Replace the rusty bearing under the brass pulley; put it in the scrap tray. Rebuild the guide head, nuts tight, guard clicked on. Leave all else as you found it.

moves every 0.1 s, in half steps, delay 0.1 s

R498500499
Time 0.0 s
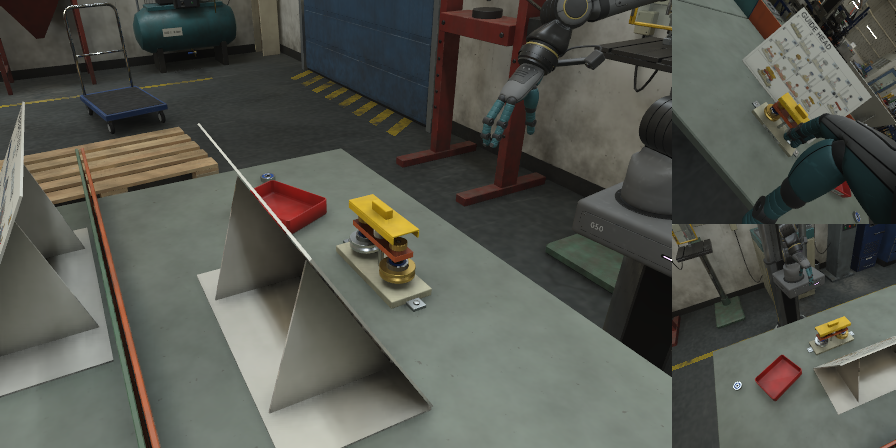C530 R572580467500600500416500445081t513490603i518589604m503590605e669523497

B502497499
B507488496
B515476491
B522465487
B527456484
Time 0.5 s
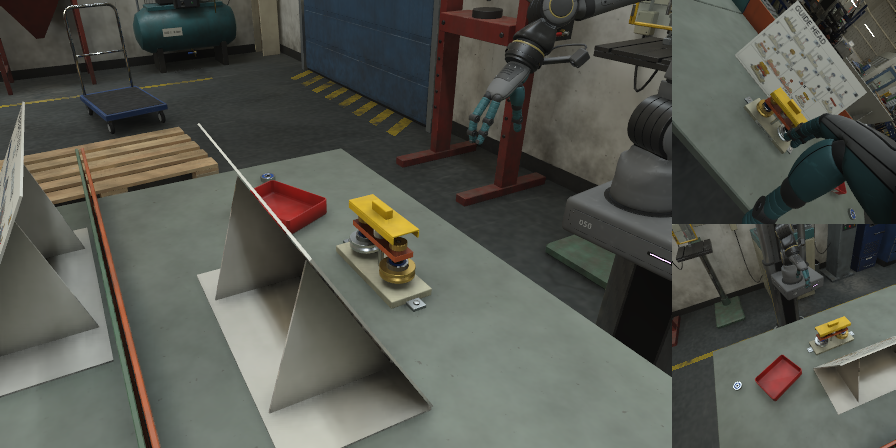C530 R562580474500600500415500447081t513490603i518589604m503590605e659523501

B530450482
B532446481
B532446481
B530450482
B527456484
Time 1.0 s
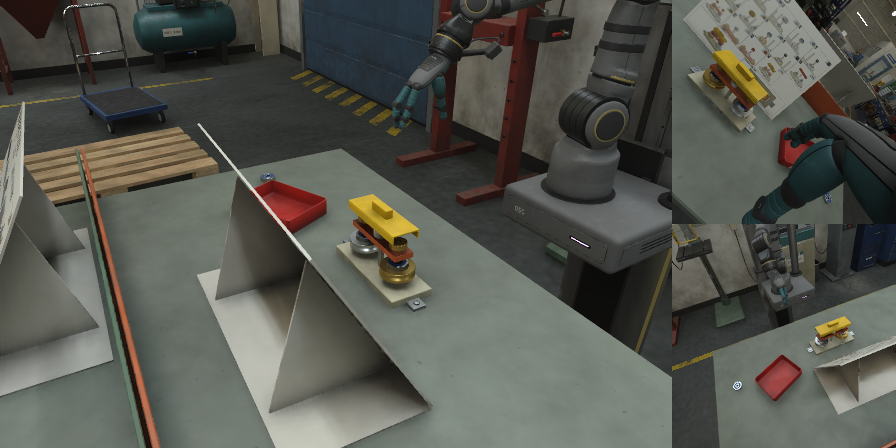C530 R535580494500600500412500452081t513490603i518589604m503590605e636523513

B522465487
B515475491
B507488496
hold
hold
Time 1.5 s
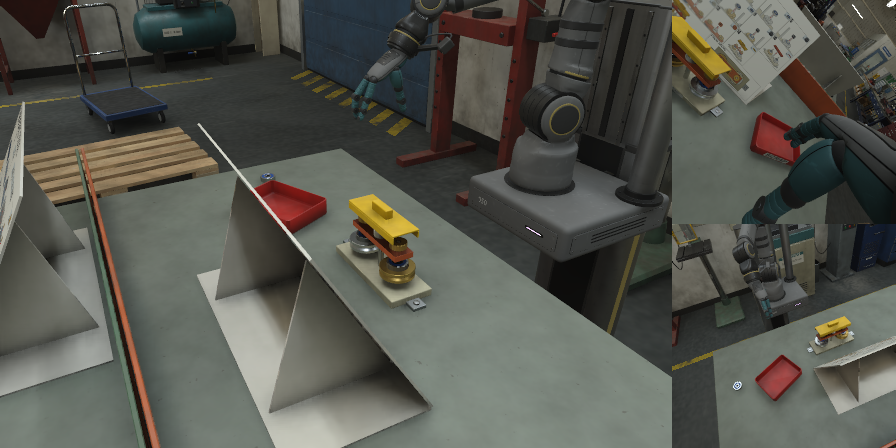C530 R520580505500600500410500455081t513490603i518589604m503590605e620523523

hold
hold
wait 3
R498498500e502508500
Re502518500
Re504528499
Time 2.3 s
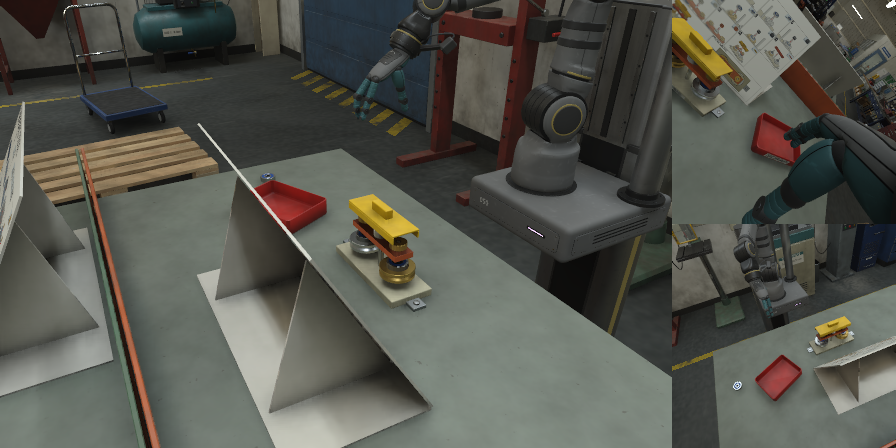C530 R521580505500600500410500455081t513490603i518589604m503590605e620523523

R498500500e502530498
Re502526498
hold
hold
hold
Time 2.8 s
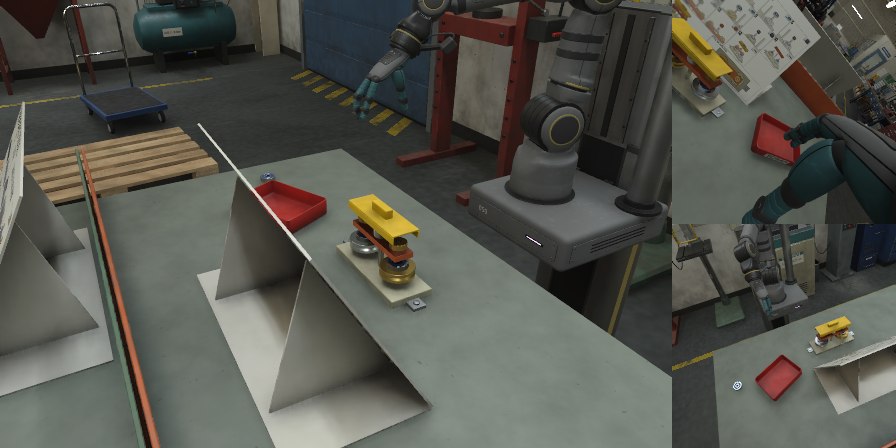C530 R521580505500600500410500455081t513490603i518589604m503590605e621528523

hold
hold
Ri501500500
Rm501500500
Ri502500500m502500500
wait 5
R497504475t500505501i500492501m500494500
R495508448t500511501i500486501m500489500
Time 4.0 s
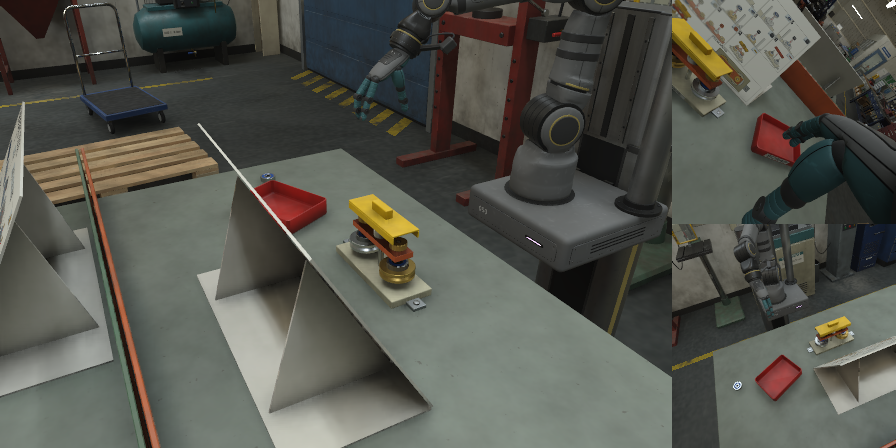C530 R521580505500600500410500456081t513490603i520589604m505590605e620528523

R492512414t500512501i500486501m500488500
R490514394t500513500i500489500m500488500
R489516381t500511500i500489500m500488500
R488518377t500512500i500489500m500488500
R488518375t500513500i500489500m500488500
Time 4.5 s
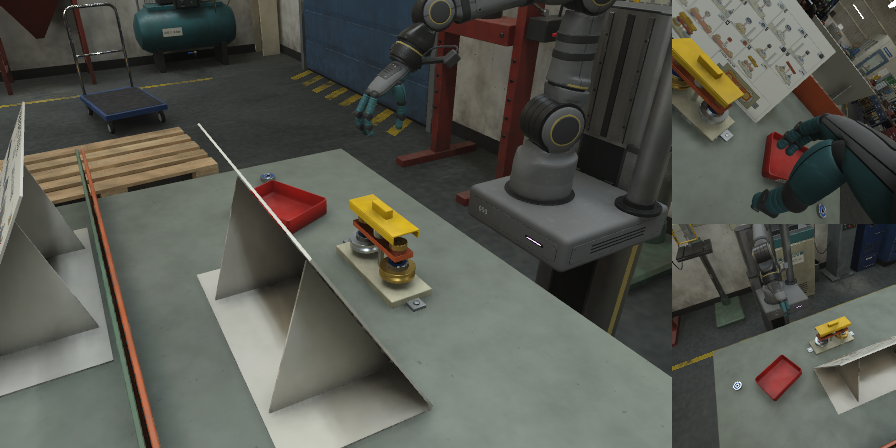C530 R519583485500600500410501456051t513507605i520569606m505572605e616528521

R490518375i500495500m500493500
R491518373t500503500i500496500m500495500
R491518373t500503500m500496500
R488518375t500504499i500496499m500497499
R490518377t501518495i499490497m500491497
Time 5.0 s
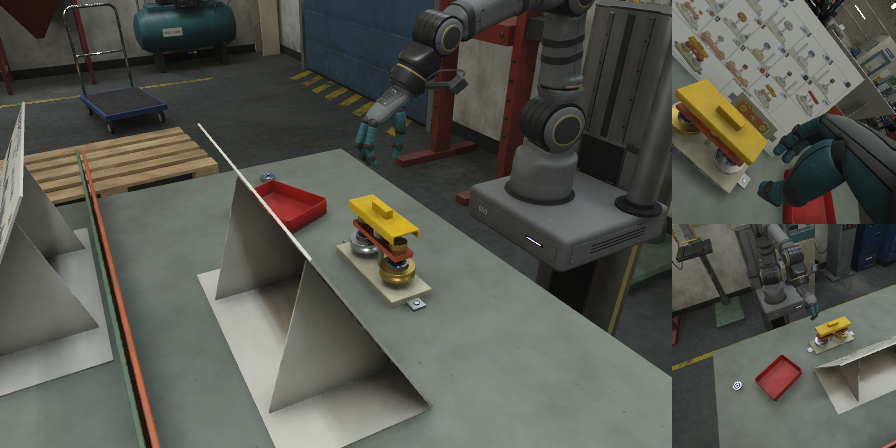C530 R516587458500600501410501456031t513517605i520560606m505561605e604528516

R490528394498498502500t500503499i500498499m500498499
R492538414t500497501i500503501m500501501
R495540448
R497534475
R499532494
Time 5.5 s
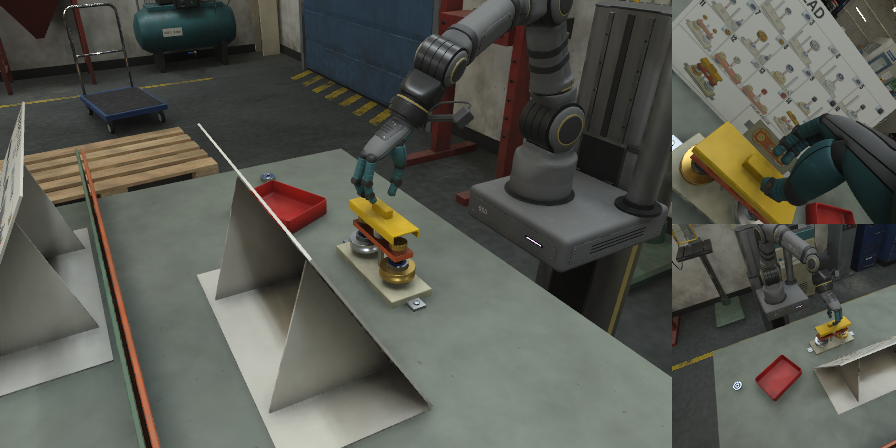C530 R515594439500600500411500455026t513520604i520559605m505559605e591531509

R498536500
R500528502
hold
R500504502
hold
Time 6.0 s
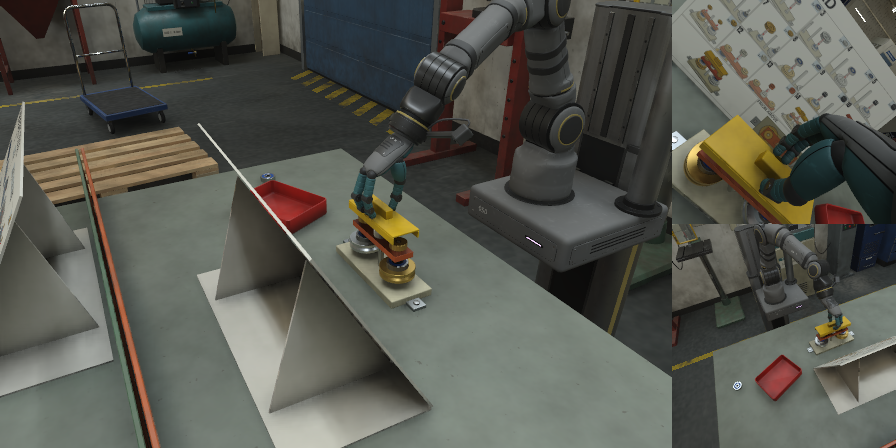C530 R515599439500600500411500455028t513519605i520560606m505559605e590532508

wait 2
Rt500503500i500496500m500497500
Rt500506500i500494500m500495500
Rm500495500
Rt500506500i500494500m500495500
Rt500506500i500494500m500495500
Rt500506500i500494500m500495500
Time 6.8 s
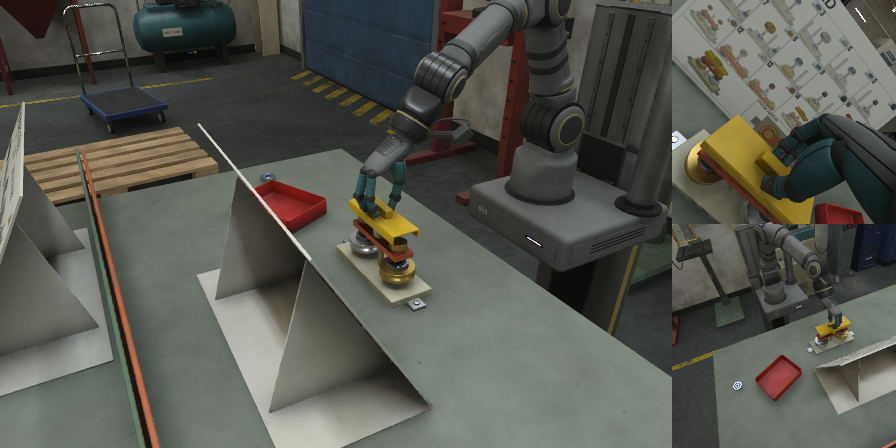C530 R515599439500600500411500455019t513522605i520554606m505554605e590532508

Rt500507500i500493500m500495500
Rt500508499i500498499m500495500
Rt500504499i500497499m500499500
Rt501517494i498491496m500494496
Rt503529487i497485494m499488493
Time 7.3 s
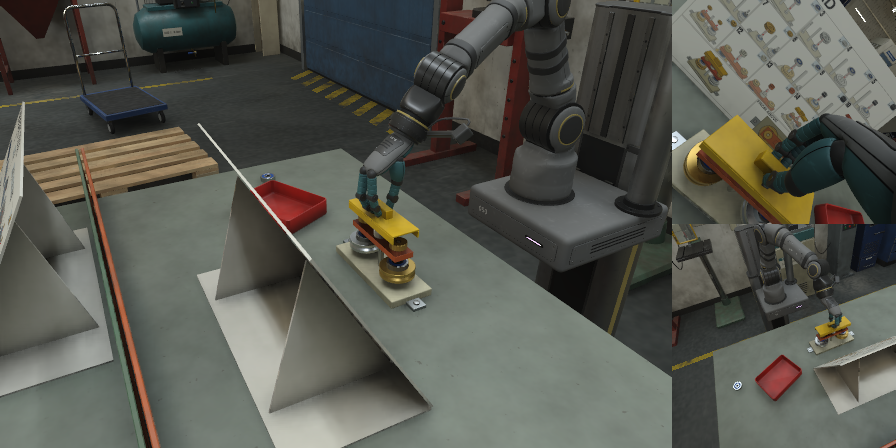C530 R515599439500600500411500455011t513526606i520549606m505550606e590532508

Rt505537480i496480491m499483490
hold
R498496500
R498490502t505535481
R498484502
R498480502
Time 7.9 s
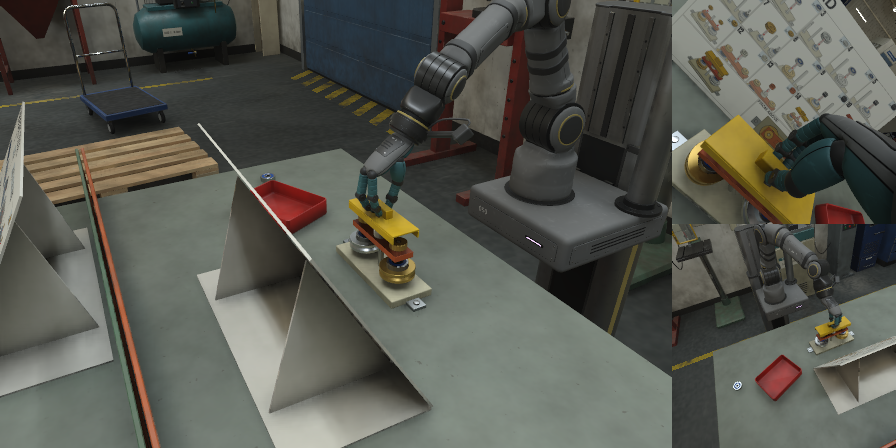C530 R515599439500600500411500455008t513528605i520548606m503549605e590532508

R500482502
R498486502
R498488502
R498490502
R500494500
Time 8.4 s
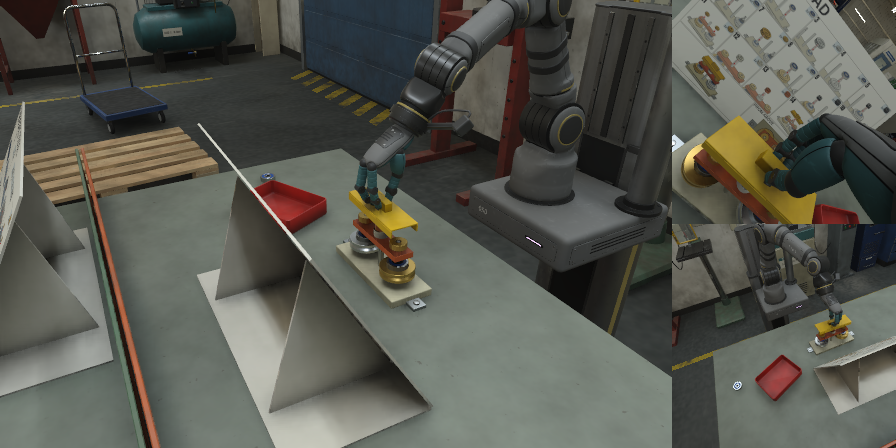C530 R515595439500600500411500455008t513528605i519549606m503548605e591532508

hold
hold
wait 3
R497500503
hold
hold
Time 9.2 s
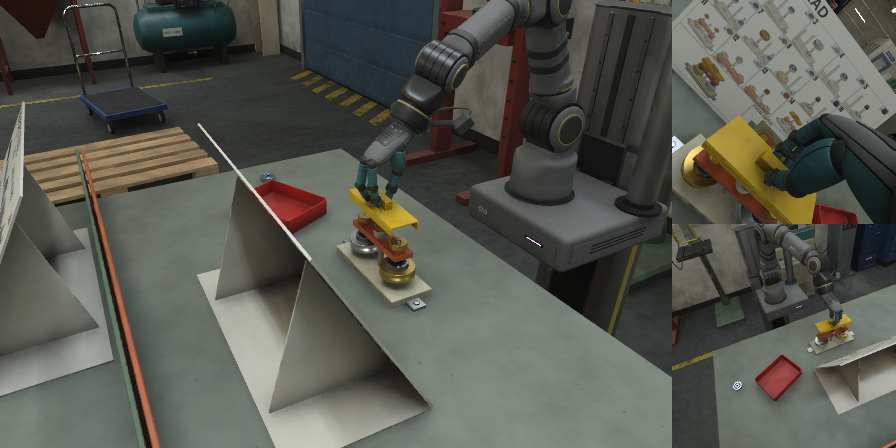C530 R515595439500600500411500455008t513528605i519549606m503548605e591532508

hold
Rt504534481i496480490
hold
hold
R500492502t503531485i495483493m501486493
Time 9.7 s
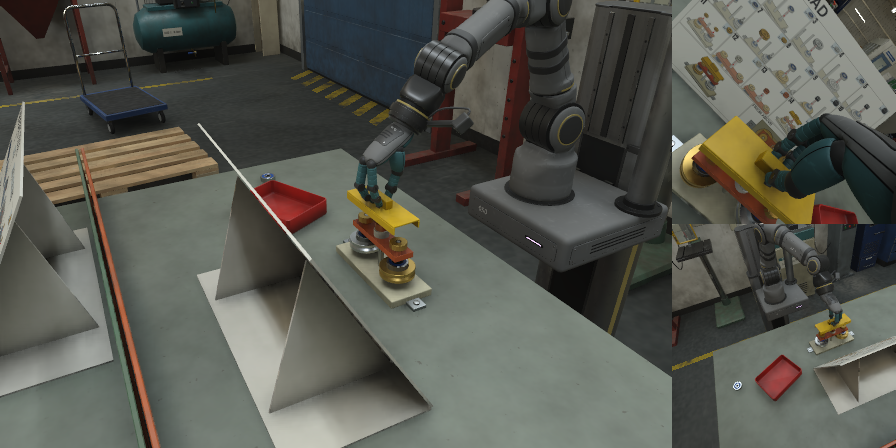C530 R515595439500600500411500455007t512528605i521547605m503548605e591532508

R503486497t503528488i495485494m501488494
R516480475t503526489i495487495m502489495
R532480448t505525490i495489495
R548492418t505523491i497489495m501490495
R560510403i497489495m499491496
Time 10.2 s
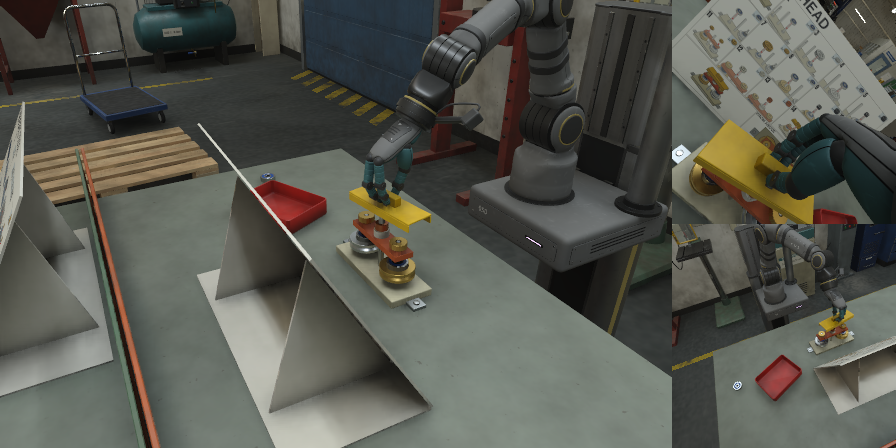C530 R519592432500600500411500455008t510527605i521547605m507549605e591532506

R567526392t505522492
R569536390t505521493i498489496
R567548392
R563560397m499492496
R557576406t505520492
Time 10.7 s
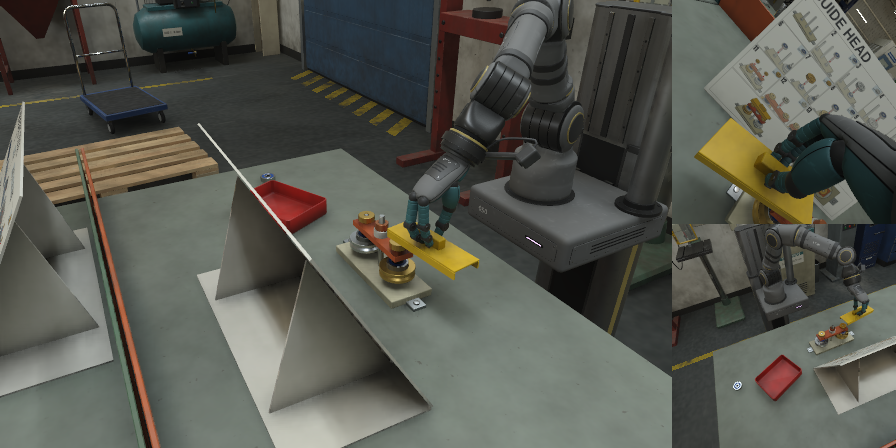C530 R532599411500600500411500455008t511527605i520547606m506549605e588536496

R551588417
R541594433
R533592450
R519572471
R509548488
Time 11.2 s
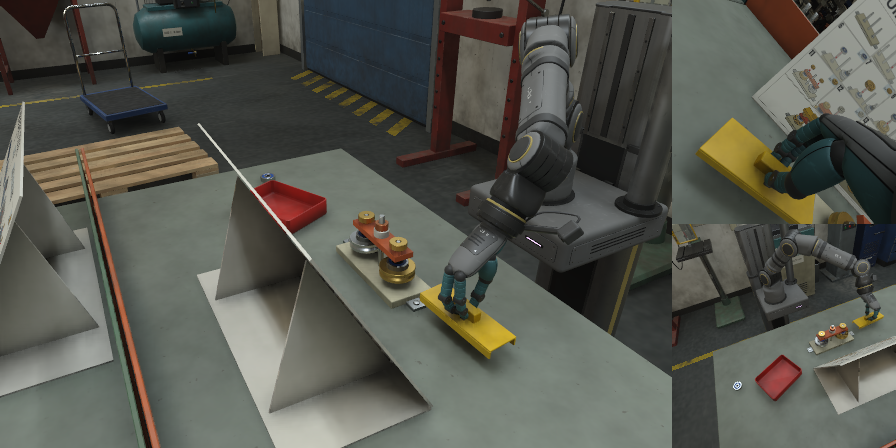C530 R542619394500600500411500455008t512527605i520548606m506549605e587547480

R500528498
R500518502
R500510502
Rt505520493
hold
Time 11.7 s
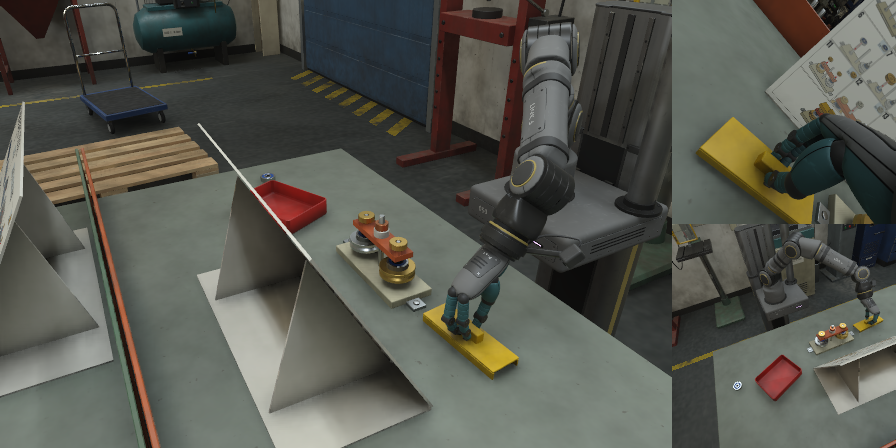C530 R542623394500600500411500455008t512527605i520548606m506549605e586548478

hold
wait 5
R498498502t503510497i498494498m499496498
Rt499500500i500499500m500499500
R498498502500500498500t500499500i500501500m500501500
Rt500499500i500502500m500502500
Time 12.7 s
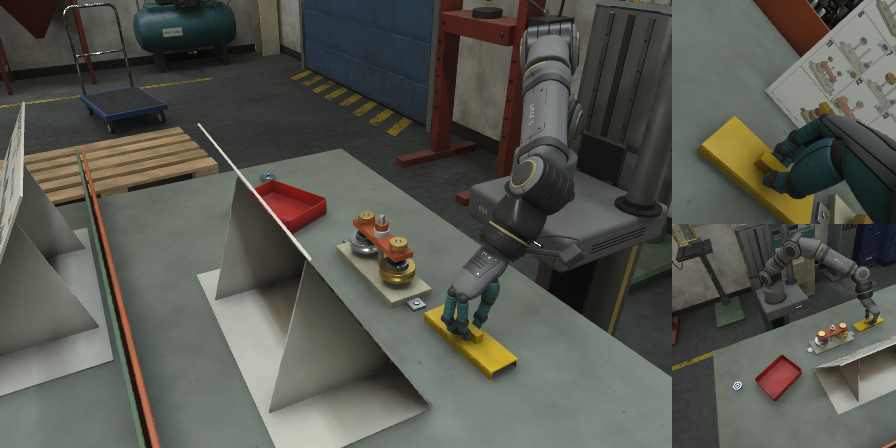C530 R542623394500600500411500455011t513525605i520548606m506549605e586548478

R500498502t500499500i500502500m500503500
Rt500498500i500503500m500503500
Rt500493499i500510499m500508500
Rt500489499i500514499m500513500
Ri500513499
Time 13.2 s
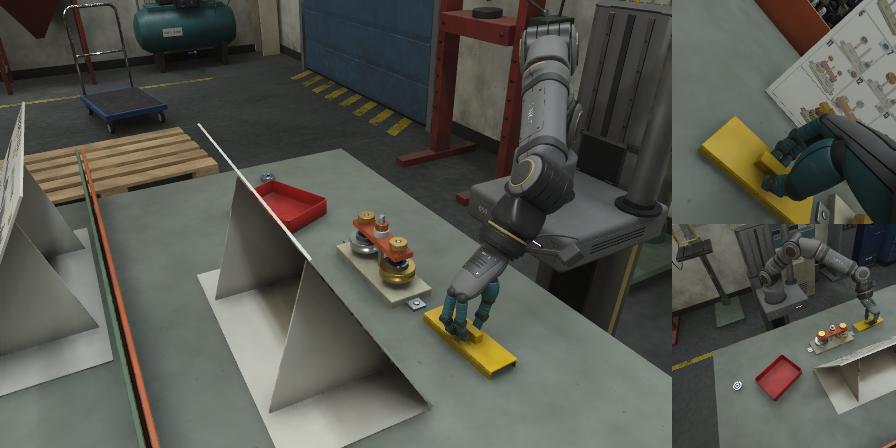C530 R542623394500600500411500455018t512523605i521553606m506554605e586548478

Rm499507500
Rm499503500
hold
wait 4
R498496502
R498494502
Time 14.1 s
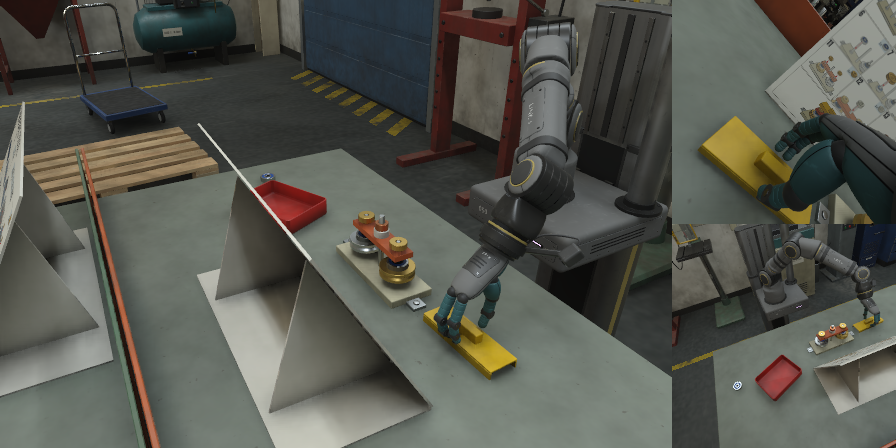C530 R542623394500600500411500455039t512513604i521565605m505565605e586548478

R500484502
R500468502
R493450513
R481436531
R465436558
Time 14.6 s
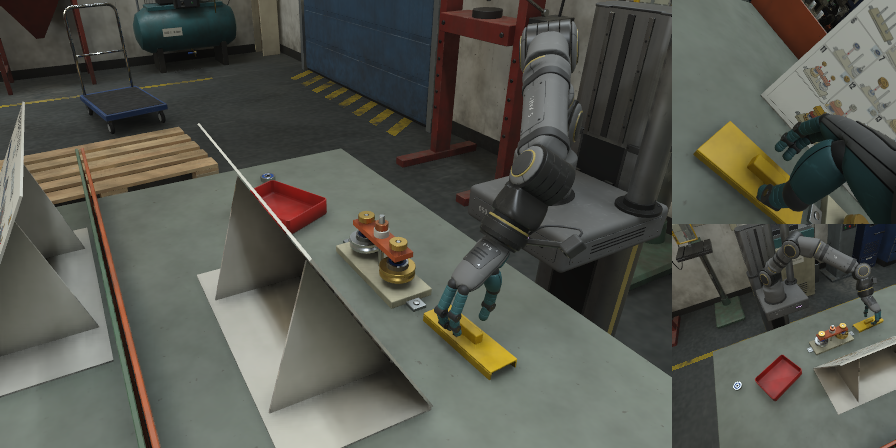C530 R542619394500600500411500455039t512513604i521565605m505565605e586547480

R450442579
R443450594
R439454599
R439456601
R437456601
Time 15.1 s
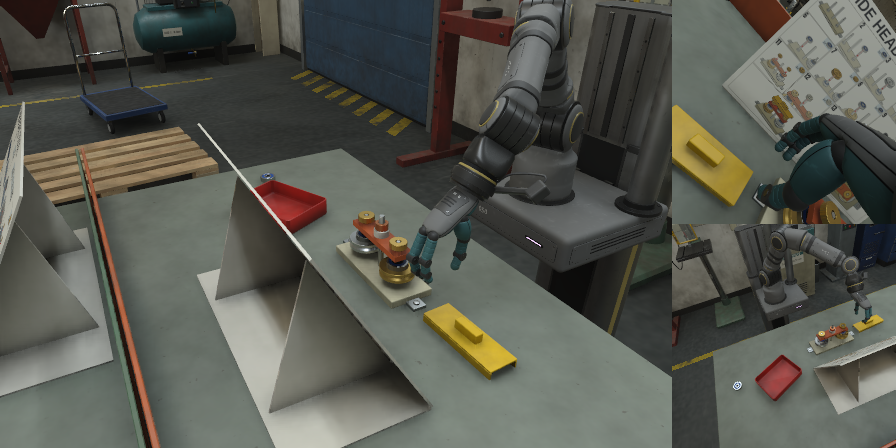C530 R532607410500600500411500455039t512513604i521565605m505565605e587538492

R437456601
R437456601
R442466596
R449484585
R462512563
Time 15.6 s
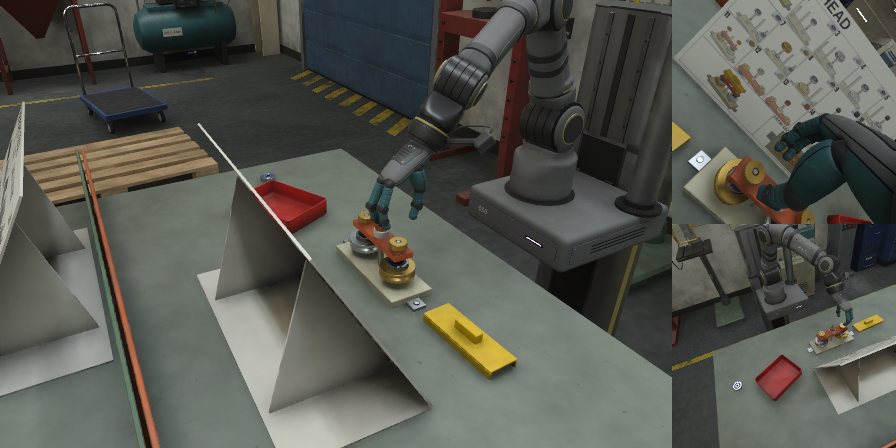C530 R519598431500600500411500455039t512513604i521565605m505565605e590533505

R478544536
R489560514
R497560503
R500544500
R500524500
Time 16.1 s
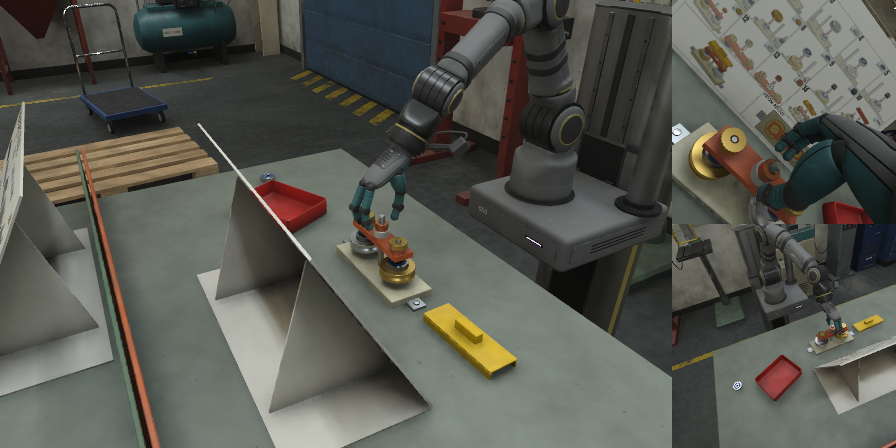C530 R515605439501600500411501455039t512513604i521565605m505565605e589533506

hold
hold
hold
Rt500503500i499497500m500497500
Rt500505500i499495500m500495500
Rt500505500m500495500
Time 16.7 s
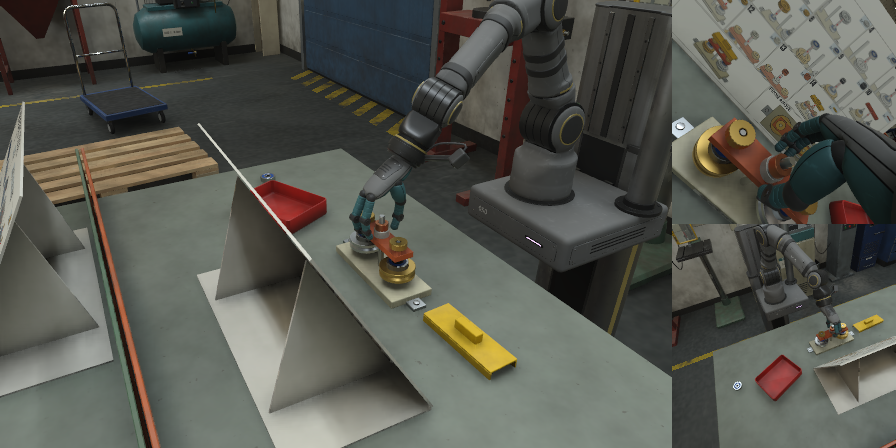C530 R515609439500600500411500455039t512514604i520565605m505565605e588533506

Rt500504500i500495500m500495500
Rt500504500i500496500m500495500
Ri500496500m500495500
Rt500503500i500496500m500495500
Rt500503500i500496500m500494500
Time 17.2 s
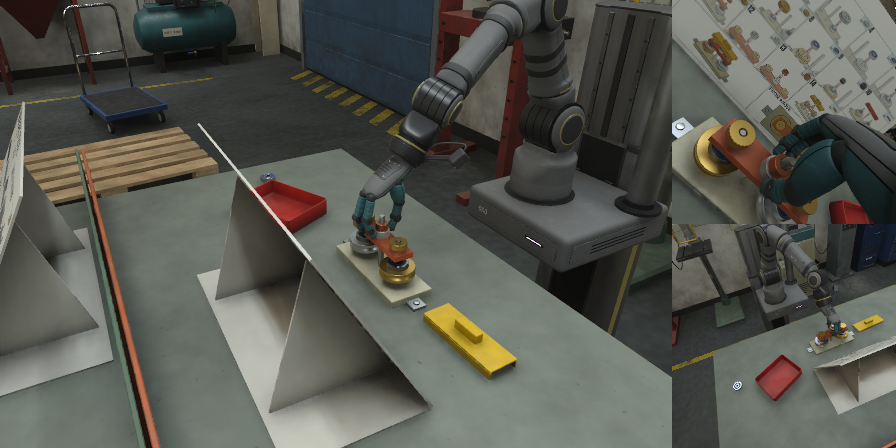C530 R515609439500600500411500455025t512520604i520558605m505557605e588533506

Rt500504500i500496500m500494500
Rt500499500i500495500m500499499
Rt500501500i500499500m500498499
Rt501506499i500498499m500497498
R500500502t501511497i499497498m500495498
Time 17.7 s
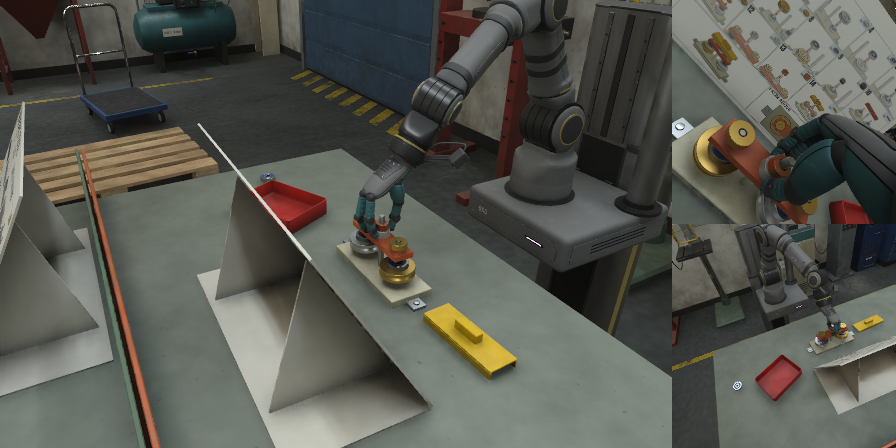C530 R515609439500600500411500455021t512520605i520554606m505553605e588533506

Rt501509498i500497499m500496499
R500496502m500496499
R498478502i500496500m500495499
R498456500i499495499
R500440500
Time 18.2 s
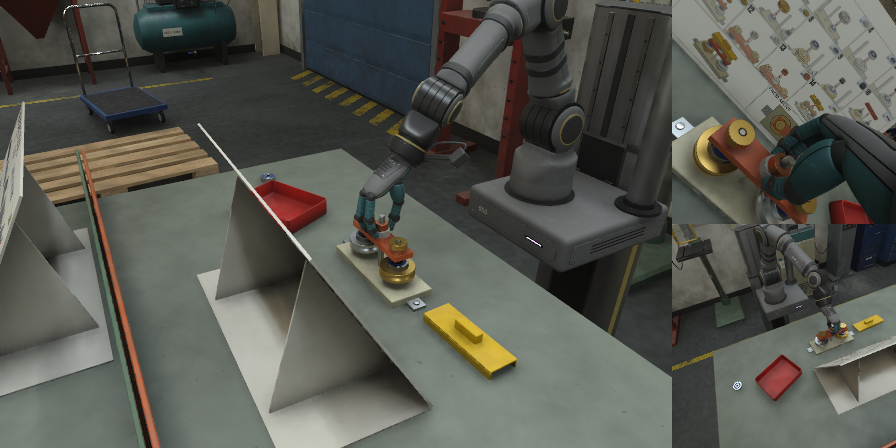C530 R515608439501600500411501455018t513522604i520554605m506552606e588533506

R503436503t500508498
R526454514t501509498
R551478528t501510498m499495498
R573520539t501511497i499495498
R580556544
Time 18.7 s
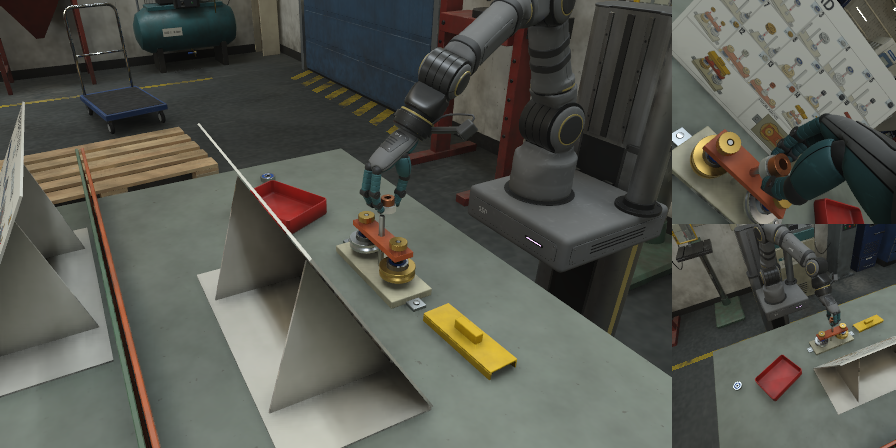C530 R518598441500600500411500455018t513522604i520554605m506552606e594530509

R577588541m500495498
R570604538500500500500t500510498
R555608530
R540602523
R524578511
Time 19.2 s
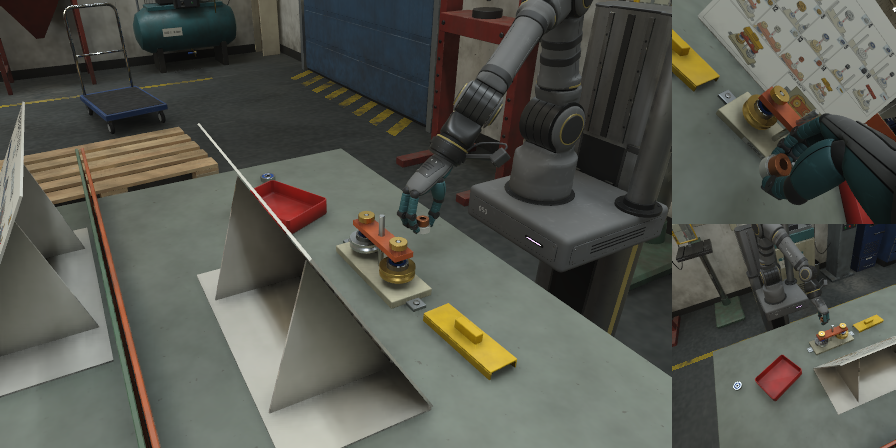C530 R534614449499600500411499455018t513522604i520554605m505551606e603528513

R511554505
R504532501
R500522502
hold
hold
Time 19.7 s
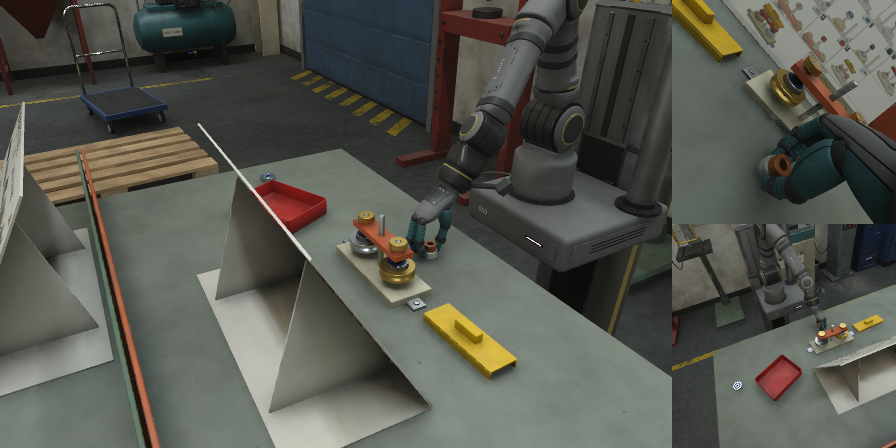C530 R537627451500600500411500455018t513522604i520554605m505551606e598529510

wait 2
Rt500505499i500497500m500497499
Rt499500500i500499500m500499500
Rt500499500i500501500m500501500
Rt500498500i500502500m500502500
Rt500498500i500503500m500503500
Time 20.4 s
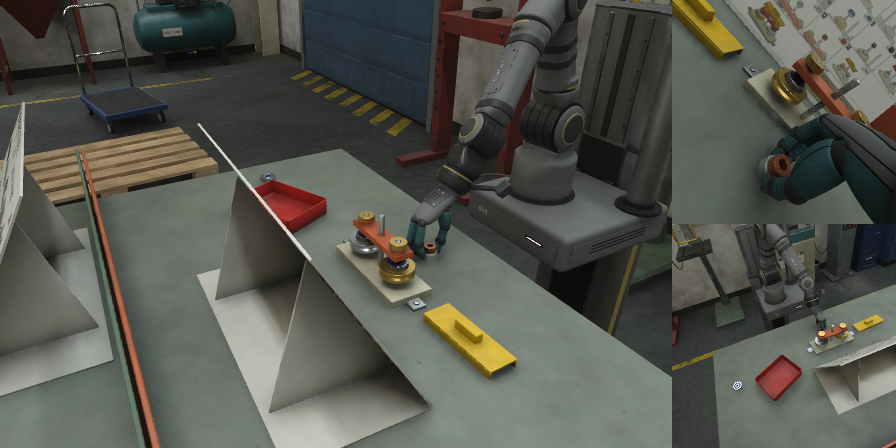C530 R537627451500600500411500455020t512521605i520555605m505552606e598529510

Rt500498500i500503500m500503500
Rt500493500i500509500m500511500
Rt500494500m500511500
hold
hold
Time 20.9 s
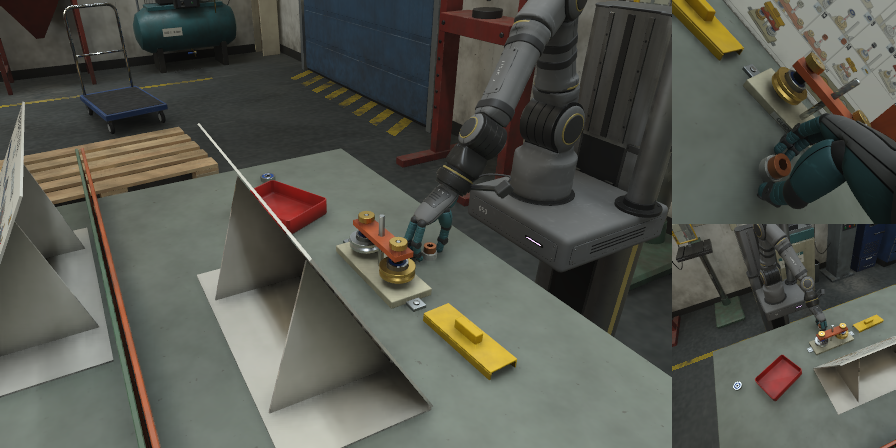C530 R537627451500600500411500455037t512514605i520564605m505564606e598529510

hold
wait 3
R498498500
R498496500
R500488500
R500476502
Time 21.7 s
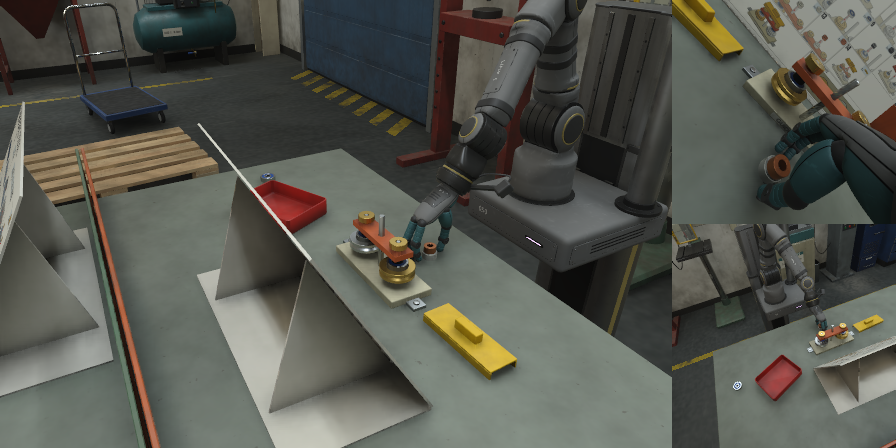C530 R537627450500600500411500455039t512514605i520565605m505565606e598529510

R500466502
R498458502
R497454497500508500500
R495448493500522500500
R489446485500536500500
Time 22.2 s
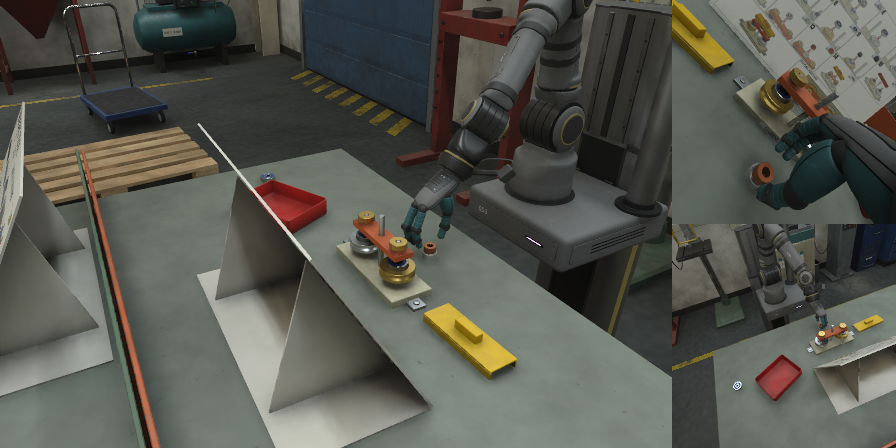C530 R537619450500600500410500457039t512513605i520565605m505565606e602528513

R481444475500544500500
R474444468500546500500
R469446463500546500500
R468448460500546500500
R466448458500546500500
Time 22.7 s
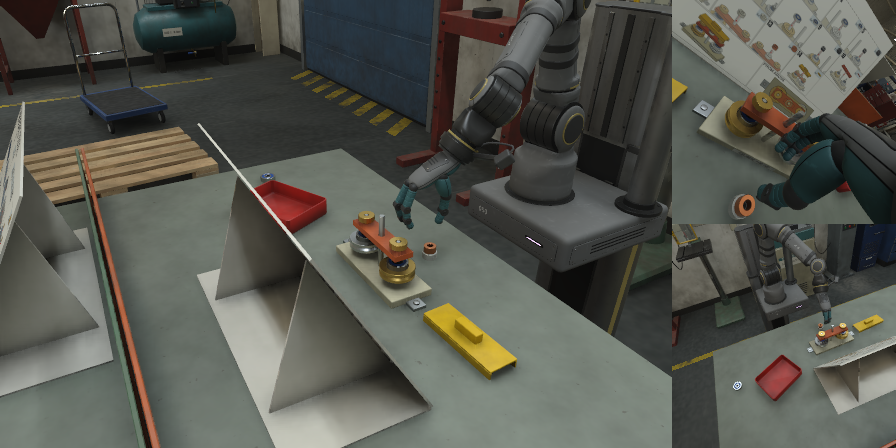C530 R532607444500600500401500487039t512513605i520565605m505565606e601529510

R465452454500546500500e446524457
R464458451500544500500
R460472450500544500500
R460490448500544500500
R465510454500546500500
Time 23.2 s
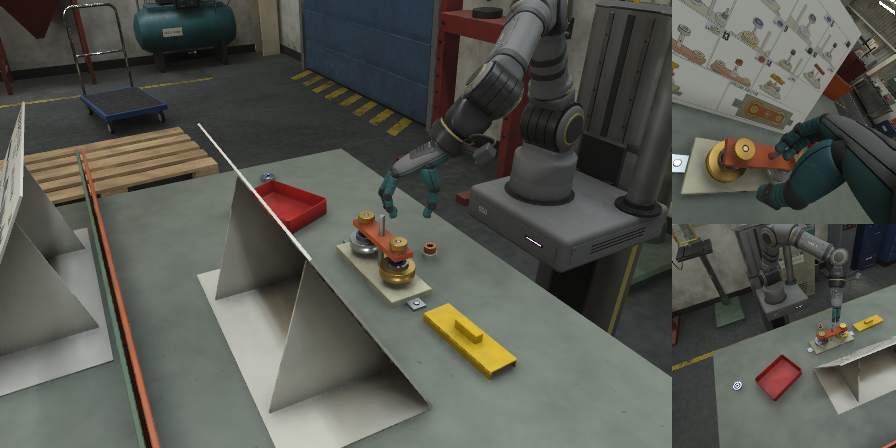C530 R525598434500600500402500521039t512513605i520565605m505565606e589534500

R475528466500546502500
R485534482500538502500
R493530492
R496528499
R498532502500502500500
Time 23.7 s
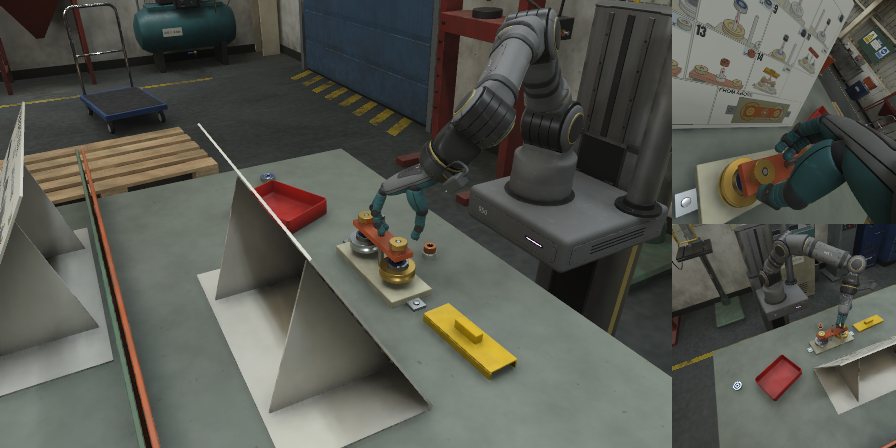C530 R521604428500600500411500546039t512513605i520565605m505565606e581544488

R500532502
hold
R500508502
hold
hold
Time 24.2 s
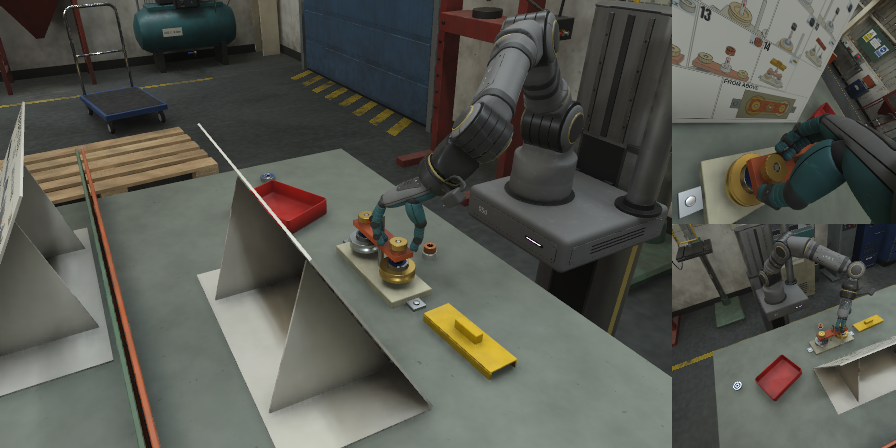C530 R521608428500600500411500546039t512513605i520565605m505565606e580545487

hold
Rt500506500i500495500m500494499
hold
Rt500506500i500495500m500494500
Rt500505500i500495500m500495500
Rt501500500i500495500m500495500
Rt500499500i500495500m500495500
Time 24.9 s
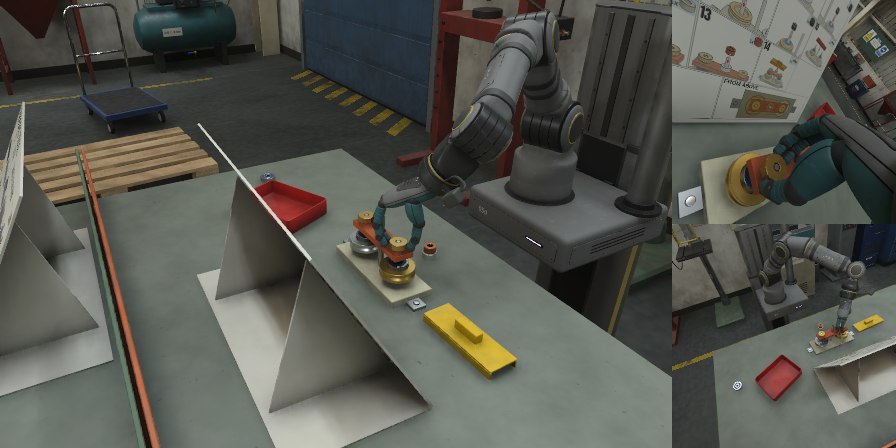C530 R521608428500600500411500546027t512519605i520559605m505559605e580545487

Ri500495500m500495500
Ri500499500m500495500
Rm500495500
Rt501512497i499494498m500496498
Rt502523494i498489497m500492496
Rt502523493m499491495
R500498500500482500500i498489497m499490496
R498498502500452500500
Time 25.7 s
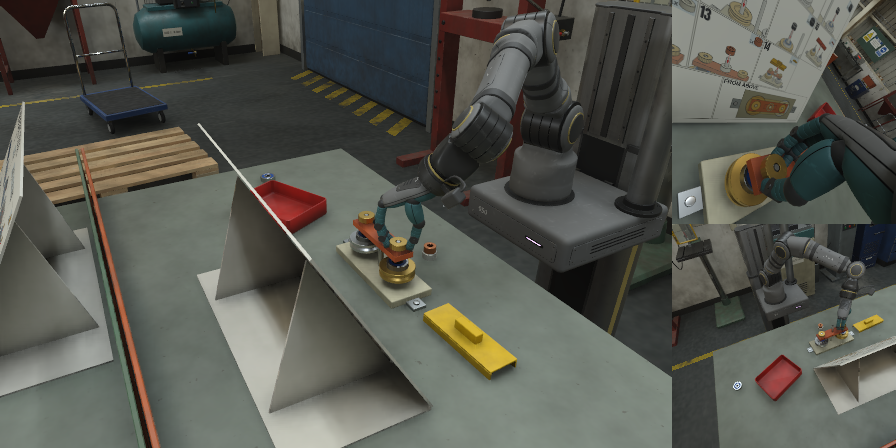C530 R521609428500600500411500546020t512520604i520554605m505553605e580545487

R498498502500422500500m500490495
R498498502500406500500t502520494
R500498500498400500500i499488496m500492496
R500498498498398500500t501522493i499487496m500492497
R500498498498398500500t499525491i499485494m500492496
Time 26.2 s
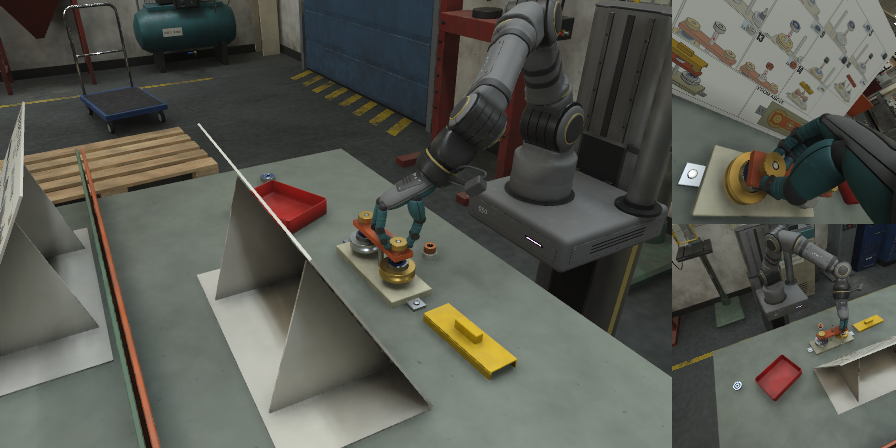C530 R520609429500600500401500489017t516522604i519555606m505549604e584536500

R501498496500398500500t497527489i498482493m500492496e481492559
R501498494500416500500t494526490m500494497
R503498495498446500500t492525490i498480493
hold
R505498497498492500500
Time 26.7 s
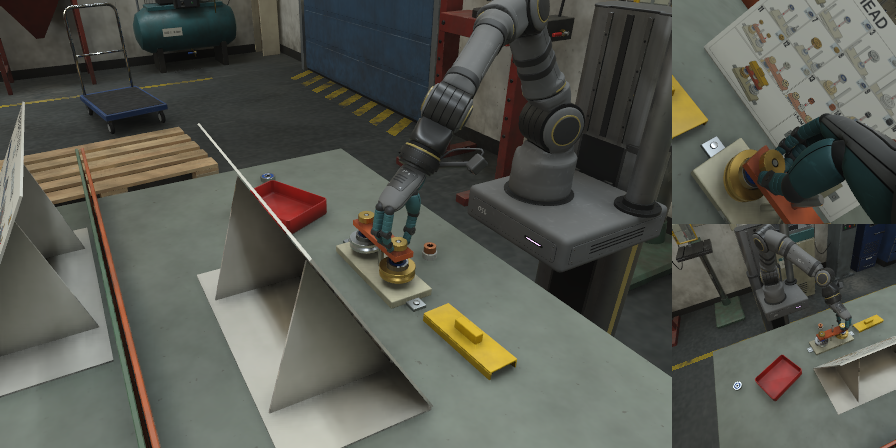C530 R520609429500600501422500438016t517524604i519556606m505549604e581536508

Rm500489494
hold
Rt503518494i499486496m500490496
Rt501506499i500496499m500496499
Rt501499500i499501500m499500500
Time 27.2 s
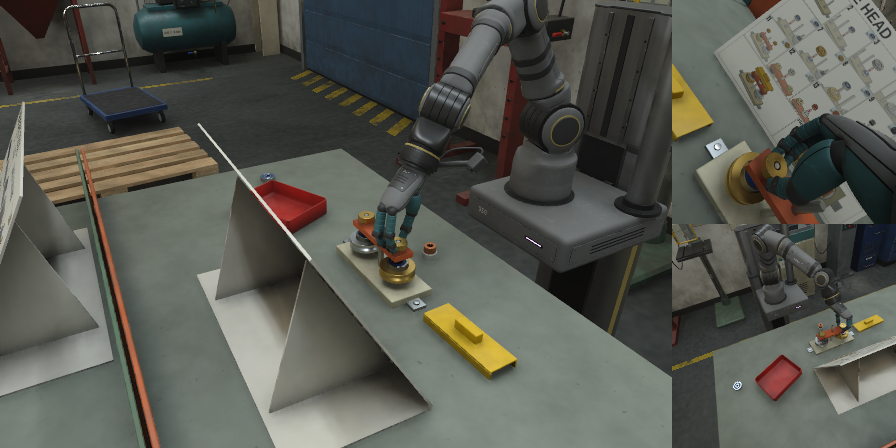C530 R520609428499600500424499435017t509524603i520555606m505552605e581536509

Rt500499500i499502500m500501500
Rt500498500i499502500m500501500
R500500502t500498500i499502500m500502500
Rt501495500i499505500m500506500
Rt502491500i500509499m500511499
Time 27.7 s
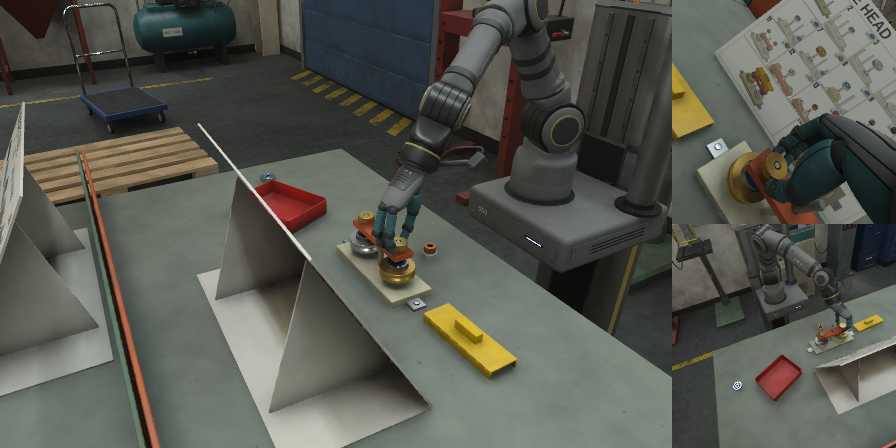C530 R521608428500600500424500435025t509521604i519559606m505557605e581536509

Rt503493500i500506499m501511499
Rt503495501m501506500
hold
Rm500499500
R498500500502502498500m500499500
R497500497508508490500
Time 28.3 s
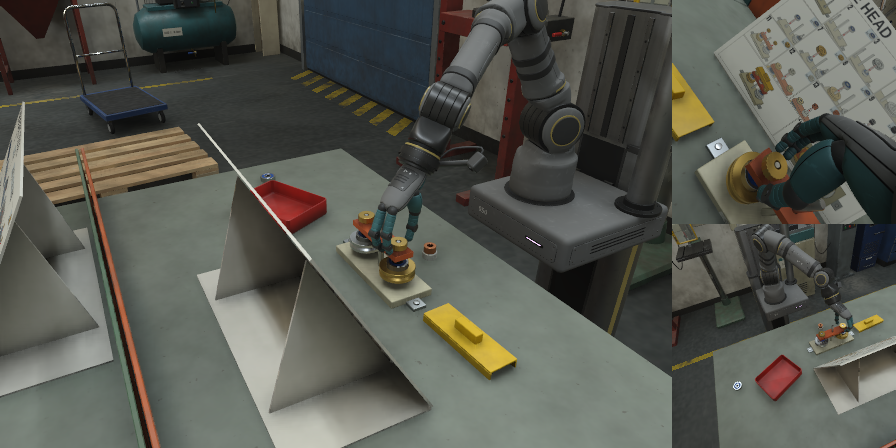C530 R521608428500600500424500435040t512513605i519565605m505566605e581536509

R493502494517518479500
R491506494520524472500
R489508495523526468500
R491508496521526468500
R493508494519526469500
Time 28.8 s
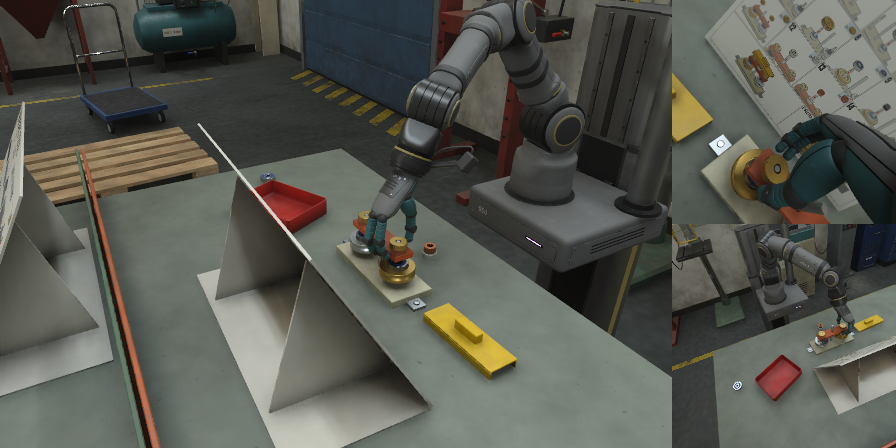C530 R519610428520597512417524449039t512513605i519565605m505565605e573543502

R500506480513518478500
R506504464
R494500460
R479500467
R477500491
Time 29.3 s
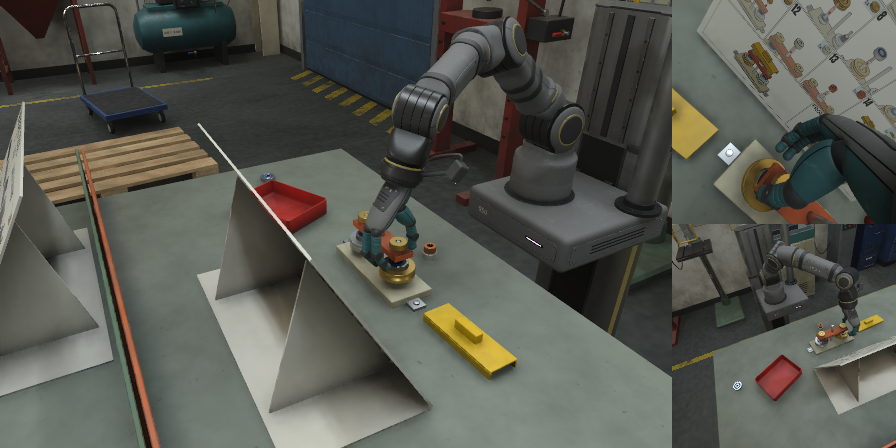C530 R519610422531594516416534458039t512513605i519565605m505565605e569549495

R489500512
R500498529
R501498535
R492498535
R482500535t495501499
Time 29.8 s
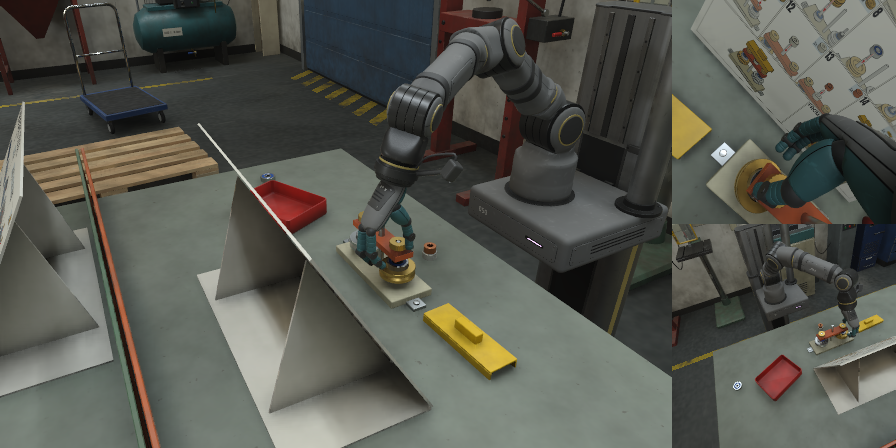C530 R518610424530594515416534458040t517512605i519565605m505565605e568550495

R472498527t493503499
R465500521t492506499
R471500520t493509499
R485500521t497510499
R513498517t501504500
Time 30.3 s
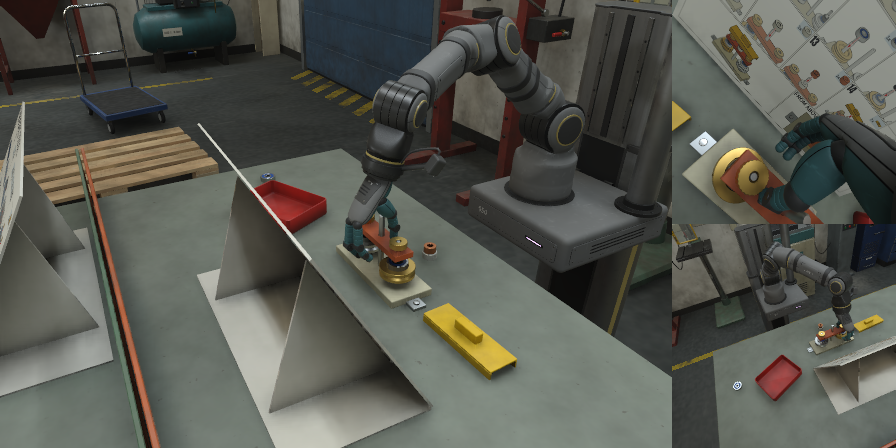C530 R513611430530594516416534458038t509514604i519565605m505565605e567549498

R535498508t503500500
R534498501t503498501
hold
hold
R502500500t501499500
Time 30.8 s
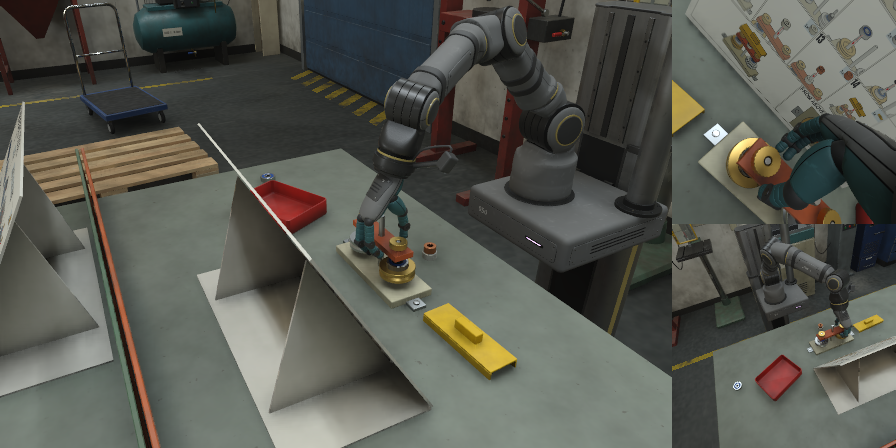C530 R518610431530594515416534457039t512514605i519565605m505565605e570545500

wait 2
R489500495
R478500489
R466500486
R462500486
R465498480
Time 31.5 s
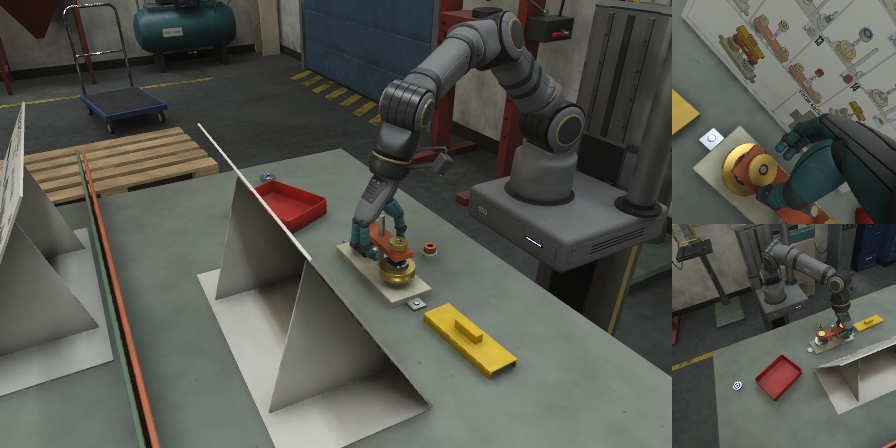C530 R515610429531594516416534457042t512510605i519565605m505565605e567549497

R473498472t501504500
R492500463t502504500
R508500463t503503500
R525500469t505502500
R537500479t508501500
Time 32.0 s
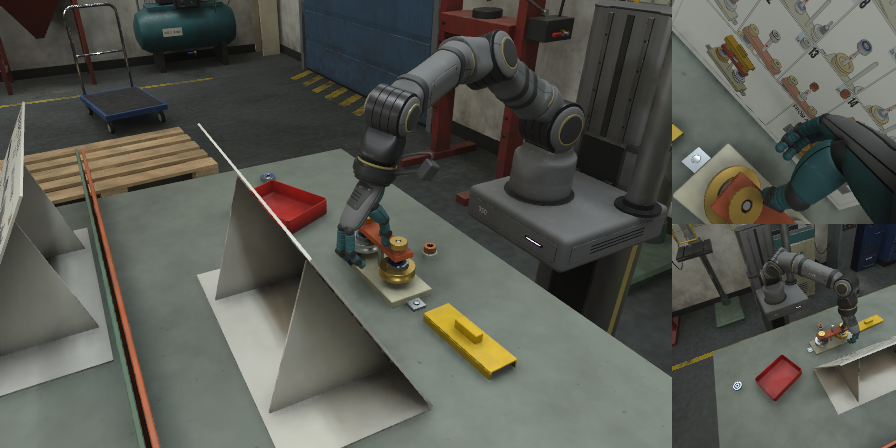C530 R511610424530594516416534457038t507515604i519565605m505565605e565555492

R541500499t508497501
R539500517t506494501e512466529
R526500532t502491501e510466537
R511498541t499491501
R491498541t496492501
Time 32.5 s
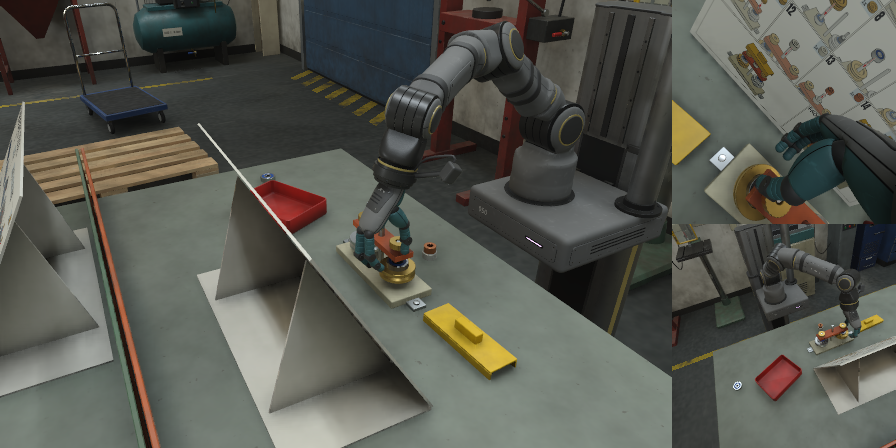C530 R518611423530594515416534457036t520517604i519565605m505565605e568549496

R476498536t493494500
R462498522t492497500
R458498507t492502500
R462500488t493506500
R473500472t497508500
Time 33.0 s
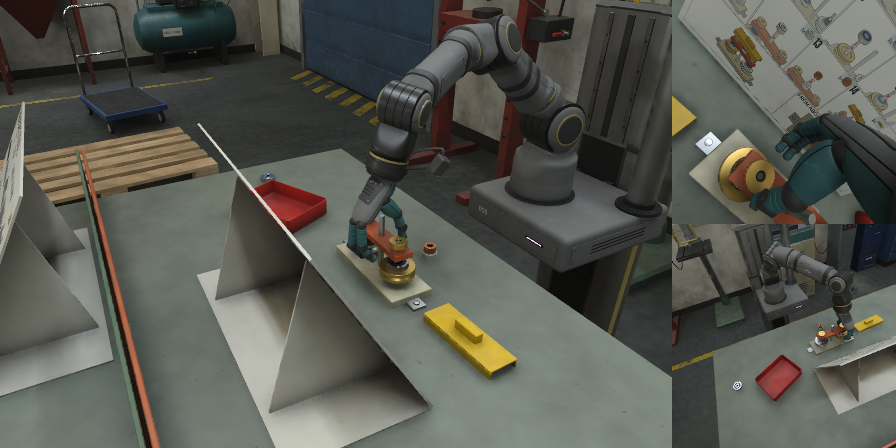C530 R514610428530594516416534457048t513505605i519565605m505565605e567549498

R492500463t499507500
R508498463t502506500
R524498473t504504500
R536498483t507502500
R541500501t508498500
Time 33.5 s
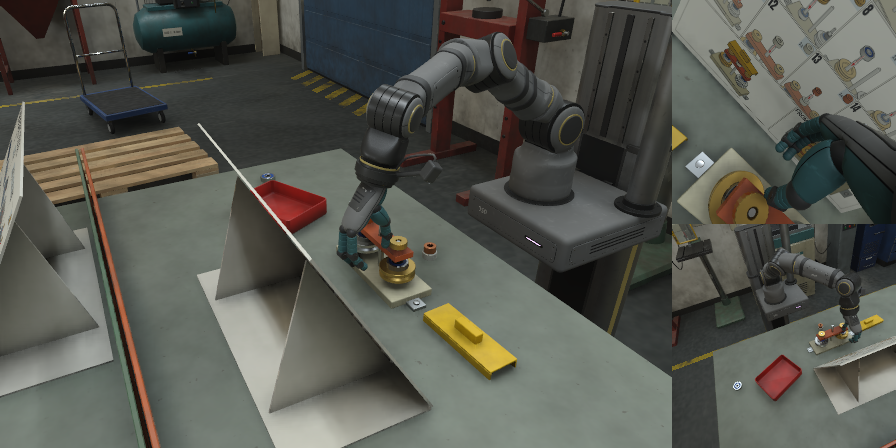C530 R512610422530594516416534457035t506518604i519565605m505565605e565555491

R539500517t507494501
R528500533t505489502
R513500542t501487502
R491498543t497488501
R475498538t494491500
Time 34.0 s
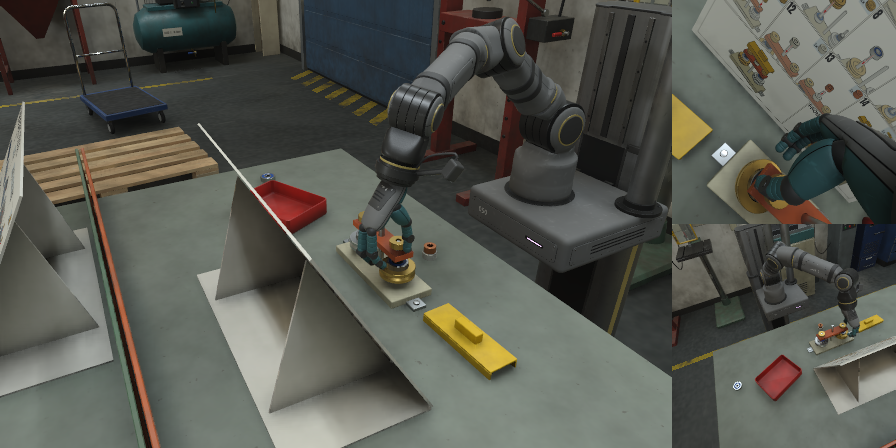C530 R519610425530594516416534457038t520514605i519565605m505565605e569548497

R462498522t492496500
R458498505t492501500
R462500488t494505500
R475500474t497506500
R493500466t500507500
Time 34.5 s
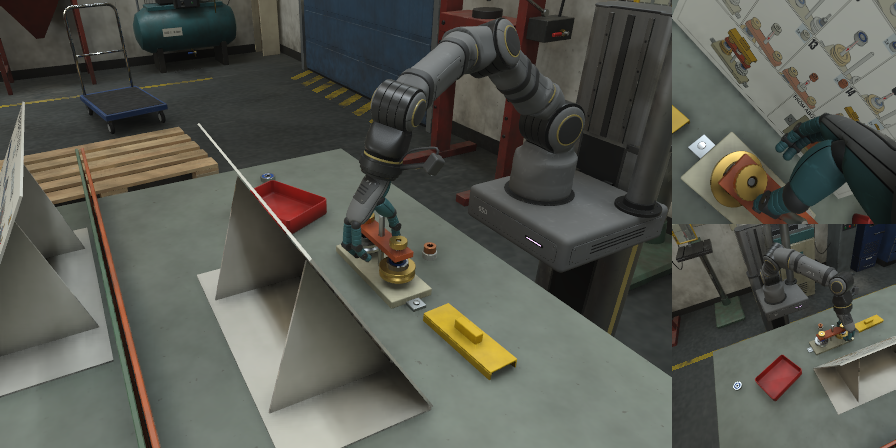C530 R512610428530594516416534457046t510506605i519565605m505565605e566551496

R508498463t502506500
R525498471t505505500
R537500479t509504500
R544502497t512500501
R542502513t512494501
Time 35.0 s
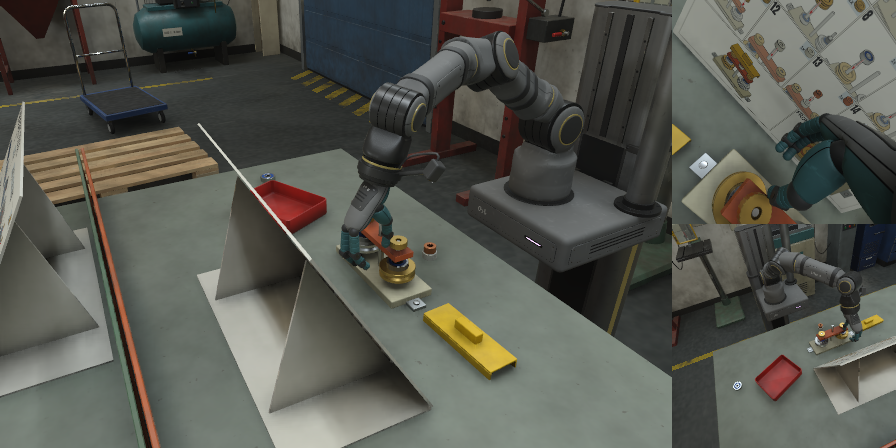C530 R513610422530594516416534457032t505521603i519565605m505565605e566554491

R530502531t508489502
R513500544t502487502
R493498543t498489501
R476498536t495492500
R463498521t493496500
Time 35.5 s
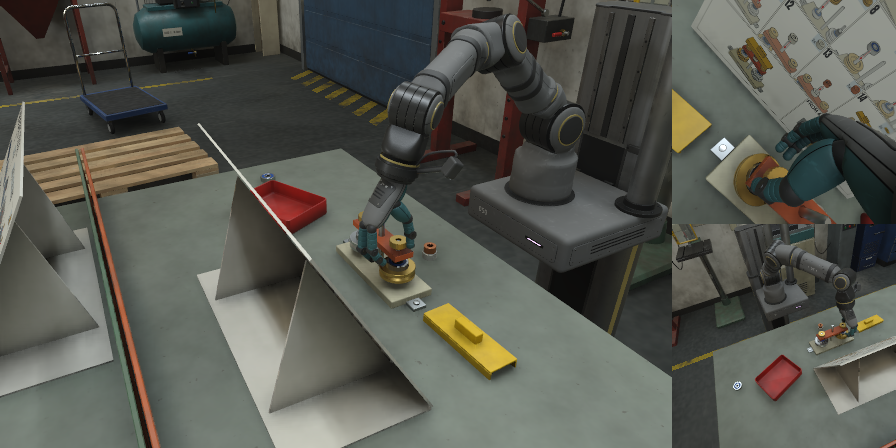C530 R518610426530594515416534457040t521512605i519565605m505565605e569548497

R458498507t492500500
R462498488t492505500
R473498474t495509500
R489500465t499511500
R506500462t502511500
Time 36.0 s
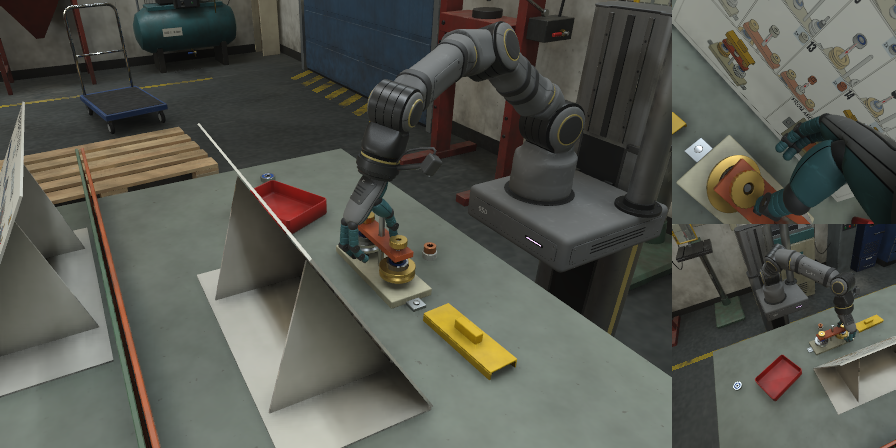C530 R511610427530594516416534457047t508505604i519565605m505565605e566552495

R523500470t505509500
R537500479t508506500
R543500499t510501501e513474517
R539500517t508496501
R526500532t505491502
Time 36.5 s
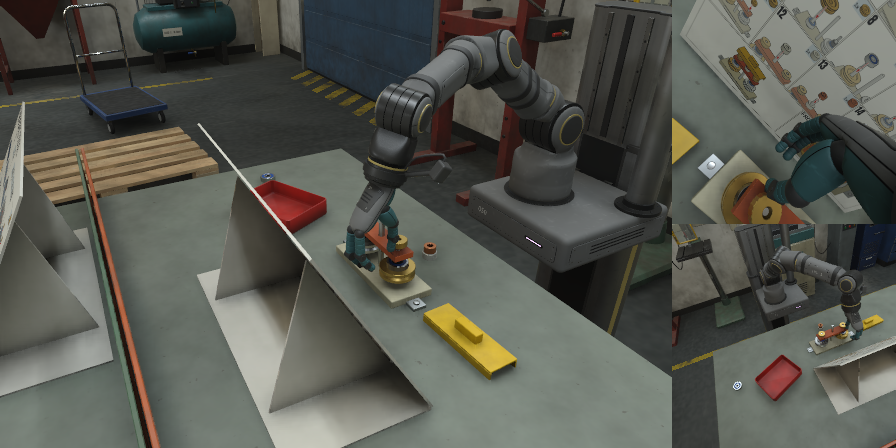C530 R515610421530594516416534457029t511523603i519565605m505565605e567553492

R514500540t501489502
R505498534t497488501
Rt494490501
Rt492494500
Rt493498500
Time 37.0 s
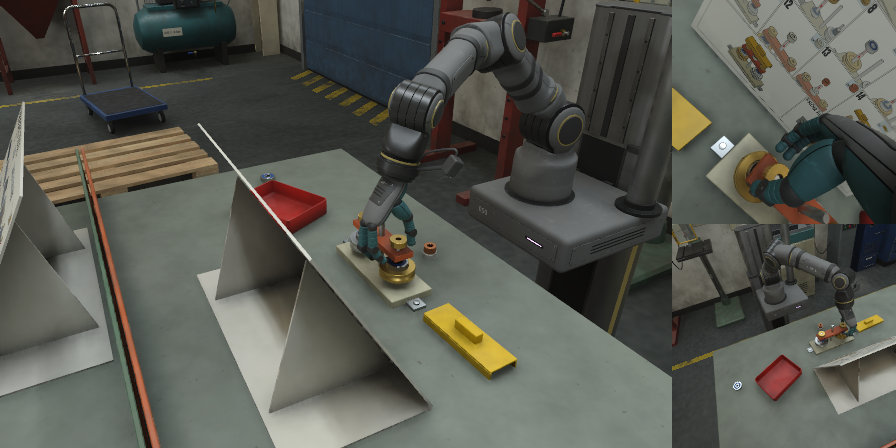C530 R519610426530594516416534458041t518511605i519565605m505565605e569548497

R500500502t497502499
Rt499504499
Rt500504500
R497498503
R486498509t500503500
R474498517t500504500
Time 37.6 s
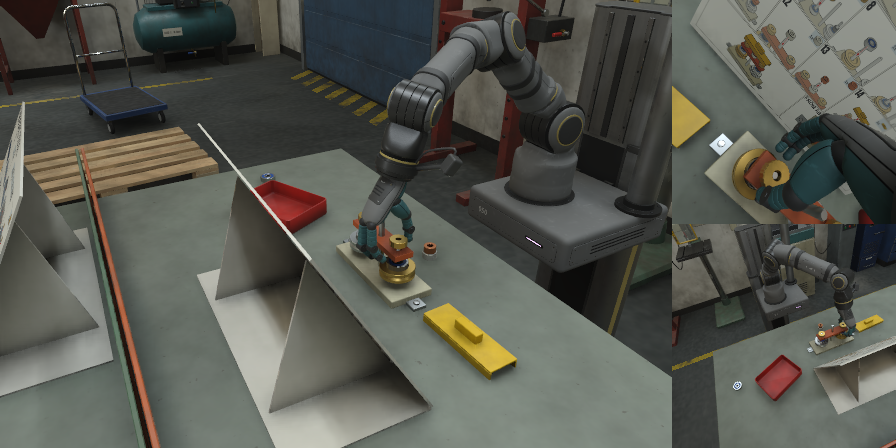C530 R519610427530594516416534457041t512511605i519565605m505565605e569547498

R464500513
R458500503
R465500484t500507499
R473500472t501508499
R492500463
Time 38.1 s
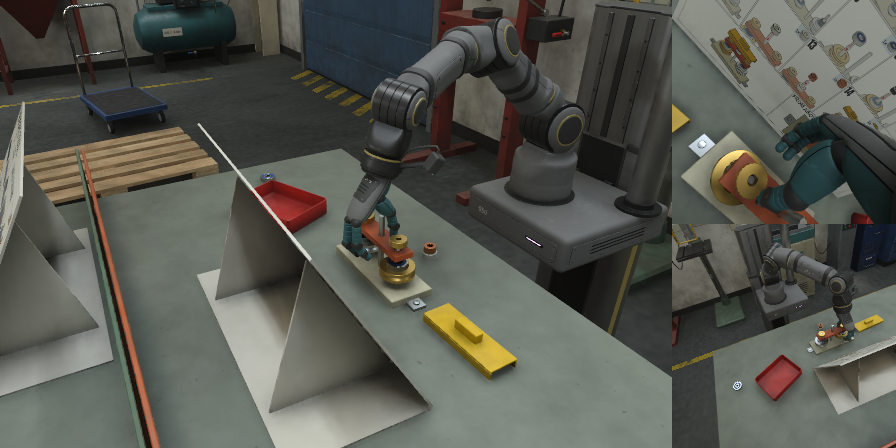C530 R512610428530594516416534457041t511512605i519565605m505565605e566551496

R508500463t503503500
R525498471t503500500
R534498483t503498501
R536498502t502496501
R535500518t501494501
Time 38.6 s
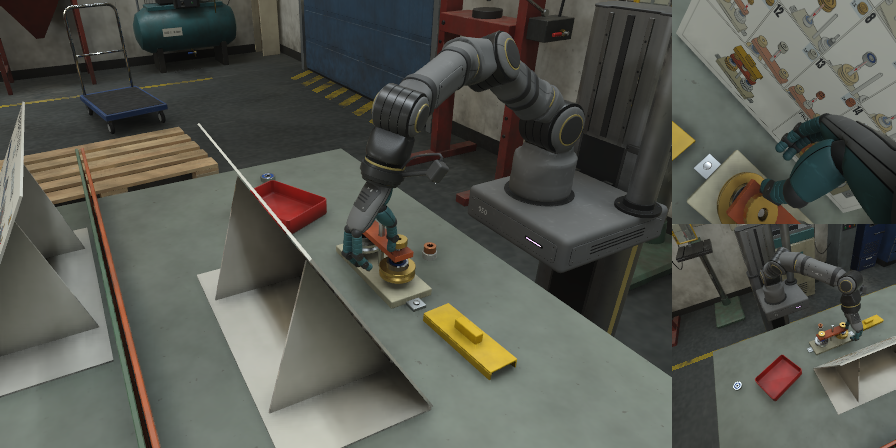C530 R514609421530594516416534457033t513520604i519565605m505565605e566554491

R526500532t500490501
R513498542t497489501
R506494536494500511500t495490500
R507492526487500522500t493493500
R511490515483500531500t496498500
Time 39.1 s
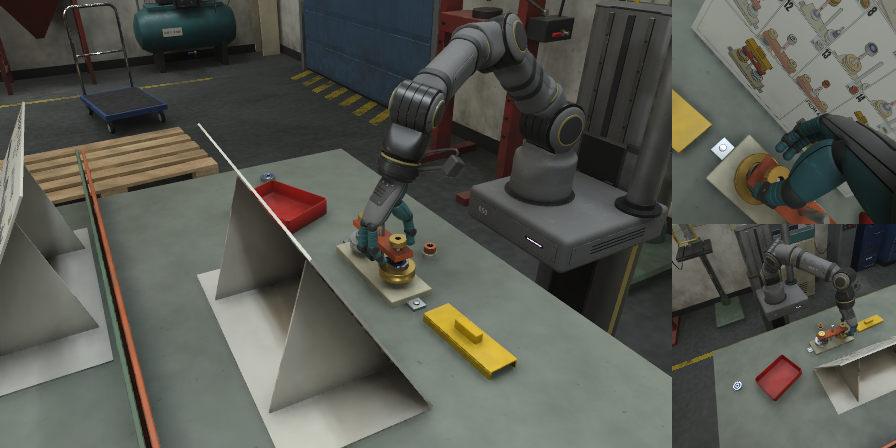C530 R519609426529595515416532457042t515511605i519565605m505565605e570547497

R512490509482500535500t499502500
R510490508482500535500t501504500
R509490506483500531500t501504500
R507494506489500522500
R503496503
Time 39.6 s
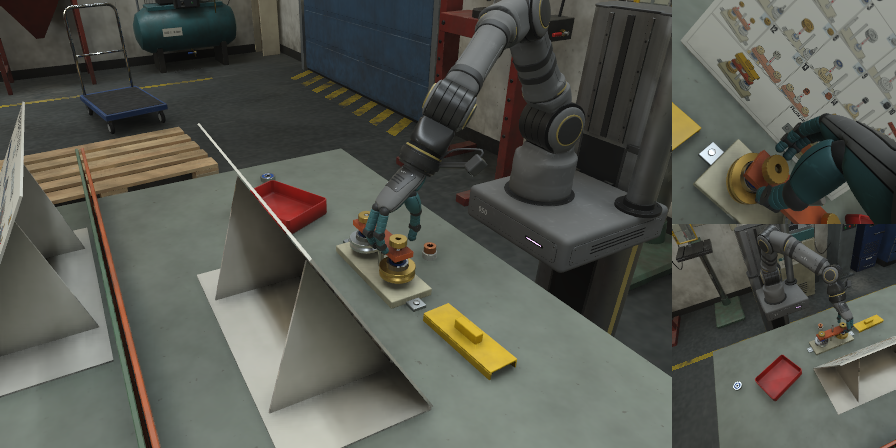C530 R520608428505600502411506455041t512512605i519565605m505565605e582537504

hold
hold
hold
Rt500505500i501495500m500495500
hold
Rt500505500i500496500
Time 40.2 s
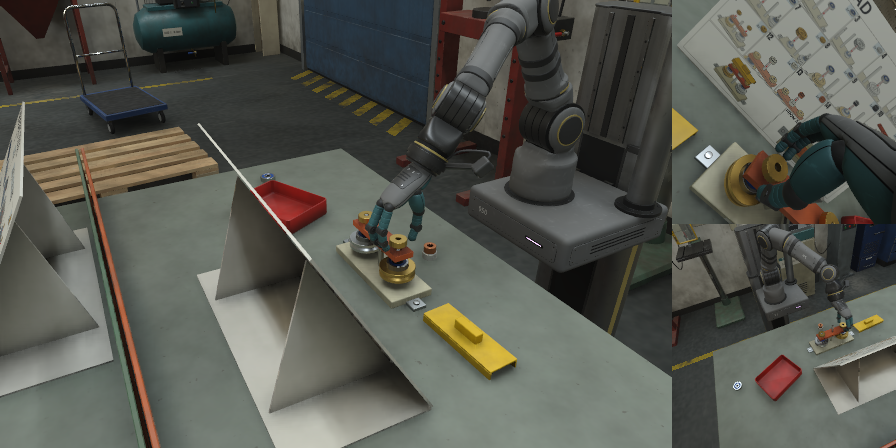C530 R521607428500600500411500455038t513514605i520565605m505565605e584535504

Rt500505500i500496500m500495500
Rt500504500i500496500m500495500
Rt500504500i500496500
Rt500505500i500496500m500495500
Rt500502500i500496500m500498500
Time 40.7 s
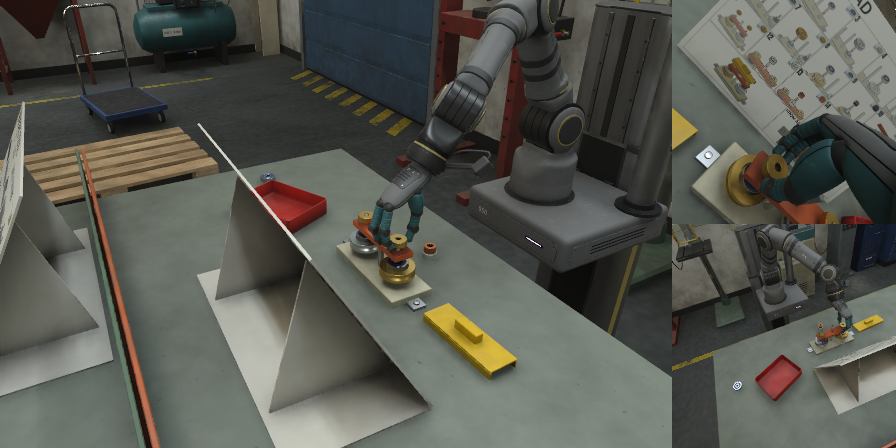C530 R521607428500600500411500455024t513520605i520558605m505557605e584535504

Ri500499500m500499500
Rt500506499i499499500m500498499
Rt501512497i499497499m500495498
Rt501515495i499494498m500494497
R500490502t501514496
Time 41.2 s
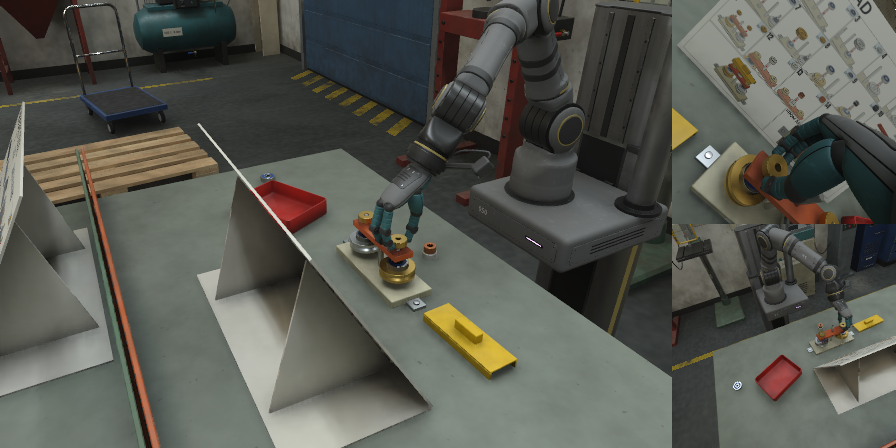C530 R521607428500600500411500455021t513522605i520556605m506556605e584535504

R498474502t501514496i499493498m499492497
R511466506
R533472517
R558496527m500493498
R572528534
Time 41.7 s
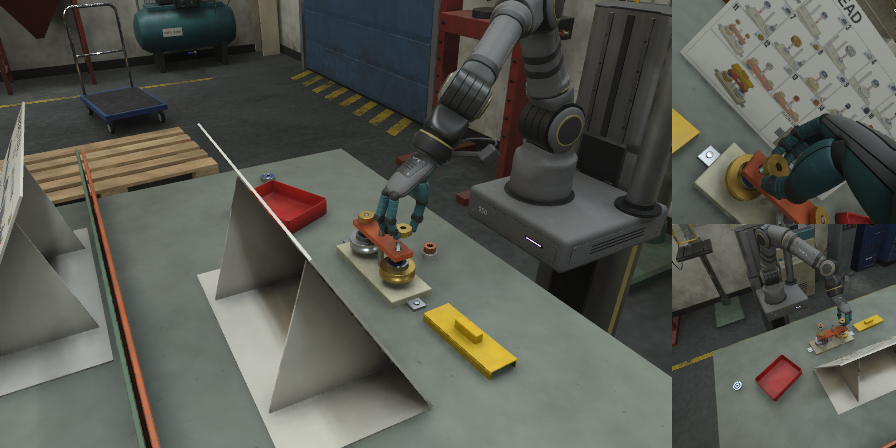C530 R525603430500600500411500455020t513523604i520555605m505555605e589533507

R580558538
R580578538
R570584534
R556586526
R537574518
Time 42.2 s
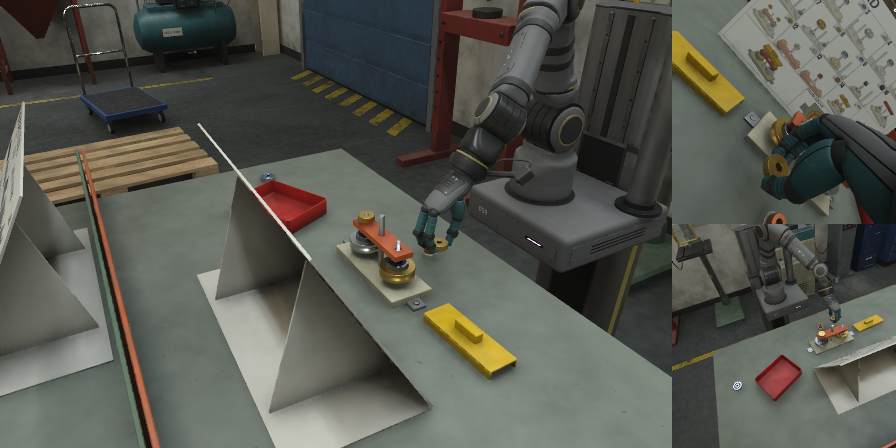C530 R540616436500600500411500455020t513523604i520555605m505555605e597530509

R520556511
R507536504
R502524502
R500516500
hold
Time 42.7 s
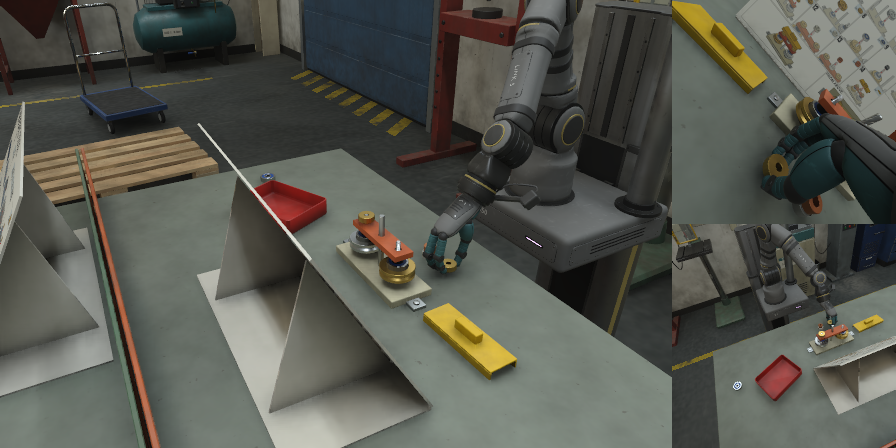C530 R544627438500600500411500455020t513523604i520555605m505555605e595531506

hold
R498500502t500514497
hold
hold
Rt500510497i500495499m500494498
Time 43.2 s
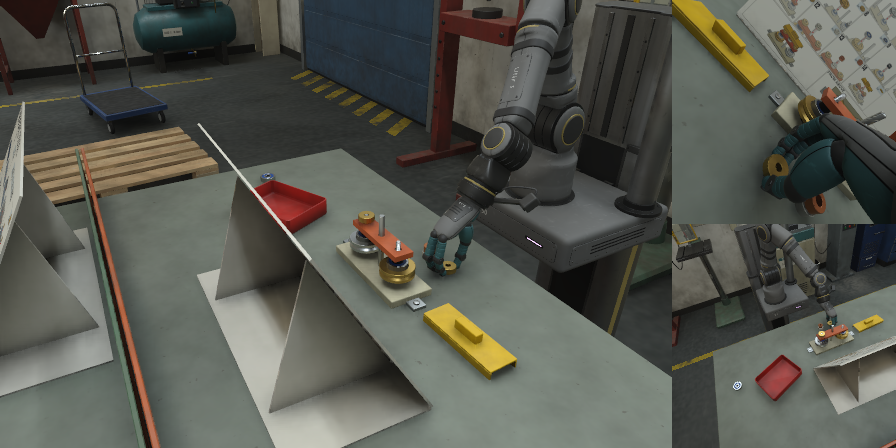C530 R544627438500600500411500455020t513523605i520555605m505556605e595531506

Rt500503499i500498500m500498500
Rt500499500i500501500m500501500
Rt500499500
Rt500499500i500502500m500502500
Rt500498500i500503500m500503500
Rt500494500i500506500m500506500
Rt500493500i500507500m500507500
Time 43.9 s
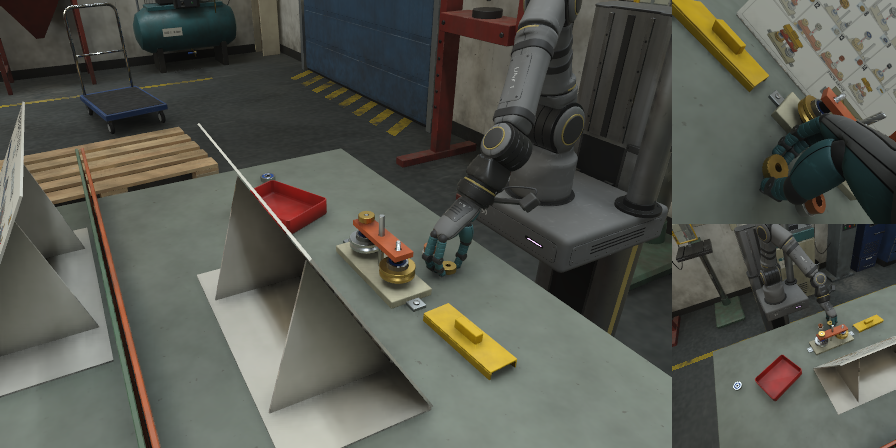C530 R544627438500600500411500455026t513520605i520558605m505559606e595531506

hold
hold
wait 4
R500498500
R500496500
R498492500
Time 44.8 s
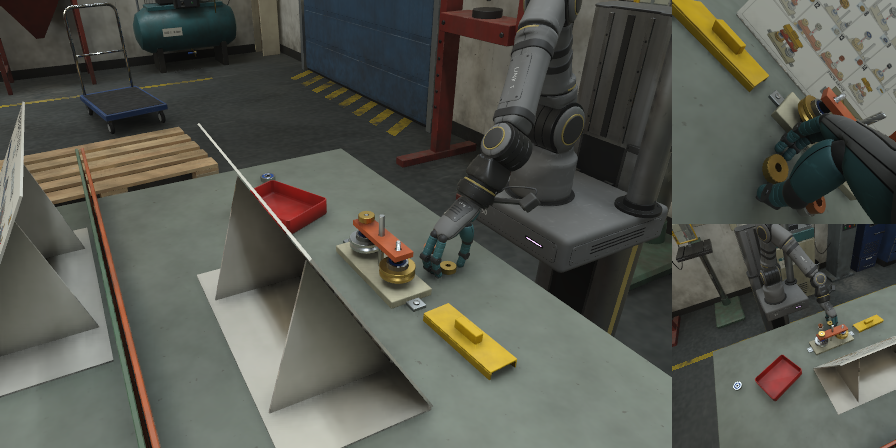C530 R544627438500600500411500455039t513513605i520565605m505565606e595531506

R498476502
R498460502500502500500
R491444504500516500500
R482438506500530500500
R467434511500540500500
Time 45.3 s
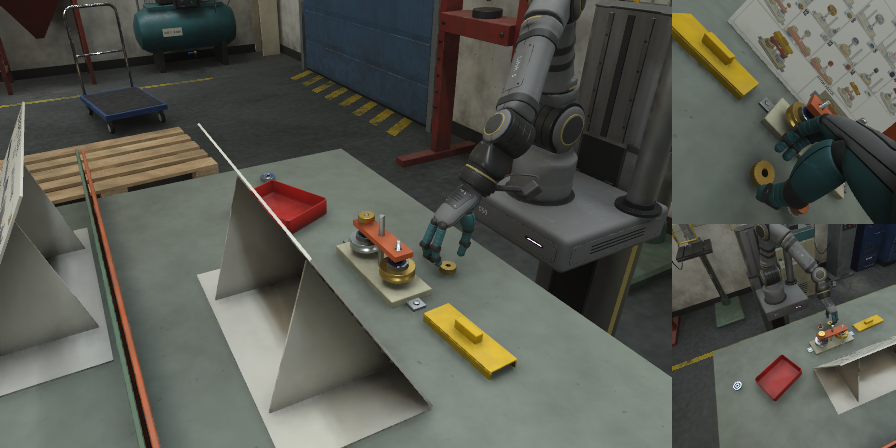C530 R543620438500600500409500459039t513513605i520565605m505565606e598530508

R455434517500544500500
R446432521500546500500
R442432522500546500500
R440434524500546500500
R438440523500546500500
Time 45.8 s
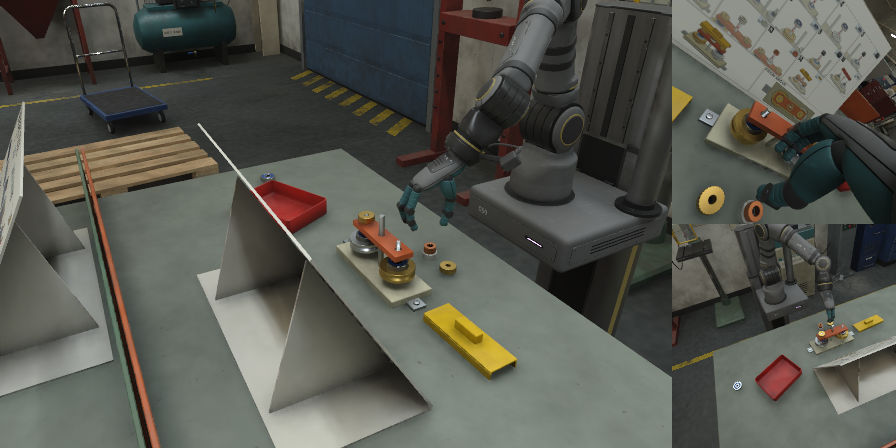C530 R532604442500600500400500494039t513513605i520565605m505565606e598530509

R431456526500546500500e460512487
R422472528500546500500
R418490529500546500500
R418504529500544500500
R433520524500544500500
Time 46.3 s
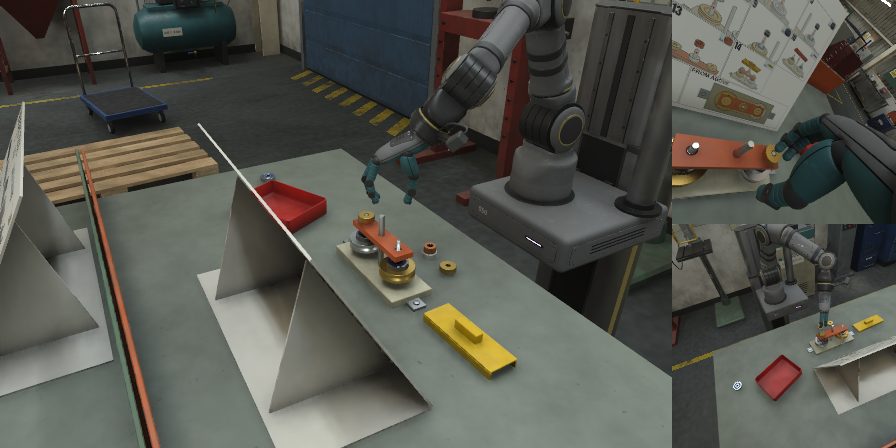C530 R518598447501600500403501525039t513513605i520565605m505565606e590532506

R449532520502542500500
R471532512502530502500
R487528505500516502500
R495530503
R500534500
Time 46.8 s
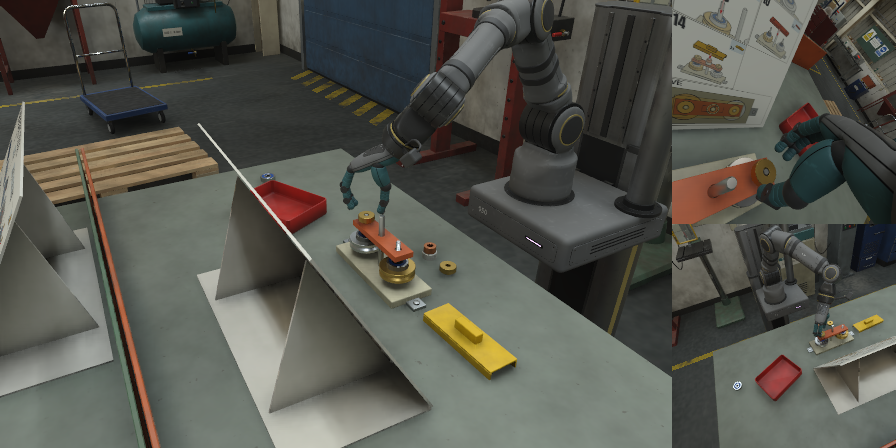C530 R509604451500600500411500546039t513513605i520565605m505565606e581538501

R500528500500500500500
hold
hold
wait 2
Rt500506500i500495500m500494500
hold
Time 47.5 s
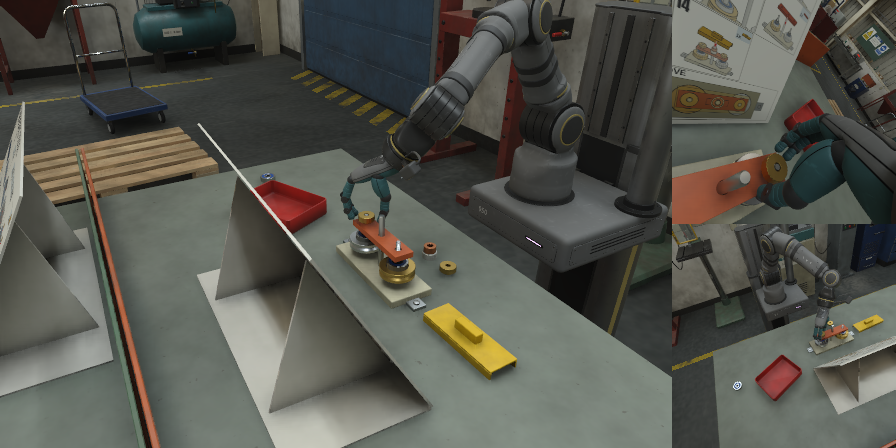C530 R510608450500600500411500546039t513513605i520565605m505565606e580538500

Rt500507500i500495500m500494500
Rt500506500i500495500m500494500
Rt500505500i500495500m500494500
Rt500500499i500495500m500494500
Ri500495500m500499499
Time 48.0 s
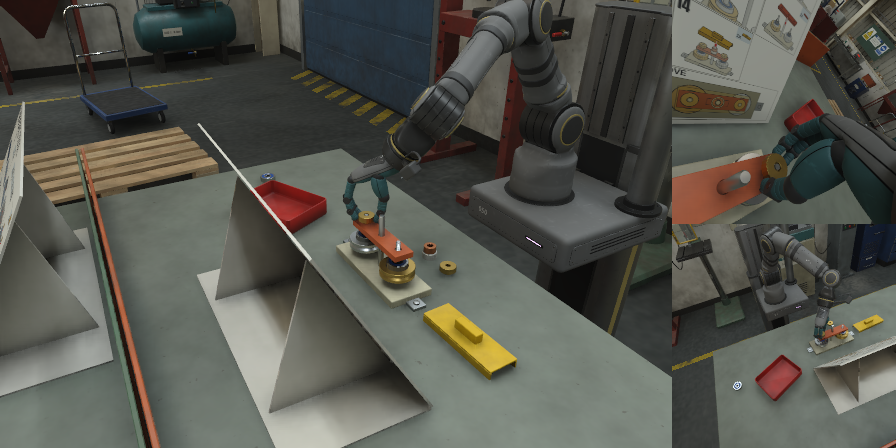C530 R510608450500600500411500546023t513520605i520556605m505555606e580538500

Rt501508498i499498499m500496498
Rt502521495i499494498m500492497
Rt503530490i498489496m499487495
R498500502500482500500t503530488i498487496m499486494
R498500502500450500500i498486495m499485493
R497500503500422500500t502529488
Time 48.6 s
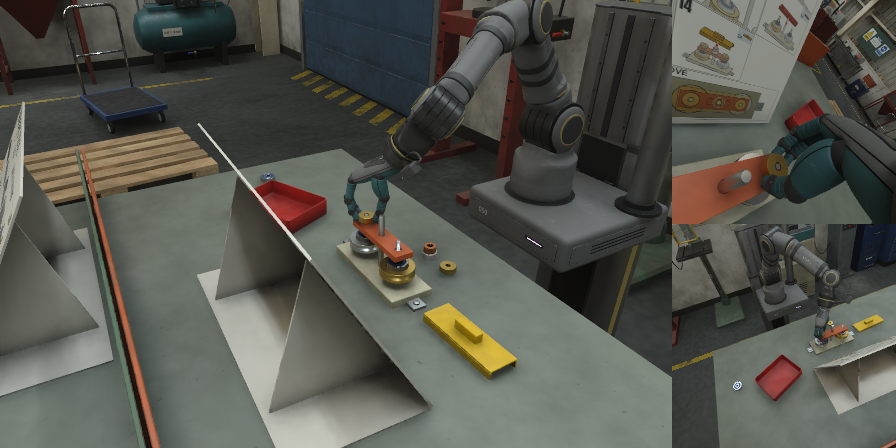C530 R510608450500600500410500544019t513523604i520555605m505555605e580538500

R497498503500406500500
R498498502500400500500t498529488m500487494
R498498500500398500500
R499500496498396500500t497528488i498485495m500491496e496492554
R499500494498396500500
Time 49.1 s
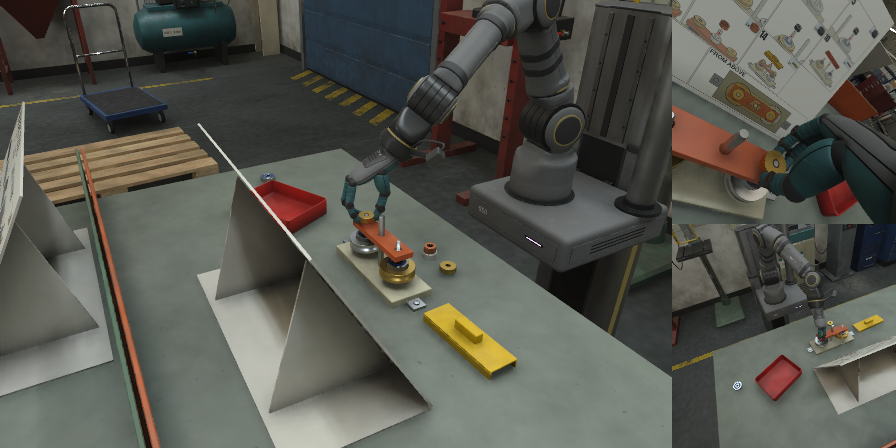C530 R509609451501600501401501483016t517524604i520557605m504549604e586533510

R499498494498414502500t494527488i498482494m501494497
R501496494498446502500
hold
Rt499526489m500489495
R500498498
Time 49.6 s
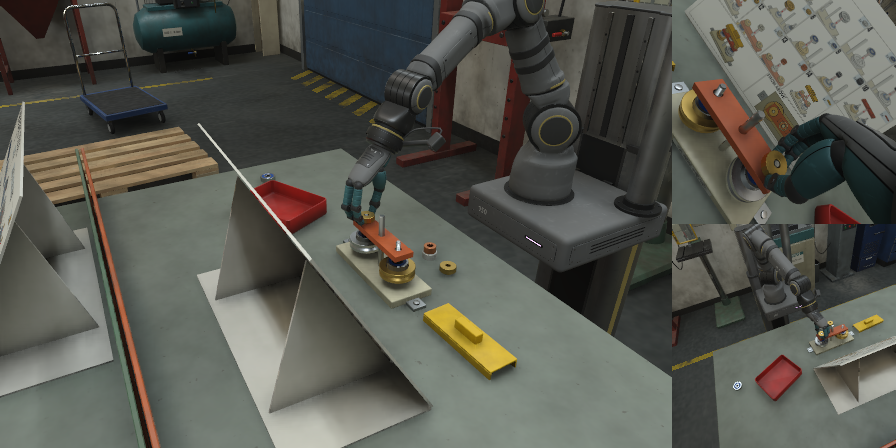C530 R509609451500600500423500436017t510526604i520556605m505553605e582534519

hold
Rt504519493i498488496m499490496
Rt501507498i499496499m500496499
Rt501500500i500501500m500501500
Rt500499500i500502500
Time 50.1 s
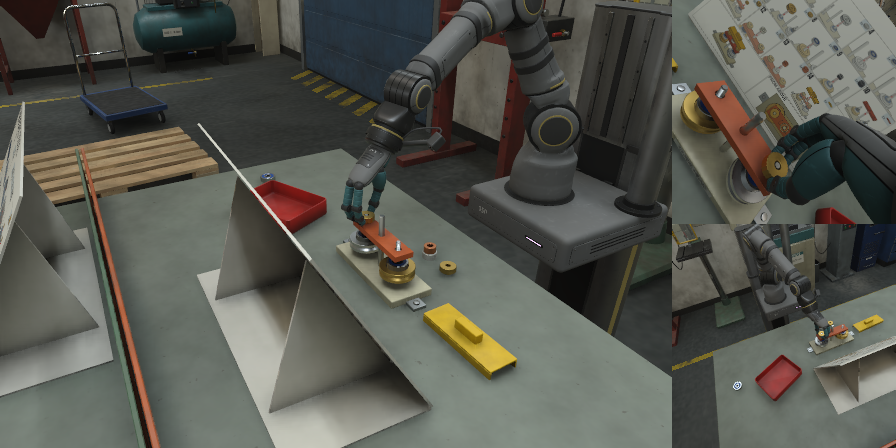C530 R509609451500600500424500435018t508524604i521556605m505554605e582534519

Rt500499500i500502500m500502500
Rt500498500i500502500m500502500
Rt501494500i500506500m500506500
Rt503490500i500509500m500510499
Rt504492500i499506500m500508500
Ri499502500
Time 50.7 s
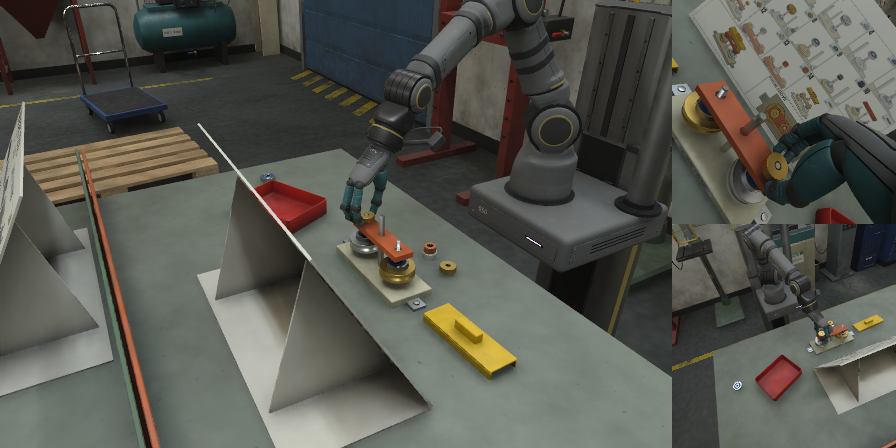C530 R509608450501600500424501435031t509518604i521563605m505561605e582534519

hold
hold
Rt501500501
R497502497508508492500
R493504496517518479500
R489506494522524472500
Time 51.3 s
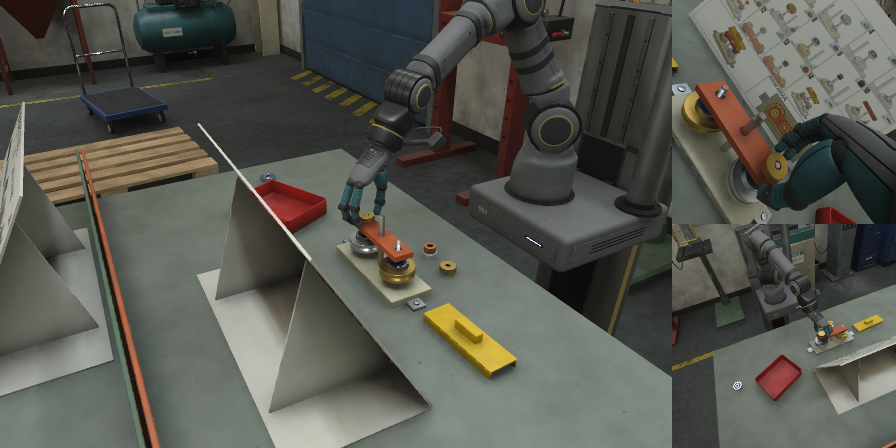C530 R509608451502600501423502436039t512514605i520565605m505565605e581534519

R489508495523526468500
R491508496521526468500
R493508494519526469500
R500506480513518478500
R506504464
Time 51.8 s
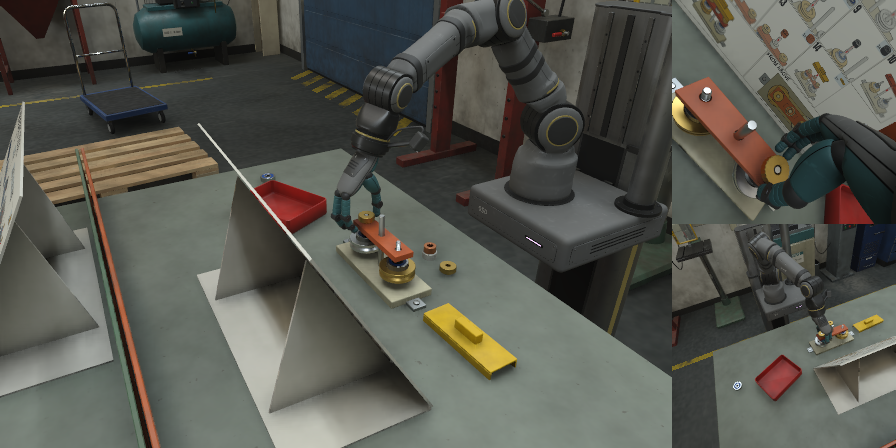C530 R508610449528595514416531455039t513514605i520565605m505566605e570542510

R495500458
R479500467
R477500491
R489500514
R500498529
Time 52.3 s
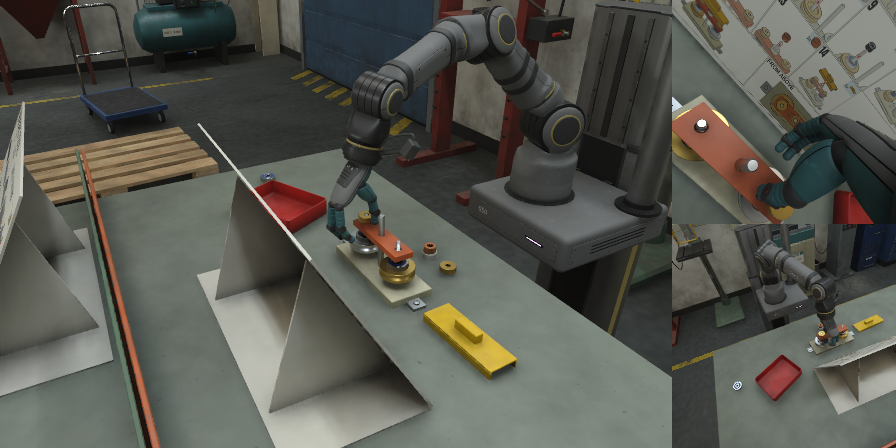C530 R506611443531594516416535457039t513514605i520565605m505566605e567546506

R501498533t497500499
R492500535
R485500533t493500499
R471498529t492502499
R465498521500500500500t491505499
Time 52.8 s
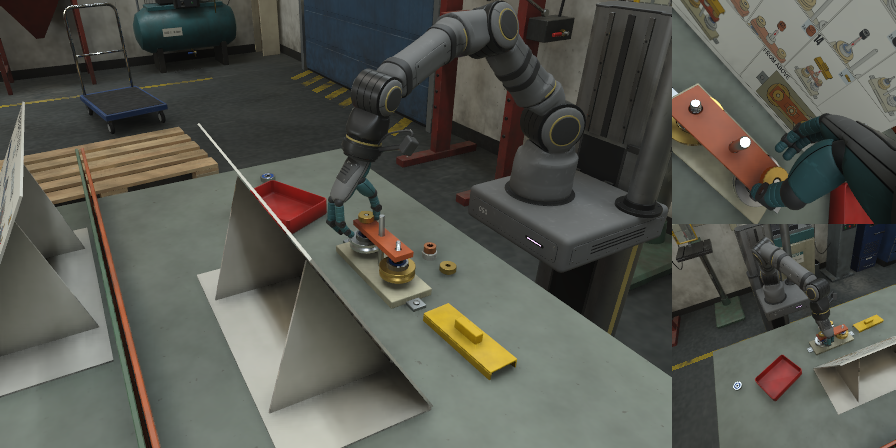C530 R507611448531594515416534457043t518509604i520565605m505566605e568544509

R469498520t493508499e483514511
R485500521t497509500
R515500518t502503500
R538498506t504500501
R535498499t504498501
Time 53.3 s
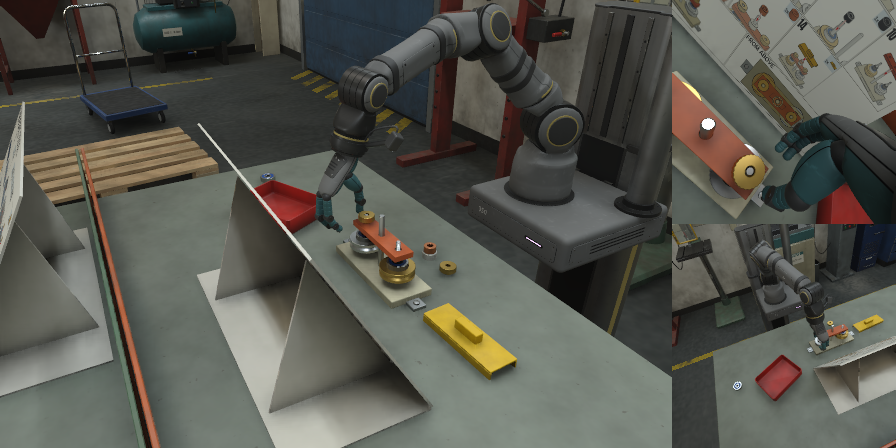C530 R502611453531594515416534457037t508515604i520565605m505566605e567545511

hold
R506500501
hold
hold
hold
hold
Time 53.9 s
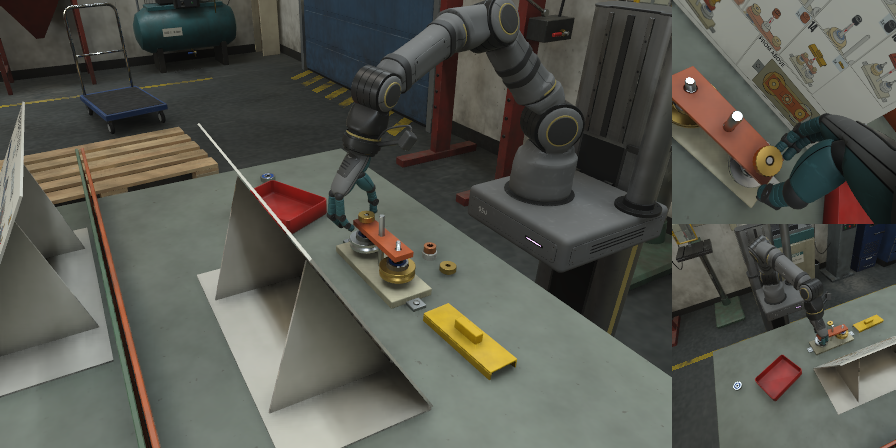C530 R507611453531594516416534457039t512513605i520565605m505566605e570542512

hold
R500500498
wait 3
R489498495
R475498491
R466498488
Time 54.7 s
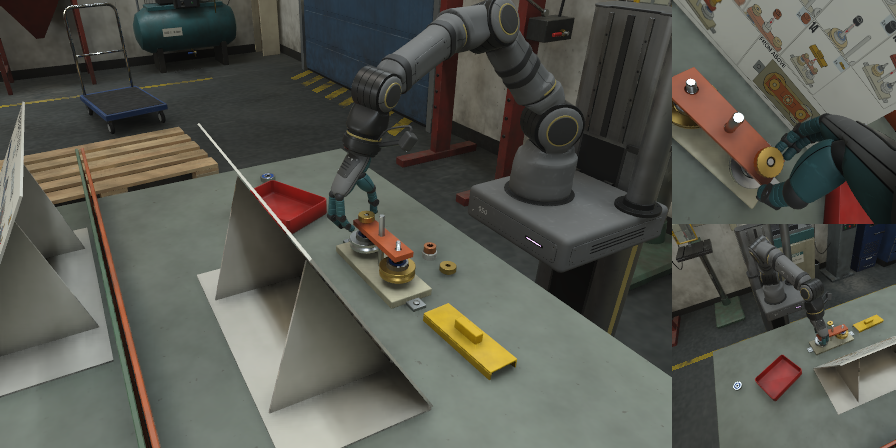C530 R507611452531594516416534457039t512513605i520565605m505566605e569543512

R462500488
R465500480
R476500470
R492500463t503503499
R509498461
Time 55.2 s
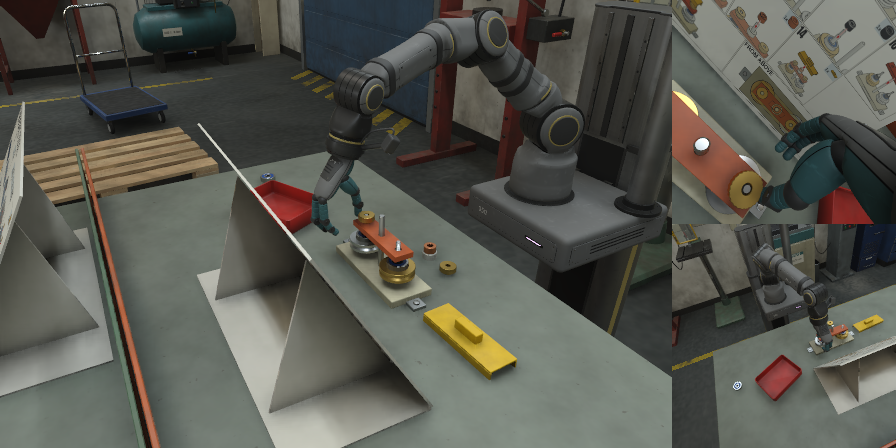C530 R499611448531594516416535457039t510513605i520565605m505566605e563550506

R525498469t505501500
R537500479
R541500499t506496501
R539500517t504494501
R526500532t502491501
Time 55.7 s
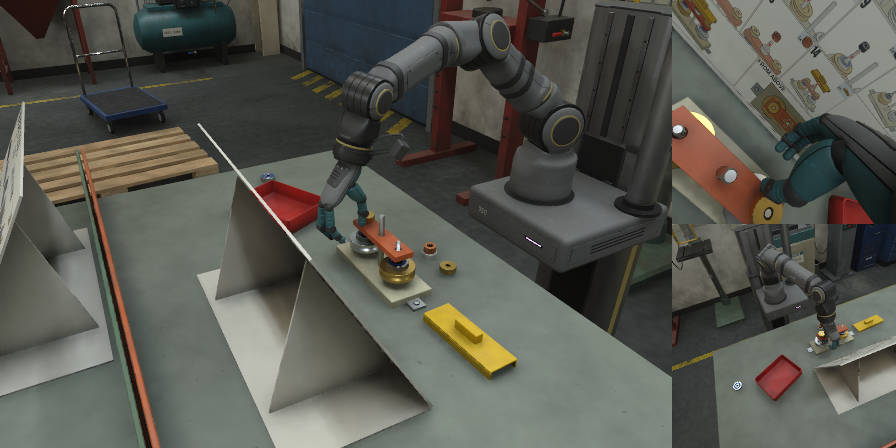C530 R504610443531594516416534457032t514520604i520565605m505566605e565548505

R511498541t498491501
R491498541t496492500
R476498536t493494500
R465498521t492498500
R458500505t492502500
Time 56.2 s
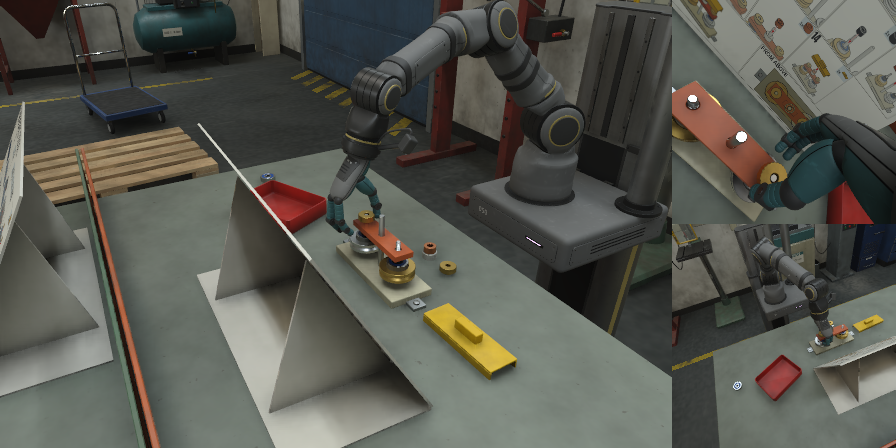C530 R506610449531594515416534457045t518508605i520565605m505566605e568544509

R464498488t494506500
R473500474t497508500
R491500465t500507500
R508500463t502506500
R525498471t504505500
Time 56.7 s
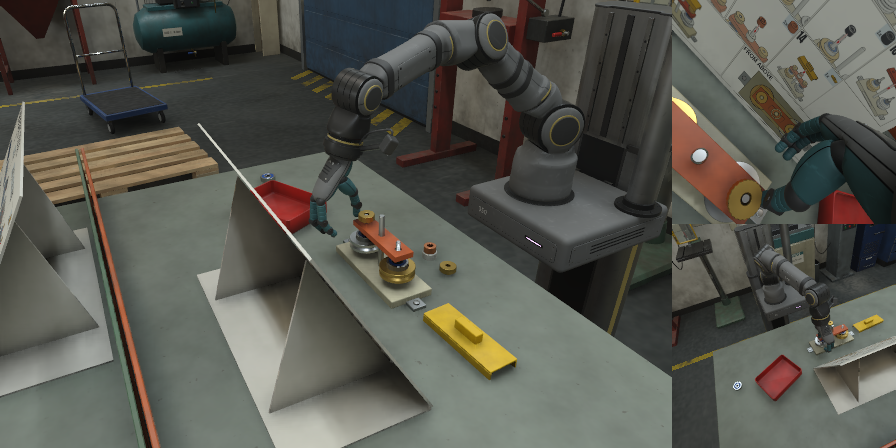C530 R499610447531594516416535457041t508512604i520565605m505566605e563549506

R537498481t507503500
R542500497t509499501
R539500517t508494501
R528500533t505490501
R513500542t501488501
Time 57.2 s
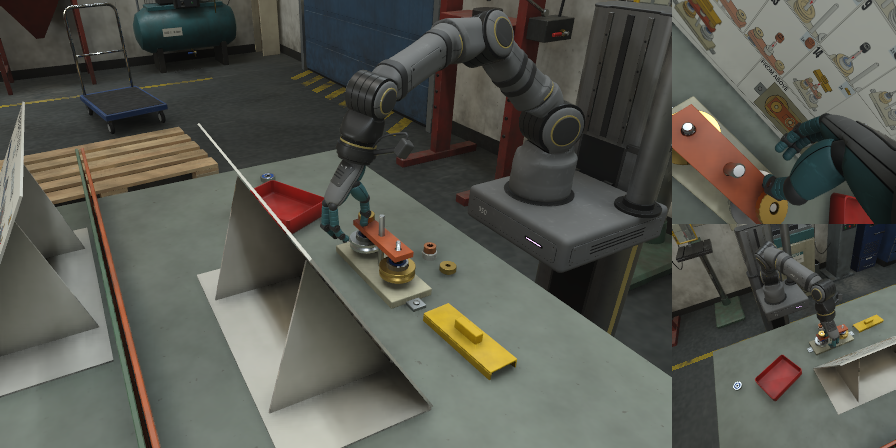C530 R506610444531594516416534457030t517522604i520565605m505566605e568545507

R491500543t497489501
R475498538t494491501e489502520
R462498522t492495500
R458498507t492501500
R464500486t493505500
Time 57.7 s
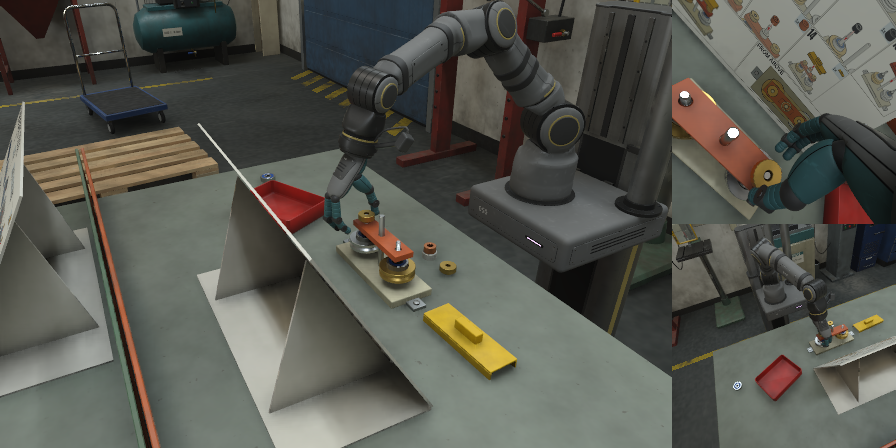C530 R504610451531594515416534458048t515504605i520565605m505566605e566546510

R473500474t496508500
R492500463t499509500
R508498463t502508500
R525500471t505506500
R535500479t509504500
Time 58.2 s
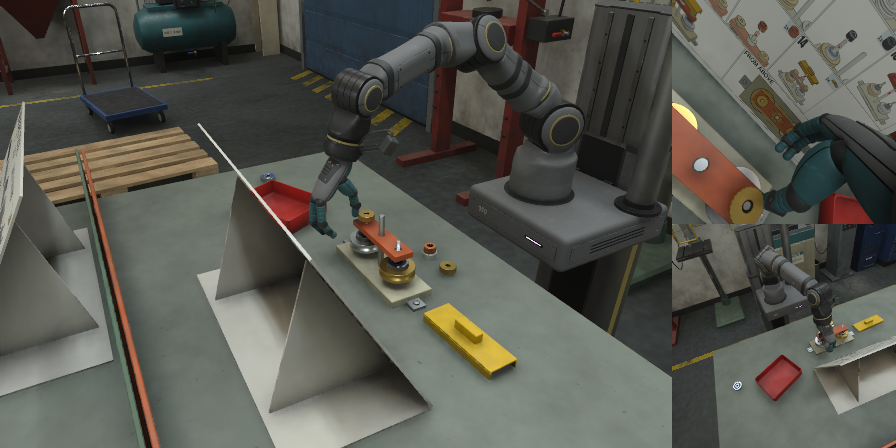C530 R500610446531594516416535457040t504512604i520565605m505566605e563550506

R542502497t512500501
R540502513t511494501
R530502533t508491502
R513500542t503488501
R493498543t498489501
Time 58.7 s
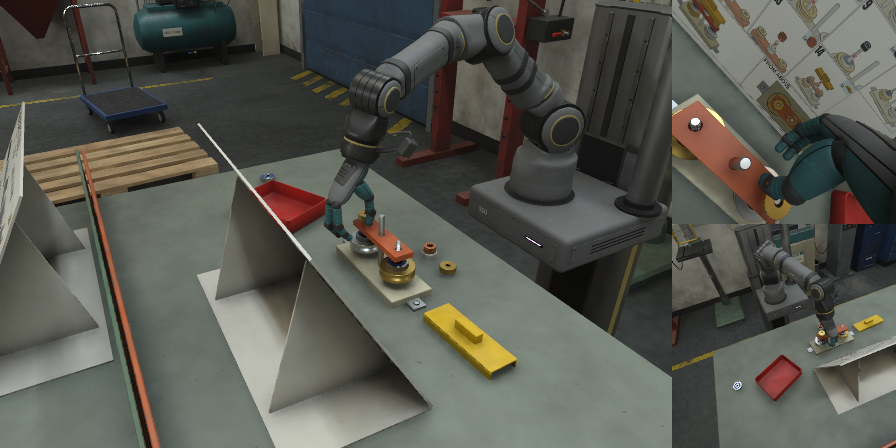C530 R507610445531594516416534457031t519521603i520565605m505566605e567545507

R475498538t494491501
R464498523
R458498507t492500500
R462500488t492505500
R471500471t494509500
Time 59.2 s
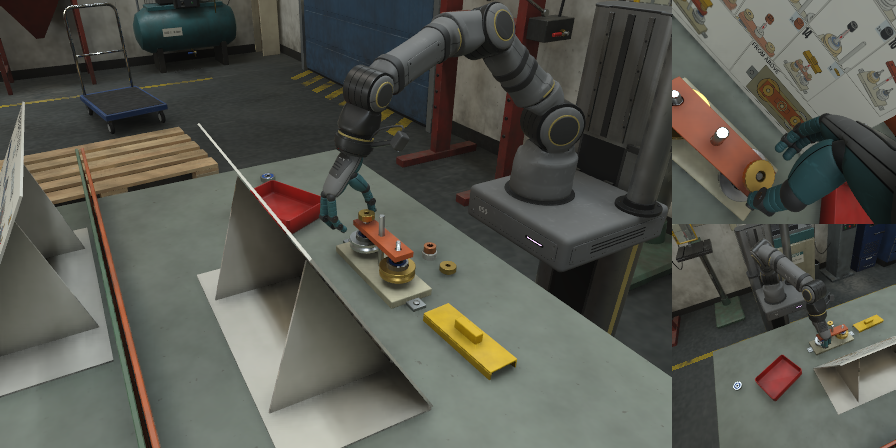C530 R503610451531594516416534458049t515503605i520565605m505566605e566546509

R490500463t498511500
R508500463t502511500
R525500471t505509500
R537500481t509506500
R542502495t511502500
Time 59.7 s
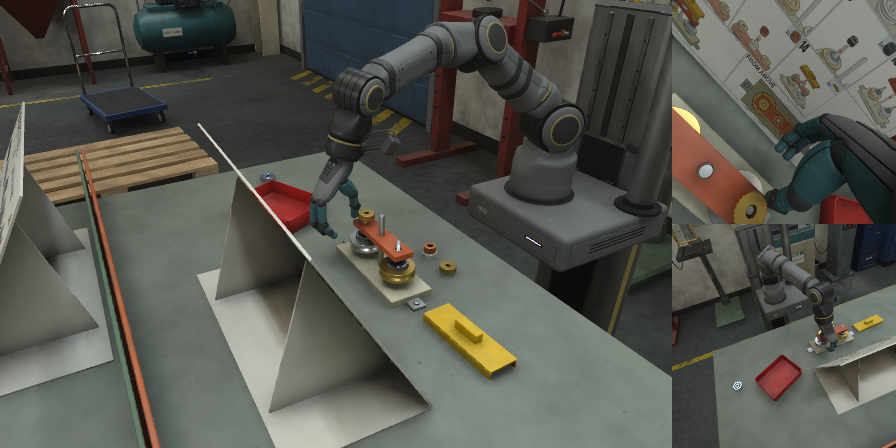C530 R500609445531594516416534457036t503516603i520565605m505566605e564550505

R540500515t510495501
R528500533t507492501
R516500540t503489502
R503500535t498488502
Rt494489501
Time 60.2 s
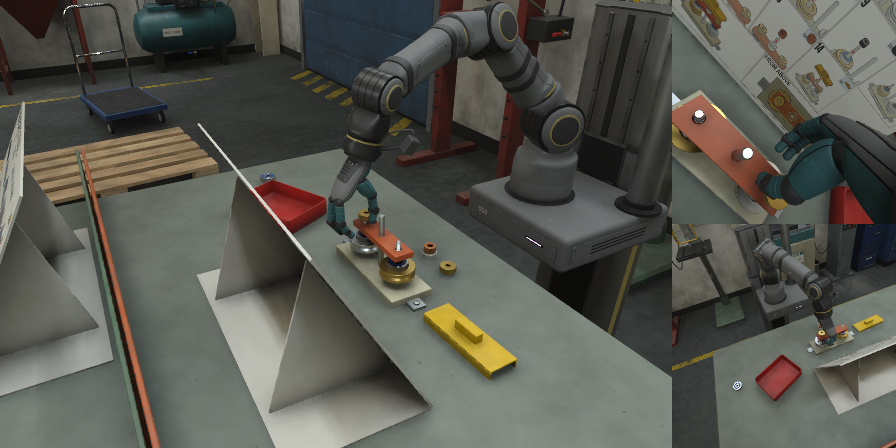C530 R507610446531594515416534457033t521520603i520565605m505566605e568544508

Rt492493500
Rt492497500
Rt495500500
Rt498504500
R495498505
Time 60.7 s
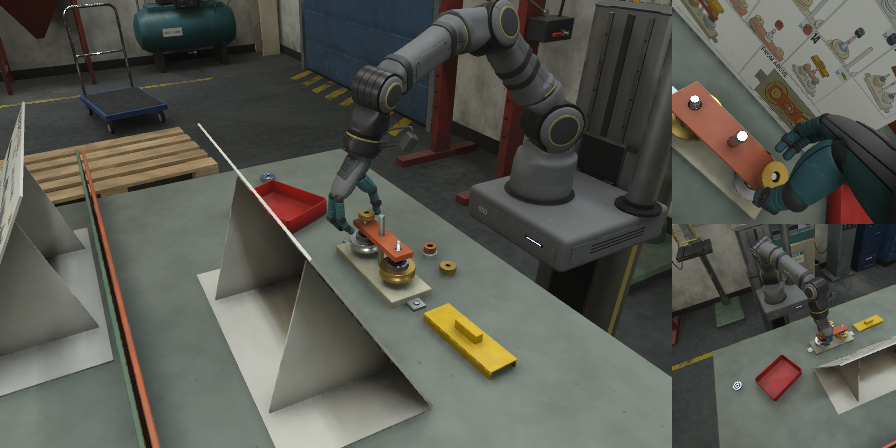C530 R507610449531594515416534457044t513509605i520565605m505566605e569543509

R482498515t501504500
R470500516t501504500
R461500510t500505500
R460500493t499507500
R468498477t500508499
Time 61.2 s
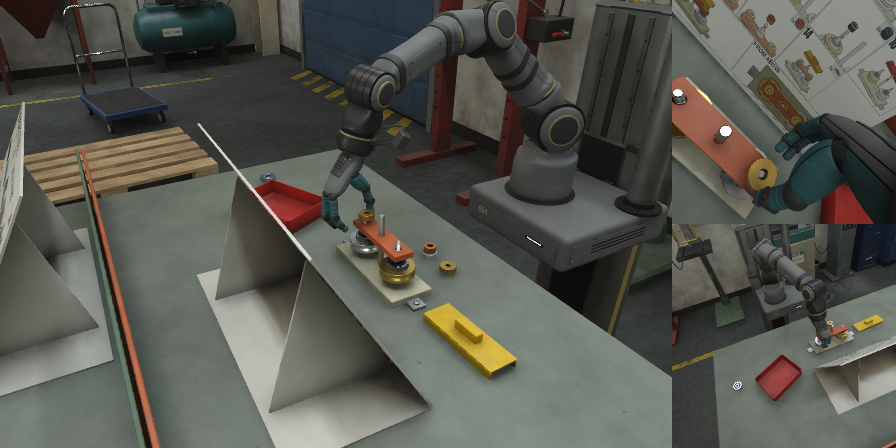C530 R504610451531594516416534457044t513509605i520565605m505566605e567545509

R483498466t501508499
R500500461
R516500465t502502500
R530500474t504500500
R539500490t505498501e516482510
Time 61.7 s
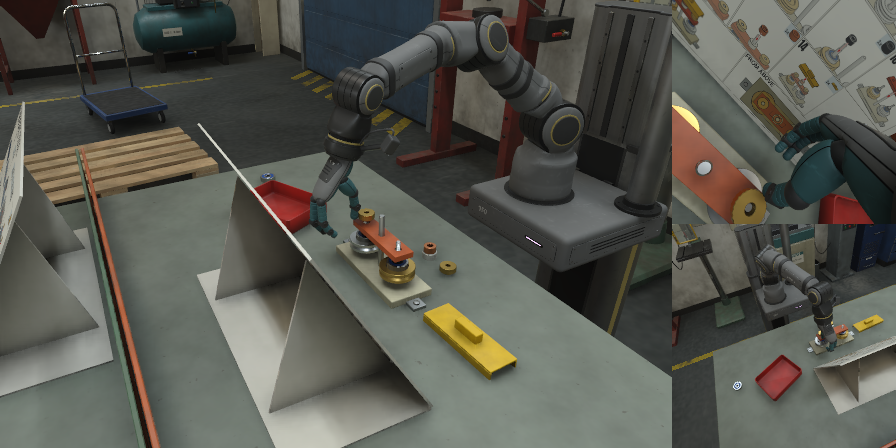C530 R500609445531594516416534457034t509518603i520565605m505566605e564549505

R539498509t503496501
R531498525t502493501
R519500537t500490501
R508498539497500505500t498491501
R506494530490500516500t496494500
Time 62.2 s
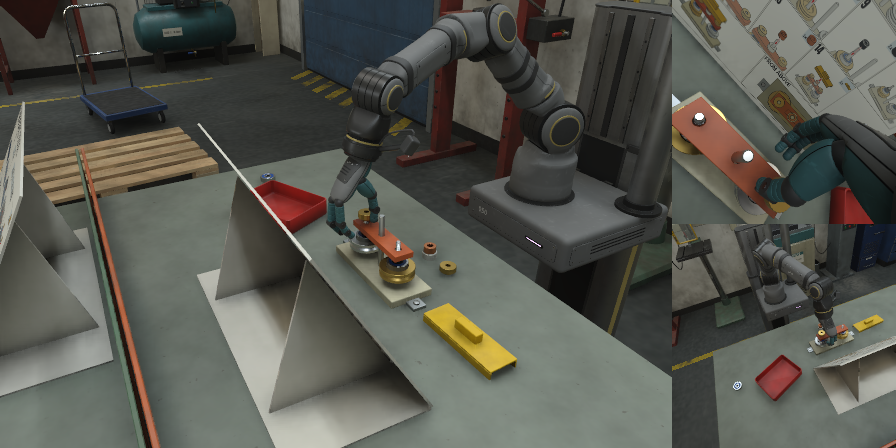C530 R507609446531594516416534457037t518516604i520565605m505566605e568545508

R510490519486500528500t495498500
R514488511483500533500t497501500
R512490509482500535500t498503500
R508490508482500535500t500503500
R507492506486500528500
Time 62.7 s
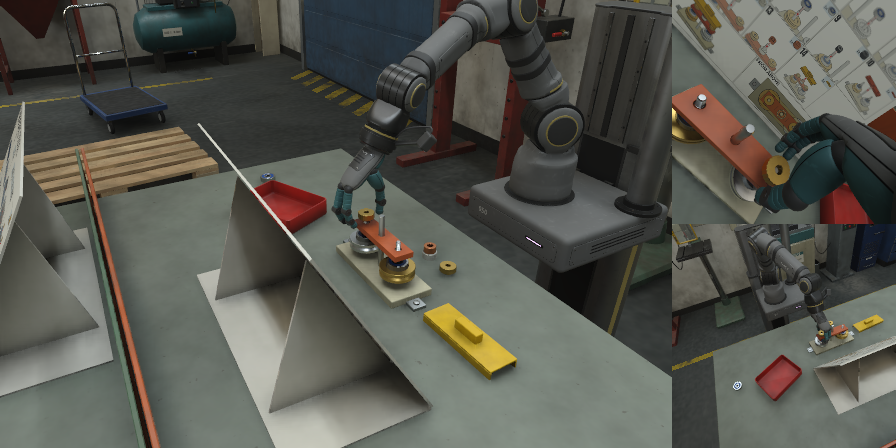C530 R509608450513599506412514455041t513511605i520565605m505566605e579536513

hold
Rt500501500
hold
hold
Rt500503500i500497500m500497500
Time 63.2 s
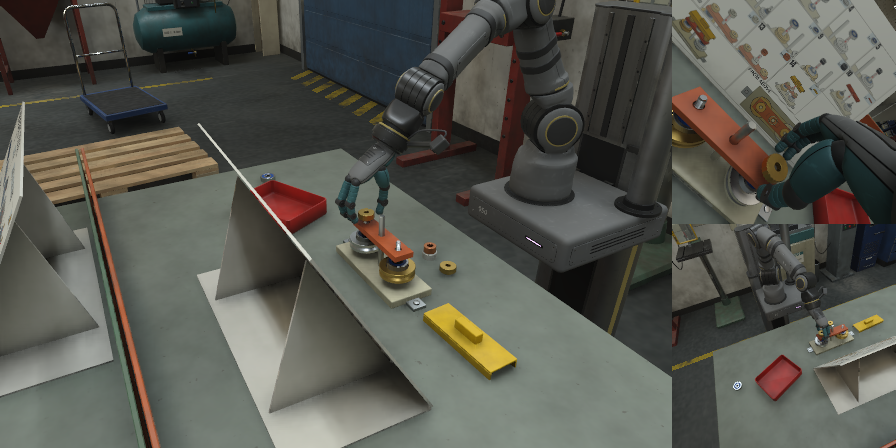C530 R509607450500600500411501455039t513513605i520565605m505566605e585533514

Rt500505500i500495500m500495500
Rt500505500m500495500
Rt500505500i500495500m500495500
Rt500504500i500495500m500495500
Rt500504500i500495500m500495500
Rt500504500i500495500m500495500
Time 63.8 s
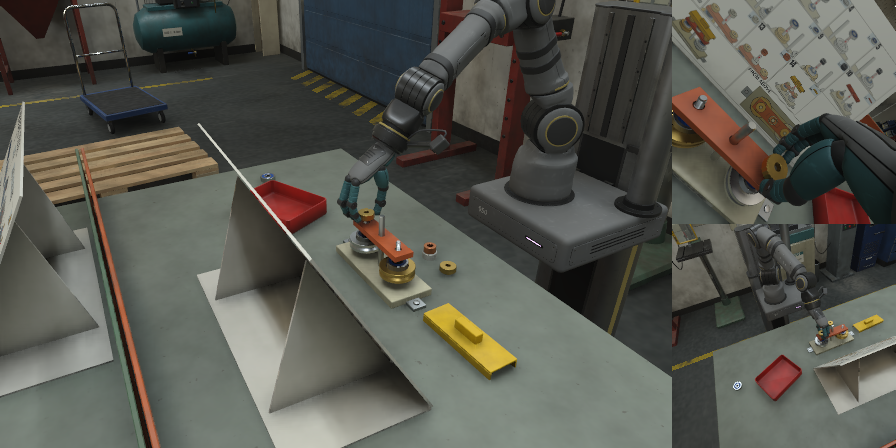C530 R509607450501600500411501455027t513519605i520558605m505559605e585533514

Rt500502500i500499500m500495500
Ri500499500m500499500
Rt500506498i500497499m500498499
R500500500t501512497i499494498m500496498
Rt501511497
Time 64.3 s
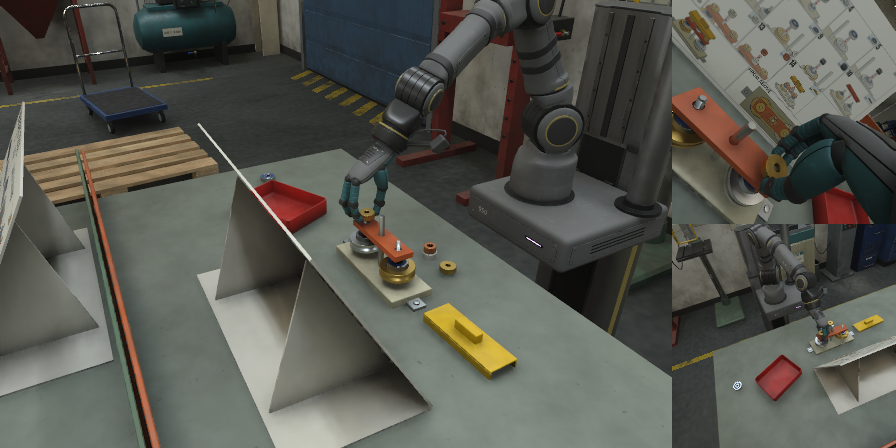C530 R509607450501600500411501455022t513521605i520556605m505555606e585533514

R500496500m500495498
R500482500
R503468503
R520468513500500502500
R543480526
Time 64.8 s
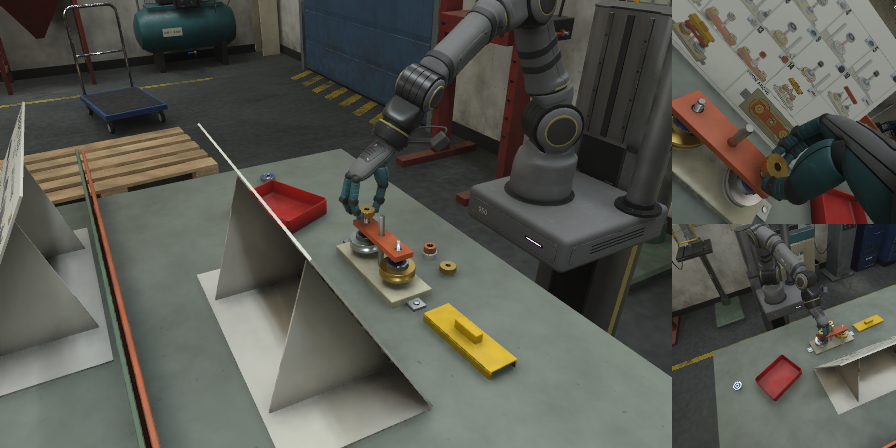C530 R509605450500600500411501455020t513522604i520556605m506555605e586532514

R563512538
R574544545
R576570545t501511498i499494499
R570584544t501512497i499493498
R557586537t502513497m499494498
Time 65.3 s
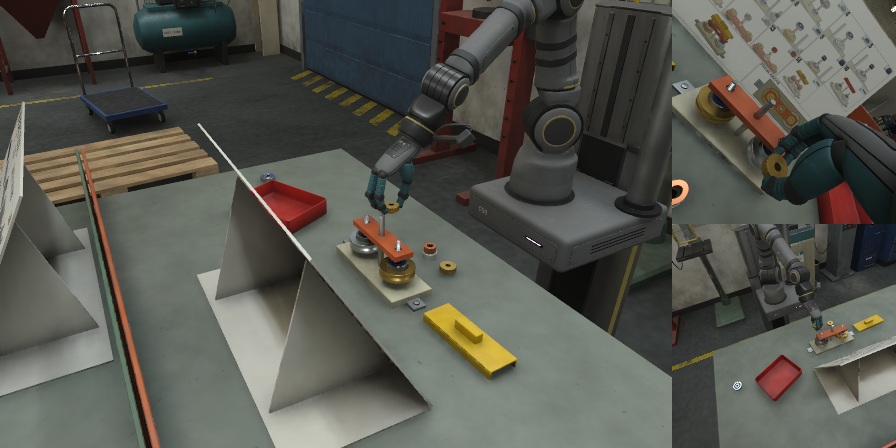C530 R522609457499600500411499455020t513522604i520556605m506555605e600529515

R543582528t501509498i499494499m499496499
R525564516
R513546505
R504530501
R500522500
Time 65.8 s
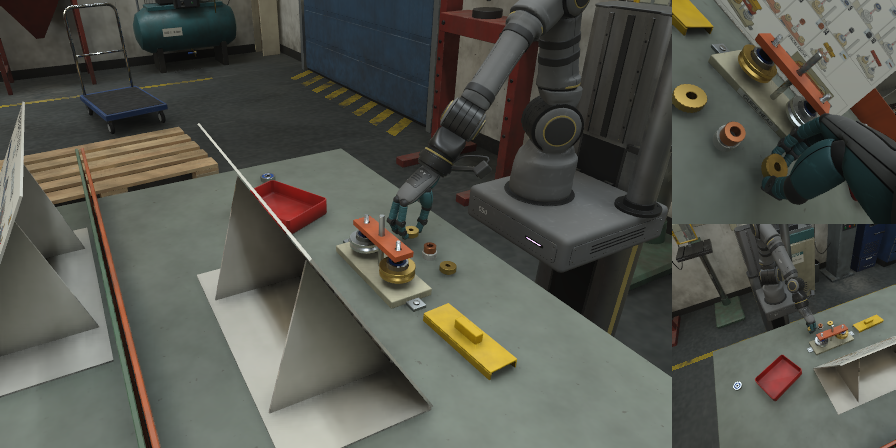C530 R531624463499600500411500455020t513522604i520556606m505554605e601528515

R500514500
hold
hold
hold
hold
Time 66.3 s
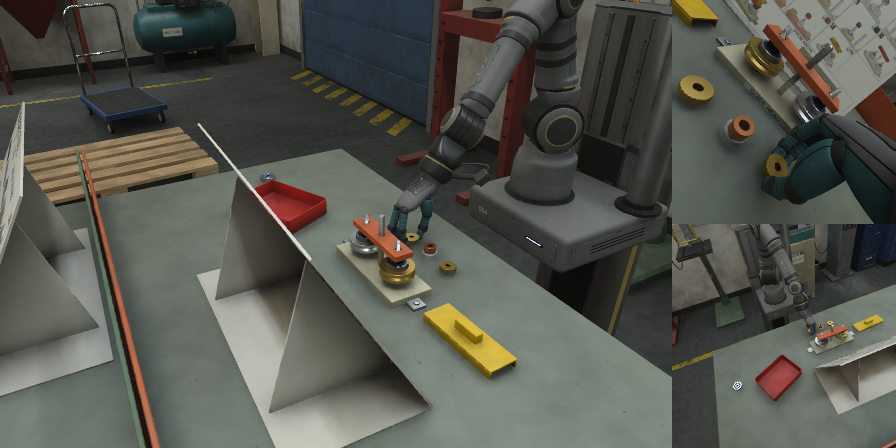C530 R531627462500600500411500455020t513522604i520556606m505554605e599529515

Rt501505499i500497499m500498499
Rt501500500i500499500m500499500
Rt500499500i500501500m500501500
Rt500498500i500502500m500502500
Rt500498500i500503500m500503500
Rt500497500i500503500m500503500
R498498502t500492500i500508500m500509500
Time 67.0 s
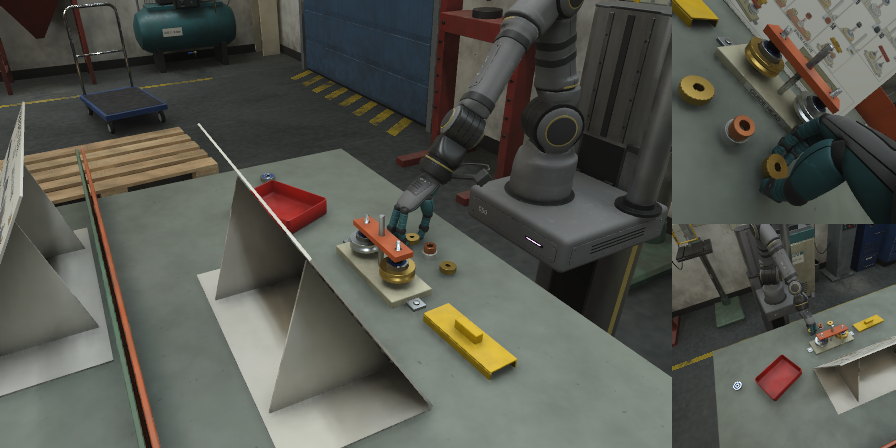C530 R531627462500600500411500455025t513519605i520558606m505557605e599529515

Rt500490500i500511500m500512500
Rt500492500
Ri500505500m501506500
hold
hold
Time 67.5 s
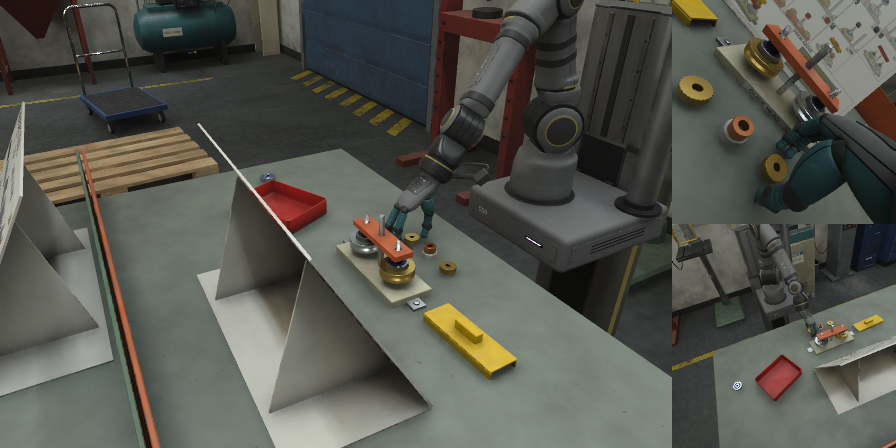C530 R531627462500600500411500455047t512510605i520569606m506569605e599529515

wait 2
R500498500
R500496500
R498486502
R498470502
R493448496
R489428485
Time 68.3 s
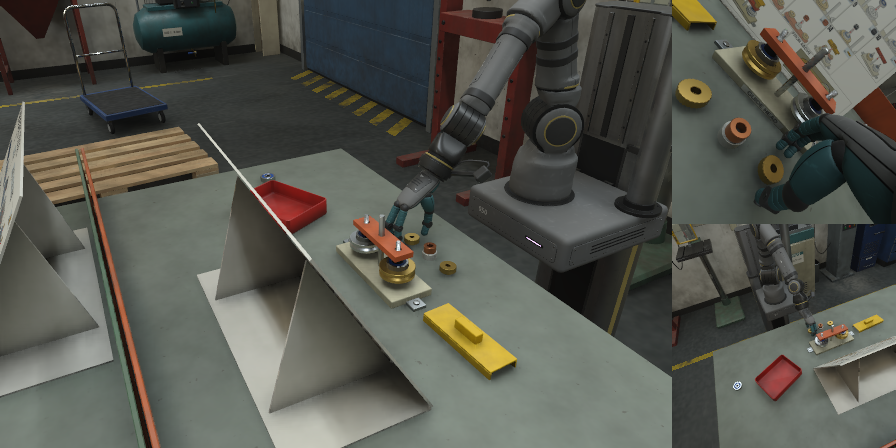C530 R531625463500600500411500455047t512510605i520569606m506569605e601529515

R480414469
R471408455
R463408443
R456412437
R450430428
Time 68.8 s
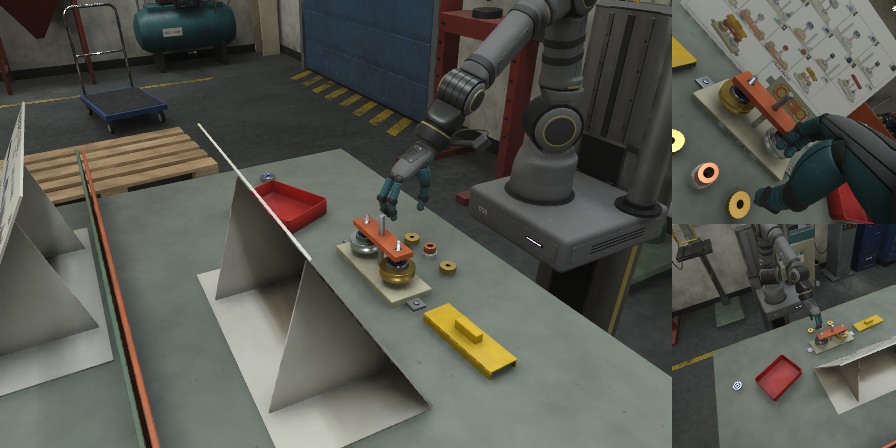C530 R527608456500600500411500455047t512510605i520569606m506569605e604528515

R444460418e401522493
R447500425
R459540446
R476554468
R491544486
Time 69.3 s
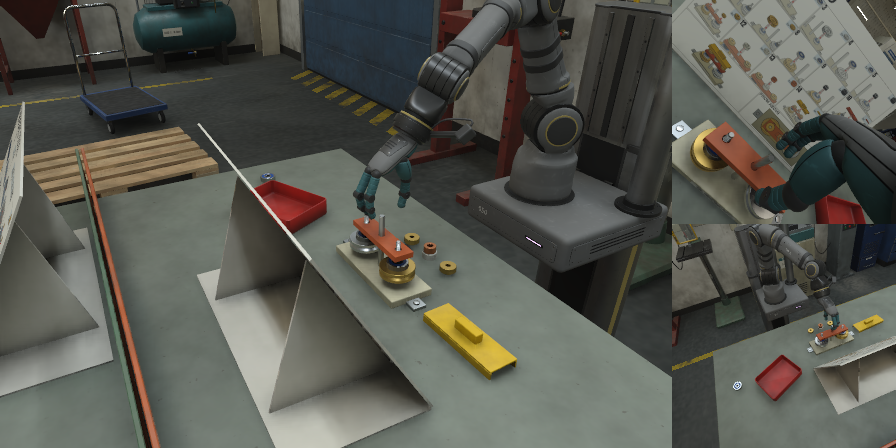C530 R516601441500600501411501455047t512510605i520569606m506569605e586532513

R497532495
R500532500498500500500
R500532502
R500522502
hold
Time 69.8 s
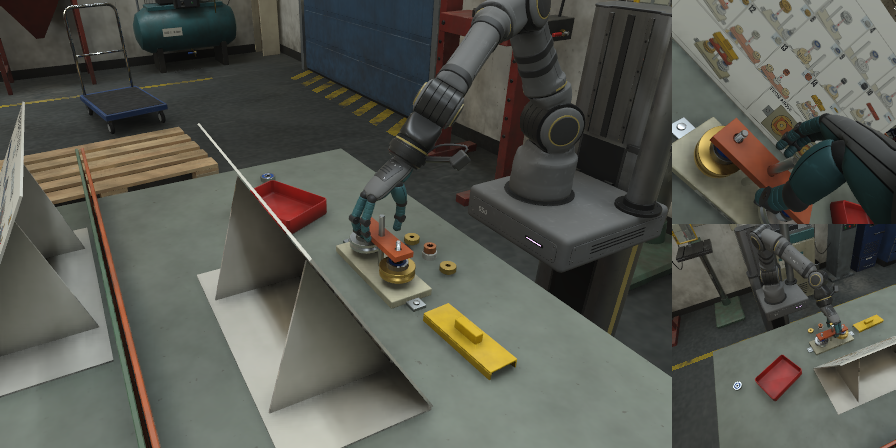C530 R515610439500600500411500455047t512510605i520569606m506569605e582535511

hold
hold
Rt500504500i500498500m500497500
Rt500506500i500496500m500495500
Rt500506500m500495500
Rt500505500i500495500m500495500
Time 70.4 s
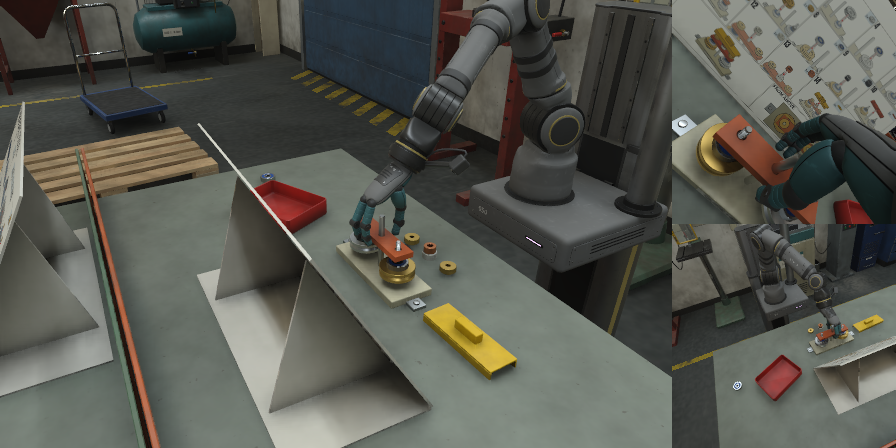C530 R515611439500600500411500455041t513513605i520567606m506566605e582535511

Rt500504500i500494500m500495500
Rt500504500i500494500m500495500
Rt500499500i500493500m500495500
Ri500493500m500499500
Rt501508499i499495499m500497499
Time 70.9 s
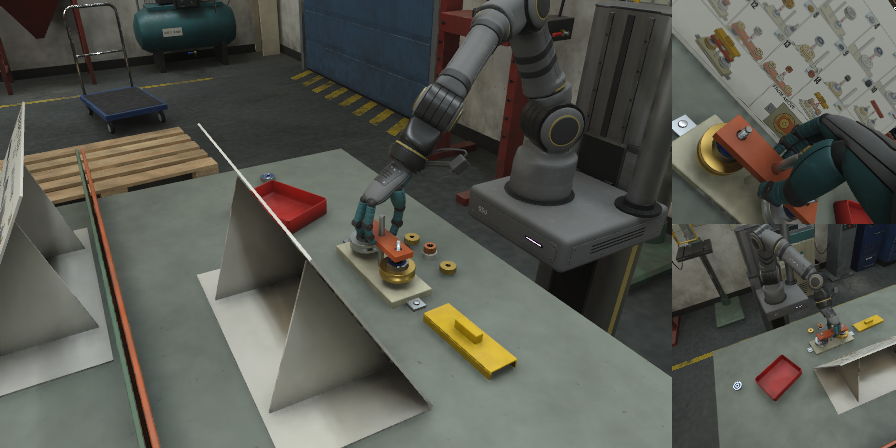C530 R515611439500600500411500455032t513516605i520560606m506560606e582535511

Rt501517497i499493498m499494498
R500498502t502523494i499490497m499491497
R500482502
R498464502t502522494i499487497m500489497
R500448500m500489496
R500442502
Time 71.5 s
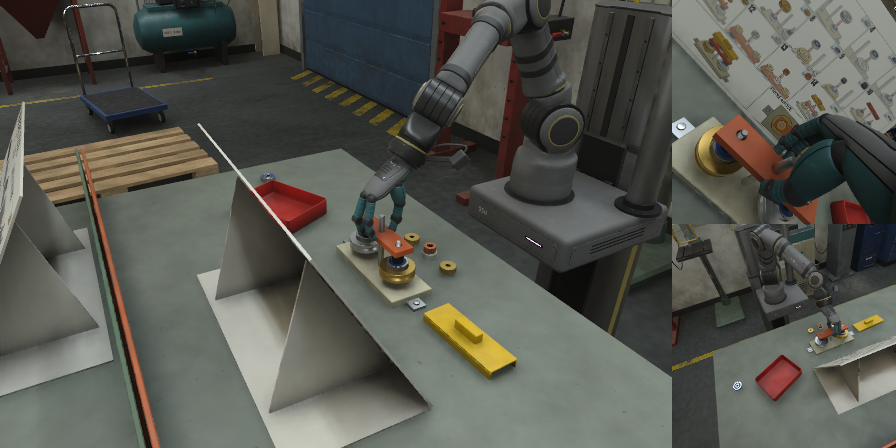C530 R515607439500600500411500455028t513518605i521559606m506559606e583534511

R500440502
R499442506
R499452533
R499466563
R497492600
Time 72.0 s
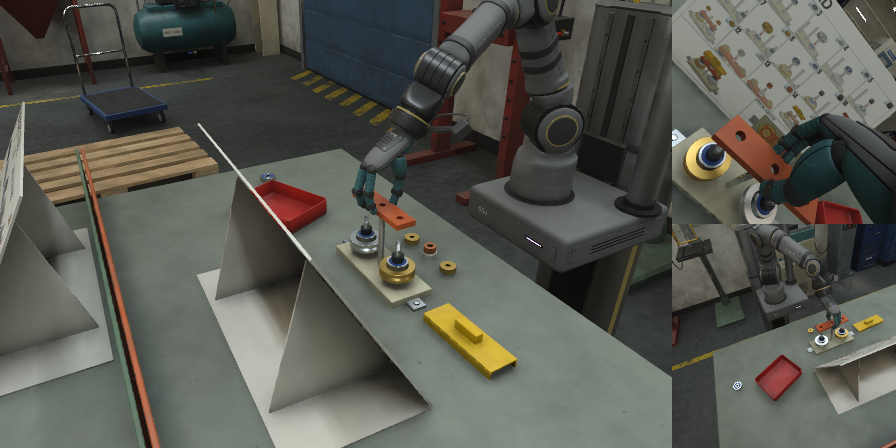C530 R515597441500600500411500455028t513518605i521559606m506559605e587532513

R497518618
R498550622
R497574616
R497588610
R498594604
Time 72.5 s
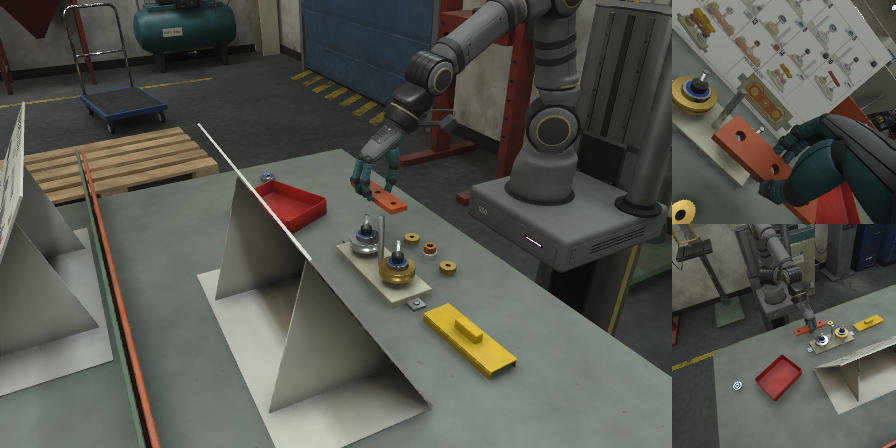C530 R515607467500600499411500455028t513518605i521559606m506559605e599529517

R499594590
R499590569
R499570543
R500548520
R501528506
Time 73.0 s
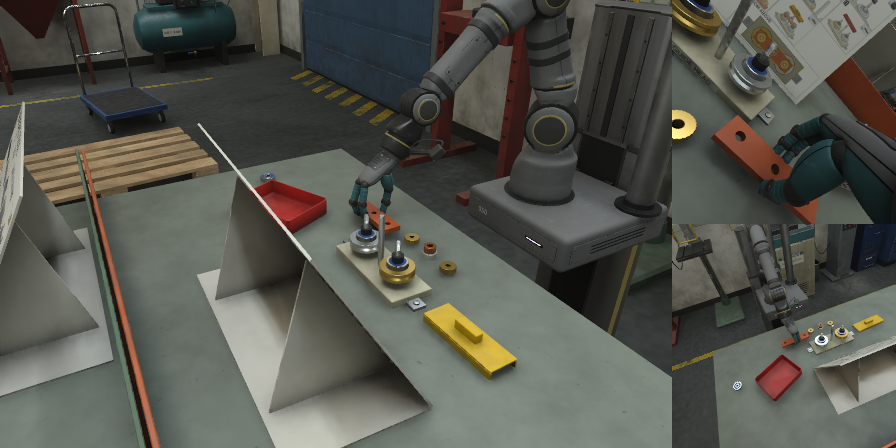C530 R515624481500600499411500455028t513518605i521559606m506559605e594529521

R500518500
R500510500
hold
hold
hold
Rt501511498i499494499m500495499
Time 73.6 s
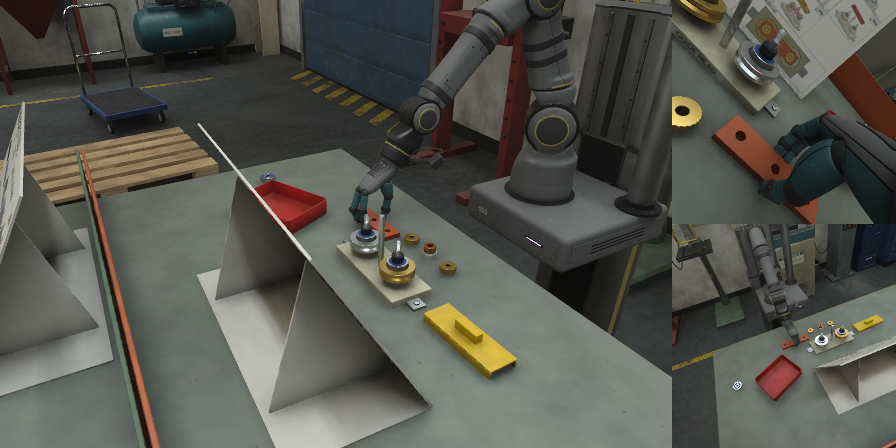C530 R515627481500600500411500455030t512517605i521559606m506560606e592530521

Rt500499500i500499500m500499500
Ri500501500m500501500
Rt500499500i500502500m500502500
Rt500499500i500502500m500502500
Rt500498500i500503500m500503500
Rt500492499i500509499m500508499
Rt500488499i499513499m500513499
Rt500485500i499516499m500516500
Rt500488500i499512500m499512500
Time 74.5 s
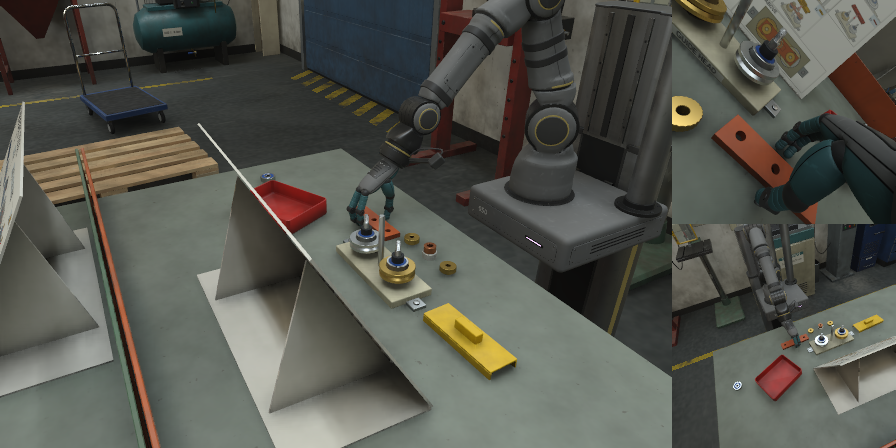C530 R515627481500600500411500455056t512505604i520573605m506573605e592530521

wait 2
Rm500501500
hold
R498498500
R498496500
R498488500
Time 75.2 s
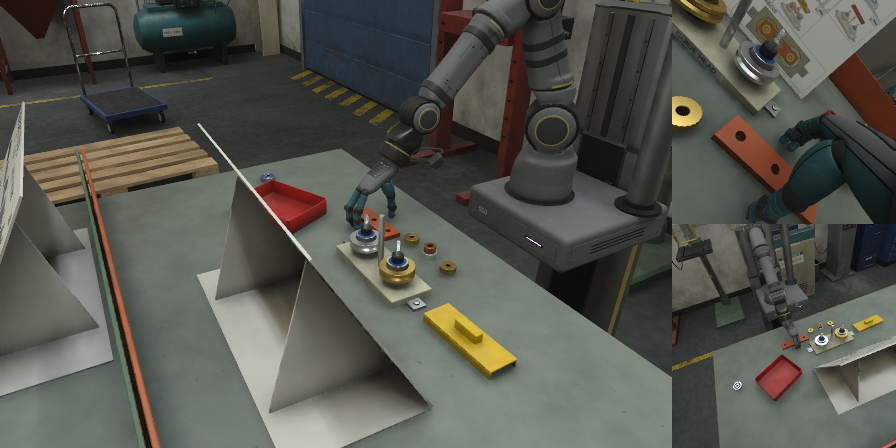C530 R515627481500600500411500455070t512498604i520580606m505580605e592530521

R500474502
R500456492
R504436474
R505424450
R508418426
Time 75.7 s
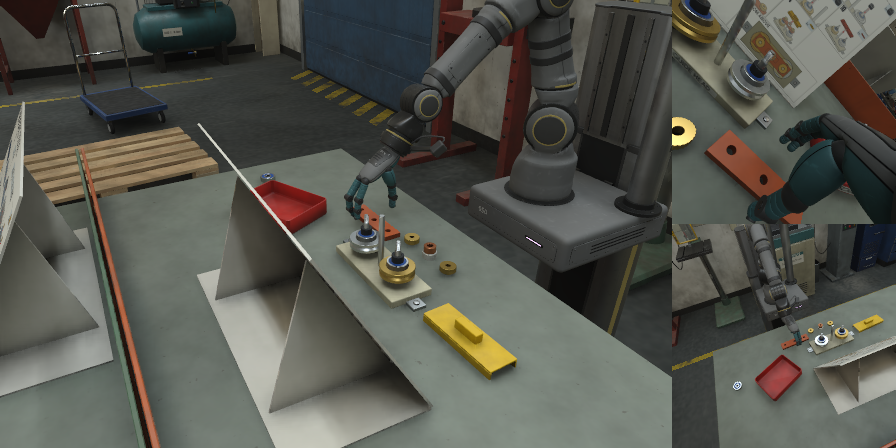C530 R515617477500600500411500455070t512498604i520580606m505580605e598529519

R509420412
R511424402
R512432398
R511440392
R510454388e448512493
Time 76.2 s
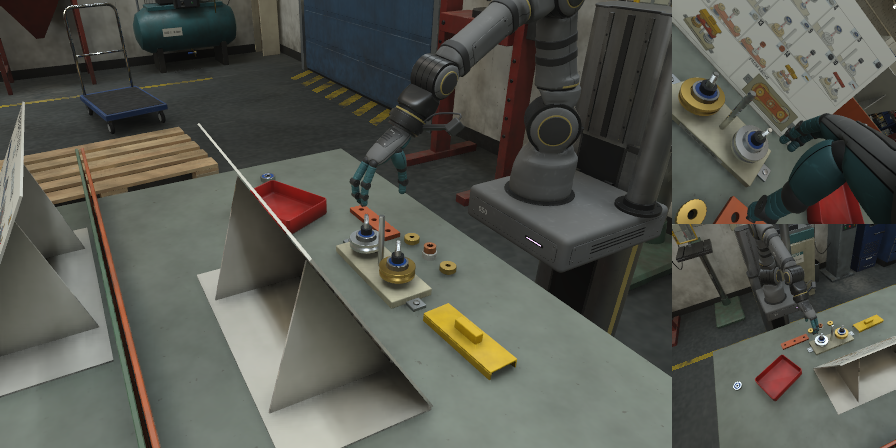C530 R517603459500600500411500455070t512498604i520580606m505580605e600529516

R511472382e434518486
R513502384e426524474
R511534392e427530460
R509562410e436534455
R506578434
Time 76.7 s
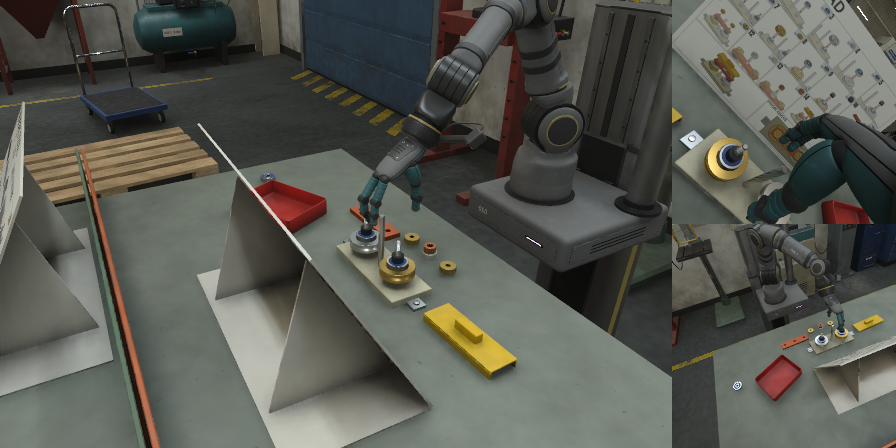C530 R520601435501600500411501455070t512498604i520580606m505580605e586532512

R505578460
R502566482
R501554494
R500548500
R500538500
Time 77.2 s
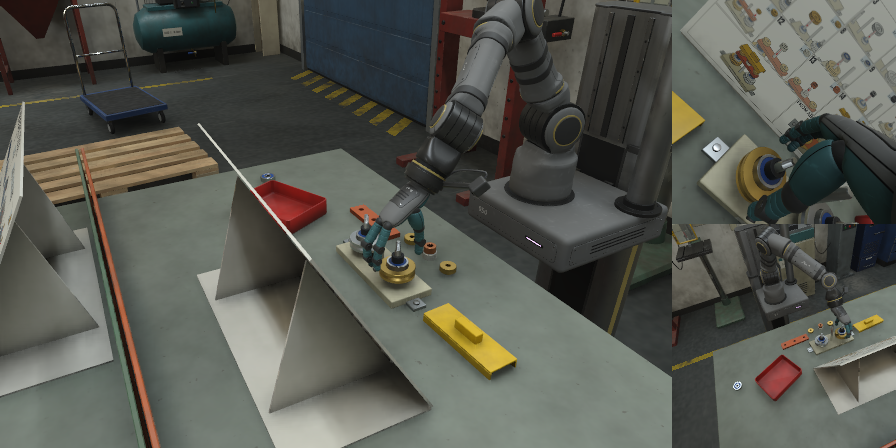C530 R520616428500600500411500455070t512498604i520580606m505580605e578538505

R500524502
hold
hold
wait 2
Rt500506500i500496500m500495500
hold
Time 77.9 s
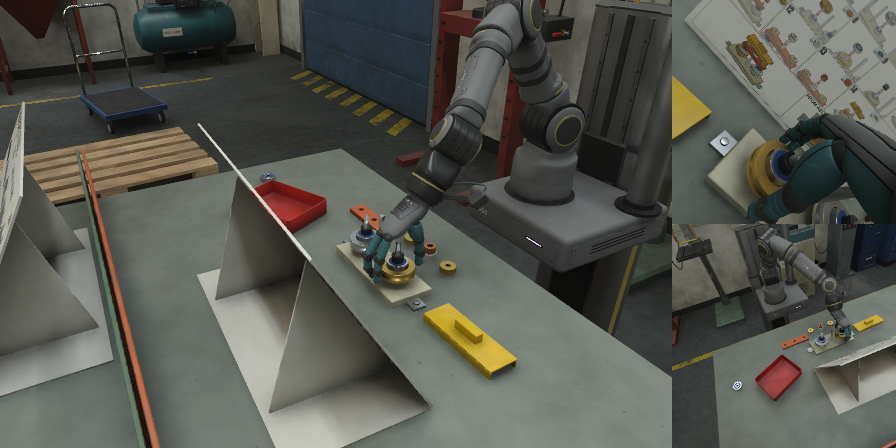C530 R521620428500600500411500455070t512498604i520580606m505580605e577539504

Rm500495500
Rt500505500i500496500m500495500
Rt500505500m500495500
Rt500505500i500496500m500495500
Rt501500500i500496500m500495500
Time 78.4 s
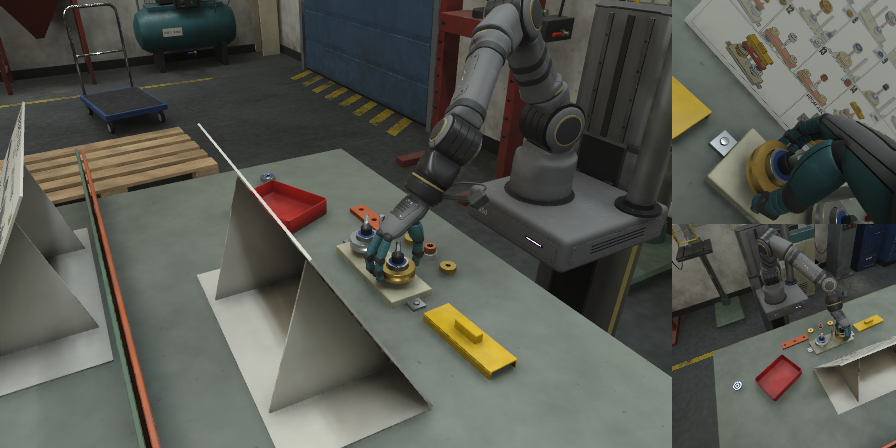C530 R521620428500600500411500455056t512505604i520575606m505573605e577539504

Rt500499500i500496500m501500500
Ri500496500
Rt500501500i500501500m500499500
Rt501510500i500498500m499495499
Rt501518499i499494500m499491499
Rt501523498i499490499m500489498
Ri499490499
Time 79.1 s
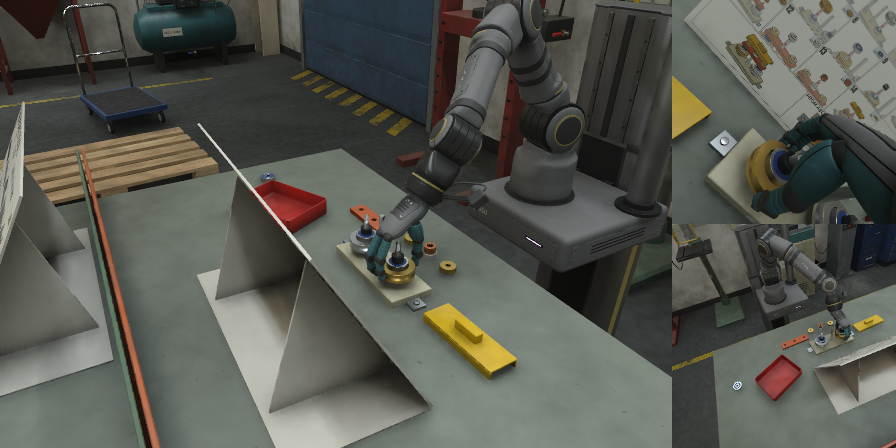C530 R521620428500600500411500455052t513506604i520571606m505570605e577539504

R498486502t501522497i499489499m500489498
R498466502
R498444500
R500432500m500489498
R500428500
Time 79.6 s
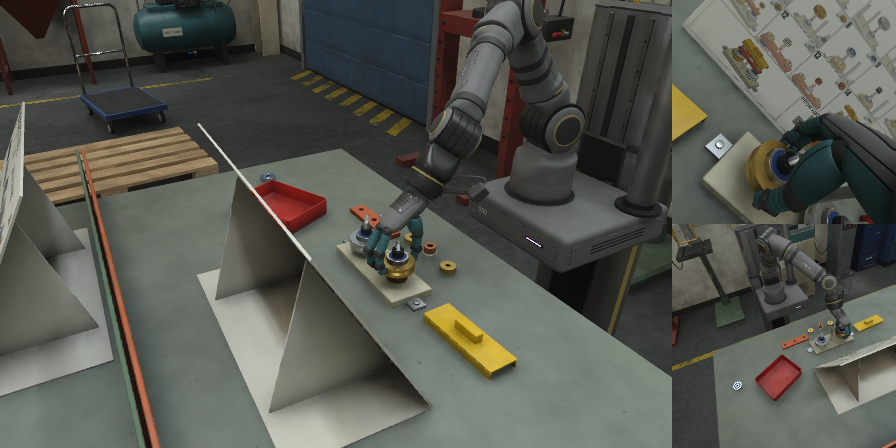C530 R520616428500600500411500455050t513507605i520570605m505570605e578538505

R500426502
R515438499
R544458493
R575490486
R598526481
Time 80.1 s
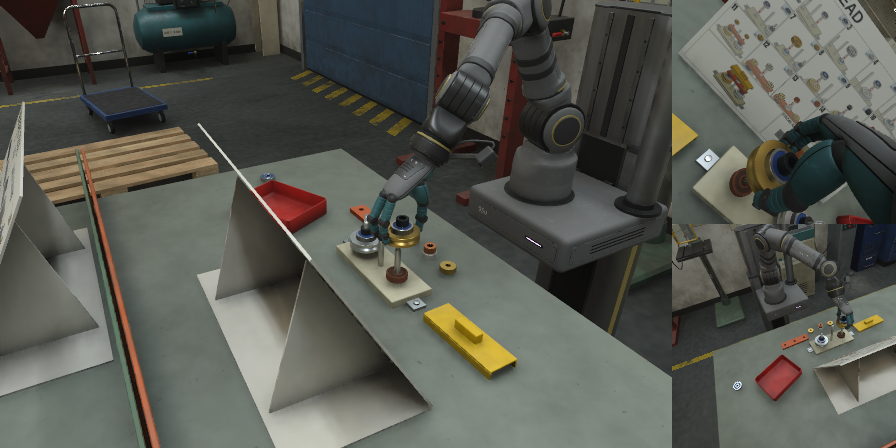C530 R523603427500600500411500455050t513507605i520570605m505570605e583535507

R607556480
R609574479e518498481
R598580482e505504477
R581584485
R557574490
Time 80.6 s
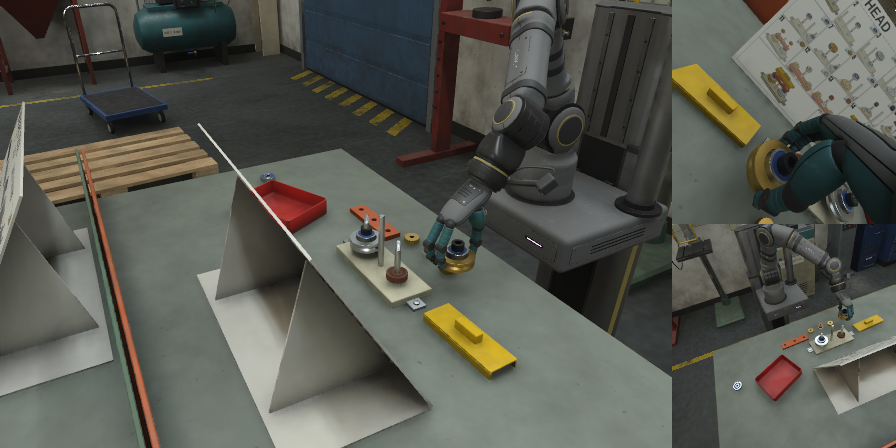C530 R544614423500600500411500455050t513507605i520570605m505570605e589533504

R532556495
R512536501
R502524502
R500514502
hold
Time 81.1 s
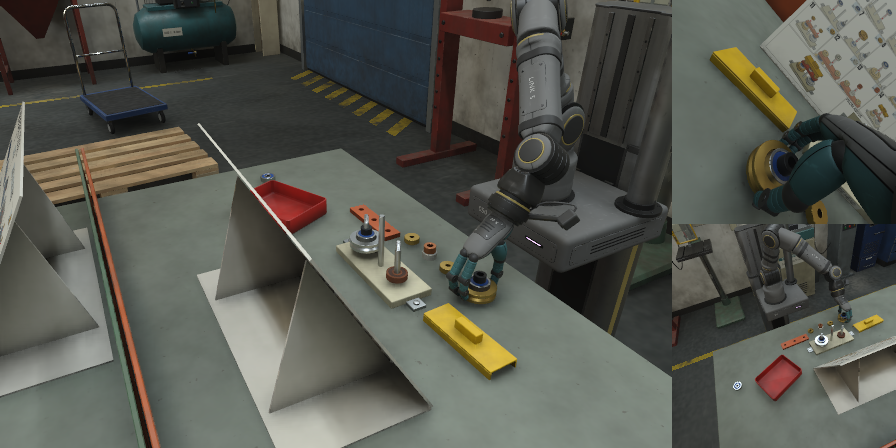C530 R552626421500600500411500455050t513507605i520570605m505570605e587535500

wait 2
R498500502t500511499i499495499m500494499
Rt500499500i500499500m500499500
Ri500501500m500501500
R500498502t500499500i500502500m500502500
Rt500499500i500502500m500503500
Rt500498500i500503500m500503500
Rt500492500i500508500m500509500
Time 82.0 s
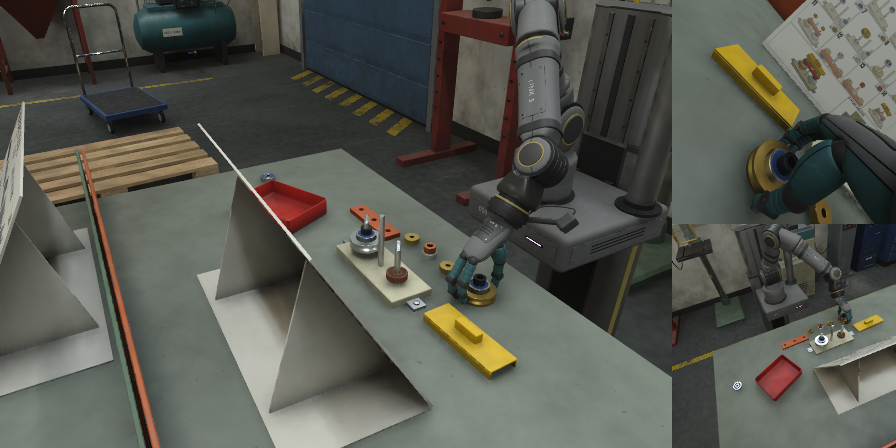C530 R552627421500600500411500455056t512504604i520573605m505573605e587536499

Rt500493500
Rt500495500m500506500
Rt500499500
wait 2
R498496502
hold
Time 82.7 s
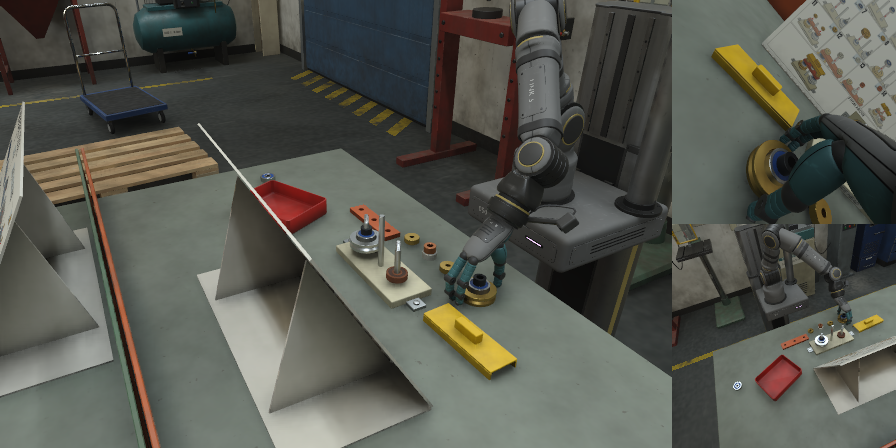C530 R552627421500600500411500455070t512498605i520580605m505581605e587536499

R498484500
R500466500
R491446502
R474432507
R450428512
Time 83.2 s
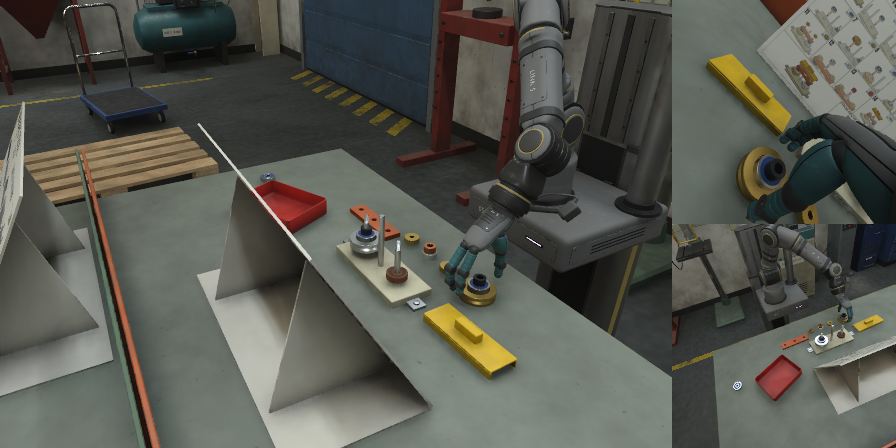C530 R551621421500600500411500455070t512498605i520580605m505581605e588534501

R429428515
R412432520
R406438520
R404460520
R404496520
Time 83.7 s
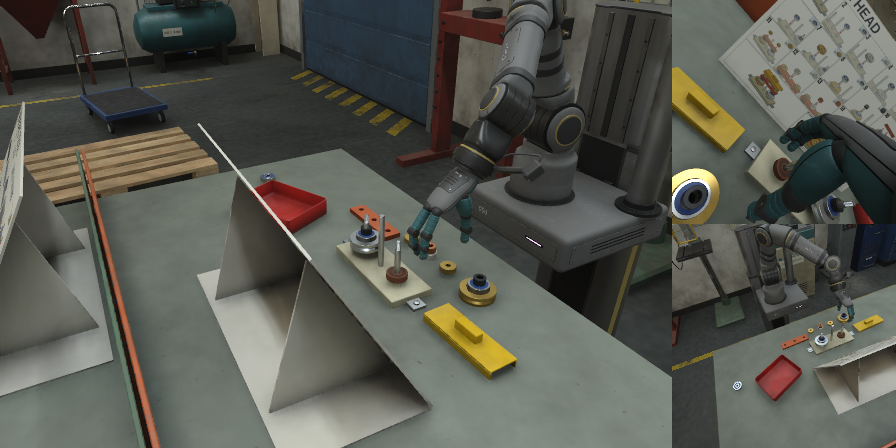C530 R535606425500600500411500455070t512498605i520580605m505581605e589533506

R414534518
R433560514
R459566509e461522490
R480554506e473516492
R493544503
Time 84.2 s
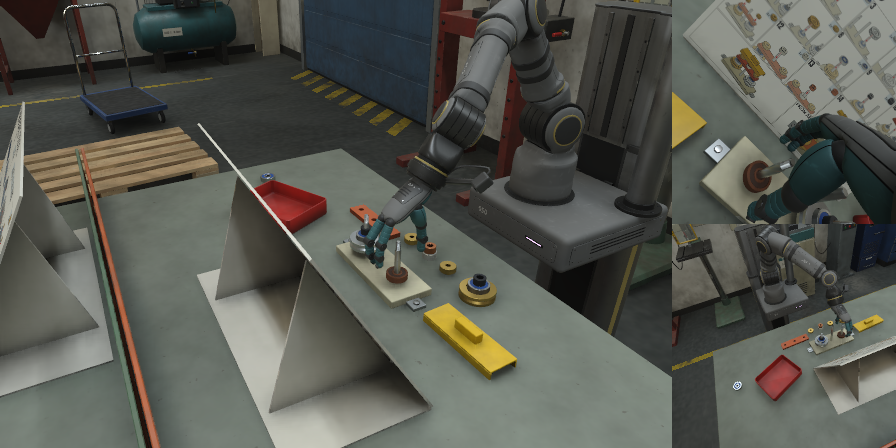C530 R521616428500600500411500455070t512498605i520580605m505581605e578538505

R498542502
R500536500
hold
R500508502
hold
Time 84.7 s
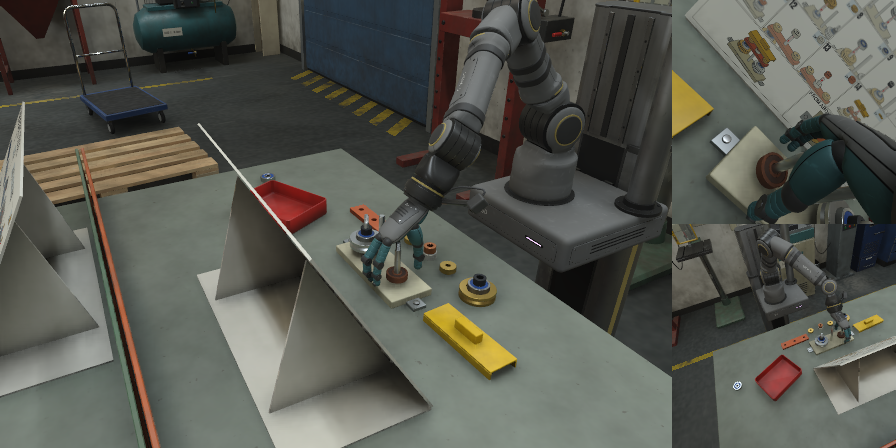C530 R520622428500600500411500455070t512498605i520580605m505581605e577539503

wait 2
Rt500505500i500495500m500495500
hold
Ri500495500m500495500
Rt500504500i500495500m500495500
Rt500504500i500495500m500495500
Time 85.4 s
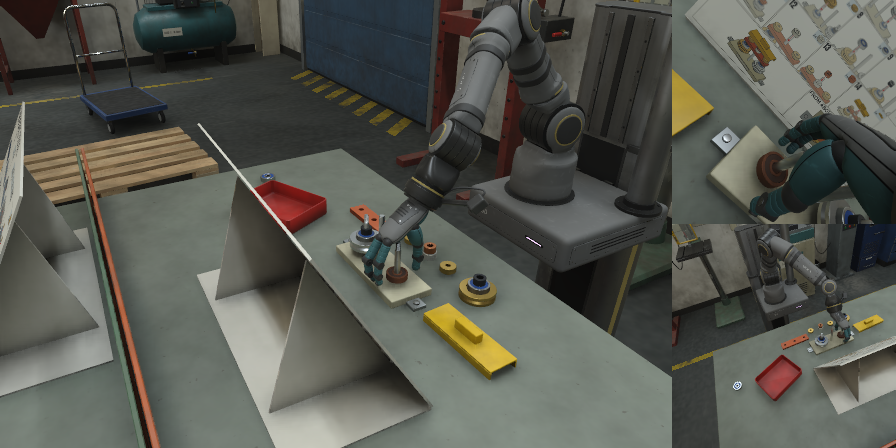C530 R520622428500600500411500455061t513502605i520576605m505576605e577539503

Rt500504500i500495500m500495500
Rt500504500i500495500m500495500
Rt500504500i500495500m500495500
Rt500504500i500495500m500495500
Rt500504500i500495500m500495500
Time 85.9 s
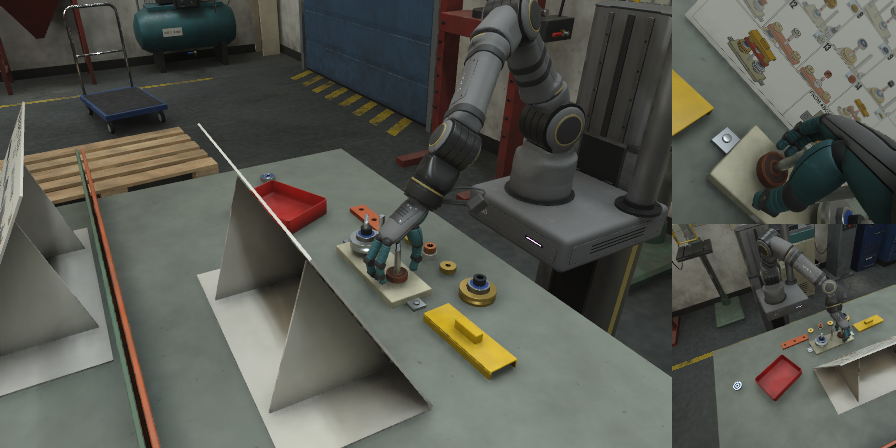C530 R520622428500600500411500455049t513507605i520568605m505569605e577539503

Rt500504500i500495500m500495500
Rt500504500i500495500m500495500
Rt500504500i500495500m500495500
Rt500504500i500495500m500495500
Rt500504500i500495500m500495500
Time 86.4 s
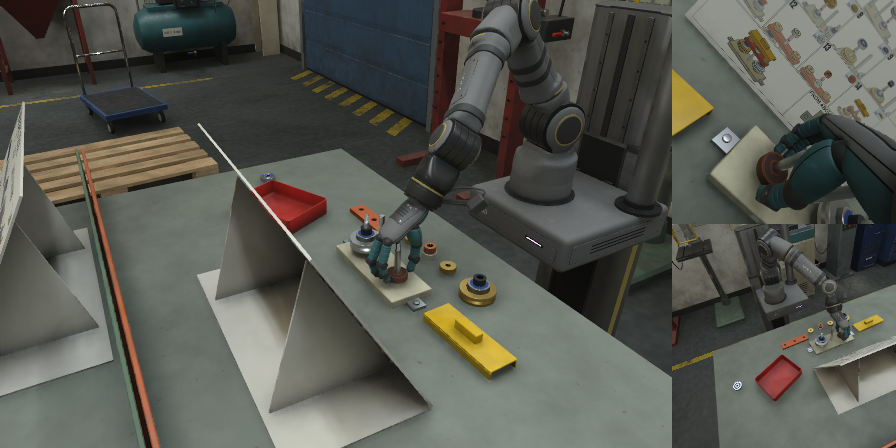C530 R520622428500600500411500455036t513513605i520561605m505562605e577539503

Rt500505500i500497500m500495500
Rt500502500i500500499m500499500
Rt501505499i500497499m500498499
Rt501510498i499494499m500495498
hold
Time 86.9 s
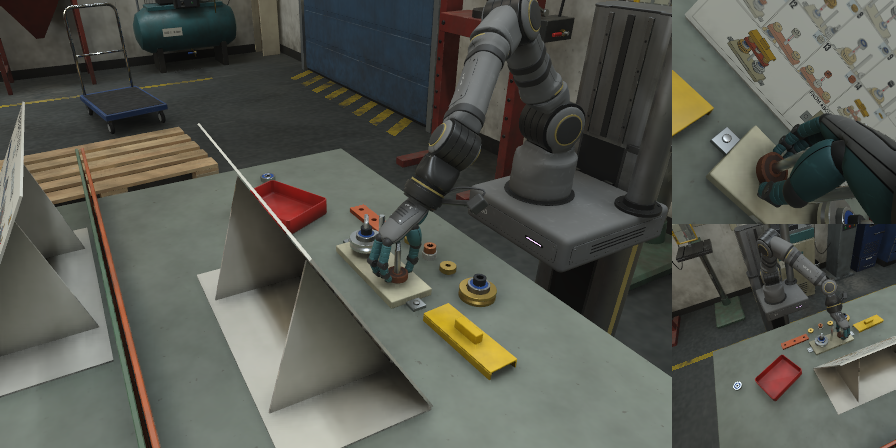C530 R520622428500600500411500455029t513516604i520559605m505558605e577539503

R500490500i499493499m500494498
R500472500
R500454500
R500444502
R500442502
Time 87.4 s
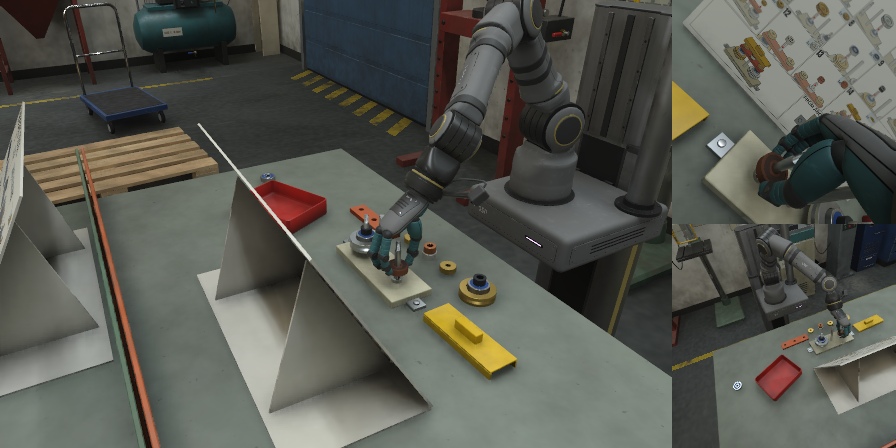C530 R520617428500600500411500455028t513517604i520558606m505558605e578538504

R500442502
R500442502
R500442500
R491442512
R472440533
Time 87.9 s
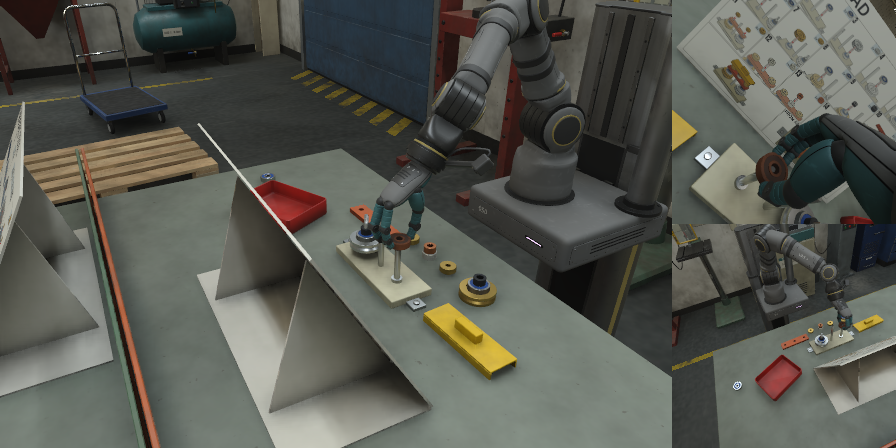C530 R521605428500600500411500455028t513516604i520558606m505557605e581536507

R450450561
R430468585
R417492601e490500545
R411512608e480506547
R409526609t501511498m500496499e472512545
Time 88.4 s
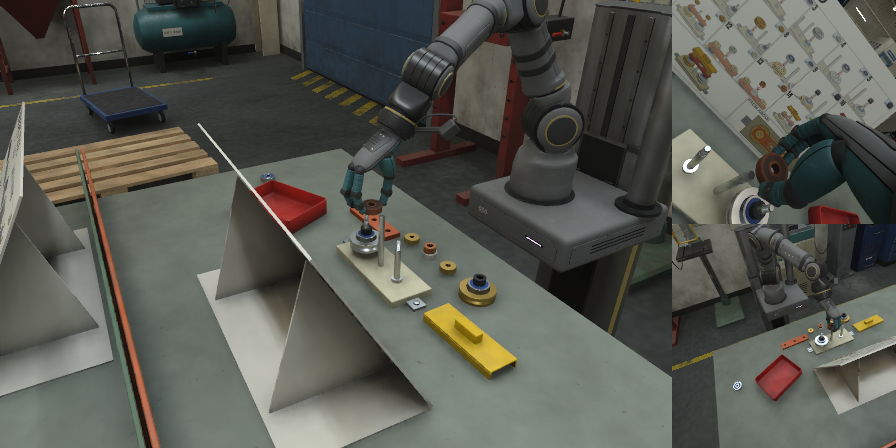C530 R508598443500600500411500455028t513516604i520558605m505557605e582534513

R411534609t501512498m500495499e466516544
R411536608t501514497i499493498m500494498e462522545
R411538608e457528546
R411538608t501514497e455534547
R413538608e452540549
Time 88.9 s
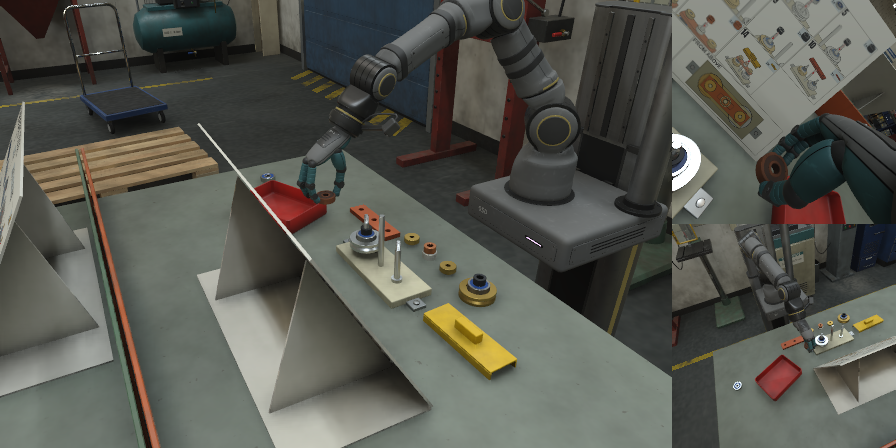C530 R490605466500600500411500455028t513517604i520558605m505557605e574538523

R413536608e452546549
R413536606e453552547
R421534598e456554542
R433528582e464550533
R455520558e474536523
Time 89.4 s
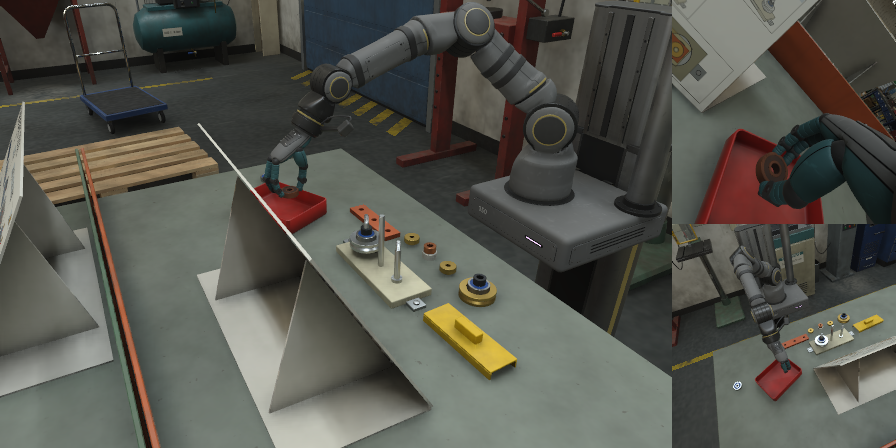C530 R472613488501600500411500455028t513517604i520558605m505557605e564548533

R475510531e487520512
Re495506505
R498500502502502502500t500510499i499494499m500496499
hold
hold
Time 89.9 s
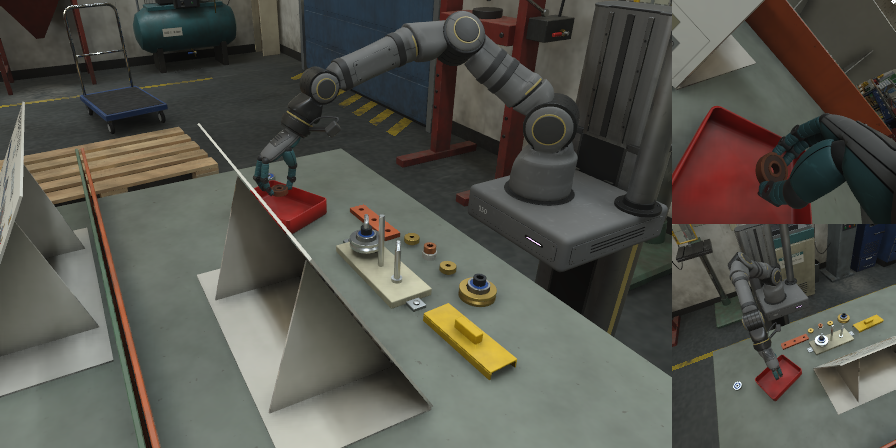C530 R467615494500600500411500455028t513516604i520558605m505557605e561553536

R500498500500500500500
hold
hold
R500516500
R500536500
R500550500
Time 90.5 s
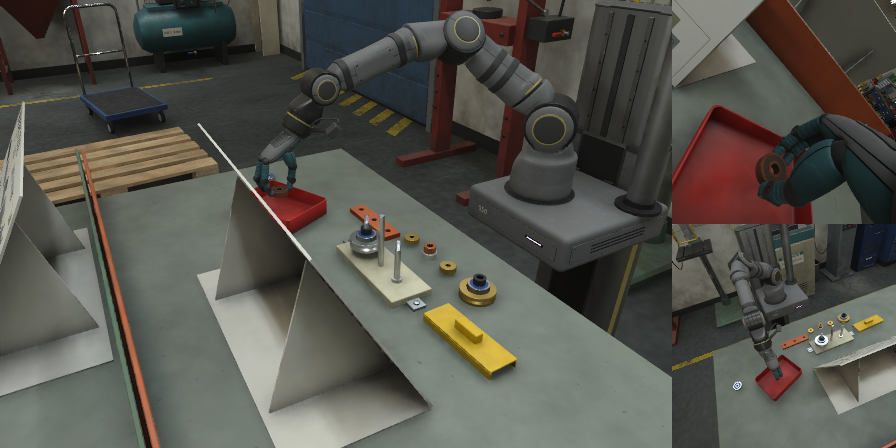C530 R467616494500600500411500455028t512516605i520558606m505557605e561553536

R500552500
R500542500
R500528500
R500516500
hold
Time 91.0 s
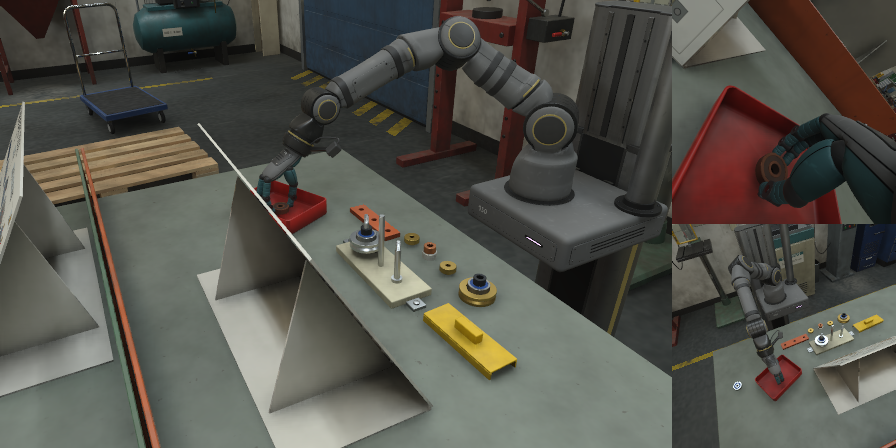C530 R467625493500600500411500455028t512516605i520558606m505557605e559555536

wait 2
Rt501508499i500496499m500497499
Rt500503500i500499500m500499500
Rt500499500i500501500m500501500
Rt500499500i500501500m500501500
Rt500498500i500502500m500502500
Rt500498500i500503500m500503500
Rt500495500i500507500m500507500
R500498500t500493500i500510500m500510500
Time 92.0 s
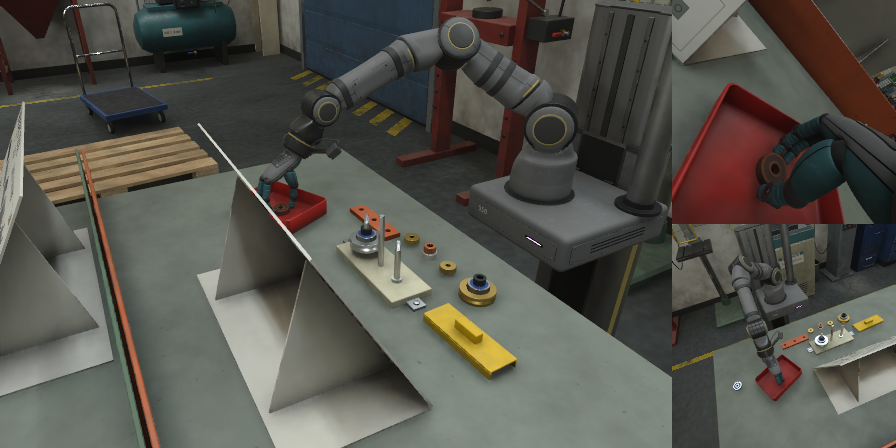C530 R467626493500600500411500455033t512514605i520560606m505560606e559555536

Rt501496500
hold
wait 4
R500498500
R500496500
R500494500
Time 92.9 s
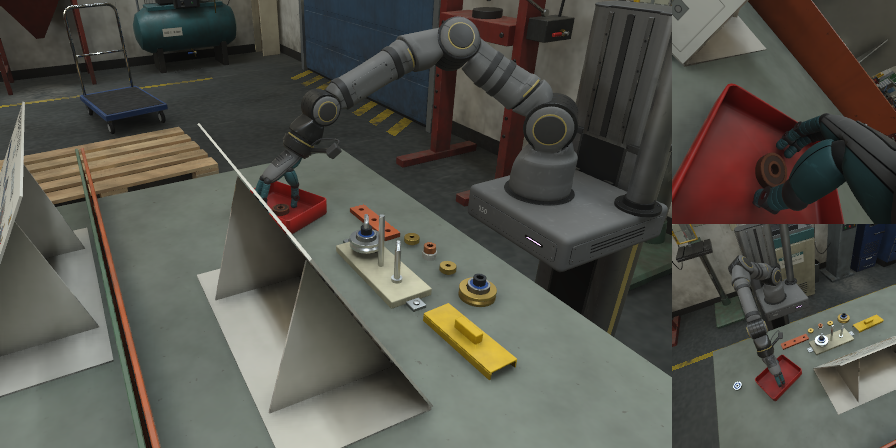C530 R467626493500600500411500455048t513509605i520570606m505570606e559555536

R500484500
R499474504
R494456525500506500500
R487448550500514500500
R478456581500522500500
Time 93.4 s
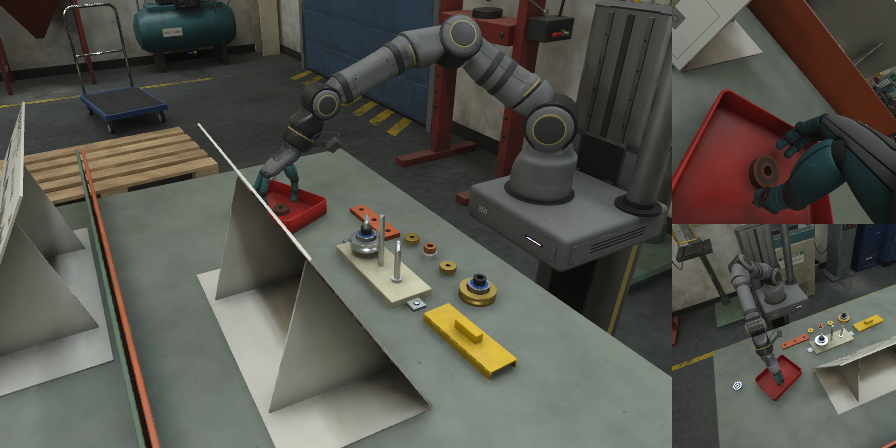C530 R467622495500600500410500456048t513509605i520570606m505570606e560554536

R473476605498524500500
R470492618500524500500e503516535
R469502624500524500500
R467514622500524500500
R469524616500524500500
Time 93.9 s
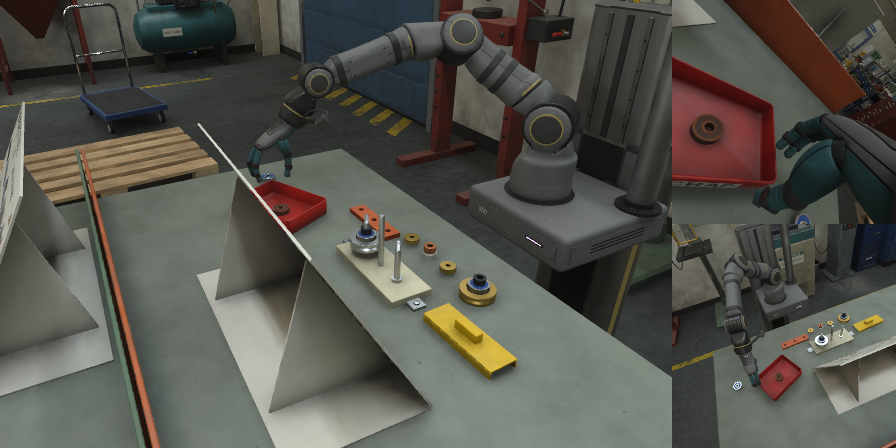C530 R462617516500600500404500471048t513509605i520570606m505570606e562555542

R475528597500524500500
R481524576502522500500
R488514545502516500500
R495506521
hold
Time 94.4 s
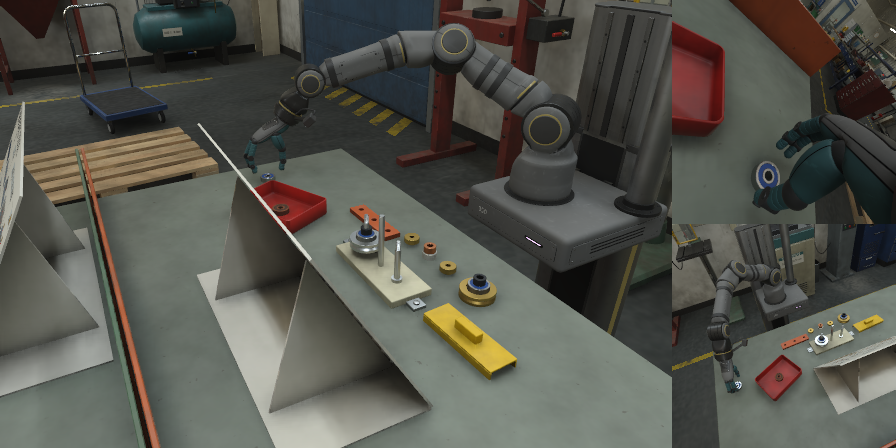C530 R457621536500600500401500488048t513509605i520570606m505570606e559560545

hold
hold
hold
R496516499
R496532499
R496530501
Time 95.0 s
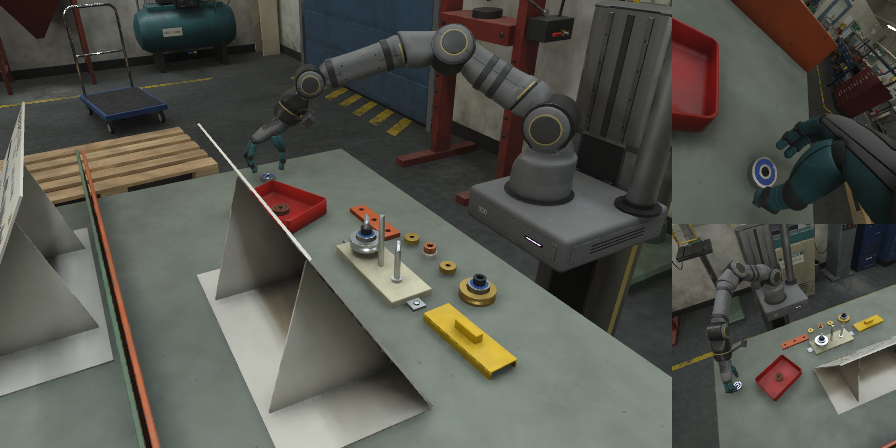C530 R457622536500600500401500488048t513509605i520570606m505570606e559560545

R498518500
R500508500
R500508500
R500508500
hold
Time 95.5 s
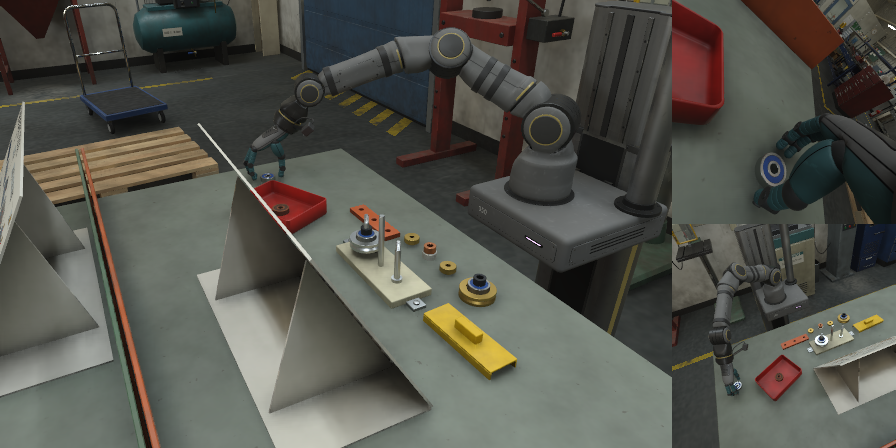C530 R456626536500600500401500488048t513509605i520570606m505570606e558562545

hold
hold
Rt500502500i500498500m500496500
Rt500504500i500496500m500494500
hold
Rt500503499i500495499m500494499
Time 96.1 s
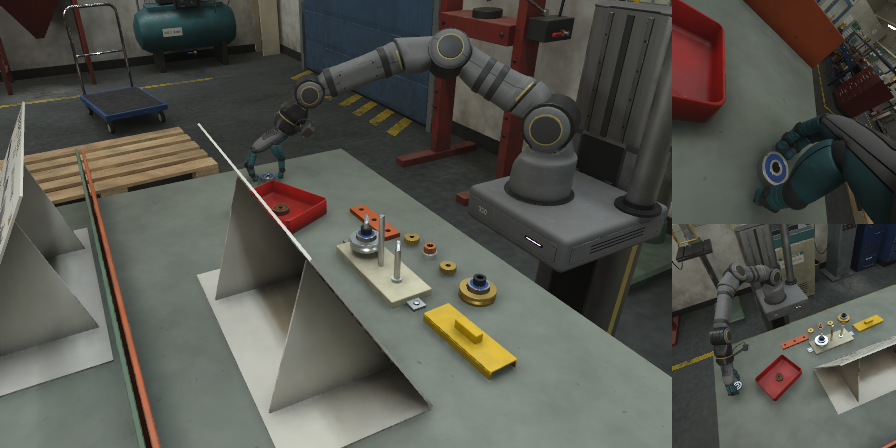C530 R456627536500600500401500488043t513511605i520568606m505566606e558562546

Rt500504499i500494499m500494499
Rt500504500i500494500m500494500
Rt500504500m500495500
Rt500504500i500496500m500495500
Rt500501500i500495500m500499500
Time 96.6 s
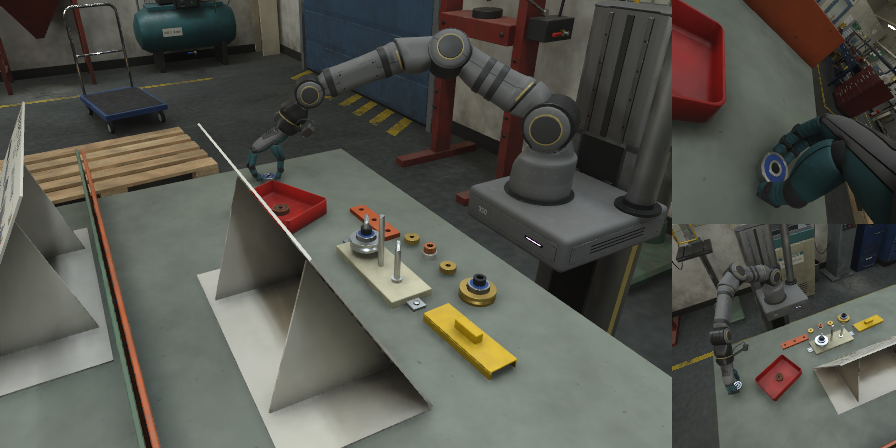C530 R456627536500600500401500488031t513516605i520560605m505558606e558562546

Rt499500500i500494500
Rt500504500i499499500m500498499
Rt500510498i499497499m500495498
R500498500t501512498m500495498
R500488500
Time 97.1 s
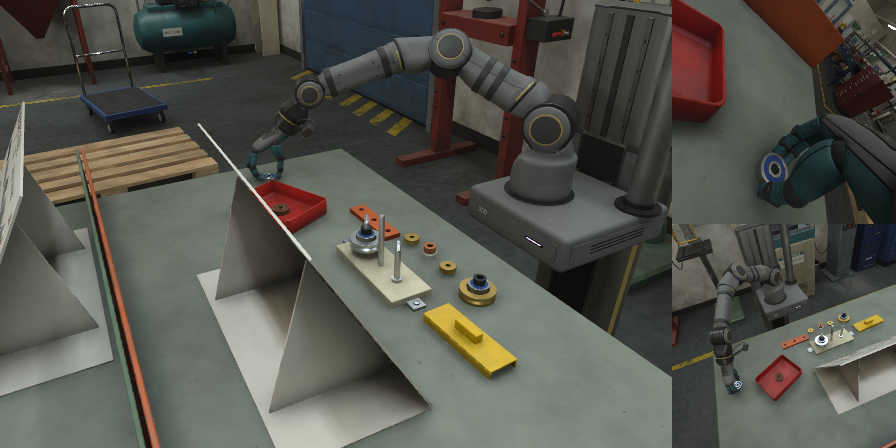C530 R456627536500600500401500488029t513516605i520559606m505557605e558562546

R501474496500498500500t501511498i499494499m500494499
R510458484500496500500
R522450464500494500500t501511498m500494498
R539452435500492500500t501512498m500494498
R555456410500490500500
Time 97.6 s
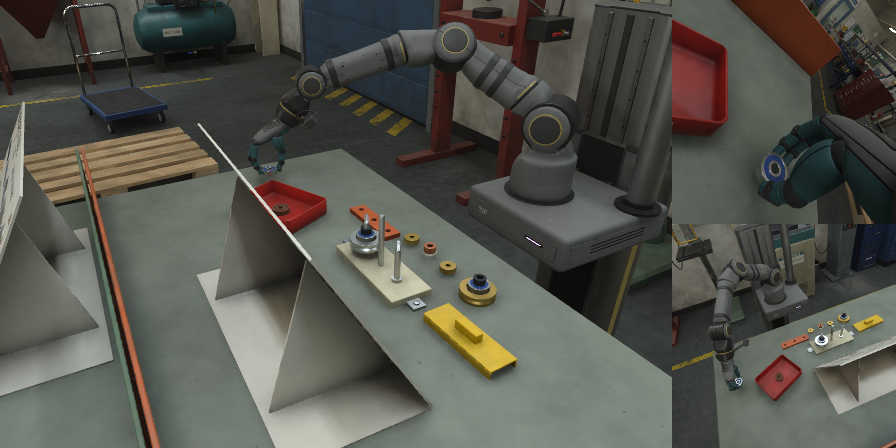C530 R459620533500600500401500486028t513517604i520558606m505557606e560559545

R564462393500490500500t501513498m500494498
R567468388500490500500t501514497i500493498m500493497e544440469
R570470386498490498500t501515497
R570472386498490498500
R570472384498490498500
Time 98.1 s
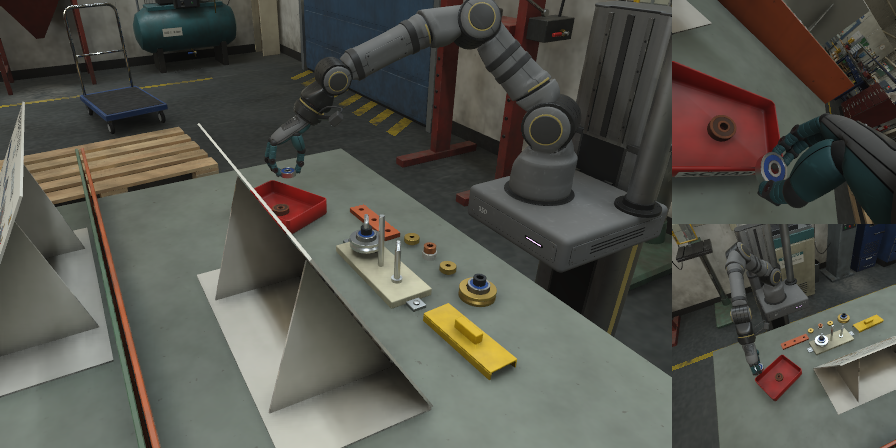C530 R472613510500600500402500479028t513517605i521558605m506556605e569546539

R570472386500490500500
R570472386500490500500
R568472386500490500500
R568472386500490498500
R568472386500490498500
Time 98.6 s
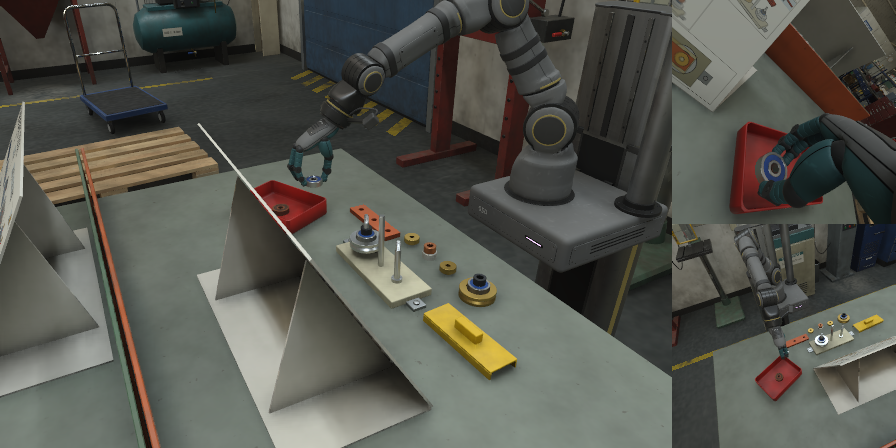C530 R486607485499600500404499472028t513517605i521558605m506556605e578537528

R570472386500490498500
R570472386500490500500e523488468
R568470386498490500500
R567470388498490500500
R567472388498490500500
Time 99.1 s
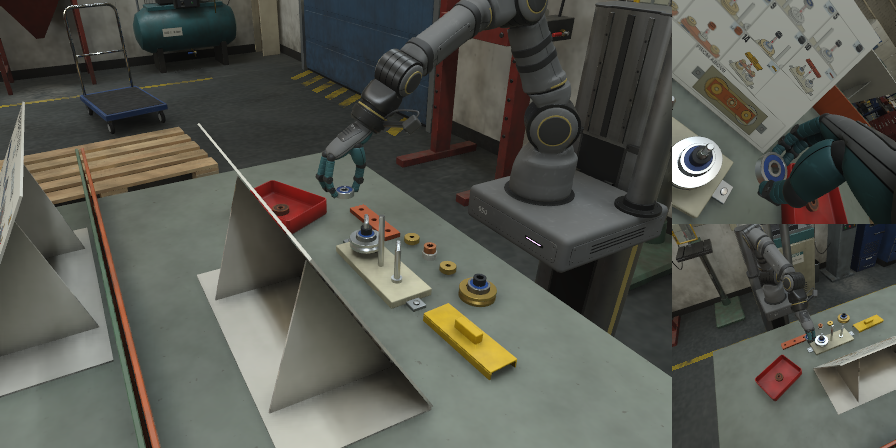C530 R503601458500600500407500464028t513517605i521558605m506556605e584533519

R570476386500490500500
R570484386500490500500
R567496388500490500500
R559516400500490500500
R548534420498490500500
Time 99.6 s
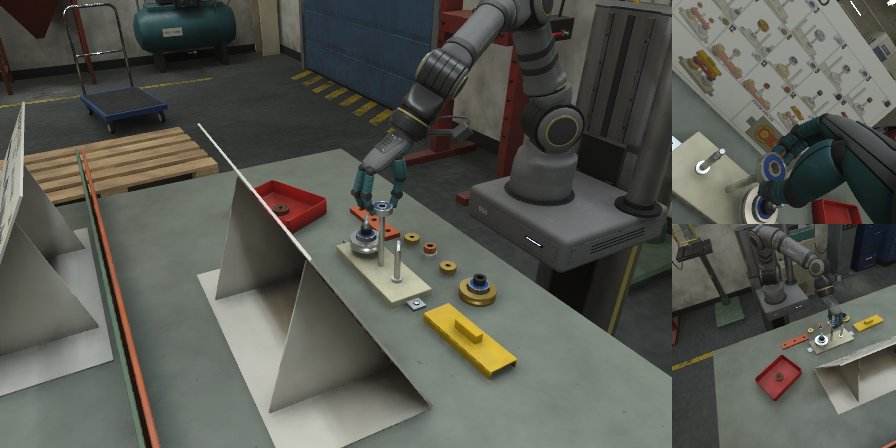C530 R516598436500600500409500458028t513517605i521558605m506556605e584533513

R531536451t502515497m499493498
R513528476498496500500
R503514495
R500506500
hold
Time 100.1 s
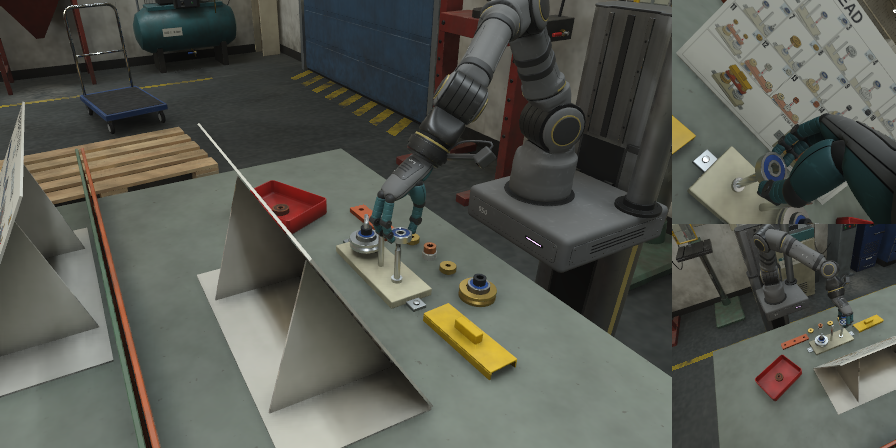C530 R521604428500600500411500455027t514517605i521558605m505556605e581536508

hold
R495500503
R493504503
R493506503
R496510501
R498510502
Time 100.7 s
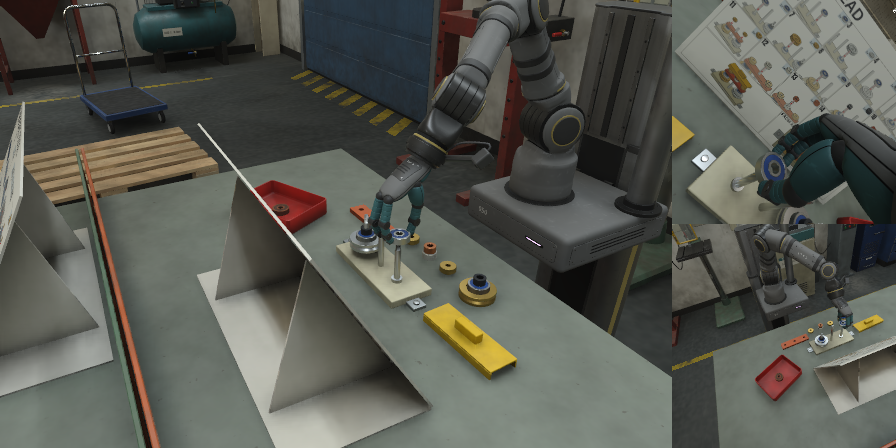C530 R520604428500600499411500455027t514517605i521558605m505556605e581536508

R500512502
R500508502502500500500
hold
hold
hold
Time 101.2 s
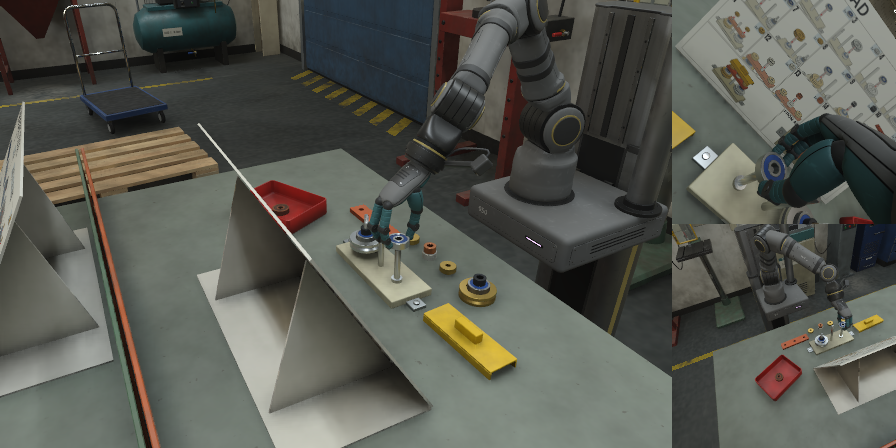C530 R520606428500600500411500455027t514517605i521558605m505556605e580536507

R500514502
R500528502
R500538500e484508497
R498540500
R498540502
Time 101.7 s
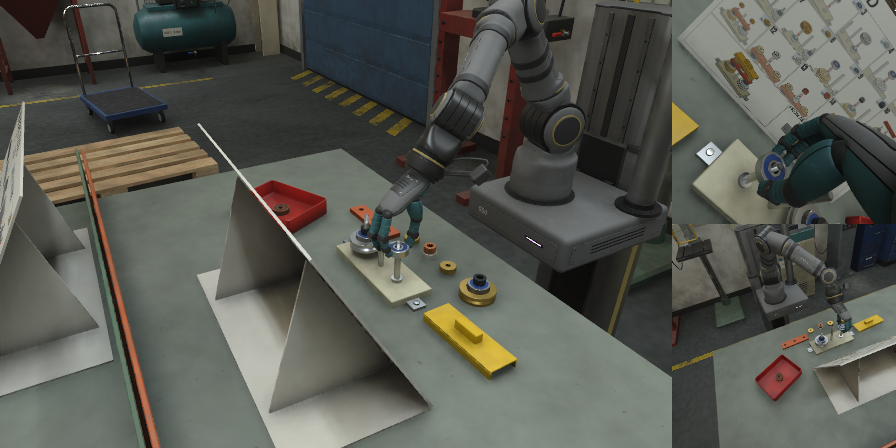C530 R520611428500600500411500455027t514517605i521558605m505556605e579537506

R500542502
R500540502
R500540502
R500532500
R500522500
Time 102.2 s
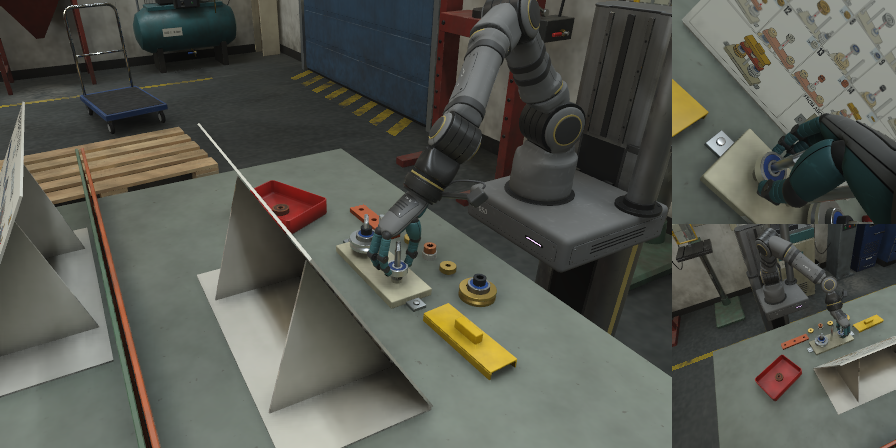C530 R520620428500600500411500455027t514517605i521558605m505556605e577539505

hold
R500504502
hold
hold
hold
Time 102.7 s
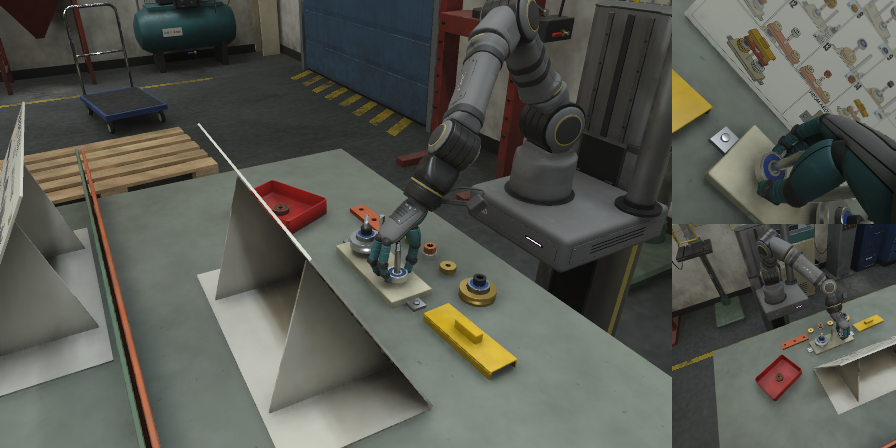C530 R520622428500600500411500455027t514517605i521558605m505556605e576540504

Rt500515496i498493498
Rt500508499i499496499m500497499
Rt500499500i501500500m500499500
Ri501501500m500501500
Rt500498500i500502500m500502500
Rt500498500i500502500m500503500
Rt500497500i500503500m500503500
Rt500493500i500508500m500511500
Rt499489500i499513500m500515500
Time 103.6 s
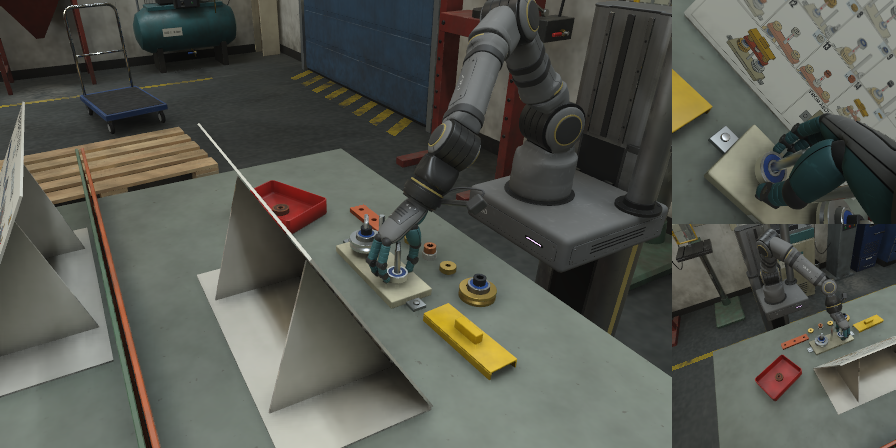C530 R520622428500600500411500455035t514513605i521562605m505560606e576540504

Rt499485500i499517500m500519500
Ri499513500
Rt500494500
hold
Rm501501500
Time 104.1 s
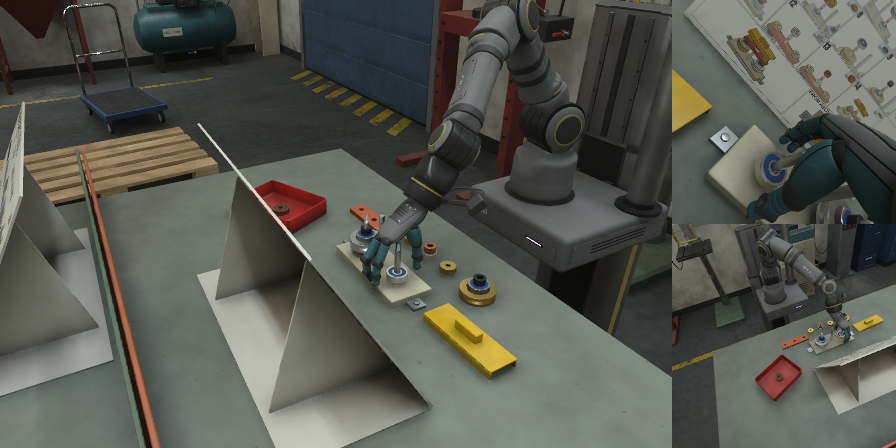C530 R520622428500600500411500455069t513498605i520580606m505580606e576540504

R500498500
R500496500
hold
R498490502
R498480502
R498470502
R500462500
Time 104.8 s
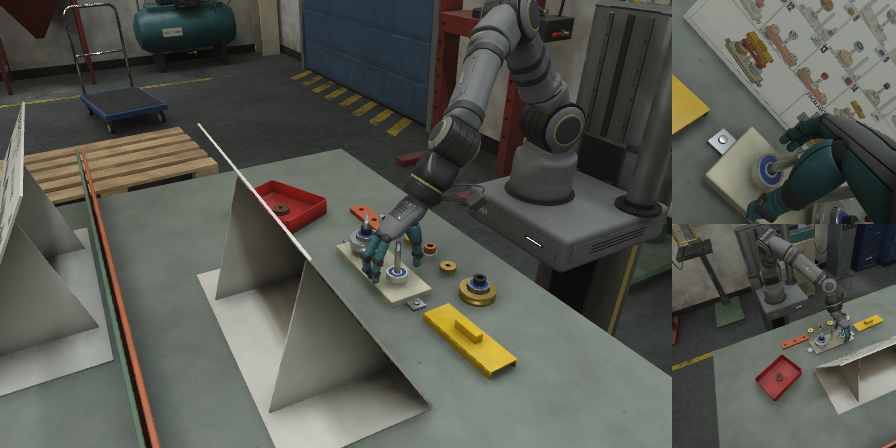C530 R520620428500600500411500455069t513498605i520580606m506580606e576539504

R504450501
R511430498
R532424495
R560434488
R585466484
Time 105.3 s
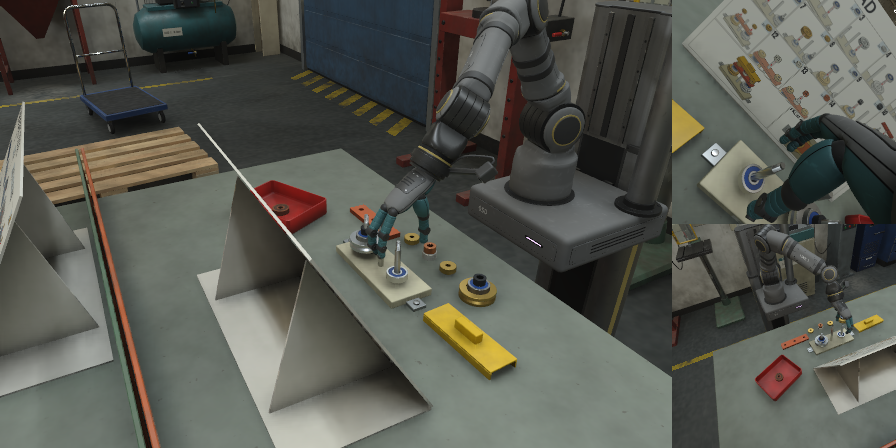C530 R525606427499600500411500455069t513498605i520580606m506580606e583535507

R600504481
R602534481
R600548481
R587548484
R572542487
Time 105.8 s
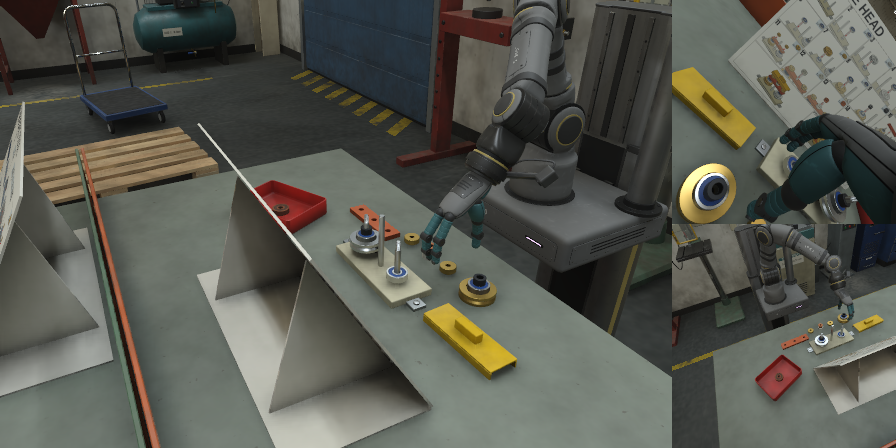C530 R544610423499600500411500455069t513498605i520580606m506580606e590532506

R549528492
R528516496
hold
hold
hold
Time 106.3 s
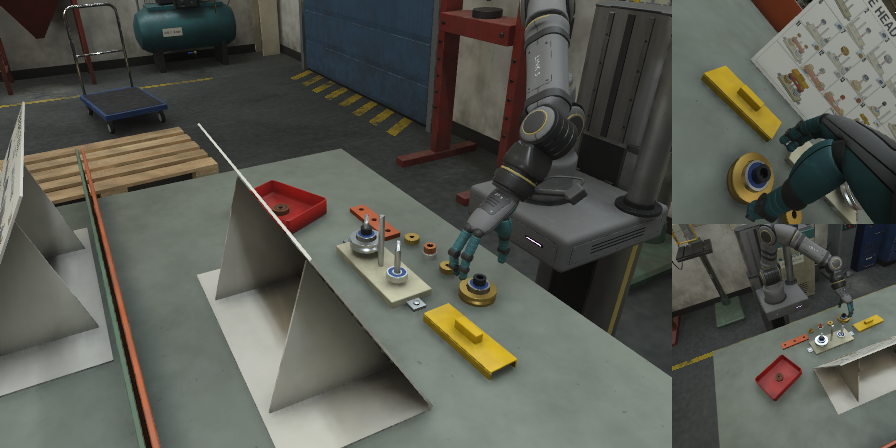C530 R552615421499600500411500455069t513498605i520580606m506580606e591532504

R498516502
R498534502e479510491
R498554502
R498560500
R500548500
R500532500
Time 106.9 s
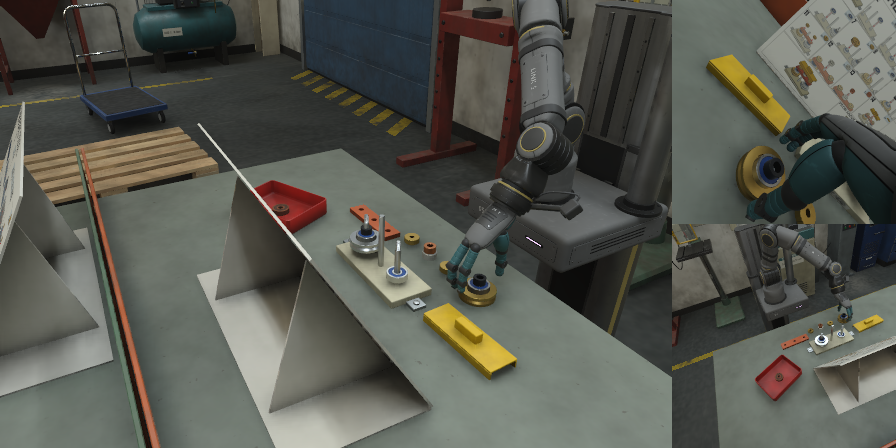C530 R552623421500600500411500455069t513498605i520580606m506580606e588534501

hold
hold
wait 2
Rt500503500i500496500m500496500
hold
Ri500496500m500496500
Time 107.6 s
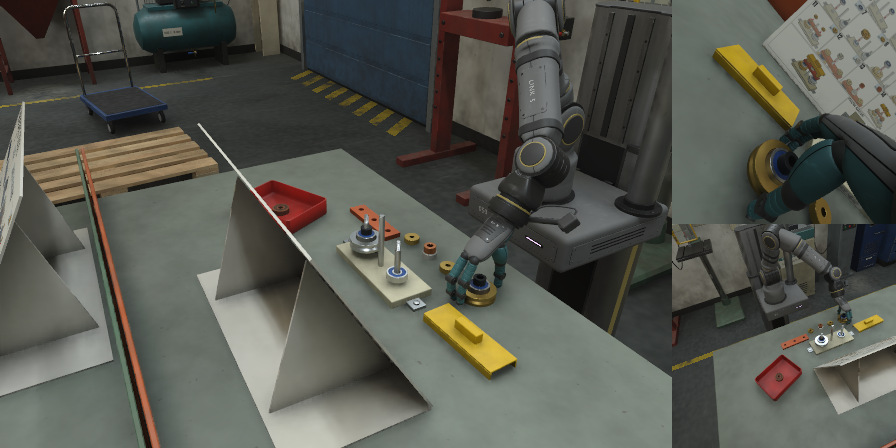C530 R552627421500600500411500455068t513499605i520579606m506580606e586536500

Rt500503500i500496500m500495500
Ri500496500m500495500
Rt500503500i500496500m500495500
Ri500496500m500495500
R500500502t499502500i500500499m500500499
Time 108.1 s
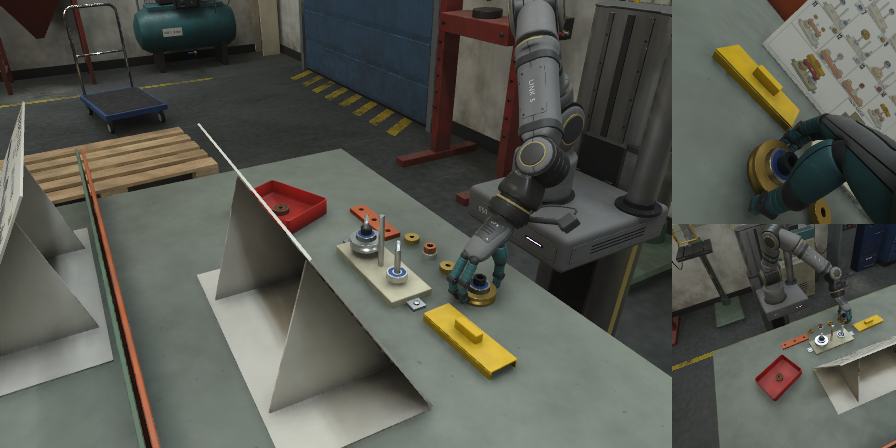C530 R552627421500600500411500455057t513503605i520573605m506573606e586536500

Rt499503500i500501500
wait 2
Rt500499499i500499500m500499500
Rt501506500i500495500m500496500
Rt501515499i499491500m500492499
Rt501521498i499488499m499489498
hold
R498492502t502521497i499488499m500489498
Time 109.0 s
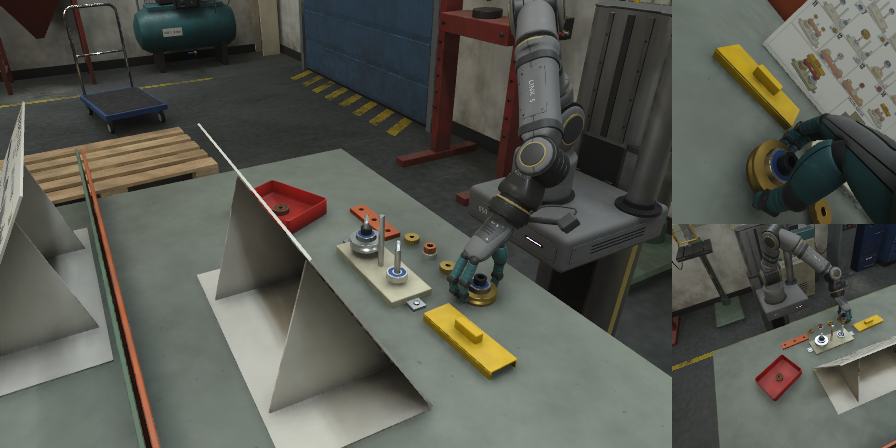C530 R552627421500600500411500455050t512507605i520571605m505570605e586536500

R498482502
R493466503498500500500
R485448503t501521497
R468434507
R444426512
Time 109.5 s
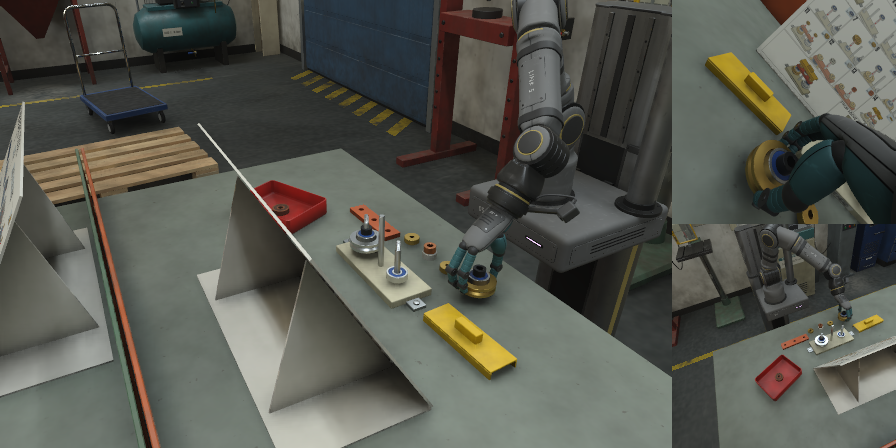C530 R551621422500600500411500455050t513507605i520570605m505570605e588534502

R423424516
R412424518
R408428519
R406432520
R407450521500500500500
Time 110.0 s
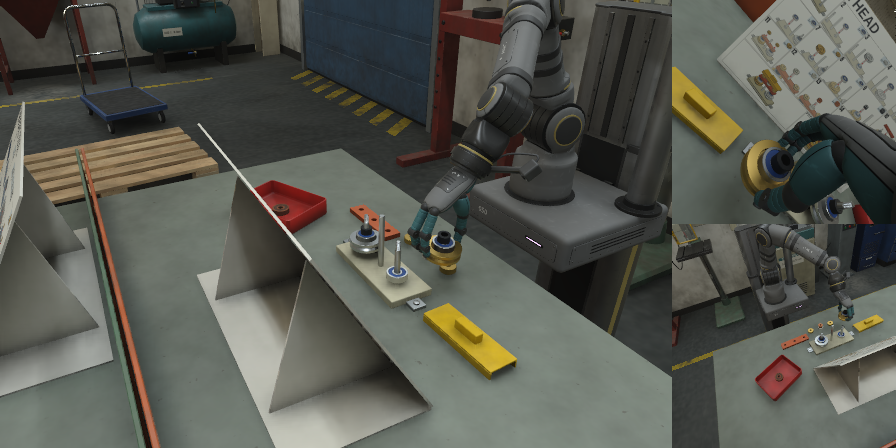C530 R535606425500600500411500455049t512508604i520571605m505568605e588533507

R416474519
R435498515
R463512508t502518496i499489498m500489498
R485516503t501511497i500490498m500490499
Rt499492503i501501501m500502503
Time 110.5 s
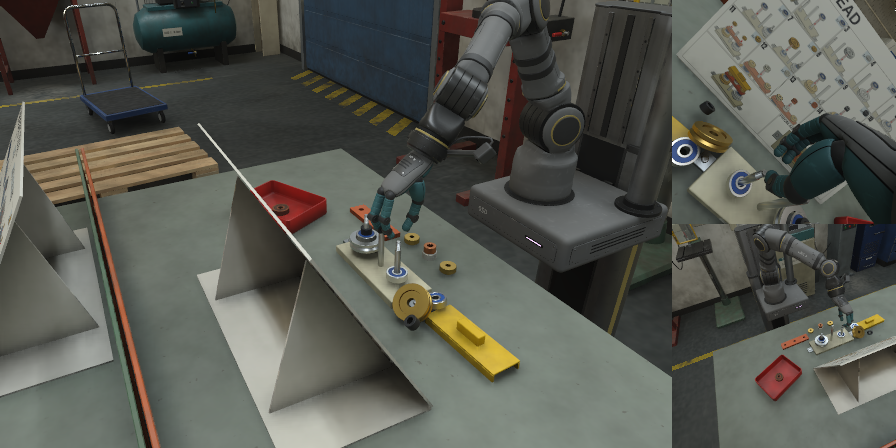C530 R521603428500600500411500455015t514529601i519557604m505557603e582535508

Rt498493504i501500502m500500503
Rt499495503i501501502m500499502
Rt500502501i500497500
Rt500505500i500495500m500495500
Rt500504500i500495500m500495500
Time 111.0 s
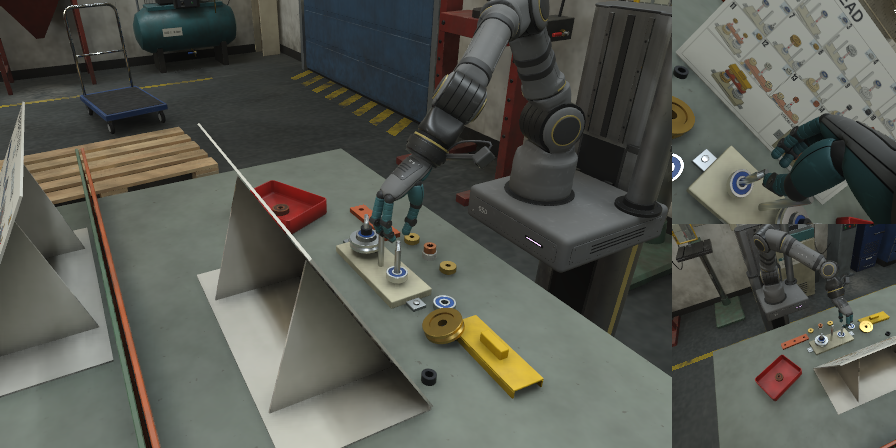C530 R521604428500600500411500455015t513526604i520554605m506554605e581536507

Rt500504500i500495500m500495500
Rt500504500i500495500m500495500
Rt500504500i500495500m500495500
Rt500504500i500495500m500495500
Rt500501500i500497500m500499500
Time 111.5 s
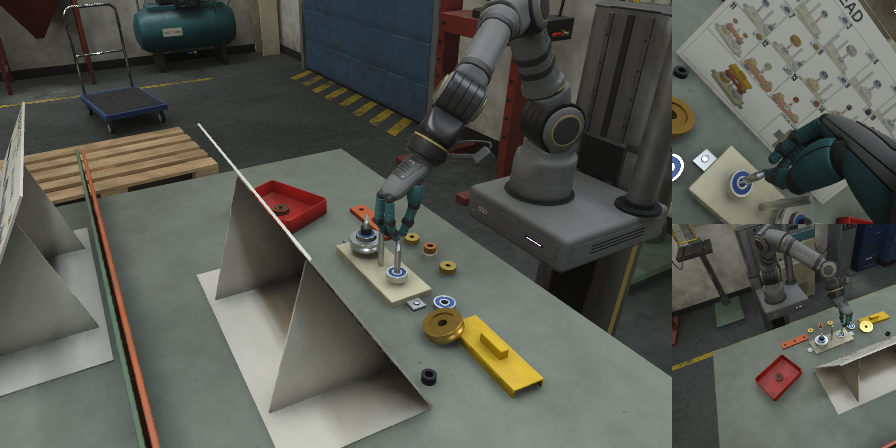C530 R521604428500600500411500455001t513532604i520546606m506546605e581536507

R501500494497492495500t500492500i500508500m500509500
R504500482494482490500t499485500i500515500m500515500
R510500465493472486500t500481500i500520500m500519500
R515502450491468484500t500480500i500520500m500519500
R522510435492466482500t500481500i500519500m500519500
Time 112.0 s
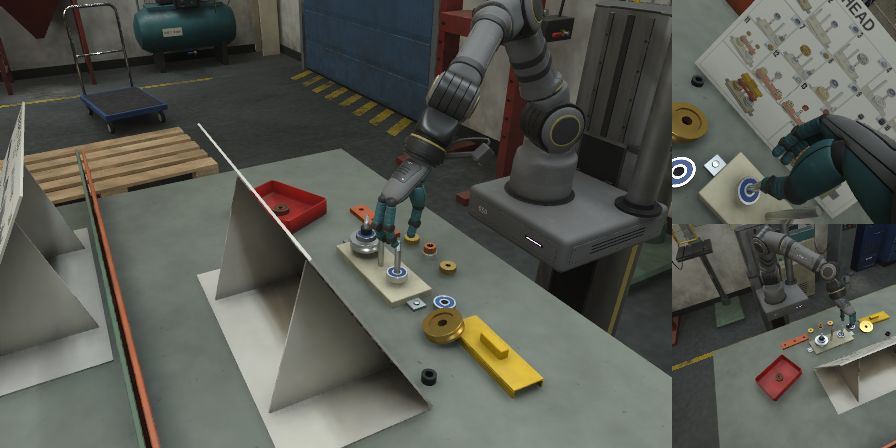C530 R522604424506600497416503445030t513518605i520561606m506561605e579537508

R526520426490466481500t500483500i500517500m500516500
R527532422492466480500m500511500
R527542422492466480500
R524548427494468480500
R520550437494468480500t500499500
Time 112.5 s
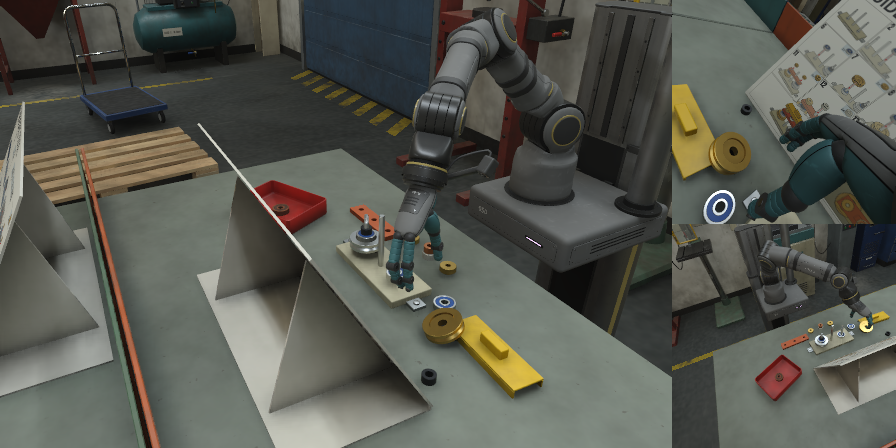C530 R528609408521598495434510426069t513499605i520581606m506580606e567547503

R515546450496468481500
R510538465496466481500
R504526480497474485500
R502514492
hold
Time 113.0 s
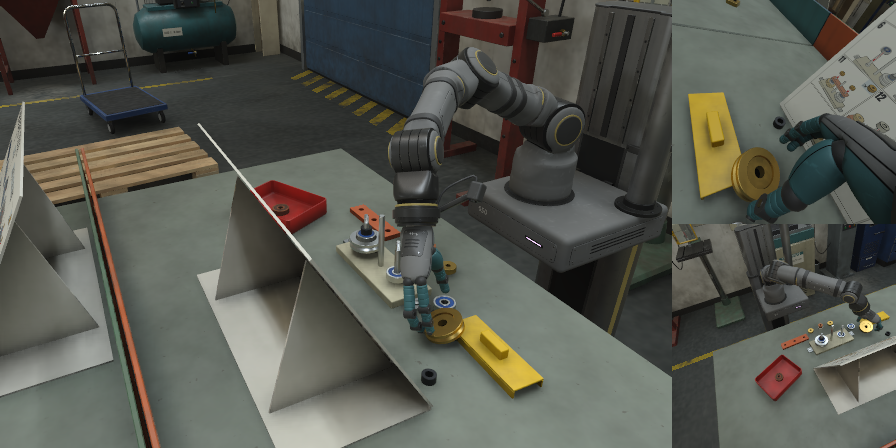C530 R531618399535594499454516413070t513498605i520581606m506581606e558564494

hold
hold
R504510499502500502500
R511522498
R515528499501500504500
R512528501
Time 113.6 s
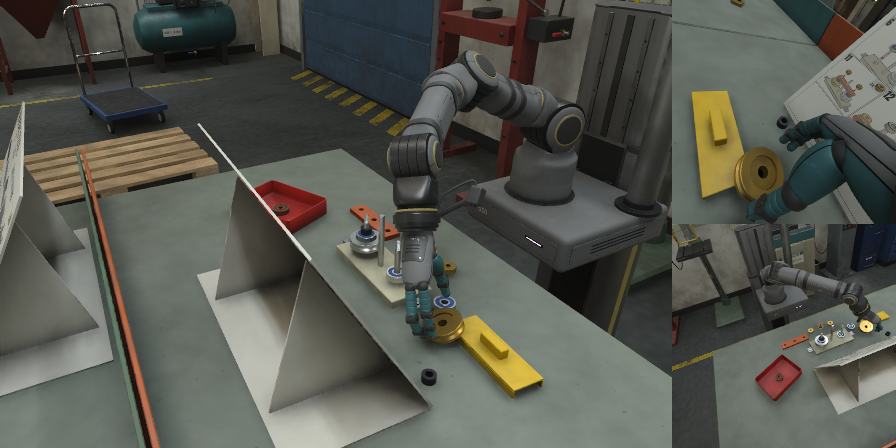C530 R532620398534594500455516412070t513498605i520581606m506581606e558564494

R508522502
R506516501
R503510503
hold
hold
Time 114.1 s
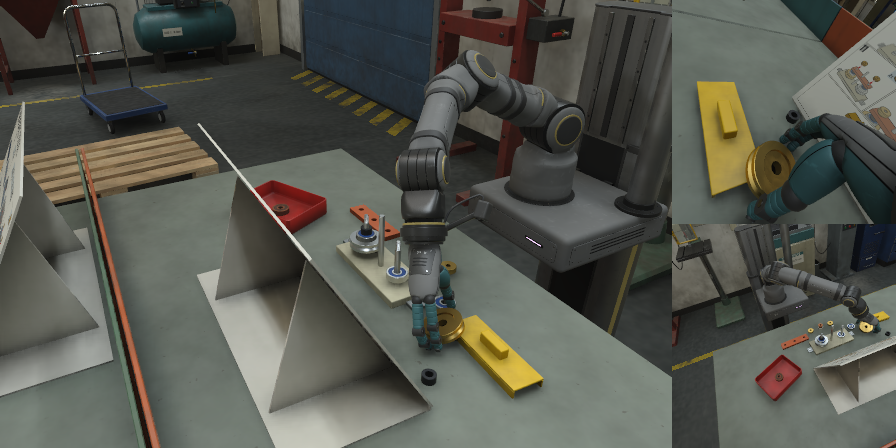C530 R534625398533594500454516412070t513498605i520581606m506581606e558564494

hold
R500498500t500502500i500499500m500498500
R500496500t500504500i500497500m500495500
R500490500
R500480500501500504500t500504500i500497500m500495500
R502470502501504515500t500504500i500497500m500495500e513474507
R503464503500508527500m500495500
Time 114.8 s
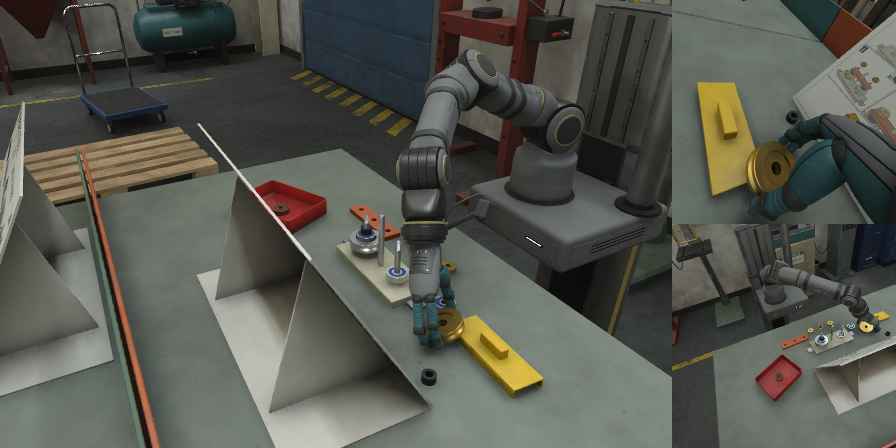C530 R534623398532595500454515413061t513503605i520577606m506575606e559562494

R504460501501514533500t500503500i500497500m500495500
R506458501502516537500t500503500m500495500
R504460501503520535500t500503500i500498500m500495500
R504462501503518533500t500503500i500497500m500495500
R502474500501514523500t500503500m500495500
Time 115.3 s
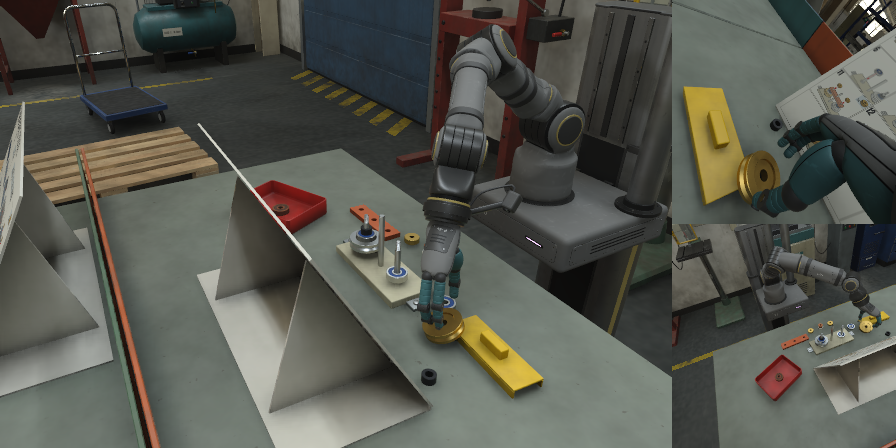C530 R534616398510599499444505418052t513506605i520574606m506568606e566552495

Rt500504500m500494500
R500494502i500497500m500494500
Rt500504500m500494500
Rt500504500i500497500m500494500
Rt500504500i500497500m500494500
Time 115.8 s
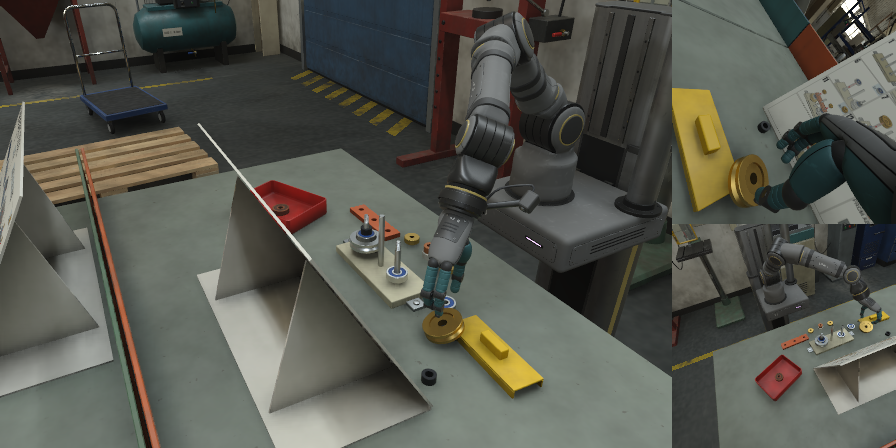C530 R534613398500600500438500421042t513511605i520570606m506560606e572547493

Rt500504500i500496500m500494500
Rt500504500i500495500m500494500
Rt500505500i500494500m500494500
Rt500505500i500494500m500494500
Rt500505500i500493500m500494500
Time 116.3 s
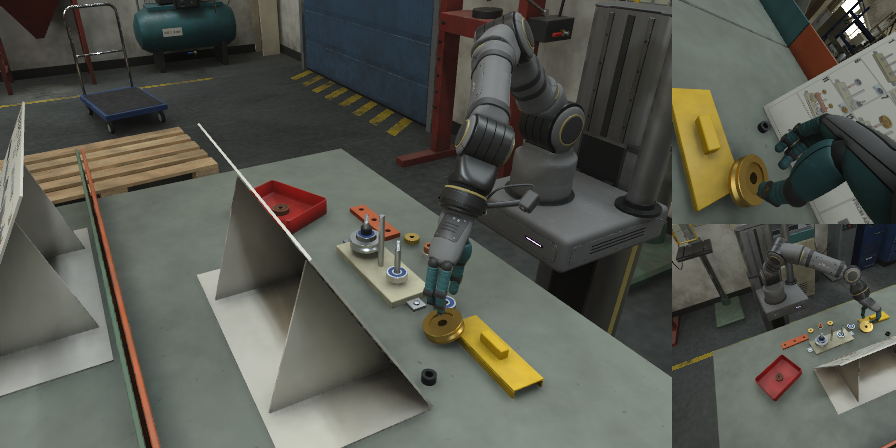C530 R534613398500600500439500421028t513517605i520564606m506551606e572547493

Rt500505500i500493500m500494500
Rt500506499i500493499m500494499
Rt500506499i500493499
Rt500505500i500493500
Rt500504500m500499500
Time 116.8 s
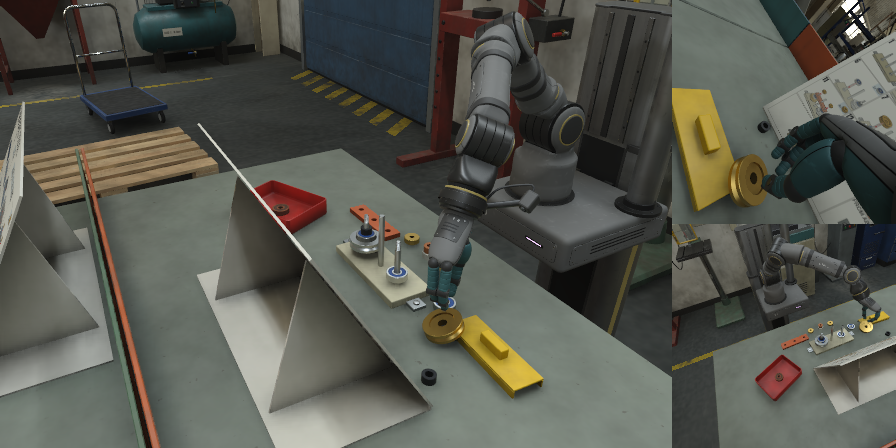C530 R534613398500600500439500421011t513524604i520554605m506543605e572547493

Rt499504500i500495500
Rt499505500i500494499
R498502502501498496500t500498500i500504500m500511500
R493508503499494485500t500491500i500511500m500517500
R487514501498488473500t500485500i500517500m500521500
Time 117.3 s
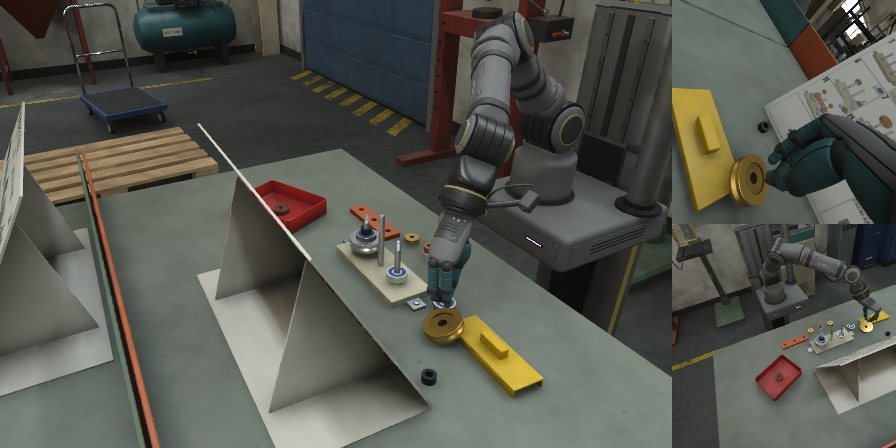C530 R534613398501600500439500421003t513530604i520547605m506543605e571547493

R484520501497484465500t500482500i500519500m500520500
R482520500497482458500t500481500i500519500m500519500
R481522502497482458500t500481500i500518500m500518500
R483520502498484463500
R489514502499488475500
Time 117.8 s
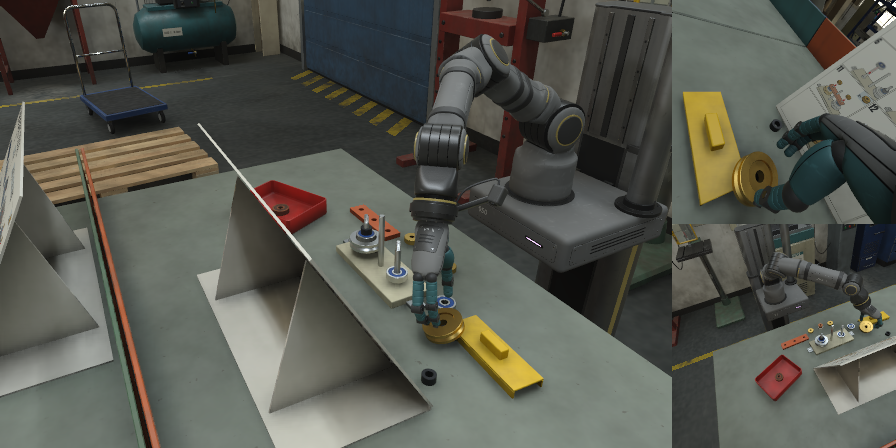C530 R532617398525597500449513415055t513506605i520574606m506574605e561559494

R496506501
R500500502
hold
hold
R504510501
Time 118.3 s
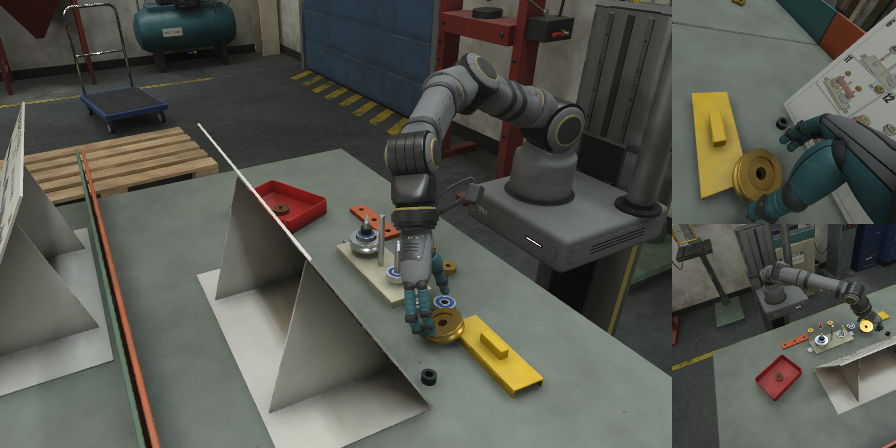C530 R531618398535594501455518412069t512498605i520580605m506580605e558565493

R510522502
R512530503
R512528503
R508522502
R506516501
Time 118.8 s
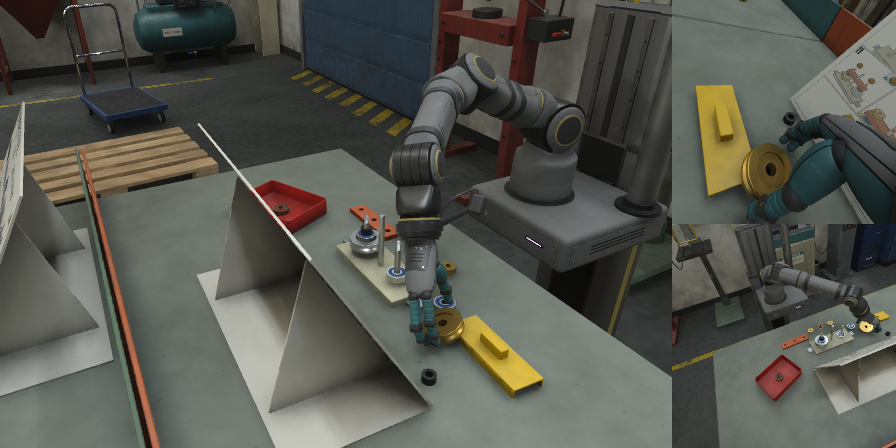C530 R533623398535594501455518412069t512498605i520580605m506580605e557565494

hold
R502504502
hold
R500500502
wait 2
Rt500505500i500496500m500495500
hold
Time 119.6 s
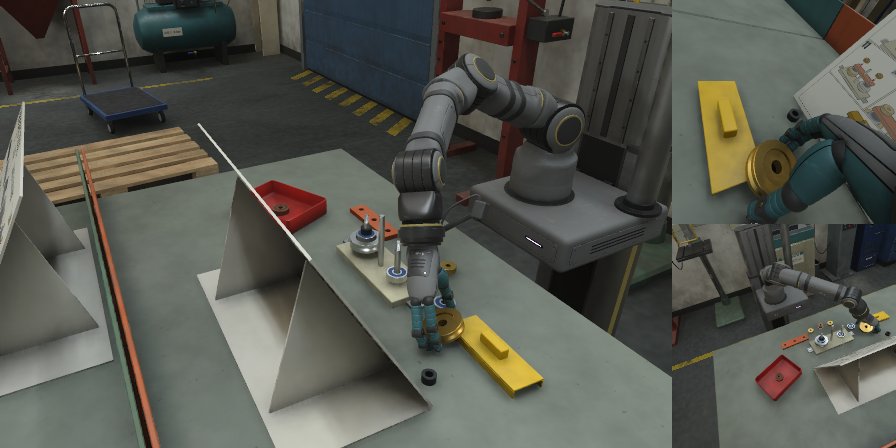C530 R534625399535594501455518412069t512498605i520580605m506580605e557565494

Ri500496500m500495500
Rt500504500i500496500m500495500
Rt500504500i500496500m500495500
Rt500504500i500496500m500495500
Rt500504500i500496500m500495500
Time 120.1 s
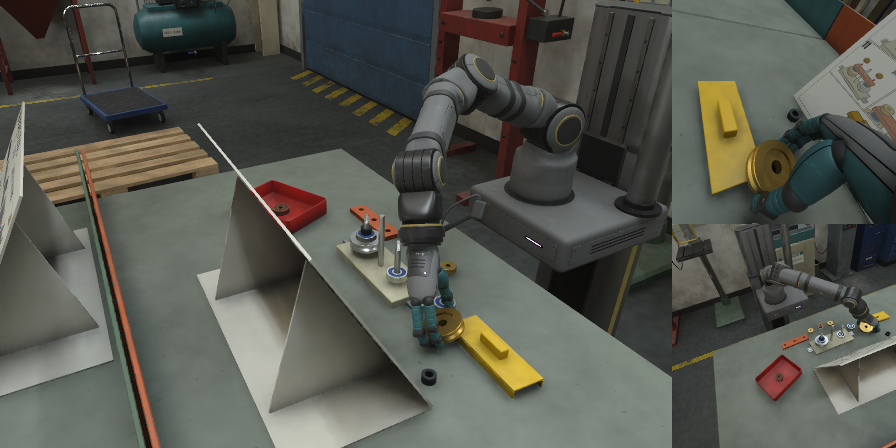C530 R534625399535594501455518412056t513504605i520574605m506573605e557565494

Rt500499500i500496500m499500500
Rt500504500i500498500m500498500
Rt501513499i499495500m500494499
Rt501521498i499492500m500490498
Rt501521498i499491500
R500494502t501522497i499489499m500488498
R500486502500500502500
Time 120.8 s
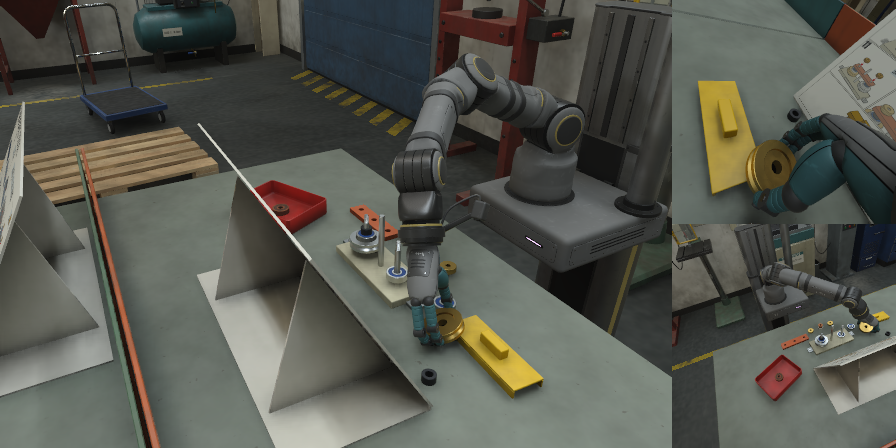C530 R534625399535594501455518412051t513507605i520571606m506571605e557565494

R502476500500504510500
R502468500499508522500
R504462501499512533500
R506456501500516537500
R506454501502518539500
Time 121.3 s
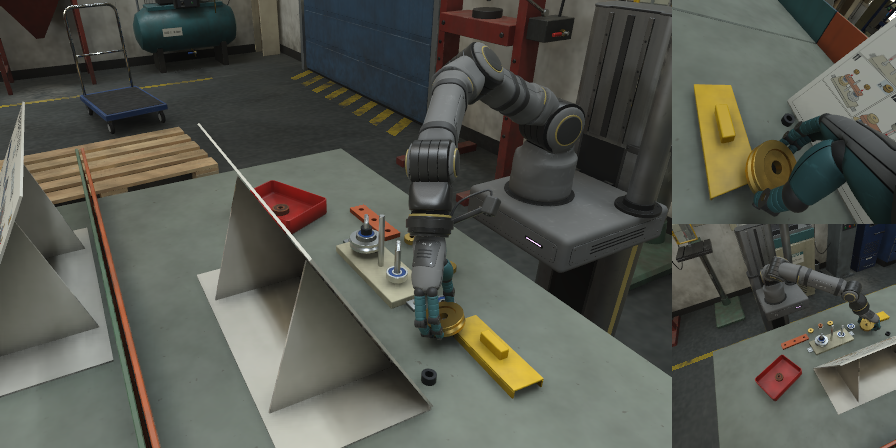C530 R534621398525597500450513414051t512507605i520571605m506570605e561559494

R506456501502518537500
R503464503501516531500
hold
hold
hold
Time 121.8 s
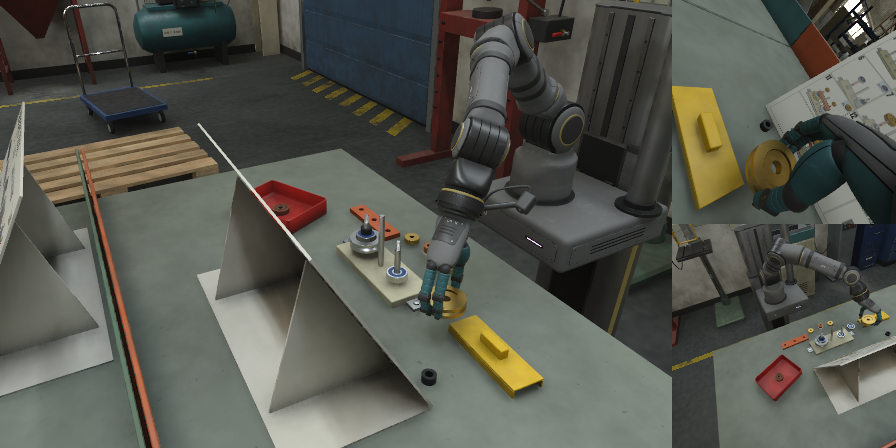C530 R534613399501600500439500421051t513507605i520571605m506570605e572547493

hold
R491486521500512500500e504490511
R480474545500524500500
R466458572500534500500
R458450591502536500500
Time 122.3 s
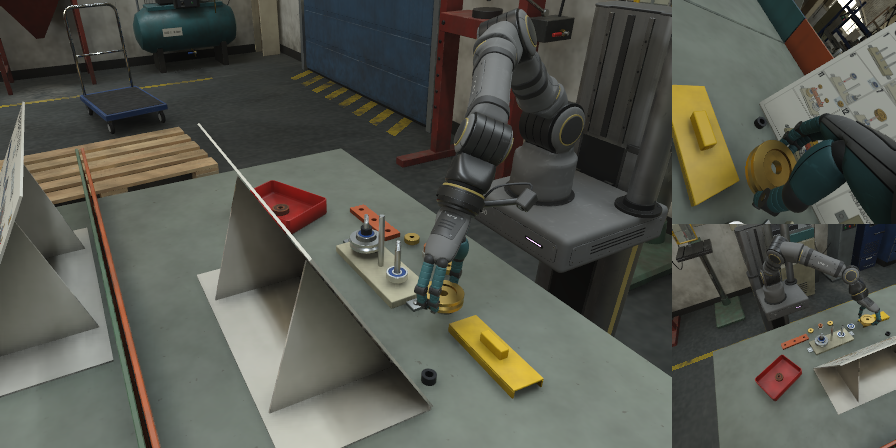C530 R533612401500600500434500425051t513507605i520571605m506570605e573545495

R454446600500538500500
R453448602500538500500
R457464595500538500500
R464486582502536500500
R476504554502524500500
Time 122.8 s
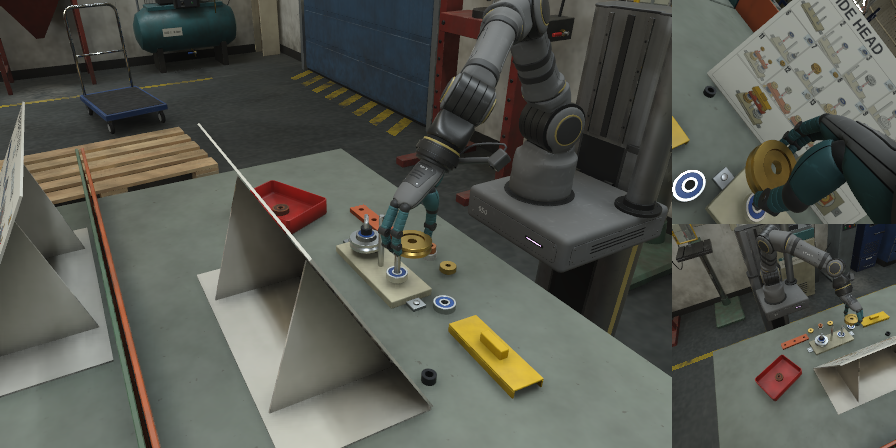C530 R524602421500600499416500445051t513507605i520571605m506570605e581536505

R488510526
R494508507
hold
R500500502
hold
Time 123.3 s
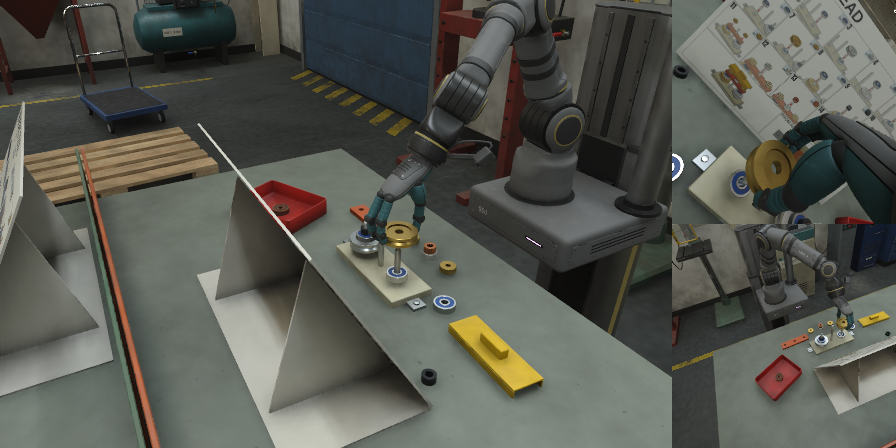C530 R520604428500600500411500455051t513507605i520571605m506570605e583535506

hold
hold
R498500502
R498502502
R498504502
R500506502
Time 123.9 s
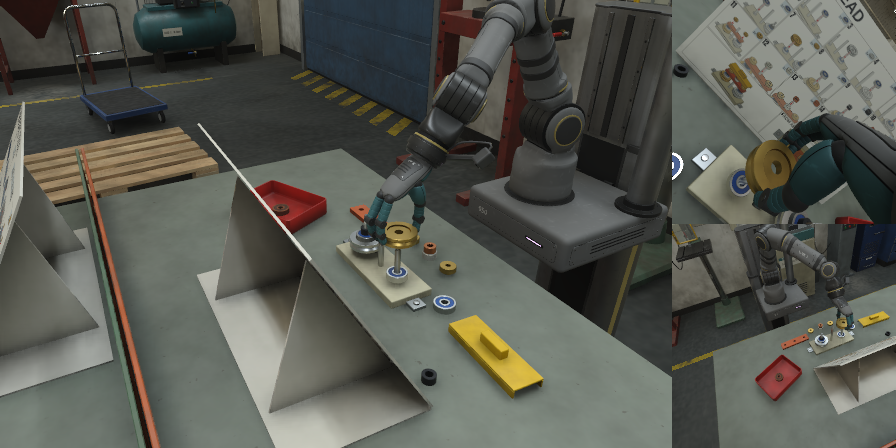C530 R520604428500600500411500455051t513507605i520571605m506570605e583535506

R500510502
R500510502
R500508502
hold
hold
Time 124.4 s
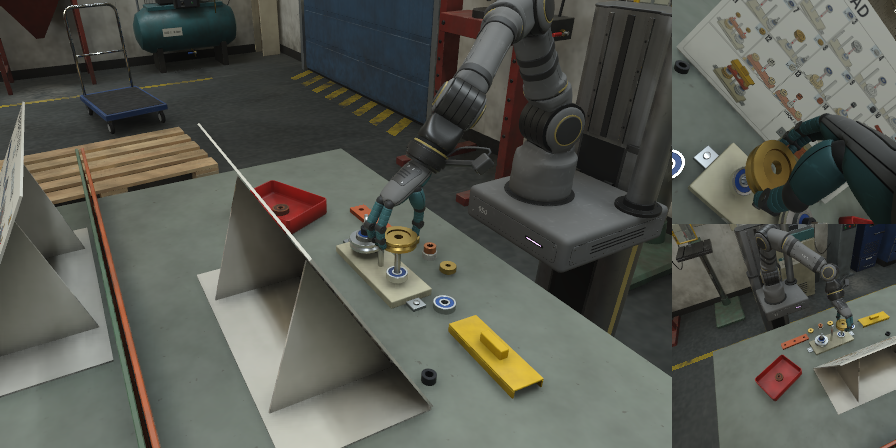C530 R520606428500600500411500455051t513507605i520571605m506570605e583535506

hold
R500512500
R500528500
R500542502
R500546502
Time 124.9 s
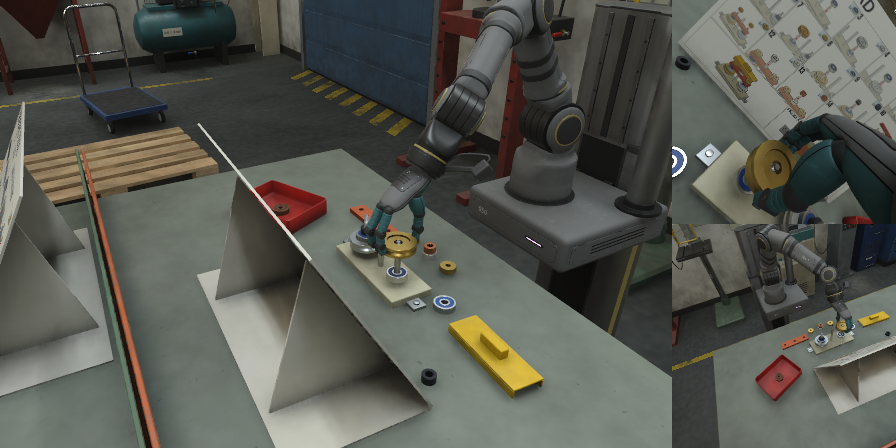C530 R521609428500600500411500455051t513507605i520571605m506570605e582536505

R500546502
R500544500
R500536502
R500522502
R500510502
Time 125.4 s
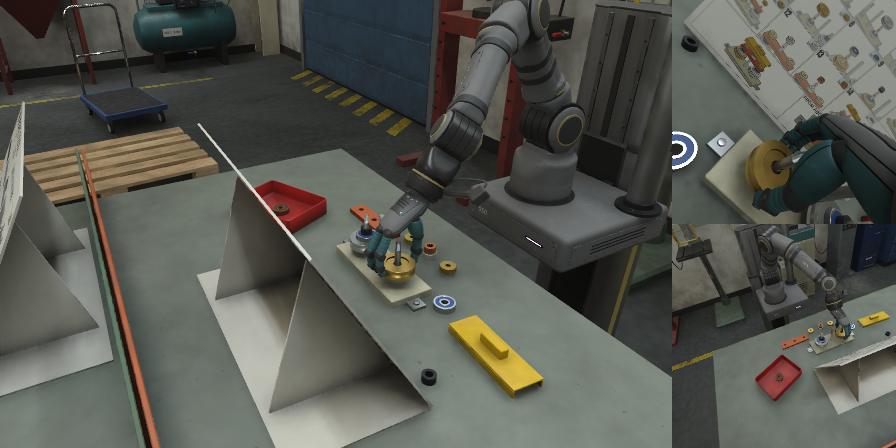C530 R520619428500600500411500455051t513507605i520571605m506570605e580538503

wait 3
Rt500511499i500495500m499494499
Rt500499500i500499500m500499500
Ri500501500m500501500
Rt500499500i500502500m500502500
Rt500499500i500503500m500503500
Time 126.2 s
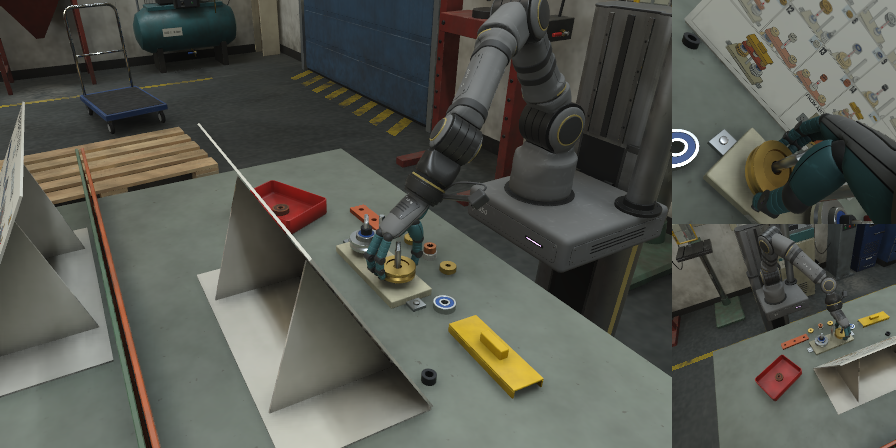C530 R520620428500600500411500455054t512505604i520572605m506571605e580538502

Rt500498500i500503500m500503500
Rt500492500i500508500m500508500
Rt500493500i500506500
Rt500495500
hold
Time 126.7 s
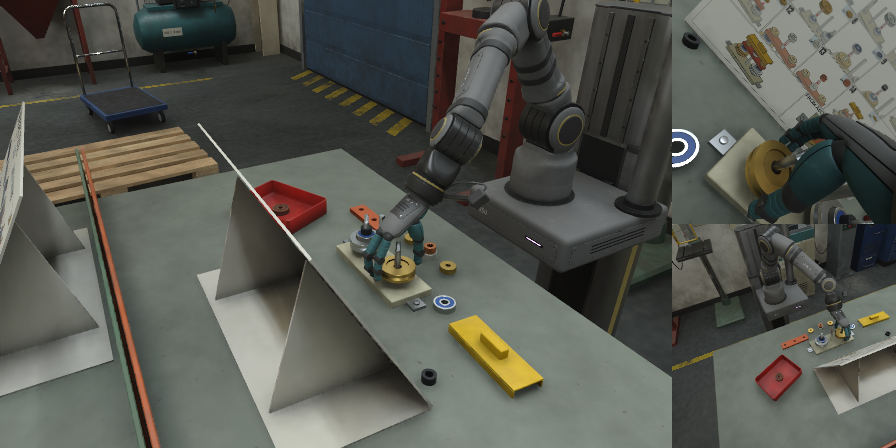C530 R521620428500600500411500455070t512497605i520580605m506580605e580538502

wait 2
R498498500
R498496502
R500484502
R500466502e503494515
R505454495498494500500
R515458487500482500500
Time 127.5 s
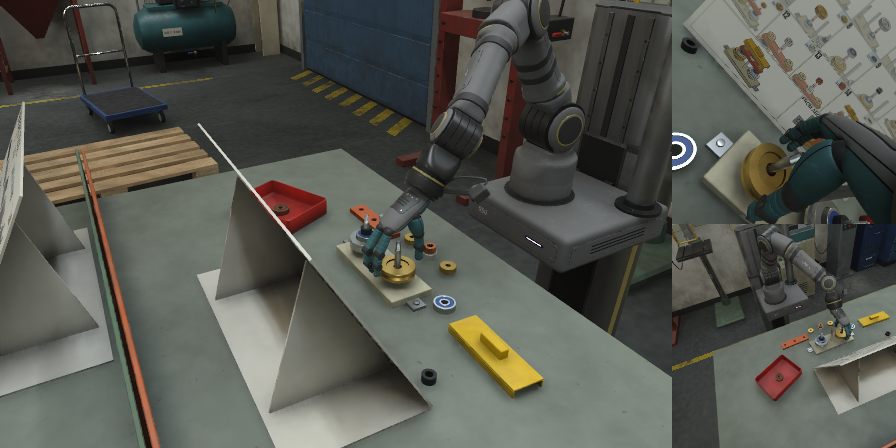C530 R521617428500600500411500454070t512497605i520580605m506580605e580537503

R529476478500468500500
R544500469500462498500
R549518462500460498500
R552530458500460500500
R550534460500460500500
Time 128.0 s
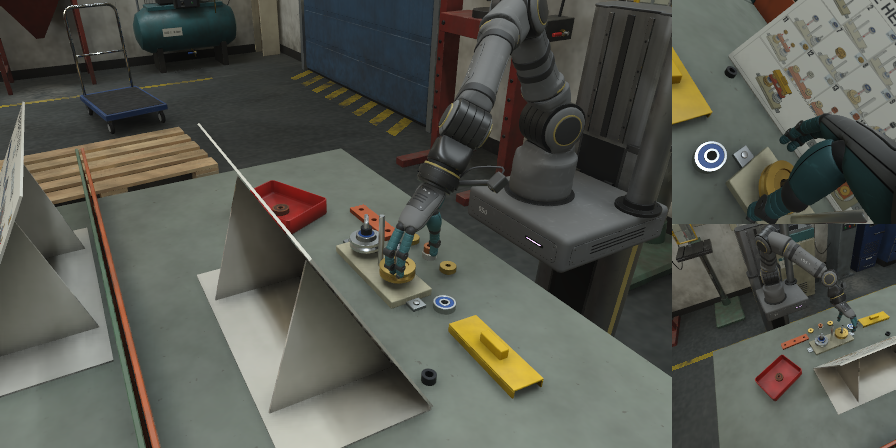C530 R528614422500600500424500435070t512497605i520580605m506580605e580537505

R546532465498460500500
R539528472498460498500
R529522478498460500500
R519516486500466500500
R510508492
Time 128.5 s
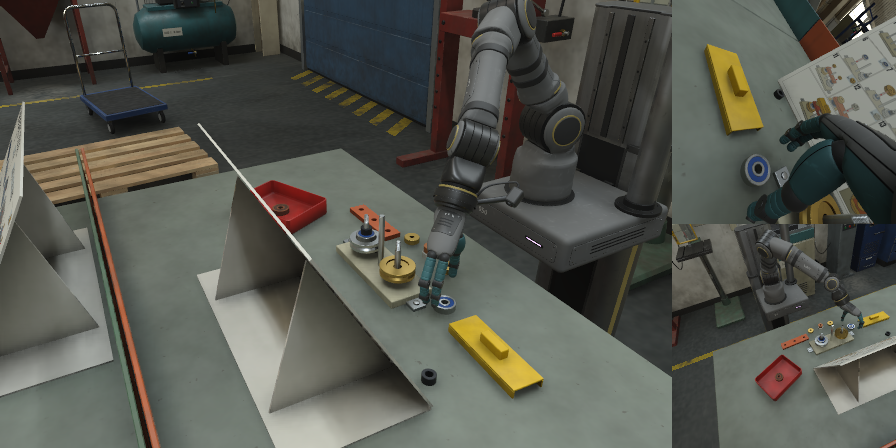C530 R537621415500600500446500416070t512497605i520580605m506580605e575540505

hold
hold
hold
R500508502498508500500t500503500i500498500m500498500
R500518502498516500500t500508500i500492500m500492500
R500524500500522500500t500504500i501500500m500499500
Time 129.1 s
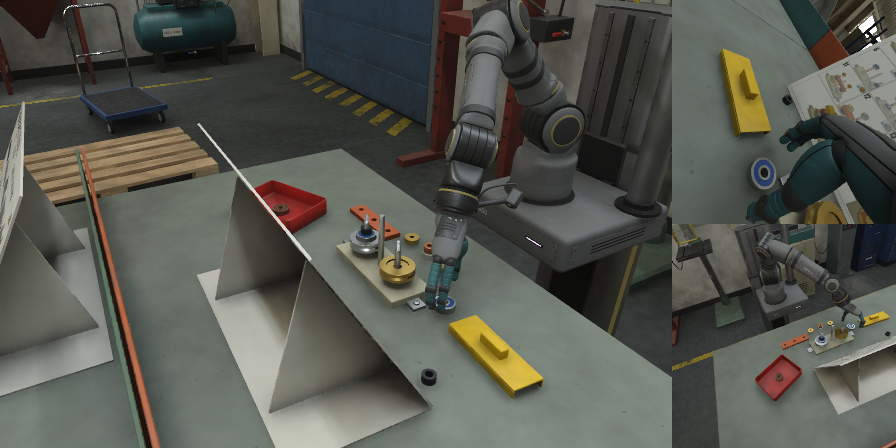C530 R538622414500600500451500413069t512498605i520580605m506580605e573541505

R498522500500524500500t500506500i500497500m500497499
Rt500501500i500499500m500498500
R500504502t500504500i500496500m500495500
R500502502t500504500i500496500m500495500
R500506502i500496500m500496500
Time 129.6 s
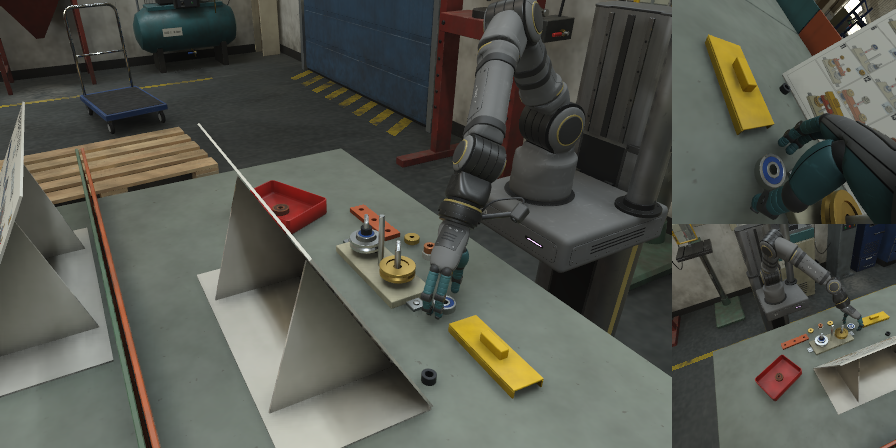C530 R538626414500600500440500420057t513505605i520575606m506574605e577540500

Rt500501500i500501500m500499500
Rt501509500i500496500m500495500
Rt500501500i500498500m500499500
Rt500505500i500497500m500497500
Rt500497500m500501500
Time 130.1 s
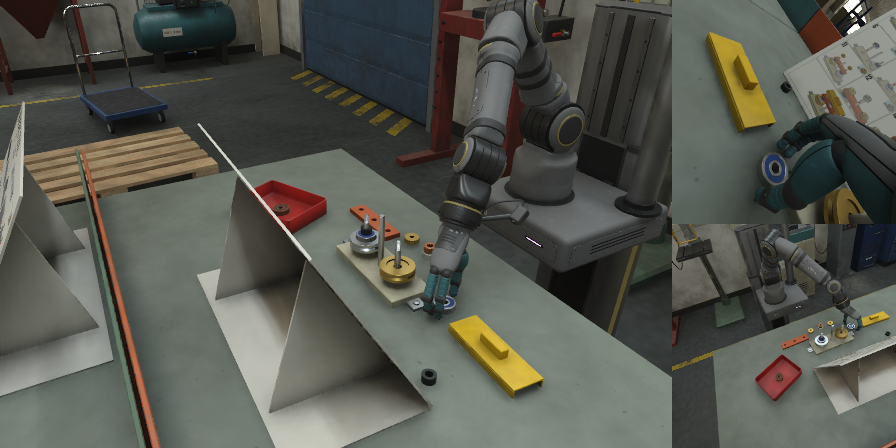C530 R538627414500600500440500420045t513512605i520570606m506569605e577540500

Rt500498500
Rt500504500i500496500m500495500
Rt500504500m500495500
Ri500495500m500495500
Rt500504500i500495500m500495500
Rt500505500i500494500m500495500
Ri500494500m500495500
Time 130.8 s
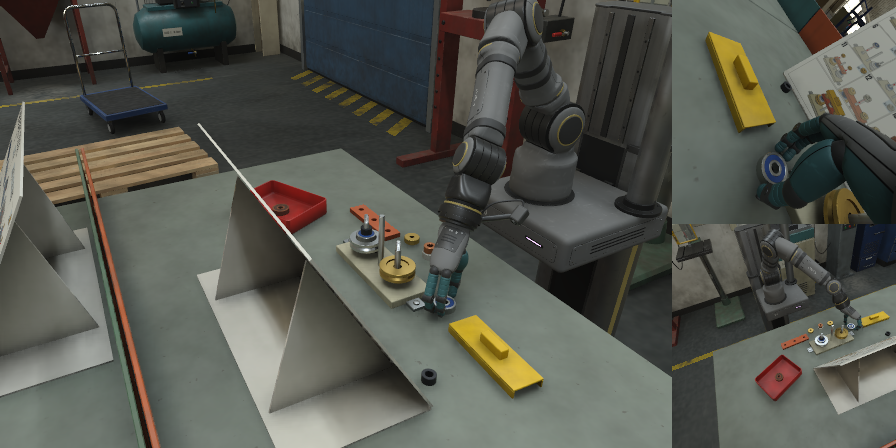C530 R538627414500600500440500420037t513514605i520564606m506563605e577540500

Rt500505500i500494500m500495500
Rt500500499m500500499
Rt500506499i500497499m500498499
Rt501512497i499496498m500496498
Rt501516496i499494498m500494498
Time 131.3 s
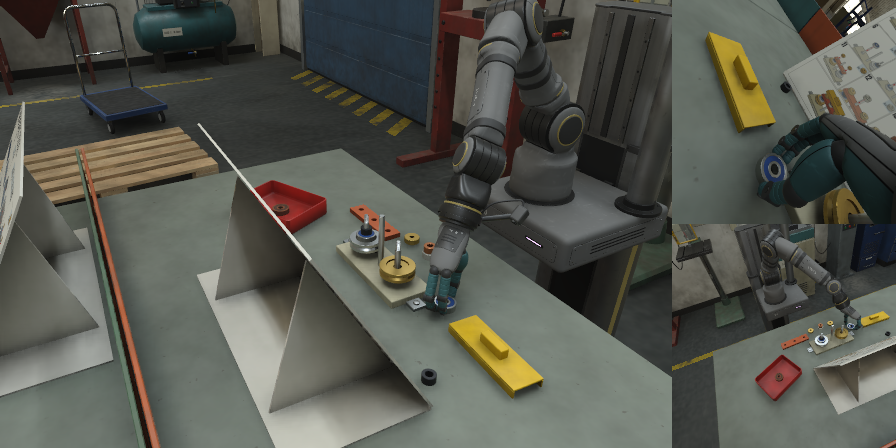C530 R538627414500600500440500420030t513516605i520559606m506560605e577540500

Rt501510498i499496499m500496499
R500494502i499495499
R500486502
R500478502
R500474500
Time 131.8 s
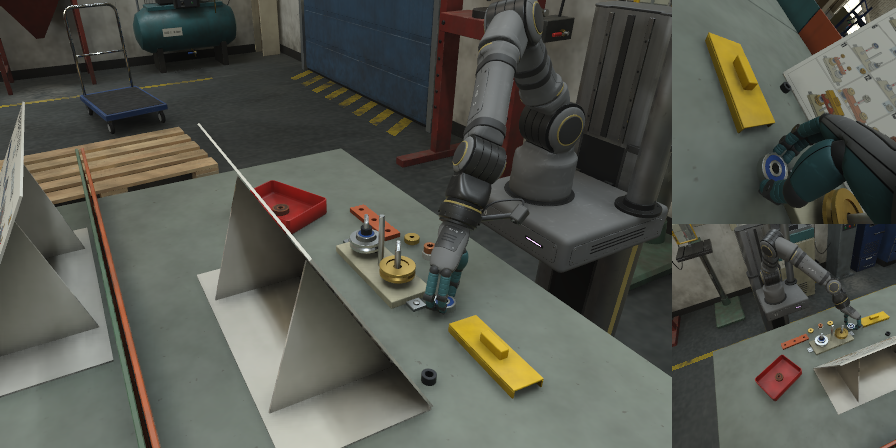C530 R538626414500600500440500420029t513518604i520560605m506560605e577540500

R495466503500508500500
R490452508500520500500
R475434519500530500500
R461422530500536500500
R444416543500538500500e519482525
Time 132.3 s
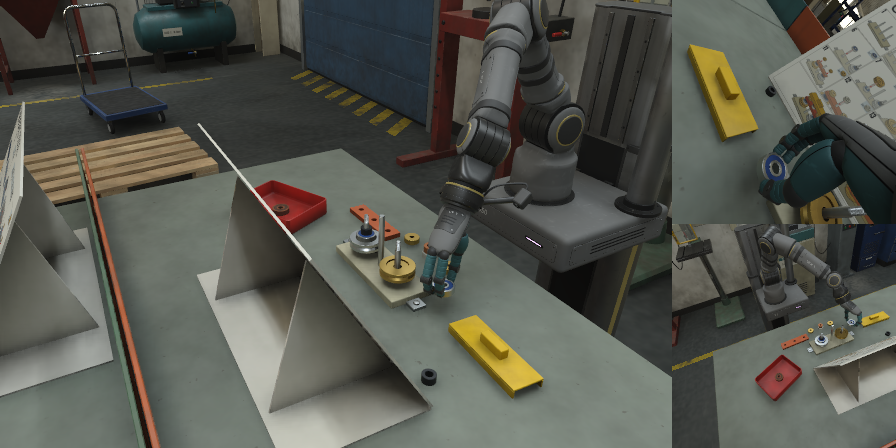C530 R536618415500600500433500426029t513518604i520560605m506560605e580538502

R438416550500538500500
R436430551500538500500
R438458548500538500500
R451486538500532500500
R470504524
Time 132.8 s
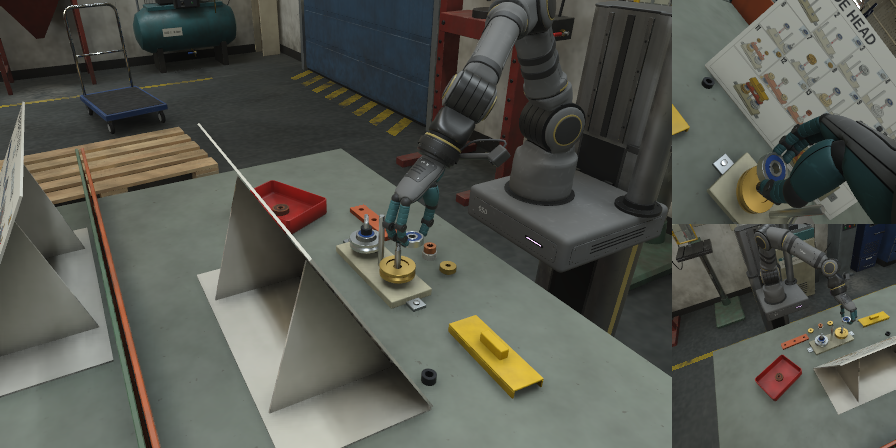C530 R524602425500600499415500448029t513518604i520560605m506560605e584535507

R488510510
hold
hold
hold
hold
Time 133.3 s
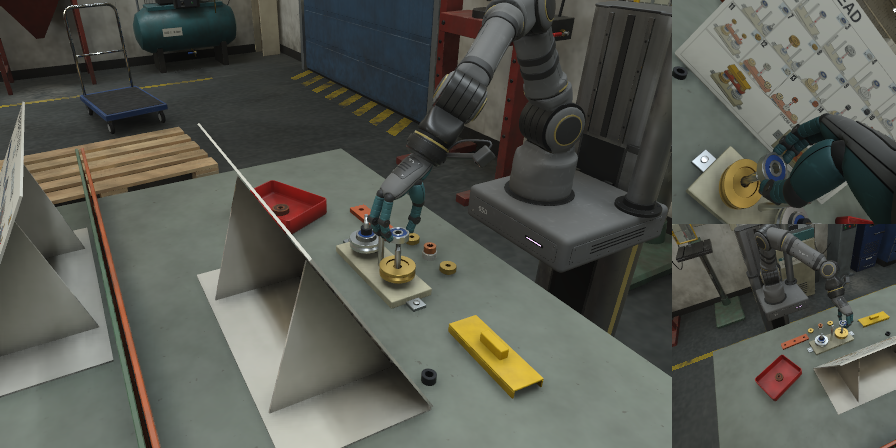C530 R521603428500600500411500455029t513518604i520560605m506560605e583535506

R500502502
R502504502
R502506502
R500508500
R500510500
R498512500500500498500
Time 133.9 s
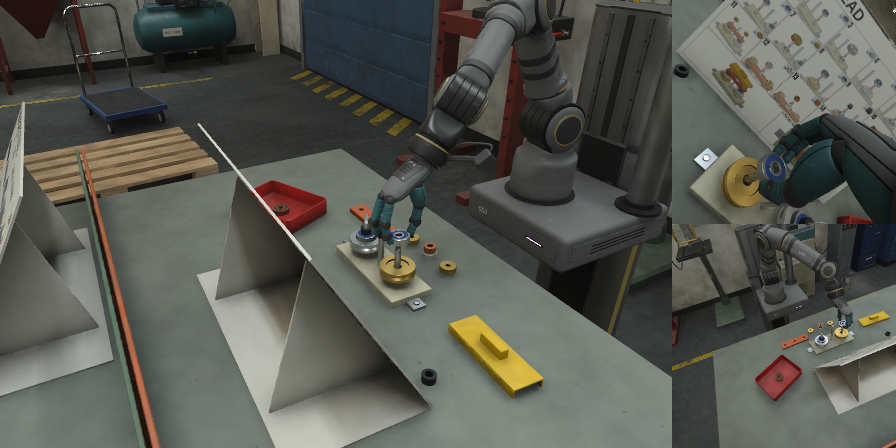C530 R521605428500600500411500455029t513518604i520560605m506560605e583535506

R500508502
hold
hold
hold
R498510502
R500522502
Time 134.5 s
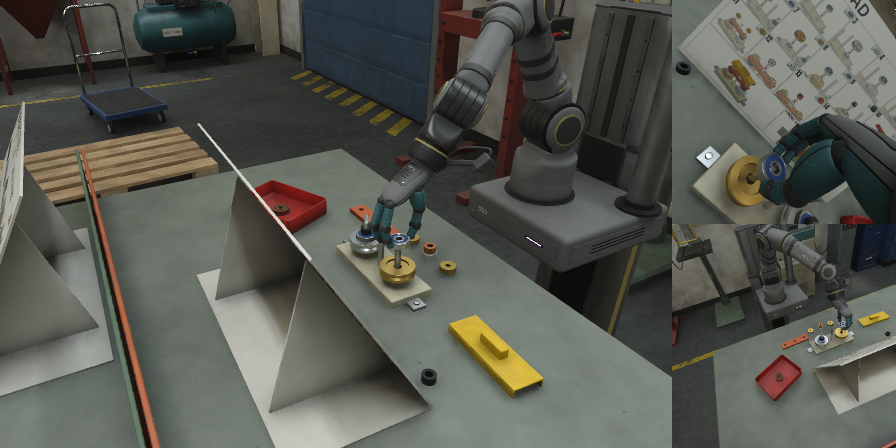C530 R521606428500600500411500455029t513518604i520560605m506560605e583535506

R500532502
R500536500
R500536500
R500534502
R500526502
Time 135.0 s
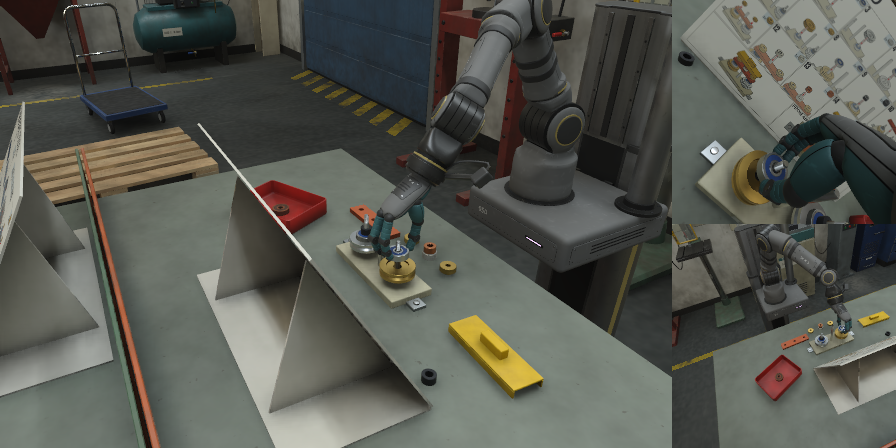C530 R521612428501600500411500455029t513518604i520560605m506560605e581536504

R500520502
R500512502
hold
hold
Rt500506499i500496499
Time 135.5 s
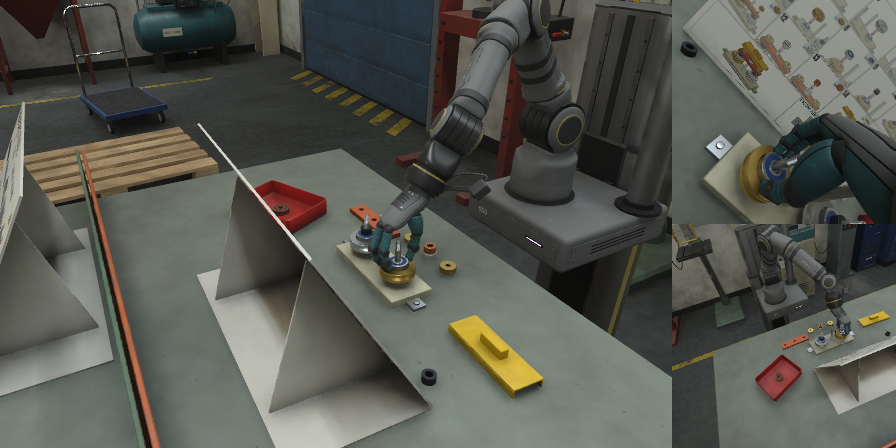C530 R521616428500600500411500455029t513518604i520560605m506560605e580537503

Rt500502500i500499500m500499500
Rt500499500i500501500m500501500
Rt500499500i500501500
Rt500498500i500502500m500502500
Rt500497500i500503500m500503500
Rt500494500i500507500m500506500
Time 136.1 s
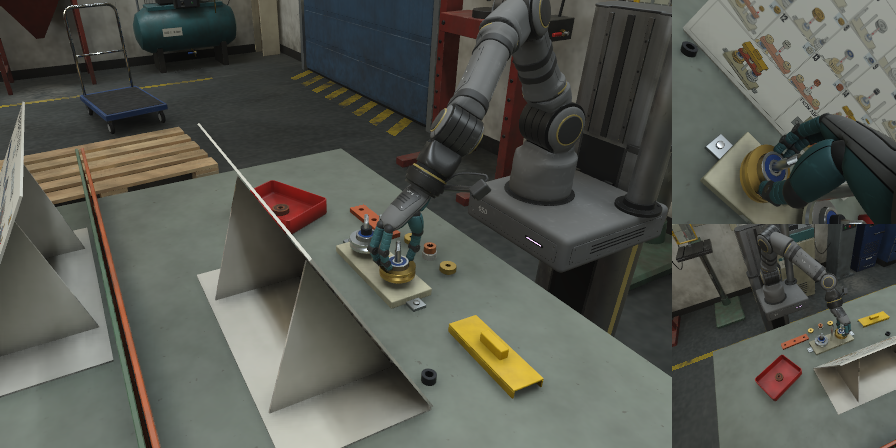C530 R521616428500600500411500455033t513516604i520562605m506562605e581537503

Rt500493500i499507500m500507500
Rt500495500i499507500m500507500
Rt500499500
Ri501500500
R500498500i501498500m499501500
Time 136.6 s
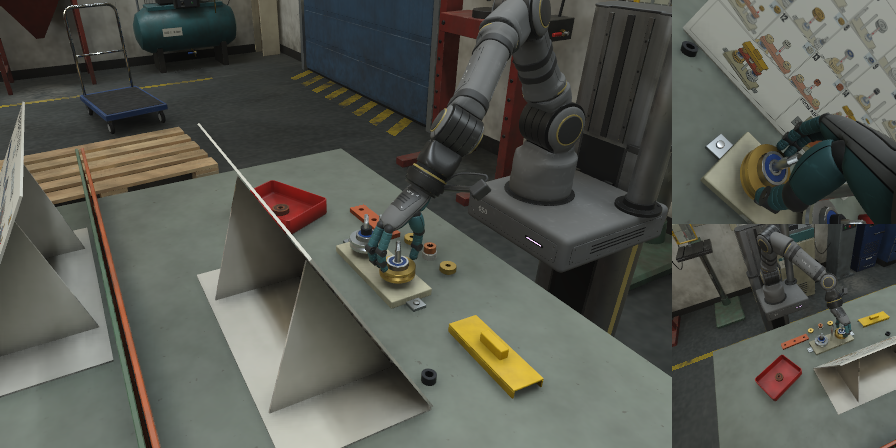C530 R521616428500600500411500455047t513510604i519570605m506569605e581537503

Rm500498500
R500496500
R498492500
R498474502
R500452502
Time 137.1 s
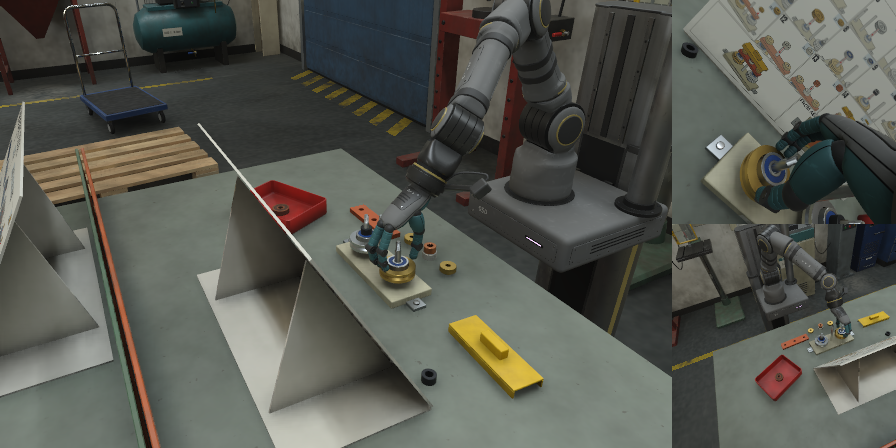C530 R521616428500600500411500455044t513511604i520568605m506568605e581537503

R500436502
R500432498500498500500
R499446484500486502500
R504466464500472502500
R506486434500462502500
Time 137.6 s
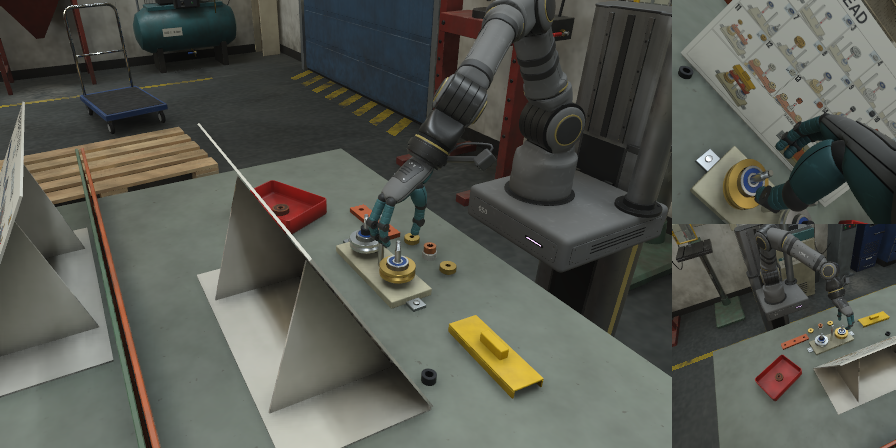C530 R521603425500600500414500449044t513511604i520568605m506568605e582535506

R509498410500458502500e445540472
R510512388498456502500e436556453
R512524378498456502500
R514538372498456502500
R516550372498456502500
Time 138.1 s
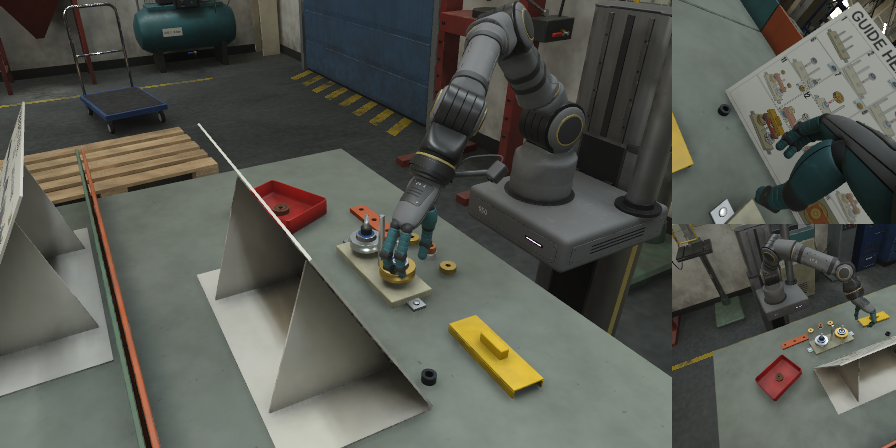C530 R523605405499600499432499427044t513511604i520568605m506568605e573544499

R512558378496456501500
R512562388496456501500
R510560406496456501500
R508556428498458502500
R503538458498470502500
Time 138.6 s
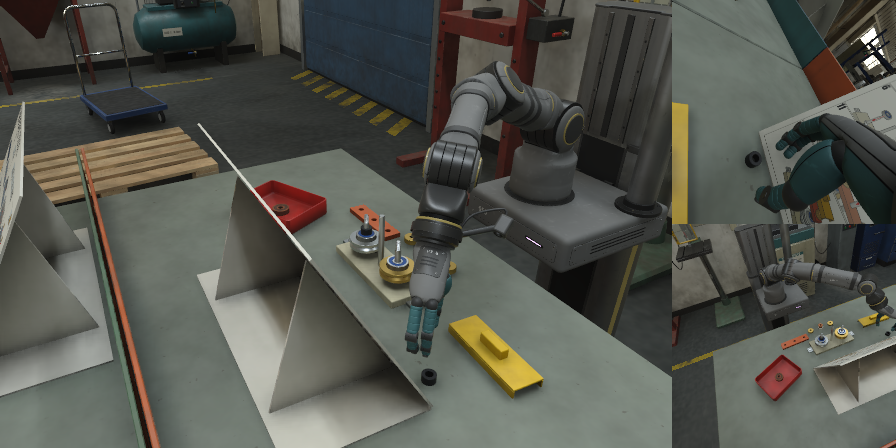C530 R526618380499600498462498407044t513511604i520568605m506568605e566570478

hold
R501506496
hold
hold
R498498502
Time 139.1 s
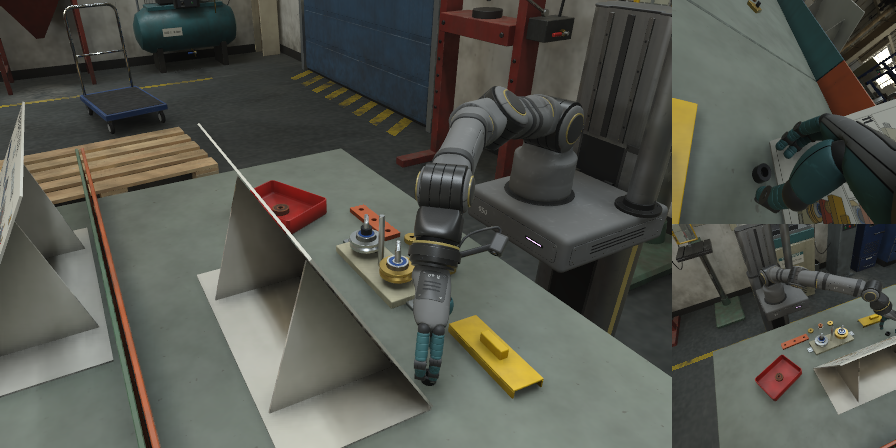C530 R526621377499600497469497405044t513511604i520568605m506568605e566575475

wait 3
R500502500t500505500i500495500m500495500
R500508498
R498516498i500495500m500495500
R498520500t500504500i500496500m500496500
R500522502i499498500m500499500
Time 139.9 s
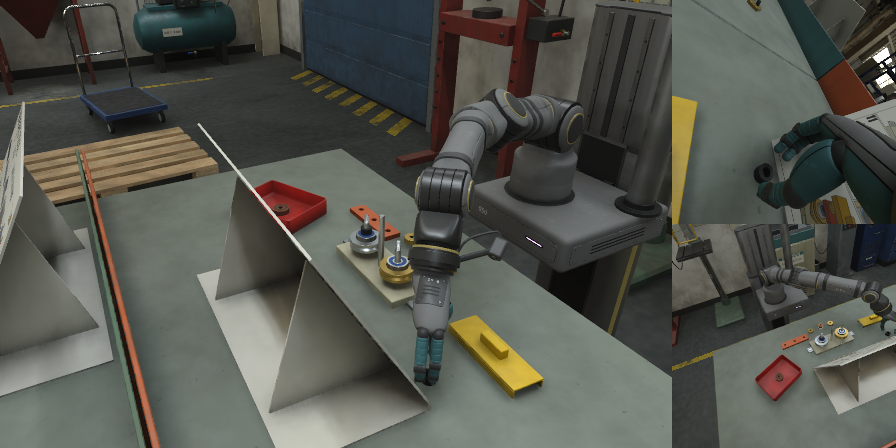C530 R526623377499600497468497405035t513515604i520563605m506563605e567576474

R500520502t500501500i500498500m500499500
R500516502t500502500i500498500m500499500
R500514502t500507499i500496499m500496499
Rt501512498i499494499m499494499
Rt500499500i500501500m500500501
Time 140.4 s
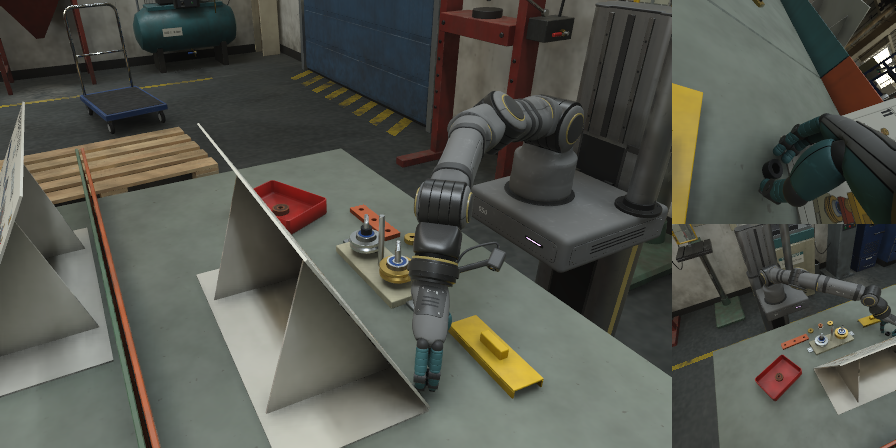C530 R526627377499600497469497405023t513523604i520558605m506558604e566577475

hold
Rt499493501m500504501
Rm500503500
Rm500503500
Rt500505500i500496500m500495500
Rm500495500
Ri500496500
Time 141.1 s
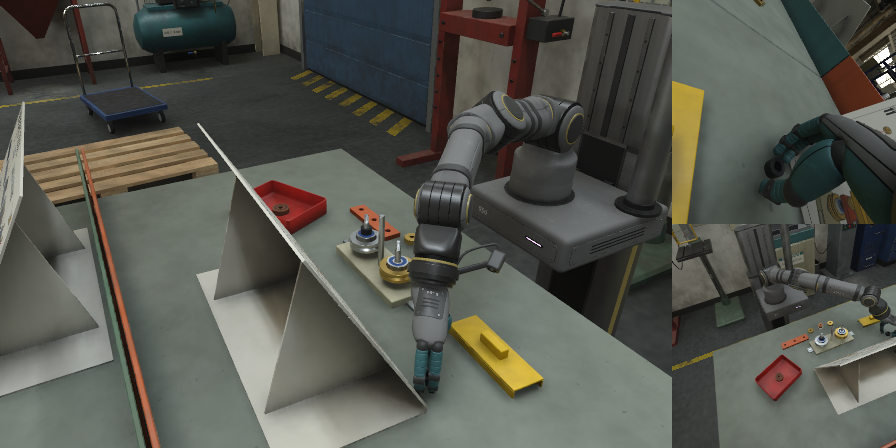C530 R526627377499600497469497405029t513519604i520560605m506561605e566577475

Rt500504500i500496500m500495500
Rt500503500i500496500m500495500
Rt500503500i500496500m500495500
Rt500504500i500495500m500495500
Rt500499500i500495500m500499500
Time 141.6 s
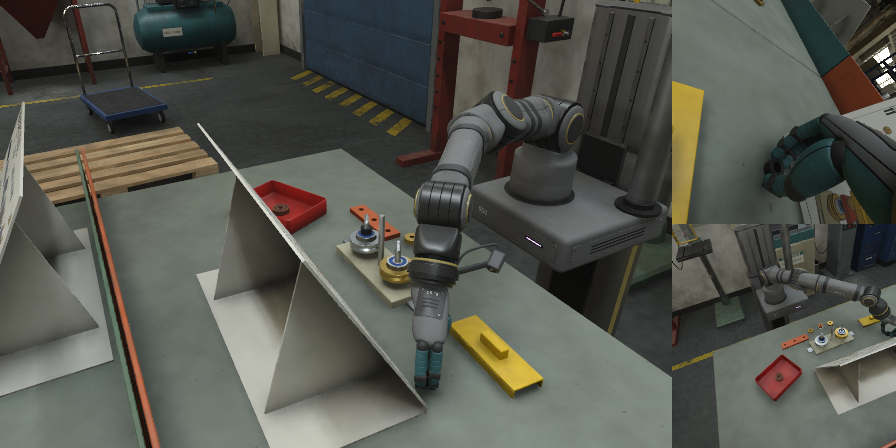C530 R526627377499600497469497405016t513525604i520553605m506552605e566577475

Rt500503499i500499499m500499499
Rt500507498i499498499m500497498
Rt501511497m500496498
Rt501508498m500497499
R500492502i499496499m499496499
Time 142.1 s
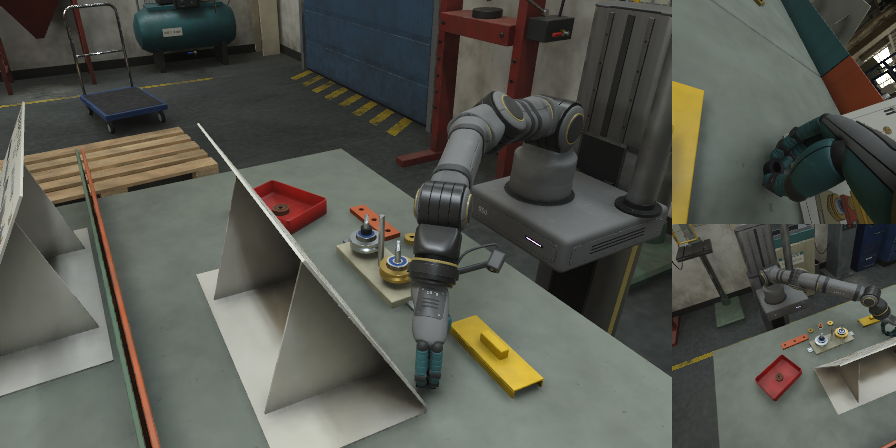C530 R526627377499600497469497405013t513526604i520552605m506551605e566577475

R500482502
R499466506500508500500t500507498
R499450516500518500500t500508498
R494438536500530500500
R493430560500536498500
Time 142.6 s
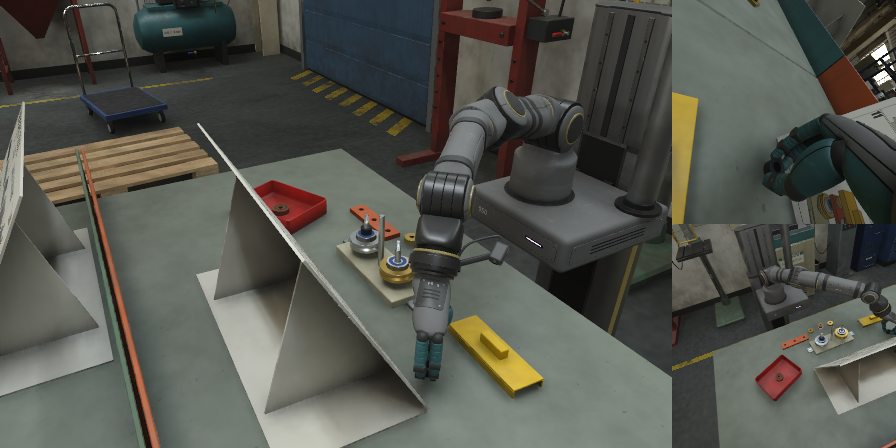C530 R526623377499600497465497406013t513526604i520552605m505551605e566574475

R490428584502538498500e503398572
R488428604502538498500t500509497i499495498m500496498e510396584
R487434618502536498500t501510497m500495498
R486442628502536498500
R486454630502536498500
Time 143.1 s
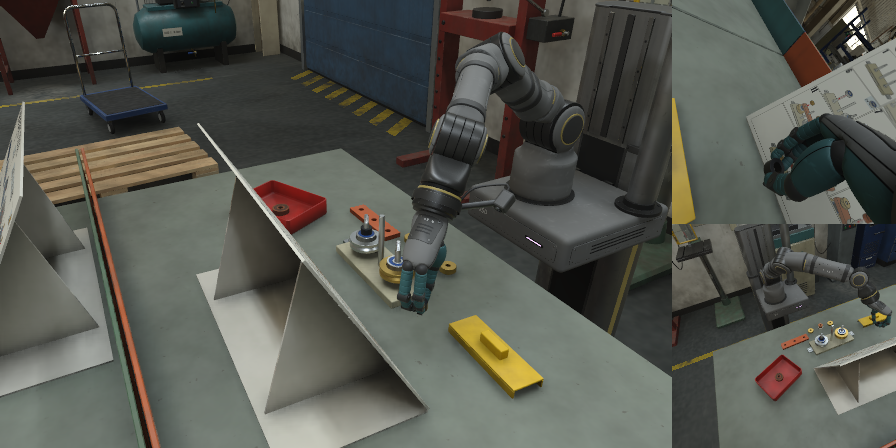C530 R524607397499600498439497421012t513526604i519552605m505550605e569549494

R484466628502538498500t500510497
R487478618503538497500
R488490604503538497500
R490498582503538497500
R492504556502538498500
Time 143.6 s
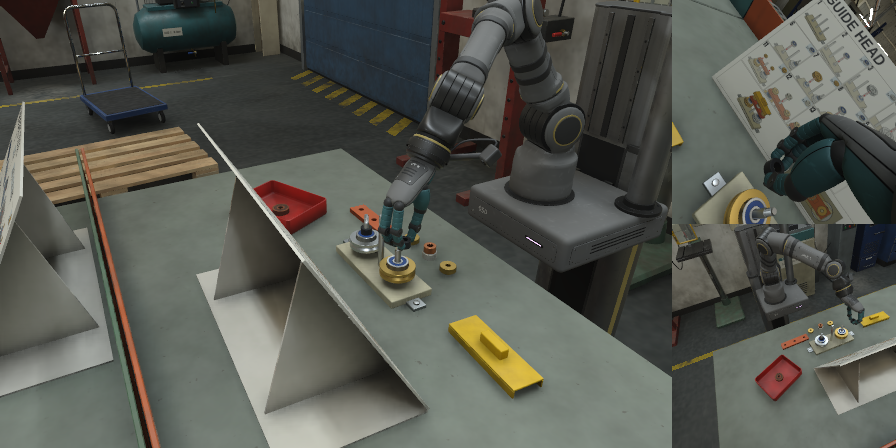C530 R521601420499600499421499439012t513526604i519552605m505550605e579537506

R495510534502530498500
R499514516502518498500
R499512506
hold
hold
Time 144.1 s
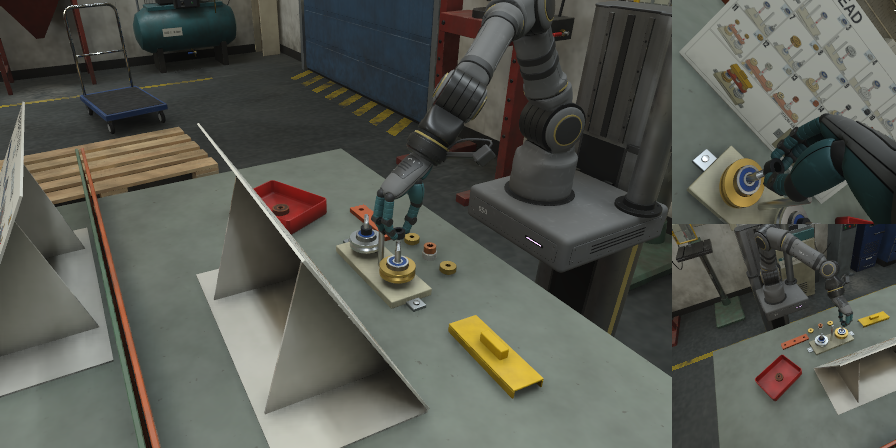C530 R521603428500600500411500455012t513526604i519552605m505550605e583535506

R500500500
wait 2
R500502500
R502504500
R502506500
R500508502
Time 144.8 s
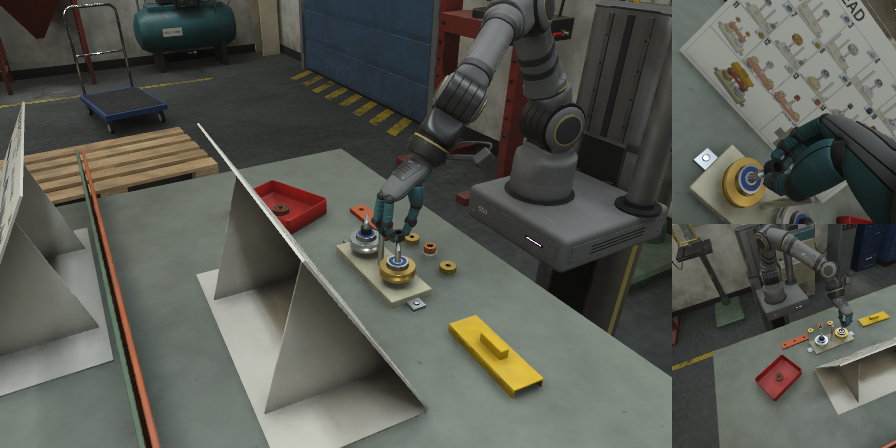C530 R521604428500600500411500455012t513526604i519552605m505550605e583535506

R500510502
R498512502
hold
R498504502
hold
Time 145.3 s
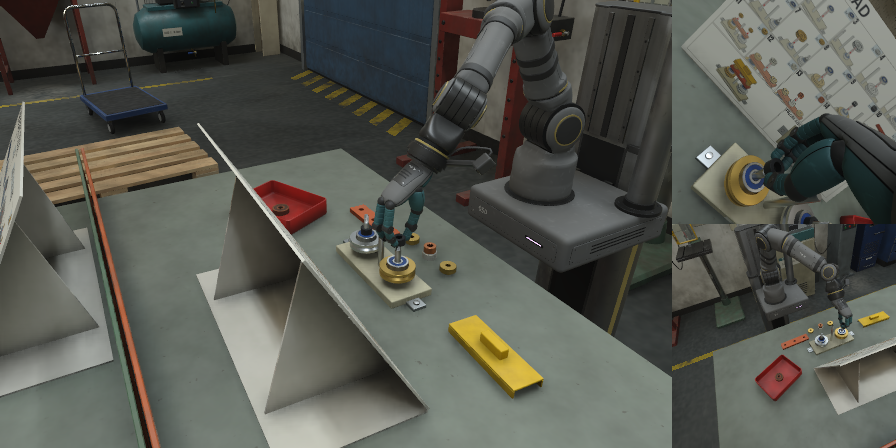C530 R521606428500600500411501455012t513526604i519552605m505550605e583535506

hold
hold
R500512500
R500524500
R500534500
R500536502
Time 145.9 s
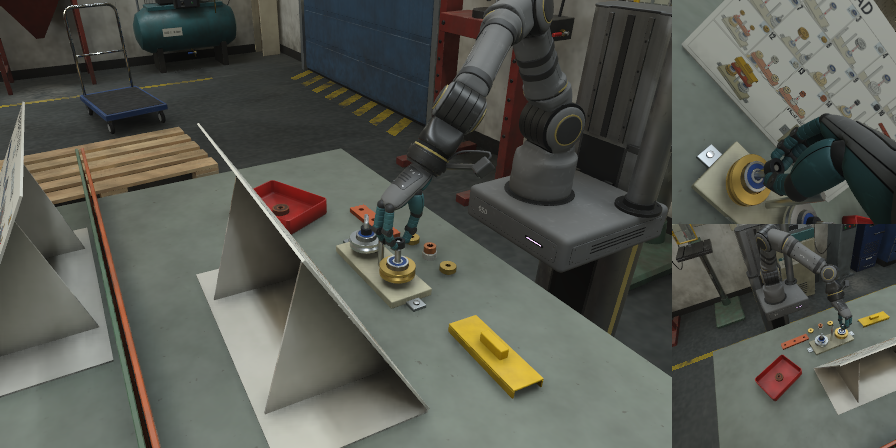C530 R521608428500600500411500455012t513526604i519552605m505550605e582536505

R500530502
R500522502
hold
hold
hold
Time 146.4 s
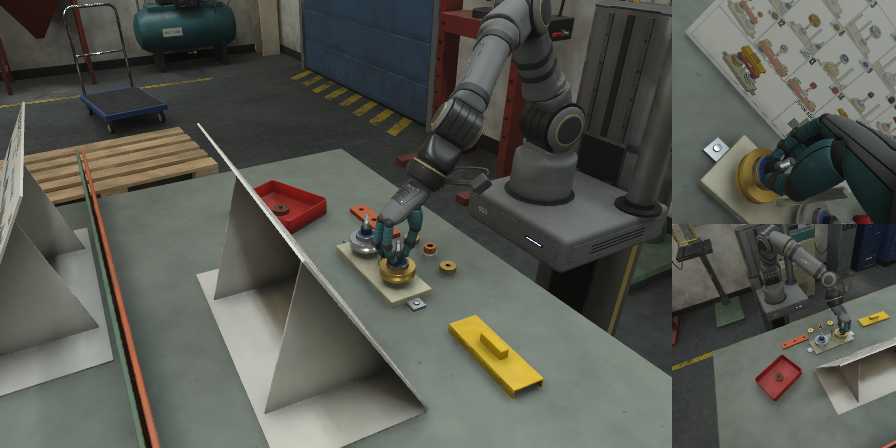C530 R521614428500600500411500455012t512526604i519552605m505550605e581537504

hold
Rt500505499i500497499m500498499
Rt500499500i500499500m500499500
Ri500501500m500501500
Rt500499500i500502500m500502500
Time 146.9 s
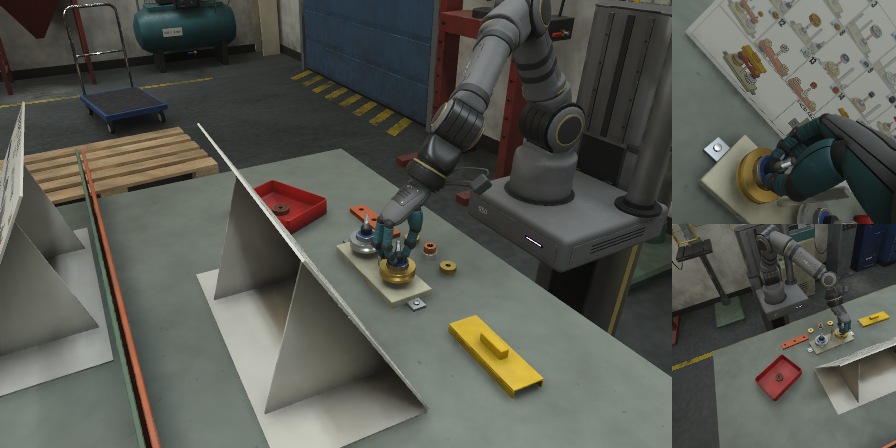C530 R521614428500600500411500455014t512525604i520553605m505551605e581537504

Rt500498500i500503500m500503500
Rt500497500i500503500m500503500
Rt500491500i500509500m500510500
Rt500487500i500514500m500515500
Rt500488500i500512500
hold
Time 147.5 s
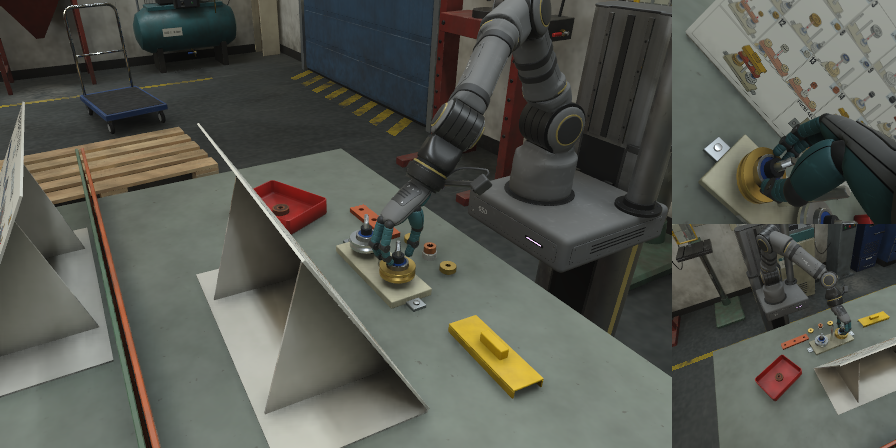C530 R521614428500600500411500455036t512515604i520565605m505564606e581537504

hold
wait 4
R500498502
R500496502
hold
R500486500
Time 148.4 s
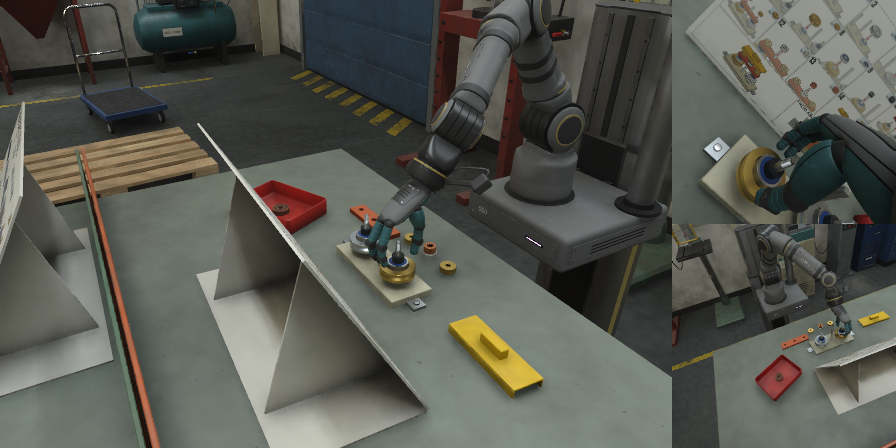C530 R521614428500600500411500455046t512510604i520569605m505569605e581537504

R498470500
R498452500
R498440502
R498436518
R494436546
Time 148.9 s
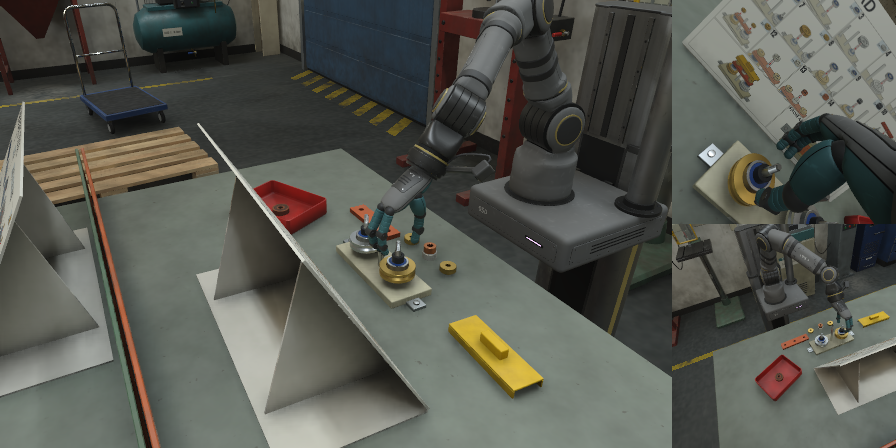C530 R521607428500600500411500455046t512510604i520569605m505569605e583536505

R488448581
R486468612
R484496628500498500500
R484524632
R483548625
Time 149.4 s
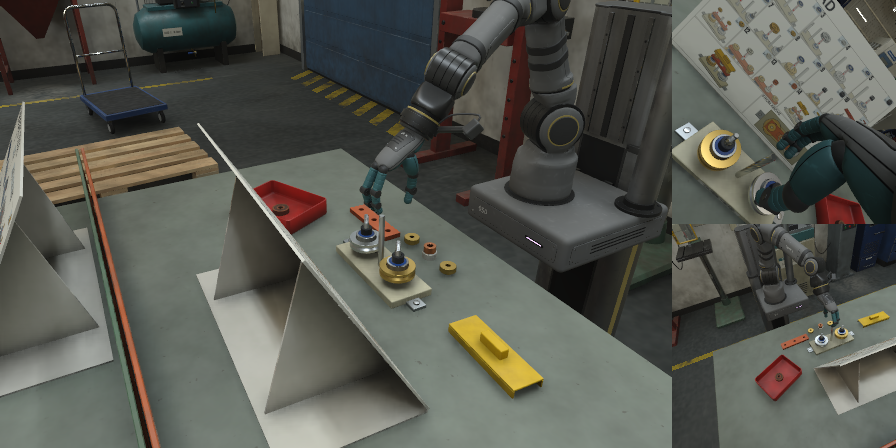C530 R519598445500600500411500454047t512510604i520569605m505569605e594530513

R482568619
R484580613
R487586608
R487580597
R490568582500498500500
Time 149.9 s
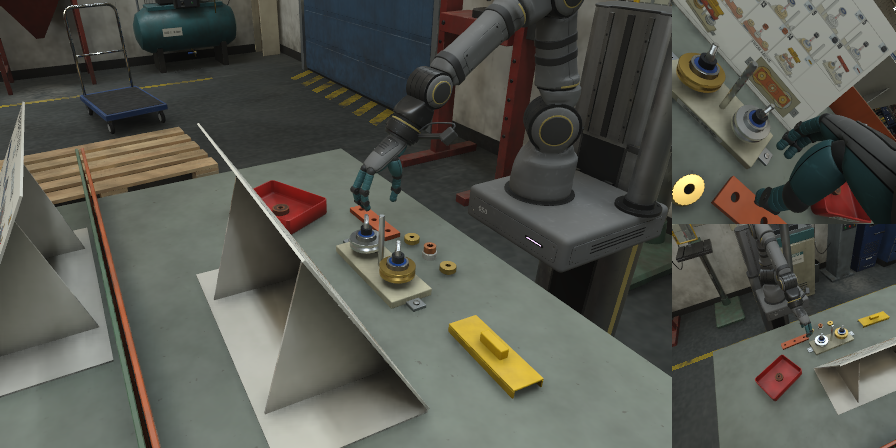C530 R516612470500600500411500454047t512510604i520569605m505569605e599528517

R492548558
hold
R499510512
R500502502502500500500
hold
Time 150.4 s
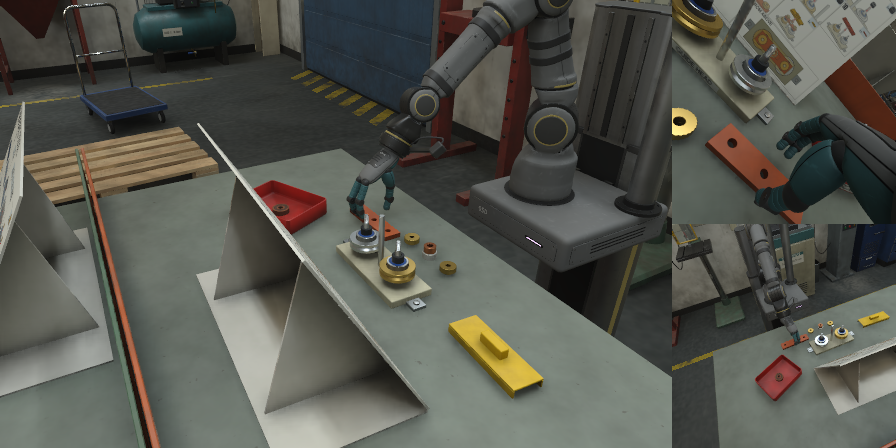C530 R515622481500600499412500453047t512510604i520569605m505569605e595529520

hold
hold
R500516500
R500530502
R500528502
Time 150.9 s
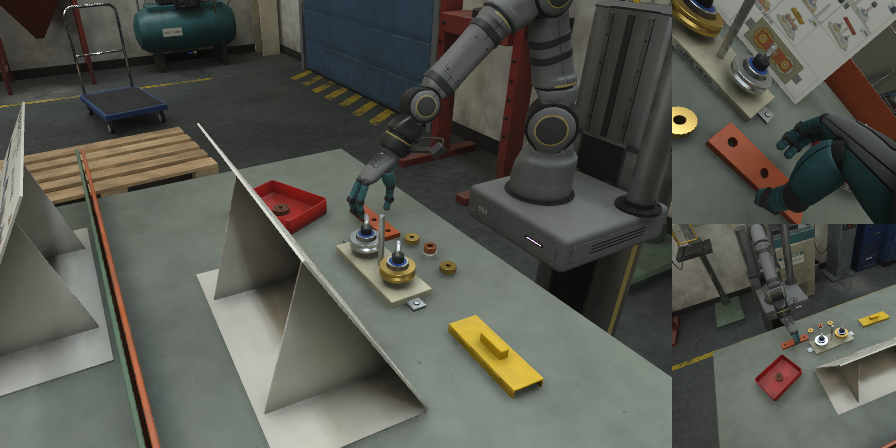C530 R515622481500600500412500453047t512510604i520569605m505569605e595529520

hold
R500508500
R500508500
hold
R498504500
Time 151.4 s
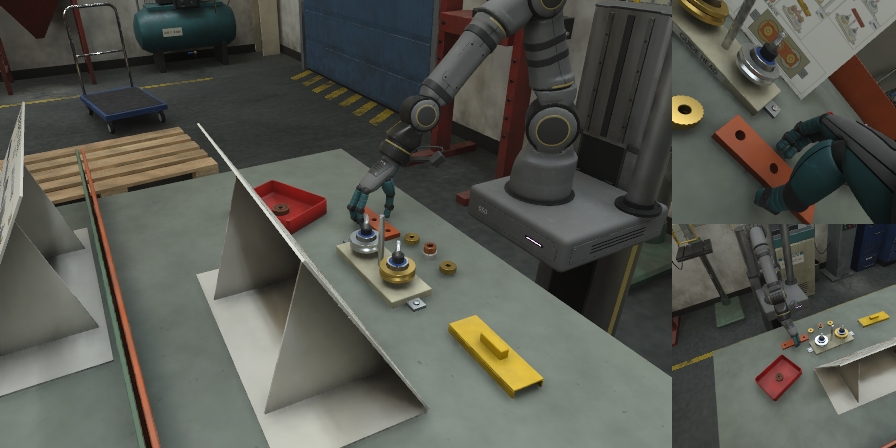C530 R515627481500600500412500453047t512510604i520569605m505569605e592530520

hold
hold
hold
Rt501504500i500497500m500497500
Rt501506500i500495500m500495500
hold
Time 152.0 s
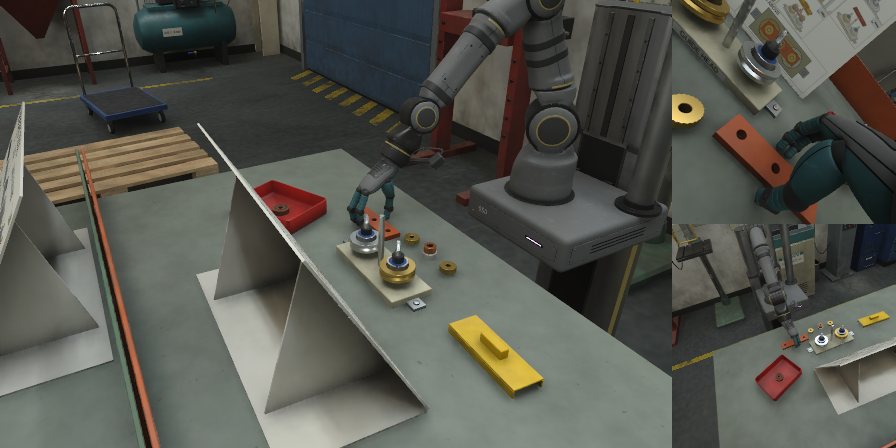C530 R515627481500600500412500453042t513512604i520567605m505566605e592530520

Rt500505500i500495500m501495500
Rt500504500i500496500m501495500
Ri500496500m500495500
Rt500504500i500496500m500494500
Rt500499500i500496500m500499500
Rt500503500i500499500m500497499
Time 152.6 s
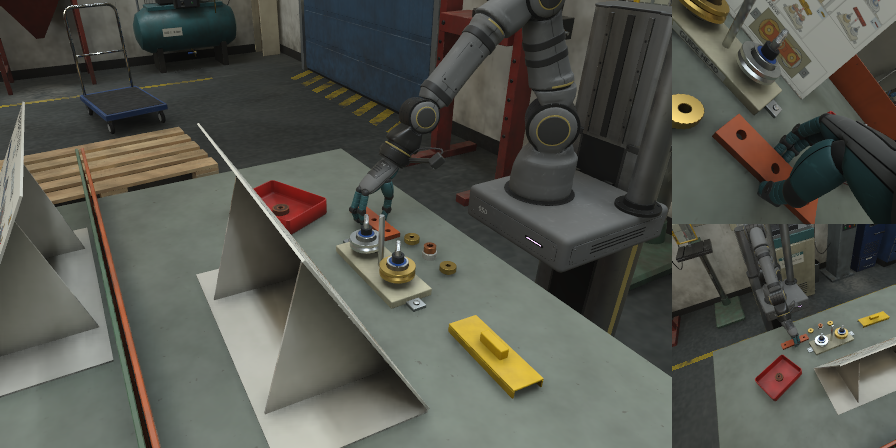C530 R515627481500600500412500453032t513516605i520560605m506560606e592530520

Rt501512498i500496499m500494498
Rt501520495i499493498m499491496
Rt502521494i499491498m499490496
R500498500t502521494i499490498m499488496
R500488502
R498474500
R498454491t501520494
R499438477
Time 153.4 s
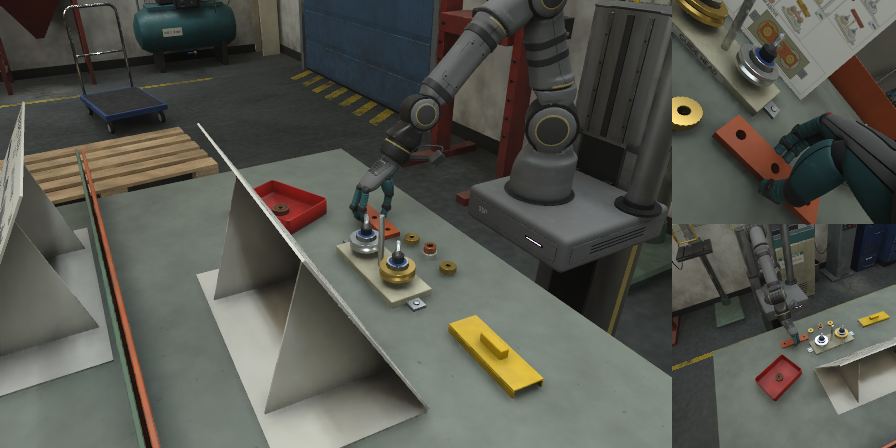C530 R515625481500600500412500453029t513518604i520560605m505559605e593530520

R500424455
R500416434
R501412420
R500412414500502500500
R499416410
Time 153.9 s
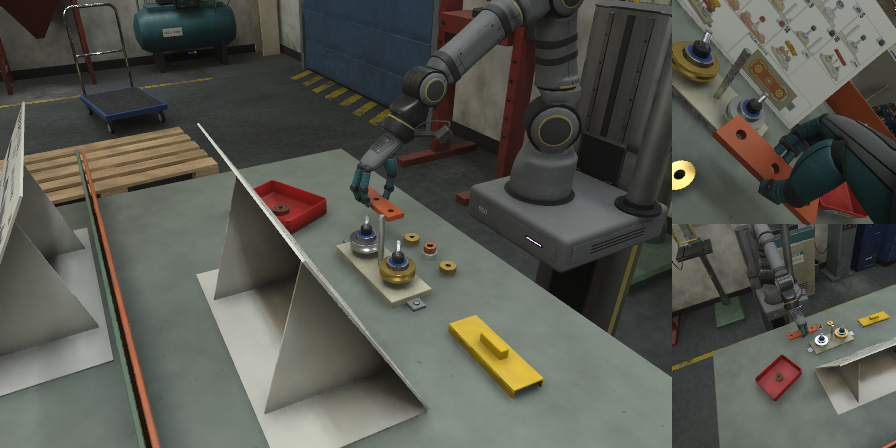C530 R515609470500600500412500453028t513518604i520560605m505559605e599528517

R500422406e474504496
R500438398e456510495
R501454394498502500500
R500480398
R500502414
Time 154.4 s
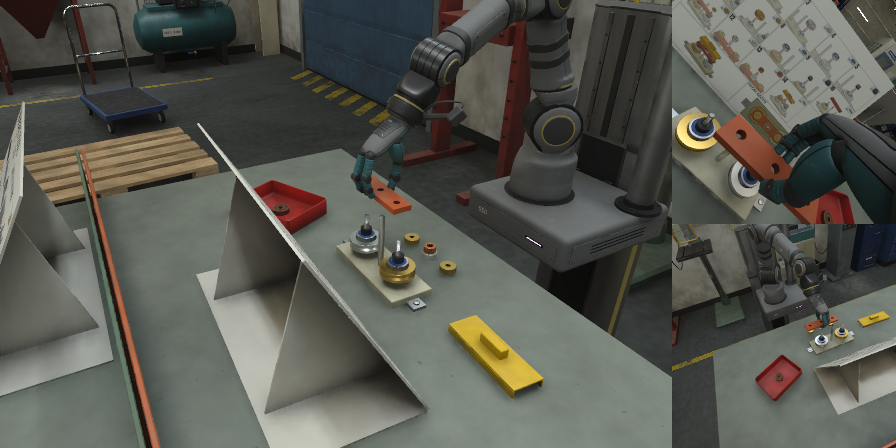C530 R515595448500600500411501454028t513518604i520560605m505559605e594530516

R499514447
R499516475
R499510494
hold
hold
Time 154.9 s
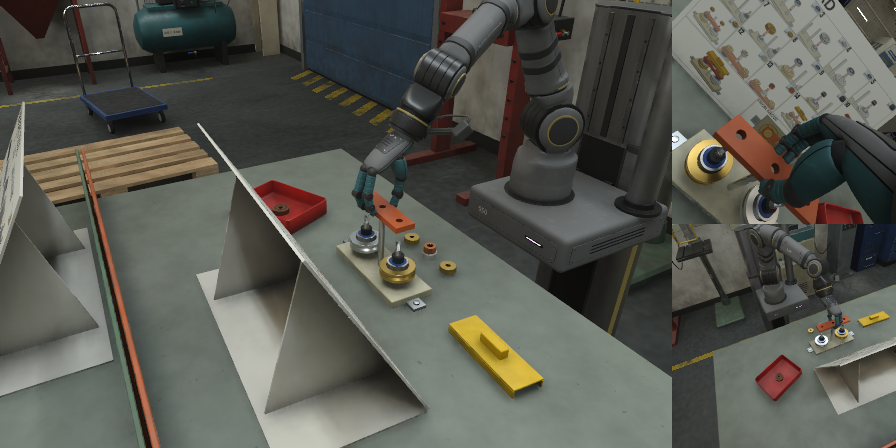C530 R515598439500600500411500455028t513518604i520560605m505559605e586533512

R500498502
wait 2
R500500502
R500502502500498502500
R500504502
R500506502500498500500
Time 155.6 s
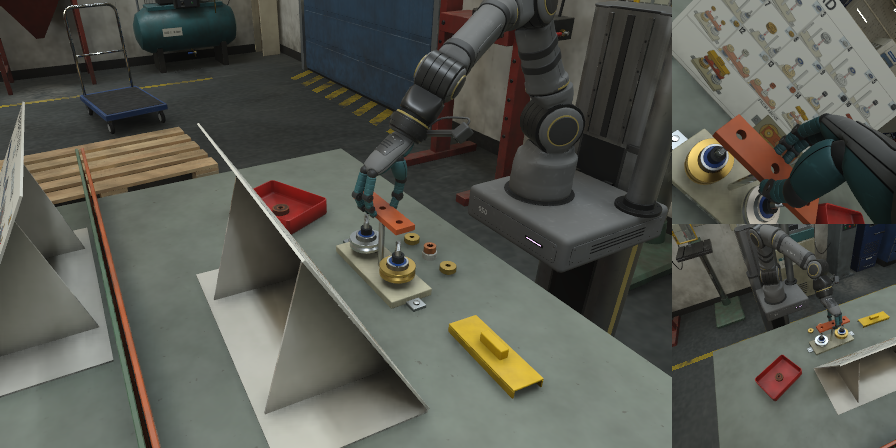C530 R515599439500600500411500454028t513518604i520560605m505559605e586533512

R500508500
R500510500
hold
R500502502
hold
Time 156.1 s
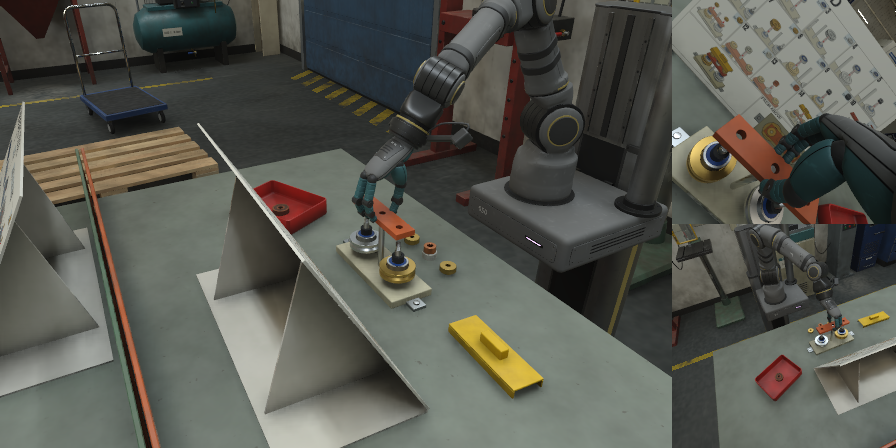C530 R515601439500600500411500453028t513518604i520560605m505559605e586533512

R500498502t500520494m500489496
hold
hold
R500514502
R500532502
R500546502500502500500
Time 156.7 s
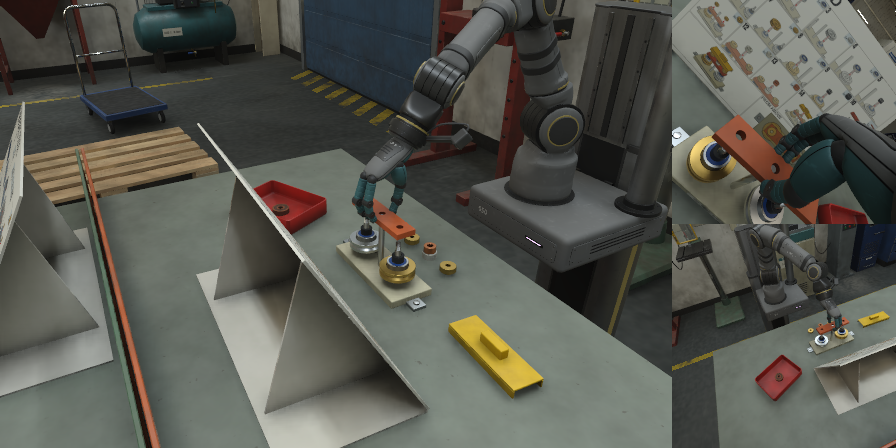C530 R515601439500600500411500454028t512518604i520559605m506559605e585533512

R500548500
R500538500
R500524502
R500510502
hold
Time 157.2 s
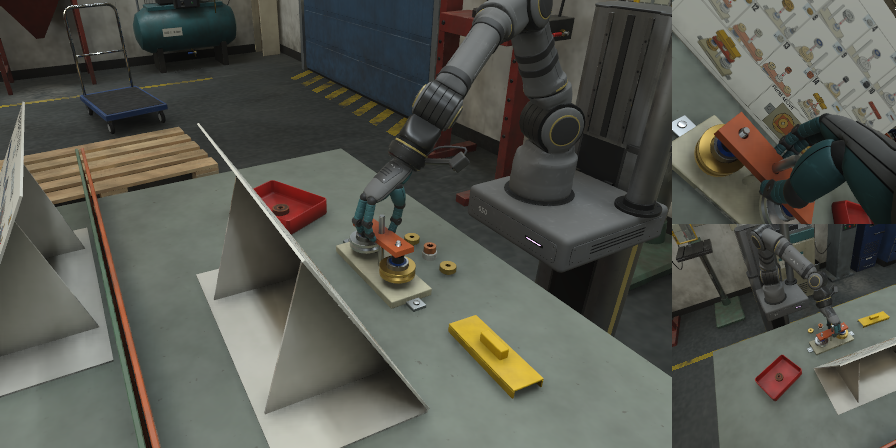C530 R515610439500600500411500454028t512518604i520560605m506559605e583534510

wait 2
R500500500t501515496i499492498m500492497
Rt500505499i500497499m500497499
Rt500499500i500501500m500501500
R500498502t500499500i500502500
Rt500499500i500502500m500502500
Rt500498500i500502500m500502500
Rt500495500i500505500m500506500
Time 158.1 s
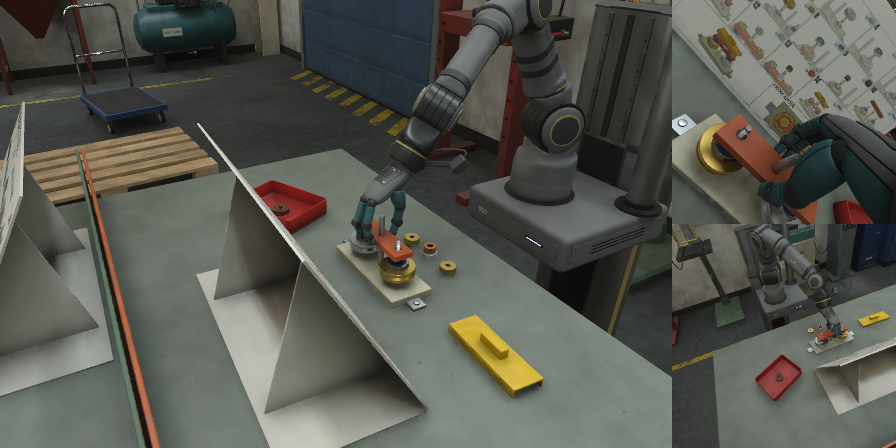C530 R515611439500600500411500454034t512516604i520562605m506562606e583534510

Rt500493500i500507500m500508500
Rm500506500
Rt500497500
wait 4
R500498500
R500496500
R500492500
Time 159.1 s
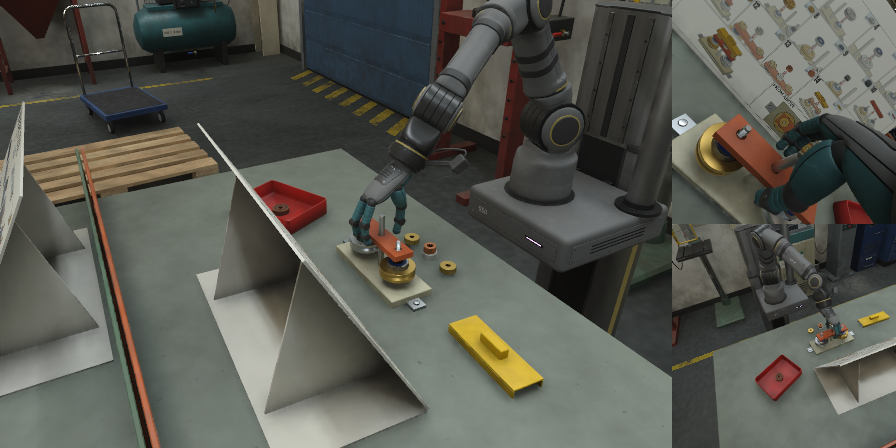C530 R515611439500600500411500454047t512509604i520569605m506569606e583534510

R500482502
R502466502
R512442501
R529428500
R560446499
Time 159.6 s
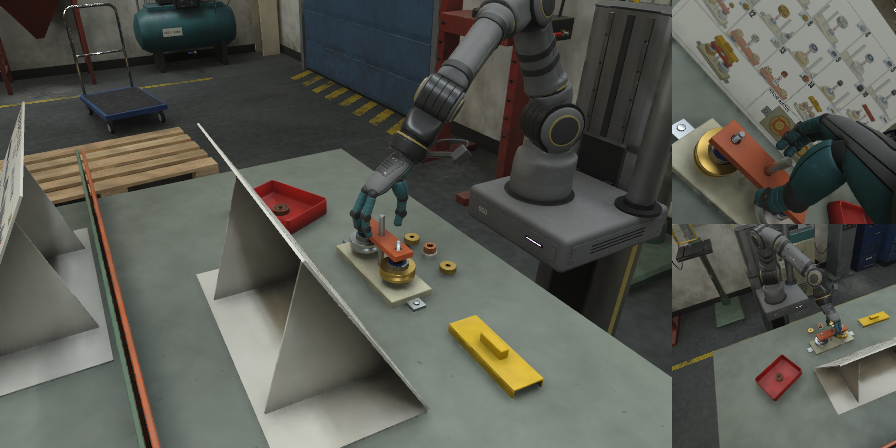C530 R516606439500600500411500454047t512509604i520569605m506569606e585533511

R586480498
R595530498
R586566498
R574590498
R566594498
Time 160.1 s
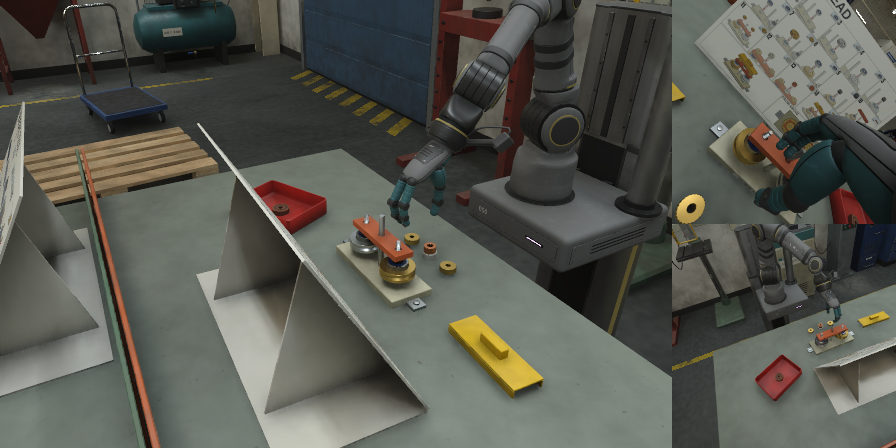C530 R533606439500600500411499454047t512509604i520569605m506569606e598529512

R558582498
R543564499
R527538500
hold
hold
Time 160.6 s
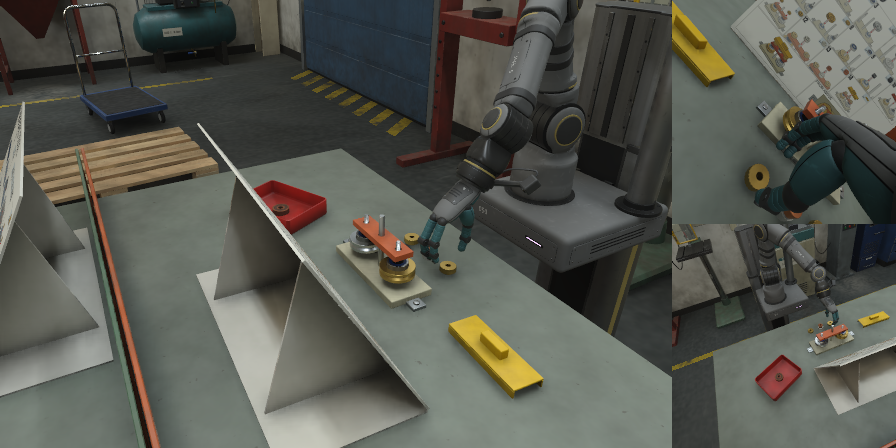C530 R543620438500600500411500454047t512509604i520569605m506569606e597530510

hold
hold
R498518502t500502500i500499500m500499499
R498532502500502500500t501508500i500497500m500496499
R498534502t500503500i500498500m500497500
R500522502t500505500i500498500m500498500
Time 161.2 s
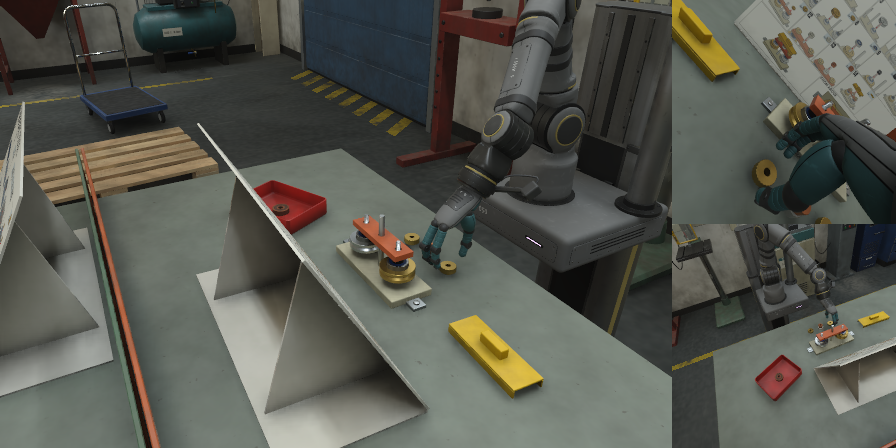C530 R543623438500600500411500455044t512511604i520568605m506568605e595530509

R500514502t501511498i499494499m499494499
R500510502t500502500i500499500m500499500
R498508500t500497500i500499500
hold
hold
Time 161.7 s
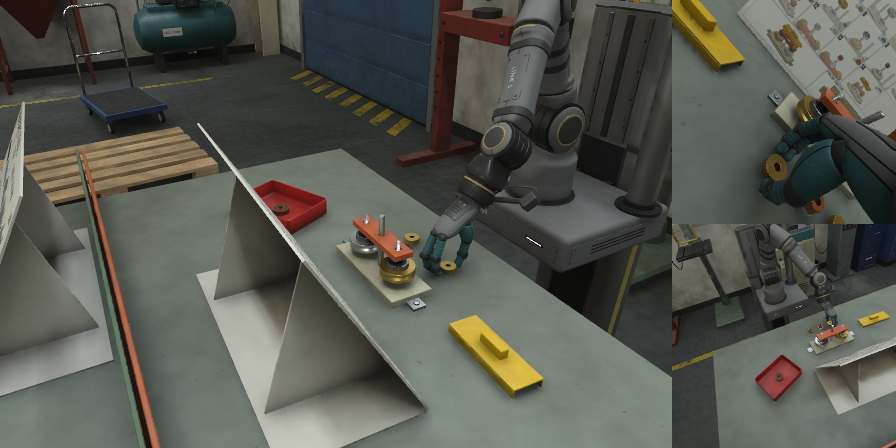C530 R543627438500600500411500455034t513518604i520565605m505564605e593531508

hold
hold
R500500502t500504500i500496500m500495500
hold
Rt500504500i500496500m500495500
Rt500504500i500496500m500495500
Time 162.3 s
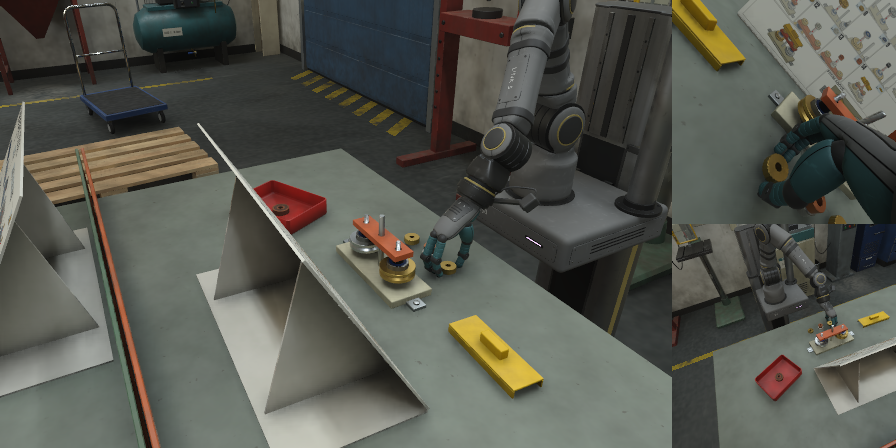C530 R543627438500600500411500455032t513517604i520561605m506561605e593531507

Ri500496500m500495500
Rt500503500i500496500m500495500
Rt500503500i500496500m500495500
Rt500504500i500496500m500497500
Rt500499500i500496500m500501500
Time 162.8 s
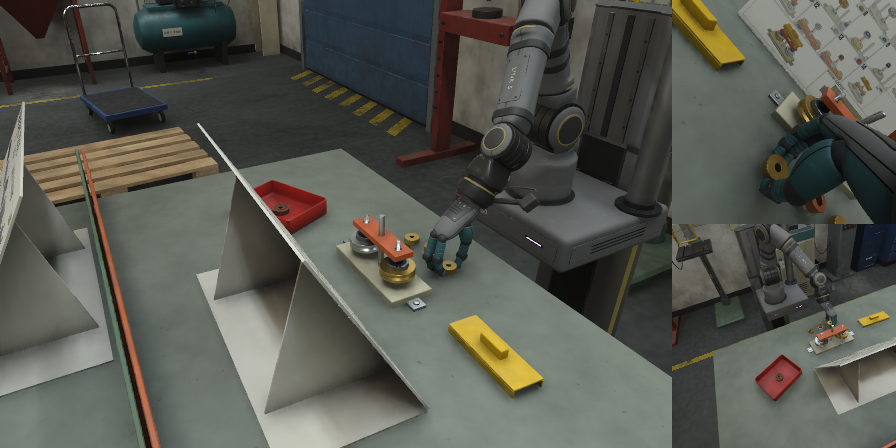C530 R543627438500600500411500455023t513520604i520556605m506555606e593531507

Rt500502500i500499500m500498499
Rt500507498i499498499m499495498
Rt501511498i499497499m499494498
R498492502
R498482502i500496499
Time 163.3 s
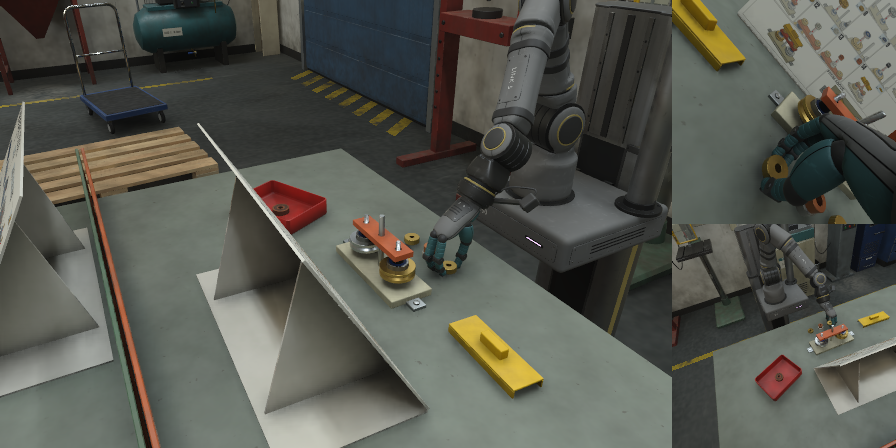C530 R544627438500600500411500455021t513521604i520555605m505554605e593531507

R494464499t500509498
R485446495m500494498
R468428487t500510498
R448414476i499496499e489500512
R431410469
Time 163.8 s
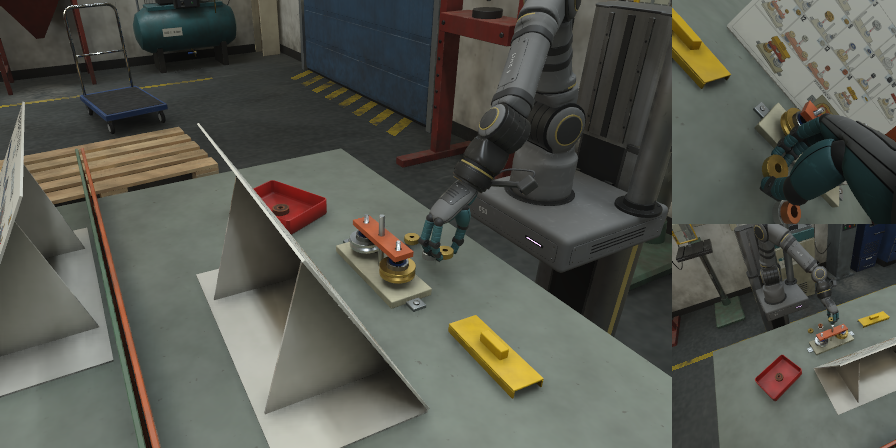C530 R540617437500600500411500455021t513521604i520555605m505554605e596530510

R418410464
R416428463t500511497
R417456466i499495499
R436486474t500512497m500493498
R460506485
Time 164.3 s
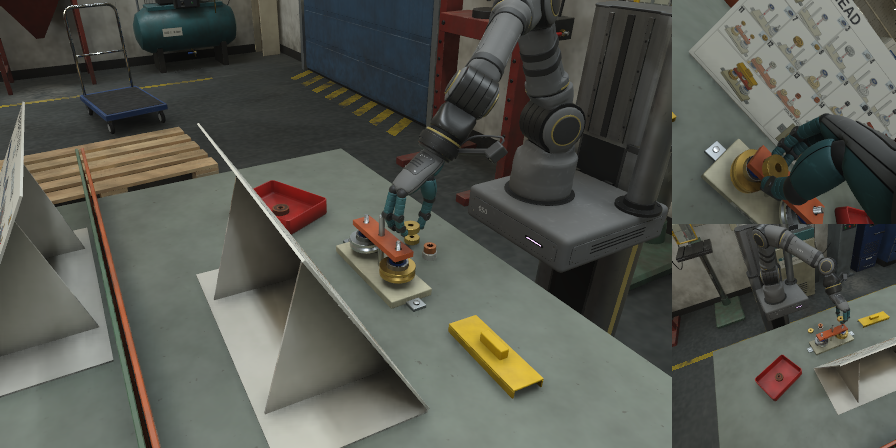C530 R524602429500600500411500455020t513522604i520555605m505554605e586533509

R485510495i499494498
R496508499t499512497
hold
hold
hold
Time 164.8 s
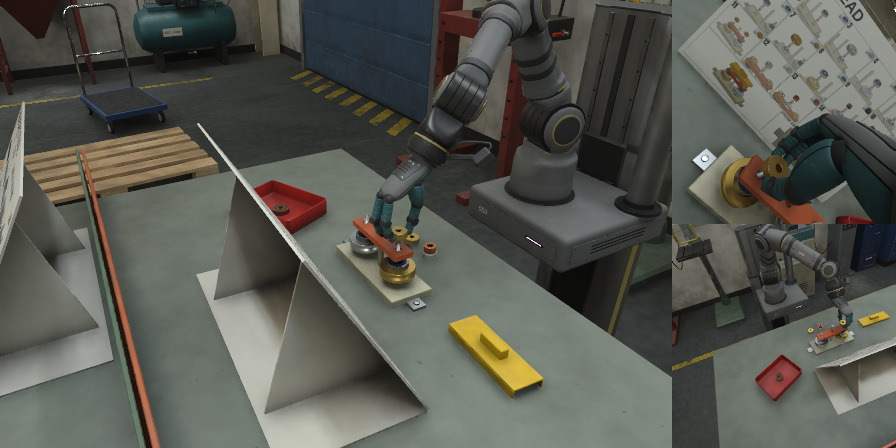C530 R520604428500600500411500455020t512521604i519554605m505554606e582535507

hold
R500500500
R500502498
R500506498
R498508500
R498510502
R500512502
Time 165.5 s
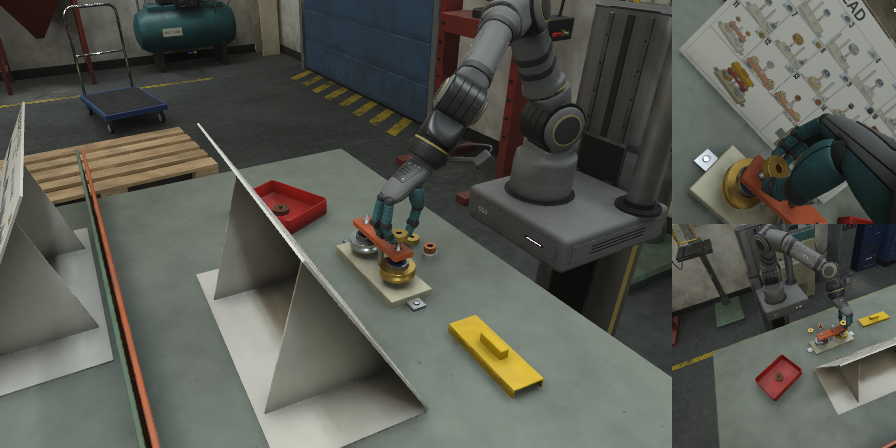C530 R521605427500600500411500455020t512521604i519554605m505554606e581536507

hold
hold
hold
hold
R498502502
R498504502
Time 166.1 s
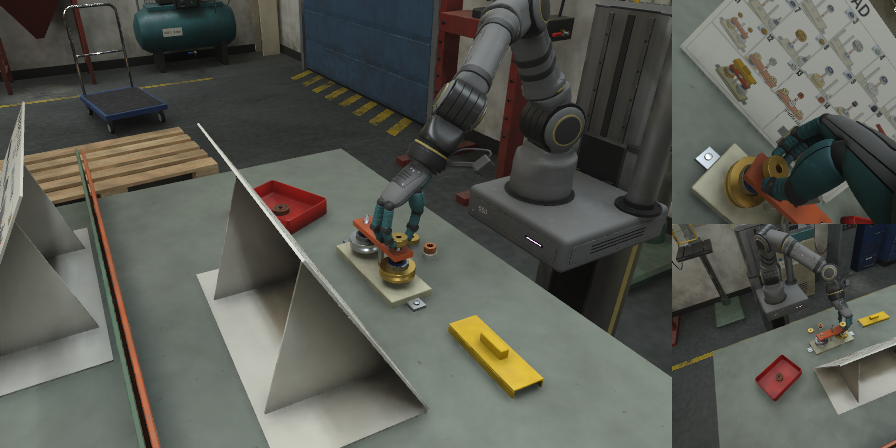C530 R521607428500600500411500455020t512521604i519554605m505554606e581536506

hold
R500502500
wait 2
R500500502t501510498i500496499m500494498
Rt500503499i500499499m500498499
Rt500499500i500501500m500501500
Rt500499500i500501500m500501500
Rt500498500i500502500m500502500
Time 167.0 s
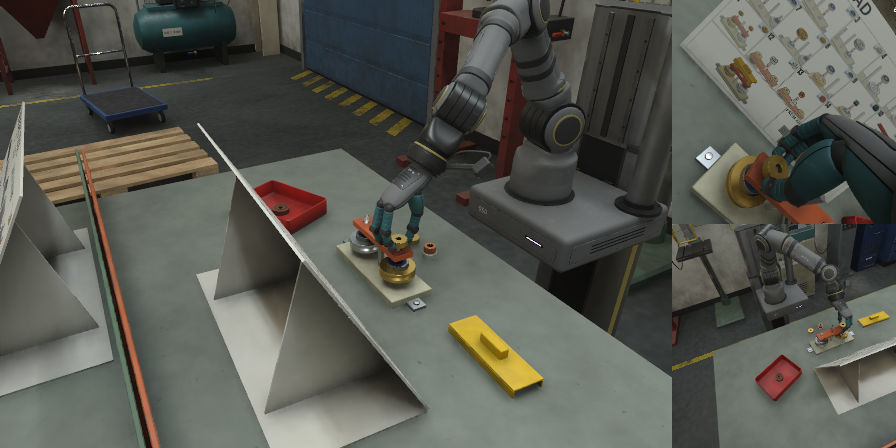C530 R521607428500600500411500455023t512520604i520556605m505556606e581536506

Rt500498500i500502500m500502500
Rt500494500i500506500m500507500
Rt500494500i500508500m500509499
hold
hold
Rm500501500
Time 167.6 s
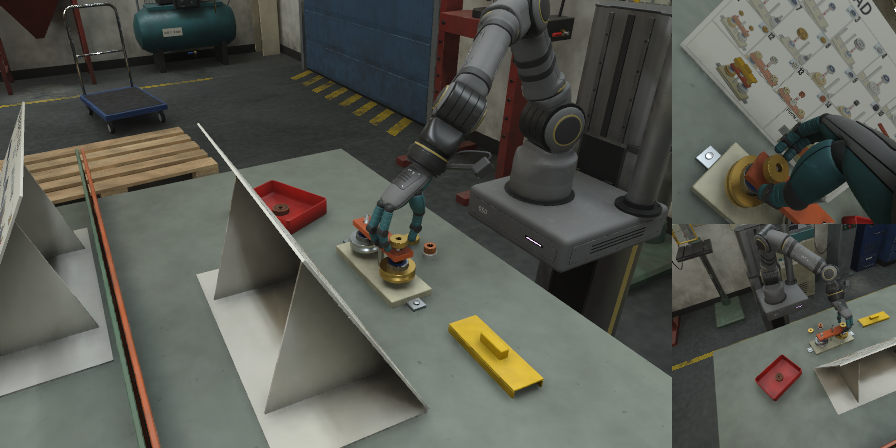C530 R521607428500600500411500455038t512514604i520564605m505565605e581536506

Rt501500500
R498500502500500498500
R496502501506500489500
R492504500511500476500
R490508498517500467500
R491508496518498463500
R492508498518498465500
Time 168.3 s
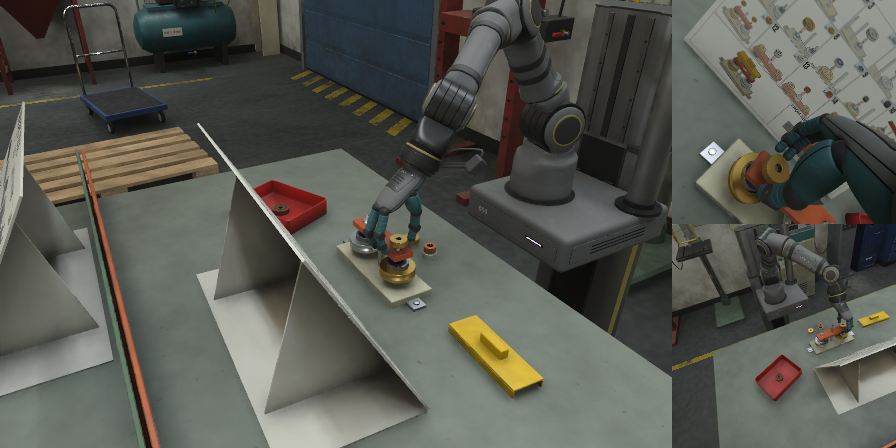C530 R520608428511599505411512456039t513514604i520565605m505565605e576539505

R493508494515500468500
R491506484511500478500
R488504469
R481502465
R472500467
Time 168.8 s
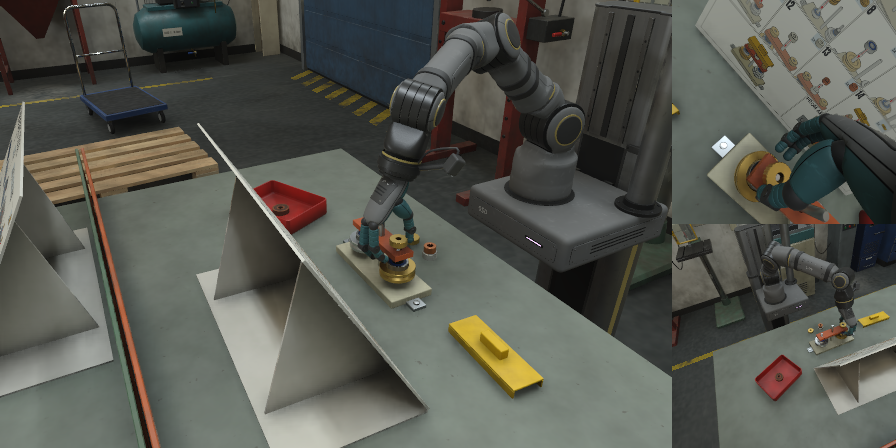C530 R519609424531594516416534457042t512510604i520565605m505565605e566551496

R463500482t500505500
R458500497t499507500
R461500518
R468500532t495507499
R484500544t492505499
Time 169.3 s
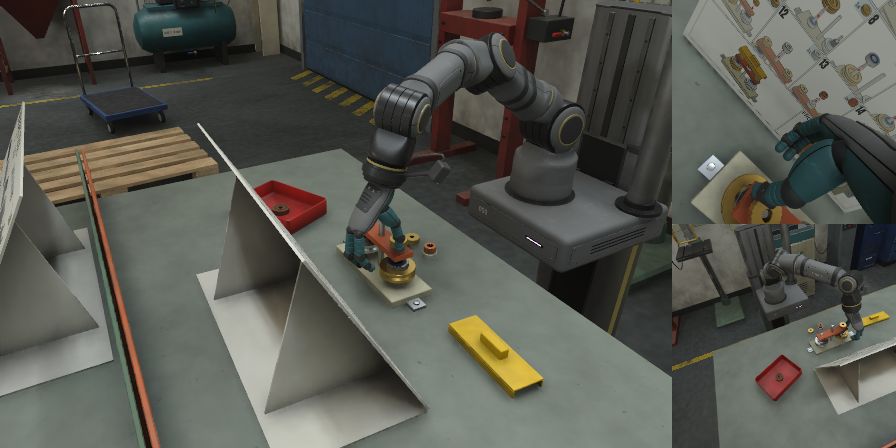C530 R512610422531594515416534458038t519515605i520565605m505565605e564556493

R503500544t491500499
R521498535t493497500e508468541
R532498521t499496500
R536498504t501495501
R534498487t503496501
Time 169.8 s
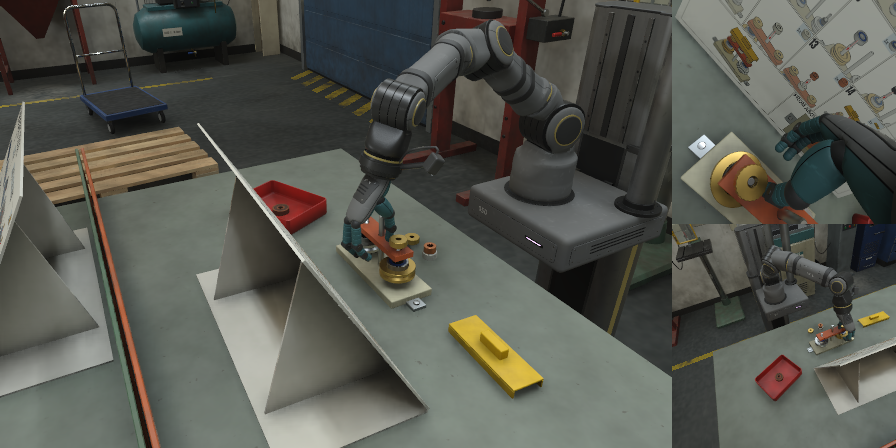C530 R514610429530594515416534457035t509517604i520565605m505565605e565551499

R525500471t504497501
R512500462t505499500
R494500462t507501500
R479500467t507504500
R463500482t505507500
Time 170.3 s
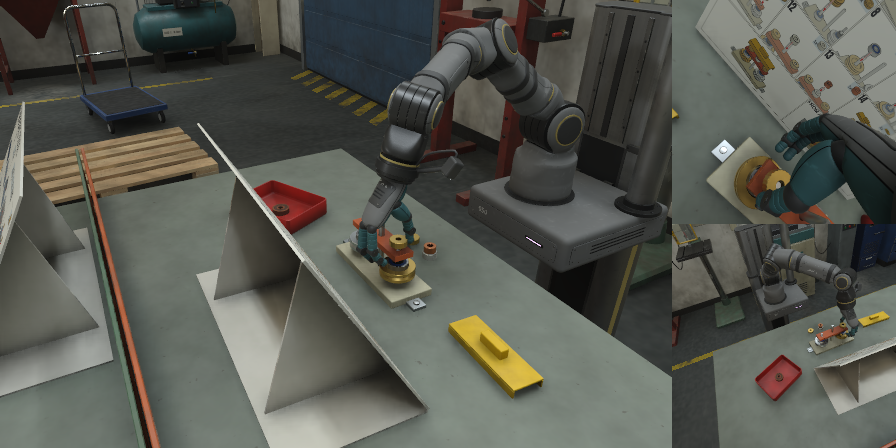C530 R518610424530594515416534457045t511507604i520565605m505565605e566551497

R458500497t502508500
R462500516t499509500
R471500530t496507500
R487500540t494504500
R501500543t492500500
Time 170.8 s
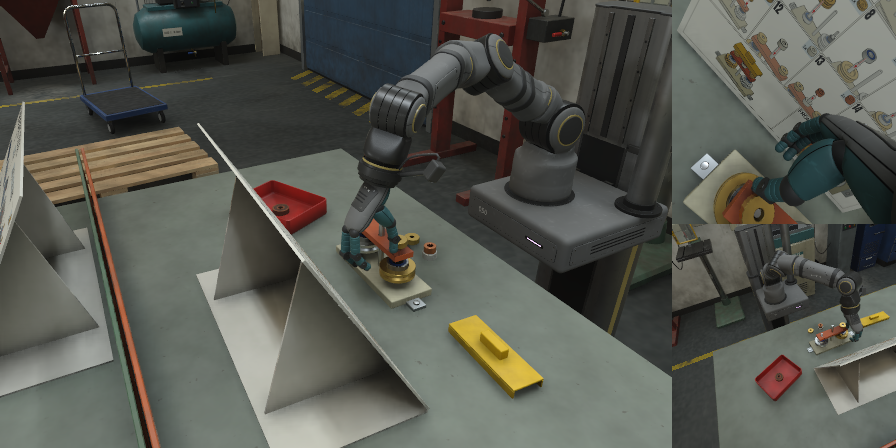C530 R511610423531594515416534457034t519519604i520565605m505565605e563555495

R521500535t492496500
R534500524t494494500
R540500505t496492500
R536498487t499493500
R527498471t502493500
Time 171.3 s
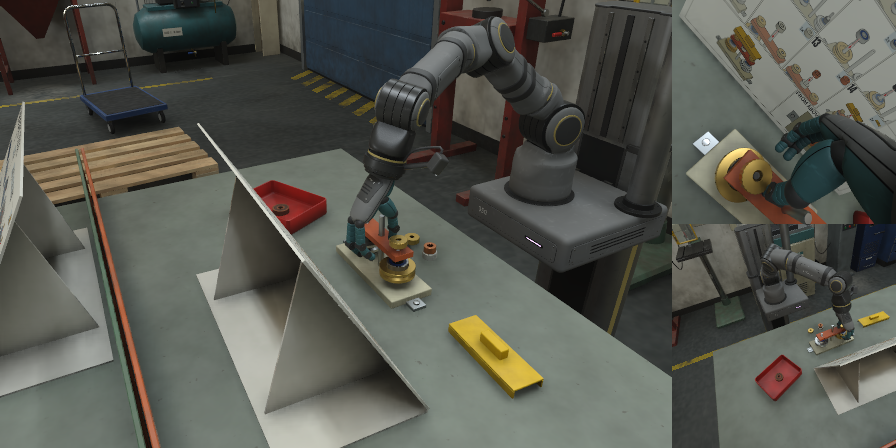C530 R515610429530594515416534457035t508518604i520565605m505565605e566550500

R512500462t504496501
R494500462t506499501
R477500466t507503501
R463500482t506507500
R458500497t503509500
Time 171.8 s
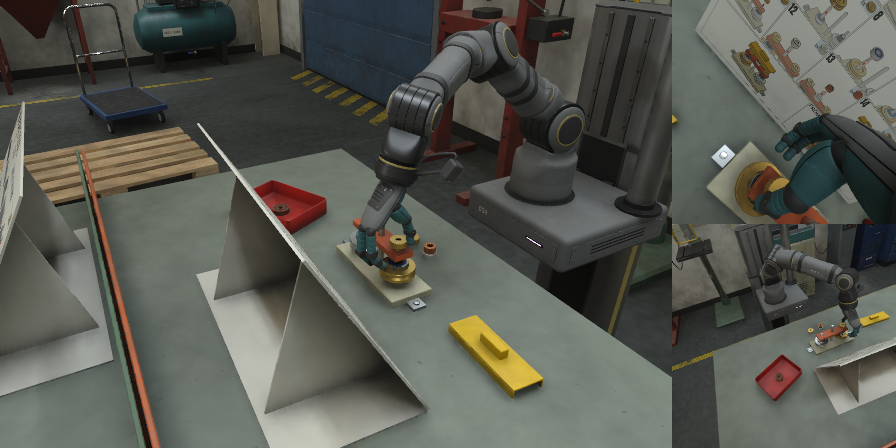C530 R517610421531594515416534457047t513505605i520565605m505565605e565554493

R462500516t500510500
R469500530t496509500
R485500542t493507499
R500502545t490503500
R519500537t491498500e506468540
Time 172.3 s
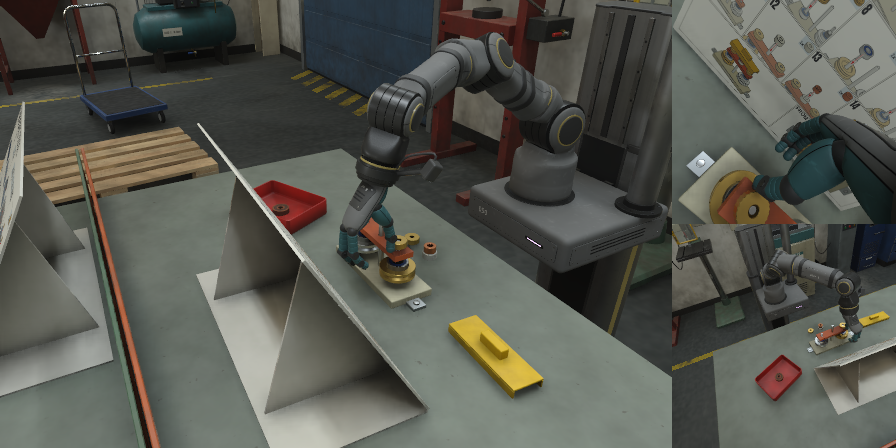C530 R511610425531594515416534458032t517520604i520565605m505565605e564554496

R532500523t493495500
R538500506t496492501
R537498490t499491501
R525498487t501493501
Rt504495500
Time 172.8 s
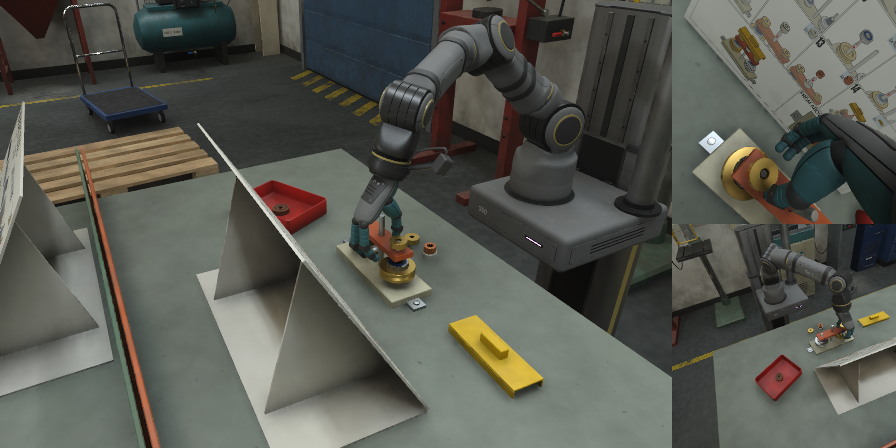C530 R517610428530594515416534457036t506516604i520565605m505565605e566549500

Rt506497500
Rt506499500
Rt505500500
Rt502502500
R499500494t500503500
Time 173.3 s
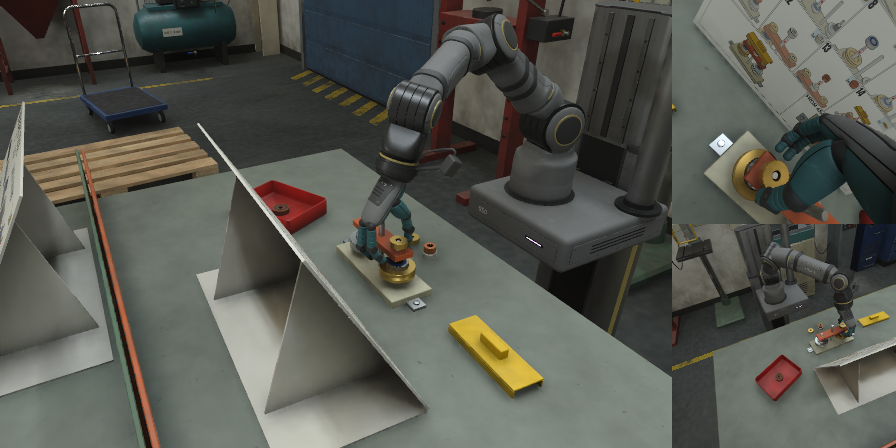C530 R518610427530594515416534457042t513510604i520565605m505565605e566549500

R500500480t499504500
R494500470
R483498466t501505500
R469498475t502507500
R459498489t501508500
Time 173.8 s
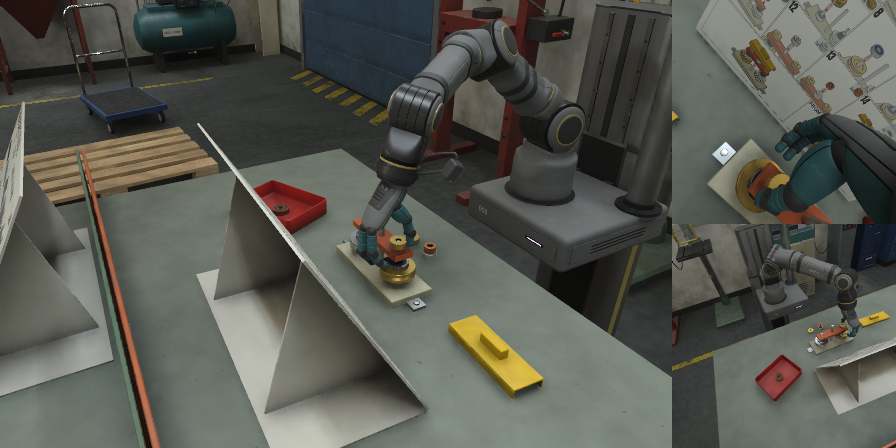C530 R518610423531594515416534457044t512509605i520565605m505565605e565552496

R458500507t499509500
R464500525t497508499
R475500538t494505499
R493500543
R512498537t497497500
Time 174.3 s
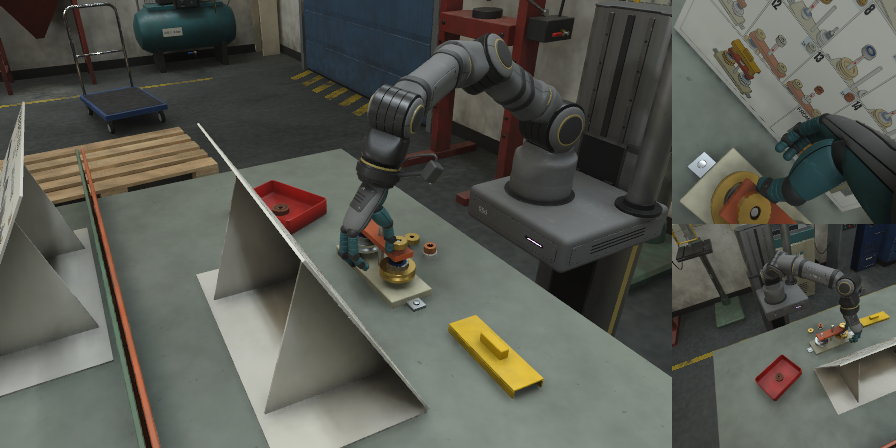C530 R511610425531594515416534458033t513519604i520565605m505565605e563554496

R529500529t499495500
R534498512t500495500
R538500494t502493501
R533498479t503493501
R522498464t505494501
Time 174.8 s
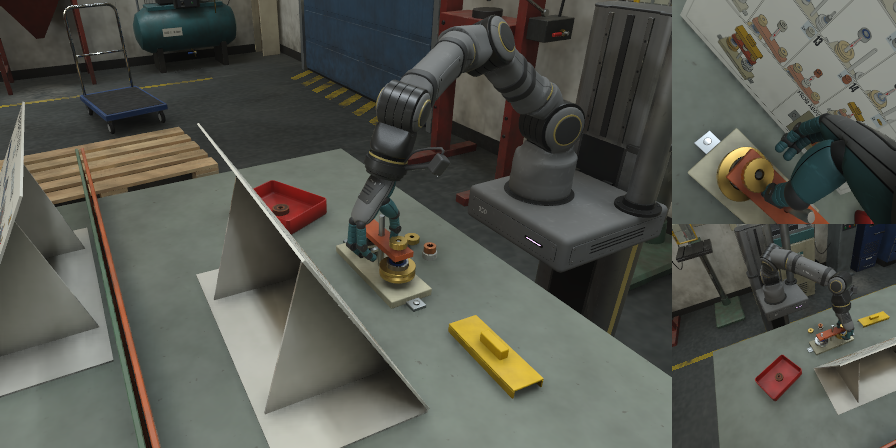C530 R515610429530594515416534457036t509517604i520565605m505565605e566549500

R505498460
R486500462t506501500
R471500473t505505500
R461500490t503507500
R460500506t500508500
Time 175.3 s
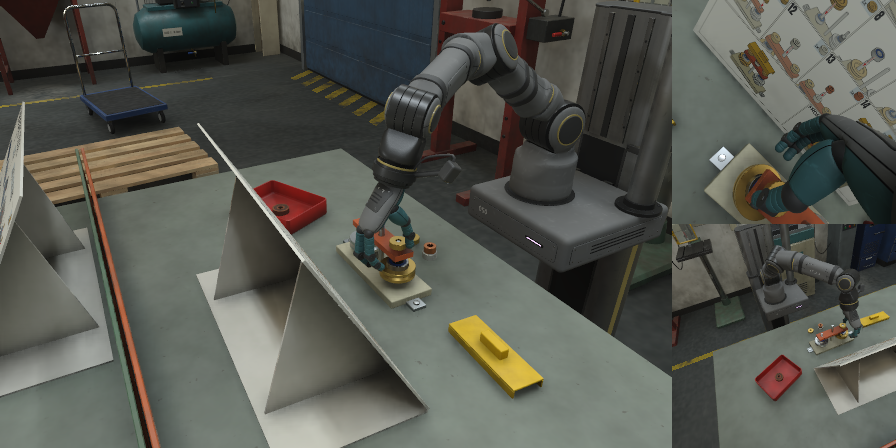C530 R517610422531594516416534457046t515506604i520565605m505565605e565553494

R464500523t497508500
R476500536t494507500
R492500545
R509502543t490501500e503470542
R528500531t489497500e510468537
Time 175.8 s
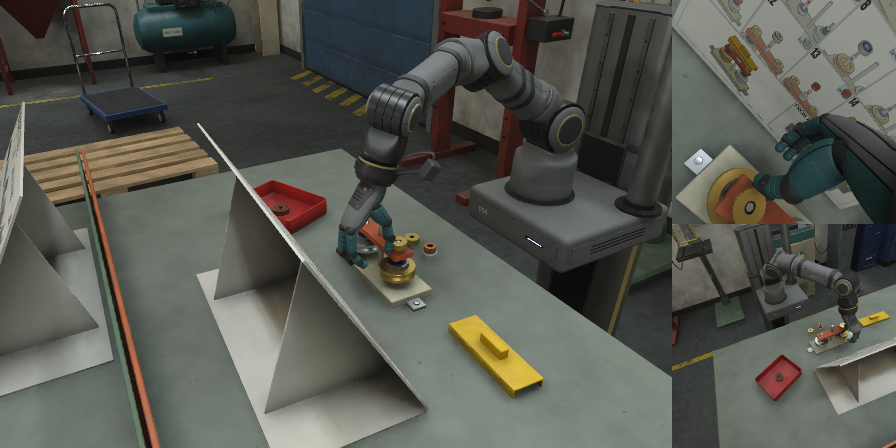C530 R511610425531594515416534458033t519520604i520565605m505565605e563554495

R538500512t491492500e513474525
R540498494t494491501
R532498486t499491501
Rt502494501
R510500494t505496500
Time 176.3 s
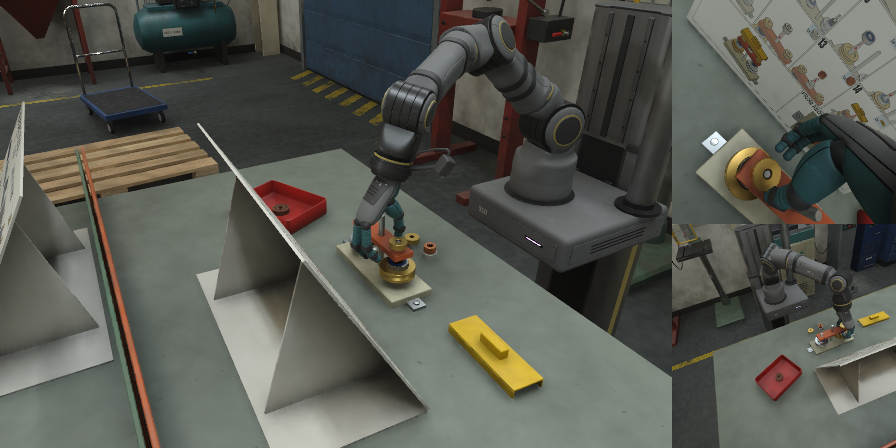C530 R518610427530594515416534457039t505513604i520565605m505565605e566549500

R502500498t506498500
Rt505500500
Rt503502500
R497498503t502503500
R492498519t501504500
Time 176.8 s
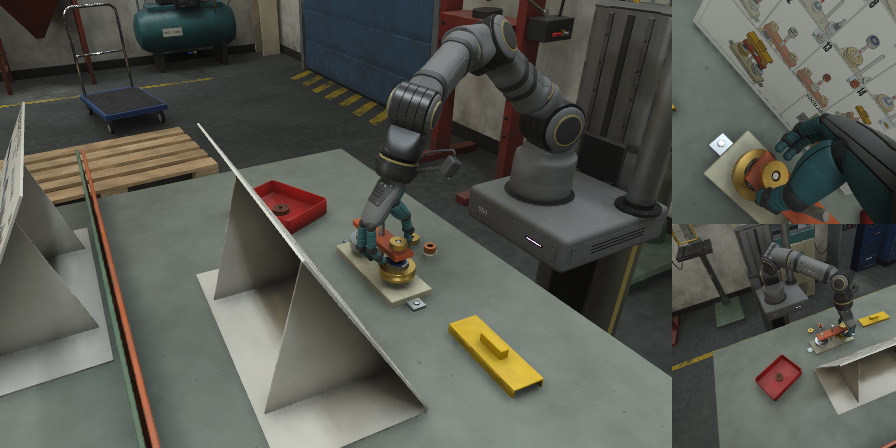C530 R518610427530594515416534457042t512510604i520565605m505565605e566549500

R481500533t501504500
R468500526t501504500
R462498506t500501500
R479498491
R503500486
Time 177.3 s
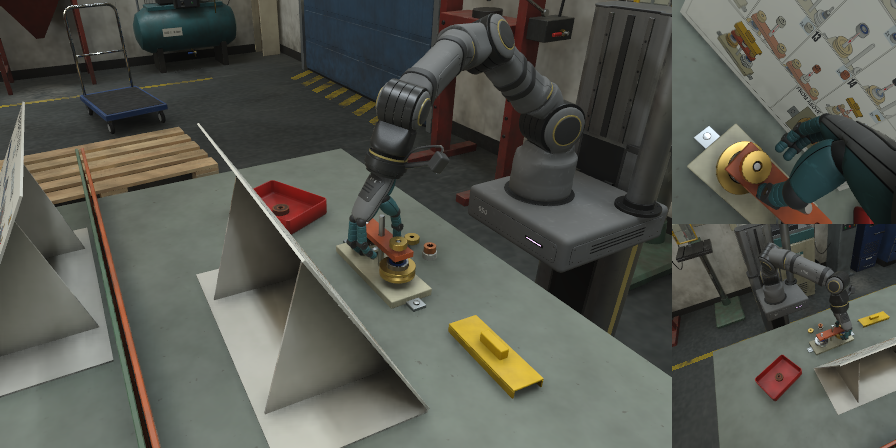C530 R514610430530594515416534457038t513514604i520565605m505565605e565550501

R521500486
R528500484
R525498479
R519498471t505500500
R505498466
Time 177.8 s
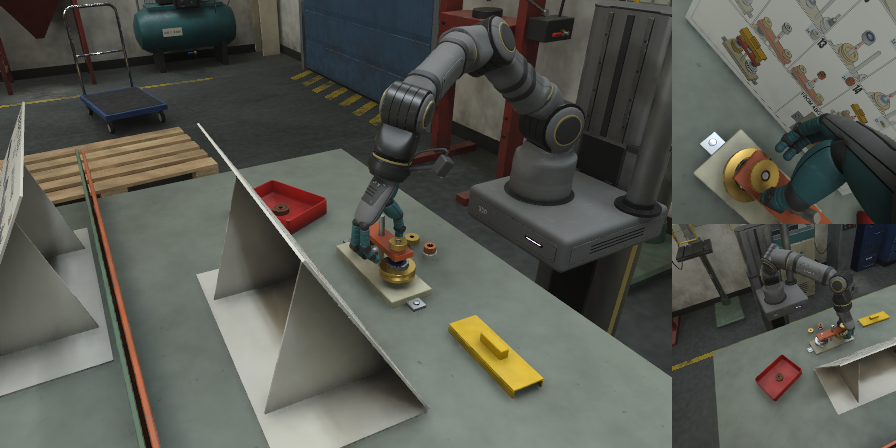C530 R517611428530594516416534457040t507512604i520565605m505565605e566550499

R496498462t509504500
R497498467t508508500
R507500479t505511500
R518500510t501508500
R521498544t498501500
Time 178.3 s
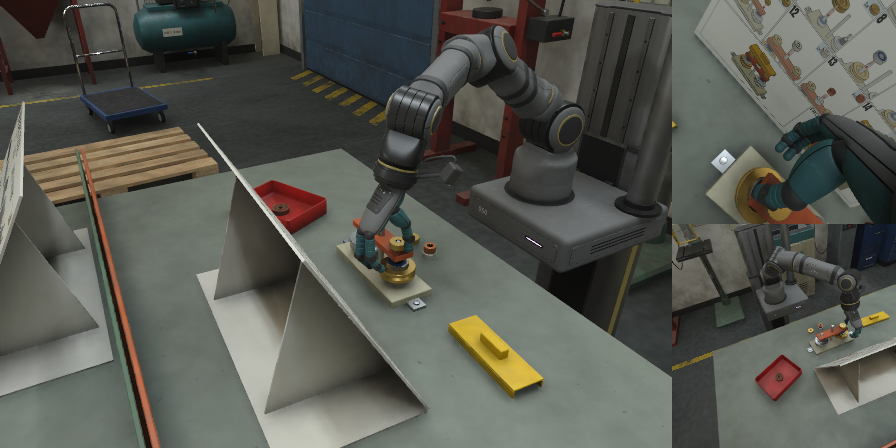C530 R518610421531594516416534457039t516513604i520565605m505565605e565553494

R499498563t496499500
R472498562t497498500
R453500537
R453500510t499499500
R477500493
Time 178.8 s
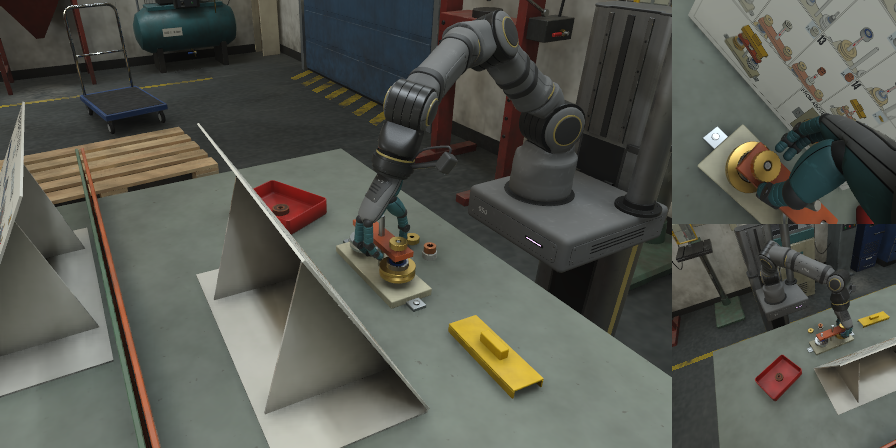C530 R516610430530594515416534457038t513514604i520565605m505565605e567548501

R503500486
R521498486
R528498484
R524498476e502502492
R517500471t504500500
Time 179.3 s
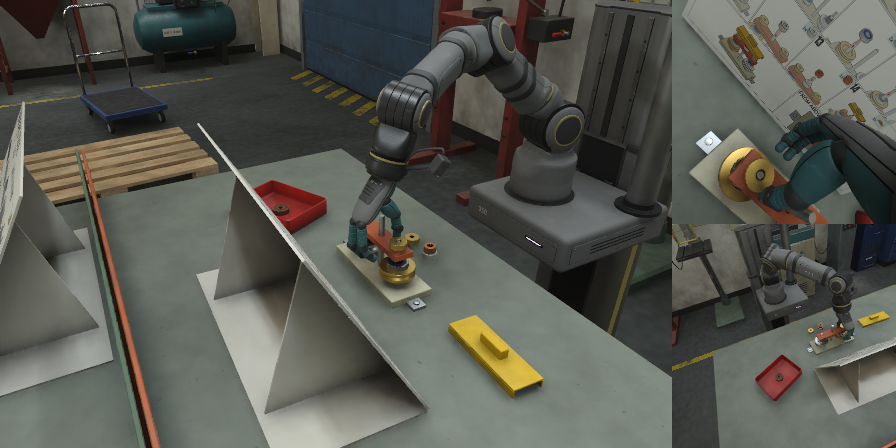C530 R516610428530594516416534457040t509513604i520565605m505565605e566550499

R505500466t507502500
R498498463
R499498467t508509500
R505500477t505511500
R518500502t502509500
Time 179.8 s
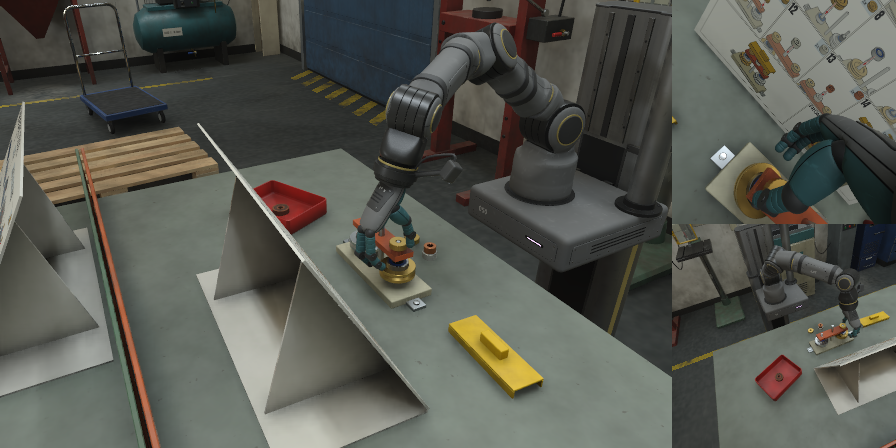C530 R518610422530594515416534457043t515509604i520565605m505565605e565553495

R525498526t498502500
R515498544t497498500
R500498549t497497500
R492500537
Rt499499500
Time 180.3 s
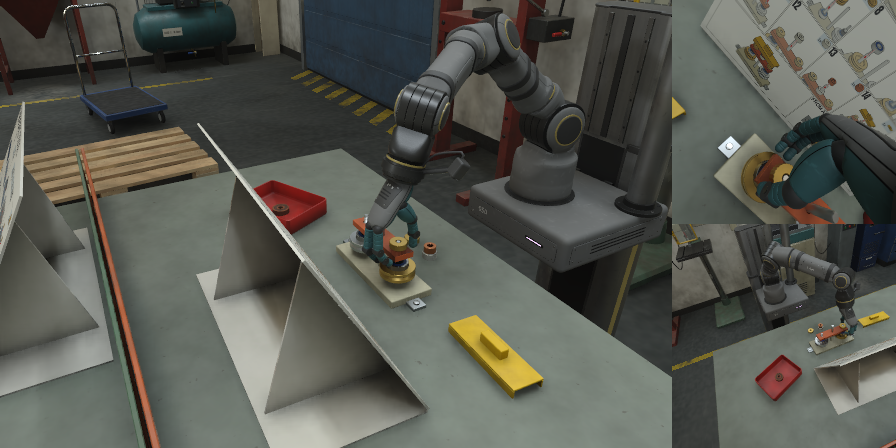C530 R521610426530594515416534457038t514515604i520565605m505565605e567548500

hold
R500498502
hold
hold
R500496498494492511500
R501492494487484522500
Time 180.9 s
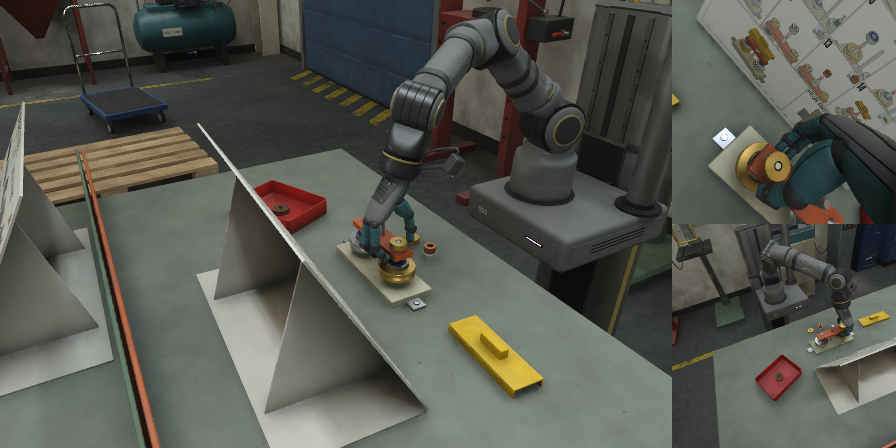C530 R520610428530594515416534457039t513514604i520565605m505565605e567547501

R503488497481478531500
R508488500478474534500
R509490504477472532500
R511494505477474530500
R507496504484480519500
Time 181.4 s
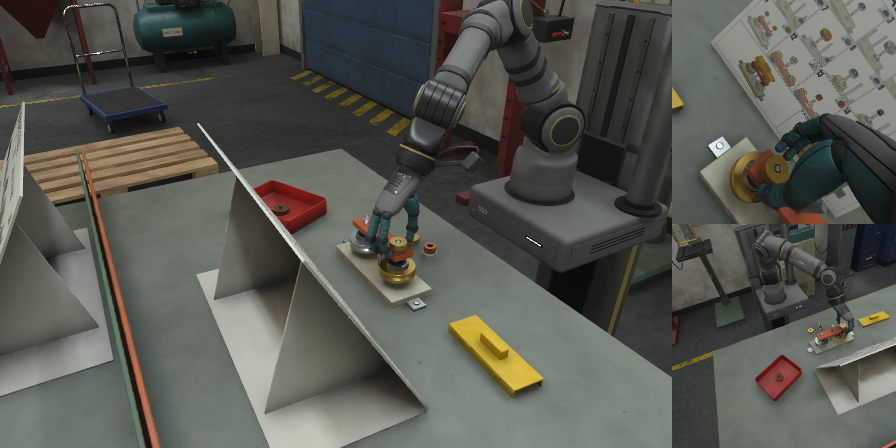C530 R520609428507600505420508440039t513514604i520565605m505565605e574540507

hold
hold
R498500500500500500500
hold
hold
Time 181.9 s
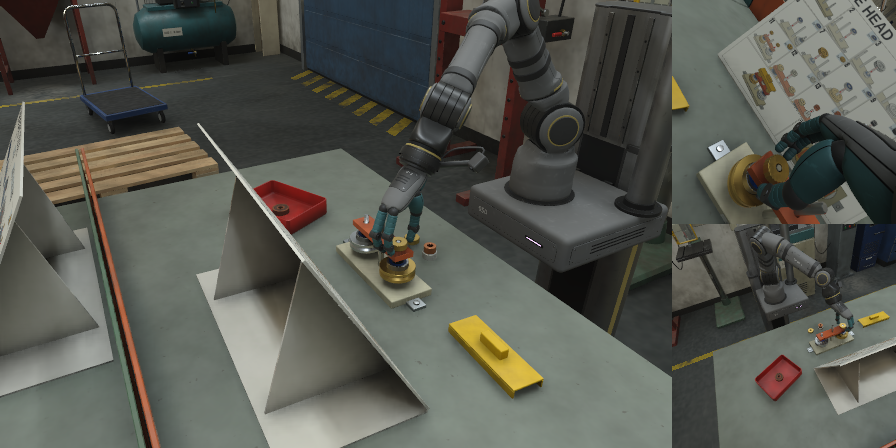C530 R521608428500600500424500435039t513514604i520565605m505565605e578537510

hold
Rt500505500i500496500m500495500
hold
hold
Rt500504500i500496500m500495500
hold
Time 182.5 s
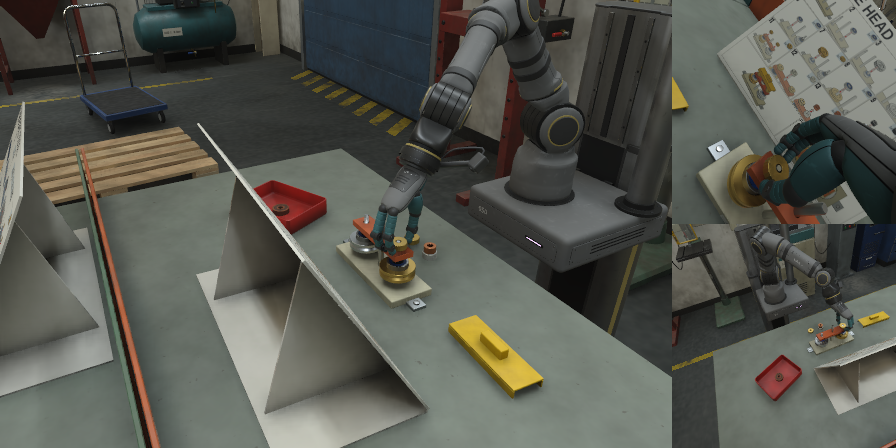C530 R521608427500600500424500435030t513518604i520561605m505561605e578537510

Rt500503500i500496500m500495500
Rt499503500i500497500m500495500
Rt499504500i500497500m501500500
Rt500499500i500497501m500501500
Ri500496501
Rt501511497i499496499m500493498
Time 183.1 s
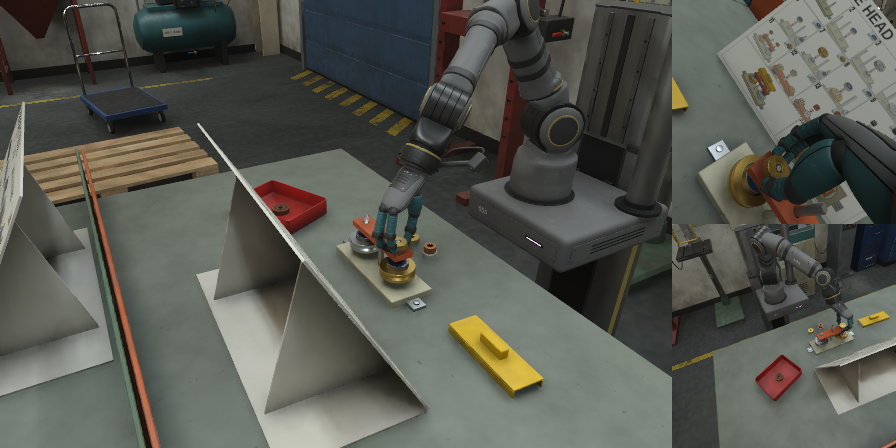C530 R521608427500600500424500435024t513520605i520556606m505558605e578537510

Rt502522494i499492497m500488496
R500500502500512500500t501516496i499495497m500492497
R500498502500534500500t501517495i499493498m499491497
R500498502500554500500t502520493i498492497m499489496e519496469
R500498502500566500500t502521493i498491497
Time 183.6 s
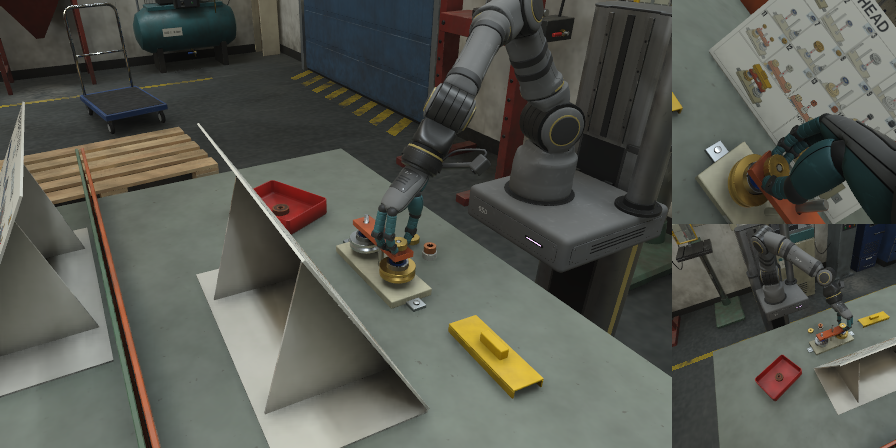C530 R521609427500600500418500443020t512523604i520555605m505556605e579536509

R498498502500570502500i498490497
R498498502500570502500t505523491i498488496m500487494
R498498500500558502500t507526490i498487496m500486494
R498498500500536500500t508529487i498486495m499485493
R500498502500516500500
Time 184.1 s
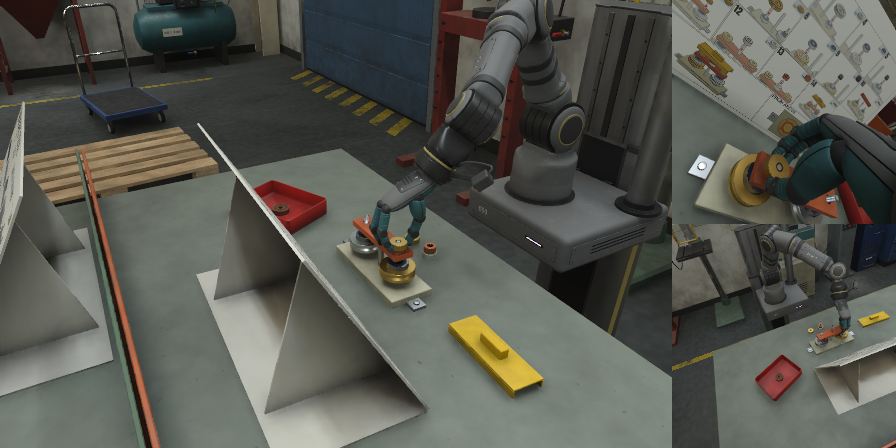C530 R521609428500600500401500487018t508524604i520554605m506555605e581538501

R500498502t511529487
hold
hold
R498498502500512500500
R498498502500520500500
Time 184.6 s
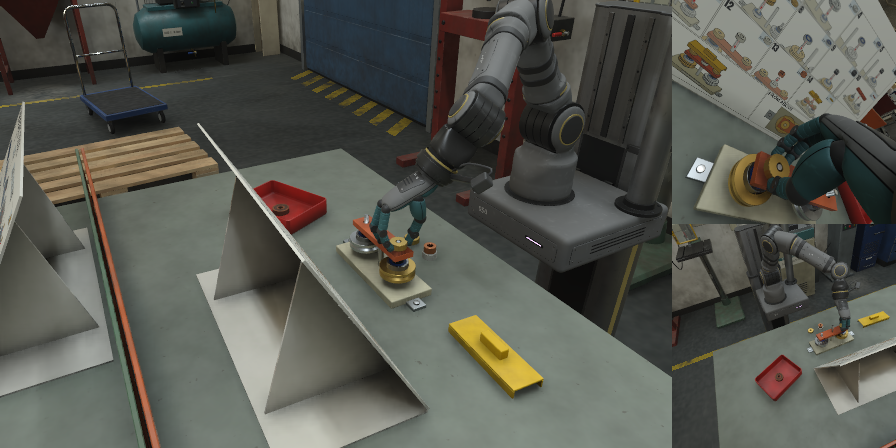C530 R521609428500600500400500491017t508525603i520554605m504555605e581538500

R498498502500518500500t512529487
hold
hold
Rt514529487
R498498502500502500500
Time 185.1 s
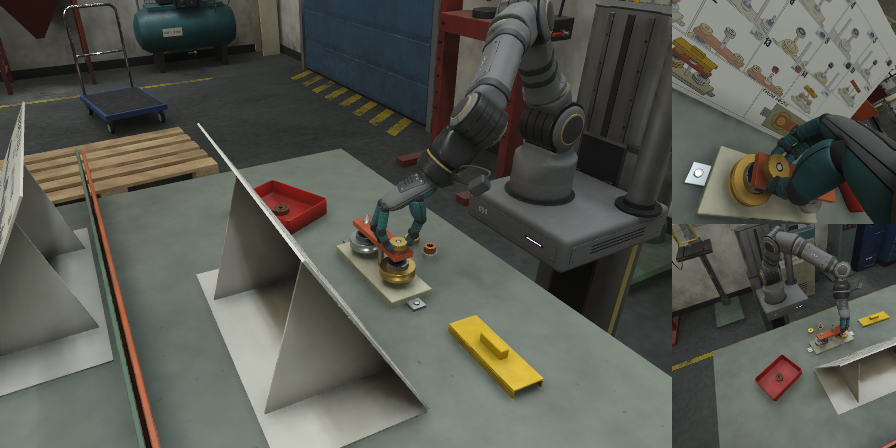C530 R521609428500600500400500499017t508524603i521554605m504555605e581539498

hold
Rt507516495i498493498m500492497
R498498500t499500500i500499500m500501500
R498496500t499499500i500501500
Rt500499500i500502500m500502500
R500496500t500499500i500502500m500502500
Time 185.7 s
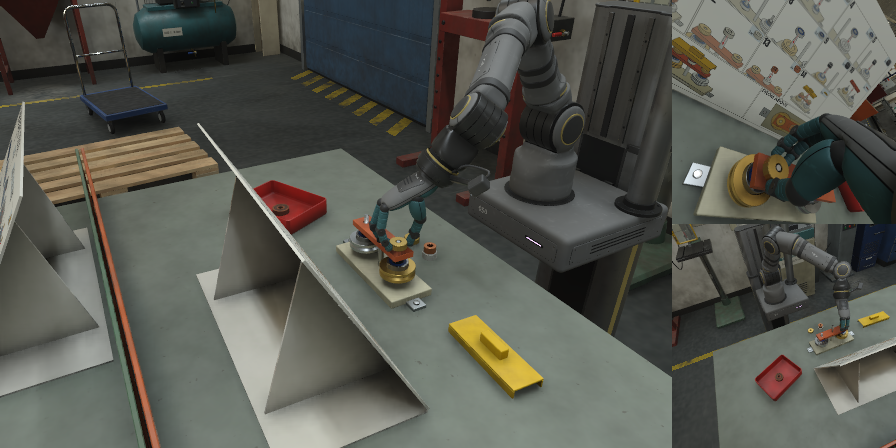C530 R521608428500600500400500500021t508522604i521555605m504556605e581539498

R500496500t501499500i500503500m500503500
R500486502t503491500i500509500m500508500
R500470502t505490500i500508500m501507500
R504454517500494500500t504493500
R511444541500484500500t502498500i499502500
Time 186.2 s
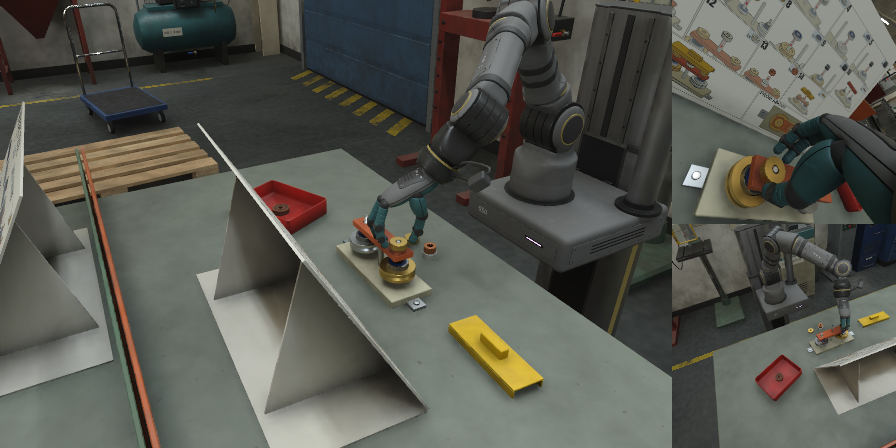C530 R521606428500600500400500500035t510515604i521563605m504563605e581539498

R519454574500476500500
R527476600500472500500m500501500
R530514609500470498500
R529552602500468498500t501501500
R525582593502468498500
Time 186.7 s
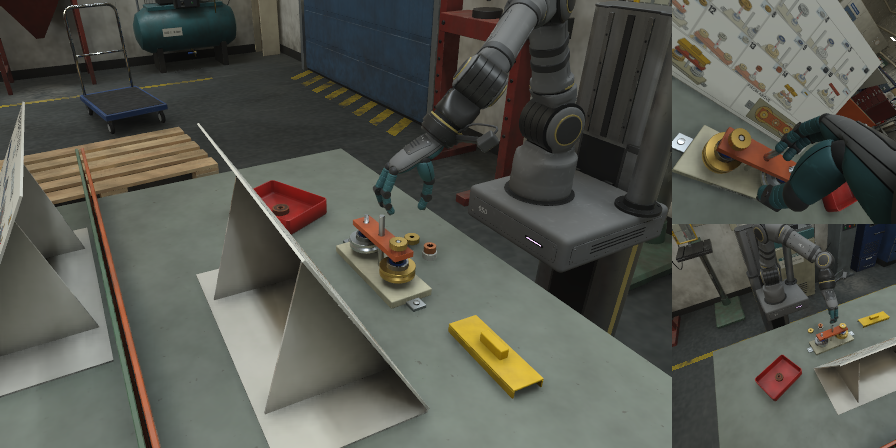C530 R525599442500600500401499484039t512513604i520565605m505565605e595530510

R522594585500468500500
R519590574500470500500
R515576561500470498500
R509554541500474498500
R505528524500484500500
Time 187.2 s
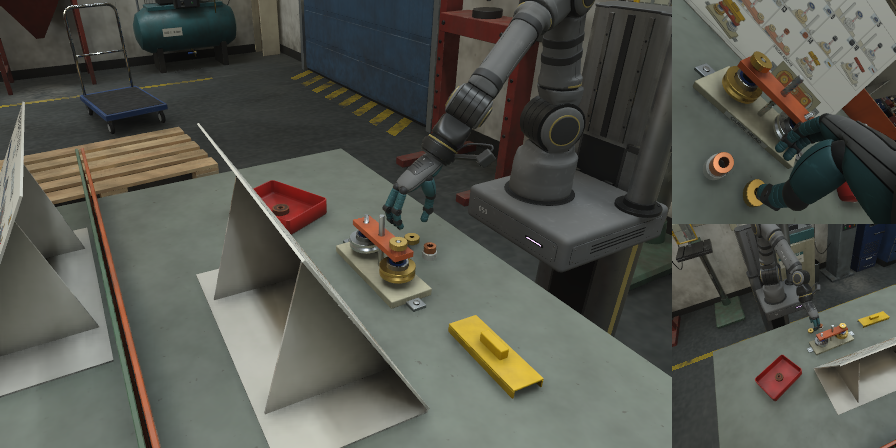C530 R531618460500600500409500459039t513514604i520565605m505565605e604528515

hold
hold
hold
R498518500
R498534500
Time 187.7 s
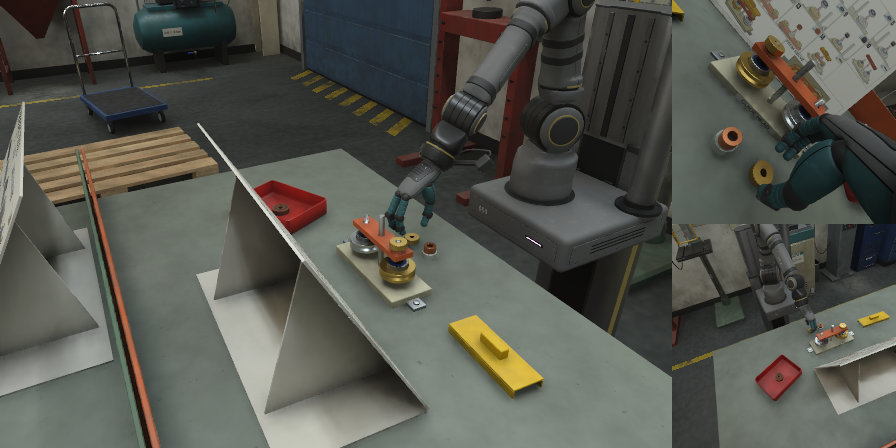C530 R531621462500600500411500455039t513514604i520565605m505565605e604528515

R498534500
R500522500
R500512500
R500512500
hold
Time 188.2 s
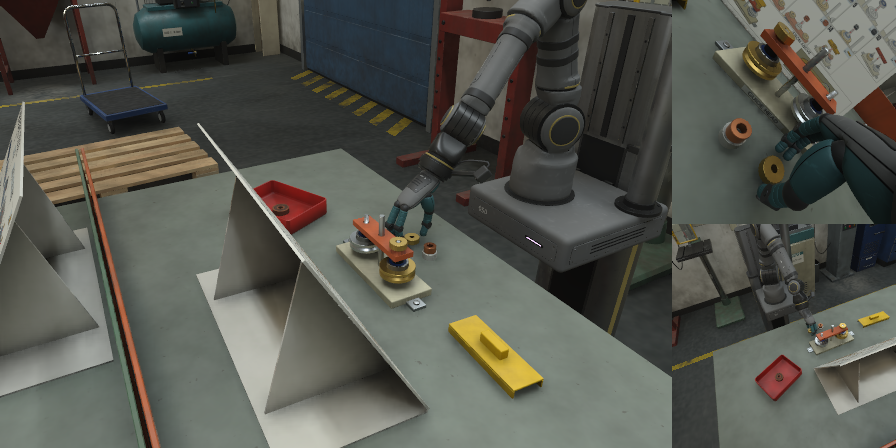C530 R531626462500600500411500455039t513514604i520565605m505565605e600528514

hold
hold
hold
Rt500502500i500498500m500498500
Rt500505500i500496500m500495500
hold
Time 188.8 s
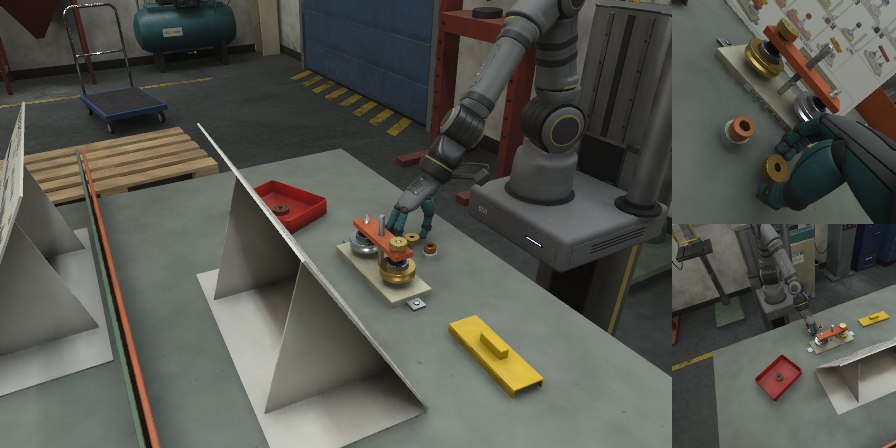C530 R531627462500600500411500455037t513514604i520564605m505565605e599529514

Rt500504500i500496500m500495500
Rt500503500i500496500m500495500
Rt500503500i500496500m500495500
Rt500503500i500496500m500495500
Rt500503500i500496500m500495500
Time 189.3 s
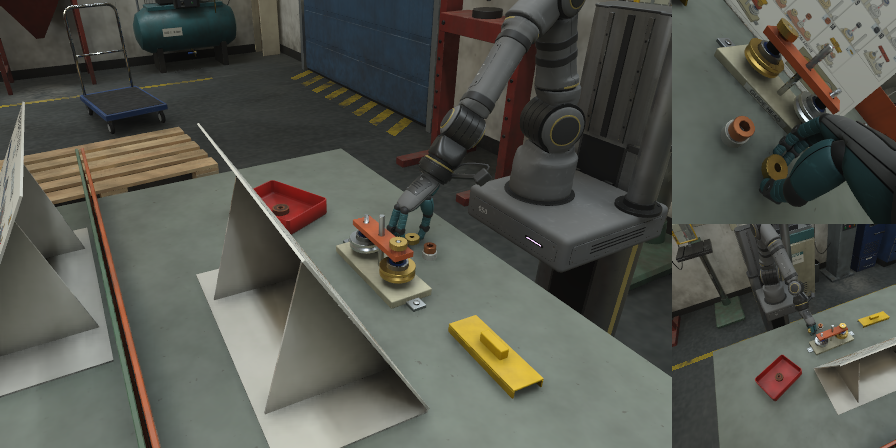C530 R531627462500600500411500455025t513520604i520558605m505557605e599529514

Rt500504500i500496500m500495500
Rt499500500i500501500m500499500
Rt500505499i500499500m500498499
Rt501510498i500497499m500496498
R500498500t501514496i499494498m500494497
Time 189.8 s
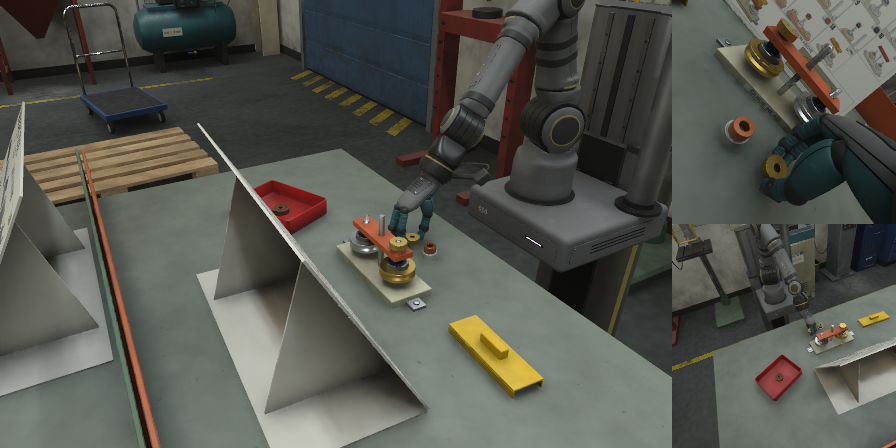C530 R531627462500600500411500455021t513521604i520556605m505554605e599529514

R498488502
R498474502t501513497i499493499m500493498
R489454495i499493499
R480438489
R460422477
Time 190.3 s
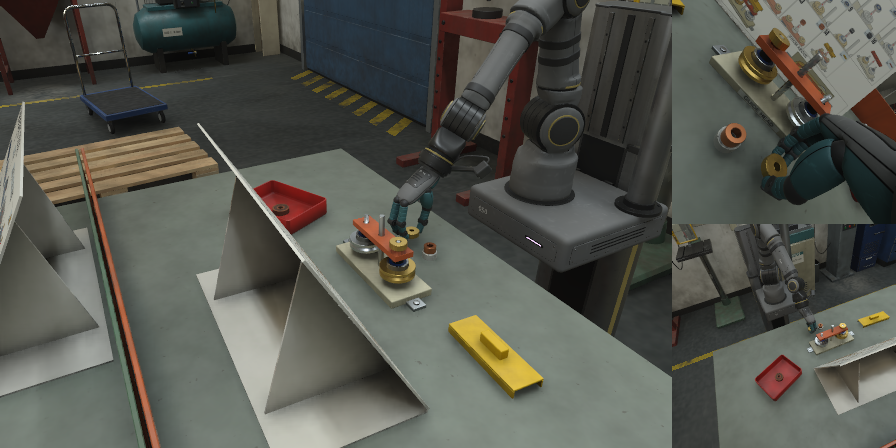C530 R530622462500600500411500455020t513522604i520555605m505554605e602528515

R442412467
R427410460
R420416456
R421442458
R427472461e426522492
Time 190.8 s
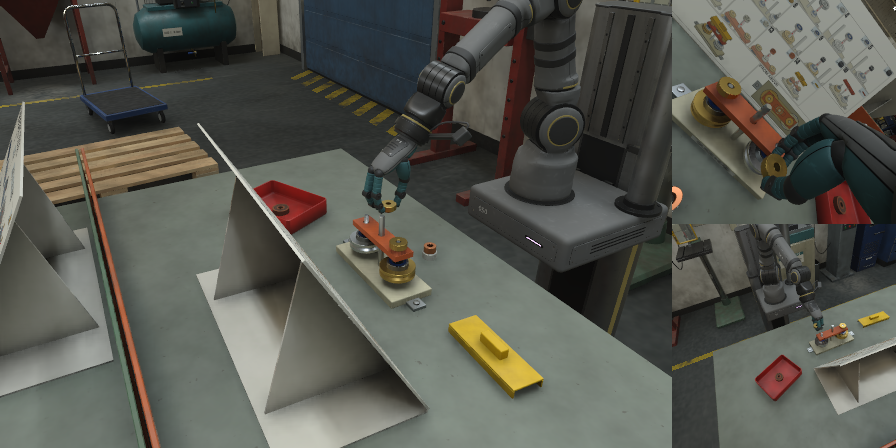C530 R516603453500600500411500455020t513522604i520555605m505554605e595530514

R450498475
R474510486
R493508496
R498504500
hold
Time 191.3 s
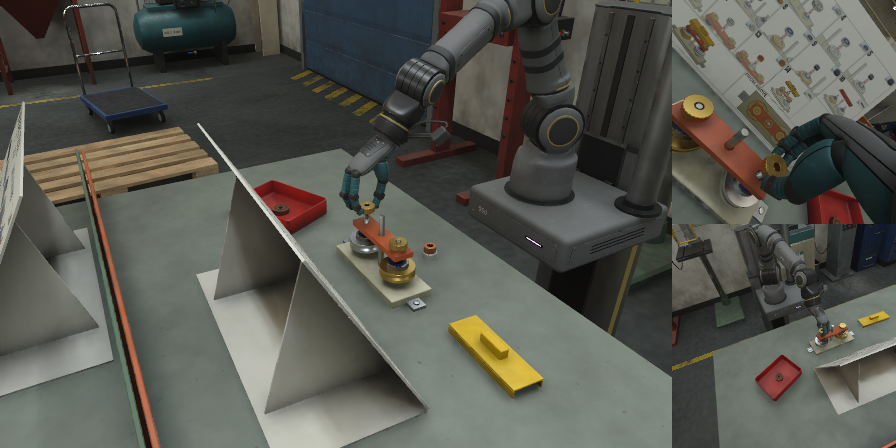C530 R509604450500600500411500455020t513522604i520555605m505554605e588532513

hold
R499502504
R497504503
R497506503
R498508502
R500512502
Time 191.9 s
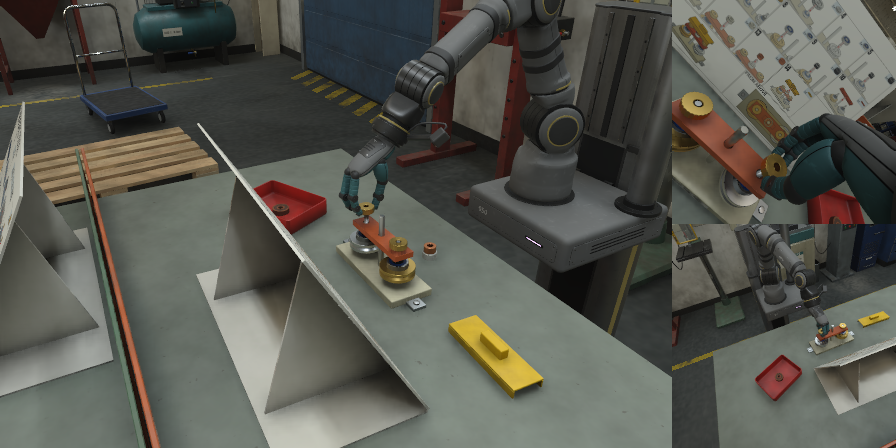C530 R509604450500600500411500455020t513522604i520555605m505554605e587532513

R500512502
R500510502
hold
hold
hold
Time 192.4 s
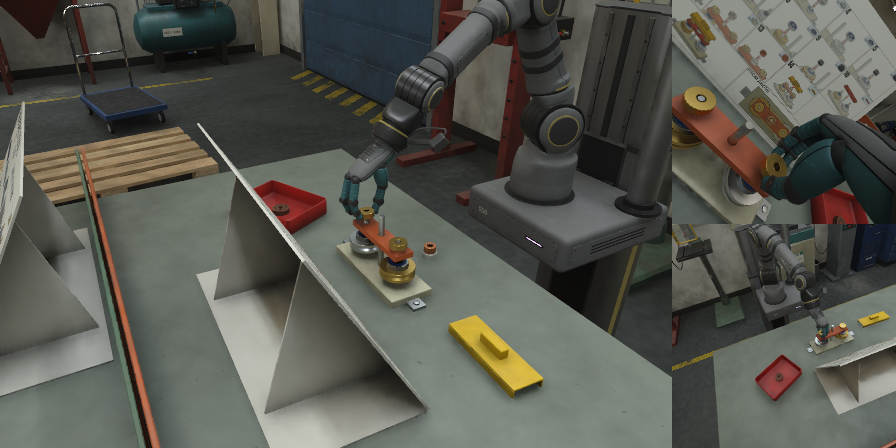C530 R509606451500600500411500455020t513522604i520555605m506553605e587532513

hold
hold
R498502502
R498506502
hold
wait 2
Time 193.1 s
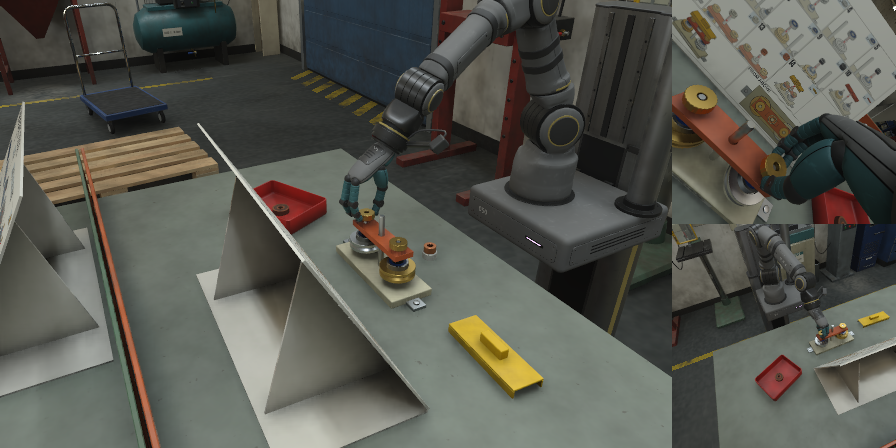C530 R509607451500600500411500455021t514521605i520556606m506553605e587532513

Rt500507499i500497499m500497499
Rt499500500i500499500m500499500
Rt500499500i500501500m500501500
Rt500499500i500502500m500502500
R500500500t500498500i500503500m500503500
Rt500497500i500503500m500503500
Rt500492500i500508500m500511500
Rt499494500
Rt499496500
hold
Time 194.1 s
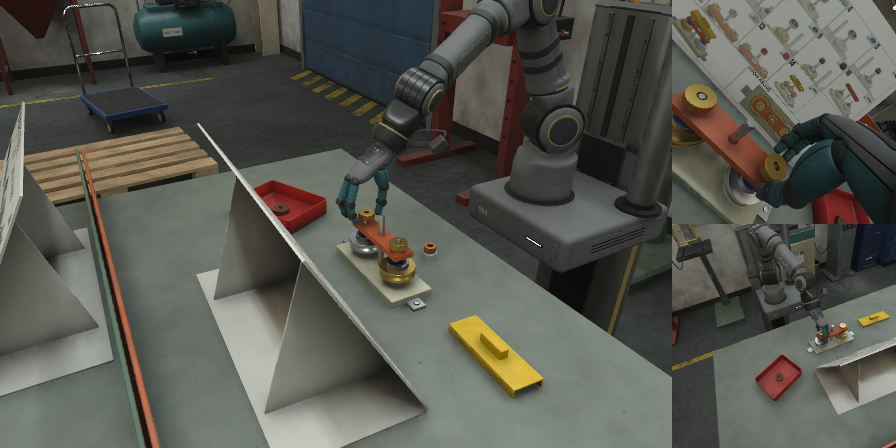C530 R509607451500600500411500455038t513514605i520564606m506564605e587532513

hold
hold
R498502500504500493500
R495504497510500482500
R493506494515500470500
R491508494517500467500
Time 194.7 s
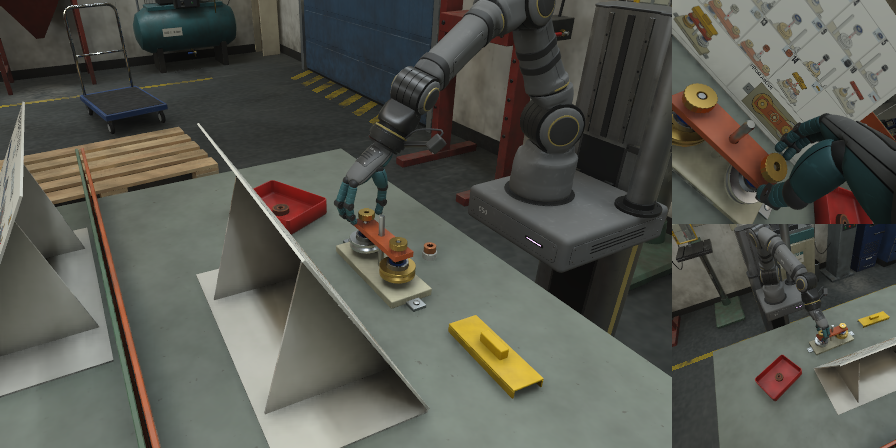C530 R509608450508600504411509455040t513513605i520565605m506566605e582534512

R493510496518500465500
R493510496518500465500
R492508490514500472500
R491504476510500484500
R485502466
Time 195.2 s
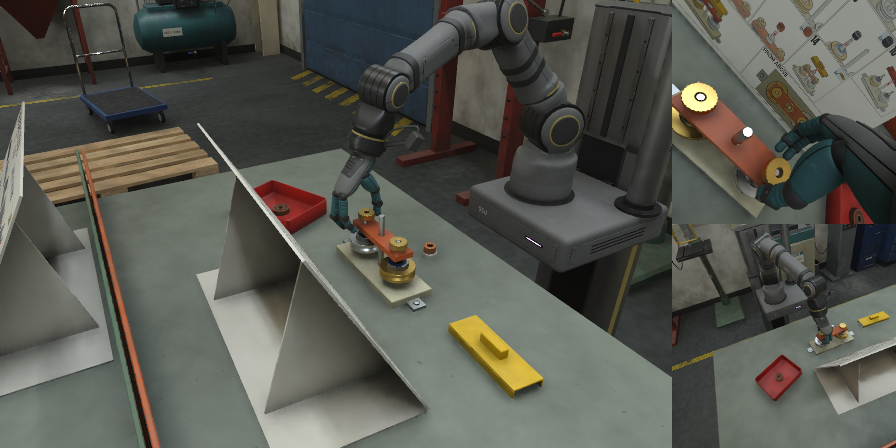C530 R508610448530594515416534457041t512512605i520565605m506566605e571542508

R478500462
R467500472t501505500
R459500489t500508499
R459500509t499509499
R464500525t496508499
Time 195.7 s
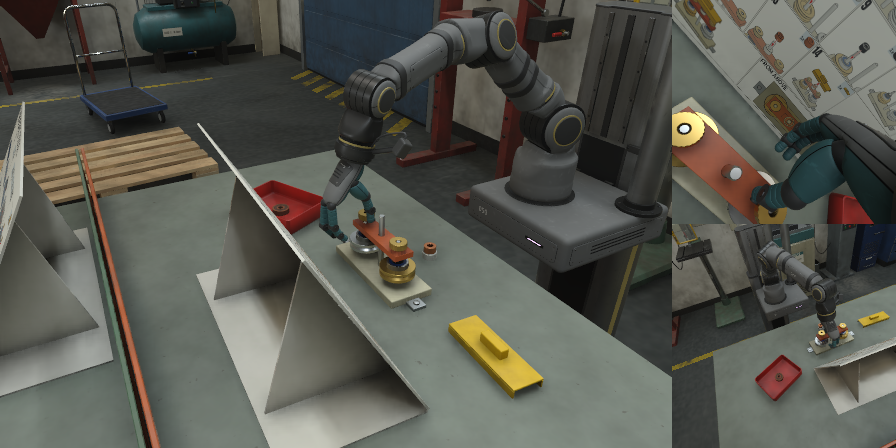C530 R503610443531594516416535458042t517511605i520565605m506566605e566548503

R477500538t493506499
R495500544t492502500
R512498537t495498500
R527498526t499496501
R534500512t501496501
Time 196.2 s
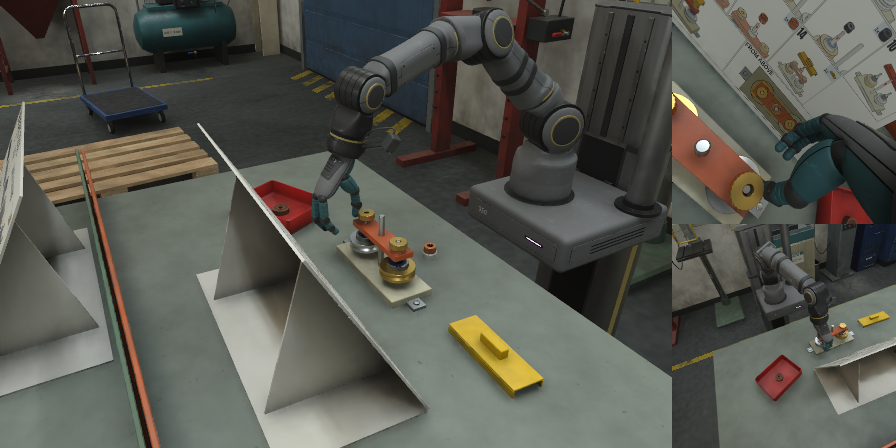C530 R501610451530594516416534458035t510518604i520565605m506566605e567546507

R538500496t503495501
R531500478
R520498465t505497500
R503498460
R486500462t506502500
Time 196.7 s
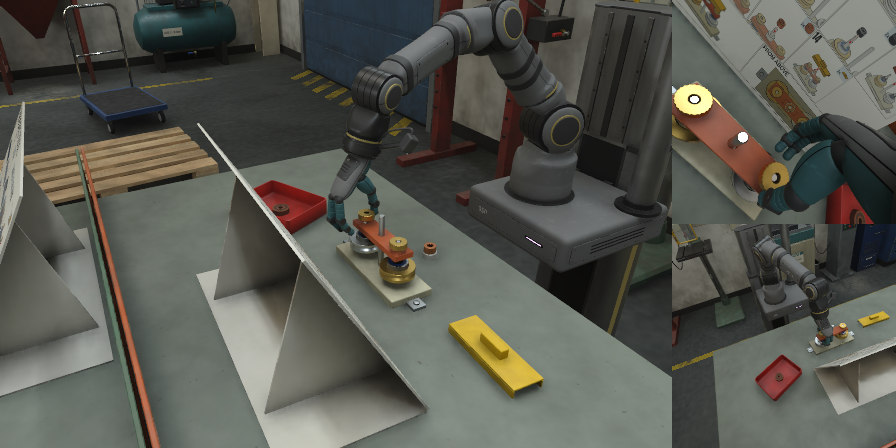C530 R507610447531594516416534458045t511508605i520565605m506566605e570544506

R469500473t505505500
R460500487t502508500
R460500506t500509500
R464500523t497509499
R478500536t495506499
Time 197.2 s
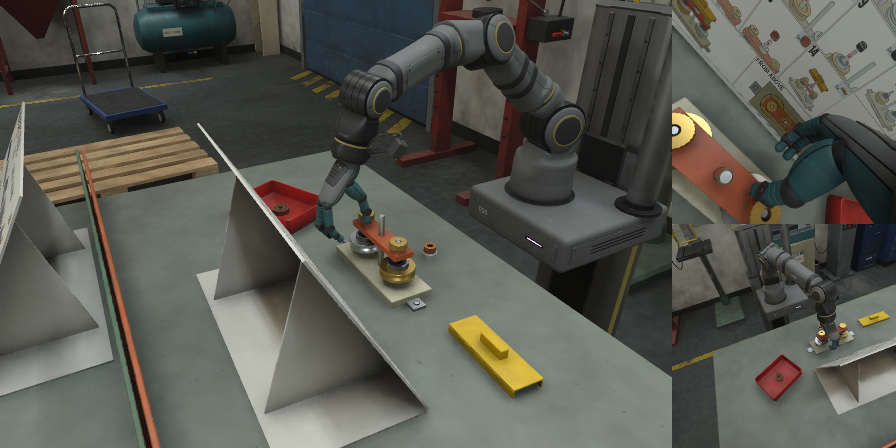C530 R501610444531594516416535458038t520515605i520565605m506566605e565549503

R493500543t492503499
R512500539t492499500
R528500531t493496500e520472531
R536500514t495493501
R538500496t497492501
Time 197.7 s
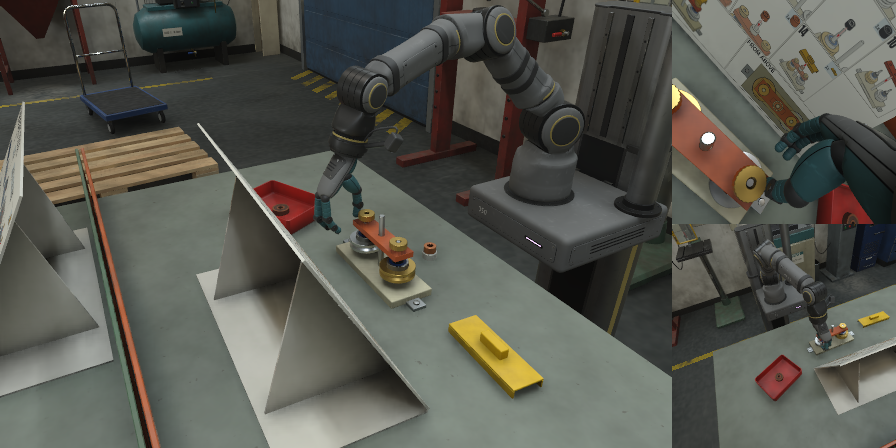C530 R502610451530594516416534458032t510521603i520565605m506566605e567546507

R531500478t500492501
R520500465t503494501
R503500460t505496501
R486498462t507500501
R471500473t507504501
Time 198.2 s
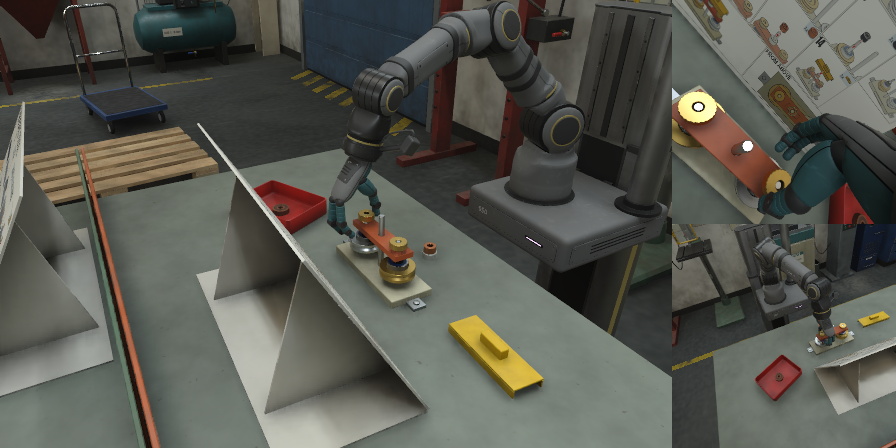C530 R507610446531594516416534458047t508506604i520565605m506566605e569544507

R459500489t505508500
R458500507t502511500
R462500524t499511499
R475500538t495510499
R492500545t492506499
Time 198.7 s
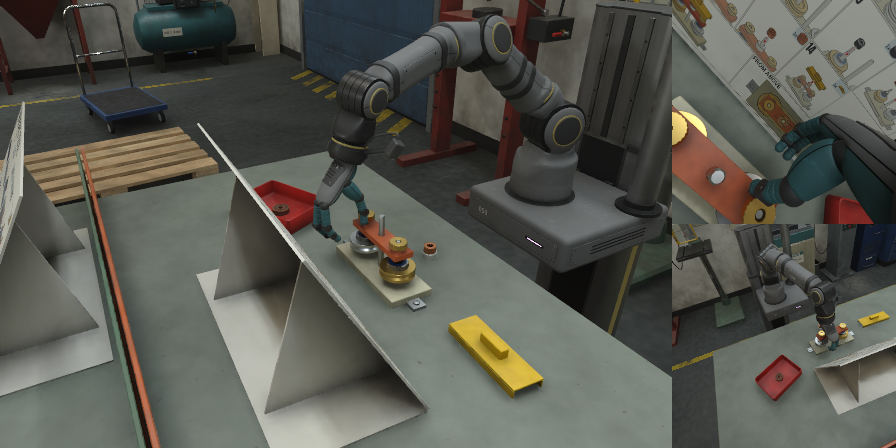C530 R500610446531594516416535458035t521517604i520565605m506566605e564549504

R511500541t490501500
R526500530t492497501
R536500514t494494501
R538500496t497492501
R532500486t500493501
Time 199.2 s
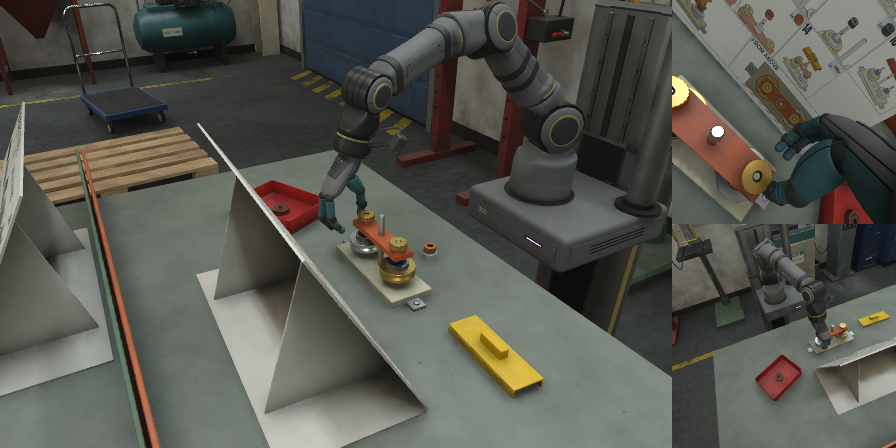C530 R504610451530594516416534458034t509518604i520565605m506566605e568545508

Rt503494501
R508498492t505495501
Rt506498500
Rt505500500
hold
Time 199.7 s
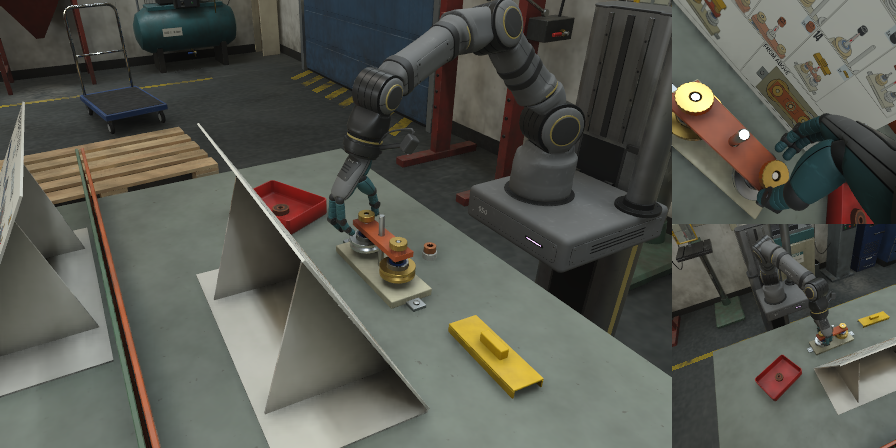C530 R507610449530594516416534458042t511510605i520565605m506566605e570543508

R498500498t503502500
R499500485t502503499
R498500473
R489500467t501505499
R476498468
R465500482t501508500
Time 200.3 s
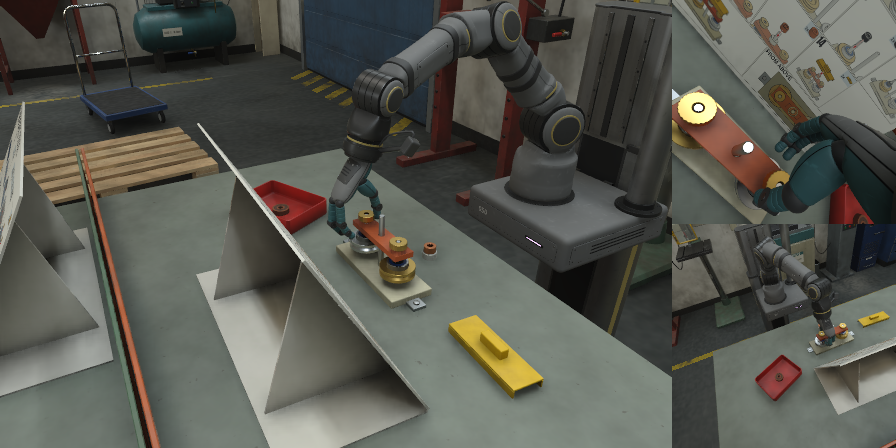C530 R507610446531594516416534458044t514508604i520565605m506566605e569545506

R459500499t499508500
R461500518t497508500
R470500532
R487500542t493503500
R503500542t494499500
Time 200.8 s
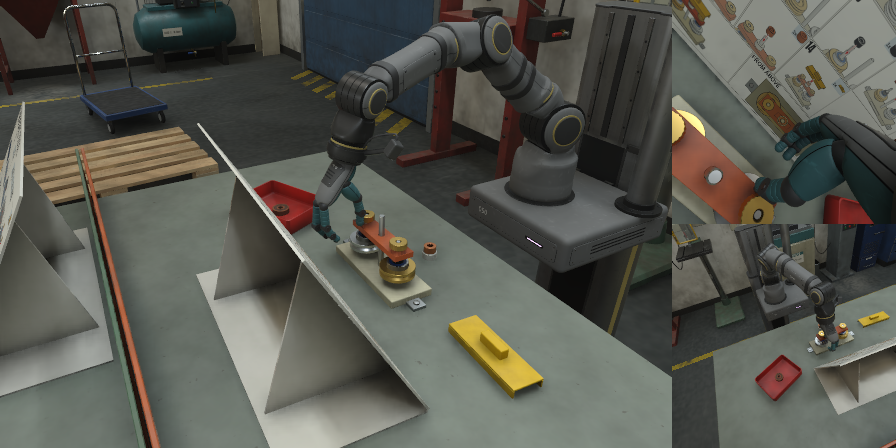C530 R500611446531594516416535458035t515518604i520565605m506566605e565549505

R522498531t497496500
R532498521t499495500
R536498502t501495501
R536500485t502496501
R525500471t503497501
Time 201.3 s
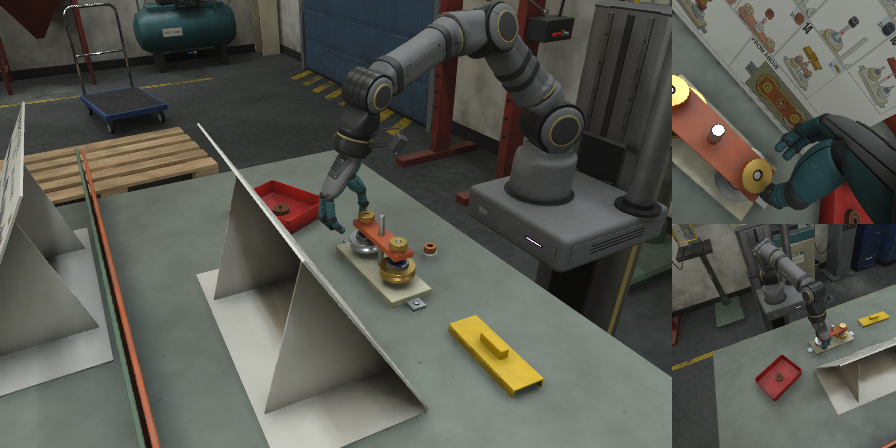C530 R504610451530594516416534458037t510516604i520565605m506566605e569544508

R512500462t505498500
R494500460t507501500
R477498464
R465500480t505507500
R458500497t501509500
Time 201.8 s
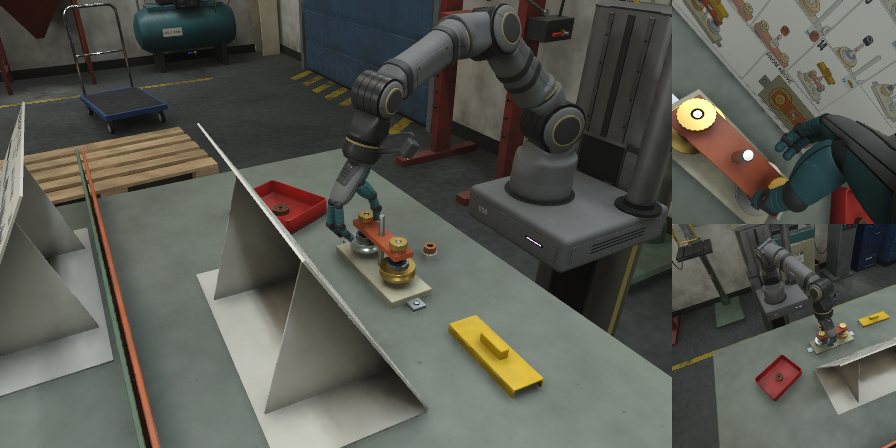C530 R506610444530594516416534458046t515507605i520565605m506566605e568546505

R462500516t499509499
R471500530t496506499
R487500540t494503499
R503500544t492500500
R519500535t492497500e516474532
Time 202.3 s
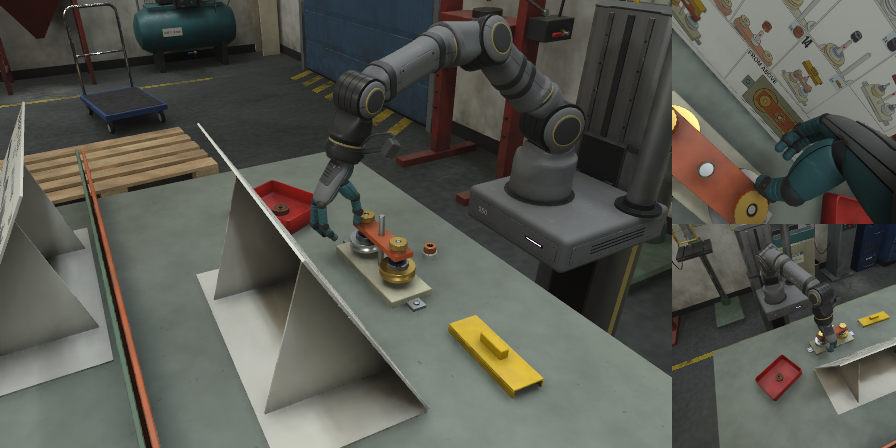C530 R500611448530594516416534458033t517520603i520565605m506566605e565548505

R532500523t494494501
R538498502t497492501
R535498489t499493501
R526498485t502494501
hold
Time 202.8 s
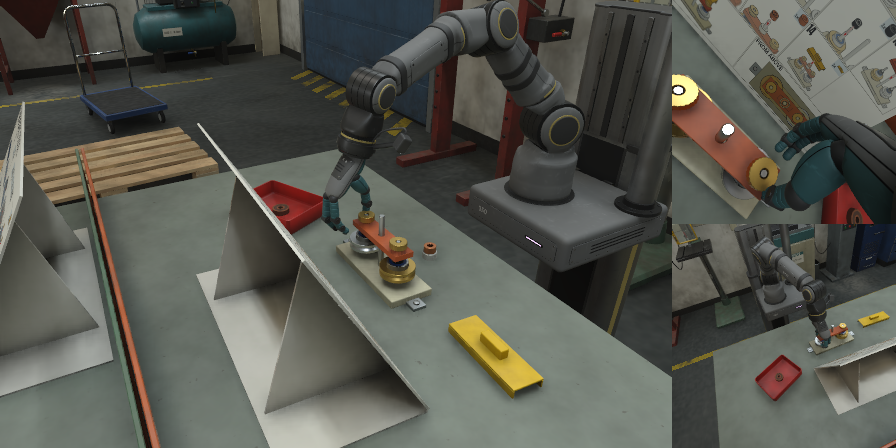C530 R506611450530594516416534458040t507513604i520565605m506566605e569543509

Rt505499500
Rt504501500
Rt503502500
Rt502503500
R494500511
R486500528t501503500
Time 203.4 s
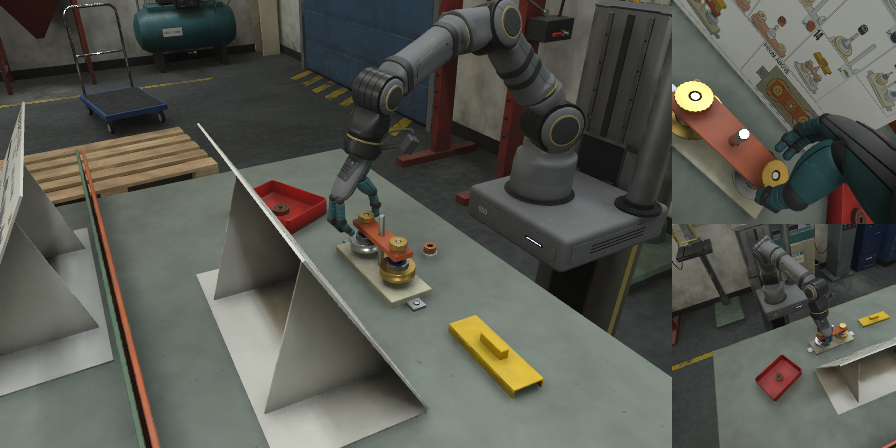C530 R507610449530594516416534458042t513511605i520565605m506566605e570543508

R475500531t501504500
R464500517t500504500
R470500496t499501500
R491500486
R514498485t499499500
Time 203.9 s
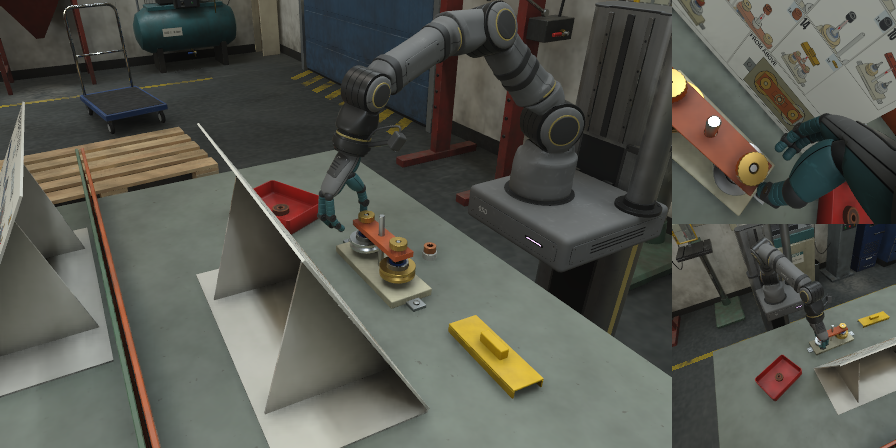C530 R502611453531594516416535458038t513515605i520565605m506566605e567545509

R527498488
R529500482
R522500474t504498500
R512498466t506498500
R500498463t508501500
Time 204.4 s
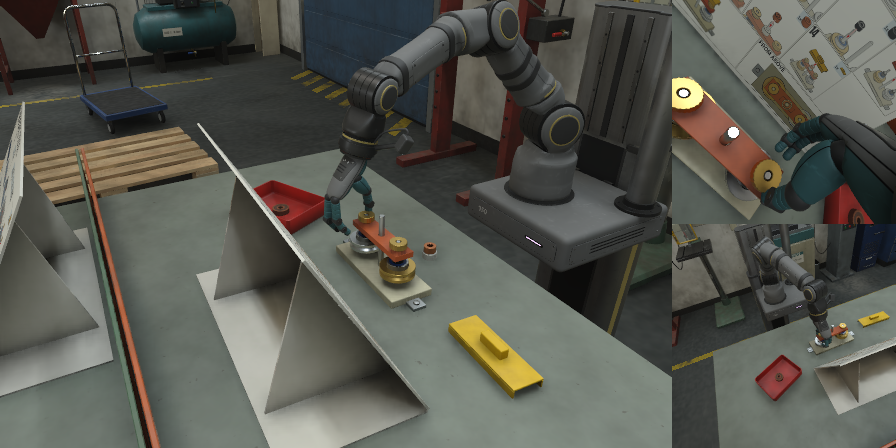C530 R506611450530594516416535458041t507512604i520565605m506566605e569544508

R496498464t509505500
R501498469t507510500
R512500492t503511500
R523500526t500506500
R513498554t497501500
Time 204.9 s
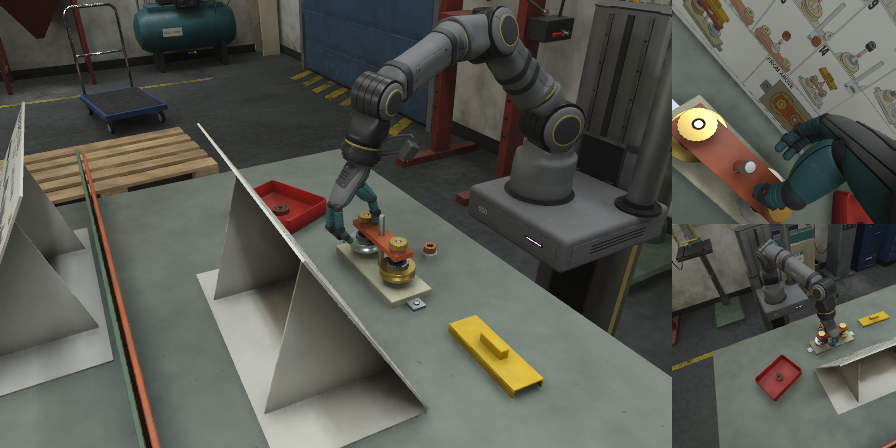C530 R507611443530594516416535458039t516513604i520565605m506566605e568546504

R486498566t496498500
R460498551t497498500
R450500522
R464500498
R490500488
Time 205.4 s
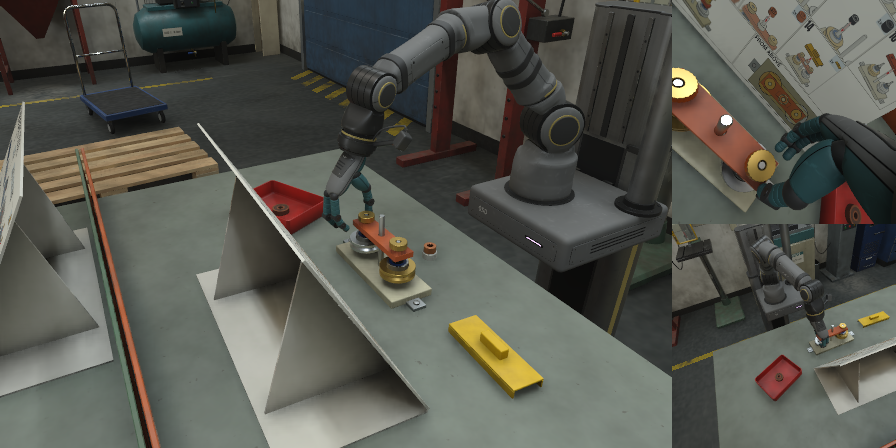C530 R504610453530594516416534458039t513514604i520565605m506566605e569543509

R513500486
R526500485
R527500481
R522498472
R511498468t505501501
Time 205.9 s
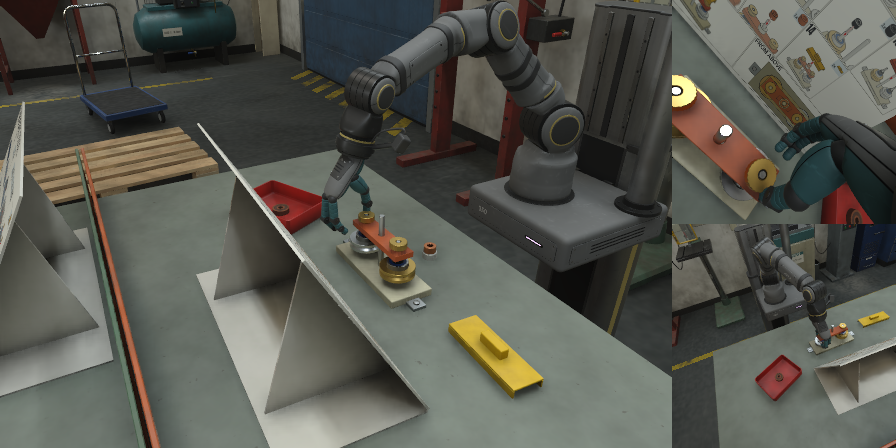C530 R505611451530594516416534458040t509513604i520565605m506566605e569544508

R500498463t507503501
R496498462t508506501
R503500468t507511500
R512500490t504513499
R523500527t500506499
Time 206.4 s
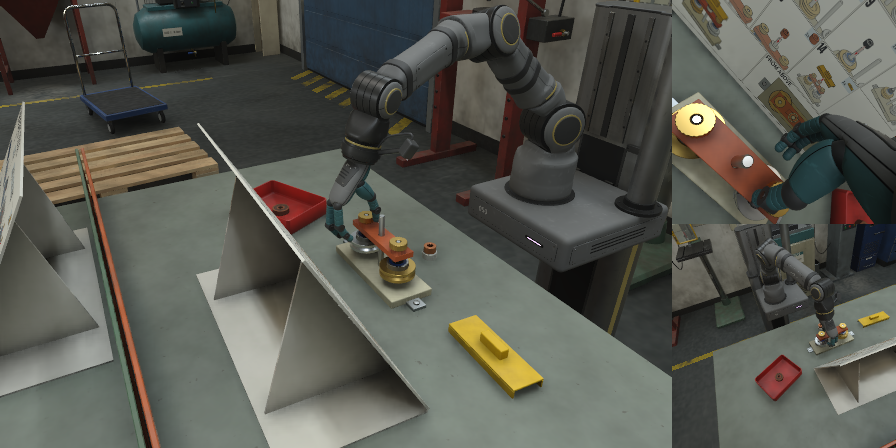C530 R506611444530594516416534458042t515510605i520565605m506566605e568546504

R513498554t498500500
R486498566t497497500
R460498551t497497500
R448498521
R464500498
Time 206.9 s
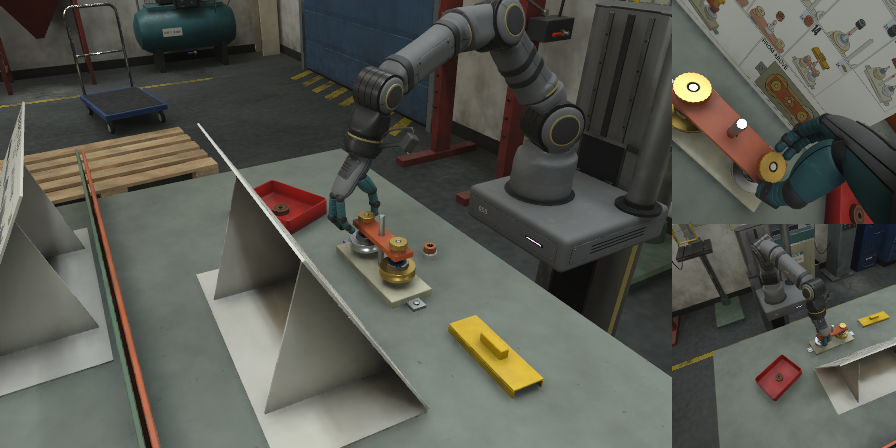C530 R506610452530594516416534458039t514514604i520565605m506566605e570542509

R490502488e484514497
R513500486
R525498487
R527498481
R522498474
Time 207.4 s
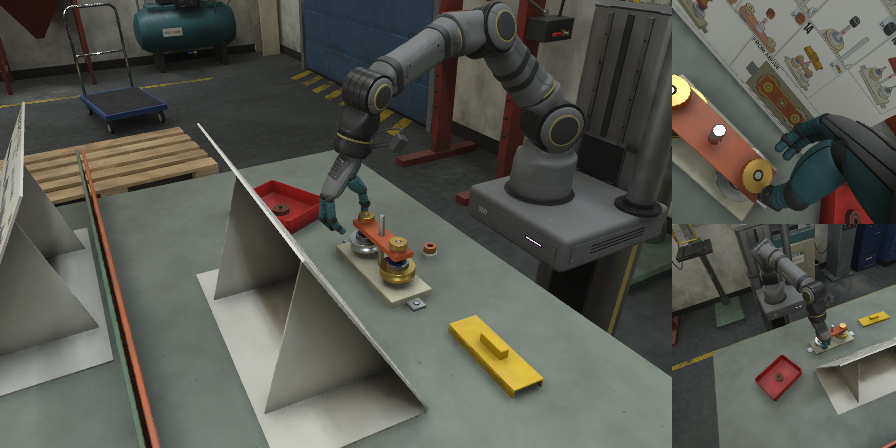C530 R504611451531594516416534458039t510514604i520565605m506566605e568544509

R514500466t506500501
R502498462t510499501
R503500458t515501502
R511498457t520504502
R523498470t524508502
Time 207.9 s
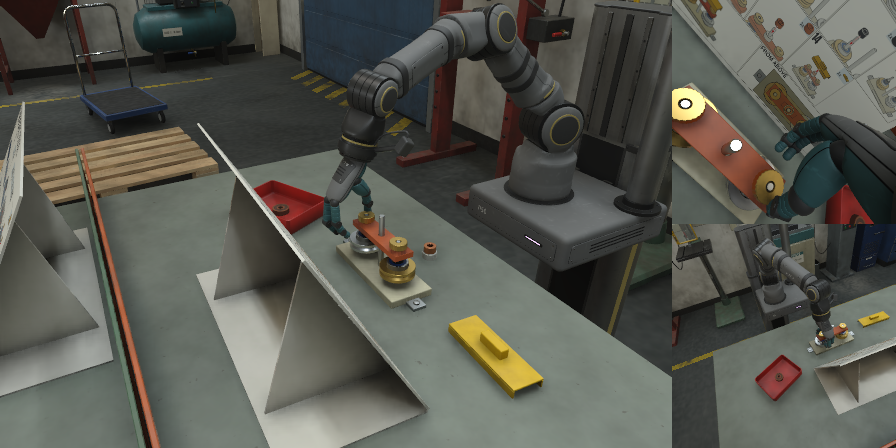C530 R505611447530594516416535457046t498507603i520565605m506566605e567545506

R532498493t529513502
R524500522t526519500
R506500548t502506499
R496498546t492499500
Rt489496501
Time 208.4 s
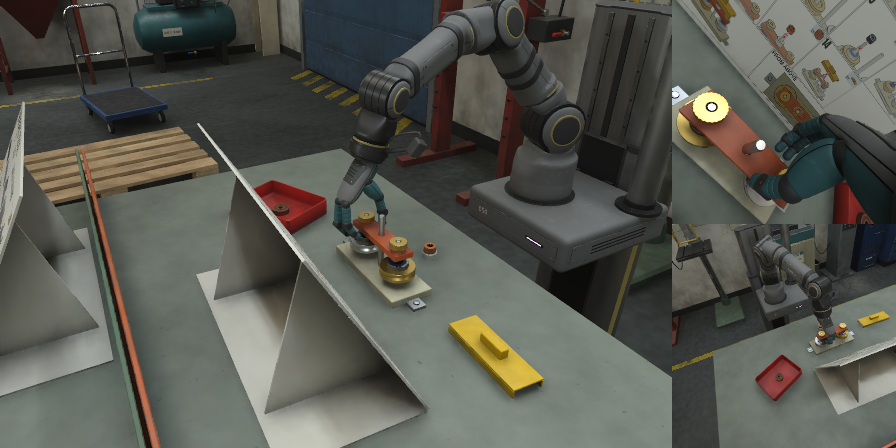C530 R509611449530594516416534458035t523517604i520565605m506566605e571542509

R495498511
hold
hold
hold
R501496496494492511500
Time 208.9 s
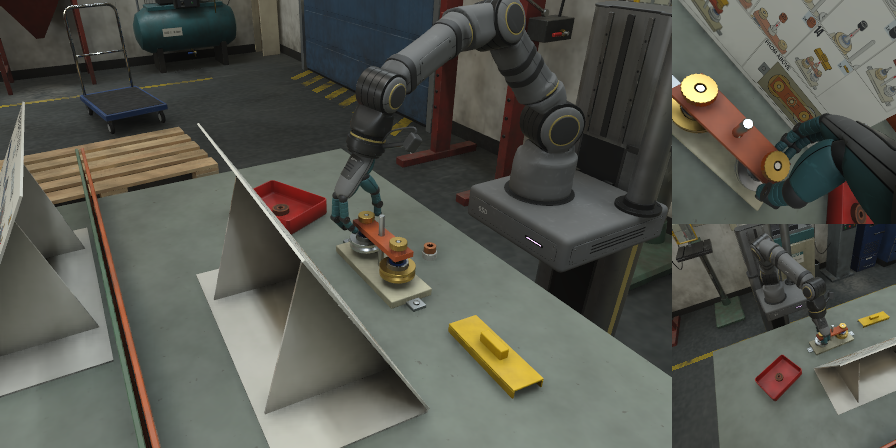C530 R509610451530594516416534458039t513513605i520565605m506566605e571541509

R502492492485484521500
R505488495481476531500
R506488501478474534500
R509492504477474532500
R509494504477474530500
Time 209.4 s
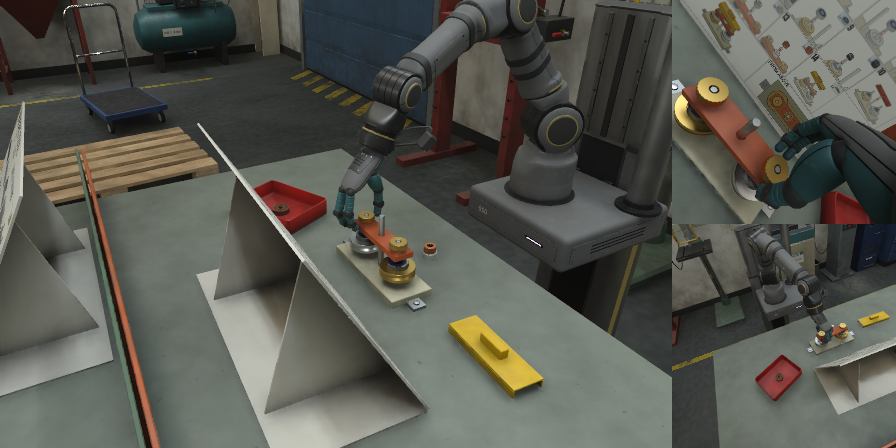C530 R509609450512599508419514444039t513513605i520565605m506566605e577537513

R507496504486482519500
R502498502492490510500
hold
hold
R500500500
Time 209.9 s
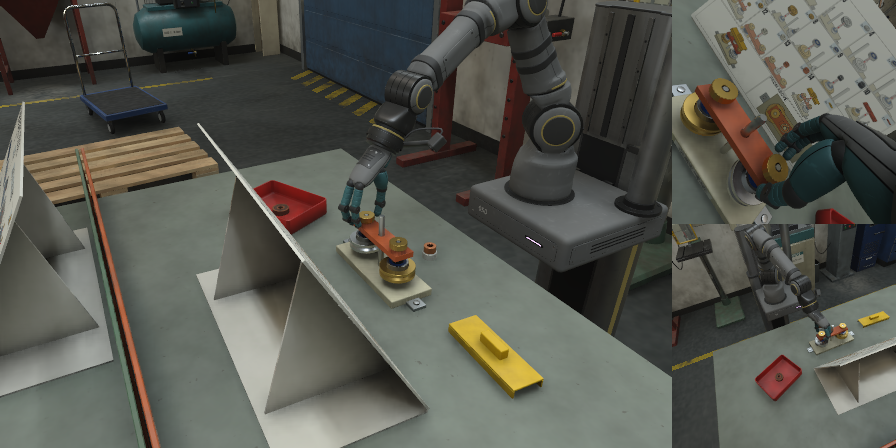C530 R509609450500600500424500435039t513513605i520565605m506566605e583534517

hold
Rt499506500i500495500m500495500
hold
Rt499506500i500495500m500495500
Rt500506500i500494500m500495500
Rt500506500i500494500m500495500
Rt500506500i500494500m500495500
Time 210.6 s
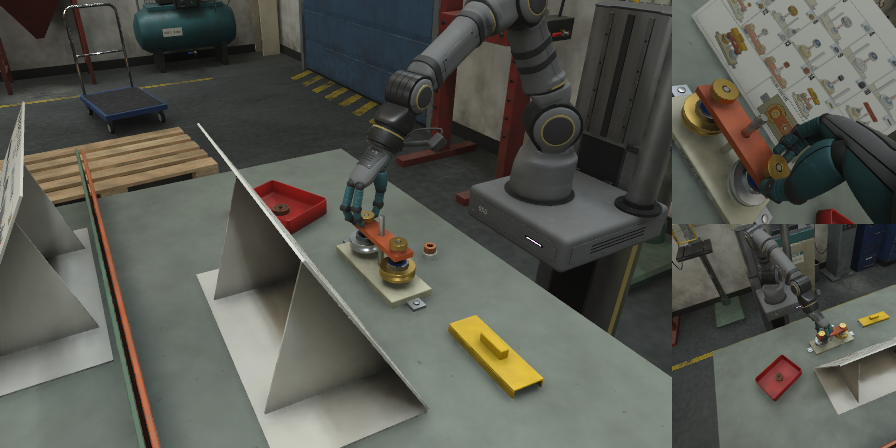C530 R510609450500600500424500435027t512520605i520559606m506560605e583534517

Rt500500499i500494500m500494500
Rt501508498i499496499m500497499
Rt502520493i498490497m499492496
Rt503531487i498486494m499487493
R500500500500512500500t504533485i498484493m499486493
R500500500500534500500t504532486
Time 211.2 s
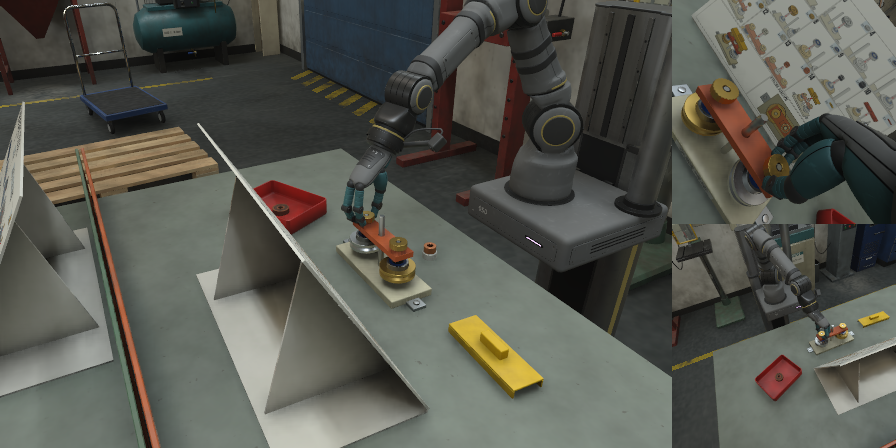C530 R510609450500600500424500435019t512523604i521555605m505555605e583534517

R498498500500554500500i497484494
R498498500500566500500i496485495m500486494
R498498502500570500500t508531486
R498498502500572500500
R498496502500560502500
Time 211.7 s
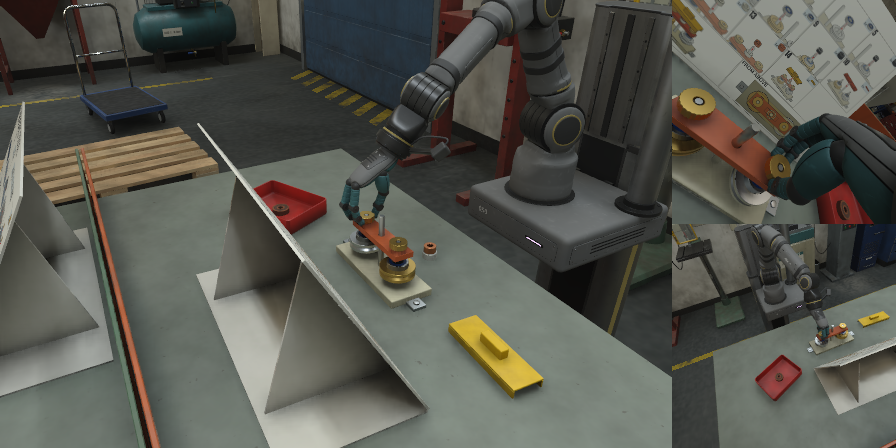C530 R510609450501600500403501475017t506525603i520553605m505555605e587533509

R498496502500538502500t514531487
hold
Rt516531486
hold
Rt517531486
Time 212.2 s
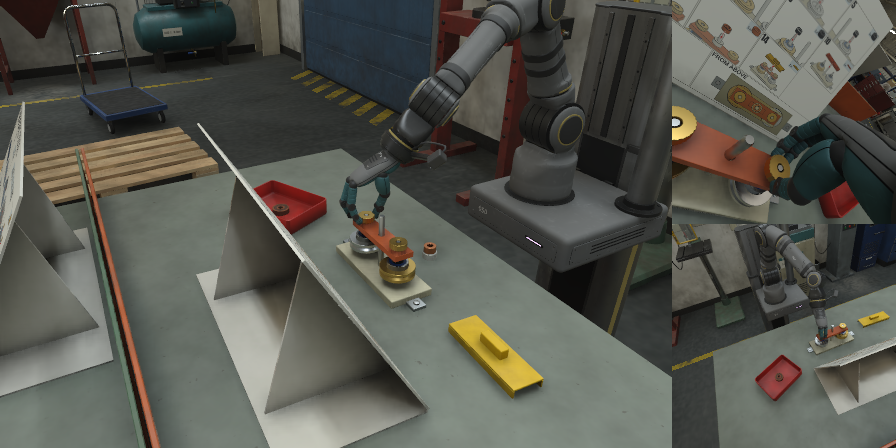C530 R510609450500600500400500491017t505525603i520553605m506555605e587533507

R498498502500504500500
R500498502500520500500t518531485i497485494m499485493
R500498502500536500500
R500498502500534500500
Rt518532485
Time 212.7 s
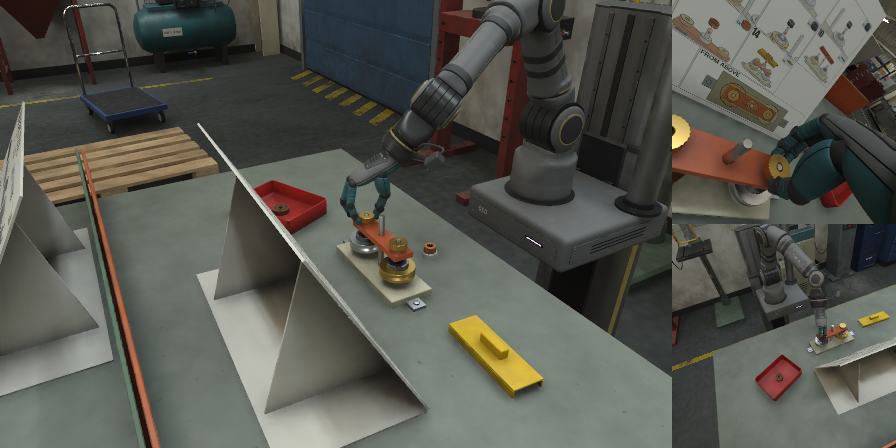C530 R510609450500600500400500503017t506525604i520554605m506555605e587533506

hold
Rt519532485i497484494
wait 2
R498498500t511517495i498491497m499492497
Rt499500500i500499500m500499500
Rt500499500i500501500m500501500
R500498500t500499500i500502500m500502500
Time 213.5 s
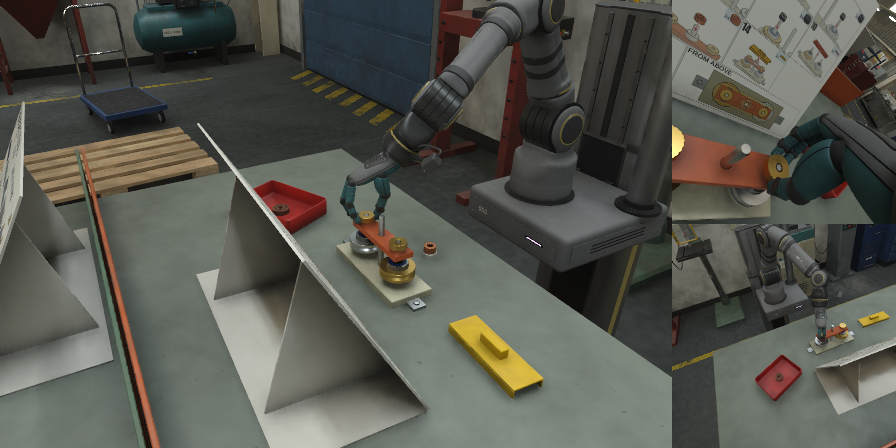C530 R509609450500600500400500508020t505523604i520554605m506556605e586534504

Rt502499500i500502500m500502500
Rt502498500i500503500m500503500
Rt504491500i500509500m500508500
Rt506489500i500509500m500509500
Rt505493500i500506500m500506500
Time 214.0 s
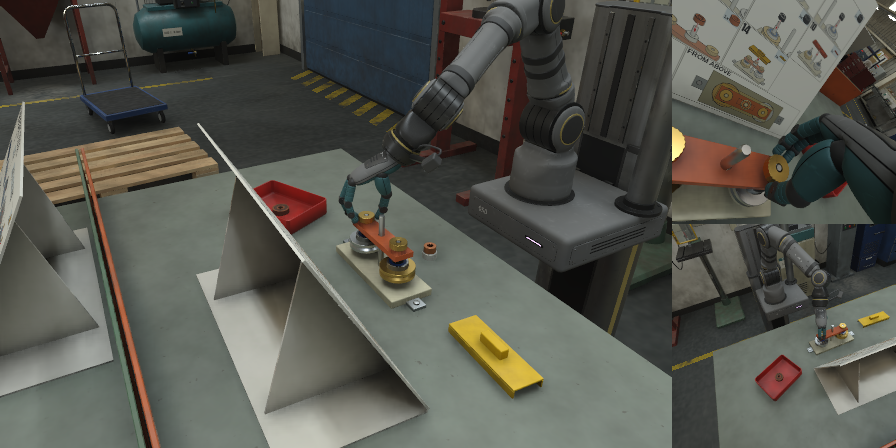C530 R510608450500600500400500508035t509515604i520563605m506564605e586534504

Rt503498500m500502500
Rt502501500
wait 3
R500496502
hold
R498484502
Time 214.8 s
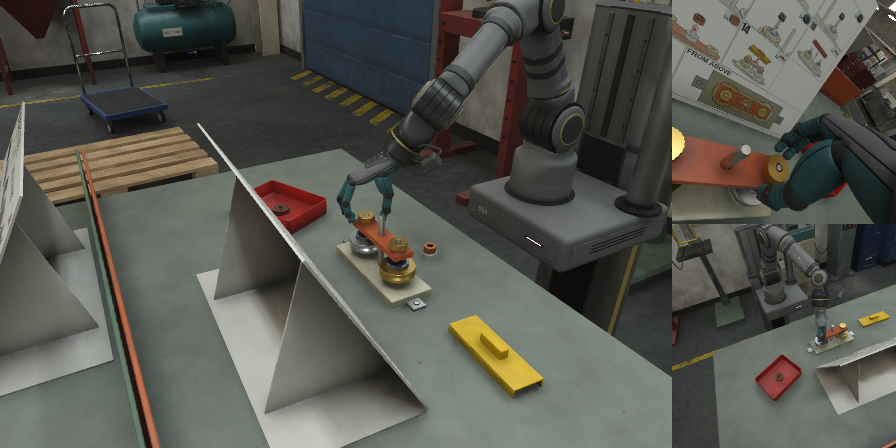C530 R510608450500600500400500508039t513513604i520565605m506566605e586534504

R498468500
R514460501500492498500
R545464502500478500500
R575486504500464500500
R598514503500456500500
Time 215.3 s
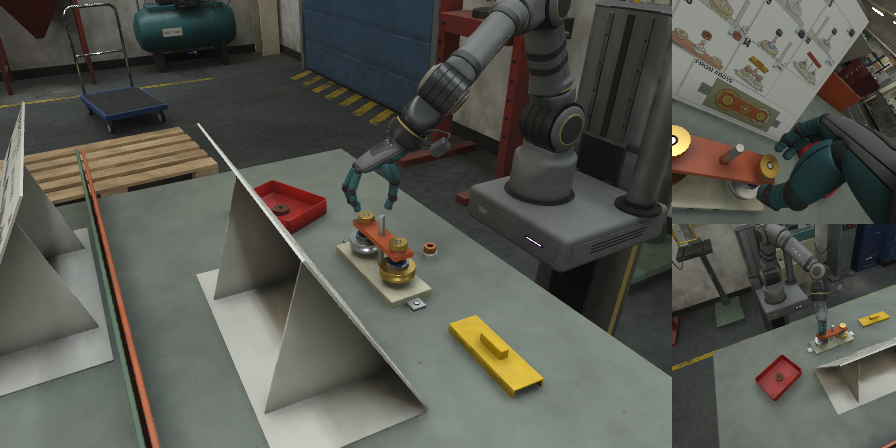C530 R514602450500600500400500501039t513513604i520565605m506566605e590532506

R602546504500454498500
R596570502500452498500
R579578503500452498500
R563568503500454500500
R543548501500462500500
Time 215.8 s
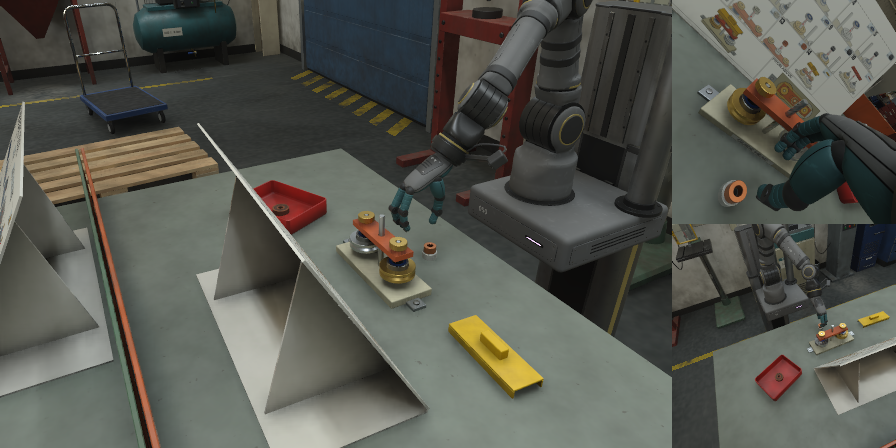C530 R533613450500600500406500467039t513513604i520565605m506566605e602528513

R522526501
hold
hold
hold
hold
R500518500500500498500
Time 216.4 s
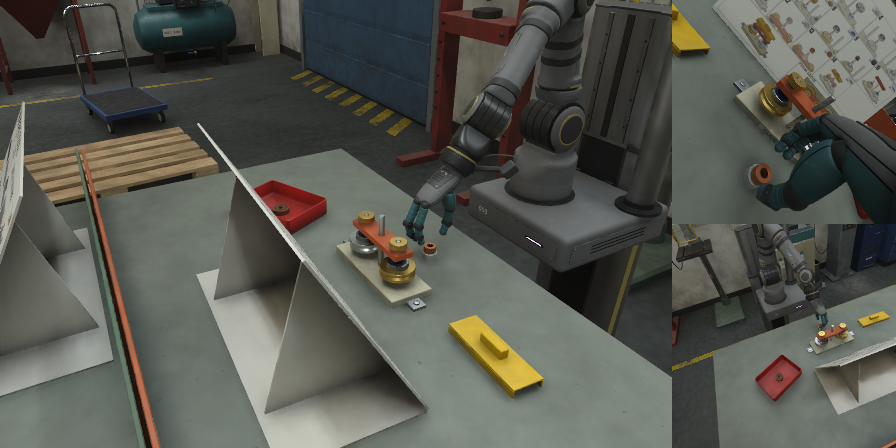C530 R538618450500600500411500455039t513513604i520565605m506566605e604528513

R500534500
R500544500
R498540502
R498530502
R500520502
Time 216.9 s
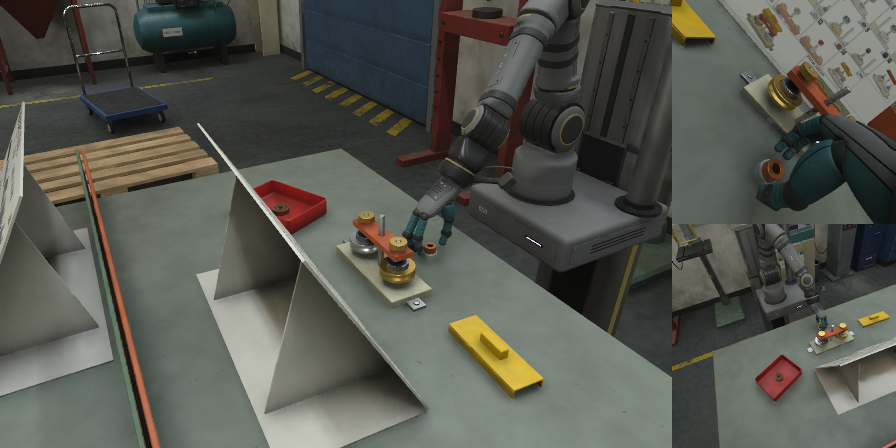C530 R538624450500600500411500455039t513513604i520565605m506566605e600529511

R500510500
hold
hold
hold
Rt500502500i500497500m500497500
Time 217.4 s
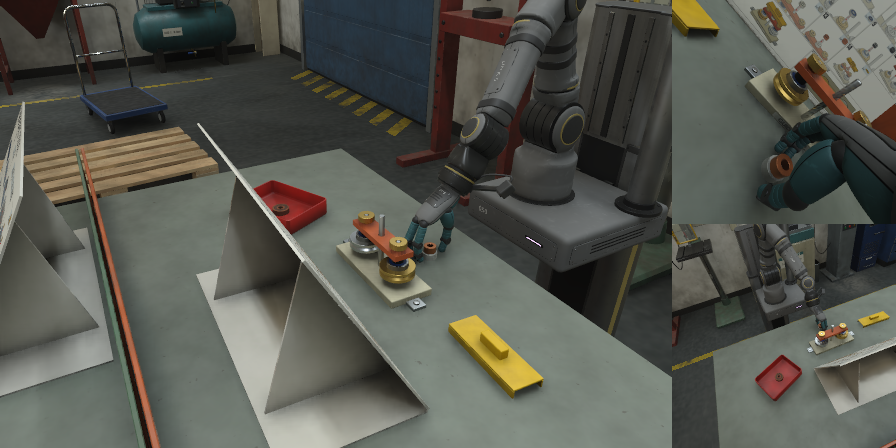C530 R538627450500600500411500455039t513513604i520565605m506566605e598529510

Rt500505500i500495500m500495500
Ri500495500
Rt500504500i500495500m500495500
Rt500503500i500495500m500495500
Rt500503500i500494500m500495500
Rt500504500i500494500m500495500
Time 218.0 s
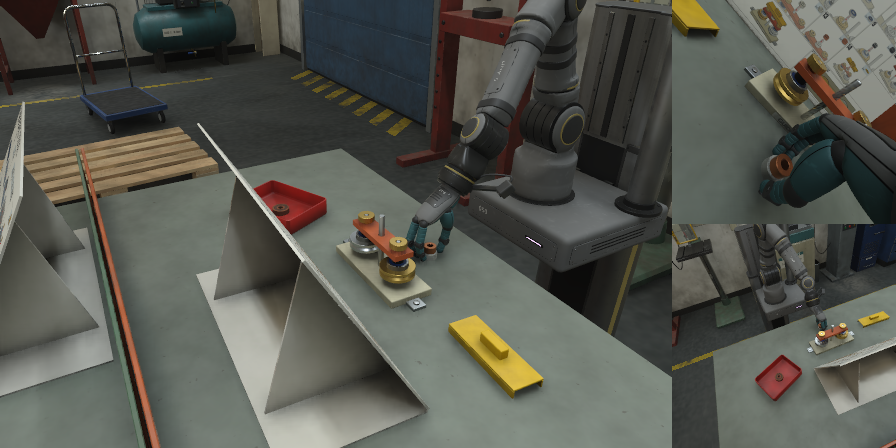C530 R538627450500600500411500455028t513518604i520558605m506559605e598529510

Ri500494500m500495500
Rt500504500m500495500
Rt500499500i499500499m500495500
Rt500503499i499497499m499499499
Rt501507499i499495499m499498499
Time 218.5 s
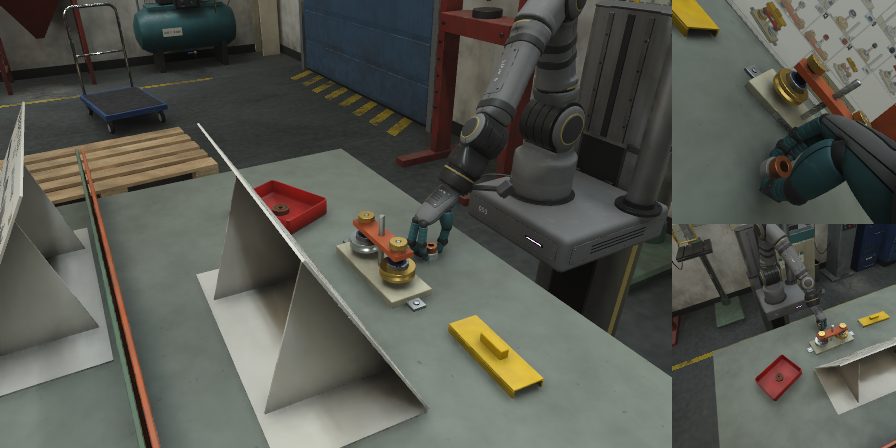C530 R538627450500600500411500455020t513520605i521553606m506553606e598529510

Rt501510498
R498488502m500498499
R496474501i499494498m500497499
R489450495
R480428489t500509498
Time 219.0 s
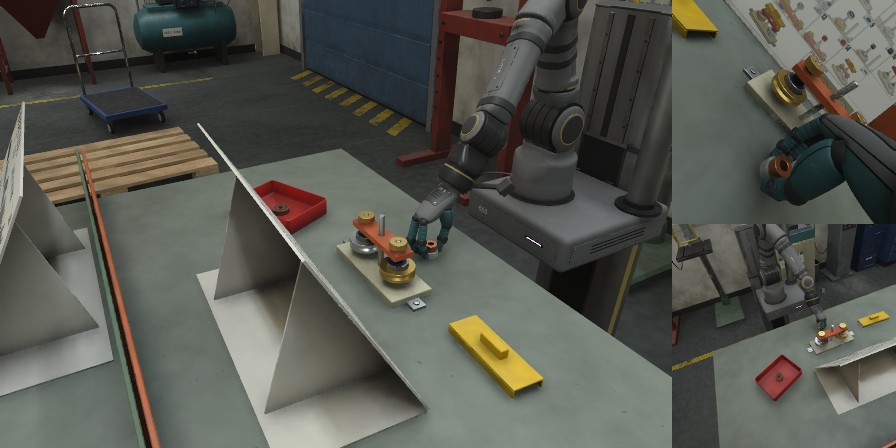C530 R538625450500600500411500455019t513521604i520553606m505553605e599529511

R461404481
R444390474m500497499
R430388464
R421396460t501510498
R417428459
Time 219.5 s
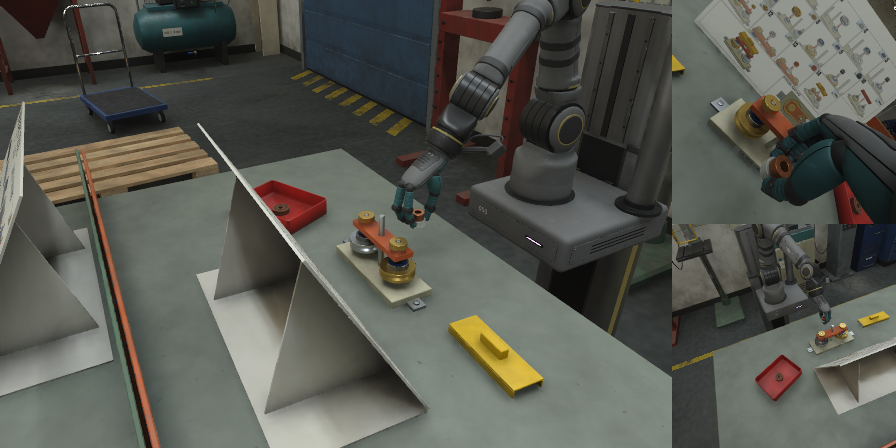C530 R529606446500600500411500455019t512521604i520552606m505553605e601529513

R420462462i499493498m500496498
R442492473t502511497e446518484
R470506485
R491508496t502512497
hold
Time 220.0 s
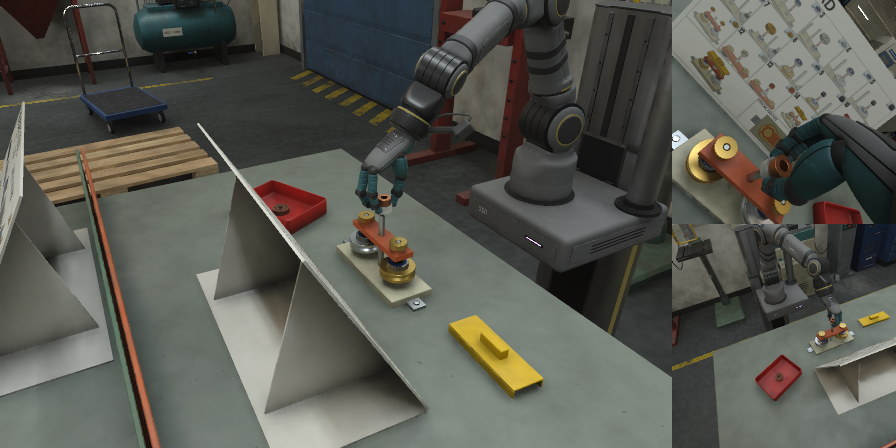C530 R515598439501600501411501455018t512521604i521552606m505552605e589532508

hold
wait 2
R498500502
R498504502
R498506502
R498510502
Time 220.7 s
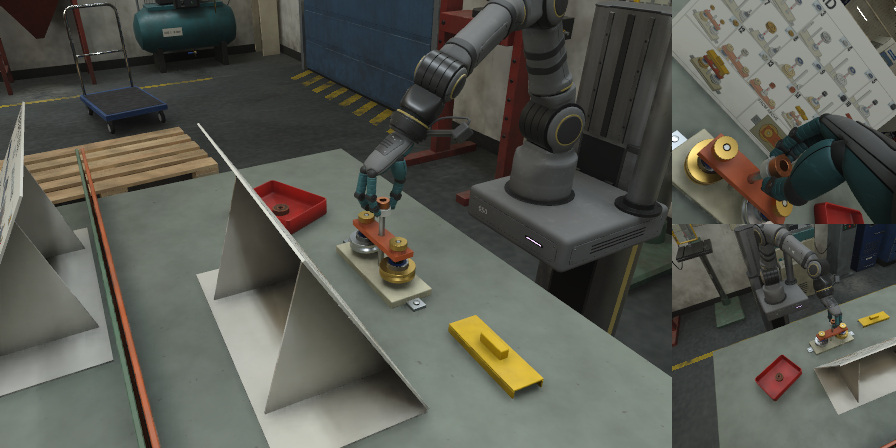C530 R515598439500600500411500455018t512521604i521552606m505552605e589532508

R498512502
R500512502
R500508502
hold
hold
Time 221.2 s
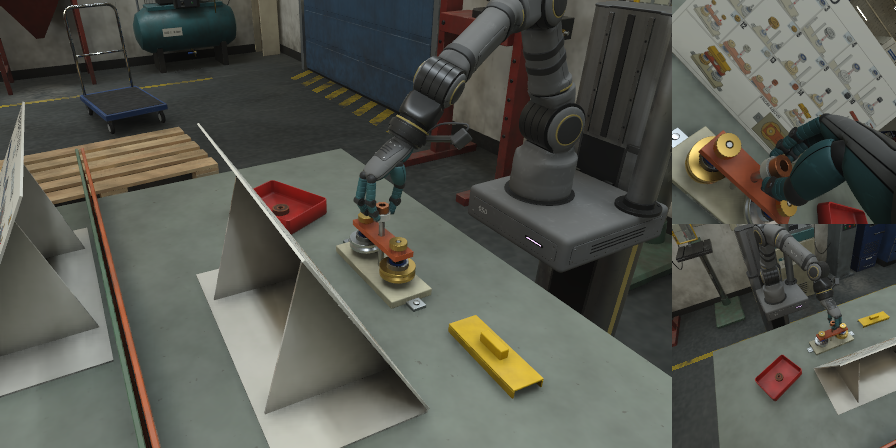C530 R515601439500600500411500455018t512522604i521552606m505552605e589532508

hold
R500512502
R500524502
R500534502
R500536500
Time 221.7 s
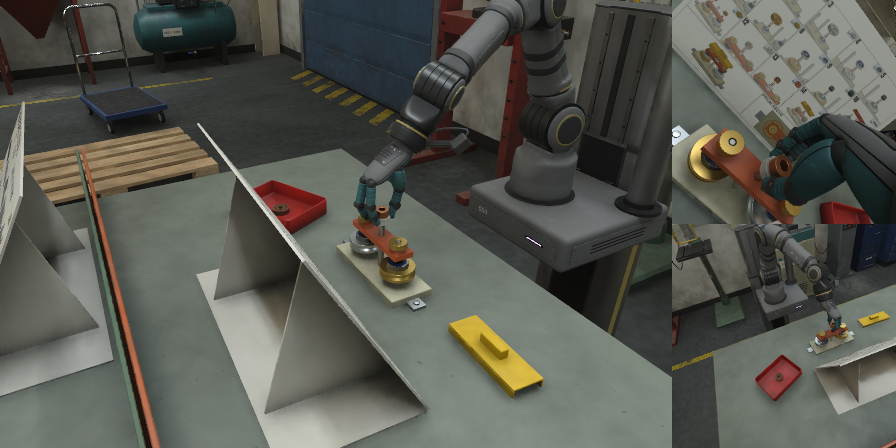C530 R515603439500600500411500455018t512522604i521552606m505552605e588532508

R500530500
R498522502
hold
hold
hold
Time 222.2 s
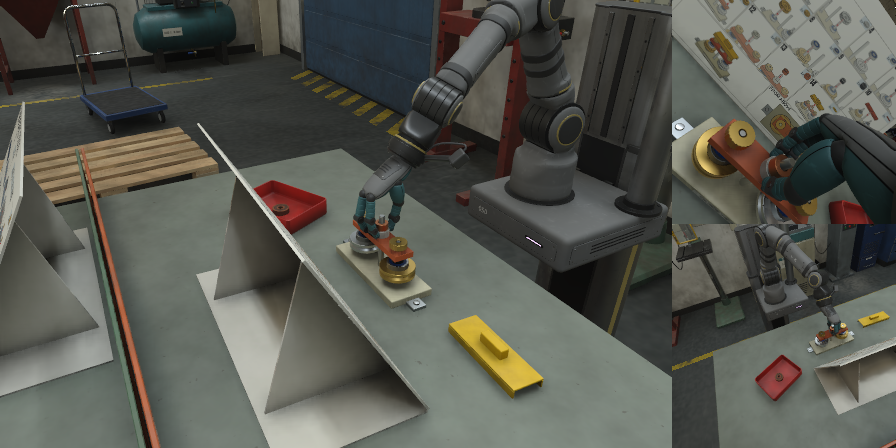C530 R515609439500600500411500455018t512522604i521552606m505552605e587533507

R500500500t501509498i499494498m500497499
Rt500503500i499498500m500499500
Rt500499500i500501500m500501500
Rt500499500i500502500m500501500
Rt500498500i500502500m500502500
Rt500498500i500503500m500503500
Rt500494500i500507500m500507500
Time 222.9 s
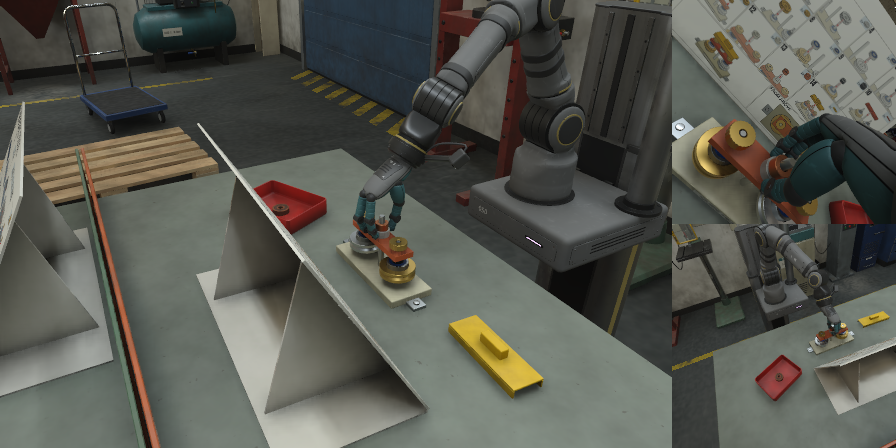C530 R515609439500600500411500455022t512519604i521554606m505554605e587533507

Rt501492500i500511500m500510500
Rt501495500
Rt500498500i499505499
Rm500502500
hold
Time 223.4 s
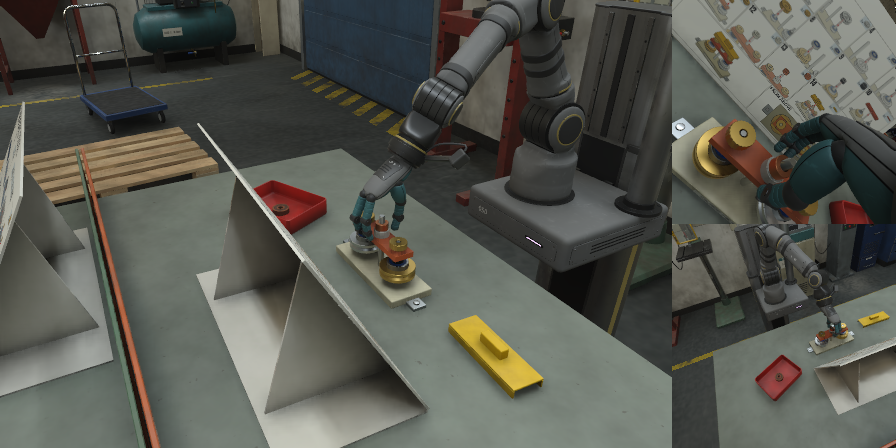C530 R515609439500600500411500455039t513513604i521565606m505564605e587533507

hold
R500498502
hold
R500496502
R498494502
R498482502
R498472502
R500462500
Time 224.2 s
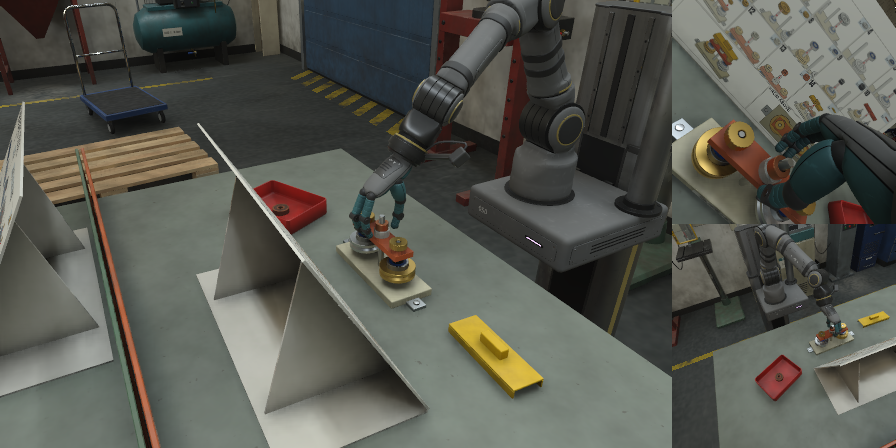C530 R515607439500600500411500455039t512513604i520565605m505565605e587533507

R503458497
R515462477
R531472453500502500500
R546494428
R558514414500504500500
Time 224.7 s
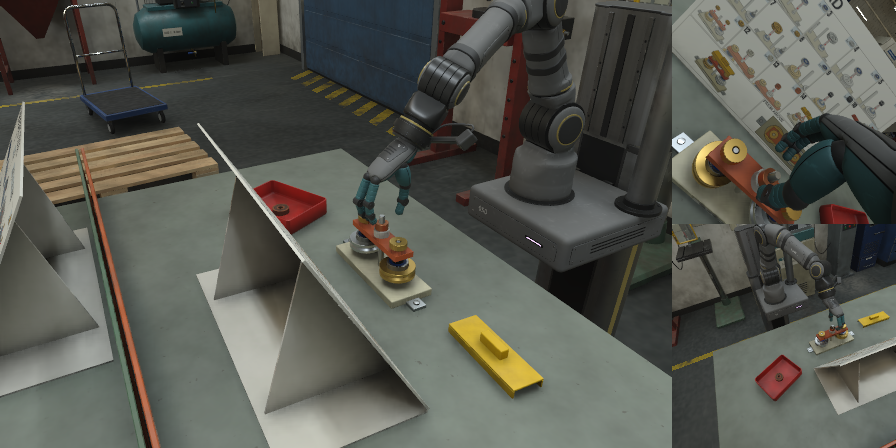C530 R517600436500600500411500455039t512513604i520565605m505565605e589532507

R564528405
R566534404498504500500
R564538403
R564538403498504500500
R564538403500504502500
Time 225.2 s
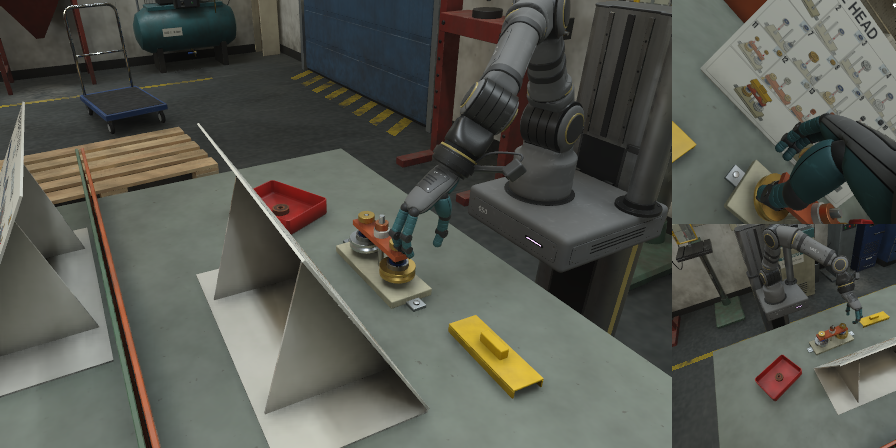C530 R530605416501600500409501458039t512513604i520565605m505565605e587536497

R564538403500504502500
R563538407
R560536411498504500500
R553530426
R541524441498504500500
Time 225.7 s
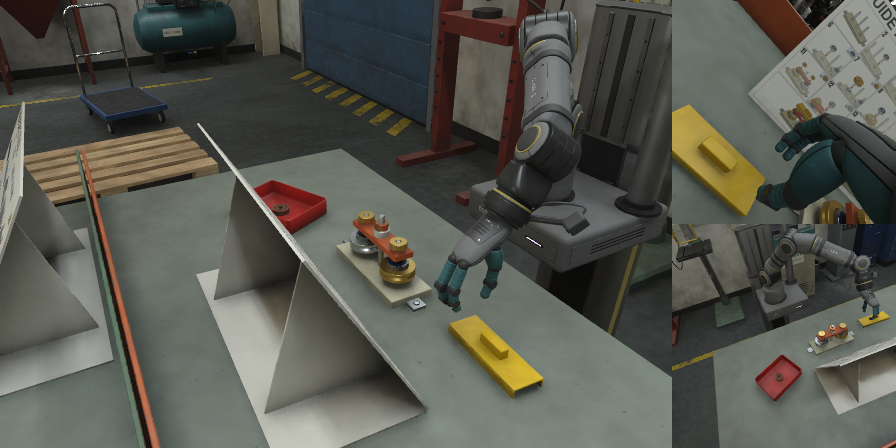C530 R545614393500600500408500461039t512513604i520565605m505565605e587548479

R524514466
R510506484
hold
hold
R500500502500500500500
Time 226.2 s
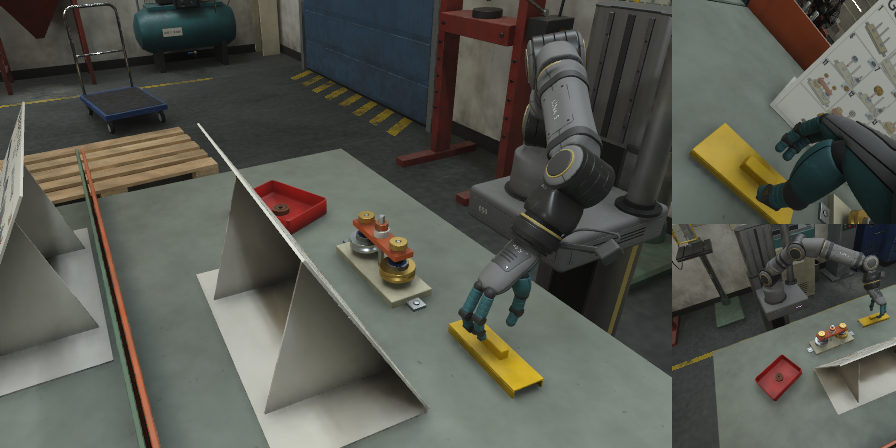C530 R549617387500600500408500462039t512513604i520565605m505565605e588551475

Re493502503
hold
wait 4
R498498502
hold
hold
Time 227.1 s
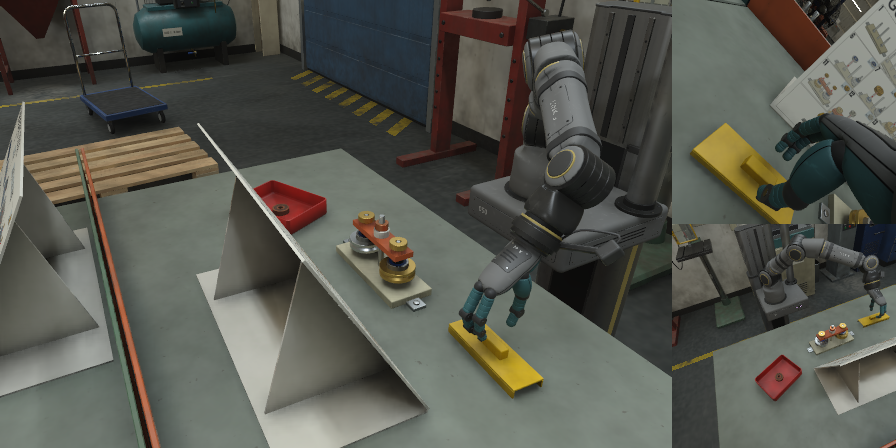C530 R549617387500600500408500462039t512513604i520565605m505565605e587551475

hold
R498514500500498500500t500506500i500495500m500495500
R500530498500494500500
R500532498
R500524500i500499500m500499500
R498514502t501507499i500498500m500497499
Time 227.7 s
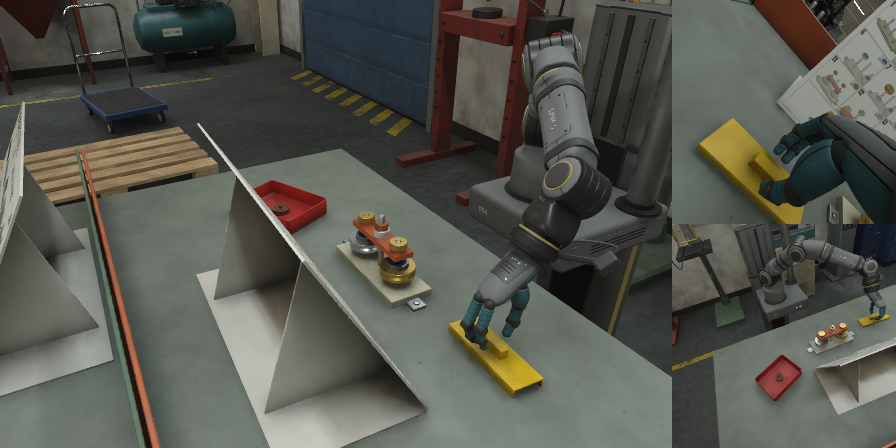C530 R549621387500600500409500460029t512518605i520561605m505560605e587552474

R498512502t500501500i500500501m500499500
Rt500504499i500498500m500497499
R500504502t500497500i500499500m500501500
Ri500499500
Rm500502501
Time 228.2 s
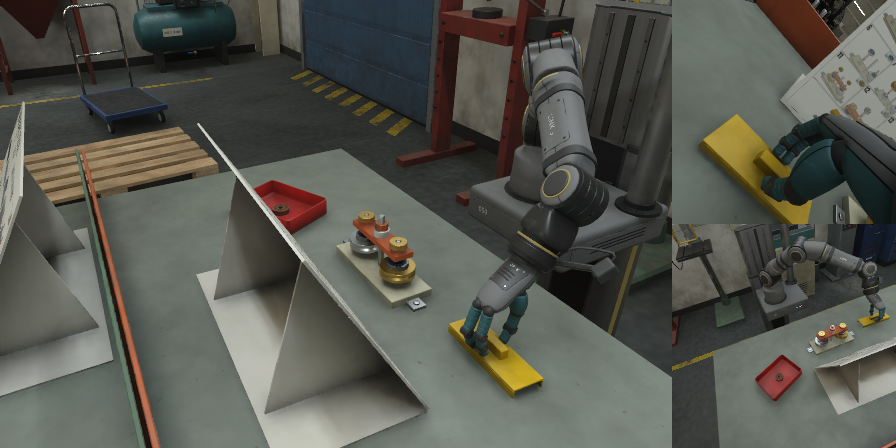C530 R549623387500600500409500459026t513520604i520559605m505559605e587553474

Ri500501500
hold
Rt500504500i500495500m500495500
Ri500495500
Ri500495500m500495500
Rt500503500i500494500m500495500
Rt500503500i500495500m500495500
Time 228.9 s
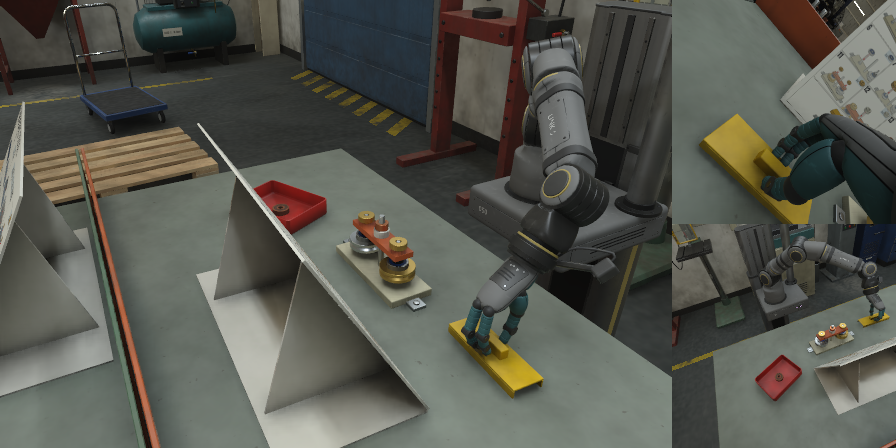C530 R549623387500600500409500459020t513522604i520555605m505555605e587553474

Ri500495500m500495500
Rt500503501i500494500m500495500
Rt500503501i500494500m500495500
Rt500499500i500499500m500494500
Rt500505499i499497499m500498499
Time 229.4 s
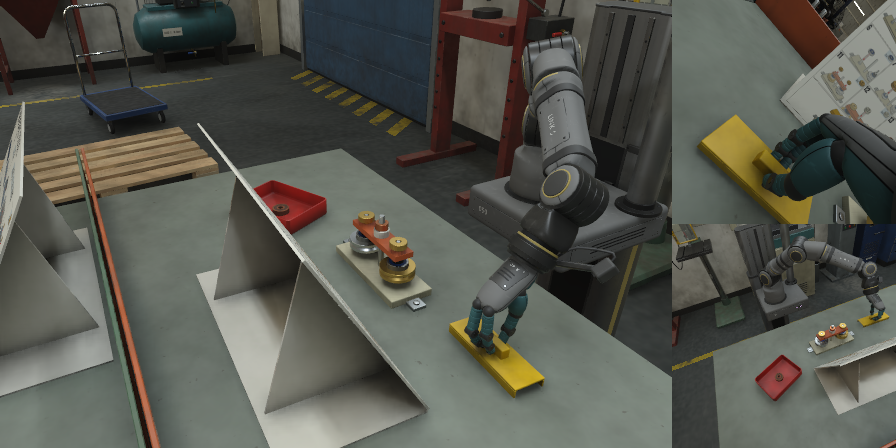C530 R549623387500600500409500459011t513525605i520549606m506549606e587553474

Rt501513496i499495497m499496497
Rt502520493i498492496m499494495
R498492502i498492497
R498480502t502519494i498490497m500492497
R494462509t501517494m500491497
R487446520
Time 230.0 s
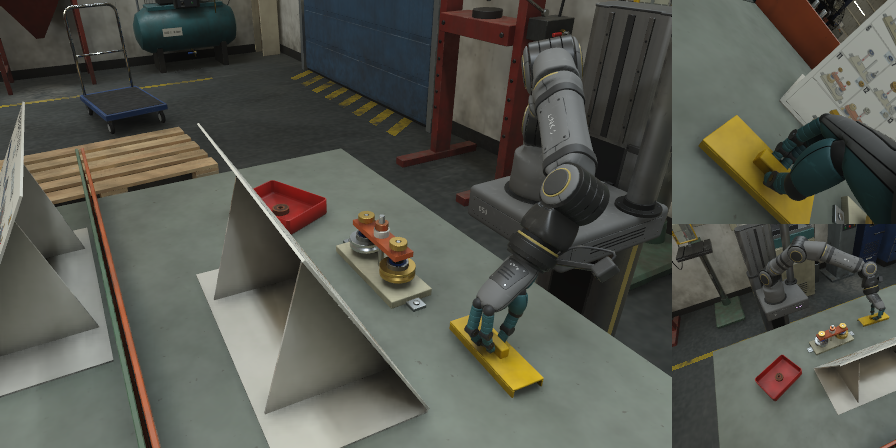C530 R549622387500600500409500459009t513527604i520548606m505548605e587553474

R475434540500498500500m499491496
R460426563
R446422580500496500500
R439422591
R438426595
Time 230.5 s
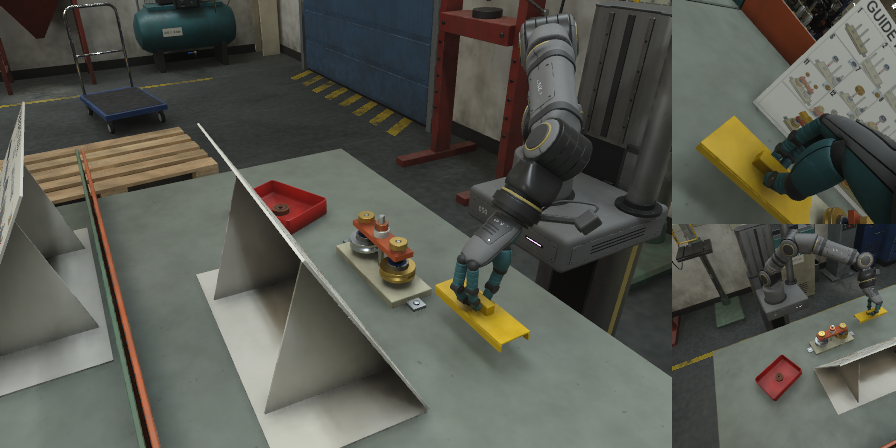C530 R543609396500600500409500458009t513527604i520548606m506548606e586544483

R436434599500498500500
R433442602
R430450605500498500500
R430458607
R427466609502498500500
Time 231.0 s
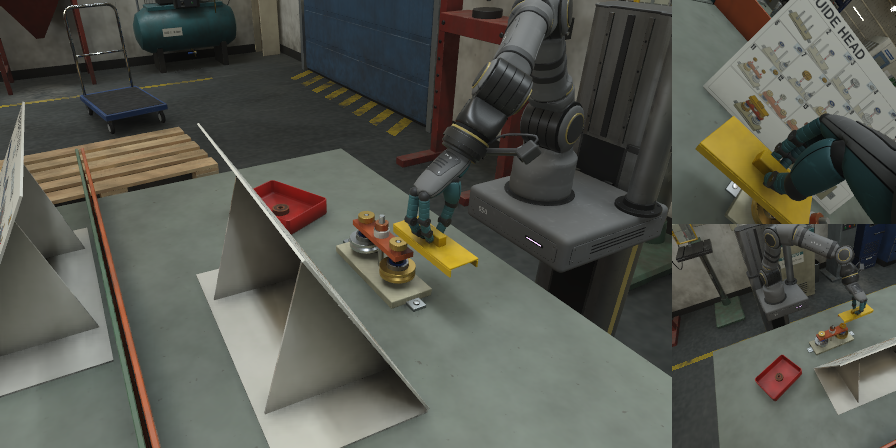C530 R528594419500600499410499457009t513527604i520548606m506548606e589534502

R430480604502498498500
R439498591502496498500
R455512568
R473518539
R488516516500500500500
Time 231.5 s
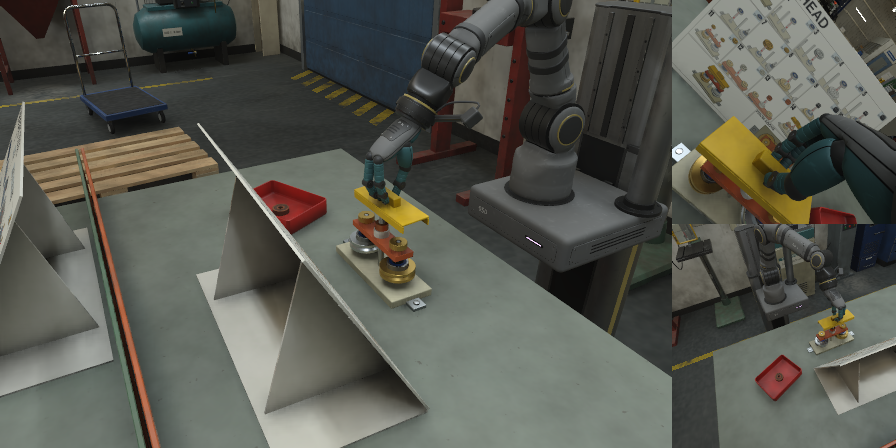C530 R516592437500600500411500455009t513527604i520548606m506548606e591532508

hold
hold
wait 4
R500500500
hold
hold
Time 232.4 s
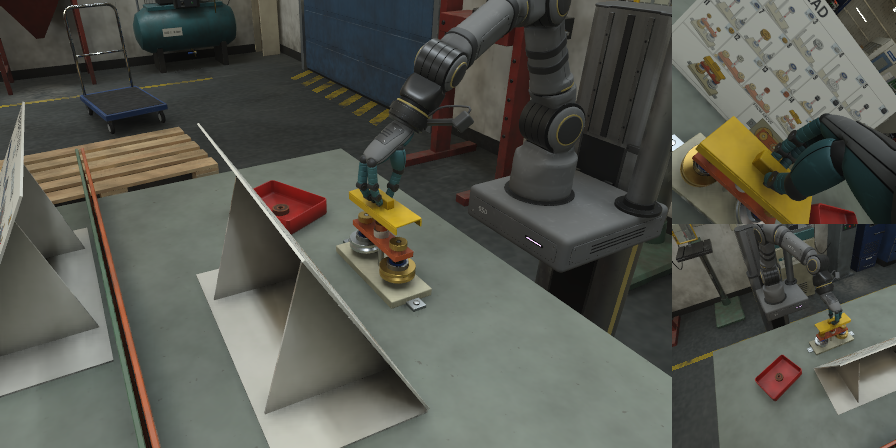C530 R515594439500600500411500455009t513527604i520548606m506548606e590532509

Rt503518494m499491495
hold
hold
R498502500500504500500
R496504499500506500500
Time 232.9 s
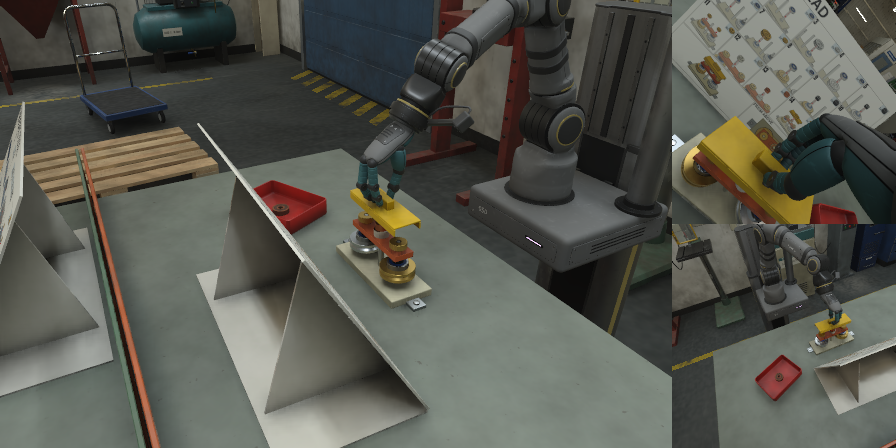C530 R515594439500600500411500455009t513526604i520548606m505548605e590532509

R496506499500506500500
R496508501
R498510502
R500512502
R500508500
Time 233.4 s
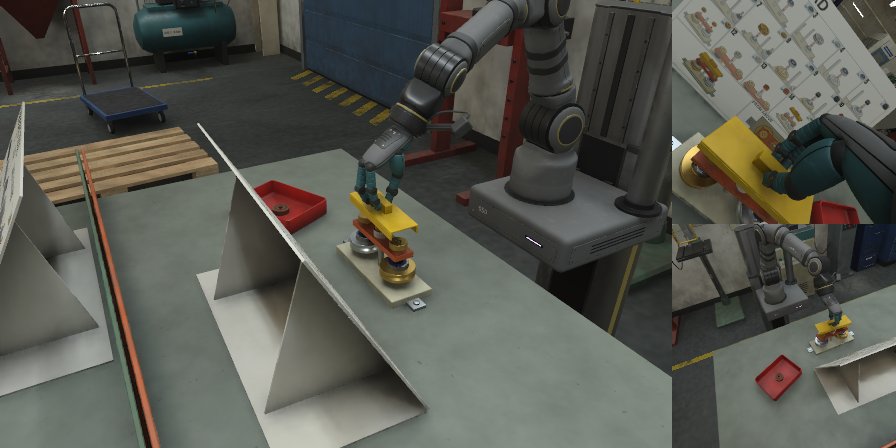C530 R514596439500600500409500457009t513526604i520548606m505548605e590532508

hold
hold
hold
R500502502
hold
hold
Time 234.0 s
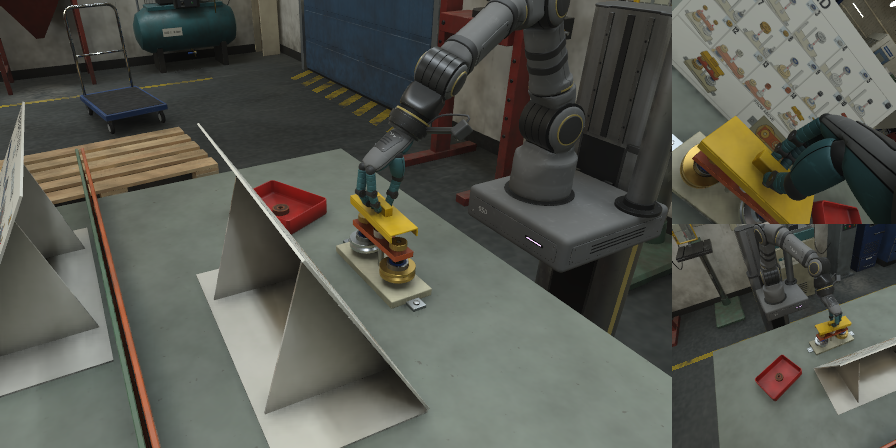C530 R514597439500600500410500457009t514526604i520548606m505548605e590532508

hold
R498504500500494500500t501518494i498490496
R498508500500488500500
R498512502
R500514502
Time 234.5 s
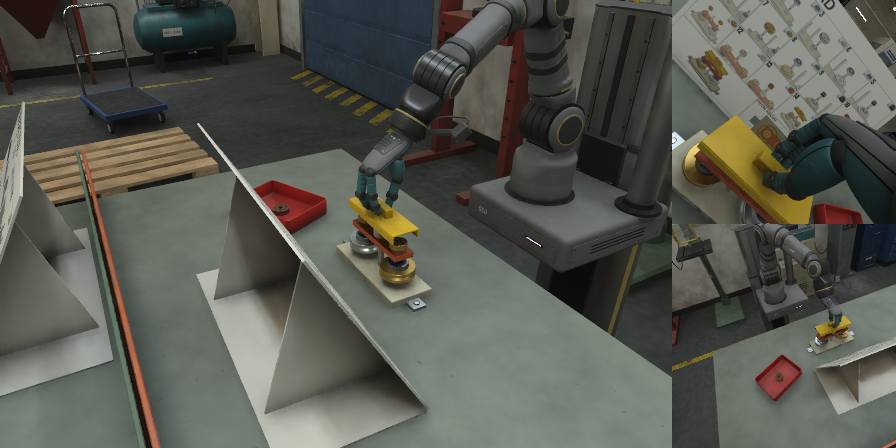C530 R514598439500600500411500454009t513526605i520547606m505547605e589532508

R500518502500498500500m500493497
R500522502
R500524502
hold
hold
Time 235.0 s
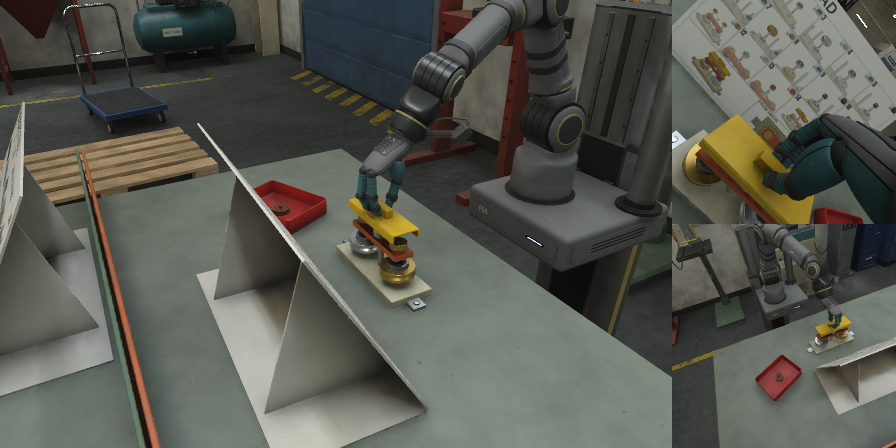C530 R514599439499600499412499452008t513526605i520547606m506547605e589532508

R500524500
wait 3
R500512500
R500502500
R500496500
R500492500
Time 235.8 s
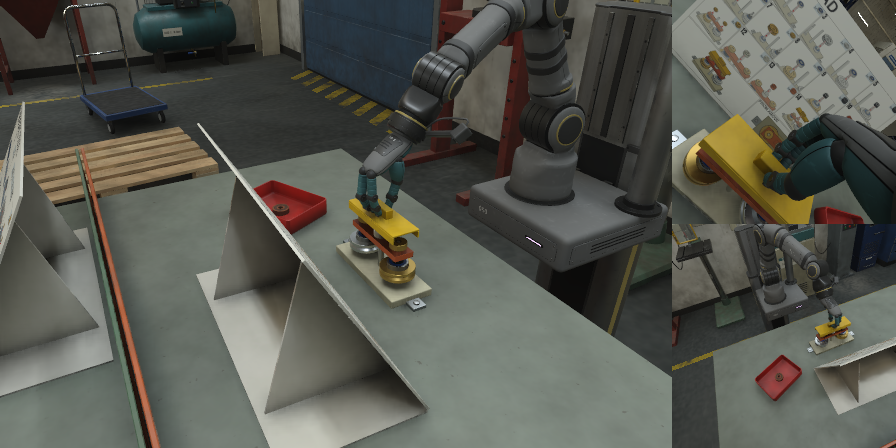C530 R514599439500600500412500453009t513526605i520547606m506547605e589532508

hold
Rm499492496
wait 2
Rt501509497i499495498m499496498
R500494500t500501500i500500501m501500500
Rt500499500i500501500m500501500
Rt500499500i500502500m500502500
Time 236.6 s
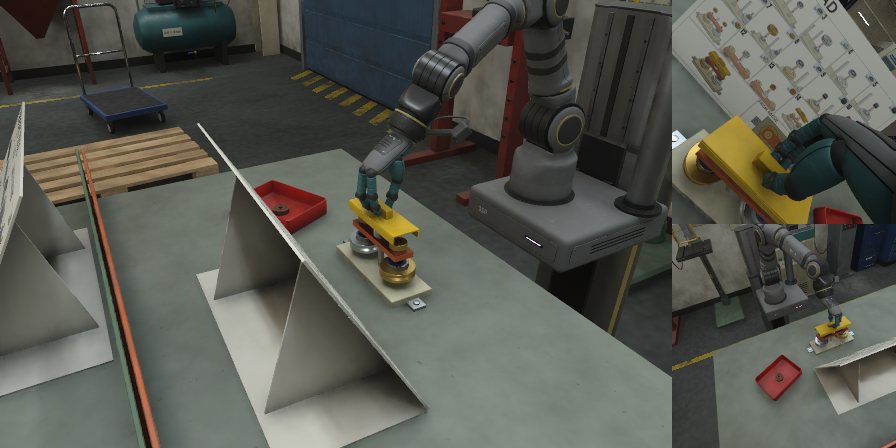C530 R514598439500600500412500453011t513525605i520549607m506548606e589532508

Rt500498500i500502499m500502500
Rt500498500i500503500m500503500
Rt500493500i500510500m500509500
Rt500488500i500514500m500514500
Rt500487499i500515499m500516499
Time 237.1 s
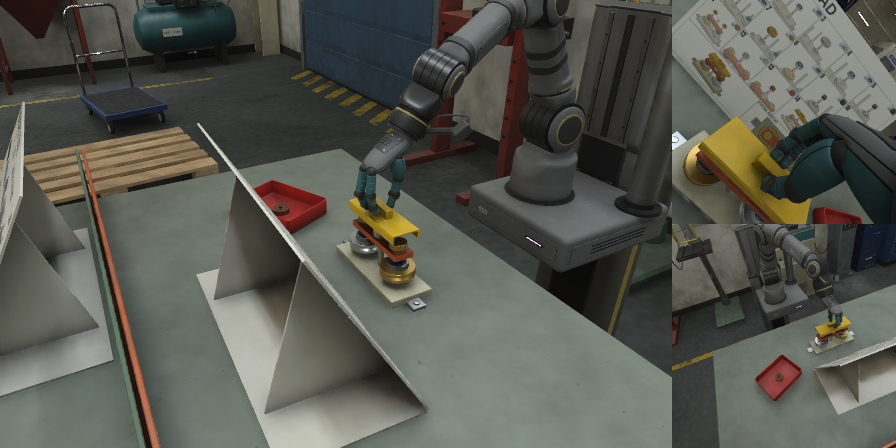C530 R515598439500600500412500452027t513518605i520558606m506557606e589532508

Rt500492499
R498500502m500506500
Rt500499500
hold
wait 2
R500498502
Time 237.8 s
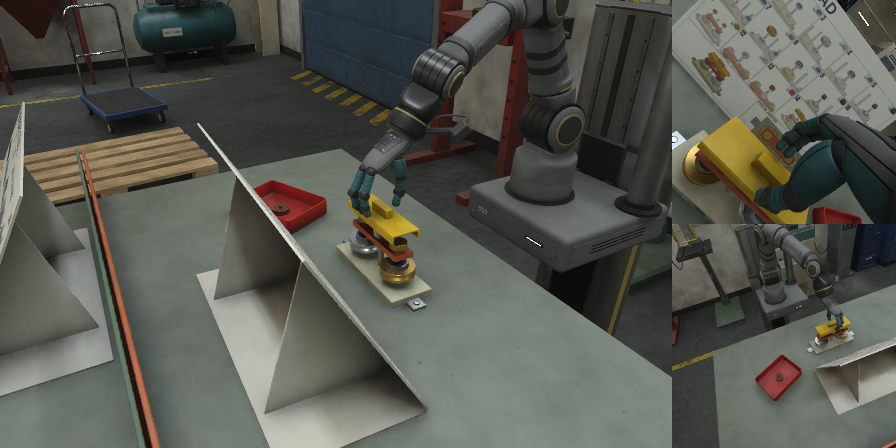C530 R514598439500600500412500452045t513510604i520568605m506569605e589532508

hold
R500496502
R500490502
R500478500
R511462506
R535444518
R562434534
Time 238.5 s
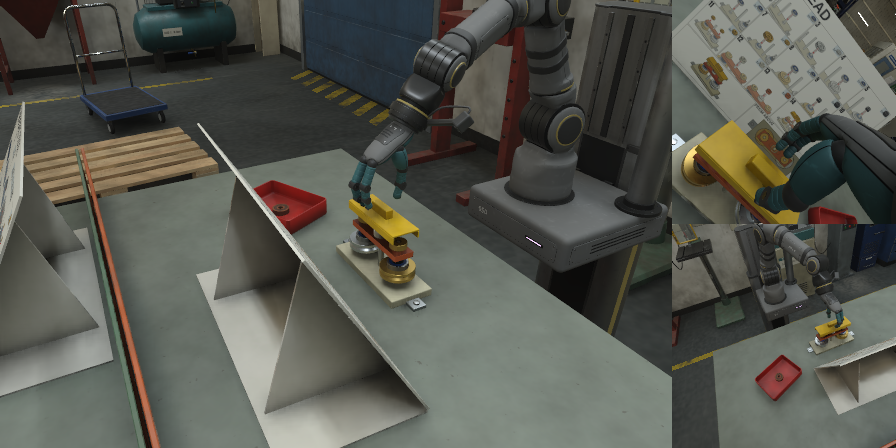C530 R516592440500600500412500453045t513510604i520568605m506569605e592531510

R586434545
R592444549
R582456545
R559470531
R531484519
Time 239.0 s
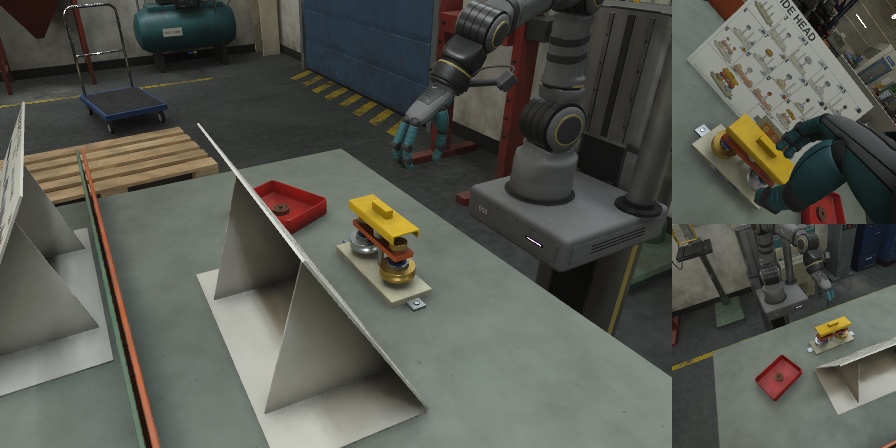C530 R533581448499600500412499452045t513510604i520568605m506569605e612528517

hold
R502498502
hold
hold
R476510489t500504500i500497500m499497500
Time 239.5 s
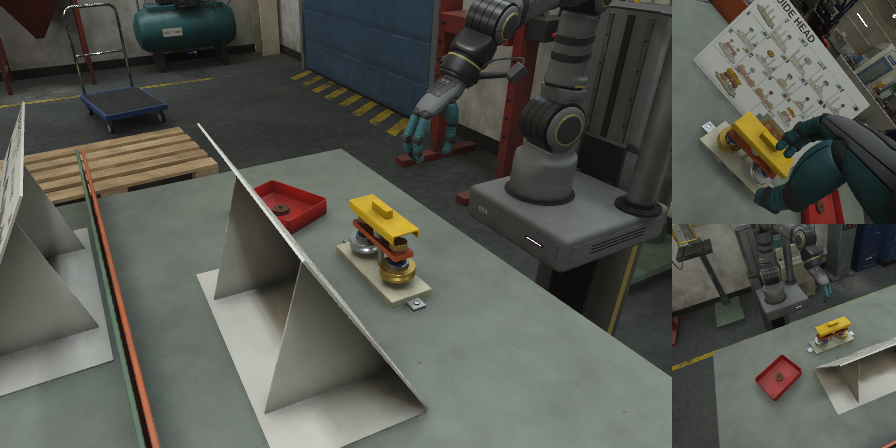C530 R535580449500600500412500453045t513510604i520568605m506569605e614528518

R452522477t500506500i500495500m499495500
R423534461500502500500m500495500
R408544453500504500500t500505500i500495500m500495500
R409554456t500504500i500496500m500495500
R426562463498504500500t500501500i500499500m500499500
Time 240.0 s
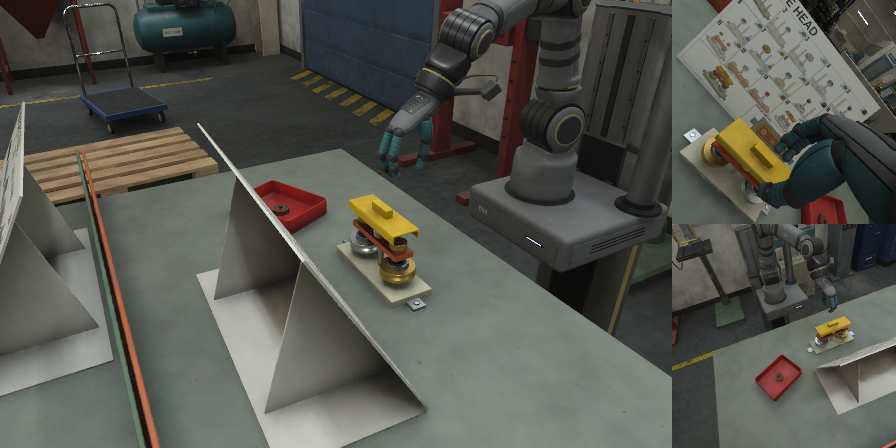C530 R523586443500600501411501454033t513516604i520562605m505563605e602528513

R454552478t500506499i499497500m500496499
R478540489t500501500i499500500m500499500
R493534496500500502500t500507499i499496500m500496499
R498536500t500499500i501500500m500500501
R498528502i501500500m500501500
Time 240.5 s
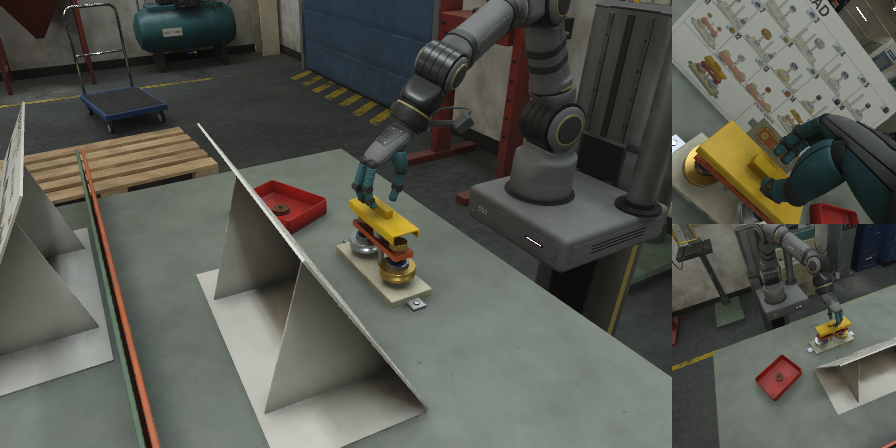C530 R515596439500600500411500455025t513521604i519559605m505558605e590532509

R498516502
hold
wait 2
Rt500501500i500498500m500497500
Rt500504500i500495500m500495500
hold
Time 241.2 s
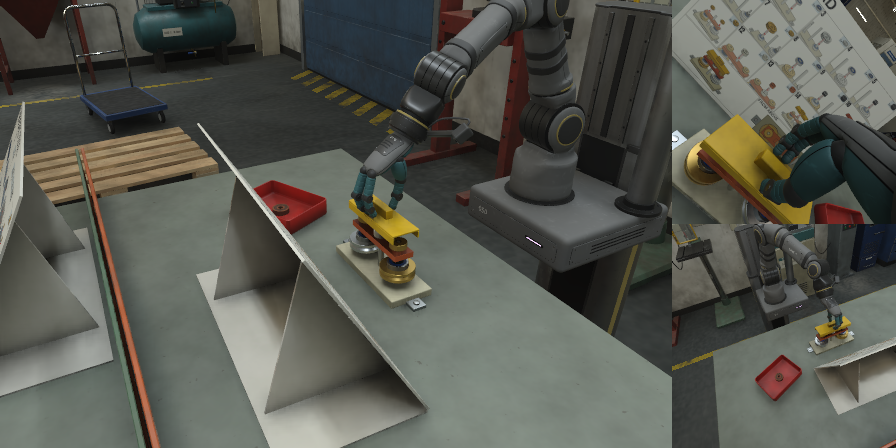C530 R515599439500600500411500455028t513519604i520559605m505560605e589532508

Ri500495500m500495500
Rt500503500i500495500m500495500
Ri500495500m500495500
Rt500503500i500495500m500495500
Rt500503500i500495500m500495500
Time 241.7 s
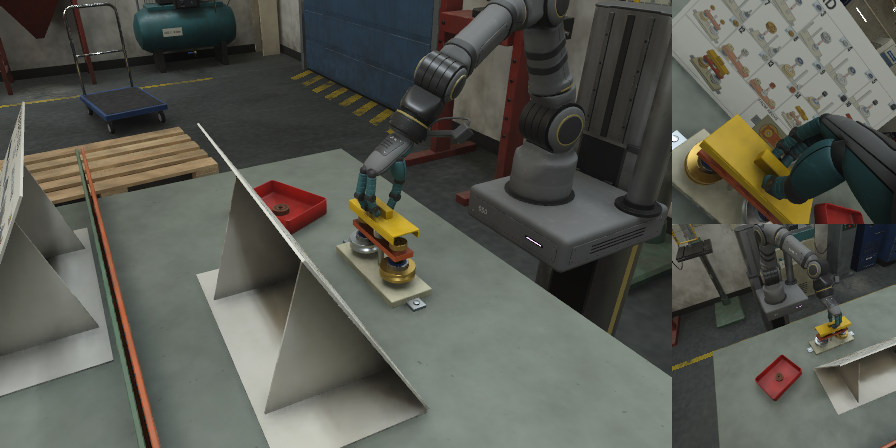C530 R515599439500600500411500455015t513524604i520551605m505551605e589532508

Rt500503501i499500500m500499500
Rt500503501m500501500
Rt501511497i498493498m500493497
Rt502523490i498485494m499486493
R500498502t504532483i497480492m498481490
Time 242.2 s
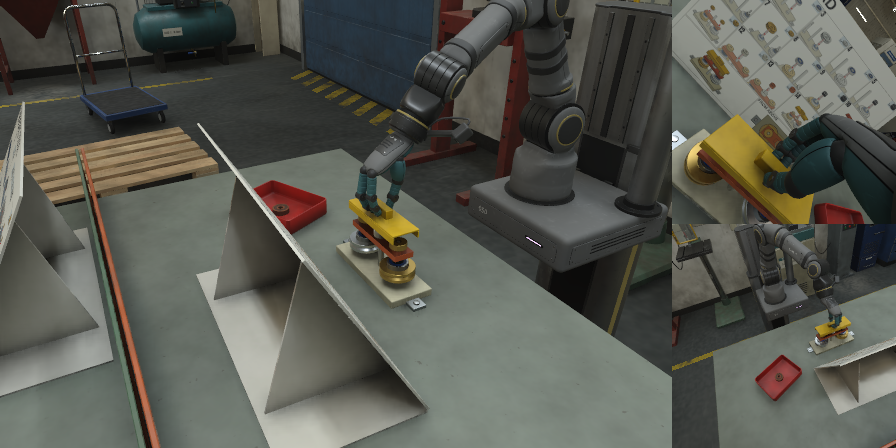C530 R515599439500600500411500455010t513527605i520550606m506550605e589532508

R500494502t504531483m498483490
R500486502t504532483i496481492m498482491
R500482502i499480491m497482490
R500478502
R502476500i495482492
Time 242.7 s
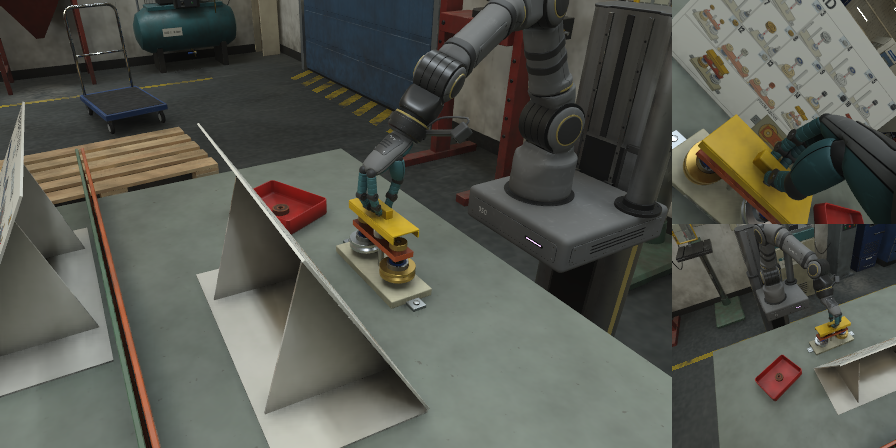C530 R515598439500600500411501455008t514528604i522548606m506548606e590532508

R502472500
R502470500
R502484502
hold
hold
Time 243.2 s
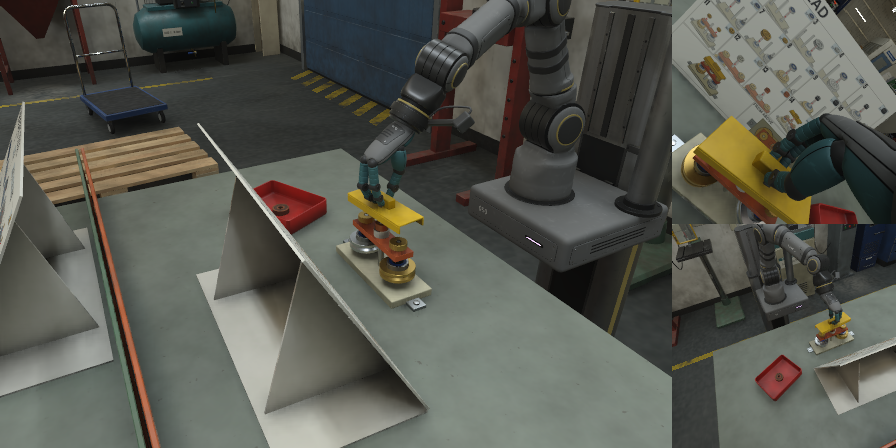C530 R515594439500600500411500455007t513527604i522547605m507548605e590532509

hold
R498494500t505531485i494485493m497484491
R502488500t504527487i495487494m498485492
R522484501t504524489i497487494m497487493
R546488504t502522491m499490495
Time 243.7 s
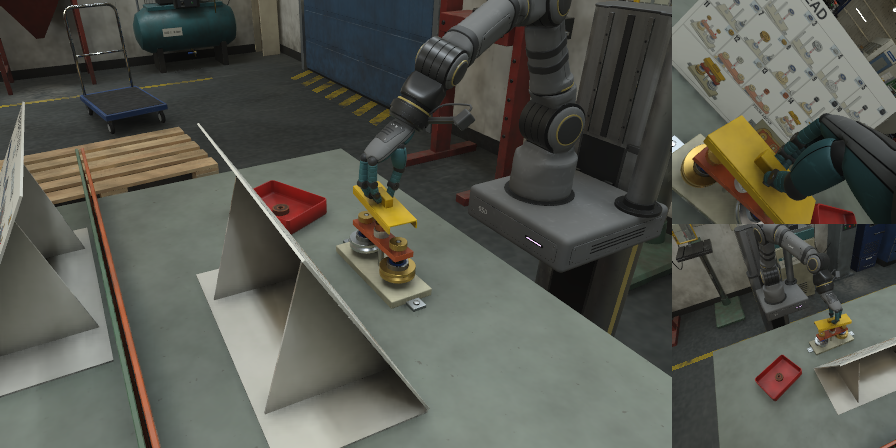C530 R515593439500600500411500455007t514527604i517549606m503546605e591532509

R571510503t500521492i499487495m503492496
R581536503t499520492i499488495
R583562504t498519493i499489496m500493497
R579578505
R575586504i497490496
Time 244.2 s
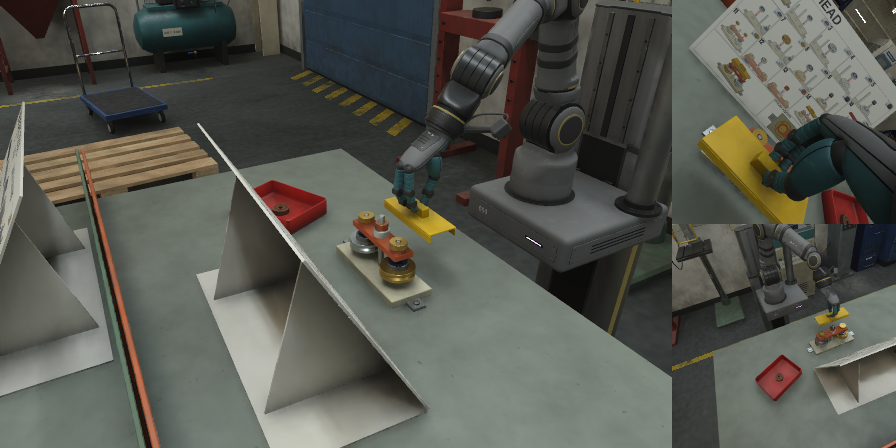C530 R532601439500600500411500455008t513526604i521547606m505548606e601529512

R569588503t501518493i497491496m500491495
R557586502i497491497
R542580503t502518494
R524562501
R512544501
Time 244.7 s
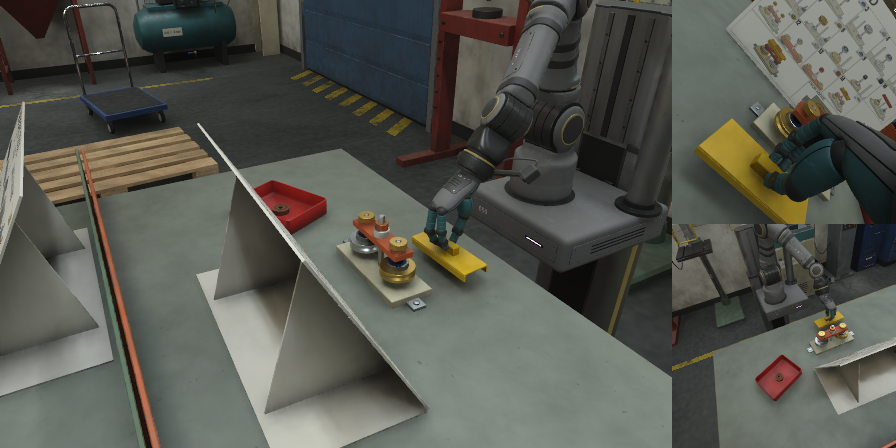C530 R544618440500600500411500455009t512526604i520547606m505548605e601529510

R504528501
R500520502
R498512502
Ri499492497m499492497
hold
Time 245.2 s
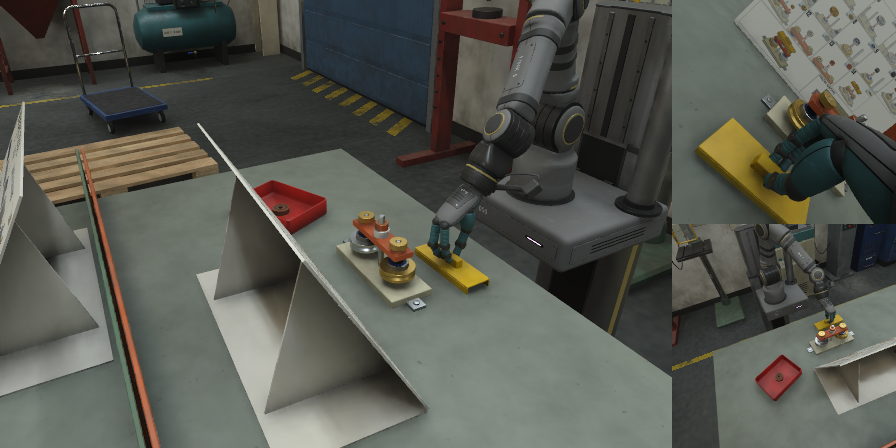C530 R544622440500600500411500455009t512526604i520547606m505547605e599529509

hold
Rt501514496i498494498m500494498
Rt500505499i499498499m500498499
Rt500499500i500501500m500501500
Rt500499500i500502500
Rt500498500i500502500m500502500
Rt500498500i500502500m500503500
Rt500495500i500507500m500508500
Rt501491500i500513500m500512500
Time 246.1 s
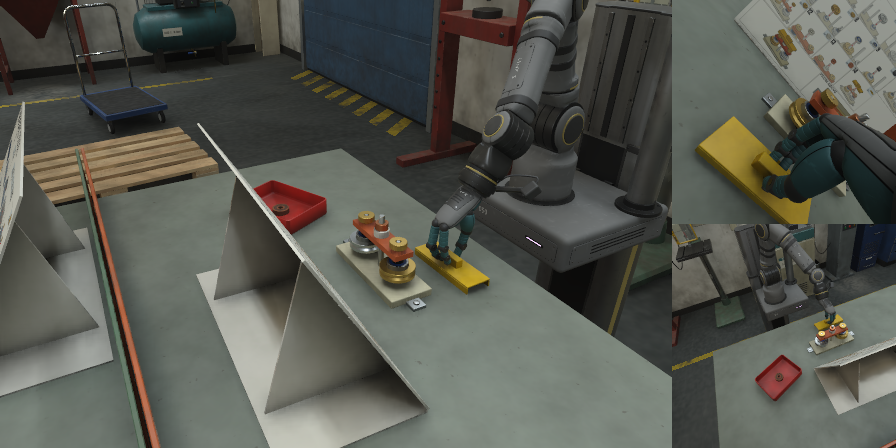C530 R544623440500600500411500455014t512523605i520549606m505549605e599530509

Rt501489500i500515500m500514500
Rt501494500
hold
hold
hold
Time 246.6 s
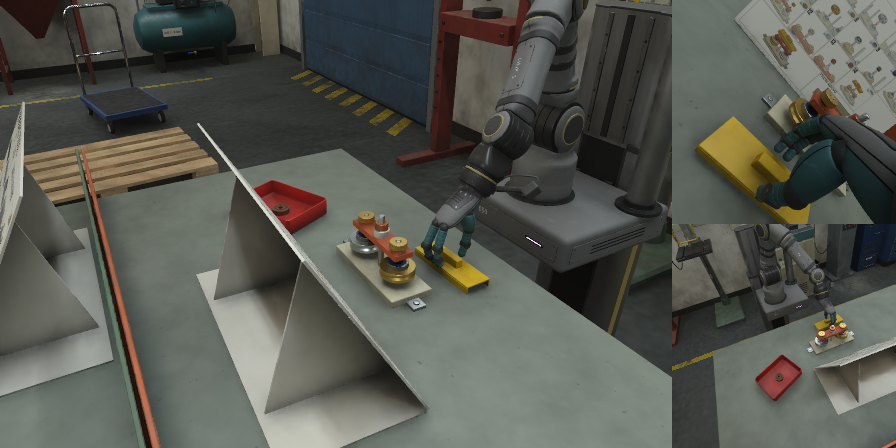C530 R544623440500600500411500455039t513513605i521565606m505565605e599530509

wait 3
R500498502
R500496502
R498492502
R498478500
R496460499500498500500
R487440493500494500500
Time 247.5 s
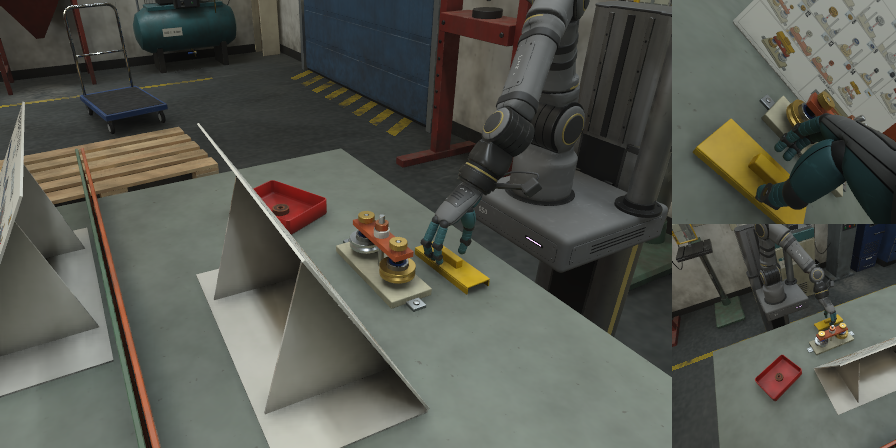C530 R544620440500600500411500455040t513513605i521565606m505565605e600529510

R472428486500488500500
R450424475500482500500
R433426467500480500500
R419438460500478500500e441514487
R413452457500480500500
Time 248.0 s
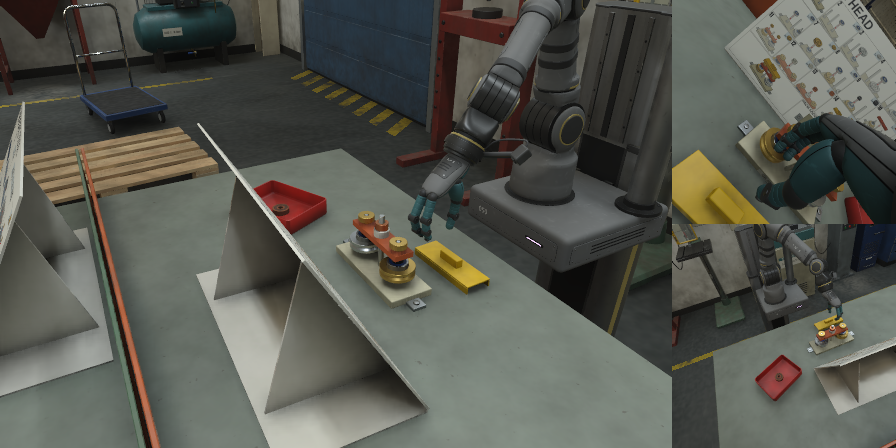C530 R536606435500600500416500446040t513513605i521565606m505565605e600529511

R417478459498480500500
R430502464498482500500
R456516478498486500500
R478520489
R493526496
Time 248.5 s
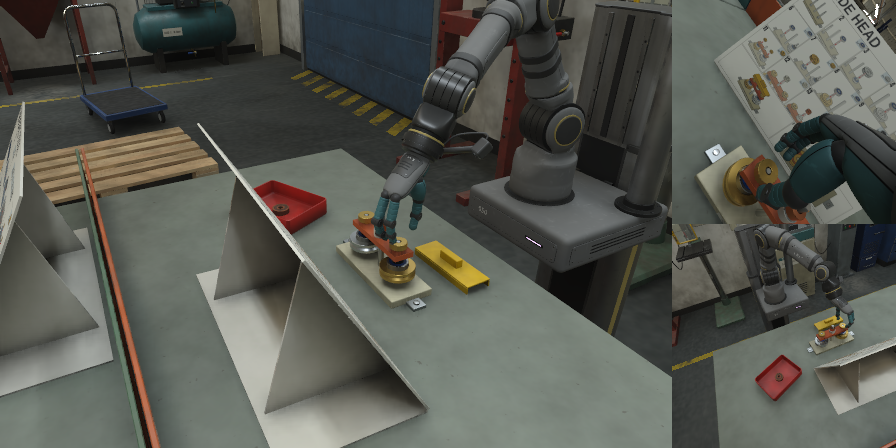C530 R521603428501600500424501435040t513513605i521565606m505565605e585534507

R498534500
R500528502
hold
hold
R500500500
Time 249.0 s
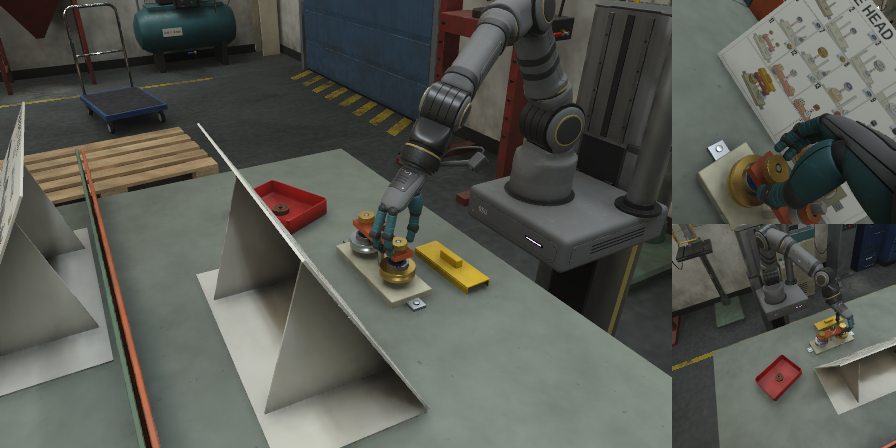C530 R521608428500600500424500435040t513513605i521565606m505565605e583535506

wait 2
Rt500507500i499494500m500495500
hold
Rt500507500i500493500m500495500
Rt500506500i500493500m500495500
Rt500505500i500493500m500495500
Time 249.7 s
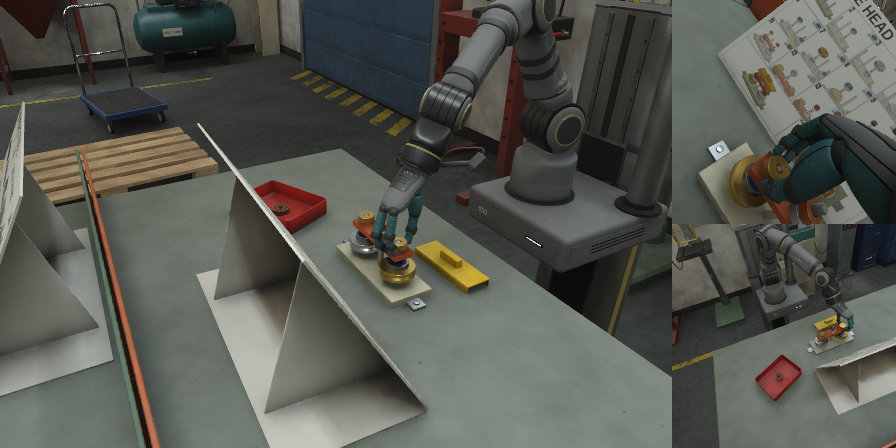C530 R521608427500600500424500435026t513520605i520558606m505560605e583535506

Rt500500499i500493500m500495500
Rm500495500
Rt500502499i500497499m500499499
Rt501515497i499493498m500495498
Rt502526491i498487495m500490495
Rt503533486i497483493m500486493
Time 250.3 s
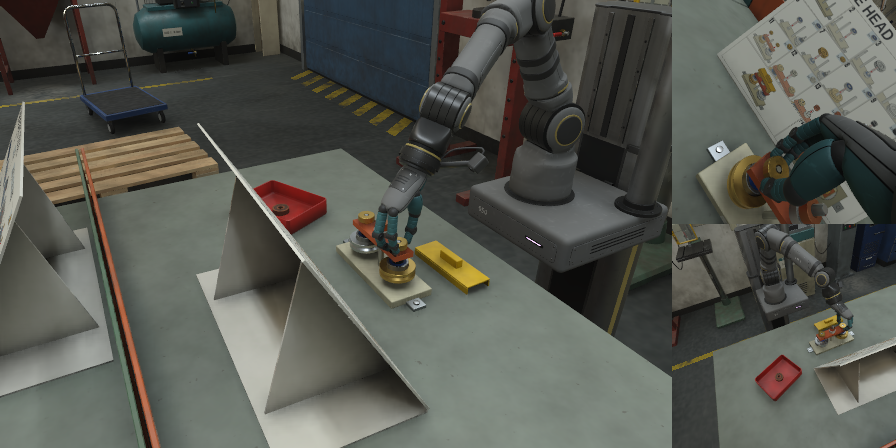C530 R521609427500600500424500435020t513522604i520553606m505555605e583535506

hold
R498498502500512500500i497483493m499486494
R498498502500534500500
R498498502500556500500
R498498502500566500500
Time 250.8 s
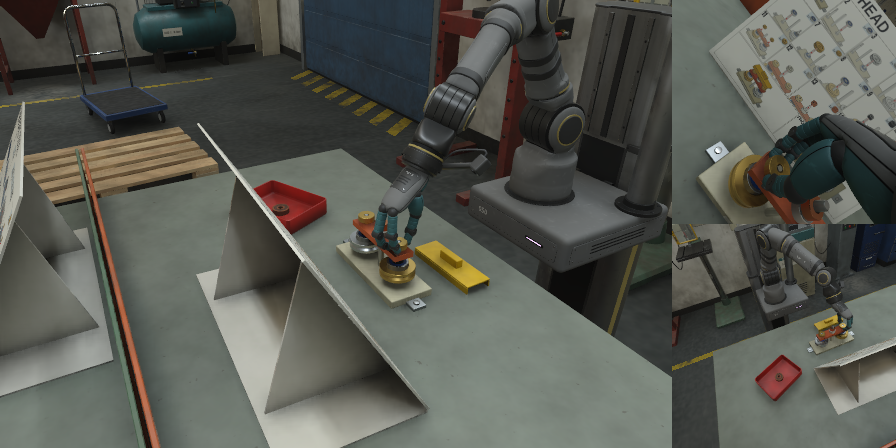C530 R521609427501600500418500443017t512524604i522552605m505555605e584535505

R498498502500570502500
R497498503500572502500t508530487i495486494m500484493
R497498505500560502500
R497498505500538500500t513530487m499482492
hold
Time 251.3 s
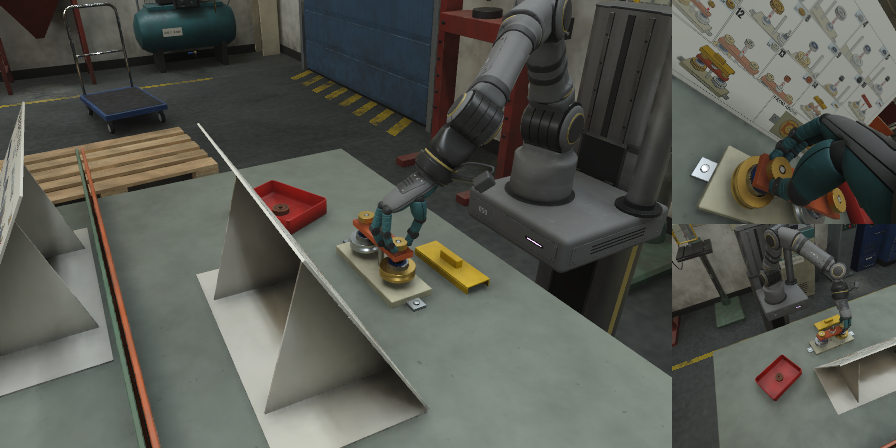C530 R521609426500600499401500487017t505525603i520550605m506557605e587536497

hold
Rt516530487
hold
R498498508502504500500
R498498508502514500500
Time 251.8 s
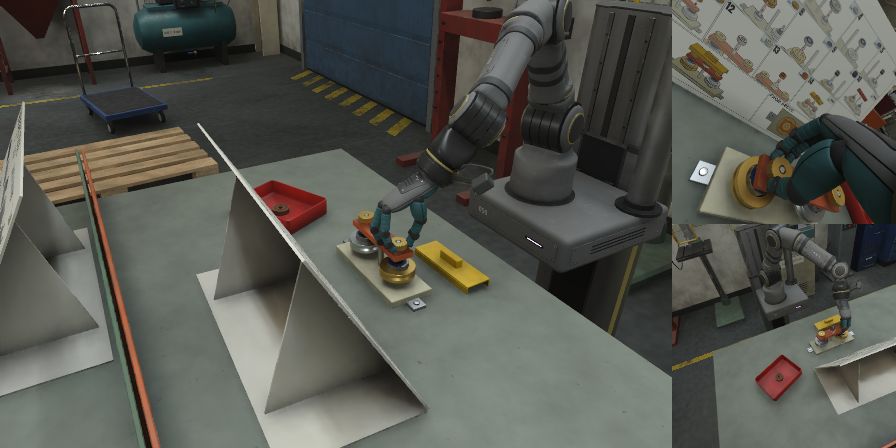C530 R521609427500600499400500491017t508524604i520551605m504557605e587537495

R498498508500524500500
R496498507500522498500
Rt514531486i497485494
hold
R498498508500504500500
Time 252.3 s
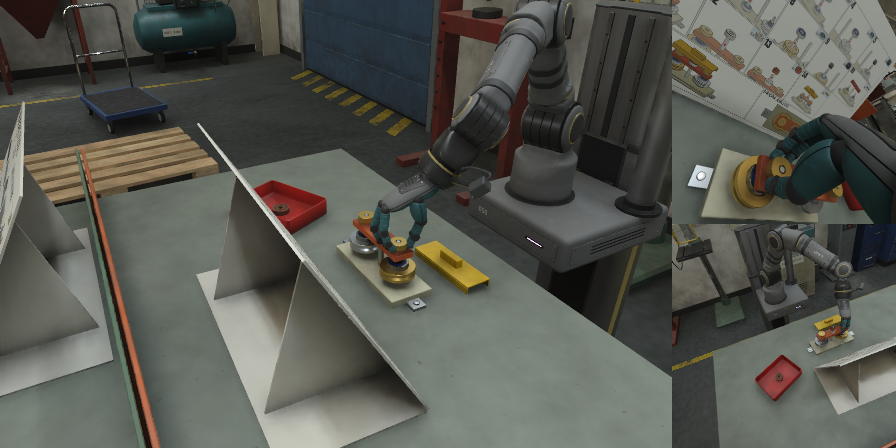C530 R521609427500600500400500501018t509524604i520551605m504557605e586538494

hold
hold
Rt495520490m501484493
Rt495507497i499491496m500489495
Rt493492503i500501499m501498498
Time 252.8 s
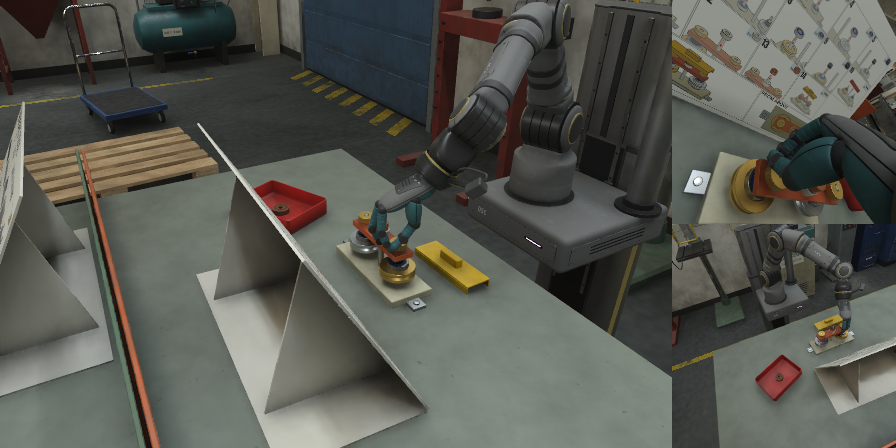C530 R520609426499600499400499502000t524544597i518548604m505553604e586538493

Rt490476507i501513501m500508501
Rt489469507i501516501m501512501
Rt487464507i501516501m501512501
Rt486459506i501508500m500507500
Rt484455505m500502500
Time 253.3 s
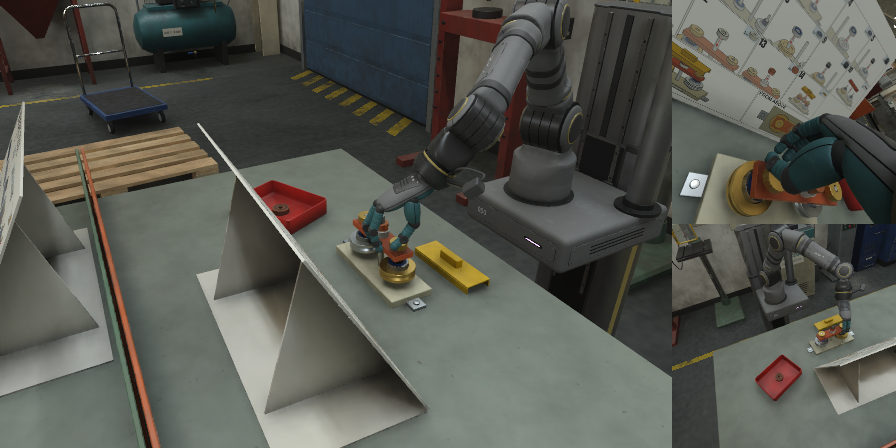C530 R519608427499600500400499503012t525540597i520564605m506565605e586538493

Rt482451504
Rt479453500
Rt494496499
Rt502515502
Rt506521503
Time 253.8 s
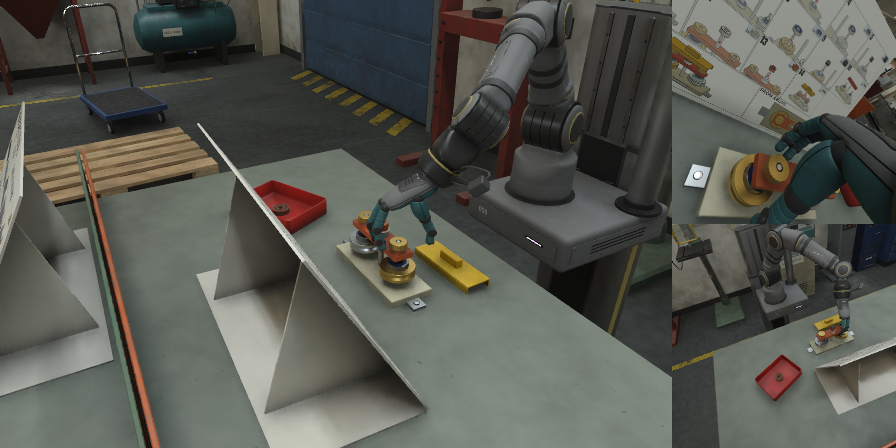C530 R521608427500600500400500503058t507495602i520566605m505565605e587538494

Rt505514501
hold
Rt501503500
hold
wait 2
R500478502t500502500i500497500m500497500
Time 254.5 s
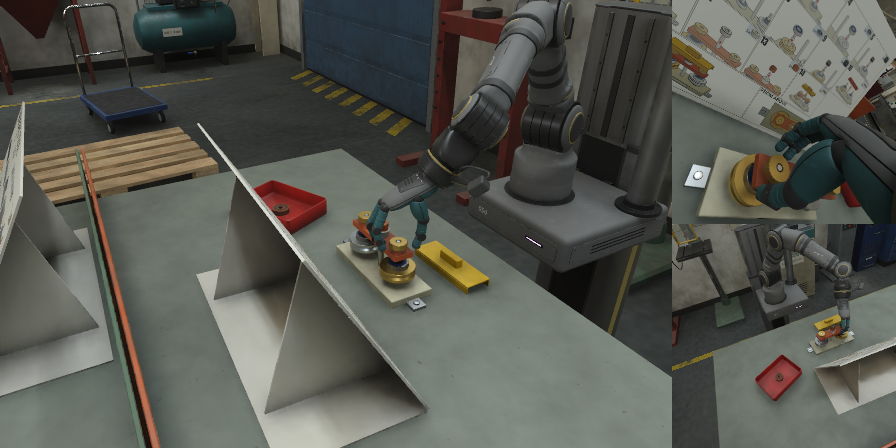C530 R521608427500600500400500503040t513513605i520566605m505565605e587538494

R503460505500498500500t500505500i500495500m500495500
R523454515500486500500m500495500
R547468527500472500500t500501500i499500500m500499500
R571500540500460500500t500508499i499496500m500496499
R582530547500456500500t500502500i500498500m500499500
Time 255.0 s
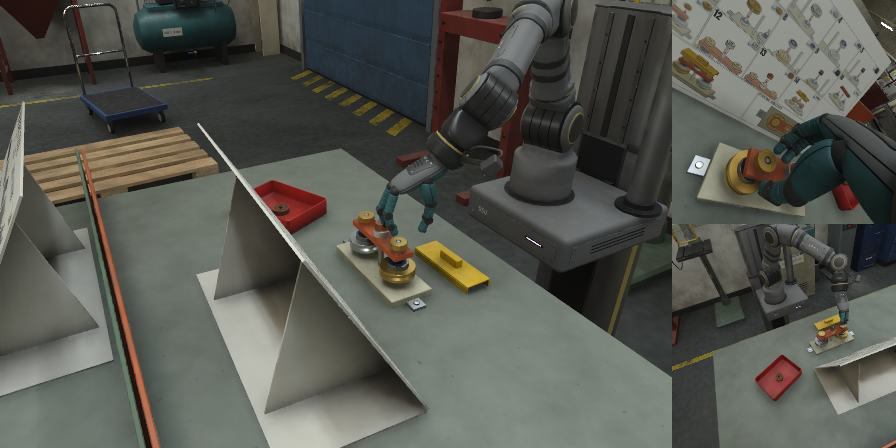C530 R526602430500600500400500493032t513517605i520562605m505561605e590535498

R582556547500456500500t501509498i500496499m500495499
R577568543500456498500t500498500i501500500m500500501
R562564536500456498500i500501500
R547552529500458498500
R529530517500470500500m500501500
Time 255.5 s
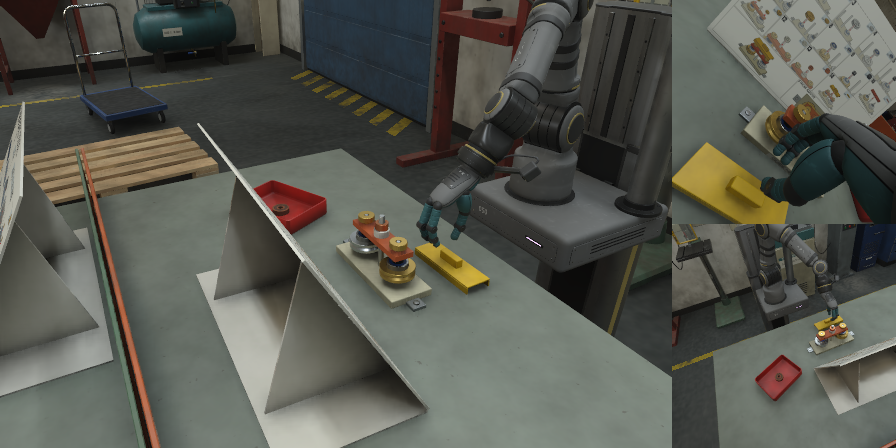C530 R542614439499600500408499461026t513520604i520559605m505559606e601529509

R512514509
hold
hold
hold
R498518500500500498500
R500534500
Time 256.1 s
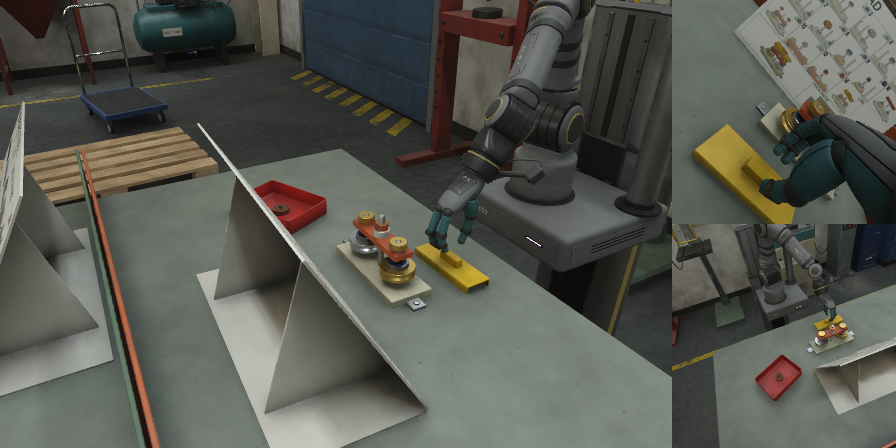C530 R545616440499600500412499452028t513519604i520560605m505559605e603528511

R500536500
R500524502
R500516502
R498512502
R498508500
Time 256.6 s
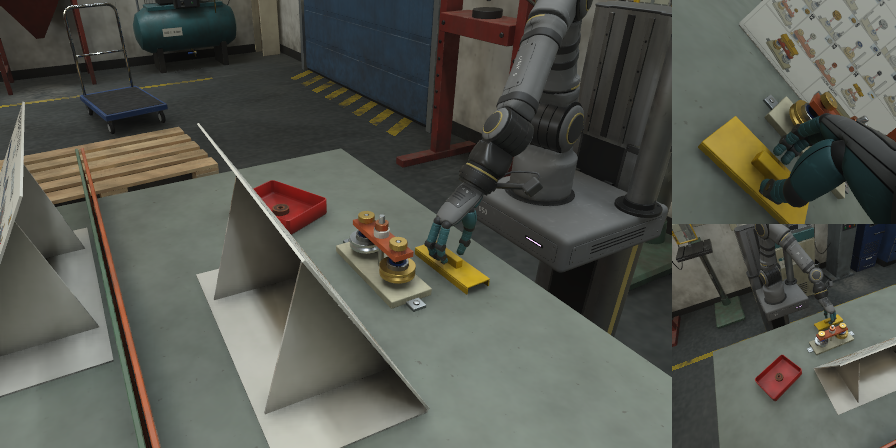C530 R545622440500600500412500452028t513519604i520560605m505559605e600529509

hold
hold
hold
Rt500505501i500497501m500495500
R500500502
Rt500505500i500496500m500495500
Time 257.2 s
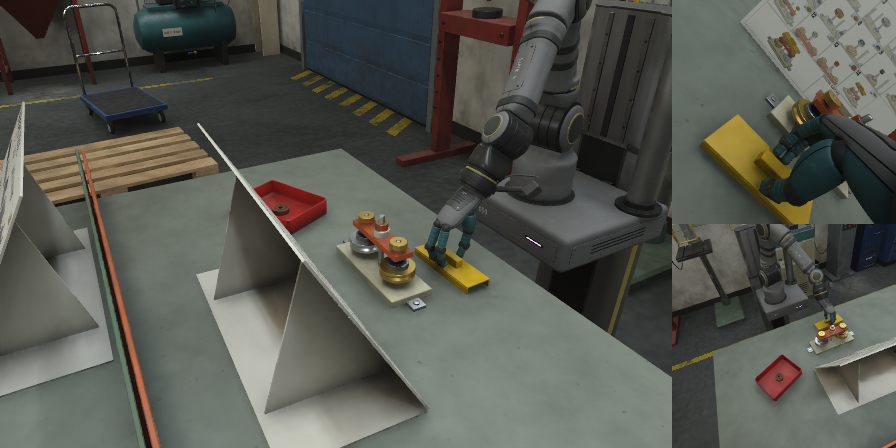C530 R545623440500600500412500452025t513520605i520559605m505557606e600529508

Rt500506500i500494500m500494500
Rt500506500i500494500m500495500
Rt500505500i500494500m500494500
Rt500506500i500494500m500494500
Rt500501499i500493499m500499499
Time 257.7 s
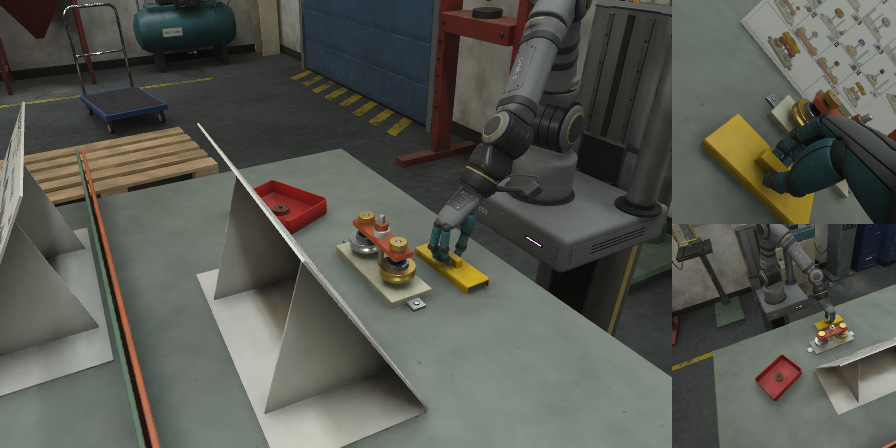C530 R545623440500600500412500452012t513527605i520551606m505551606e600529508

Rt500507498i500497499m500497498
Rt501514495i499495498m500494497
Rt502521492i498494497m499492496
Rt502521492i498492497m499491496
R498492502
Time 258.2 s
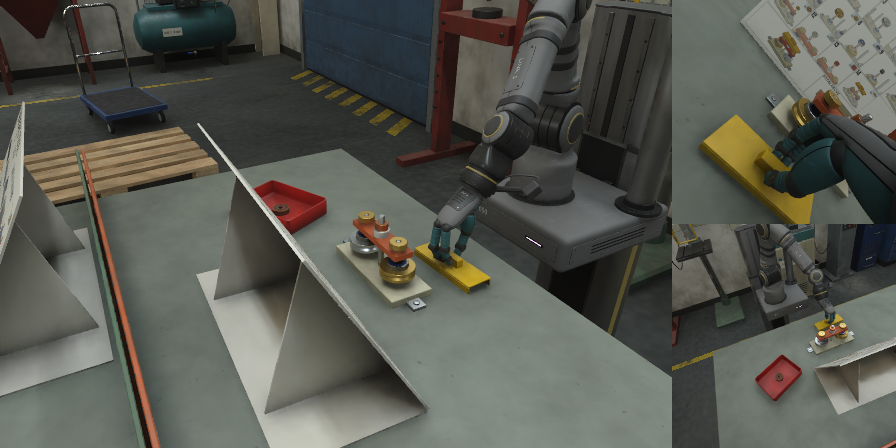C530 R545623440500600500412500452009t513528605i520550606m505550606e600529508

R498482502t502519493
R494464501
R486448499
R472430498500502500500
R451418498
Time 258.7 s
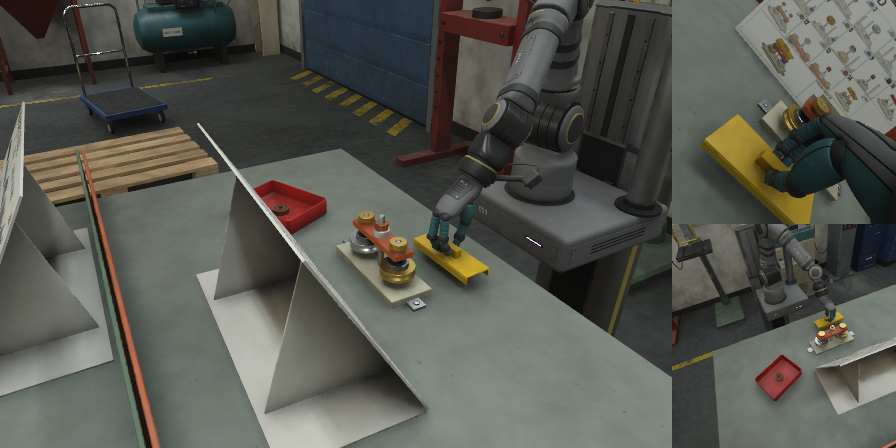C530 R544617440500600500412500452009t513529604i520550606m505550606e602529510

R435408498
R425404498500502500500
R418408499500502500500
R413416497
R411440497500502500500
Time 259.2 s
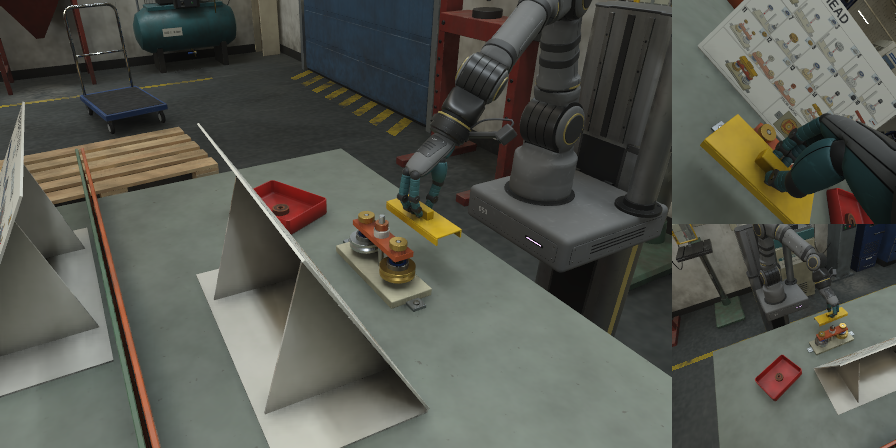C530 R529598439500600500412500453009t513529604i520550606m505550606e601529511

R413472497500502500500
R431498499
R459512499
R484512501
hold
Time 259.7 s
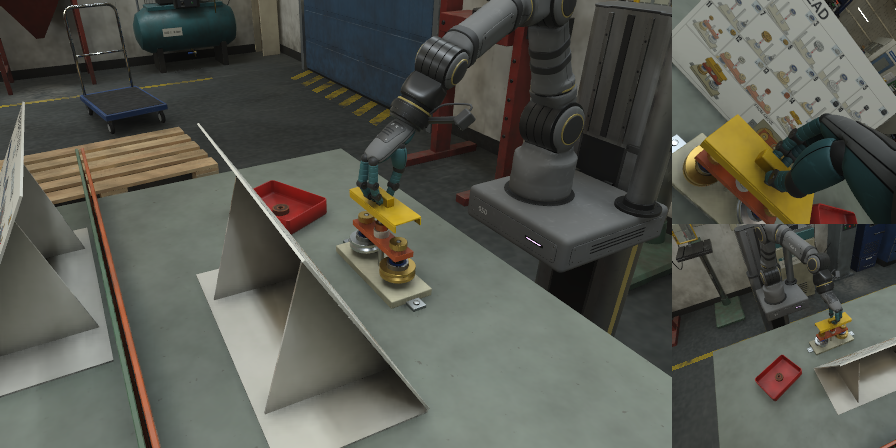C530 R515594439500600500411501454009t513529604i520550606m505550606e592532507

hold
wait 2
R500502502i498490496
R500504502
R500506502
R500508500
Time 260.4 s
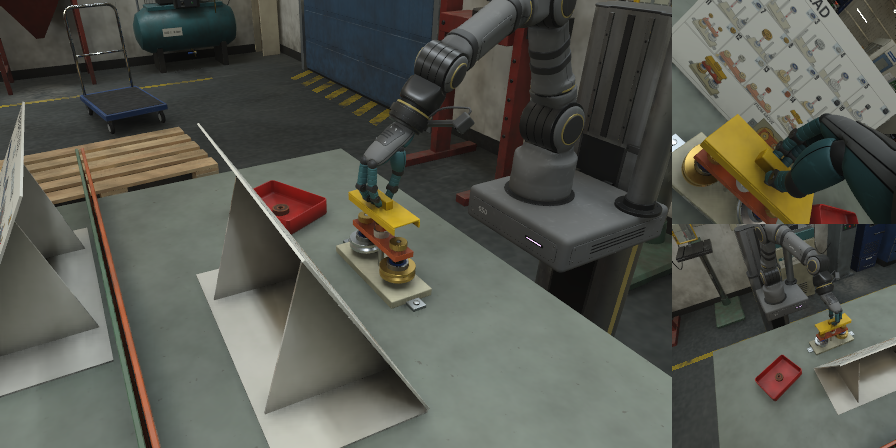C530 R515595439500600500411500454009t513529605i520550605m505550606e592531507

R500510500
R500512500
hold
hold
hold
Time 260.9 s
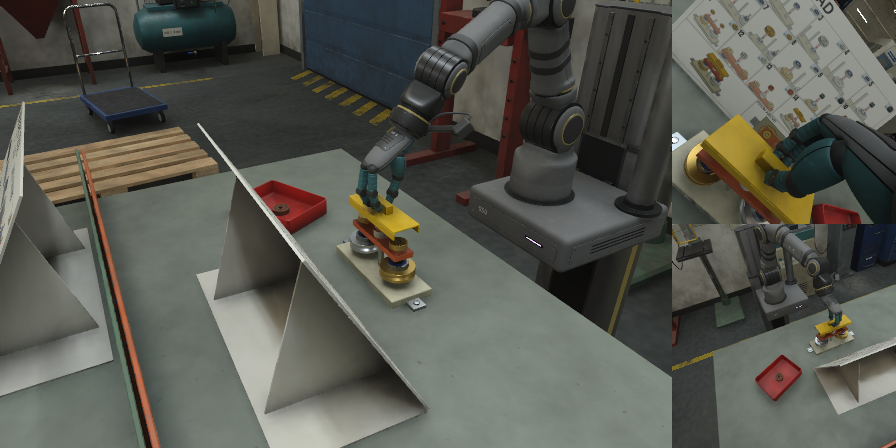C530 R515597439500600500411500454009t513529605i520550605m505550606e592532507

hold
R500502502
hold
R500502502
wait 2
R500504500
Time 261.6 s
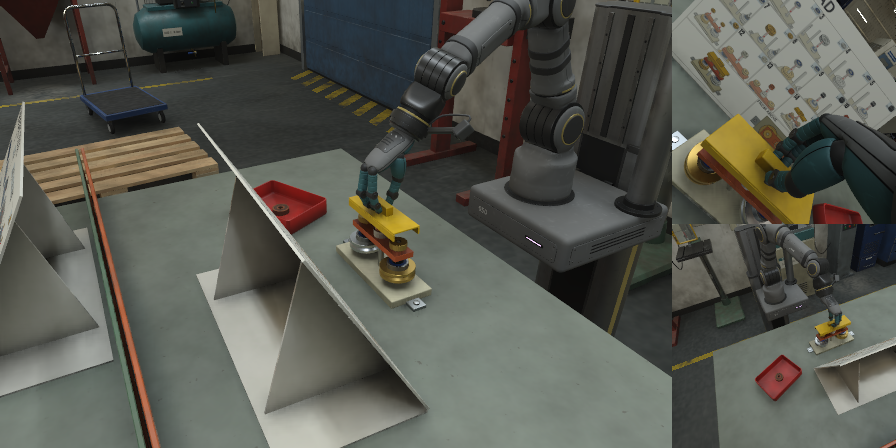C530 R515597439500600500411500454009t513529605i520550605m505550606e592532507

R500508500
R500512500
R500514502
R500516502
R498520502
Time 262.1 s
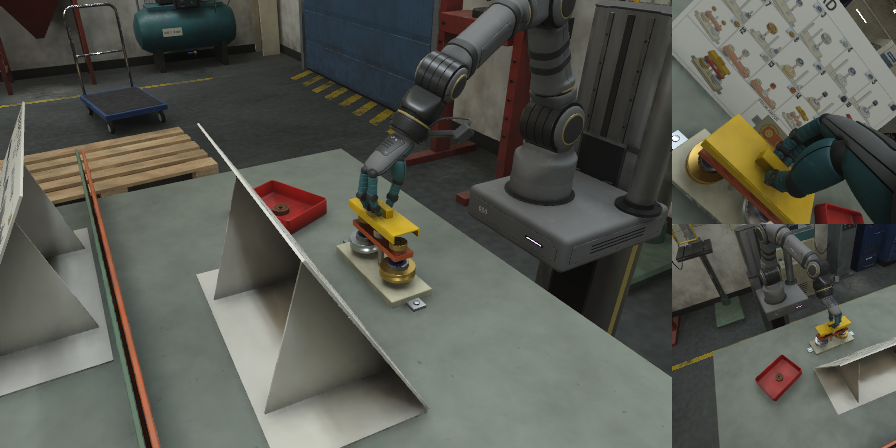C530 R515599439500600500411500454008t513529604i520550605m505550605e591532506

R498524502
hold
R498526502
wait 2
R500512500
R500502500
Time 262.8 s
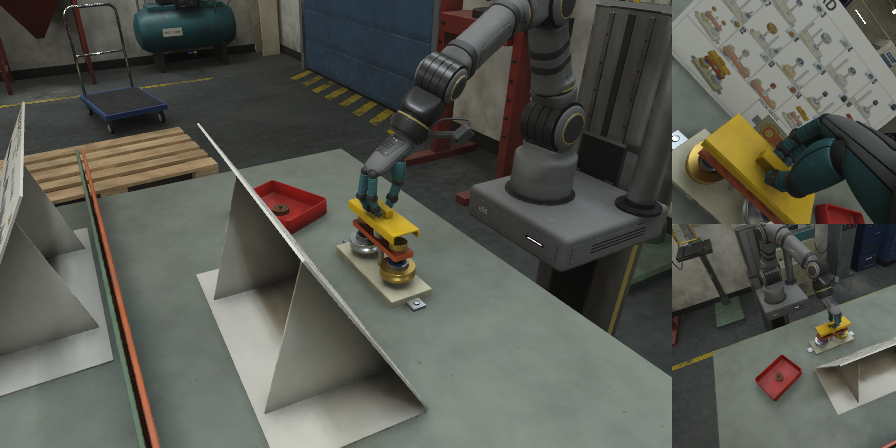C530 R515599439500600499411499454008t513529604i520550605m505550605e591532506

R500496500
R500492502
R500492502
hold
hold
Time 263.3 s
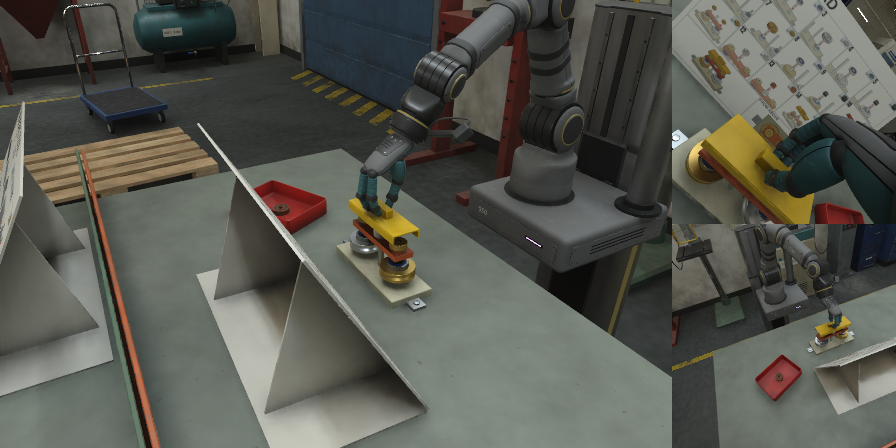C530 R515599439500600500411500454009t513529604i520550605m505550606e591532506

Rt501510497i499495499m500495498
Rt500501500i500499500m500499500
R500492500t500499500i500501500m500501500
Rt500499500i500501500m500502500
Rt500498499i500502499m500502499
R500500502t500498499i500503499m500503499
Rt500492500i500508500m500508500
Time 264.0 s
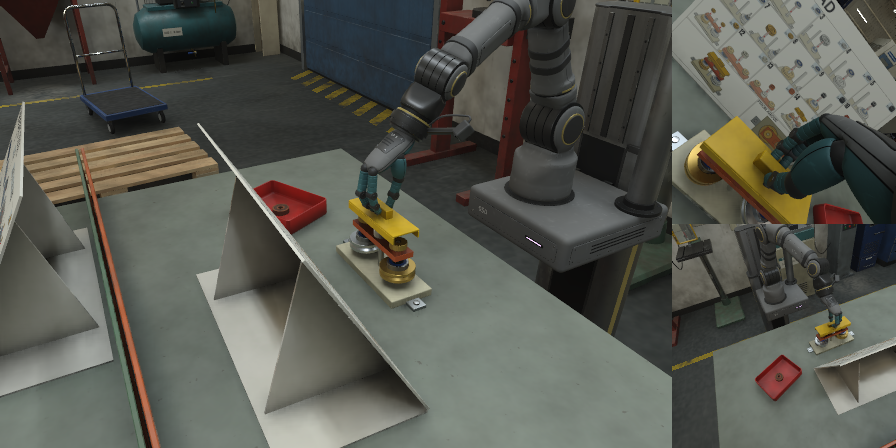C530 R515598439500600500411500454013t512526605i520552606m505552606e592532507

Rt500487500i500513500m500512500
Rt500486500i500513500m500513500
hold
hold
hold
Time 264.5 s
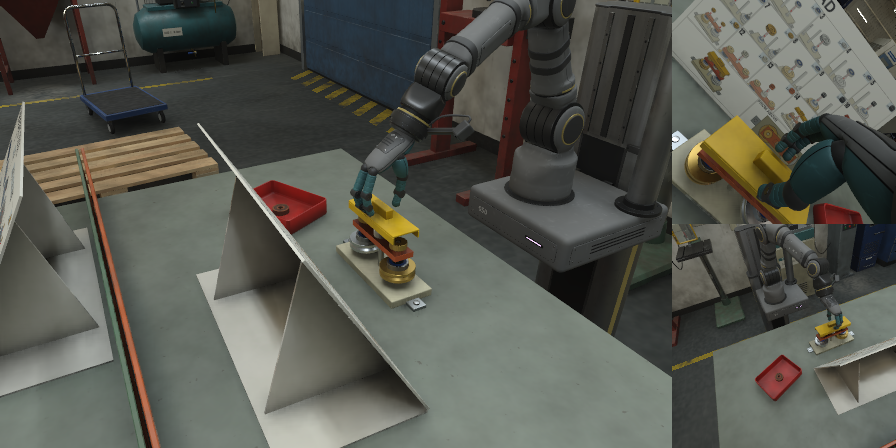C530 R515598439500600500411500454043t512512604i520567605m505567605e592532507

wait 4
R498498502
R498496502
R498488500
R500478500
R513462507
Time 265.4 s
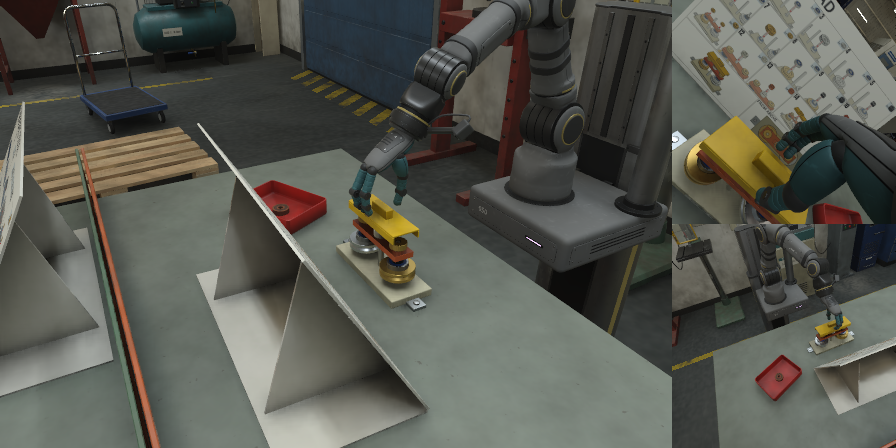C530 R515597439500600500411500454045t512510604i520568605m505568605e592532507

R533444519
R560432534
R582432545
R588444548
R578456544
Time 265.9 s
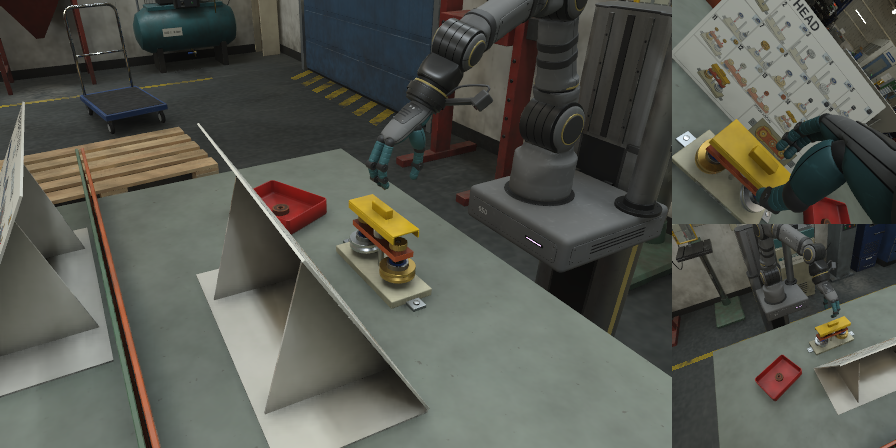C530 R523586443500600500411500454045t512510604i520568605m505568605e601529512

R557470531
R531484517
hold
hold
hold
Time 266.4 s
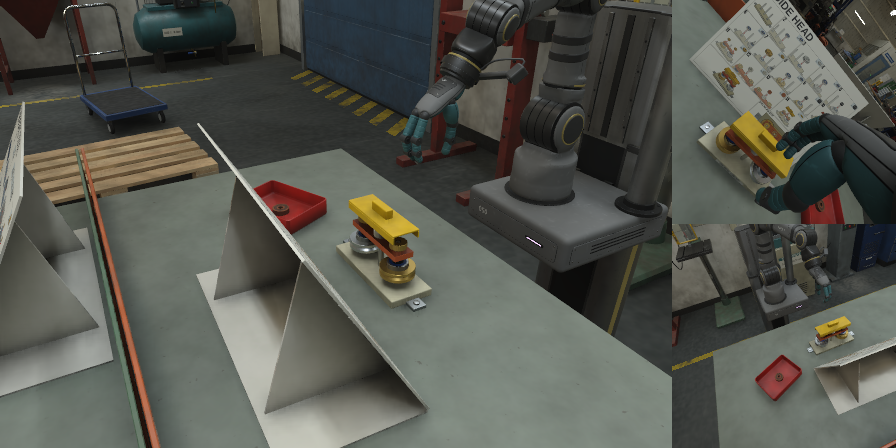C530 R535580449500600500411500454045t512510604i520568605m505568605e612528519

hold
hold
hold
hold
hold
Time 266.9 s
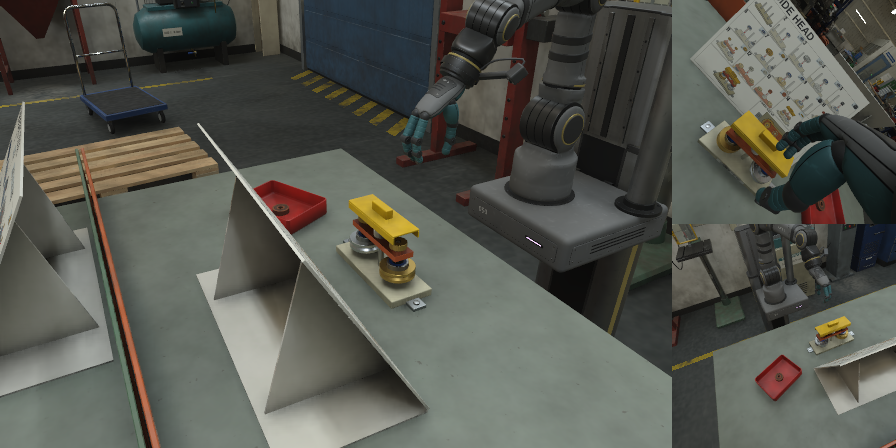C530 R535580449500600500411500454045t512510604i520568605m505568605e612528519

hold
hold
hold
hold
hold
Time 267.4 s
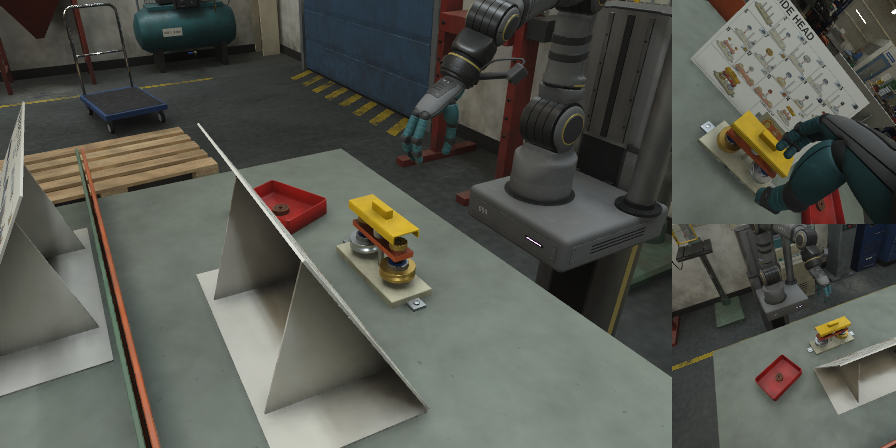C530 R535580449500600500411500454045t512510604i520568605m505568605e612528519

done
